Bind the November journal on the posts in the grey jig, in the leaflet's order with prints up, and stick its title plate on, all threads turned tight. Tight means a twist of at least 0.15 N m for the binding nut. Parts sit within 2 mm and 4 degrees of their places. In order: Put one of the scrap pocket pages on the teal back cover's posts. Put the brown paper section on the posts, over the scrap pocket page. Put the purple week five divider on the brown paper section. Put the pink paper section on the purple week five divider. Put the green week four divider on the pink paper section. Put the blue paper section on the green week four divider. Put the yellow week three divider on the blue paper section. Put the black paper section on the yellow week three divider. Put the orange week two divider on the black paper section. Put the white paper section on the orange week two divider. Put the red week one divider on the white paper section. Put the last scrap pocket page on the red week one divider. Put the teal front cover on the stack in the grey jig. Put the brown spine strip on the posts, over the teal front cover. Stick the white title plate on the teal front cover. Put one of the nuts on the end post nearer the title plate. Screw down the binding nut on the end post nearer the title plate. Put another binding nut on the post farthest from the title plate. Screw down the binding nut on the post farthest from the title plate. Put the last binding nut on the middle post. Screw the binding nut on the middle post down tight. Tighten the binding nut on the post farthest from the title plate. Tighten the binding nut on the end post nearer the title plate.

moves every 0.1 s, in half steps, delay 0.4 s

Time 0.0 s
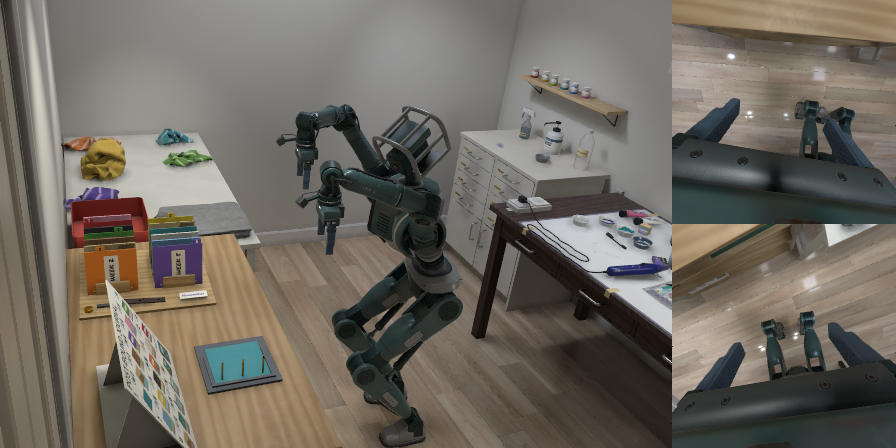C526 R490718775500600499478501597110e522678842 L512718665499600499478501598110e582689675

hold
R500498500 L500498500
R500490500e500490500 L500490500e500490500
R500478500e500478500 L500478500e500478500
R500468500e500466500 L500468500e500466500
R500460500e500460500 L500460500e500460500
R500452500e500456498 L500452500e498456502
R500446500e500456498 L500446500e498454504
R500448500e500456498 L500448500e498454504
R500456500e500456498 L500454500e500456500
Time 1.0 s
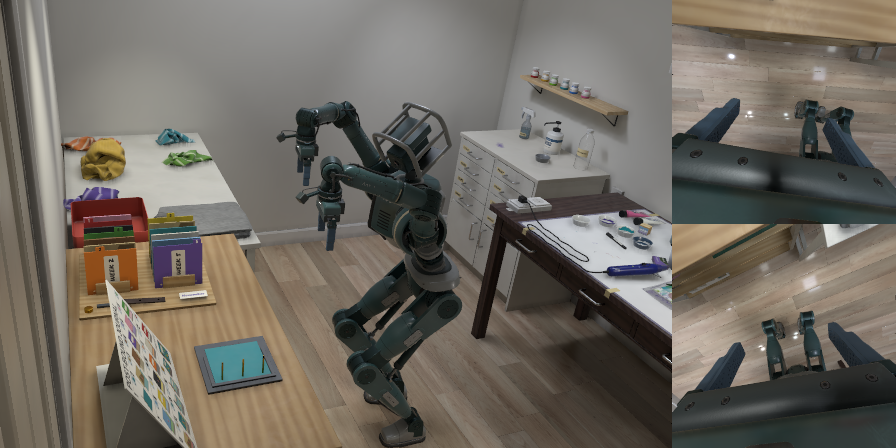C526 R490713775500600499478501597110e522672842 L512713665499600499478501598110e582683675

R500458500e500456500 L500458500e500458500
R500458500e500458500 L500458500e500458500
R500460500e500458500 L500460500e500458500
R500458500e500458500 L500458500e500458500
R500458500e500458500 L500460500e500458500
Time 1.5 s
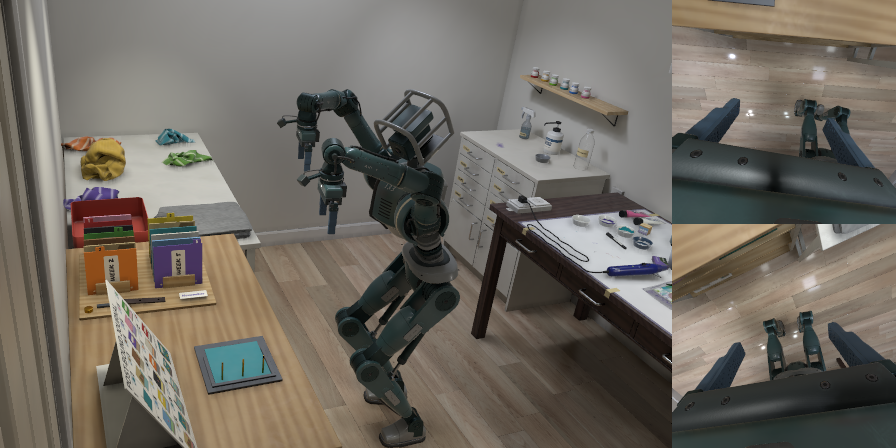C526 R490700775500600499478501597110e522660841 L512700665499600499478501598110e582671676

R500460500e500458500 L500460500e500458498
R500460500e500458500 L500460500e500458500
R500460500e500458500 L500460500e500458500
R500460500e500460500 L500458500e500458500
R500458500e500458500 L500458500e500458500
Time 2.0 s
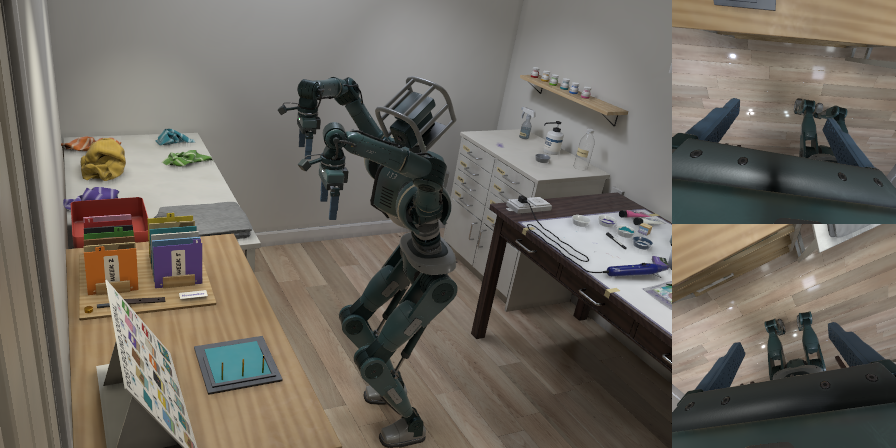C526 R490689775500600499478501597110e522649841 L512689665499600499478501598110e582660676

R500458500e500458500 L500458500e500458498
R500458500e500458500 L500458500e500458500
R500458500e500458500 L500458500e500458500
R500460500e500458500 L500460500e500458500
R500460500e500458500 L500458500e500458500
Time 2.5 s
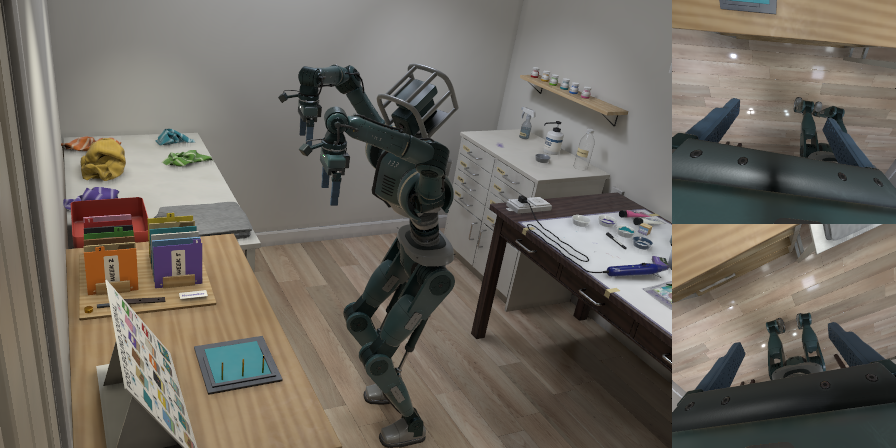C526 R490678775500600499478501597110e522638841 L512678665499600499478501598110e582649676

R500460500e500458500 L500460500e500460498
R500464500e498458502 L500464500e502460496
R500474500e498464504 L500474500e504466494
R500484500e498478502 L500484500e502478498
hold
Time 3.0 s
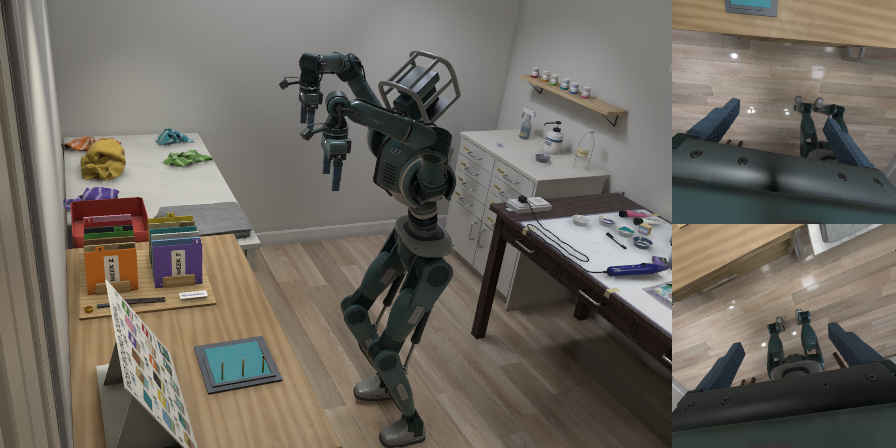C526 R490667775500600499478501597110e522627841 L512667665499600499478501598110e582638676

hold
hold
B502502501
B507506504
B514511507
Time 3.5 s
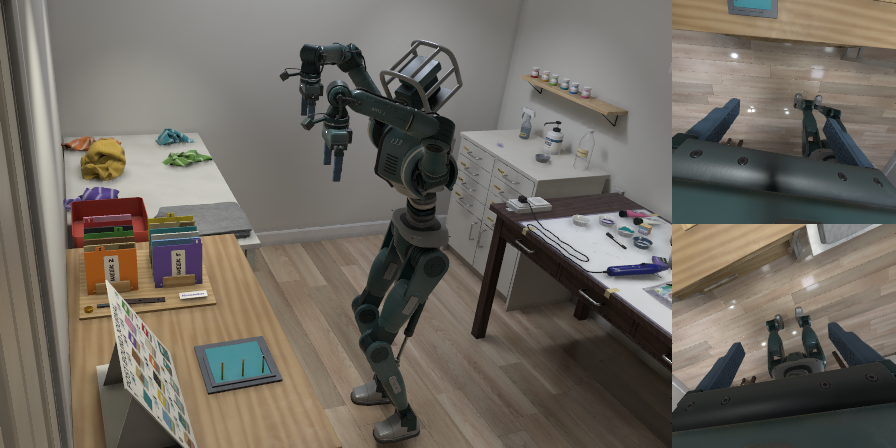C526 R490662775500600499478501597110e522622842 L512663665499600499478501598110e582633675

B521516510
B527521513
B532525517
B537529519
B541533521
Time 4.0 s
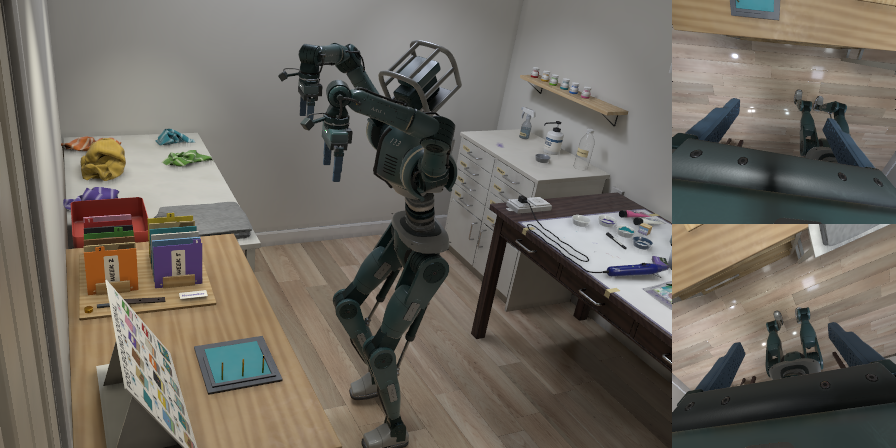C526 R488662770500600499476501597110e517622836 L511662661499600499477501597110e580633670

B544536522
B546537524
B547538524
B549539525
B549540525
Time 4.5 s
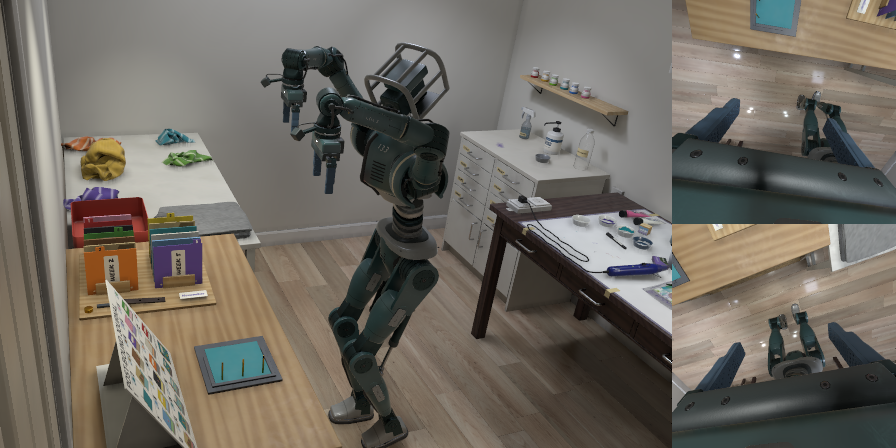C526 R474662744500600499470501595110e499622810 L505662637499600499470501595110e573633649

B548539525
B545537524
B543534522
B540532520
B536529518
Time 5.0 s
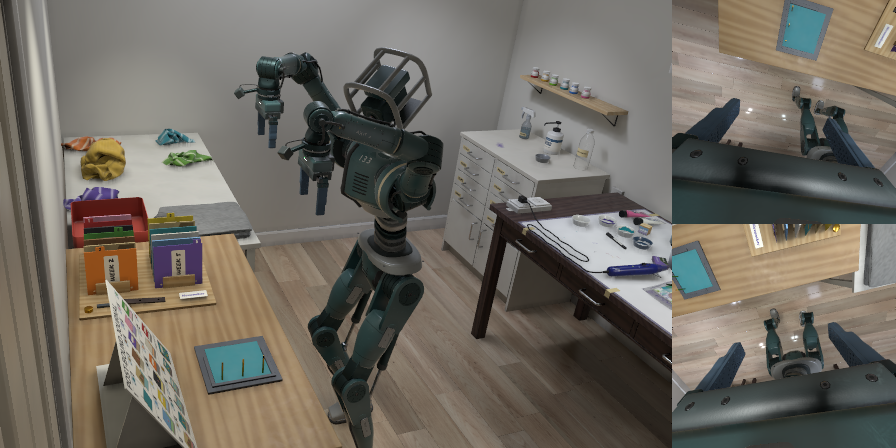C526 R459662708500600499461501592110e478622775 L499662603500600499462501592110e567633622

B531525516
B526520513
B520515510
B513510507
B506506504
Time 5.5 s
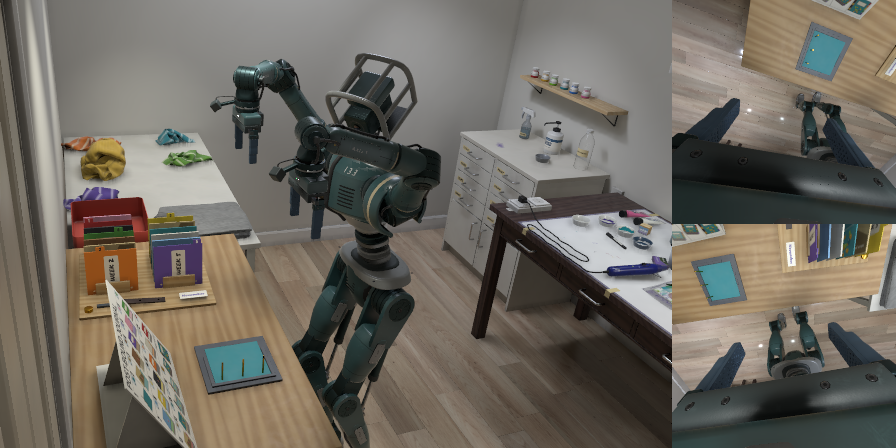C526 R450662676500600499455501589110e463622746 L497663575500600499455500589110e563633600

hold
hold
hold
hold
hold
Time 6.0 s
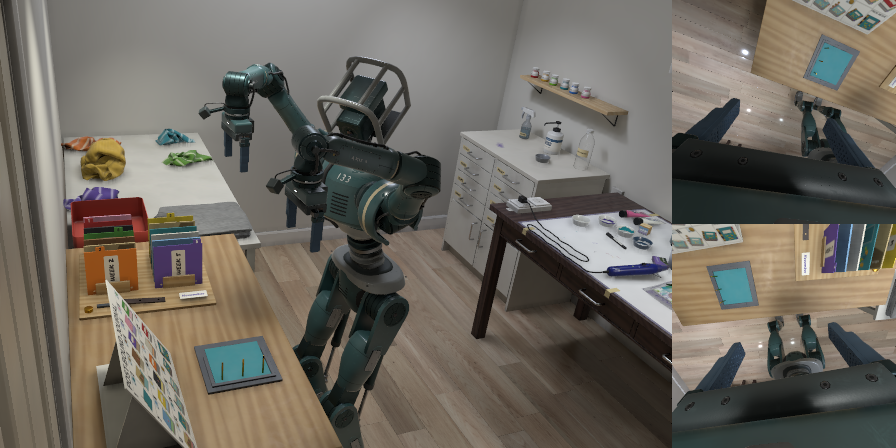C526 R447662664500600499452501588110e460622737 L497663564500600499452500588110e563633593

hold
hold
L500500500
hold
hold
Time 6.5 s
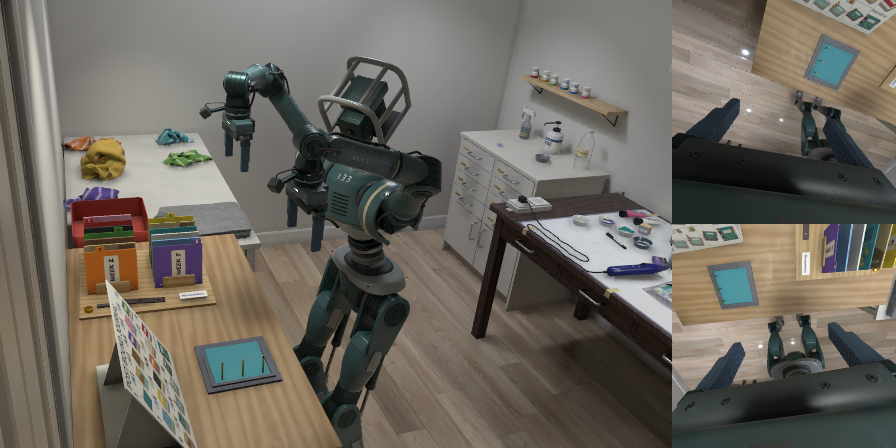C526 R447662665500600499452501588110e460622737 L498662565500600499452501588110e563633594

hold
R502502498498500498500
R504504490494504496500
R507508480490506492500
R513510470486510486500
R517512461481514479500
R522512453477520475500
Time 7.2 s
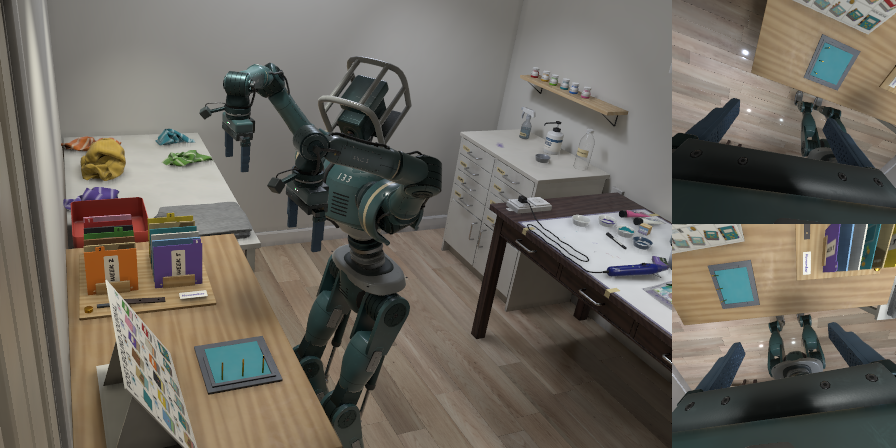C526 R447663664502600497453503588110e459622738 L498662565500600499452501588110e563633593

R524510445475524469500e464530501
R528504437471528461500e458538501
R528496433470534451500e456540505
R528484431470540443500e456544507
R522472429472546435500e454550506
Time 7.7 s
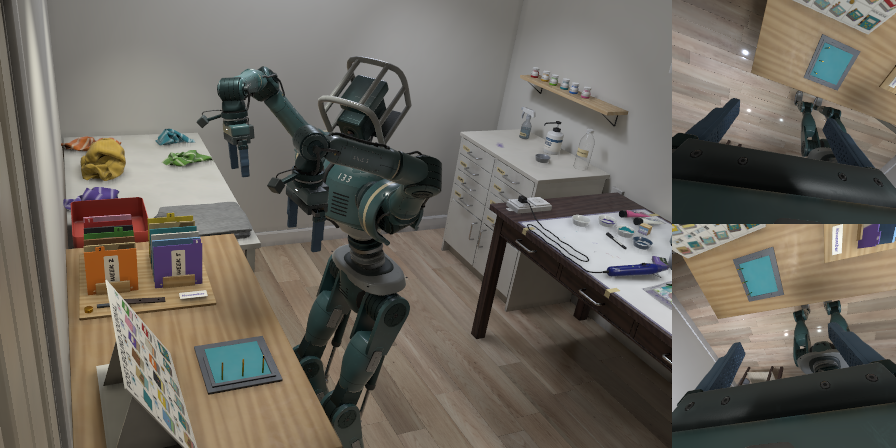C526 R452665653519596479469526591110e453627737 L498662565500600499452501588110e563633593

R510460428473550425500e454558508
R496446432475554415500e454562512
R476436437479556403500e453568514
R450430446484556393500e455574516
R419430459486556385500e457580519
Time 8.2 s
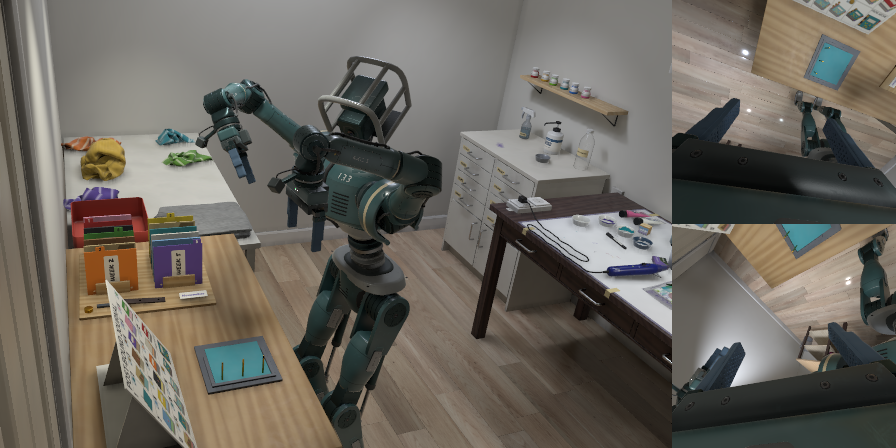C526 R458660635549566444526551582110e442639738 L498662565500600499452501588110e563633593

R387434472488556378500e461588525
R356448487490554368500e467588527
R330472506491552362500e473590533
R309502526489550358500e479592537
R292536547485548353500e483594535
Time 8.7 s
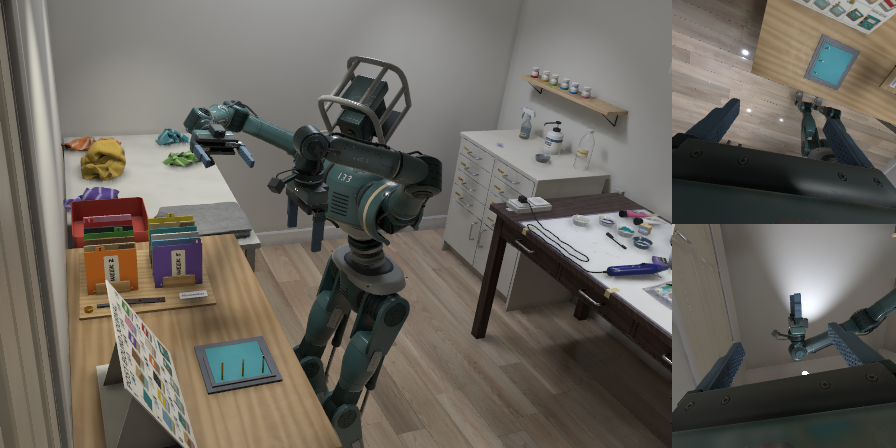C526 R442643622547505412588498547110e431658742 L498662565500600499452501588110e563633593

R288574567481546351500
R293612587479546353500
R310646604477548355500e505590544
R336670619473552361500e509582542
R366682628472554369500e513572542
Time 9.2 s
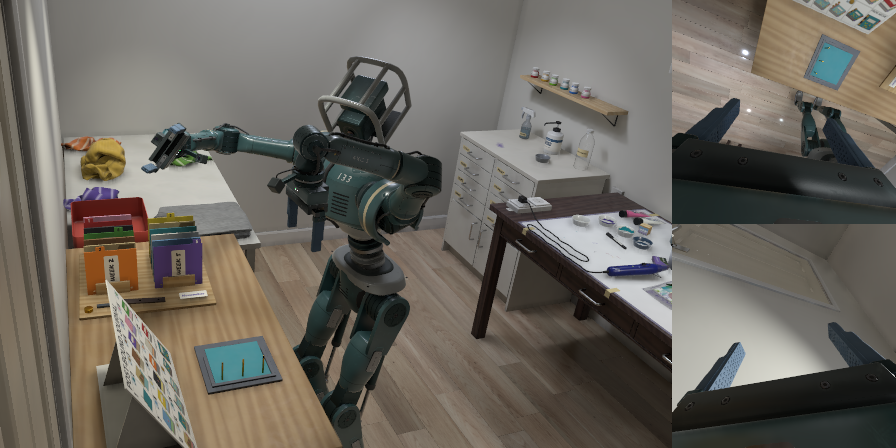C526 R393646631483472406532408522110e426681751 L497662565500600499452501588110e563633593

R400674623474556381500e515558535
R434646606479554399500
R465608579487548418500
R484576557494542432500
R501550538500536440500e497500472
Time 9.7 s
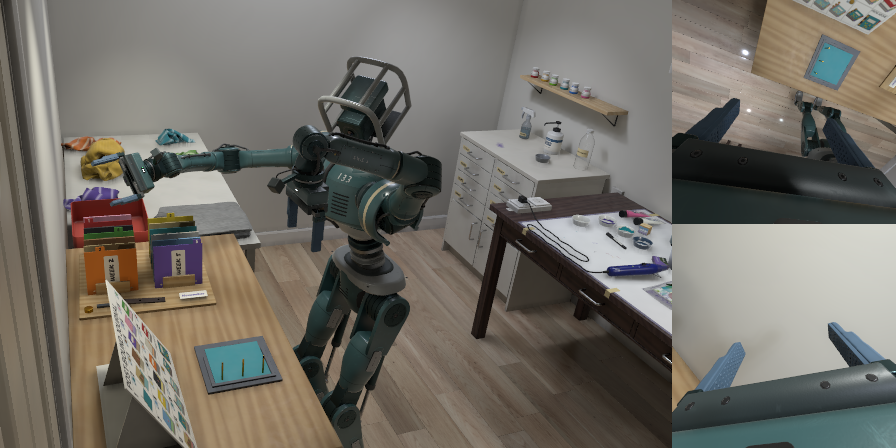C526 R353689661429512431440439551110e428701762 L497662565500600499452501588110e562633594

R511532528504532448500e495494466
R517524527506528452500e495488468
R521518529505526456500e495484472
R523516531507524460500e495484474
R523514531507522464500e497488478
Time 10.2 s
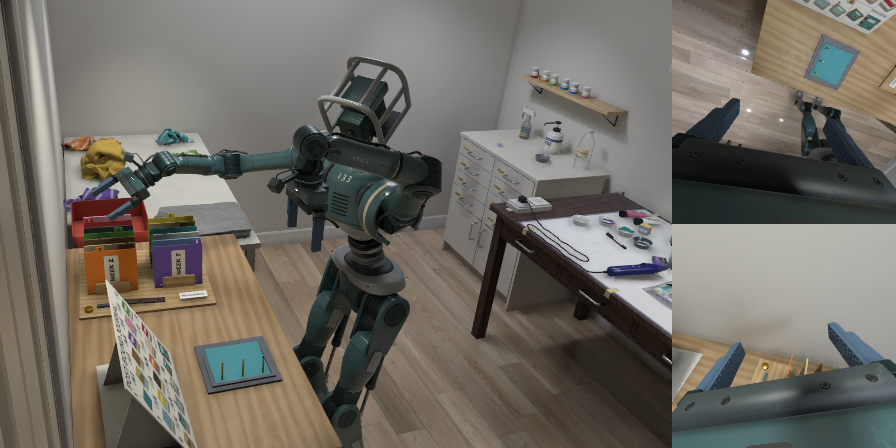C526 R349709675428554456439482577110e428703758 L497662565500600499452501588110e563633594

R525510531507520466500e497488480
R525508527507518470500e497488480
R523504525509516474500e499488484
R521502521507514478500e498488488
R517500519507512482500e500492490
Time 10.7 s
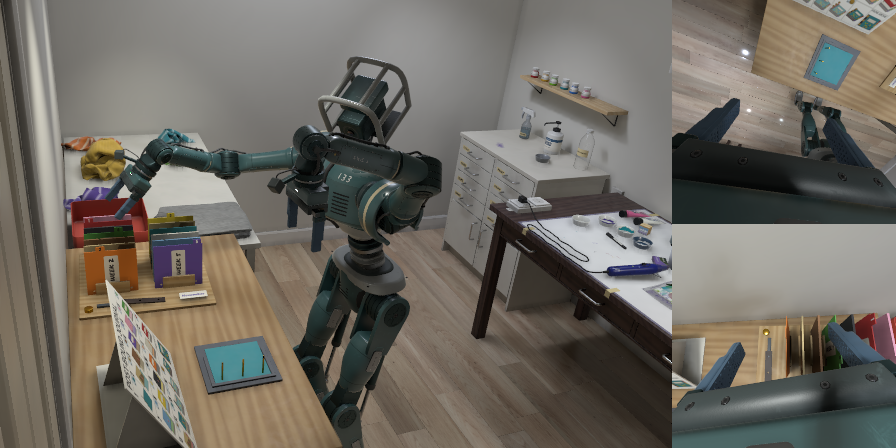C526 R355713683445579473453497588110e427700752 L497662565500600499452501588110e563633593

R514500514504508486500
R512500508502506490500
R508500504502504494500
hold
hold
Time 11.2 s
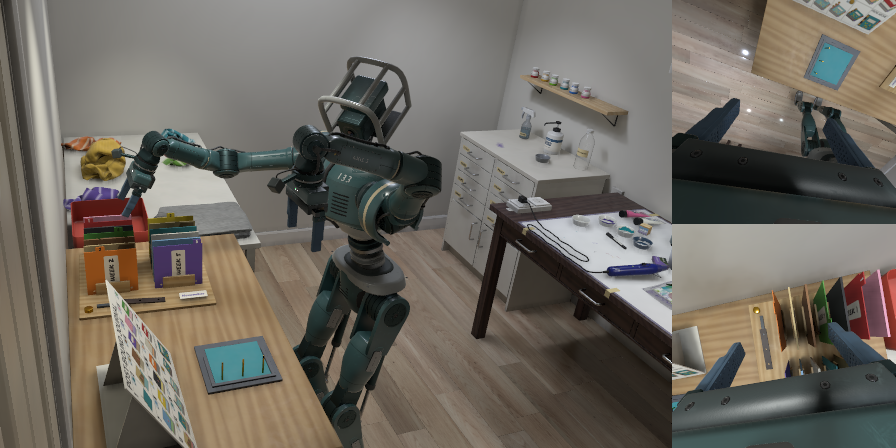C526 R360714688458589484463500593110e427697749 L497662565500600499452501588110e562633594

hold
R500510500500500500486 L490522506502494500500
R500520500500500500472 L480546509506488502500
R500524500 L467574515508482504500
R500524500500500500470 L459590519510478504500
R500524502 L457598521512476504500
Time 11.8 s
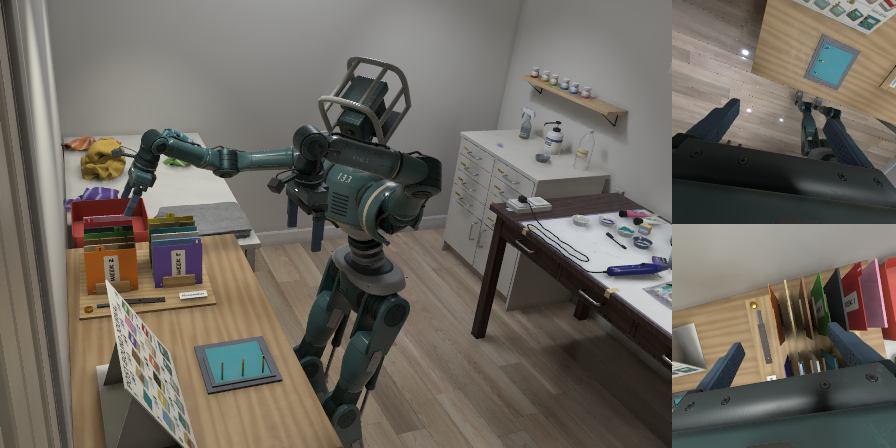C526 R361714689461591485465500594110e427697749 L497663565499600499452500588110e562634593

R500524502500500500473 L457598519512474506500
R500524500 L455598520512474506500
R500524498500500500477 L455596520512476506500
R500524500 L455598520512476504500
R500524500500500500481 L455600518510474504500
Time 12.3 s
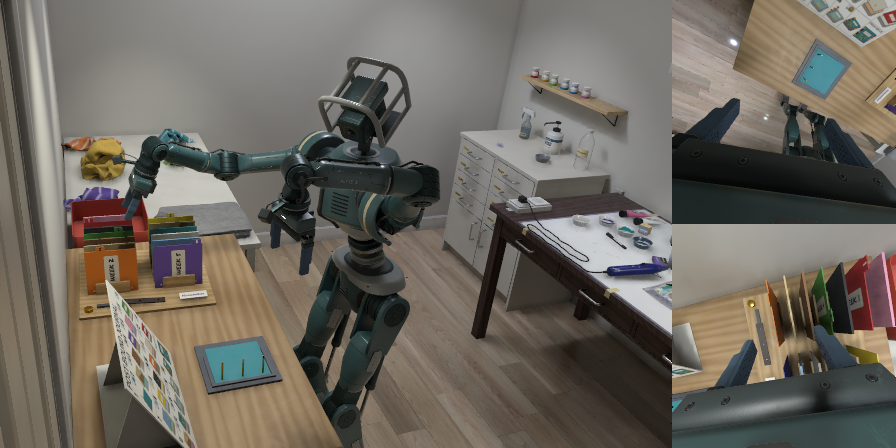C526 R361720689461591485465500594067e427701750 L488684569496600507437492577110e561639588

R500524500 L457598519510474506500
R500522500 L457598519510476506500
R500514500 L461596517510478506500
L468592513508482504500
L480578507506488504500
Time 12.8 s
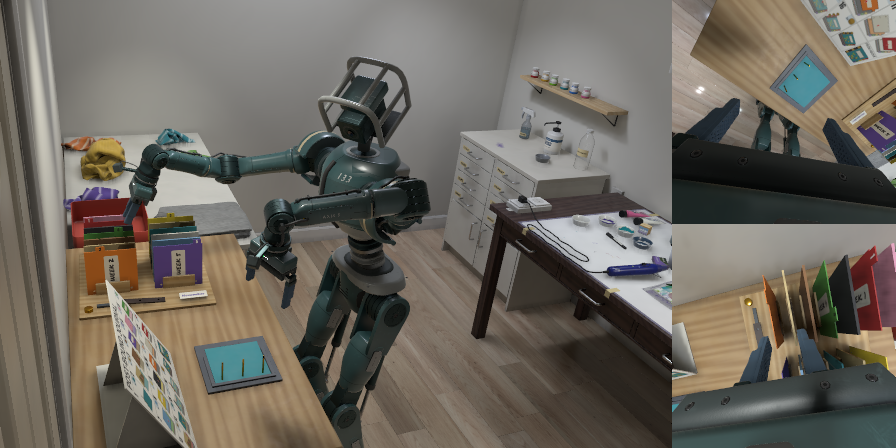C526 R361726689460591485465500594026e428704751 L476710574489598515422482559110e553646584

L488564504
L496554502500498502500
L498548500500498500500
L500530500
hold
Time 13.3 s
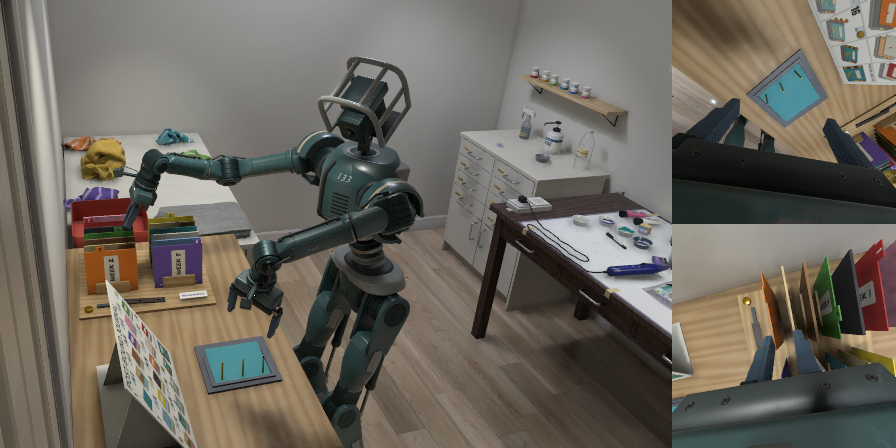C526 R361729689460591485465500594026e428705751 L468733578482596521414475545110e546654581

hold
hold
R498518506
R494540510
R487564516498500500500
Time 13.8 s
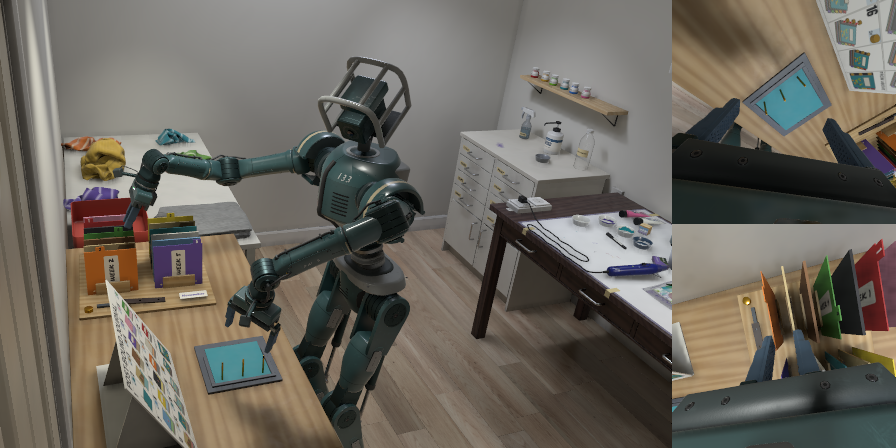C526 R361729689460591485465500594026e428705751 L467742578482596521414474544110e544657580

R484578513498500498494
R480576505
R476564493500500500493
R478552491
R482542493
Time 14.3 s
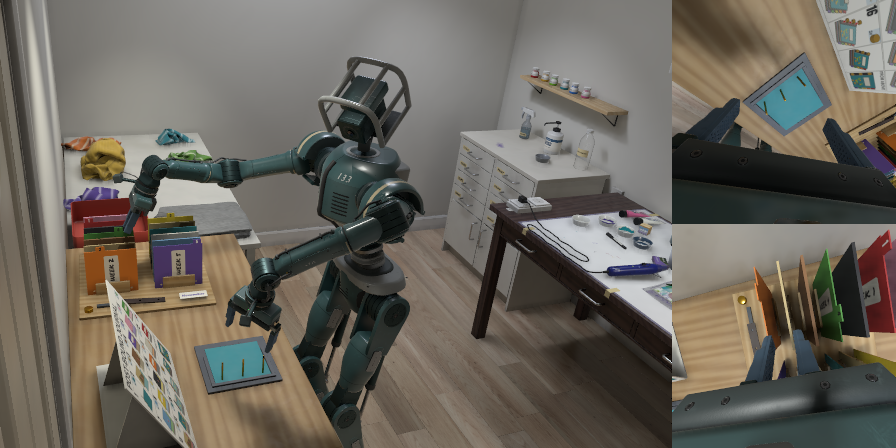C526 R359738691461591485465500594026e430710753 L467741578482596520414474544110e544657580

R488524498
R496508498
hold
R500500500500500500483
hold
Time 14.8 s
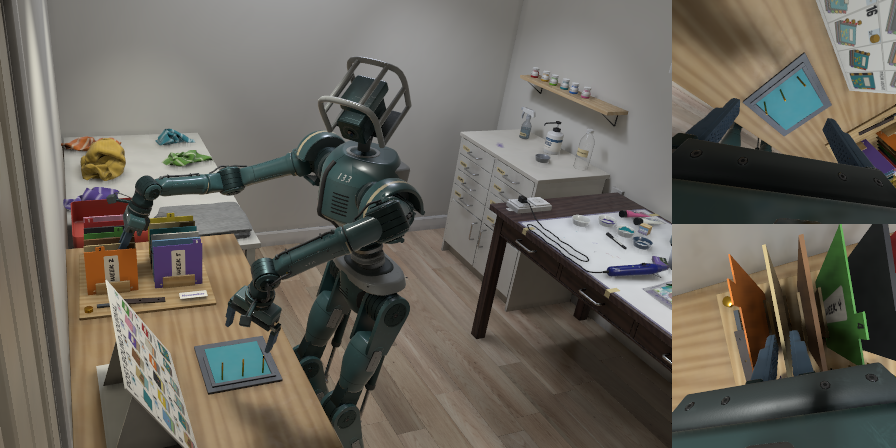C526 R354753691461591485465501594017e431713748 L467741578482596520414474544110e544657580

hold
hold
hold
hold
hold
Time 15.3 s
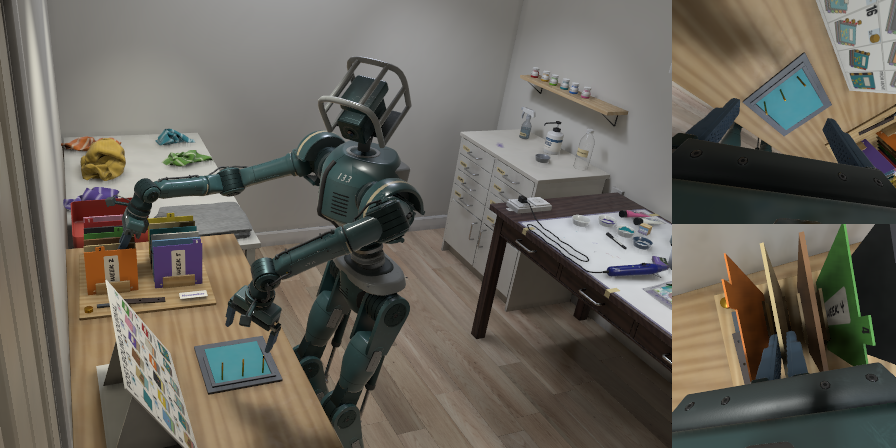C526 R354754690461591485465501594004e431713748 L467741578482596520414474544110e544657580

hold
R500476498
R500450498
R500420500
R502406500
R500396500e486448500
R498394500
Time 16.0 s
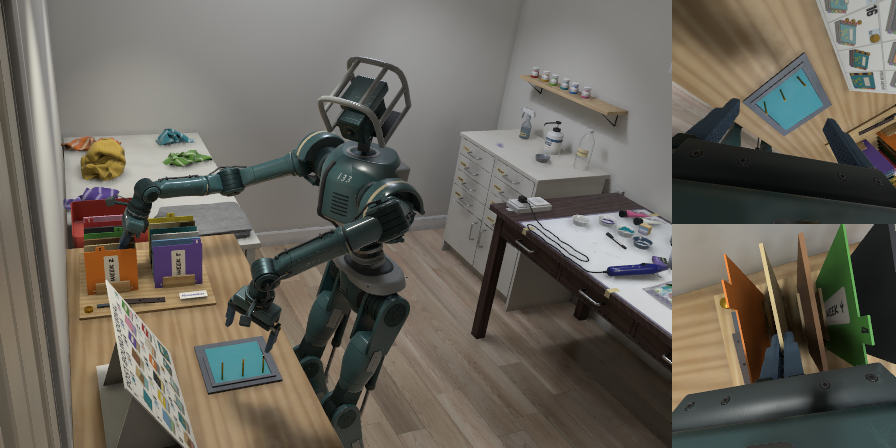C526 R354750690461591485466500594003e430711748 L467741578482596520414475544110e544657580

R498394500
R502396498
R514398490496502500500
R529412481488504498500
R553454462478508495500
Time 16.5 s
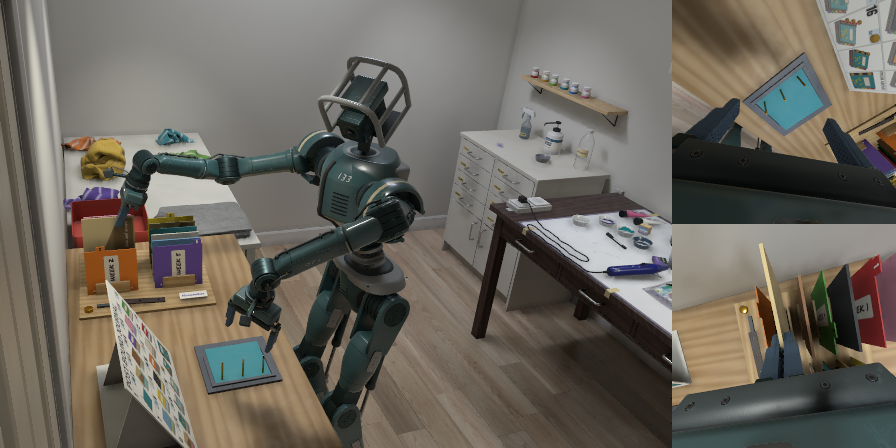C526 R354725690461591485465501594003e427698747 L467741578482596520414474544110e544657580

R574500448472510495500
R582534443470512493500
R580544443468512491500e513570520
R582550443468512491500e517570521
R582548443468510493500
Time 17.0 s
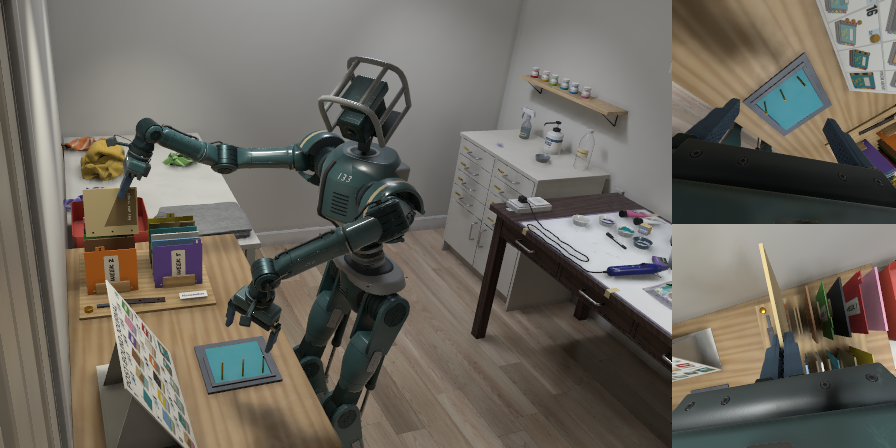C526 R362705684462590476469512594003e427696746 L467741578482596520414474544110e544657580

R582548443468510493500
R580546443468508491500
R580546443468506491500
R582544443468504491500
R582544445468504493500
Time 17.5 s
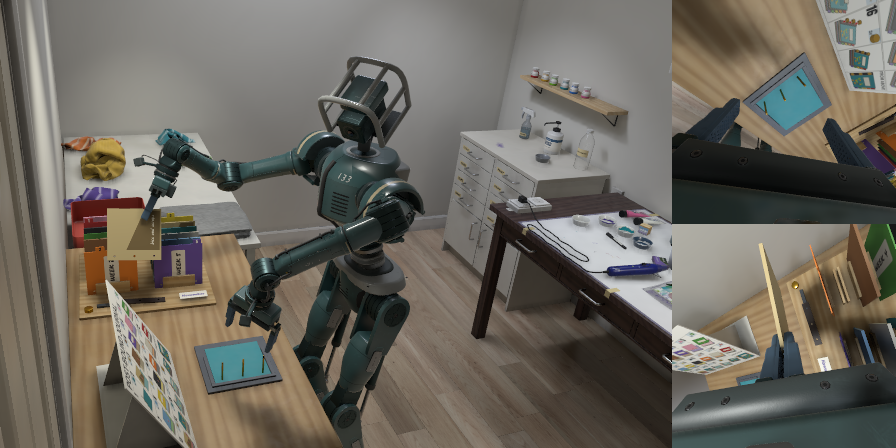C526 R383717670464582456480539590003e432714751 L467741578482596521414474544110e544657580

R582544445468502493500
R580544445470498491500
R582544443470496491500
R582542445468494493500
R584542445468494493500
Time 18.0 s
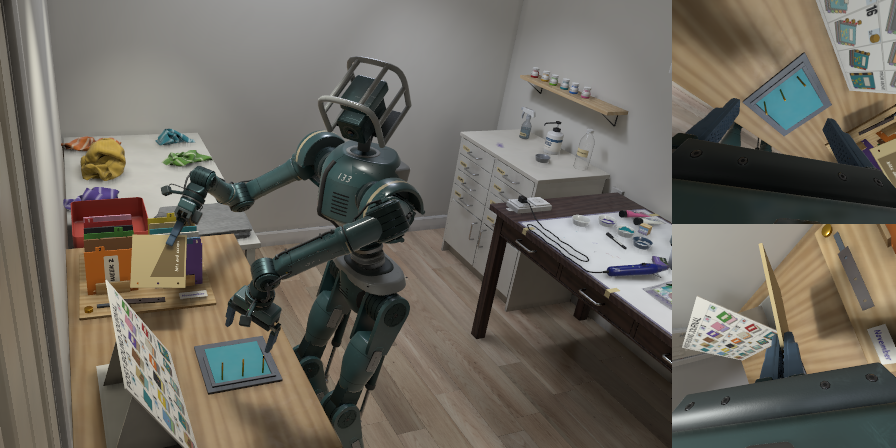C526 R405728655467569436489565576003e442733751 L467741578482596520414474544110e544657580

R584542445468492493500e564550500
R584542445468490493500
R582540447468488493500
R584540447468488493500
R582540447470488493500
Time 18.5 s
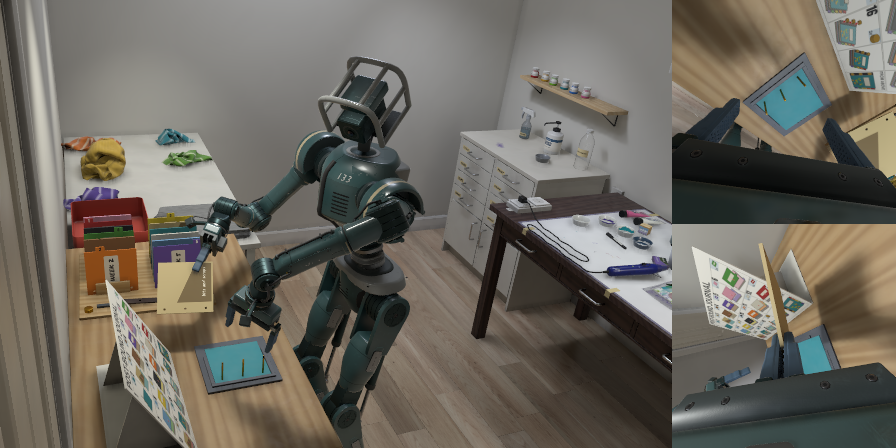C526 R426740640474551418492583554003e458748750 L467741578482596520414474544110e544657580

R582542449470488493500
R576544453472488493500
R565548460476490495500
R541544475484494497500
R518540491
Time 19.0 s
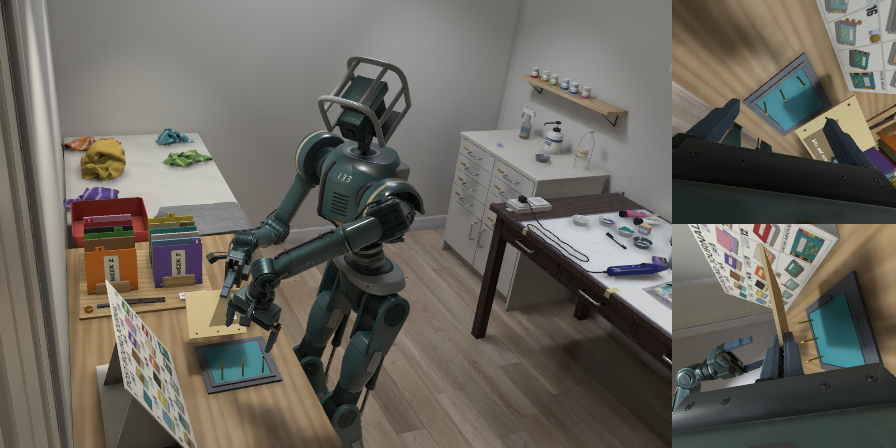C526 R448751626486527405493596528003e474756748 L467741578482596520414474544110e544657580

R504524498498500500500
hold
hold
hold
R500506498498498500500
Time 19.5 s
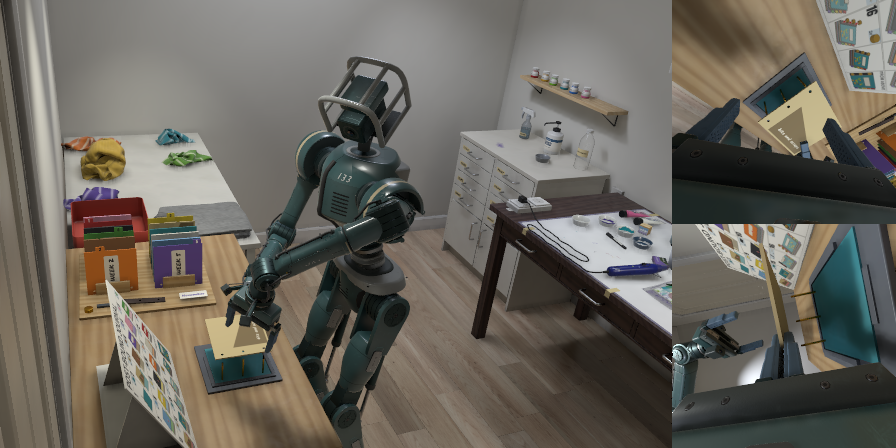C526 R459762619493513401495599514003e476757747 L467741578482596520414474544110e544657580

R498514496498496500500
R496518498
R498516500
R500516500
R500514500
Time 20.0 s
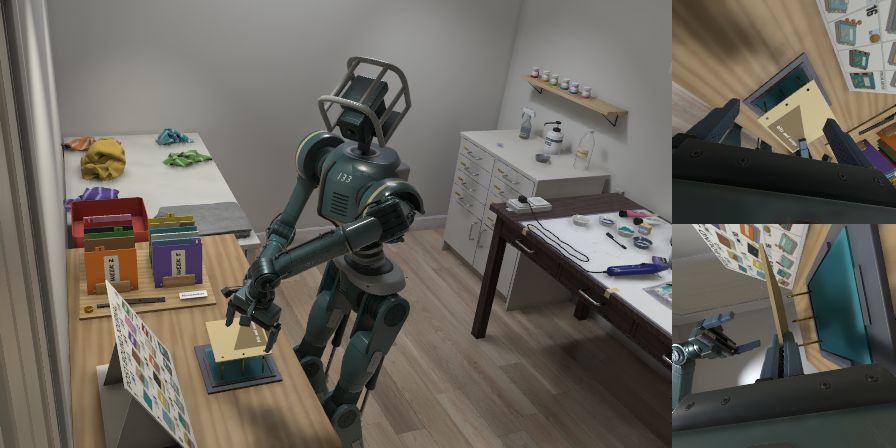C526 R460764619493512401495599513003e473756747 L467741578482596520414474544110e544657580

R500508500
hold
hold
R500500500
R500502500502500500500
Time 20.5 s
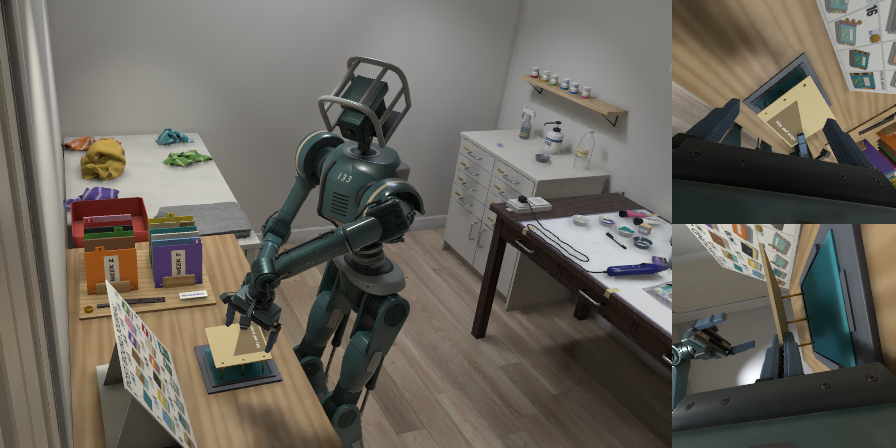C526 R459768618494512401495599512003e471755747 L467741578482596520414474544110e544657580

R500516498506500502500
R502530498510500502500
R502538498512500504500
R500538498512500504523
R500526500508500504500
hold
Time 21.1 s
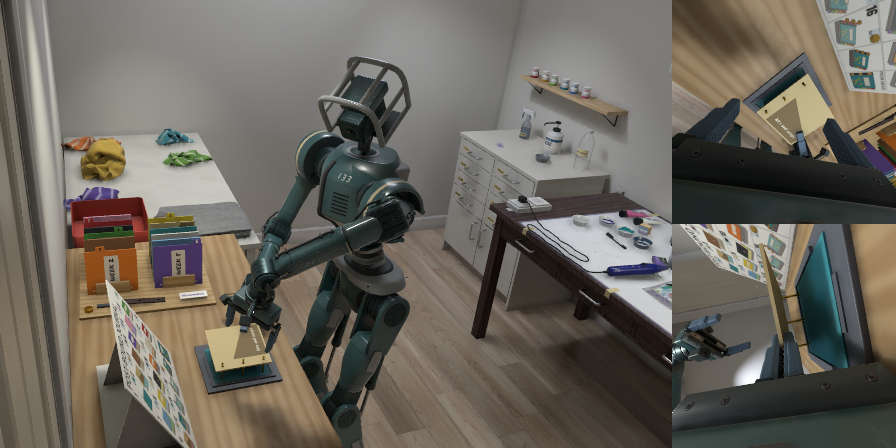C526 R459771618494516402494598517003e472756747 L467741578482596520414474544110e544657580

R500500500502500500500
hold
hold
hold
hold
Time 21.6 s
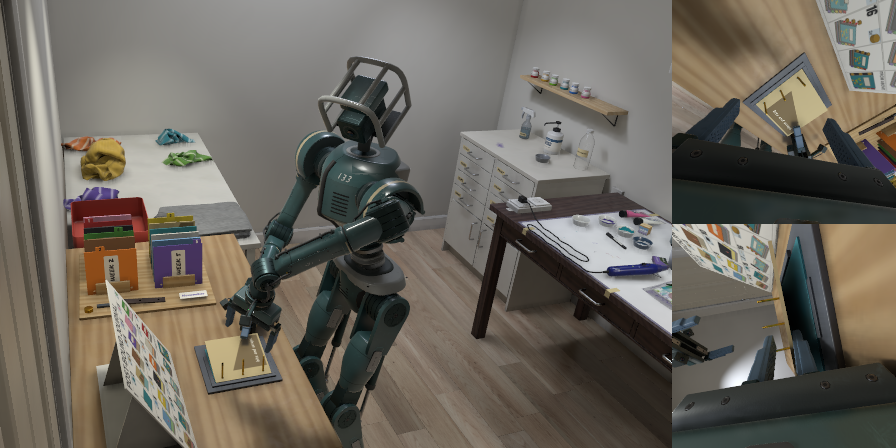C526 R459776618493522403491597522026e474756745 L467741578482596520414474544110e544657580

R493500518
R487498538
R480490549
R482472545502500500500
R487440530504500502500e493496530
R492412512506500502500e498498508
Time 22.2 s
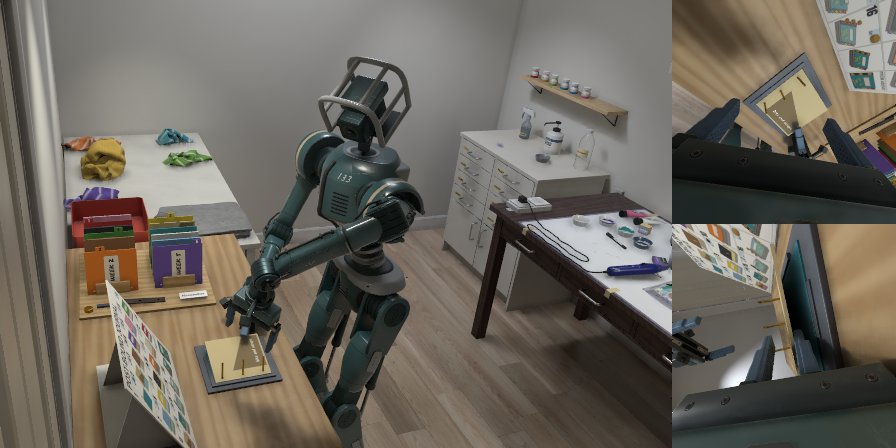C526 R458776622493522403491597523026e473756749 L467741578482596521414474544110e544657580

R494396504506500502500e498500490
R494394504508500502500
R488398508510500504500
R475404515514500506500
R459418529518500507500
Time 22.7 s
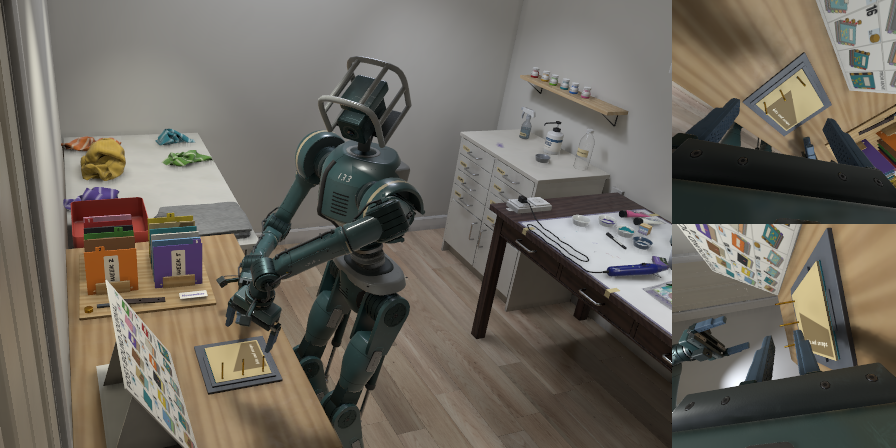C526 R455759629493526404490596527026e471755755 L467741578482596521414474544110e544657580

R443432542524500509500
R428452552528500511500
R420468557530500511500e423438523
R414484561530500511500
R412494565530500511500
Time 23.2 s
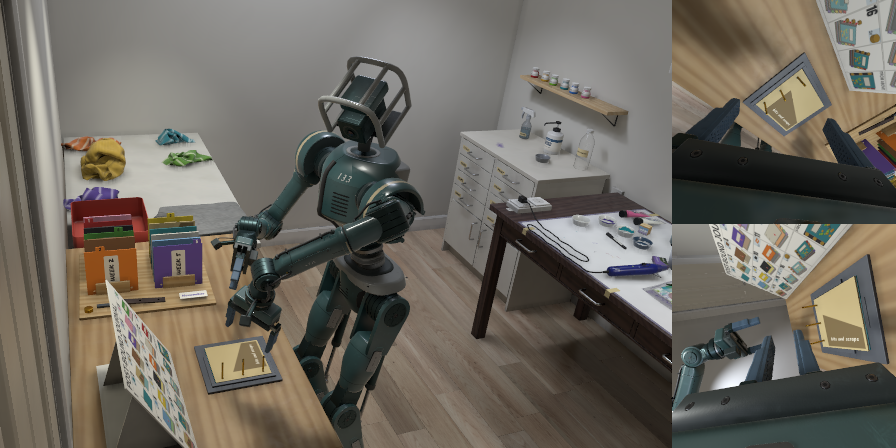C526 R447736634491539408485590540026e459749751 L467741578482596520414474544110e544657580

R412504567530500511500
R410508567530500511500
R412512565530500511500
R412512565530500511500
R412514567530500513500
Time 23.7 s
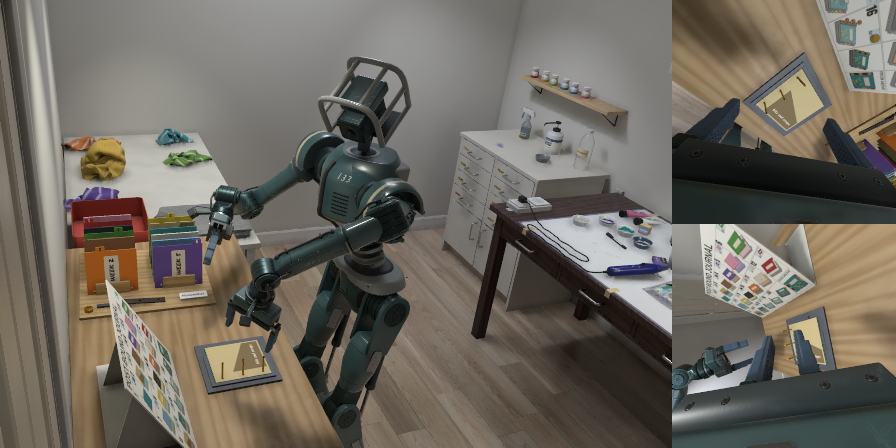C526 R425731651486561422476575562026e444734759 L467741578482596520414474544110e544657580

R410512567530502513500
R410514567532502511500
R412512567530500511500
R412512567530500511500
R412510569530500511500
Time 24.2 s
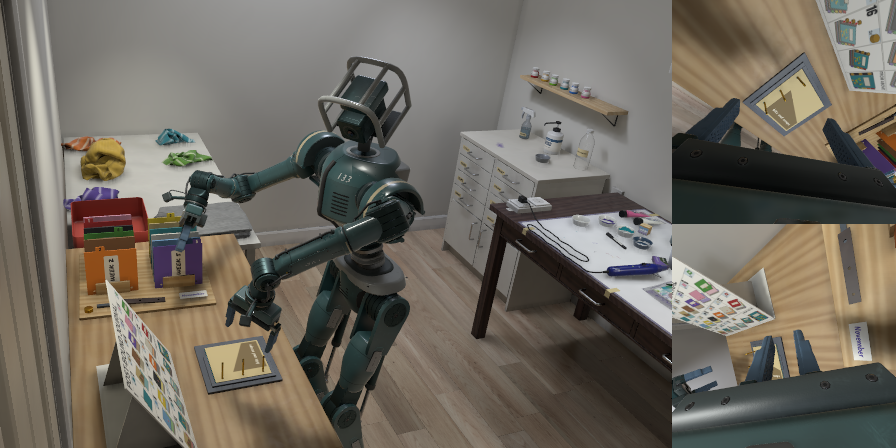C526 R401734668478577440470553579026e437723765 L467741578482596520414474544110e544657580

R412510567530502513500
R410510567530502513500
R412510567530500511500
R414508565528500511500
R428506556524500511500
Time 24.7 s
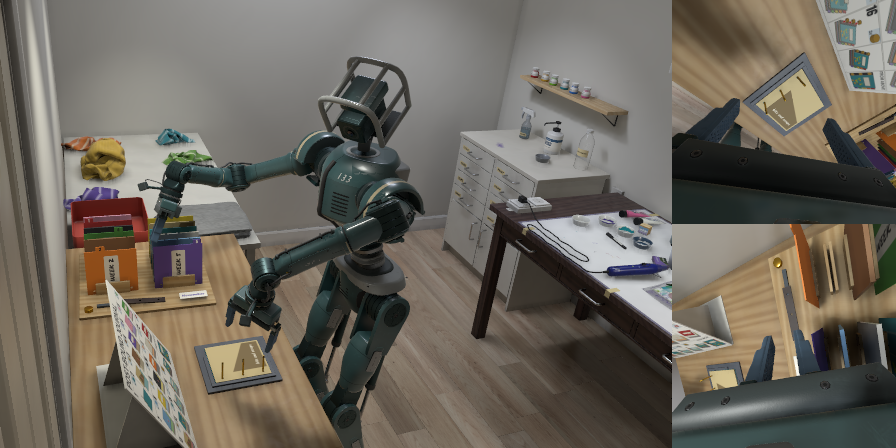C526 R378737686470588463466527590026e433715766 L467741578482596520414474544110e544657580

R447504542520500509500
R471502523
Re496490500
hold
hold
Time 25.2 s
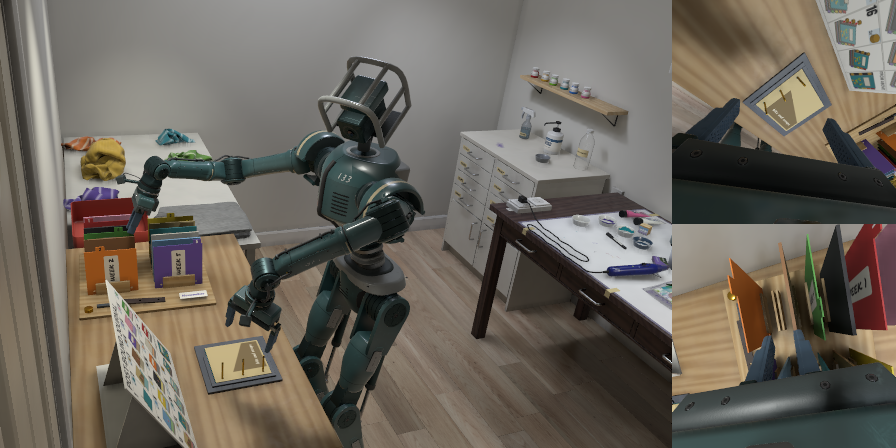C526 R358739701462591483464503593026e430708762 L467741578482596520414474544110e544657580

R492516496500502502497
R484532493502502502494
R480548491
R478550491500502500497
R480548493
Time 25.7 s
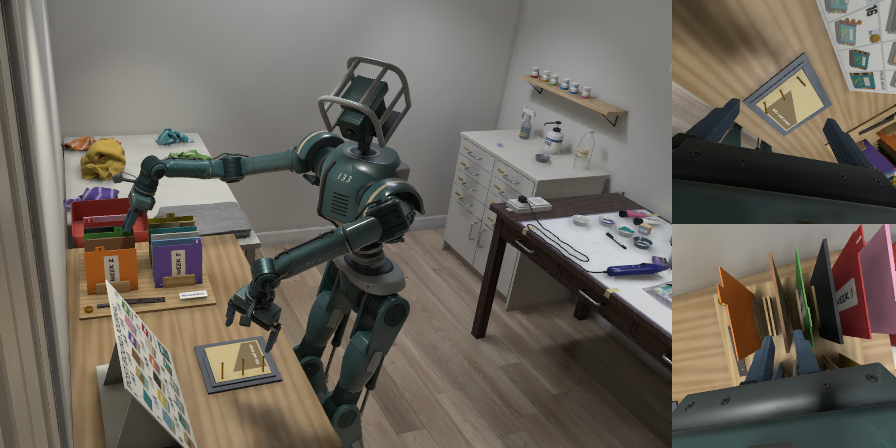C526 R356740702461591484465501594023e430707762 L467741578482596520414474544110e544657580

R484538493
R490522496
hold
hold
R500500502500500502483
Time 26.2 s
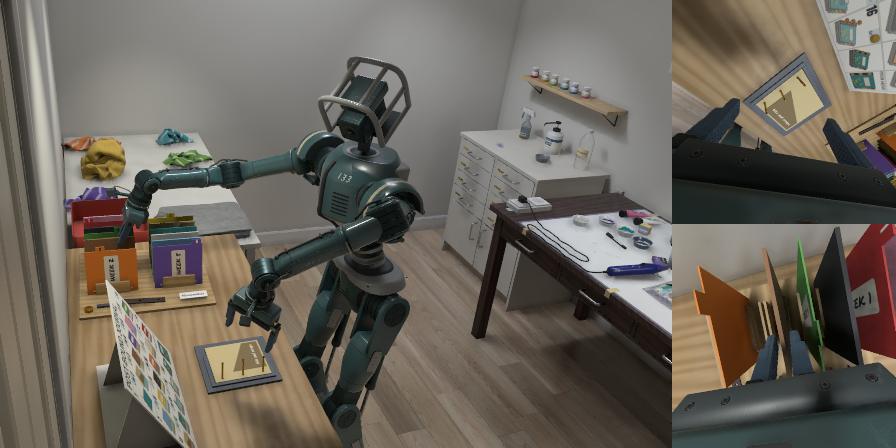C526 R351752700461591486466500594017e430710755 L467741578482596520414474544110e544657580

hold
hold
hold
hold
hold
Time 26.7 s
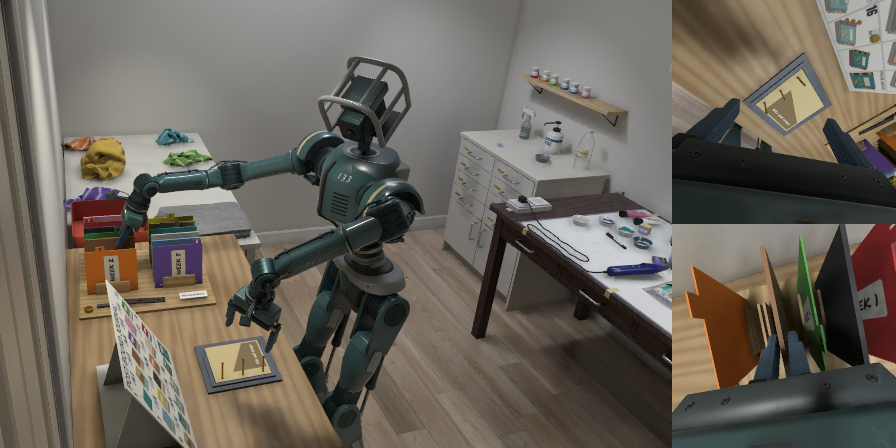C526 R350753700460590486466500594005e430711755 L467741578482596520414474544110e544657580

R500478500
R500452500
R498422500
R500406500
R500396500
R500394500
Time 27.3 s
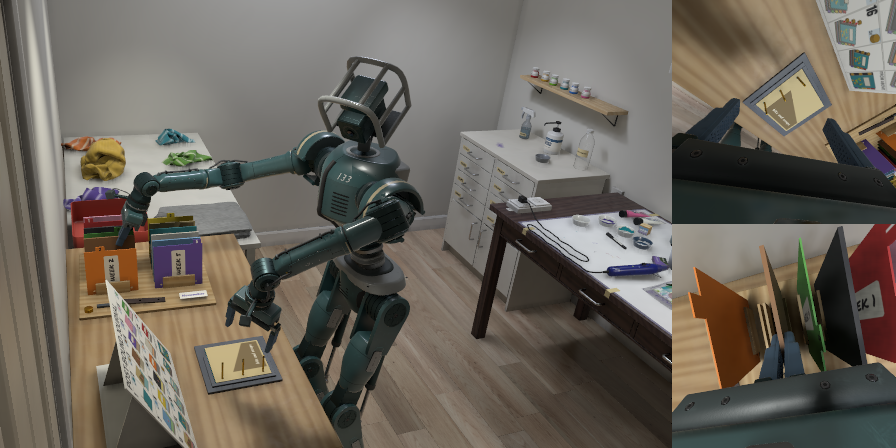C526 R350749700460590486466500594004e430709755 L467741578482596520414474544110e544657580

R498394498
R500396496e491442484
R510400492496500498500e492444488
R523410485492500496500
R547448464482500493500
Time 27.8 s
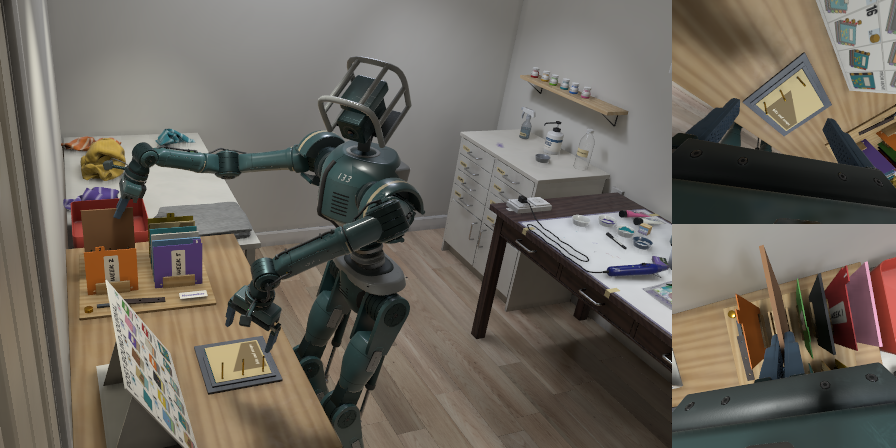C526 R350723700460590485466500594004e427697753 L467741578482596520414474544110e544657580

R570490444476500491500
R580526437472498489500
R580540439470498489500
R580546441470500489500
R580546439472500489500
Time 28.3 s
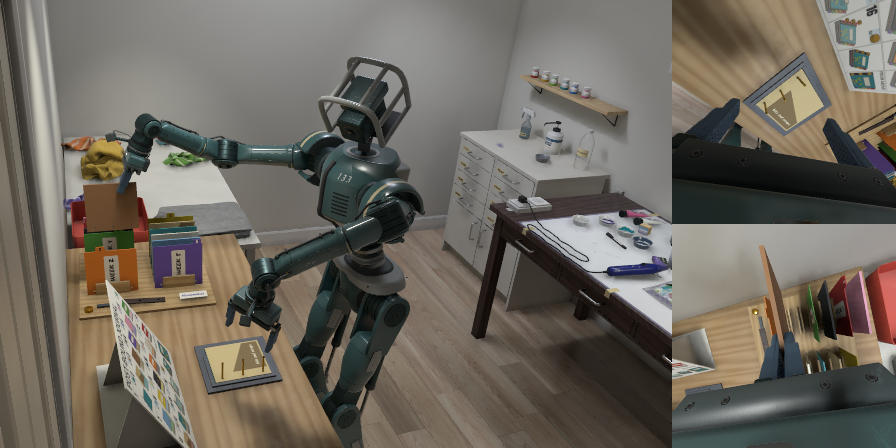C526 R360705692464590475466512593004e426692753 L467741578482596520414474544110e544657580

R580546439472498487500e518556515
R580544439472498487500
R580544441470500489500
R580544439470500489500
R578542441472498489500
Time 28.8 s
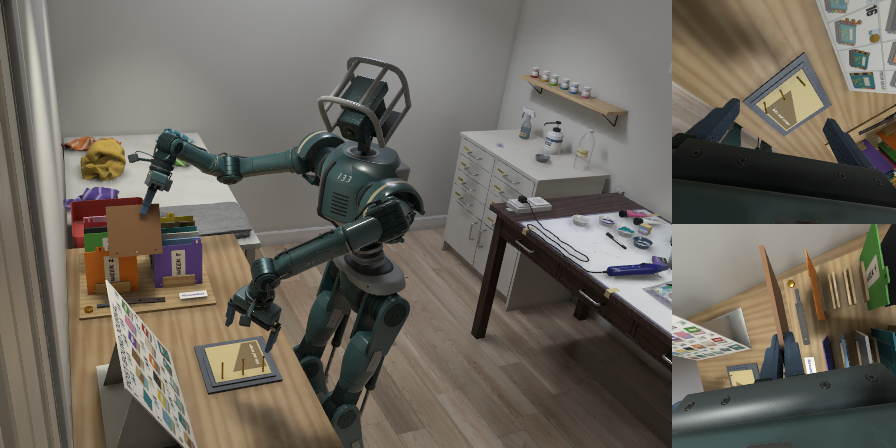C526 R380716676473584453468538587004e429708757 L467741578482596521414474544110e544657580

R578540441472498489500
R578540441472498489500
R580542441472498489500
R578540441472500489500
R578540443470500489500
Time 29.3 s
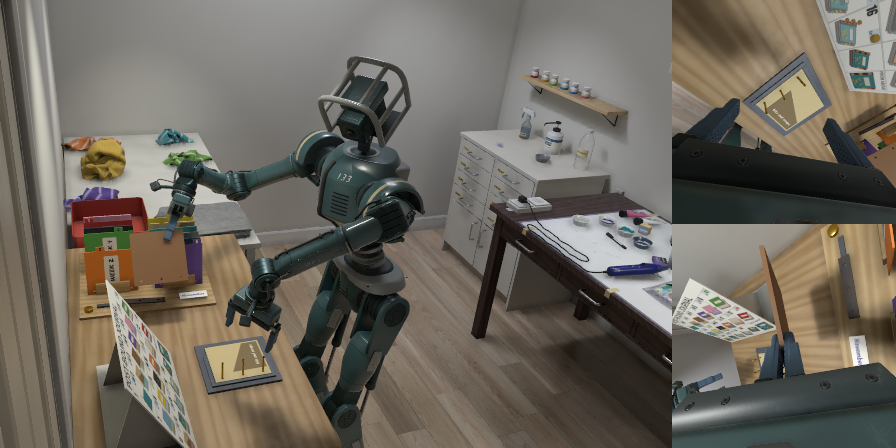C526 R401728661481572433472562574004e437724759 L467741578482596521414474544110e544657580

R578540443470500489500
R578540443472498489500
R578538443472498491500
R580538443472500491500
R578538445472500489500
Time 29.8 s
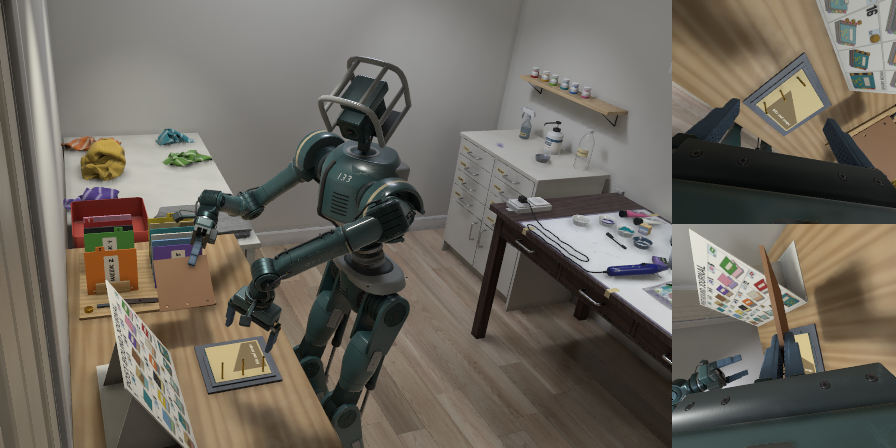C526 R422739646487554417479581555004e449740756 L467741578482596520414474544110e544657580

R578538445472498489500e563538480
R578538445472498489500e561532480
R576538447472500489500e559528478
R570542450474500491500
R557546460478500493500
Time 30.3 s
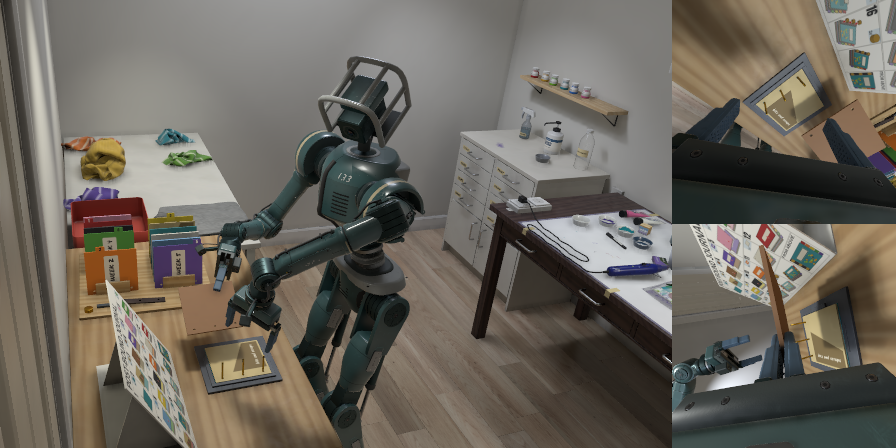C526 R442749630493532406487594533004e467753751 L467741578482596520414474544110e544657580

R537546473486500496500
R516540489
R504522496
hold
R500500500
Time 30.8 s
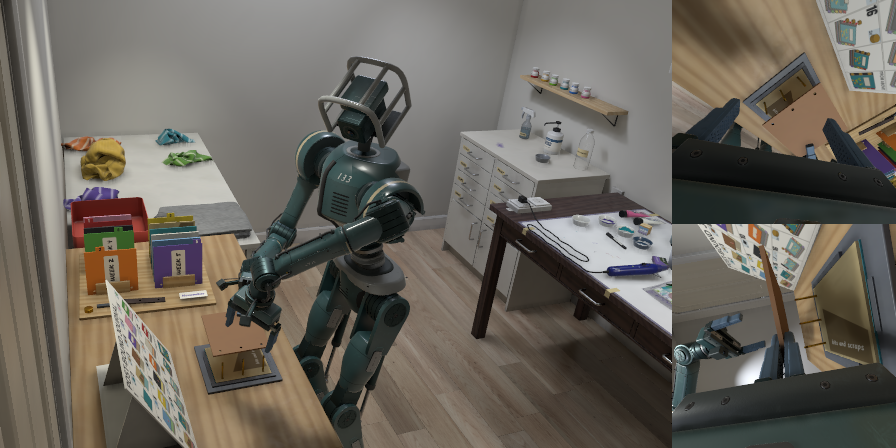C526 R458761619494513401494599513004e477758747 L467741578482596520414474544110e544657580

hold
R500500500498500498500
R500506502
R500512502500502498500
R500514502
R502512502
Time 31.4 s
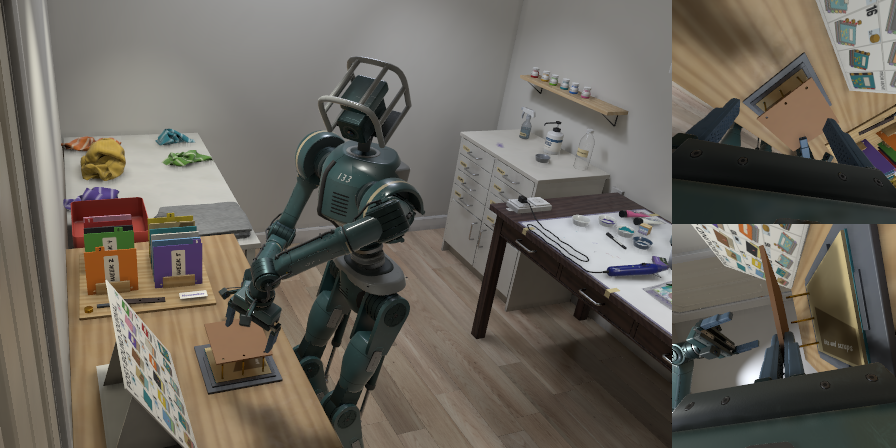C526 R459764618494513401495599513004e476757747 L467741578482596520414474544110e544657580

R500512500
R500512500
R500508500
hold
hold
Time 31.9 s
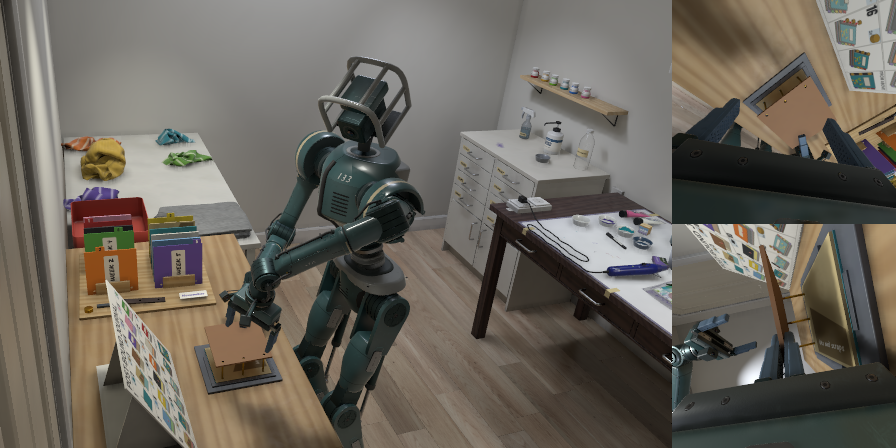C526 R459767619494513401496599513004e476757747 L467741578482596520414474544110e544657580

hold
R500514500504500502500
R500530500506500504500
R500538498508500504500
R500534498508500502526
R502520500506500502500
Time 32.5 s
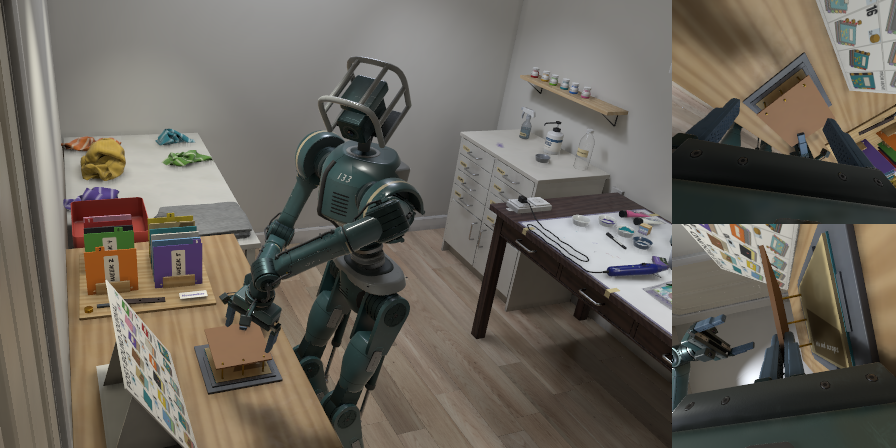C526 R459769619494514401495599514004e475757747 L467741578482596520414474544110e544657580

hold
R500500500
hold
hold
hold
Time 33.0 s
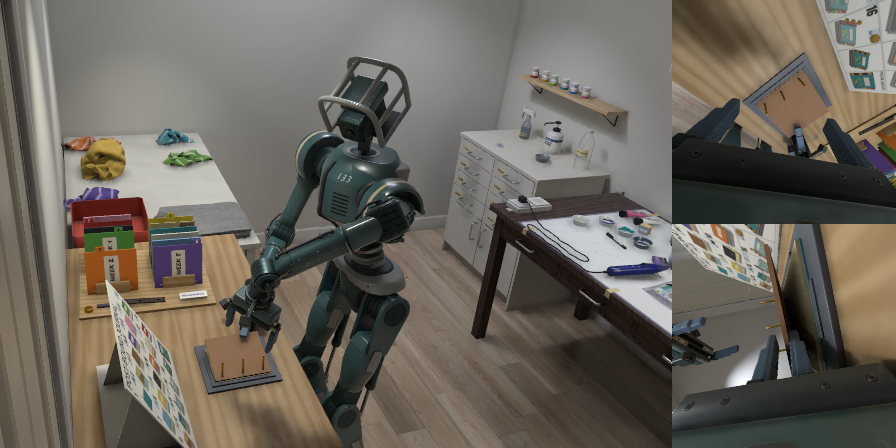C526 R459775619493519402493598519025e476757746 L467741578482596520414474544110e544657580

hold
R501500520
R503500540
R500496556502500500500
R494484560506498504500
R476462555518494511500
R456438549527492517500
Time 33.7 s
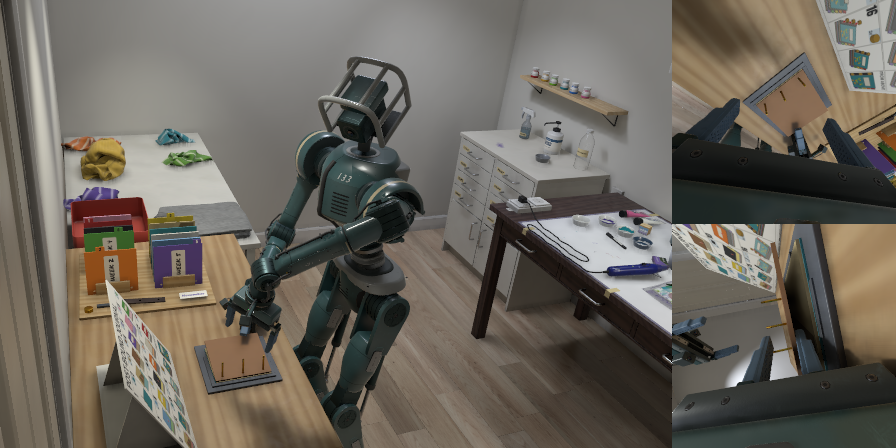C526 R459776621493519402493598520030e476757750 L467741578482596521414474544110e544657580

R444426544531492519500
R442426544533492519500
R445430542533492519500
R442436544533492521500
R440446546533492521500
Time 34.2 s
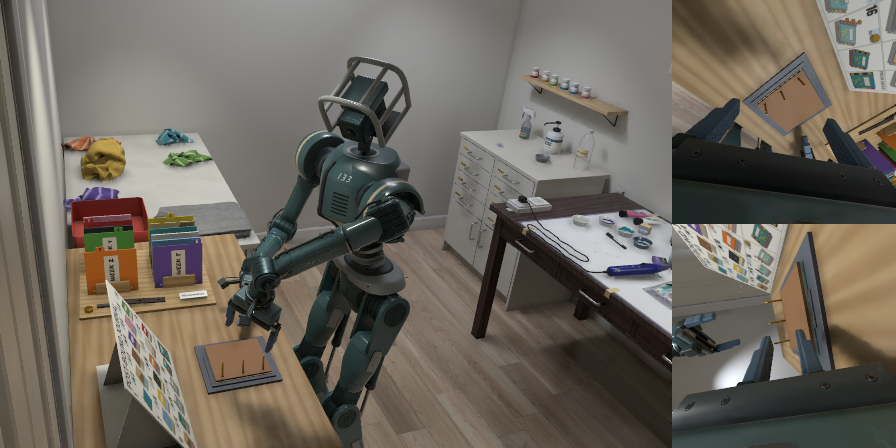C526 R453766635495532405483593533030e473756760 L467741578482596521414474544110e544657580

R440454548533492519500
R438462550533492519500
R436466552533492521500e436436508
R436472552533492521500
R434474552533492519497
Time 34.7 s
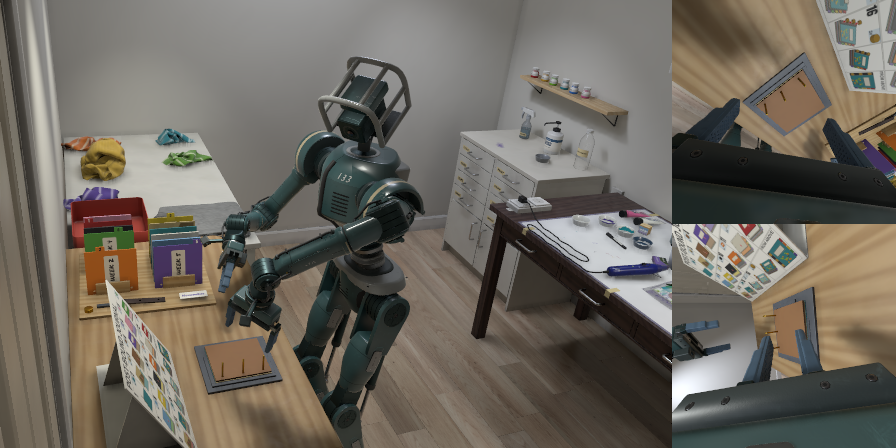C526 R438749647492558419465575556030e453743761 L467741578482596520414474544110e544657580

R432478554533490519500
R432480554533492519500
R432484556533492519500
R432484556533492521500
R432486556533492521500
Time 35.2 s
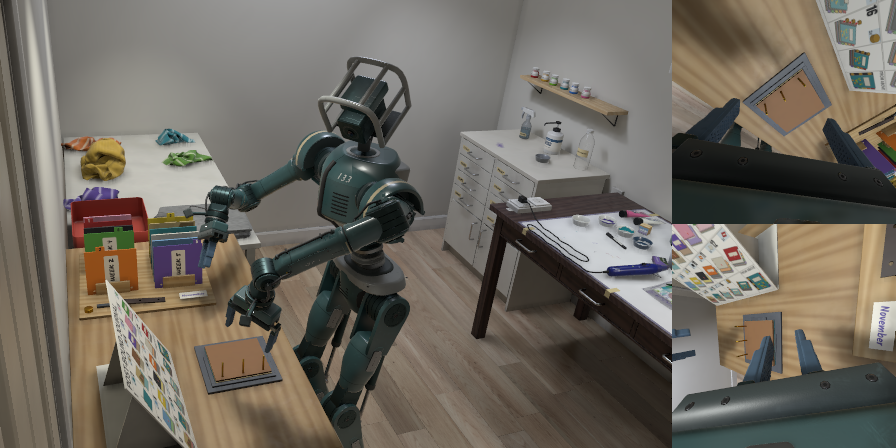C526 R421741661485577438449547572027e440728762 L467741578482596520414474544110e544657580

R434488554533492519500
R444490544528494515500
R459492533520496513500
R477496517
R492498506504500502500
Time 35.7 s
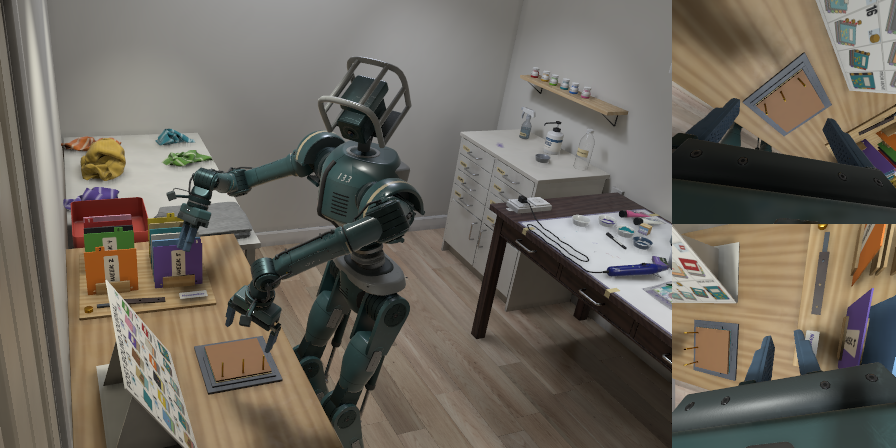C526 R403737675474589462437514576027e433716763 L467741578482596520414474544110e544657580

R500500500
hold
hold
R500500500
B500501498
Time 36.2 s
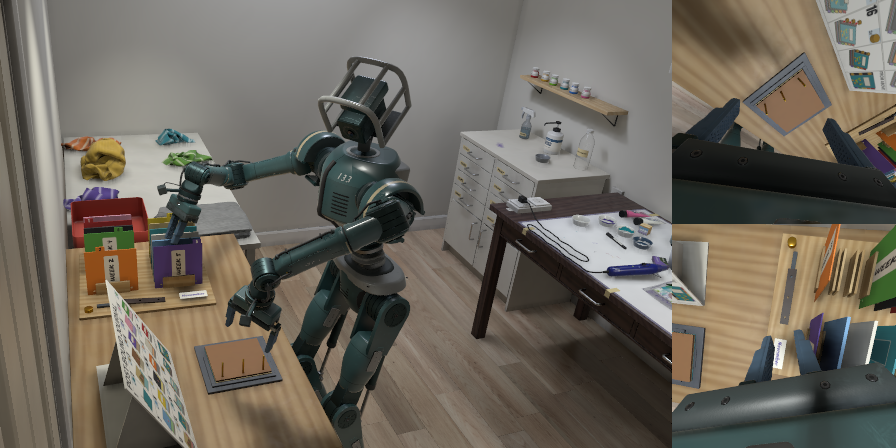C526 R396735681468591472435500576027e432713763 L467741578482596520414474544110e544657580

B500506491
B499513482
B499520472
B499526464
B499530457
B499533453
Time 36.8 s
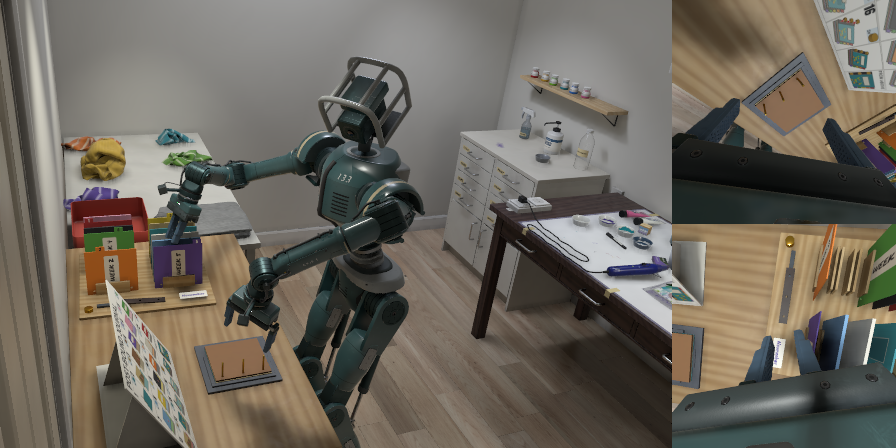C526 R397735683468591473437500577027e435714764 L465741578483596521415475546110e542657578

B499535450
B499536449
B499535451
B499532454
B499528460
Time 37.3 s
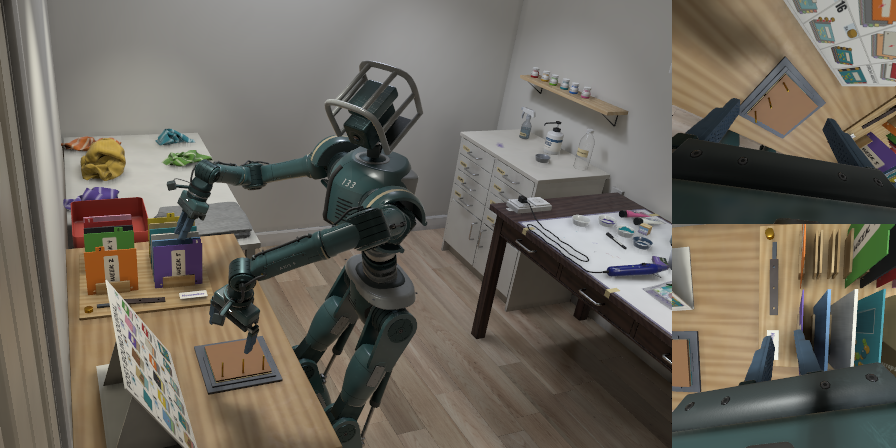C526 R402735692464591478449500586027e452714766 L454741577486596523423475559110e529657566

B499524466
B499518475
B500511484
hold
hold
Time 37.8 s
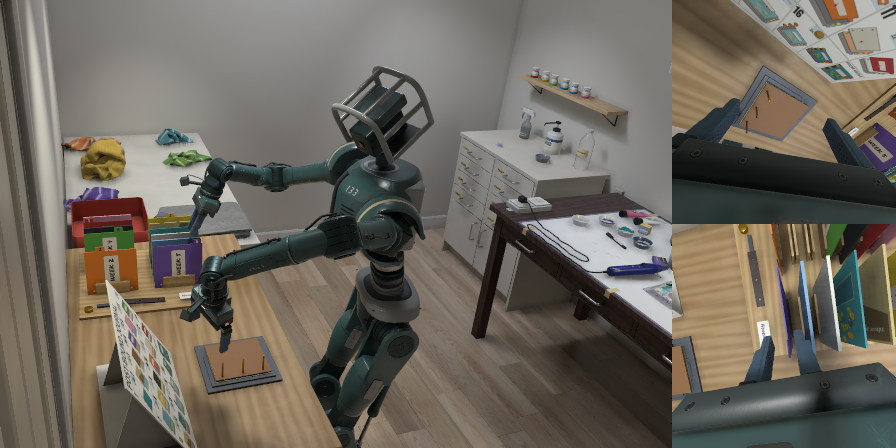C526 R409735700461591484464500593027e470714765 L442741578490596525433475570110e515657555

hold
hold
hold
hold
R500504500
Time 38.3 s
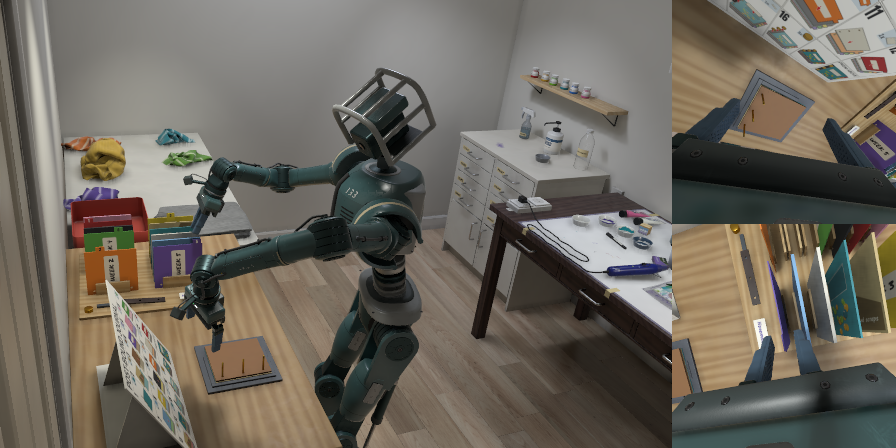C526 R410735701460591486466500594027e473714765 L439741579491596526435475572110e512657554

R498522496
R496544490500498500493
R486560488
R478564489500500500496
R476560491
R478550491
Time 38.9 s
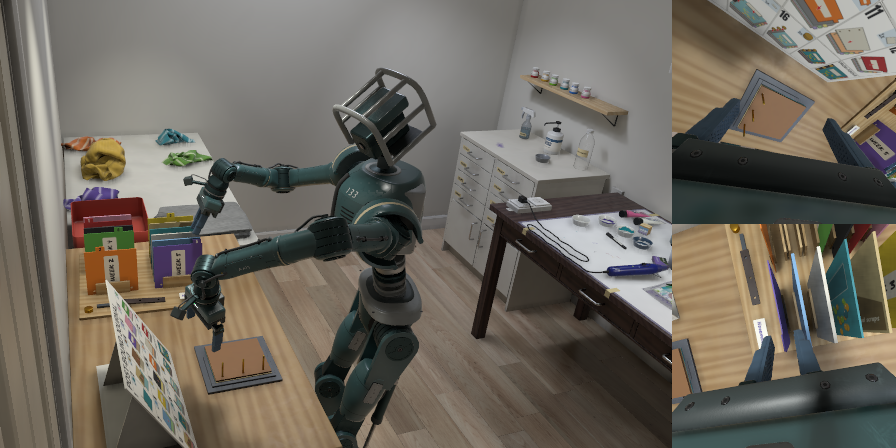C526 R410738700460591486466500594026e474715764 L439741579490596526435474572110e512657554

R486528496
R496510498
hold
R502500500500500500483
hold
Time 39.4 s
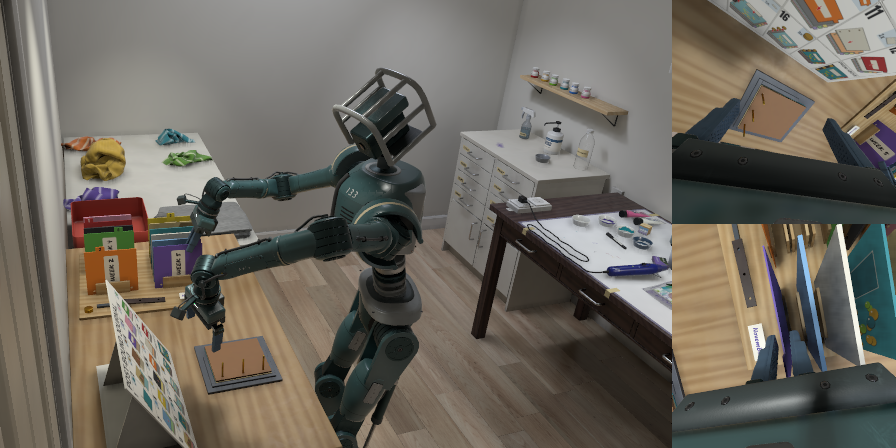C526 R404753698461591485466500594017e474720761 L439741579490596526435474572110e512657554

hold
hold
hold
hold
R500476500
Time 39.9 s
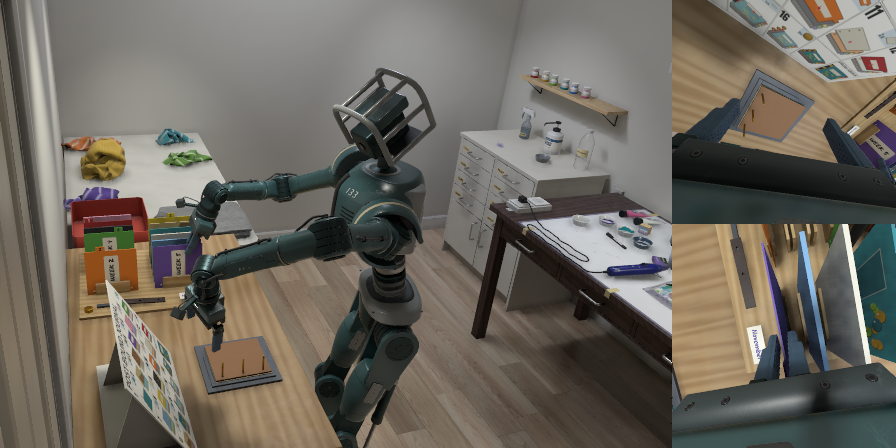C526 R405754698461591485466500594003e474720761 L439741579490596526435474572110e512657554

R500452498
R500424498
R502412492496500500500
R515426472484502497500
R530458455472504495500
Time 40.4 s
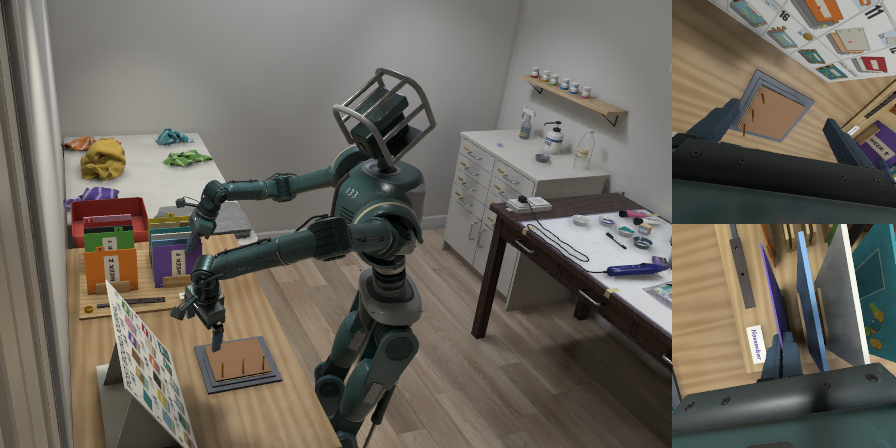C526 R404750698461591486466500594001e473719761 L439741579491596526435475572110e512657554

R538492443464506493500
R538514437462508493500e520536501
R538526435462508493500e524542501
R538526437462508493500
R540524439462508493500
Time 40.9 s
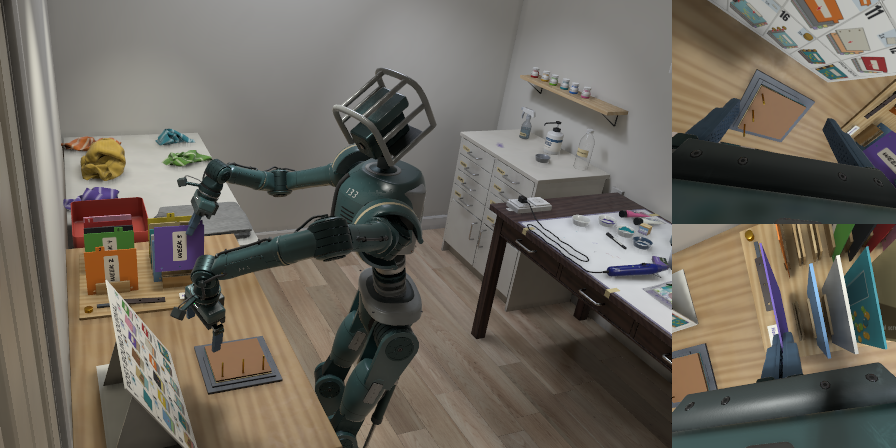C526 R409734691462589474468514594001e472717759 L439741579490596526435474572110e512657554

R540524439462508495500
R538524439464508495500
R538522439464506493500
R538520439462506493500
R538522439462508495500
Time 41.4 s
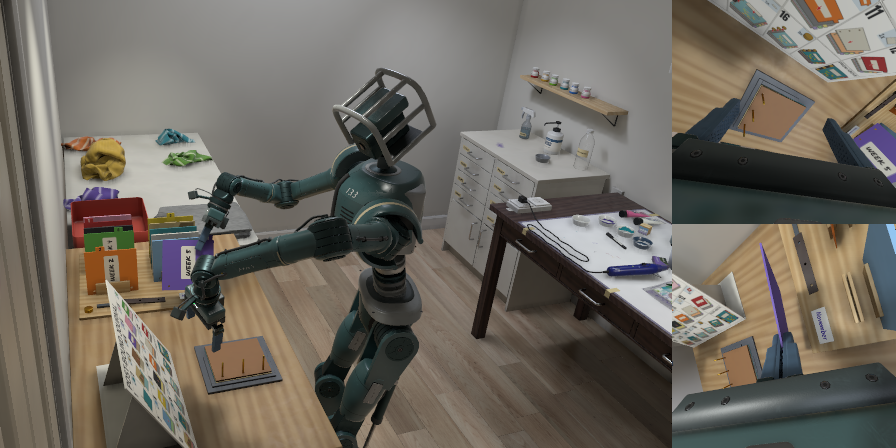C526 R419740675465578448477547585001e479730759 L439741579491596526435474572110e512657554

R538522439462508495500
R538522441462508493500
R538520441464508493500
R538520441464508495500
R538520441462506495500
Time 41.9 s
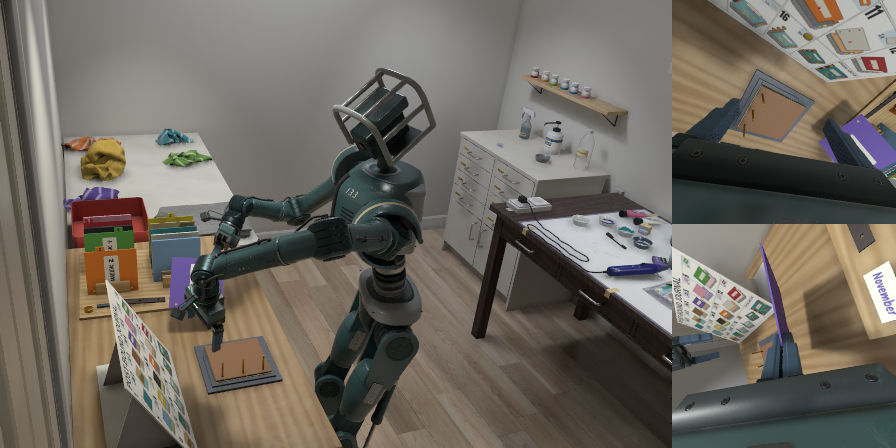C526 R429746659464559427485573566001e491743754 L439741579490596526435474572110e512657554

R538522443462508493500
R536520443464508493500
R536518447466508495500
R529516457470506495500
R523512469478504495500
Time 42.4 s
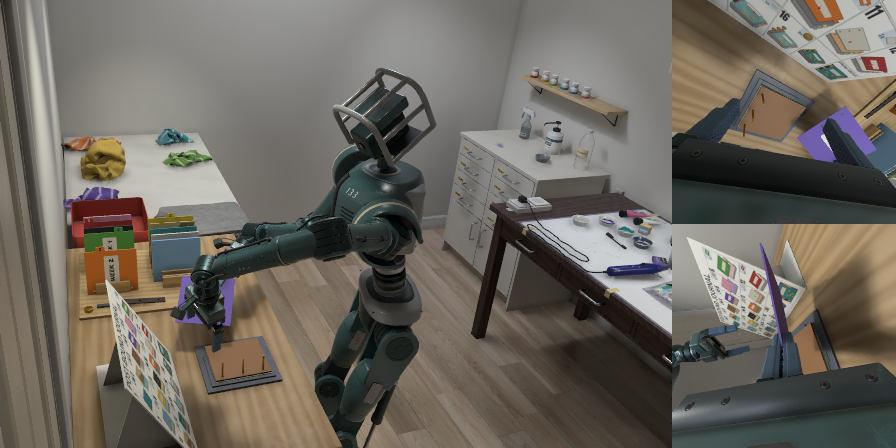C526 R439752643462534414494592539001e506755746 L439741579490596526435474572110e512657554

R511506482488502498500
hold
hold
hold
B500498502
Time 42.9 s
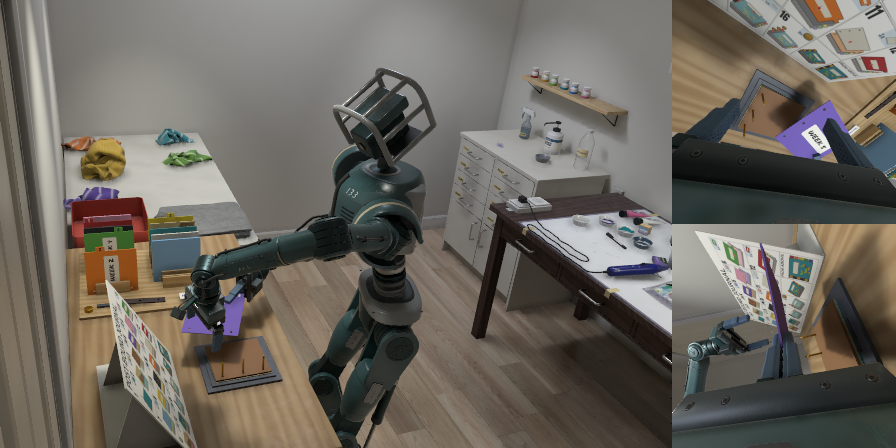C526 R446756632458514410501599515001e515759740 L439741579490596526435474572110e512657554

B501494509
B501487519
B502480530
B503474538
B503470545
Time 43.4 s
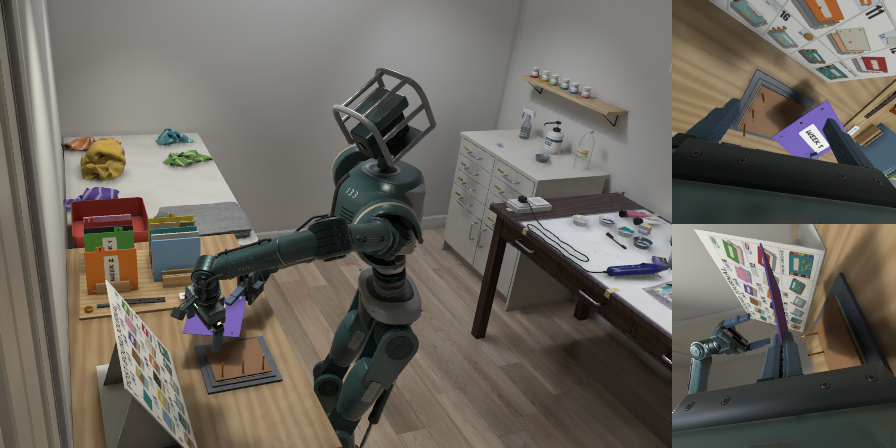C526 R447756631459513410500599514001e514759741 L440741579490596526435474571110e513657554

B504467549
B504465552
B504465552
B504466550
B504469546
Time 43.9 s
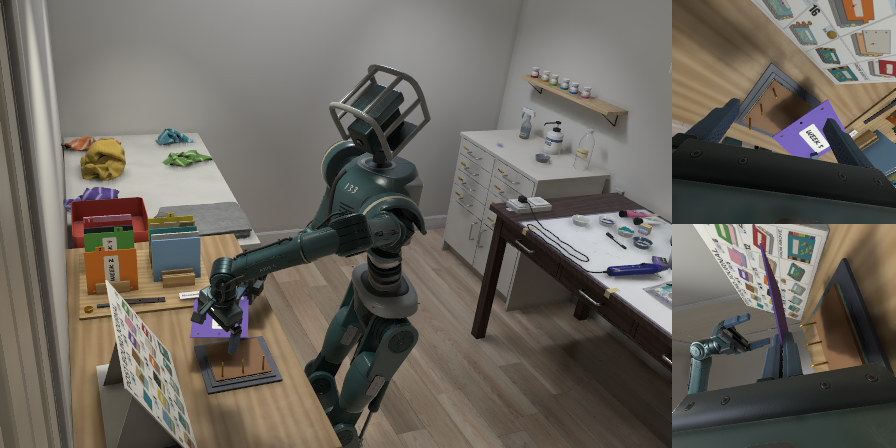C526 R450756630472513405498599514001e501759747 L451741577487596524425474561110e527657563

R500500500 B503473541
B502478533
B501484523
B501491513
hold
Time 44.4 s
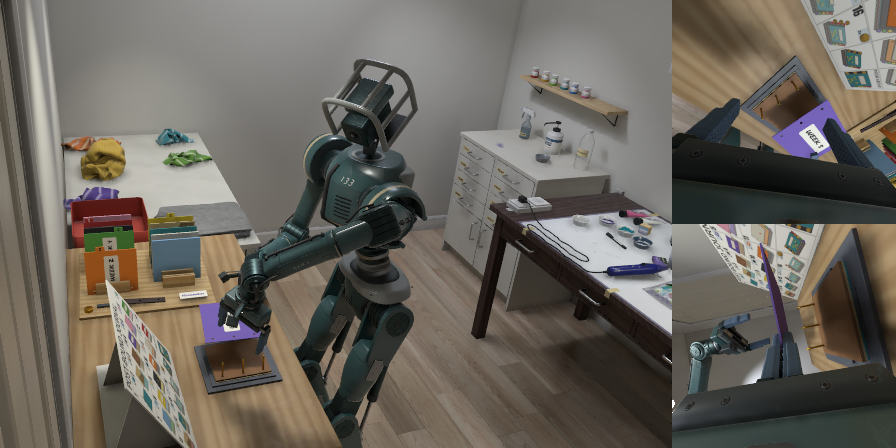C526 R454756629489513401496599513001e484759753 L464741576483596521416474547110e541657576

hold
hold
hold
hold
R504504488
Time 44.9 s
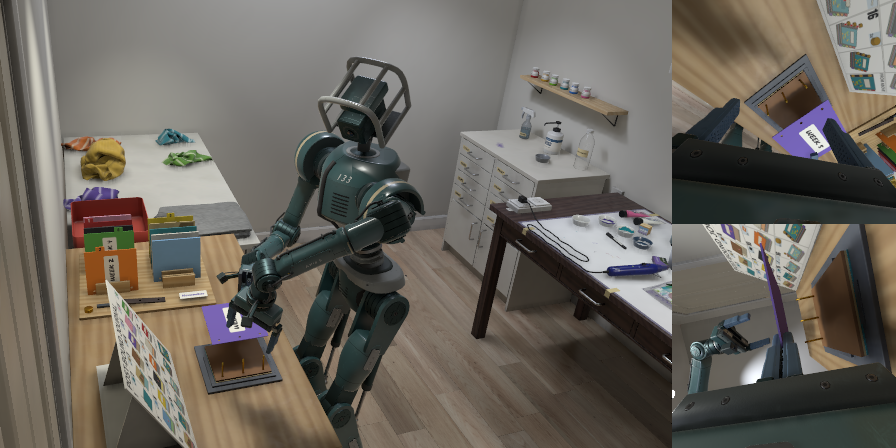C526 R455756628494513401495599513001e480759754 L468741577482596520414474543110e545657580

R509510474
R515516460
R517522457
R513526466
R507526482
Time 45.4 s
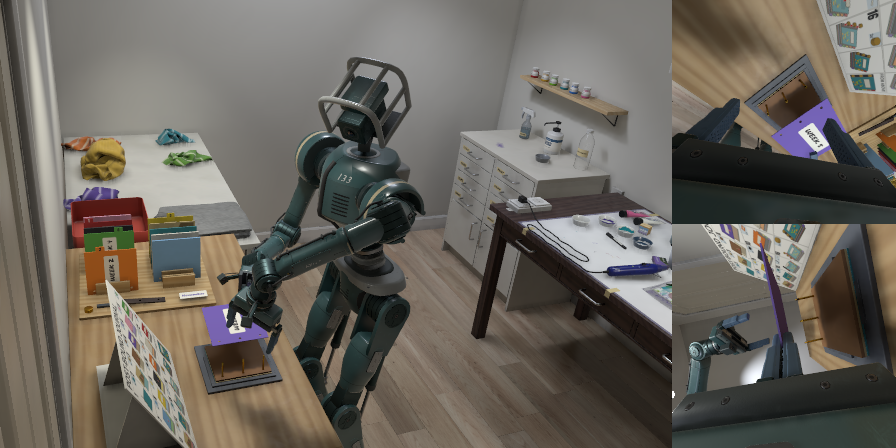C526 R456757626494513401496599513001e480759752 L468741577482596520414474544110e545657580

R502518494
hold
hold
hold
R502506500
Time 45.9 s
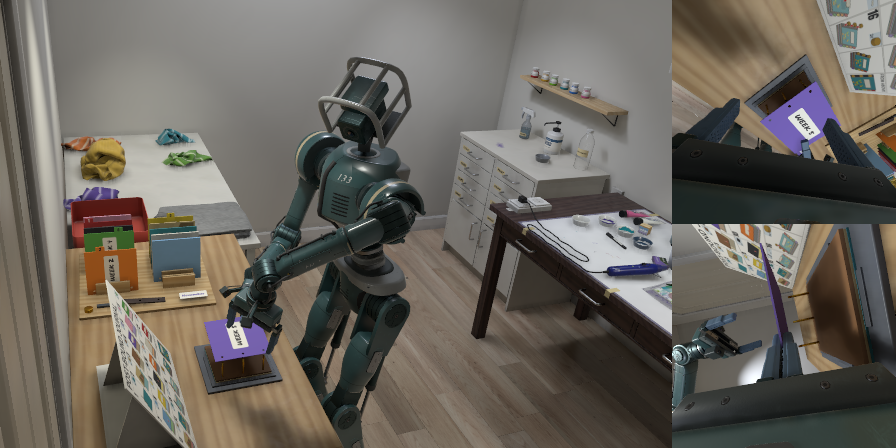C526 R459763619494513401495599513001e481759746 L468741577482596520414475544110e545657580

R502514500500498500500
R502516500
R498516502
R500514500
R500514500
hold
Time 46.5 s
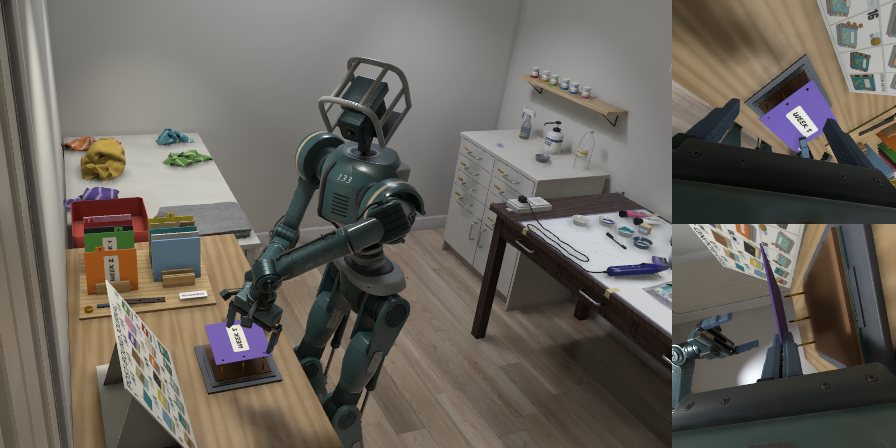C526 R459765619495513401495599513001e478758747 L468741577482596520414474543110e545657580

hold
hold
R500514500504500502500
R500528500508500502500
R502536498510500502500
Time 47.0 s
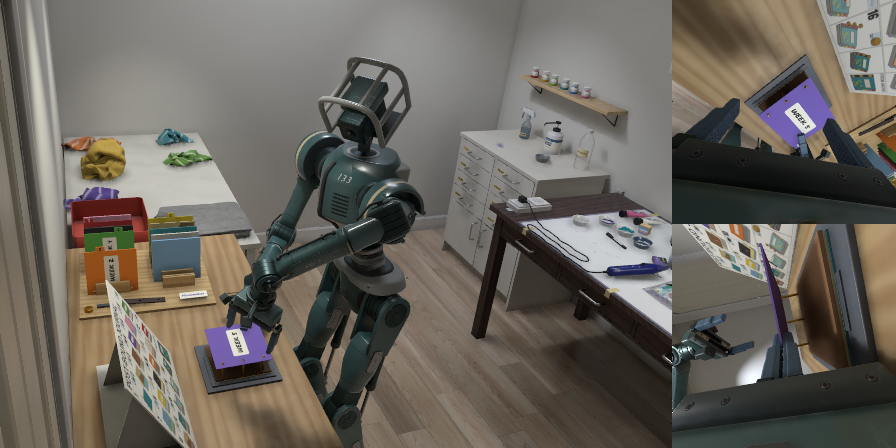C526 R459768619495513401495599513001e477758747 L468741577482596520414474543110e545657580

R502532498508500502523
R502520500504500502500
hold
hold
hold
hold
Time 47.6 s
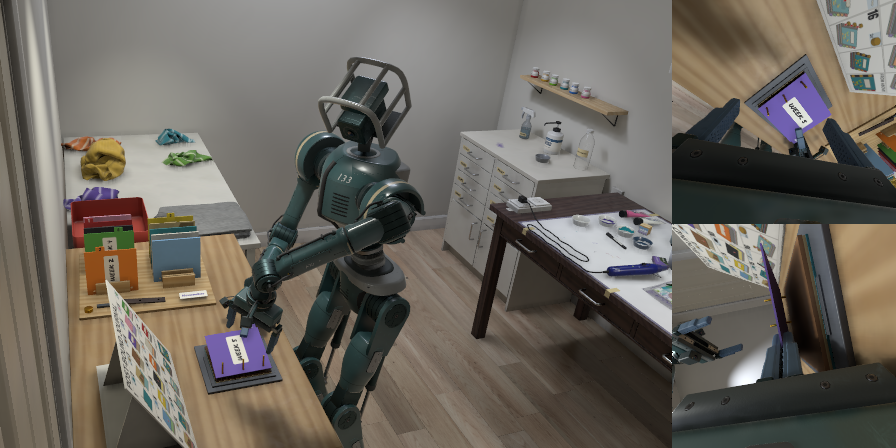C526 R459775619494519402493598519010e478758746 L468741577482596520414474543110e545657580

R501500520
R501500540
R500496556502500500500
R494486560
R478462559504502502500
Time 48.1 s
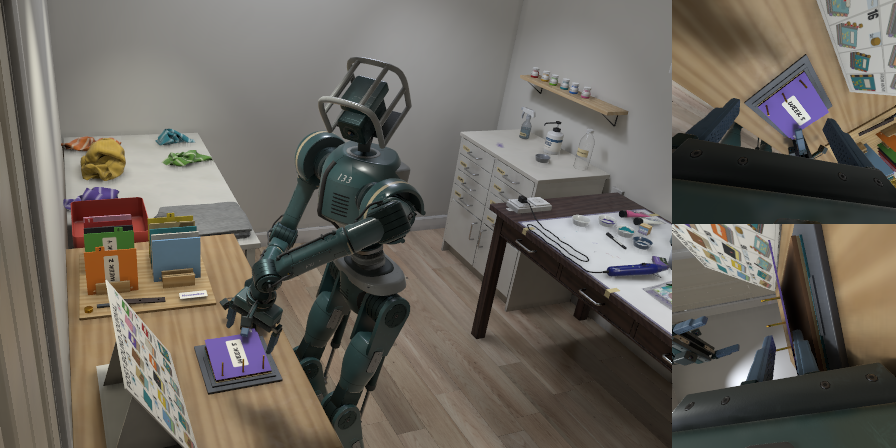C526 R460775620494519402493598519024e478758747 L468741576482596520414474543110e545657580

R458436555508504502500
R448424552510504502500
R446422552510504502500
R444422552510504502500
R444424554510504504500
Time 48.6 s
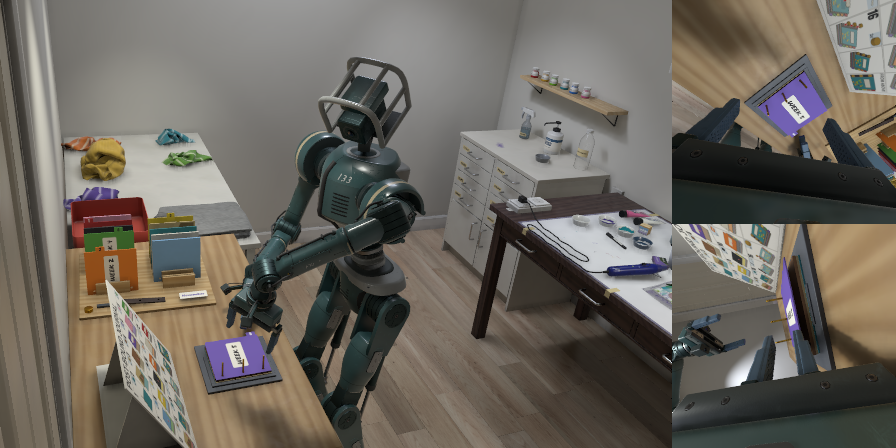C526 R455768635493522403492597523024e481759760 L468741577482596520414474543110e545657580

R440432558514504504500
R436442562516504505500
R430452564518502507500
R426462568522502507500
R422472569524500509500
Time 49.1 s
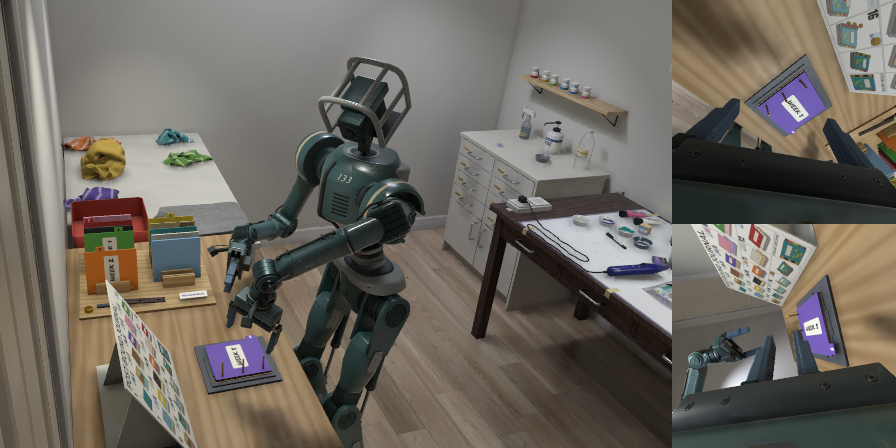C526 R441748650488532406490594533024e473755767 L468741577482596520414474543110e545657580

R421478573526500509500
R419486573526500509500
R417492575528500509500
R415498575530498511500
R415500575530498511500
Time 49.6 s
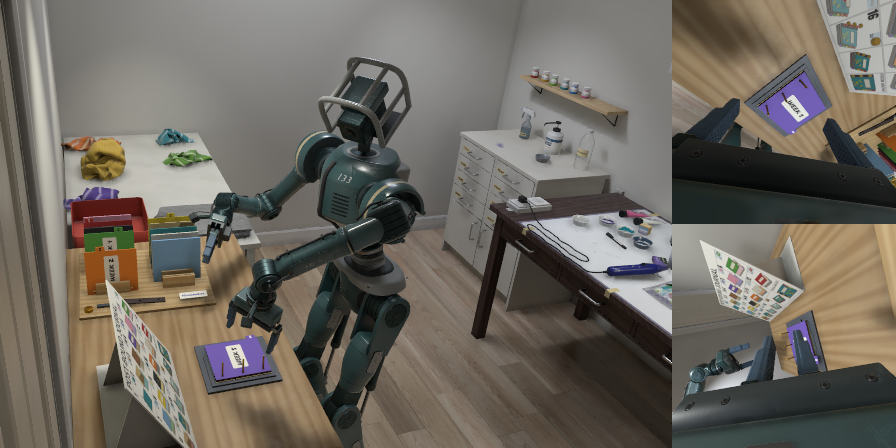C526 R421738668484549414485585551024e458742777 L468741577482596520414474543110e545657580

R415504575530498511500
R417506577530500511500
R415508577530500511500
R417506577530498511500
R415506577532498511500
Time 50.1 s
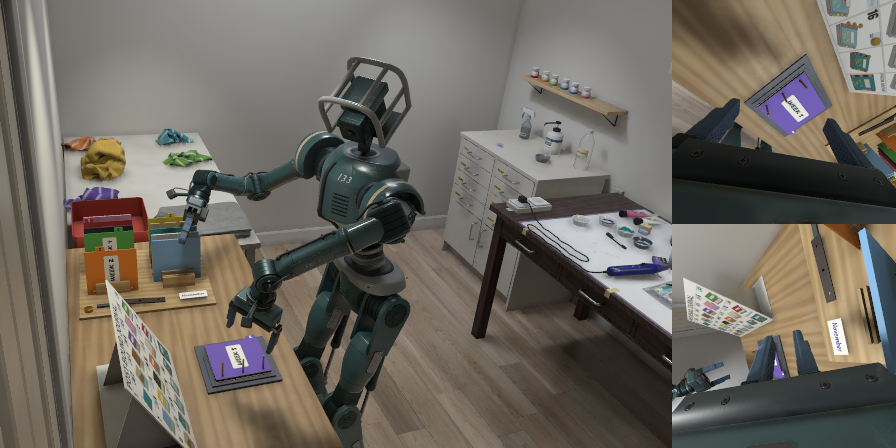C526 R399737687480568429477567571024e448729784 L468741577482596520414474543110e545657580

R415506577532500511500
R415504577532500511500
R415504579532498511500
R415504579530498511500
R415504577530500511500
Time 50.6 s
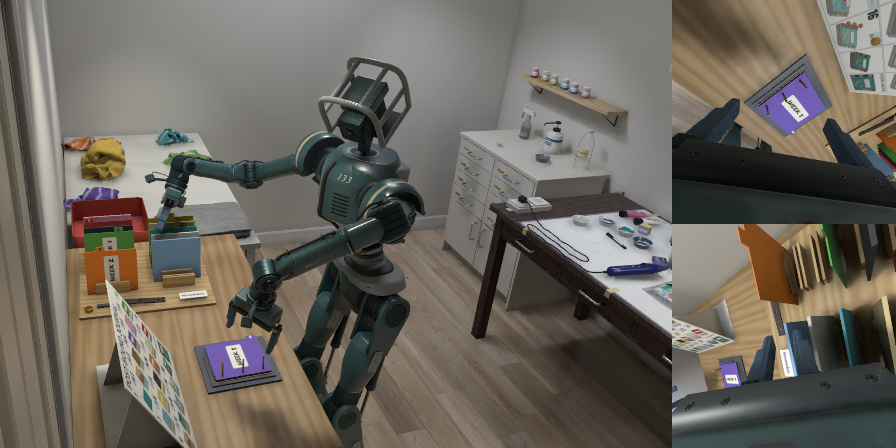C526 R377739708473582449470543585024e442719785 L468741577482596520414474543110e545657580

R415502577532500511500
R417502575530498511500
R430500564526498509500
R446500548520500509500
R471500525512500506500
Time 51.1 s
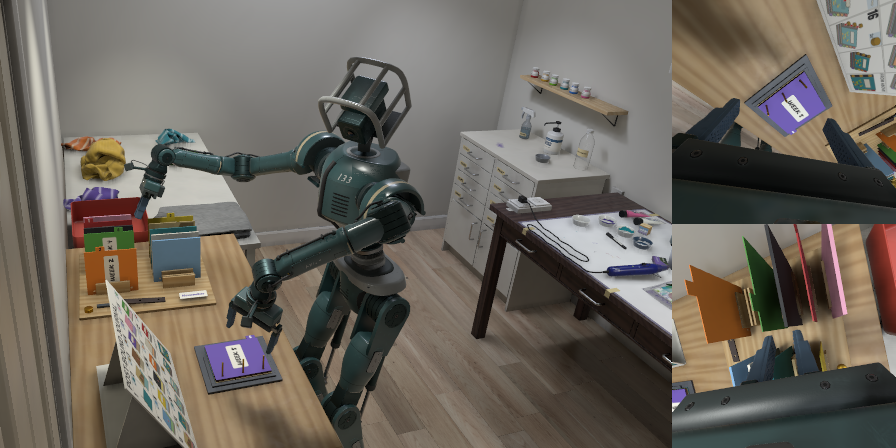C526 R355739728466590473466515593024e436711779 L468741577482596520414474544110e545657580

hold
R498500498
hold
R498502498
R492514500
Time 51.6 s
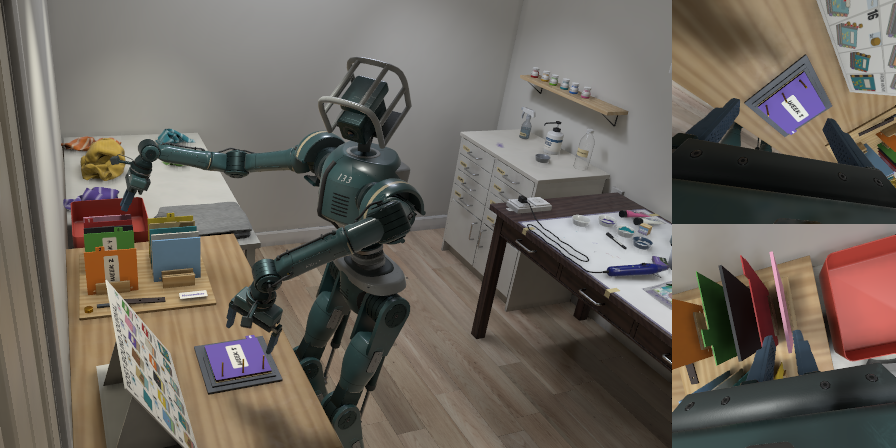C526 R343740739461591485465500594024e432707775 L468741577482596520414474544110e545657580

R486530500498502500495
R480544495
R478550493500500500493
R480546491
R484538493
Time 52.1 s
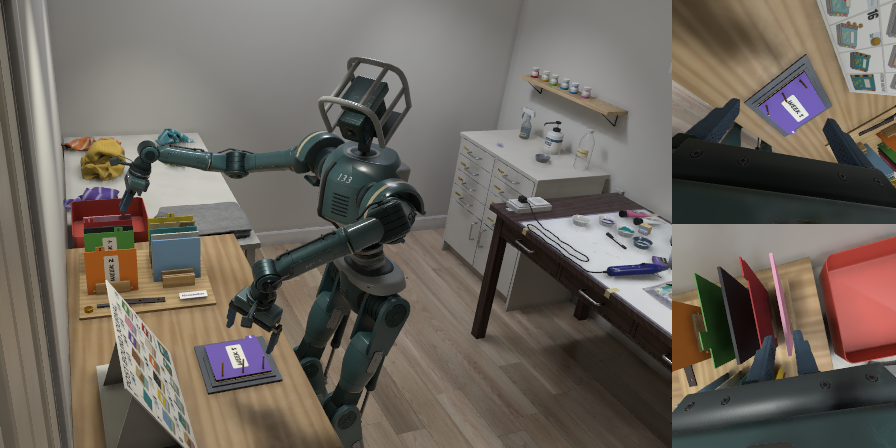C526 R342743739461591485465501594024e432708773 L468741577482596520414474543110e545657580

R490522498
R496508500
hold
R500500500500500500483
hold
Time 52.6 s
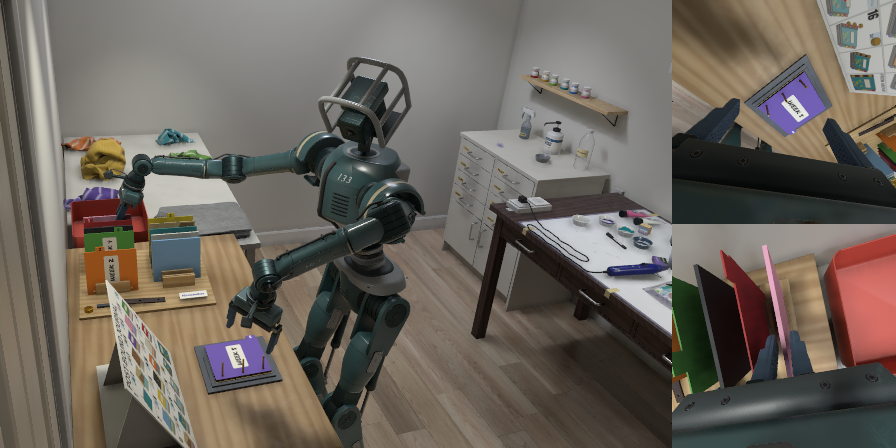C526 R337753737461591485465501594017e431709766 L468741577482596520414474543110e545657580

hold
hold
hold
hold
hold
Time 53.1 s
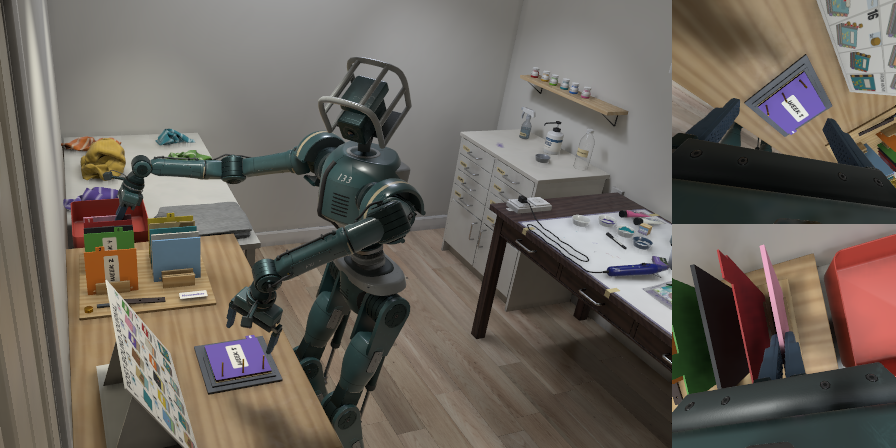C526 R337753737461591485466501594005e431709766 L468741577482596520414474544110e545657580

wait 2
R502500496
hold
R500500498498500500500
hold
R500496498
R500478498
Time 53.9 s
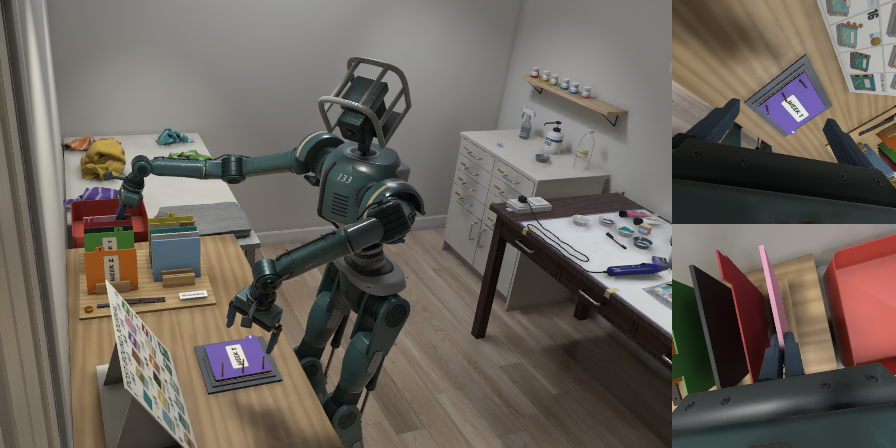C526 R337753737461591486466500594004e431709766 L468741577482596520414474544110e545657580

R500452498
R500422498
R500404498
R500396498e488450502
R500394500
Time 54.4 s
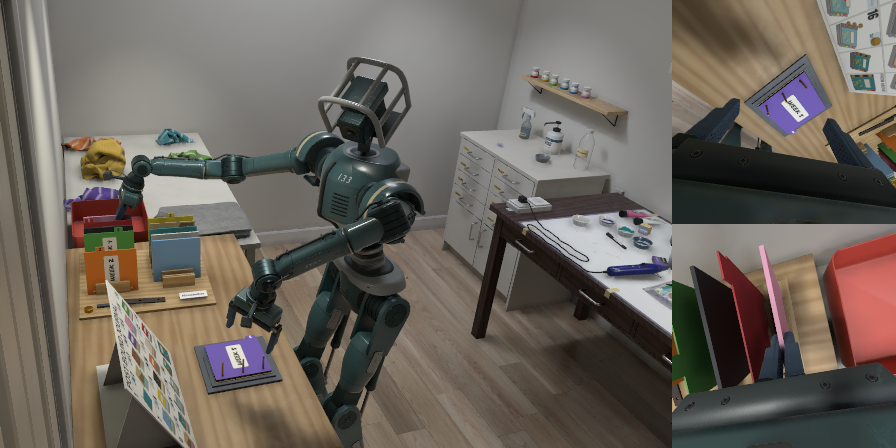C526 R337751737461591486466500594004e430707766 L468741577482596520414475543110e545657580

R500394500
R506396494
R523408479494502500500
R541424461490504498500
R562454446484506495500
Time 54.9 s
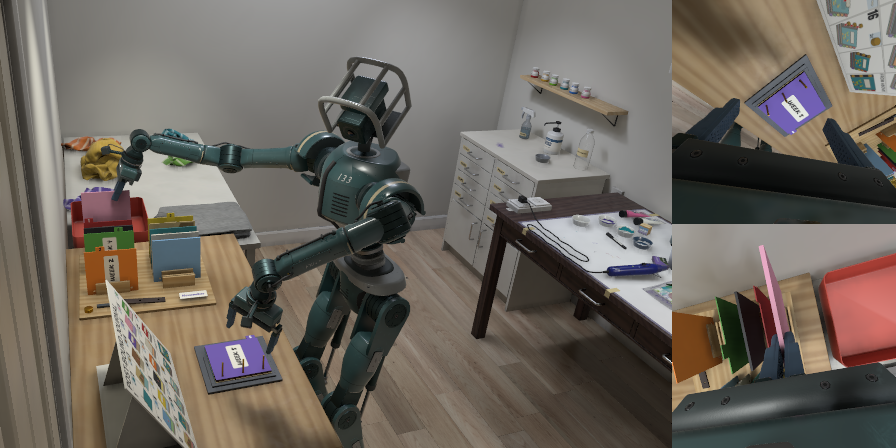C526 R337725737461591485466501594004e427695765 L468741577482596520414474543110e545657580

R574478434480508495500
R580498431478508495500e513544530
R582502429478508495500e511540522
R584504429478508493500e511538516
R583502427478506493500
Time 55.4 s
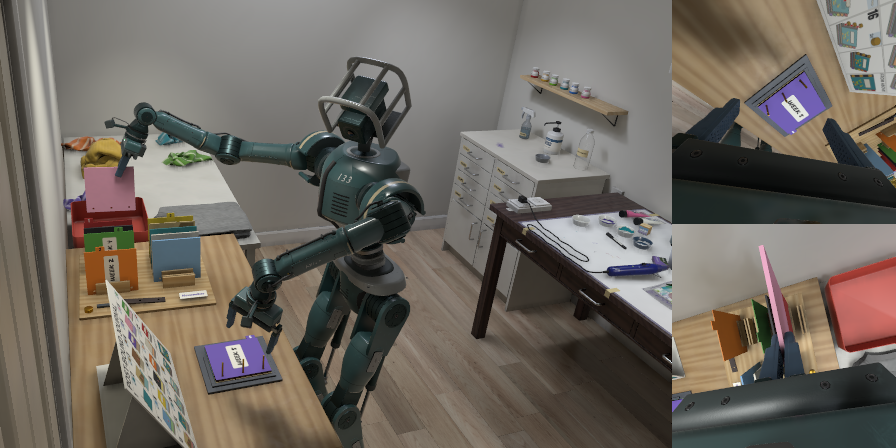C526 R347706728462590478469510595004e428695768 L468741577482596520414474543110e545657580

R583502427478506493500
R583502427478508493500
R583504427478508493500
R583506427478506495500
R581506427478506495500
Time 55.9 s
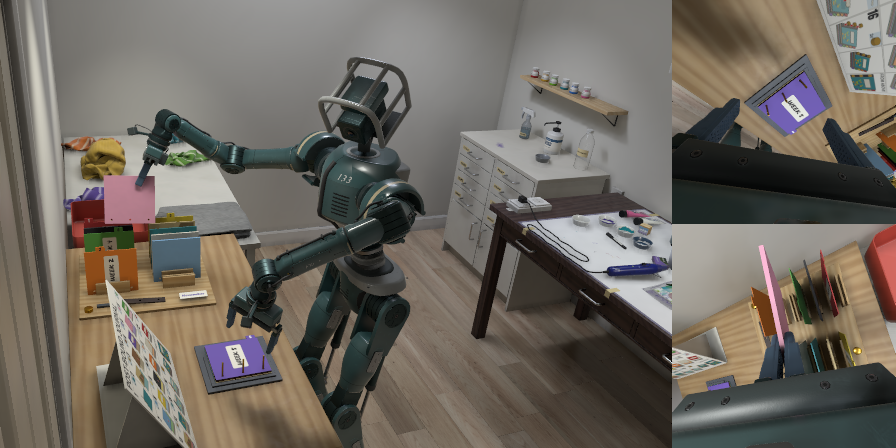C526 R369706709463586465476528593004e431705772 L468741577482596520414474543110e545657580

R581508427476504493500
R578512429476504493500
R578518429476502493500
R579520427476502493500
R577524427476502493500
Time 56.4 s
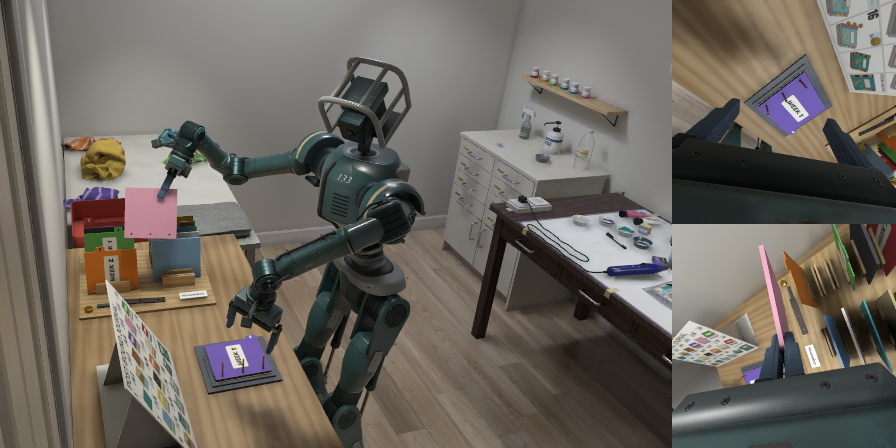C526 R390707691464580451484546587004e433714768 L468741577482596520414474543110e545657580

R574528428476500493500
R572534428476498493500
R570538430476496493500
R568542430476496495500
R566544430474496495500e547556484
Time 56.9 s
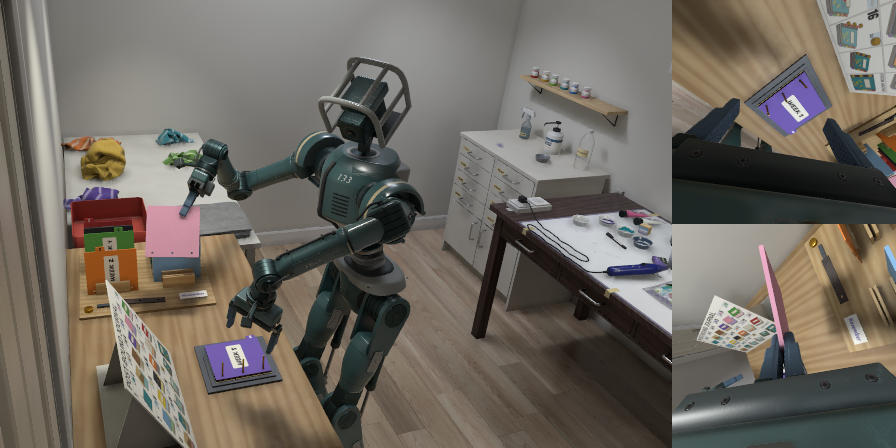C526 R410712672467570436490565576004e438726761 L468741577482596520414474543110e545657580

R564548432474494493500
R562554434474492493500
R558558436474490493500
R556560438474490495500
R556564438474490495500
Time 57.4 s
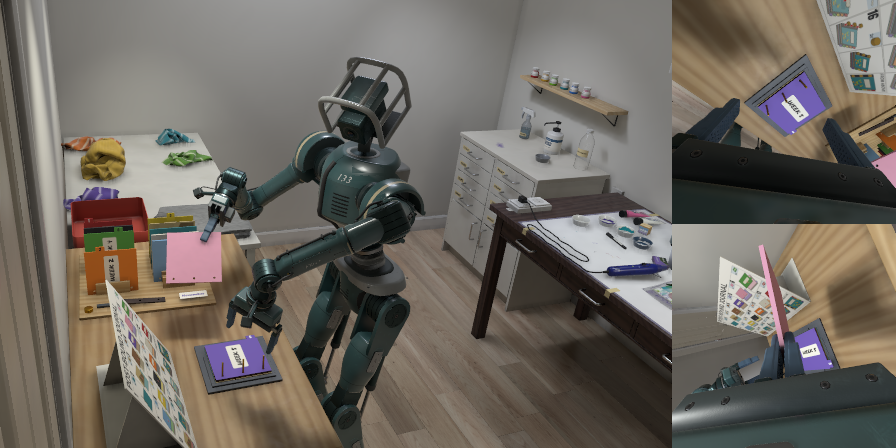C526 R428723653473555421492580559004e449741755 L468741577482596520414474543110e545657580

R554564438474490495500
R554564440474490493500
R554564440474490493500
R554564442476490495500
R548564448478492495500
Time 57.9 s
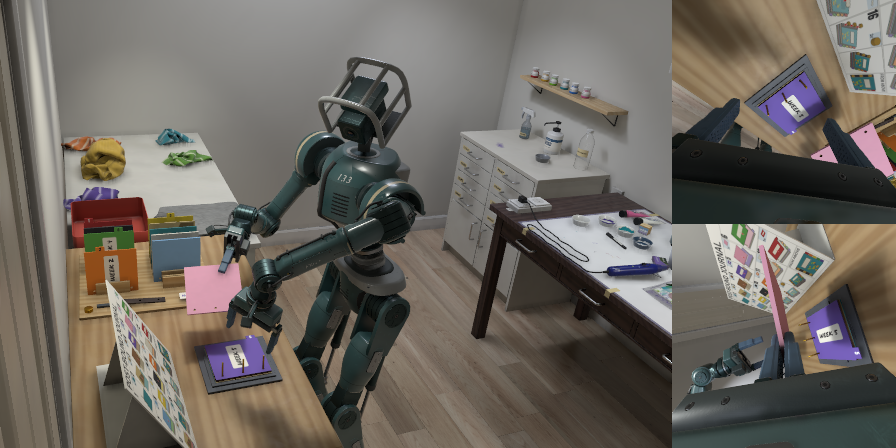C526 R444739636483537408492592538004e466753752 L468741577482596520414474544110e545657580

R537564457482492495500
R523556473488496498500
R508544488
R502526498
R498510500500498500500
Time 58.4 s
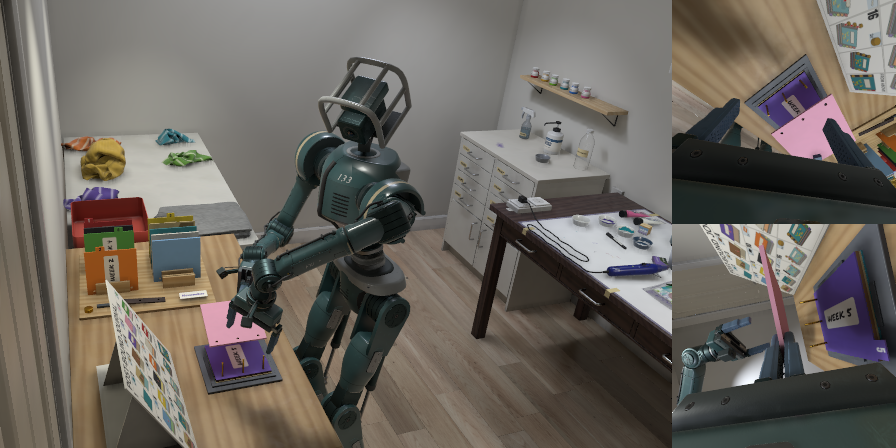C526 R457756621493517402495598517004e474757748 L468741577482596520414474543110e545657580

hold
hold
R498506502
R496510502
R494514500
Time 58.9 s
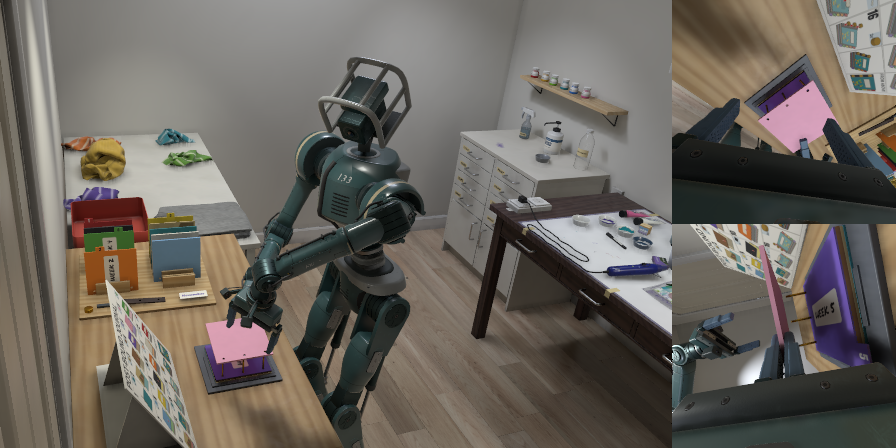C526 R459763619494513401495599513004e472756747 L468741577482596520414474544110e545657580

R496514500
R500512500
R500512500
R500508500
hold
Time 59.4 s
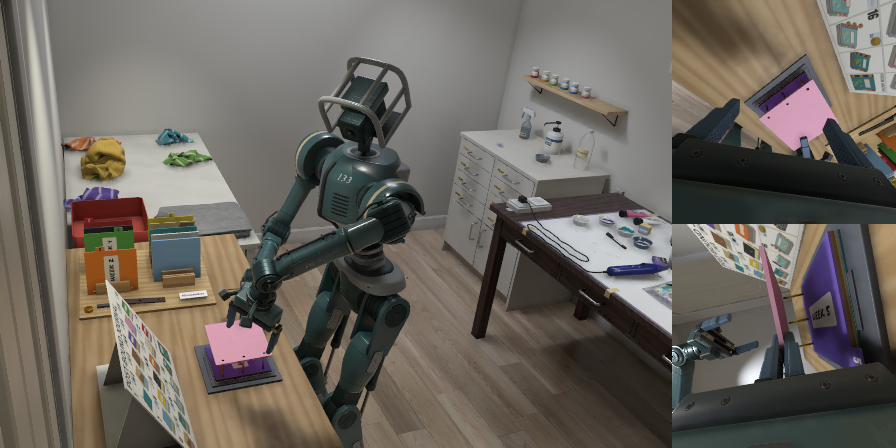C526 R458766619495513401496599513004e470755748 L468741577482596520414474543110e545657580

hold
hold
R502512500504500502500
R502524500506498502500
R500530500508500502500
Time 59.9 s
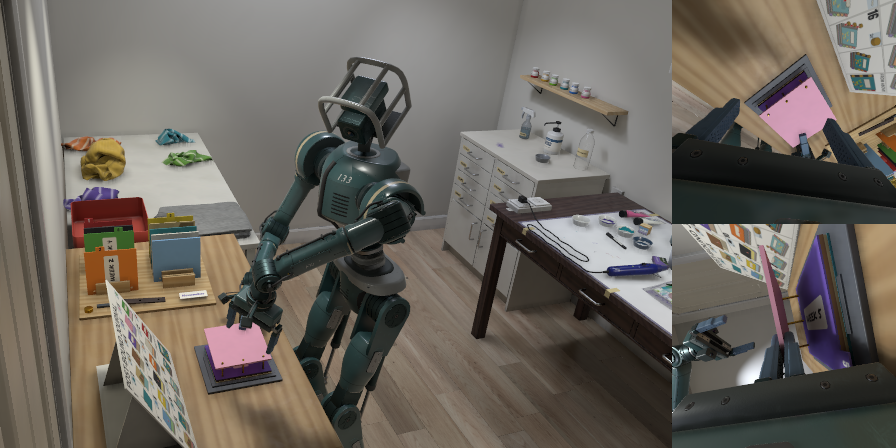C526 R458768619495513401495599513004e470755747 L468741577482596520414474543110e545657580

R500528500508500502523
R500520500506500502500
R500508500
hold
hold
hold
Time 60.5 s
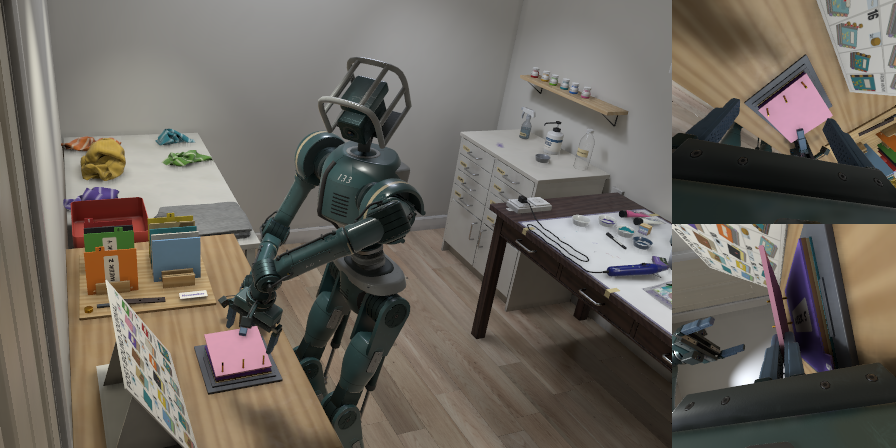C526 R459774619495519402494598519012e471755747 L468741577482596520414474543110e545657580

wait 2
R501500520
R503498540
R498492556502500500500
R494478556504500502500
R480448547512500504500e491492544
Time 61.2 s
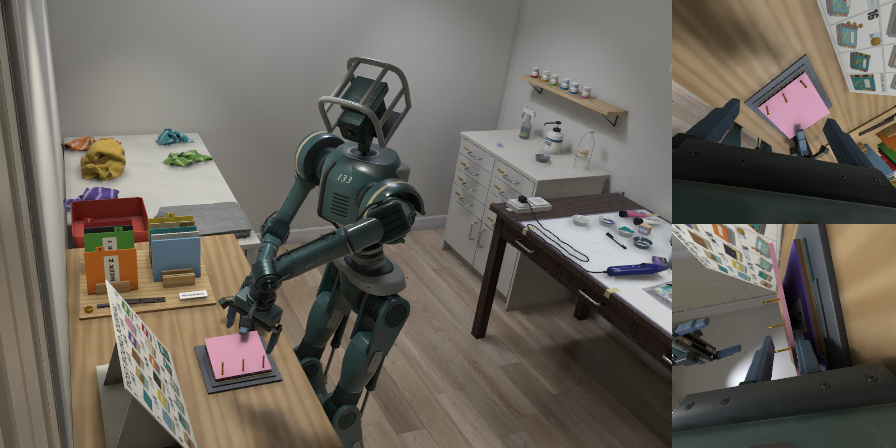C526 R459774619495519402493598519027e471755748 L468741577482596520414474543110e545657580

R471422535518498507500
R461408529520498509500
R461408529520500509500
R461406529520500507500
R461408531520498507500
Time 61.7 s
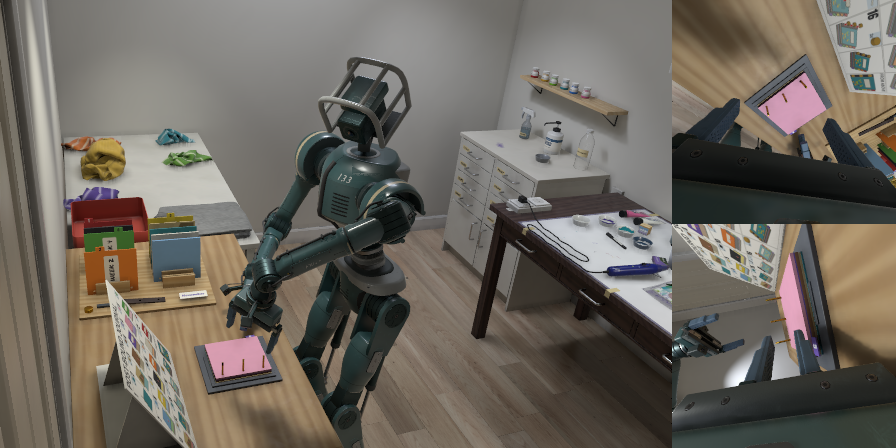C526 R456767632494525403491596525027e469754760 L468741577482596520414474543110e545657580

R455414534522498509500
R447422540524500511500
R438432548526500511500
R430442554528500511500
R422456559528500511500
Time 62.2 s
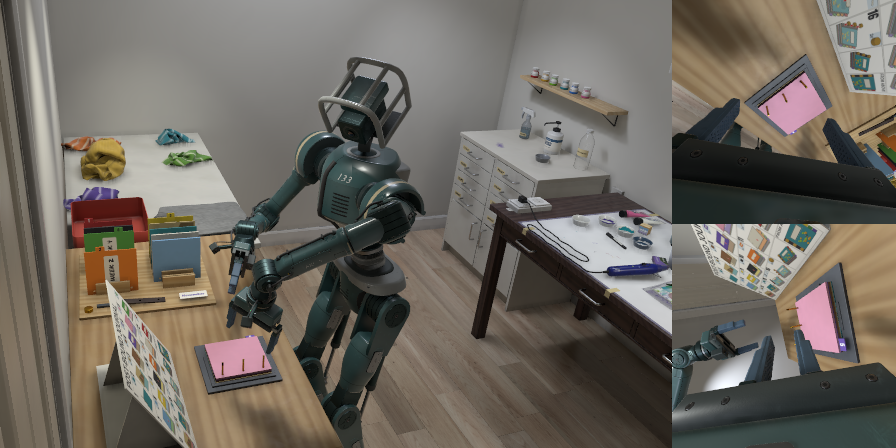C526 R446742640493541409484589542027e454745759 L468741577482596520414474543110e545657580

R416470563528500511500e455432526
R414484565530500511500
R412494567530500511500
R412504567528500511500
R410512569528502511500
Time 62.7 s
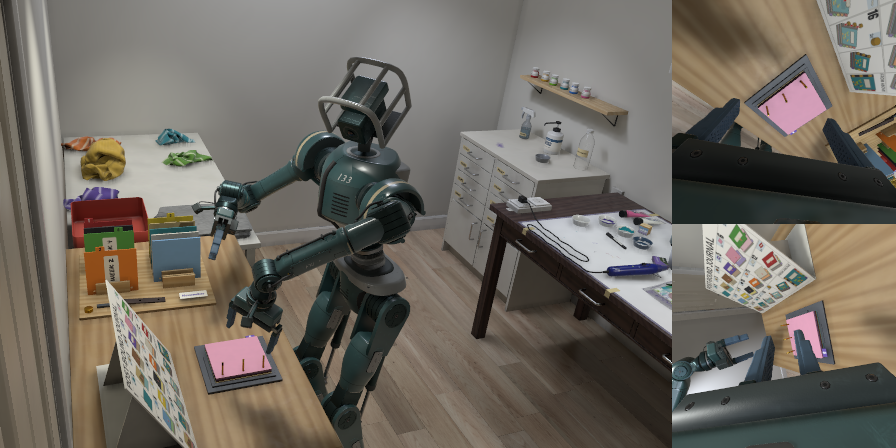C526 R428727654488561422476575562027e439728763 L468741577482596520414474543110e545657580

R410518569528502511500
R412522569528502511500
R412522567526502511500
R410522569526502511500
R412522569526502511500
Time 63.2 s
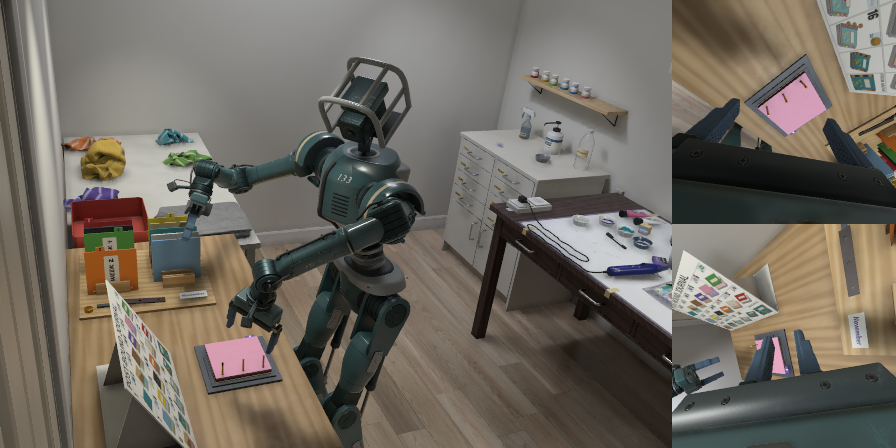C526 R405727671480577440470554579027e435717770 L468741577482596520414474543110e545657580

R412522569526502513500
R412522569526502513500
R414520569528500511500
R414520569528500511500
R416518565526502511500
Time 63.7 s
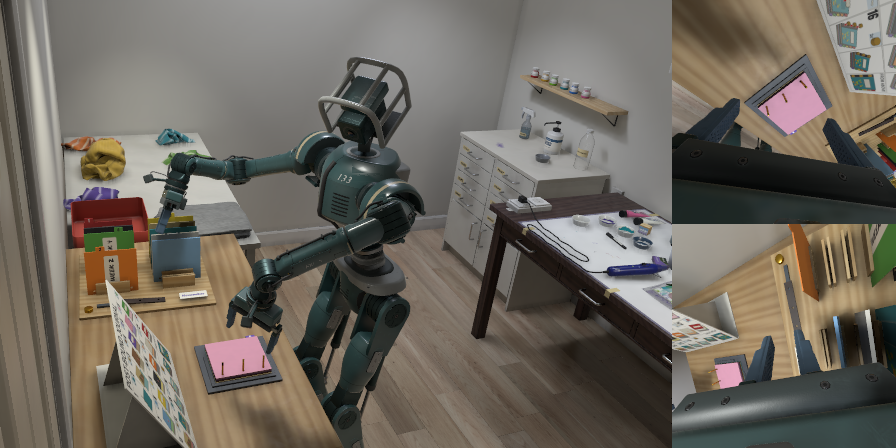C526 R382733689472587459467531589027e433711772 L468741577482596520414474543110e545657580

R428516554520502509500e490480486
R445510540516502509500
R469506523
hold
hold
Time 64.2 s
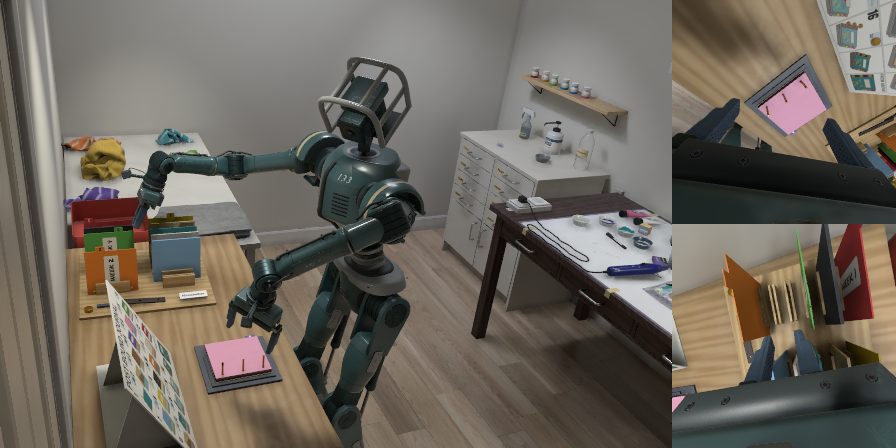C526 R359738707463591480466507594027e431706769 L468741577482596520414474543110e545657580

hold
R492516498502500500497
R484534495502498500493
R478548493
R476552493500500500497
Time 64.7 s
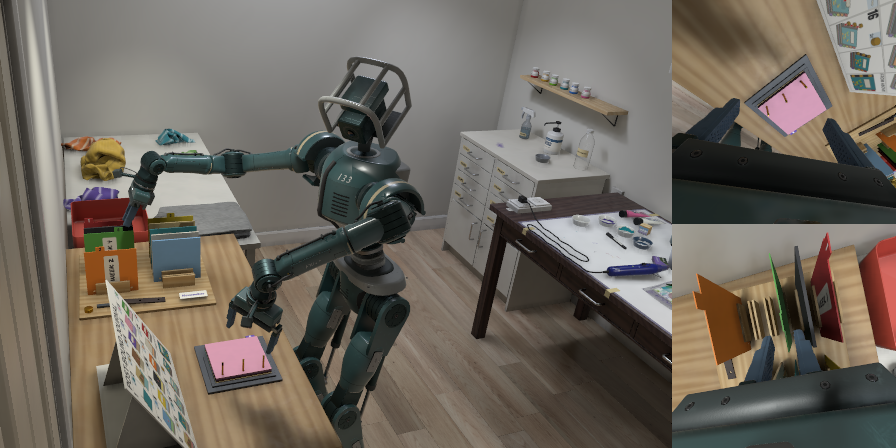C526 R354739711460591485466501594027e430705768 L468741577482596520414474543110e545657580

R480548493
R484540493
R490524498
R496508498
hold
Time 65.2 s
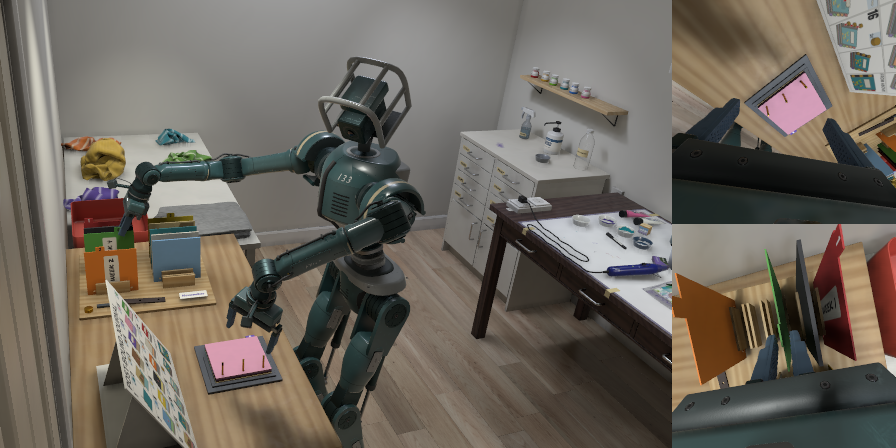C526 R348750710461591485465500594017e430708762 L468741577482596520414474543110e545657580

R500498500500500500483
hold
hold
hold
hold
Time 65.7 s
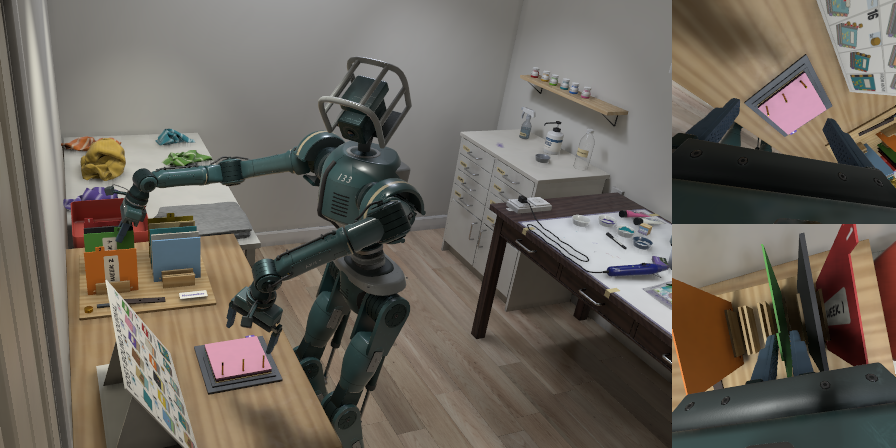C526 R347753709461591485465500594012e430709760 L468741577482596520414474544110e545657580

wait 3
R500476500
R500450500
R498418500
R498402500
R498392498
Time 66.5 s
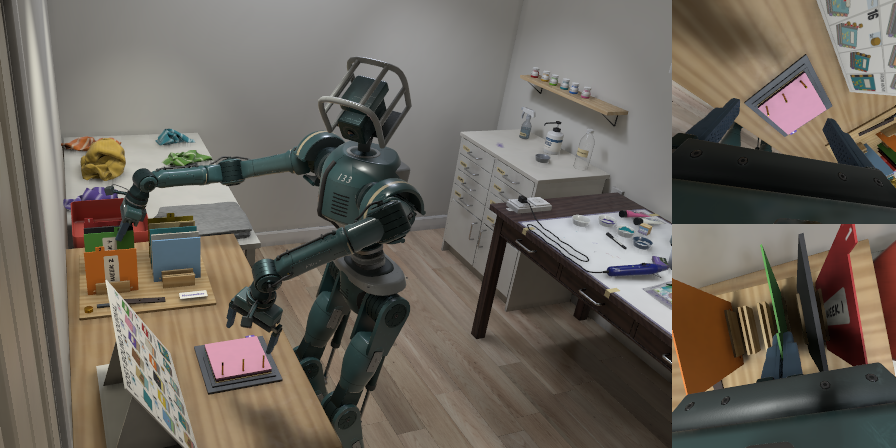C526 R347753709461591486466500594001e430708760 L468741577482596520414474543110e545657580

R500392498e488446492
R500390498
R502392500
R515400484492500498500
R531416471484500495500
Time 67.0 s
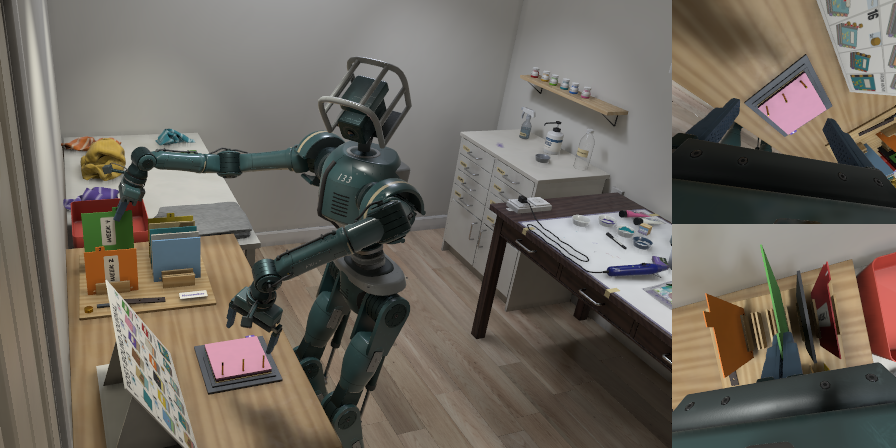C526 R347730709461591485465500594001e427698759 L468741577482596520414474543110e545657580

R554458452474500491500
R570500440466500487500
R578532435464500485500e511554536
R578542435462500485500e513560534
R578544433462498485500
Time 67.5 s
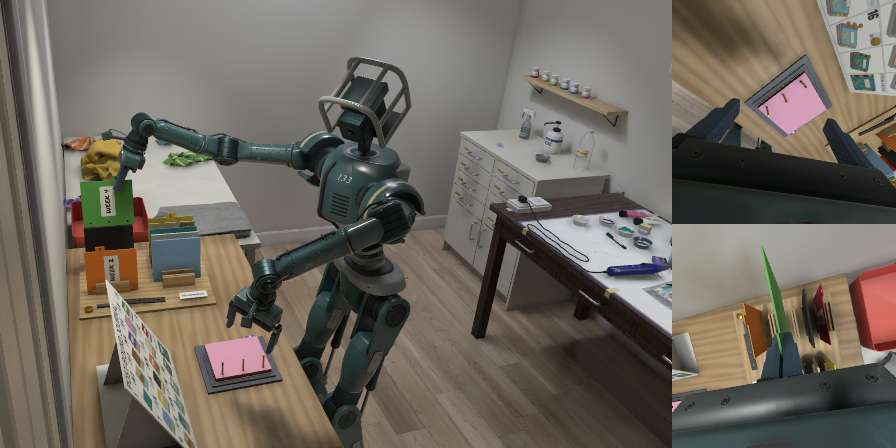C526 R352705705463590478465508593001e426689758 L468741577482596520414474543110e545657580

R580544433462498485500
R580542433462500485500
R582542433462500485500
R582542433462500485500
R582540433464498485500
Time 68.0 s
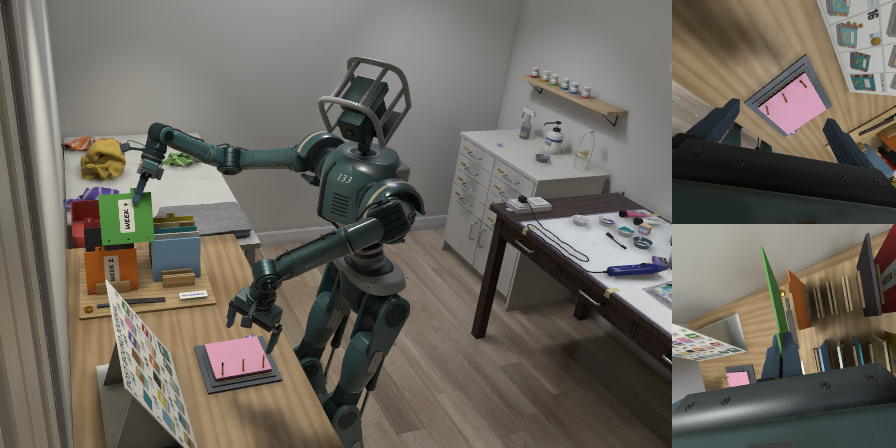C526 R372713688474583450468542585001e430705765 L468741577482596520414474543110e545657580

R580540433468498487500
R580540435470500489500
R582540435470500489500
R580540437472500489500
R580540437474498489500
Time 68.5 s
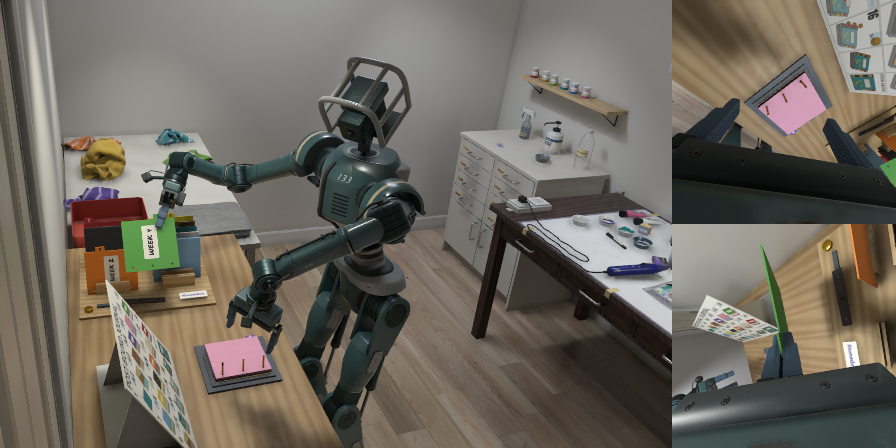C526 R393723670484565426475570567001e437723769 L468741577482596520414474543110e545657580

R580540437474498491500
R580538437476500491500e547552480
R580540437478500491500
R578540439480500493500
R578542439482500493500
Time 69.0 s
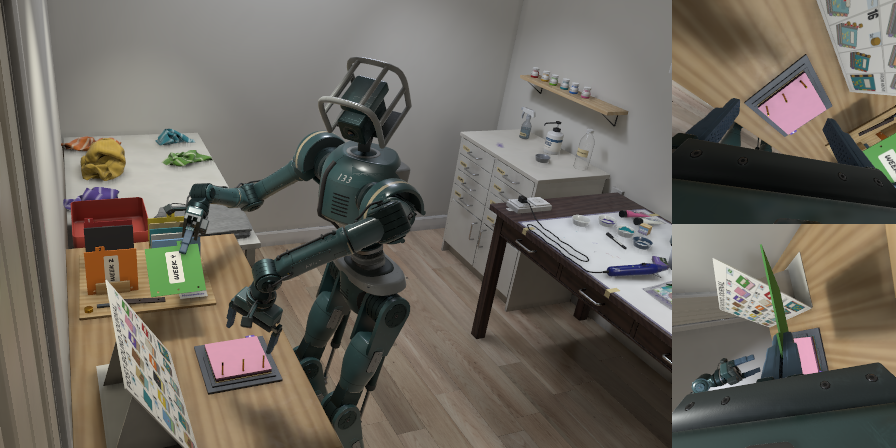C526 R414734653490546412483587547001e449739765 L468741577482596520414474543110e545657580

R580540439484498493500
R580540439484498493500
R580540439482500493500
R578542441482500493500
R572544446484500495500
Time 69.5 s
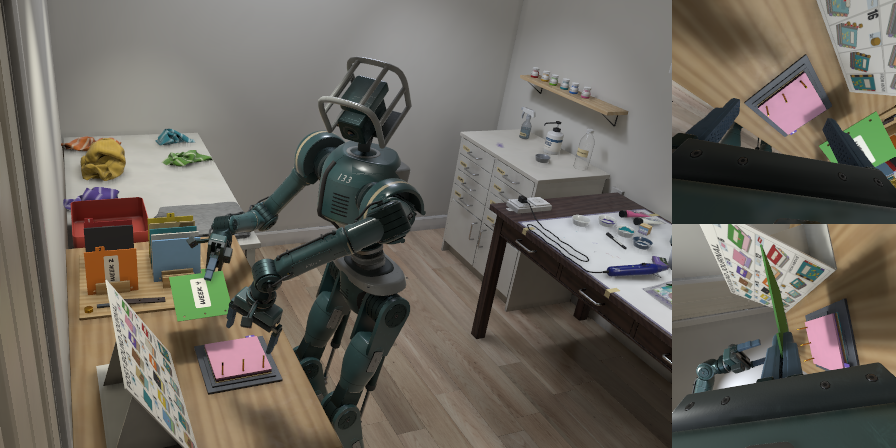C526 R435745637493530405489595530001e463751757 L468741577482596520414474543110e545657580

R562548454488500496500
R541548469492500496500
R518542487
R504524496
R500508500
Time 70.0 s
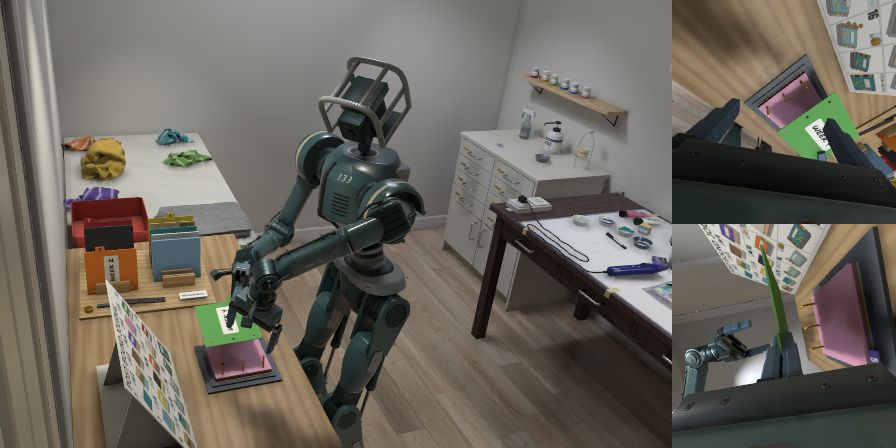C526 R455756622494516401494599516001e478758747 L468741577482596520414475543110e545657580

R502500500
hold
R500500500
hold
R500504500
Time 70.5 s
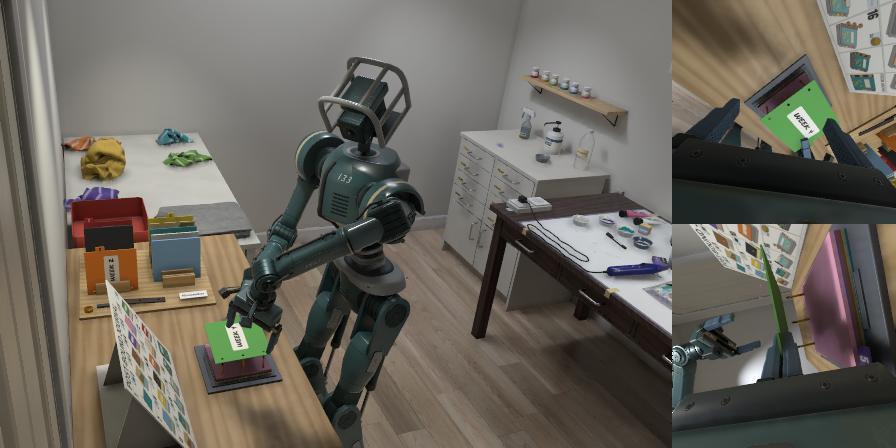C526 R459763619495513401496599514001e477758747 L468741577482596520414474544110e545657580

R500510502
R500514502500500502500
R500514502
R500514500
R500512500
R500510500
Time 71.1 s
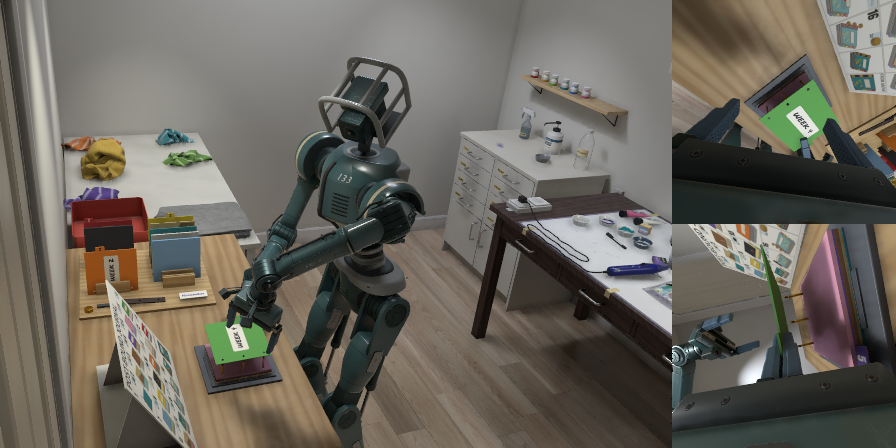C526 R459764619495513401496599514001e477758747 L468741577482596520414474543110e545657580

hold
hold
hold
R500512500
R500526500502500500500
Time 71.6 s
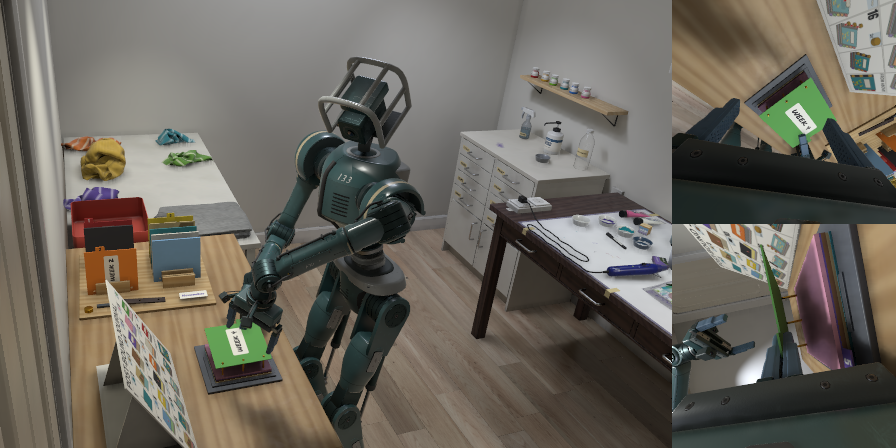C526 R459768619495513401495599514001e475757747 L468741577482596520414474543110e545657580

R500532500
R502530500504500502515
R500518500
R500508500
hold
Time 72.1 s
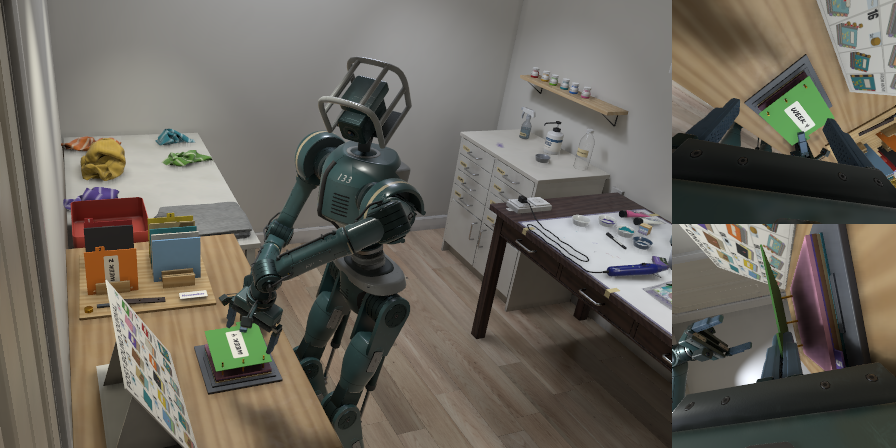C526 R459771619495514401495599515001e473756747 L468741577482596520414474543110e545657580

hold
hold
R501500520
R503498540
R500496556502496500500
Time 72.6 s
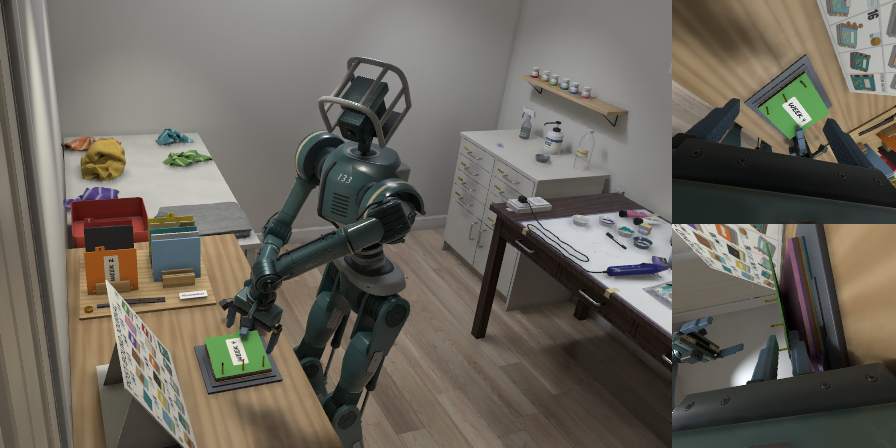C526 R459774619494516401494599516016e472756747 L468741577482596520414474543110e545657580

R496490558506492502500
R486480554516486507500
R478468545524480509500
R473462539528476511500
R469462539528474511500e407434521
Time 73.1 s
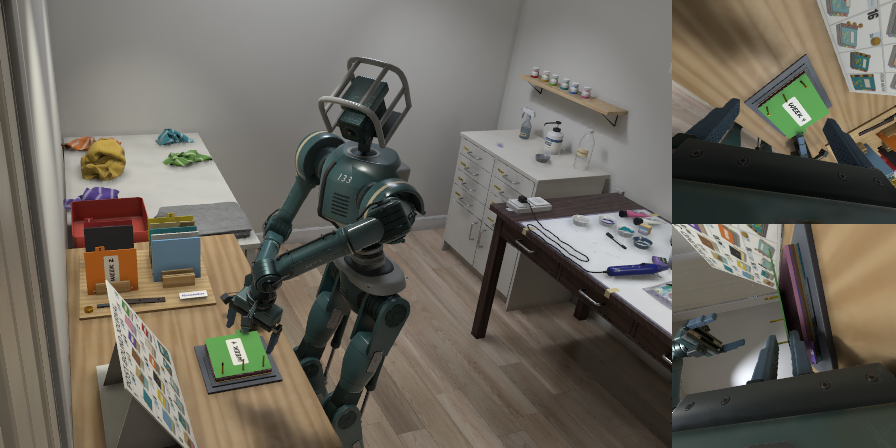C526 R459773629497518402493598518016e471755757 L468741577482596520414474543110e545657580

R467464541530474511500
R462464547530478511500
R456464555532482511500
R448464562536486511500
R442466566538490511500
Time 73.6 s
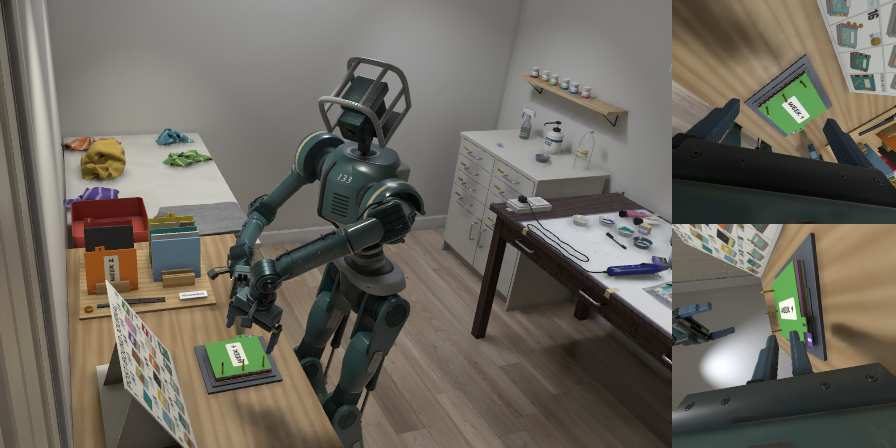C526 R451764640513541410478590538016e452742765 L468741577482596520414474543110e545657580

R438468570538494511503
R433470574536498513500
R429472578536500513500
R427474578538502513500
R425474580538506513503e478442513
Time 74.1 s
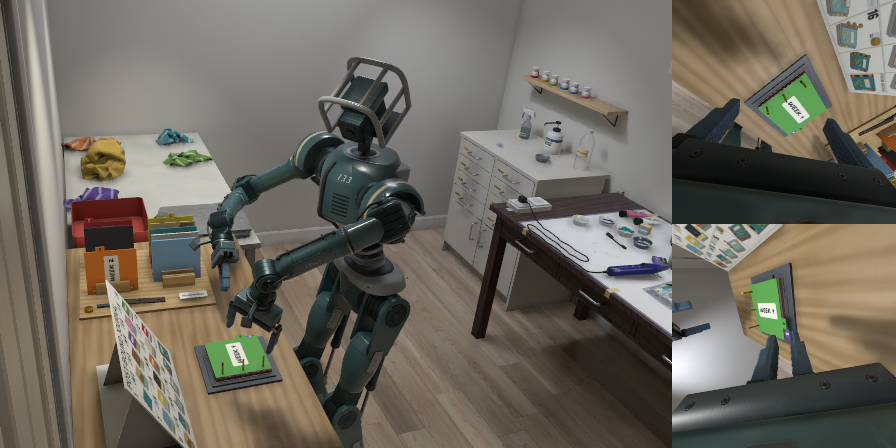C526 R438755657517568429464572560019e440726770 L468741577482596520414474543110e545657580

R425474580538508513500
R427474582536508513500
R427474582536508513500
R425474584538508515503
R425474582536508515500
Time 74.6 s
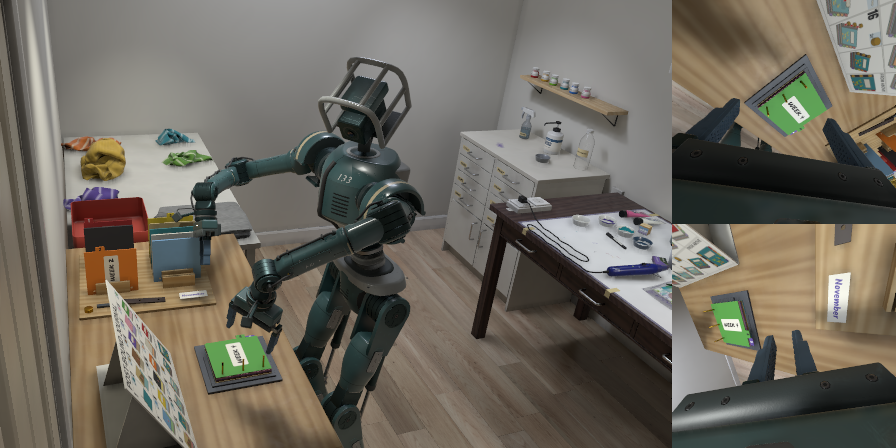C526 R419748677505589454460544580022e434711774 L468741577482596520414474543110e545657580

R429474578534508513500
R442478566530508511500
R456484549524506509500
R477492525
R492496508
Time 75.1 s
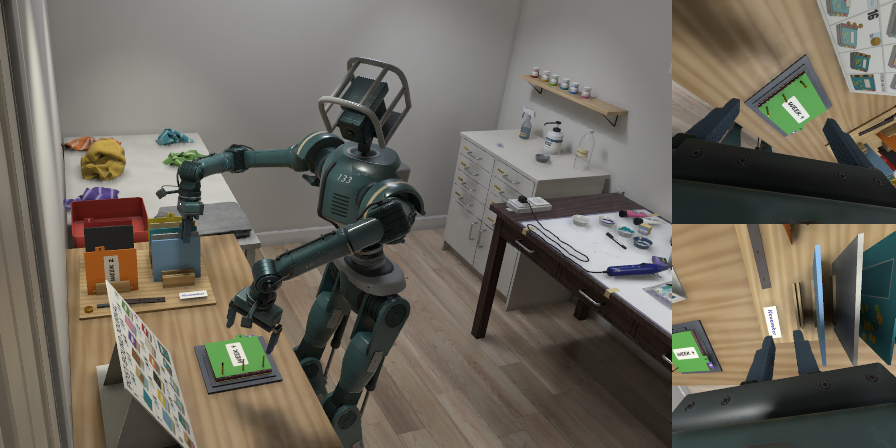C526 R400741699492598484463512592025e431702776 L468741577482596520414474543110e545657580

hold
hold
R498518494
R496538492500500502495
R494554494e502512498
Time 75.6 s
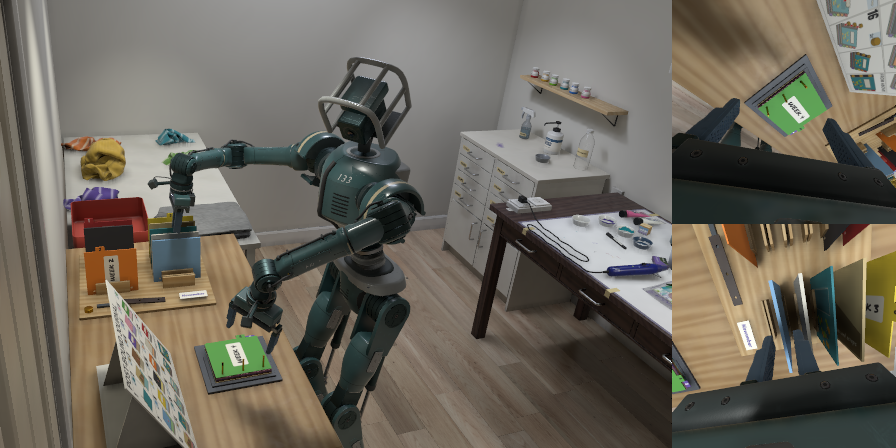C526 R394738706488599495465501594025e431699776 L468741577482596520414474543110e545657580

R494556496500502502495
R494552496
R494546496500500500500
R496526498
R500510500
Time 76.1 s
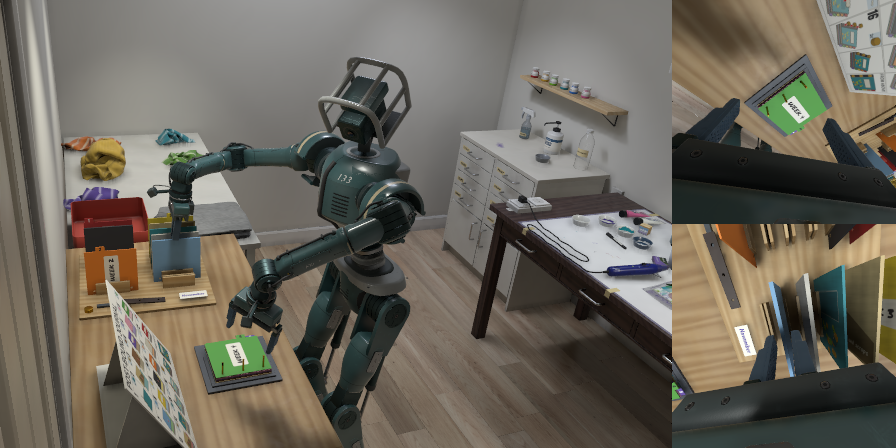C526 R393748704487599495466500594017e431702775 L468741577482596520414474543110e545657580

hold
R500500500500500500483
hold
hold
hold
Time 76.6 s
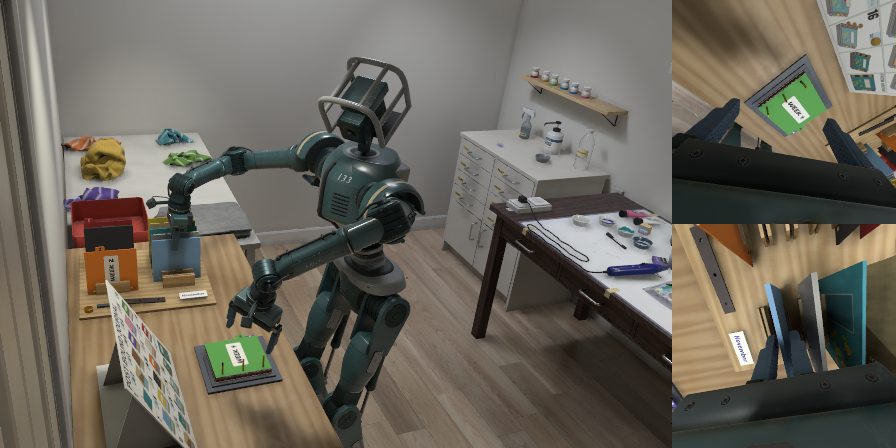C526 R393754704487599495466500594017e432704774 L468741577482596520414474543110e545657580

hold
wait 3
R500476500
R500448500
R500420498
R504410492496500498500
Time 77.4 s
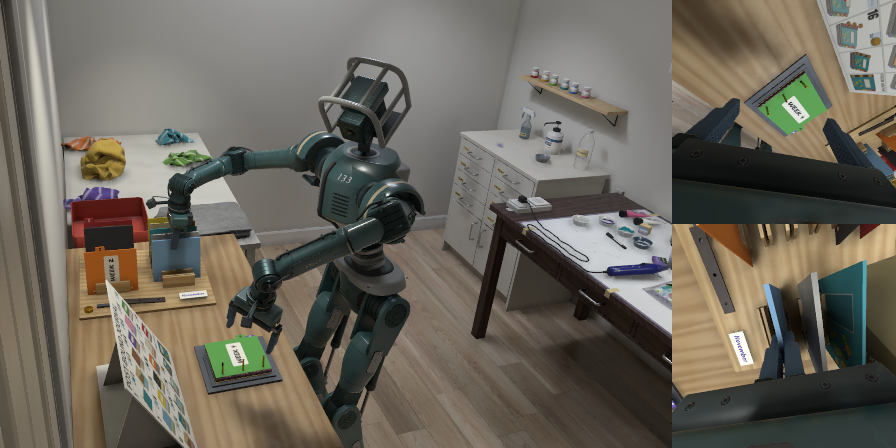C526 R392754704487599495466500594004e432704774 L468741577482596520414474543110e545657580

R521428465484500493500
R540462435474500489500
R553498418466500487500e500516490
R557518412464498487500
R557528412462498485500
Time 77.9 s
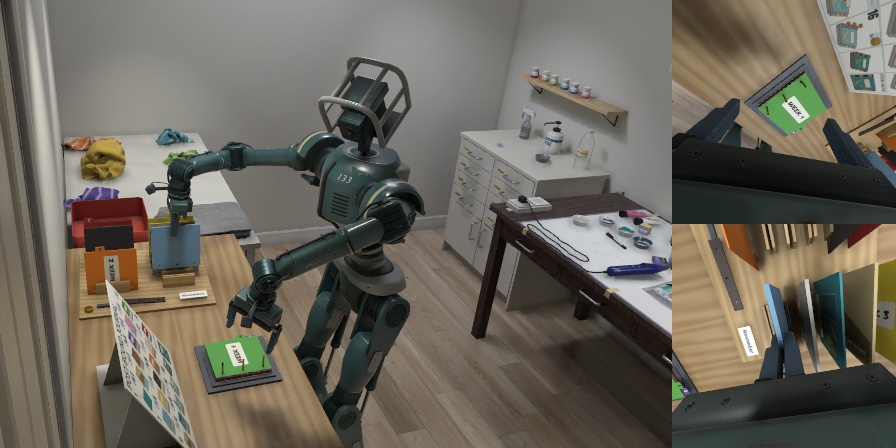C526 R393737702487599493466503594004e430699773 L468741577482596520414474543110e545657580

R557528412462500485500
R557528414462500485500
R557526414462500487500
R557526414462500487500
R557526414462500485500
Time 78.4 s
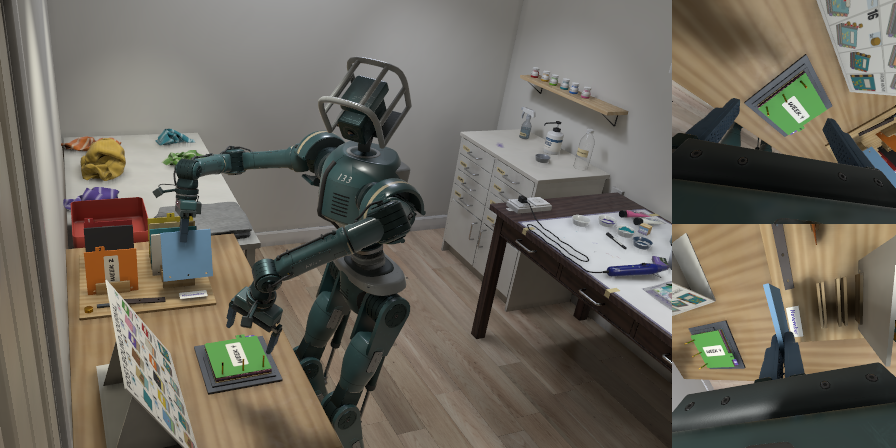C526 R407739681500593463467535588004e431707770 L468741577482596520414474543110e545657580

R557526414462498485500e519550477
R555524414462498487500
R555522416462500487500
R555522416462500485500
R555522416462500485500
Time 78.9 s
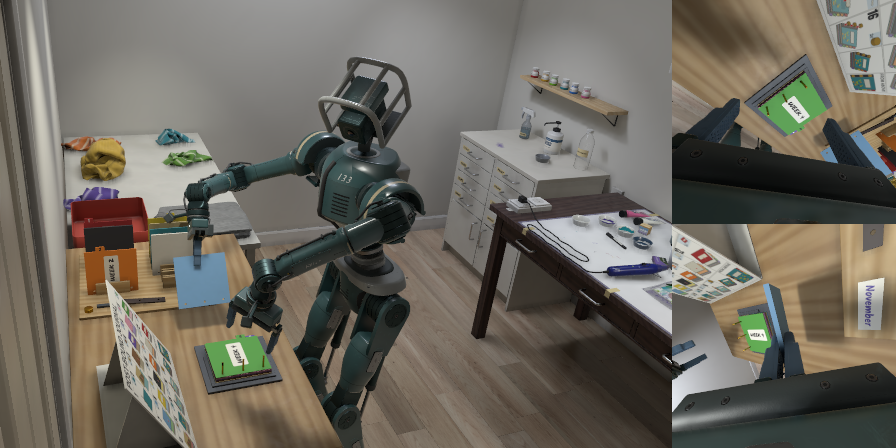C526 R422746658511575435474565571004e435720764 L468741577482596520414474543110e545657580

R555522416462500487500
R555522418462500487500
R555524420462500487500
R553528424464500487500
R546532434468500489500
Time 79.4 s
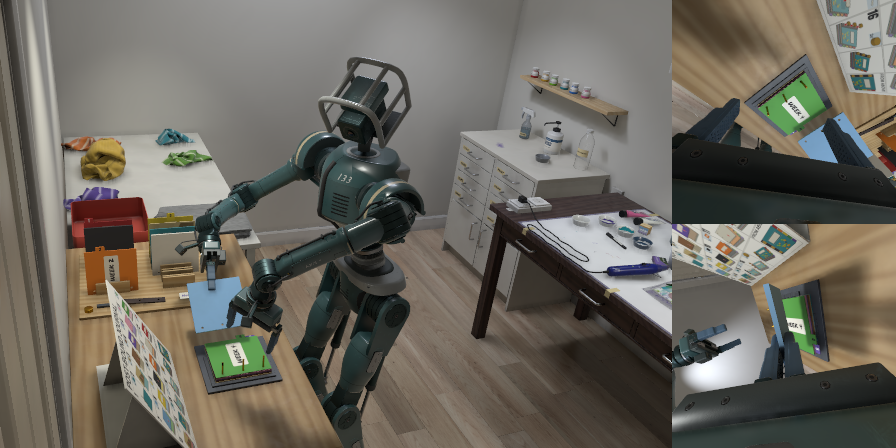C526 R437752636520547414484588545004e444736754 L468741577482596520414475543110e545657580

R532538455480500493500
R515538478490500496500
R504524494
hold
hold
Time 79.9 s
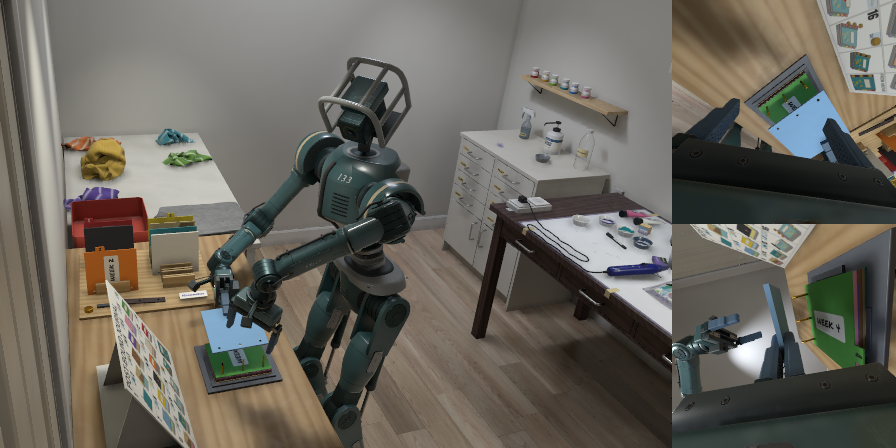C526 R450759616524516404495599516004e462750739 L468741577482596520414475543110e545657580

hold
hold
hold
R498500502
hold
hold
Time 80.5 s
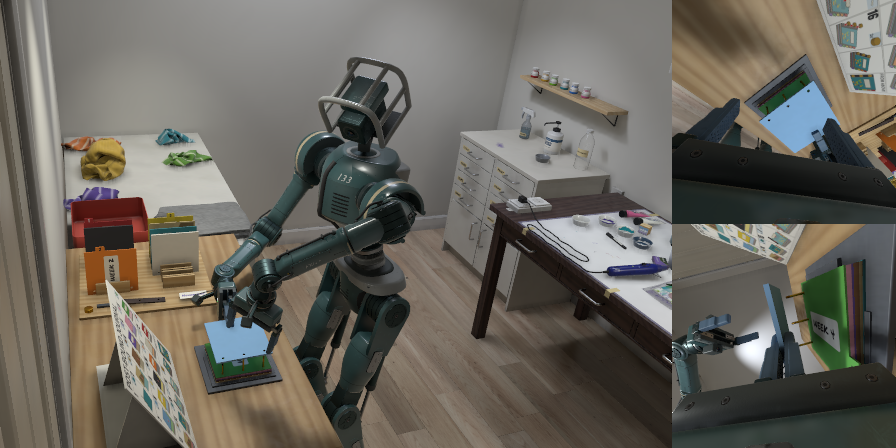C526 R451763615524514404496599514004e464751738 L468741577482596520414474543110e545657580

hold
R500506498500502500500
R500512498
R502516498498502500500
R502514500
R502514500
R498512500
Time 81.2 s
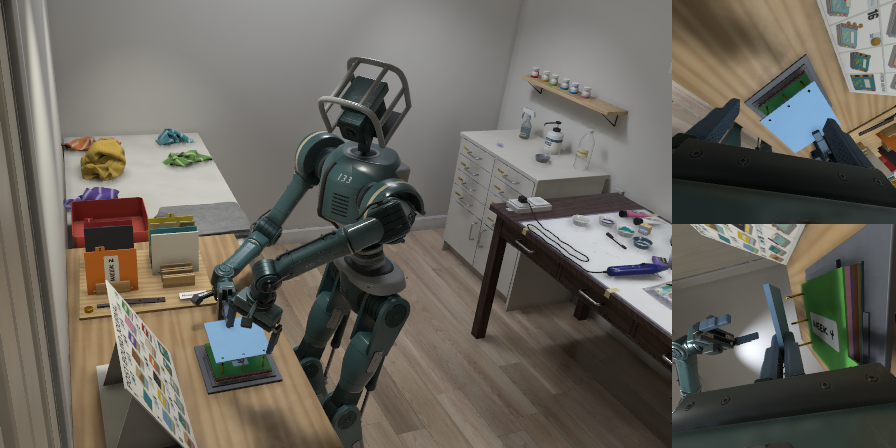C526 R450764615524514404496599514004e465751737 L468741577482596520414474543110e545657580

R498508500
hold
hold
R500512500504500500500
R502524500
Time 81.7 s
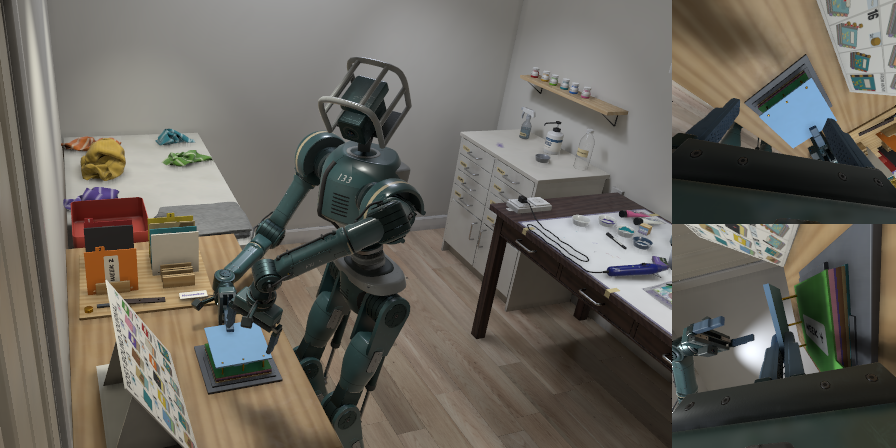C526 R450768615523513404496599513004e467752736 L468741577482596520414474543110e545657580

R502534502506502502500
R500528502504500502514
R498516502
R498506500
hold
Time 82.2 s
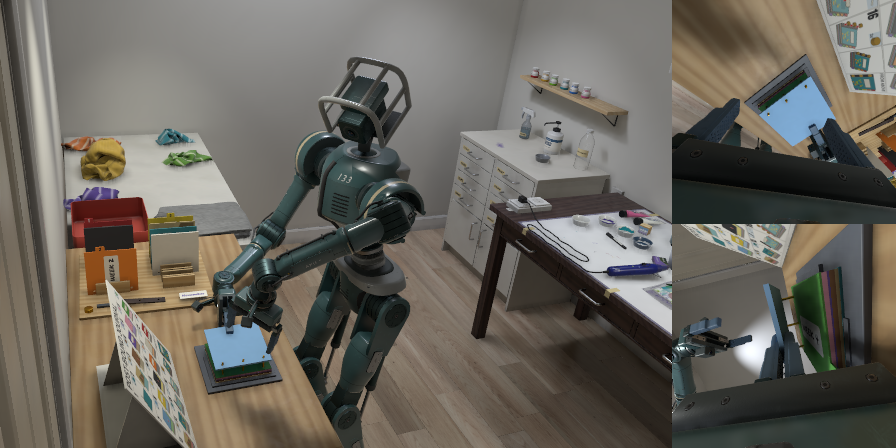C526 R451771615523515404496599514004e468753736 L468741577482596520414474543110e545657580

hold
hold
R495500520
R491498540e491502542
R486490556
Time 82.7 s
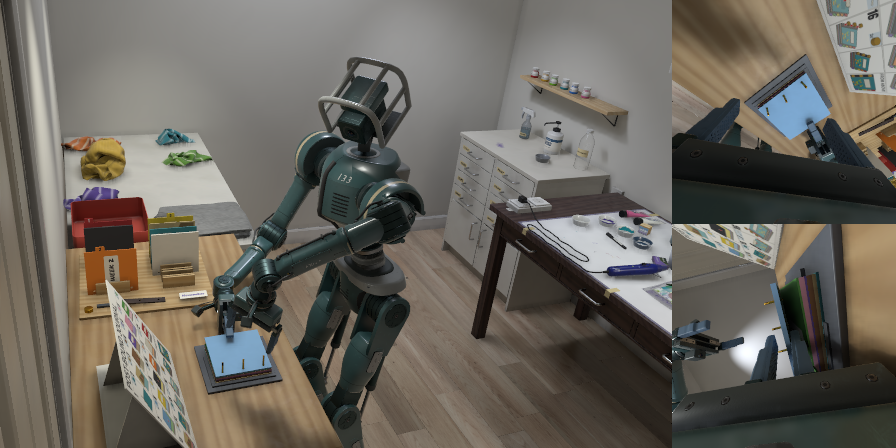C526 R451774615523516404495599515018e469753735 L468741577482596520414474543110e545657580

R486476558502500502500
R486450558504498504500
R486424552504498506500
R484410551506496506500
R482410555508496508500
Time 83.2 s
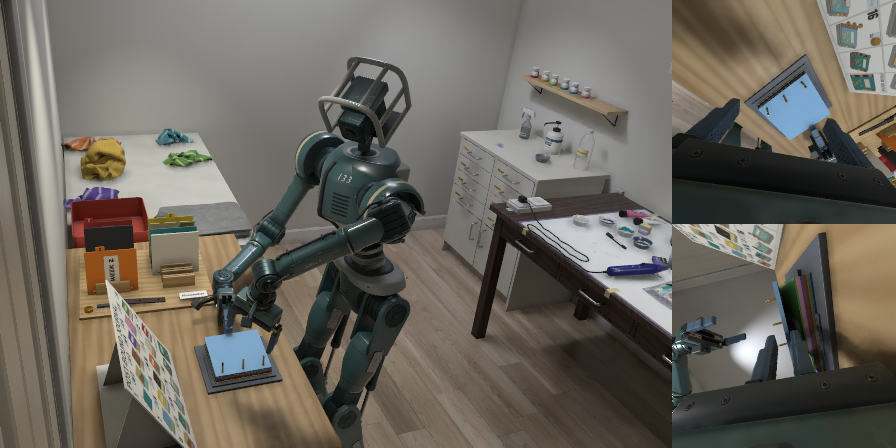C526 R448771625523517404494598516018e466753746 L468741577482596520414474544110e545657580

R478418561508496510500
R474424567510496510500
R470430571512496512500e458442563
R465436575514496512500
R461444581516496515500
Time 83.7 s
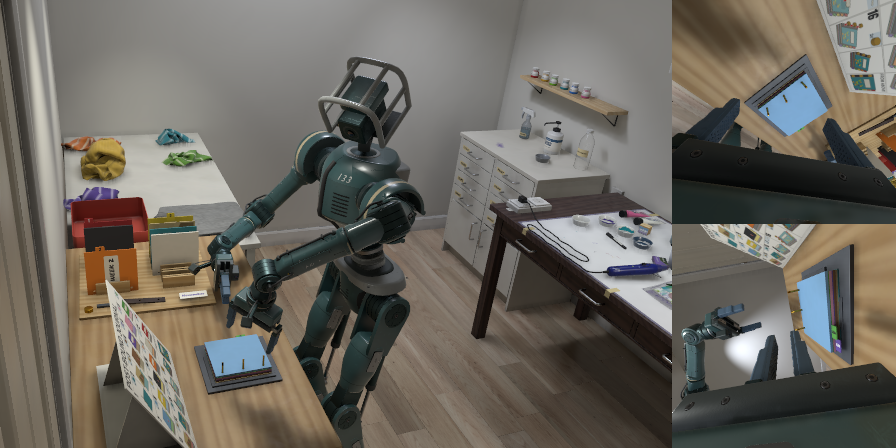C526 R444750640524524406487597522018e453743763 L468741577482596520414474543110e545657580

R459452587519496517500
R457462591521498517500
R453470592523498517500
R449478594525500519500
R447486596527500519500
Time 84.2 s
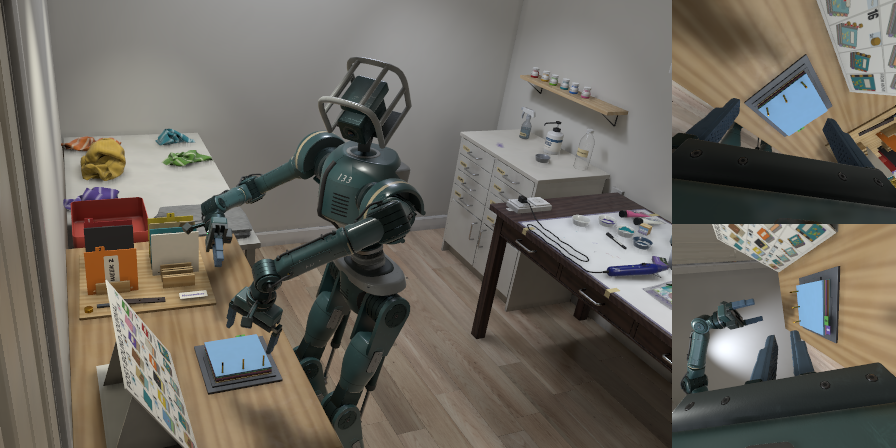C526 R434734660522540411474590534018e444727779 L468741577482596520414474543110e545657580

R447494598529502519500
R445500600531504519500
R443506598533506521500
R443510596533508519500
R443512594533510519500
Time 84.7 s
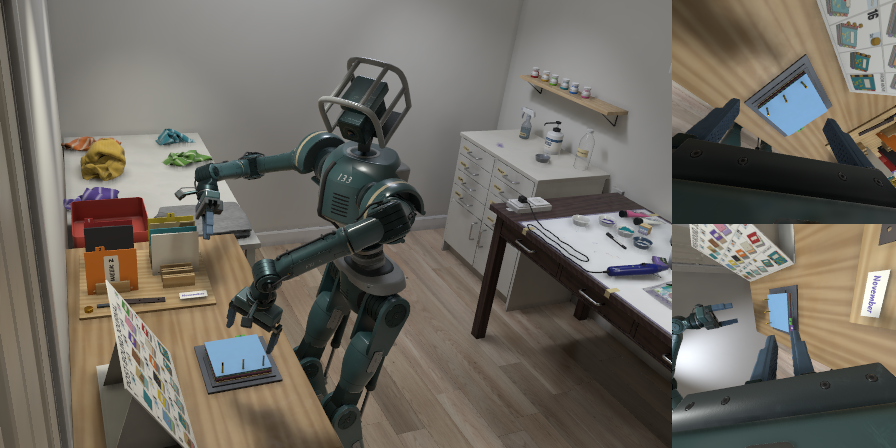C526 R421729685513563423460574554018e444712794 L468741577482596520414474543110e545657580

R445514594533510519500
R447518592531510519500
R447520590531512519504
R449522586531514519500
R449522584531516519506
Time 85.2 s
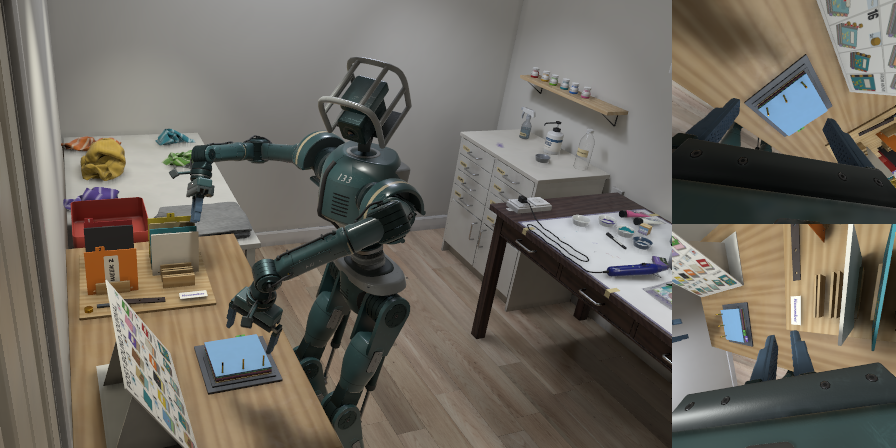C526 R407731711494583445454547575018e448701803 L468741577482596520414474543110e545657580

R449522584531516519500
R453522582531516517500
R462518567526514515500
R472512549518510511500
R483506527510506506500
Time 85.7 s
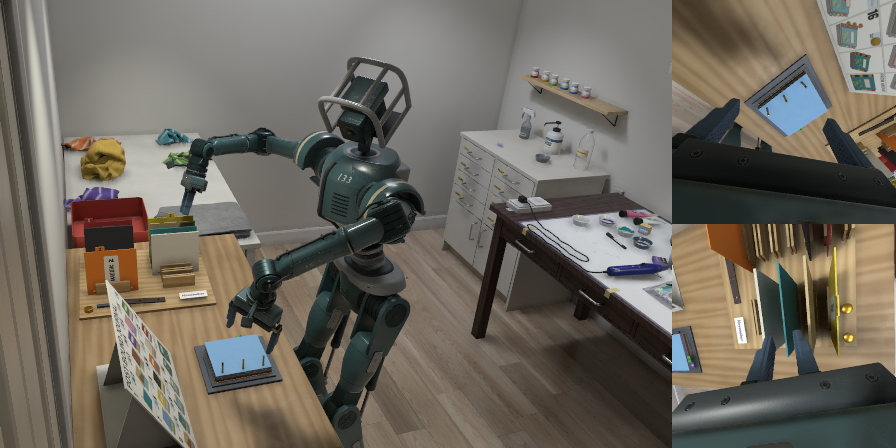C526 R393736734474592472459516590025e452696808 L468741577482596520414474543110e545657580

hold
hold
hold
hold
R496516496500498500500
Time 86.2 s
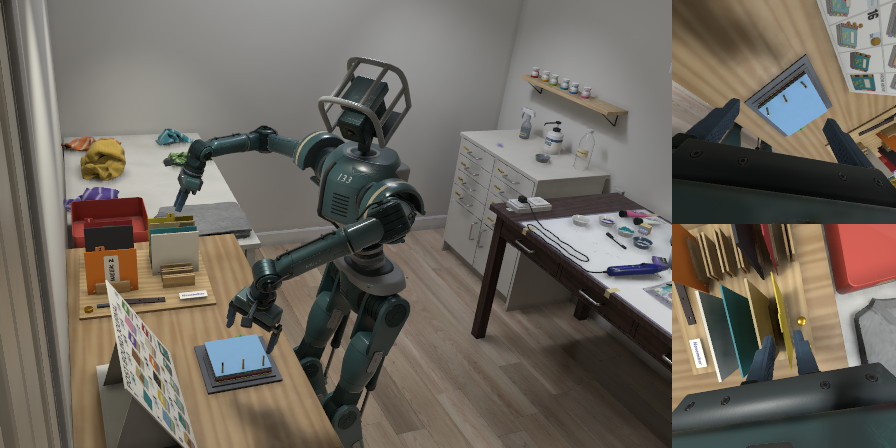C526 R386739745465593487466500594025e453695810 L468741577482596520414474543110e545657580

R492534494500498500495
R486550492
R482552491498500500496e490516488
R482550493e490514488
R484538495
R492524496
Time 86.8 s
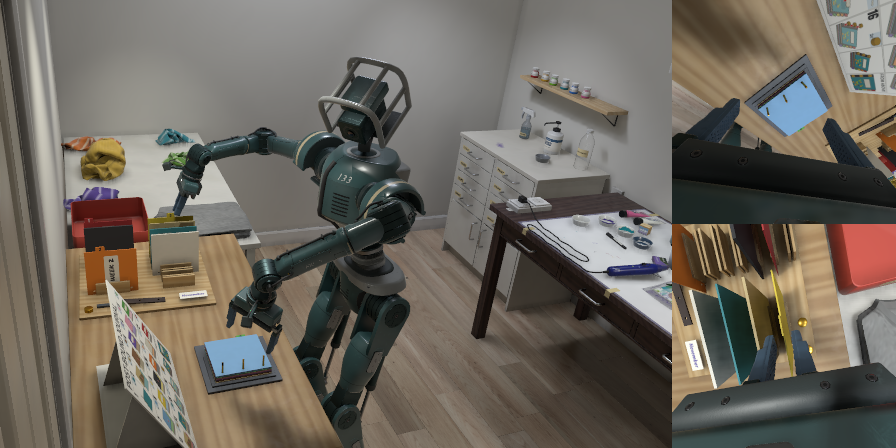C526 R385745743465593487465500594020e452698808 L468741577482596520414474543110e545657580

hold
hold
R500500500500500500483
R500500500
hold
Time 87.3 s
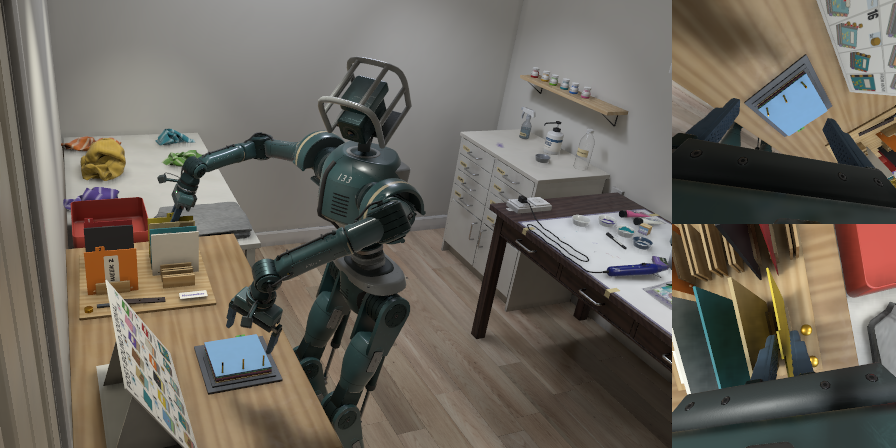C526 R382754742465593486465501594017e451701806 L468741577482596520414474543110e545657580

hold
hold
hold
hold
hold
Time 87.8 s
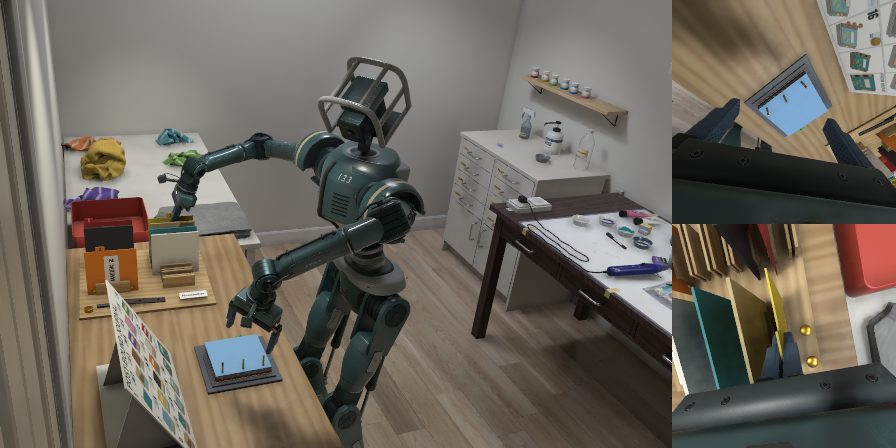C526 R382754742465593487465500594001e451701806 L468741577482596520414475544110e545657580

R500476498
R500452498
R500422498
R500406498
R498396498
R498394500
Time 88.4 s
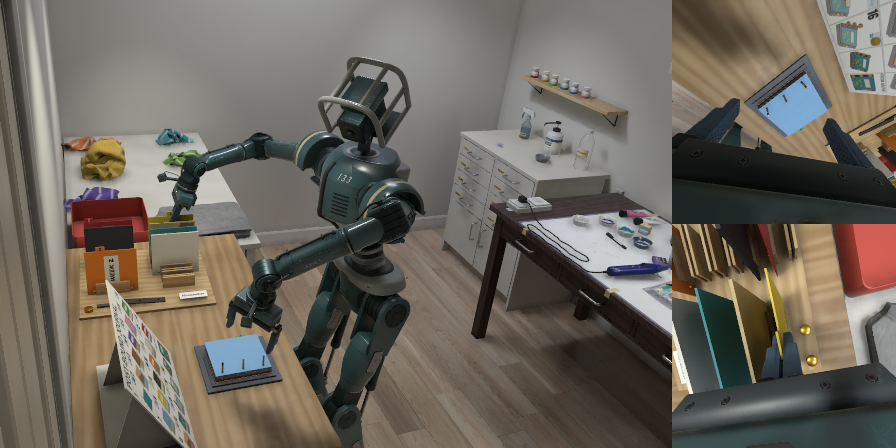C526 R382749742465593487465500594001e450700806 L468741577482596520414475543110e545657580

R498396498
R502398490498500498500
R517414469492500496500
R532438441484500493500
R543476421478500493500
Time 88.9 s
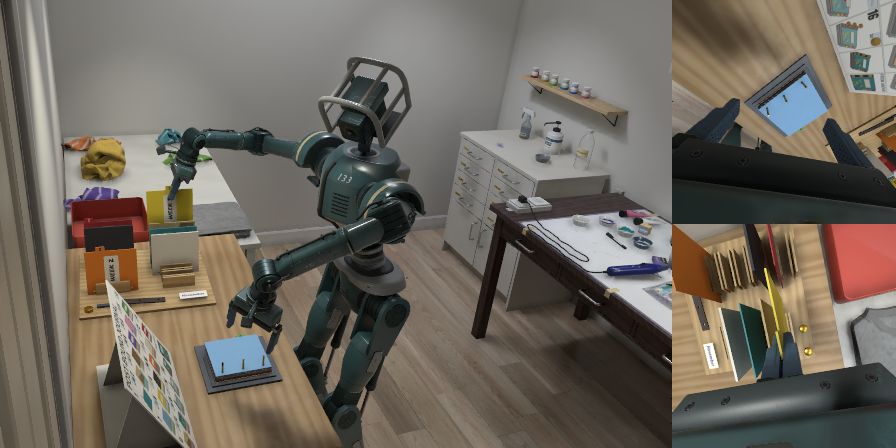C526 R382723742465593486465501594001e447696804 L468741577482596520414474543110e545657580

R549506410476500491500e489510484
R553524406474500489500
R551526406474500489500
R551526408474500491500
R553526408474500491500
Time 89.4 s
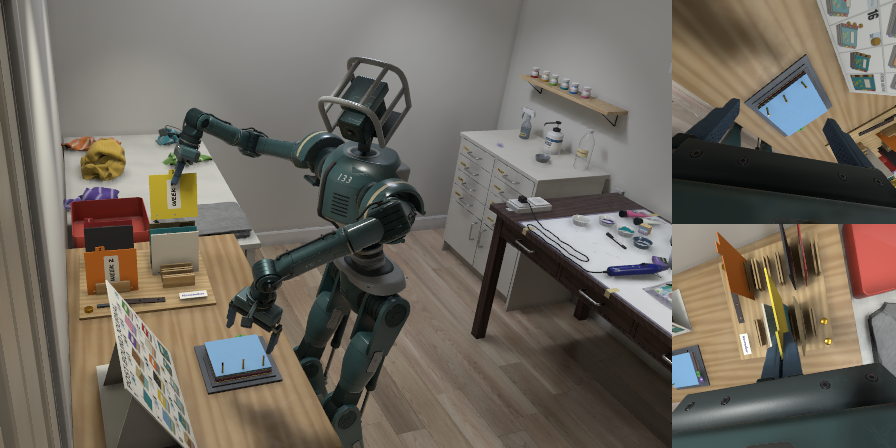C526 R390711726470591473465516592001e442696797 L468741577482596520414475544110e545657580

R553526408474498489500
R551528408474498489500
R551528408472500489500
R553530410472500489500
R551530412472500491500
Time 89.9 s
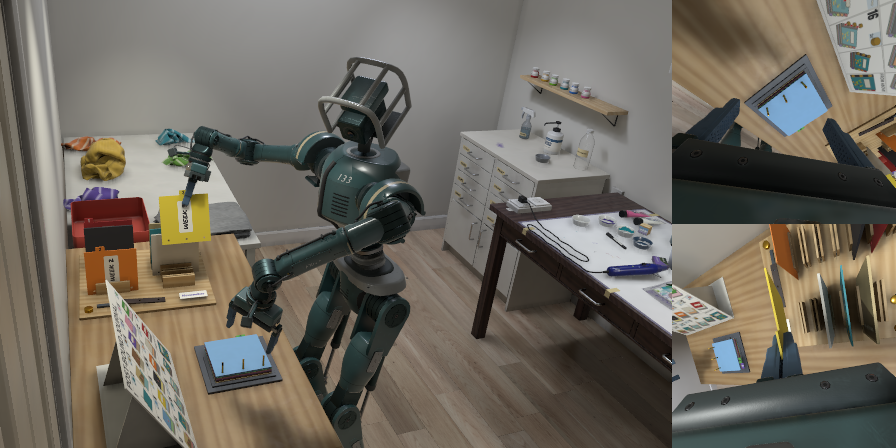C526 R404718702478585452468540586001e439704791 L468741577482596520414474544110e545657580

R551532410472500491500
R551534412474500489500
R551534412474498489500
R549536414472498491500
R549538414470500491500
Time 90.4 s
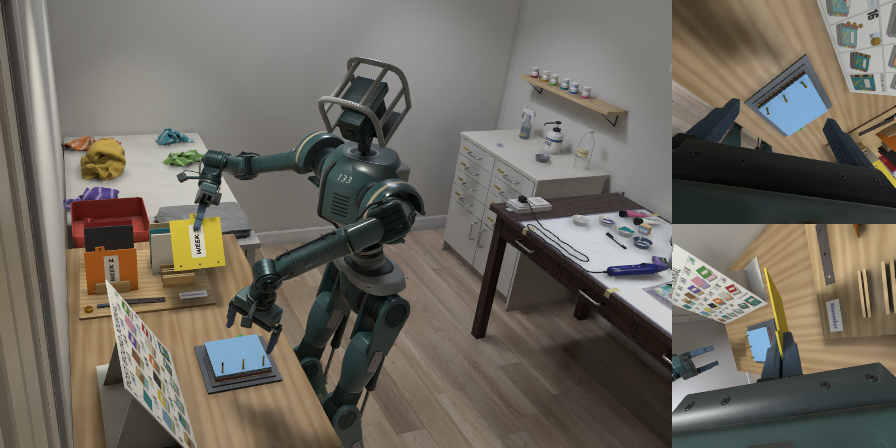C526 R417726678486573433473562573001e439716782 L468741577482596520414474544110e545657580

R549540416472500489500e527558459
R549542418472500489500e531556457
R547544418472500489500
R547544420472500489500
R545544419472500489500
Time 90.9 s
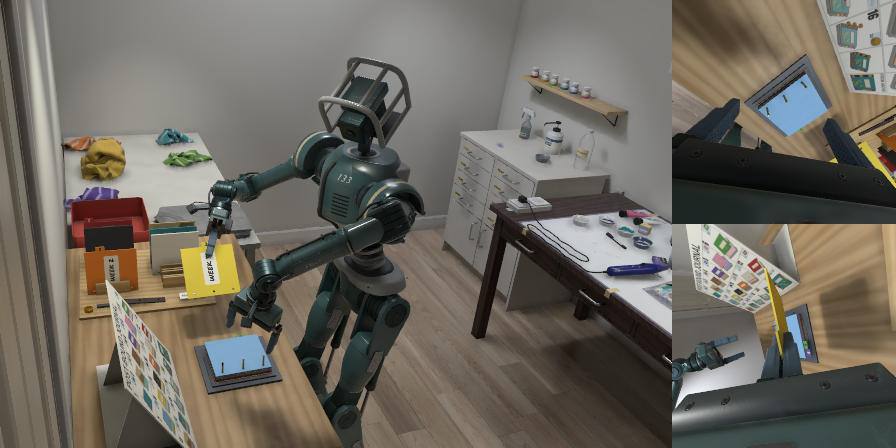C526 R431736655493556417479580556001e444731770 L468741577482596520414475543110e545657580

R545546419472500491500
R547546420472500491500
R545548421472500489500
R540550431474500491500
R534552443478500493500
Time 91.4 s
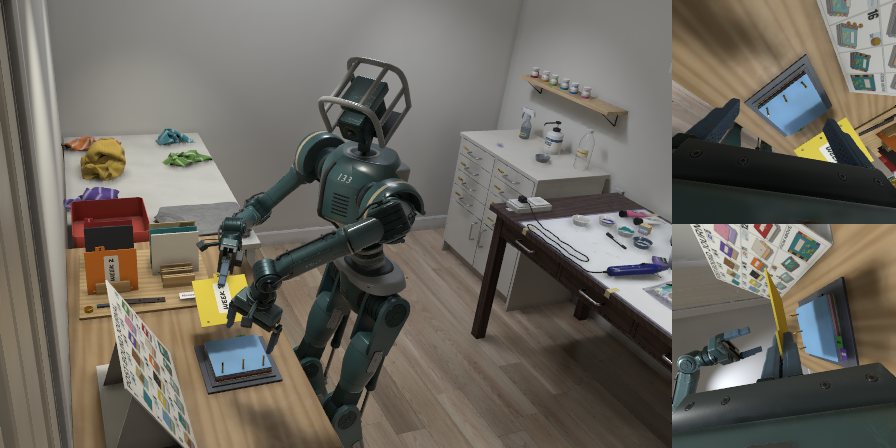C526 R443747633498534406488593534001e455746757 L468741577482596520414475543110e545657580

R521550465486500496500
R507542484
R498526496
R498510500
hold
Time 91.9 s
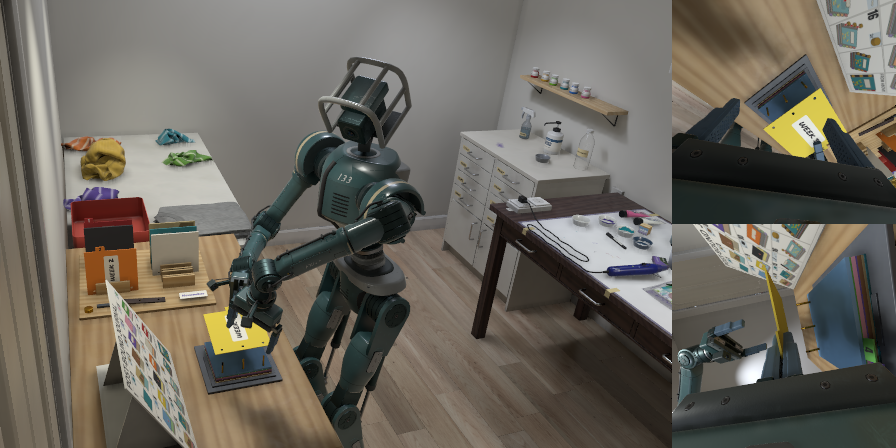C526 R453760617500514401495599514001e461750746 L468741577482596520414474543110e545657580

hold
R500508498500502498500
R502514498
R502516498
R500514500
R500514500
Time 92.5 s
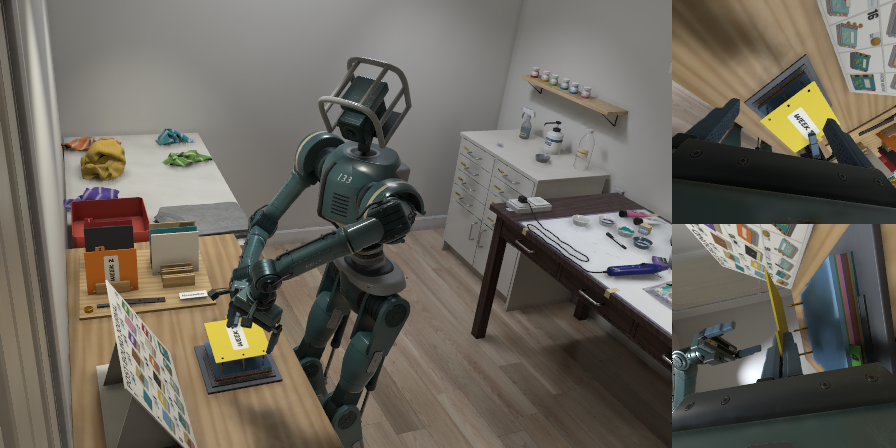C526 R453763616500514401495599514001e460749745 L468741577482596520414474544110e545657580

R500514500
hold
hold
hold
R500510500502500502500
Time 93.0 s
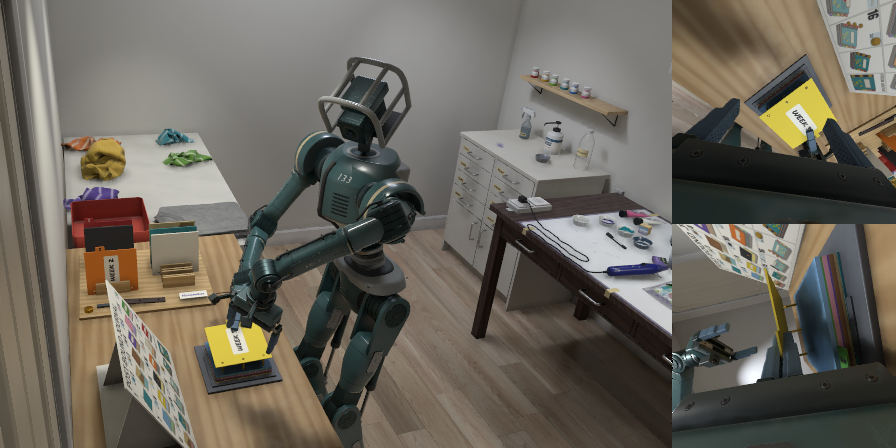C526 R453767616499513401496599514001e459748744 L468741577482596520414474543110e545657580

R500520500
R500524500504500502500
R500522500504500500515
R500514500502500500500
hold
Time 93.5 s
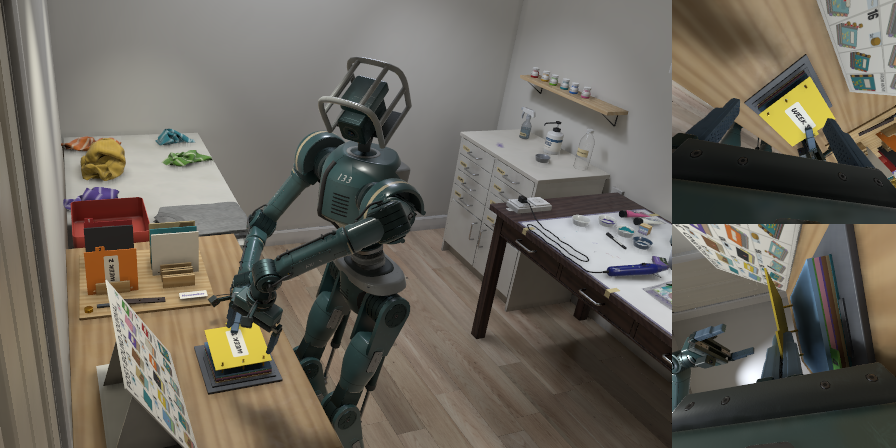C526 R453770616499514401495599514001e458748744 L468741577482596520414474543110e545657580

R500502500
hold
hold
hold
R501498520
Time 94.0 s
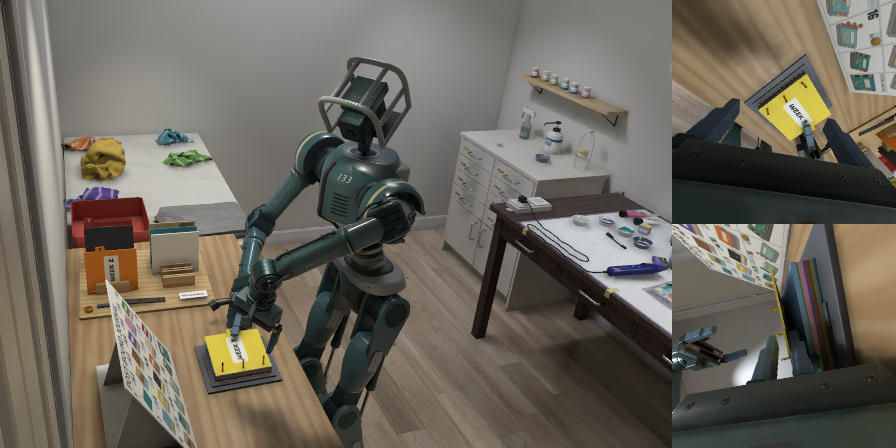C526 R453773616499516401495599516016e457747743 L468741577482596520414474543110e545657580

R501498540
R498500554
R492496558502502500500
R470484561512504502500
R444472564520508505500e526512559
R426466568524510507500e510498550
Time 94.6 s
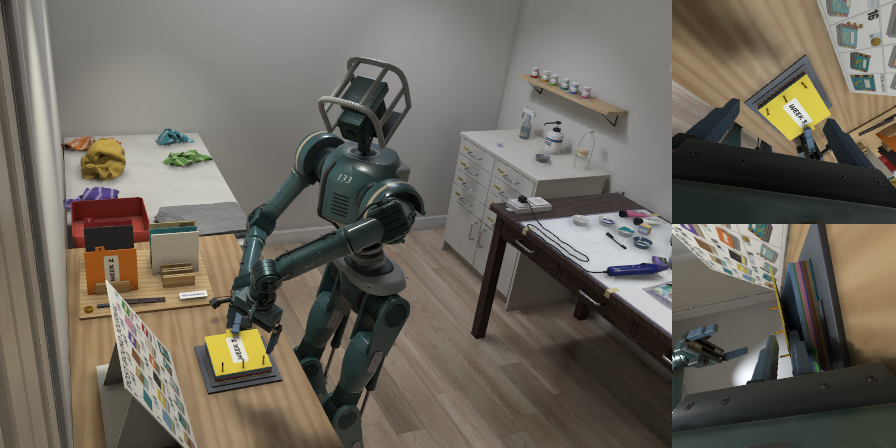C526 R453773621499516401495599516016e458748750 L468741577482596520414474543110e545657580

R422466565526510509500e493486544
R424464563526510507500e479478537
R422464565526510507500
R424464565528510507500
R424464565528510507500
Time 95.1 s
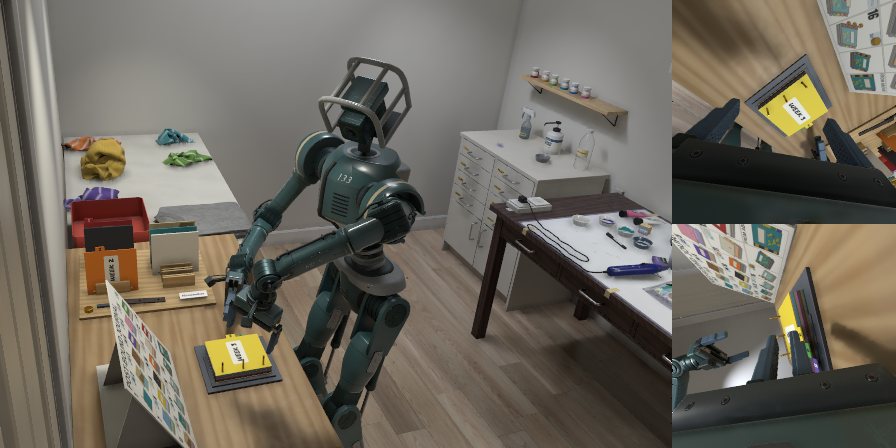C526 R441767638492530405493595530016e461749765 L468741577482596520414474543110e545657580

R424464565526510507500
R424466567526508507500
R422468567528506509500
R422468569528506509500
R422472569530504509500
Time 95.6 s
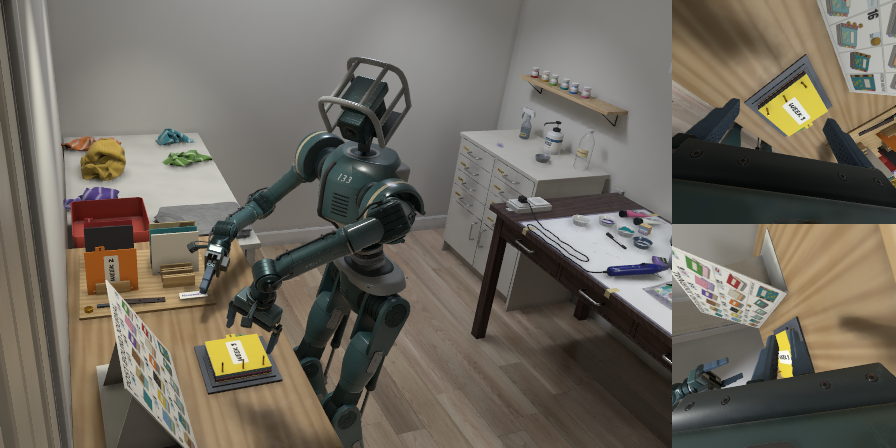C526 R421757656481551416491584553016e452739774 L468741577482596520414474543110e545657580

R422474571530502509500
R422476571530500509500
R420476571530500509503
R420478571532498511500
R421480573532496511500e476454501
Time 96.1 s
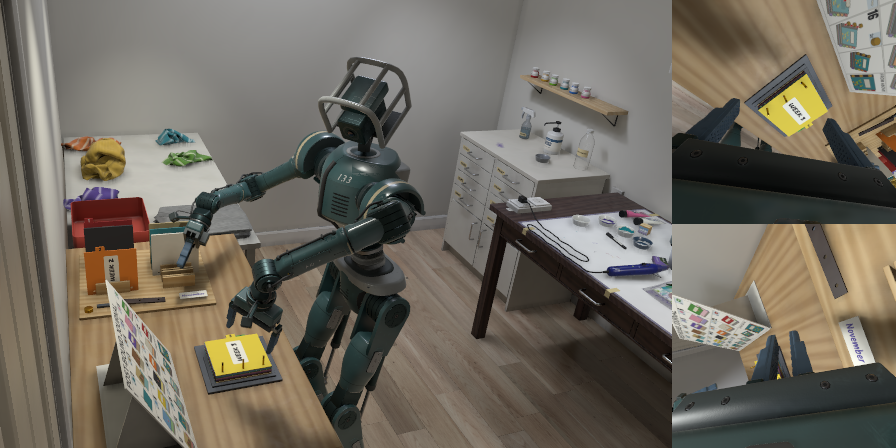C526 R400749674472568432488567573016e443726779 L468741577482596520414474543110e545657580

R421484573532494509500
R419486575534492509504
R419486575534490511500
R419488573534490511500
R421490573534490509500
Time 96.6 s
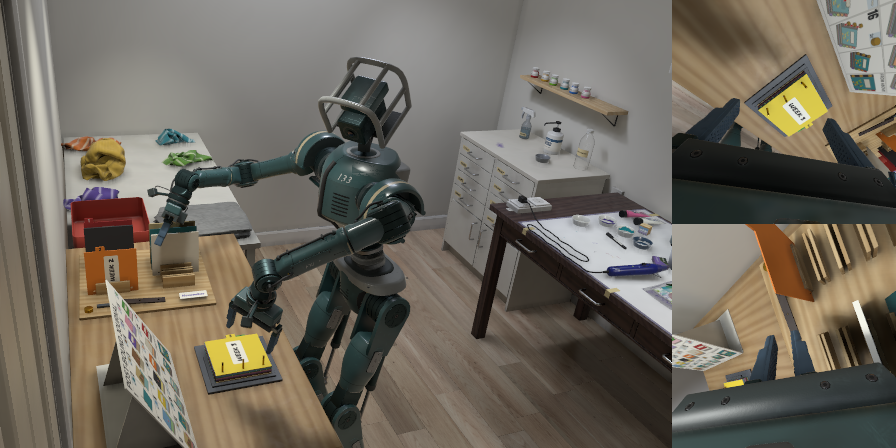C526 R380743693467582453481543588019e437714780 L468741577482596520414474543110e545657580

R424492571534488509503
R436492560528490509500
R455494542520492507500
R475496523512496504500
hold
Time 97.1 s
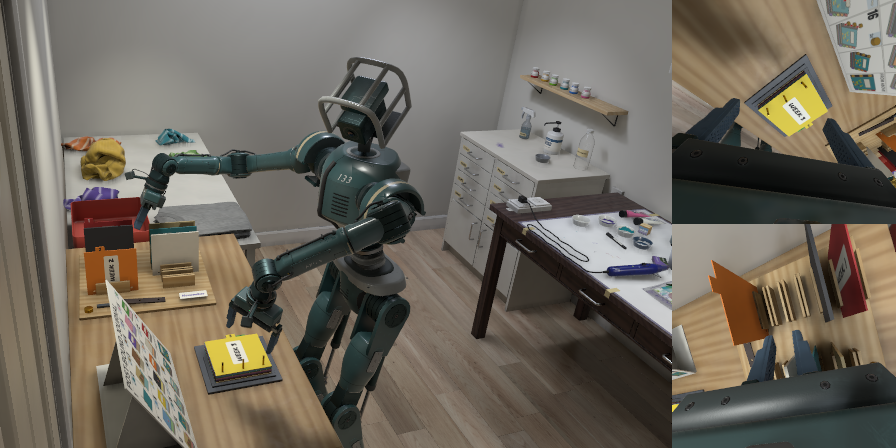C526 R359740712463590475470514594026e432707775 L468741577482596520414474543110e545657580

hold
hold
hold
R492518500500500500497
R482534499500500498494
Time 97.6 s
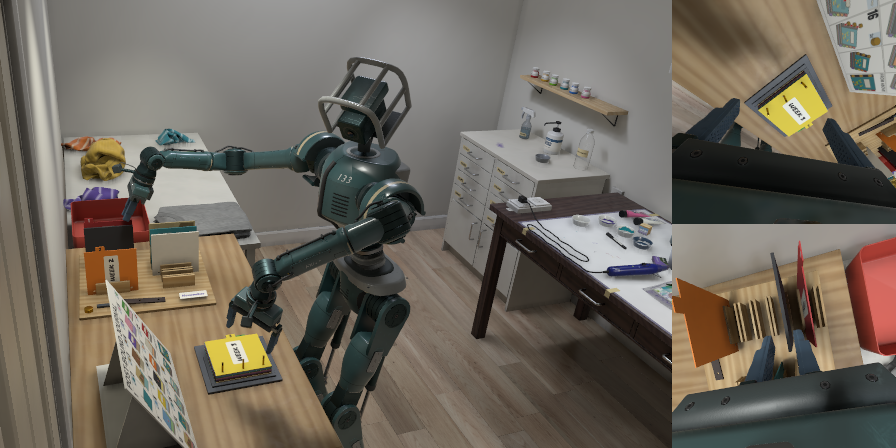C526 R350739720460591485465500594026e431704772 L468741577482596520414474543110e545657580

R478548497
R476550493500500500497
R480550493
R482540493
R490524498
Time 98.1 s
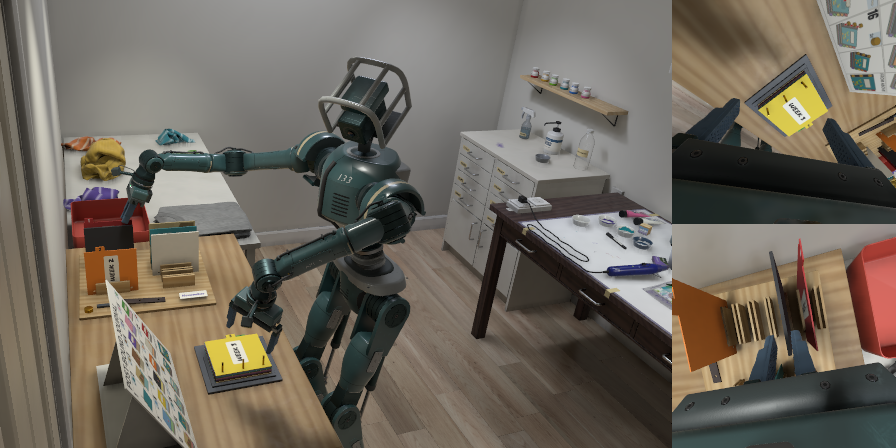C526 R348744720461591485465501594020e431706769 L468741577482596520414474543110e545657580

R496508498
hold
R500500500500500500483
R500500500
hold
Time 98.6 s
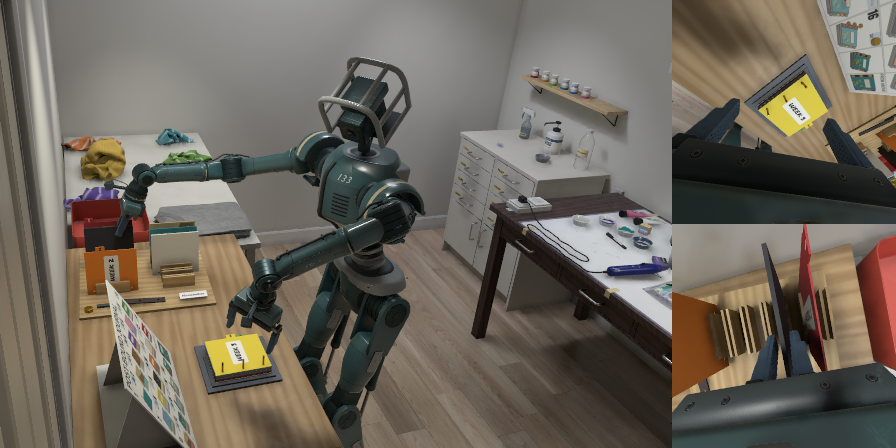C526 R344753718461591485465500594017e430708764 L468741577482596520414474543110e545657580

hold
hold
hold
hold
hold
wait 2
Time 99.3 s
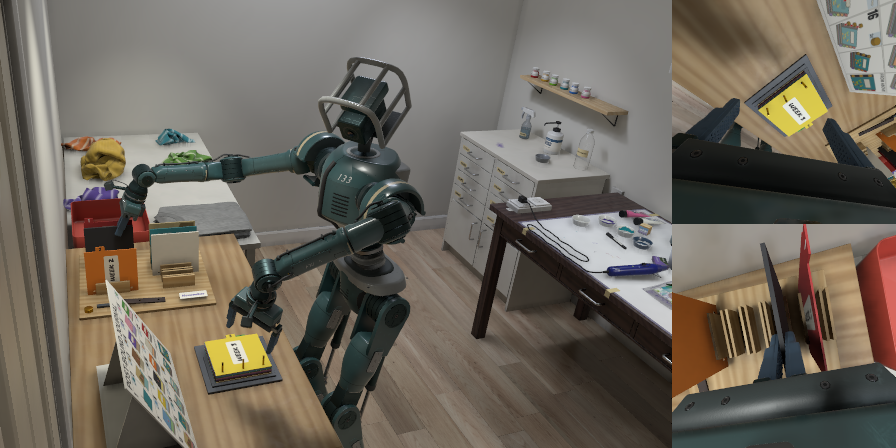C526 R344753719461591485465500594005e430708764 L468741577482596520414474544110e545657580

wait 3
R502500498
hold
R502500498498500500500
hold
R500496498
R500476498
R500450498
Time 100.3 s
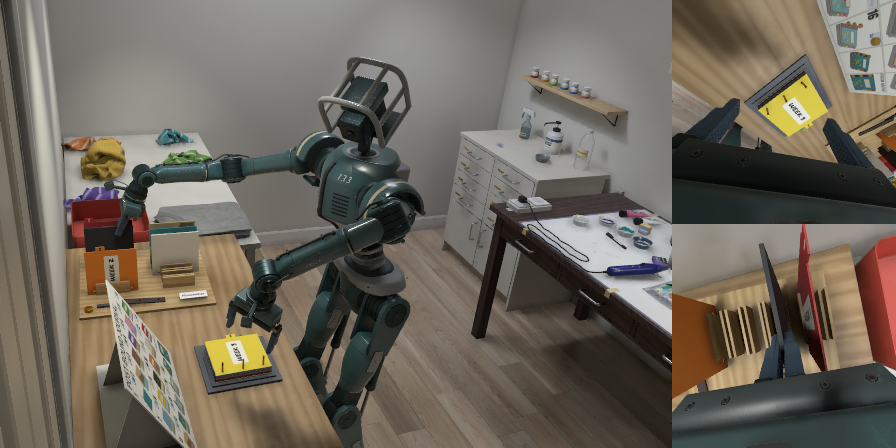C526 R344753718461591486466500594004e430708764 L468741577482596520414474543110e545657580

R498420498e492464506
R498402498e490454504
R500392498
R500394500
R498392500
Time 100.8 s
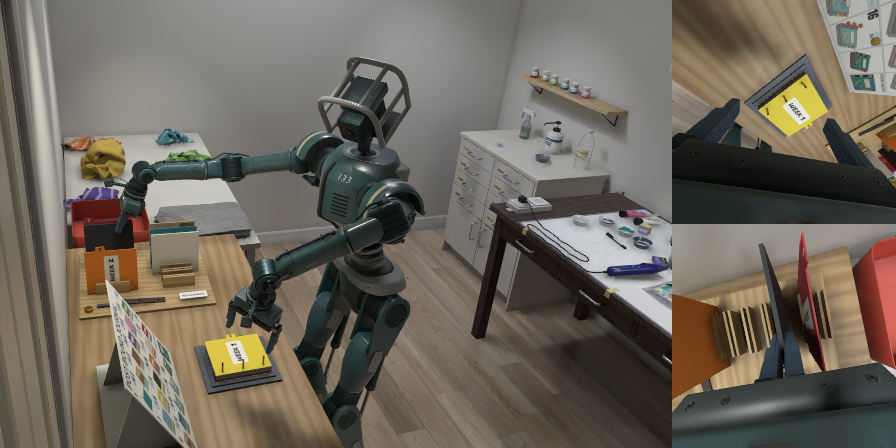C526 R344747718461591486466500594004e429704765 L468741577482596520414475543110e545657580

R500394498
R510396490498500500500
R525408477492500498500
R550444454484500493500
R570486436478500491500e503520520
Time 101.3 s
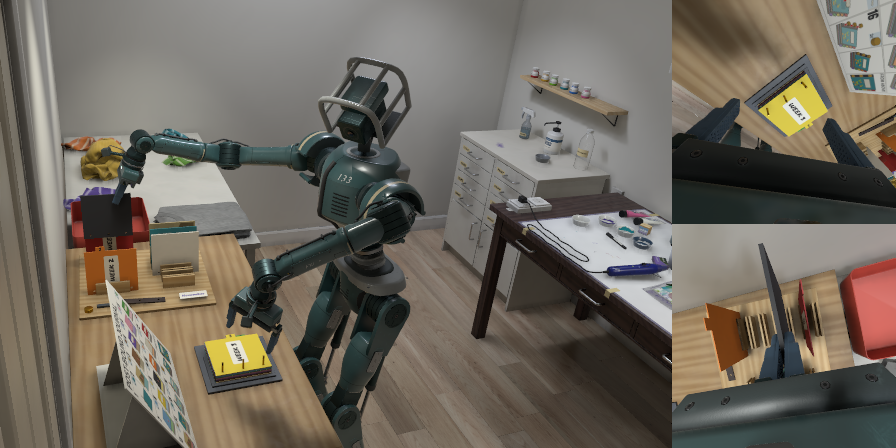C526 R344719718461591485465501594004e426692762 L468741577482596520414475543110e545657580

R580516431476500491500e507542528
R580528429474500491500e509548526
R582532429474500489500e509546520
R582534429474500489500
R582532429474500489500
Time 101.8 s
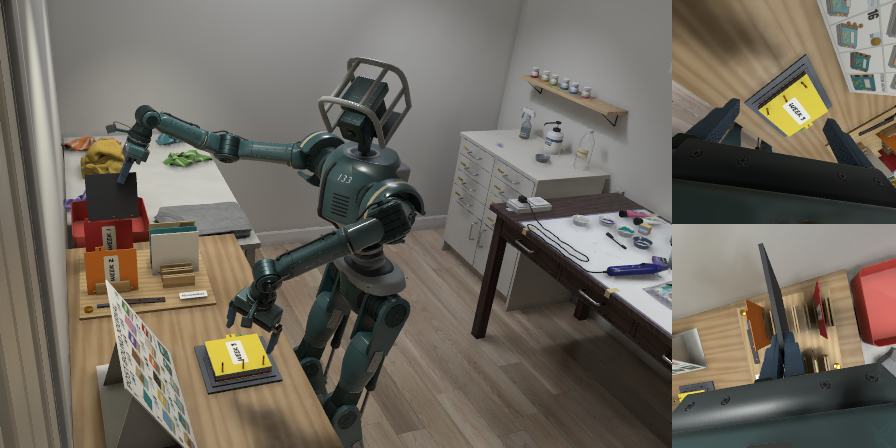C526 R356704707465590474466514593004e427691764 L468741577482596520414474544110e545657580

R582532429474498489500
R582532429474498489500
R580532429474500489500
R580534429474500489500
R578534431474500491500
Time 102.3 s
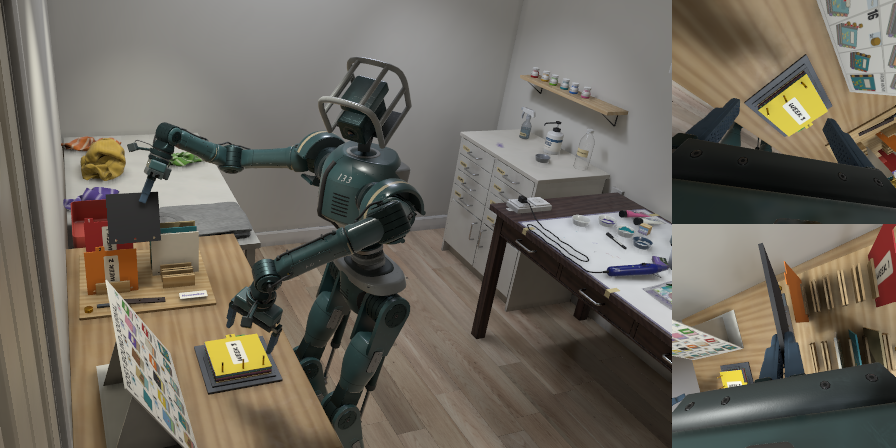C526 R377712689472585454468537587004e430704768 L468741577482596520414474543110e545657580

R578536431474498491500
R580536433474498489500e520546495
R578538433474500489500
R578538435474500491500
R576540435474500491500
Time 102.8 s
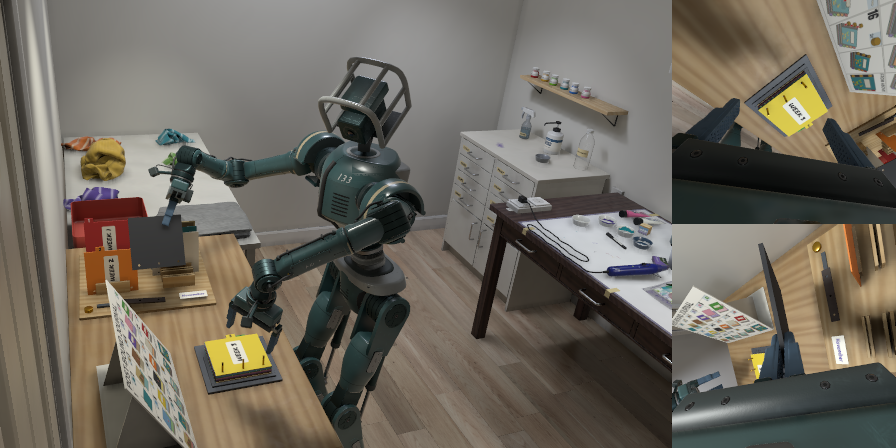C526 R398721671479574436472558576004e434717767 L468741577482596520414474543110e545657580

R576542435472500489500
R576542435472498489500
R576542437472498489500
R574544438474500491500
R574548438474500491500
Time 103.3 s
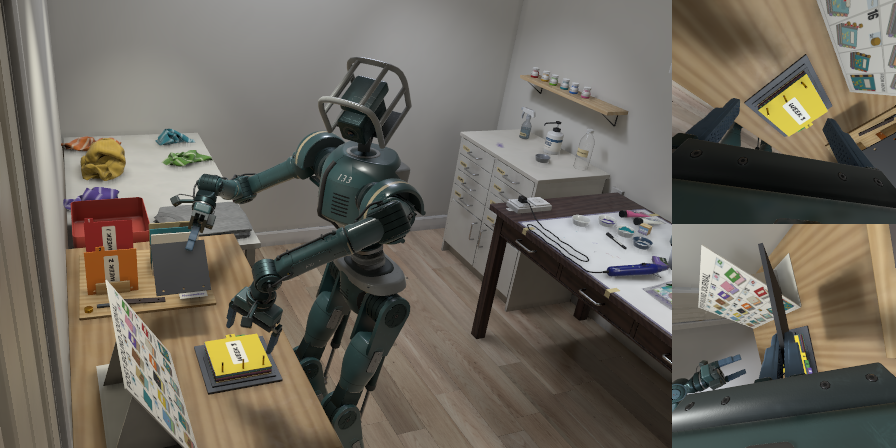C526 R418731653485559421478576561004e442731763 L468741577482596520414474543110e545657580

R572546438472500489500
R572546440472500489500
R572546440472500489500
R572548440472500491500
R566550446476500491500
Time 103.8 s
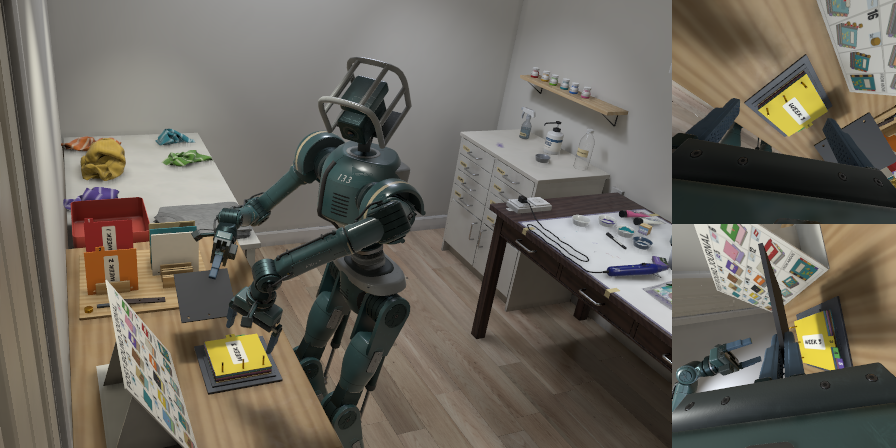C526 R438743636491539408485590540004e457747756 L468741577482596520414474543110e545657580

R556552454480500493500
R535548471486500496500
R516542489
R504526498498500498500
hold
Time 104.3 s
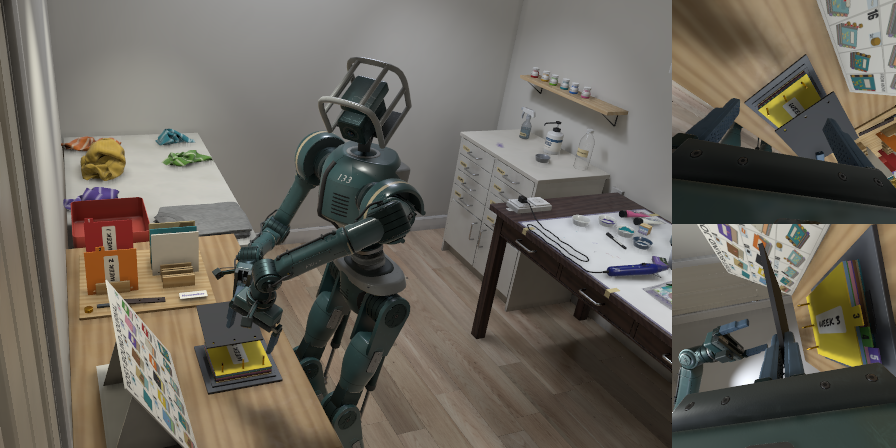C526 R456756621493518402494598518004e474757748 L468741577482596520414474543110e545657580

hold
hold
hold
R500504500500498500500
R500510500
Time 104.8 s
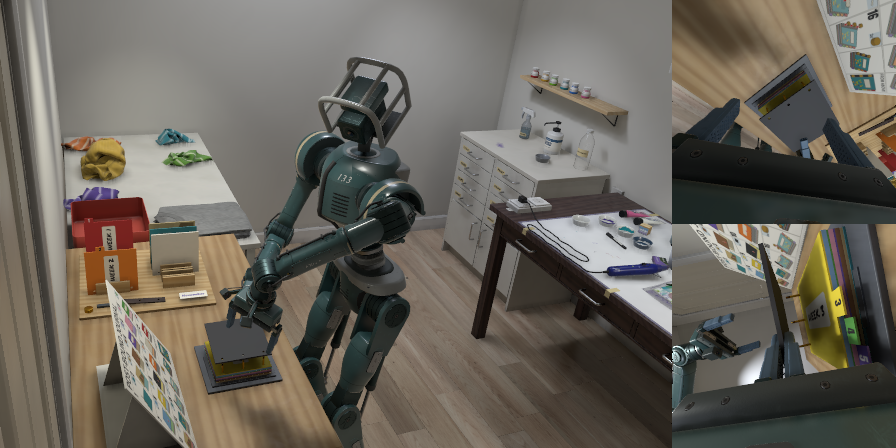C526 R459763619494513401496599513004e474757747 L468741577482596520414474544110e545657580

R500514500500498500500
R500514502
R500512502
R500510500
R500508500
hold
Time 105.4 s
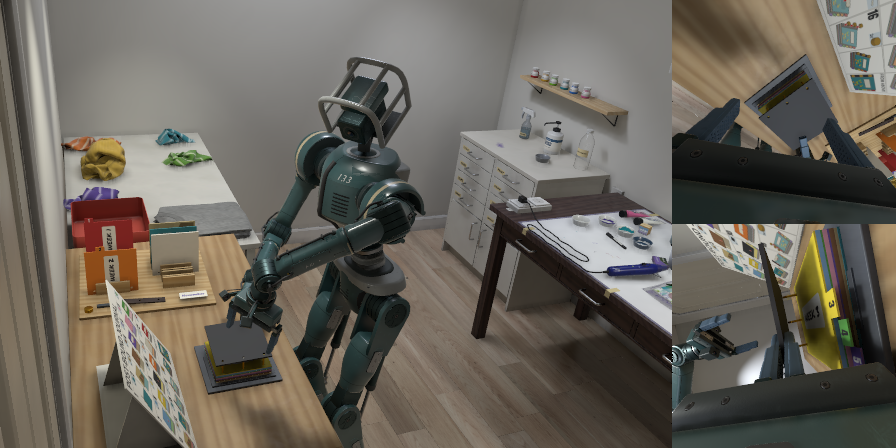C526 R459766619495513401496599514004e472756747 L468741577482596520414474543110e545657580

R500500500
hold
R500500500
R500514500502500502500
R500528500506500502514
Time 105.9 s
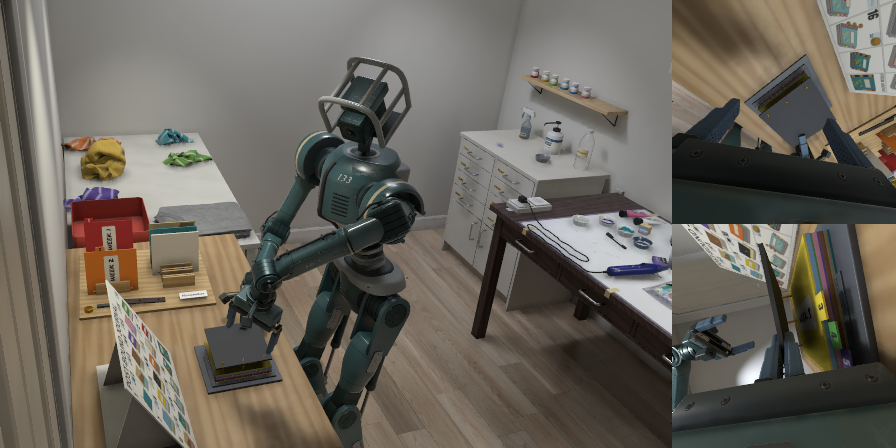C526 R459768619495513401496599514004e471755747 L468741577482596520414474543110e545657580

R502522500
hold
hold
hold
hold
R501500518
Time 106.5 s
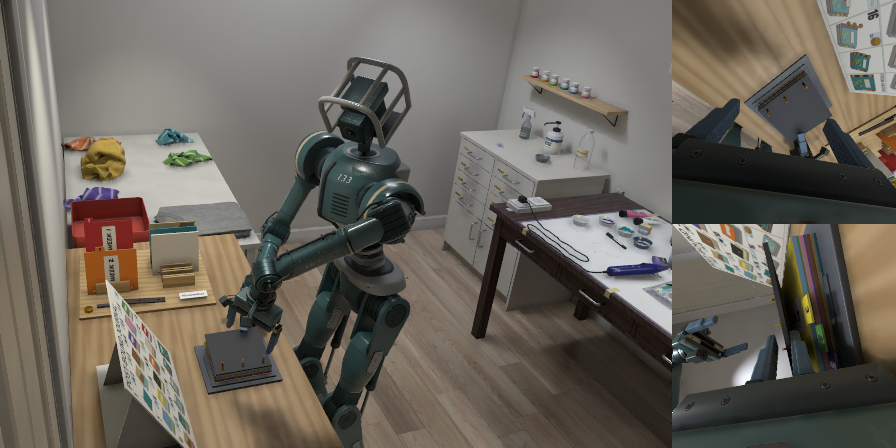C526 R459771619495516401495599516018e471756747 L468741577482596520414474543110e545657580

R503500538
R502494552
R502480552
R499448534504500502500e513502534
R495416516506500502500e516506509
R494398504508500502500e510506488
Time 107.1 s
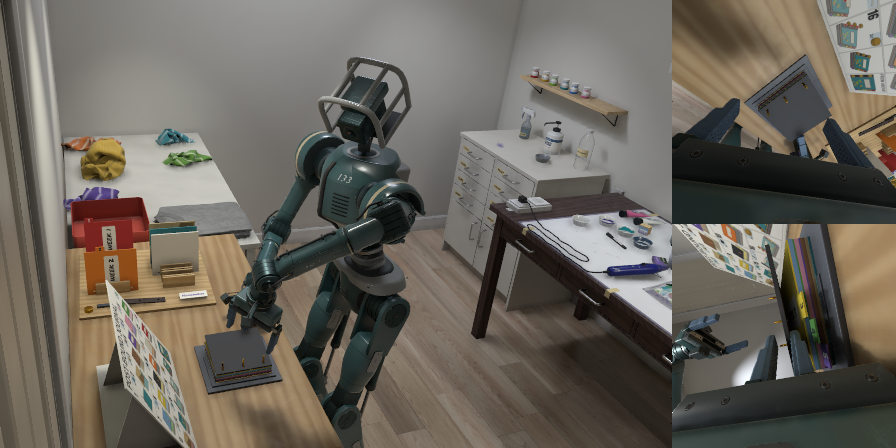C526 R460771625495516401495599516018e472756754 L468741577482596520414474544110e545657580

R494396502508500504500e501502478
R488398504510500504500e483494471
R480402509514500504500e463486469
R461414519520500509500e439472474
R441430530526500511500e421456481
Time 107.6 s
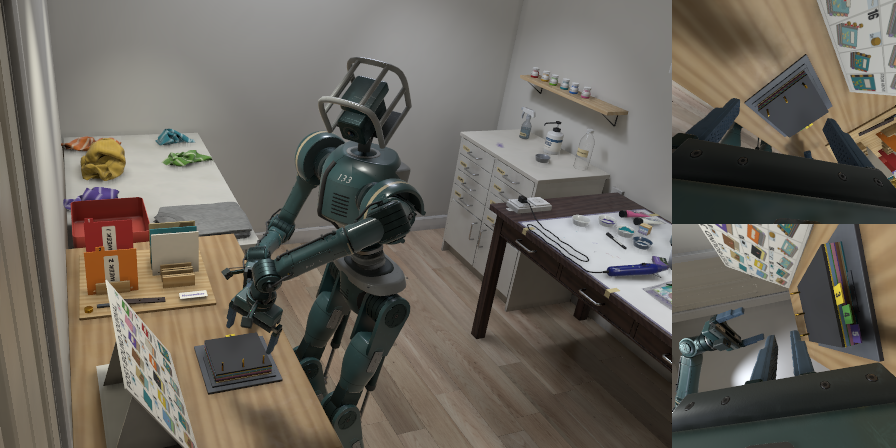C526 R459750630494521402492597521018e474757756 L468741577482596520414474543110e545657580

R425452539532500511500e412444495
R414470545534500513503e414438505
R408486549536500515500
R406498551536500513500
R404508553536500513500
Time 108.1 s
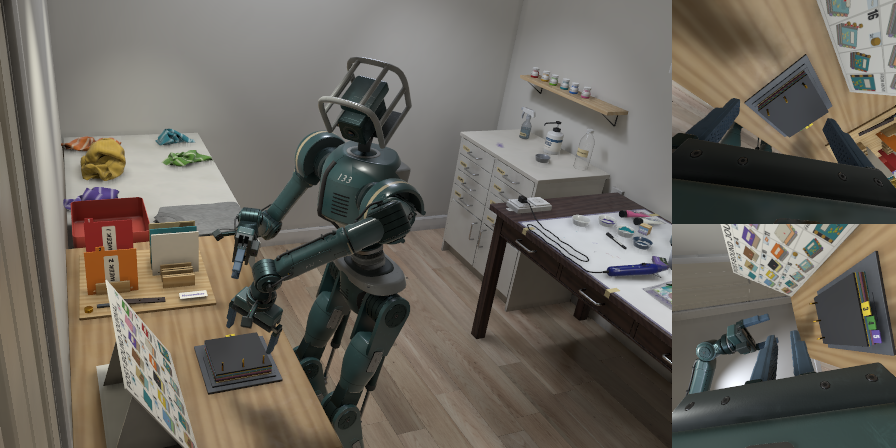C526 R447730636492539408486591540018e458748750 L468741577482596520414474543110e545657580

R402514555536502513500
R404516555536502515500
R404518553536500515500
R404520553536500513500
R404518555534500513503
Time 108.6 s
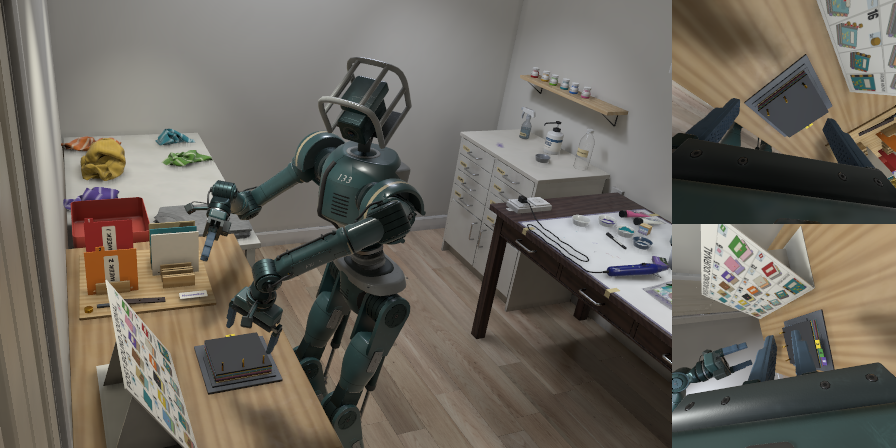C526 R422729650485565425475571566021e442733754 L468741577482596520414474544110e545657580

R404518557534502513500
R404516555536502513500
R404516555536500515500
R404516555536500515500
R404516557534502513500
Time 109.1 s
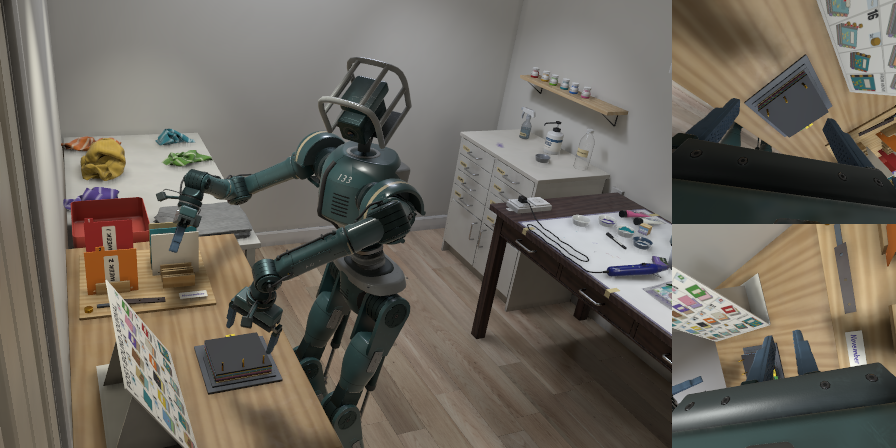C526 R397734664476582448468544584024e435721756 L468741577482596520414474543110e545657580

R408512553534502513500
R422510543528500513500
R443508532522500511500
R469504519
R490500506504500502500
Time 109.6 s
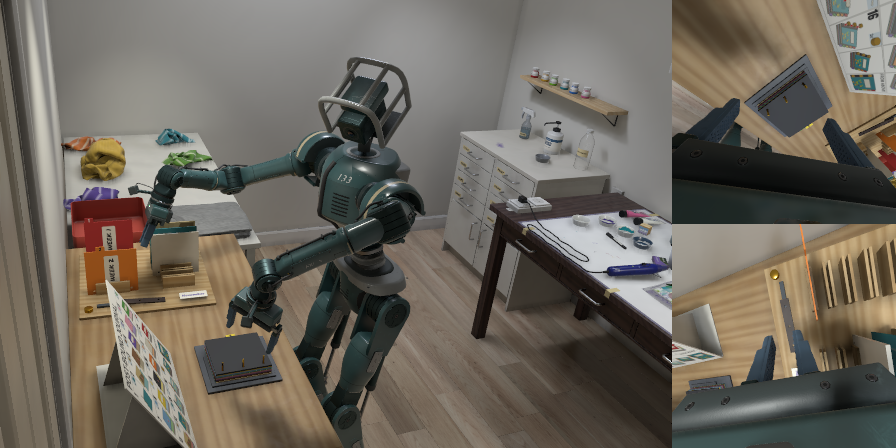C526 R372738679465590476466512593024e430711752 L468741577482596520414474543110e545657580

hold
hold
R490516498
R480534495500500500496
R476548493
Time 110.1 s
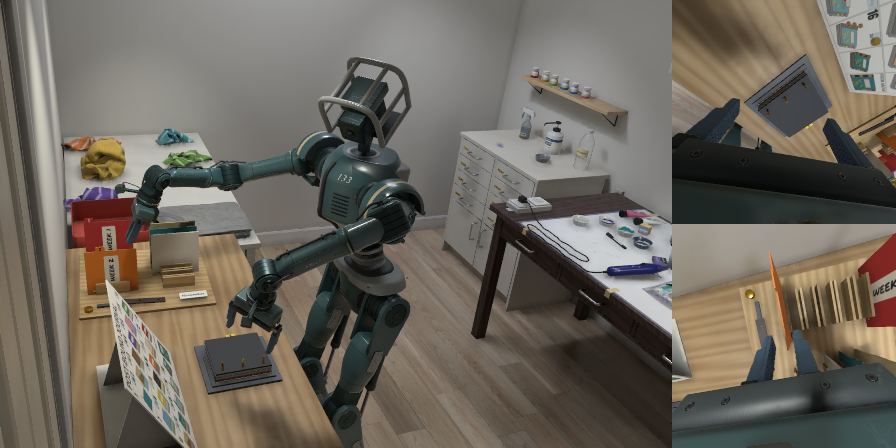C526 R364739683461591485465501594024e429709749 L468741577482596520414474544110e545657580

R476552491502500500497
R480548491
R484540493
R490524498
hold
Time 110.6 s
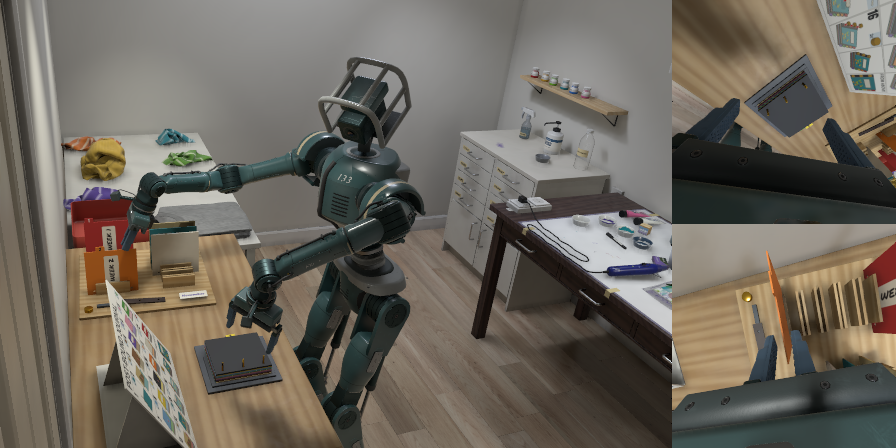C526 R359748682461591485465500594017e430710745 L468741577482596520414474543110e545657580

hold
R500498500500500502483
R500500500
hold
hold
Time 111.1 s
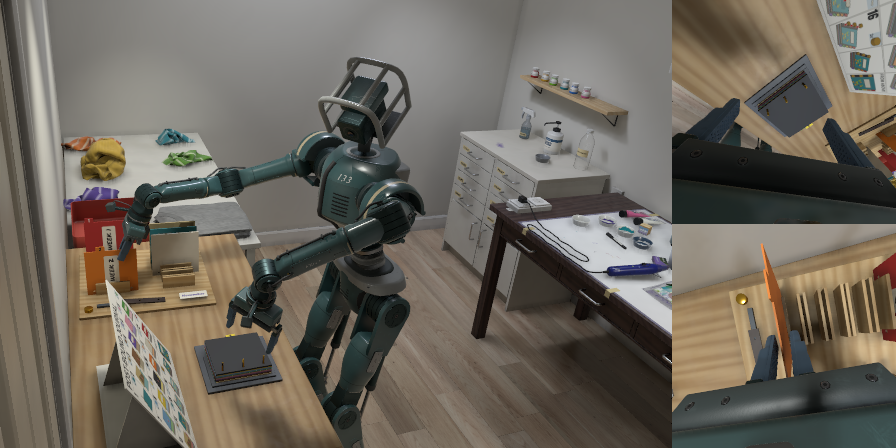C526 R357753681461591486465500594017e431711742 L468741577482596520414474544110e545657580

R500500500
hold
R500500500500500500500
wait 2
R500478500e494484504
R500452500
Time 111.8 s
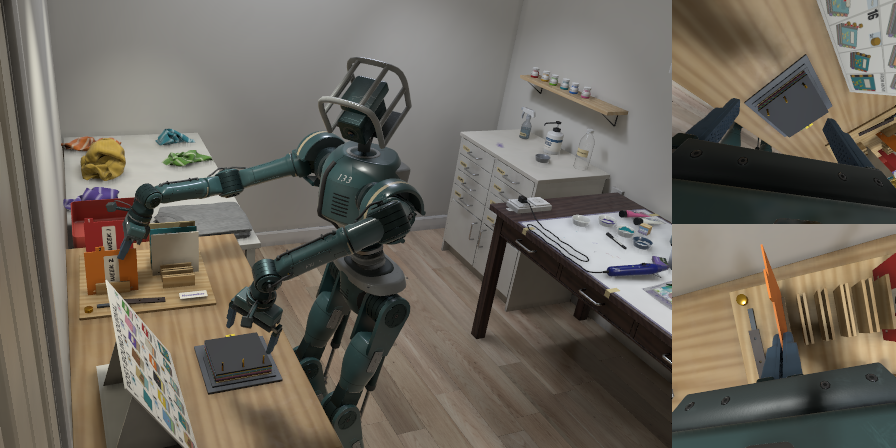C526 R357753681460591485466500594001e431712743 L468741577482596520414474543110e545657580

R498420500
R500404498
R504394494498500498500
R518402487494500496500
R545428472484500493500
R572458454476500491500
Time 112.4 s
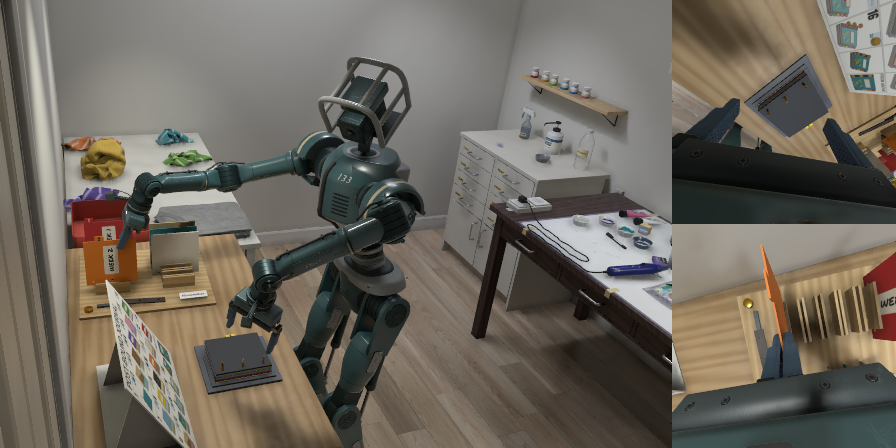C526 R357739681460591485465500594001e428705743 L468741577482596520414474543110e545657580

R588490445470500489500e505534522
R594510441468500487500
R594522441466498487500
R594524441466498487500
R594526439466500487500
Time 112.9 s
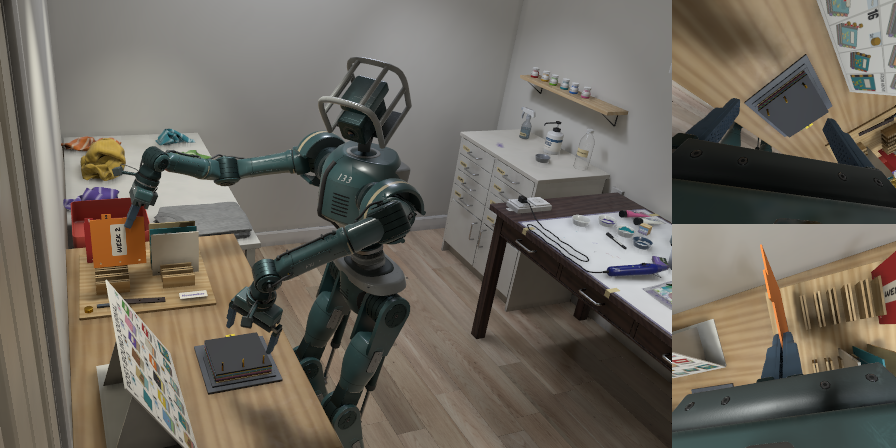C526 R371723672466589471466517592001e428704745 L468741577482596520414474543110e545657580

R594524439466500487500
R594526441466500487500
R592528443466498487500
R590530443466498487500
R590530445466498485500e542560503
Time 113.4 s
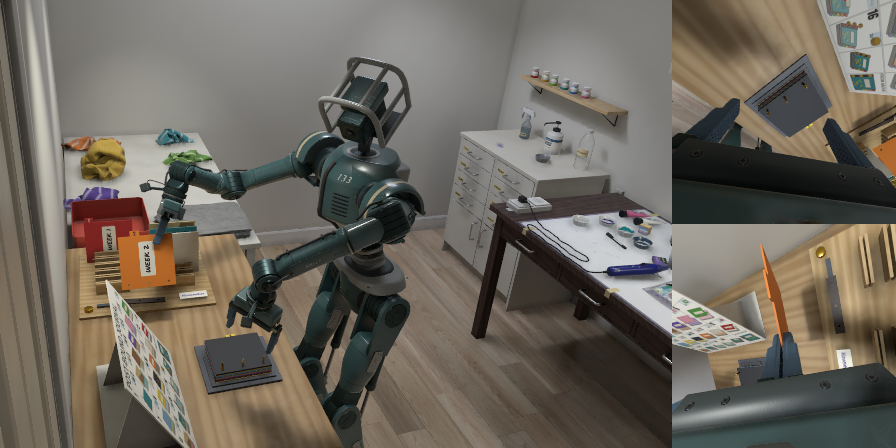C526 R395728657476580446469547583001e433719748 L468741577482596520414474543110e545657580

R590532447466500487500e548560504
R590536447466500487500
R586538447466500487500
R584540449464498487500
R584542451464498487500
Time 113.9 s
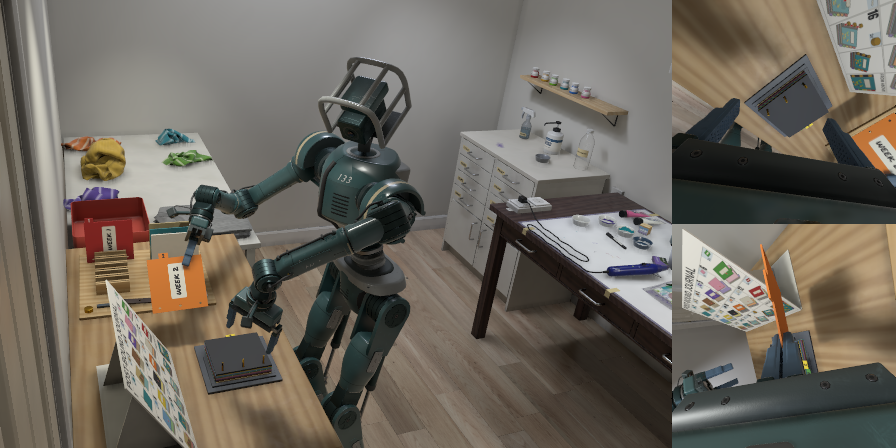C526 R419736642485563424476573564001e444736749 L468741577482596520414474543110e545657580

R584544451464500487500
R584544451464500487500
R580544453466500487500
R573548458470500489500
R561550464474500489500
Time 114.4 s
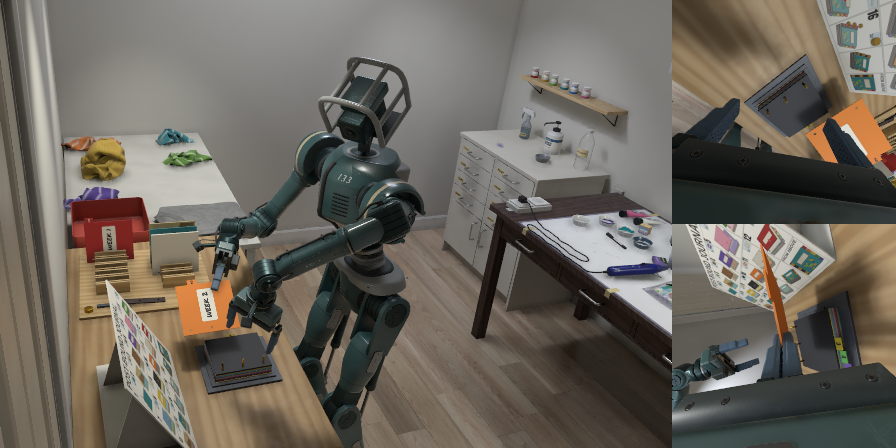C526 R441747629492537408486591538001e463752748 L468741577482596520414474543110e545657580

R541548477482500493500
R518540491490500498500
R504526500
hold
R500500500
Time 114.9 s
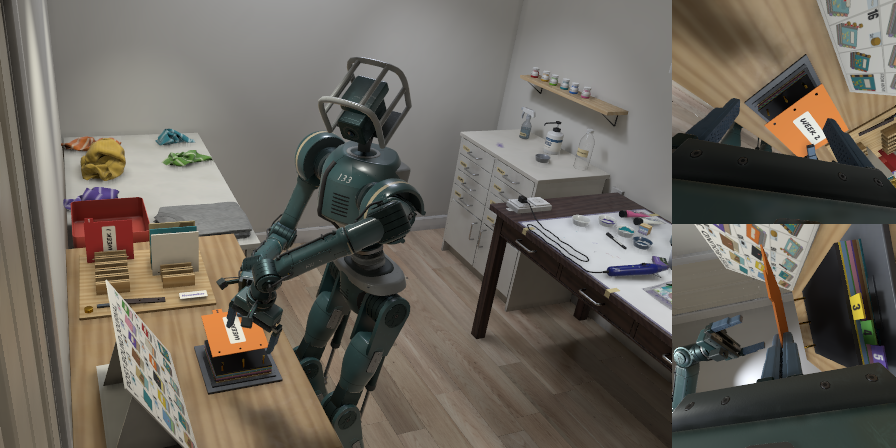C526 R458760619494515401495599515001e477758746 L468741577482596520414474543110e545657580

hold
hold
R500506502
R500512502
R500516502
R500514500
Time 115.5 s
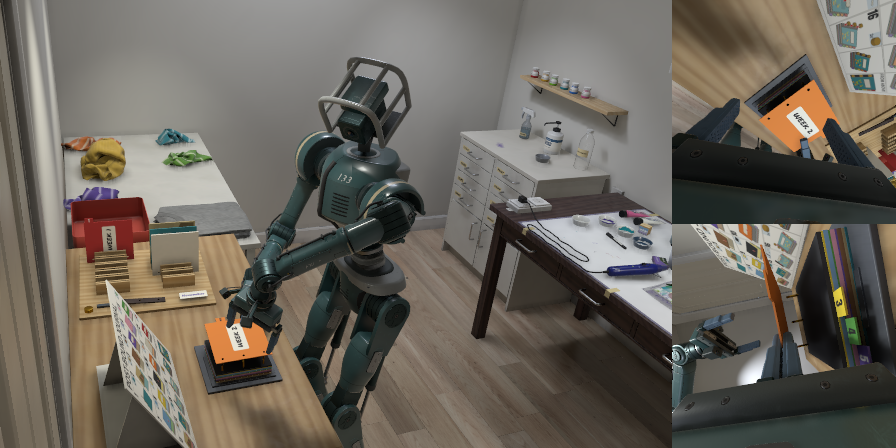C526 R459763619494513401495599513001e476758747 L468741577482596520414474543110e545657580

R500514500
R500512500
hold
hold
R500500500
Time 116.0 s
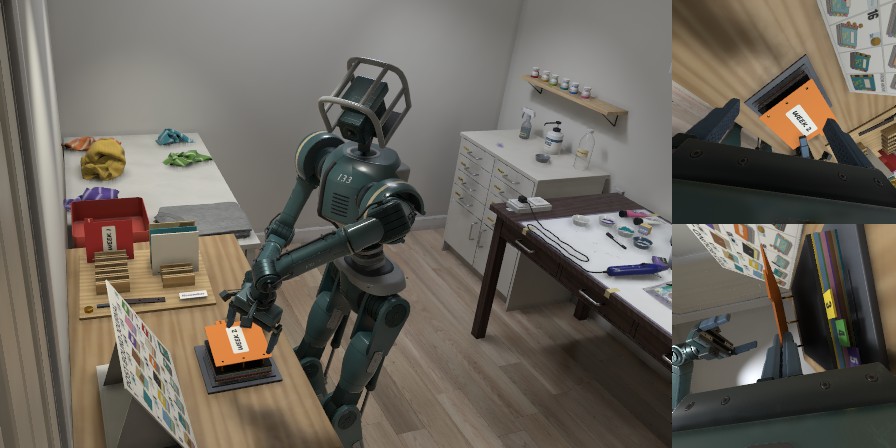C526 R459766619494513401495599513001e474757747 L468741577482596520414474543110e545657580

hold
R500502500
R500512500502500500500
R500522500506500502515
R502518500
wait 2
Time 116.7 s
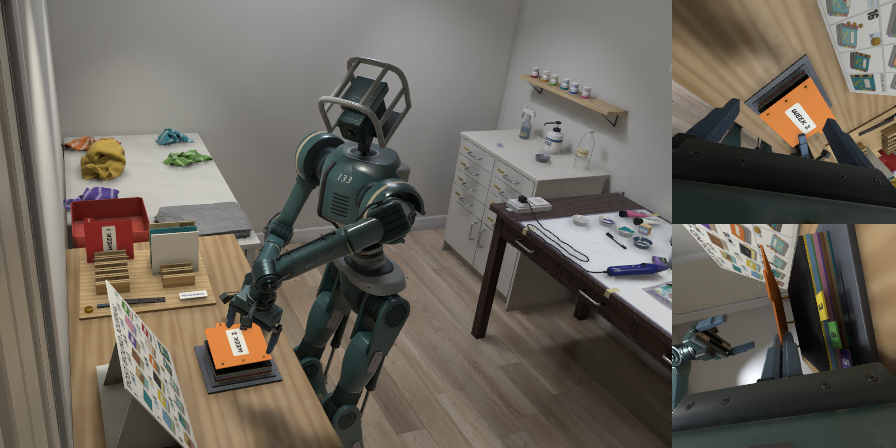C526 R459768619494513401495599513001e474757747 L468741577482596520414474543110e545657580

hold
hold
R501500518
R501500540
R498498556502498500500
R494492564502496502500
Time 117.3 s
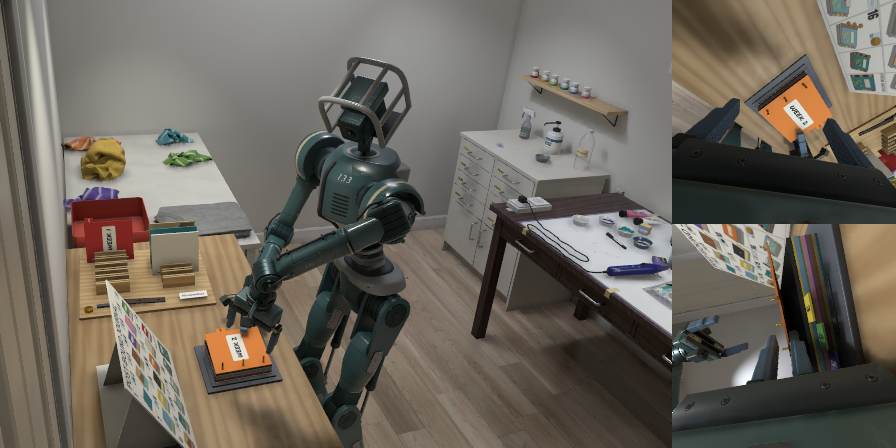C526 R459771619494516401494599516016e474757747 L468741577482596520414474543110e545657580

R476484571508490508500
R457476579514484512500
R445468580517480517500
R443468580519480519500e368368566
R439468582523482519500e382352558
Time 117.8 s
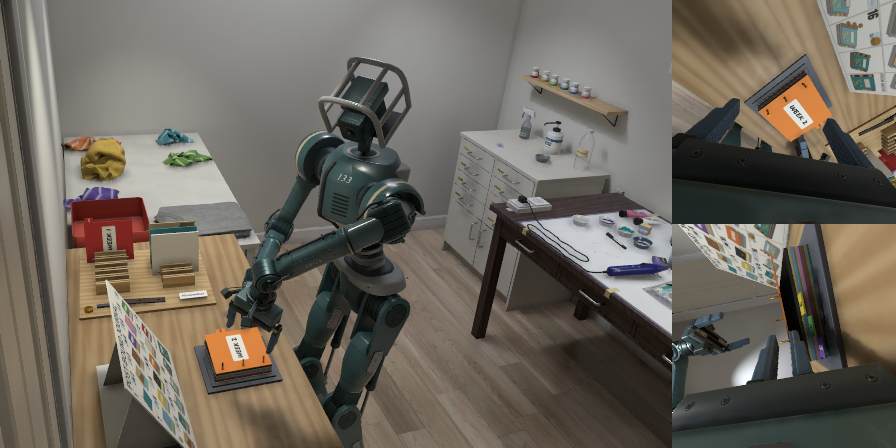C526 R458770631496517402493598517016e469754762 L468741577482596520414474543110e545657580

R437470584527484519500e414358553
R441470582529486519500
R441470580531488519500
R443472578533490519500
R443474576535492519500
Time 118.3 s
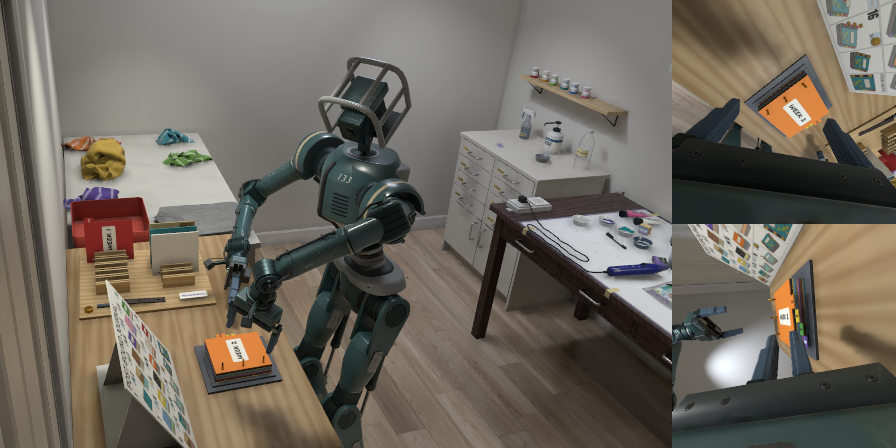C526 R444762652507534406474591532016e441723778 L468741577482596520414474543110e545657580

R445474574535494517500
R446474570536498515500
R448476568538500513500e497452516
R448476568538502511500
R450478566538506509500
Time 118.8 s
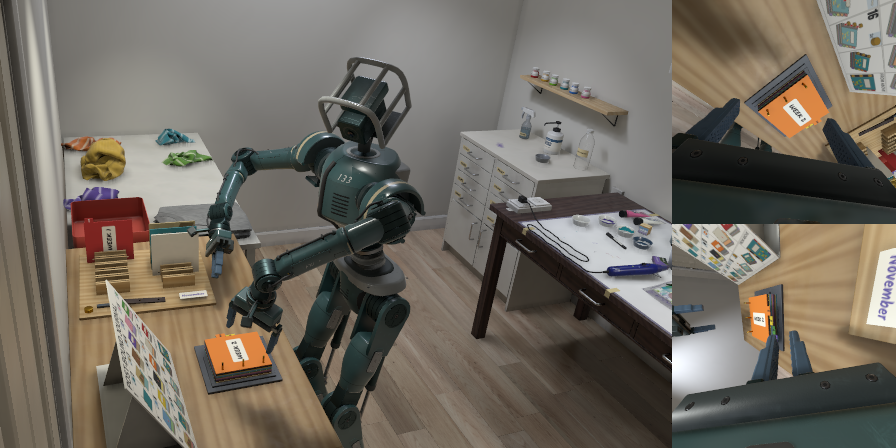C526 R429754673507561421456573553016e439705790 L468741577482596520414474544110e545657580

R452478566538506509500
R452478564538508507500
R454476564538510505503
R456476563538512503500
R456476563538512501506
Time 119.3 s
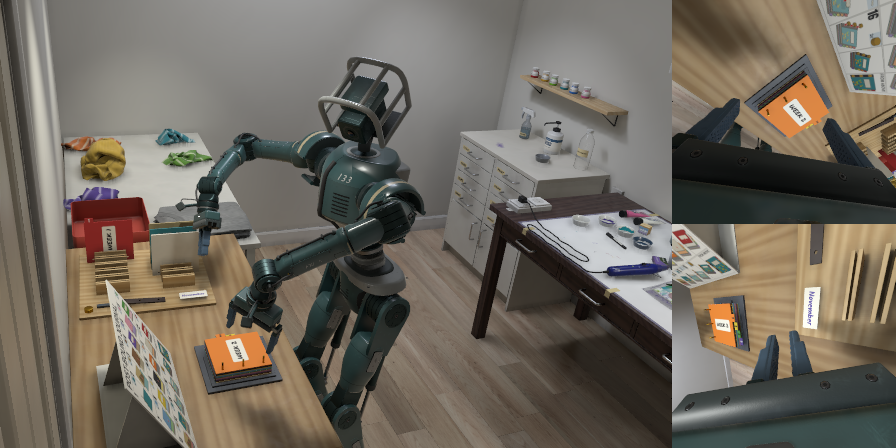C526 R416748691498584445451547574016e438695793 L468741577482596520414474543110e545657580

R458478561538514501500
R460478559536514499500e487474482
R468482549528512499500
R477484535520508499500
R487492518512504500500
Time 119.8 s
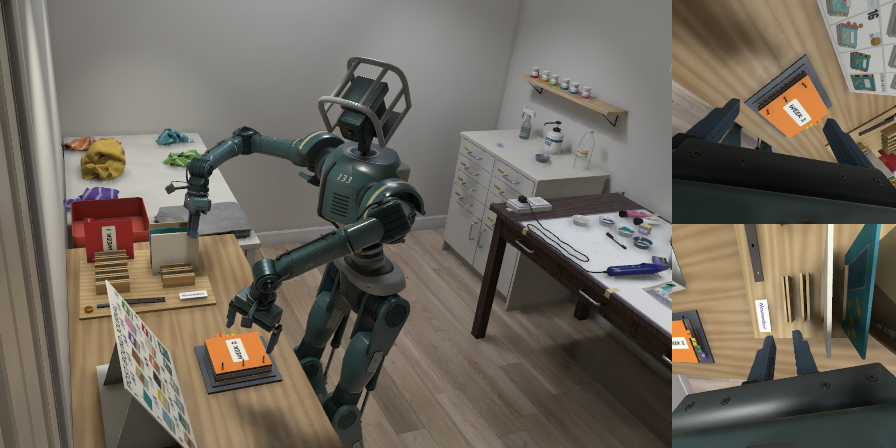C526 R404742708491597477458518589024e436690790 L468741577482596520414474543110e545657580

R496498506506502500503
R500502500502500500500
R500500500
R500500500
hold
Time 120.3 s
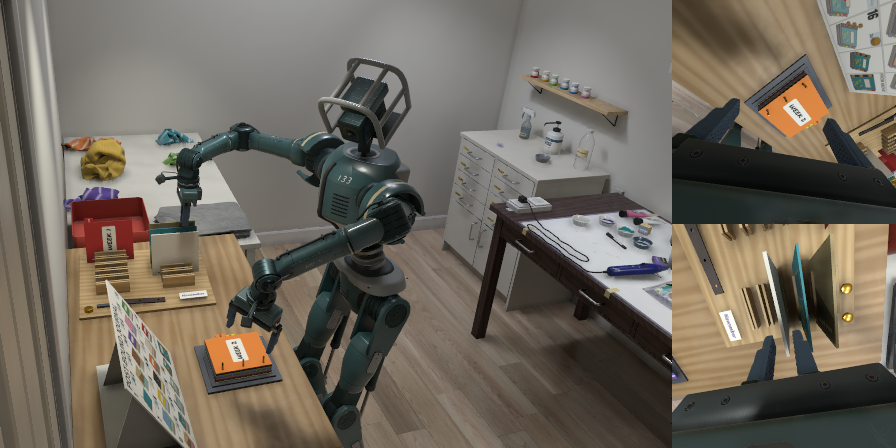C526 R398738717490599496465500594024e434687787 L468741577482596520414474544110e545657580

hold
R500518498498500500497
R502538494496500500493
R500554494
R496558496
R494554498
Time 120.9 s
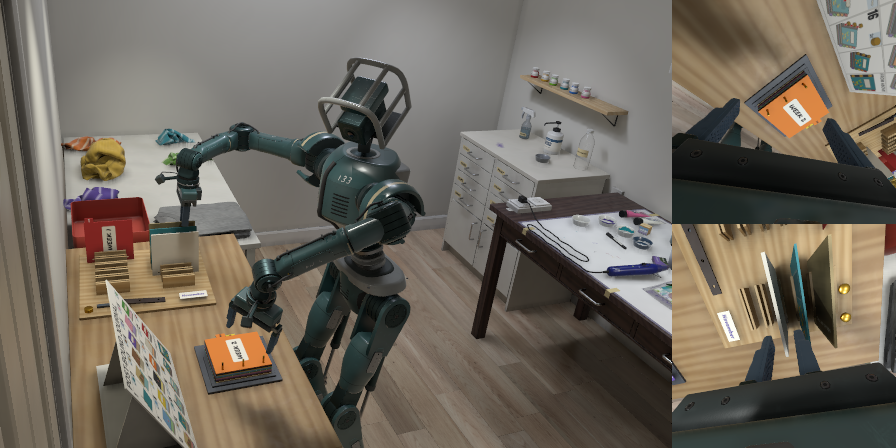C526 R398739717490599496465500594024e434687787 L468741577482596520414474543110e545657580

R496544498
R498526498
R500510498498500500497
hold
R500500500500500500483
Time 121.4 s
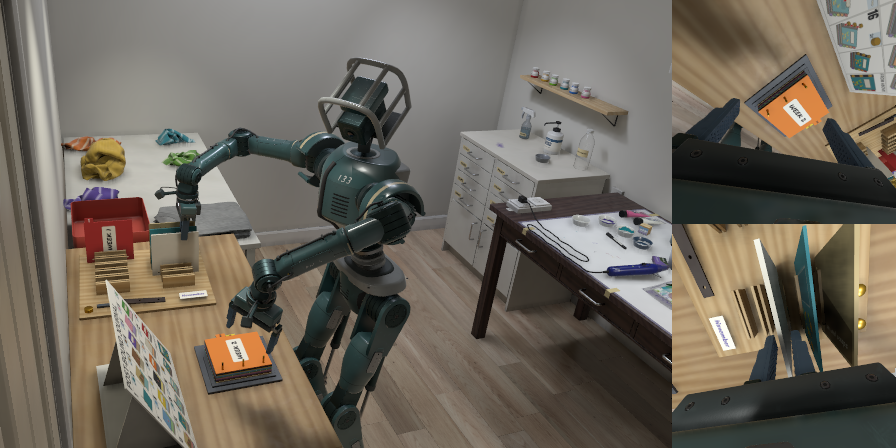C526 R397753716491599495465501594020e434692786 L468741577482596520414474543110e545657580

hold
hold
hold
hold
hold
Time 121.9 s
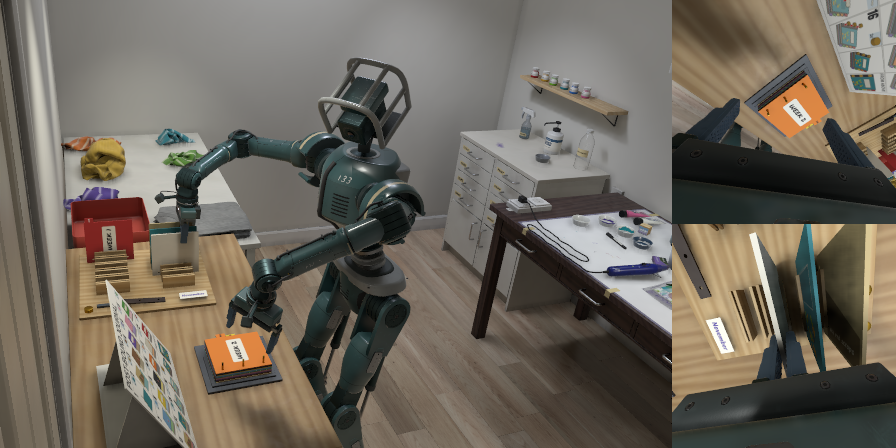C526 R397754716491599495466502594005e434692786 L468741577482596520414474543110e545657580

R500476500
R500450498
R500420496
R506408488496500498500
R523428459484498493500e498474500
R542462431472498491500
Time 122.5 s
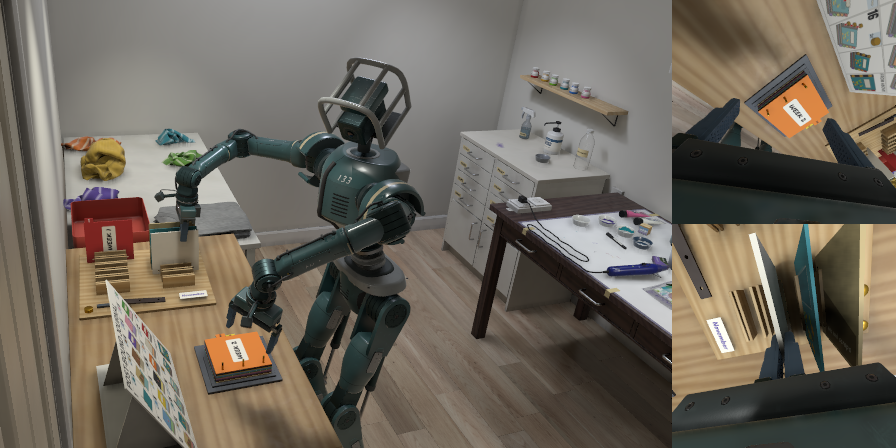C526 R397750716491599495466501594004e434691786 L468741577482596520414475543110e545657580

R555496412466500487500
R559518404464500485500
R559528404462500485500
R559528402462500487500
R561528404462500487500
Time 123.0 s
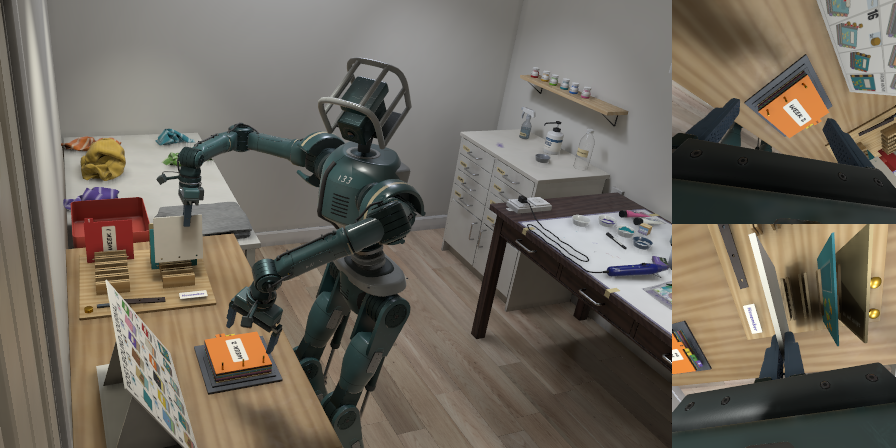C526 R405736703497598479466519592004e433688785 L468741577482596520414474543110e545657580

R559526404462500487500e497536480
R559526404462500485500e497538474
R559524404462500485500e497544468
R559524404462500487500e499550464
R559524406462500487500e503558460
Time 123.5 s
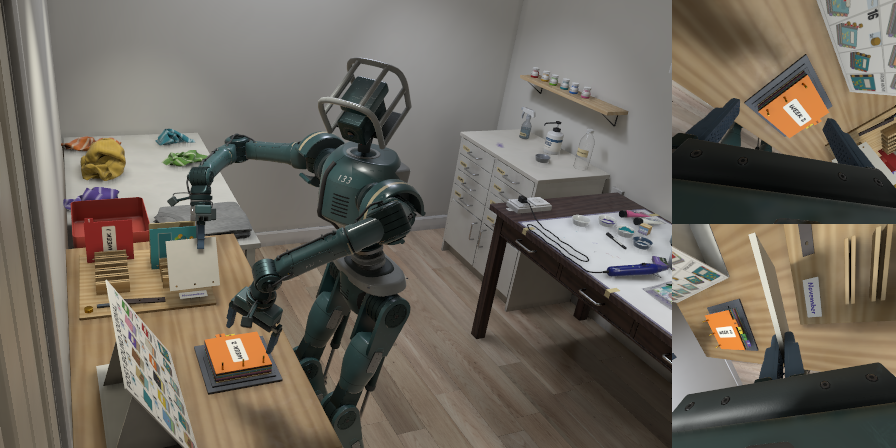C526 R421743678509585448470552580004e432697780 L468741577482596520414474543110e545657580

R559524406462500487500e507562458
R559524408462500487500e512564452
R557522408462500487500e516566445
R557522408462500487500
R557522408462500487500
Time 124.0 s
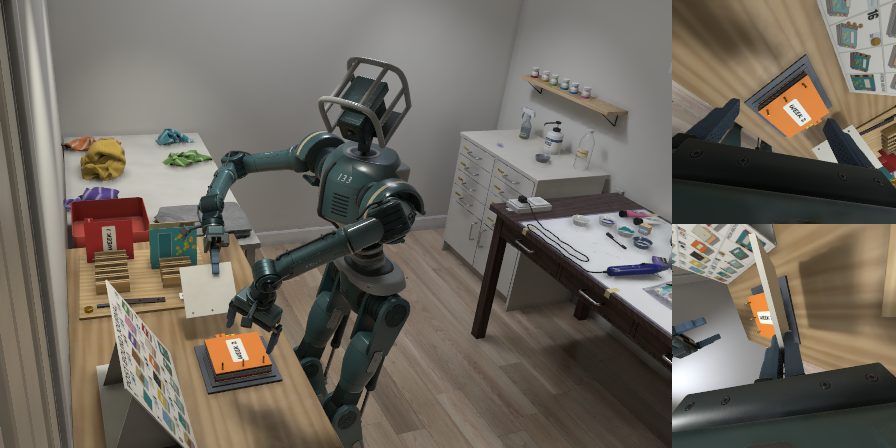C526 R437749653519562424479578558004e432710770 L468741577482596520414475543110e545657580

R557524408462500487500
R555528416464500487500
R549534426470500489500
R530538453480502493500
R515538476490502498500
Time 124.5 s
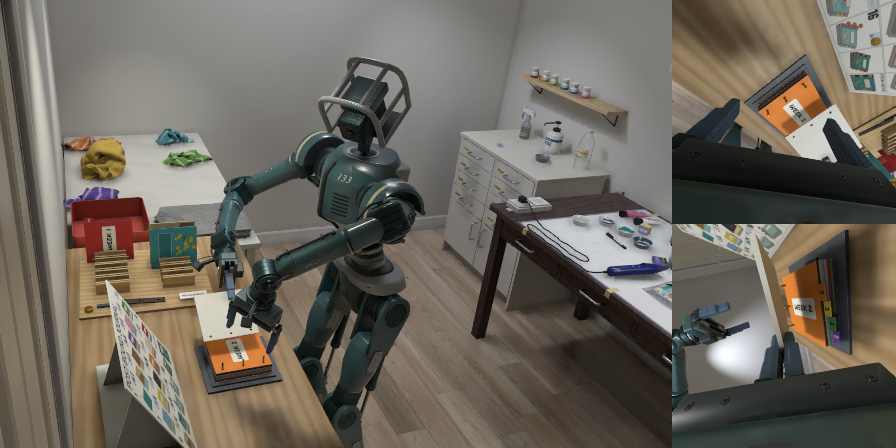C526 R452754629526531408489595529004e440731754 L468741577482596520414475543110e545657580

R504526494496500500500
hold
hold
hold
R500506498
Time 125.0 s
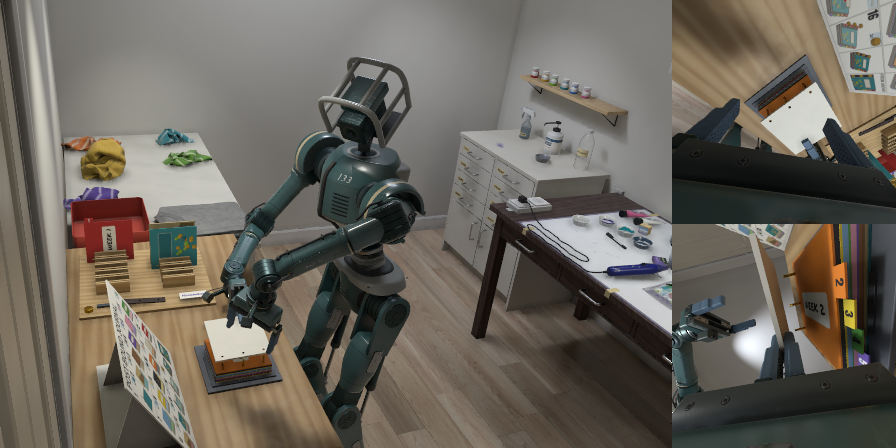C526 R459763618527514405495599513004e458748744 L468741577482596520414474544110e545657580

R502514496500502500500
R502516498
R500514500
R500514500
R500514500
R500508500
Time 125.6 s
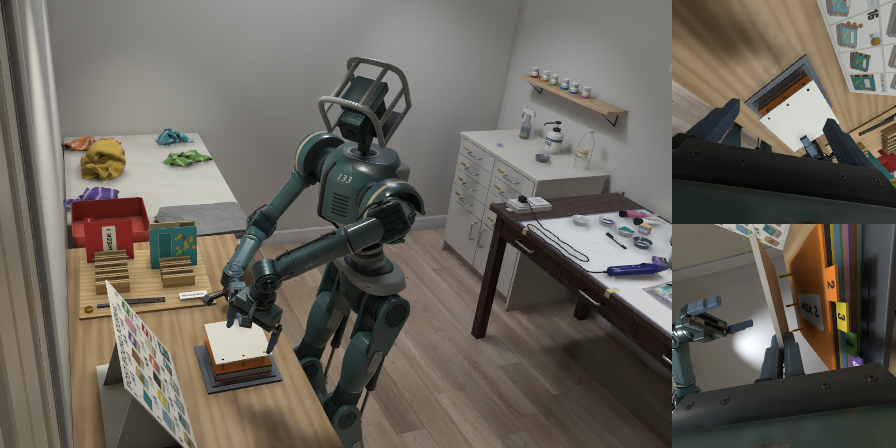C526 R459765618527514405495599514004e460749743 L468741577482596520414474543110e545657580

hold
hold
R500508500502500500500
R500516500504500502514
R500514500
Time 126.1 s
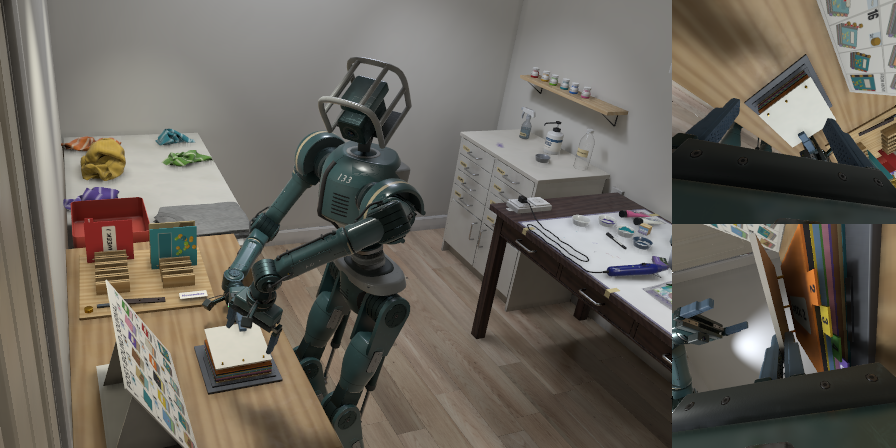C526 R459768618526514405496599514004e462750742 L468741577482596520414474543110e545657580

R500506500502500500500
hold
hold
hold
R495500520
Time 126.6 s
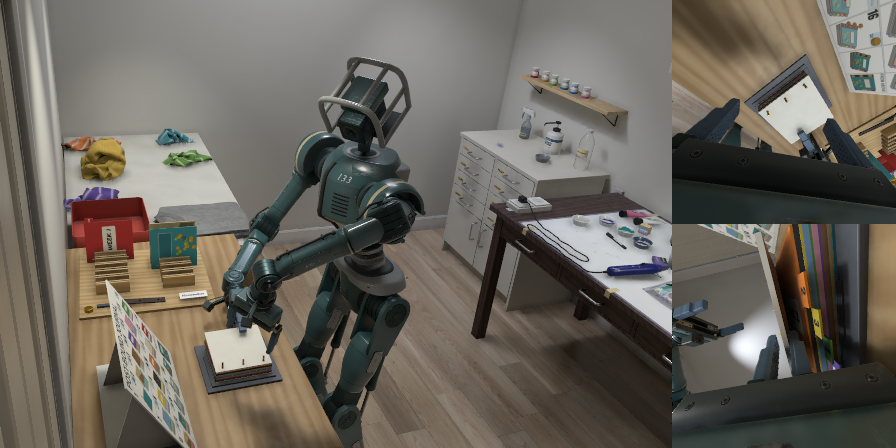C526 R459770618526517405495599516018e462750742 L468741577482596520414474543110e545657580

R489498540
R482490553500498500500e482492551
R480476555500496502500
R476448553502492506500
R474422547504488510500
R470412545506486512500
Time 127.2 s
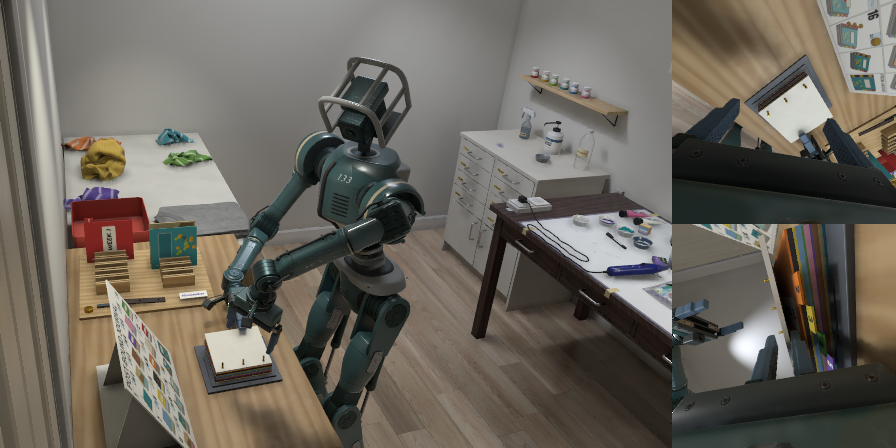C526 R458770623527517405495599516018e460749749 L468741577482596520414474543110e545657580

R466414547506484512500
R462416549506486514500
R456420553505486516500e457436537
R450430558507488520500
R444436562509490522500
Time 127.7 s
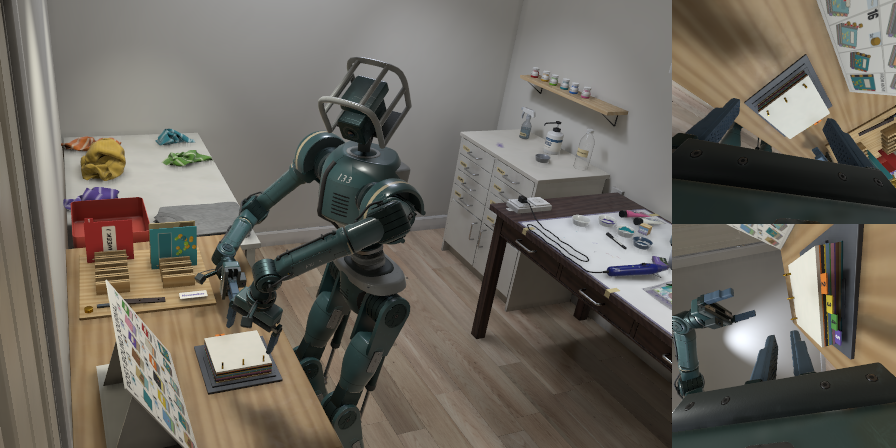C526 R451753636533522408486597518018e446737761 L468741577482596520414474543110e545657580

R438444564511492522500
R432452566513492524500
R428462568515494525500
R424470569515498527500
R419478573517500527500
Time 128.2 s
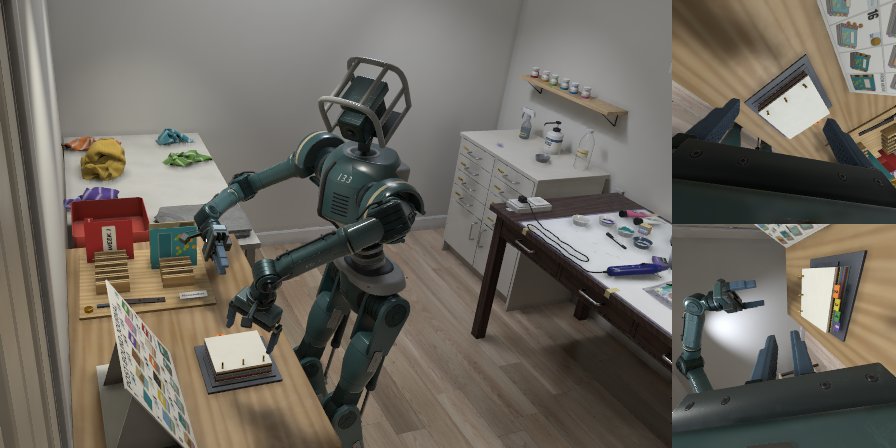C526 R438734651538535414467592523018e437721771 L468741577482596520414474543110e545657580

R417484573519504527500
R415492573521506527500e497456530
R413498573521508527500e497456526
R411502573523510525500
R411506573523512525500
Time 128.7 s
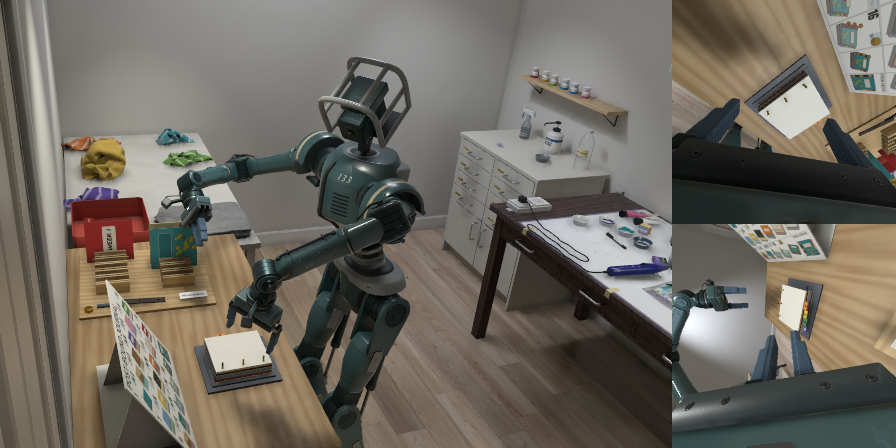C526 R418725670529554421447578534018e435709779 L468741577482596520414474543110e545657580

R411512573525516523500
R411516573525518523500
R411520573525520521500
R411522573525522519503
R411524573525524517500
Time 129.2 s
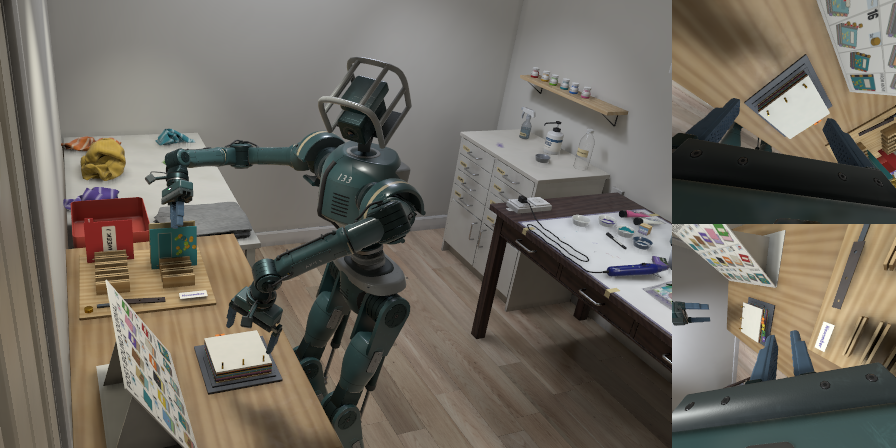C526 R395726689508573432435555552018e435701785 L468741577482596520414474543110e545657580

R414526571526526515500
R416528569524528515500e494490492
R418530567524530513504e492488488
R420528567524530513500
R424528563524528513500
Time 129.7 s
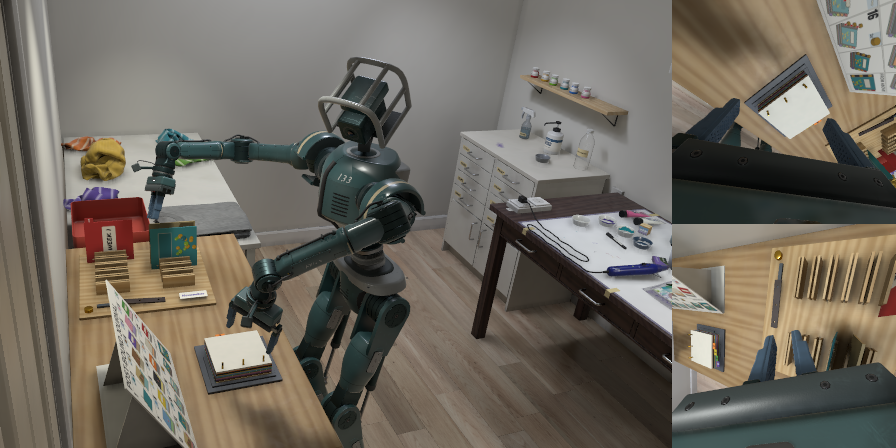C526 R372731708483586452440530575021e434698785 L468741577482596520414474543110e545657580

R436522552520524511500
R455516538514518506500
R475508521506510504500
hold
hold
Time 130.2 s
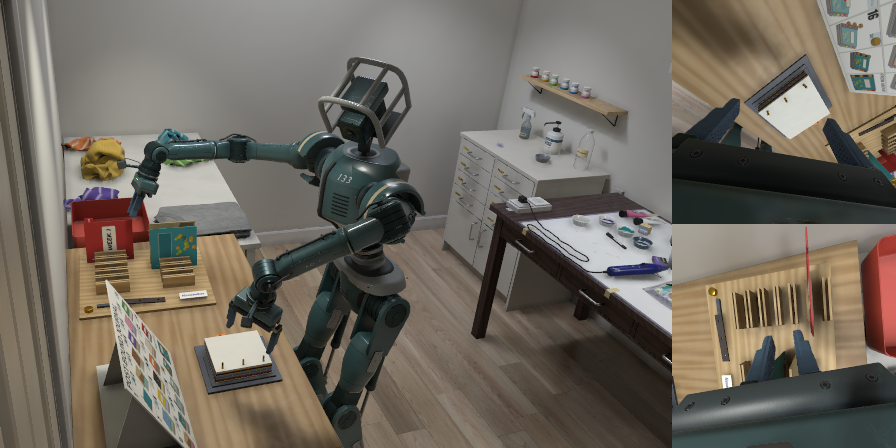C526 R351738726464591477460507591025e432696780 L468741577482596520414474543110e545657580

hold
R492516498502500500500
R484532497504500500494
R480546493
R478548493502500500492
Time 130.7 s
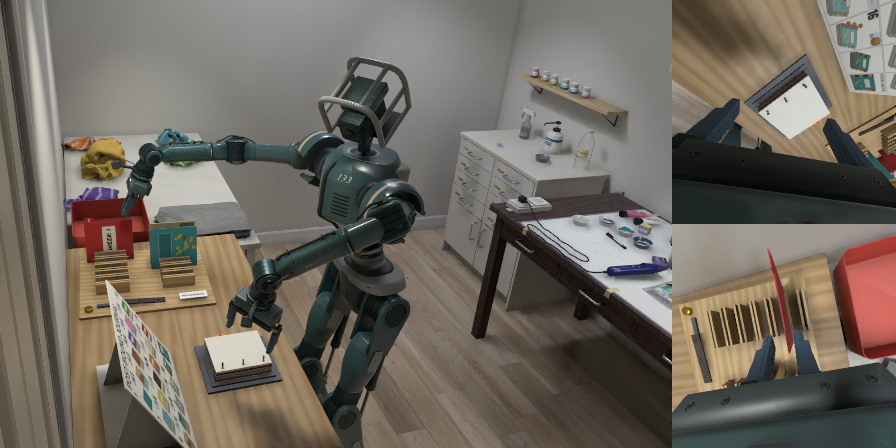C526 R347740730461590483465502594025e431696779 L468741577482596520414474544110e545657580

R480546493
R484538493
R490522496
hold
hold
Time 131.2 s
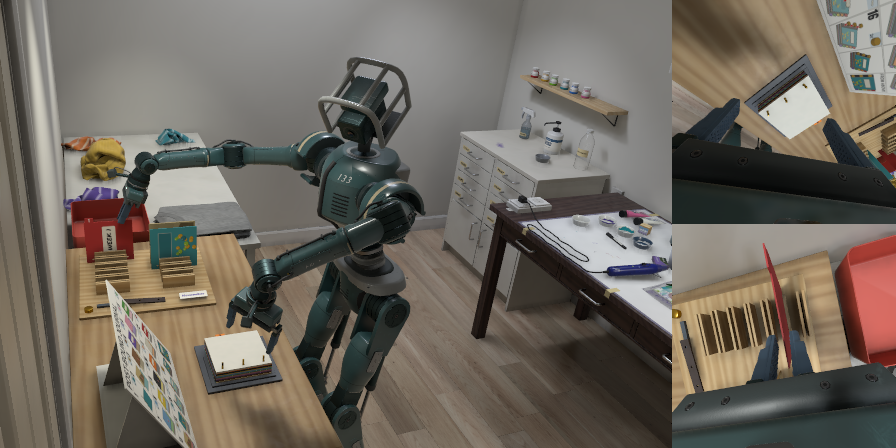C526 R342749729461591485465500594017e430700771 L468741577482596520414474543110e545657580

R502498500500500500483
hold
R500500500
hold
hold
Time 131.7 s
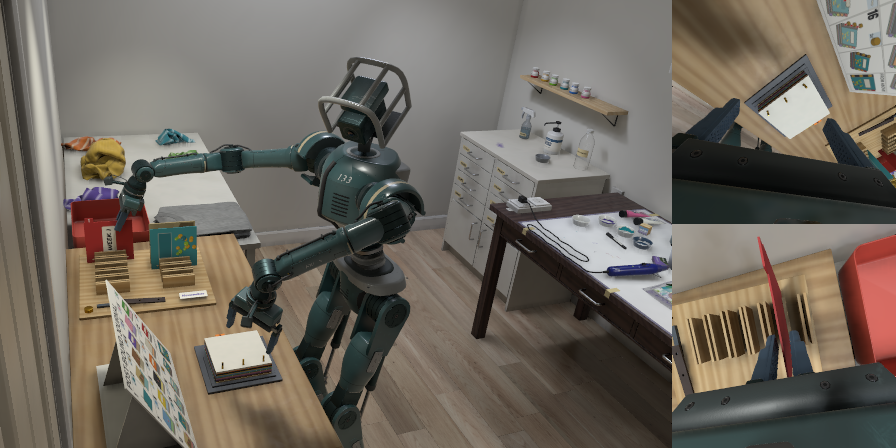C526 R341753728461591485465500594016e429701769 L468741577482596520414474543110e545657580

hold
R500478500
R500452498
R500420498
R506406492496500500500
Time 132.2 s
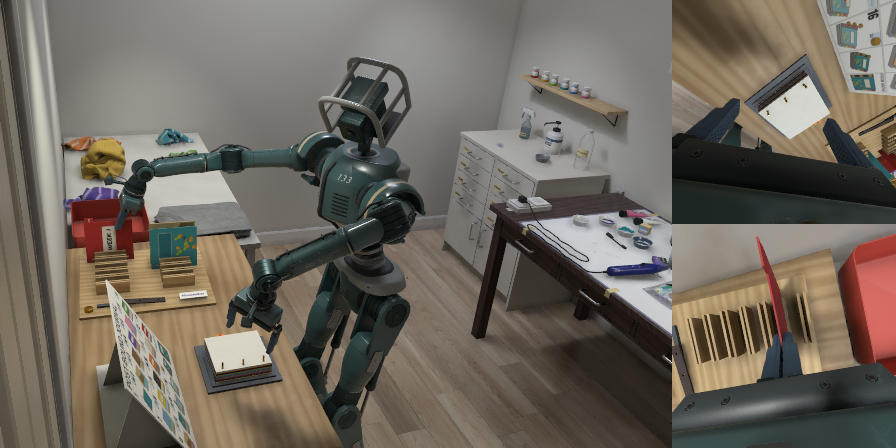C526 R341753728461591486466500594001e429701769 L468741577482596520414474543110e545657580

R531424469484500495500e503474524
R558456446474500489500e509490534
R574490428466498487500e513510538
R581512423464498485500
R583522421462500485500
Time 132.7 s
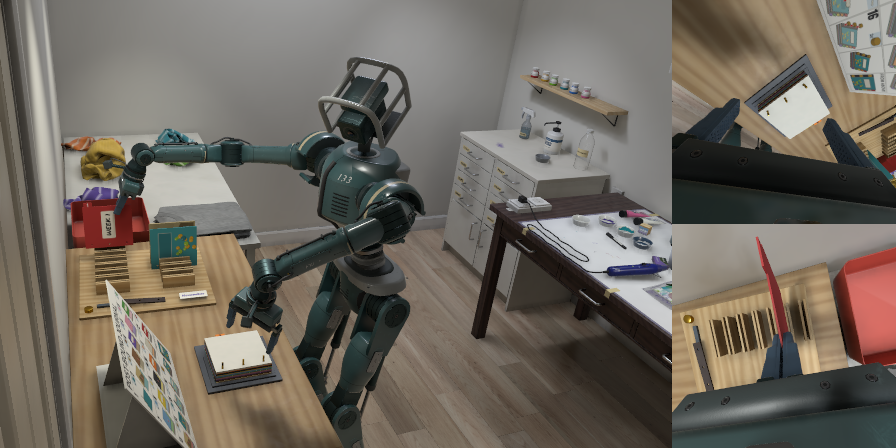C526 R343735725461590482466505594001e429695772 L468741577482596520414474543110e545657580

R585522419462500485500
R585522419462500485500
R585520421462500485500
R583520423462500485500
R583518423464500487500e516526515
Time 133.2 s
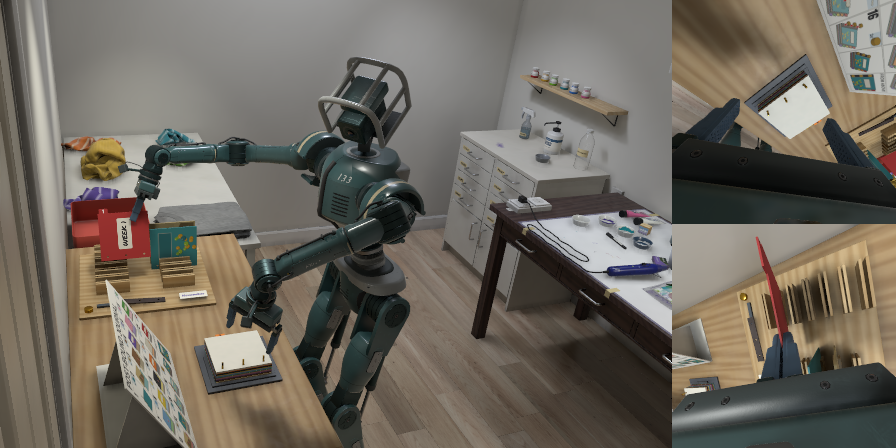C526 R364736706472584454468537587001e433700781 L468741577482596520414474543110e545657580

R583518423466500487500
R583516423468498487500
R583516423468498489500
R583516425470500489500
R583518427472500489500
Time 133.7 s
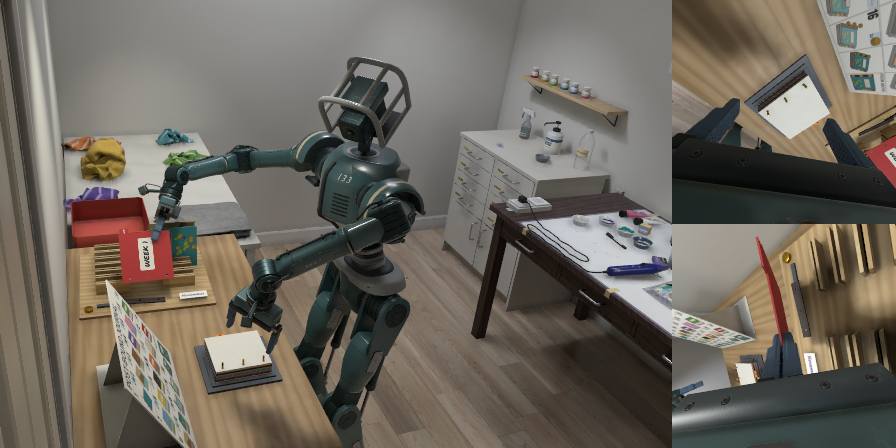C526 R385741685482569430474566571001e438708786 L468741577482596520414474543110e545657580

R583516425474500491500e507538478
R581516427476500491500e507540472
R581516427478498491500
R581518427478498491500
R581516427480500493500
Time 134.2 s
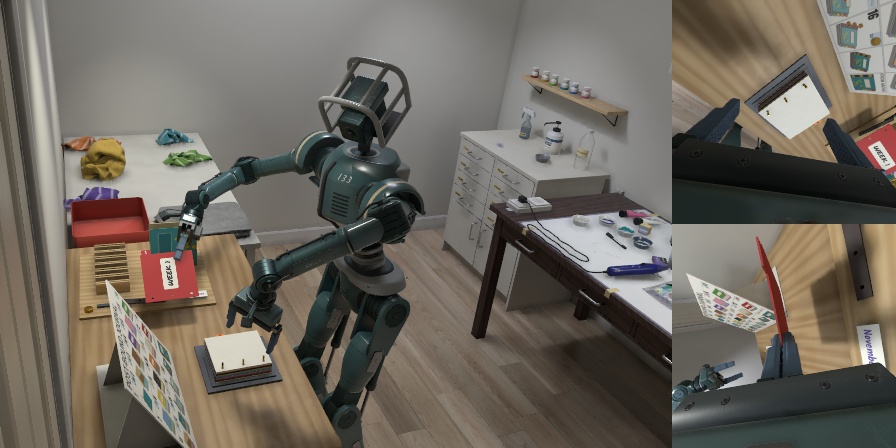C526 R407746665488550414481584551001e440718783 L468741577482596520414474543110e545657580

R580516429482500493500
R582516429482500493500
R580518429482500493500
R578518429484500493500
R578518429484500493500
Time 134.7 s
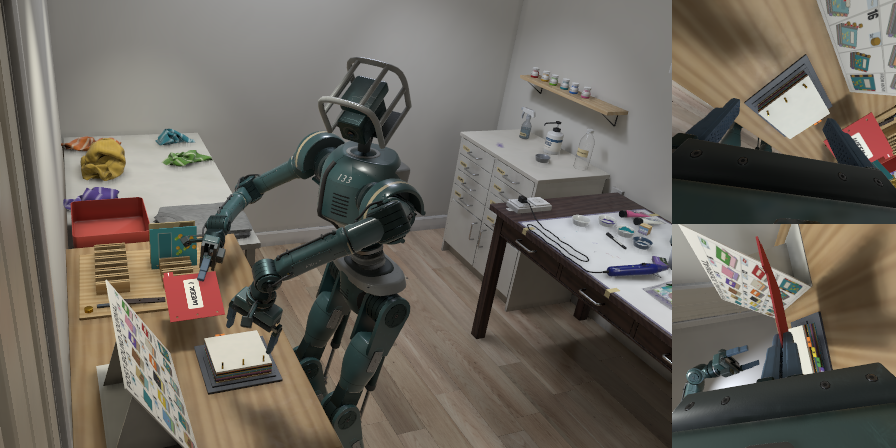C526 R428750646492534406488593535001e446734771 L468741577482596520414474543110e545657580

R578516431484500495500
R576522435484500495500
R568530440486500496500
R545536462492500496500
R521536483496500498500
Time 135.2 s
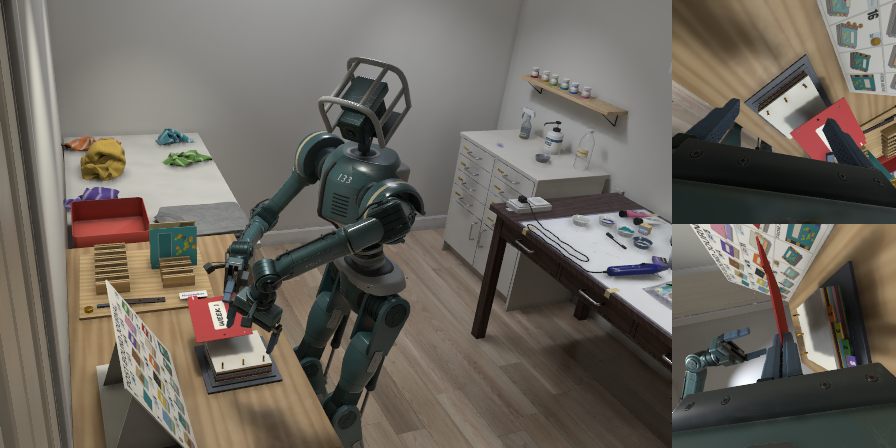C526 R449755627494520402493598520001e463751755 L468741577482596520414475543110e545657580

R504524496
hold
R500500500
hold
hold
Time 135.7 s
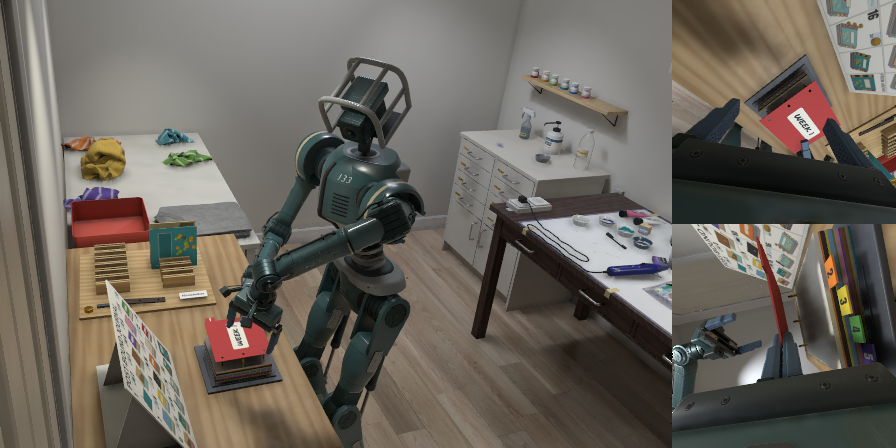C526 R459763619494513401496599514001e472756747 L468741577482596520414475544110e545657580

hold
R500500502
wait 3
R498508502
R498514502
R498514502
R500512500500498500500
R500512500
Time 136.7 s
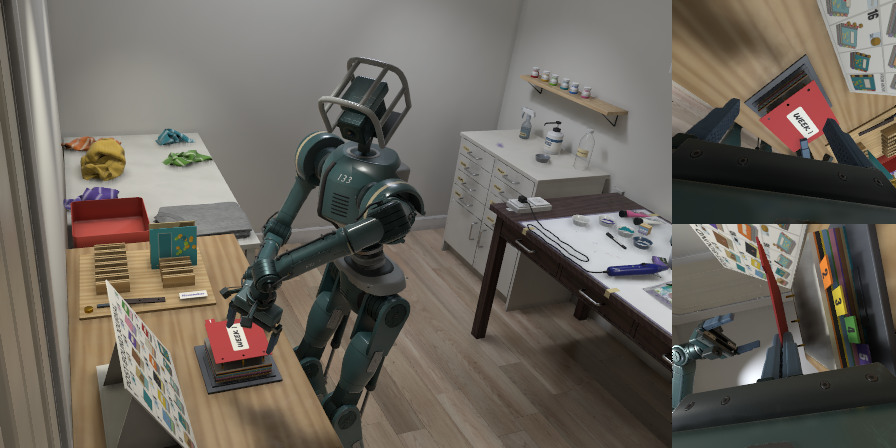C526 R459764619494513401496599514001e472756748 L468741577482596520414474543110e545657580

R500514500
hold
hold
hold
R500506500502500502500
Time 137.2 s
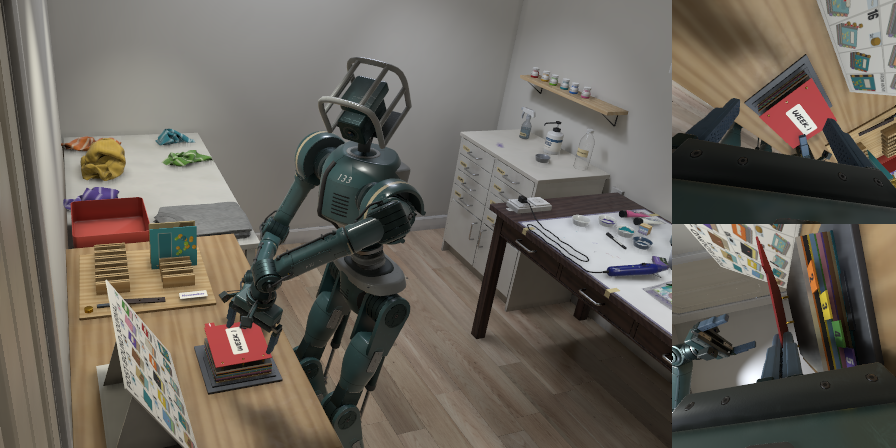C526 R459767619495513401496599514001e470755748 L468741577482596520414474543110e545657580

R500512500504500502515
hold
R500502500502500500500
hold
hold
hold
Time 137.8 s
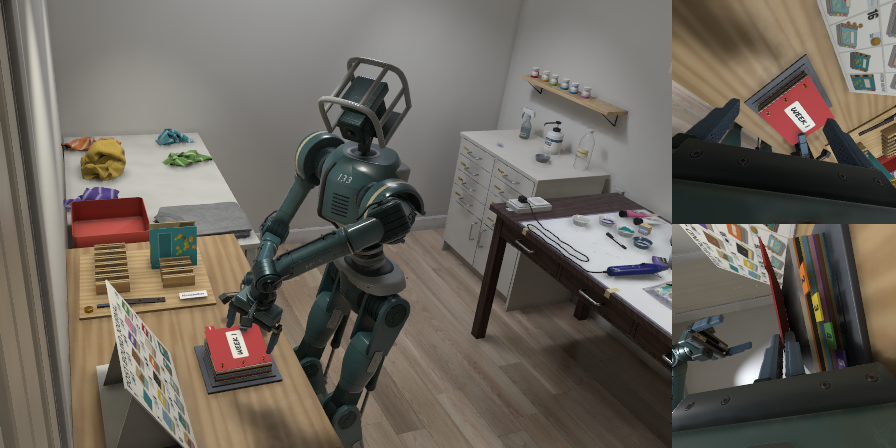C526 R459769619495515401495599515014e470755748 L468741577482596520414474543110e545657580

R503500518
R503500538
R500500556502500500500
R494496562504498502500
R476488569514490506500
R460478573524482511500
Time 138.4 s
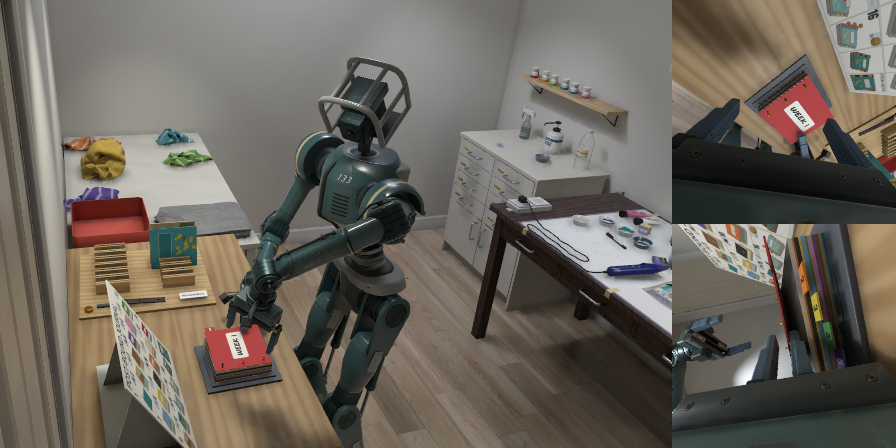C526 R459769622495515401495599516016e471756752 L468741576482596520414474543110e545657580

R447472576528478513500e364382559
R447472576530476511500e364354549
R443472578532478511500e388348544
R441474580532478513500e425364541
R441474580532478513500e459392541
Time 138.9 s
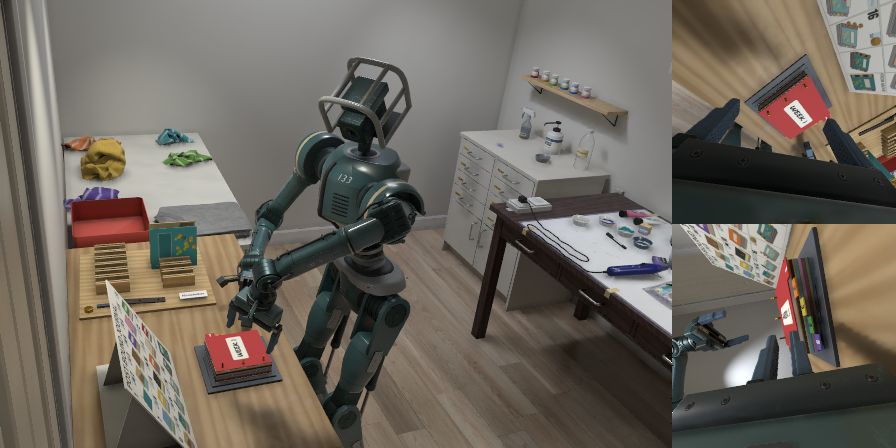C526 R454766639502527404487596526016e453742768 L468741577482596520414474543110e545657580

R443470580530478511500e481418541
R445468582532480511500
R443470586532482511500
R441472586534486511500
R439474588534490511500
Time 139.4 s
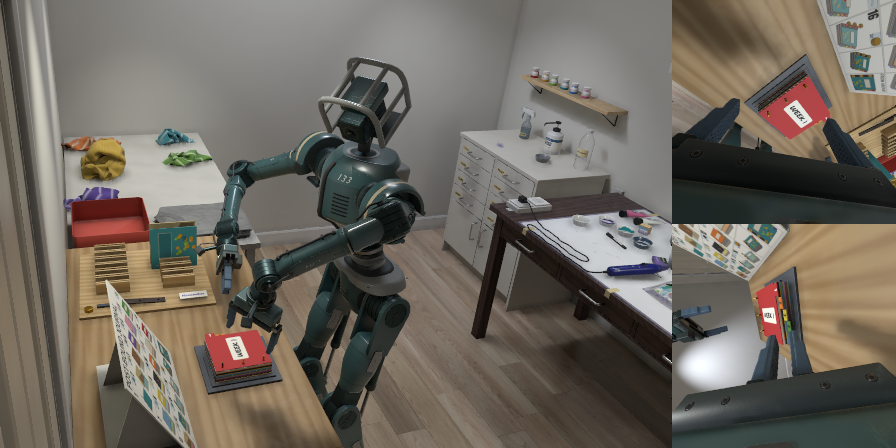C526 R439758659515553416470583547016e436711779 L468741577482596520414474543110e545657580

R439474590534494511500
R439474592534496511503
R439474594534500513500
R439476594534504513504e507462520
R439478596536506511500
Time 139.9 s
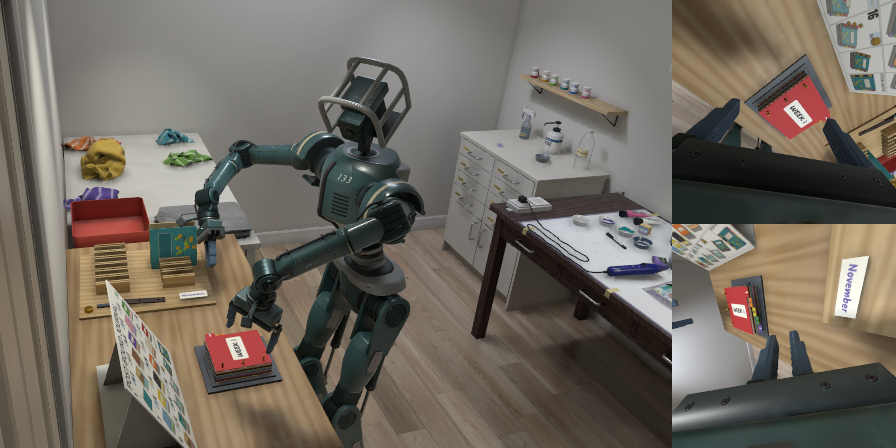C526 R424751682517576437456563564016e437699789 L468741577482596520414474543110e545657580

R439478596536508511500
R443478596534512513500
R443478598534514513504
R443480596534516513500
R447482592532518513500
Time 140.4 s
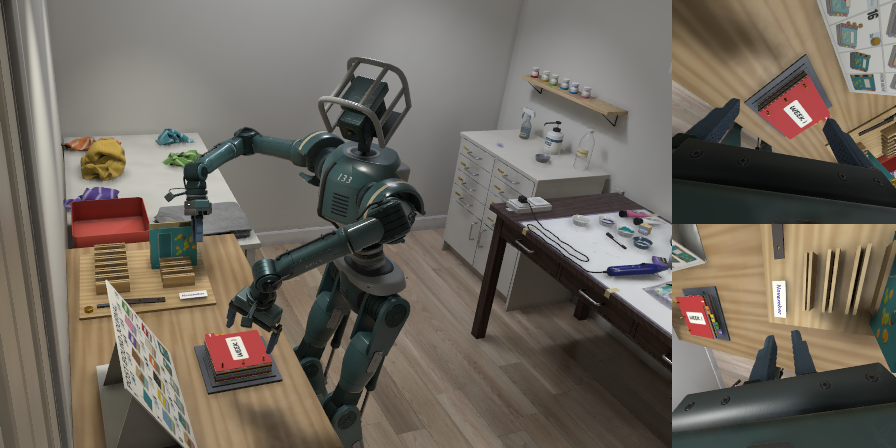C526 R409745707508592462452537580021e439691794 L468741577482596520414474543110e545657580

R457486577526516511500
R470488555518510509500
R483494529510506504500
hold
R498500500502500500500
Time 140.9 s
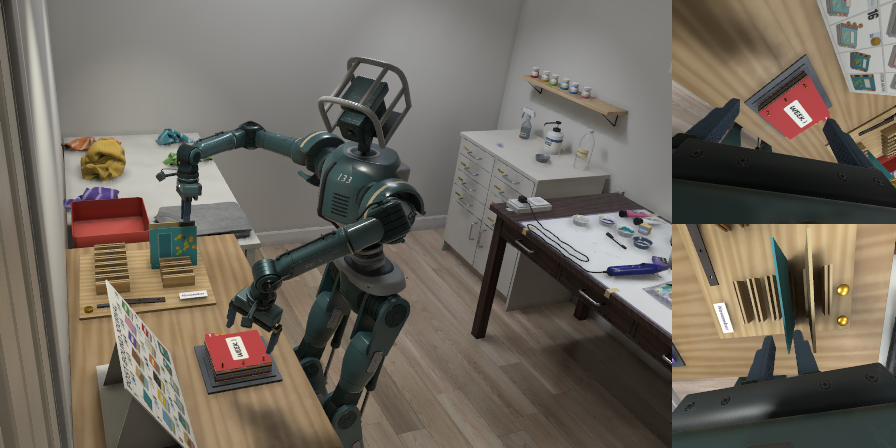C526 R395740731493599490462507592025e442687799 L468741577482596520414474543110e545657580

hold
R500502498
R500518496
R500538492498500500495e498502498
R496552492
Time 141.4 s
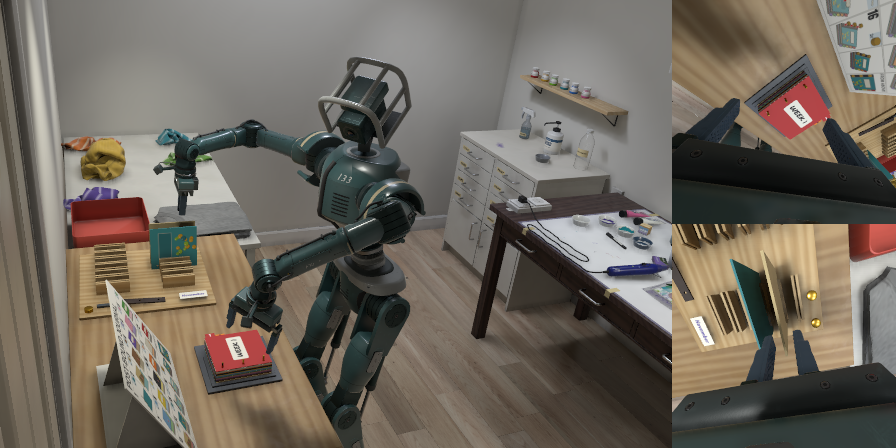C526 R392738737491599496465500594025e442687799 L468741577482596520414474543110e545657580

R494556494500500500494
R496554498500500500500
R496544500
R498526500
hold
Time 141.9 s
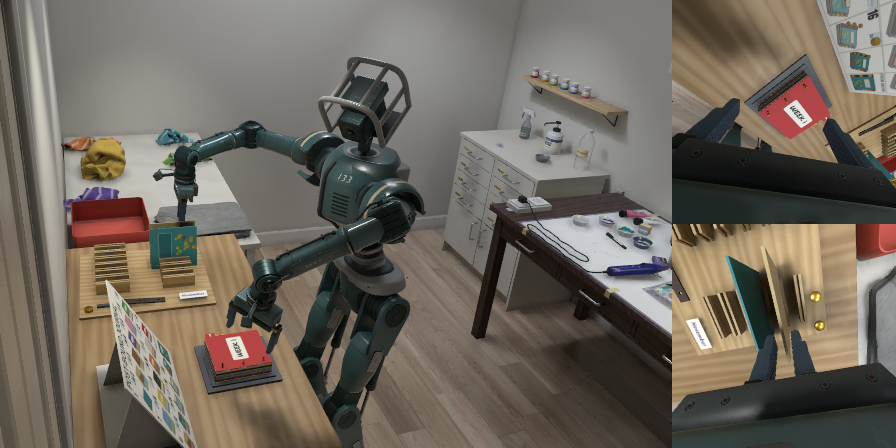C526 R391747735491599496465501594017e441689797 L468741577482596520414474543110e545657580

hold
R500500500500500500483
hold
hold
hold
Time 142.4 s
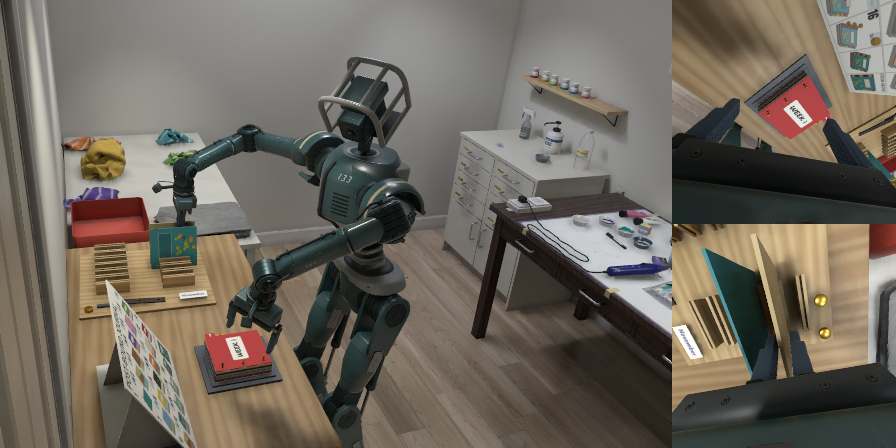C526 R391754735491599496465501594017e441690797 L468741577482596520414474543110e545657580

hold
hold
hold
hold
R502500498
hold
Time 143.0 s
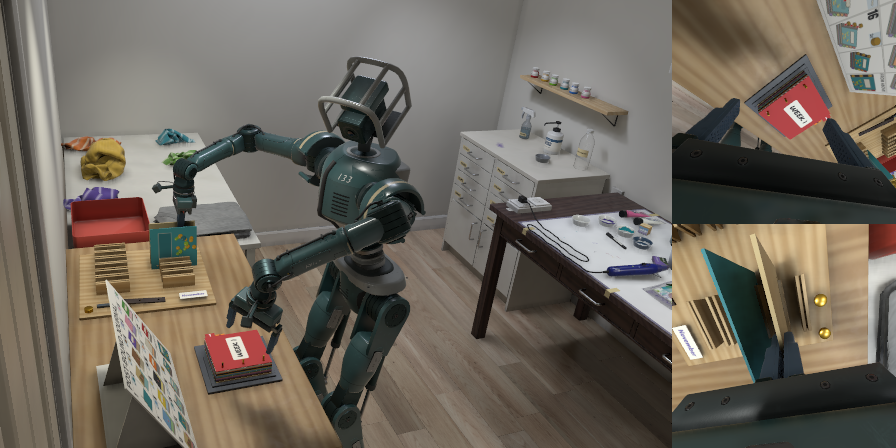C526 R391754735490599496465501594003e440690797 L468741577482596520414474543110e545657580

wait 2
R500478498
R500452498
R498422498
R500406498
R500396498
R500394500e496468496 Le500502500
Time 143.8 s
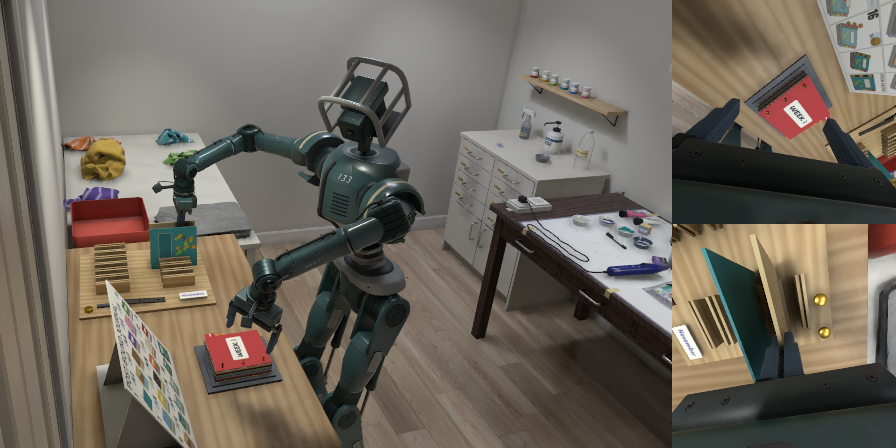C526 R391752735491599496466500594003e440689797 L468741577482596520414475544110e545657580

R500394498
R502398490498500500500
R517418465490500498500
R534442437482500493500
R547478418476500491500
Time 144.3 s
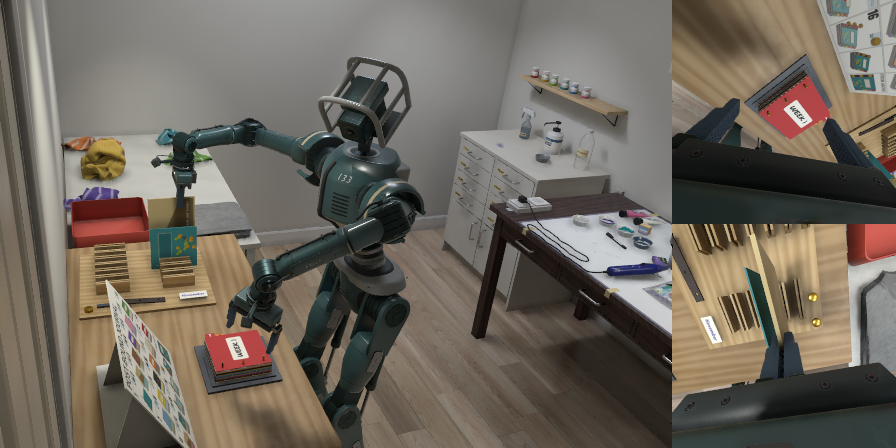C526 R391726735491599495465501594003e440682796 L468741577482596520414475544110e545657580

R553508410474500489500
R555526408472500489500e494510492
R553530406470500489500
R553530406470500489500
R555530406472500487500
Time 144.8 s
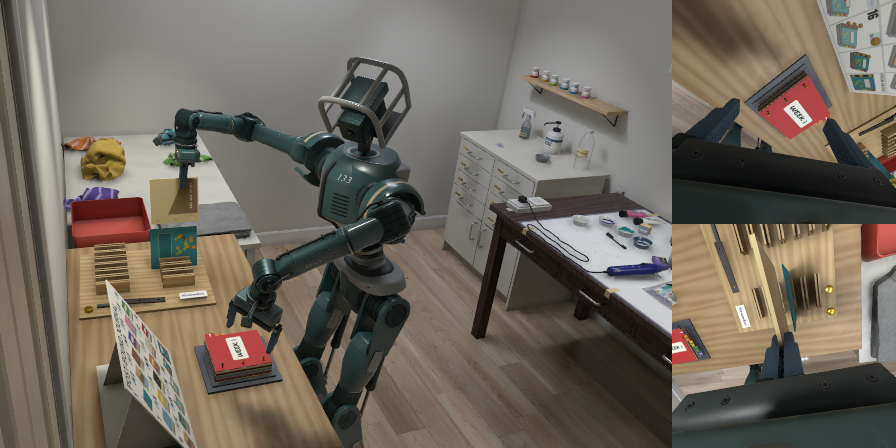C526 R399711721495598482465515593003e437681792 L468741577482596520414474543110e545657580

R555530406472500489500
R555532406470500489500
R553534408470500489500e489526476
R553534410470500489500e489524474
R551536412470500489500
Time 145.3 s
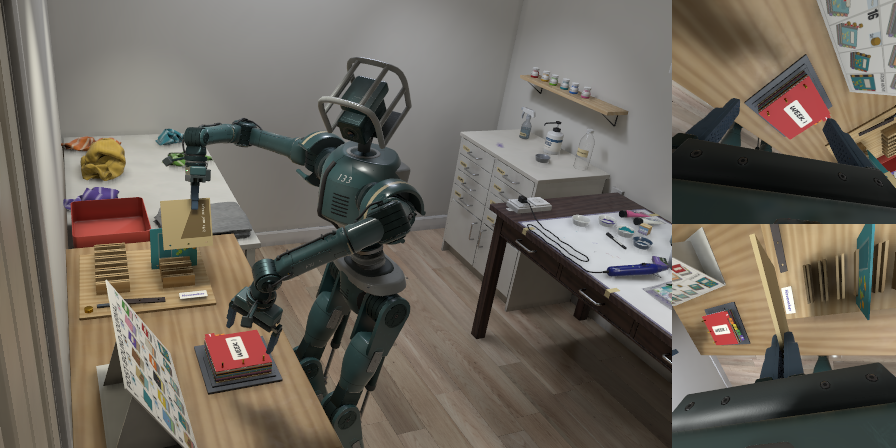C526 R413719696505591459468541586003e434685787 L468741577482596520414475543110e545657580

R551538412470500489500
R551540412470500489500
R551540412468500489500
R551542414468500489500
R549544416470500489500e500554454
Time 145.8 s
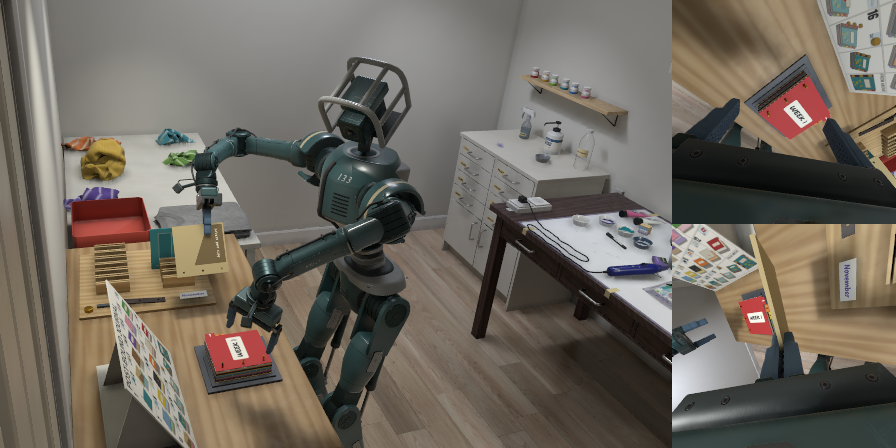C526 R427727672514576437473564572003e431694780 L468741577482596520414474543110e545657580

R547548418470500489500e504558450
R547548418468500491500e510566448
R547548420468500489500
R547548420470500489500
R547550422470500489500
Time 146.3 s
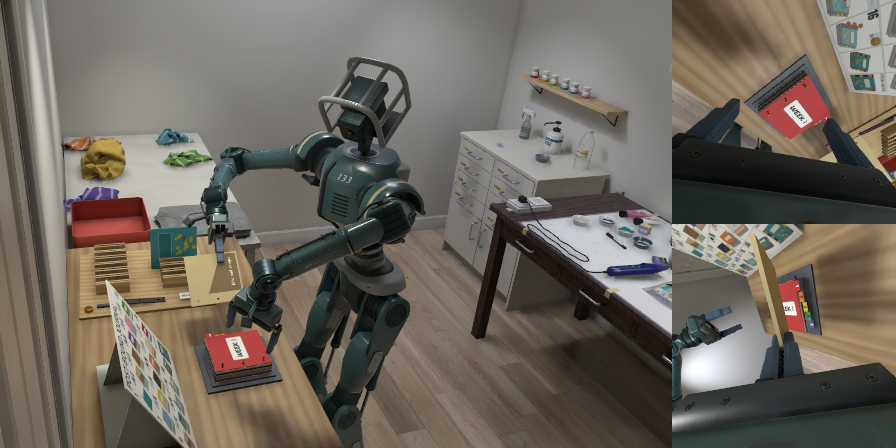C526 R440738650522555420481583552003e431708768 L468741577482596520414474543110e545657580

R547550424470502491500
R542554429472502491500
R534554439476502493500
R521552463484500495500
R511544482492500498500
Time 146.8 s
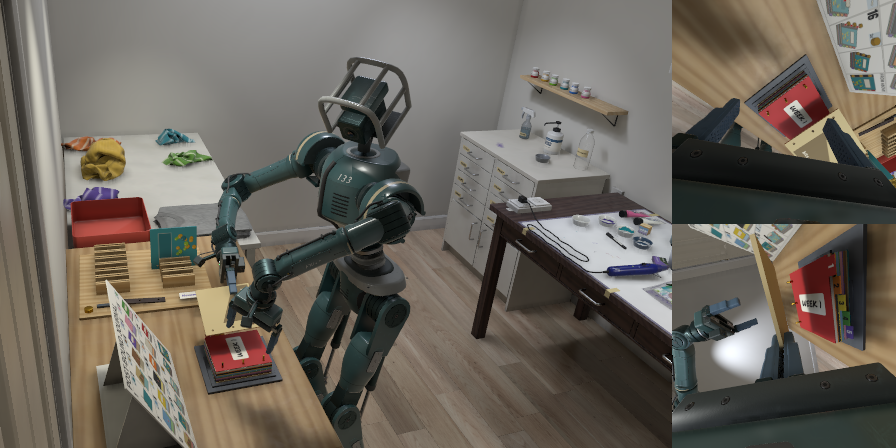C526 R453750629527529408491596528003e440731752 L468741577482596520414475543110e545657580

R502528496
hold
hold
hold
R502506498500502500500
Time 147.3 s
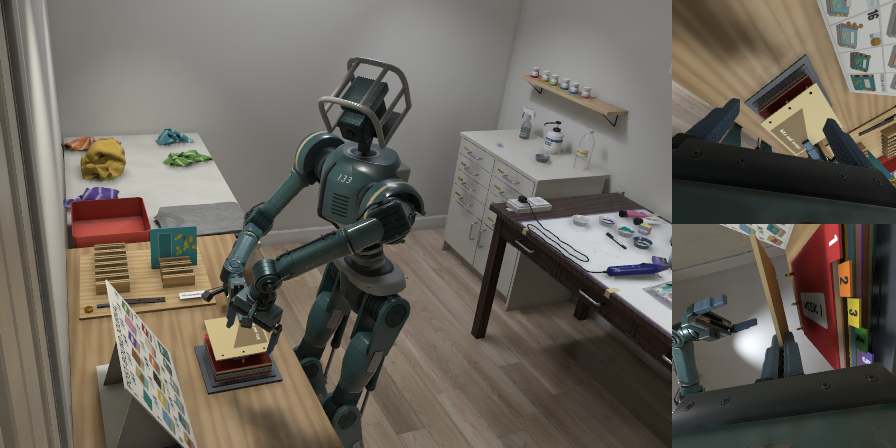C526 R459763618528514405496599513003e458748744 L468741577482596520414474543110e545657580

R502512498
R502514498
R500512498
R498512500
R500512500
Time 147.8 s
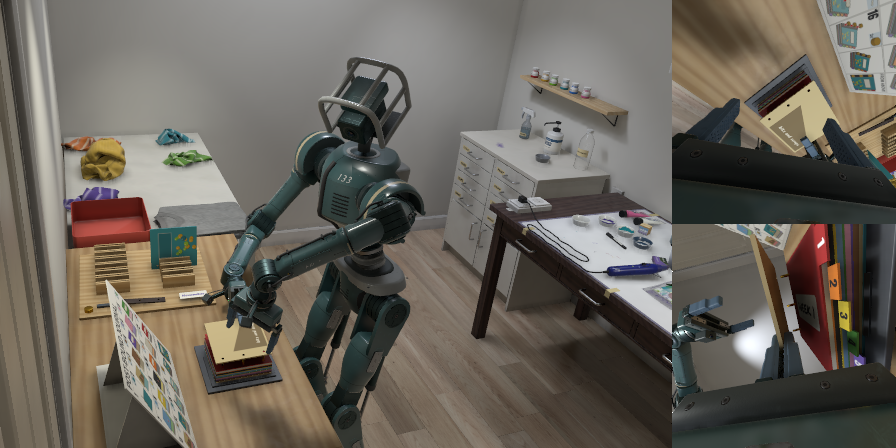C526 R459764618527514405496599514003e459748743 L468741577482596520414474543110e545657580

hold
R500502500
hold
hold
hold
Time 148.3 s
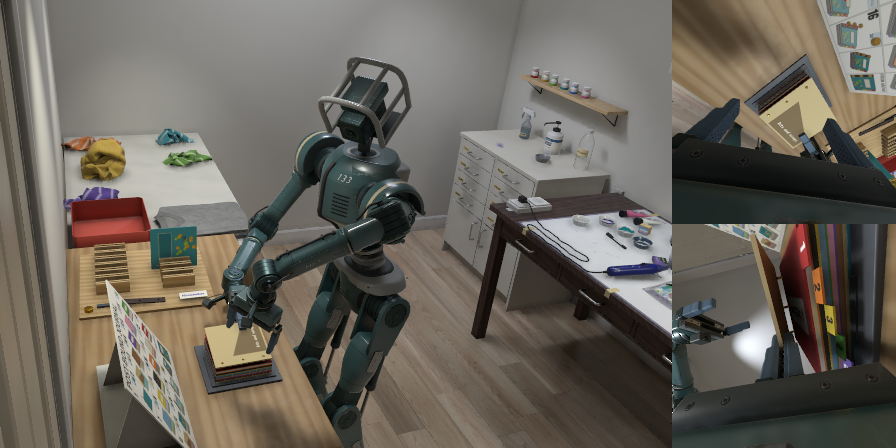C526 R459768618527514405496599514003e461750743 L468741577482596520414474543110e545657580

R500502500502500502500
R500506500504500502514
hold
R500502500502500500500
hold
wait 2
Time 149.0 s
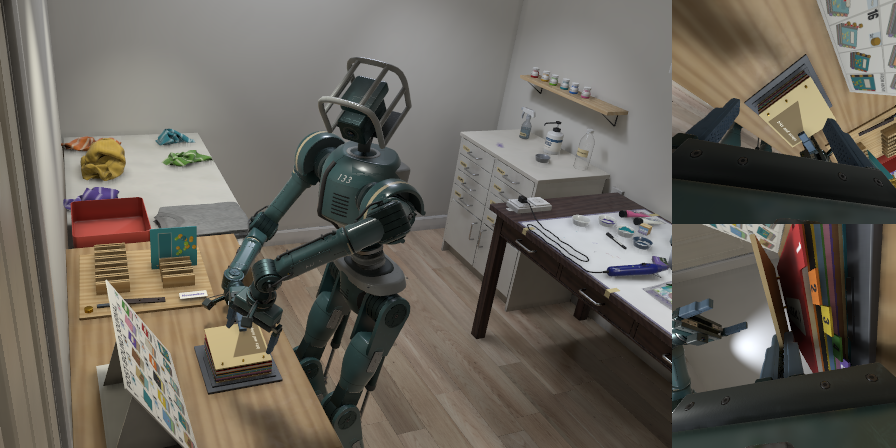C526 R459768618526516405495599515007e460749743 L468741577482596520414474543110e545657580

R495500520
R489500540
R482496553504500502500e480488553
R480490557508502502500e462472559
R472476561518502507500
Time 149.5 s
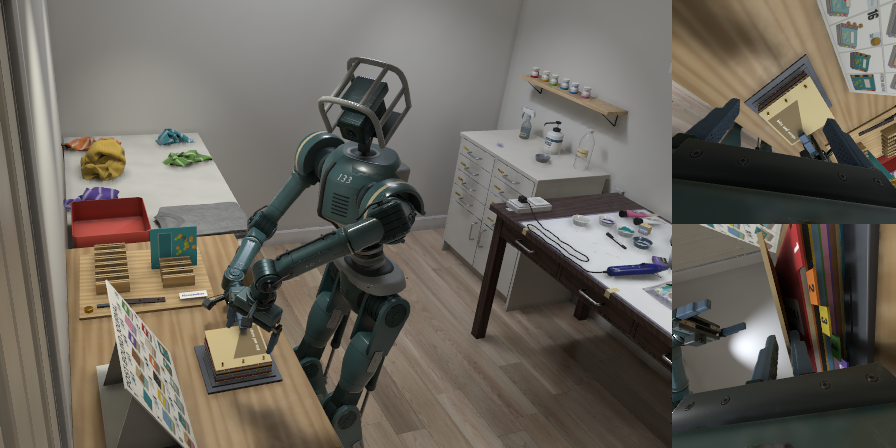C526 R459768618526517405495599516017e459749744 L468741577482596520414474543110e545657580

R464462563528504509500
R458454563534506511500
R458456565534506511500
R456458571536504511500
R453462576538502511500
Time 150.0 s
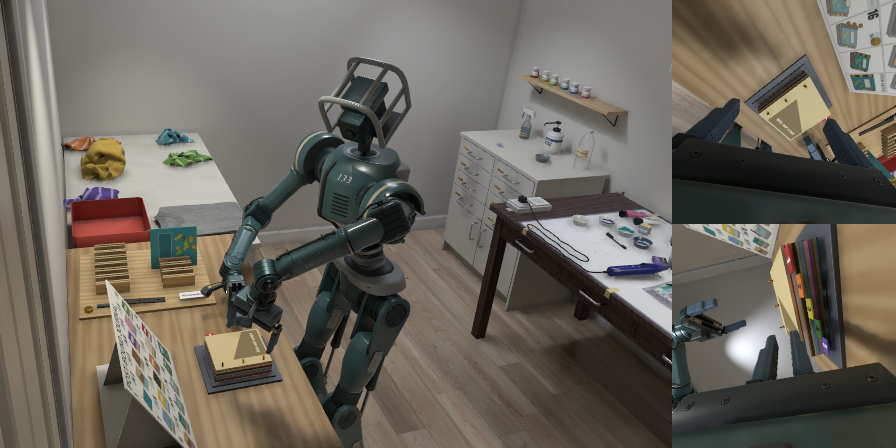C526 R453765632524526407491596525017e445736759 L468741577482596520414474543110e545657580

R447466582536502511500
R445472586536502513500
R445476590536500513500
R445476592536498511503
R443480592536498509500
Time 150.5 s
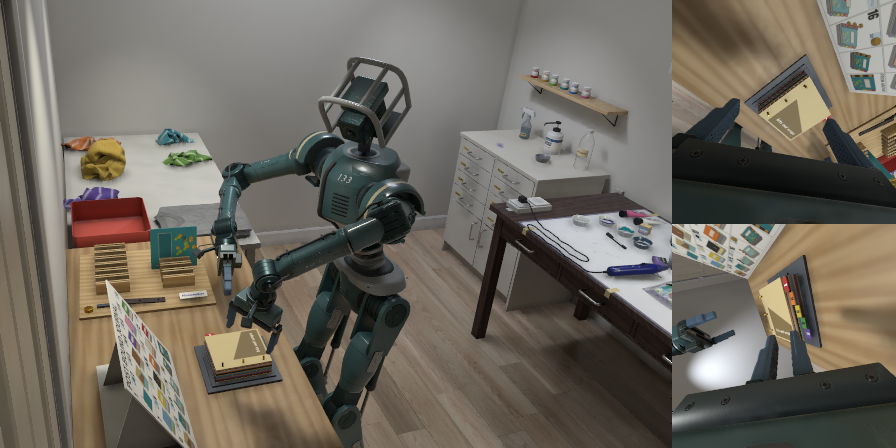C526 R442753651516556419483582554017e433711771 L468741577482596520414474543110e545657580

R443482594536498511503
R443484594534496511500e507456532
R443484596534496511500
R443486596534498509500
R443486596534498509500
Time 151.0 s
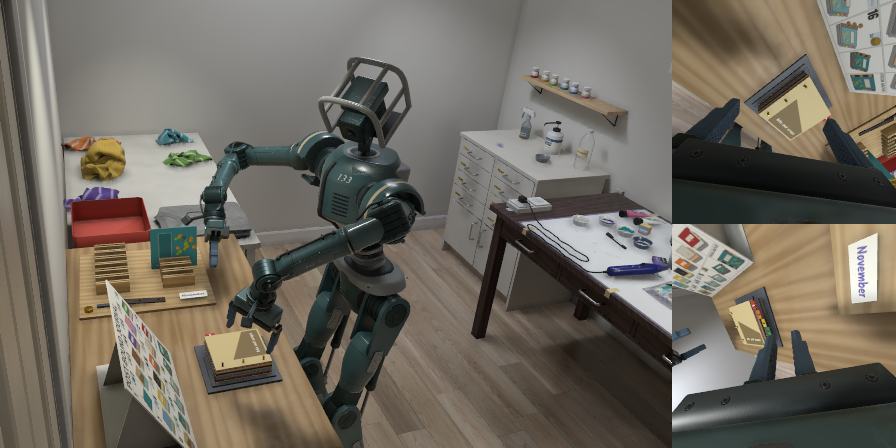C526 R427747675508580440476560577022e433698783 L468741577482596520414474543110e545657580

R441486596534496511500
R441484594532496511504
R443484596532496509500
R443484594532498509500
R451486580528498509500
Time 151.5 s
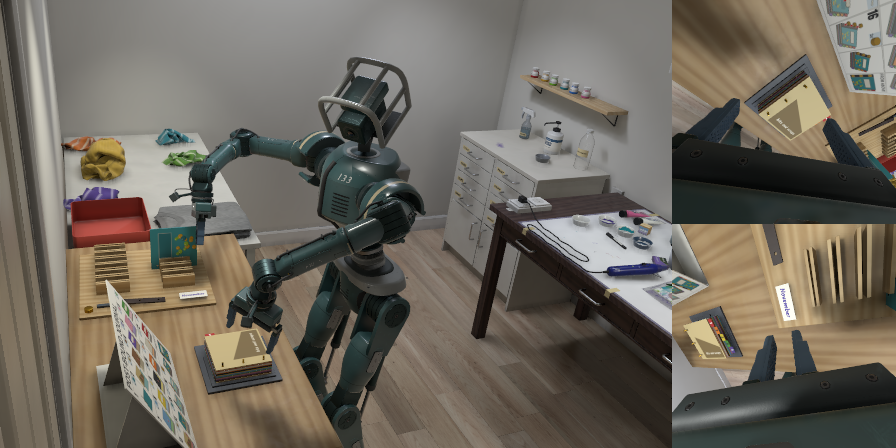C526 R412743700500594466469532590022e436690790 L468741577482596520414474543110e545657580

R464488561522498507500e502486504
R479494537514498504500e502488504
hold
hold
hold
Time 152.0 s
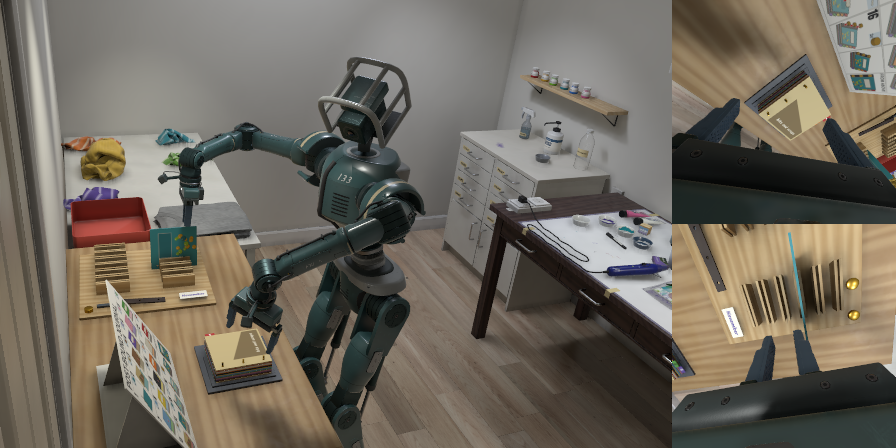C526 R398739723492599491466505594026e438687794 L468741577482596520414474543110e545657580

R496518498500500500497
R494536498500500500494
R494550498
R494556496500500500497
R494554498
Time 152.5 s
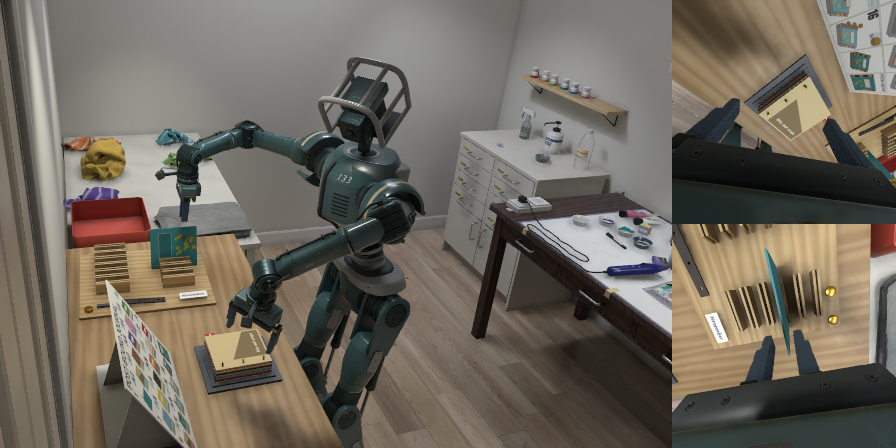C526 R396739726490599495465501594025e438687794 L468741577482596520414474543110e545657580

R496544498
R498524500
R500508500
R500500500
R500500500500500500483
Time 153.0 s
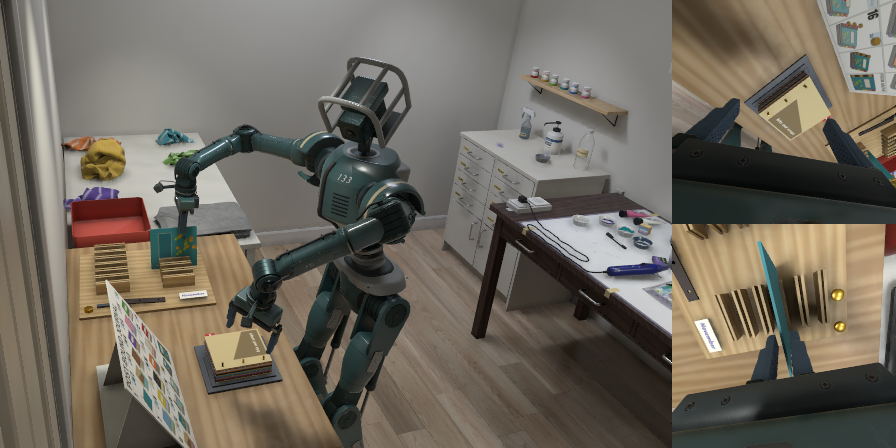C526 R394752725491599495465501594017e437691792 L468741577482596520414474543110e545657580

hold
hold
hold
hold
hold
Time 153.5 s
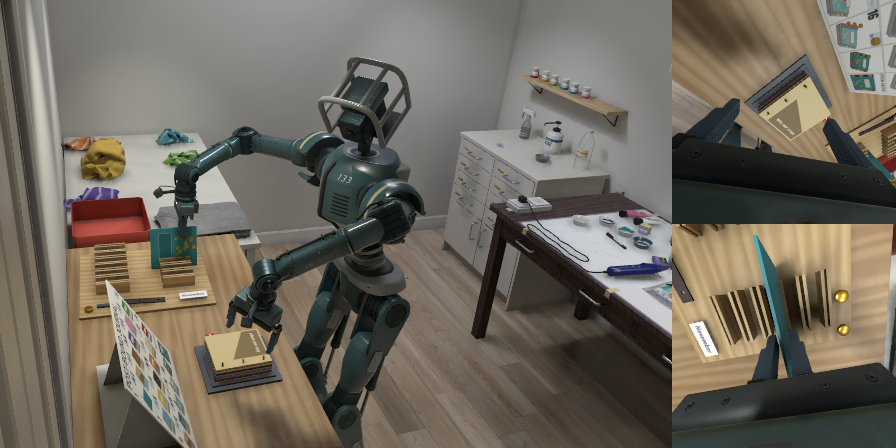C526 R394754725490599495465501594006e437691792 L468741577482596520414474543110e545657580

R500476498500500500500
R500450498
R500422496
R504410490496500498500
R521428463486500494500e496478496
R540460433476500491500e494488492
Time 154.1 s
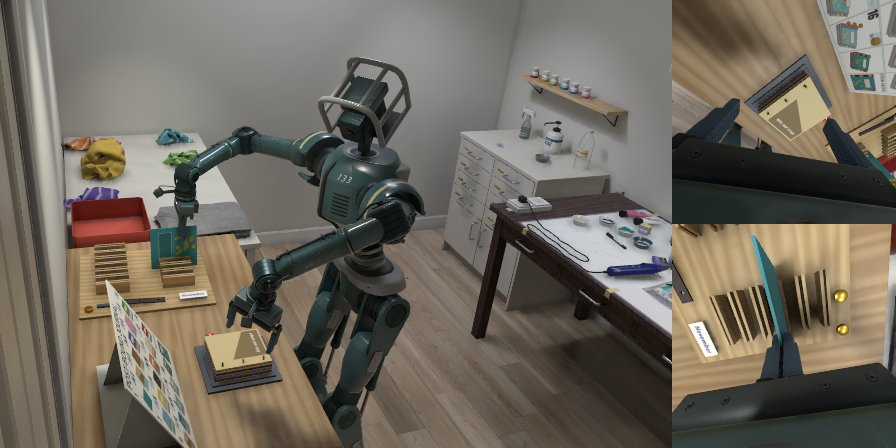C526 R394751725490599496466500594002e437690792 L468741577482596520414475543110e545657580

R553494412470500489500e492502488
R557514404466500487500
R557524404466498487500
R557526404466500487500
R557526404464500487500
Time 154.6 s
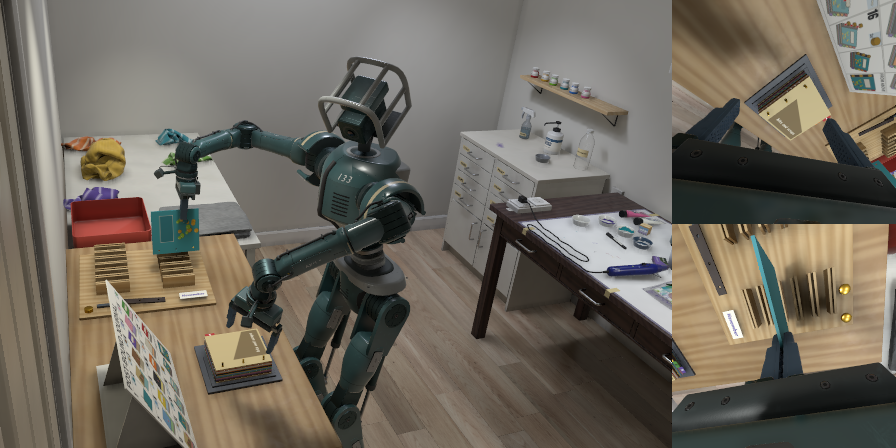C526 R400735716494599484466513593002e436686790 L468741577482596520414474543110e545657580

R557526404464500487500
R557524404464500487500e493530478
R559524404466500487500
R559524404466500487500
R557524404464500487500
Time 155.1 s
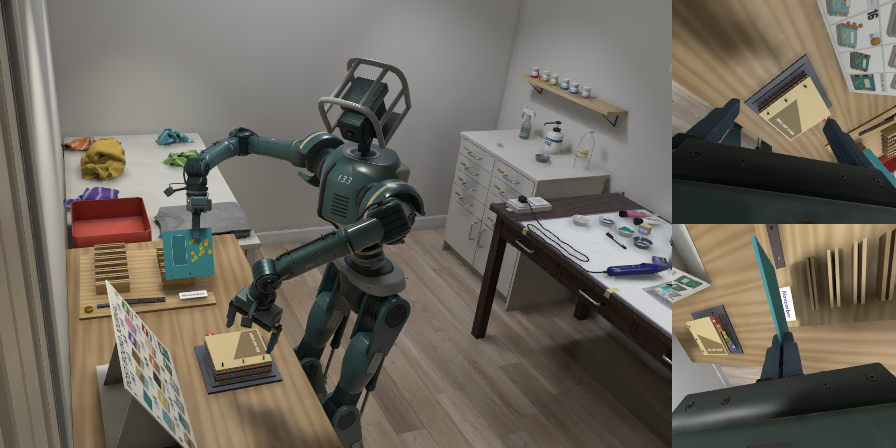C526 R415741690506589456469544584002e434694785 L468741577482596520414474543110e545657580

R557522404464500489500
R557522406464500489500e498548454
R557520406464500487500
R555520408466500487500
R555520408466500487500
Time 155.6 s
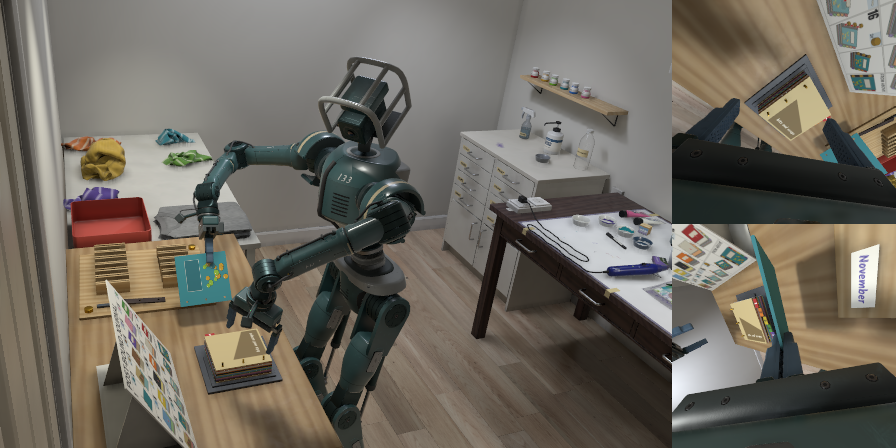C526 R430747665516571431476570567002e432705776 L468741577482596520414475543110e545657580

R555520408464500489500
R557522408464500489500
R555522408466500487500
R551526416468500489500
R545532425472502491500
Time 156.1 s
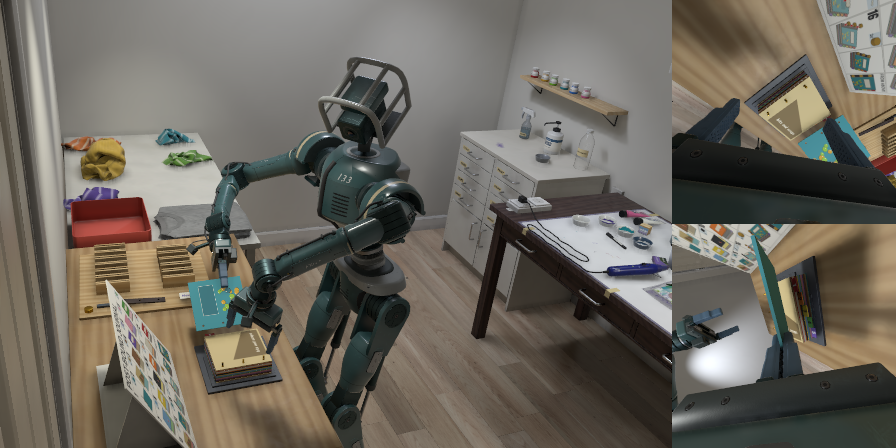C526 R445752641524544414485590542002e435721761 L468741577482596520414475544110e545657580

R530538451480502493500
R515538476
R504526494
hold
hold
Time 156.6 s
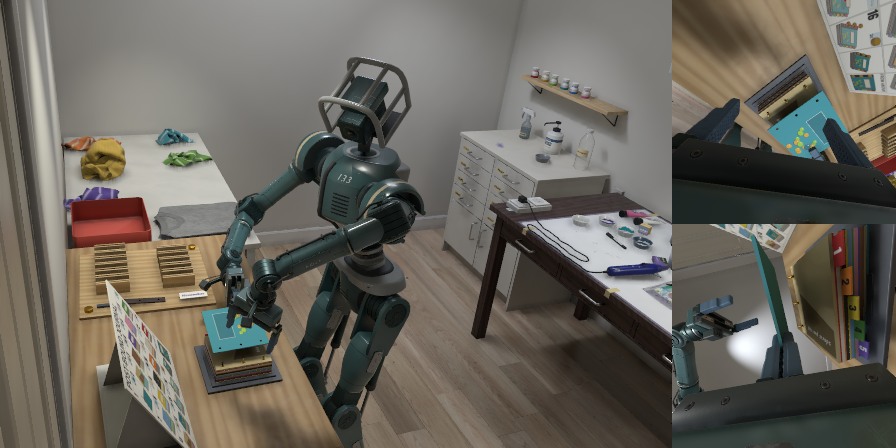C526 R458759619527517405495599516002e454745745 L468741577482596520414475543110e545657580

R500502500
R500502500498500500500
hold
hold
R500504500
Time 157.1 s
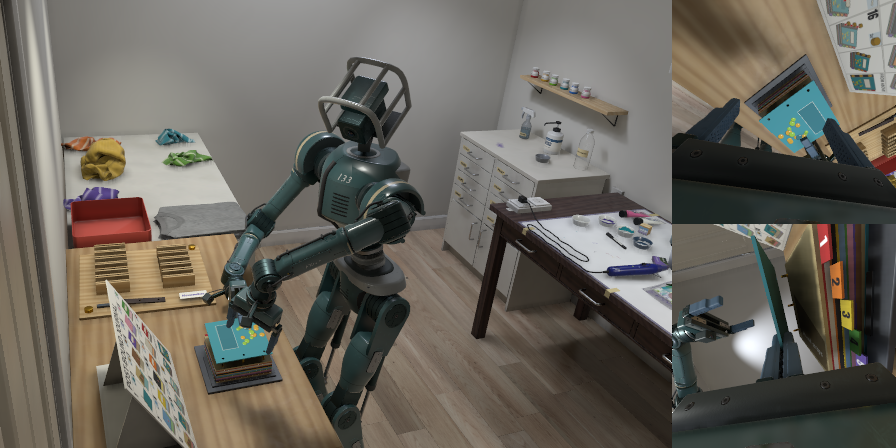C526 R459763618527515405495599514002e457747744 L468741577482596520414474544110e545657580

R500510500
R500514500
R498514500
R500512500
R500510500
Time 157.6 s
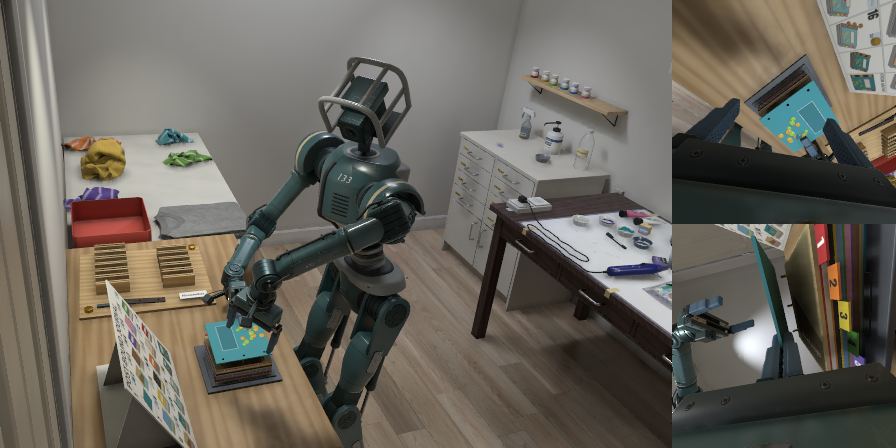C526 R459764618527514405496599513002e459748743 L468741577482596520414474543110e545657580

R500508500
hold
hold
hold
hold
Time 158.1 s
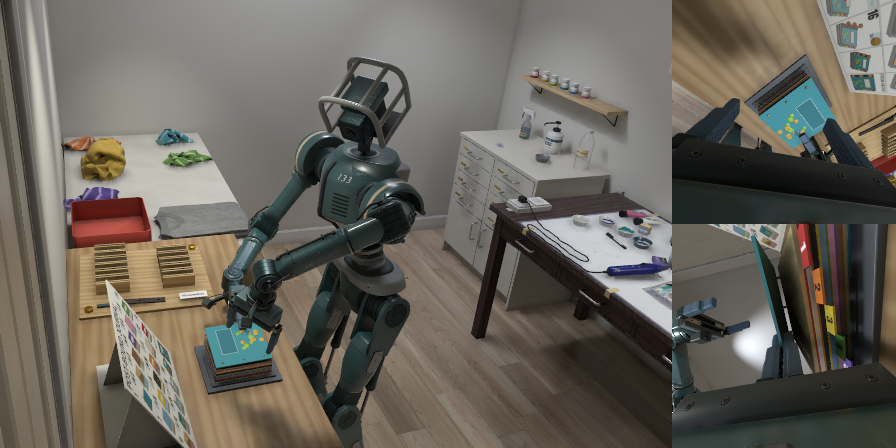C526 R459767618527514405495599513002e461750743 L468741577482596520414474543110e545657580

R500498500502500500500
R500498500506500502514
hold
hold
hold
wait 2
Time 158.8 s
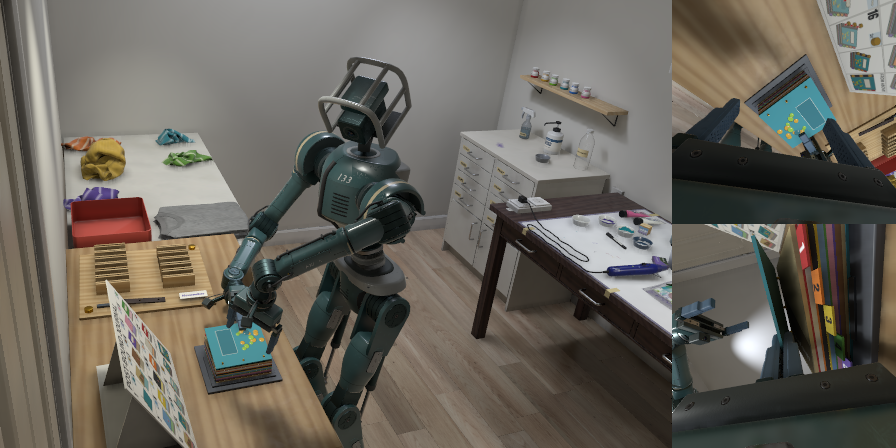C526 R459767618527516405495599516011e459748743 L468741577482596520414474543110e545657580

R495500520 L508480496498504500500
R489500540 L516460495496508498500
R482500557504502500500e480488555 L520444493494512498500
R476500567510502500500e466474565 L522438493494514498500
R463504577522504503500e440446572 L524436491494514498500
R453504584532506505500e421416573 L524436489494514496500
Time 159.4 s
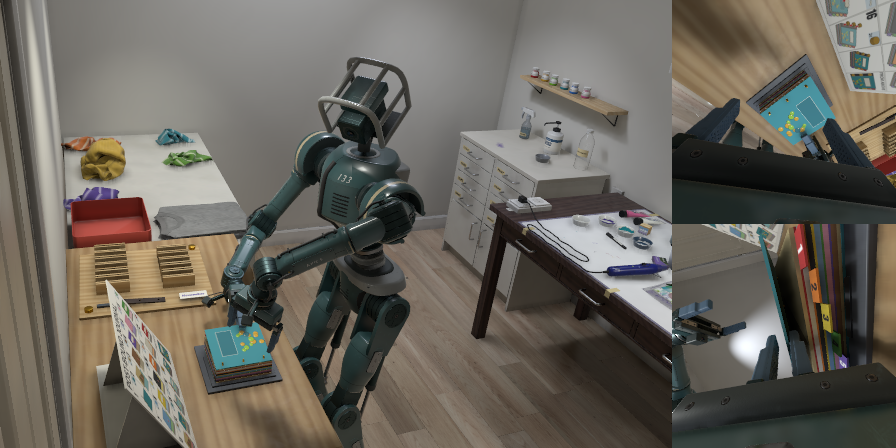C526 R458767622527517405494599516016e459748747 L470737576483597519415475546110e547655580

R449504588538508505500e420398567 L524436489494514496500
R447504590538508505500e438400560 L524434489494514496500
R449504590538508505500 L524436491494514498500
R449504592540508505500 L524434491494514498500
R451504592540508503500 L524436491494514496500
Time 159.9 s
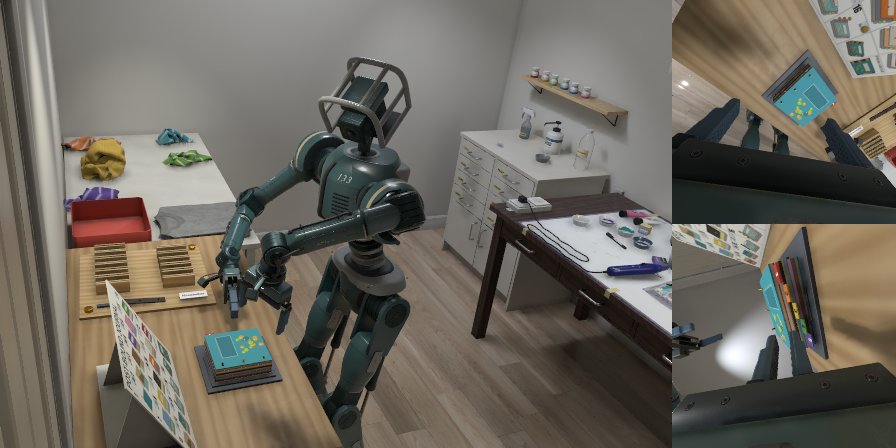C526 R448768642521537410493593537016e443732765 L476721573487598516421481558110e554649582

R449504594540508503500 L522436489494514496500
R447502596538508505500 L522436489494514496500
R447502600538508505500 L524434489494514498500
R447500600538508503500e503454538 L524436489494514498500
R447498602536510501500e505456536 L524436489494514496500
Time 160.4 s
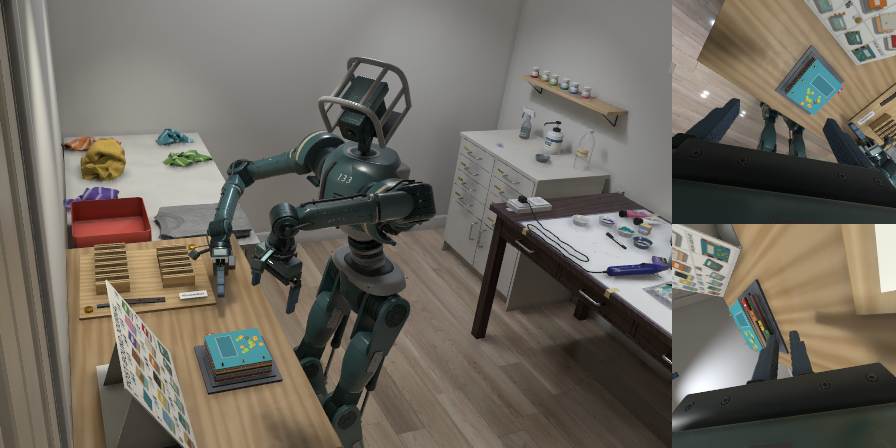C526 R434768666512567427493574567016e437714779 L483704571492599512428486568110e560645584

R445498602534510501500e509462536 L524436489494514496500
R447500602532510501503e513470534 L524434491494514496500
R449498600530510501500e515472535 L524434489492514498500
R449496602528512501507 L524436489492514498500
R449496602526512501500 L524436489494514496500
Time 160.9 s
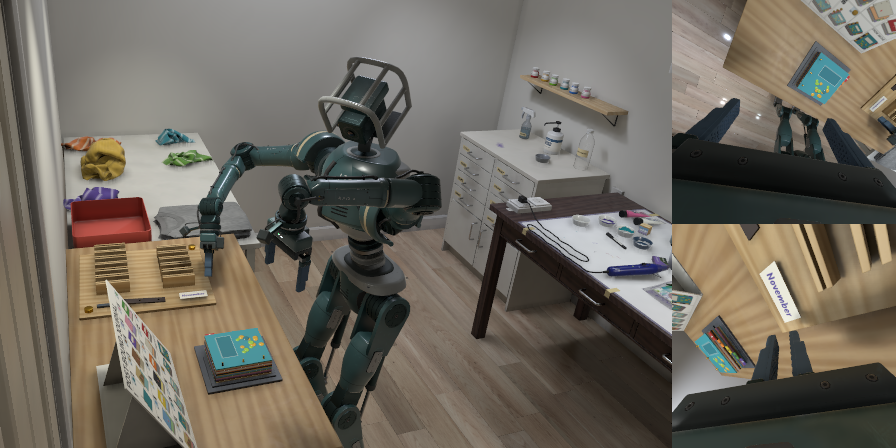C526 R420768693504587451498549587016e438703790 L489686568496600507437492578110e563640587

R449496602522512501511 L522436489494514496500
R449496600520512499500 L520442491494512498500
R449496600520512499505 L518452493496510498500
R451494600518514499500 L510472494498506498500
R450496602516514499504
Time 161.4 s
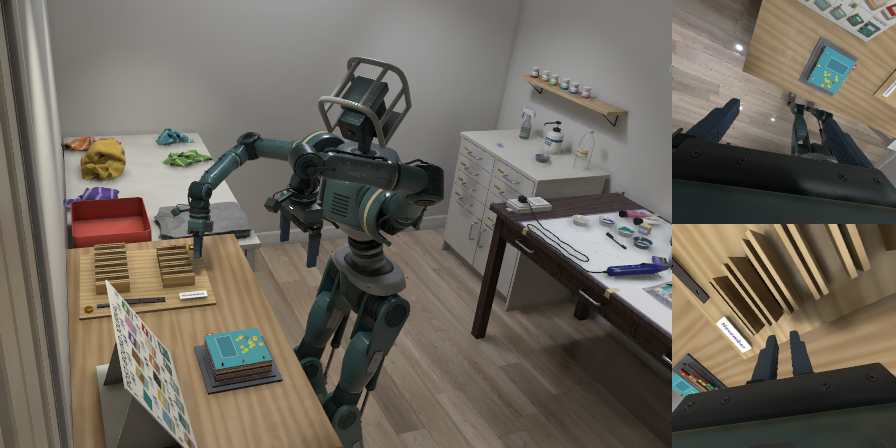C526 R406767720500596473507527596026e442697798 L496669565499600501448498585110e564636591

R450496602516514497500 L500500500
R453494600516514497503
R453494600516514499500e504488506
R453494596514514498500
R459494583512512498500
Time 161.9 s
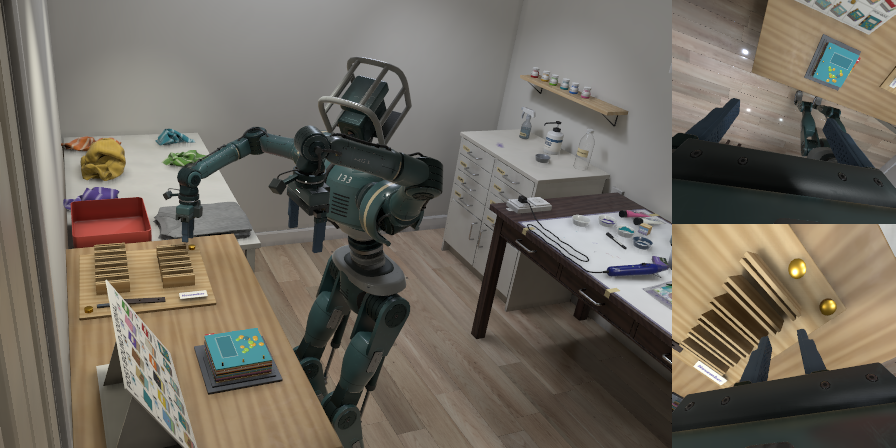C526 R393766747499599488519512597035e446694803 L498662564500600499452500588110e563634593

R472496561510508498500
R483498533
R494500510502502500503
hold
hold
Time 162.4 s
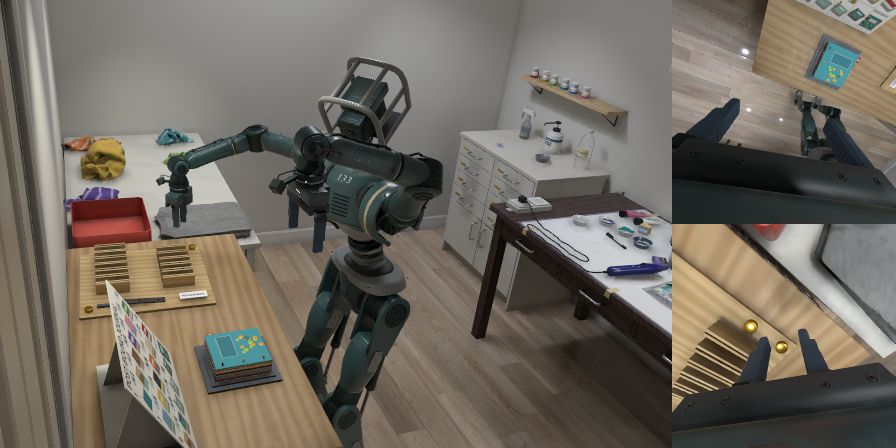C526 R382765769501600499530500595038e446692804 L498662564500600499452500588110e563634593

hold
R500500500
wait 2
B500500503
B499500511
B499498524
B498497538
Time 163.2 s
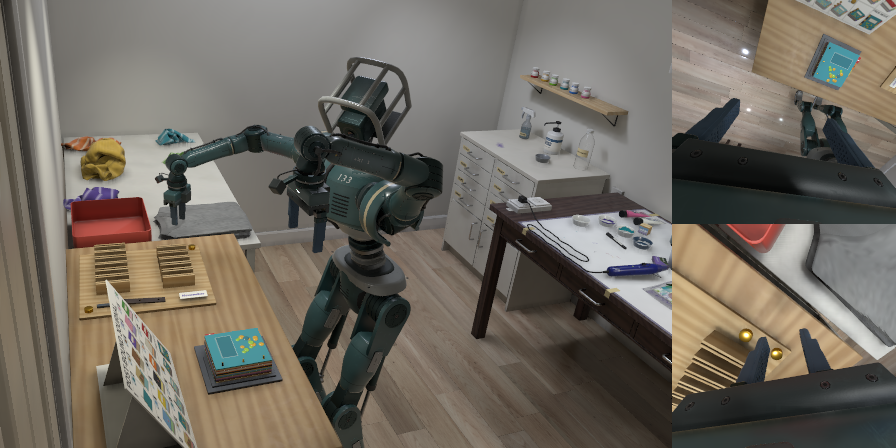C526 R382765771501600500531499595041e446693803 L498663564500600499452500588110e563634593

B498496550
B497496560
B497495568
B496495573
B496494577
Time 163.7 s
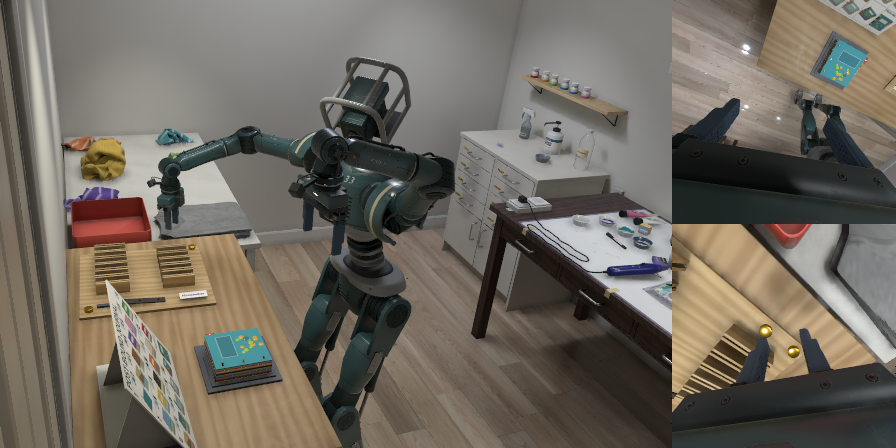C526 R376765755501600500521500598041e437692794 L513663562500600499443501582110e575634597

B497494578
B497494578
B497494574
B496495569
B497496561
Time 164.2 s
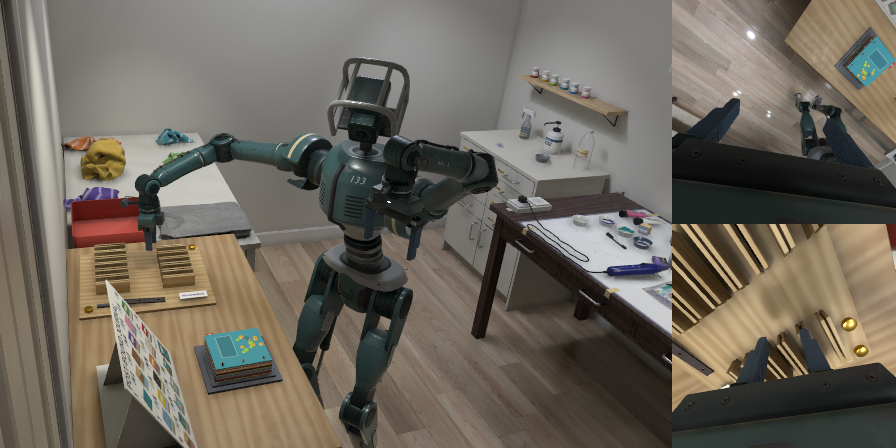C526 R369764713501600501494499600041e417693767 L553663563500600499423500564110e603634613

B498497552
B498497540
B498498527
B499499514
hold
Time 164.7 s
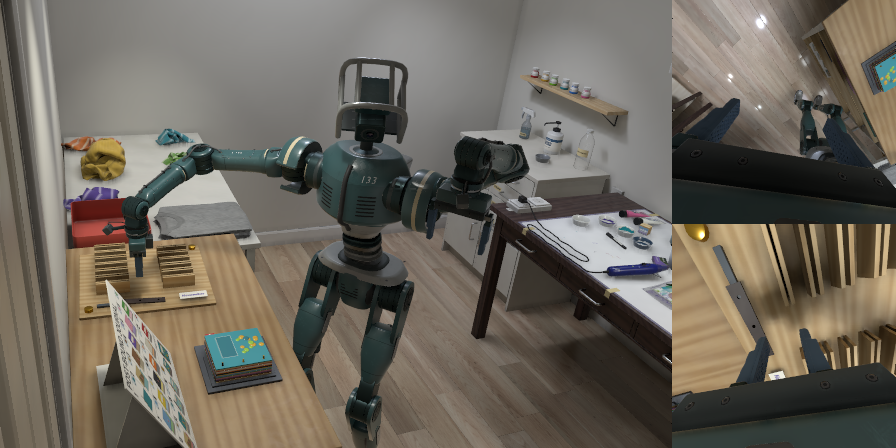C526 R373764674501600501471499596041e407693738 L587662573500600499410500544110e624634633

hold
hold
hold
hold
hold
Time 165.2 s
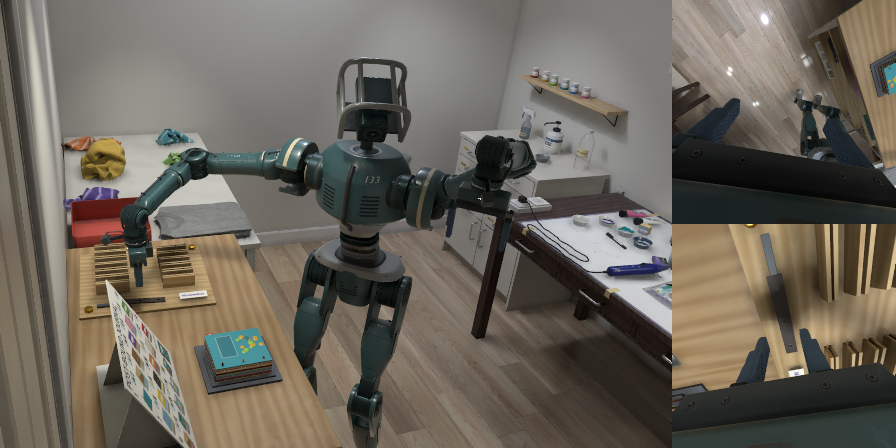C526 R375765666501600501466499594041e405692732 L594663576500600499408500539110e628634638

R500504500500500500497
R500520500498500502500
R500542500496500506495
R502562502496500508500
R502570502496500508500
R502564502496500506500
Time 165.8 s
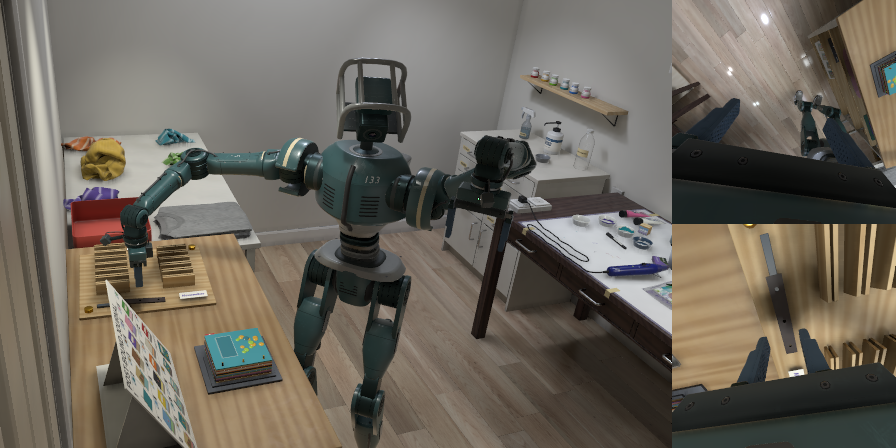C526 R375766666500600500466500594038e405693732 L594663576500600499408500539110e627634638

R500548500
R500524500
R500508500
hold
R500500500500500500494
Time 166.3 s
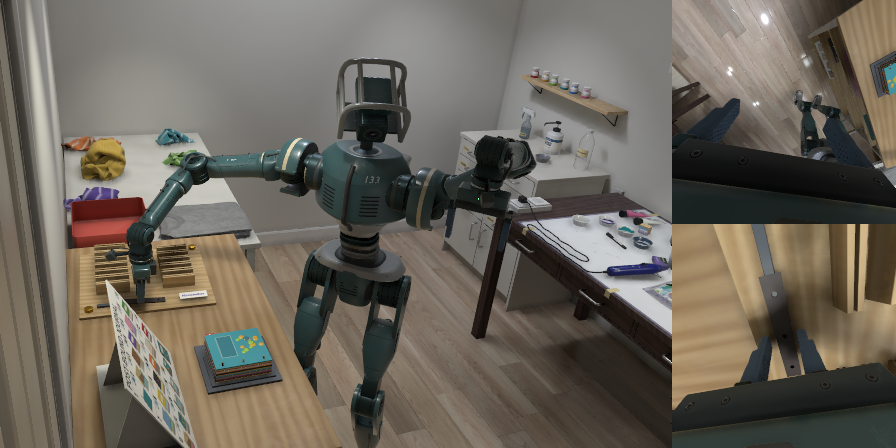C526 R375782667495600497466501594034e406697731 L594663576500600499408500539110e627634638

hold
R500498500500500500494
hold
R500500500500500500494
hold
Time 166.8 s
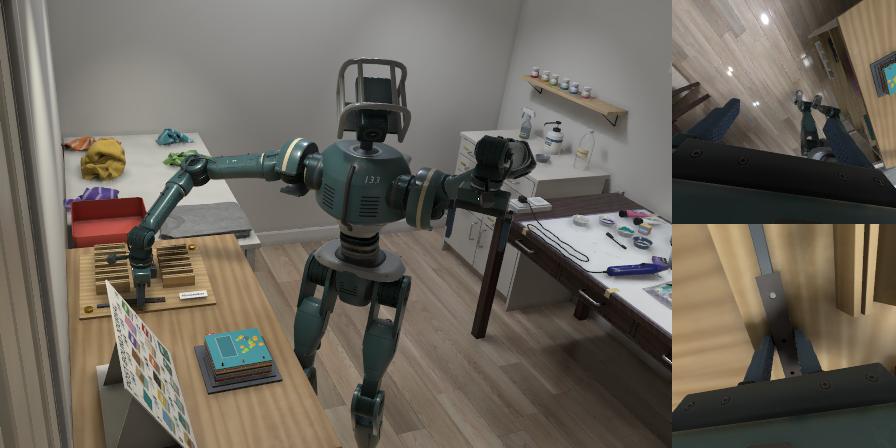C526 R375783667495600497466501594028e406698731 L594663576500600499408500539110e627634638

R500500500500500500494
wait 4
R498500500
hold
hold
hold
R500478500
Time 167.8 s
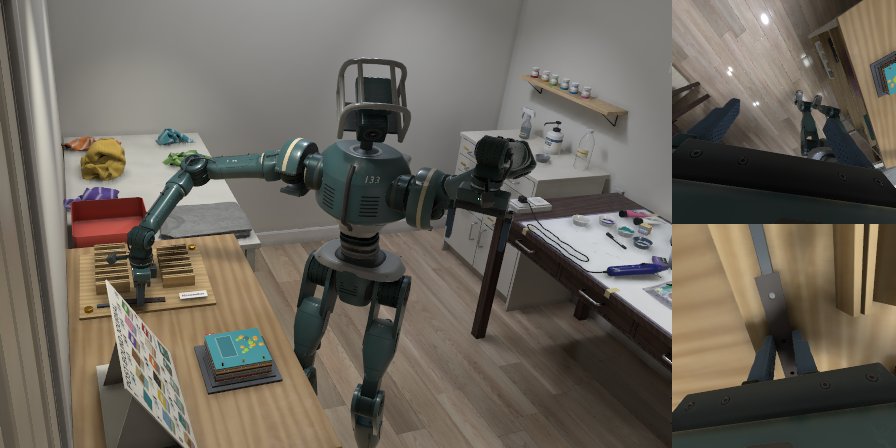C526 R375783667495600497466501594023e406697731 L594663576500600499408500539110e627634638

R502454498
R519440485
R539446467502498498500
R562460448
R576478437502500496500e497498460
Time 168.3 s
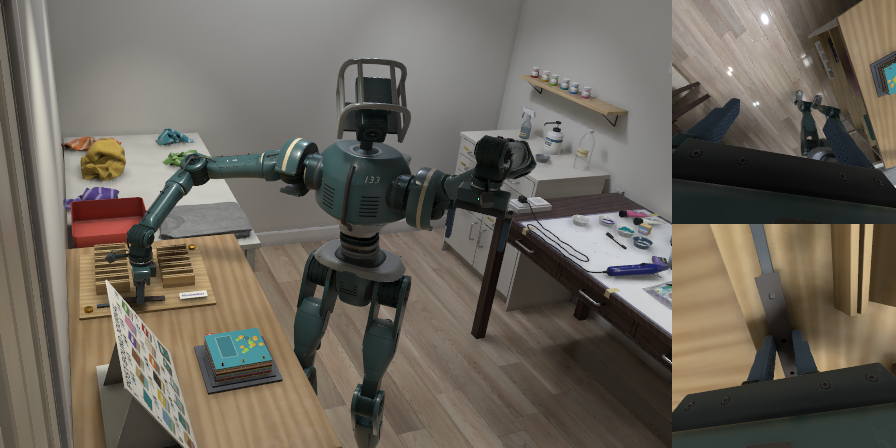C526 R375778666494600497466501594023e406696732 L594663576500600499408500539110e627634638

R582488433502500496500
R582488433
R584488433502498498500
R584488433502498496500
R584488431
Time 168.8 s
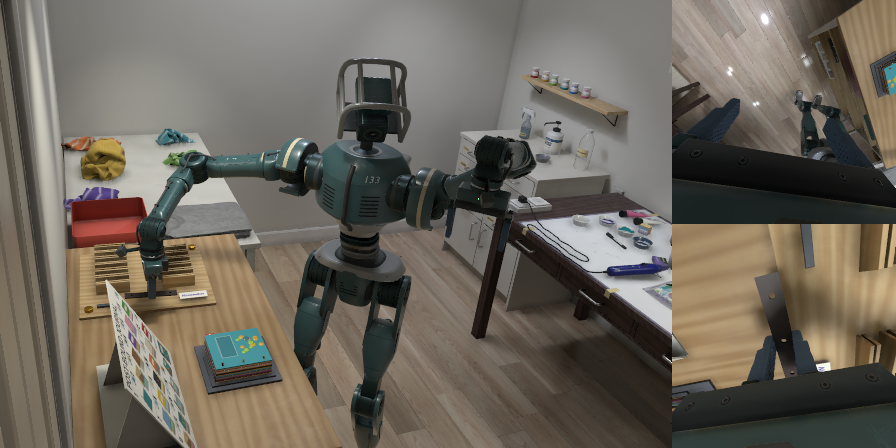C526 R391769653497600498465500594023e405695726 L594663576500600499408500539110e627634638

R582488431500500496500
R582488431
R582490433502500498500e523504423
R584492431e527500423
R582492433
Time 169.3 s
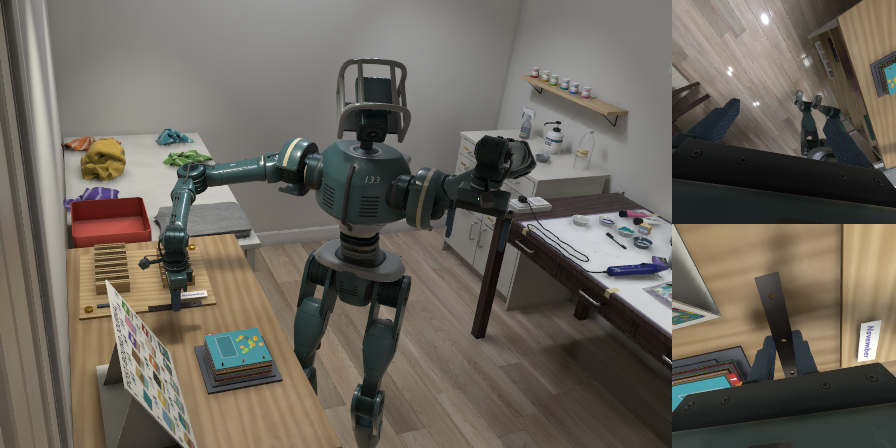C526 R413766635499600500464500593023e408698709 L594663576500600499408501539110e627634638

R584494433
R584496431
R582496431
R582496431498498500500
R580496433e560500428
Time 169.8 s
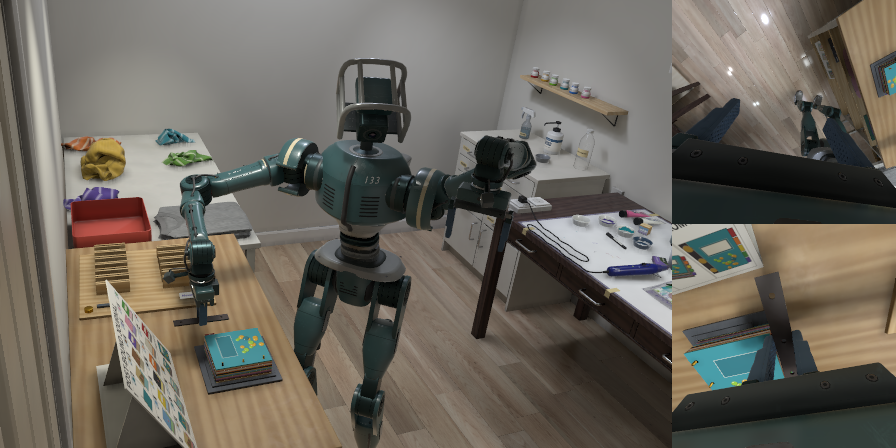C526 R435763618500600501464499593023e416700689 L594663576500600499408501539110e627634638

R574500438e562496432
R556510454
R531520475
R510516490
hold
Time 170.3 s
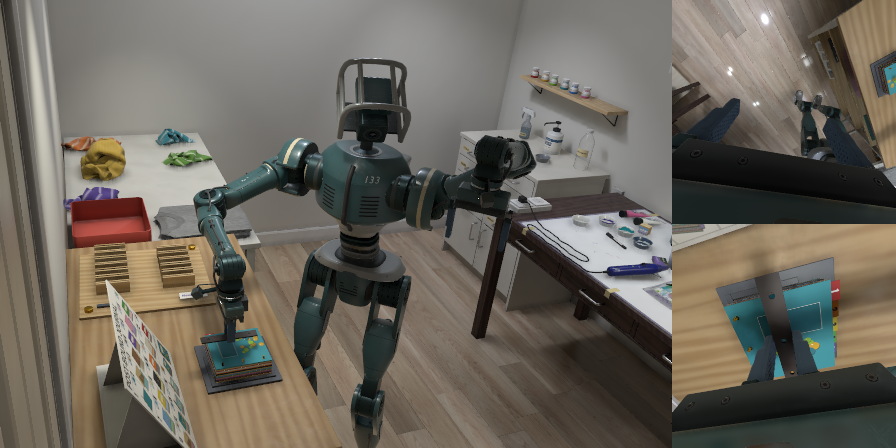C526 R456763600500600501464499593023e431700670 L594662576500600499408501539110e627634638

hold
hold
R509504484498500498500
R517508471
R519512471496498498500
R511514478
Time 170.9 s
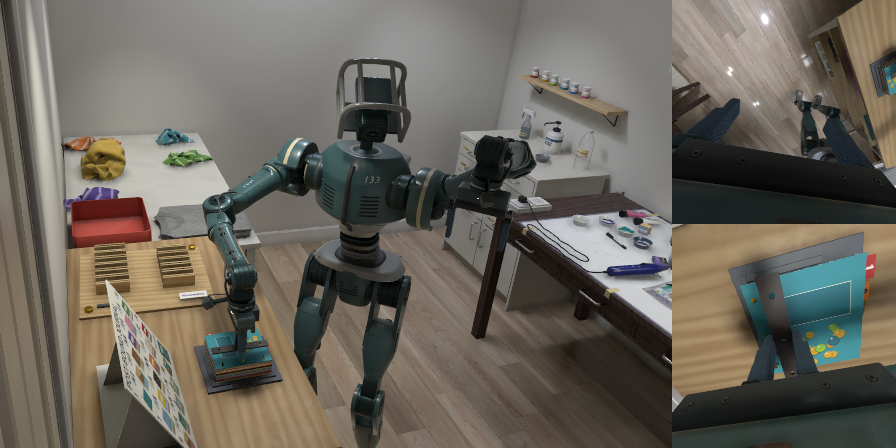C526 R461766597500600500464500593023e435702667 L594663576500600499408500539110e627634638

R504514490
R502514496
R500512500
R500510500
R500510500
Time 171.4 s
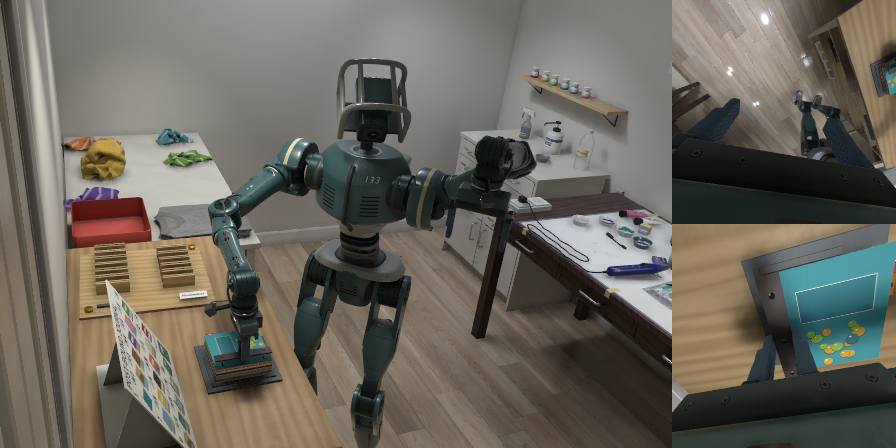C526 R464768591502600498463502593023e441703663 L594663576500600499408500539110e627634638

R500510500
R500510500
R500510500
hold
hold
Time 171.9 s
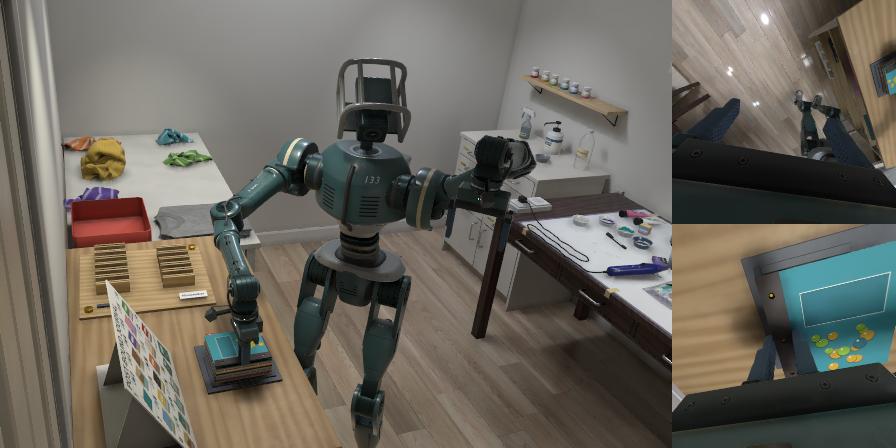C526 R464771591502600498463502593023e442705663 L594663576500600499408500539110e627634638

hold
R500504500
hold
hold
R500506500
R500508500
R500510500
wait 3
R498506500
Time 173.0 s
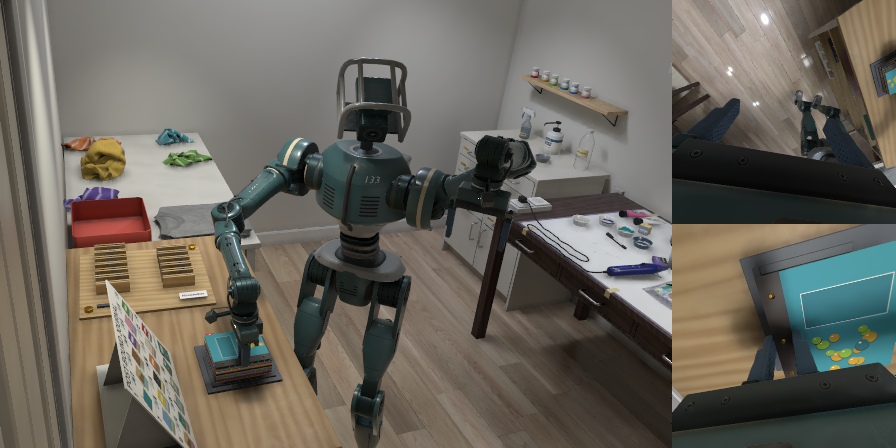C526 R464772591502600498463502593023e442705663 L594662576500600499408500539110e627634638

R498504498
hold
hold
R500506500
R500508500
R500510500
hold
hold
R500508500
R500506500
R500504500
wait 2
R500506500
R500510500
hold
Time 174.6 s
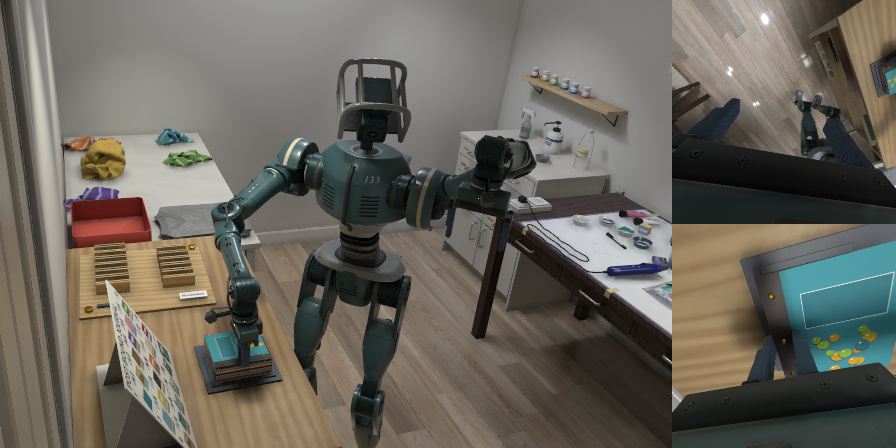C526 R464772591502600498463502593023e442705663 L594662576500600499408500539110e627634638

R500512500
hold
hold
R500512500500498498511
hold
R498512502500500500500
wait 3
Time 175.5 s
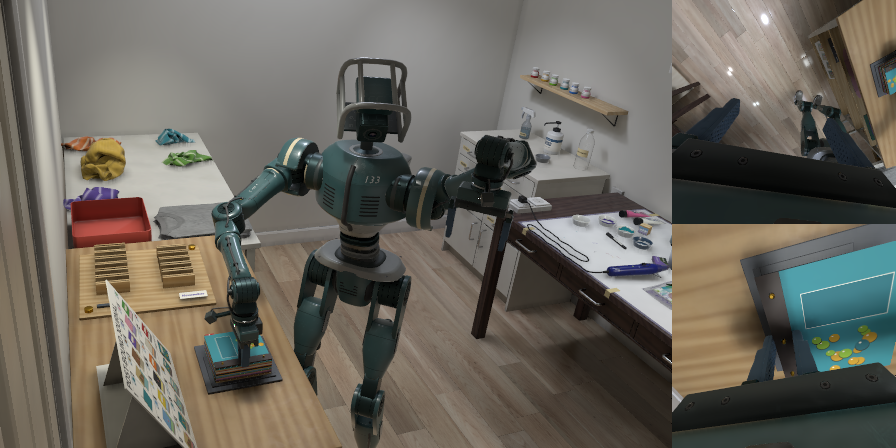C526 R464772590502600498462503593031e443705662 L594663576500600499408500539110e627634638

R496490508
R494472512502500500503
R483460529e459478521
R470466555502502500503e436476544
R457482577e426488562
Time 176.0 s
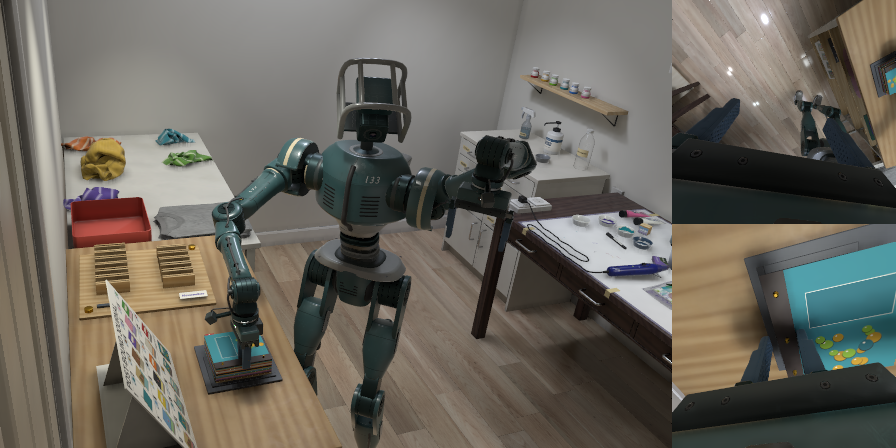C526 R464771591502600498462503593034e442705663 L594663576500600499408500539110e627634638

R451494588502502500504
R449500592502500500500
R449500592502500500503
R449500592504500500500
R447500594
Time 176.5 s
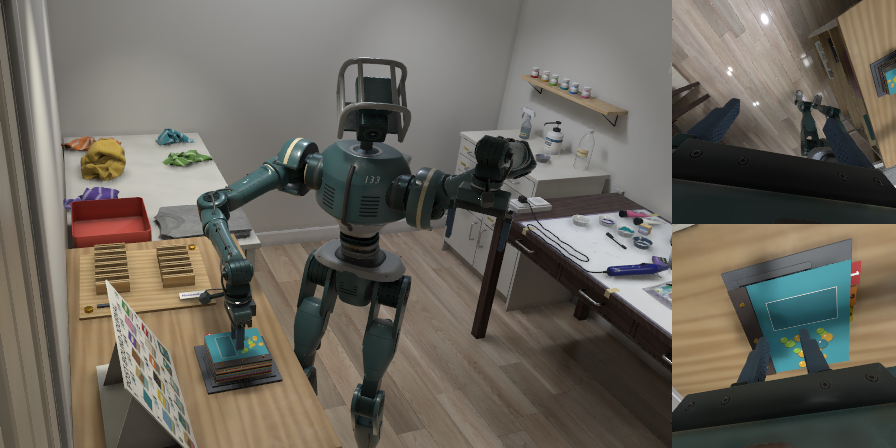C526 R455765605501600498463502593043e426701675 L594662576500600499408500539110e628634638

R449502592
R449504592502502500500e461482593
R449502592
R449502592502502500503
R449504592
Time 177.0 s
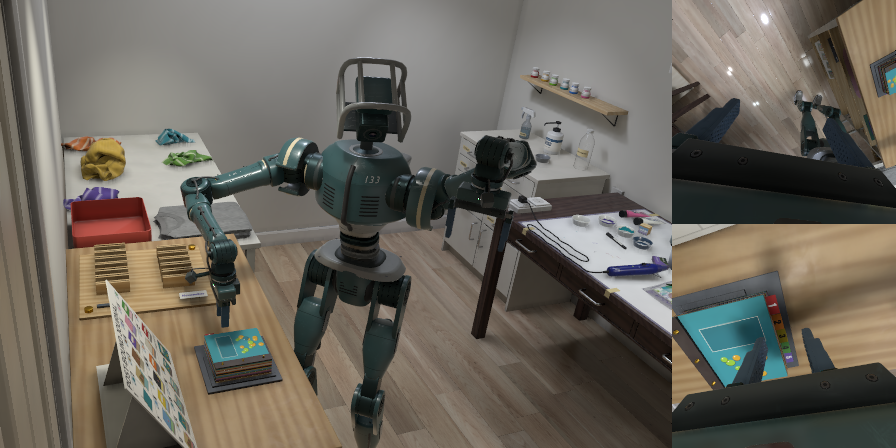C526 R442765630501600500463501593046e412700698 L594663576500600499408500539110e628634638

R449504590
R449504590
R449504590
R449504590
R451504588
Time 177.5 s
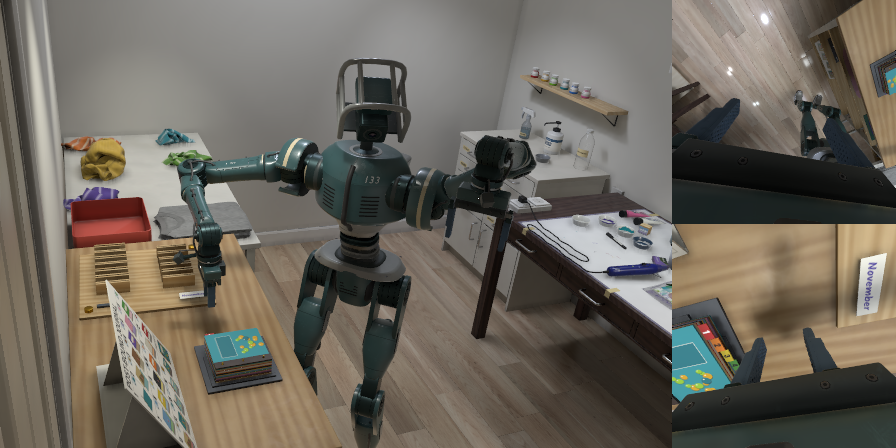C526 R428765654500600500465500593049e406696723 L594662576500600499408500539110e627634638

R460504573
R470502555502502500500
R485502528
hold
hold
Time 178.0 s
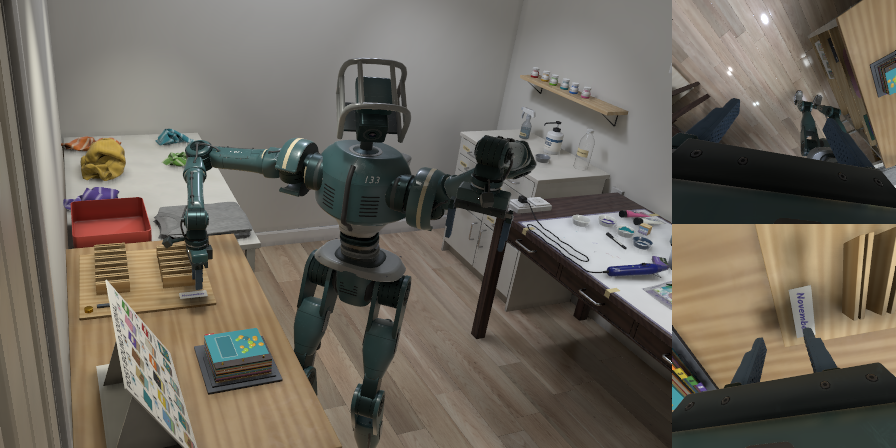C526 R415766676500600500465500594049e408689747 L594662576500600499408500539110e627634638

R500500500
R500502500500500500497
R498518500
R498536500
R498552502
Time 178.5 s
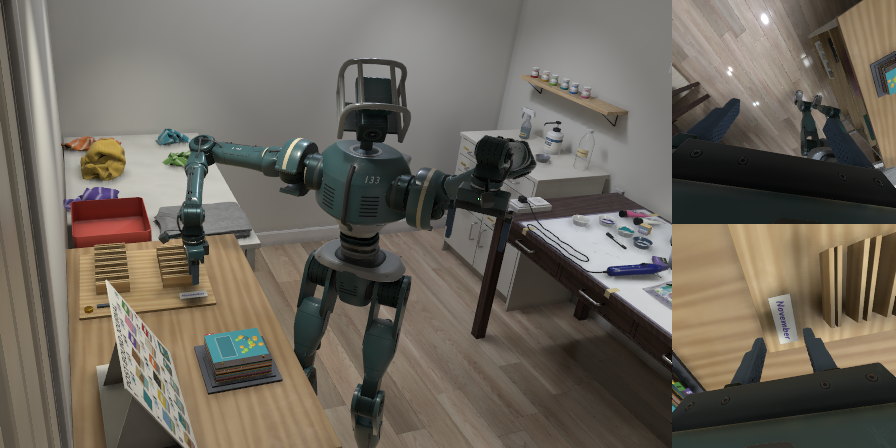C526 R413767680500600501465499594049e409688750 L594663576500600499408500539110e627634638

R498560502500500500497
R498556500
R500542500
R500522500
hold
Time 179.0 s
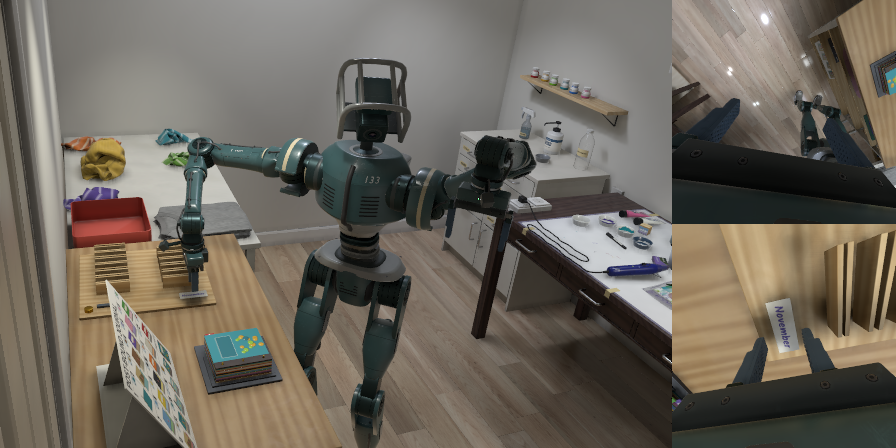C526 R413777680501600501465499594043e408690747 L594663576500600499408500539110e627634638

hold
R500500500500500500494
hold
hold
R500500500500500500494
hold
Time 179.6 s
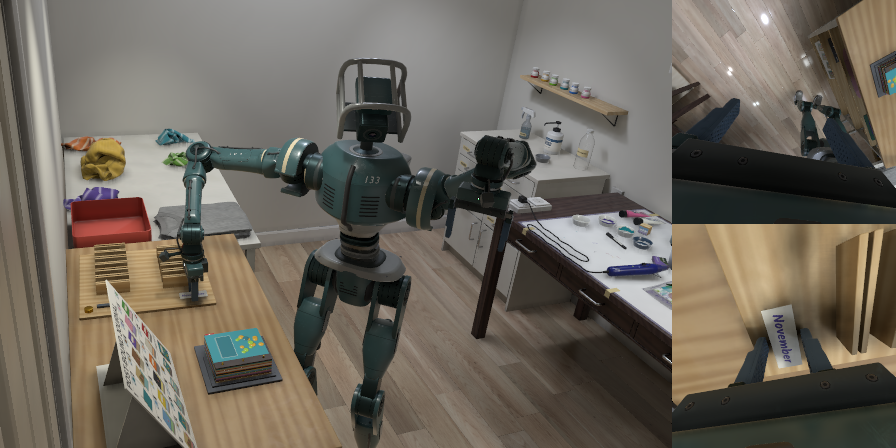C526 R413782680500600501465499594043e408692745 L594663576500600499408500539110e627634638

R500500500498500500494
hold
R500500502500500500494
hold
hold
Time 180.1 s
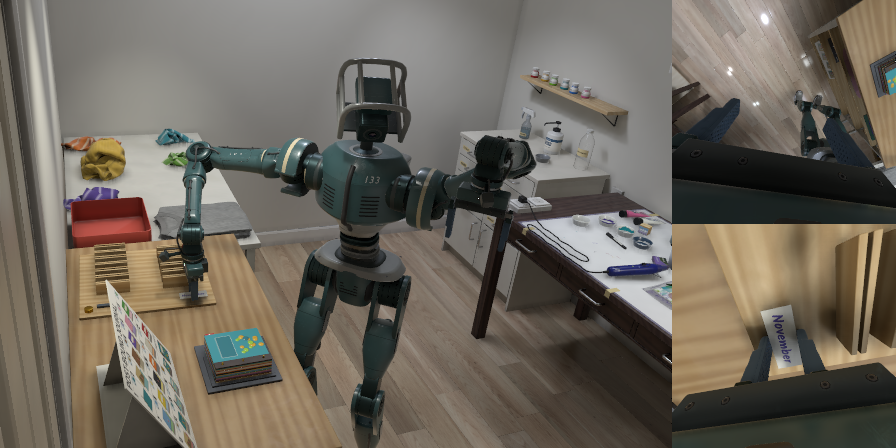C526 R413782680500600501465499594033e408692745 L594663576500600499408500539110e627634638

hold
R500478498500492500500
R502458496500482500500
R509444480500466500500
R519446461500450498500
R530464433498444498500
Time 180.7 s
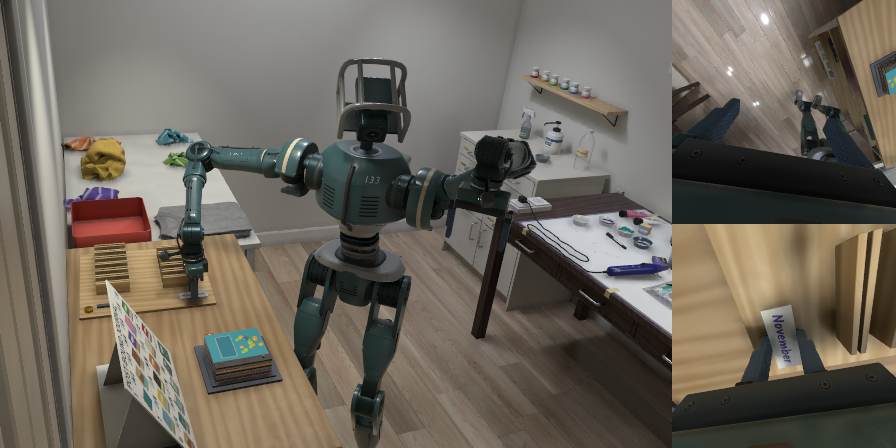C526 R413782680501600501465499594033e408691746 L594663576500600499408500539110e627634638

R541484415498442498500e487520424
R545494407498444500500e489522408
R545494405498444500500e495522406
R545496407498444500500e501520404
R545496407496444500500
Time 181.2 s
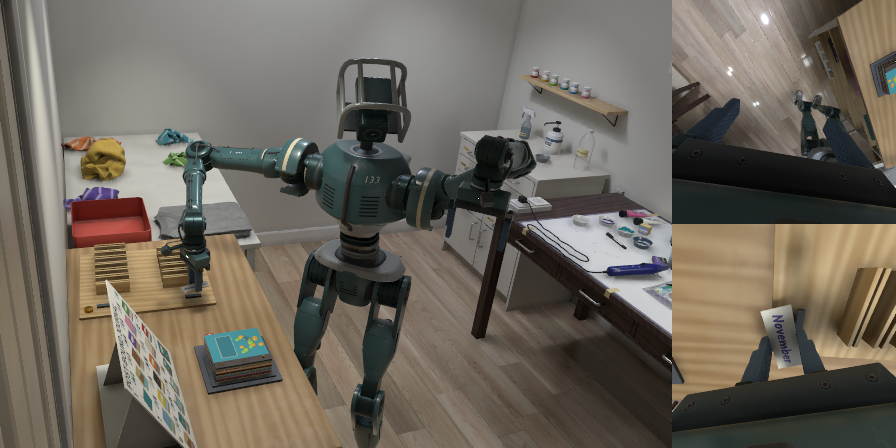C526 R418770670501600500432501573033e406693738 L594662576500600499408500539110e627634638

R547496408496444500500
R547494408498444500500
R545494407498442502500
R545496407498444502500
R545498409498444500500
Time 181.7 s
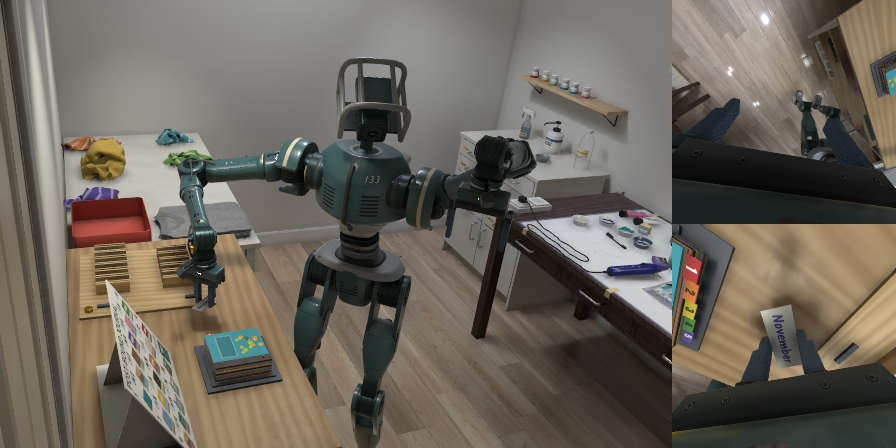C526 R430769645502600499405502530033e407698713 L594663576500600499408500539110e628634638

R545498409498446500500
R545496409498456500500e549500414
R541498415498472502500e551498422
R528510441498486502500e540504447
R515520470
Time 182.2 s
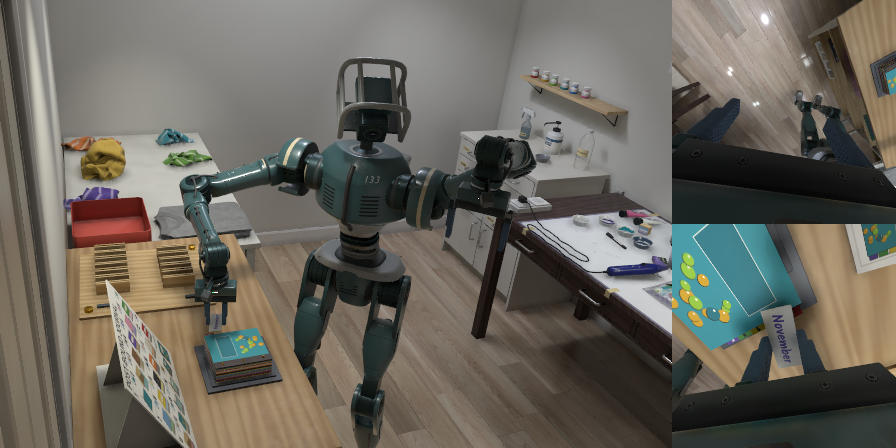C526 R442768621502600499402502479033e416701689 L594663576500600499408501539110e628634638

R504516490
hold
hold
hold
R500504500
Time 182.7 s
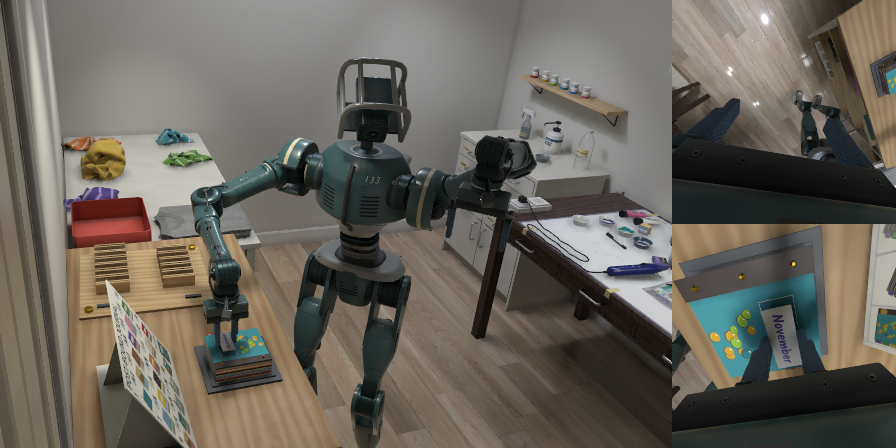C526 R450770606501600499408501461033e425702676 L594663576500600499408500539110e627634638

R500508500
R500508500
R500508500
hold
hold
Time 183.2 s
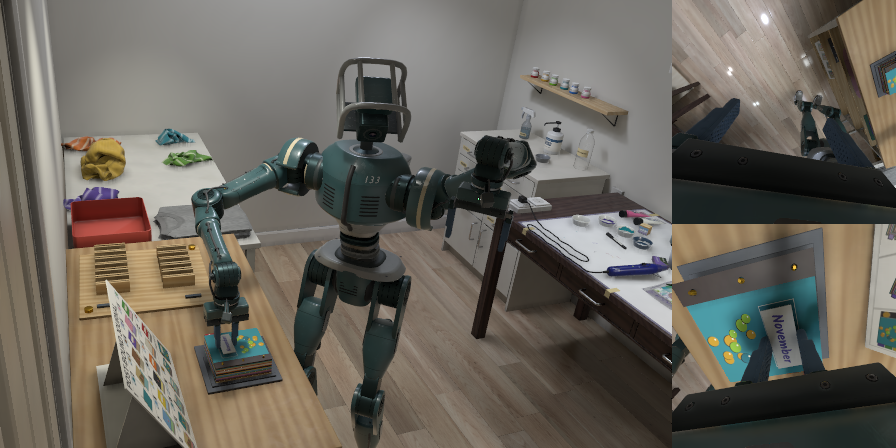C526 R450771606501600498408501462033e425702676 L594663576500600499408500539110e628634638

hold
R500504500500500498510
R500504500500500498507
R500504500500500500500
hold
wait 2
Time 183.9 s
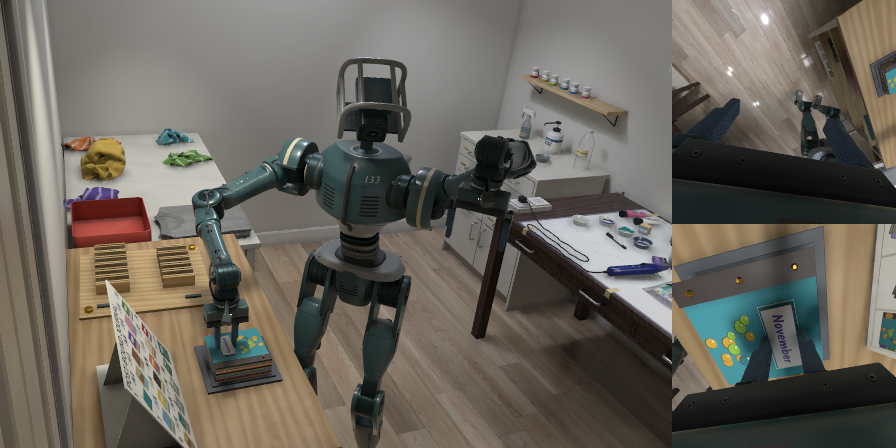C526 R450772606502600498408501462033e425703676 L594663576500600499408500539110e628634638

hold
hold
hold
hold
R498504500500500500494
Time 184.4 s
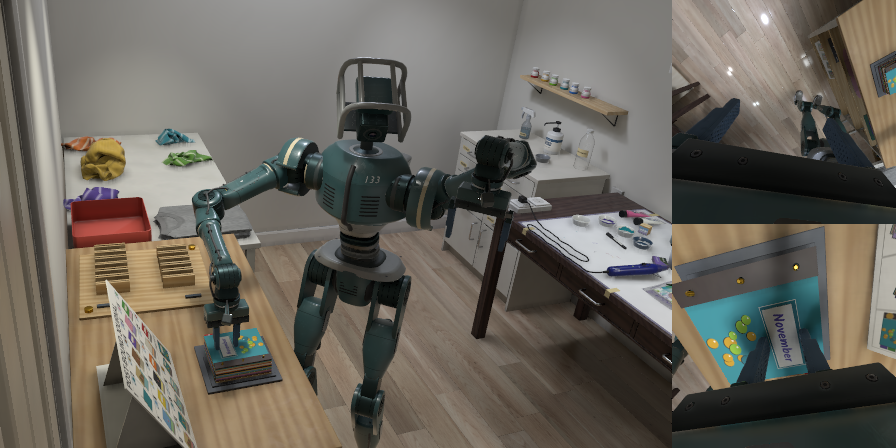C526 R450772606501600498408501462040e426703676 L594663576500600499408500539110e628634638

hold
R498504500500500500494
R500504500500500498497
hold
R500504498
R500504498500500500507
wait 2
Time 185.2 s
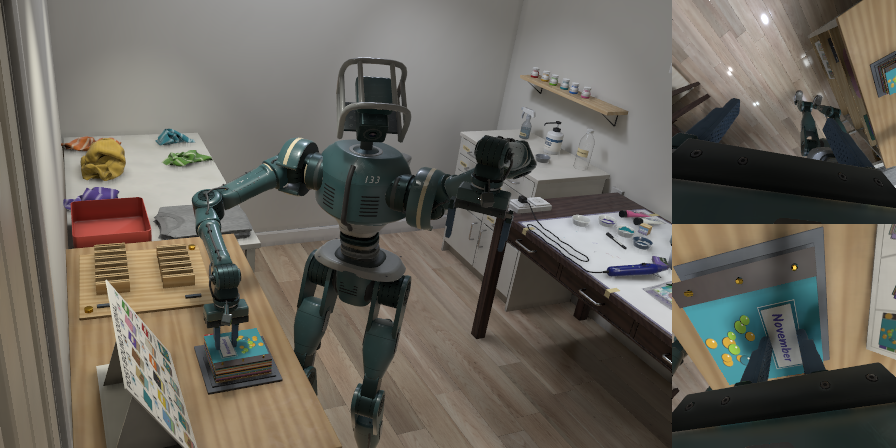C526 R450772606502600498408501462033e425703676 L594663576500600499408500539110e628634638

hold
hold
hold
R498504498
hold
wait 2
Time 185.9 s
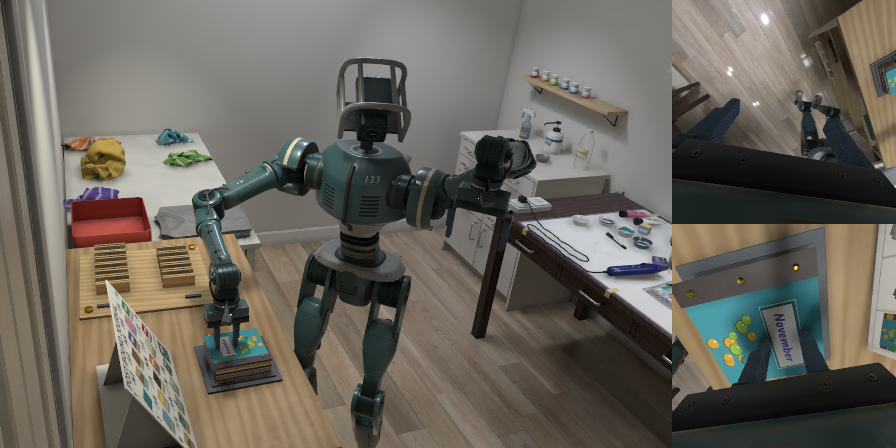C526 R450772606501600498408501462040e426703676 L594662576500600499408500539110e628634638

hold
R498504500500500500494
hold
R500504500500500500494
hold
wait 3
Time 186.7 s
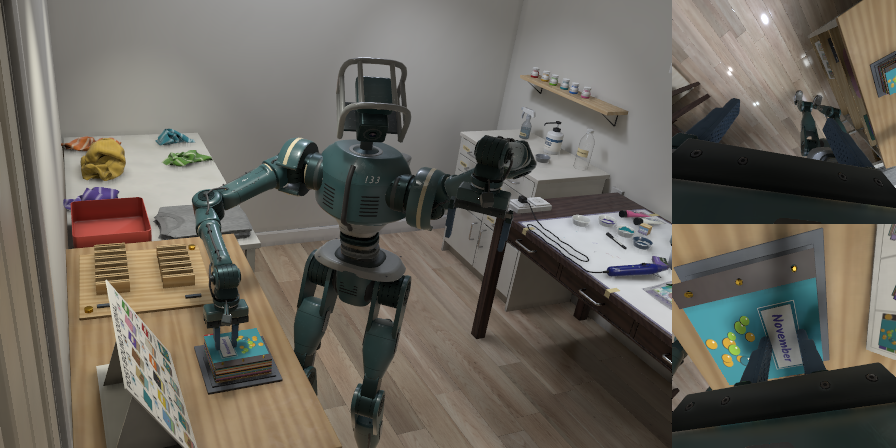C526 R450772605501600498408500462033e426703676 L594662576500600499408500539110e628634638

R504504500
R504504500500500498507
hold
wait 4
R500498500
R500494500500500500494
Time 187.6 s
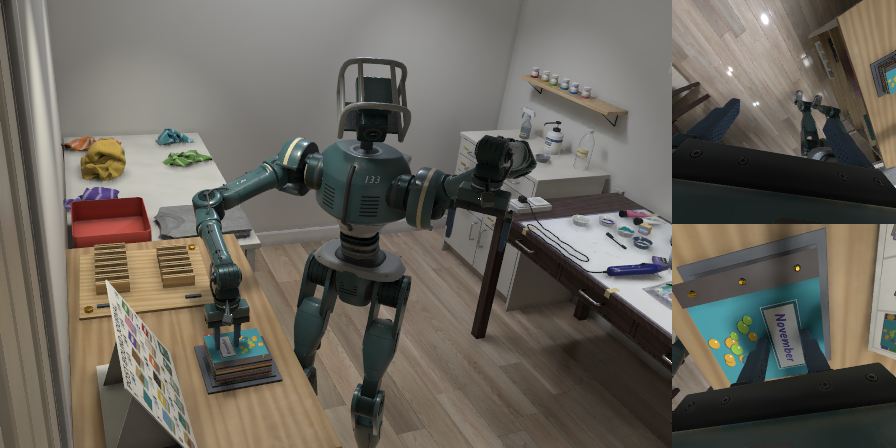C526 R451772605502600498408501462040e426703676 L594662576500600499408500539110e628634638

R498494498
R500494498500500500494
R500498500500500500494
R500500500500500500494
R500500500500500500494
R500500500500500500494
R500500500500500500494
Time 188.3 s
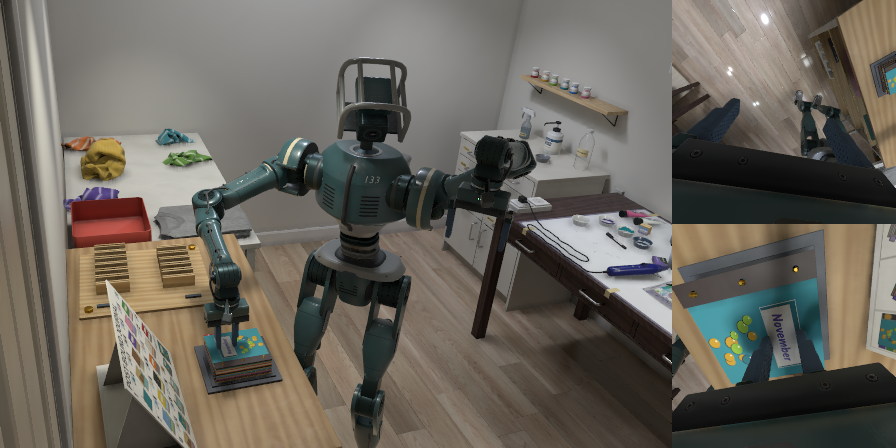C526 R450771605501600498408501462028e426702676 L594662576500600499408500539110e627634638

R500500500500500500493
hold
hold
R500504500
R500506500
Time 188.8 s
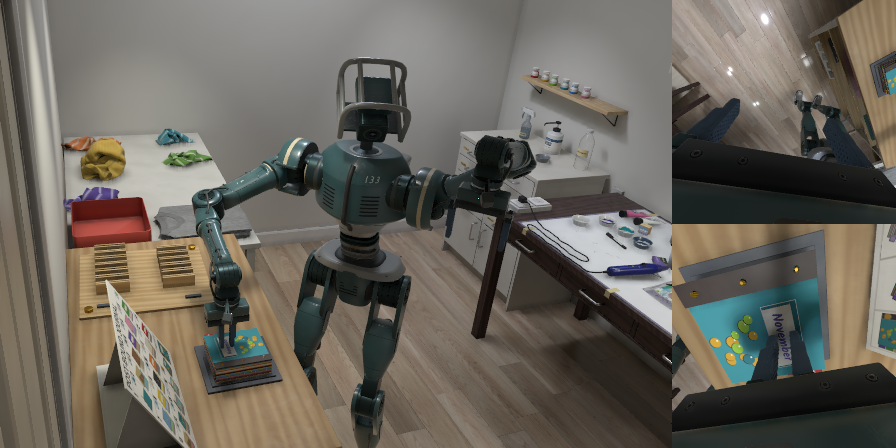C526 R450771605501600498408501462013e426702676 L594663576500600499408500539110e627634638

R500508500
R500508500
R500512500
R500514500
hold
hold
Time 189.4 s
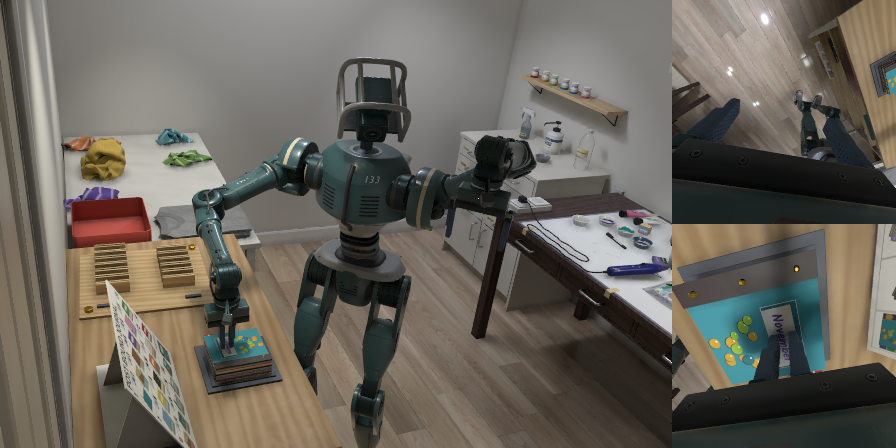C526 R450772605501600498408501462013e426703676 L594662576500600499408500539110e627634638

hold
R500502500
R500494500500500500516
R500494502502500500500
R502496502502498500528
R502498502502496500500
R502500502
hold
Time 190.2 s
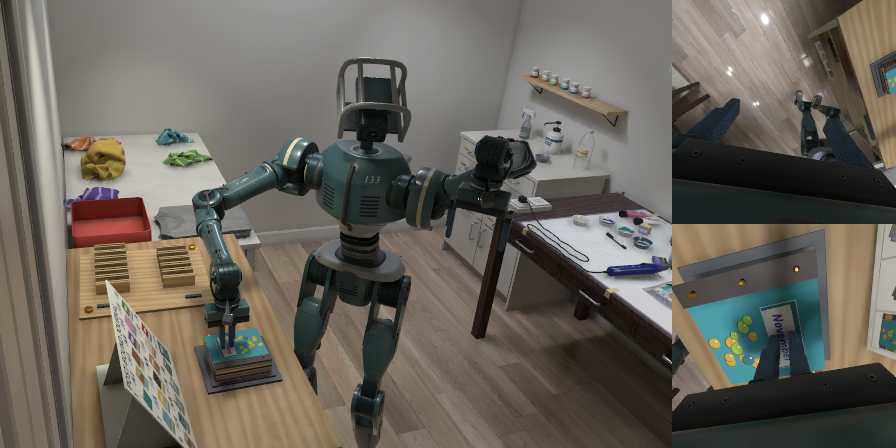C526 R450771605501600498408500462021e426703676 L594663576500600499408500539110e628634638

hold
R500506502
R500510500
R500510500
hold
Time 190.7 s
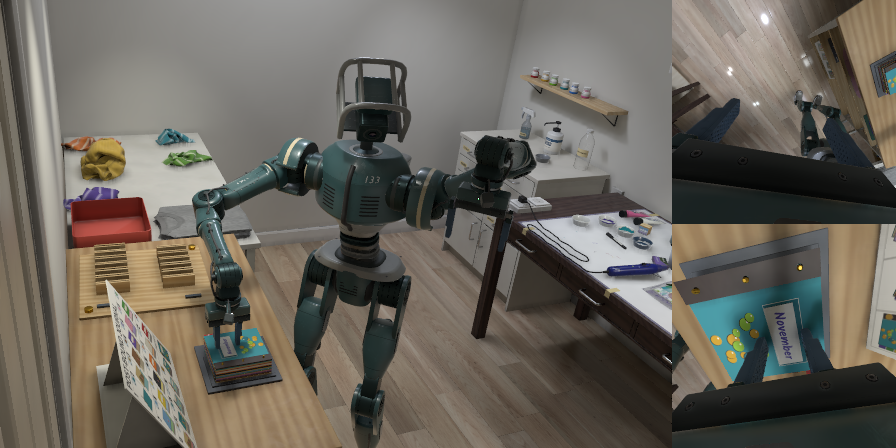C526 R451771606501600500408501460044e426703676 L594663576500600499408500539110e627634638

hold
R498502500500498500496
R498502498
R498502498500500500494
R500502500502500500494
hold
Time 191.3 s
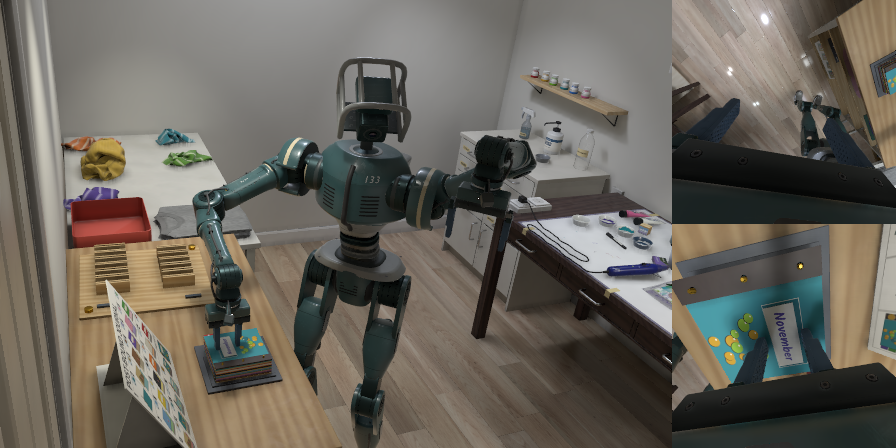C526 R451772606501600500408501460044e426703676 L594662576500600499408500539110e628634638

R502504500500500498494
hold
R502502500500500500494
R500498500
R500494500
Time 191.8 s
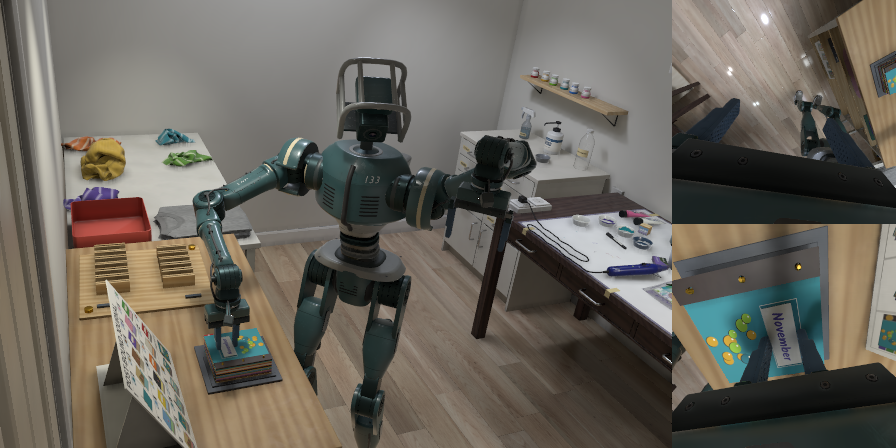C526 R450772606500600500409500460034e426703675 L594663576500600499408500539110e628634638

R500490500
R500488500
hold
hold
hold
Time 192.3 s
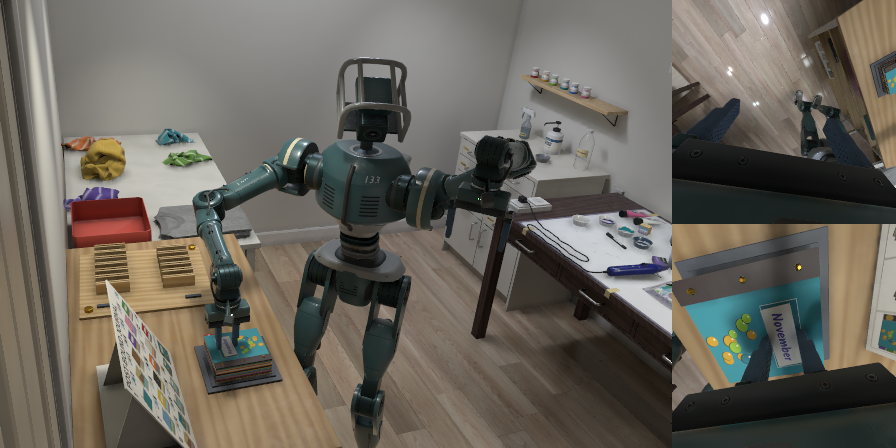C526 R450771606501600500409501460033e426703676 L594663576500600499408500539110e628634638

R498504500500504500500
R496508498500506500500
R496510498500506500500
R498508498
hold
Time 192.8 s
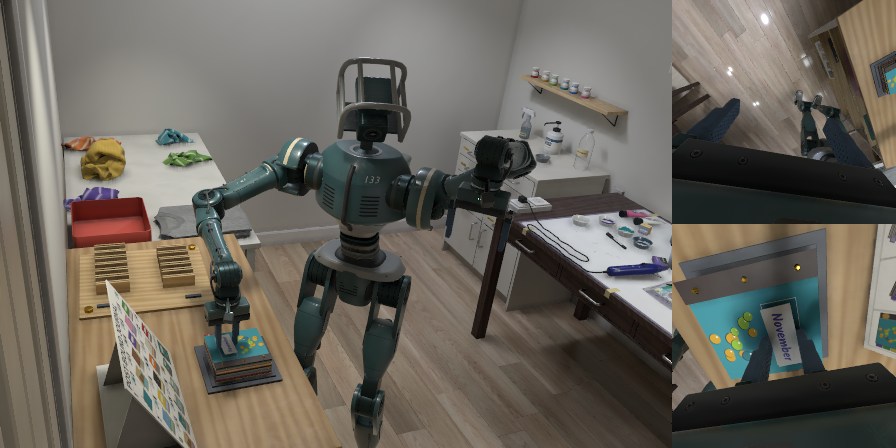C526 R450770606501600500408500461033e426702676 L594663576500600499408500539110e627634638

R500502500
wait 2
R500500500500500498510
R500500500500500498508
R500502500500500500500
hold
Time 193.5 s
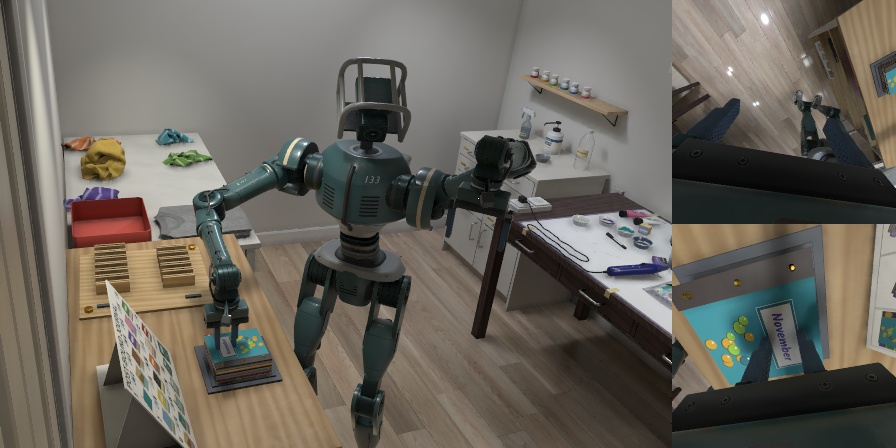C526 R450772605500600500407500463033e426703675 L594663576500600499408500539110e627634638

hold
hold
R500494500
R500488500500500500494
hold
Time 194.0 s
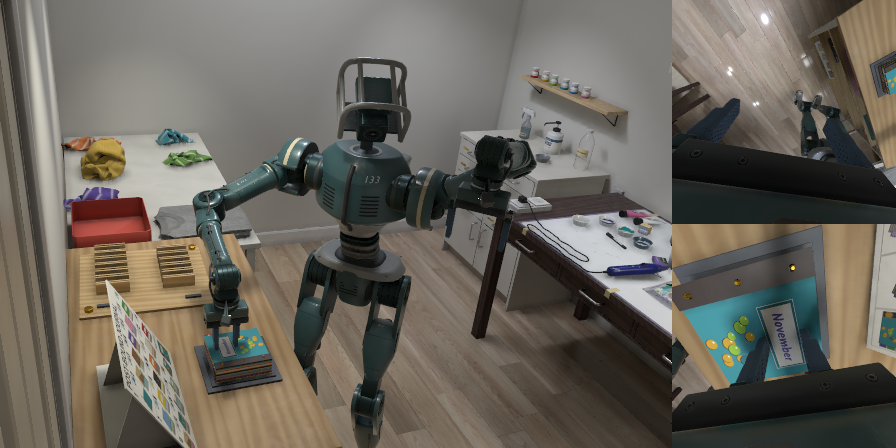C526 R450772605501600500407501463041e426703675 L594663576500600499408500539110e628634638

R500496500500500500494
R500500500500500500494
hold
R500500500500500500494
hold
R500500500500500500494
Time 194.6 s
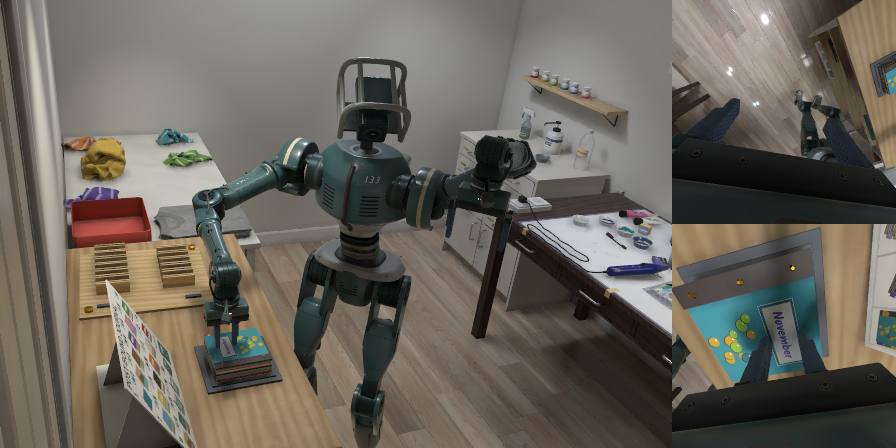C526 R450770605501600500407501463030e426703676 L594663576500600499408500539110e628634638

hold
R500500500500500500496
hold
hold
hold
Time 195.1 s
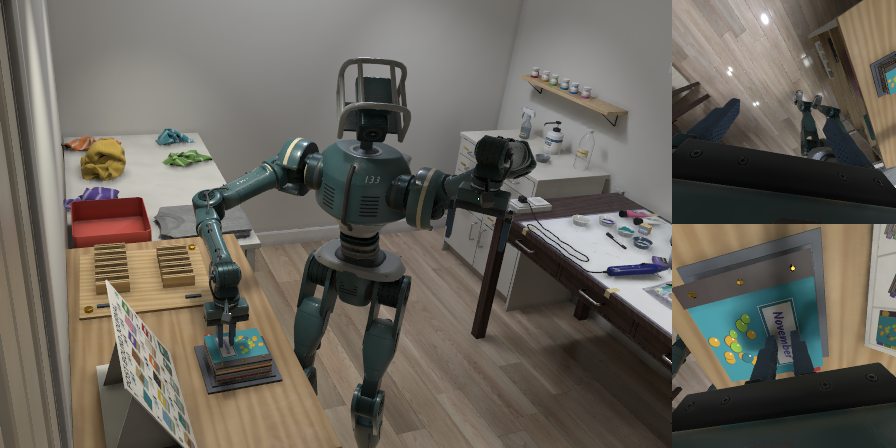C526 R450770605501600500407501463017e426703676 L594663576500600499408500539110e628634638

R500504500
R500506500e500496498
R500508500
R500508498
R500510500
R500510500
R500512500
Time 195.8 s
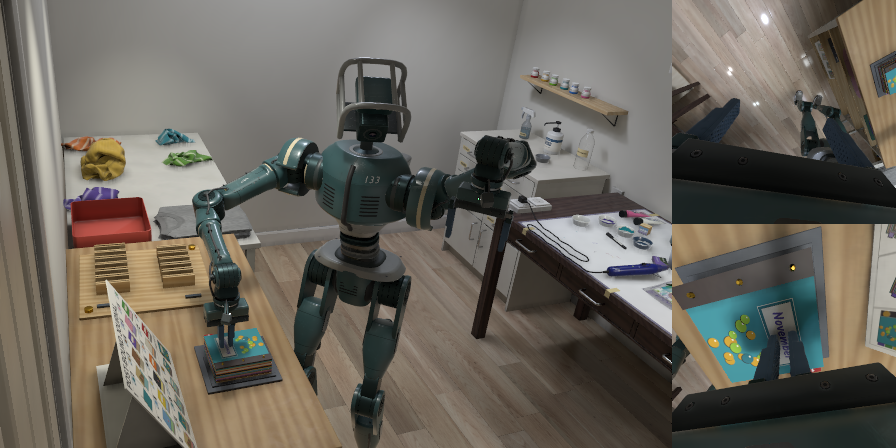C526 R450771605501600500407501463013e426702675 L594663576500600499408500539110e627634638

hold
hold
hold
R500514500
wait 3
R500492500502494500500
R496470502502486500503
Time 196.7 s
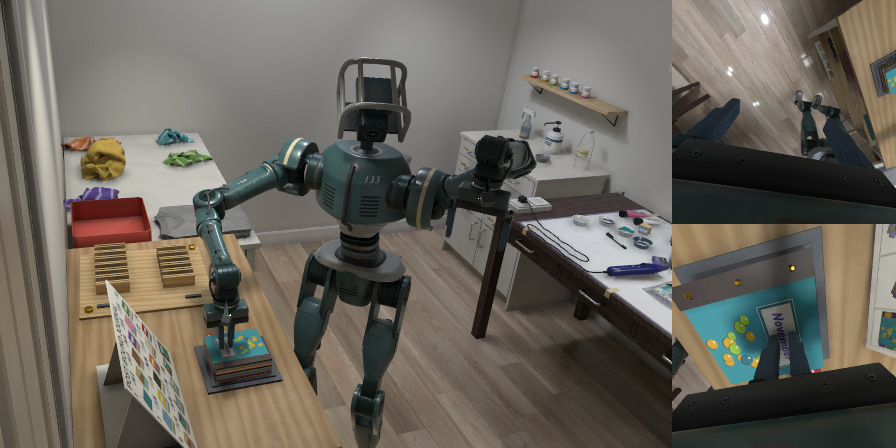C526 R450772605501600499407500463013e426703675 L594662576500600499408500539110e627634638

R476456509498476504500
R449458520496466510505
R423474531495460516500
R405492539497460518506e460480551
R396500543497460520500e460480557
R396500543499460522505
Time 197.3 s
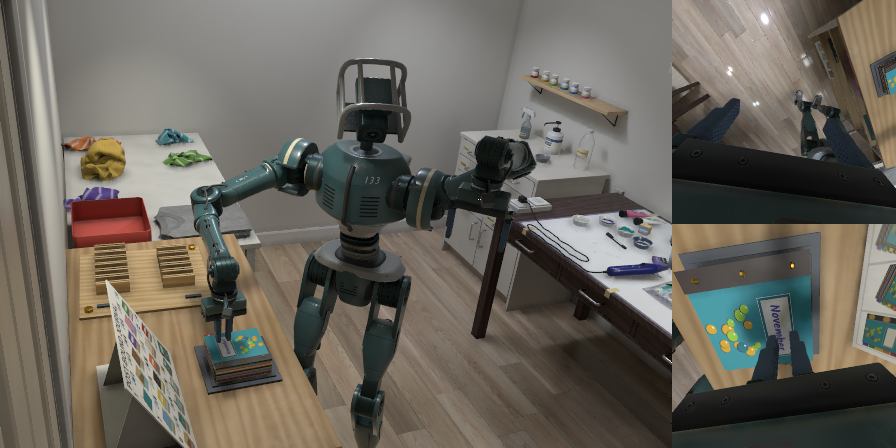C526 R445765607498600498415497448021e422699679 L594663576500600499408500539110e627634638

R396498543499460522500
R399498541501462522505
R396500543503462520500
R396502543505462518503
R396504543507462516500e484490551
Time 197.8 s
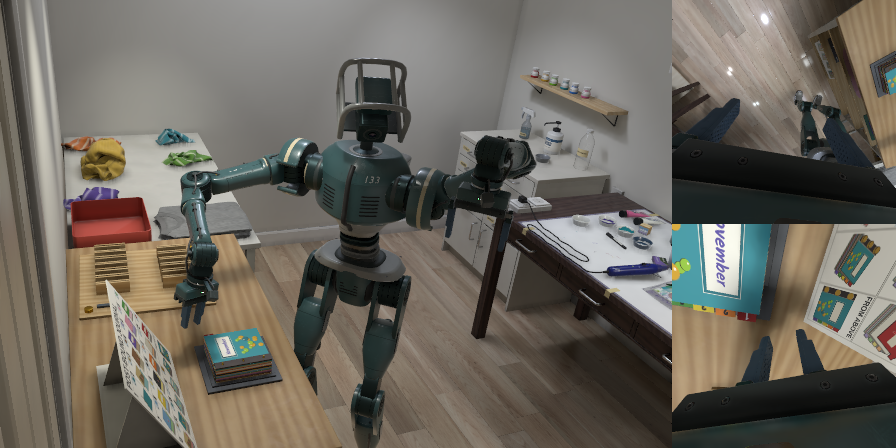C526 R419763618481598492441482421032e412694694 L594663576500600499408500539110e627634638

R400506543507462516500e486490548
R400506543510462514500e489490544
R400508543512462510500
R400508543512462508500
R402510545514462506500
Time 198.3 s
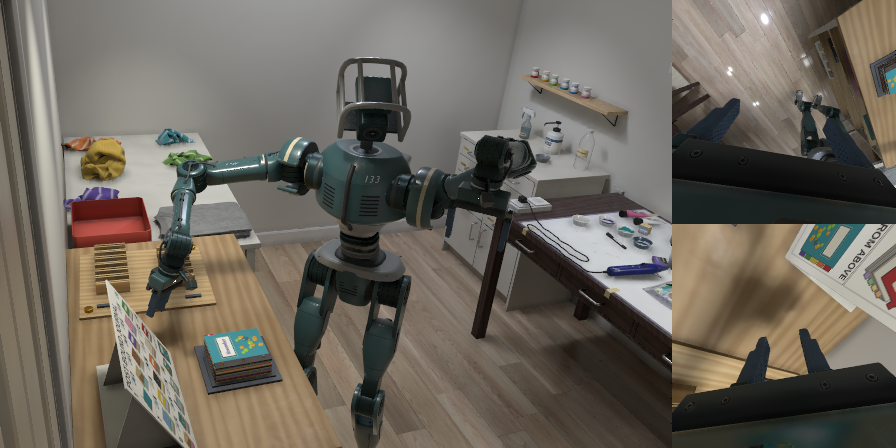C526 R391764629468594488475479406040e407692708 L594662576500600499408500539110e628633638

R402510545514462506500
R402510543514462504500
R402512543514462504500
R407510539512464506500
R423508533510472506500
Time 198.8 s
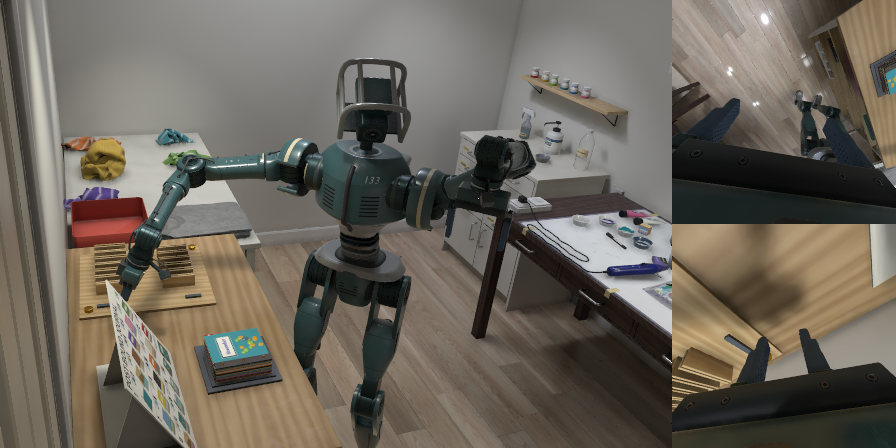C526 R366766640466593487509489401040e406692715 L594662576500600499408500539110e627634638

R443504526508480504500e503504484
R469504515
hold
hold
hold
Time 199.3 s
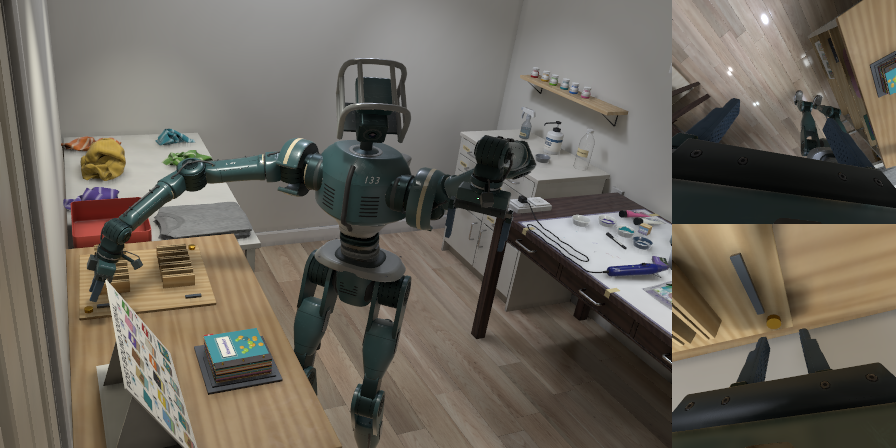C526 R344769650466593487536500407040e406695714 L594662576500600499408500539110e627634638

R496514500500492500500
R492530500500486500495
R492546502500484500500
R492552500500482500495
R494550502
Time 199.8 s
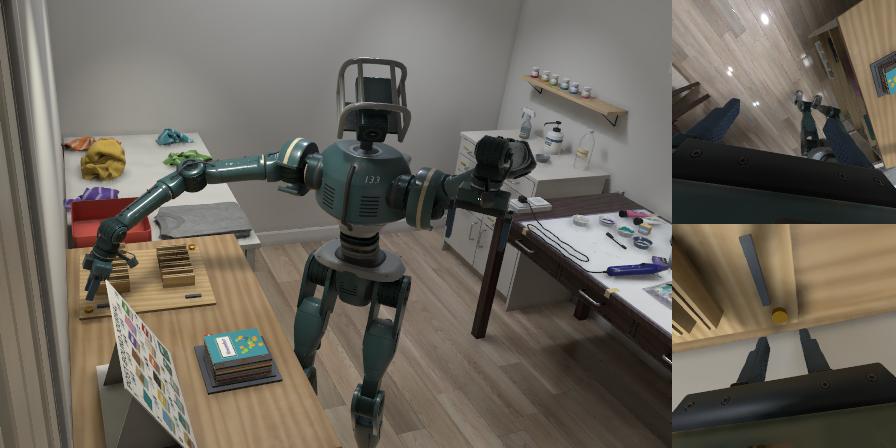C526 R342770650466593486539501408040e407695713 L594663576500600499408500539110e628634638

R498540500
R500522500
hold
R500502500500500500494
hold
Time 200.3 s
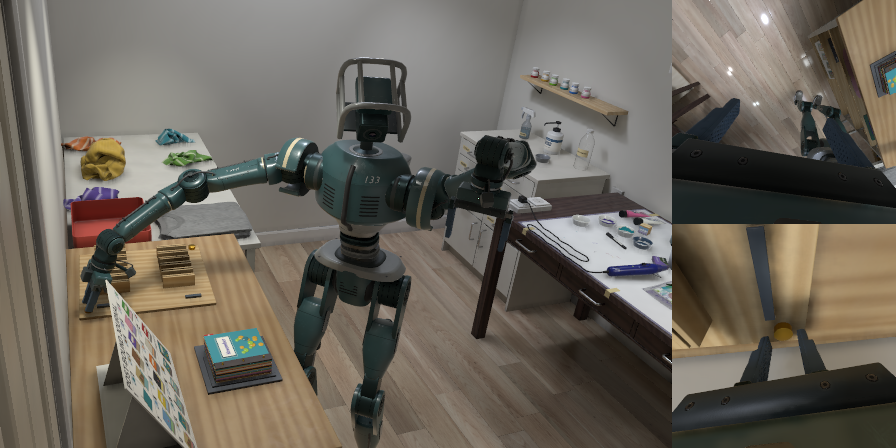C526 R340782651468593483549501413034e409703708 L594663576500600499408500539110e627634638

R500502502500500500494
hold
R500500502500500500494
hold
R500500500500500500494
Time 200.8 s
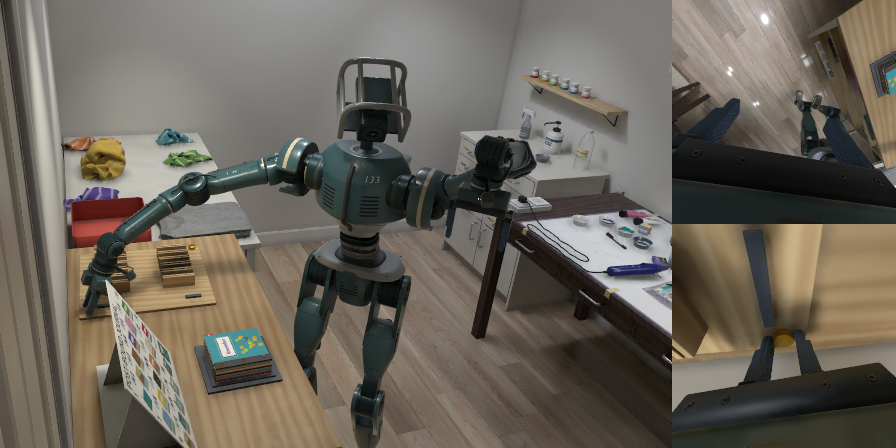C526 R341783651468593482549500413025e409703708 L594663576500600499408500539110e627634638

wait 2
R498480500500498500500
R502458498502496500500
R518442489502492500500
R539444477502486500500
R563460464500484498500e491468530
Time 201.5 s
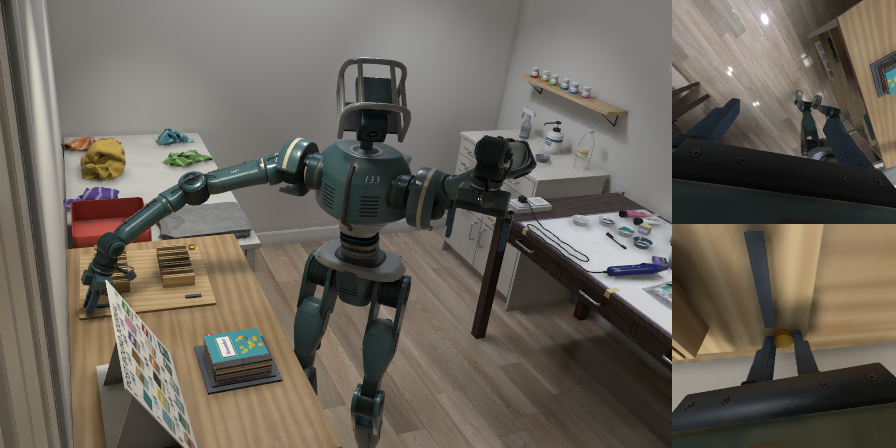C526 R341782651468593482549501413024e409703709 L594663576500600499408500539110e627634638

R584478455498484496500e493474520
R592488449498484494500e498484510
R592490449498484494500e500490504
R594490447496482496500e498492494
R594490449496482496500
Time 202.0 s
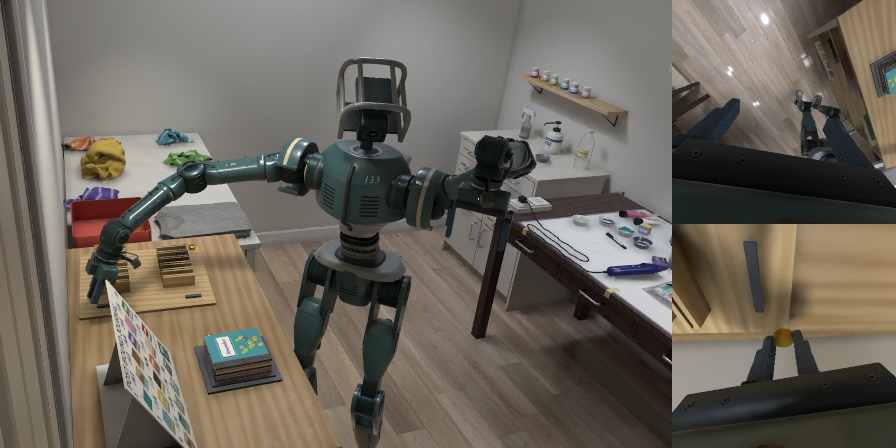C526 R350770645470593480558501419024e406694716 L594663576500600499408500539110e627634638

R592488449496484496500
R592488449498484496500
R592488449498484498500
R592488449496484498500
R592490449496484498500
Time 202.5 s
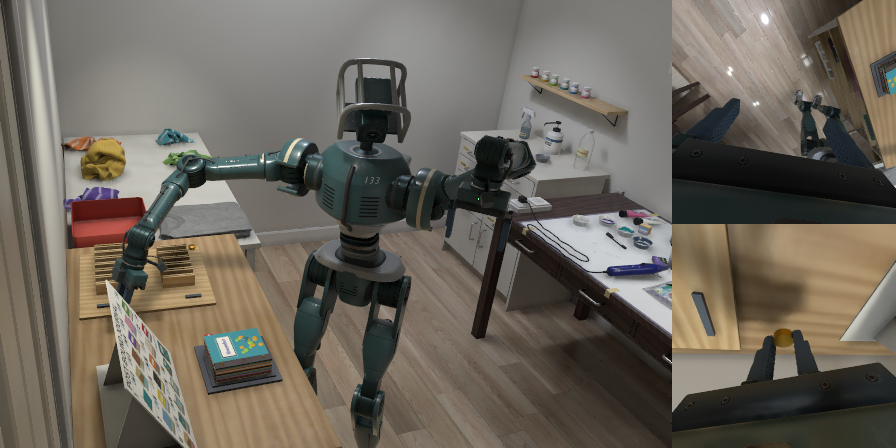C526 R375767632477594473570497428024e406692715 L594663576500600499408500539110e627634638

R592492449498484498500e509498458
R592492451498484500500e512498452
R592492451498484500500e514498450
R592494451500486502500
R592494449500486502500
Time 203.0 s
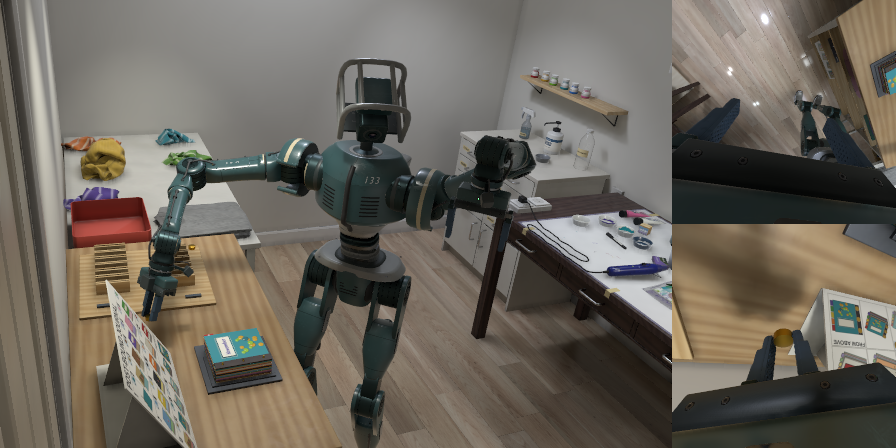C526 R399764619483593468579494439024e408693707 L594662576500600499408500539110e627634638

R592496451500486504500
R590498451502486504500
R590498451502488504500
R590498451502488504500e542496429
R590498453502490504500
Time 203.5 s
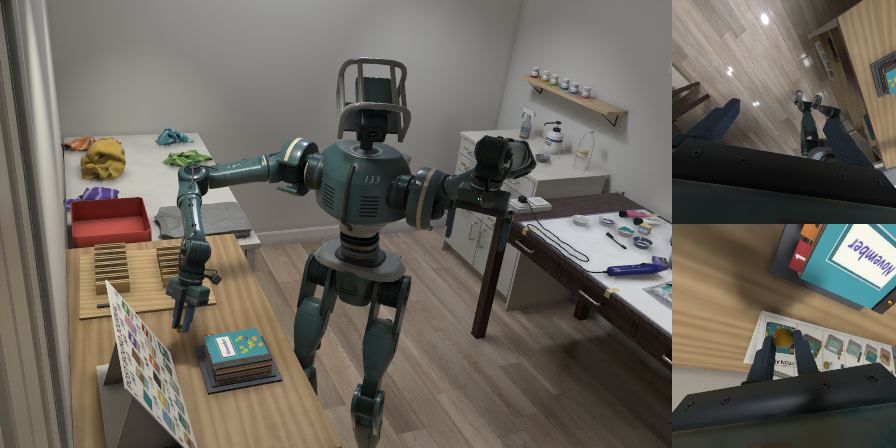C526 R423763606486593466587495450024e413693693 L594663576500600499408500539110e627634638

R582498455500494502500
R557508468
R531518485
R510516496
hold
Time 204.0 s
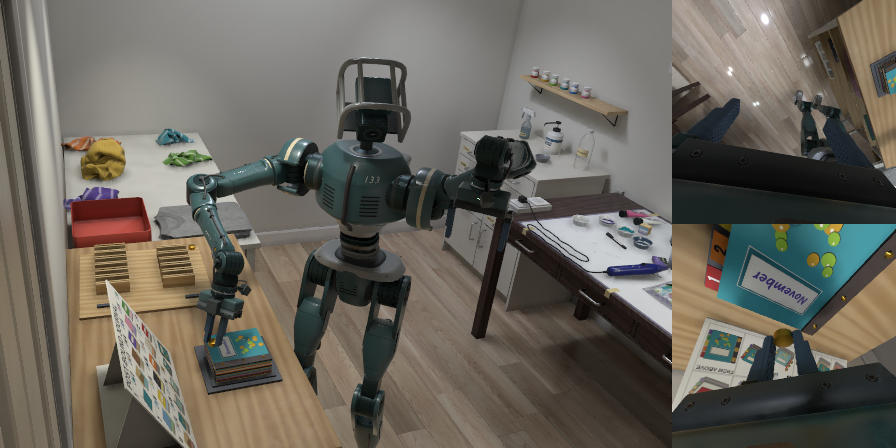C526 R447762593486593466591499460024e424693676 L594663576500600499408501539110e627634638

hold
hold
R494502488500498502500
R489504476
R487506474500500502500
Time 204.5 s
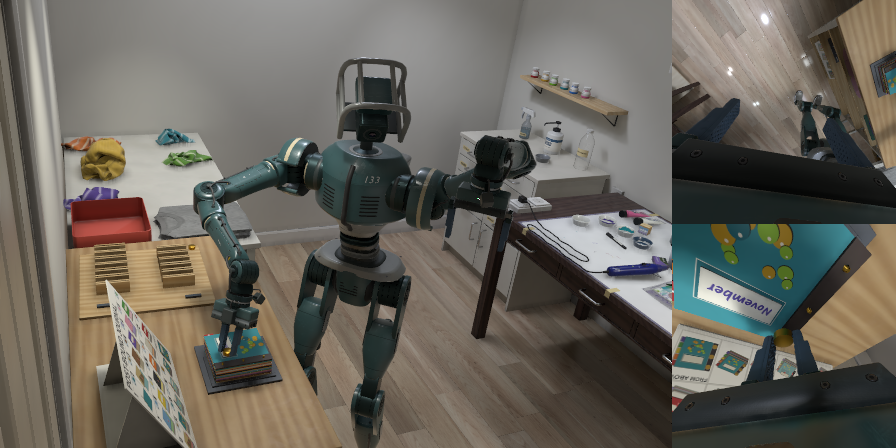C526 R453765590486593466592499460024e427695673 L594663576500600499408500539110e627634638

R489508478
R494510486
R496512494
R500514500
R500514500
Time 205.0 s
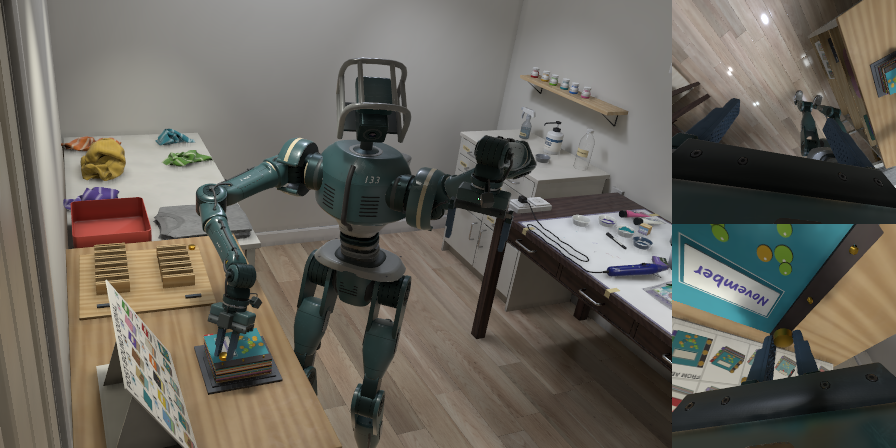C526 R451766585485593466592500460024e429696670 L594663576500600499408500539110e627634638

R500512500
R500516500
R500516502502500500500
hold
hold
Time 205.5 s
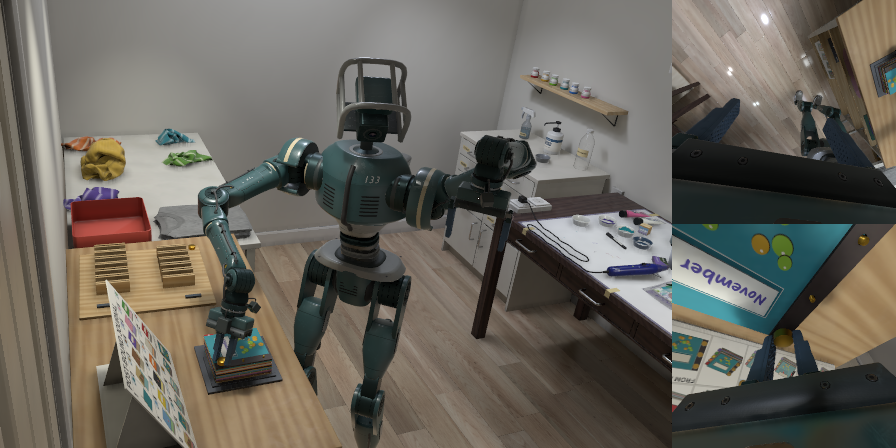C526 R450768584485592465592500460024e430698670 L594662576500600499408500539110e627634638

hold
R500504500
R500502500500500500512
hold
hold
hold
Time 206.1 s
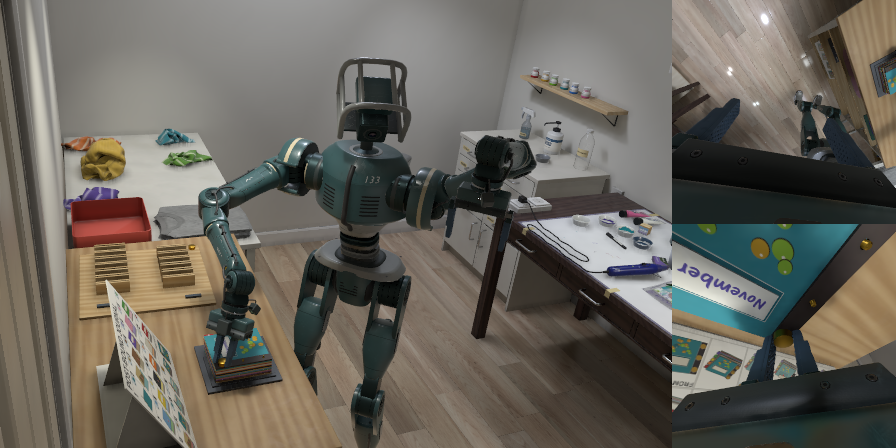C526 R450770584485593466592500460024e431698670 L594663576500600499408500539110e627634638

R500502498502500500500
R500502500514500494500
R500502502526500489500
R500502502532502487500
R500500502532502487500
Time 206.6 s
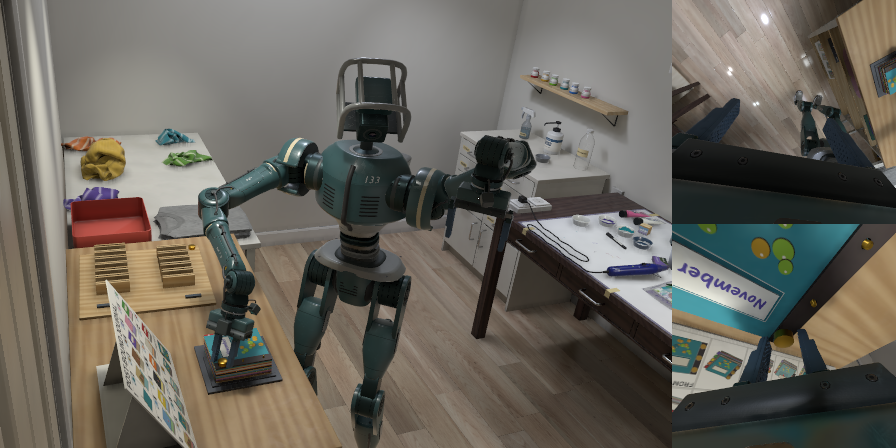C526 R450770584485593466592500460036e431698670 L594662576500600499408500539110e627634638

R502500502530500487500
R502498502528500487500
R502500502518500493500
hold
R500500502502500500500
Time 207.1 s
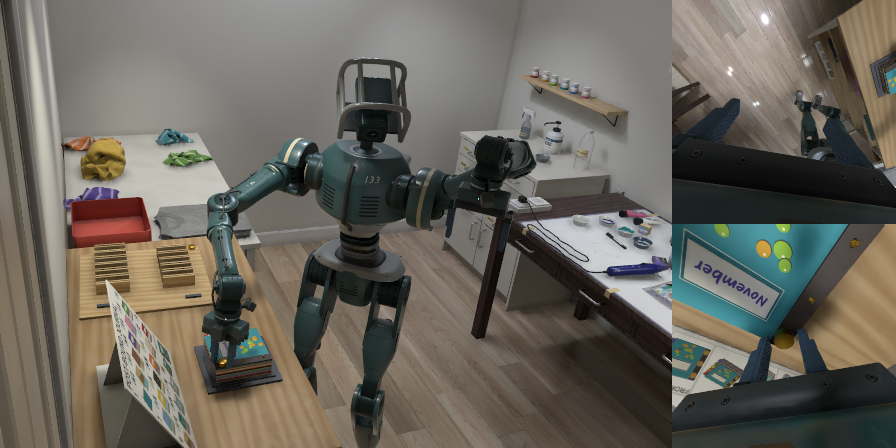C526 R450770585496600492592500460036e441699662 L594663576500600499408501539110e627634638

hold
hold
R498500500500506500497
R498500502498510500500
R498500502500508500494
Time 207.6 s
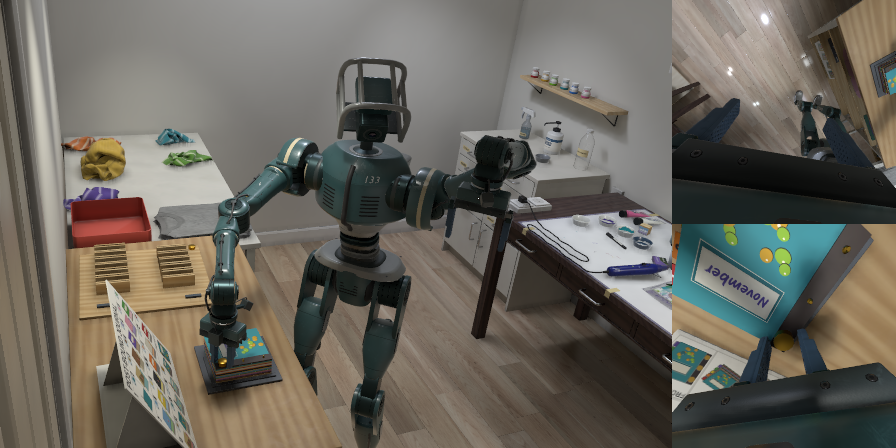C526 R451770585500600501592500460036e447700658 L594662576500600499408500539110e627634638

hold
R500500500500500500494
hold
R500500502500500500494
hold
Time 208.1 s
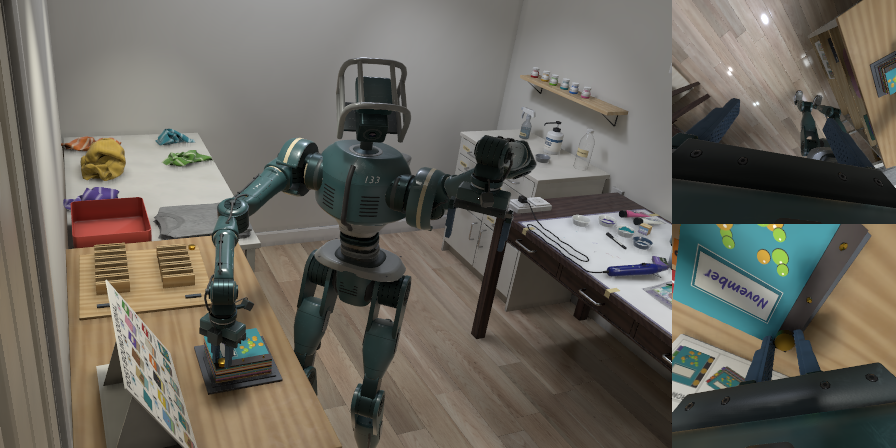C526 R451770586500600501590500456027e447700659 L594662576500600499408500539110e627634638

R500500500500500500494
hold
R500502502
R500504502
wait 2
R500504500500550500500
R500502500500598500500e502498498
R500502500500618500500
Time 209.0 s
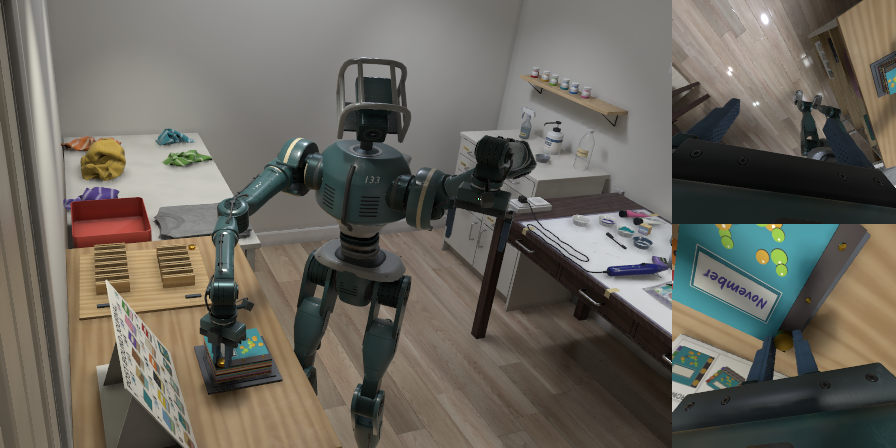C526 R451770586500600500590500456024e446700659 L594663576500600499408500539110e627634638

R500502500500620502500
R500502500500622502500e500498502
R500502500498622502500
R500502500498620500500
R500502500498620500500
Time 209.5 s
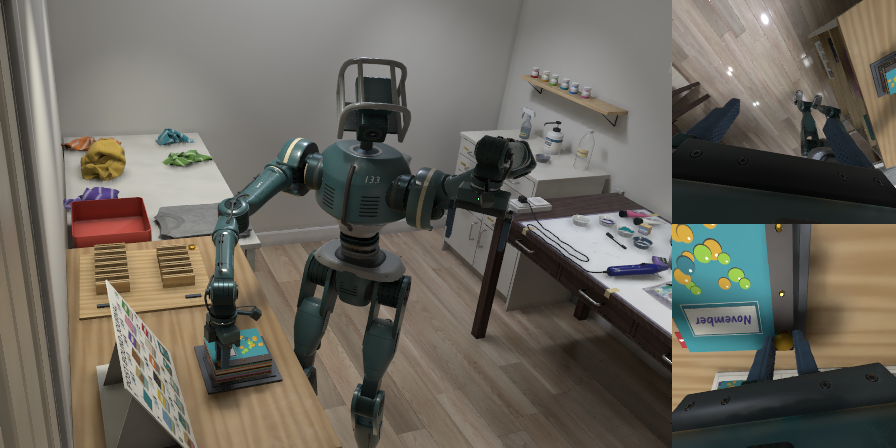C526 R451770586500600500534500406024e446700659 L594663576500600499408500539110e627634638

R500502500500622500500e504500500
R500502500500622500500
R500502500498620500500
R500500500498620502500e496498502
R500500500500622502500
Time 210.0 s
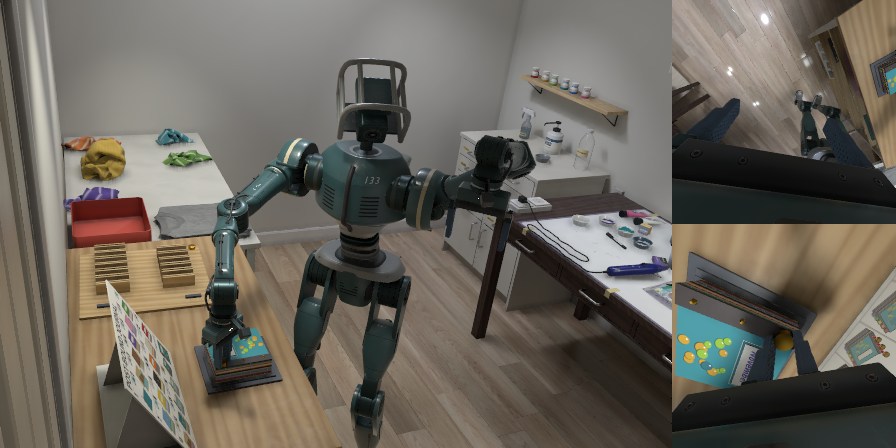C526 R451770586500600500432500427024e446700659 L594662576500600499408500539110e627634638

R500500500500620500500
R500500500500620500500
R498500500498620502500e498498498
R498500500498622502500
R498500500500622502500
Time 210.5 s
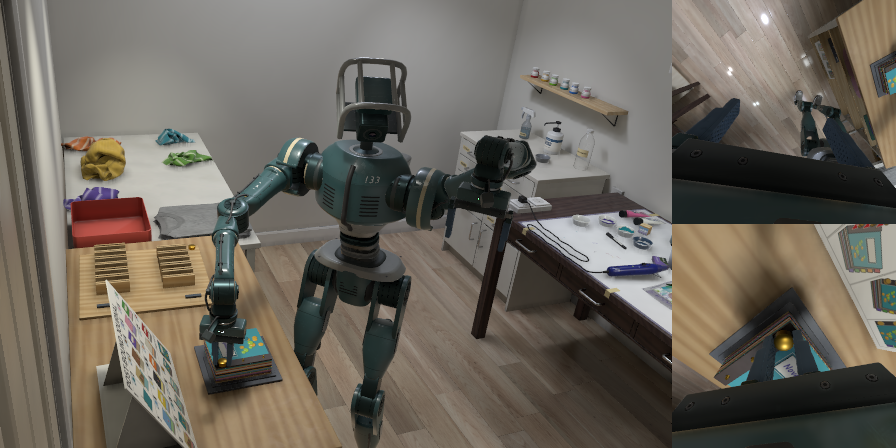C526 R451770586500600500404500526024e446700659 L594663576500600499408500539110e627634638

R498500500500622500500e502498498
R498500500498620500500
R498500500498620502500
R498500500498622502500
R498500500500622502500e502498502
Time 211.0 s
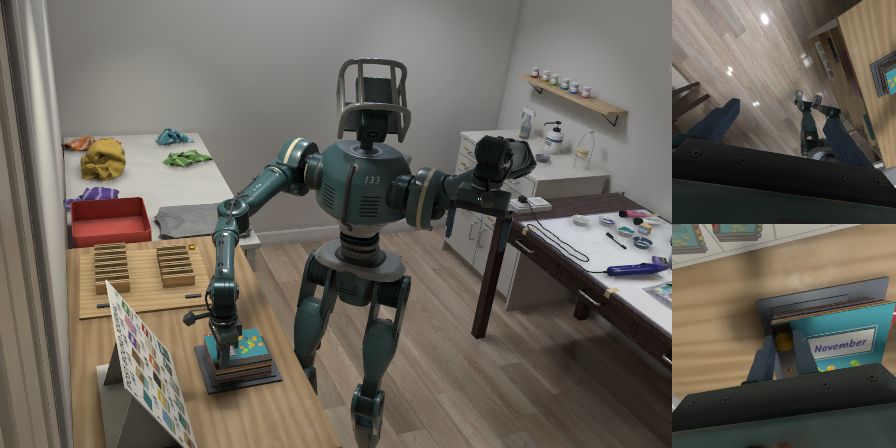C526 R451770586500600500479500598024e446700659 L594663576500600499408500539110e627634638

R498500500500612500500
R500500500500572500500
R500500500500528502500
hold
hold
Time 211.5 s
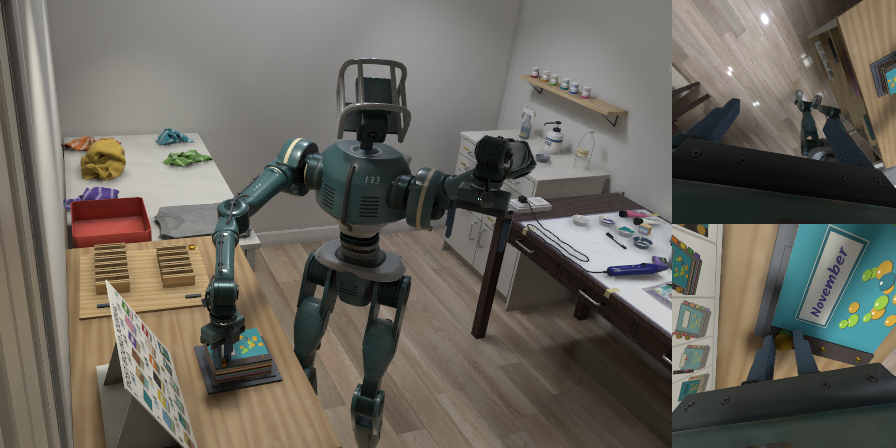C526 R451770586500600500576500565024e447701659 L594663576500600499408500539110e627634638

R500500500498500500510
hold
R500500500500500500500
R500500500
R500500500500492500500
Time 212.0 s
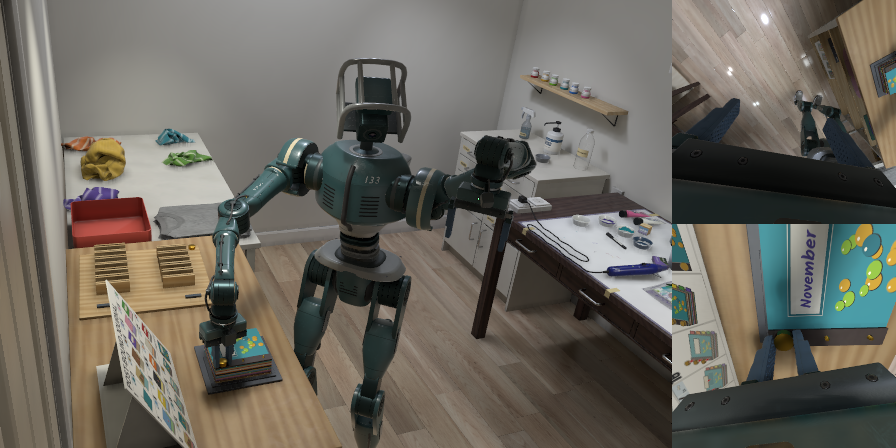C526 R451770586500600500583500555026e446701659 L594663576500600499408500539110e627634638

R500500500500454500500
R500500500500412500500
R502500500502390500500e502494500
R500500500502386500500
R500500498500386498500
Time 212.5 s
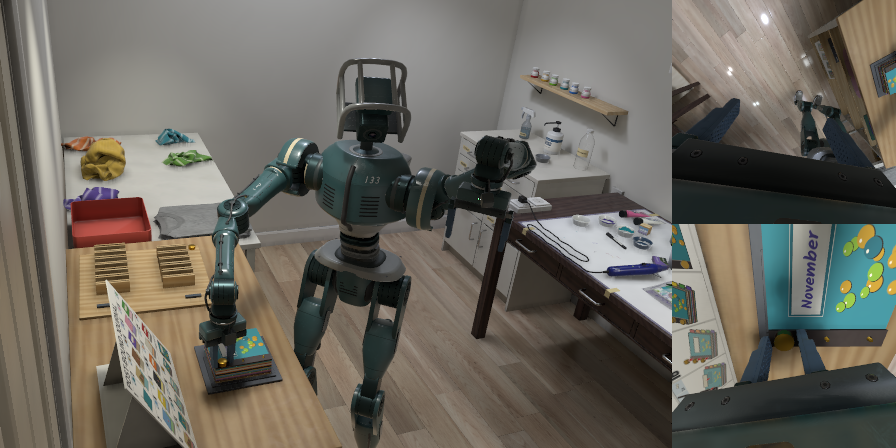C526 R451770586500600500576500566034e446701659 L594663576500600499408500539110e627634638

R500502500500386498500
R500500500500386500500
R500500500502386500500e504496498
R500500500502386500500
R500500500502386500500
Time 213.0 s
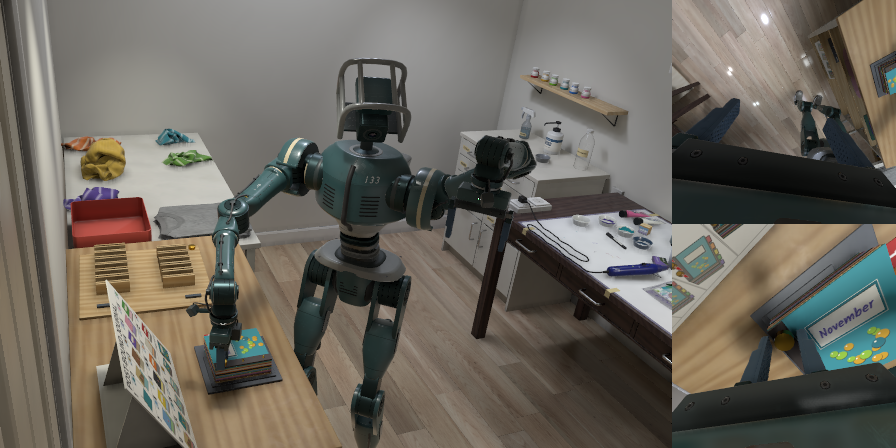C526 R451771586500600500484500599034e446701659 L594663576500600499408500539110e627634638

R500500500502386500500
R500500500500386498500e498494500
R500500500500386498500
R498500500500386500500
R500500500502386500500
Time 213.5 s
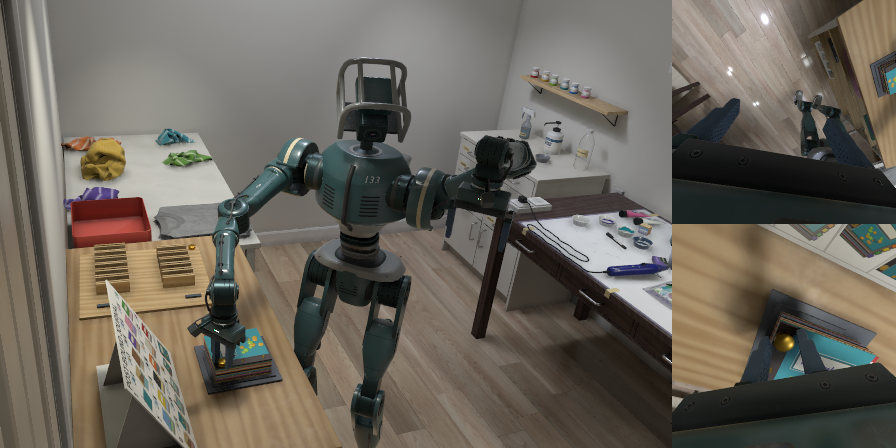C526 R451770586499600500407499537034e447701659 L594663576500600499408500539110e627634638

R500500500502386500500
R502500500500384500500e496496502
R500500500500386500500
R498498500502386500500
R500500500502386500500
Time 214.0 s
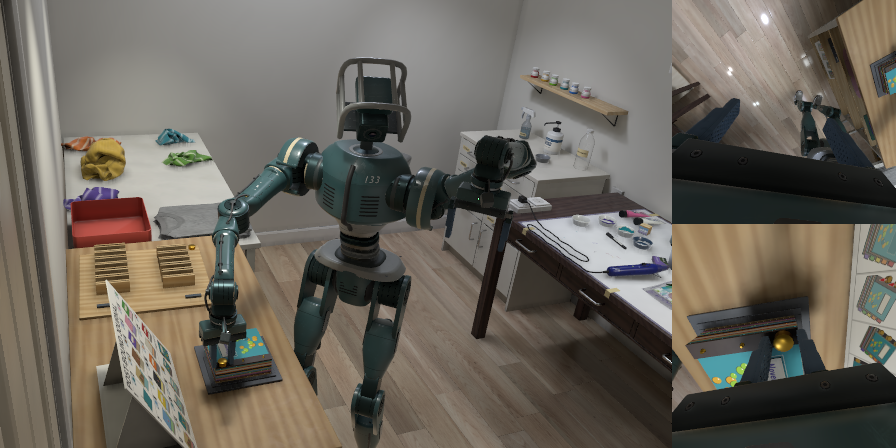C526 R451770586500600500421500439034e447701659 L594663576500600499408500539110e628634638

R502502500500386498500
R500500500500386498500e496494502
R500500500500386500500
R500498500500386500500
R500502500502386500500
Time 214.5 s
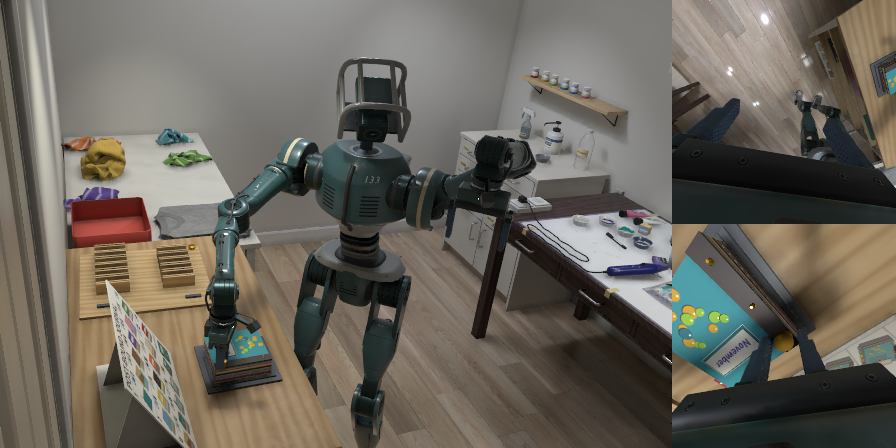C526 R451771586500600500512500401034e446701659 L594663576500600499408500539110e627634638

R500500500502394500494
R500500500500432500500
R500500500500474500500
R500500500500496500494
hold
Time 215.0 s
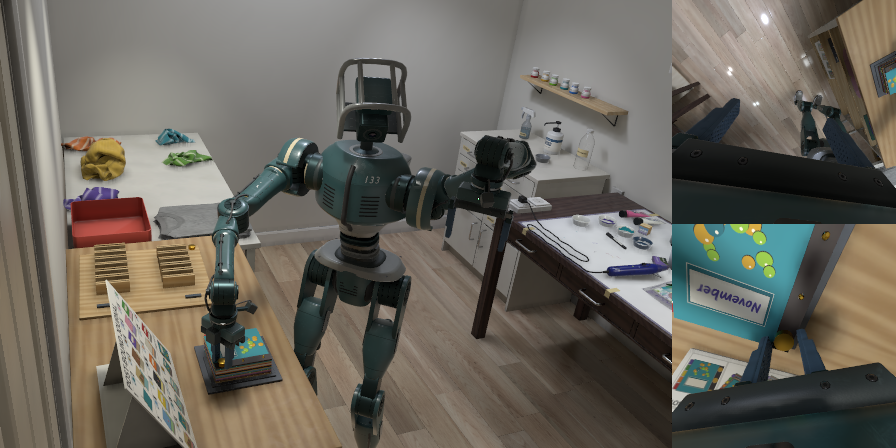C526 R451771586499600500591501458032e447700659 L594663576500600499408500539110e627634638

R500500500500500500494
hold
R500500500500500500494
R500500500500508500500
R500500500500548500500e502494496
R500500500500594500500
R500500500498616500500
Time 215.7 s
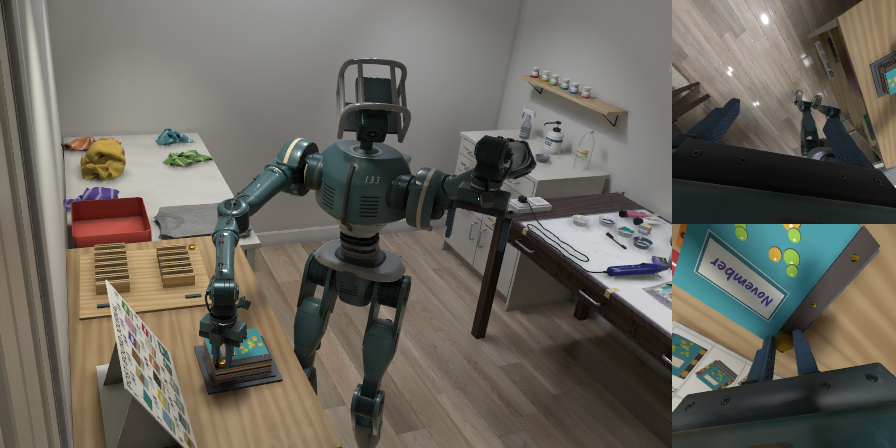C526 R451771586499600500595501469024e446700659 L594663576500600499408500539110e627634638

R500500500498620500500
R500500500498620500500e498496498
R500500500500622500500
R500500500500622502500
R500500500500620502500
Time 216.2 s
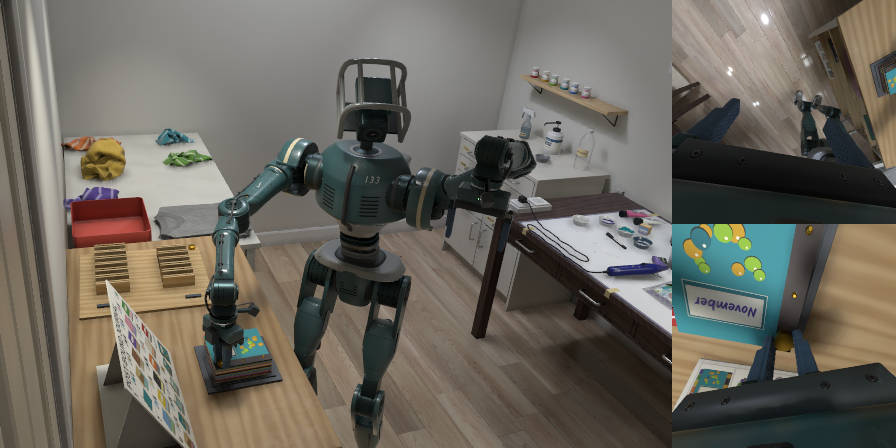C526 R451771586500600500556500417024e446700659 L594663576500600499408500539110e627634638

R500500500498620500500
R500500500498620500500e496496500
R500500500498620502500
R500500500500620502500
R500500500500622500500
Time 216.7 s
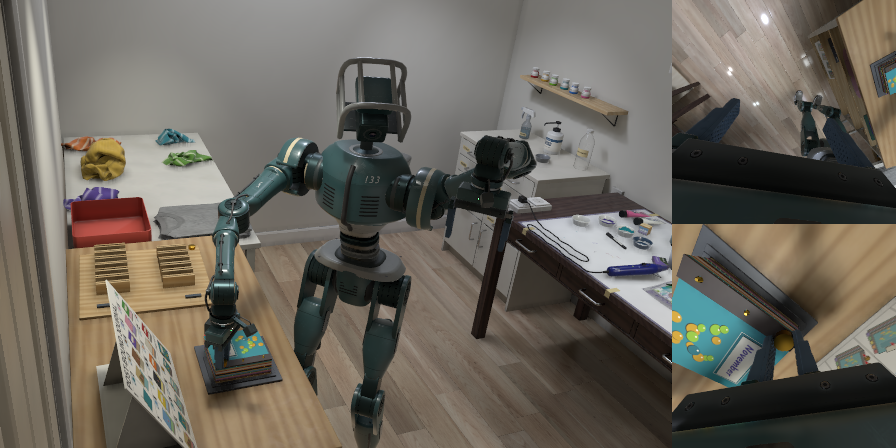C526 R451771586500600501452500412024e446701659 L594663576500600499408500539110e628634638

R500500500498622500500
R500500500498620502500e498496498
R500500500500620502500
R500500500500620500500
R500500500498622500500
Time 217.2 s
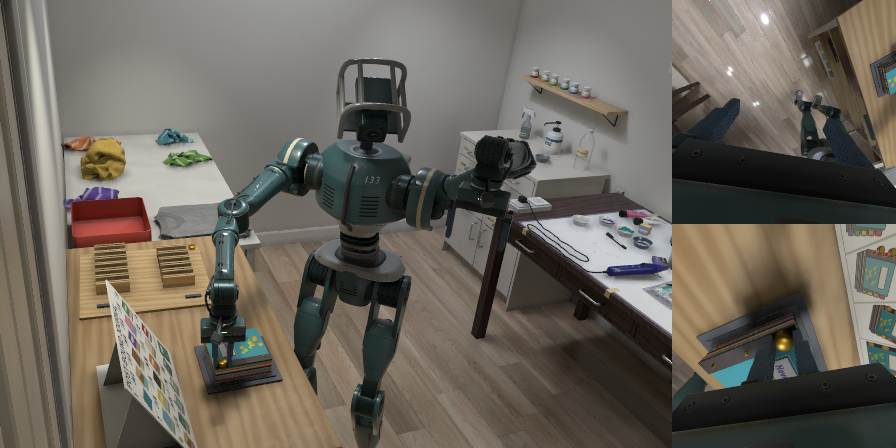C526 R451771586500600500400500502024e446701659 L594663576500600499408500539110e627634638

R500500500498620502500
R500498500500622502500e502496498
R500498500500620500500
R500498500498622500500
R500498500498620500500
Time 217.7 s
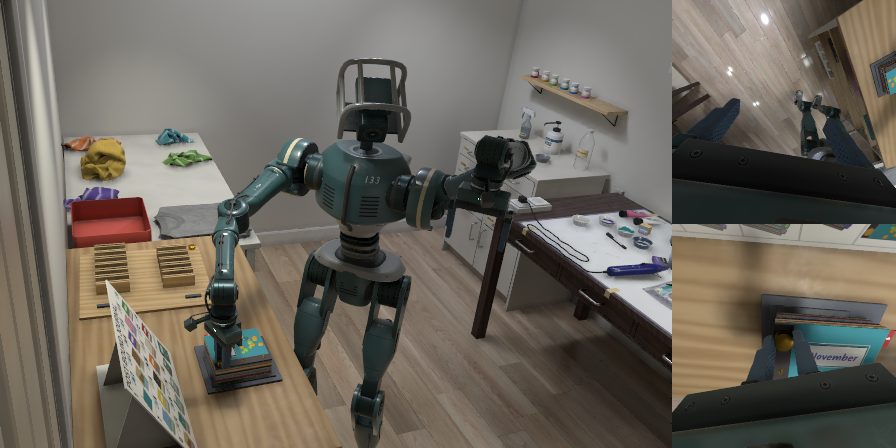C526 R451771586500600500456500590024e446701659 L594663576500600499408500539110e627634638

R500498500498612502500e500496498
R500498500500572502500
R500498500500528500500
hold
hold
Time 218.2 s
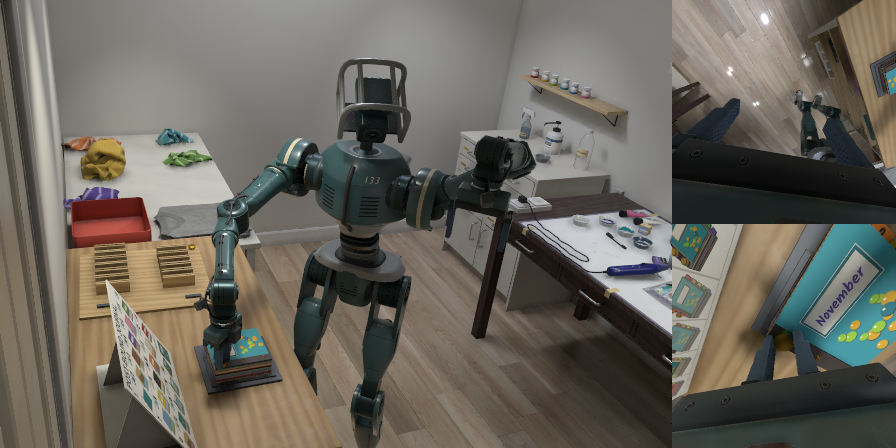C526 R451771586500600500558500581024e446701659 L594663576500600499408500539110e627634638

R500498500500500500500
R500498500500500500510
hold
hold
hold
R500502500500492500500
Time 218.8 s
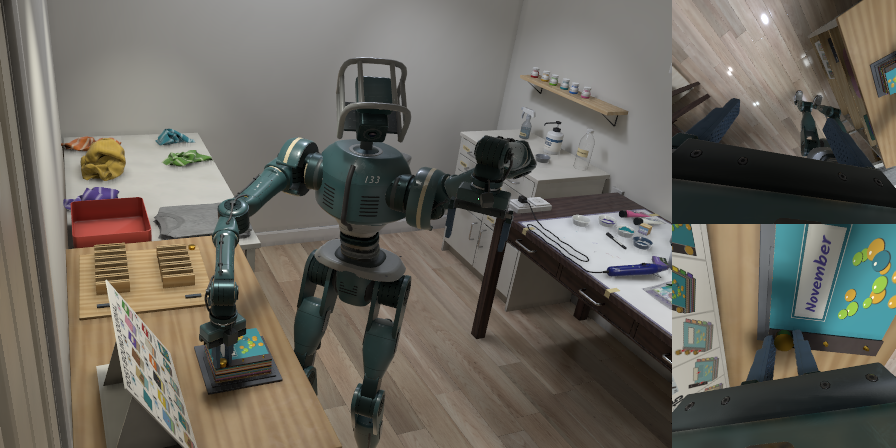C526 R451771586500600500575500566024e447700659 L594663576500600499408500539110e628634638

R500502500500454500500
R500502500500414500500
R500502500500392500500
R500502500502386500500
R500500500502386500500e502494496
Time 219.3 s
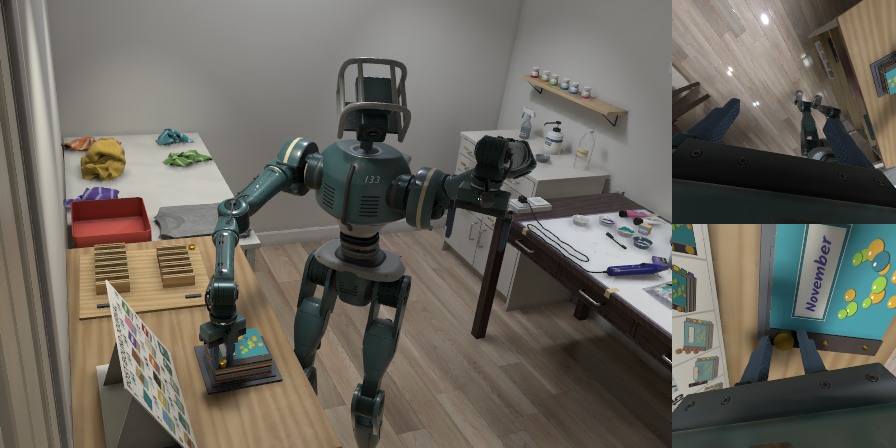C526 R451770586500600500571500570034e447701659 L594663576500600499408500539110e628634638

R500500500502386498500
R498500500500386498500
R500500500500386498500
R500500500500386500500
R500500500502386500500e504494498
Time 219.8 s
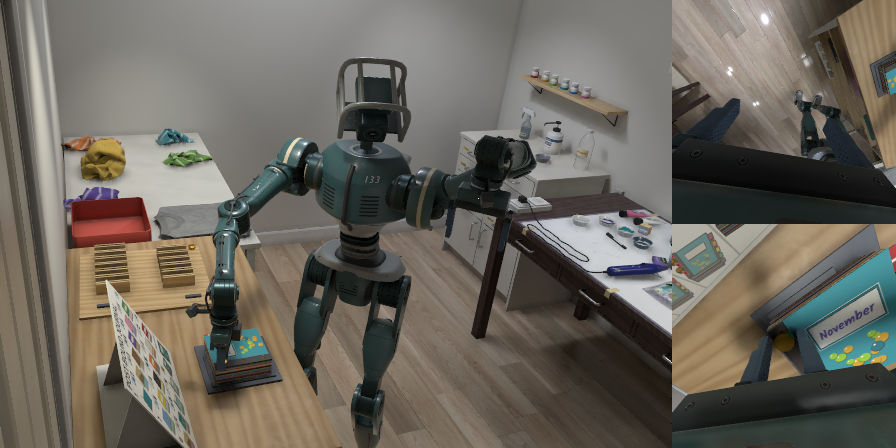C526 R451771586499600500481500598034e447700659 L594663576500600499408500539110e627634638

R500500500502386500500
R500498500500386500500
R500500500500386500500
R500500500502388500500
R502500500502386500500e502496498
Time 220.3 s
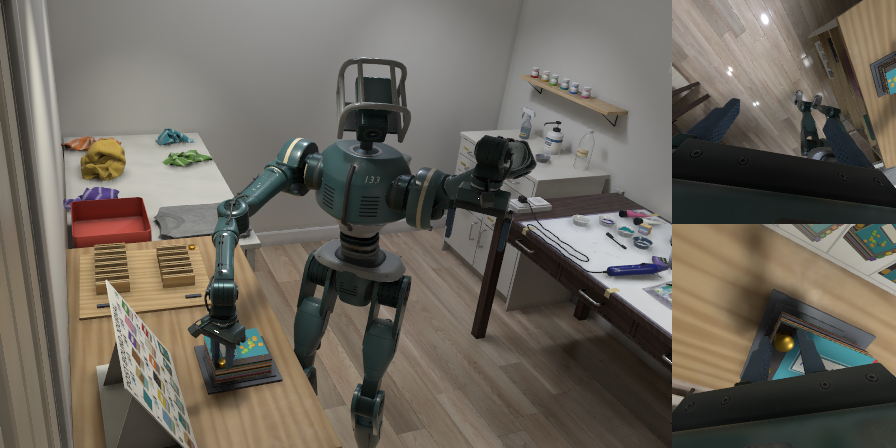C526 R451771586500600500406500534034e447700659 L594663576500600499408500539110e627634638

R500500500500386500500
R498500500500386498500
R500500500502386498500
R502500500502386500500e504498498
R502500500500386500500
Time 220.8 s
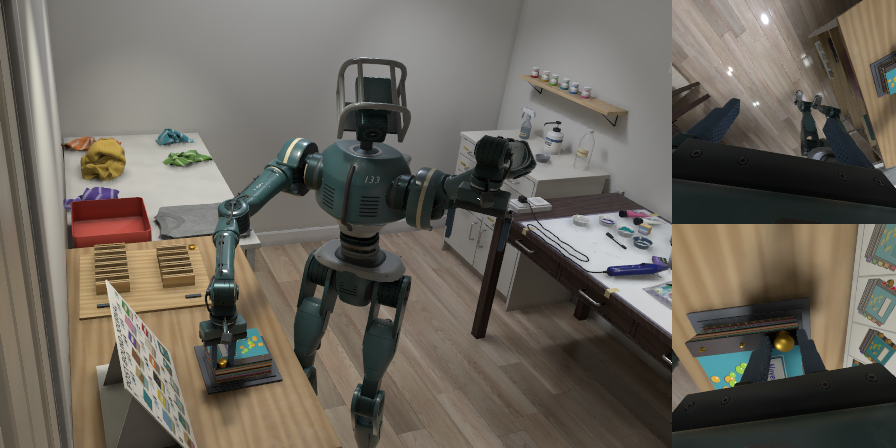C526 R451771586499600500422500437034e446700659 L594663576500600499408500539110e627634638

R500500500500386500500
R498502500500386500500
R500500500500388500500e498494496
R500500500502394500494
R500498500500432500500
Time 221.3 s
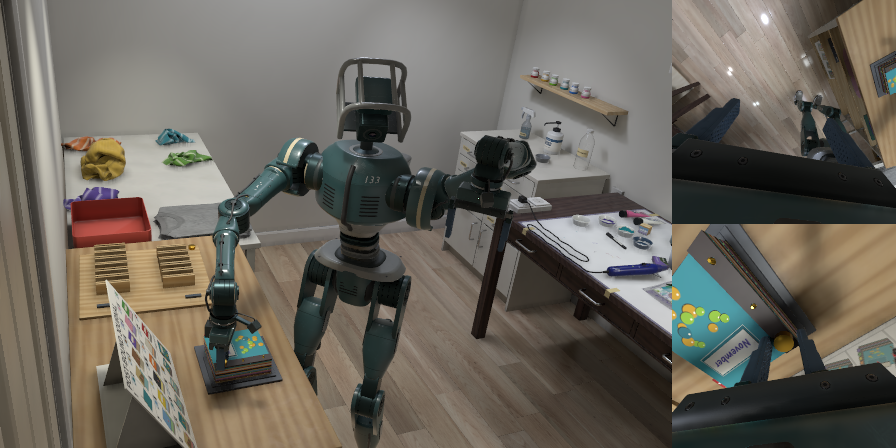C526 R451771586500600500514500401034e446701659 L594663576500600499408500539110e628634638

R500500500500474498494
R498500500500496500494
R500500500500500500494
hold
R500500500500508500494
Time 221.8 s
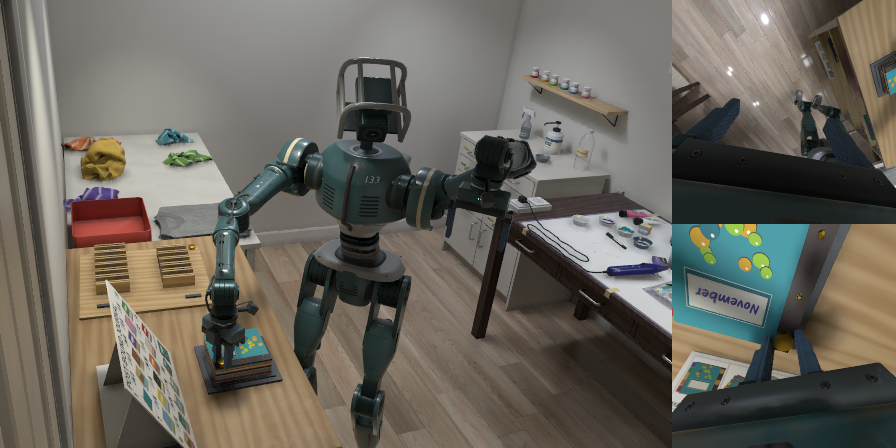C526 R451771586499600500582501442025e446700659 L594663576500600499408500539110e627634638

R500500500500548500500
R500500498500594500500
R500500500500616500500
R500500500498620502500e498496498
R500500500498620502500
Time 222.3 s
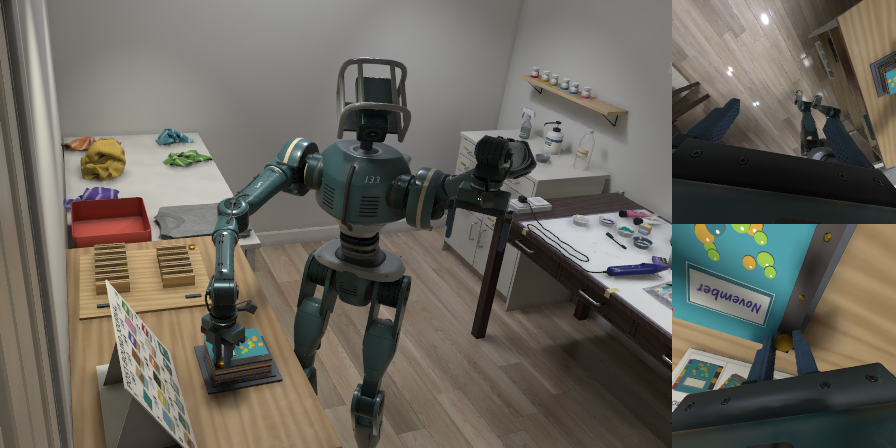C526 R451771586500600500579500438024e446700659 L594663576500600499408500539110e627634638

R500500500498620500500
R500500500498622500500
R500500500500622500500e502498498
R500500500500620500500
R500500500498620500500
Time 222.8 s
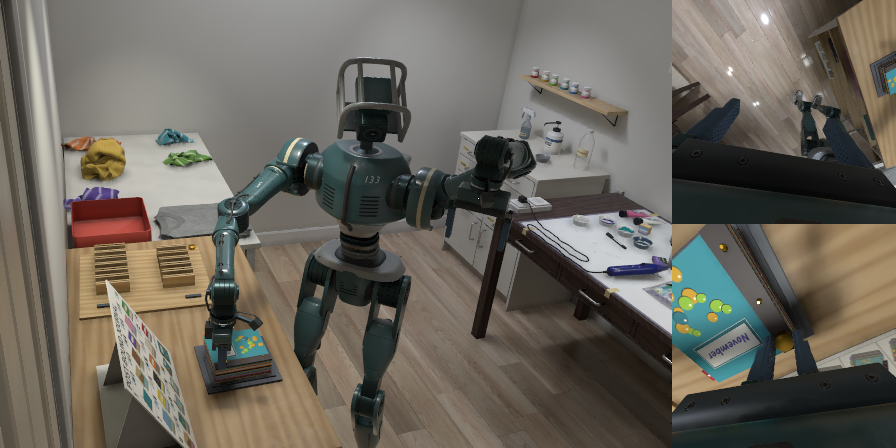C526 R451771586499600500487500401024e446700659 L594663576500600499408500539110e628634638

R500500500498622502500
R500500500500622502500e504496496
R500500500500620500500
R500500500498620500500
R500500500498622502500
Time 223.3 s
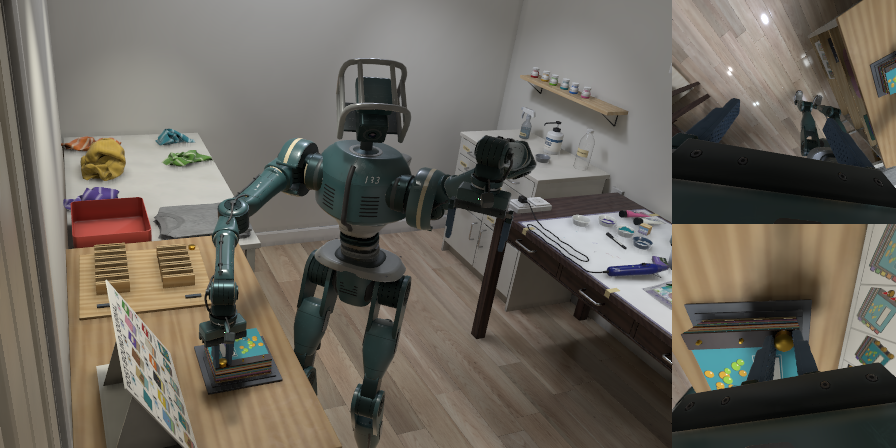C526 R451771586500600500406500466024e446701659 L594663576500600499408500539110e627634638

R500500500500620500500
R500500500500620500500e502496498
R500500500500620500500
R500500500498622502500
R500500500498622502500
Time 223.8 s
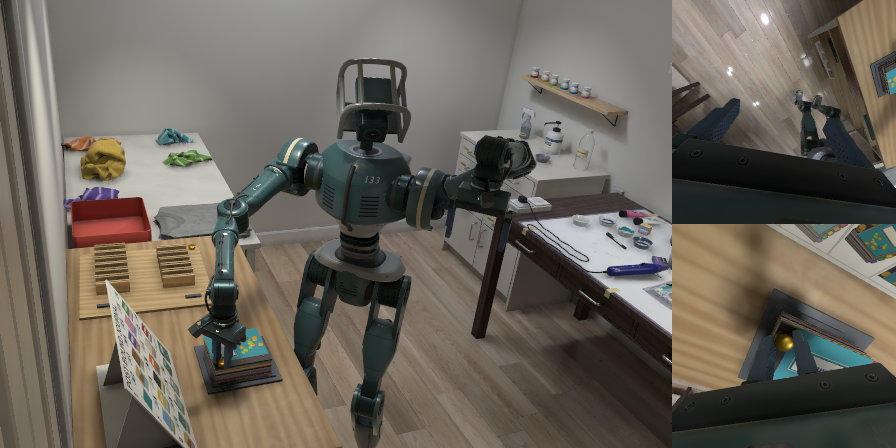C526 R451771586500600500427500568024e446701659 L594663576500600499408500539110e627634638

R500500500498622500500e500498498
R500500500498622500500
R500500498498620500500
R500500498500612500500
R500500500500572502500
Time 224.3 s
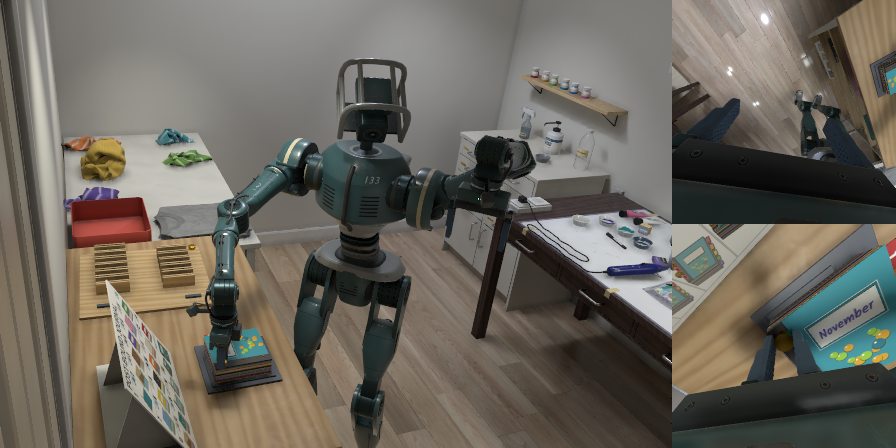C526 R451771586500600500526500596024e446701659 L594663576500600499408500539110e627634638

R500500500500528502500
R500500500500506500500
hold
R500500498500500500510
hold
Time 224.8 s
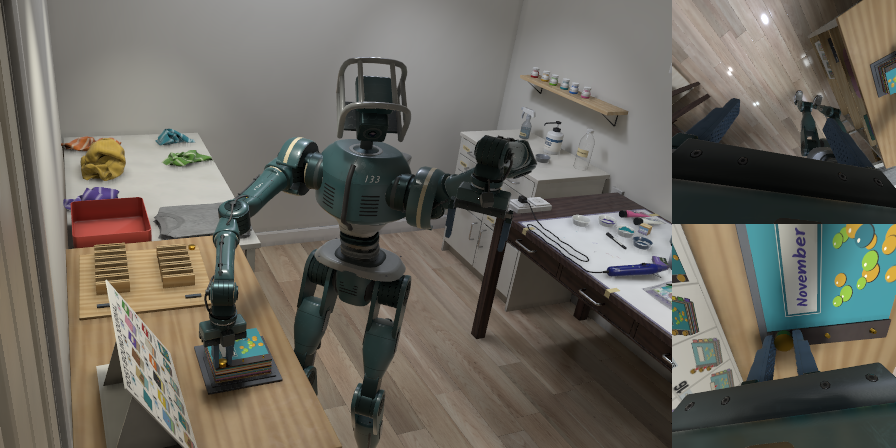C526 R451771586500600501590500543024e447701659 L594663576500600499408500539110e628633638

hold
hold
R500500502500492500500
R500500502500454500500
R500500500500412500500e496494498
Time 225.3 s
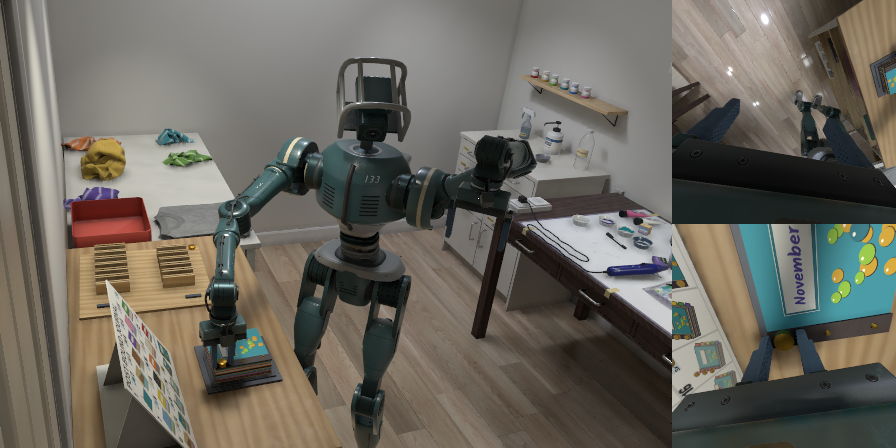C526 R451771585500600501591500542034e447701659 L594663576500600499408500539110e628633638

R500500500500392498500
R500500500500386498500
R500500500502384500500
R500500500502386500500
R500500500502386500500e502494498
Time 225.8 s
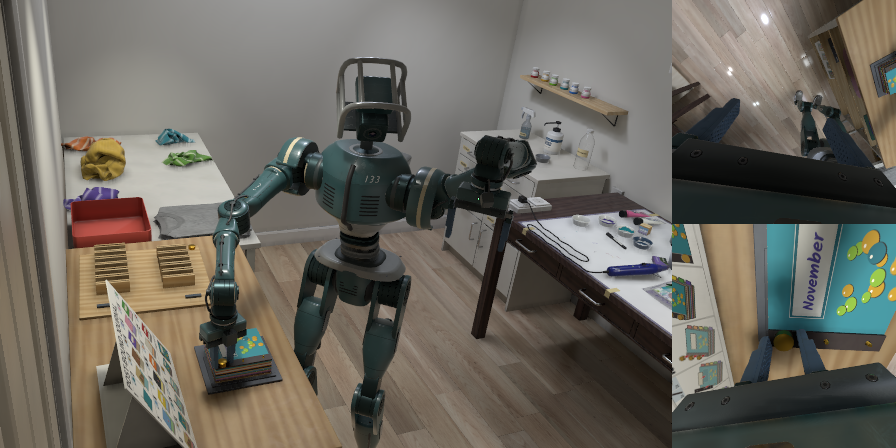C526 R451771586499600500566500576034e446701659 L594663576500600499408500539110e627634638

R500502500500386498500
R500500500500386498500
R500500500502386500500
R500500500502384500500
R500500500500384500500e498494496
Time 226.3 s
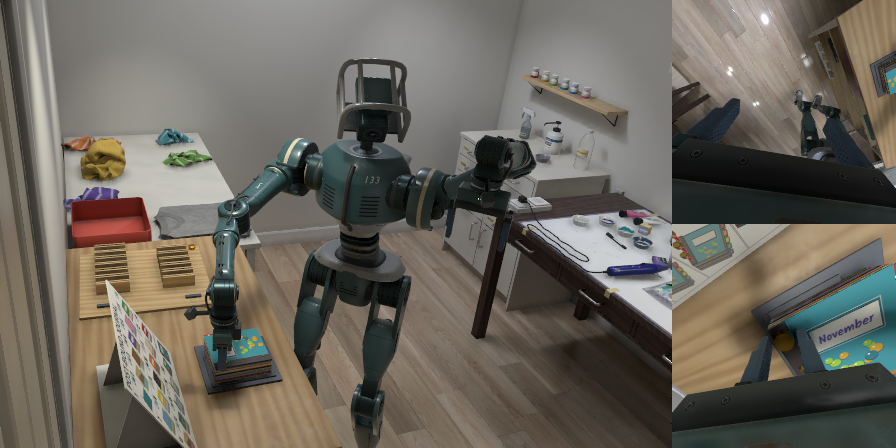C526 R451771586499600500469499595034e447700659 L594663576500600499408500539110e627634638

R500500500500386498500
R500498500500386500500
R500500500502386500500
R500500500502386500500
R502500500502384498500
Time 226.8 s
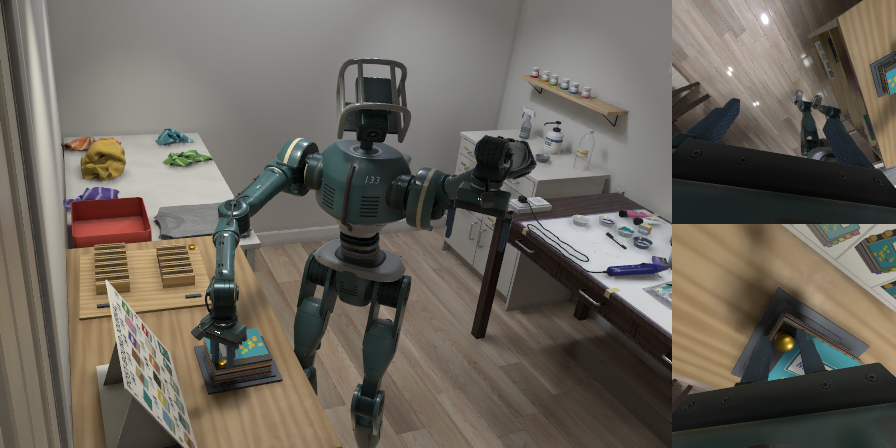C526 R451771586499600500402500521034e446700659 L594663576500600499408500539110e627634638

R500500500500384500500e496494502
R498500500500386500500
R498500500500386500500
R502502500502386500500
R500500500502386500500
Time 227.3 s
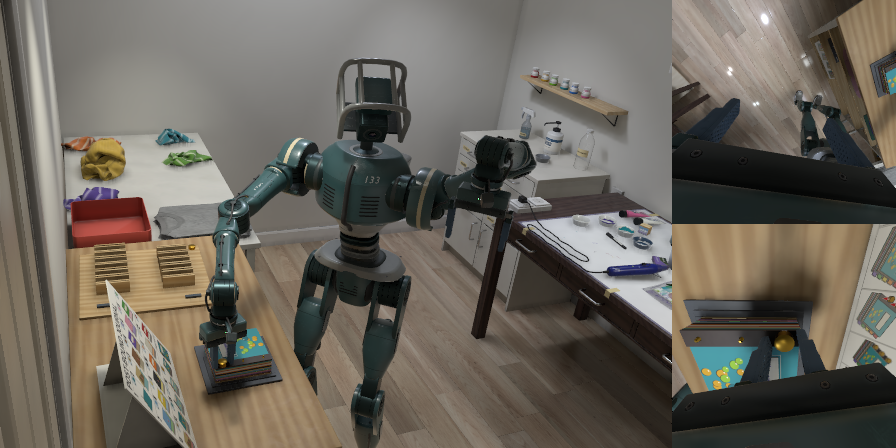C526 R451771586500600500432500427034e447700659 L594663576500600499408500539110e627634638

R500500500502386498500e502494500
R500500500500386498500
R500500500500384500500
R500500500500394500494
R500500500500432500500
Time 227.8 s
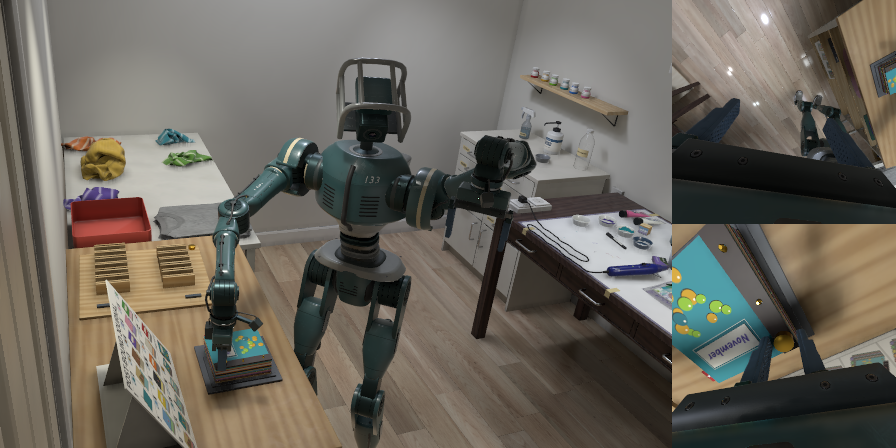C526 R451771586500600500528501404034e447700659 L594663576500600499408500539110e627634638

R500500500500474500494
R500500500500496500494
R500500500500500500494
hold
R500500500500508500494
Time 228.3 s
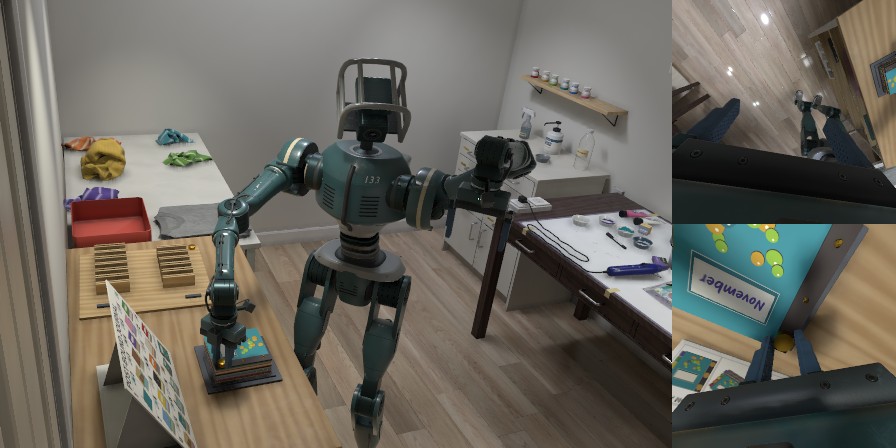C526 R451771586499600500589500455025e446700659 L594663576500600499408500539110e627634638

R500500500500548500500
R500500500500594500500e502496498
R500500500500618500500
R500500500498620500500
R500500500498620502500
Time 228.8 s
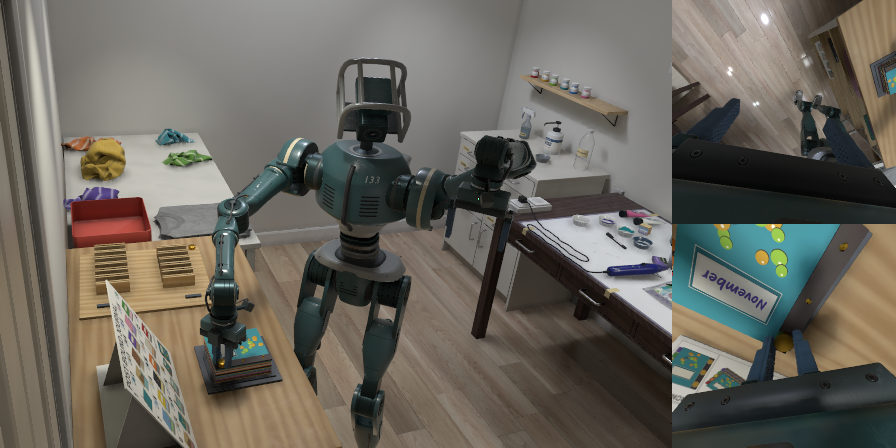C526 R451771586499600500587500451024e446701659 L594663576500600499408500539110e627634638

R500500500500620502500e504496496
R500500500500622500500
R500500500498622500500
R500500500498622500500
R500500500498620500500
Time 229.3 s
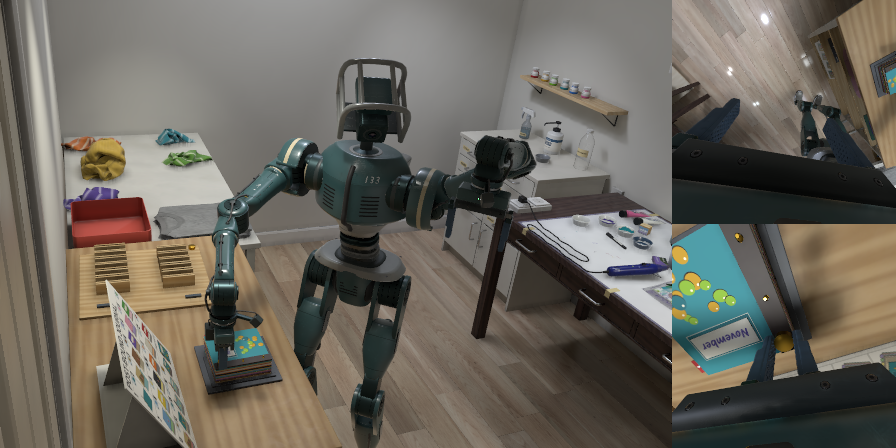C526 R451771586499600500502500400024e447700659 L594663576500600499408500539110e627634638

R500500500500622502500e504496496
R500500500500622502500
R500500500500622502500
R500500500498622500500
R500500500498622502500e498498500
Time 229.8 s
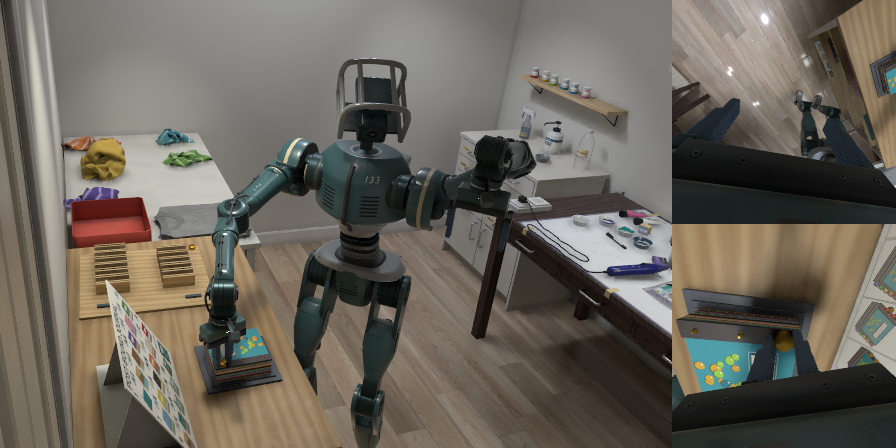C526 R451771586500600500412500452024e447701659 L594663576500600499408500539110e627634638

R500500500498622502500
R500500500500620500500
R500500500500620500500
R500500500498622500500e498496498
R500498500498622502500
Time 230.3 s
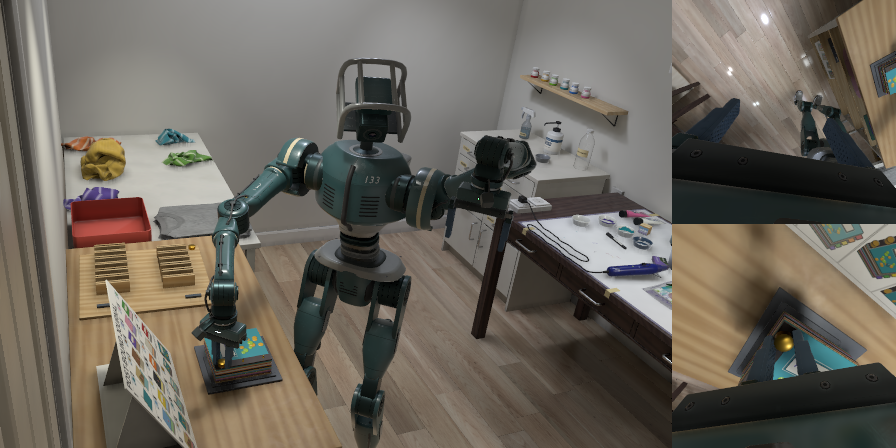C526 R451771586499600500417499556024e446700659 L594663576500600499408500539110e627634638

R500498500498622502500
R500498500498622500500
R500498500498622500500
R500498498498614500500e500500498
R500498498500572500500
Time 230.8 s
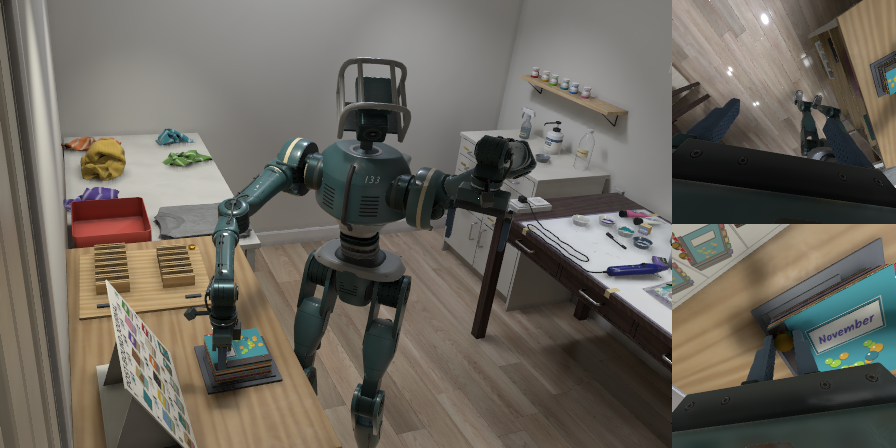C526 R451771586499600500511500599024e447701659 L594663576500600499408500539110e628634638

R500498498500528500500
hold
hold
R500498500500502502510
hold
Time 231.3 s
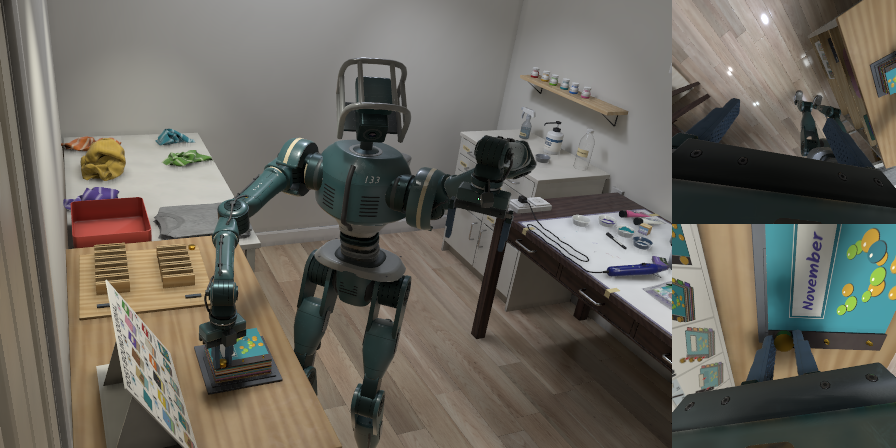C526 R451771586500600501583500556024e447701659 L594663576500600499408500539110e627634638

R500500500500500500500
hold
R500502500500492500500
R500502500500454500500
R500502500500412500500
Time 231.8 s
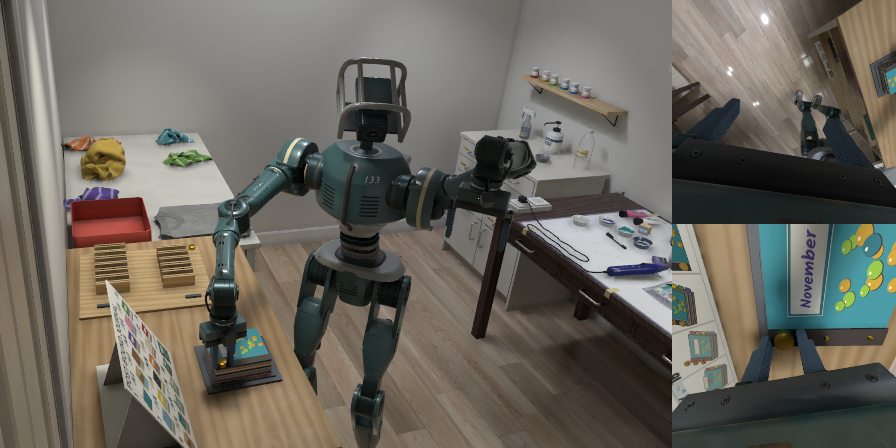C526 R451771586499600501583500555034e447701659 L594663576500600499408500539110e627634638

R500502500500390498500e498496500
R500500500502384498500
R500498500500384500500
R502500500500384500500
R500502502502384500500
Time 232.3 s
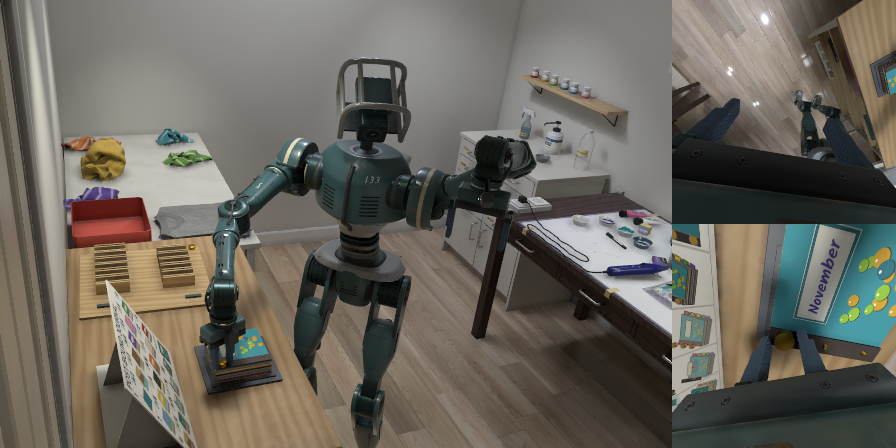C526 R451771585499600500553500585034e447701659 L594663576500600499408500539110e627634638

R500500500502384500500e502496500
R500500500502386500500
R498500500500384498500
R500500500502384498500
R498500500500384500500e498494498
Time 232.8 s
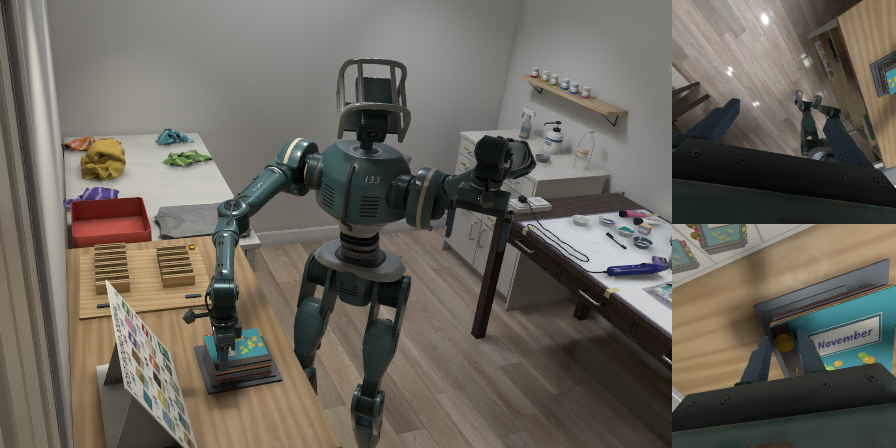C526 R451771586499600500453499588034e447701659 L594663576500600499408500539110e627634638

R502500500500384500500
R500500500500384500500
R500500500502386500500
R500500500502386500500
R500500500502384500500
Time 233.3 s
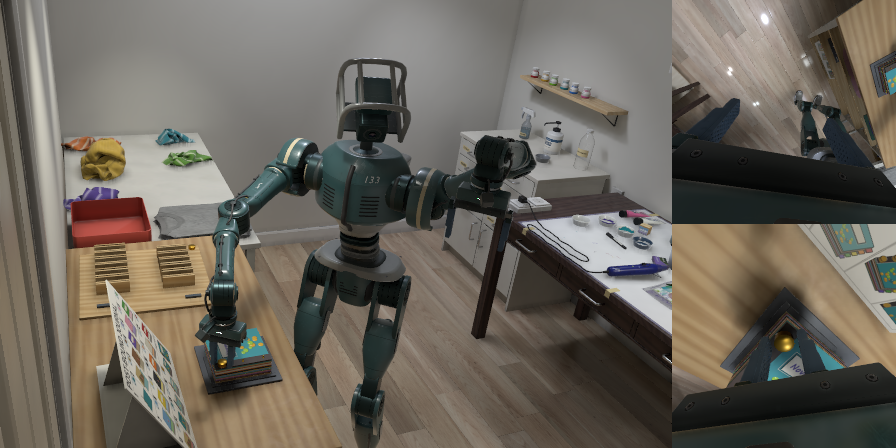C526 R451771586500600500400500504034e446700659 L594663576500600499408500539110e627634638

R500500500500384498500e498492498
R500500500500384498500
R500498500500384500500
R500500500502384500500
R500500500502386500500
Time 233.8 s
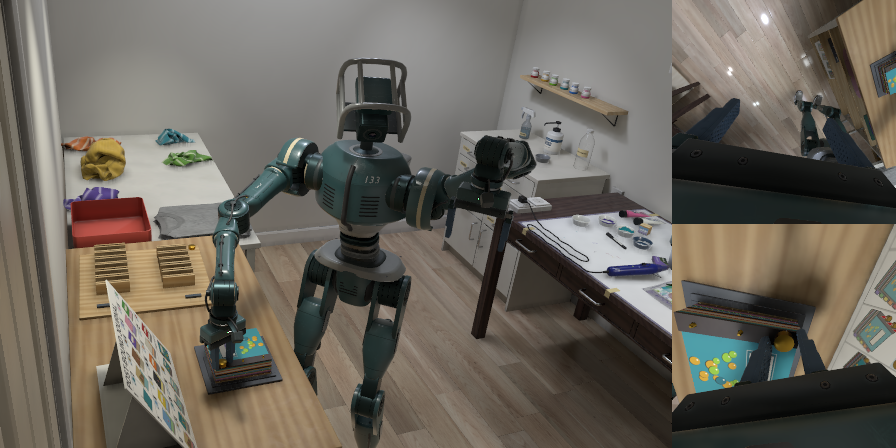C526 R451771586500600500446500416034e447700659 L594663576500600499408500539110e627634638

R500500500500384500500
R500500500500384500500e498496500
R500500500500386498500
R500500498500392498494
R498502500500430500500
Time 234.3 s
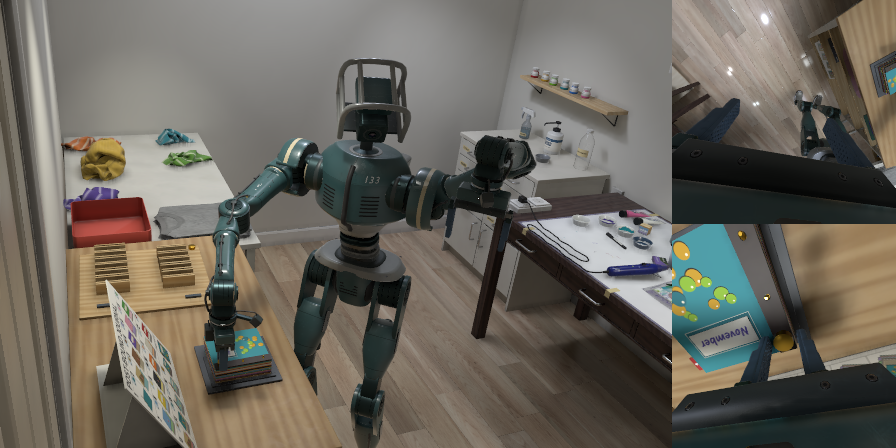C526 R451771586500600500546501411034e447701659 L594663576500600499408500539110e627634638

R500500500500472500494
R500500500500496500500
R500500500500502500494
hold
R500500500500508500494
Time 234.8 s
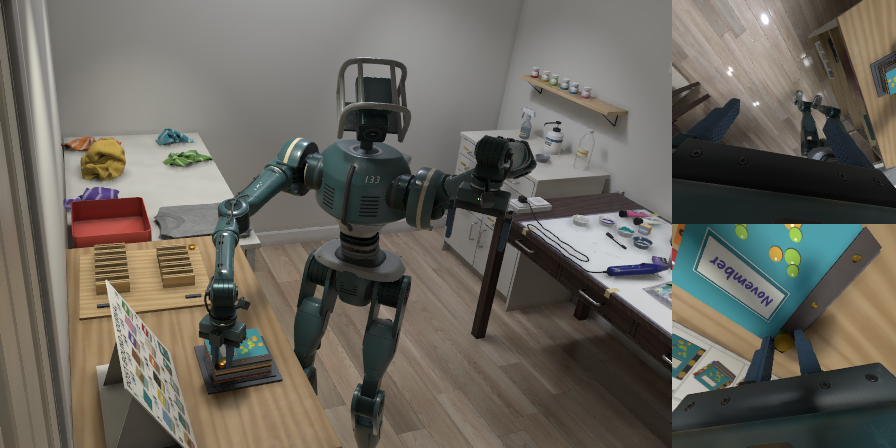C526 R451771586500600500597500474025e447700659 L594663576500600499408500539110e628634638

R500500500500548500500
R500500500500594502500e502496498
R500500500500616502500
R500500500500620500500
R500500500498622500500
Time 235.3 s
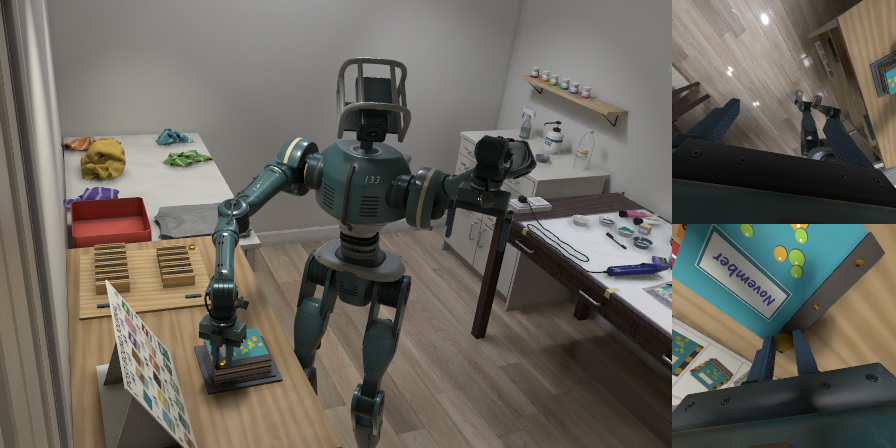C526 R451771586500600500595500470024e447701659 L594663576500600499408500539110e628634638

R500500500498622502500e498496498
R502500500500622500500
R502500500500622500500
R500500498500622500500
R500500498498620500500
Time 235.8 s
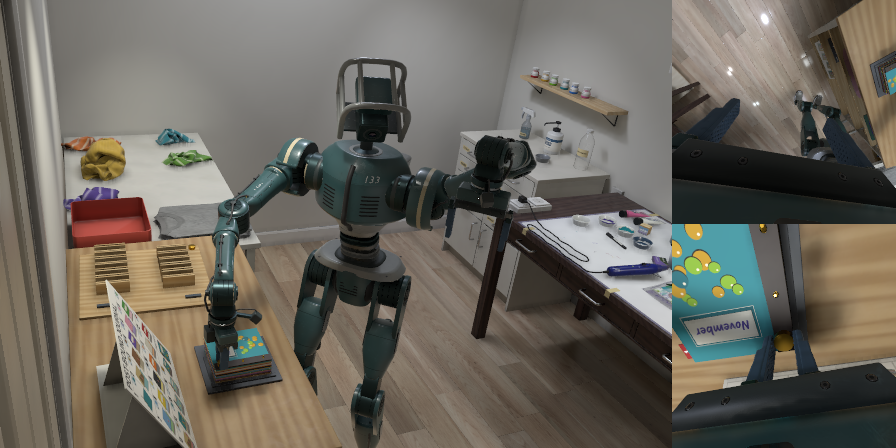C526 R450771586500600500522500402024e446700659 L594663576500600499408500539110e627634638

R500500498498622502500e500498500
R500500498498622502500
R500498500500622500500
R500498500498622500500e498496500
R500498500498622500500
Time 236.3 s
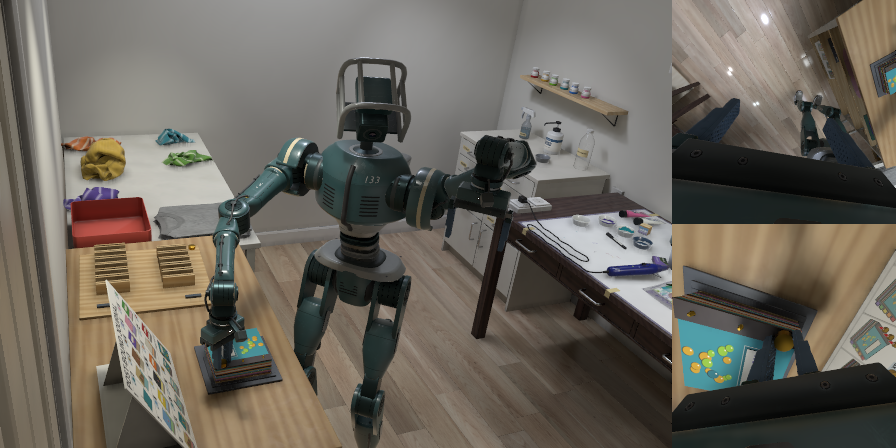C526 R451771586500600500424500435024e447701659 L594662576500600499408500539110e627634638

R500498500498622500500
R500498500500622500500
R500498500500622500500e502498498
R502498500498622500500
R502498500498622502500
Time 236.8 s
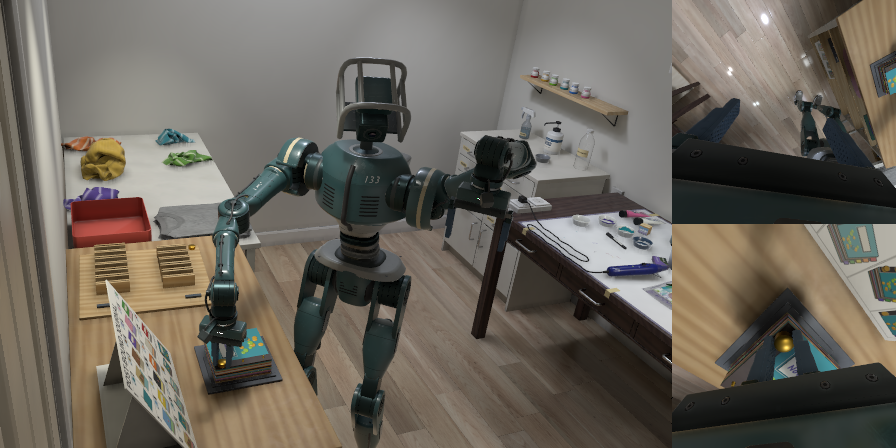C526 R451771585499600500407500538024e447701659 L594663576500600499408500539110e628634638

R502498500498622500500
R502498500498622500500e498496498
R502498498498622500500
R502498498500614500500
R500498498500574500500
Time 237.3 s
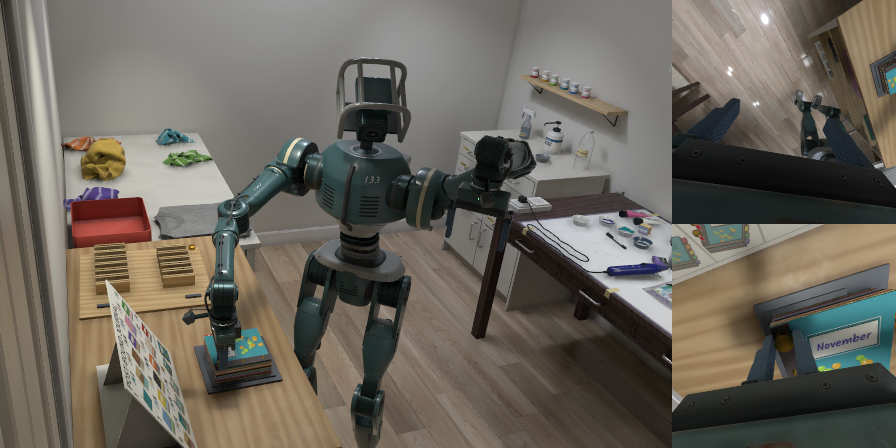C526 R450771586499600500491500600024e447701659 L594663576500600499408500539110e627634638

R498500500
R498500502500506502500
hold
hold
R498500502500500500510
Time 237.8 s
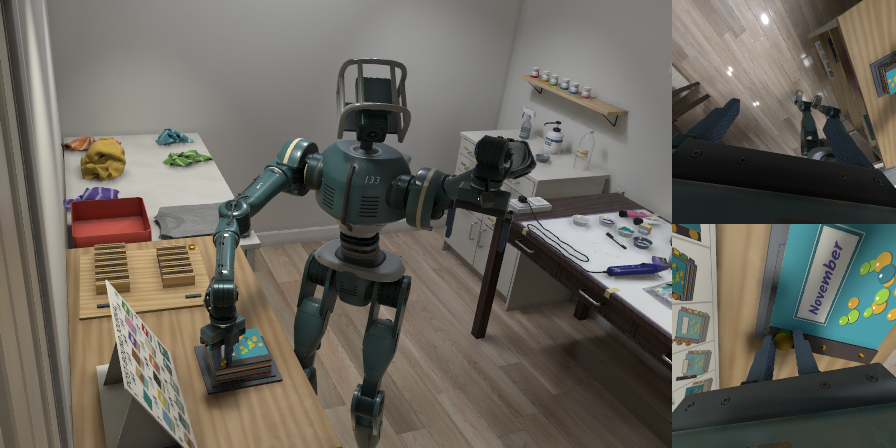C526 R451771585500600501570499572024e447701659 L594663576500600499408500539110e627634638

hold
hold
hold
R500496498500498500500
R500480498500492500500
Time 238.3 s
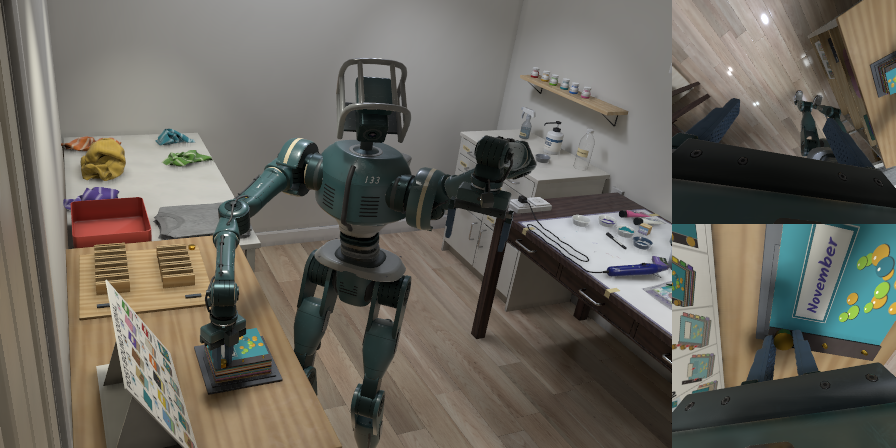C526 R451771586500600500571500571030e447701659 L594663576500600499408500539110e627634638

R496462504500484500500
R479460525500470500500
R460470551500456500500e422476547
R444484570500450498500e410480567
R437496580502450498503e415486575
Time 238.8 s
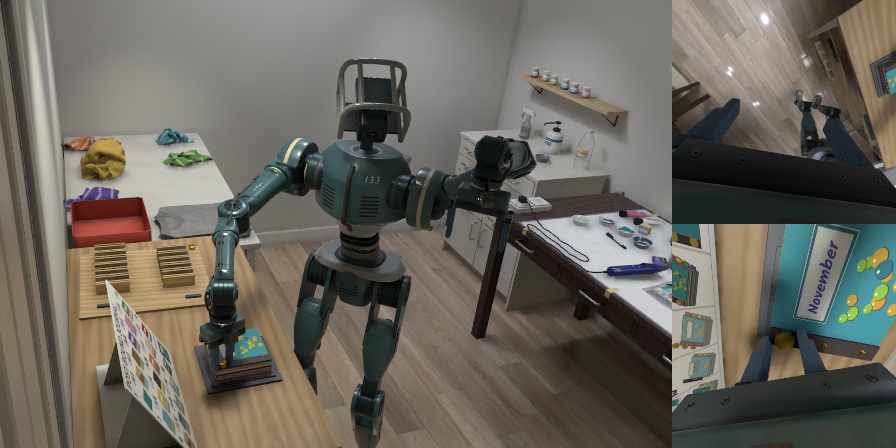C526 R451768586500600500568500573034e445699659 L594663576500600499408500539110e627634638

R435502582502450498500
R435500582502448498500
R435500582502448498500
R435500582502450498500
R435502582502450498500
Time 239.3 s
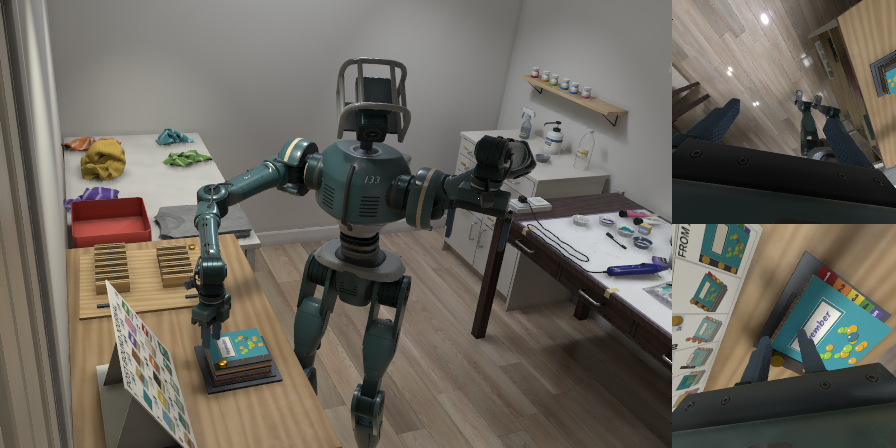C526 R438763601500600500534500594037e424695676 L594663576500600499408500539110e627634638

R435500580502450498503
R435500580502450500500e469488577
R435500580500450500500e473486579
R435502580500450498500e479490577
R435502582502450498500e483492577
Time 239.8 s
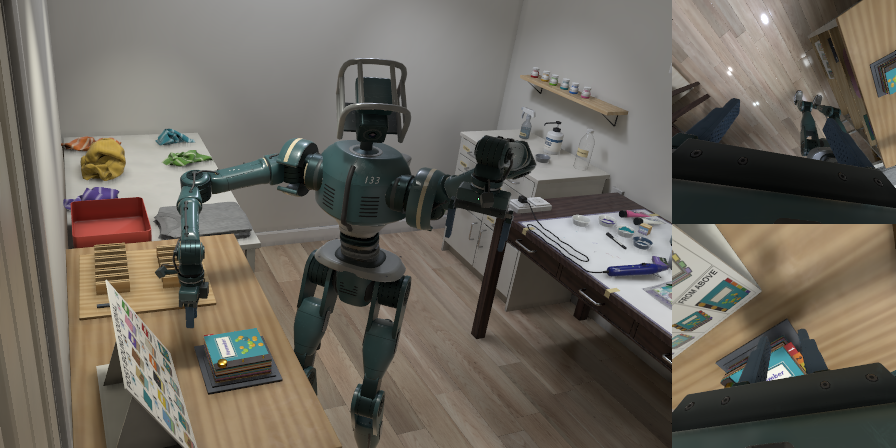C526 R421763622500600500488500599037e411694697 L594663576500600499408500539110e627634638

R435500580500450500500
R435502580500450500500
R435502578500450498500
R435504580502448498500
R435502580502448500500
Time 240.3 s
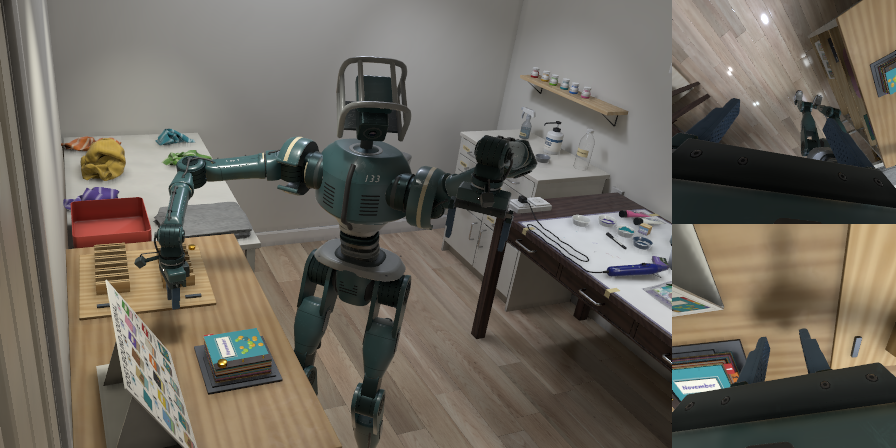C526 R404763643500600501445500584040e405691718 L594663576500600499408500539110e627634638

R435502580500450500500
R435502580500450500500
R435502582500450500500
R435502580500448500500
R435504580500448498500
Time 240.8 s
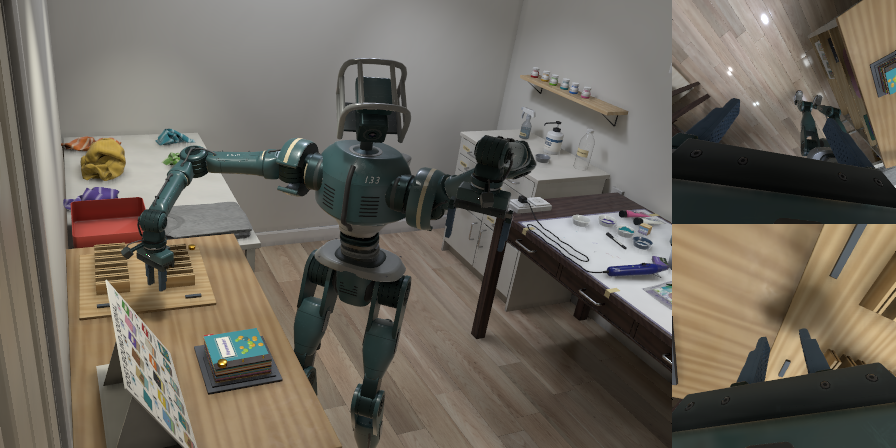C526 R387764664500600501414500551040e405690735 L594663576500600499408500539110e627634638

R435504578500450498500
R437502576500452500500
R448500564500462502500
R462500547500474500500
R479500525500488500500
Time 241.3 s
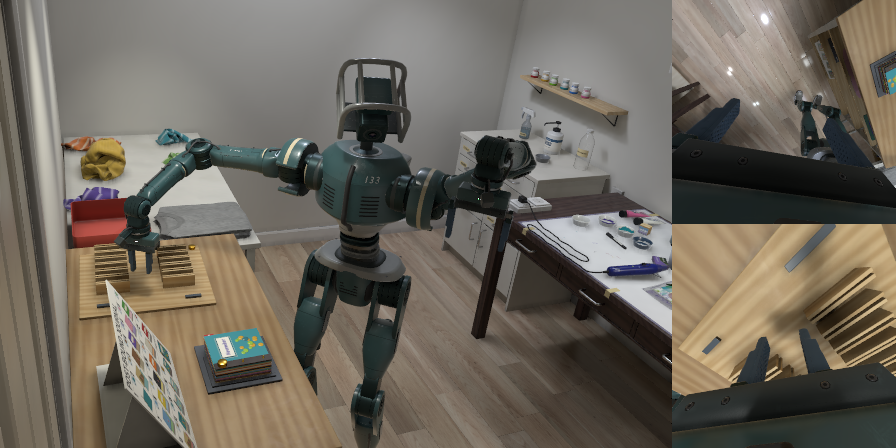C526 R370764685501600501400501507040e408688746 L594663576500600499408500539110e627634638

hold
hold
hold
hold
B500500499
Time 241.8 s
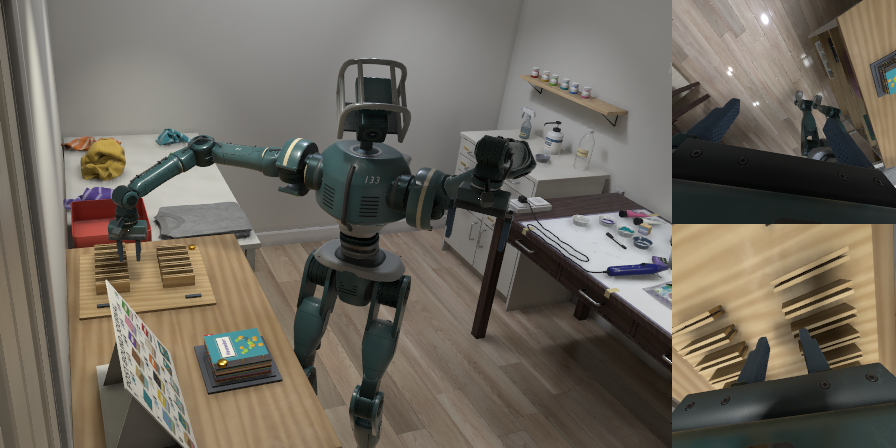C526 R359764697501600500402501483040e408688749 L594663576500600499408500539110e627634638

B502503493
B505509481
B510516466
B514522452
B517527441
B519530432
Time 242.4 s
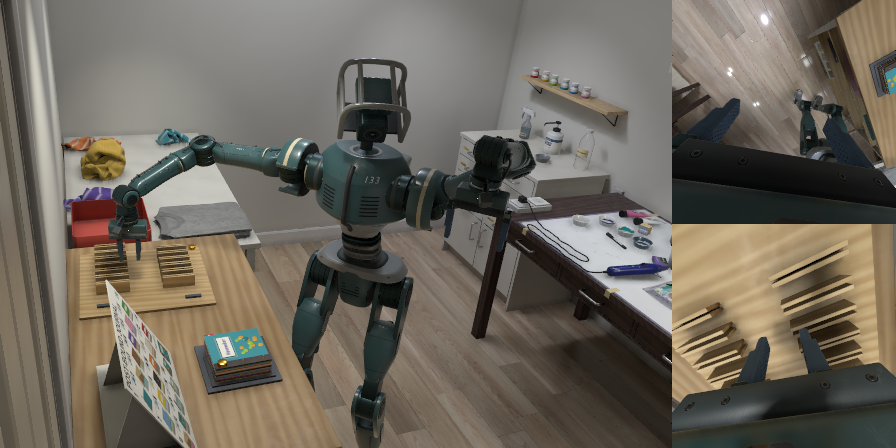C526 R360765700501600500401501485040e410688751 L591662574500600499409501541110e627634635

B521532427
B522534423
B523534423
B522533426
R500502500 B520530432
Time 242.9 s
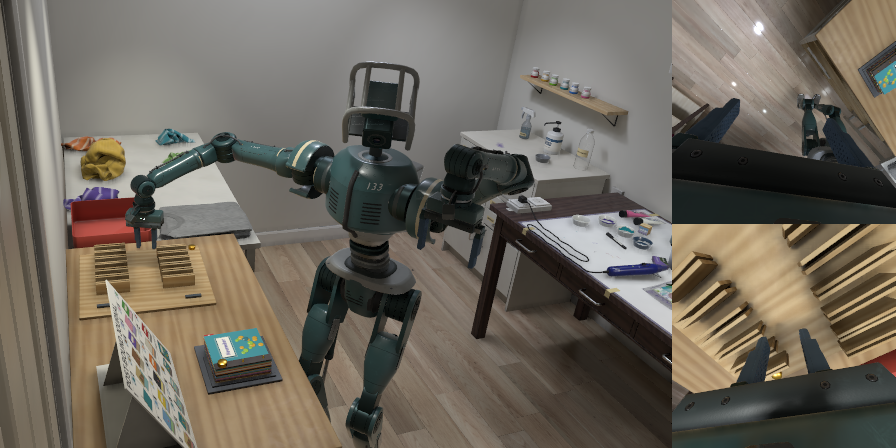C526 R370764726501600500400500507040e430688764 L568662551500600499420500560110e616634604

B517527440
B514522450
B510516463
B506510477
B502504491
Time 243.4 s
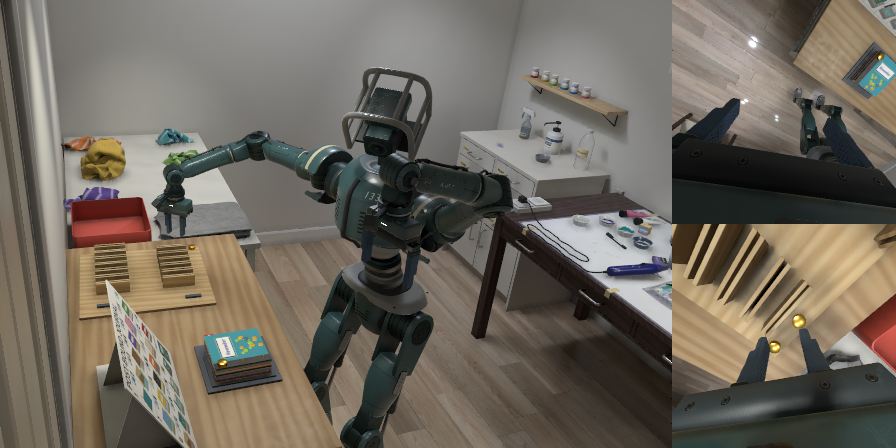C526 R388765752501600500405501532040e456688773 L535663532500600500438500579110e594634571

hold
hold
hold
hold
hold
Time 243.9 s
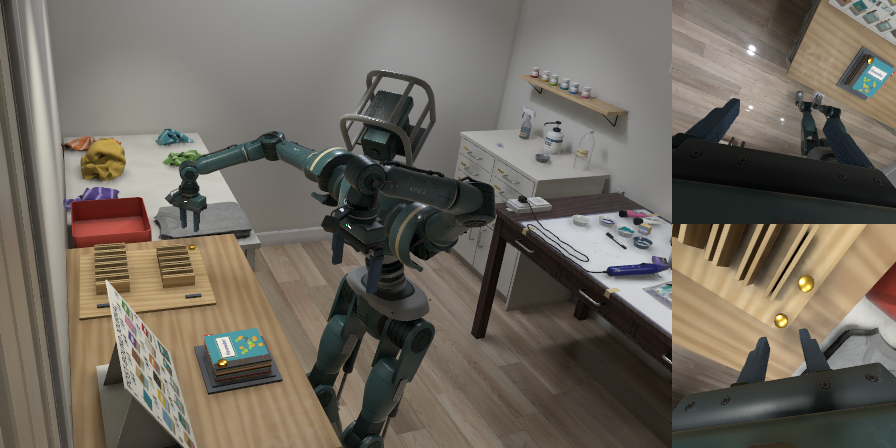C526 R395765758501600500408501539040e464688775 L525663529500600499444500583110e587634562

hold
R500504500
R502522498
R506544498500500500496
R506564498
R506572498
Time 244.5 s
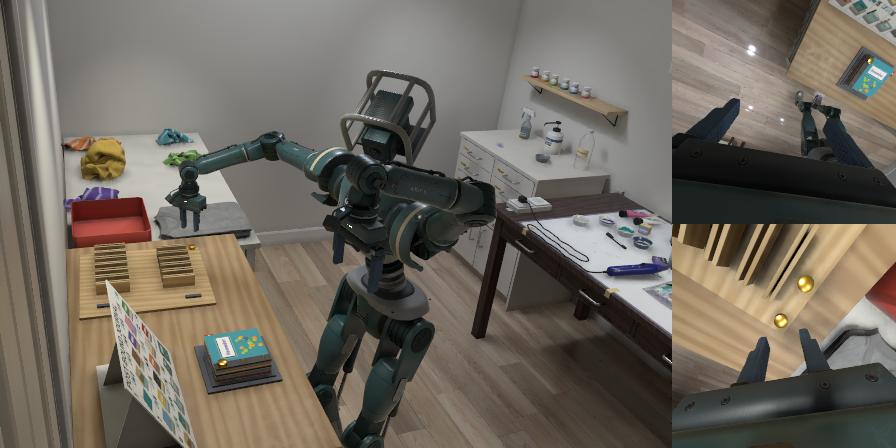C526 R394765758501600500408501539040e464688775 L525663529500600499444500583110e587634563

R506566498
R502548500
R500526500
R500508500500502500497
hold
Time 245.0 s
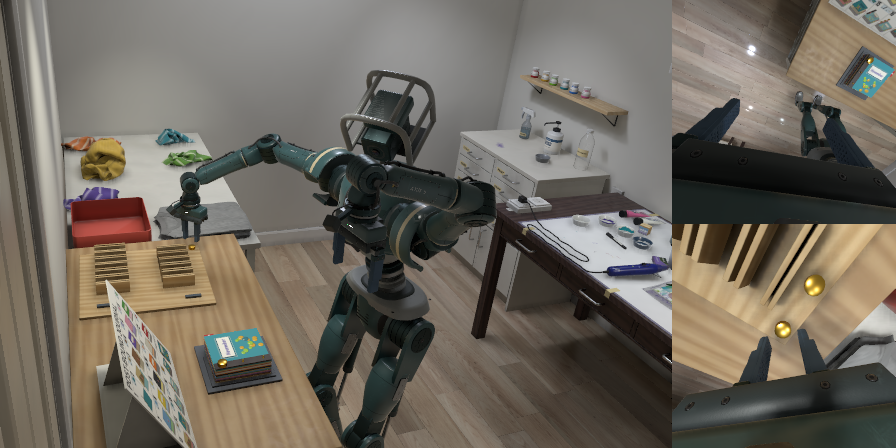C526 R396779758501600500408501539036e461691772 L525663529500600499444500583110e587634562

R500498500500500500494
R500500500500498500494
R500500500500500500494
R500500500500500500494
R500500500500500500494
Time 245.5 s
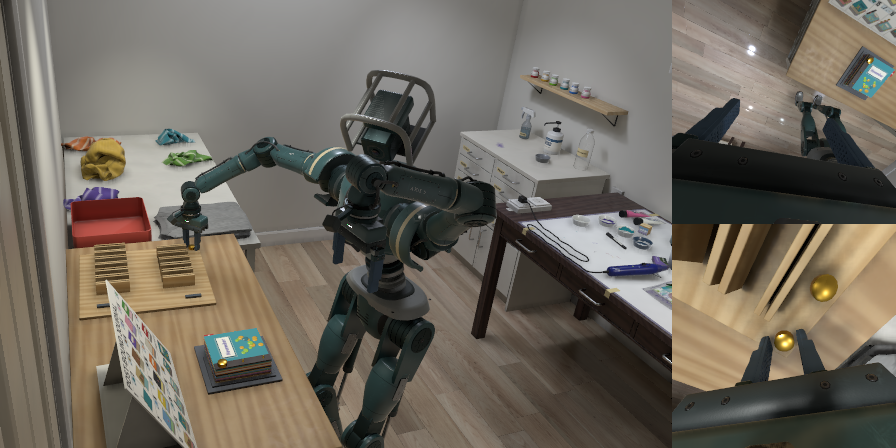C526 R396783758501600500408501540029e460692771 L525663529500600499444500583110e587634562

hold
R500500500500500500494
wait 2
R500478500500492500500
R502454496500480500500
R511442478500462500500
R522444455500448500500
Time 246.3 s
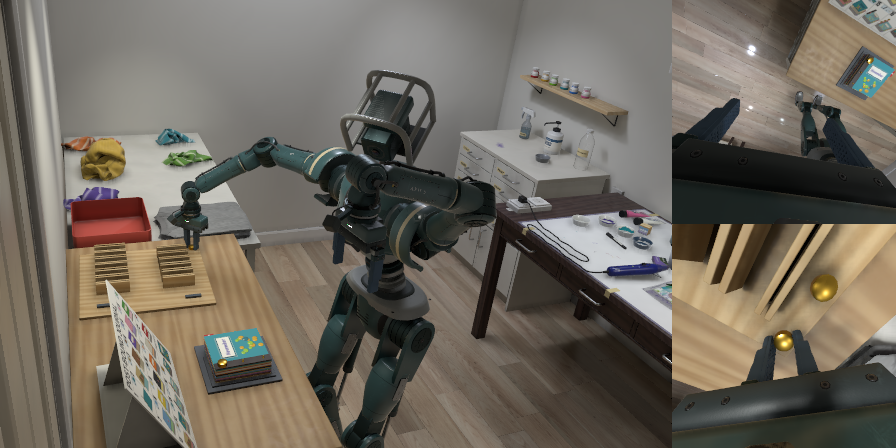C526 R396783758501600500408501540024e460692771 L525663529500600499444500583110e587634562

R534462429498442500500
R543480413498442500500
R549492406500440498500
R549492404500440498500
R549492404498440498500
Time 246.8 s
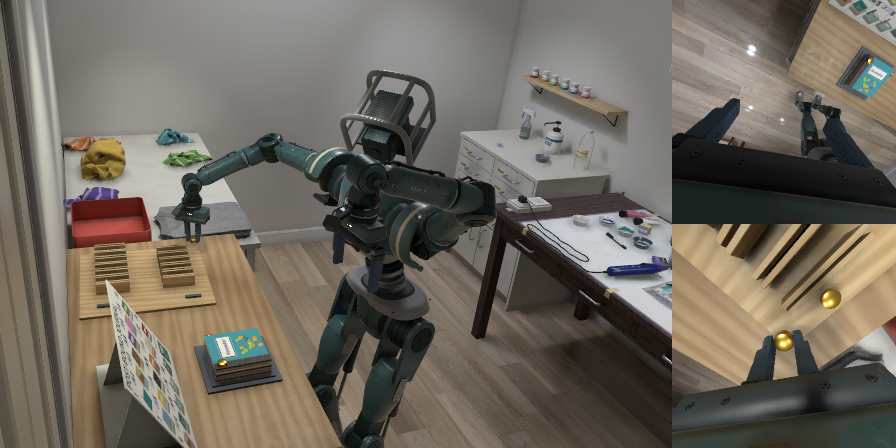C526 R399772752500600501401500510024e464688775 L525663529500600499444500583110e587634563

R549490406498442500500
R549490406498442500500
R549490406498442500500
R549492406498440498500e467510469
R549492404500440498500e463506465
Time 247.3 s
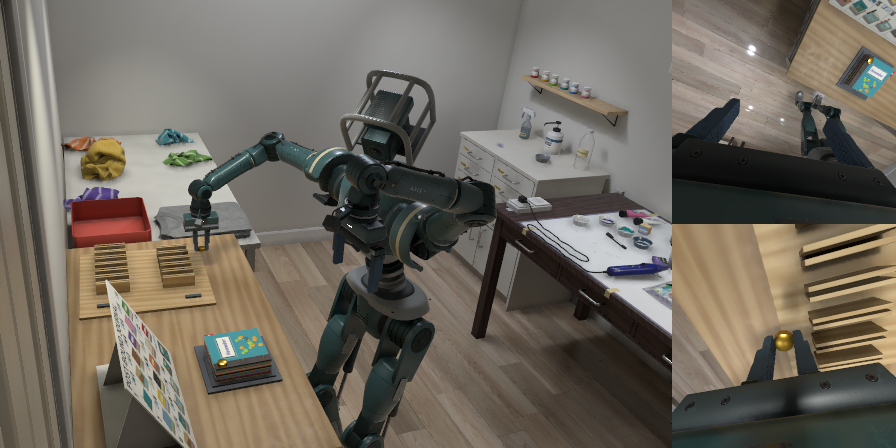C526 R412769727501600501410501457024e463689774 L525663529500600499444500583110e587634562

R547490406500442500500
R549490406498442500500
R549490406498440500500
R549490404498440500500
R547492404500442500500
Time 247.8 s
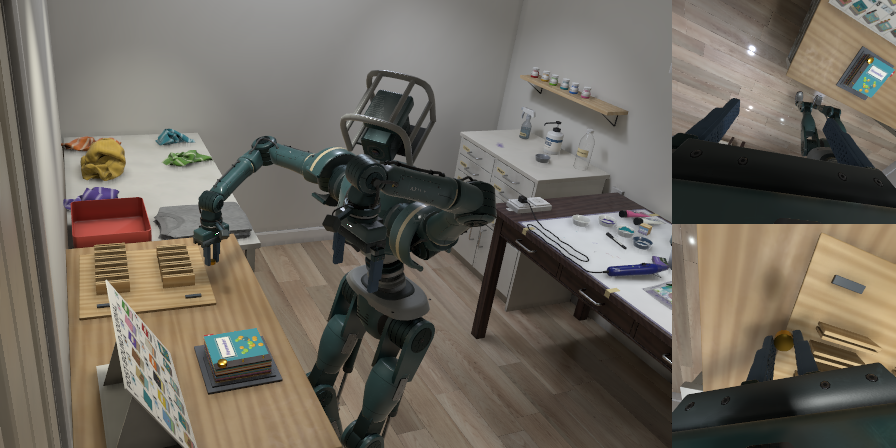C526 R425767702500600500445501416024e454691765 L525662529500600499444501583110e587634563

R549492406500442500500e457508416
R549492406498440500500e461504413
R549492406498440498500e467508409
R549494406500442498500
R547496406500442500500
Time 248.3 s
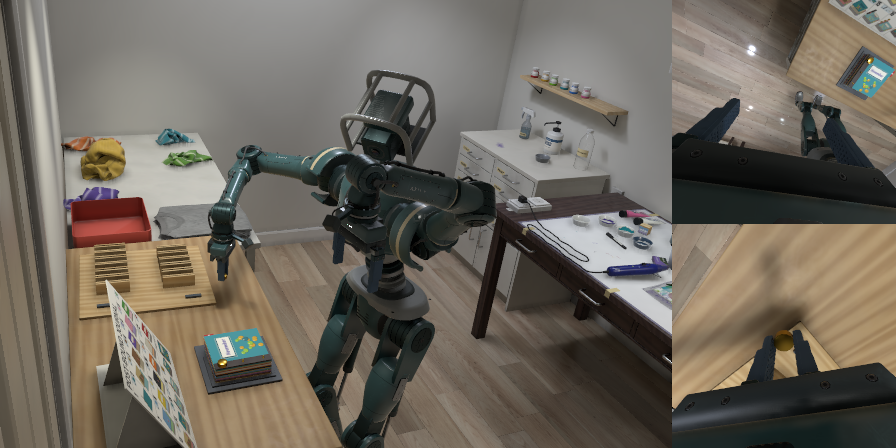C526 R438764677500600500496500400024e443695748 L525663529500600499444501583110e587634563

R549498406498440500500
R549496406498442500500
R549496404498442500500
R549498404498440500500
R549498406498440500500
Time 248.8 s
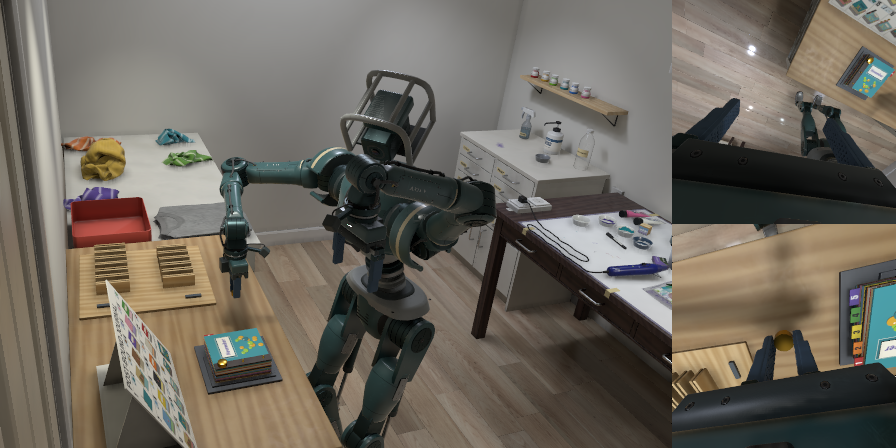C526 R451763652500600501548500413024e437698722 L525663529500600499444501583110e587634563

R547498406498442500500e522494397
R549498406498442500500
R549498406498444500500
R547498406498456500500
R543498411500470502500
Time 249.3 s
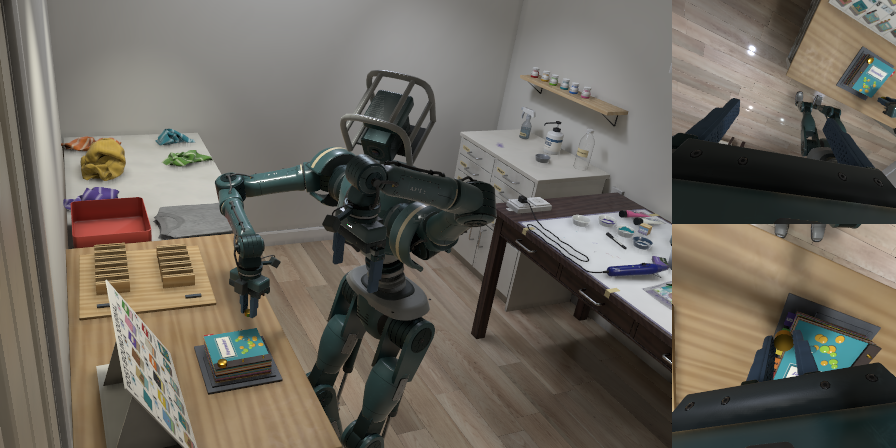C526 R464762627501600500587499450024e440699694 L525663529500600499444501583110e587634562

R532510439500484502500
R519520467498496500500
R506516488
hold
hold
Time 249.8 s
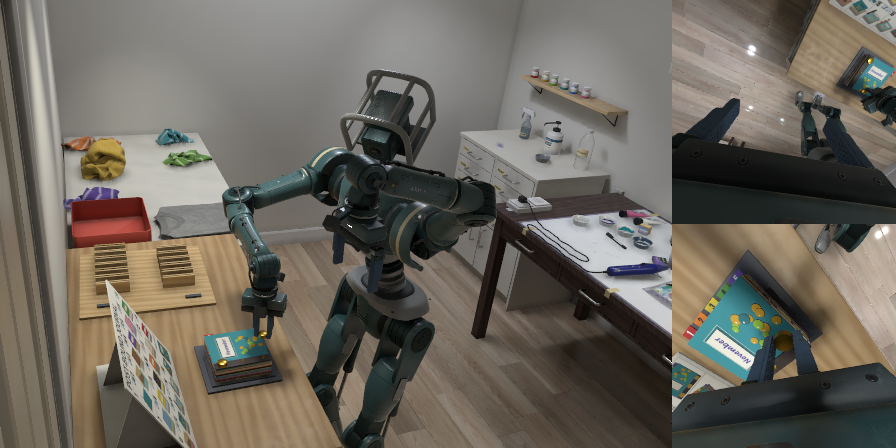C526 R477762603500600501599500488024e451699671 L525663529500600499444501583110e587634562

hold
R492502488
R487506478
R485508473498500498500
R487508476
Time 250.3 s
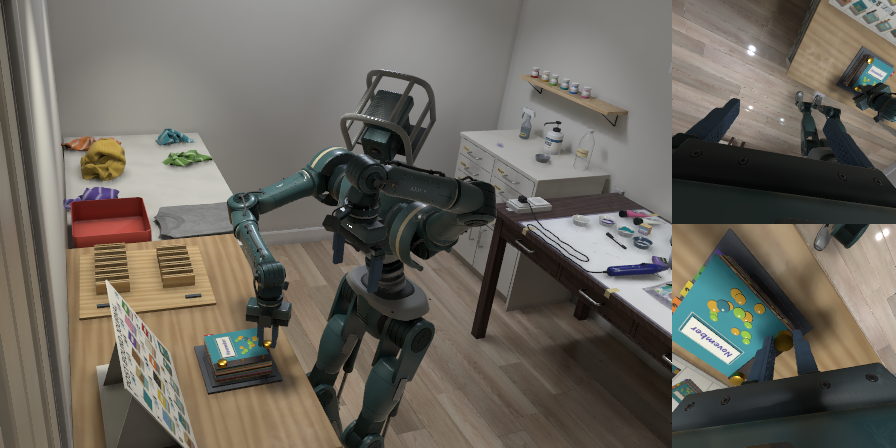C526 R478765601501600500599499488024e452700670 L525663529500600499444500583110e587634562

R490510486
R496514494
R498514498
R500514500
R500512500
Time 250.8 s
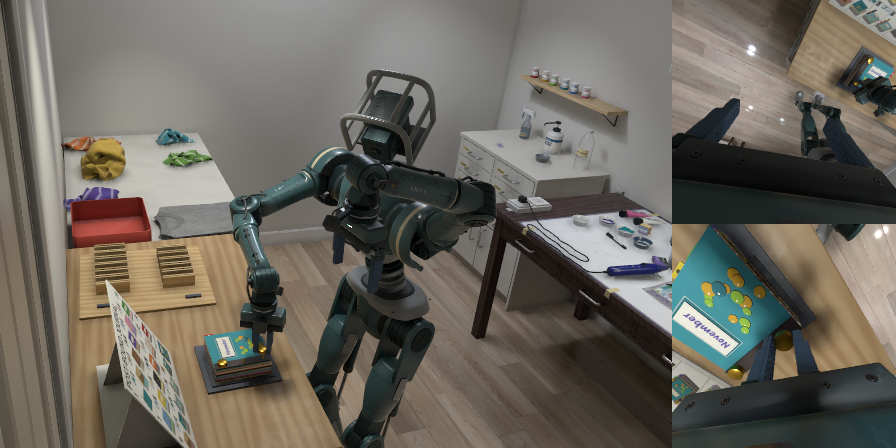C526 R475767595502600499599498488024e454701667 L525663529500600499444500583110e587634562

R500512500
R500510500
hold
hold
R500508502502548500500
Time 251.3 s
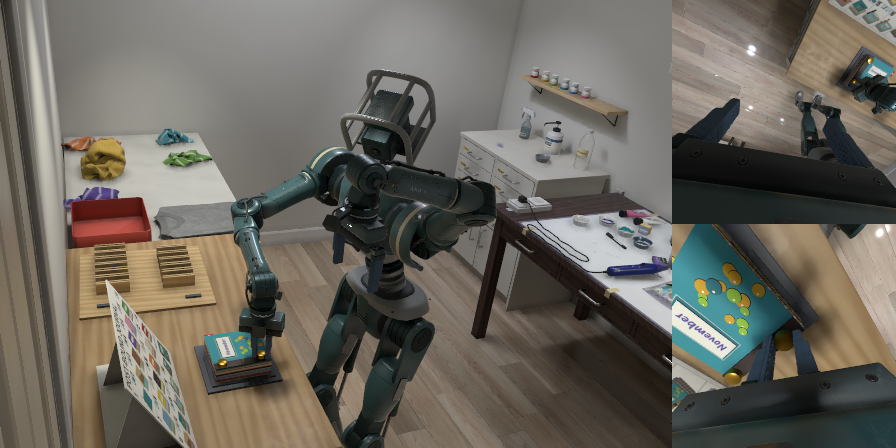C526 R475769595501600499599498488024e455703667 L525662529500600499444500583110e587634562

R500506502502596498500e500504500
R502504500502620498500
R500502500502622500500
R502502500502622500500
R502502500502622498500
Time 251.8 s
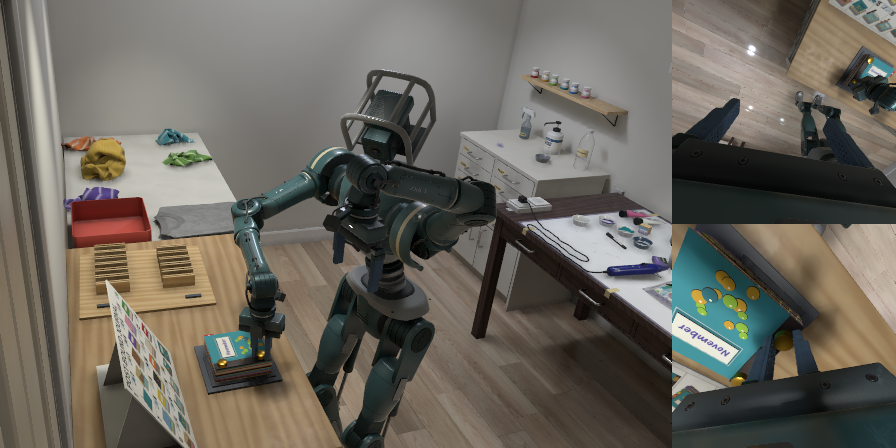C526 R475770595502600499590498457024e455703667 L525663529500600499444500583110e587634562

R502502500502620498500e502510502
R500502500502620500500
R500502500502622500500
R502502500502622498500
R502504500500620498500e504514500
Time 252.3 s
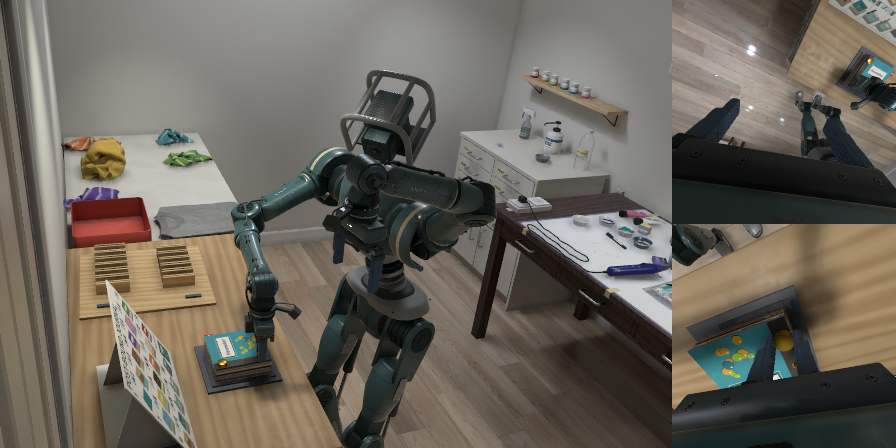C526 R475770595502600499503499400024e456706668 L525662529500600499444500583110e587634563

R502504500502620500500
R502504500502620500500
R502504498500622498500e504514502
R500504500500622498500
R500504500502622498500
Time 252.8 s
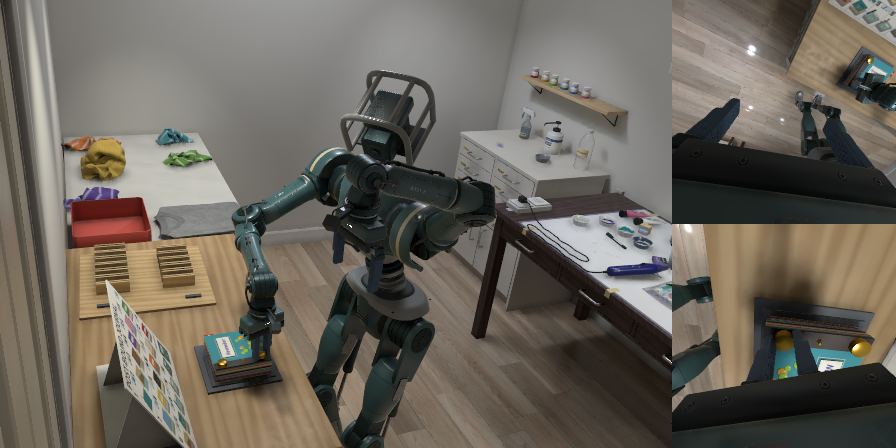C526 R474769595501600499413501451024e456710668 L525662529500600499444500583110e587634563

R502504500502622498500
R502504498502620500500
R500504500502620500500e508518502
R500504500502622500500
R500504500500622500500
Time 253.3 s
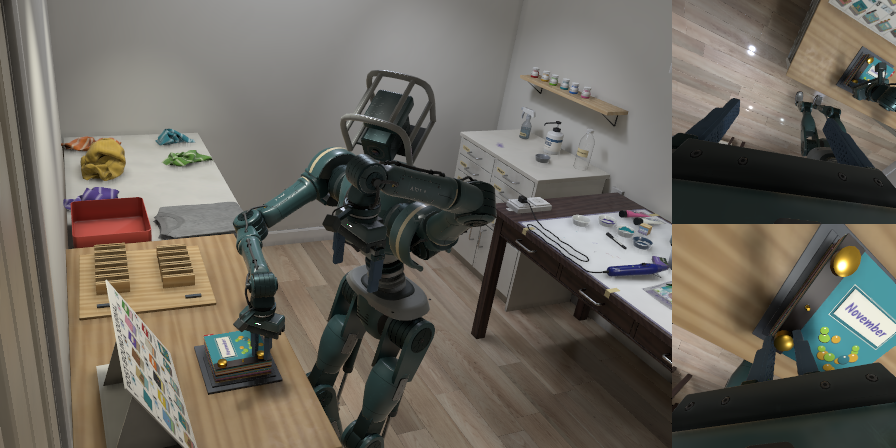C526 R475769595502600499416502555024e458714669 L525662529500600499444500583110e587634563

R500504500500622500500e510520502
R500502500502620498500
R500502500502614498500
R500502500500572500500
R500502500500528500500
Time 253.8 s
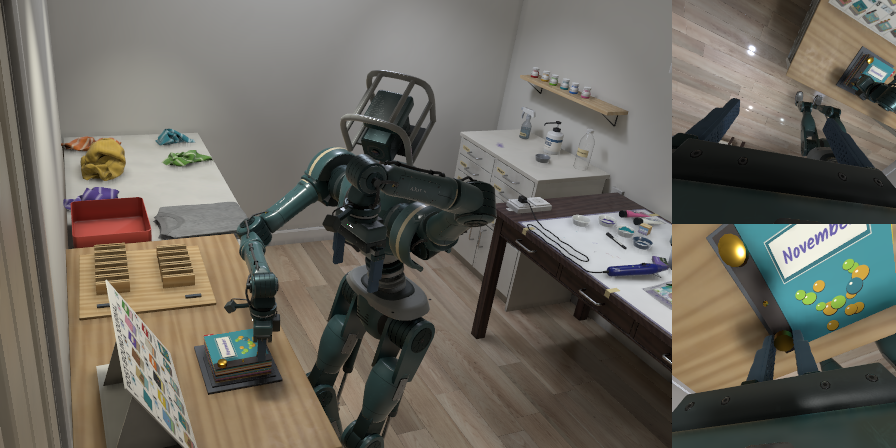C526 R475769595501600499510501599024e461719669 L525662529500600499444500583110e587634563

hold
hold
R500502500500500500510
hold
hold
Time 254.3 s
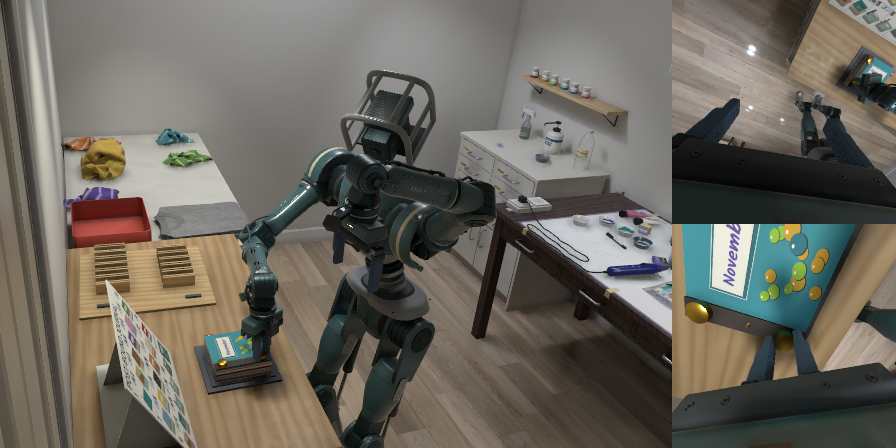C526 R475770595502600499560500580024e463722669 L525662529500600499444500583110e587634563

hold
R500500500500490502500
R500500500500450502500
R500498500498406500500
R498498502498382500500e482474501
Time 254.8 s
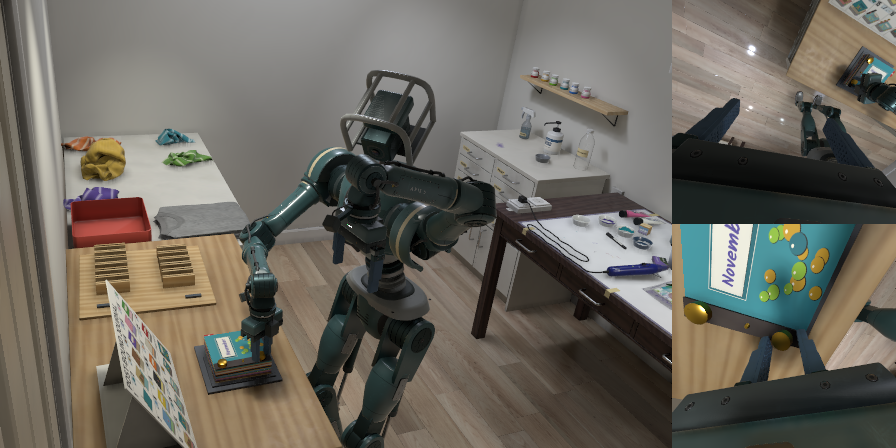C526 R475770595502600499560500580034e463722669 L525663529500600499444500583110e587634563

R500498502498376500500
R500498500498376502500
R500500500498376502500
R500500500498378500500
R500500500500378500500e490476496
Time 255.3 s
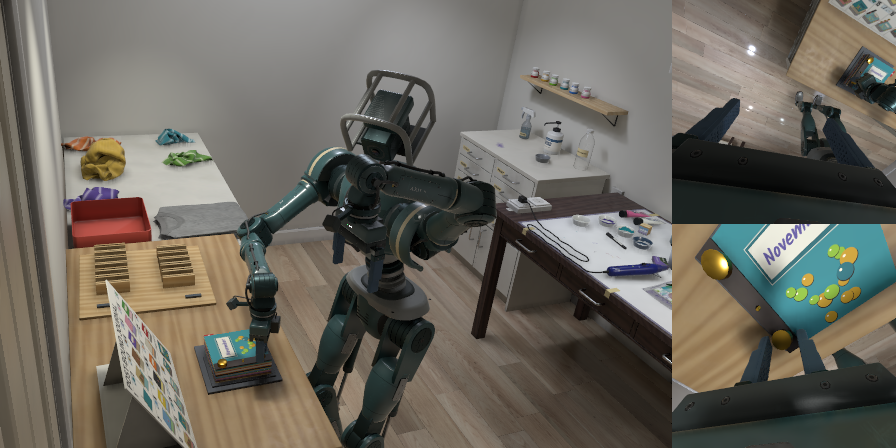C526 R475770595502600499486501599034e460718669 L525662529500600499444500583110e587634562

R500500500500376502500
R500500500498376502500
R500500500498376500500
R500500500498376500500
R500500500498378500500e494480496
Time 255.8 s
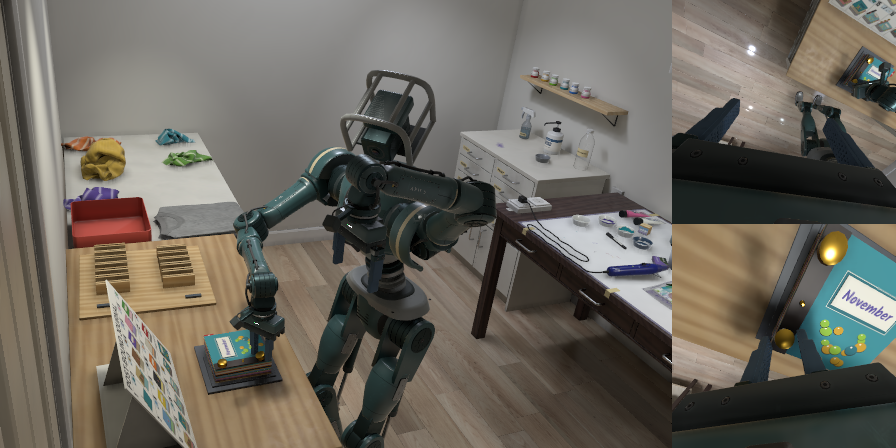C526 R475770595501600499405501531034e457712668 L525663529500600499444500583110e587634563

R500500500498376502500
R498498500498376502500
R500500500500378500500
R500500500498378500500
R500500500498376502500e496484498
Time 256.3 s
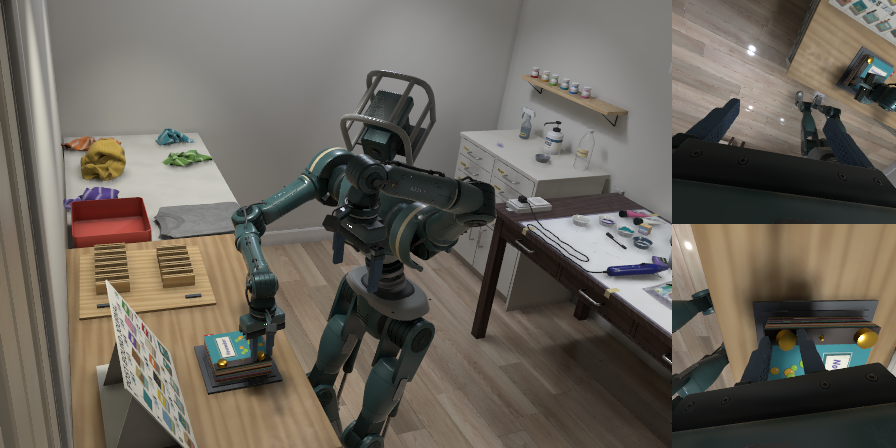C526 R475769595502600499431500428034e456708668 L525662529500600499444500583110e587634563

R500500502498376502500
R500500500498376500500
R500500500498376500500
R500500500498386502494e498486496
R500500500500426502500
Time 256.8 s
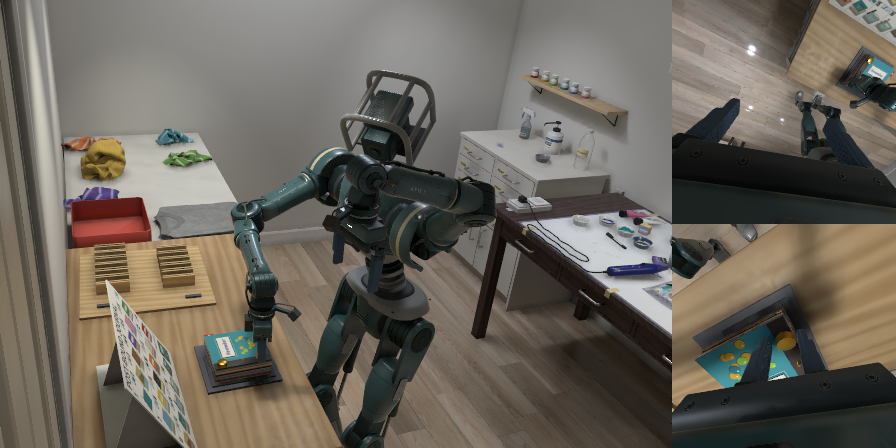C526 R475769595501600499534499406034e455705668 L525663529500600499444500583110e587634563

R500500500500470500494
R500500500500496498494
hold
R500502500500502500494
hold
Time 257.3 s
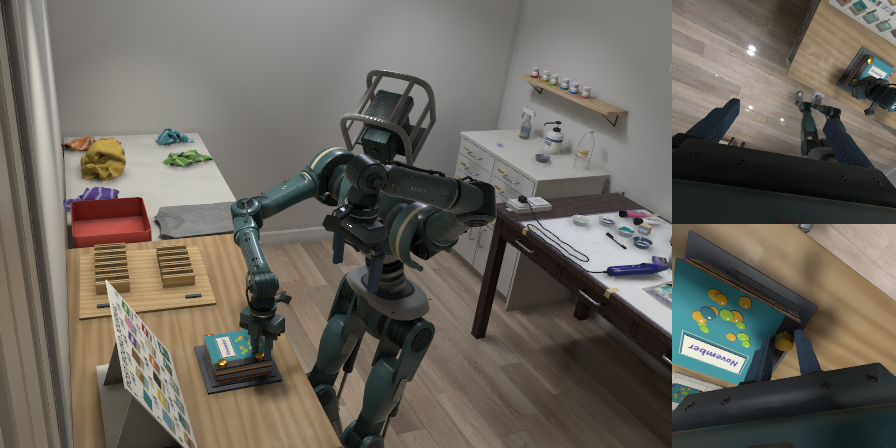C526 R475769595501600499591499458027e455703667 L525663529500600499444500583110e587634562

R500502500500500500494
R500502500500508500500
R500502500500548500500
R500502500502592500500
R500502500502616498500
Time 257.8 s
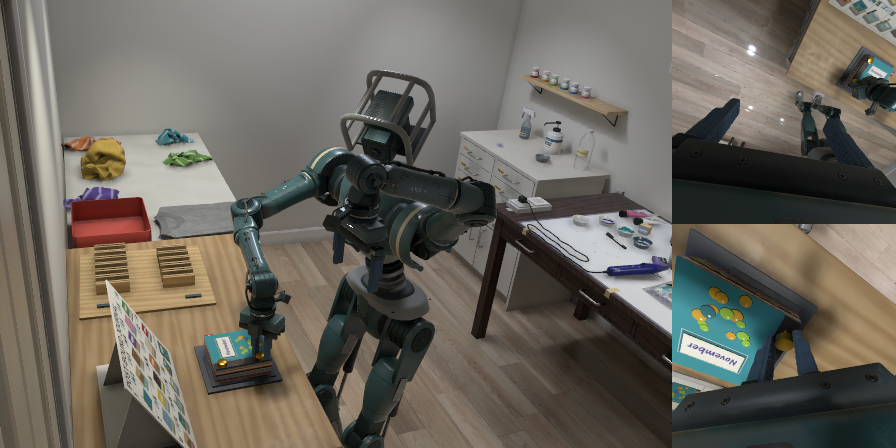C526 R475769595502600499590498457024e455703667 L525663529500600499444500583110e587634562

R500502500502622498500e502508500
R500502502502620500500
R502502500502620500500
R502502500502620498500
R502502498502620498500e504512500
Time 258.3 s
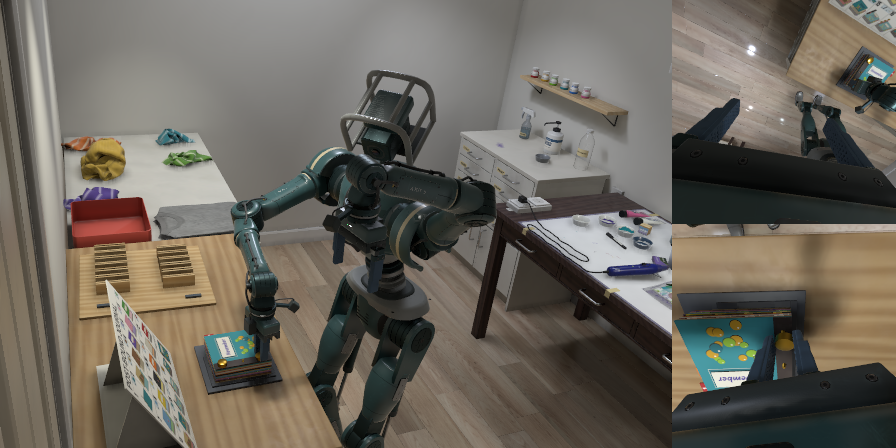C526 R475769595502600499535498406024e455705668 L525663529500600499444500583110e587634562

R502502498502620498500
R502502496500620500500
R502502498500620500500
R502504498500622498500e504514502
R502504496500620498500
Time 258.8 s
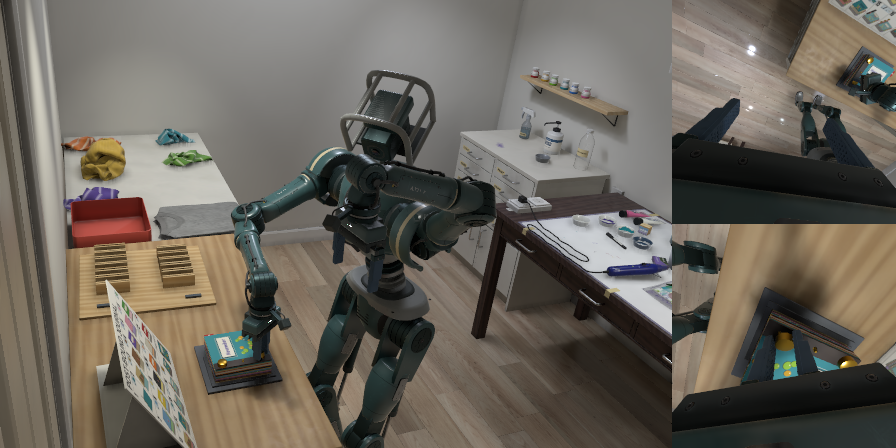C526 R474769595502600500433501426024e456708668 L525662529500600499444500583110e587634563

R502504496500620498500
R502506496500620500500
R500506496500620500500
R500506496500622500500e508518500
R500506498502622500500
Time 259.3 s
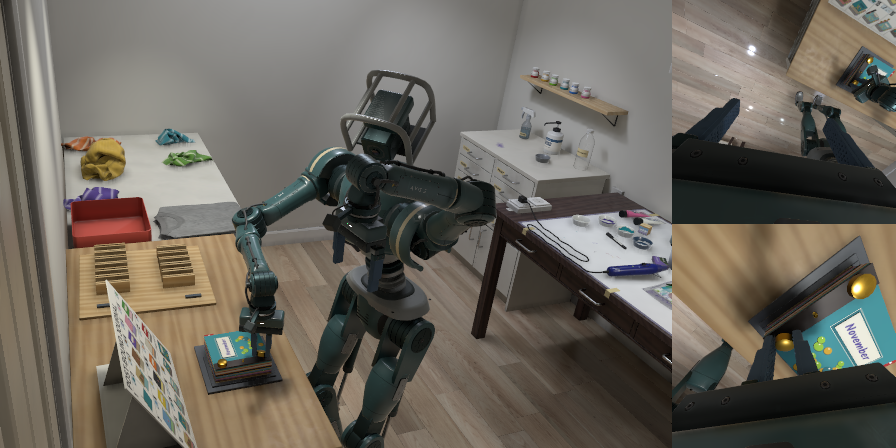C526 R475769596502600499403502525024e457712669 L525662529500600499444501583110e587634563

R498506498502622500500
R498506498500620500500
R498506498500620500500e510520504
R498506500502620500500
R498504500502622500500
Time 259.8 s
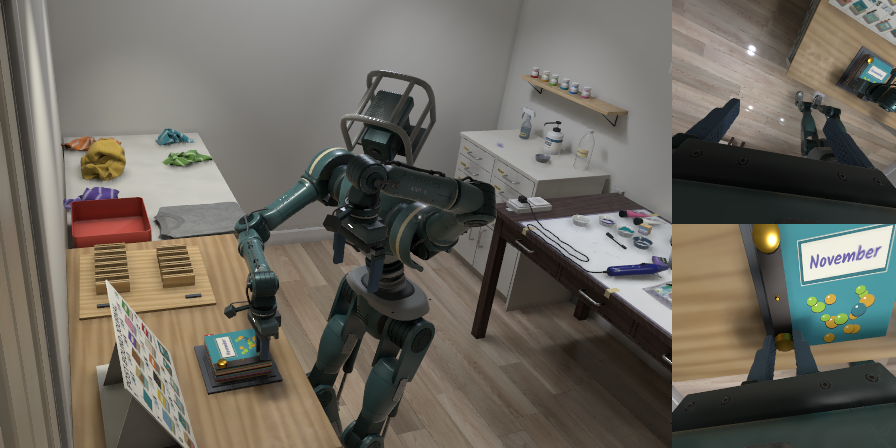C526 R475769595502600500477501597024e460717669 L525663529500600499444500583110e587634563

R498504500502612500500
R500504500500572500500
R500502500500528500500
hold
hold
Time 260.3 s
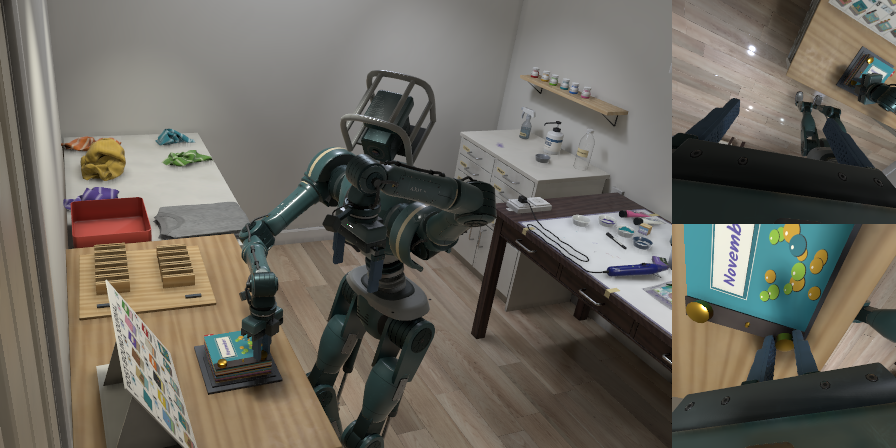C526 R475769595502600499575499567024e463723669 L525663529500600499444500583110e587634563

R498502500500500500510
hold
hold
hold
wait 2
R502498500500492500500e494492500
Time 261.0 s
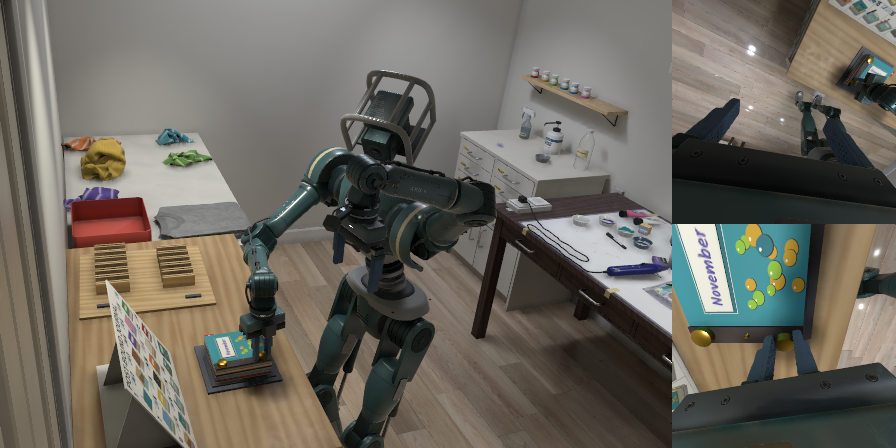C526 R475769595502600499582499557024e464724669 L525662529500600499444500583110e587634563

R502498500500452500500e490484500
R500498498498410500500
R502500498498390500500
R502498498498384502500
R502498498498384502500e486474498
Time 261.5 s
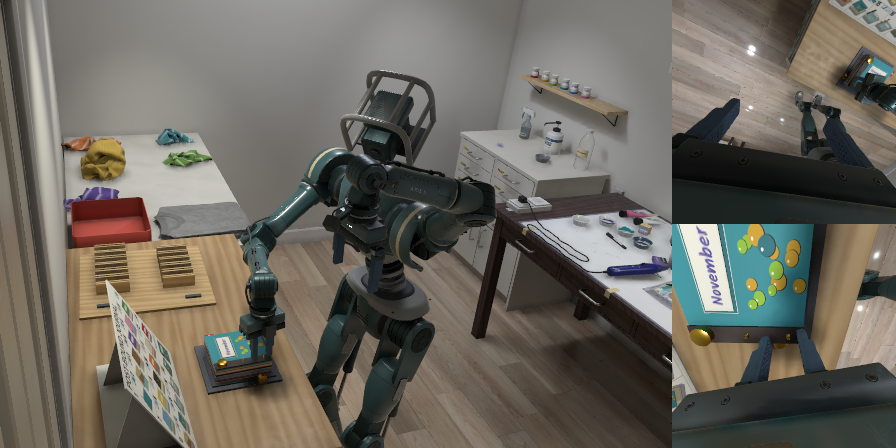C526 R475769595502600499574499567034e463722669 L525662529500600499444500583110e587634563

R500500500498384500500
R498500500498384500500
R498500500500386500500
R500500500498384502500
R502500500498384500500e490480498
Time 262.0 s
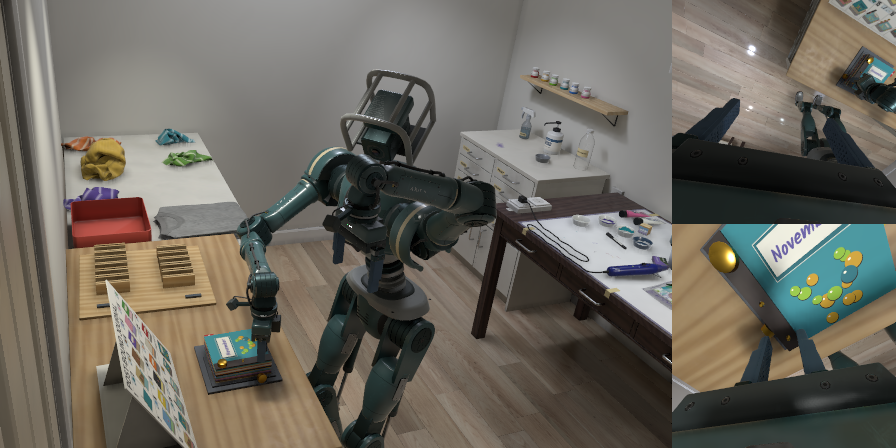C526 R475769595501600499480501598034e460717669 L525663529500600499444500583110e587634562

R500500502498384500500
R498500500498384502500
R500500500498384502500
R500500500500384502500
R500500500500384500500e496480496
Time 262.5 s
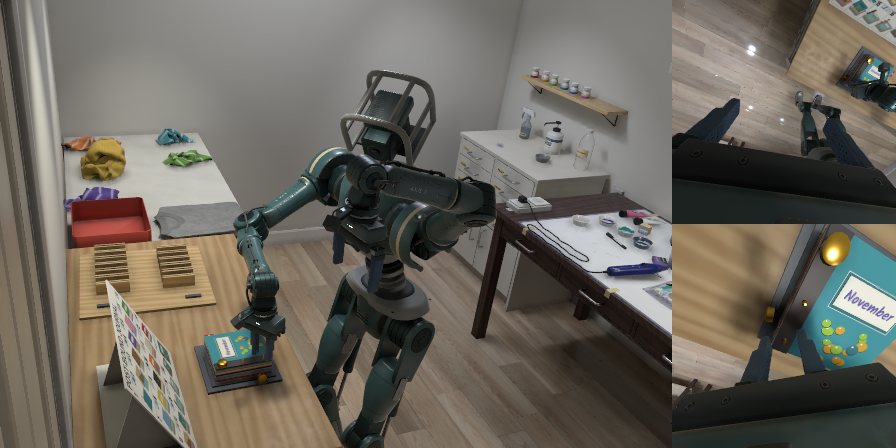C526 R475769595502600499405502532034e457712668 L525663529500600499444500583110e587634563

R500500500498384500500
R500500500498384500500
R500502500498384502500
R500500498498384502500
R500498500498384500500e496484498
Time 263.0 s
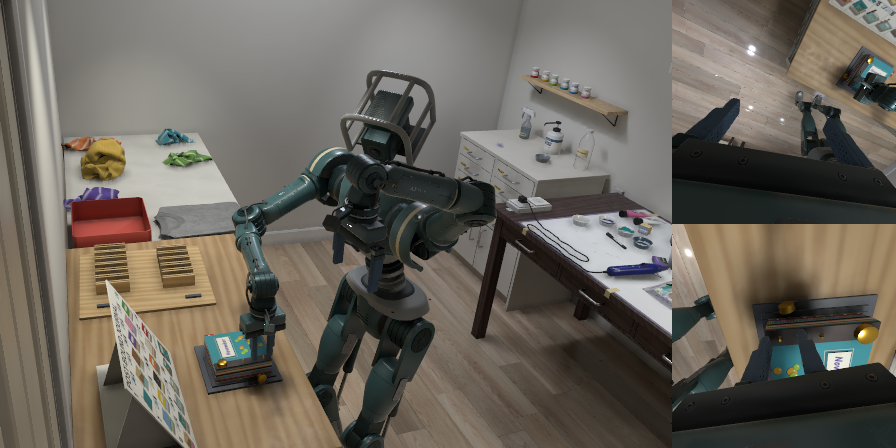C526 R475769595502600499425501434034e456708668 L525662529500600499444500583110e587634562

R500500500498384500500
R500500500498384502500
R500500500498384502500
R500498500498384500500
R500500500500384500500e498486498
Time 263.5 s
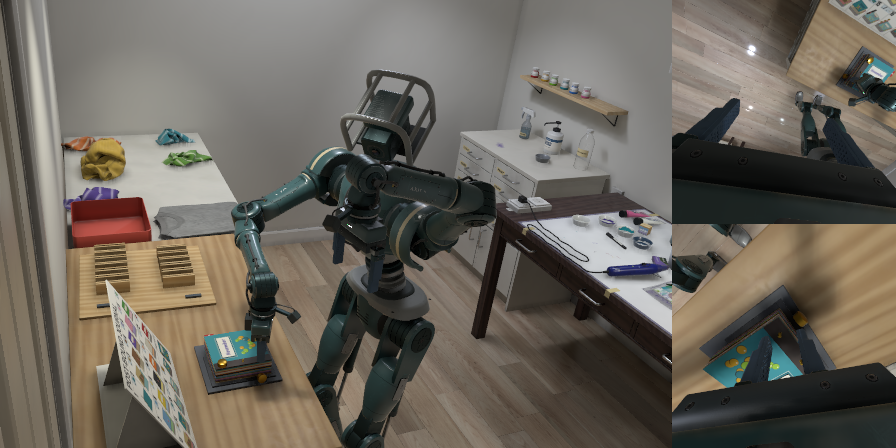C526 R475769595502600499520499402034e456705667 L525663529500600499444500583110e587634562

R500502502500392502494
R500500500498430500500
R500500500498472500494
R500500500500496500500
R500500500500500500494
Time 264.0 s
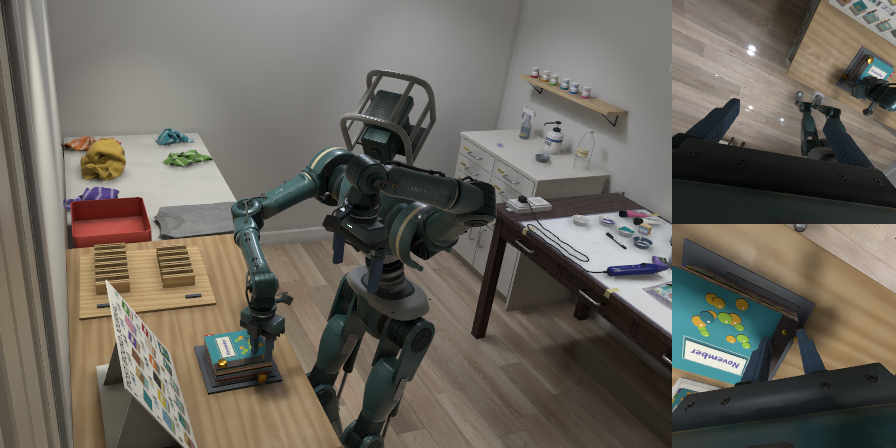C526 R475769595501600499594499466028e455703666 L525663529500600499444500583110e587634562

R500500500
R500500500500500500494
hold
R500500500500500500497
hold
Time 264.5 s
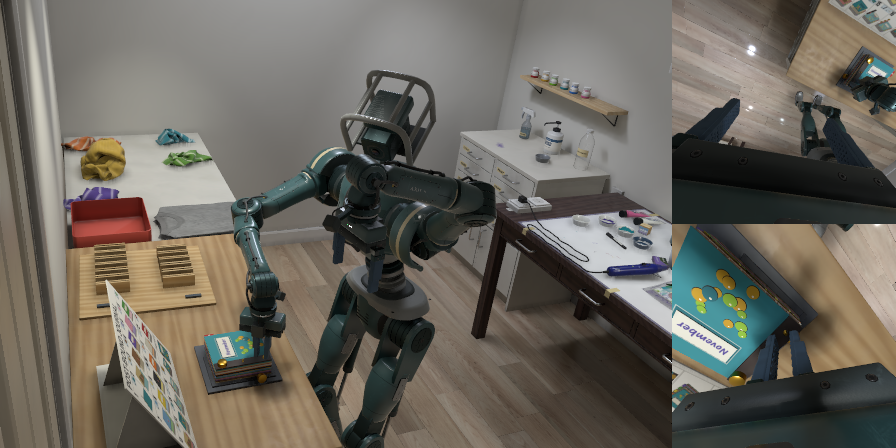C526 R475769595502600499598498479016e455702667 L525663529500600499444500583110e587634562

R500500500500500500497
hold
R500500500500508500500
R500500500502550500500
R500500500502594500500
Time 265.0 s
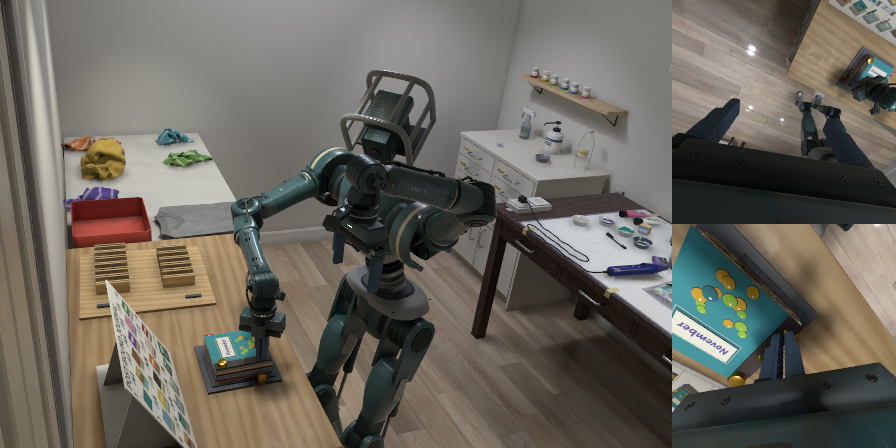C526 R475769595502600499598498479000e455702667 L525663529500600499444500583110e587634562

R500500500502614500500e502504498
R500500500502620500500
R500500500500622500500
R500500500500622498500
R500500500502620498500e502508502
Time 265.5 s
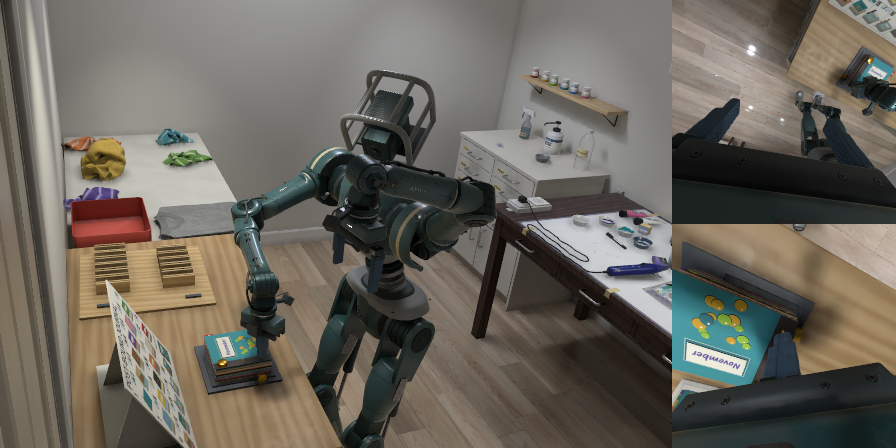C526 R475769595501600499572498431000e455704667 L525663529500600499444500583110e587634562

R500500500502620500500
R502500500502620500500
R500500500502620498500
R500500500502620498500e502510502
R500500500502620500500
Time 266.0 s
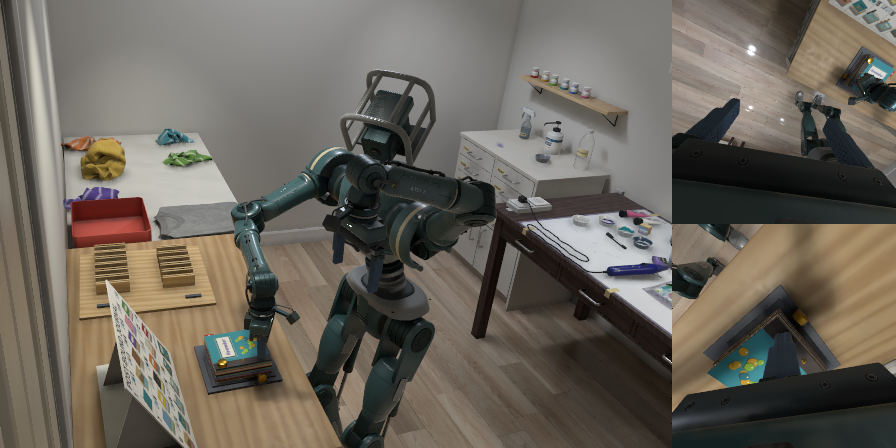C526 R475769595501600499471499404000e456706667 L525662529500600499444500583110e587634562

R500500500502620500500
R500500500502620498500
R500500500502620498500
R500500500502622500500e506514502
R500500498502622500500
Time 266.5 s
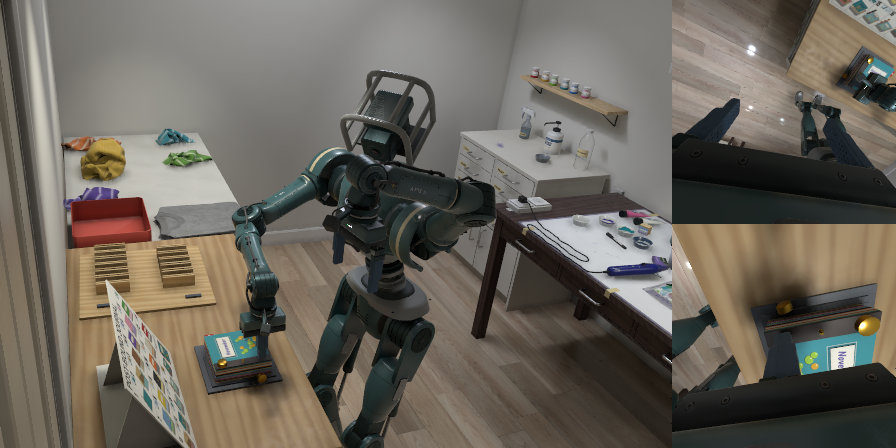C526 R475769595501600499402501481000e457710668 L525663529500600499444500583110e587634563

R502500500502620500500
R500502500502620500500e508516500
R500500500502620500500
R500500500500622500500
R500500500500622500500
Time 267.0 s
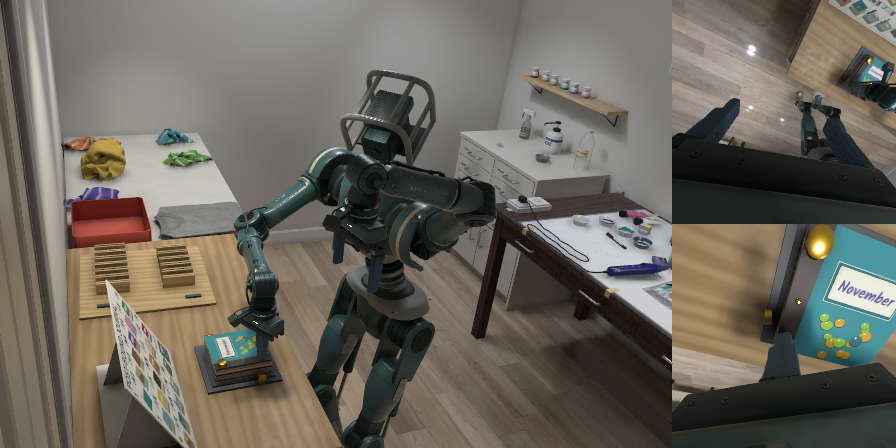C526 R475769595502600499438502578000e459715668 L525663529500600499444500583110e587634562

R500500500500620498500e510520502
R500500500502612498500
R500500500502572500500
hold
hold
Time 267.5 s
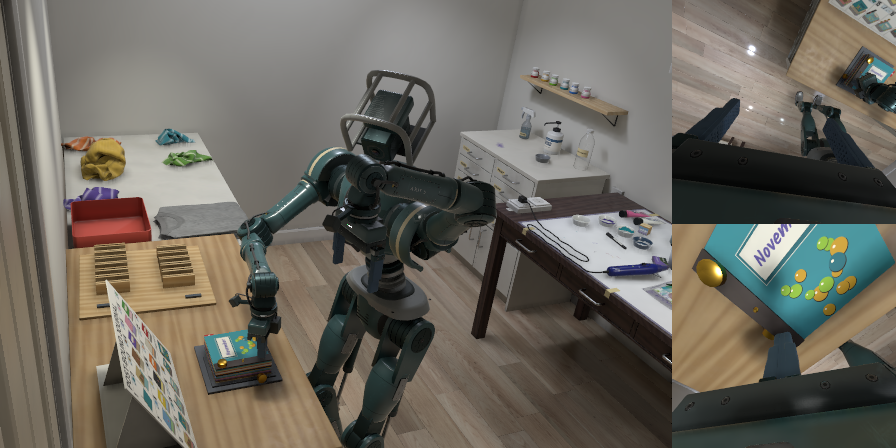C526 R475769595502600499541500591000e461720669 L525663529500600499444500583110e587634562

hold
R500478500500494500500
R496458506500486500507
R479458531498472500500
R462474561500462500509e450490556
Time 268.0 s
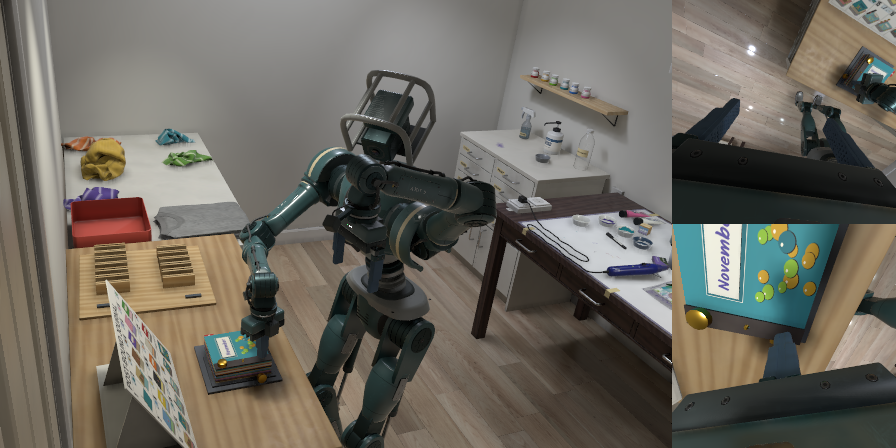C526 R475769595502600499568499574000e463721669 L525663529500600499444500583110e587634562

R451488580500458500500
R447496590500458500505
R447500594502456500500
R445500592502456500505
R445502590500458500500
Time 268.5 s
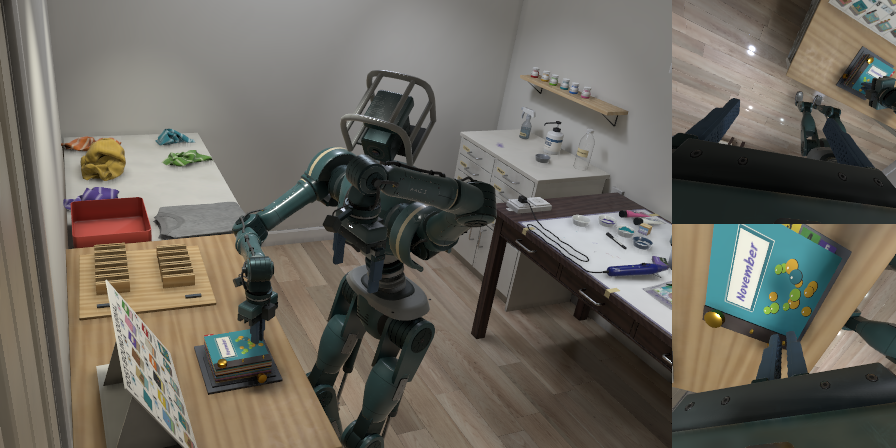C526 R468761605501600499547501588009e454719678 L525663529500600499444500583110e587634563

R445502592500458500505e471484597
R445502594502458500500e477478597
R445500592502458500505
R445500592502458500500
R445500592500456498505
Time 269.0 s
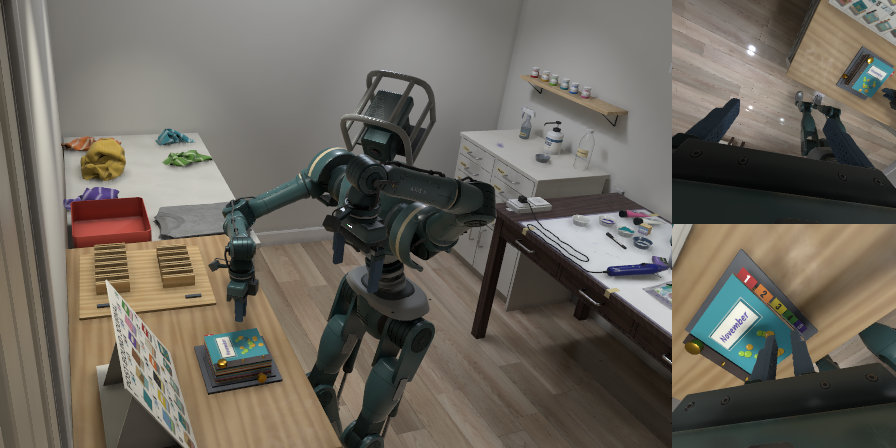C526 R454761629501600499509501600024e444718704 L525663529500600499444500583110e587634562

R445502592500456498500
R445502592500458500505
R445502592502458502500
R445502592502456500500
R445504590500456500500
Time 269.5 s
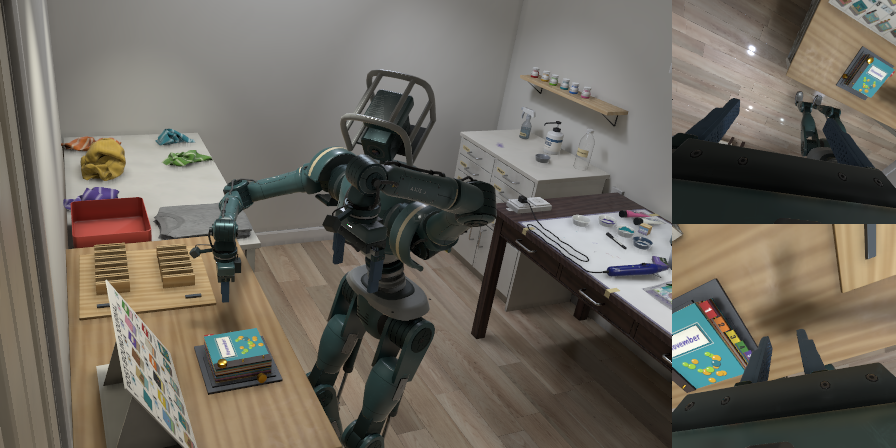C526 R439761654501600499471501596034e442712729 L525663529500600499444500583110e587634562

R445504592500458500500
R445506592500458500500
R445506592500456500500
R445508590500456500500
R445510592500456500500
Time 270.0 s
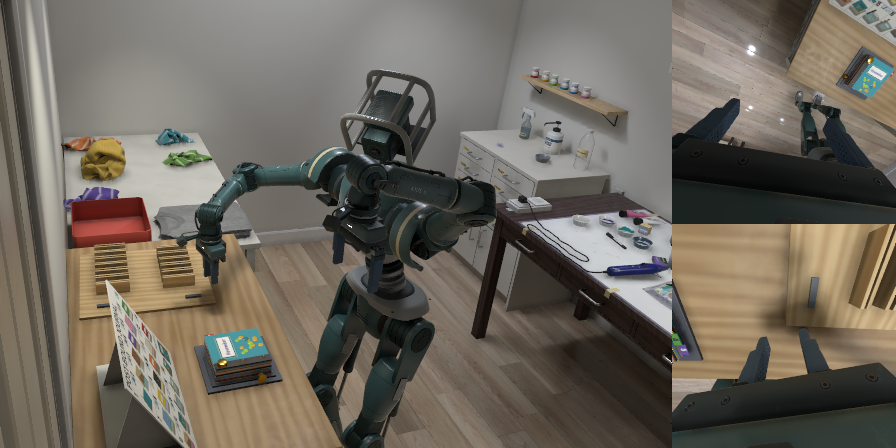C526 R425762678501600500437501577039e447705749 L525663529500600499444500583110e587634562

R445510592500458500500
R445508592500458500500
R445508590500456500500
R445508590500456500500
R445508592500456500500
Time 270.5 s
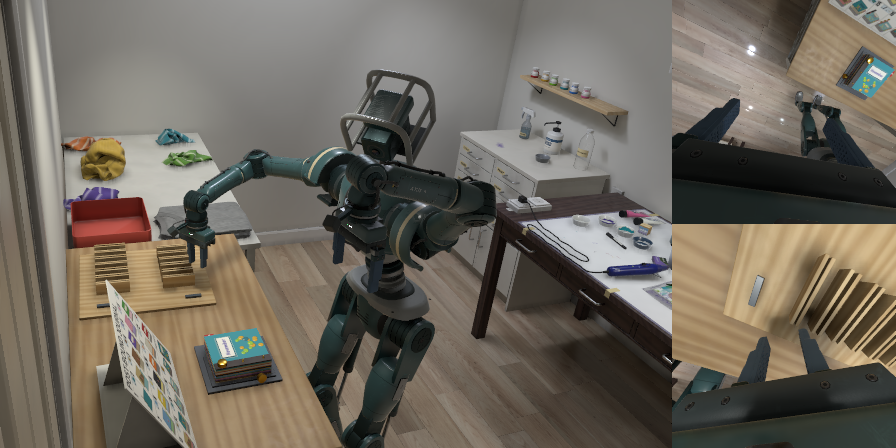C526 R410764702501600500412501548039e453699762 L525663529500600499444500583110e587634562

R445508592500456500500
R445510592500456502500
R445510590500456502500e494494496
R445508590500456500500e490500488
R445506588500458500500
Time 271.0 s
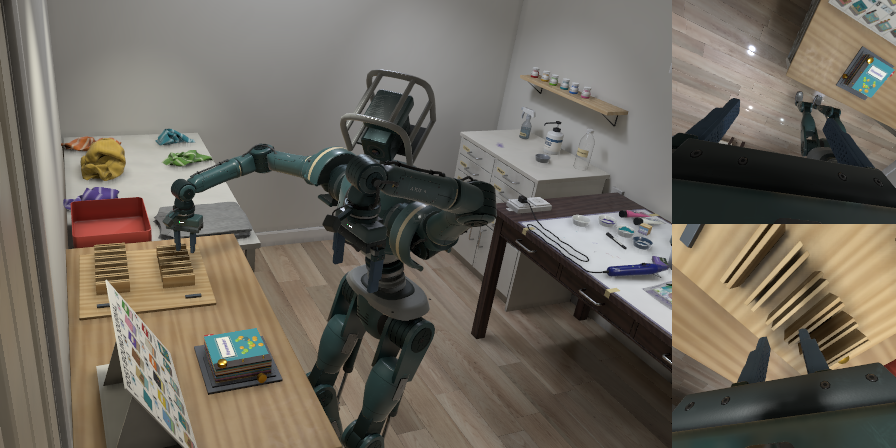C526 R395766726502600500401502510039e456696766 L525663529500600499444500583110e587634562

R455508575500468500500
R466506555502478502500
R483502529
R494500510
hold
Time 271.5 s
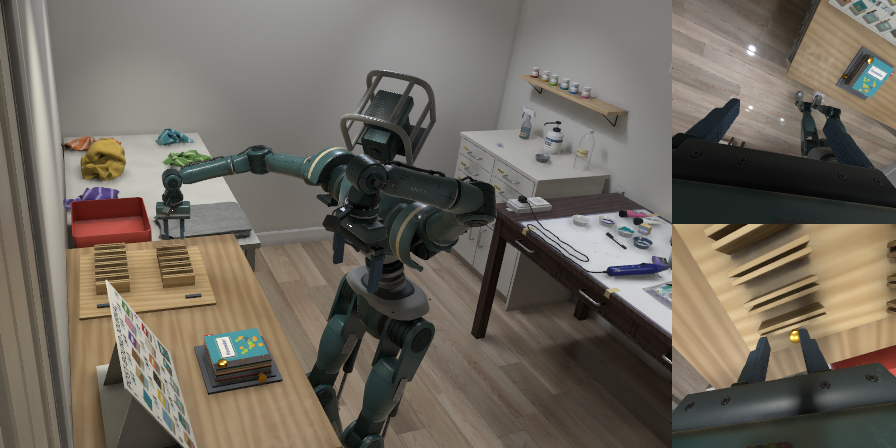C526 R382768749502600499403501475039e453698762 L525662529500600499444500583110e587634562

R500502498500500500500
hold
R500500500
L502502500
L506506498502504500500
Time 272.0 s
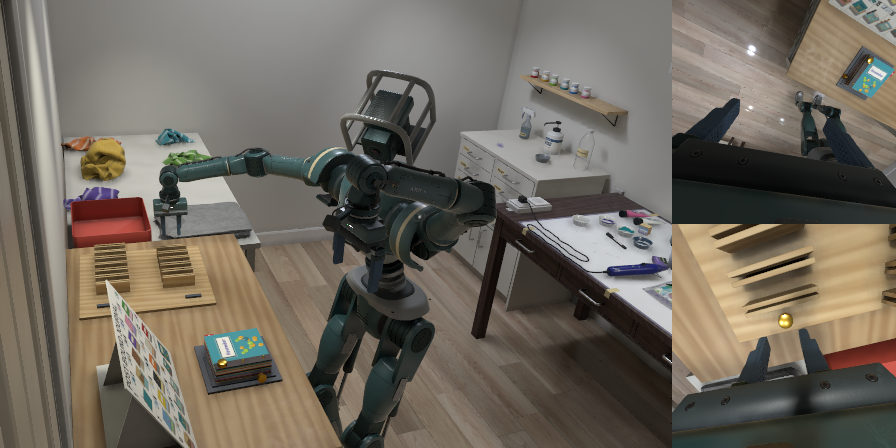C526 R379769753501600500405501470039e452698761 L525663529500600499444500583110e587634562

L514512496504510502500e514504498
L520520495506514502500e522504501
L528526495508518504500e530508499
L532536497510522504500e536514497
L538544499512528506500e542518497
L540554503516534511500e546522498
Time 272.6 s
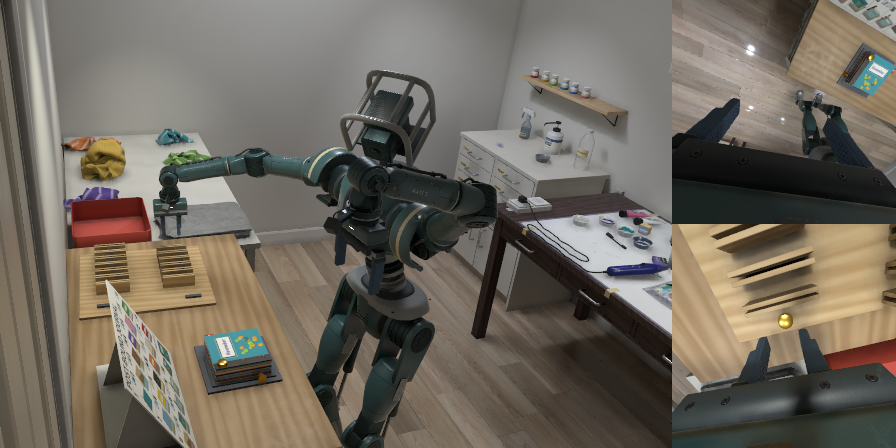C526 R379769753501600500405501470039e452698761 L527664528499600501448499586110e590635562

L540562509520538515500e550528498
L540570515521540517500e552534496
L535578525523544521500e552540496
L529586537525548527500e552546494
L522590547527550533500e550552494
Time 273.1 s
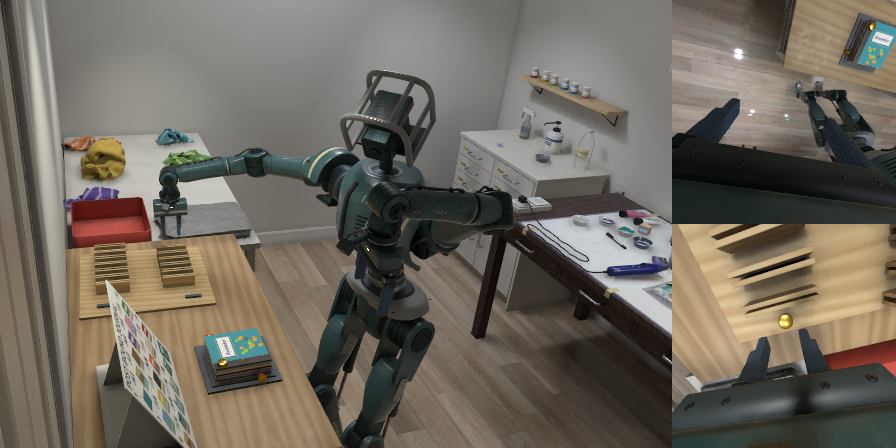C526 R379769753501600500405501470039e452699761 L536676528494599513471486595110e601640562

L512590554527550539500e546560492
L502590558527546543500e540570489
L490590558524540545500e533580485
L478590549522530545500e525592483
L463592539519520543500e507604476
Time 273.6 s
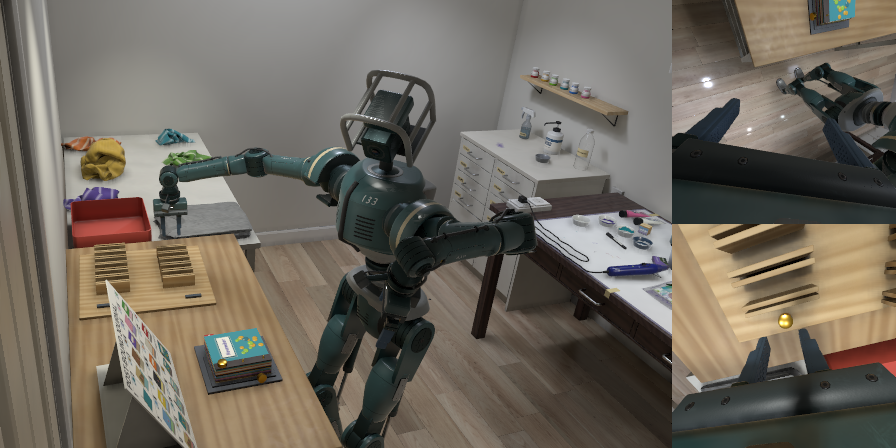C526 R379769753501600500405501470039e452699761 L544698537482590539518464591110e614653560

L445594528517512535500e491610474
L429594520513506526500
L419590517509504518500e457604473
L411584523506504514500e443590476
L403574531500506510500e431574478
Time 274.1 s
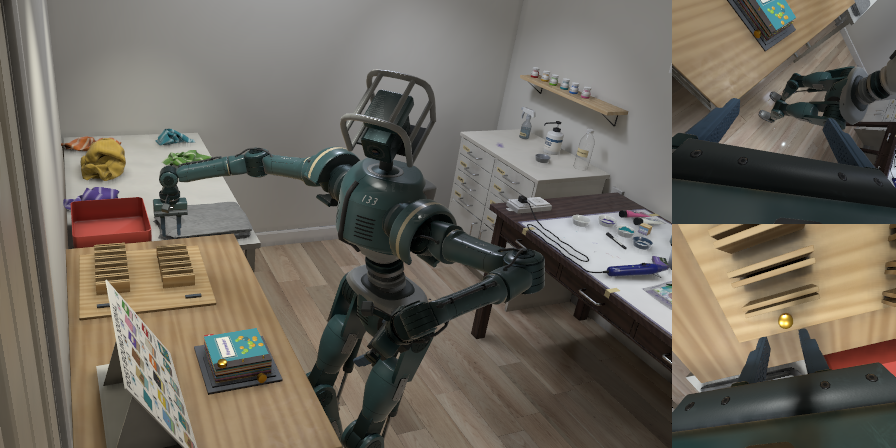C526 R379769753501600500405501470039e452699761 L538722549465570563558464573110e619678555

L405568537498508506500e427562481
L407556541496510506500e421550483
L410548545494512506500e418538487
L416540545492514506500e422526491
L424532543490514504500e426518493
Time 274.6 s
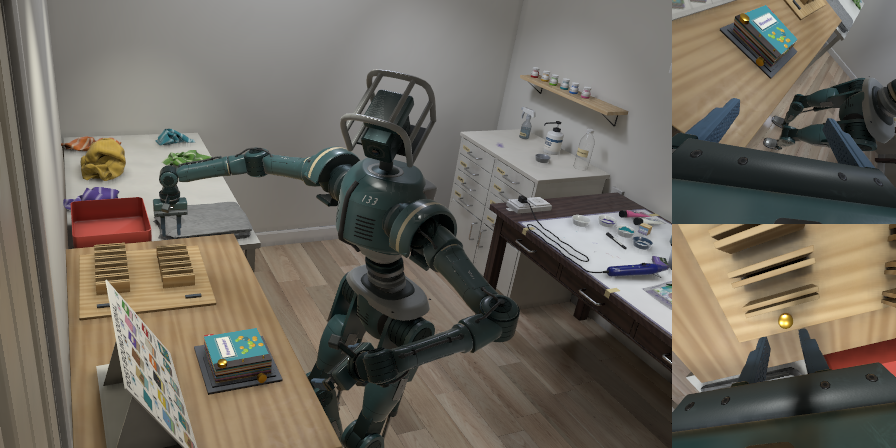C526 R379769753501600500405501470039e452699761 L515744555459560569567468567110e603701548

L435524540490512504500e434512496
L445520534490510504500e442506498
L455514528490510502500e450502500
L465512523490508502500e460500501
L475508517494506502500e474500501
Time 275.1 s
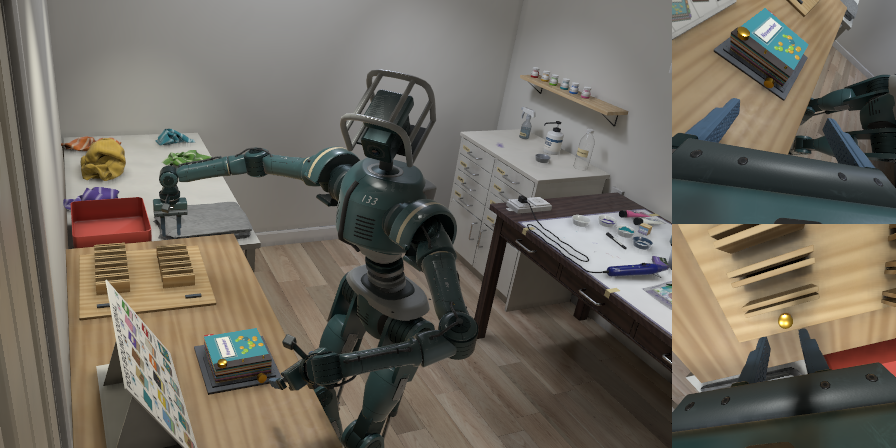C526 R379769753501600500405501470039e452699761 L493755567465563570576475560110e582708546

L486504510496504502500e484498499
L494500504
hold
L500500500
hold
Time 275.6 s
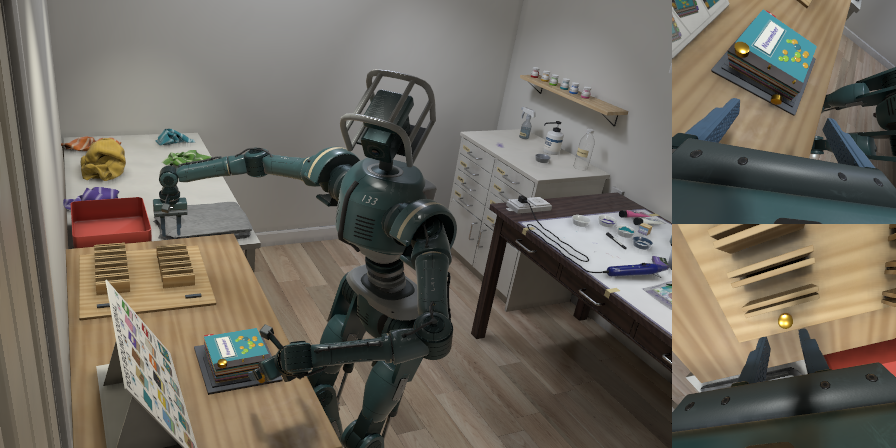C526 R379769753501600500405501470039e452699761 L483758573470567568581481555110e573708546

L500502500500500500486
L498510504
L498522508500498500475
L498532510
L498534510502498500479
L496534510
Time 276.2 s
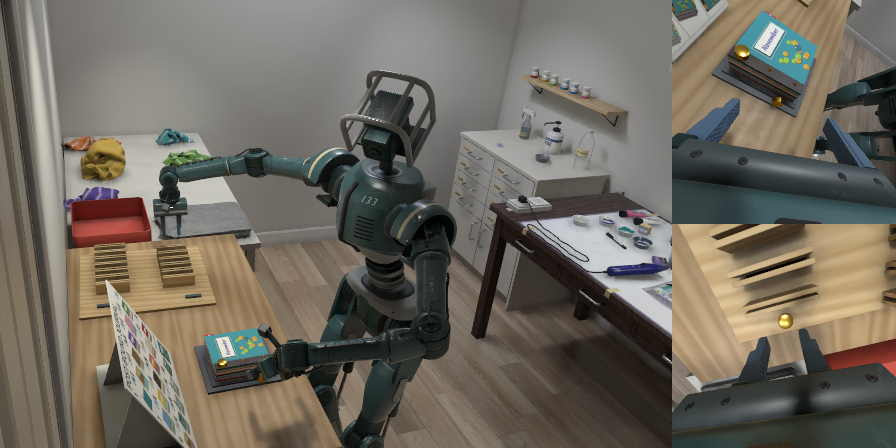C526 R379769753501600500405501470039e452699761 L483759573470567567581481555102e572709546

L496534510500498500483
L496532512
L494530514500500500488
L493528516
L493528518500500500491
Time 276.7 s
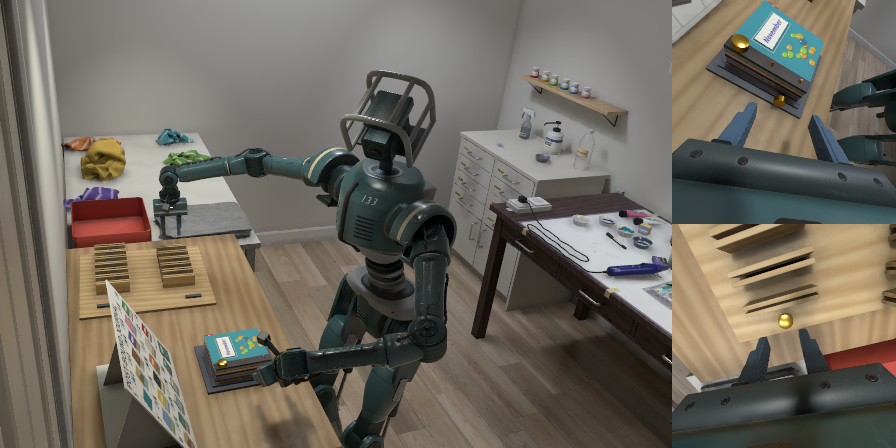C526 R379769753501600500405501470039e452699761 L482767576469567568580481556063e571713548

L491528518
L491524516
L496516512
L498506506
hold
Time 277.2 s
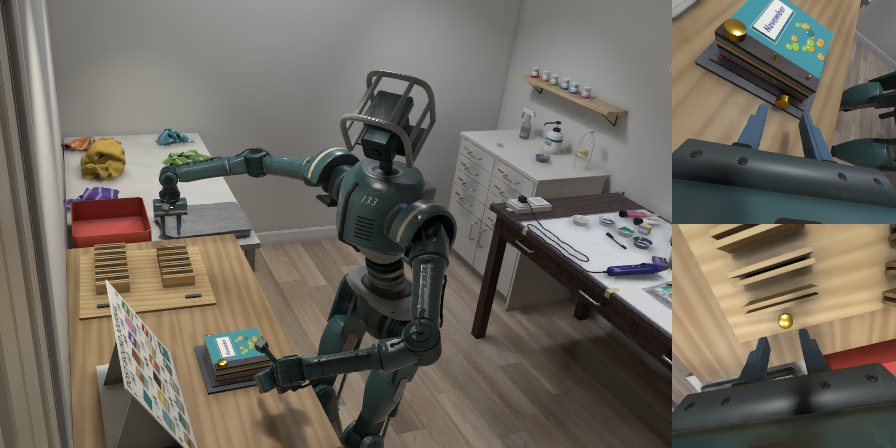C526 R379769753501600500405501470039e452699761 L480775580468567568580481556038e568717550

hold
L496506506502500502497
L494514514502498502496
L493518518e490504504
L493516518
L492512514
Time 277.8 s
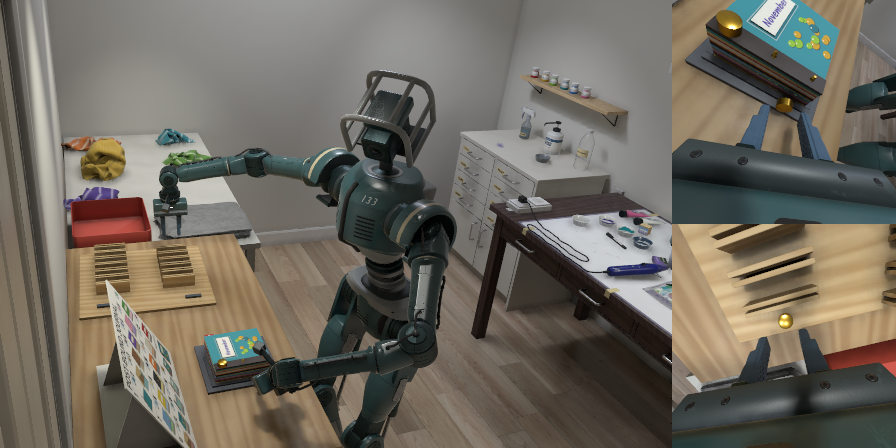C526 R379769753501600500405501470039e452699761 L479778581468567567580481557038e567718550

L496510510
L498506504
hold
hold
L500500500500500500466
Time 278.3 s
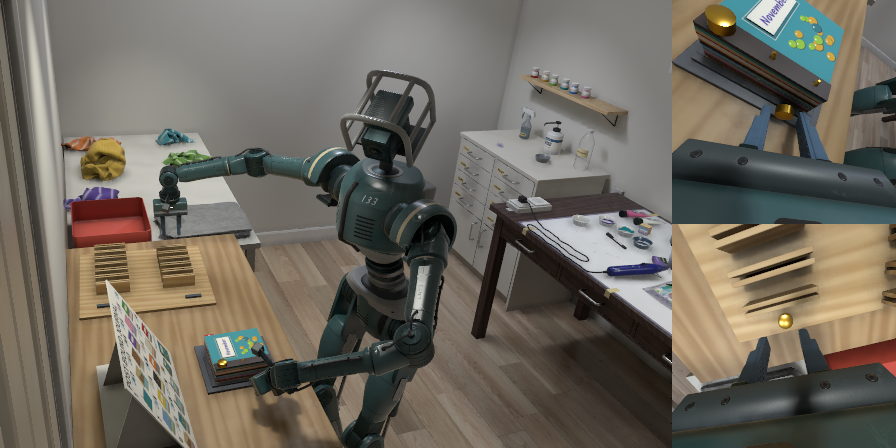C526 R379769753501600500405501470039e452699761 L477781586467566568580481557034e565720552

hold
hold
hold
hold
hold
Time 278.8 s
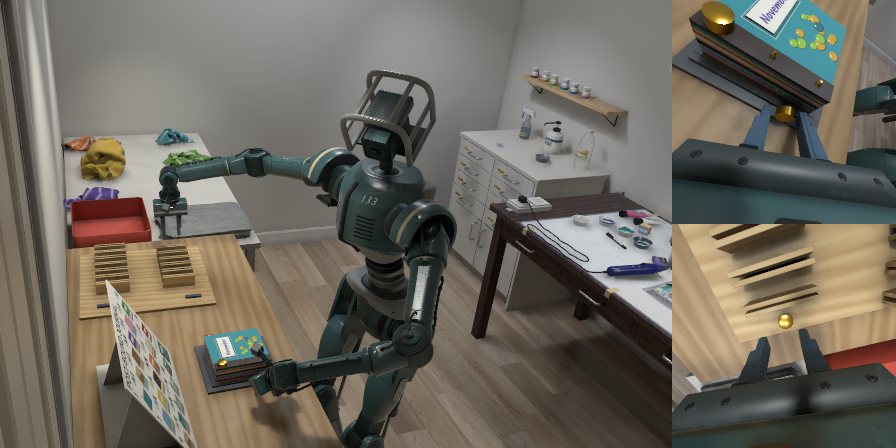C526 R379769753501600500405501470039e452699761 L477782586467566568580481557025e565720552

L502492498
L504482494
L504476492
L504478492502500498500
L504478494504492488500
L504478496507478476500
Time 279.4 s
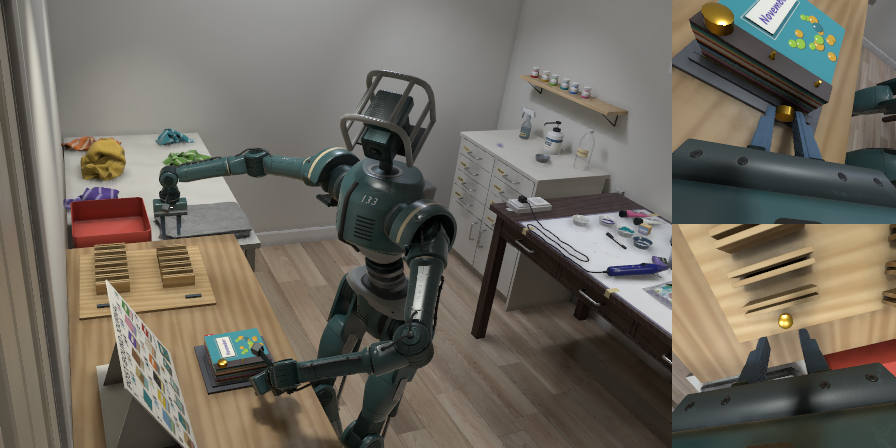C526 R379769753501600500405501470039e452699761 L477780585467566568580481557024e566719551

L504478500513458456500
L502478502520442439500
L502478502524434431500e492466488
L502478500524432429500
L502478502522430429500
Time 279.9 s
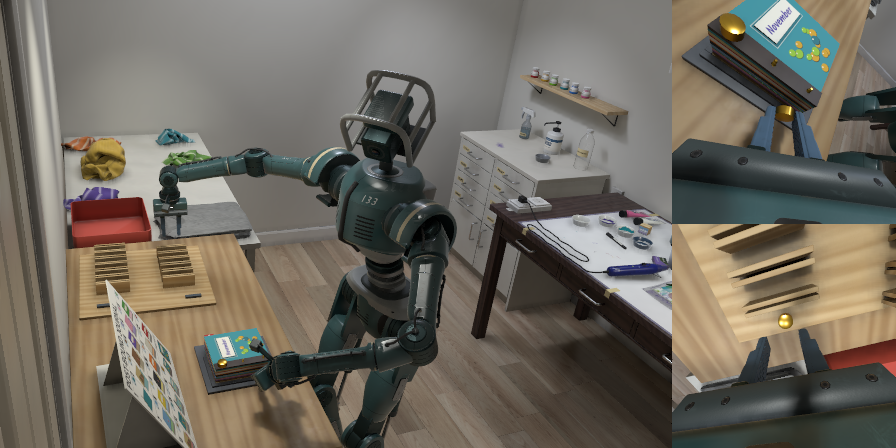C526 R379769753501600500405501470039e452699761 L478775584468568566565465567024e567715549

L502478502520430431500
L502478502520428433500
L502478502520426433500
L502478504520426433500e492462492
L502478504520424435500
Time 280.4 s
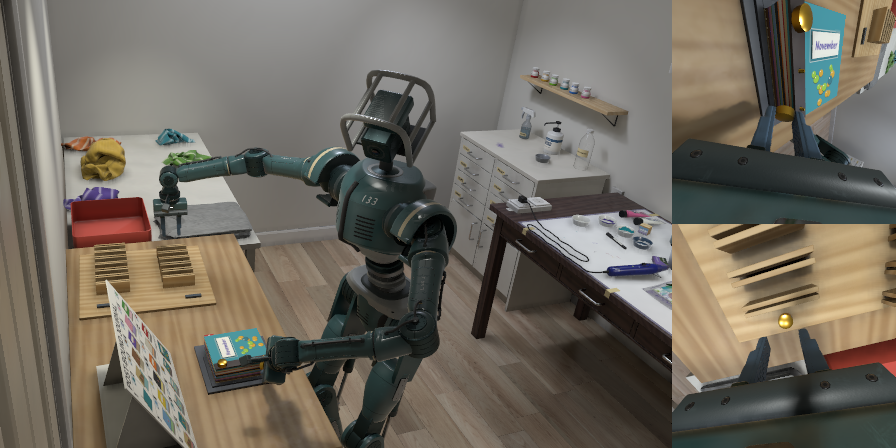C526 R379769753501600500405501470039e452698761 L479769585472573562484432572024e566707546

L500478504518422435500
L502480504516422435500
L502482508516422437500
L500488512514424442500
L496500514512440454500e482478501
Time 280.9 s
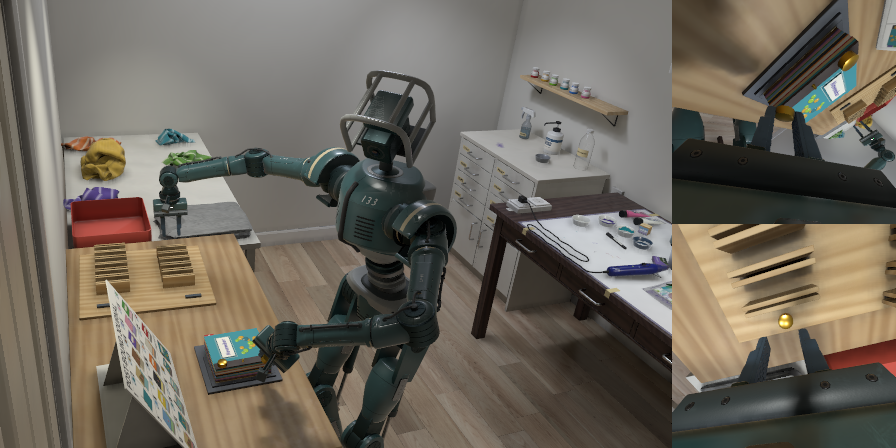C526 R379769753501600500405501470039e452699761 L479763586475577558414455523024e564698545

L496512512509460470500
L496520508504480486500
L498522506502492496500
hold
L500504500
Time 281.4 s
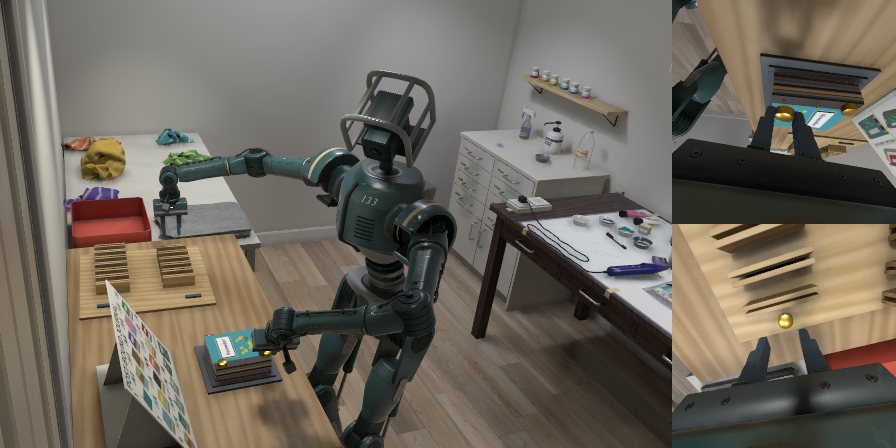C526 R379769753501600500405501470039e452699761 L479762589478581554406498465024e560693545

hold
hold
L496500512500500498500
L491502524500500496500
L489502530502500496500
L489504528502500496500
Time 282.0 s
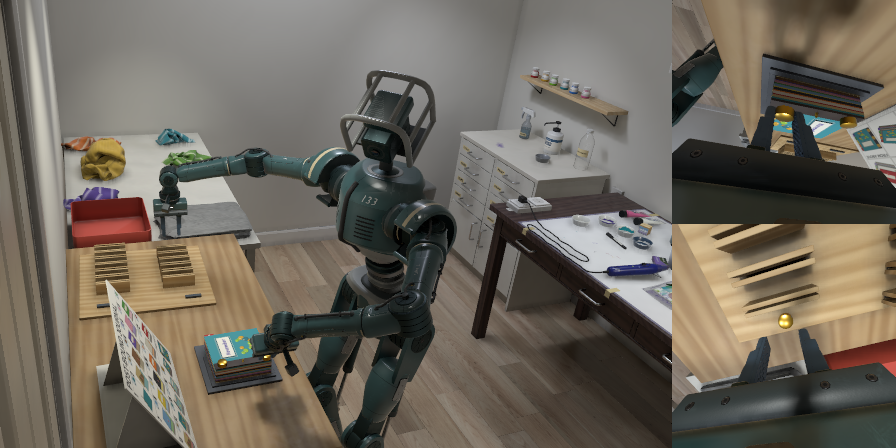C526 R379769753501600500405501470039e452699761 L478765589477581554408500462024e559694545

L493510518
L498514508
L500514500
L500512500
L500512500
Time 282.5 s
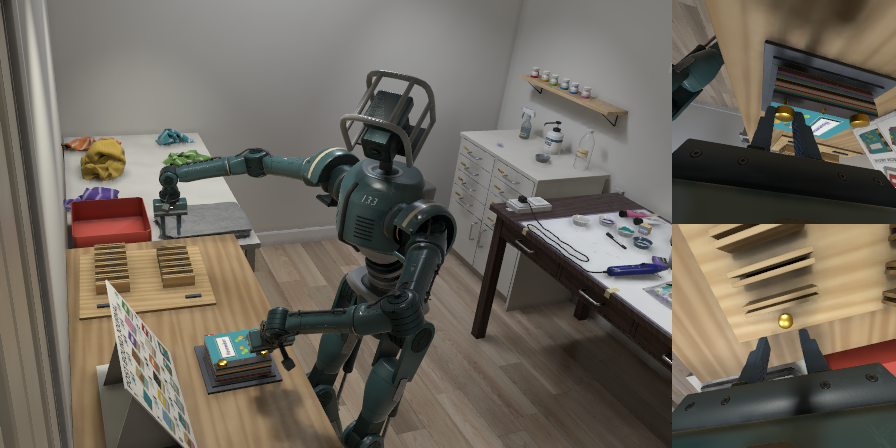C526 R379769753501600500405501470039e452699761 L476766595480581555408503462024e554695546

L500510500
L500506500
hold
hold
hold
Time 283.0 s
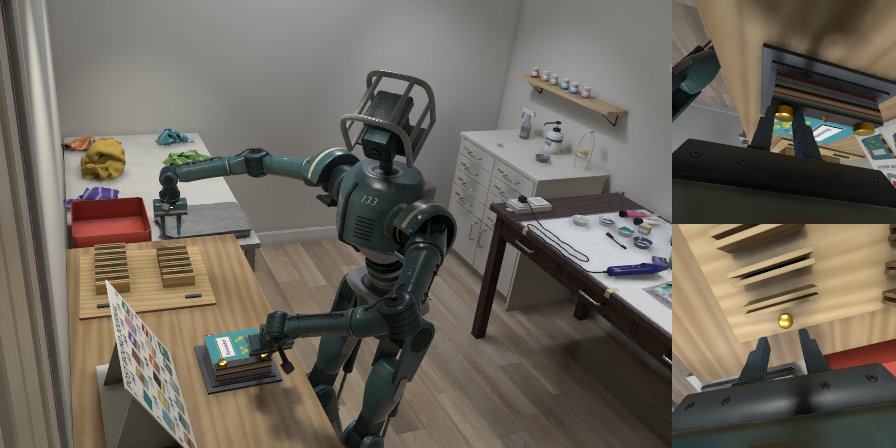C526 R379769753501600500405501470039e452699761 L476769595480581555408503462024e554697547

L498502500500500500512
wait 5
L500500500
hold
L500500500498500498500
L500502500486500494500
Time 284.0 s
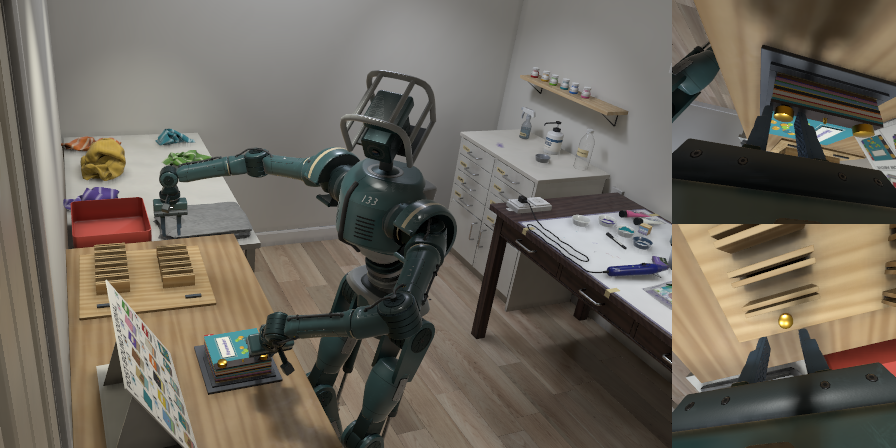C526 R379769753501600500405501470039e452699761 L476769595480581555408503462035e554697547

L500502500474500491500e468462507
L502502500468498489500
L502502498466498489500
L502504498466500489500
L500502498466500489500
L500502498466498489500
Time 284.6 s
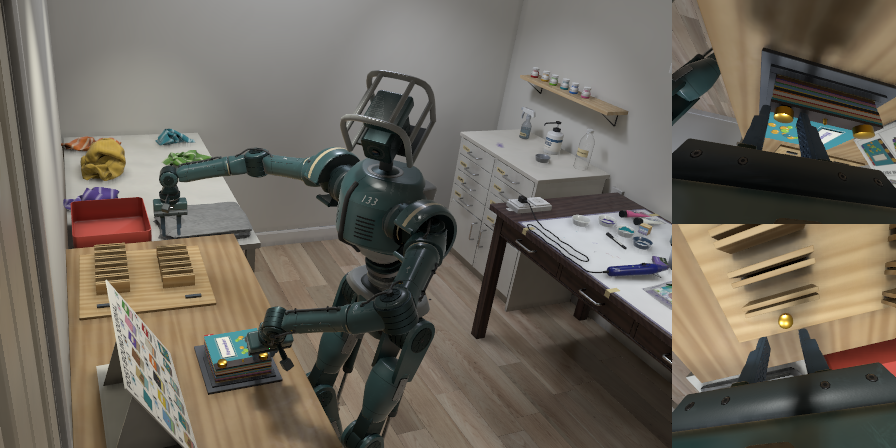C526 R379769753501600500405501470039e452698761 L476770595484588545408502461036e548691548

L500500498466498489500e447462532
L502500498466500489500
L502498496468500489500
L502500498480500493500
hold
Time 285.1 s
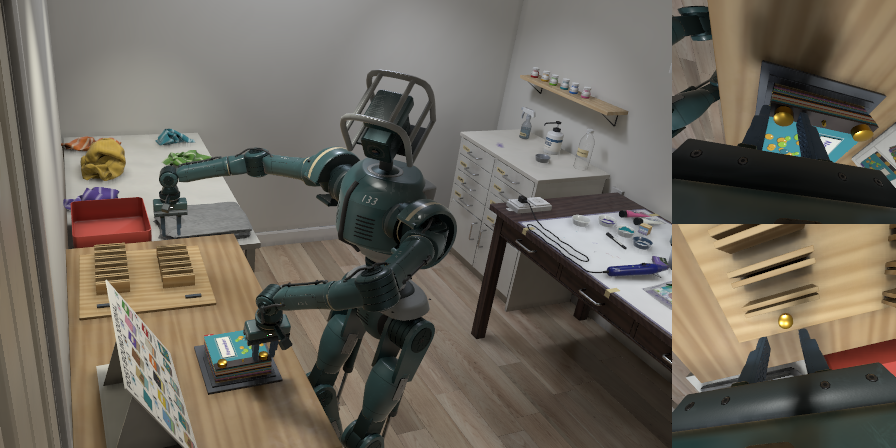C526 R379769753501600500405501470039e452698761 L476770595493598517409500459036e536681554

L500500500
hold
hold
hold
L500500500502490498497
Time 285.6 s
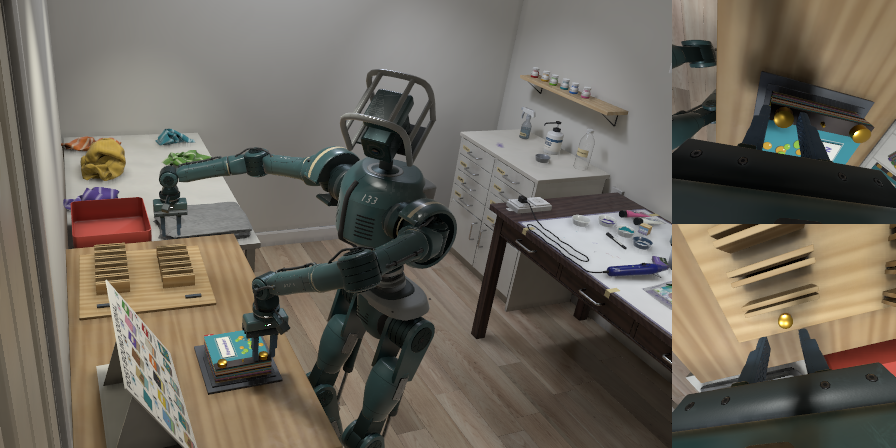C526 R379769753501600500405501470039e452698761 L476770595499600499409499459036e530678559

L498500502504484496494
L498500502502488496500
L500500502500496498494
L500500500
L500500498500500500494
hold
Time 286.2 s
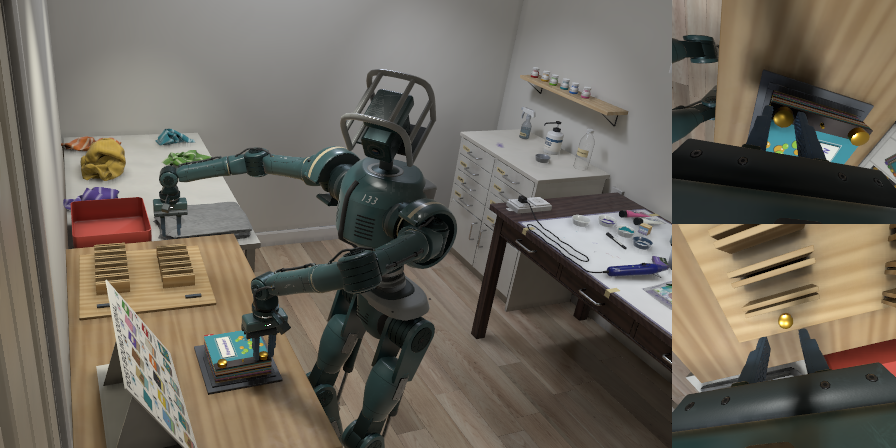C526 R379769753501600500405501470039e452698761 L476770595501600501412501453030e530679559

L500500500500500500494
L500502500
L500504500
hold
hold
L500504500502548500500
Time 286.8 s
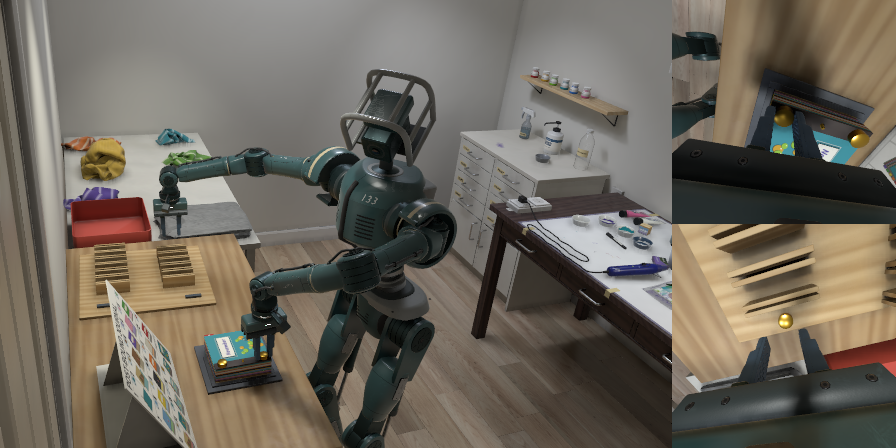C526 R379769753501600500405501470039e452698761 L476770595501600500412501452024e529679559

L500504500502596500500e500504500
L500504500504620500500
L498504500504622500500e500504500
L498502500504622502500
L498502500502622502500
L498502500502622502500e502504498
L498502500504622502500
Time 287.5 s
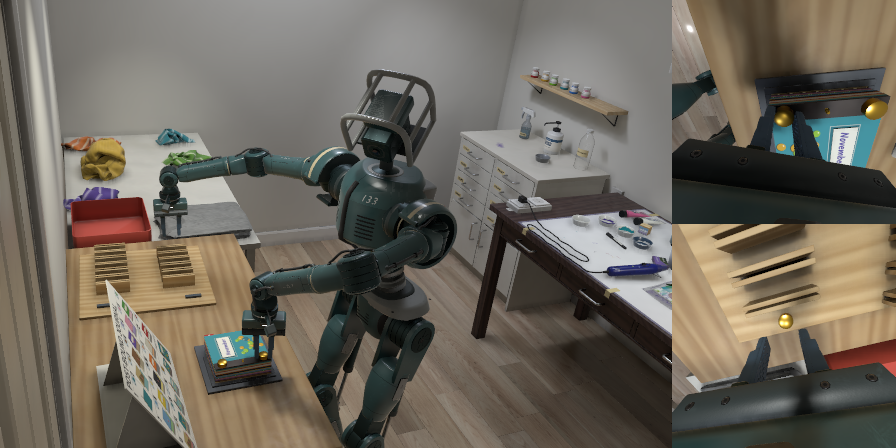C526 R379769753501600500405501470039e452699761 L476770595502600501401501515024e530680558

L498502500504622502500e500500500
L498502500502622502500
L498502500502622502500
L498502500502622502500e502506498
L498502500504620500500
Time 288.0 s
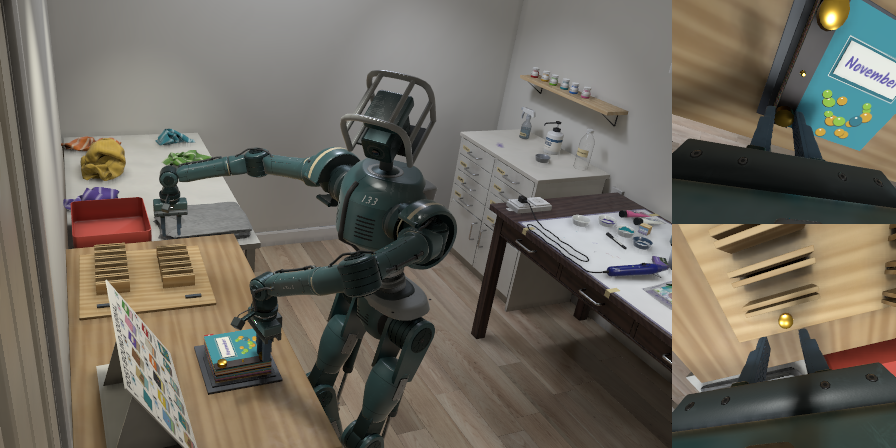C526 R379769753501600500405501470039e452699761 L476770595501600501468500595024e530681558

L498502500504620500500e500502500
L498502502504620502500
L498502502502620502500
L498502500502622502500e500502500
L498502500504622502500
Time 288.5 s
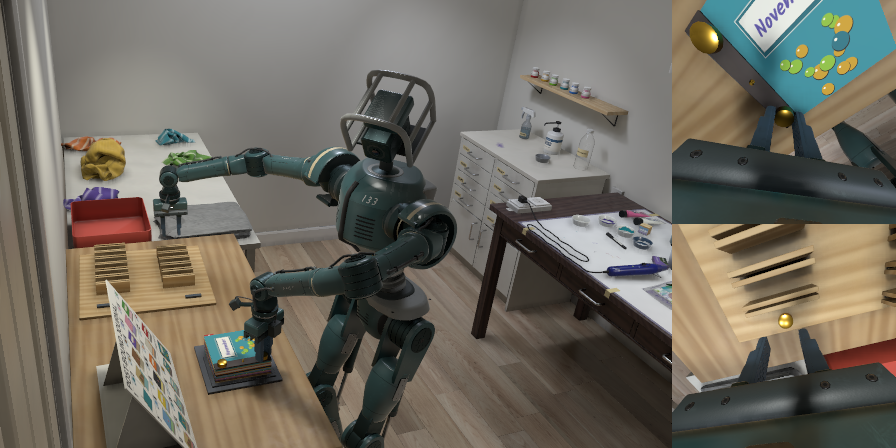C526 R379769753501600500405501470039e452699761 L476770595502600501570498572024e531682558

L498502500504620502500
L500500500502620502500e500502500
L500500502502622502500
L500500502502620502500e500502500
L500500502504620502500
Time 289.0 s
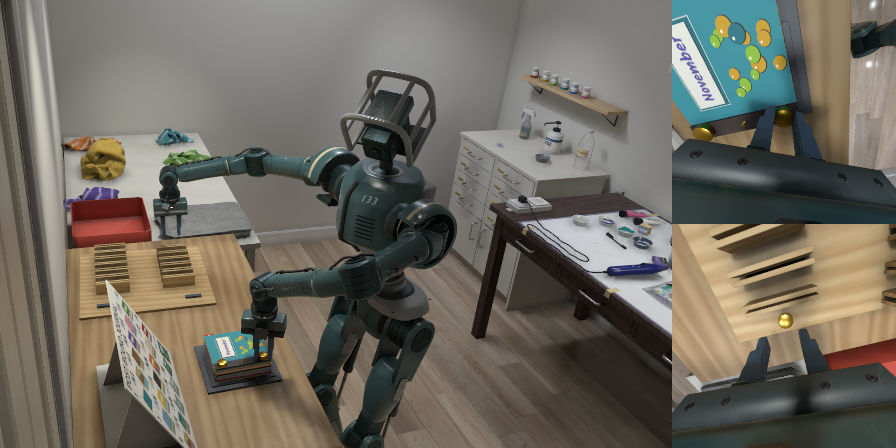C526 R379769753501600500405501470039e452698761 L476770595501600501596499471024e531683557

L500500500504614502500e500500500
L500500500502572500500
L500500500500528500500
hold
hold
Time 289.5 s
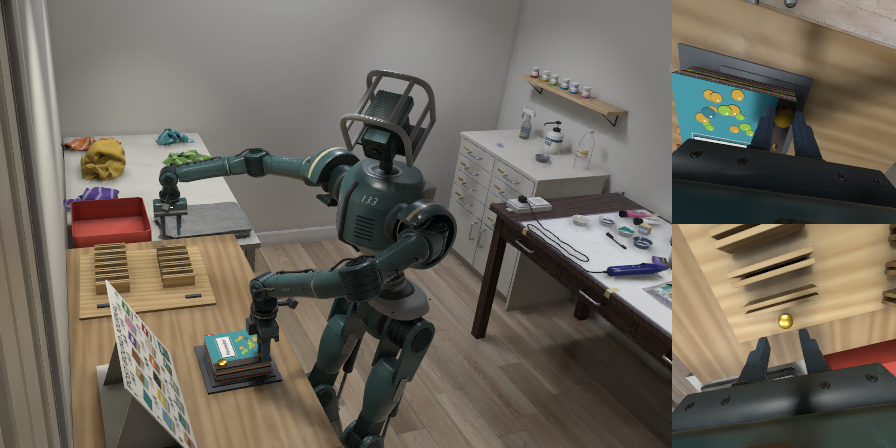C526 R379769753501600500405501470039e452698761 L476770595501600501519500402024e531683557

L500500500500500500510
hold
hold
hold
L500500500500474500500
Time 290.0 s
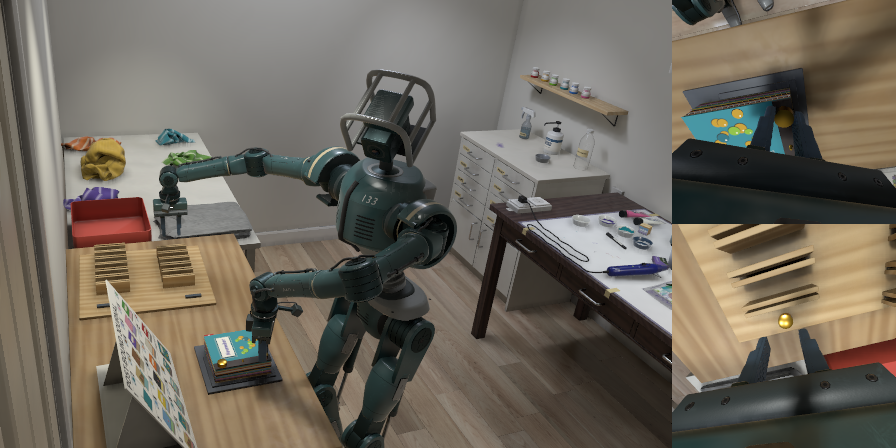C526 R379769753501600500405501470039e452698761 L476770595501600501497501400025e531683557

L500500500500430500500
L500500500498398500500e500500500
L500500498498386498500
L500500500498386498500e498494502
L500502500498386498500
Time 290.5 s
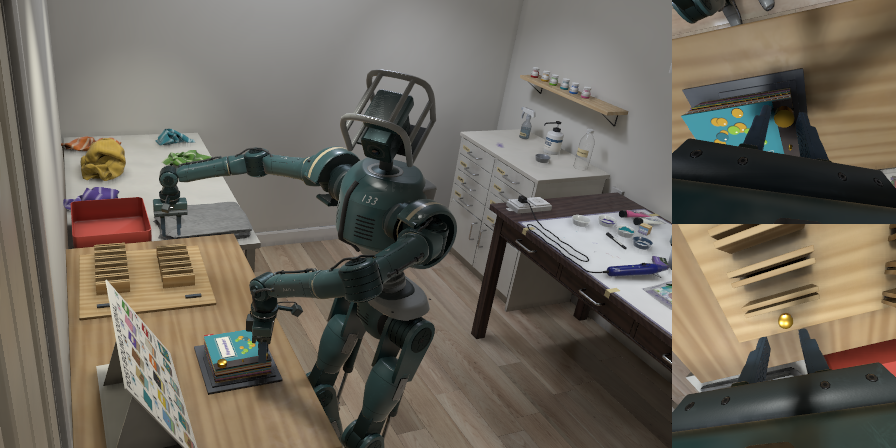C526 R379769753501600500405501470039e452698761 L476770595501600501510501401034e531683557

L500500500498386498500e498492502
L500500500498384498500
L500500500496384500500
L500500500496384500500e498496502
L500500500498384498500
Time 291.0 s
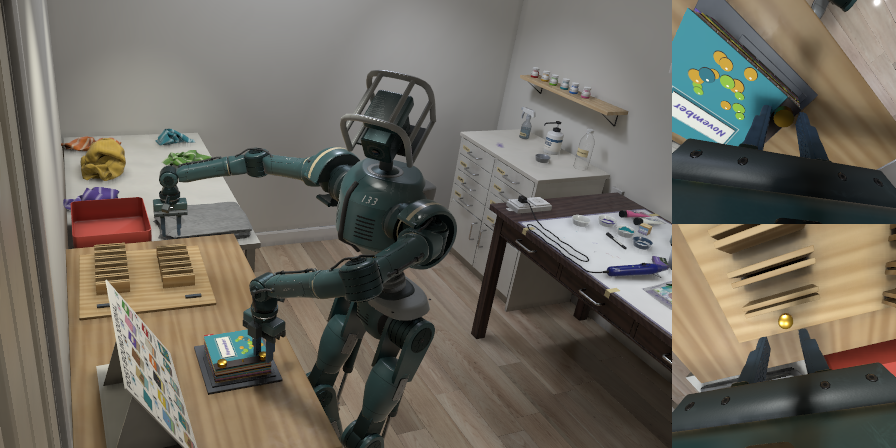C526 R379769753501600500405501470039e452699761 L476770595501600501590499457034e531682557

L500500500498386498500
L500500500498386498500e498496502
L500500500498384500500
L500500500498386500500
L500500500498386500500e500498500
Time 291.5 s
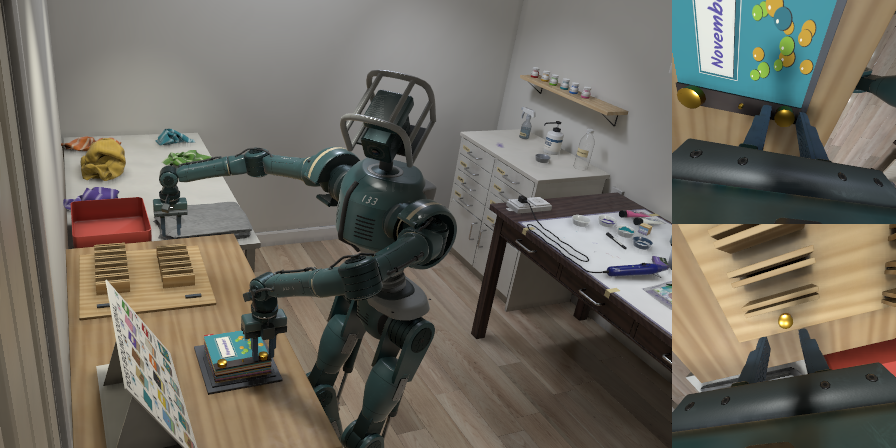C526 R379769753501600500405501470039e452698761 L476770595501600501583498556034e531682558

L500500500498384498500
L500500500498384498500e496490504
L500500500498386500500
L500500500498386500500
L500500500498384498500e498496502
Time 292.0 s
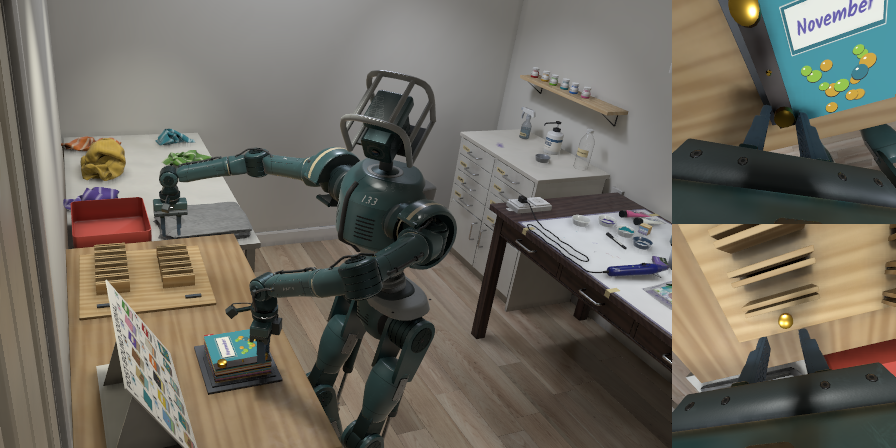C526 R379768753501600500405501470039e452698761 L476770595501600501494499600034e531681558

L500500500498384498500
L500500500498384500500
L500500500498386500500e498494502
L500500500498410500494
L500500500498454500500
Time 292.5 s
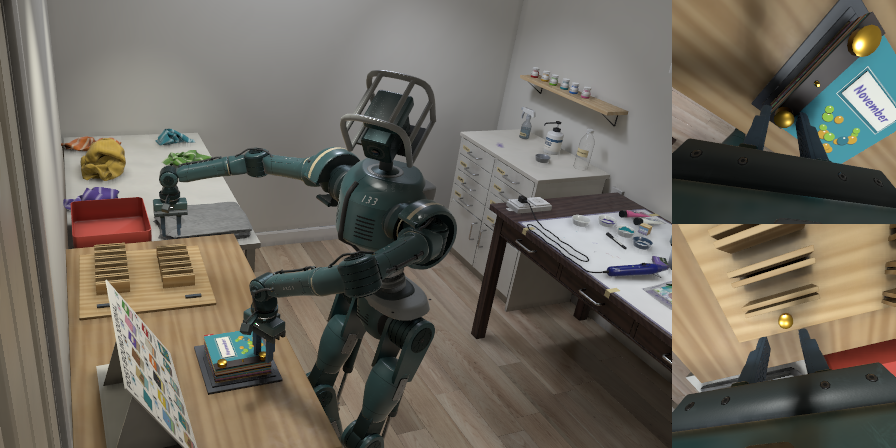C526 R379769753501600500405501470039e452699761 L476770595501600501411501545034e530680558

hold
L500500500500500500494
hold
L500500500500500500494
hold
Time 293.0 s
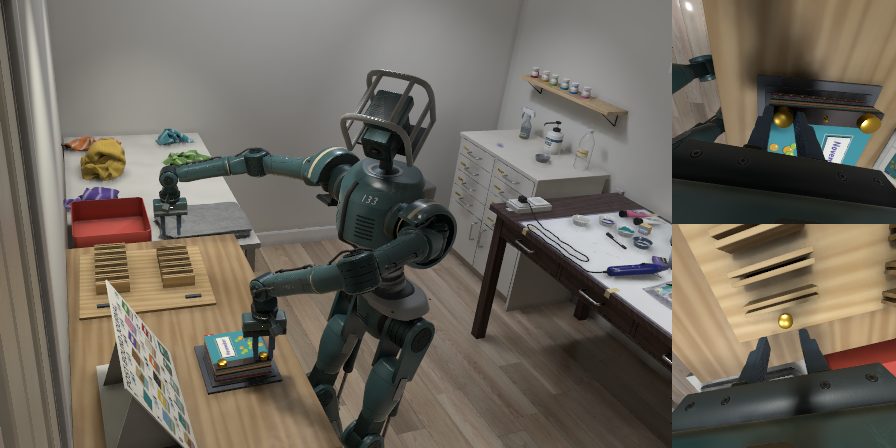C526 R379769753501600500405501470039e452698761 L476770595501600501403501474028e530679559

L500500500500500500494
L500500500502526500500
L500500500502572500500
L500500500502606500500e500502500
L500498500502620500500
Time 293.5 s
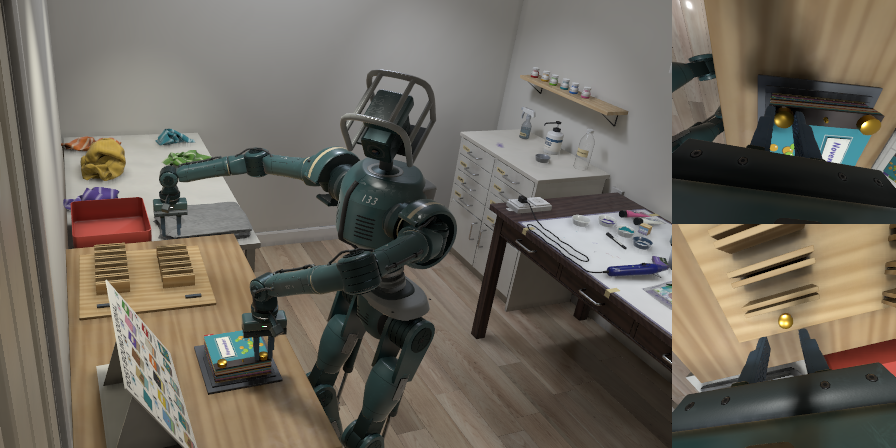C526 R379769753501600500405501470039e452698761 L476770595501600501403501474024e530679559

L500498500502622500500
L500498500504620502500e502504498
L500498500504620502500
L500498500502620502500
L500500500502620500500e502504498
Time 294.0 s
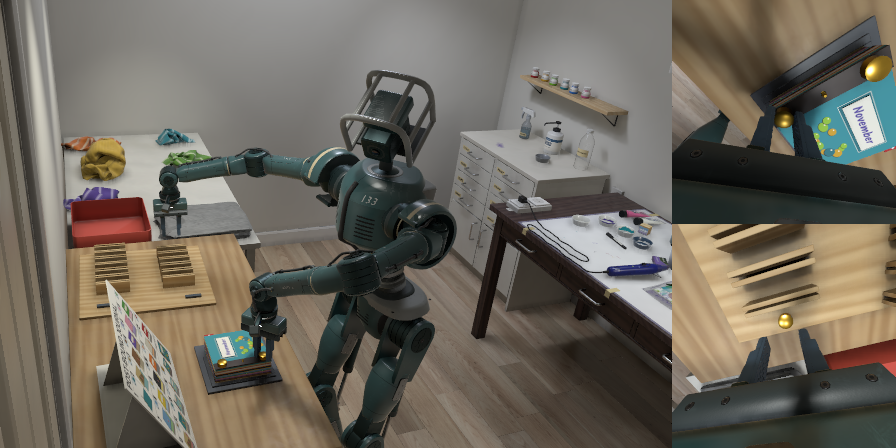C526 R379769753501600500405501470039e452699761 L476771595502600500419501558024e530681558

L500500500502622500500
L500500500504622502500e500498500
L500498498504620502500
L500498498502620500500
L500498498502620500500e500504500
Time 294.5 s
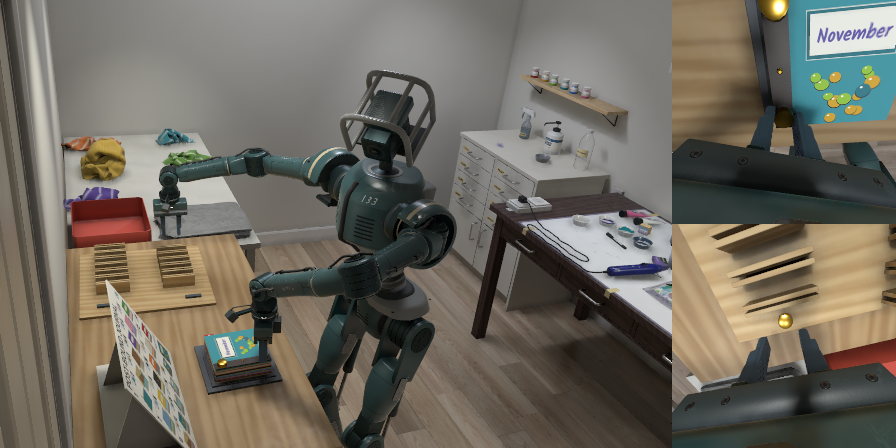C526 R379769753501600500405501470039e452698761 L476770595501600500514500599024e530682558

L500498498502622500500
L500498498502622502500e500500500
L500498498502620502500
L500498498502620502500
L500498498502620500500e500500500
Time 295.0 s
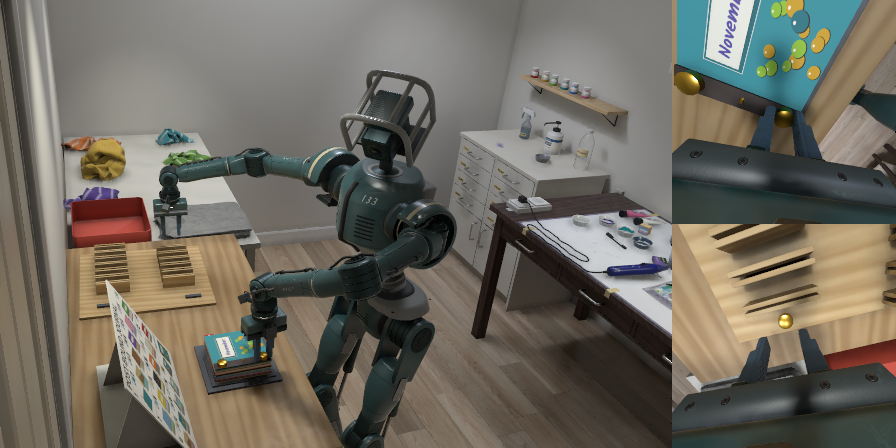C526 R379769753501600500405501470039e452699761 L476771595501600501594499533024e531682558

L500498498502620502500
L498498498502620502500
L498498498502622502500e500502500
L498498498502622502500
L498498500502620502500e498496502
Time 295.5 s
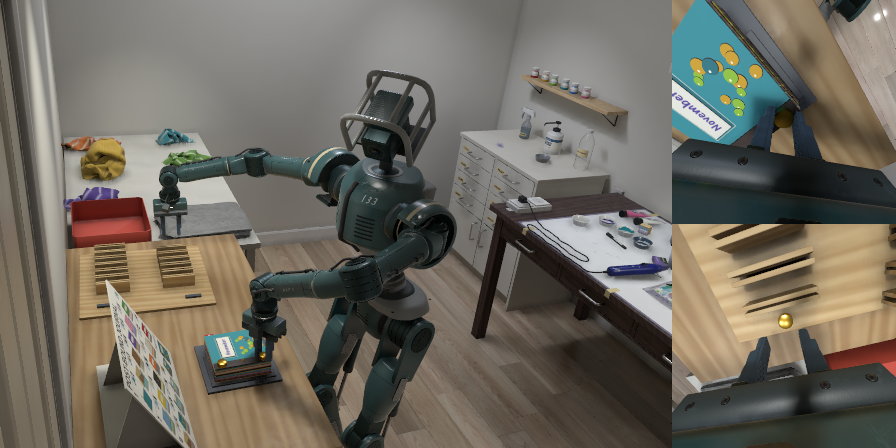C526 R379769753501600500405501470039e452698761 L476771595501600501573500432024e531683557

L498498500502594502500
L498498500502548500500
L498498500502514500500
hold
hold
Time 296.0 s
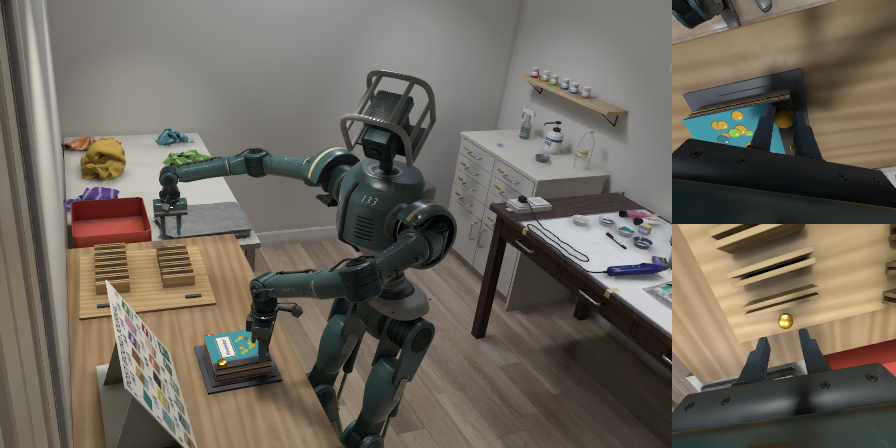C526 R379769753501600500405501470039e452699761 L476771595501600500480500402024e531683557

L498498500500500500510
hold
hold
hold
L502502500500474500500
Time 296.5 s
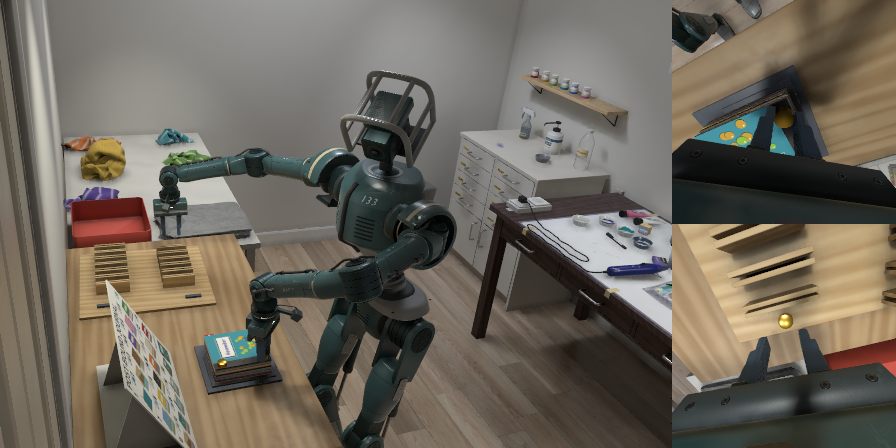C526 R379769753501600500405501470039e452699761 L476770595501600500473501404027e531683557

L502502500500430500500
L500502500498398500500e500496500
L500500500498388500500
L500500500498386500500
L500502500498386498500e498496502
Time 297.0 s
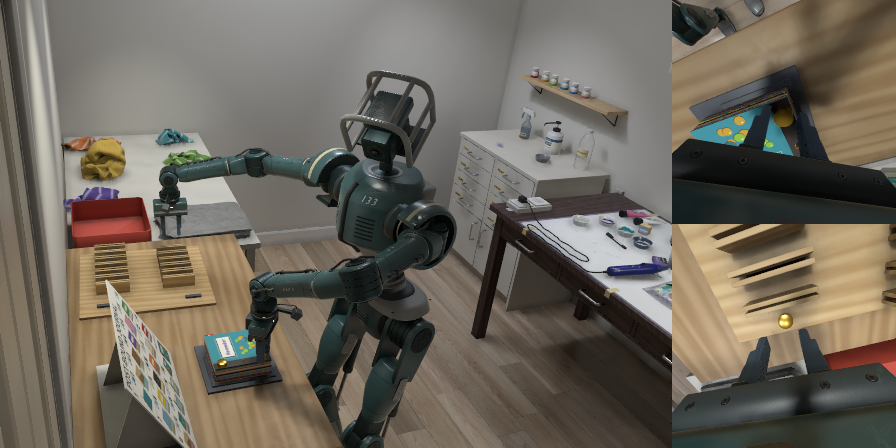C526 R379769753501600500405501470039e452699761 L476770595501600501495501400034e531684557

L500500500498386498500
L500498500498386498500
L502500502498386498500e500500500
L500500500498386500500
L498500500498386500500e498494502
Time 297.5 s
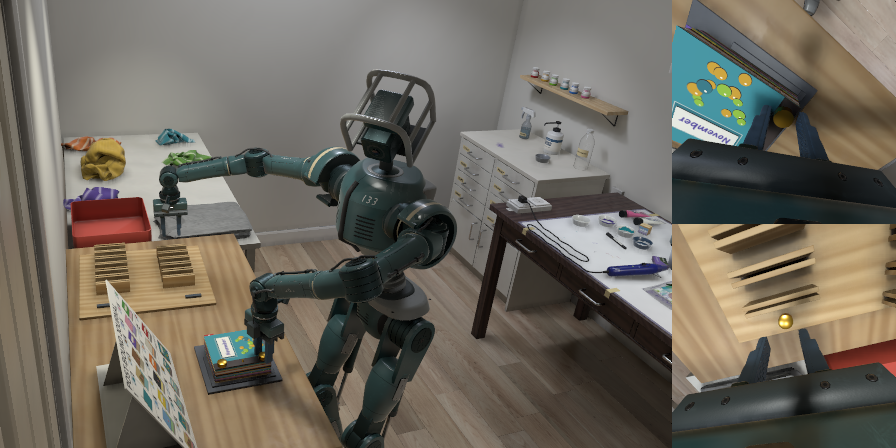C526 R379769753501600500405501470039e452699761 L476771595501600501583499444034e531683557

L500500500498386498500
L500500500498386498500
L500500500498386498500e498496502
L500500500498386498500
L500500500498386500500
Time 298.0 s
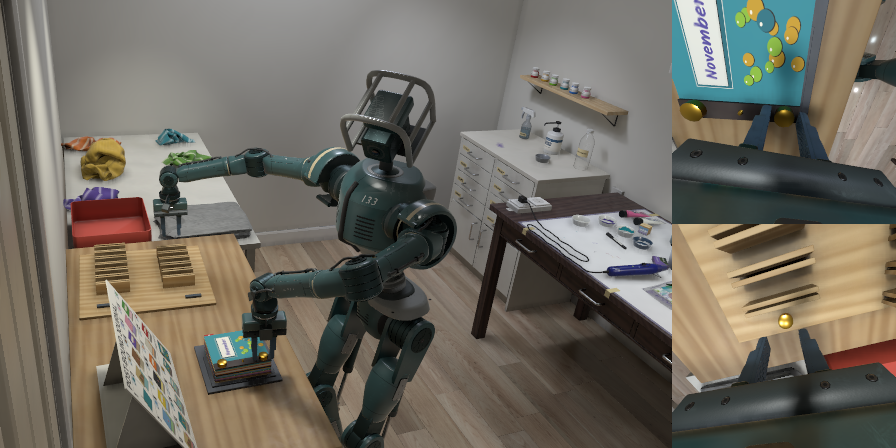C526 R379769753501600500405501470039e452699761 L476770595501600501591499542034e531682557

L500500500498386500500e498494502
L500500500498386498500
L500500500498386498500
L500500500498384498500e498496502
L500500500498386500500
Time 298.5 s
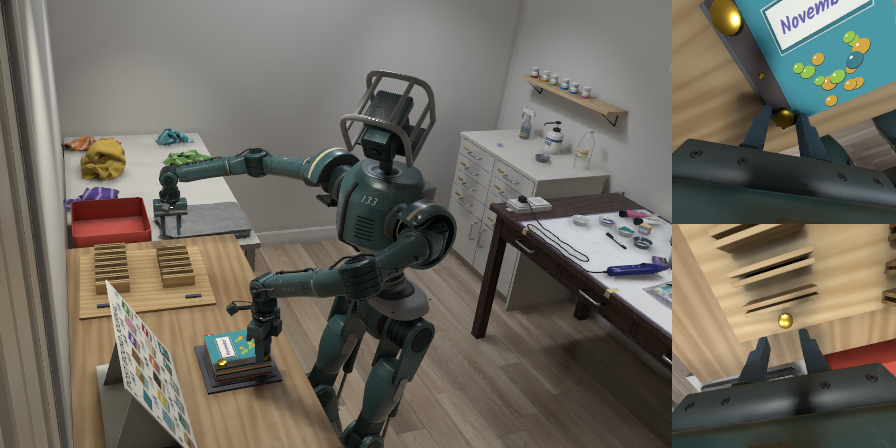C526 R379769753501600500405501470039e452699761 L476771595501600501510499599034e531681558

L500498500498386500500
L502500500498386498500e498496502
L500500500498386498500
L500500500498386498500
L500500500498386500500e498494502
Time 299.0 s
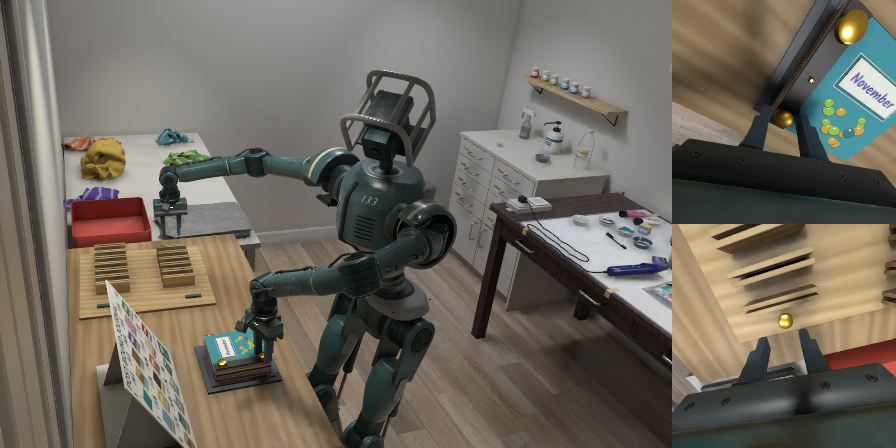C526 R379769753501600500405501470039e452699761 L476770595501600501420500560034e530681558

L500500500498410500494
L500500500498454500500
L500500500500486500494
L500500500500500500494
L500500500500502500494
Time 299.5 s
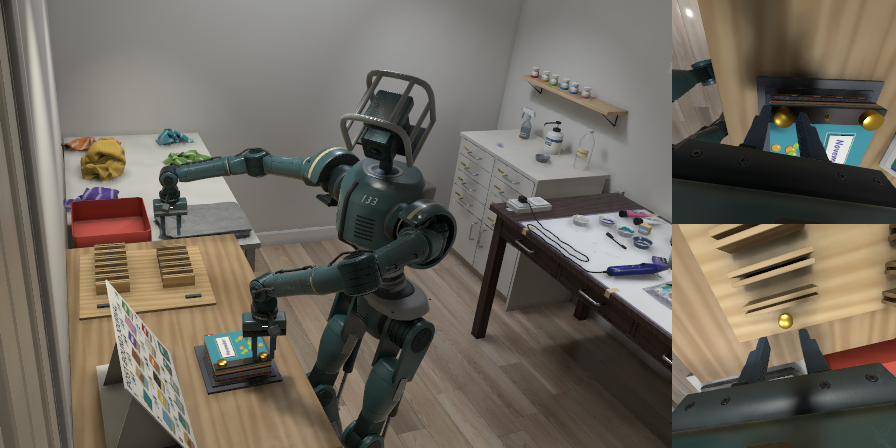C526 R379769753501600500405501470039e452698761 L476770595501600501406501467030e530679559

hold
L500500500500526500494
L500500500502572500500e500502500
L500500500502606500500
L500500500502618500500e502504498
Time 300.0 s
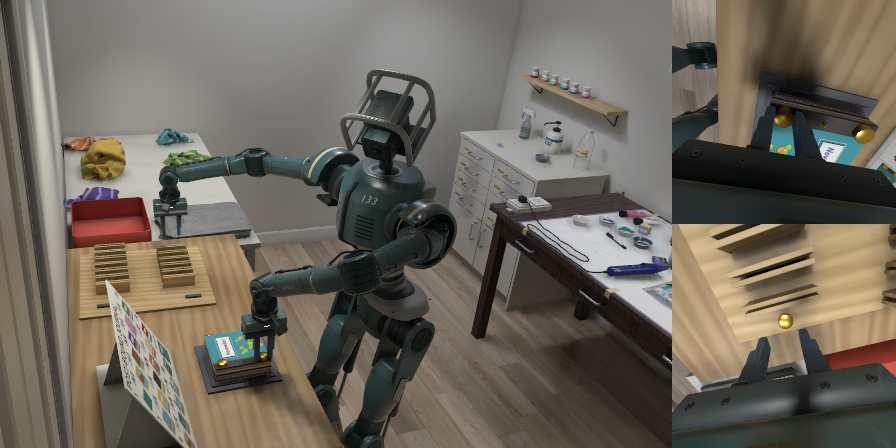C526 R379769753501600500405501470039e452698761 L476770595501600501408501462024e530679558

L500500500502620502500
L500500500504620502500e502504498
L500500500504622500500
L500500500502622500500e500502500
L500500500502620502500
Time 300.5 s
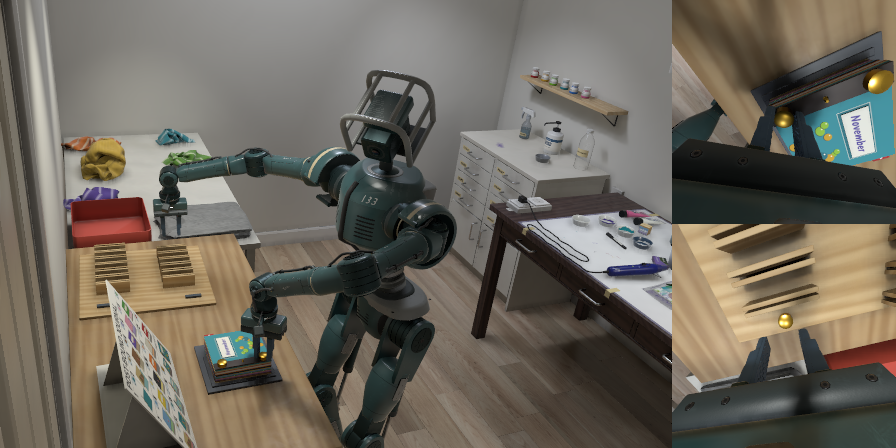C526 R379769753501600500405501470039e452698761 L476771595501600500411501546024e530680558

L500500500502620502500e502504498
L500500500504620500500
L500500500504622500500e500500500
L500500500504620500500
L500500500502620502500
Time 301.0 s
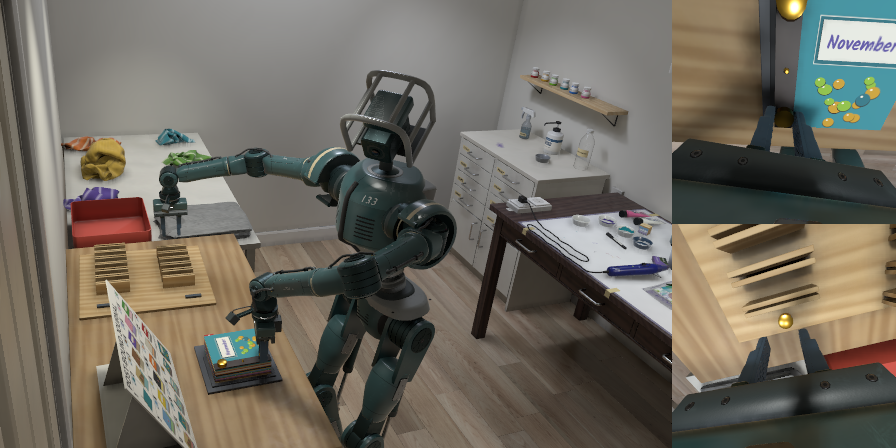C526 R379769753501600500405501470039e452699761 L476771595501600500500500600024e530681558

L500500500502622502500e500502500
L500500498504622500500
L500500498502620500500
L500500498502620502500e500500500
L500500498502620502500
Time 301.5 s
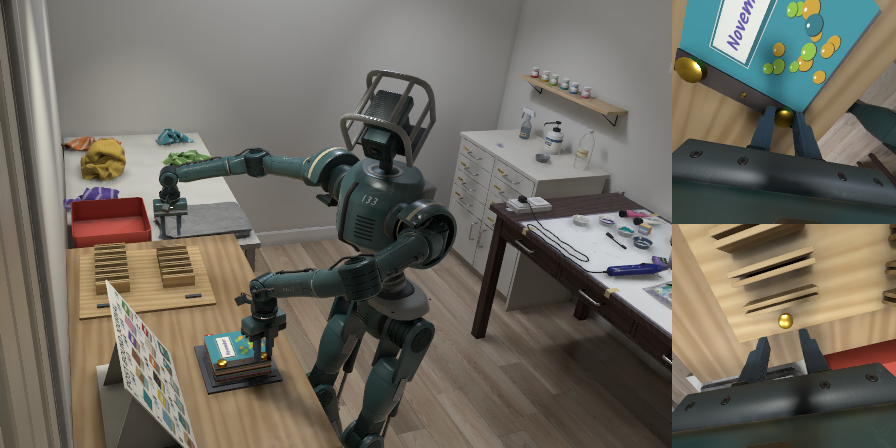C526 R379769753501600500405501470039e452699761 L476771595501600501589499546024e531682558

L500500498502620502500
L500500498502620502500e500500500
L500500500502622502500
L500498500502622502500
L498498500504620502500e500502500
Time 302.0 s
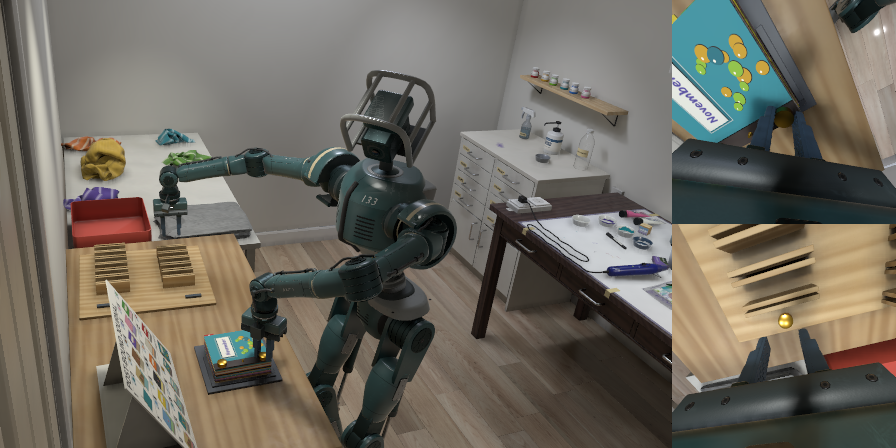C526 R379769753501600500405501470039e452699761 L476771595501600501582499442024e531683557

L498498500502594500500
L498498500502548500500
hold
L500498500500502502500
hold
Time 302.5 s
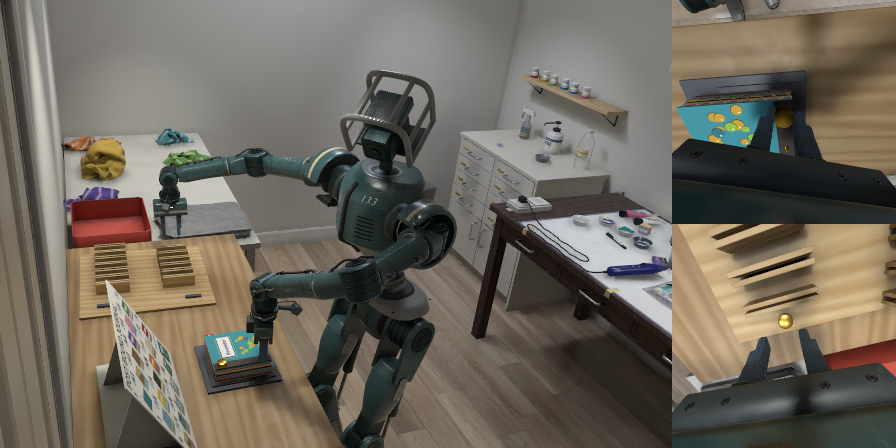C526 R379769753501600500405501470039e452699761 L476771595502600500493501400024e531683557

hold
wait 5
L498498500500500500510
hold
L500498500
hold
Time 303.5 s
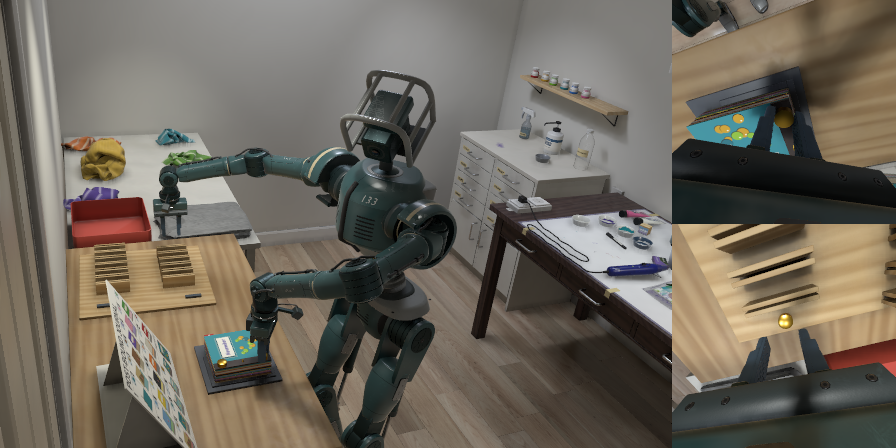C526 R379769753501600500405501470039e452699761 L476771595501600501487501401024e531683557

L502500500500474500500
L500502500500430498500
L500502500498398498500e498494502
L500500500498388498500
L500500502498386500500
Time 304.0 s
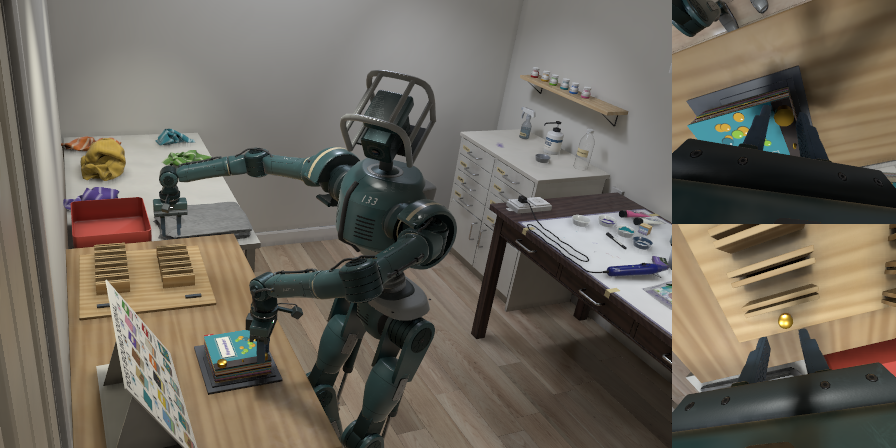C526 R379769753501600500405501470039e452699761 L476770595501600501488501401034e531683557

L502502500498384500500e500498500
L502500500498384498500
L500498500498384498500
L500500500498384498500e498496502
L500500500498386498500
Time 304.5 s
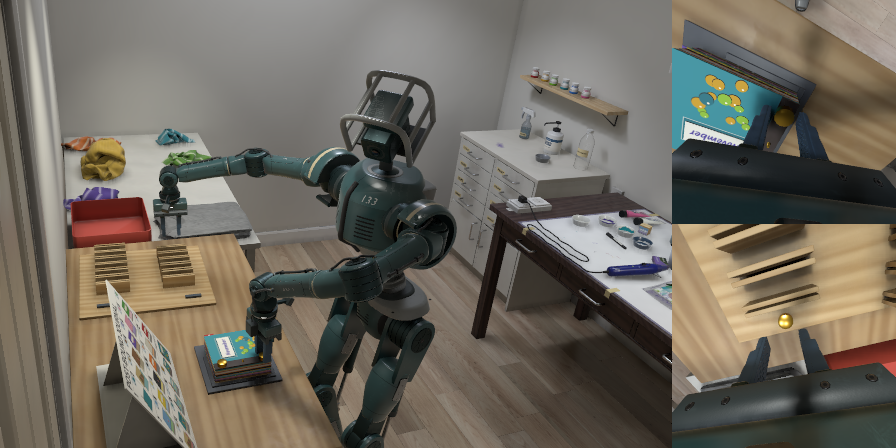C526 R379769753501600500405501470039e452699761 L476770595501600501572500431034e531683557

L498500500498386498500
L500502500498386498500e498498502
L500500500496386500500
L500498500496386500500
L500500500498384498500e498496502
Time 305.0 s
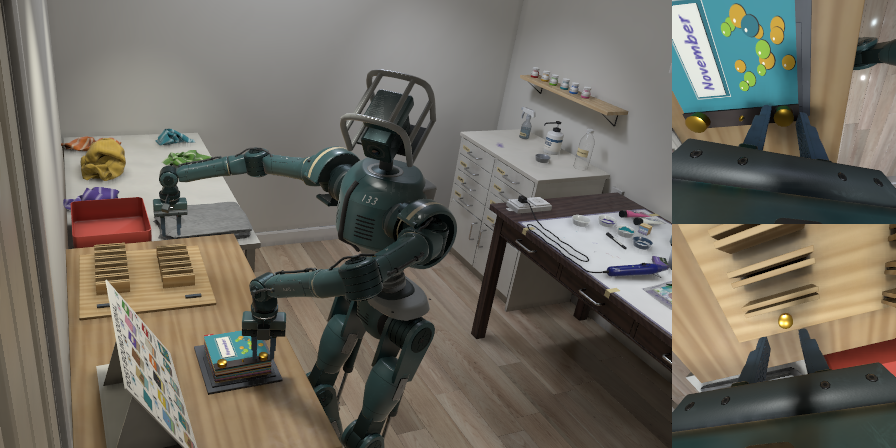C526 R379769753501600500405501470039e452698761 L476770595501600501596498528034e531682557

L500502500500386498500
L500500500498386500500
L500498500498384500500e498494502
L500500500498386498500
L500500500498386498500
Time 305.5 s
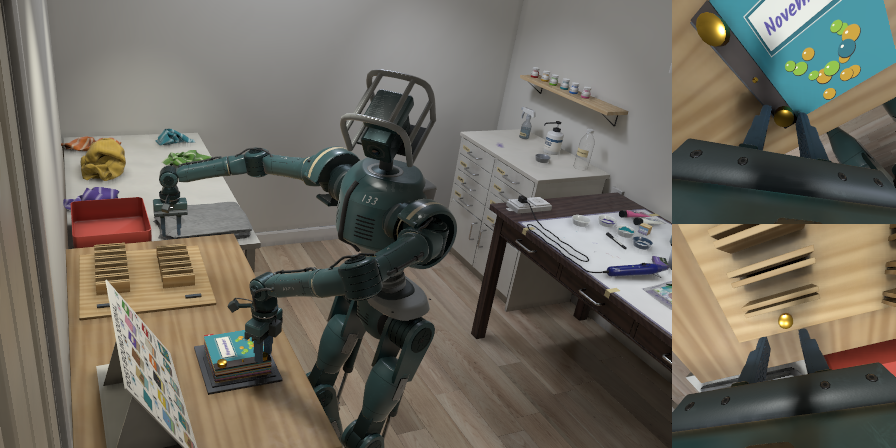C526 R379769753501600500405501470039e452699761 L476771595501600501525499597034e530681558

L500500500498386498500e498496502
L500500500498386500500
L500500500498386500500
L502502500498384498500e496494504
L500500500498384498500
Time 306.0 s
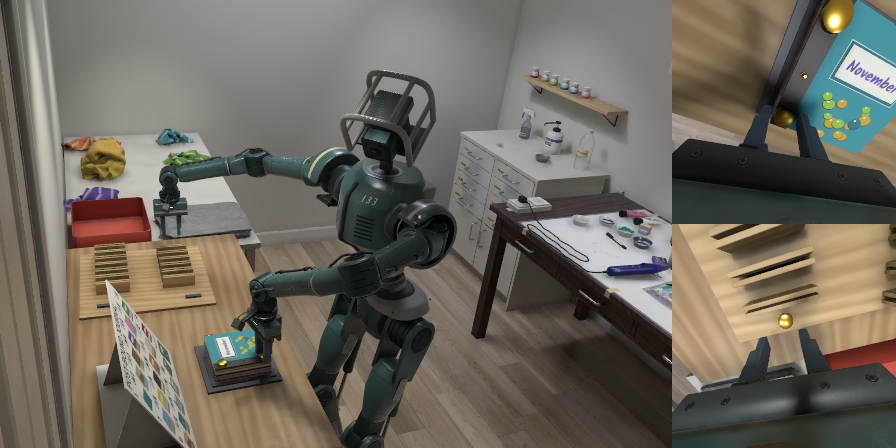C526 R379769753501600500405501470039e452698761 L476770595501600501429500571034e530680558

L500498500496386500500
L500498500498410500494
L500500498500454500500
L500500500500488500494
L500500500500500500494
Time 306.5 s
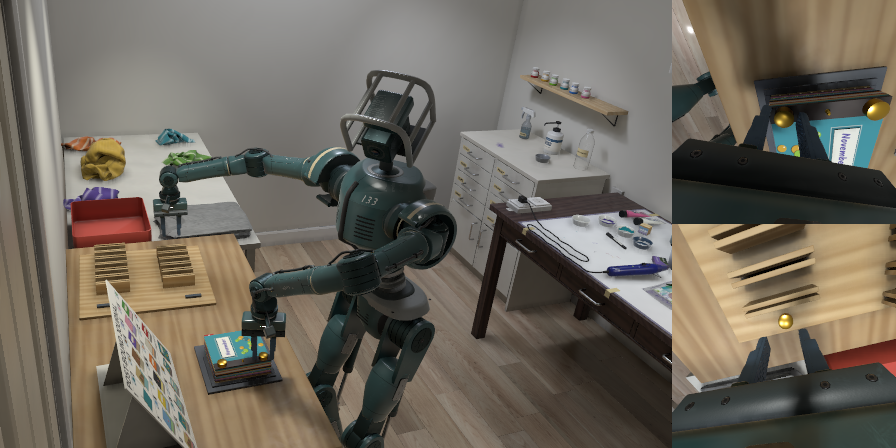C526 R379769753501600500405501470039e452699761 L476771595501600501403502475034e530679559

L500500500500500500494
hold
L500500500500500500494
hold
L500500502500526500500e496494504
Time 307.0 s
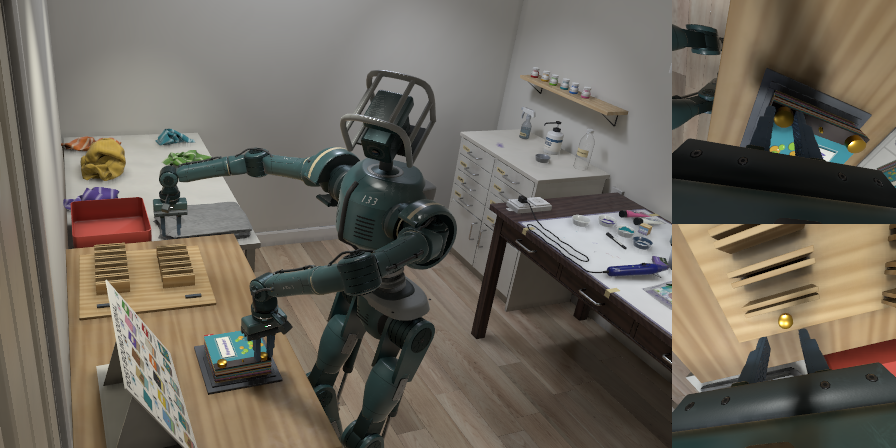C526 R379769753501600500405501470039e452699761 L476770595501600501415501447024e530679558

L500500502502572500500
L500500502502608500500
L500500502502620502500e502506498
L500500502504620502500
L500500502504620500500e502504498
L500500500502620500500
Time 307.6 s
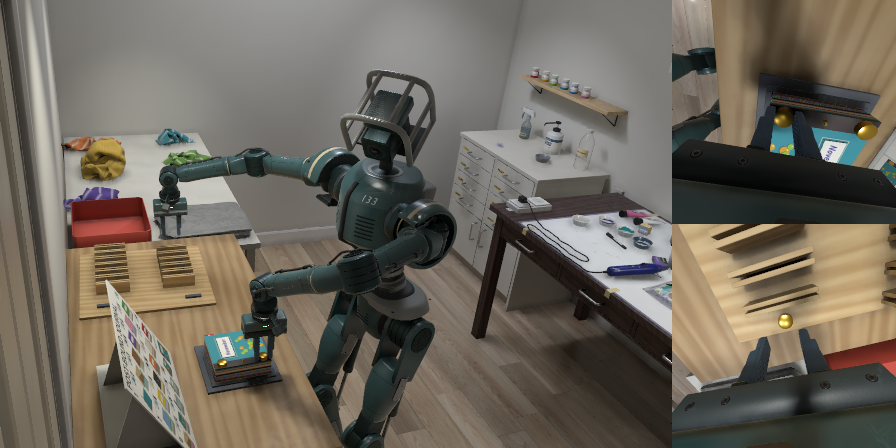C526 R379769753501600500405501470039e452698761 L476770595501600500401501488024e530680558

L500500500502622500500e500500500
L500500500504620500500
L500500500504620502500
L500500500504622502500e502504498
L500500500502622502500
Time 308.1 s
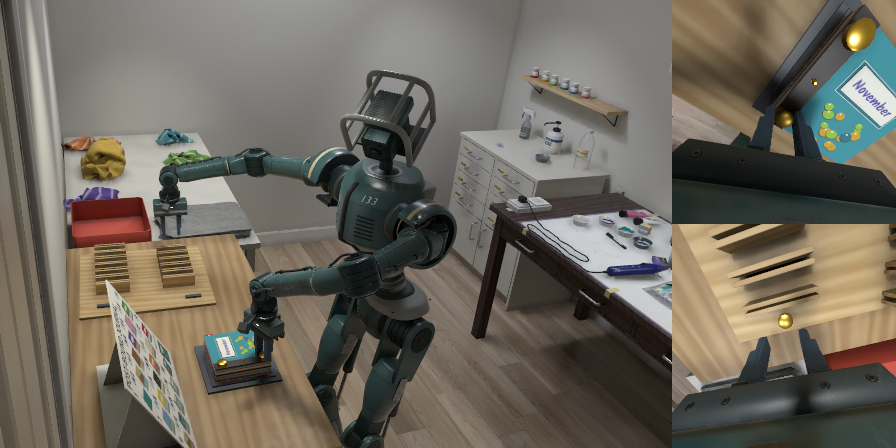C526 R379769753501600500405501470039e452699761 L476770595501600500443500583024e530681558

L500500500502622502500
L500500500502620502500e500500500
L500500500502620500500
L500500500502620500500
L500500498502622500500e500502500
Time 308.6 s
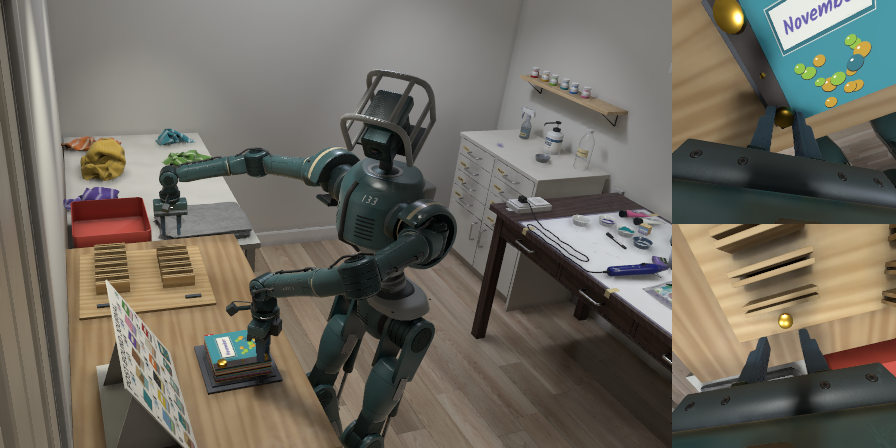C526 R379769753501600500405501470039e452698761 L476770595501600501547499588024e531682558

L500500498502622500500
L500500498502620502500
L500500500504620502500e500500500
L500500500502622502500
L500500500502622500500
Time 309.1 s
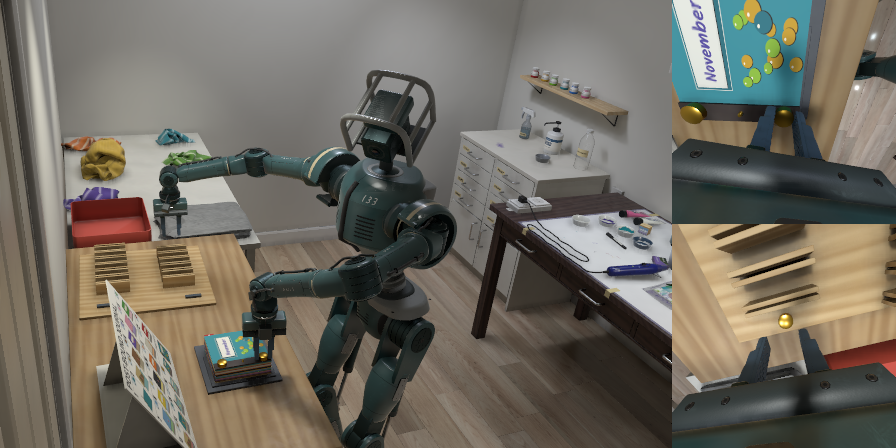C526 R379769753501600500405501470039e452699761 L476770595501600500600499499024e531682558

L500500500502620500500e500502500
L500500500502622502500
L500498500502596502500
L500498500502548500500
hold
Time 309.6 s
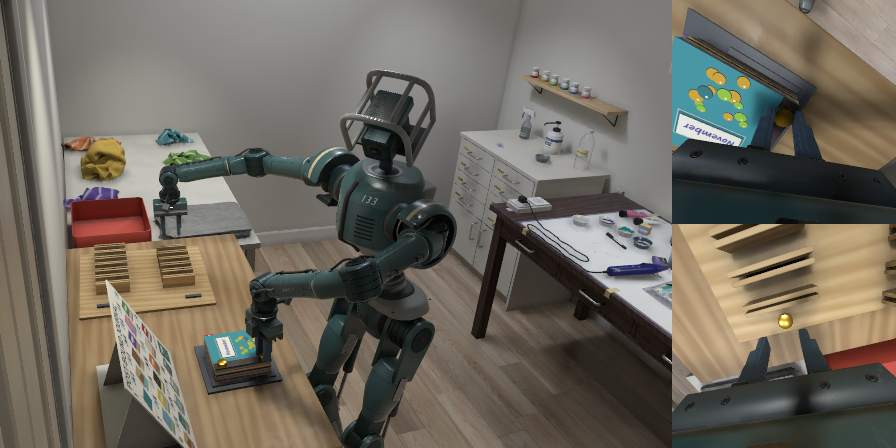C526 R379769753501600500405501470039e452698761 L476771595502600501546500411024e531683557

L500498500500502500500
hold
L500500500500500500510
hold
hold
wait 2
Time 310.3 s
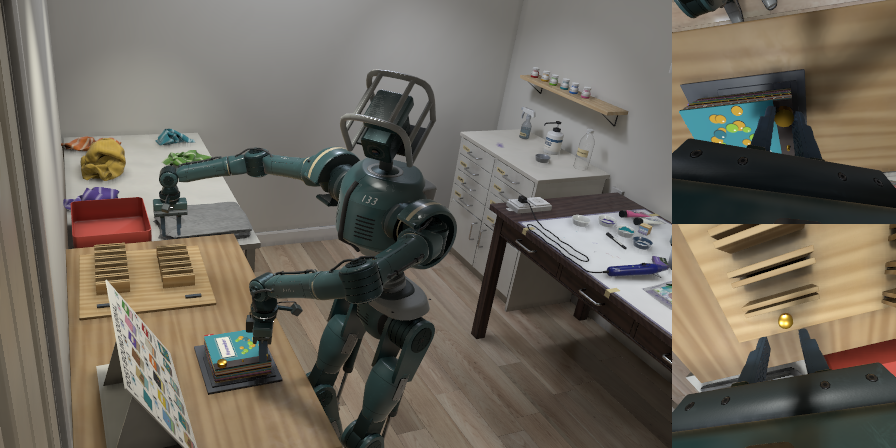C526 R379769753501600500405501470039e452698761 L476771595501600501504501400024e531684557

hold
L500500500500476500500
L500500500498430500500e498494502
L500500500498396500500
L500500500498384500500e498492502
L500500500498382498500
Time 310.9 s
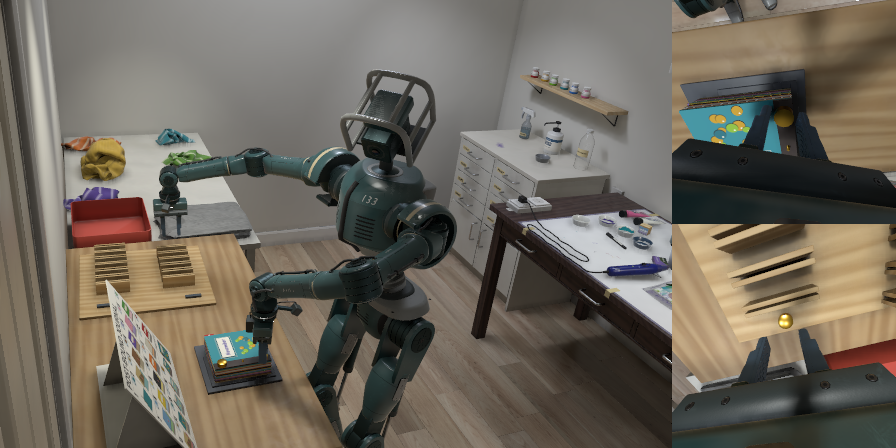C526 R379769753501600500405501470039e452698761 L476771595501600501505501400034e531684557

L500500500498382498500
L500500500498382498500e500500500
L502500500498382498500
L500500500498382500500e498492502
L500500500498382500500
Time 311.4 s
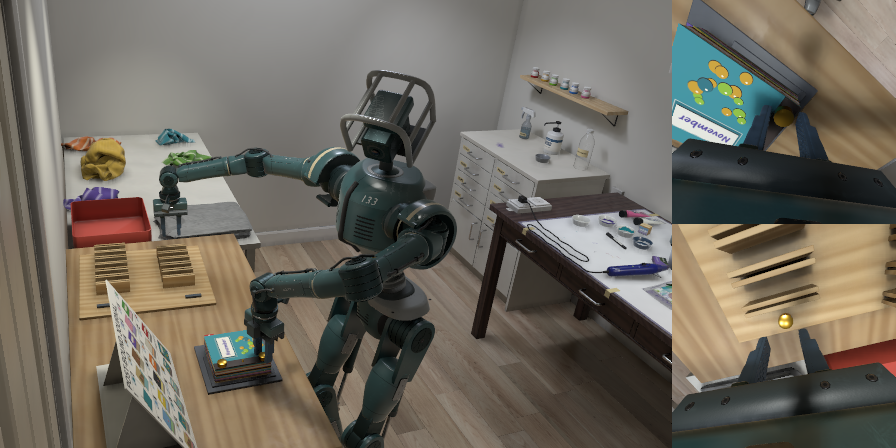C526 R379769753501600500405501470039e452699761 L476770595501600501584499446034e531683557

L500500500498382498500
L500500500498382498500e500498500
L500500500498382498500
L500500500498382498500e498494502
L500502500498382498500
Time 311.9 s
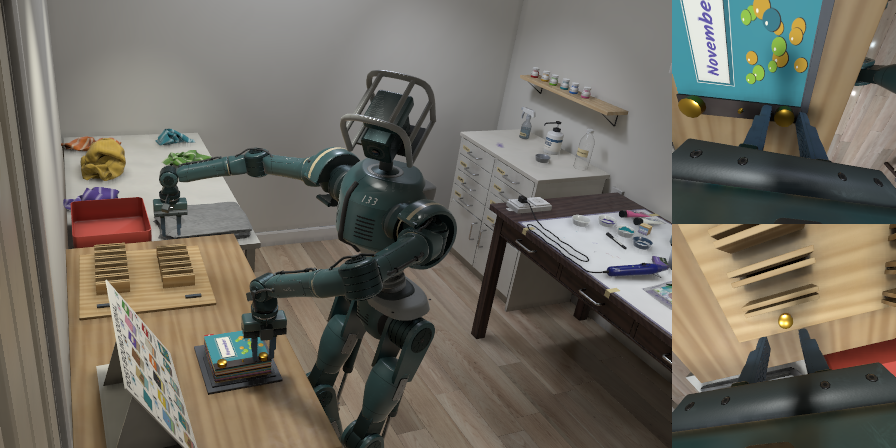C526 R379769753501600500405501470039e452699761 L476770595501600501588499547034e531682557

L500500500496382500500
L500498500496382500500e498494502
L500500500498382500500
L500500500498382500500e498494502
L500500500498382498500
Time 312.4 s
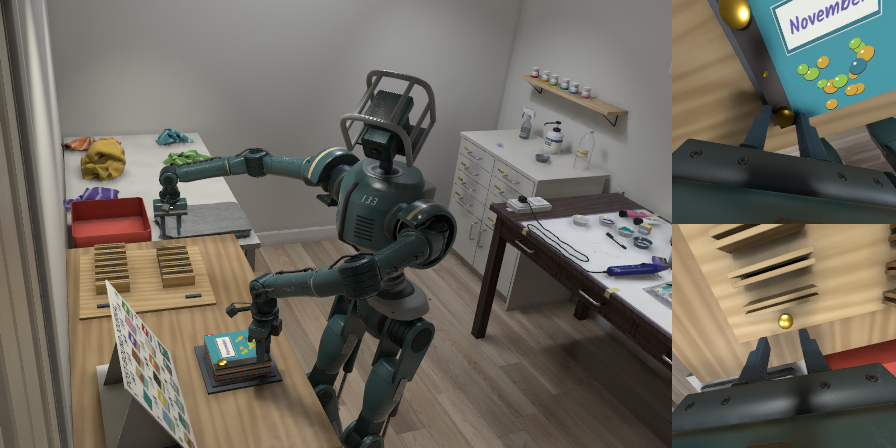C526 R379769753501600500405501470039e452699761 L476771595501600501501499600034e531682558

L500498500498382498500e498496502
L500500500498382500500
L500500500498382500500e496492504
L500500500498384500500
L500500500498408500494
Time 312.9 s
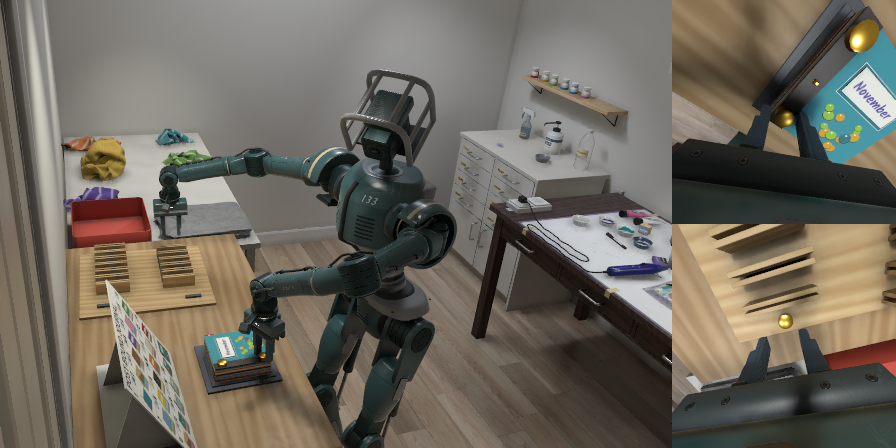C526 R379769753501600500405501470039e452698761 L476770595501600500413501549034e530680558

L500500500500454500500
L500500500500488500494
L500500500500498500494
L500500500500500500494
hold
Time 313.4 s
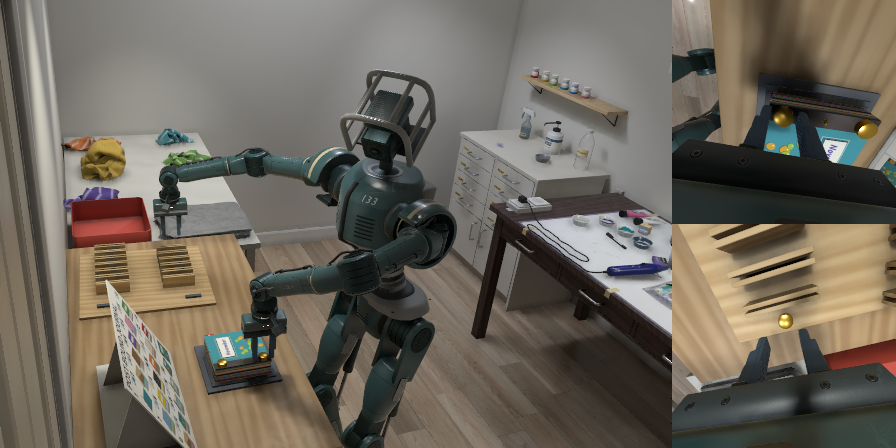C526 R379769753501600500405501470039e452698761 L476771595501600500409501459028e530680558

L500500500500526500494
L500500500502574500500e498498502
L500500500502608500500
L500500500502620500500
L500500500502620500500e502504498
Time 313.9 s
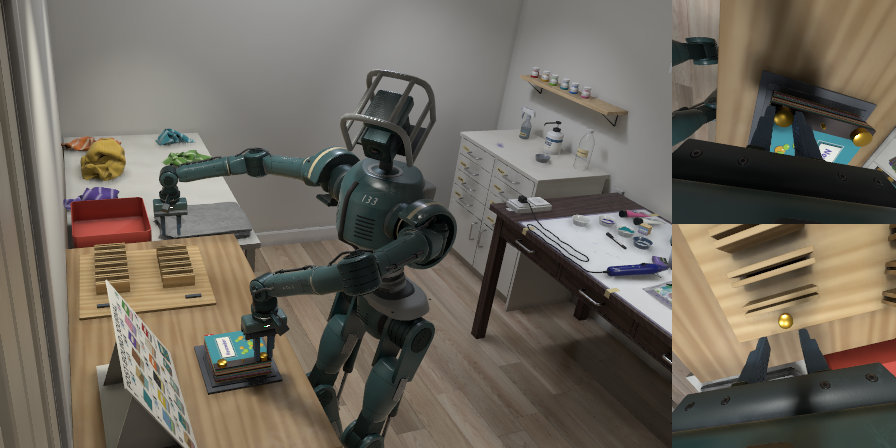C526 R379769753501600500405501470039e452698761 L476770595501600501409501459024e530680558

L500500500504620502500
L500500500504620502500e502502498
L500500500502622500500
L500500500502622500500
L500500500502622502500e502506498
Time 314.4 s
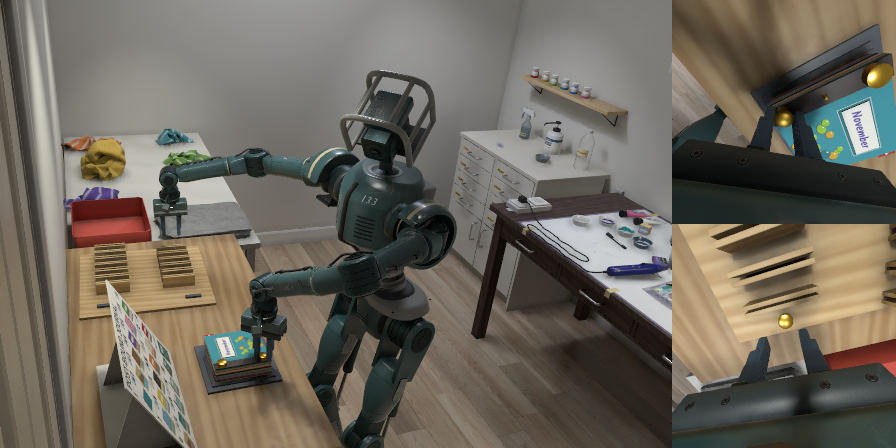C526 R379769753501600500405501470039e452699761 L476771595501600500414501552024e530681558

L500500500504620502500
L500500500504622500500e500502500
L500500500502622500500
L500500500502620502500e500500500
L500500500502622502500
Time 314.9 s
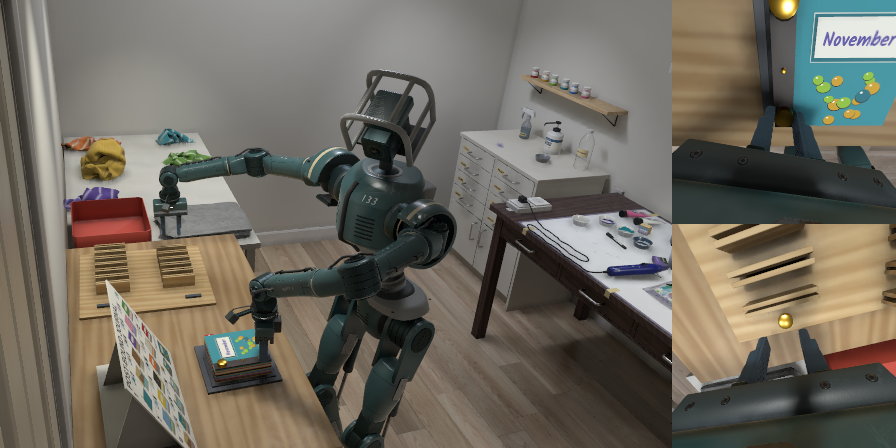C526 R379769753501600500405501470039e452698761 L476771595501600500506500600024e531682558

L500500500502622500500
L500500500502622500500e500502500
L500500500504622500500
L500500500504622502500e500500500
L500500500502622502500
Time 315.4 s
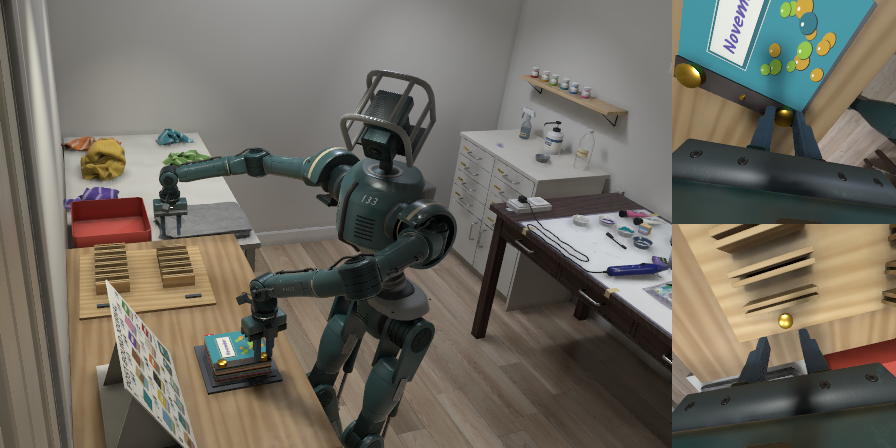C526 R379769753501600500405501470039e452698761 L476771595501600500591499540024e531683557

L500500500502622502500
L500500500502620502500e500502500
L500500500502620502500
L500500500502622502500e500500500
L500500500502596500500
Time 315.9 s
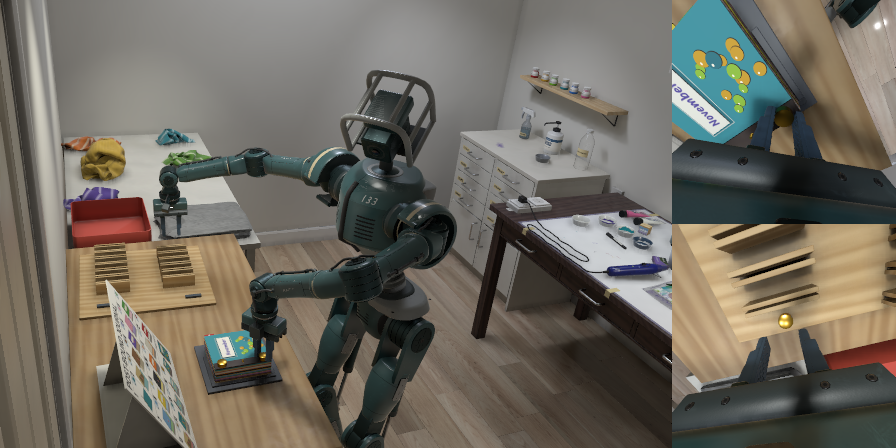C526 R379769753501600500405501470039e452698761 L476771595501600501578499437024e531683557

L500500500502550500500
hold
hold
L500500500500502500500
hold
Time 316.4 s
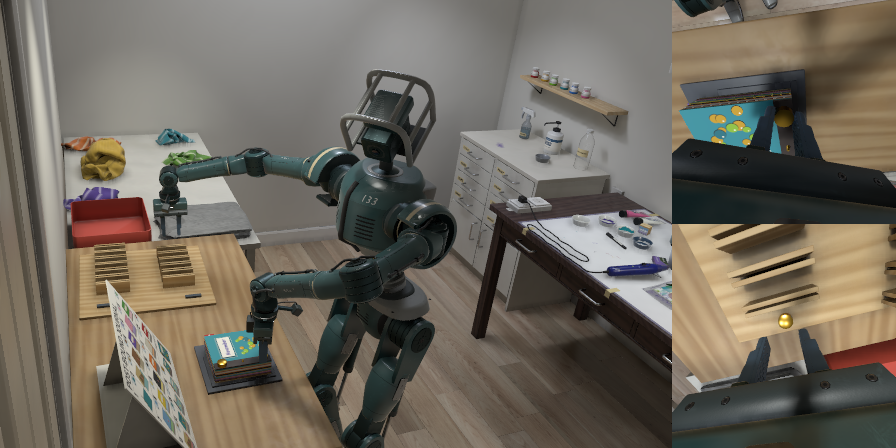C526 R379769753501600500405501470039e452698761 L476771595501600501494501400024e531684557

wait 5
L500502500500502500512
hold
L500500500500500500500
hold
L500490500
L500472500
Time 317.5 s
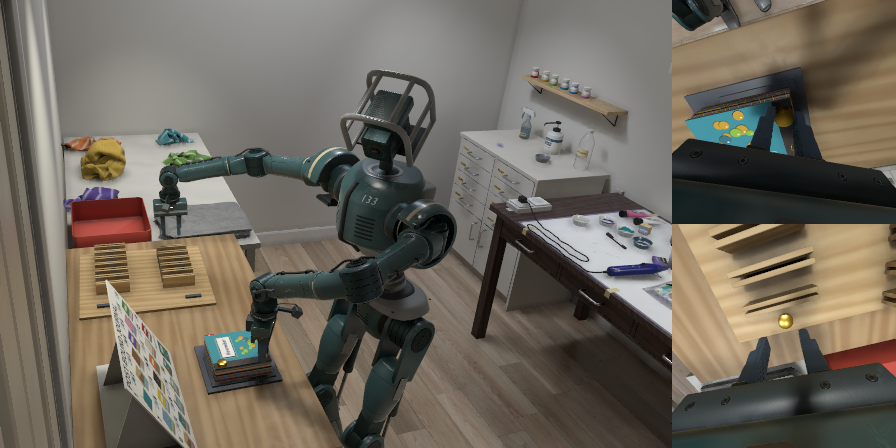C526 R379769753501600500405501470039e452698761 L476771595501600501491501400032e531684557

L502454496
L508442488500496500500e518460491
L521442471500490498505
L538450447500482498500
L550458430500478500508
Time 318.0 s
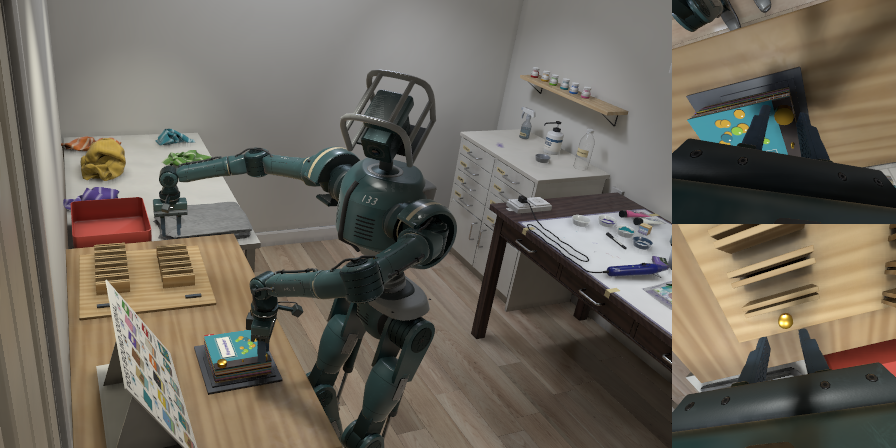C526 R379769753501600500405501470039e452698761 L476767595501600501492501400036e533681556

L555462426500476500500
L555464426498474498505
L553464426498474498500e581482477
L553464426500476498504e579482483
L553464426500476500500
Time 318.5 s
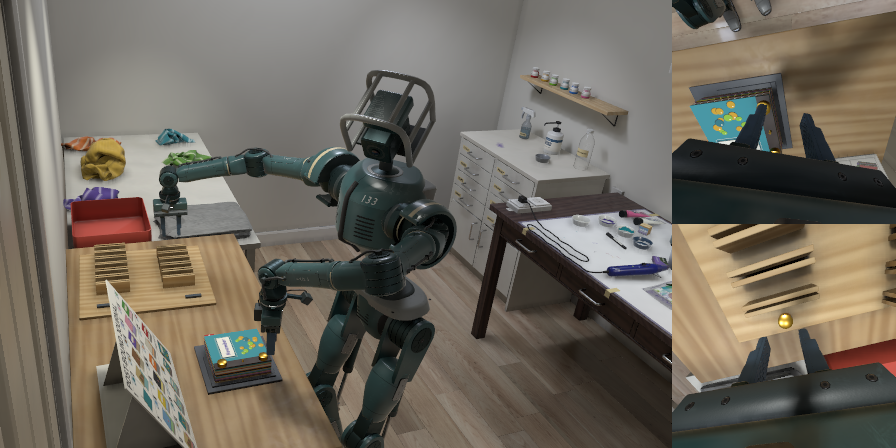C526 R379769753501600500405501470039e452699761 L485754583501600501505501400046e549673549

L555464426500476500504
L555464424498476498500
L553462424498476498505
L553464426500474498500
L552464428500476500504e564502504
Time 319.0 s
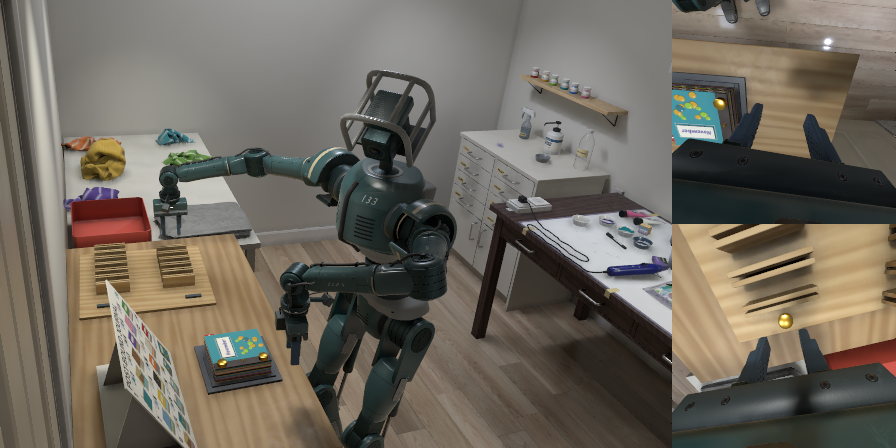C526 R379769753501600500405501470039e452699761 L499744564501600501528501404058e571671544

L552464428498476500500e558502506
L546468434498478500500e546500508
L536476447500482498500e532504505
L523484467500490498500
L511492484
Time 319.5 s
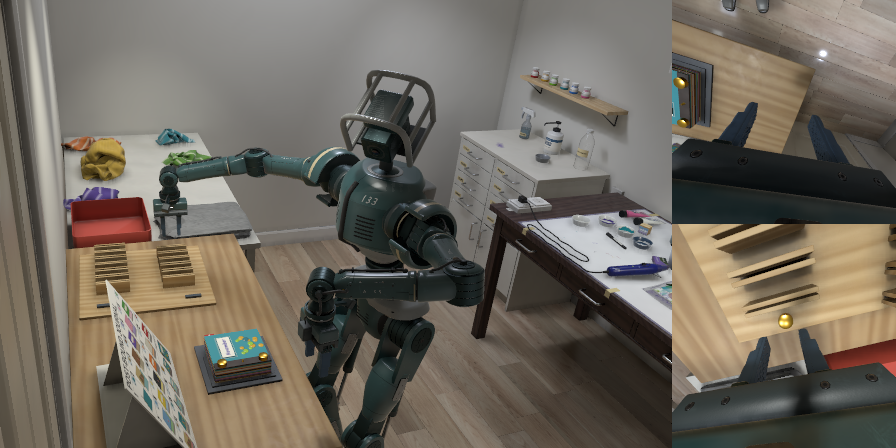C526 R379769753501600500405501470039e452698761 L514734544501600501548501412068e589672544

L502498496498498500503
hold
L498500502500500500500
hold
L500500500
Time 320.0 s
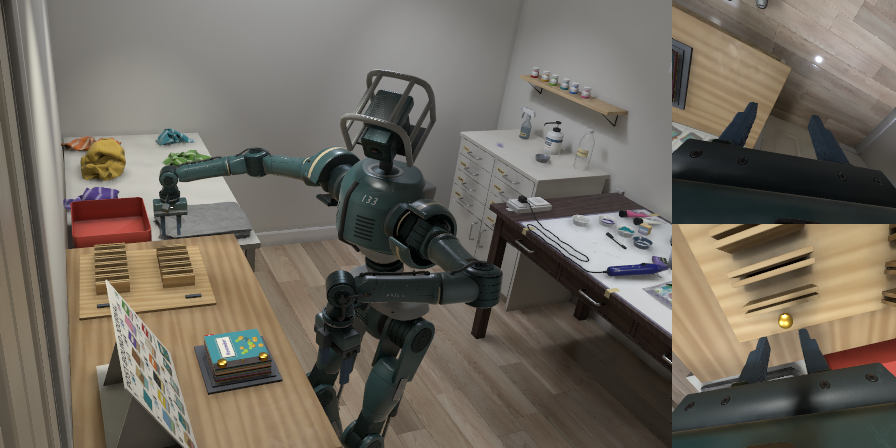C526 R379769753501600500405501470039e452698761 L521730535501600501557500418068e594673545

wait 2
R500514498500506500500
R498530496500514500497
R498548494500520500500
R496556494500522500500
R498554496500516500500
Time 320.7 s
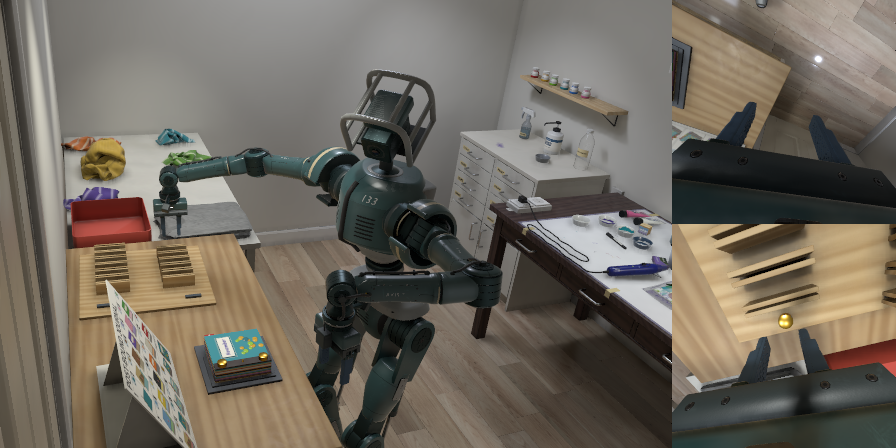C526 R379769753501600500404501471039e452699761 L521730535501600501558500418071e594673545

R500544498
R500524500
R500508500500500500497
hold
R500500500500500500494
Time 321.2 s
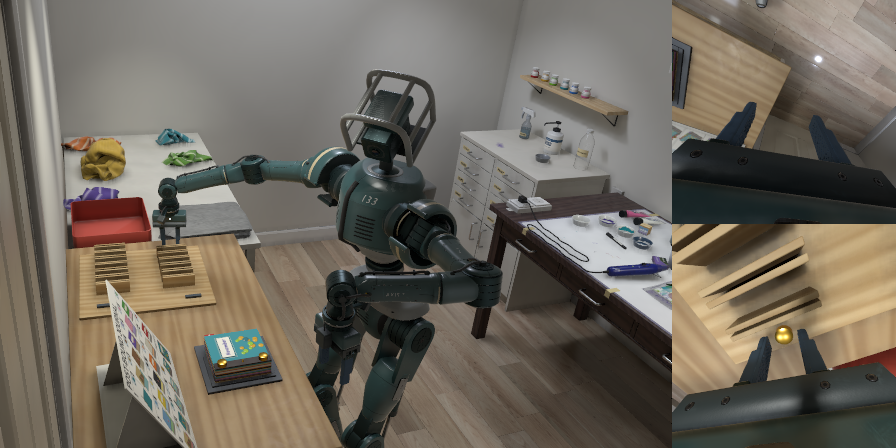C526 R379781751501600500401501486036e450705755 L521730535501600501558500418071e594673545

hold
R500500500500500500494
hold
R500500500500498500494
hold
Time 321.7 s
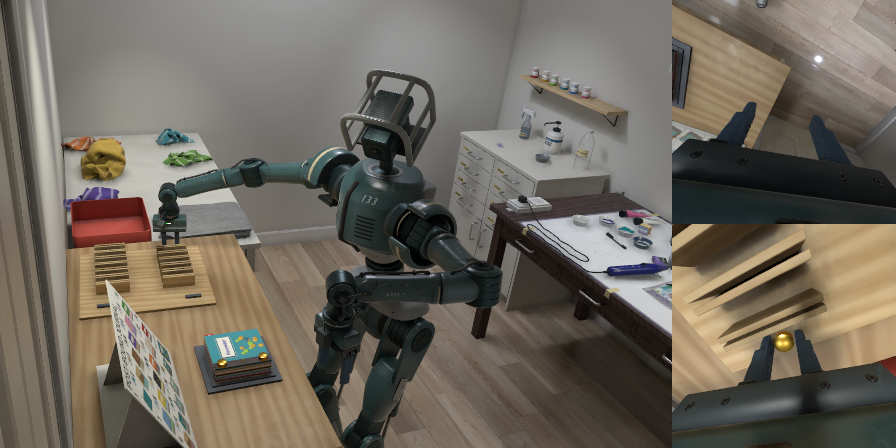C526 R379783751501600500401501486028e450705755 L521730535501600501558500418071e594673545

R500500500500500500494
hold
hold
R500478500500494500500
R502456496500484500500
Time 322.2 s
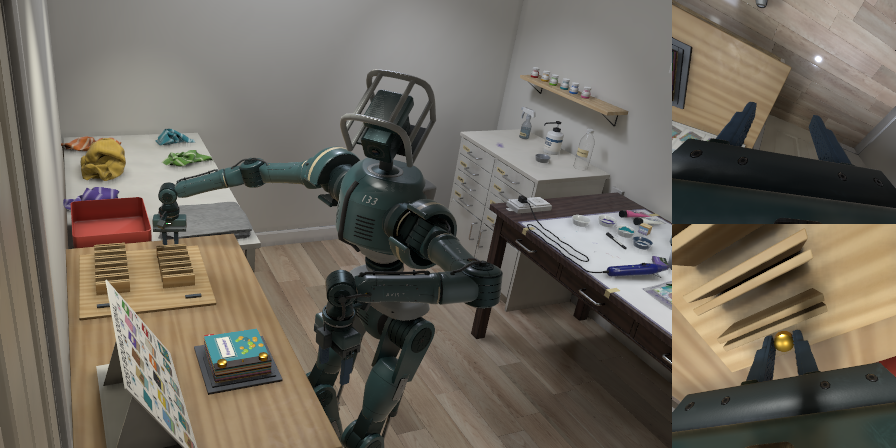C526 R379783751501600500401501485024e450705755 L521730535501600501558500418071e594673545

R511442478500472500500
R524446455500460500500
R538462431498454500500
R549480412496454498500
R553490408498456498500
R551492406498456498500e502492504
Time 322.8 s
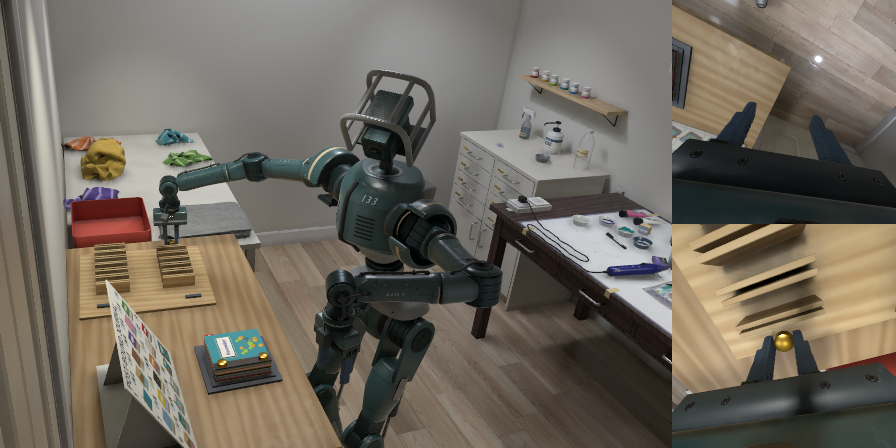C526 R381773747500600501406501467024e452700761 L521730535501600501558500418071e594673545

R551492408498454500500e498492500
R551492406498454500500
R553492406498454498500
R551490406498456498500
R551490406498454500500
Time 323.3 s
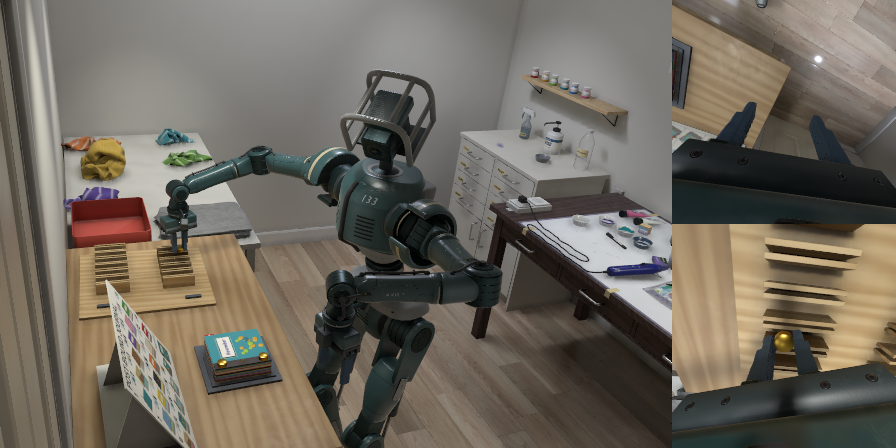C526 R394769723500600500427500431024e454697764 L521730535501600501558500418071e594673545

R551490406498454500500
R553490404498454500500
R551492406498456500500
R551492408498456500500
R551492408498456500500e472512443
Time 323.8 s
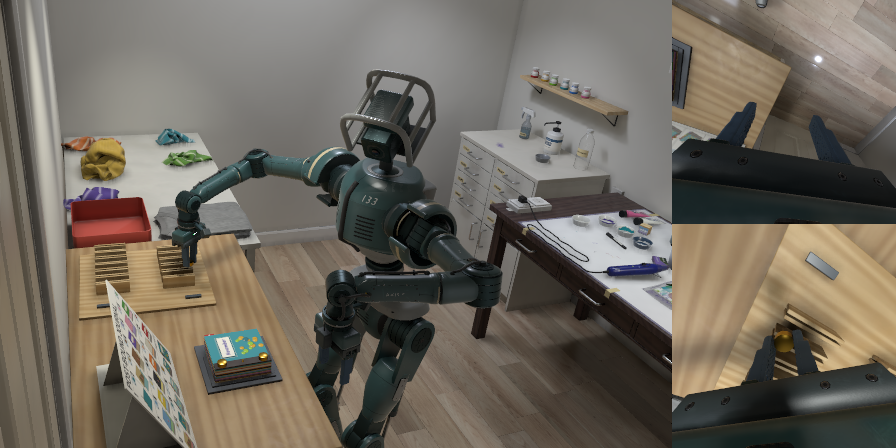C526 R408767699501600499462500408024e451700759 L521730535501600501558500418071e594673545

R551490406498454500500
R551492406498454500500
R553492406498454500500
R553494406498456500500
R551494406498456502500
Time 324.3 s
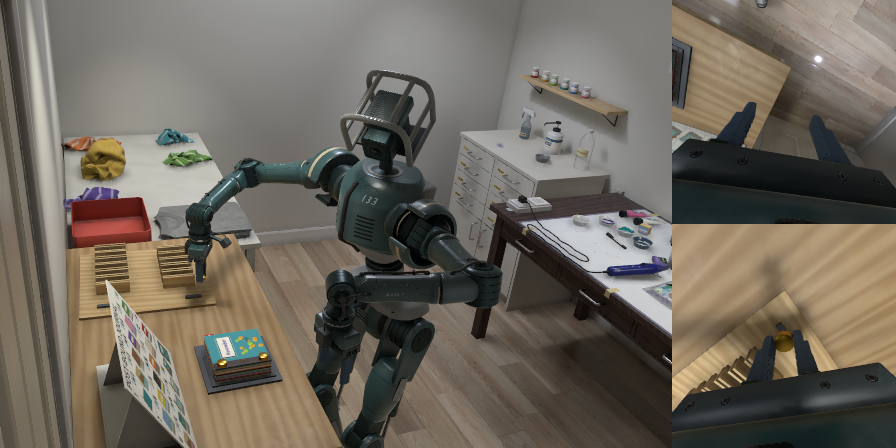C526 R422765674501600498502498400024e445704746 L521730535501600501558500418071e594673545

R551496406498454502500
R551496408500454500500
R551496408500456500500
R551496408498456502500
R553498406498454502500
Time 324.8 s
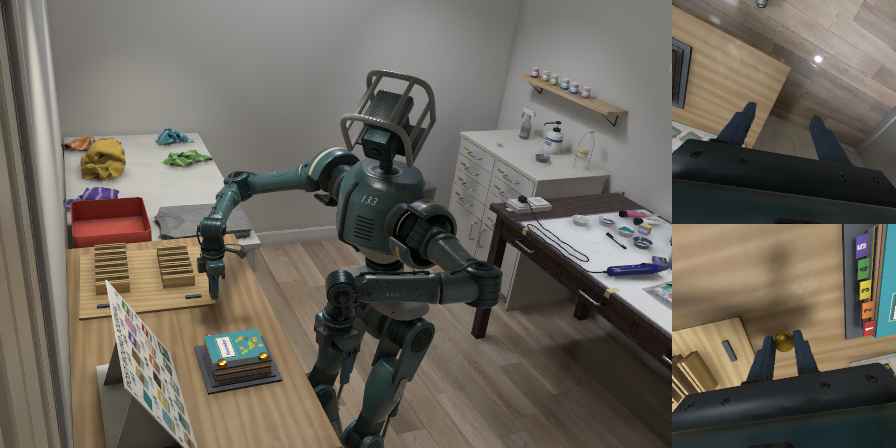C526 R436763649501600498542497409024e440709725 L521730535501600501558500418071e594673545

R551498406498454500500
R551498406498454500500e517490405
R551498408498456502500
R551496408498458502500
R551498408498466500500
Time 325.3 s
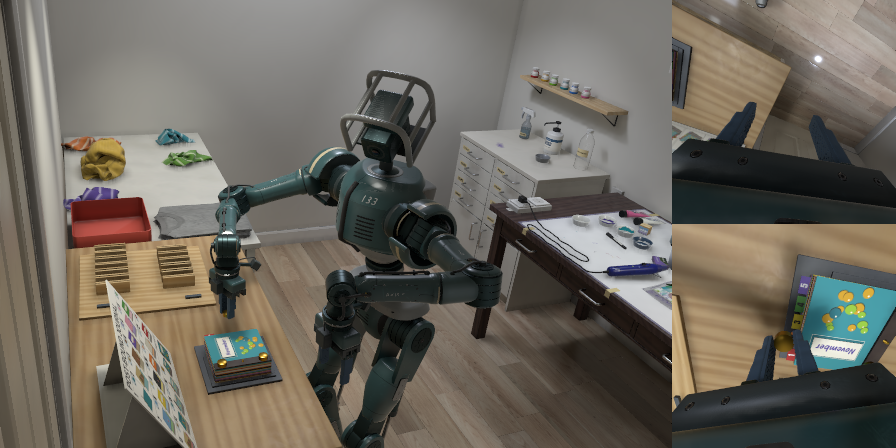C526 R449763625502600498575498434024e441710700 L521730535501600501558500418071e594673545

R547500414498478500500
R534510439498490502500
R519518467
R506516488500500500500
hold
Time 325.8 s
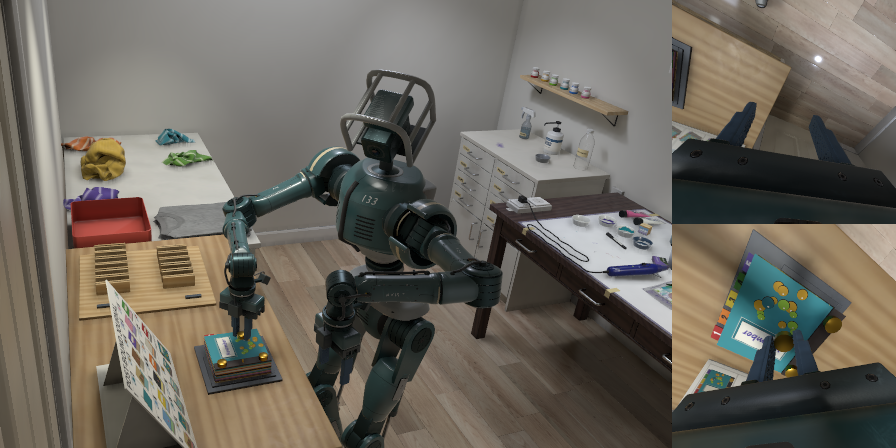C526 R463762601502600498593497462024e450708676 L521730535501600501558500418071e594673545

hold
hold
R494504490500500502500
R491508478502500504500
R491510472
R493510476500500504500
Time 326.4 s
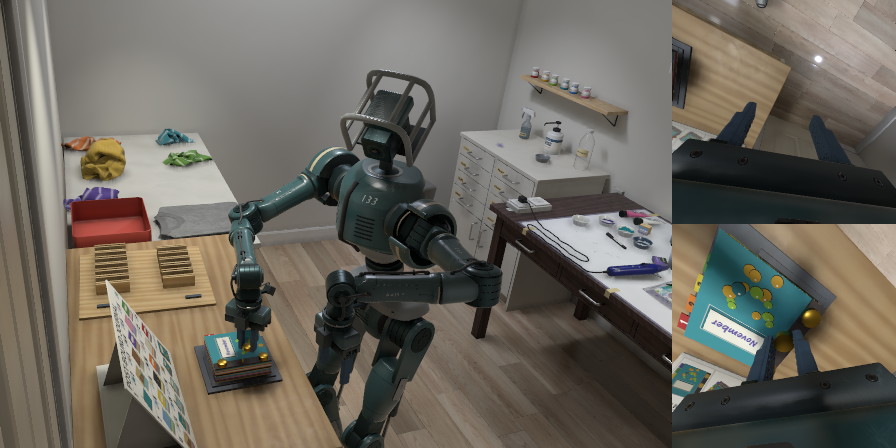C526 R465765596502600498593498464024e454709672 L521730535501600501558500418071e594673545

R494512486500500502500
R498512496
R500514500
R500512500
R500512500
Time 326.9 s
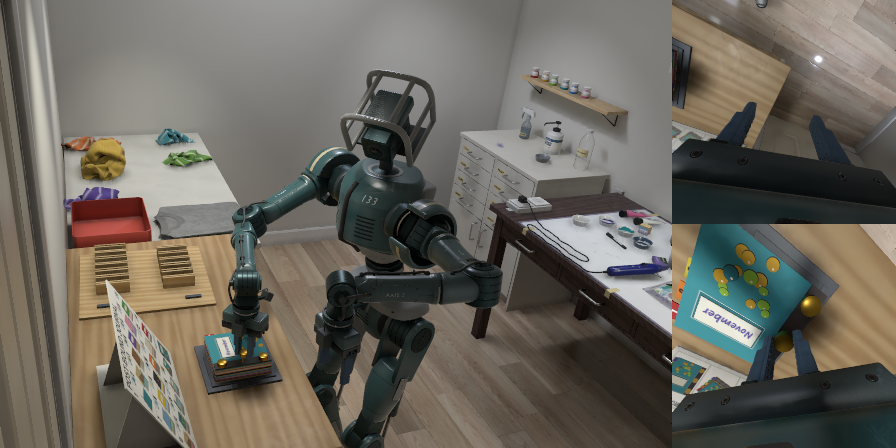C526 R463767591499600499593501464024e458708666 L521730535501600501558500418071e594673545

R500510500
R500508500
hold
hold
R502506500500548500500
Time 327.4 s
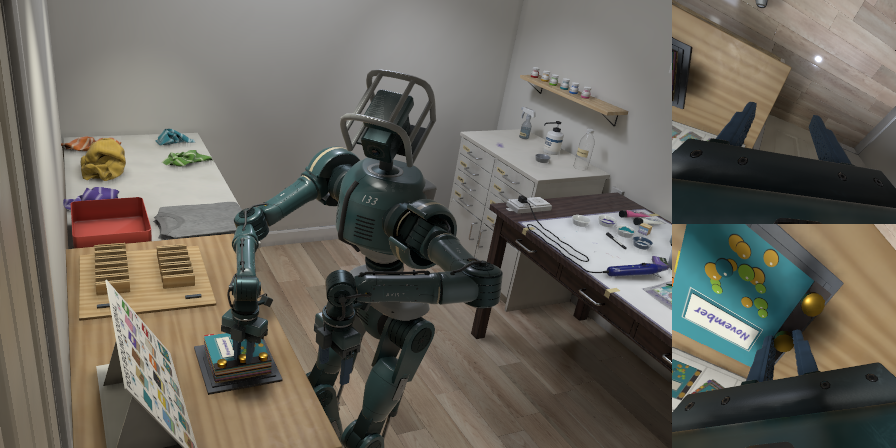C526 R463771591499600499593501464024e459710666 L521730535501600501558500418071e594672545

R502504500498596500500
R502504500498620500500
R502502500498622498500e504510500
R502502500498622498500
R502502500498622498500
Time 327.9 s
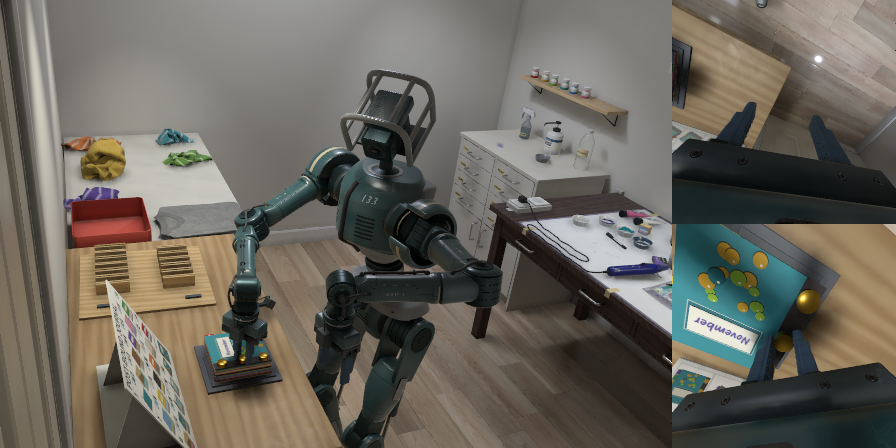C526 R463771591499600499577500436024e459711666 L521730535501600501558500418071e594673545

R502502500498622498500
R502502500498620498500
R502502500498620500500
R502502500498620500500e506514502
R502500500498622500500
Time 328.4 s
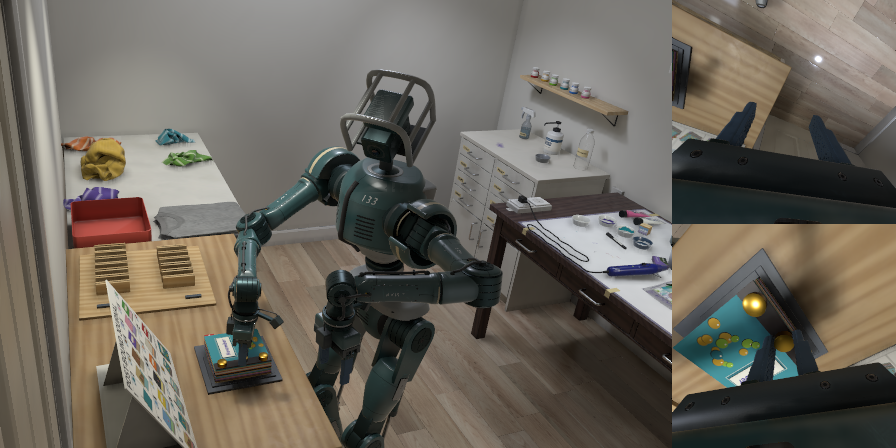C526 R463771591499600499478499403024e461714666 L521730535501600501558500418071e594672545

R502500500498622498500
R502500500498620498500
R502500500496620500500
R502500500498620500500
R502500500498620498500
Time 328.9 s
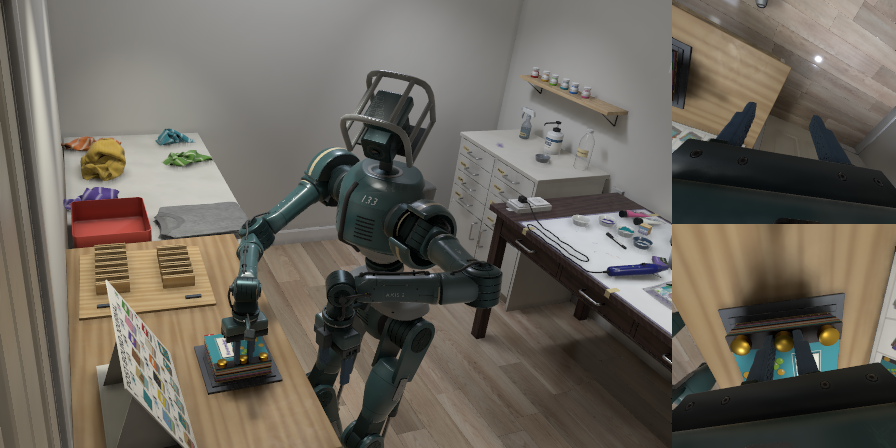C526 R463771591499600500403499475024e463718666 L521730535501600501558500418071e594673545

R502500500498620498500e514514498
R502500500498622498500
R502500500498622498500
R502500500496620498500
R502500498496620500500
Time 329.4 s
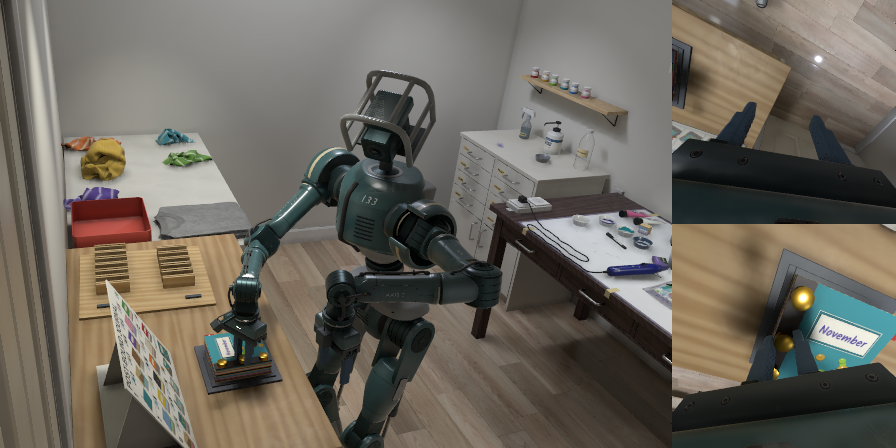C526 R463771591498600499433499574024e467723666 L521730535501600501558500418071e594673545

R502498498498620500500
R502498498498622498500e518512497
R502498498496612500500e504506500
R502498498496572500500
R502498498498528500500
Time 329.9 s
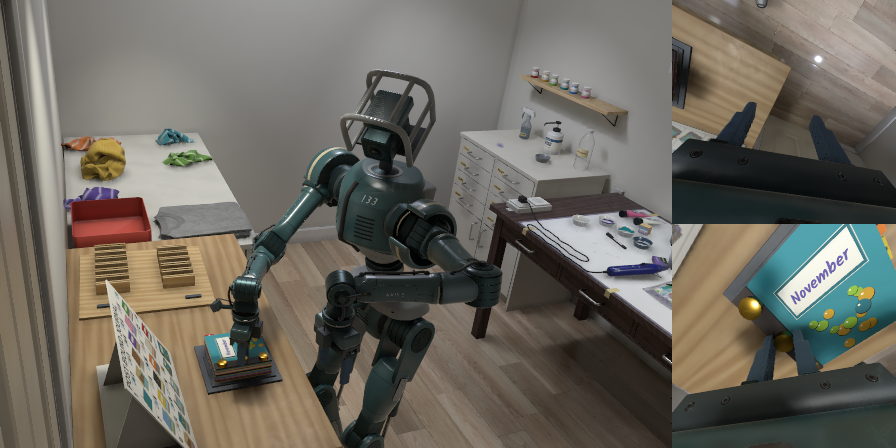C526 R463771591499600500535501594024e473728665 L521730535501600501558500418071e594673545

hold
hold
R502498498500498500510
hold
hold
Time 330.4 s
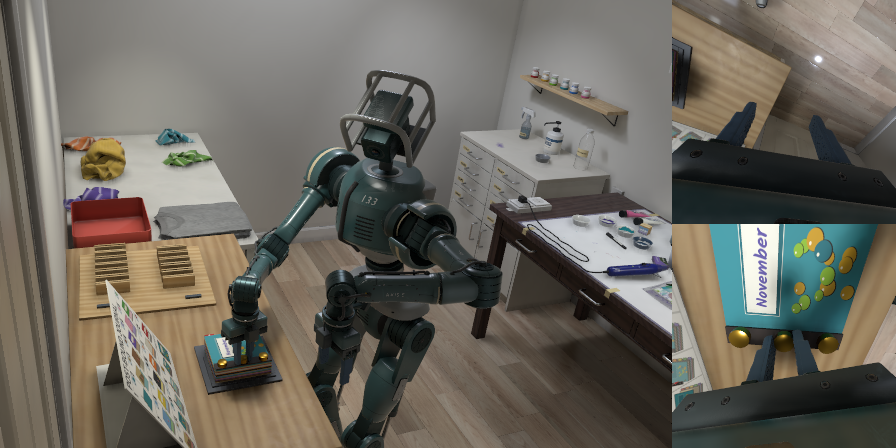C526 R463771591499600499579501562024e474729665 L521730535501600501558500418071e594673545

hold
R498500500500492500500
R498500500500450500500
R500502502500406500500
R500502502502382502500e474482509
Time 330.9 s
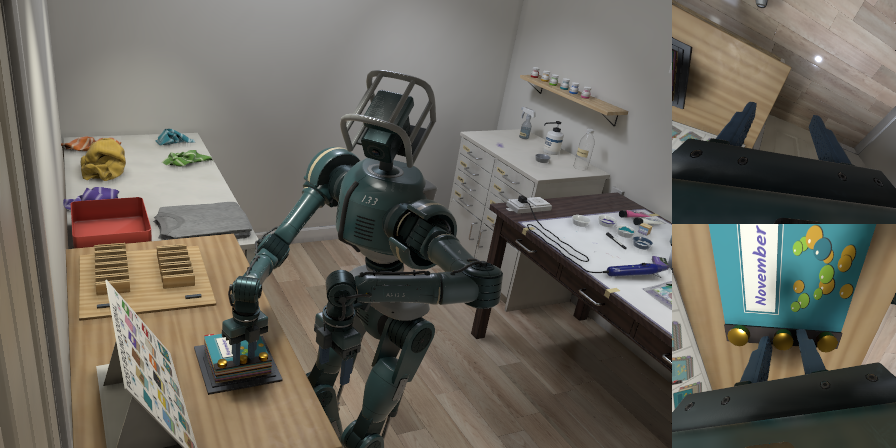C526 R464771591499600499578501562034e474729664 L521730535501600501558500418071e594673545

R500500502502378502500
R500498500502376500500
R500500500502376500500
R500500500502378500500
R500500500502378500500
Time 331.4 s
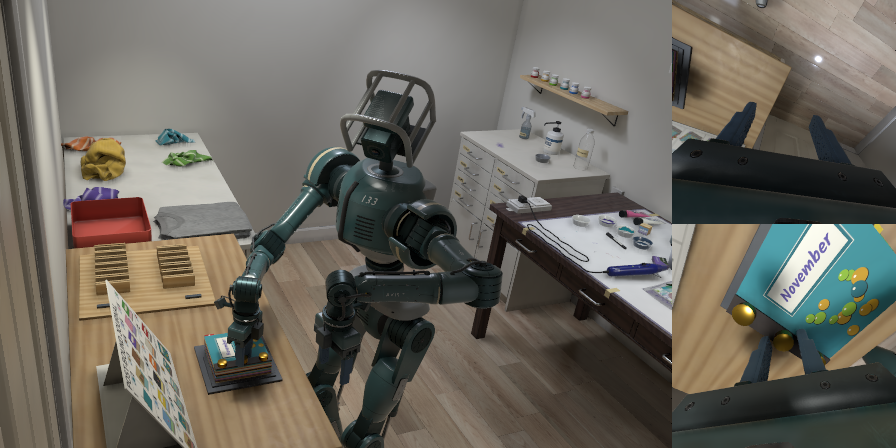C526 R463771591498600499511501599034e469726666 L521730535501600501558500418071e594673545

R500500500502378500500e482478501
R500500500502378500500
R500500500502376500500
R500502502502376500500
R498500500502378502500
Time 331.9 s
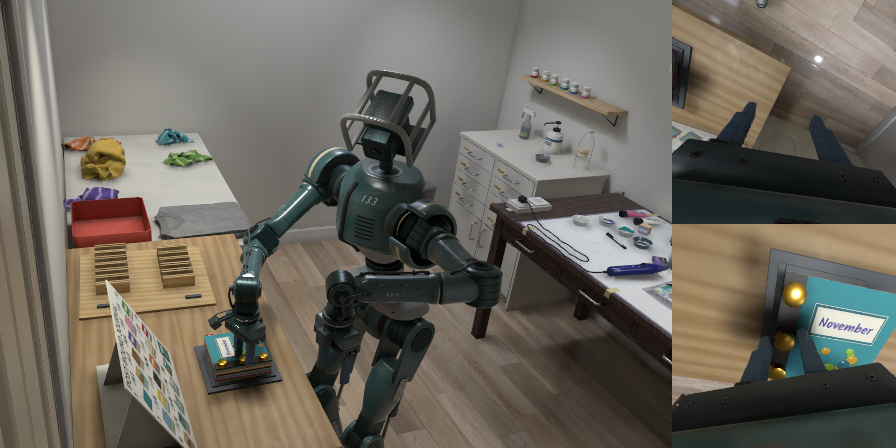C526 R464771591499600499416500554034e465721666 L521730535501600501558500418071e594673545

R500500500502378502500
R500500500502376500500e488478498
R500500500502376500500
R498500500502376500500
R500500500502376500500
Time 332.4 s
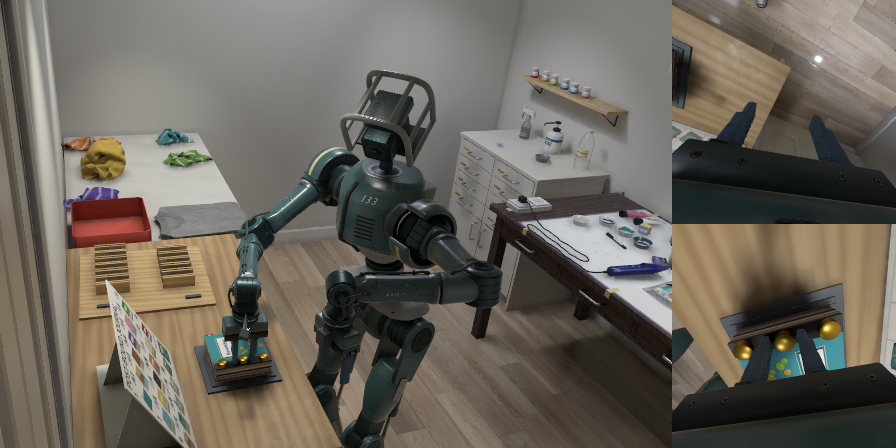C526 R463771591498600499415498448034e462717666 L521730535501600501558500418071e594673545

R500500500502376500500
R500500500500376500500
R500500500500378500500
R500500502502386500494e492482500
R500500500502426502500
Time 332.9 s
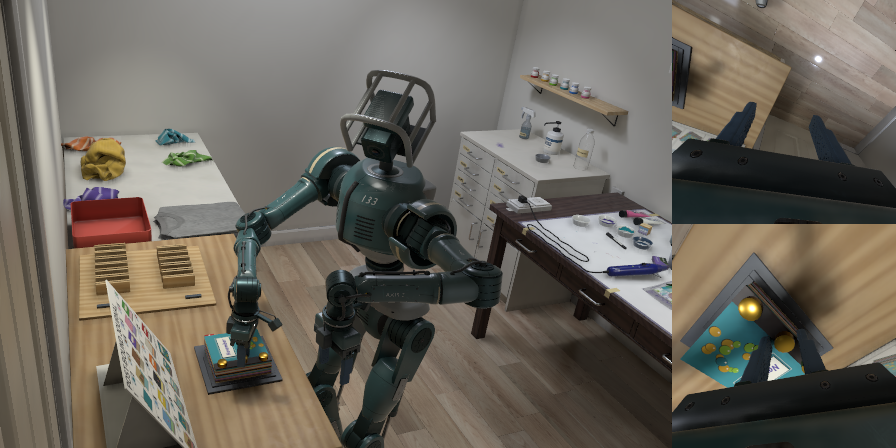C526 R463771591499600500510500401034e460712666 L521730535501600501558500418071e594673545

R500500500500472500494
hold
R500498500500500500494
hold
R500498500500508500494
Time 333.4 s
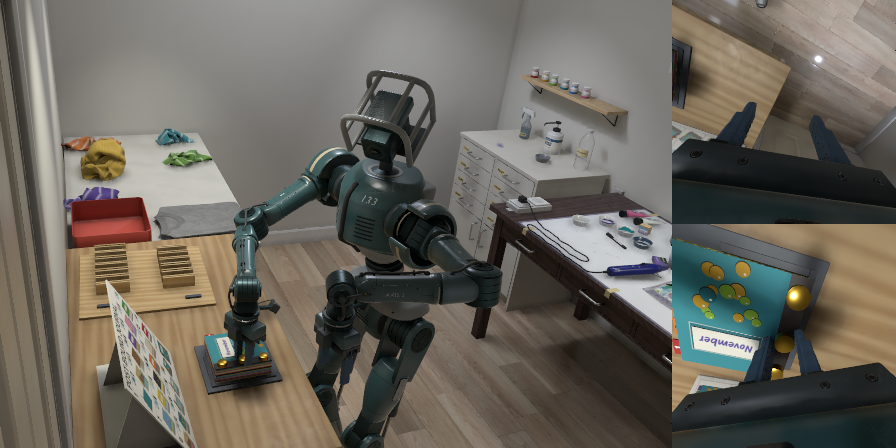C526 R463771591499600499577501436024e458709666 L521730535501600501558500418071e594673545

R500498500498550500500
R500498500498594500500
R500498500498616500500
R500498500498620498500
R500498500498620498500
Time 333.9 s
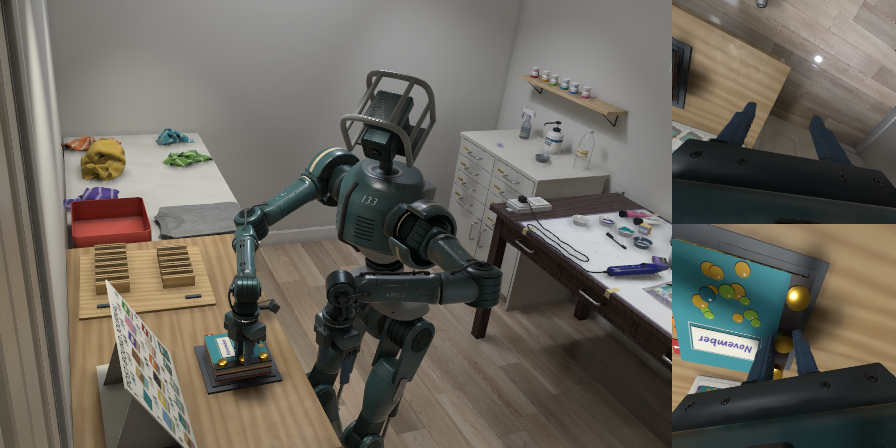C526 R463771591499600499567500426024e458710666 L521730535501600501558500418071e594673545

R500498500498620500500e504508502
R500498502498620500500
R500498502498622500500
R500498502498622500500
R500498502498620500500
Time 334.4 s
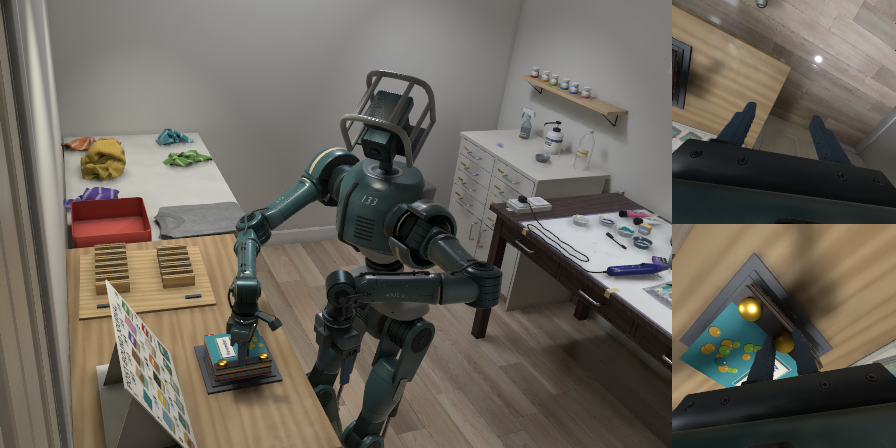C526 R463771591499600499468499405024e460714666 L521730535501600501558500418071e594673545

R500498502498620500500
R502498500498620500500
R502498500498620500500e508512500
R502498500498622498500
R502498500498620498500
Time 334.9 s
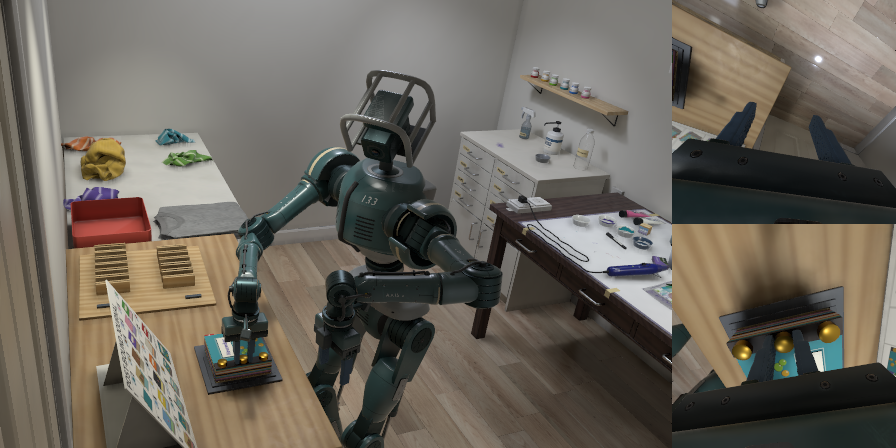C526 R463771591499600499401499485024e463718666 L521730535501600501558500418071e594673545

R502498500498620498500
R502498500498620500500
R502498500496620500500
R504496498496620500500e516516499
R504496498496622498500
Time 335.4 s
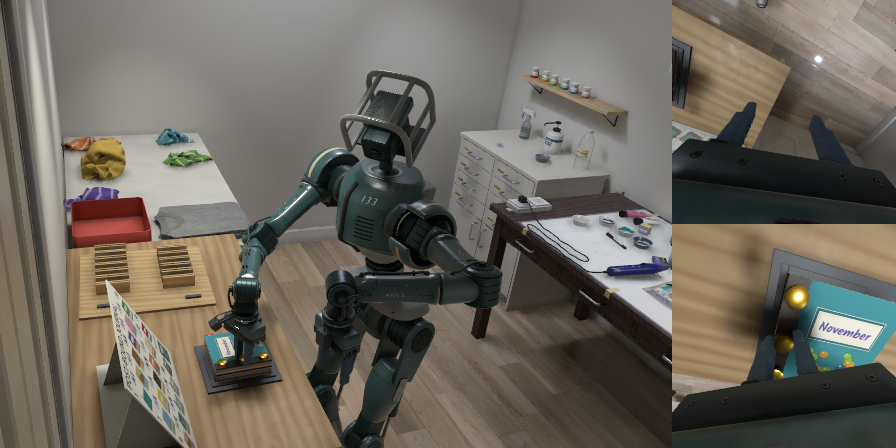C526 R463771591499600500441499581024e466722666 L521730535501600501558500418071e594673545

R502496498496620498500
R502496498496620500500
R502496496498620500500
R502496496498612500500e520510495
R502496496498572500500
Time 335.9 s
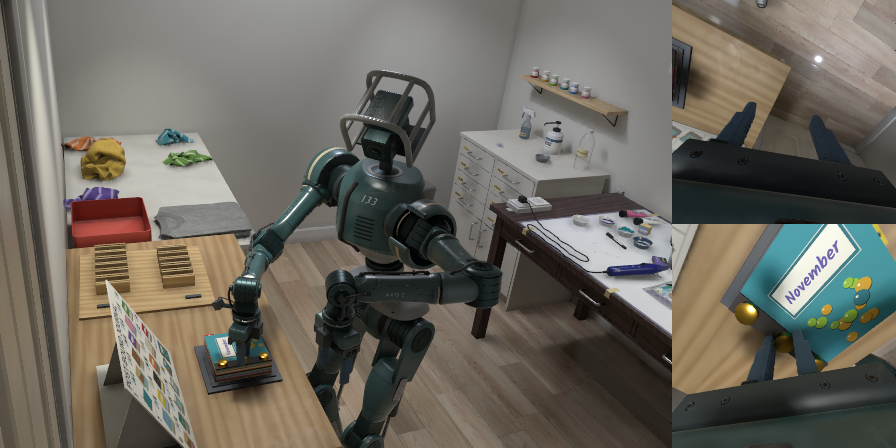C526 R463771591499600500545501589024e471727665 L521730535501600501558500418071e594673545

R502496496498528500500
hold
hold
R502496498498498500510
hold
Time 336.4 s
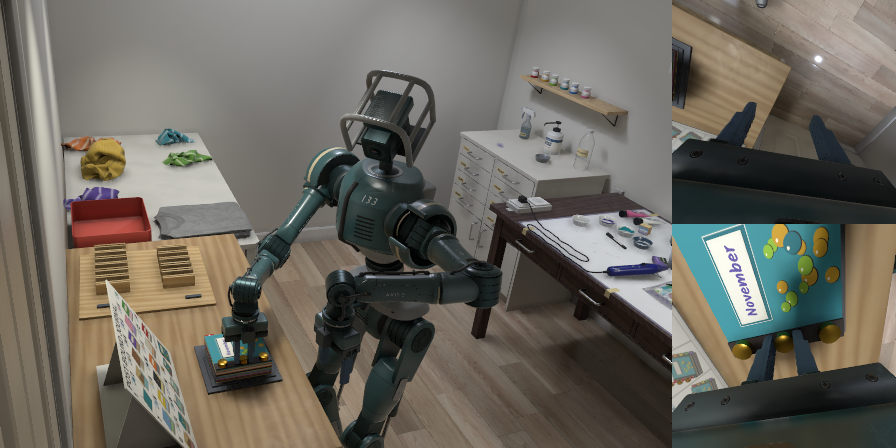C526 R463771591499600500594501534024e475730664 L521730535501600501558500418071e594673545

hold
hold
R498502500500476500500
R500502500500432502500
R500502500502398502500
R500500500502386500500
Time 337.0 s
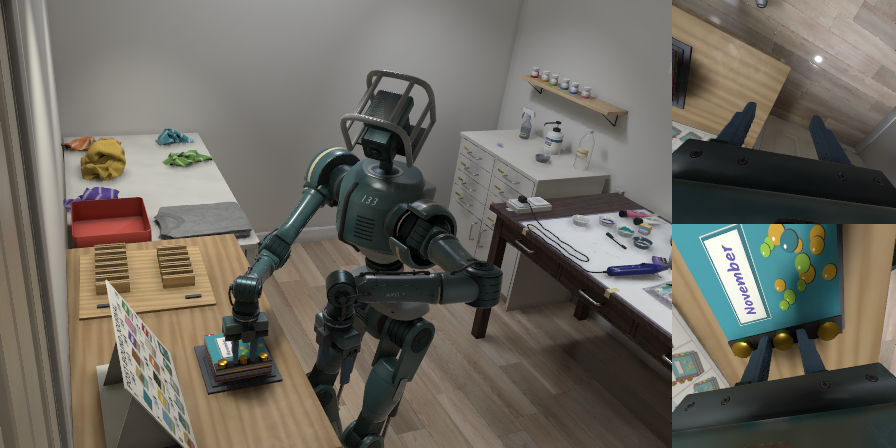C526 R464771591499600499594501534034e475730664 L521730535501600501558500418071e594673545

R498500502502386500500
R498500502502386500500e474480507
R500500500502384500500
R500500500502384500500
R500500500502386500500
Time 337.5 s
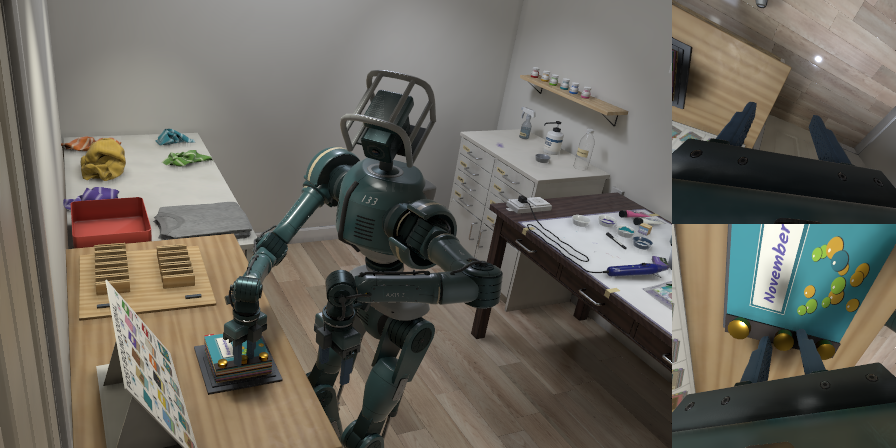C526 R463771591499600499547501588034e471727665 L521730535501600501558500418071e594673545

R500500500502386500500
R500500500502386500500
R500500500500386500500
R500500500502386500500e484480505
R500500500502386500500
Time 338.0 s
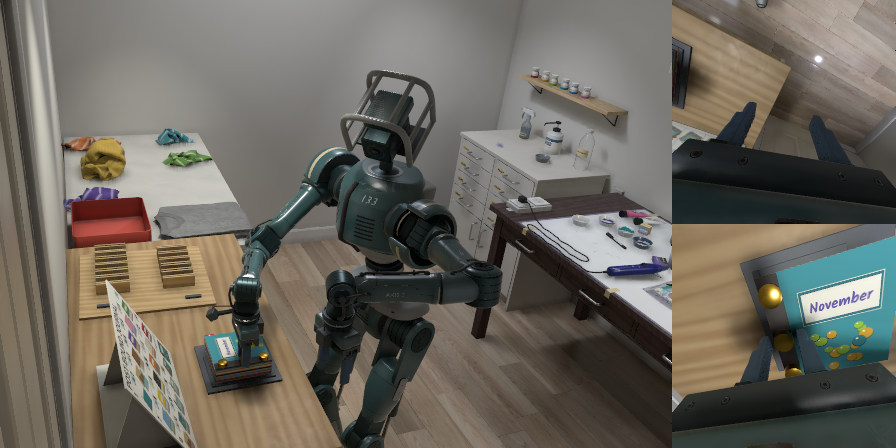C526 R463771591499600499448500585034e466722666 L521730535501600501558500418071e594673545

R498500500502386500500
R500500500502384500500
R500500502502384502500
R500500500500386500500
R500500500502386500500e490480500
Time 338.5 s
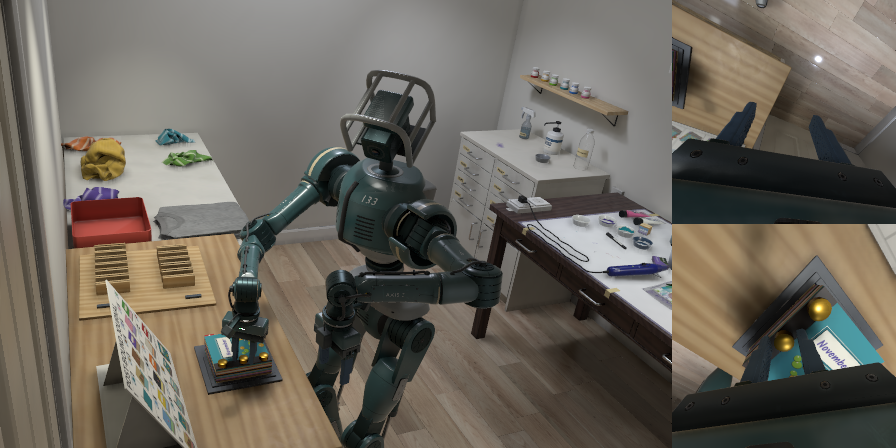C526 R463771591499600499400499499034e462718666 L521730535501600501558500418071e594673545

R500500500502386500500
R500500500500386500500
R500500500502384500500
R498500500502384502500
R500500500500386502500
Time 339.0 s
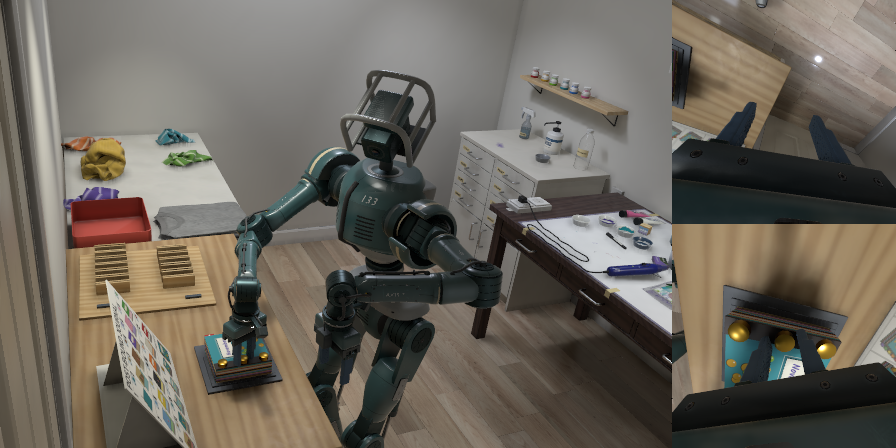C526 R464771591499600499451499413034e460713666 L521730535501600501558500418071e594673545

R500500500500386500500
R500498500502384500500e494482498
R500500500502410500494
R500500500500454500500
R500500500500488500500
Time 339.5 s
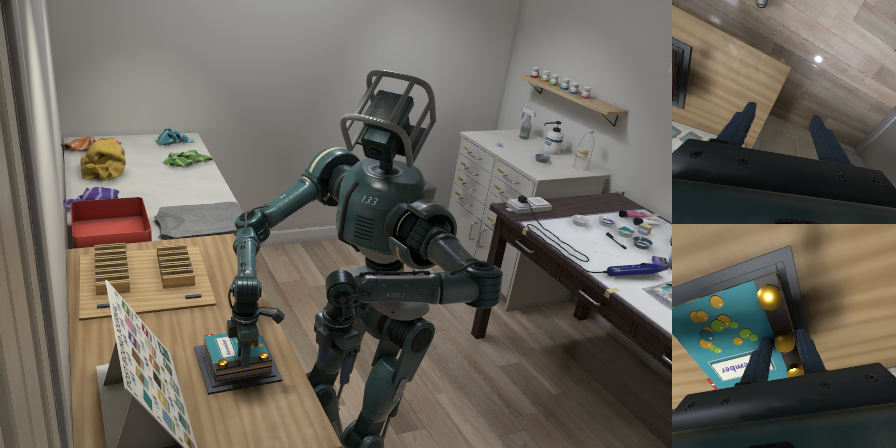C526 R463771591499600499550500413034e459711666 L521730535501600501558500418071e594673545

hold
hold
hold
R500500500500500500494
hold
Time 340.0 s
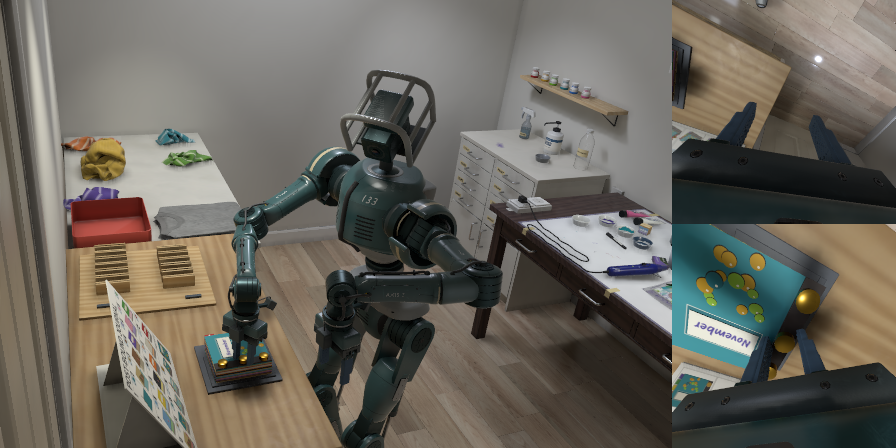C526 R463771591499600499586500449034e458709666 L521730535501600501558500418071e594673545

R498500500500500500494
hold
R500500500500526500494
R500500500500572500500
R500500500498606500500
R498500500498618500500
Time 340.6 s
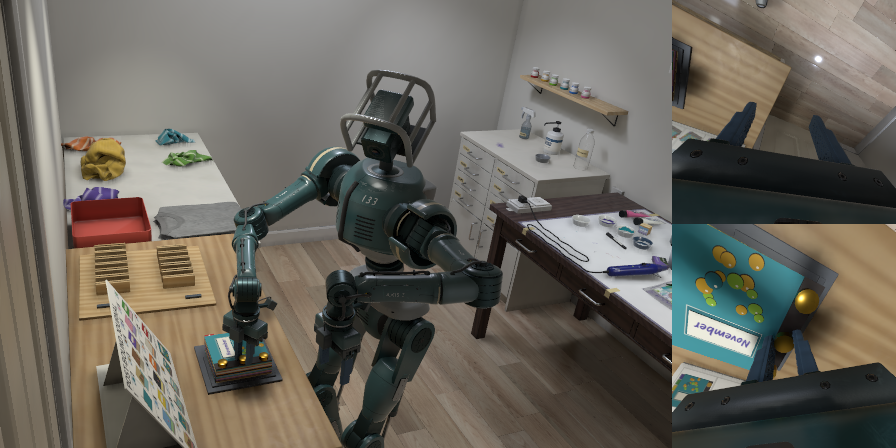C526 R464771591499600499586500449024e458709666 L521730535501600501558500418071e594673545

R498500500498622500500e504510500
R498500502498620500500
R498500502498620500500
R498500502498620500500
R500500502498622500500
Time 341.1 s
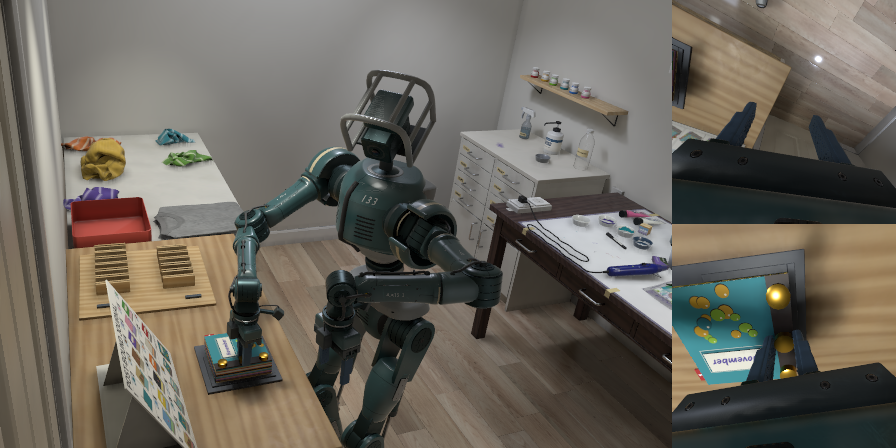C526 R464771591499600499527500404024e460712666 L521730535501600501558500418071e594673545

R500500502498622500500e504512504
R500500502498620500500
R500498502498620500500
R500498502498620500500
R502498502498620500500
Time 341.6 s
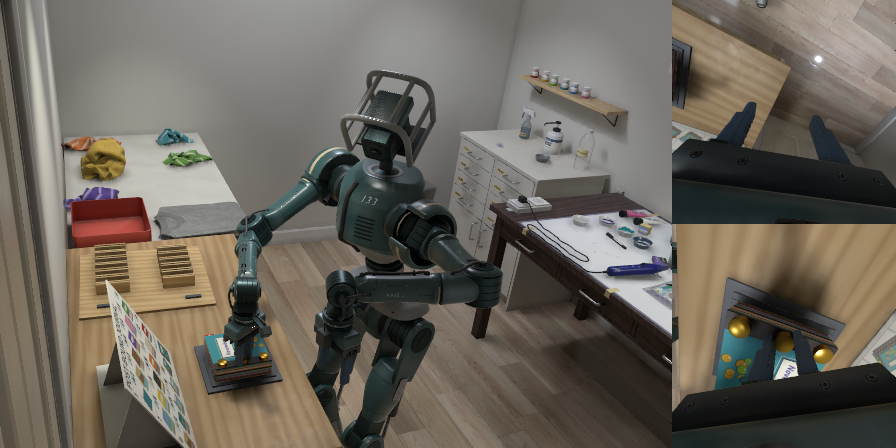C526 R463771591499600499427499432024e461716666 L521730535501600501558500418071e594673545

R502498502498620498500
R502498502498622498500e510514500
R502498500498622498500
R502498500498620500500
R502498500498620500500
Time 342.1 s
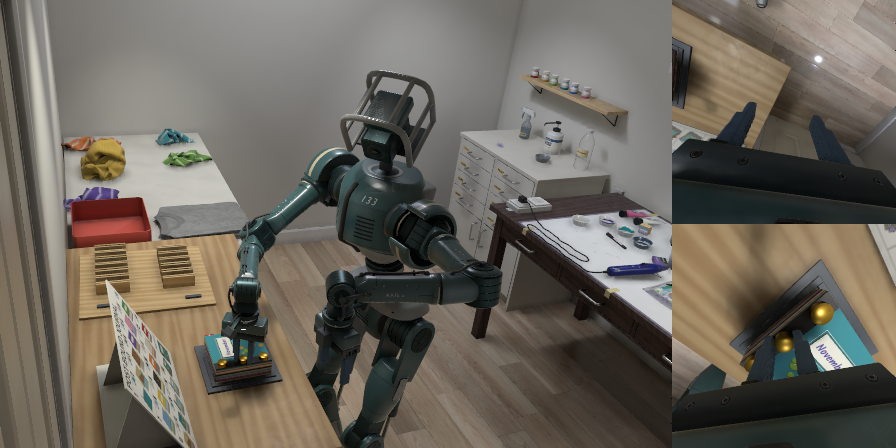C526 R463771591498600499406499533024e464721666 L521730535501600501558500418071e594673545

R502498500498620498500
R502498498496620498500
R502498498496620500500e516516499
R502498498496620500500
R502498498496620500500
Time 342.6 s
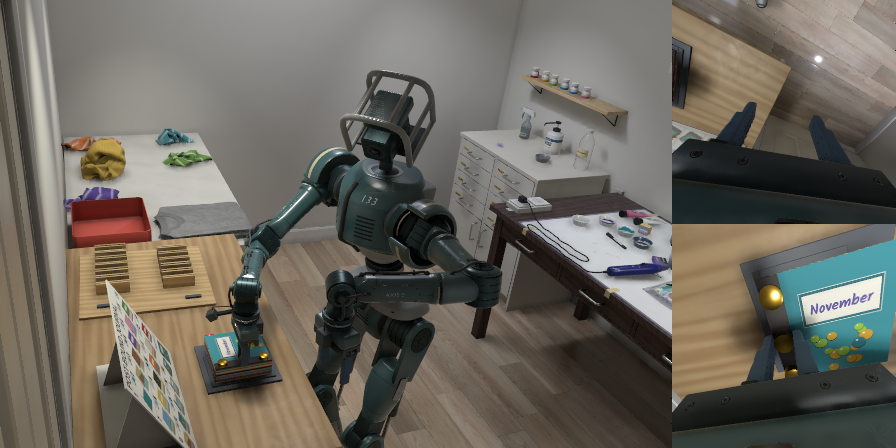C526 R463771591498600500486500599024e469725666 L521730535501600501558500418071e594673545

R502498498498594500500
R502498498498548500500
hold
hold
R502498498498498500510
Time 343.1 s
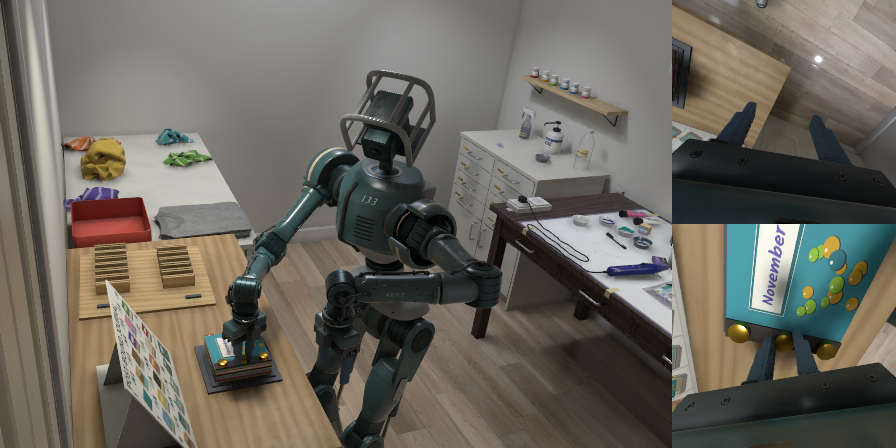C526 R463771591499600500581501559024e474729665 L521730535501600501558500418071e594673545

hold
R500498498
hold
R498500500500492500500
R500500500502450500500
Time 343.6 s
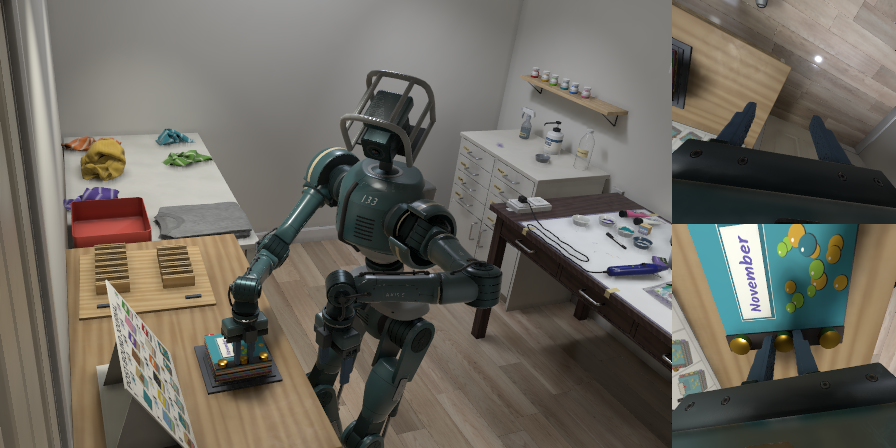C526 R464771591499600499587501549030e474730665 L521730535501600501558500418071e594673545

R500500500502406502500e478482505
R500500502502384502500
R500502502502378500500
R500502500502376500500
R500500500502376500500
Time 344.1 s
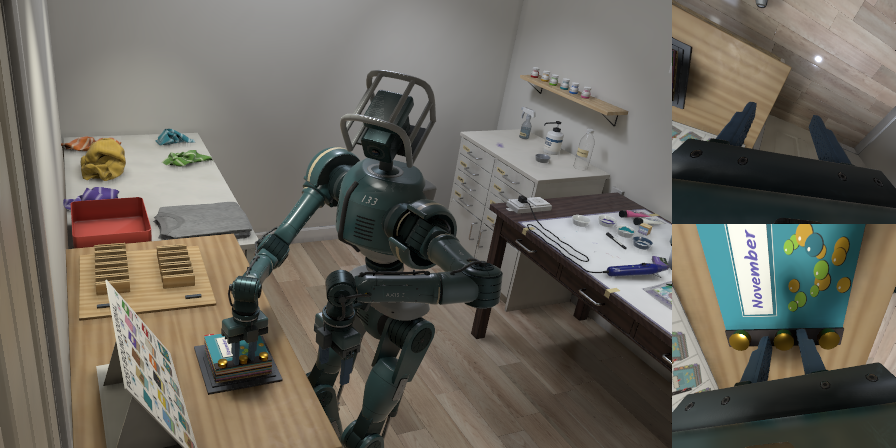C526 R464771591499600499573501568034e472728665 L521730535501600501558500418071e594673545

R500500500502376500500
R500500502502376500500e478478503
R500500502502376500500
R500498500502378500500
R500500500502378500500
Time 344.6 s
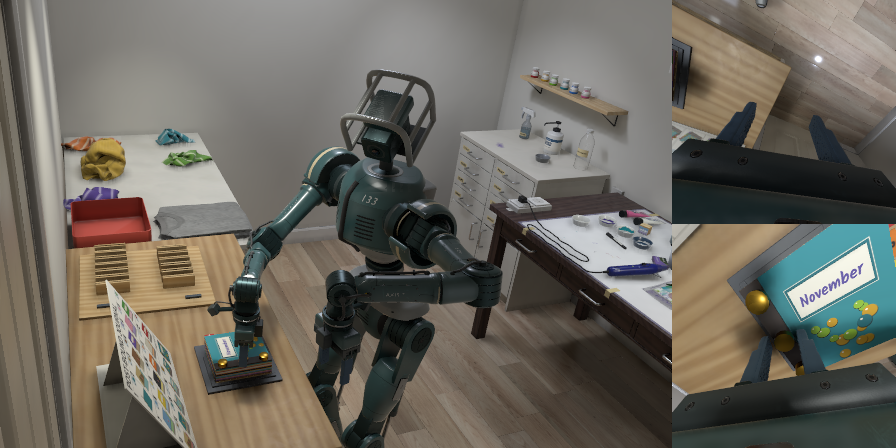C526 R464771591499600499472500596034e467723666 L521730535501600501558500418071e594672545

R500500500502378500500
R500500500502376500500
R500500500502376500500e486478500
R500500500502376502500
R498500500500376500500
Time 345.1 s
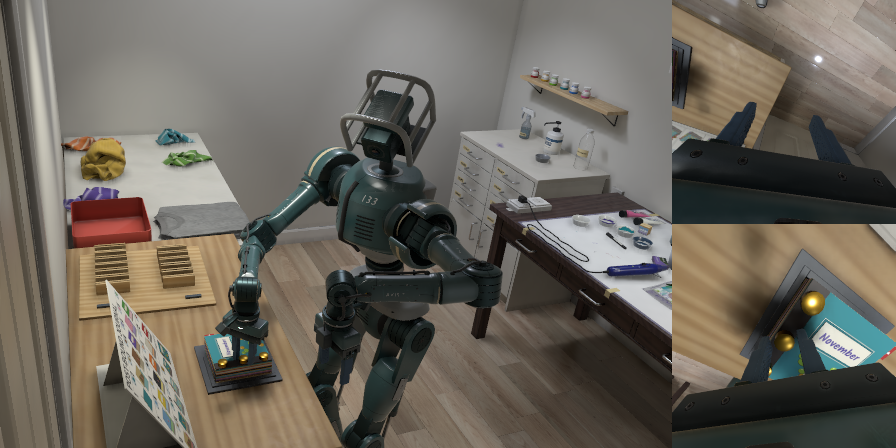C526 R464771591499600499401499517034e463719667 L521730535501600501558500418071e594673545

R500500500502378500500
R500500500502378500500
R500500500502376500500
R498500500500376500500
R500500500500376500500e492482500
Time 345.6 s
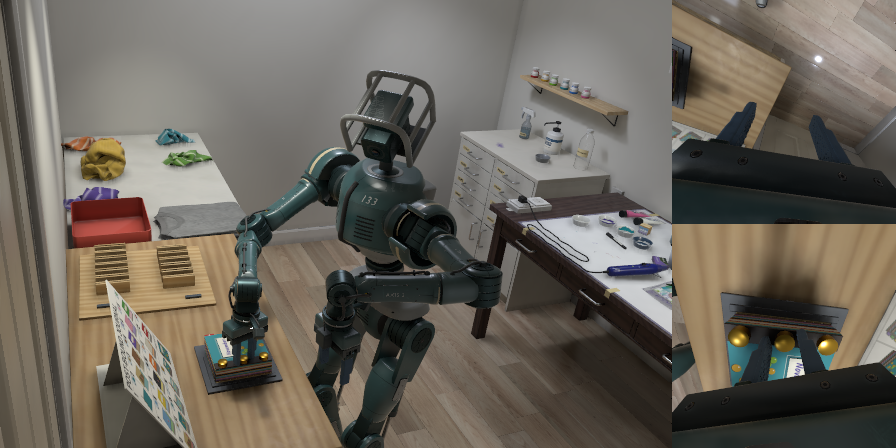C526 R463771591499600499442499419034e460714666 L521730535501600501558500418071e594673545

R500500500502384502494
R500500500502426502500
R502500500500472500500
R500500500500496500494
hold
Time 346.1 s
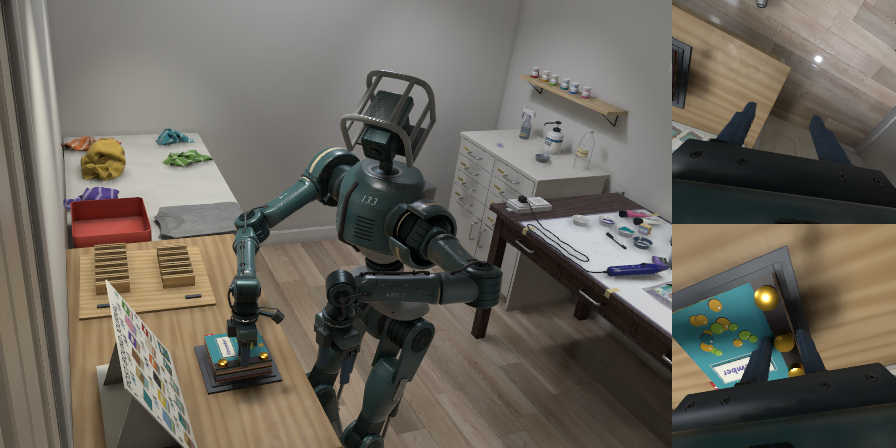C526 R463771591499600499547500412034e459710666 L521730535501600501558500418071e594672545

R500500500500500500494
hold
R500500500500500500494
R500500500500508500500
R500500500498550500500
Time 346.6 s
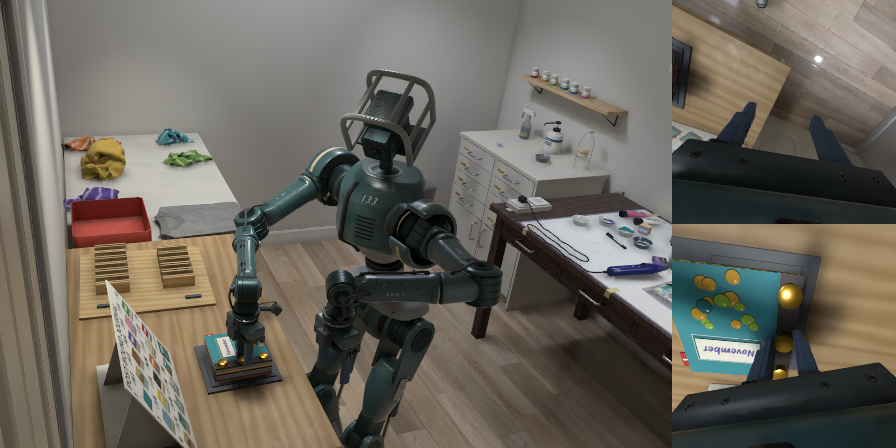C526 R464771591499600499566500424024e458710666 L521730535501600501558500418071e594673545

R500500500498594500500
R500500500498614498500
R500500500498620498500e502508504
R500500500498622498500
R500500500498620500500
R500500502498620500500
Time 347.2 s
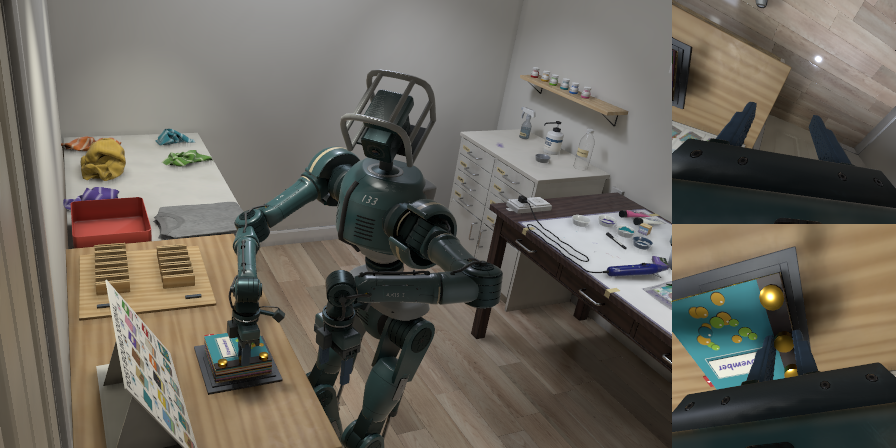C526 R464771591499600499516500401024e459712666 L521730535501600501558500418071e594673545

R500500502498620500500
R500500502498620500500
R500500502498620500500
R500500502498622500500e508514502
R500498502498620500500
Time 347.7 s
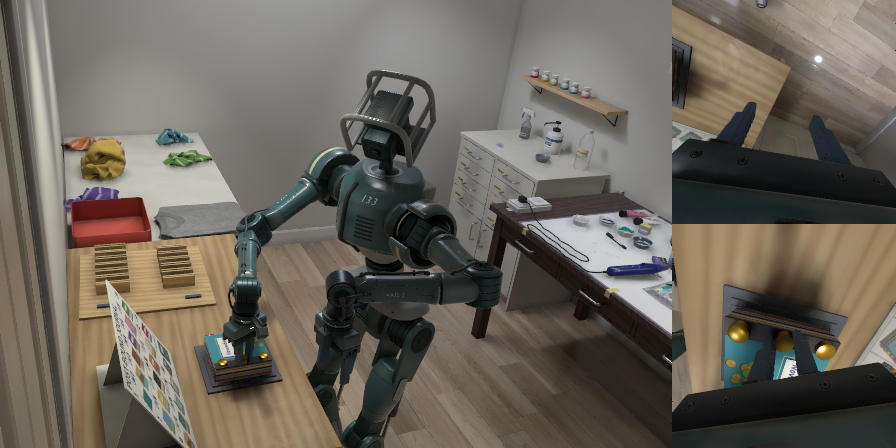C526 R464771591499600499420499440024e461715666 L521730535501600501558500418071e594673545

R502498502498620500500
R502498502498620498500
R502498502498620498500
R502498502498622498500e512516498
R502498500498620498500
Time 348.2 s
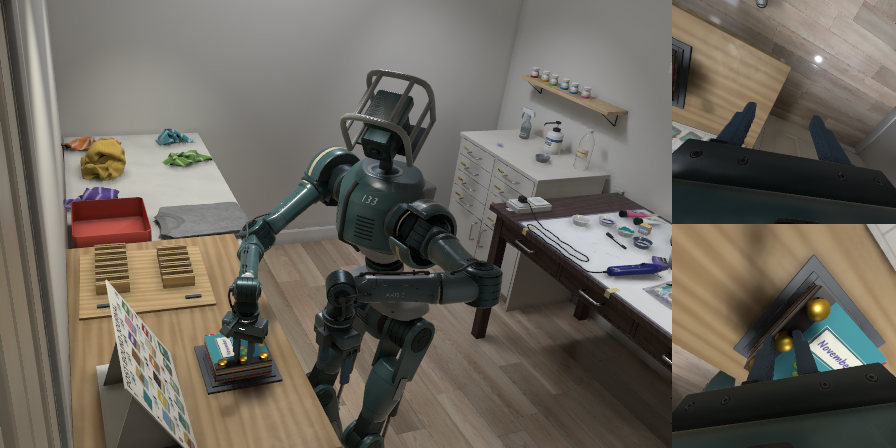C526 R463771591498600499410499543024e464720667 L521730535501600501558500418071e594672545

R502498500498620498500
R502498500496620498500
R502498500496620500500
R502498498498620500500e518514499
R502498498498620500500
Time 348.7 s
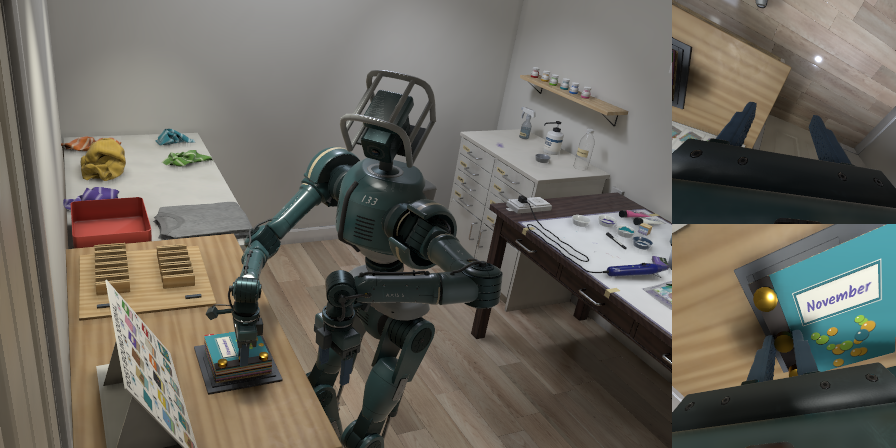C526 R463771591499600500497500600024e468724666 L521730535501600501558500418071e594673545

R502498498496620500500
R502496498496612500500
R502496498498572500500
R502496498498528500500
hold
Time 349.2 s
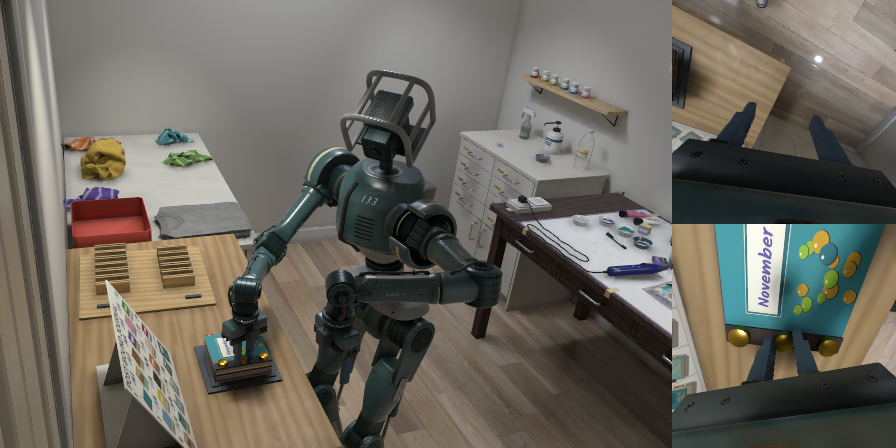C526 R463772591499600500587501549024e474729665 L521730535501600501558500418071e594673545

hold
R502496498500498500510
hold
hold
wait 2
R500500500500500500500
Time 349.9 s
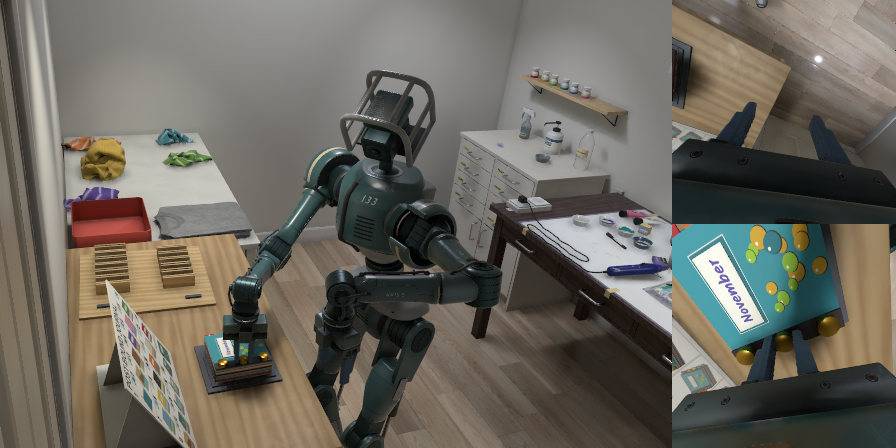C526 R463772592499600500598501519024e476731664 L521730535501600501558500418071e594673545

R498502500500492500500
R498502502500454500500
R500502502502412502500e476488507
R500502500502392502500
R500500500502386500500
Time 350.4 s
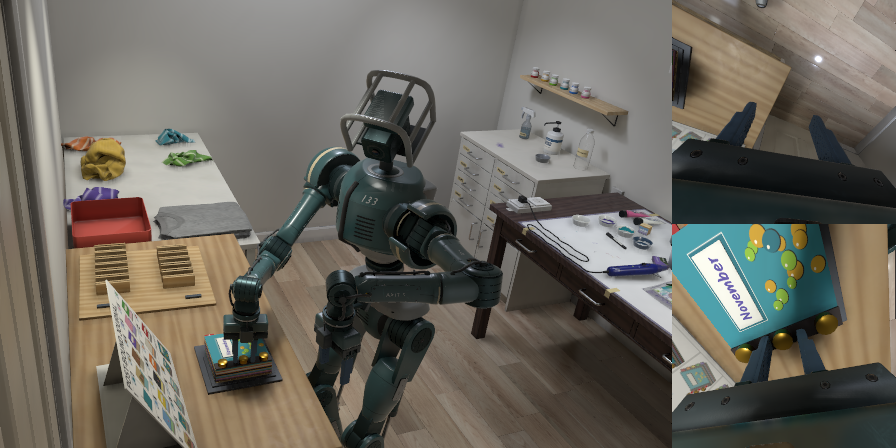C526 R464771591499600499598501521034e476730664 L521730535501600501558500418071e594673545

R500500502502384498500
R500500500502384500500
R500500500502386500500
R500500500502386500500e478478503
R500500500502386500500
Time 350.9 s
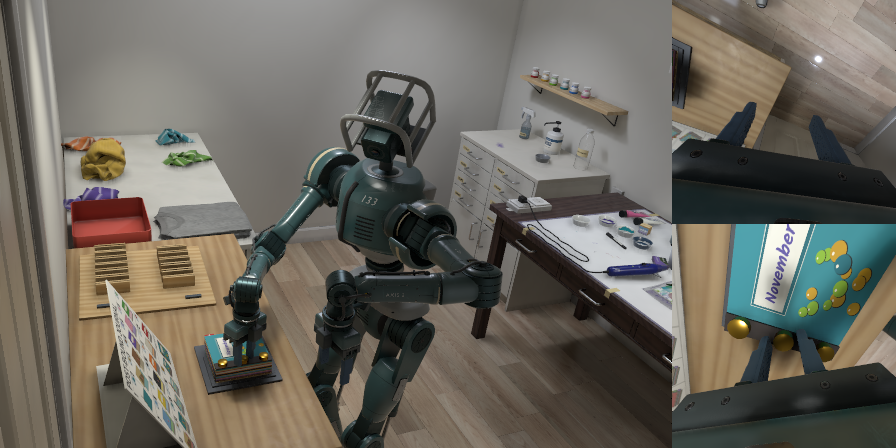C526 R464771591499600499543501591034e470727666 L521730535501600501558500418071e594673545

R498500500502386500500
R500500500500386500500
R500500502502386500500
R500500500502386500500
R500500500502386500500
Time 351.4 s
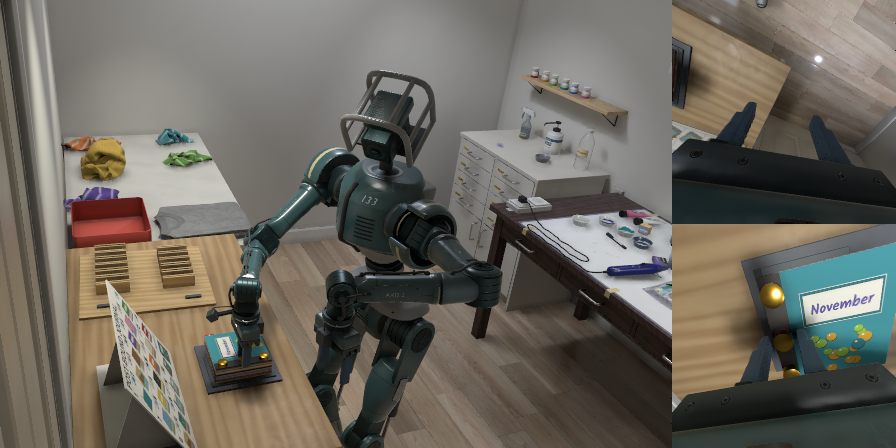C526 R463771591499600499444500583034e465722666 L521730535501600501558500418071e594673545

R500500500502384500500e486478502
R500500500502386500500
R500500500502386500500
R500500500500386500500
R498500500500386502500
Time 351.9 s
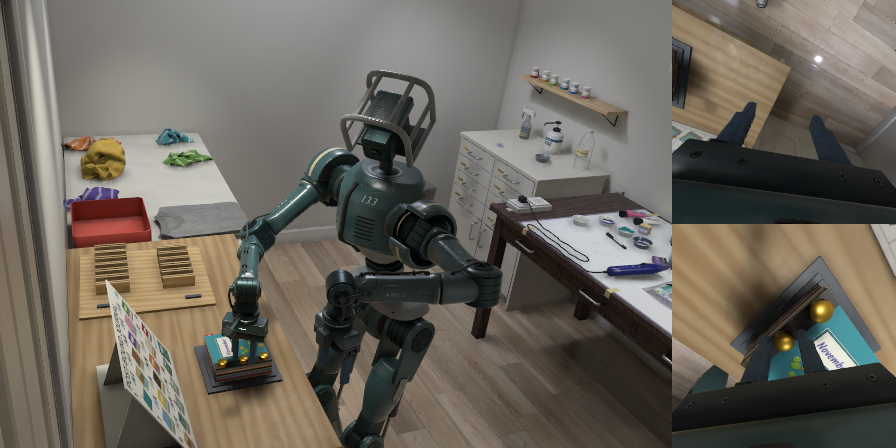C526 R464771591499600499400499494034e462718667 L521730535501600501558500418071e594673545

R500500500502386502500
R500500500502386500500
R500500500502386500500e492482500
R498500502502384500500
R500500500502386500500
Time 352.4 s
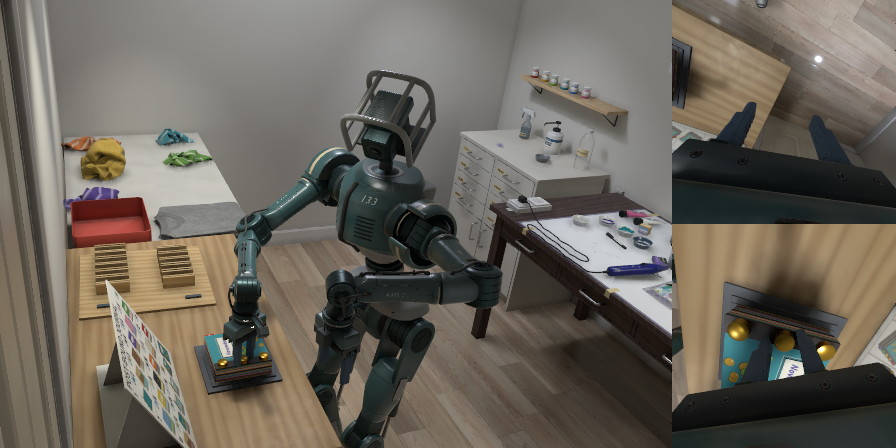C526 R463771591498600499454498411034e460714667 L521730535501600501558500418071e594673545

R500500500500386500500
R500500500500392500494
R500500500500432500500
R500500500500474500494
R502500500500496500494
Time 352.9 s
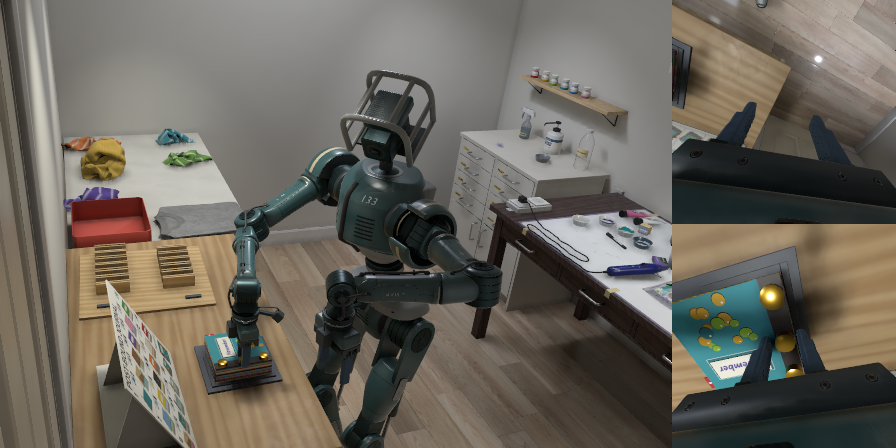C526 R464771591499600499554500416034e458710666 L521730535501600501558500418071e594673545

R500500500
R500500500500500502494
hold
R500500500500500500494
R500500500500510500500
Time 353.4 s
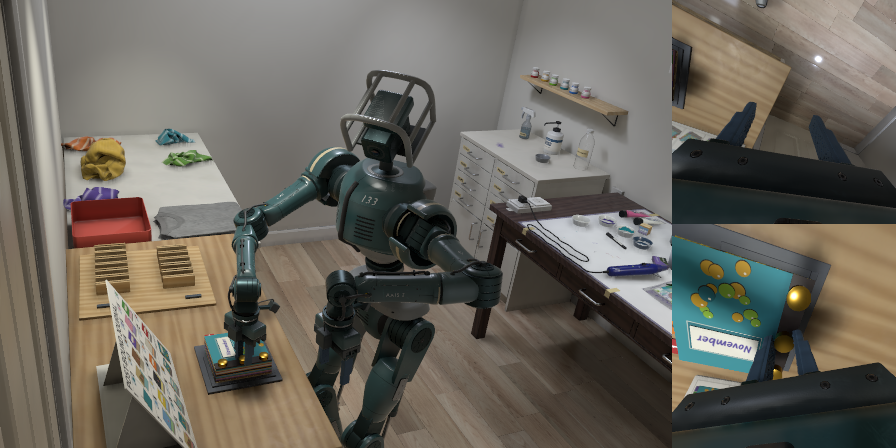C526 R464771591499600499577500436024e458710666 L521730535501600501558500418071e594673545

R500500500500550500500e500498498
R500500500500592500500
R500500500498614498500
R500500500498620498500
R500500502498622498500
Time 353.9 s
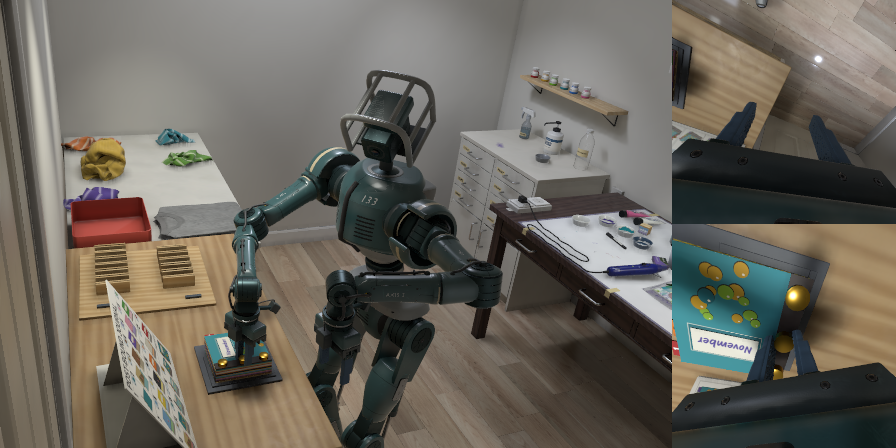C526 R464771591499600499567500425024e458710666 L521730535501600501558500418071e594673545

R500500502498622500500
R500500502498620500500e504510502
R500500502498620500500
R500500502498620500500
R500500502498620500500
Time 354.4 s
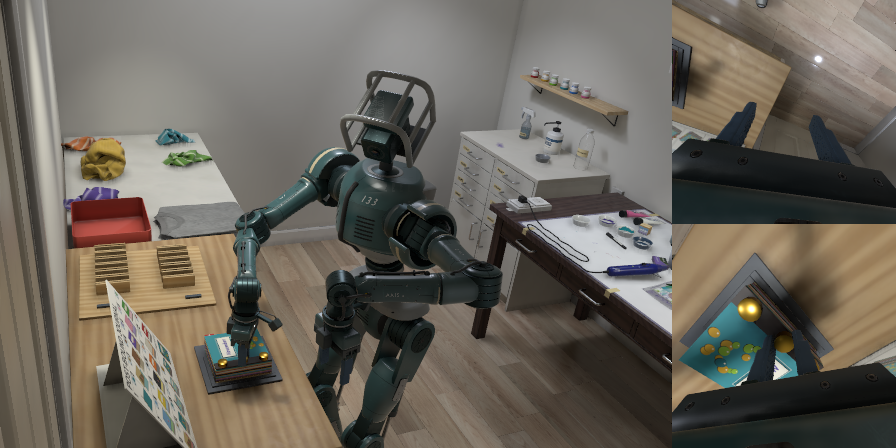C526 R464771591499600499467499406024e460714666 L521730535501600501558500418071e594673545

R500498502498620498500
R500498502498622498500
R502498502498622498500e508514500
R502498502498620500500
R502498502498620498500
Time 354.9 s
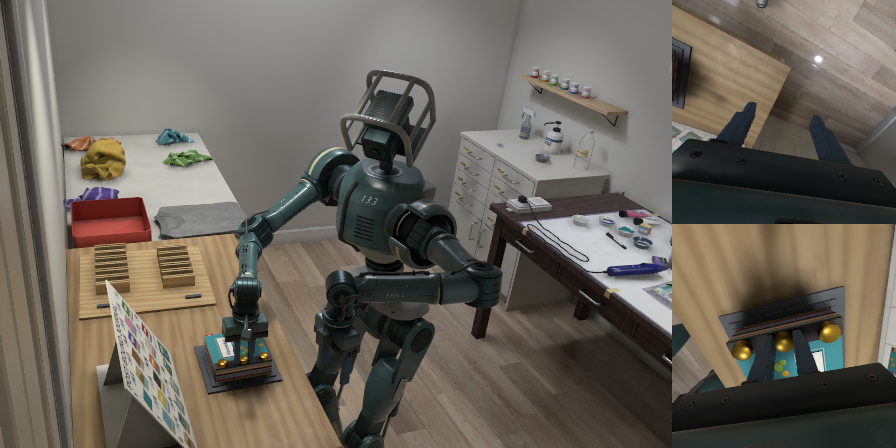C526 R463771591499600499401499485024e462717667 L521730535501600501558500418071e594673545

R502498502498620498500
R502498502498620498500
R502498500498620498500e514516496
R502498500498620498500
R502498500498620498500
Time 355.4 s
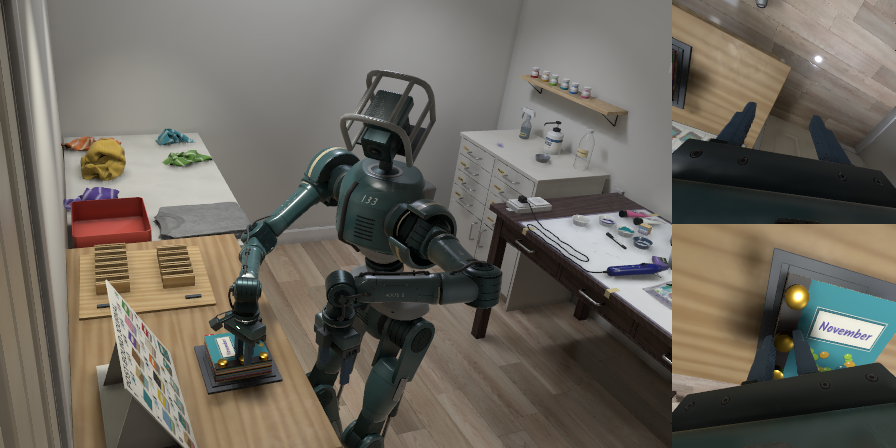C526 R463772591498600499441500581024e465722667 L521730535501600501558500418071e594673545

R502498500498622498500
R502498500498622500500e520516499
R502498500498622500500
R500498500498614500500
R502498500498574500504
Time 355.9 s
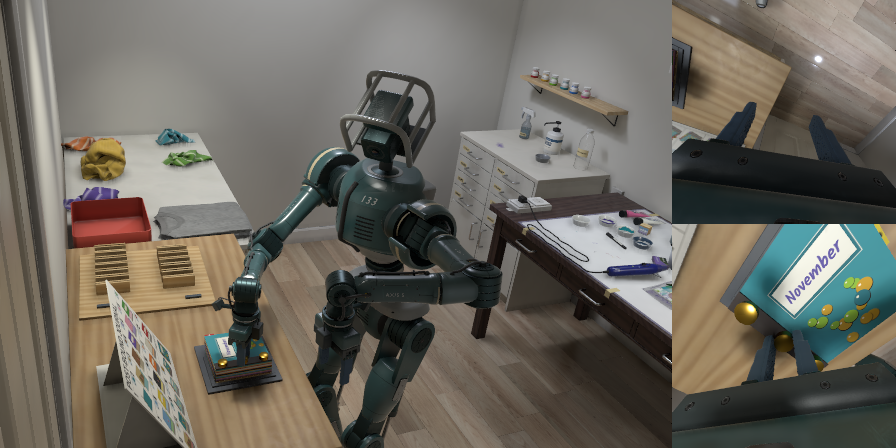C526 R463772591499600500545501590024e470727666 L521730535501600501558500418071e594673545

hold
R502498500500506500504
hold
hold
hold
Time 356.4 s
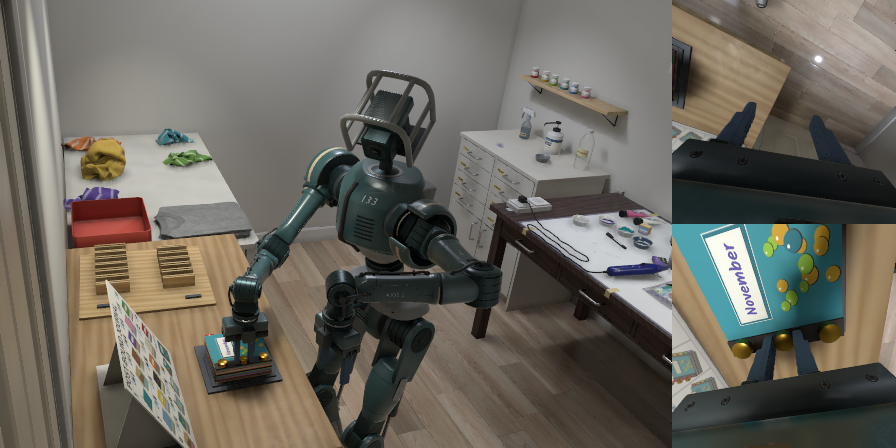C526 R463772591499600499594501534024e474730665 L521730535501600501558500418071e594673545

hold
R502500500500500500510
hold
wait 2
R498500500500476500500
R498500500500436500500
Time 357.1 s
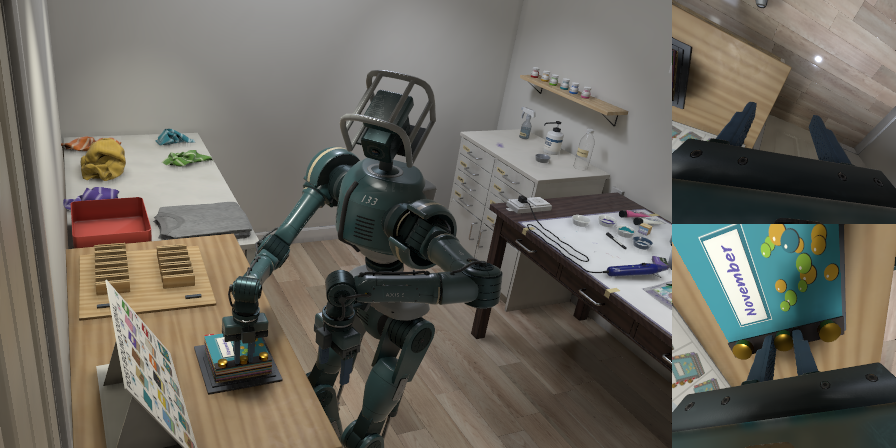C526 R464771591499600499594501534032e475730665 L521730535501600501558500418071e594673545

R498500500502408500500e476482505
R500500502502396500500
R500500502502394500500
R500500500500394500500
R500500500500396500500
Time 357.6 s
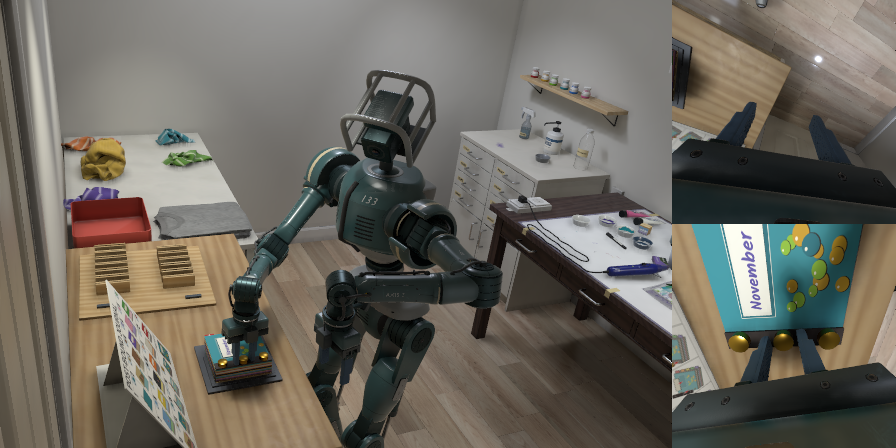C526 R464771591499600499574501567034e472728665 L521730535501600501558500418071e594673545

R500500500502396500500
R500500500502418502493
R500500500500458500500
R500500500500488500493
R500500500500500500493
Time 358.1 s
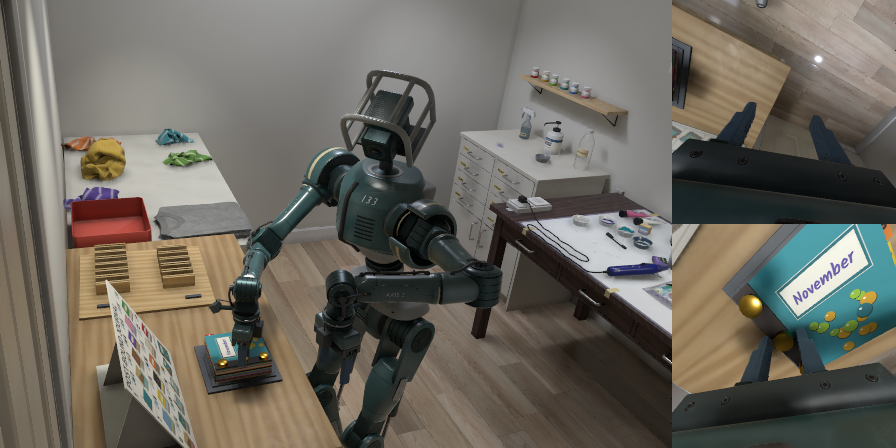C526 R464772591499600499488501599034e467724666 L521730535501600501558500418071e594673545

hold
R500500500500502500493
R500500500500524500500e498498500
R500500500500566500500
R500498500498598498500
R500498500498608498500
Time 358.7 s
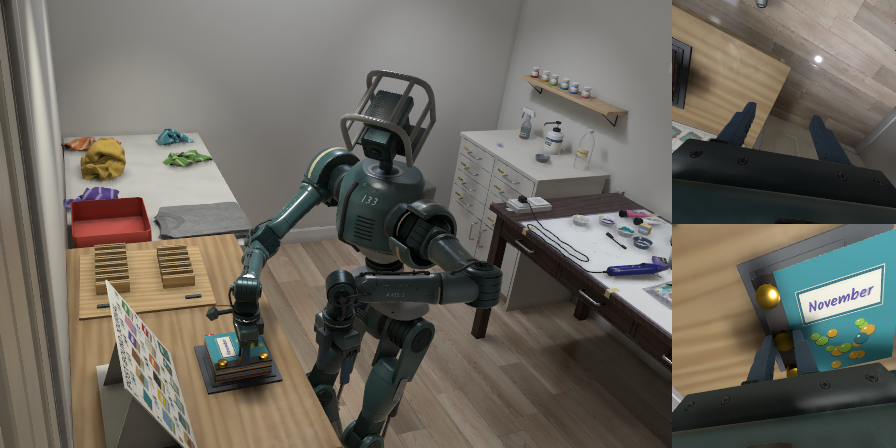C526 R464771591499600499470501595024e467724666 L521730535501600501558500418071e594673545

R500498500498610500500
R500498500498610500500
R500498502498610500500e518514497
R500498502498610500500
R502498500500586500500
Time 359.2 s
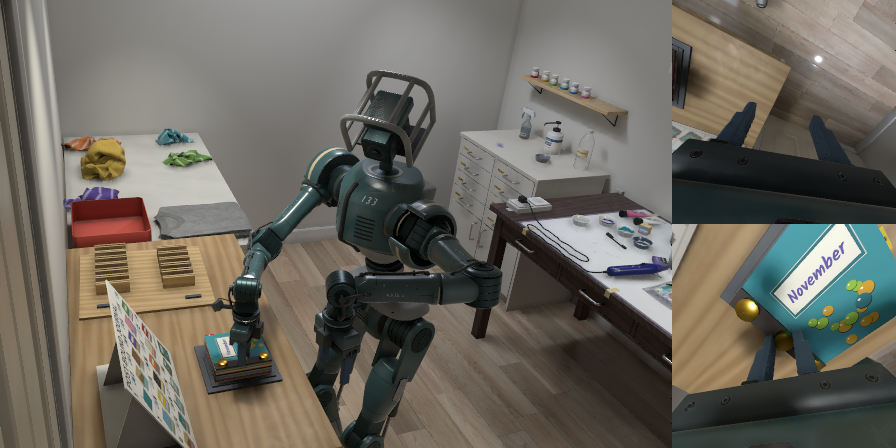C526 R464772591499600499537501593024e470727666 L521730535501600501558500418071e594673545

R502498500500544500500
hold
hold
R502498500500502500512
hold
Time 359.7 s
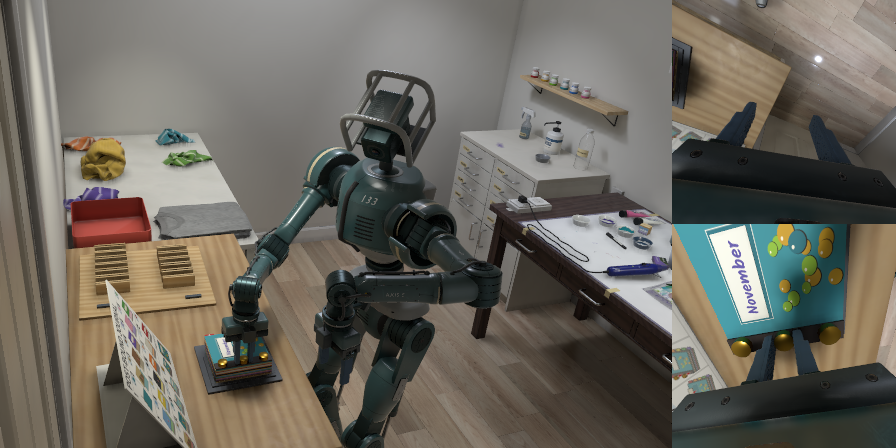C526 R463771591499600499595502532024e475730665 L521730535501600501558500418071e594673545

hold
R500500500
R500500500500496500500
R500492500500484500500
R500480500500466500500
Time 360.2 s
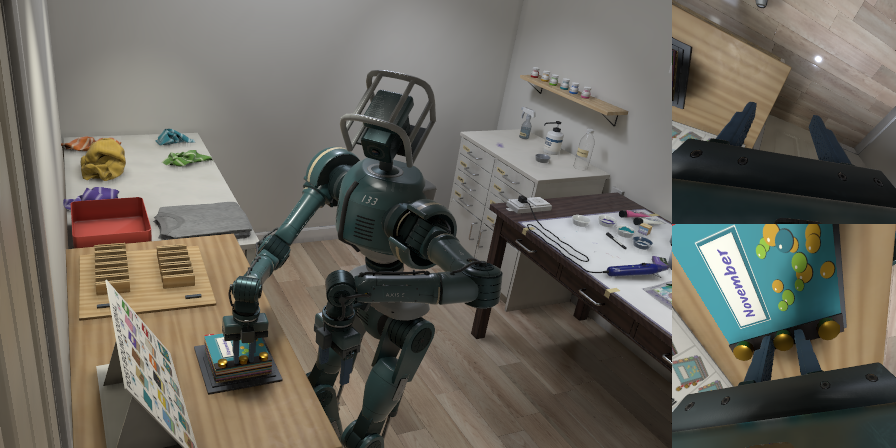C526 R464771591499600499596502529036e475730665 L521730535501600501558500418071e594673545

R502474502500440500500
R504476504502416500500e474480505
R512484506502402500500e474482507
R518490507502400500500e478488509
R524498509502400500500e482492509
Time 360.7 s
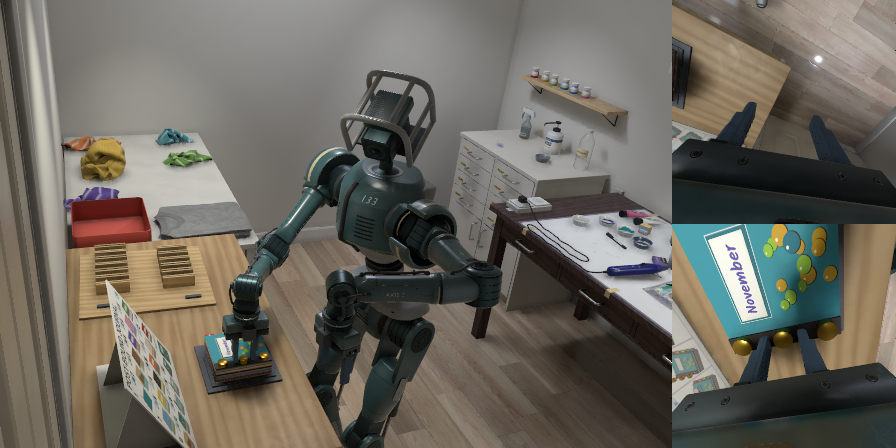C526 R464769591499600499589502545036e473729665 L521730535501600501558500418071e594673545

R524500509502400500500
R524502509502400500500
R524502509502400500500
R524502509502402500500
R524502509500406500500
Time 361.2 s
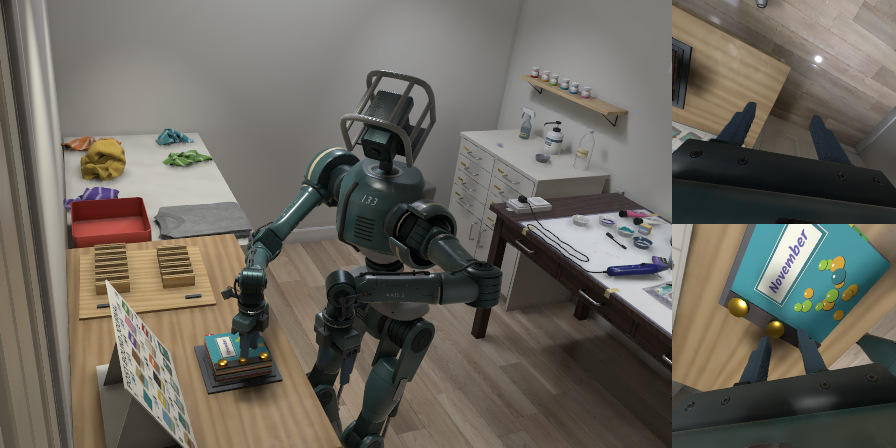C526 R468765593499600499522501598036e467725667 L521730535501600501558500418071e594673545

R524502509500426500500
R522500509502452500500
R514500506502476500500
hold
hold
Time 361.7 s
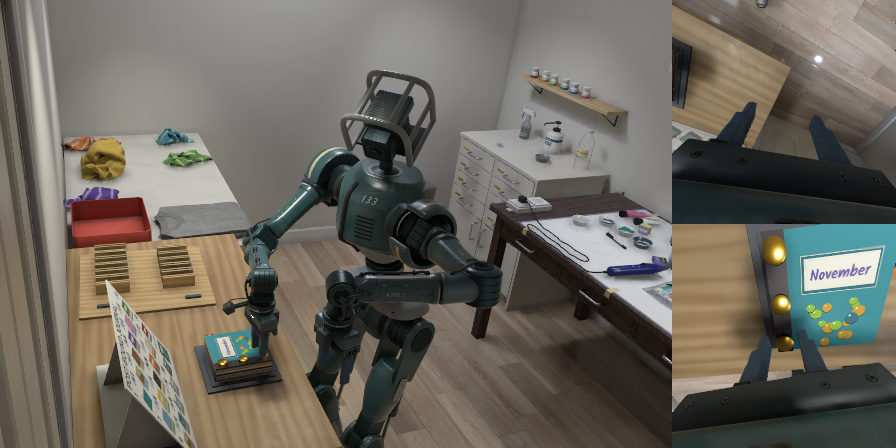C526 R474766595499600499439500580036e464724669 L521730535501600501558500418071e594673545

hold
R500504500500504498500
R498508500500508498500
R498514500502510498500
R498518502502508498497
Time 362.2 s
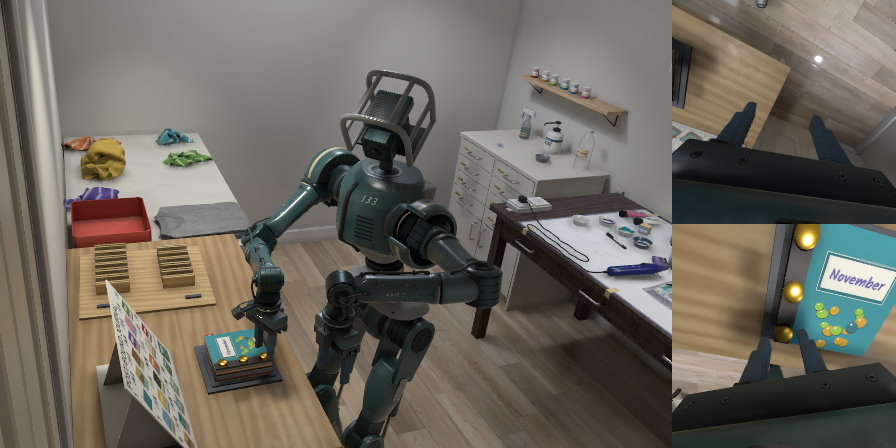C526 R476766596499600499428499569036e464724669 L521730535501600501558500418071e594673545

R498520500500506498500
R498518500500502498493
R500510500500500500500
R498506502500500500493
R498502502
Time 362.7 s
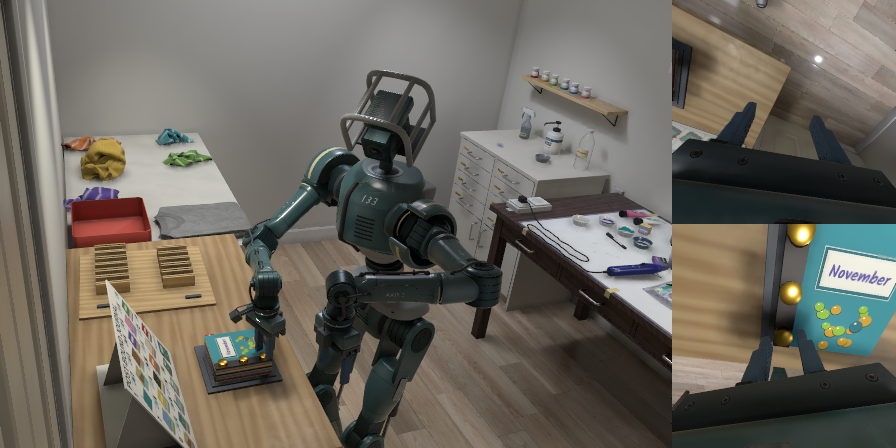C526 R476770597501600500432500574033e465726670 L521730535501600501558500418071e594673545

R498502502500508500500e496496500
R498502502502544500500
R498500502502584500493
R498500502502606502500
R498500502502610502500
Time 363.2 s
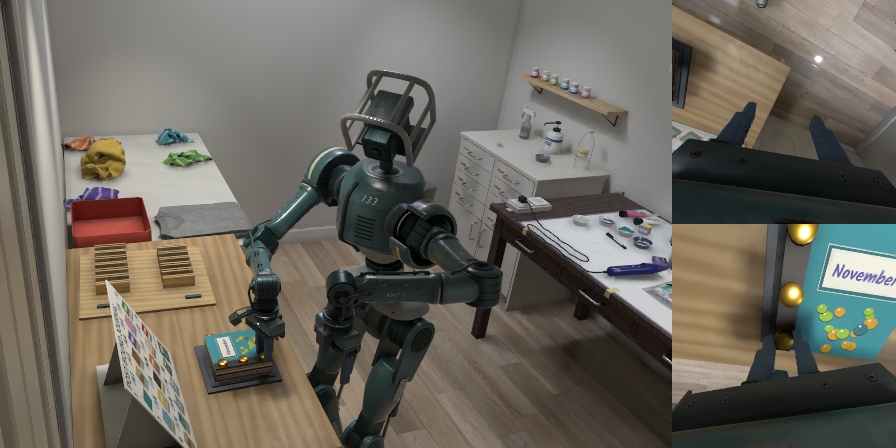C526 R476771596501600500434501575024e465726670 L521730535501600501558500418071e594673545

R498500502500610500500
R498500502500612500500e522520499
R500500502502612502500e512510498
R500500502502604500500e508506498
R500500502502568500500
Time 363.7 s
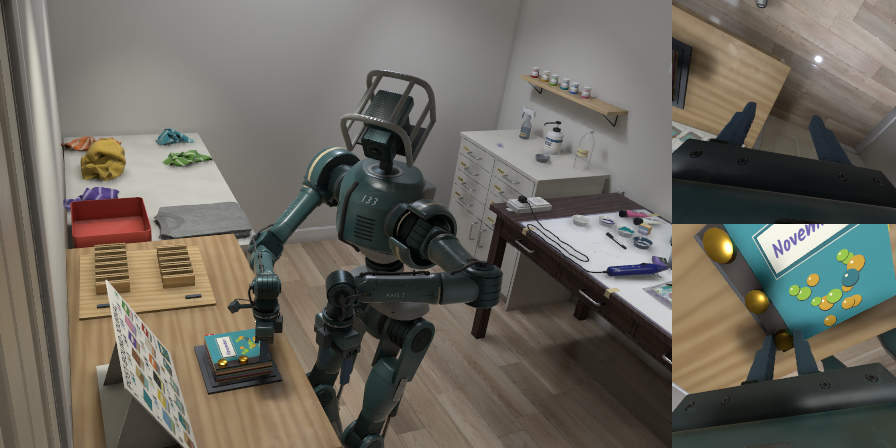C526 R476771596501600500513500599025e470731670 L521730535501600501558500418071e594673545

hold
R500500500500506500500
hold
R500500500500502500512
hold
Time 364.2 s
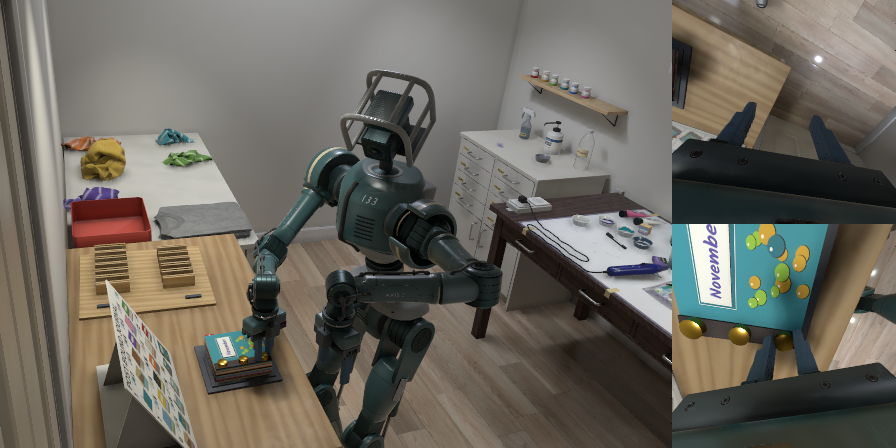C526 R476771597501600500573499568024e473733669 L521730535501600501558500418071e594673545

hold
hold
R500496500500496500500
R500484500500484500500
R496472498500466500500
R476470491498436500500
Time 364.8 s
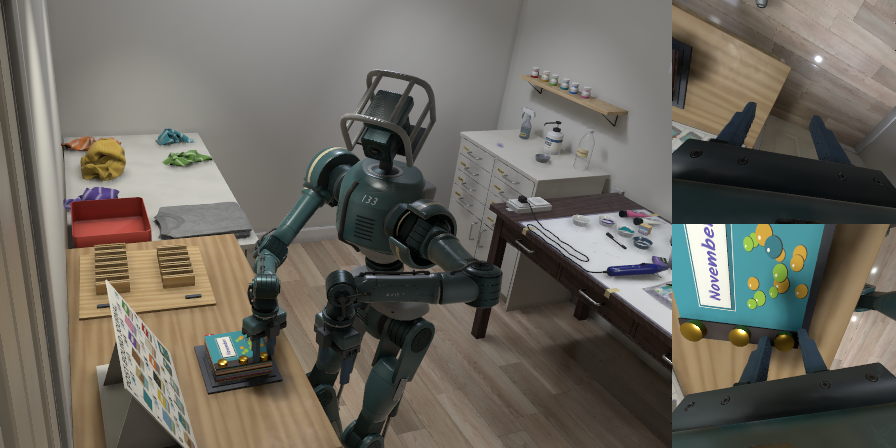C526 R476771597501600500574499567036e473733669 L521730535501600501558500418071e594673545

R453478482500410500500
R435490476500398500500
R431498474500396498500
R429500474500396498500
R431500474498400500500
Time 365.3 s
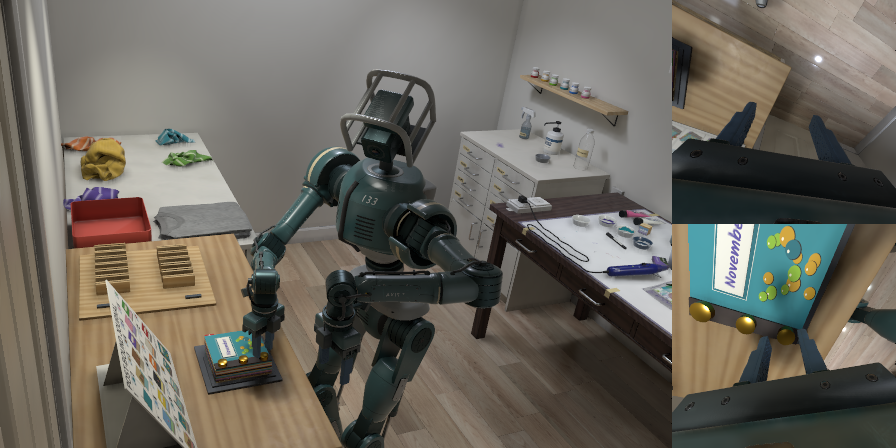C526 R473766595501600500547500588036e468727668 L521730535501600501558500418071e594673545

R443500478498422500500
R455500484498448500500
R476500491500474502500
R490500498500490502500
R500500498
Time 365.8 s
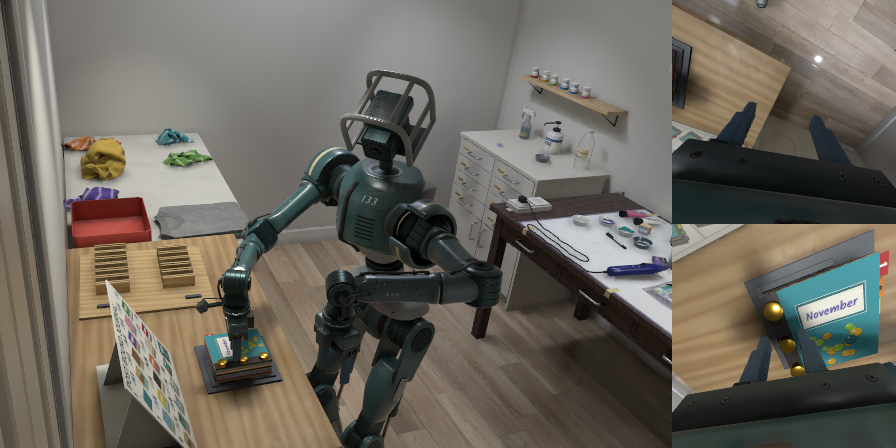C526 R455765589501600500459500591036e465714662 L521730535501600501558500418071e594673545

hold
hold
R500506498500496500500
R500514496500492500500
R502518496500490500500
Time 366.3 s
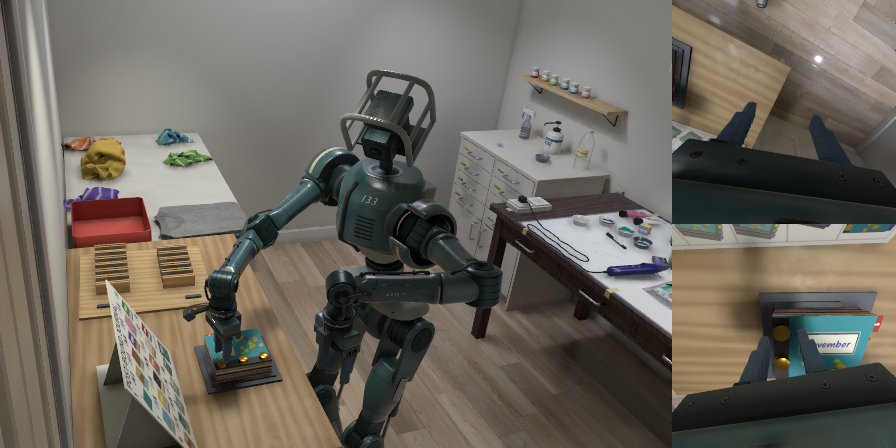C526 R451765587501600500444500583036e465712660 L521730535501600501558500418071e594673545

R500520498500490500497
R500522498
R500520500500498500493
R502512500
R500504500500500500493
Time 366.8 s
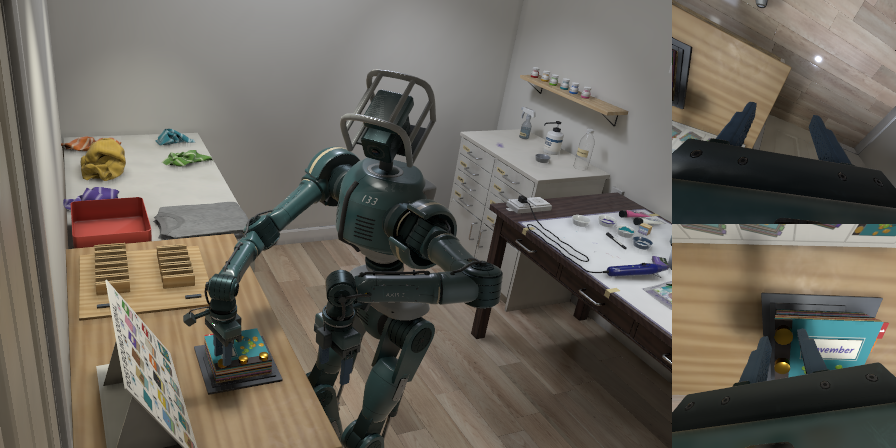C526 R451769586501600500439500579033e467712659 L521730535501600501558500418071e594673545

hold
hold
R500500498500500500493
R500500498500508500500
R500500498500544500500e500498502
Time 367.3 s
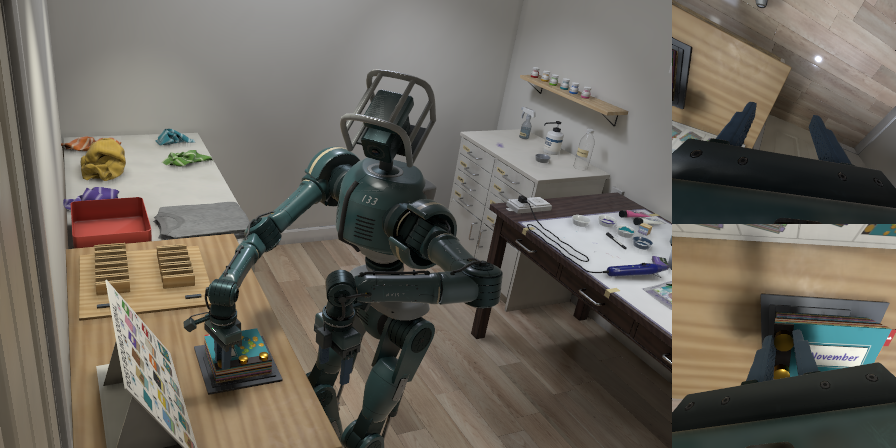C526 R451771586501600500438500579024e468713659 L521730535501600501558500418071e594673545

R500500498500584500500
R500500500500606500500
R502500500500610500500
R502498498500610502500
R502498498500610502500e502504500
R500500498500610500500
R498500500500604500500
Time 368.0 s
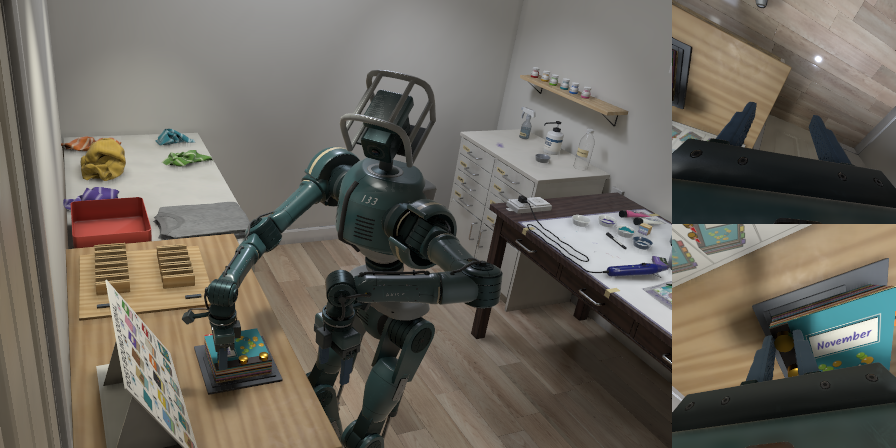C526 R451771586501600500492500600025e468714659 L521730535501600501558500418071e594673545

R500500500500568500500
hold
hold
hold
R500500500500502500510
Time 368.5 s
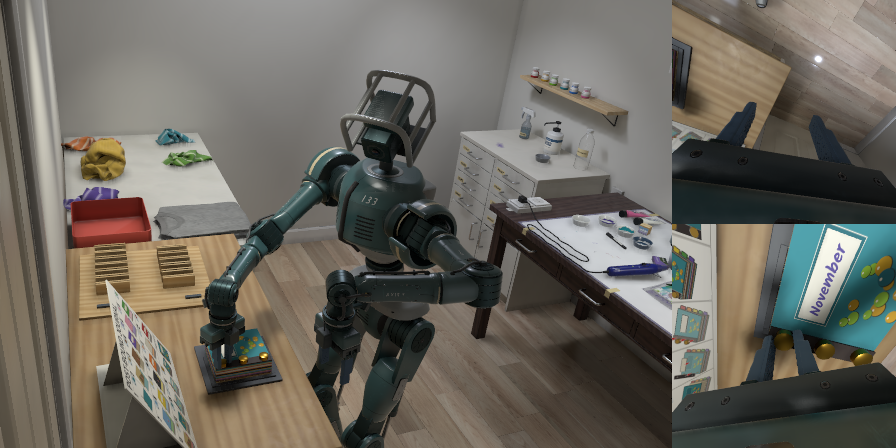C526 R451771586501600500575499566024e469715659 L521730535501600501558500418071e594673545

hold
hold
hold
R500500500500478500500
R500500500500440500500
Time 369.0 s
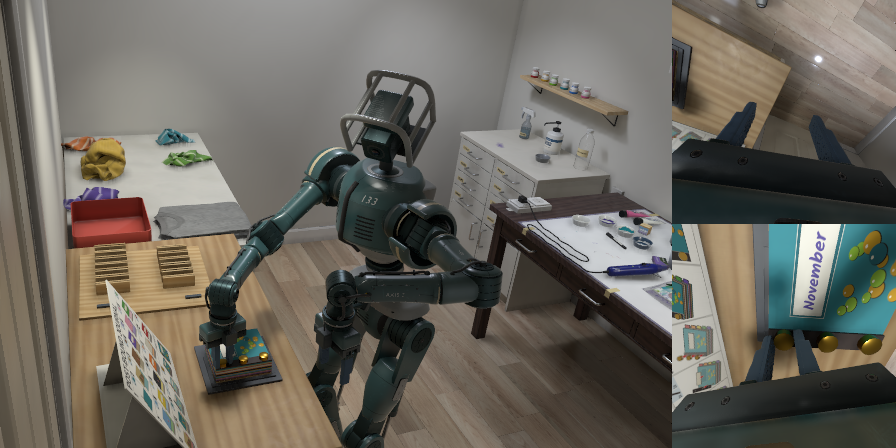C526 R451771586501600500579499561034e469716659 L521730535501600501558500418071e594673545

R500500500500410500500
R500502500500400500500
R500502502500400500500
R500500502500400500500
R500500500500422500492e492490502
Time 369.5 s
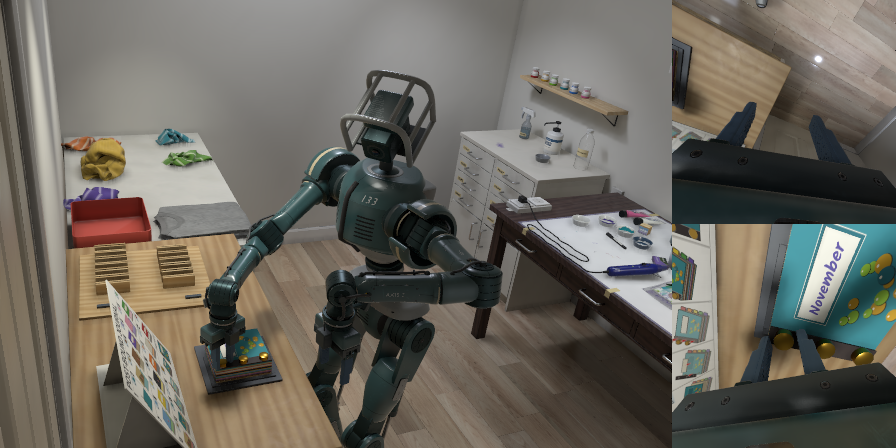C526 R451771586501600500551499586034e469715659 L521730535501600501558500418071e594673545

R500500500500460498500
R500500500500490498492
R500498500500500500492
hold
R500498500500502500492
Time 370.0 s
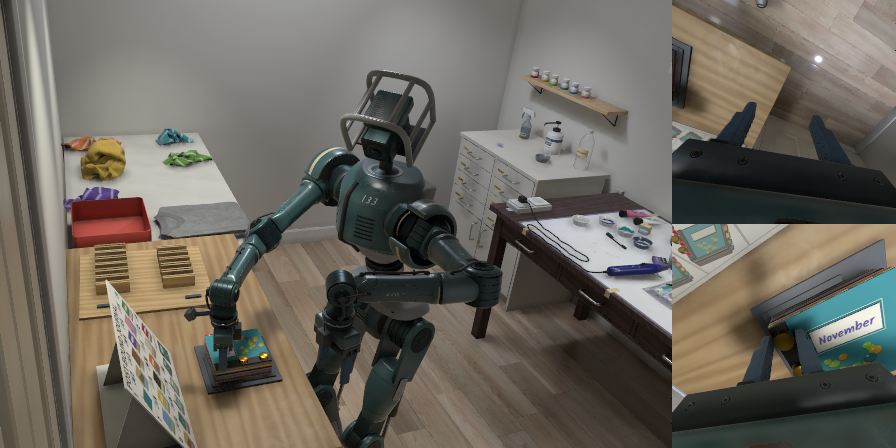C526 R451772586501600500482500598026e468713659 L521730535501600501558500418071e594673545

R500498500500524500500
R500498500500566500500
R500498500500598500500
R500498500500608500500
R500498500502610502500
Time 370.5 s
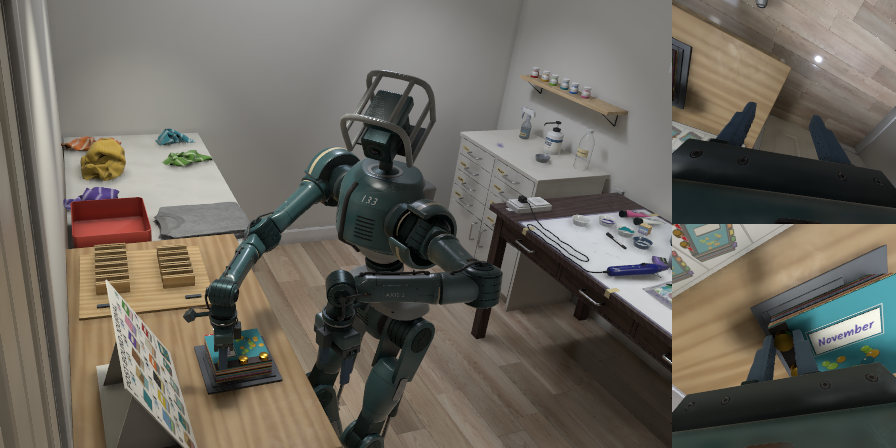C526 R451772586501600500487500599024e468714659 L521730535501600501558500418071e594673545

R500498500502610502500
R500500500500610500500e504504500
R500500500500610500500
R500500502500588500500
R502500500500546500500
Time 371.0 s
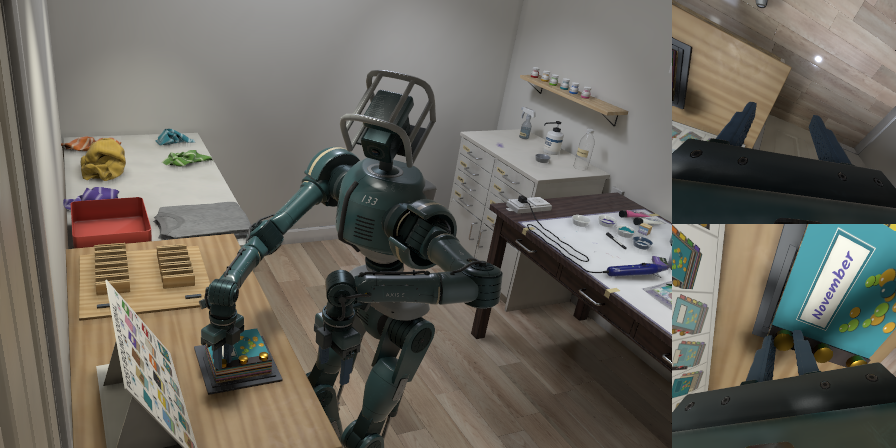C526 R451771586501600500572499570024e470716658 L521730535501600501558500418071e594673545

hold
hold
R502500500500502500512
hold
hold
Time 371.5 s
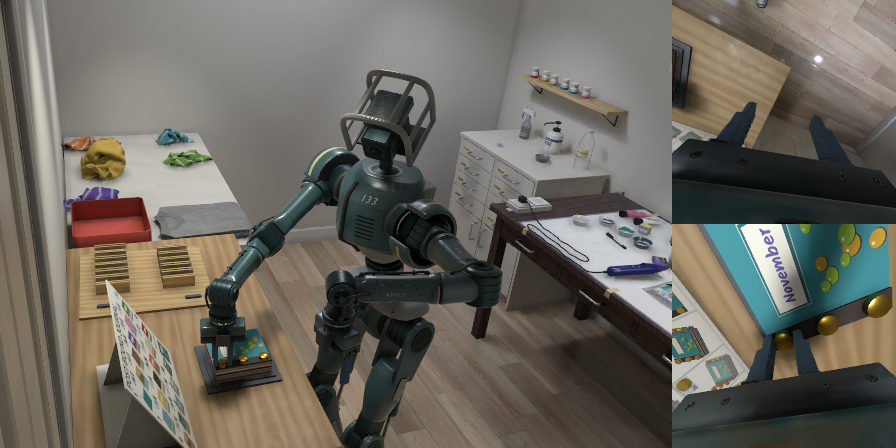C526 R451771586501600500598499519024e470716659 L521730535501600501558500418071e594672545

hold
R500496500
R500480500
R500460502500498500506
R504448510496490504500
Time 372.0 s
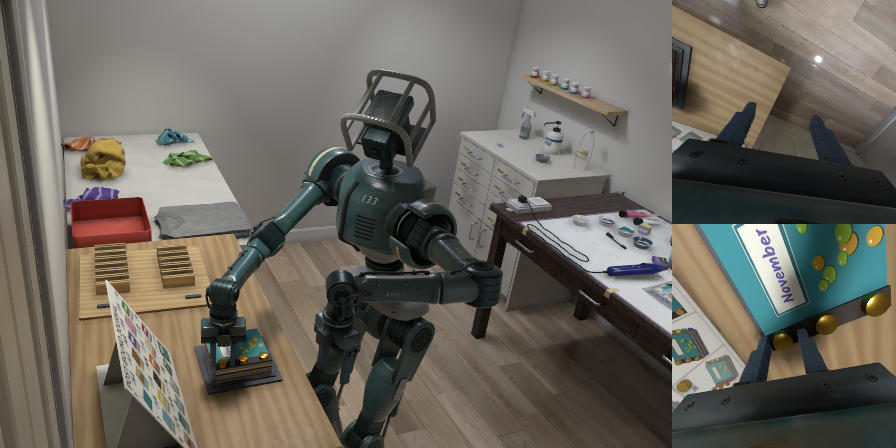C526 R451771586501600500598499518036e470717659 L521730535501600501558500418071e594672545

R507442518490480508514
R511448526488472512500e462526553
R513450530486470512508e462522555
R517454533486470512500
R515454531486468512507
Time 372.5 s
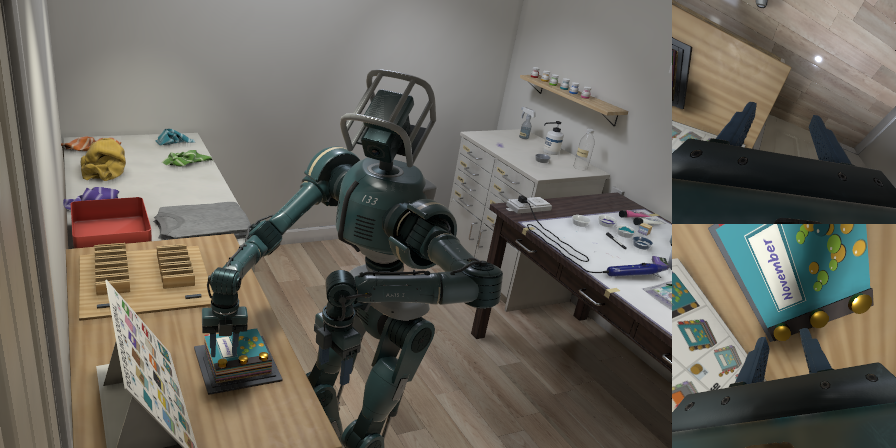C526 R452761588498600496597503525051e466718663 L521730535501600501558500418071e594672545

R515456529486468512500
R513456528486470512504
R513464524488476510500
R509474518492482508500
R506486508
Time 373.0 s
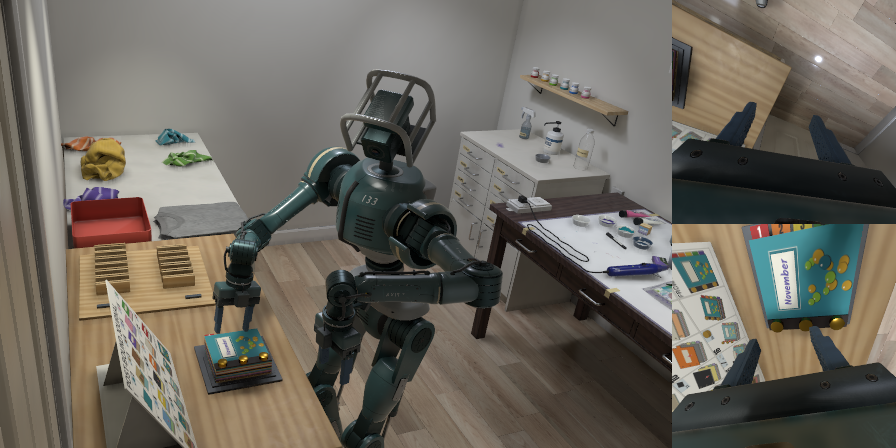C526 R455748596489597480585519549066e458723676 L521730535501600501558500418071e594673545

hold
hold
hold
hold
hold
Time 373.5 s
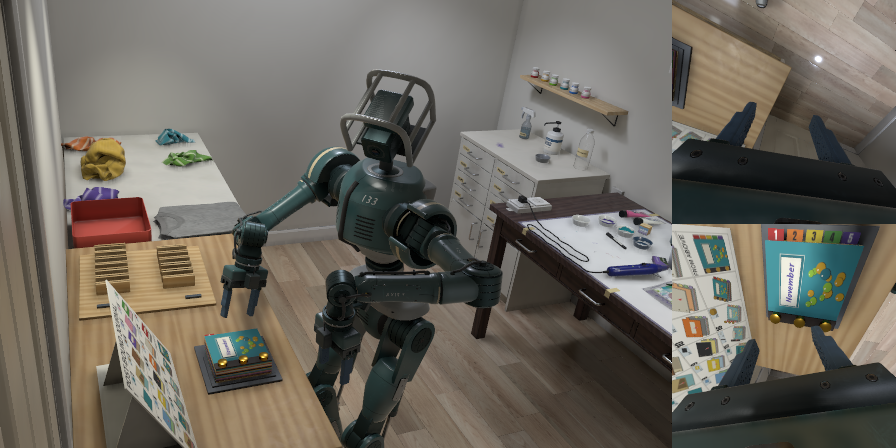C526 R457742600487595472577527558070e455724681 L521730535501600501558500418071e594673545

hold
hold
hold
hold
hold
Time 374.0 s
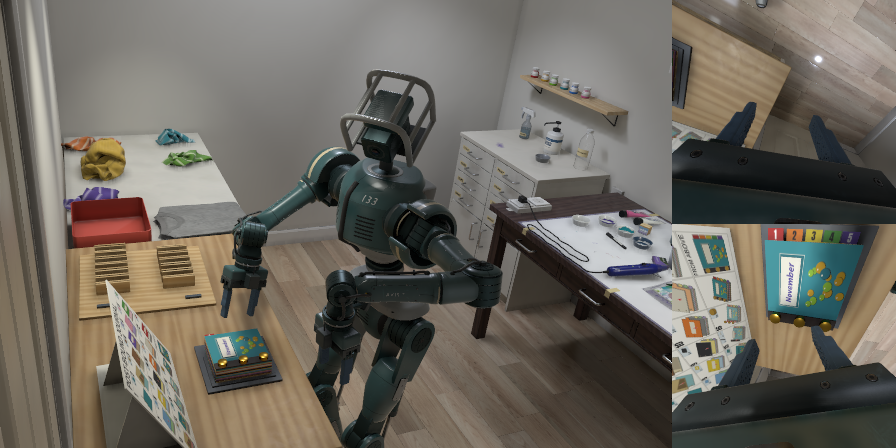C526 R457742600487595473577527558070e455724681 L521730535501600501558500418071e594673545

hold
hold
hold
hold
hold
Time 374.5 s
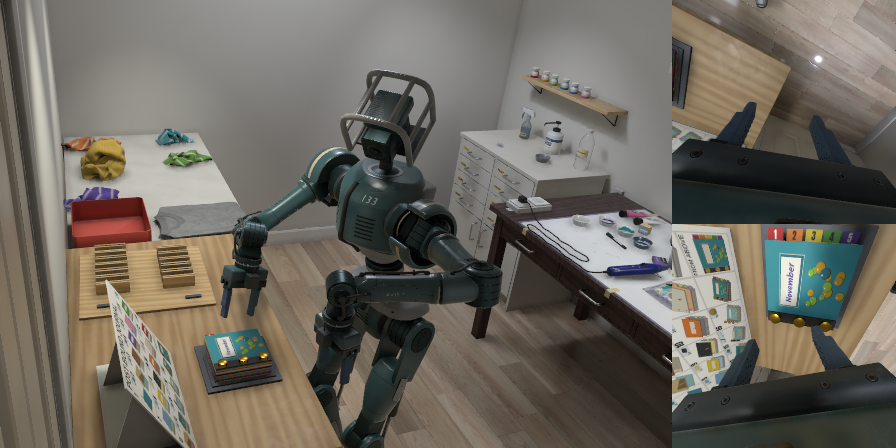C526 R457742600487595473577527558070e455724681 L521730535501600501558500418071e594673545

done
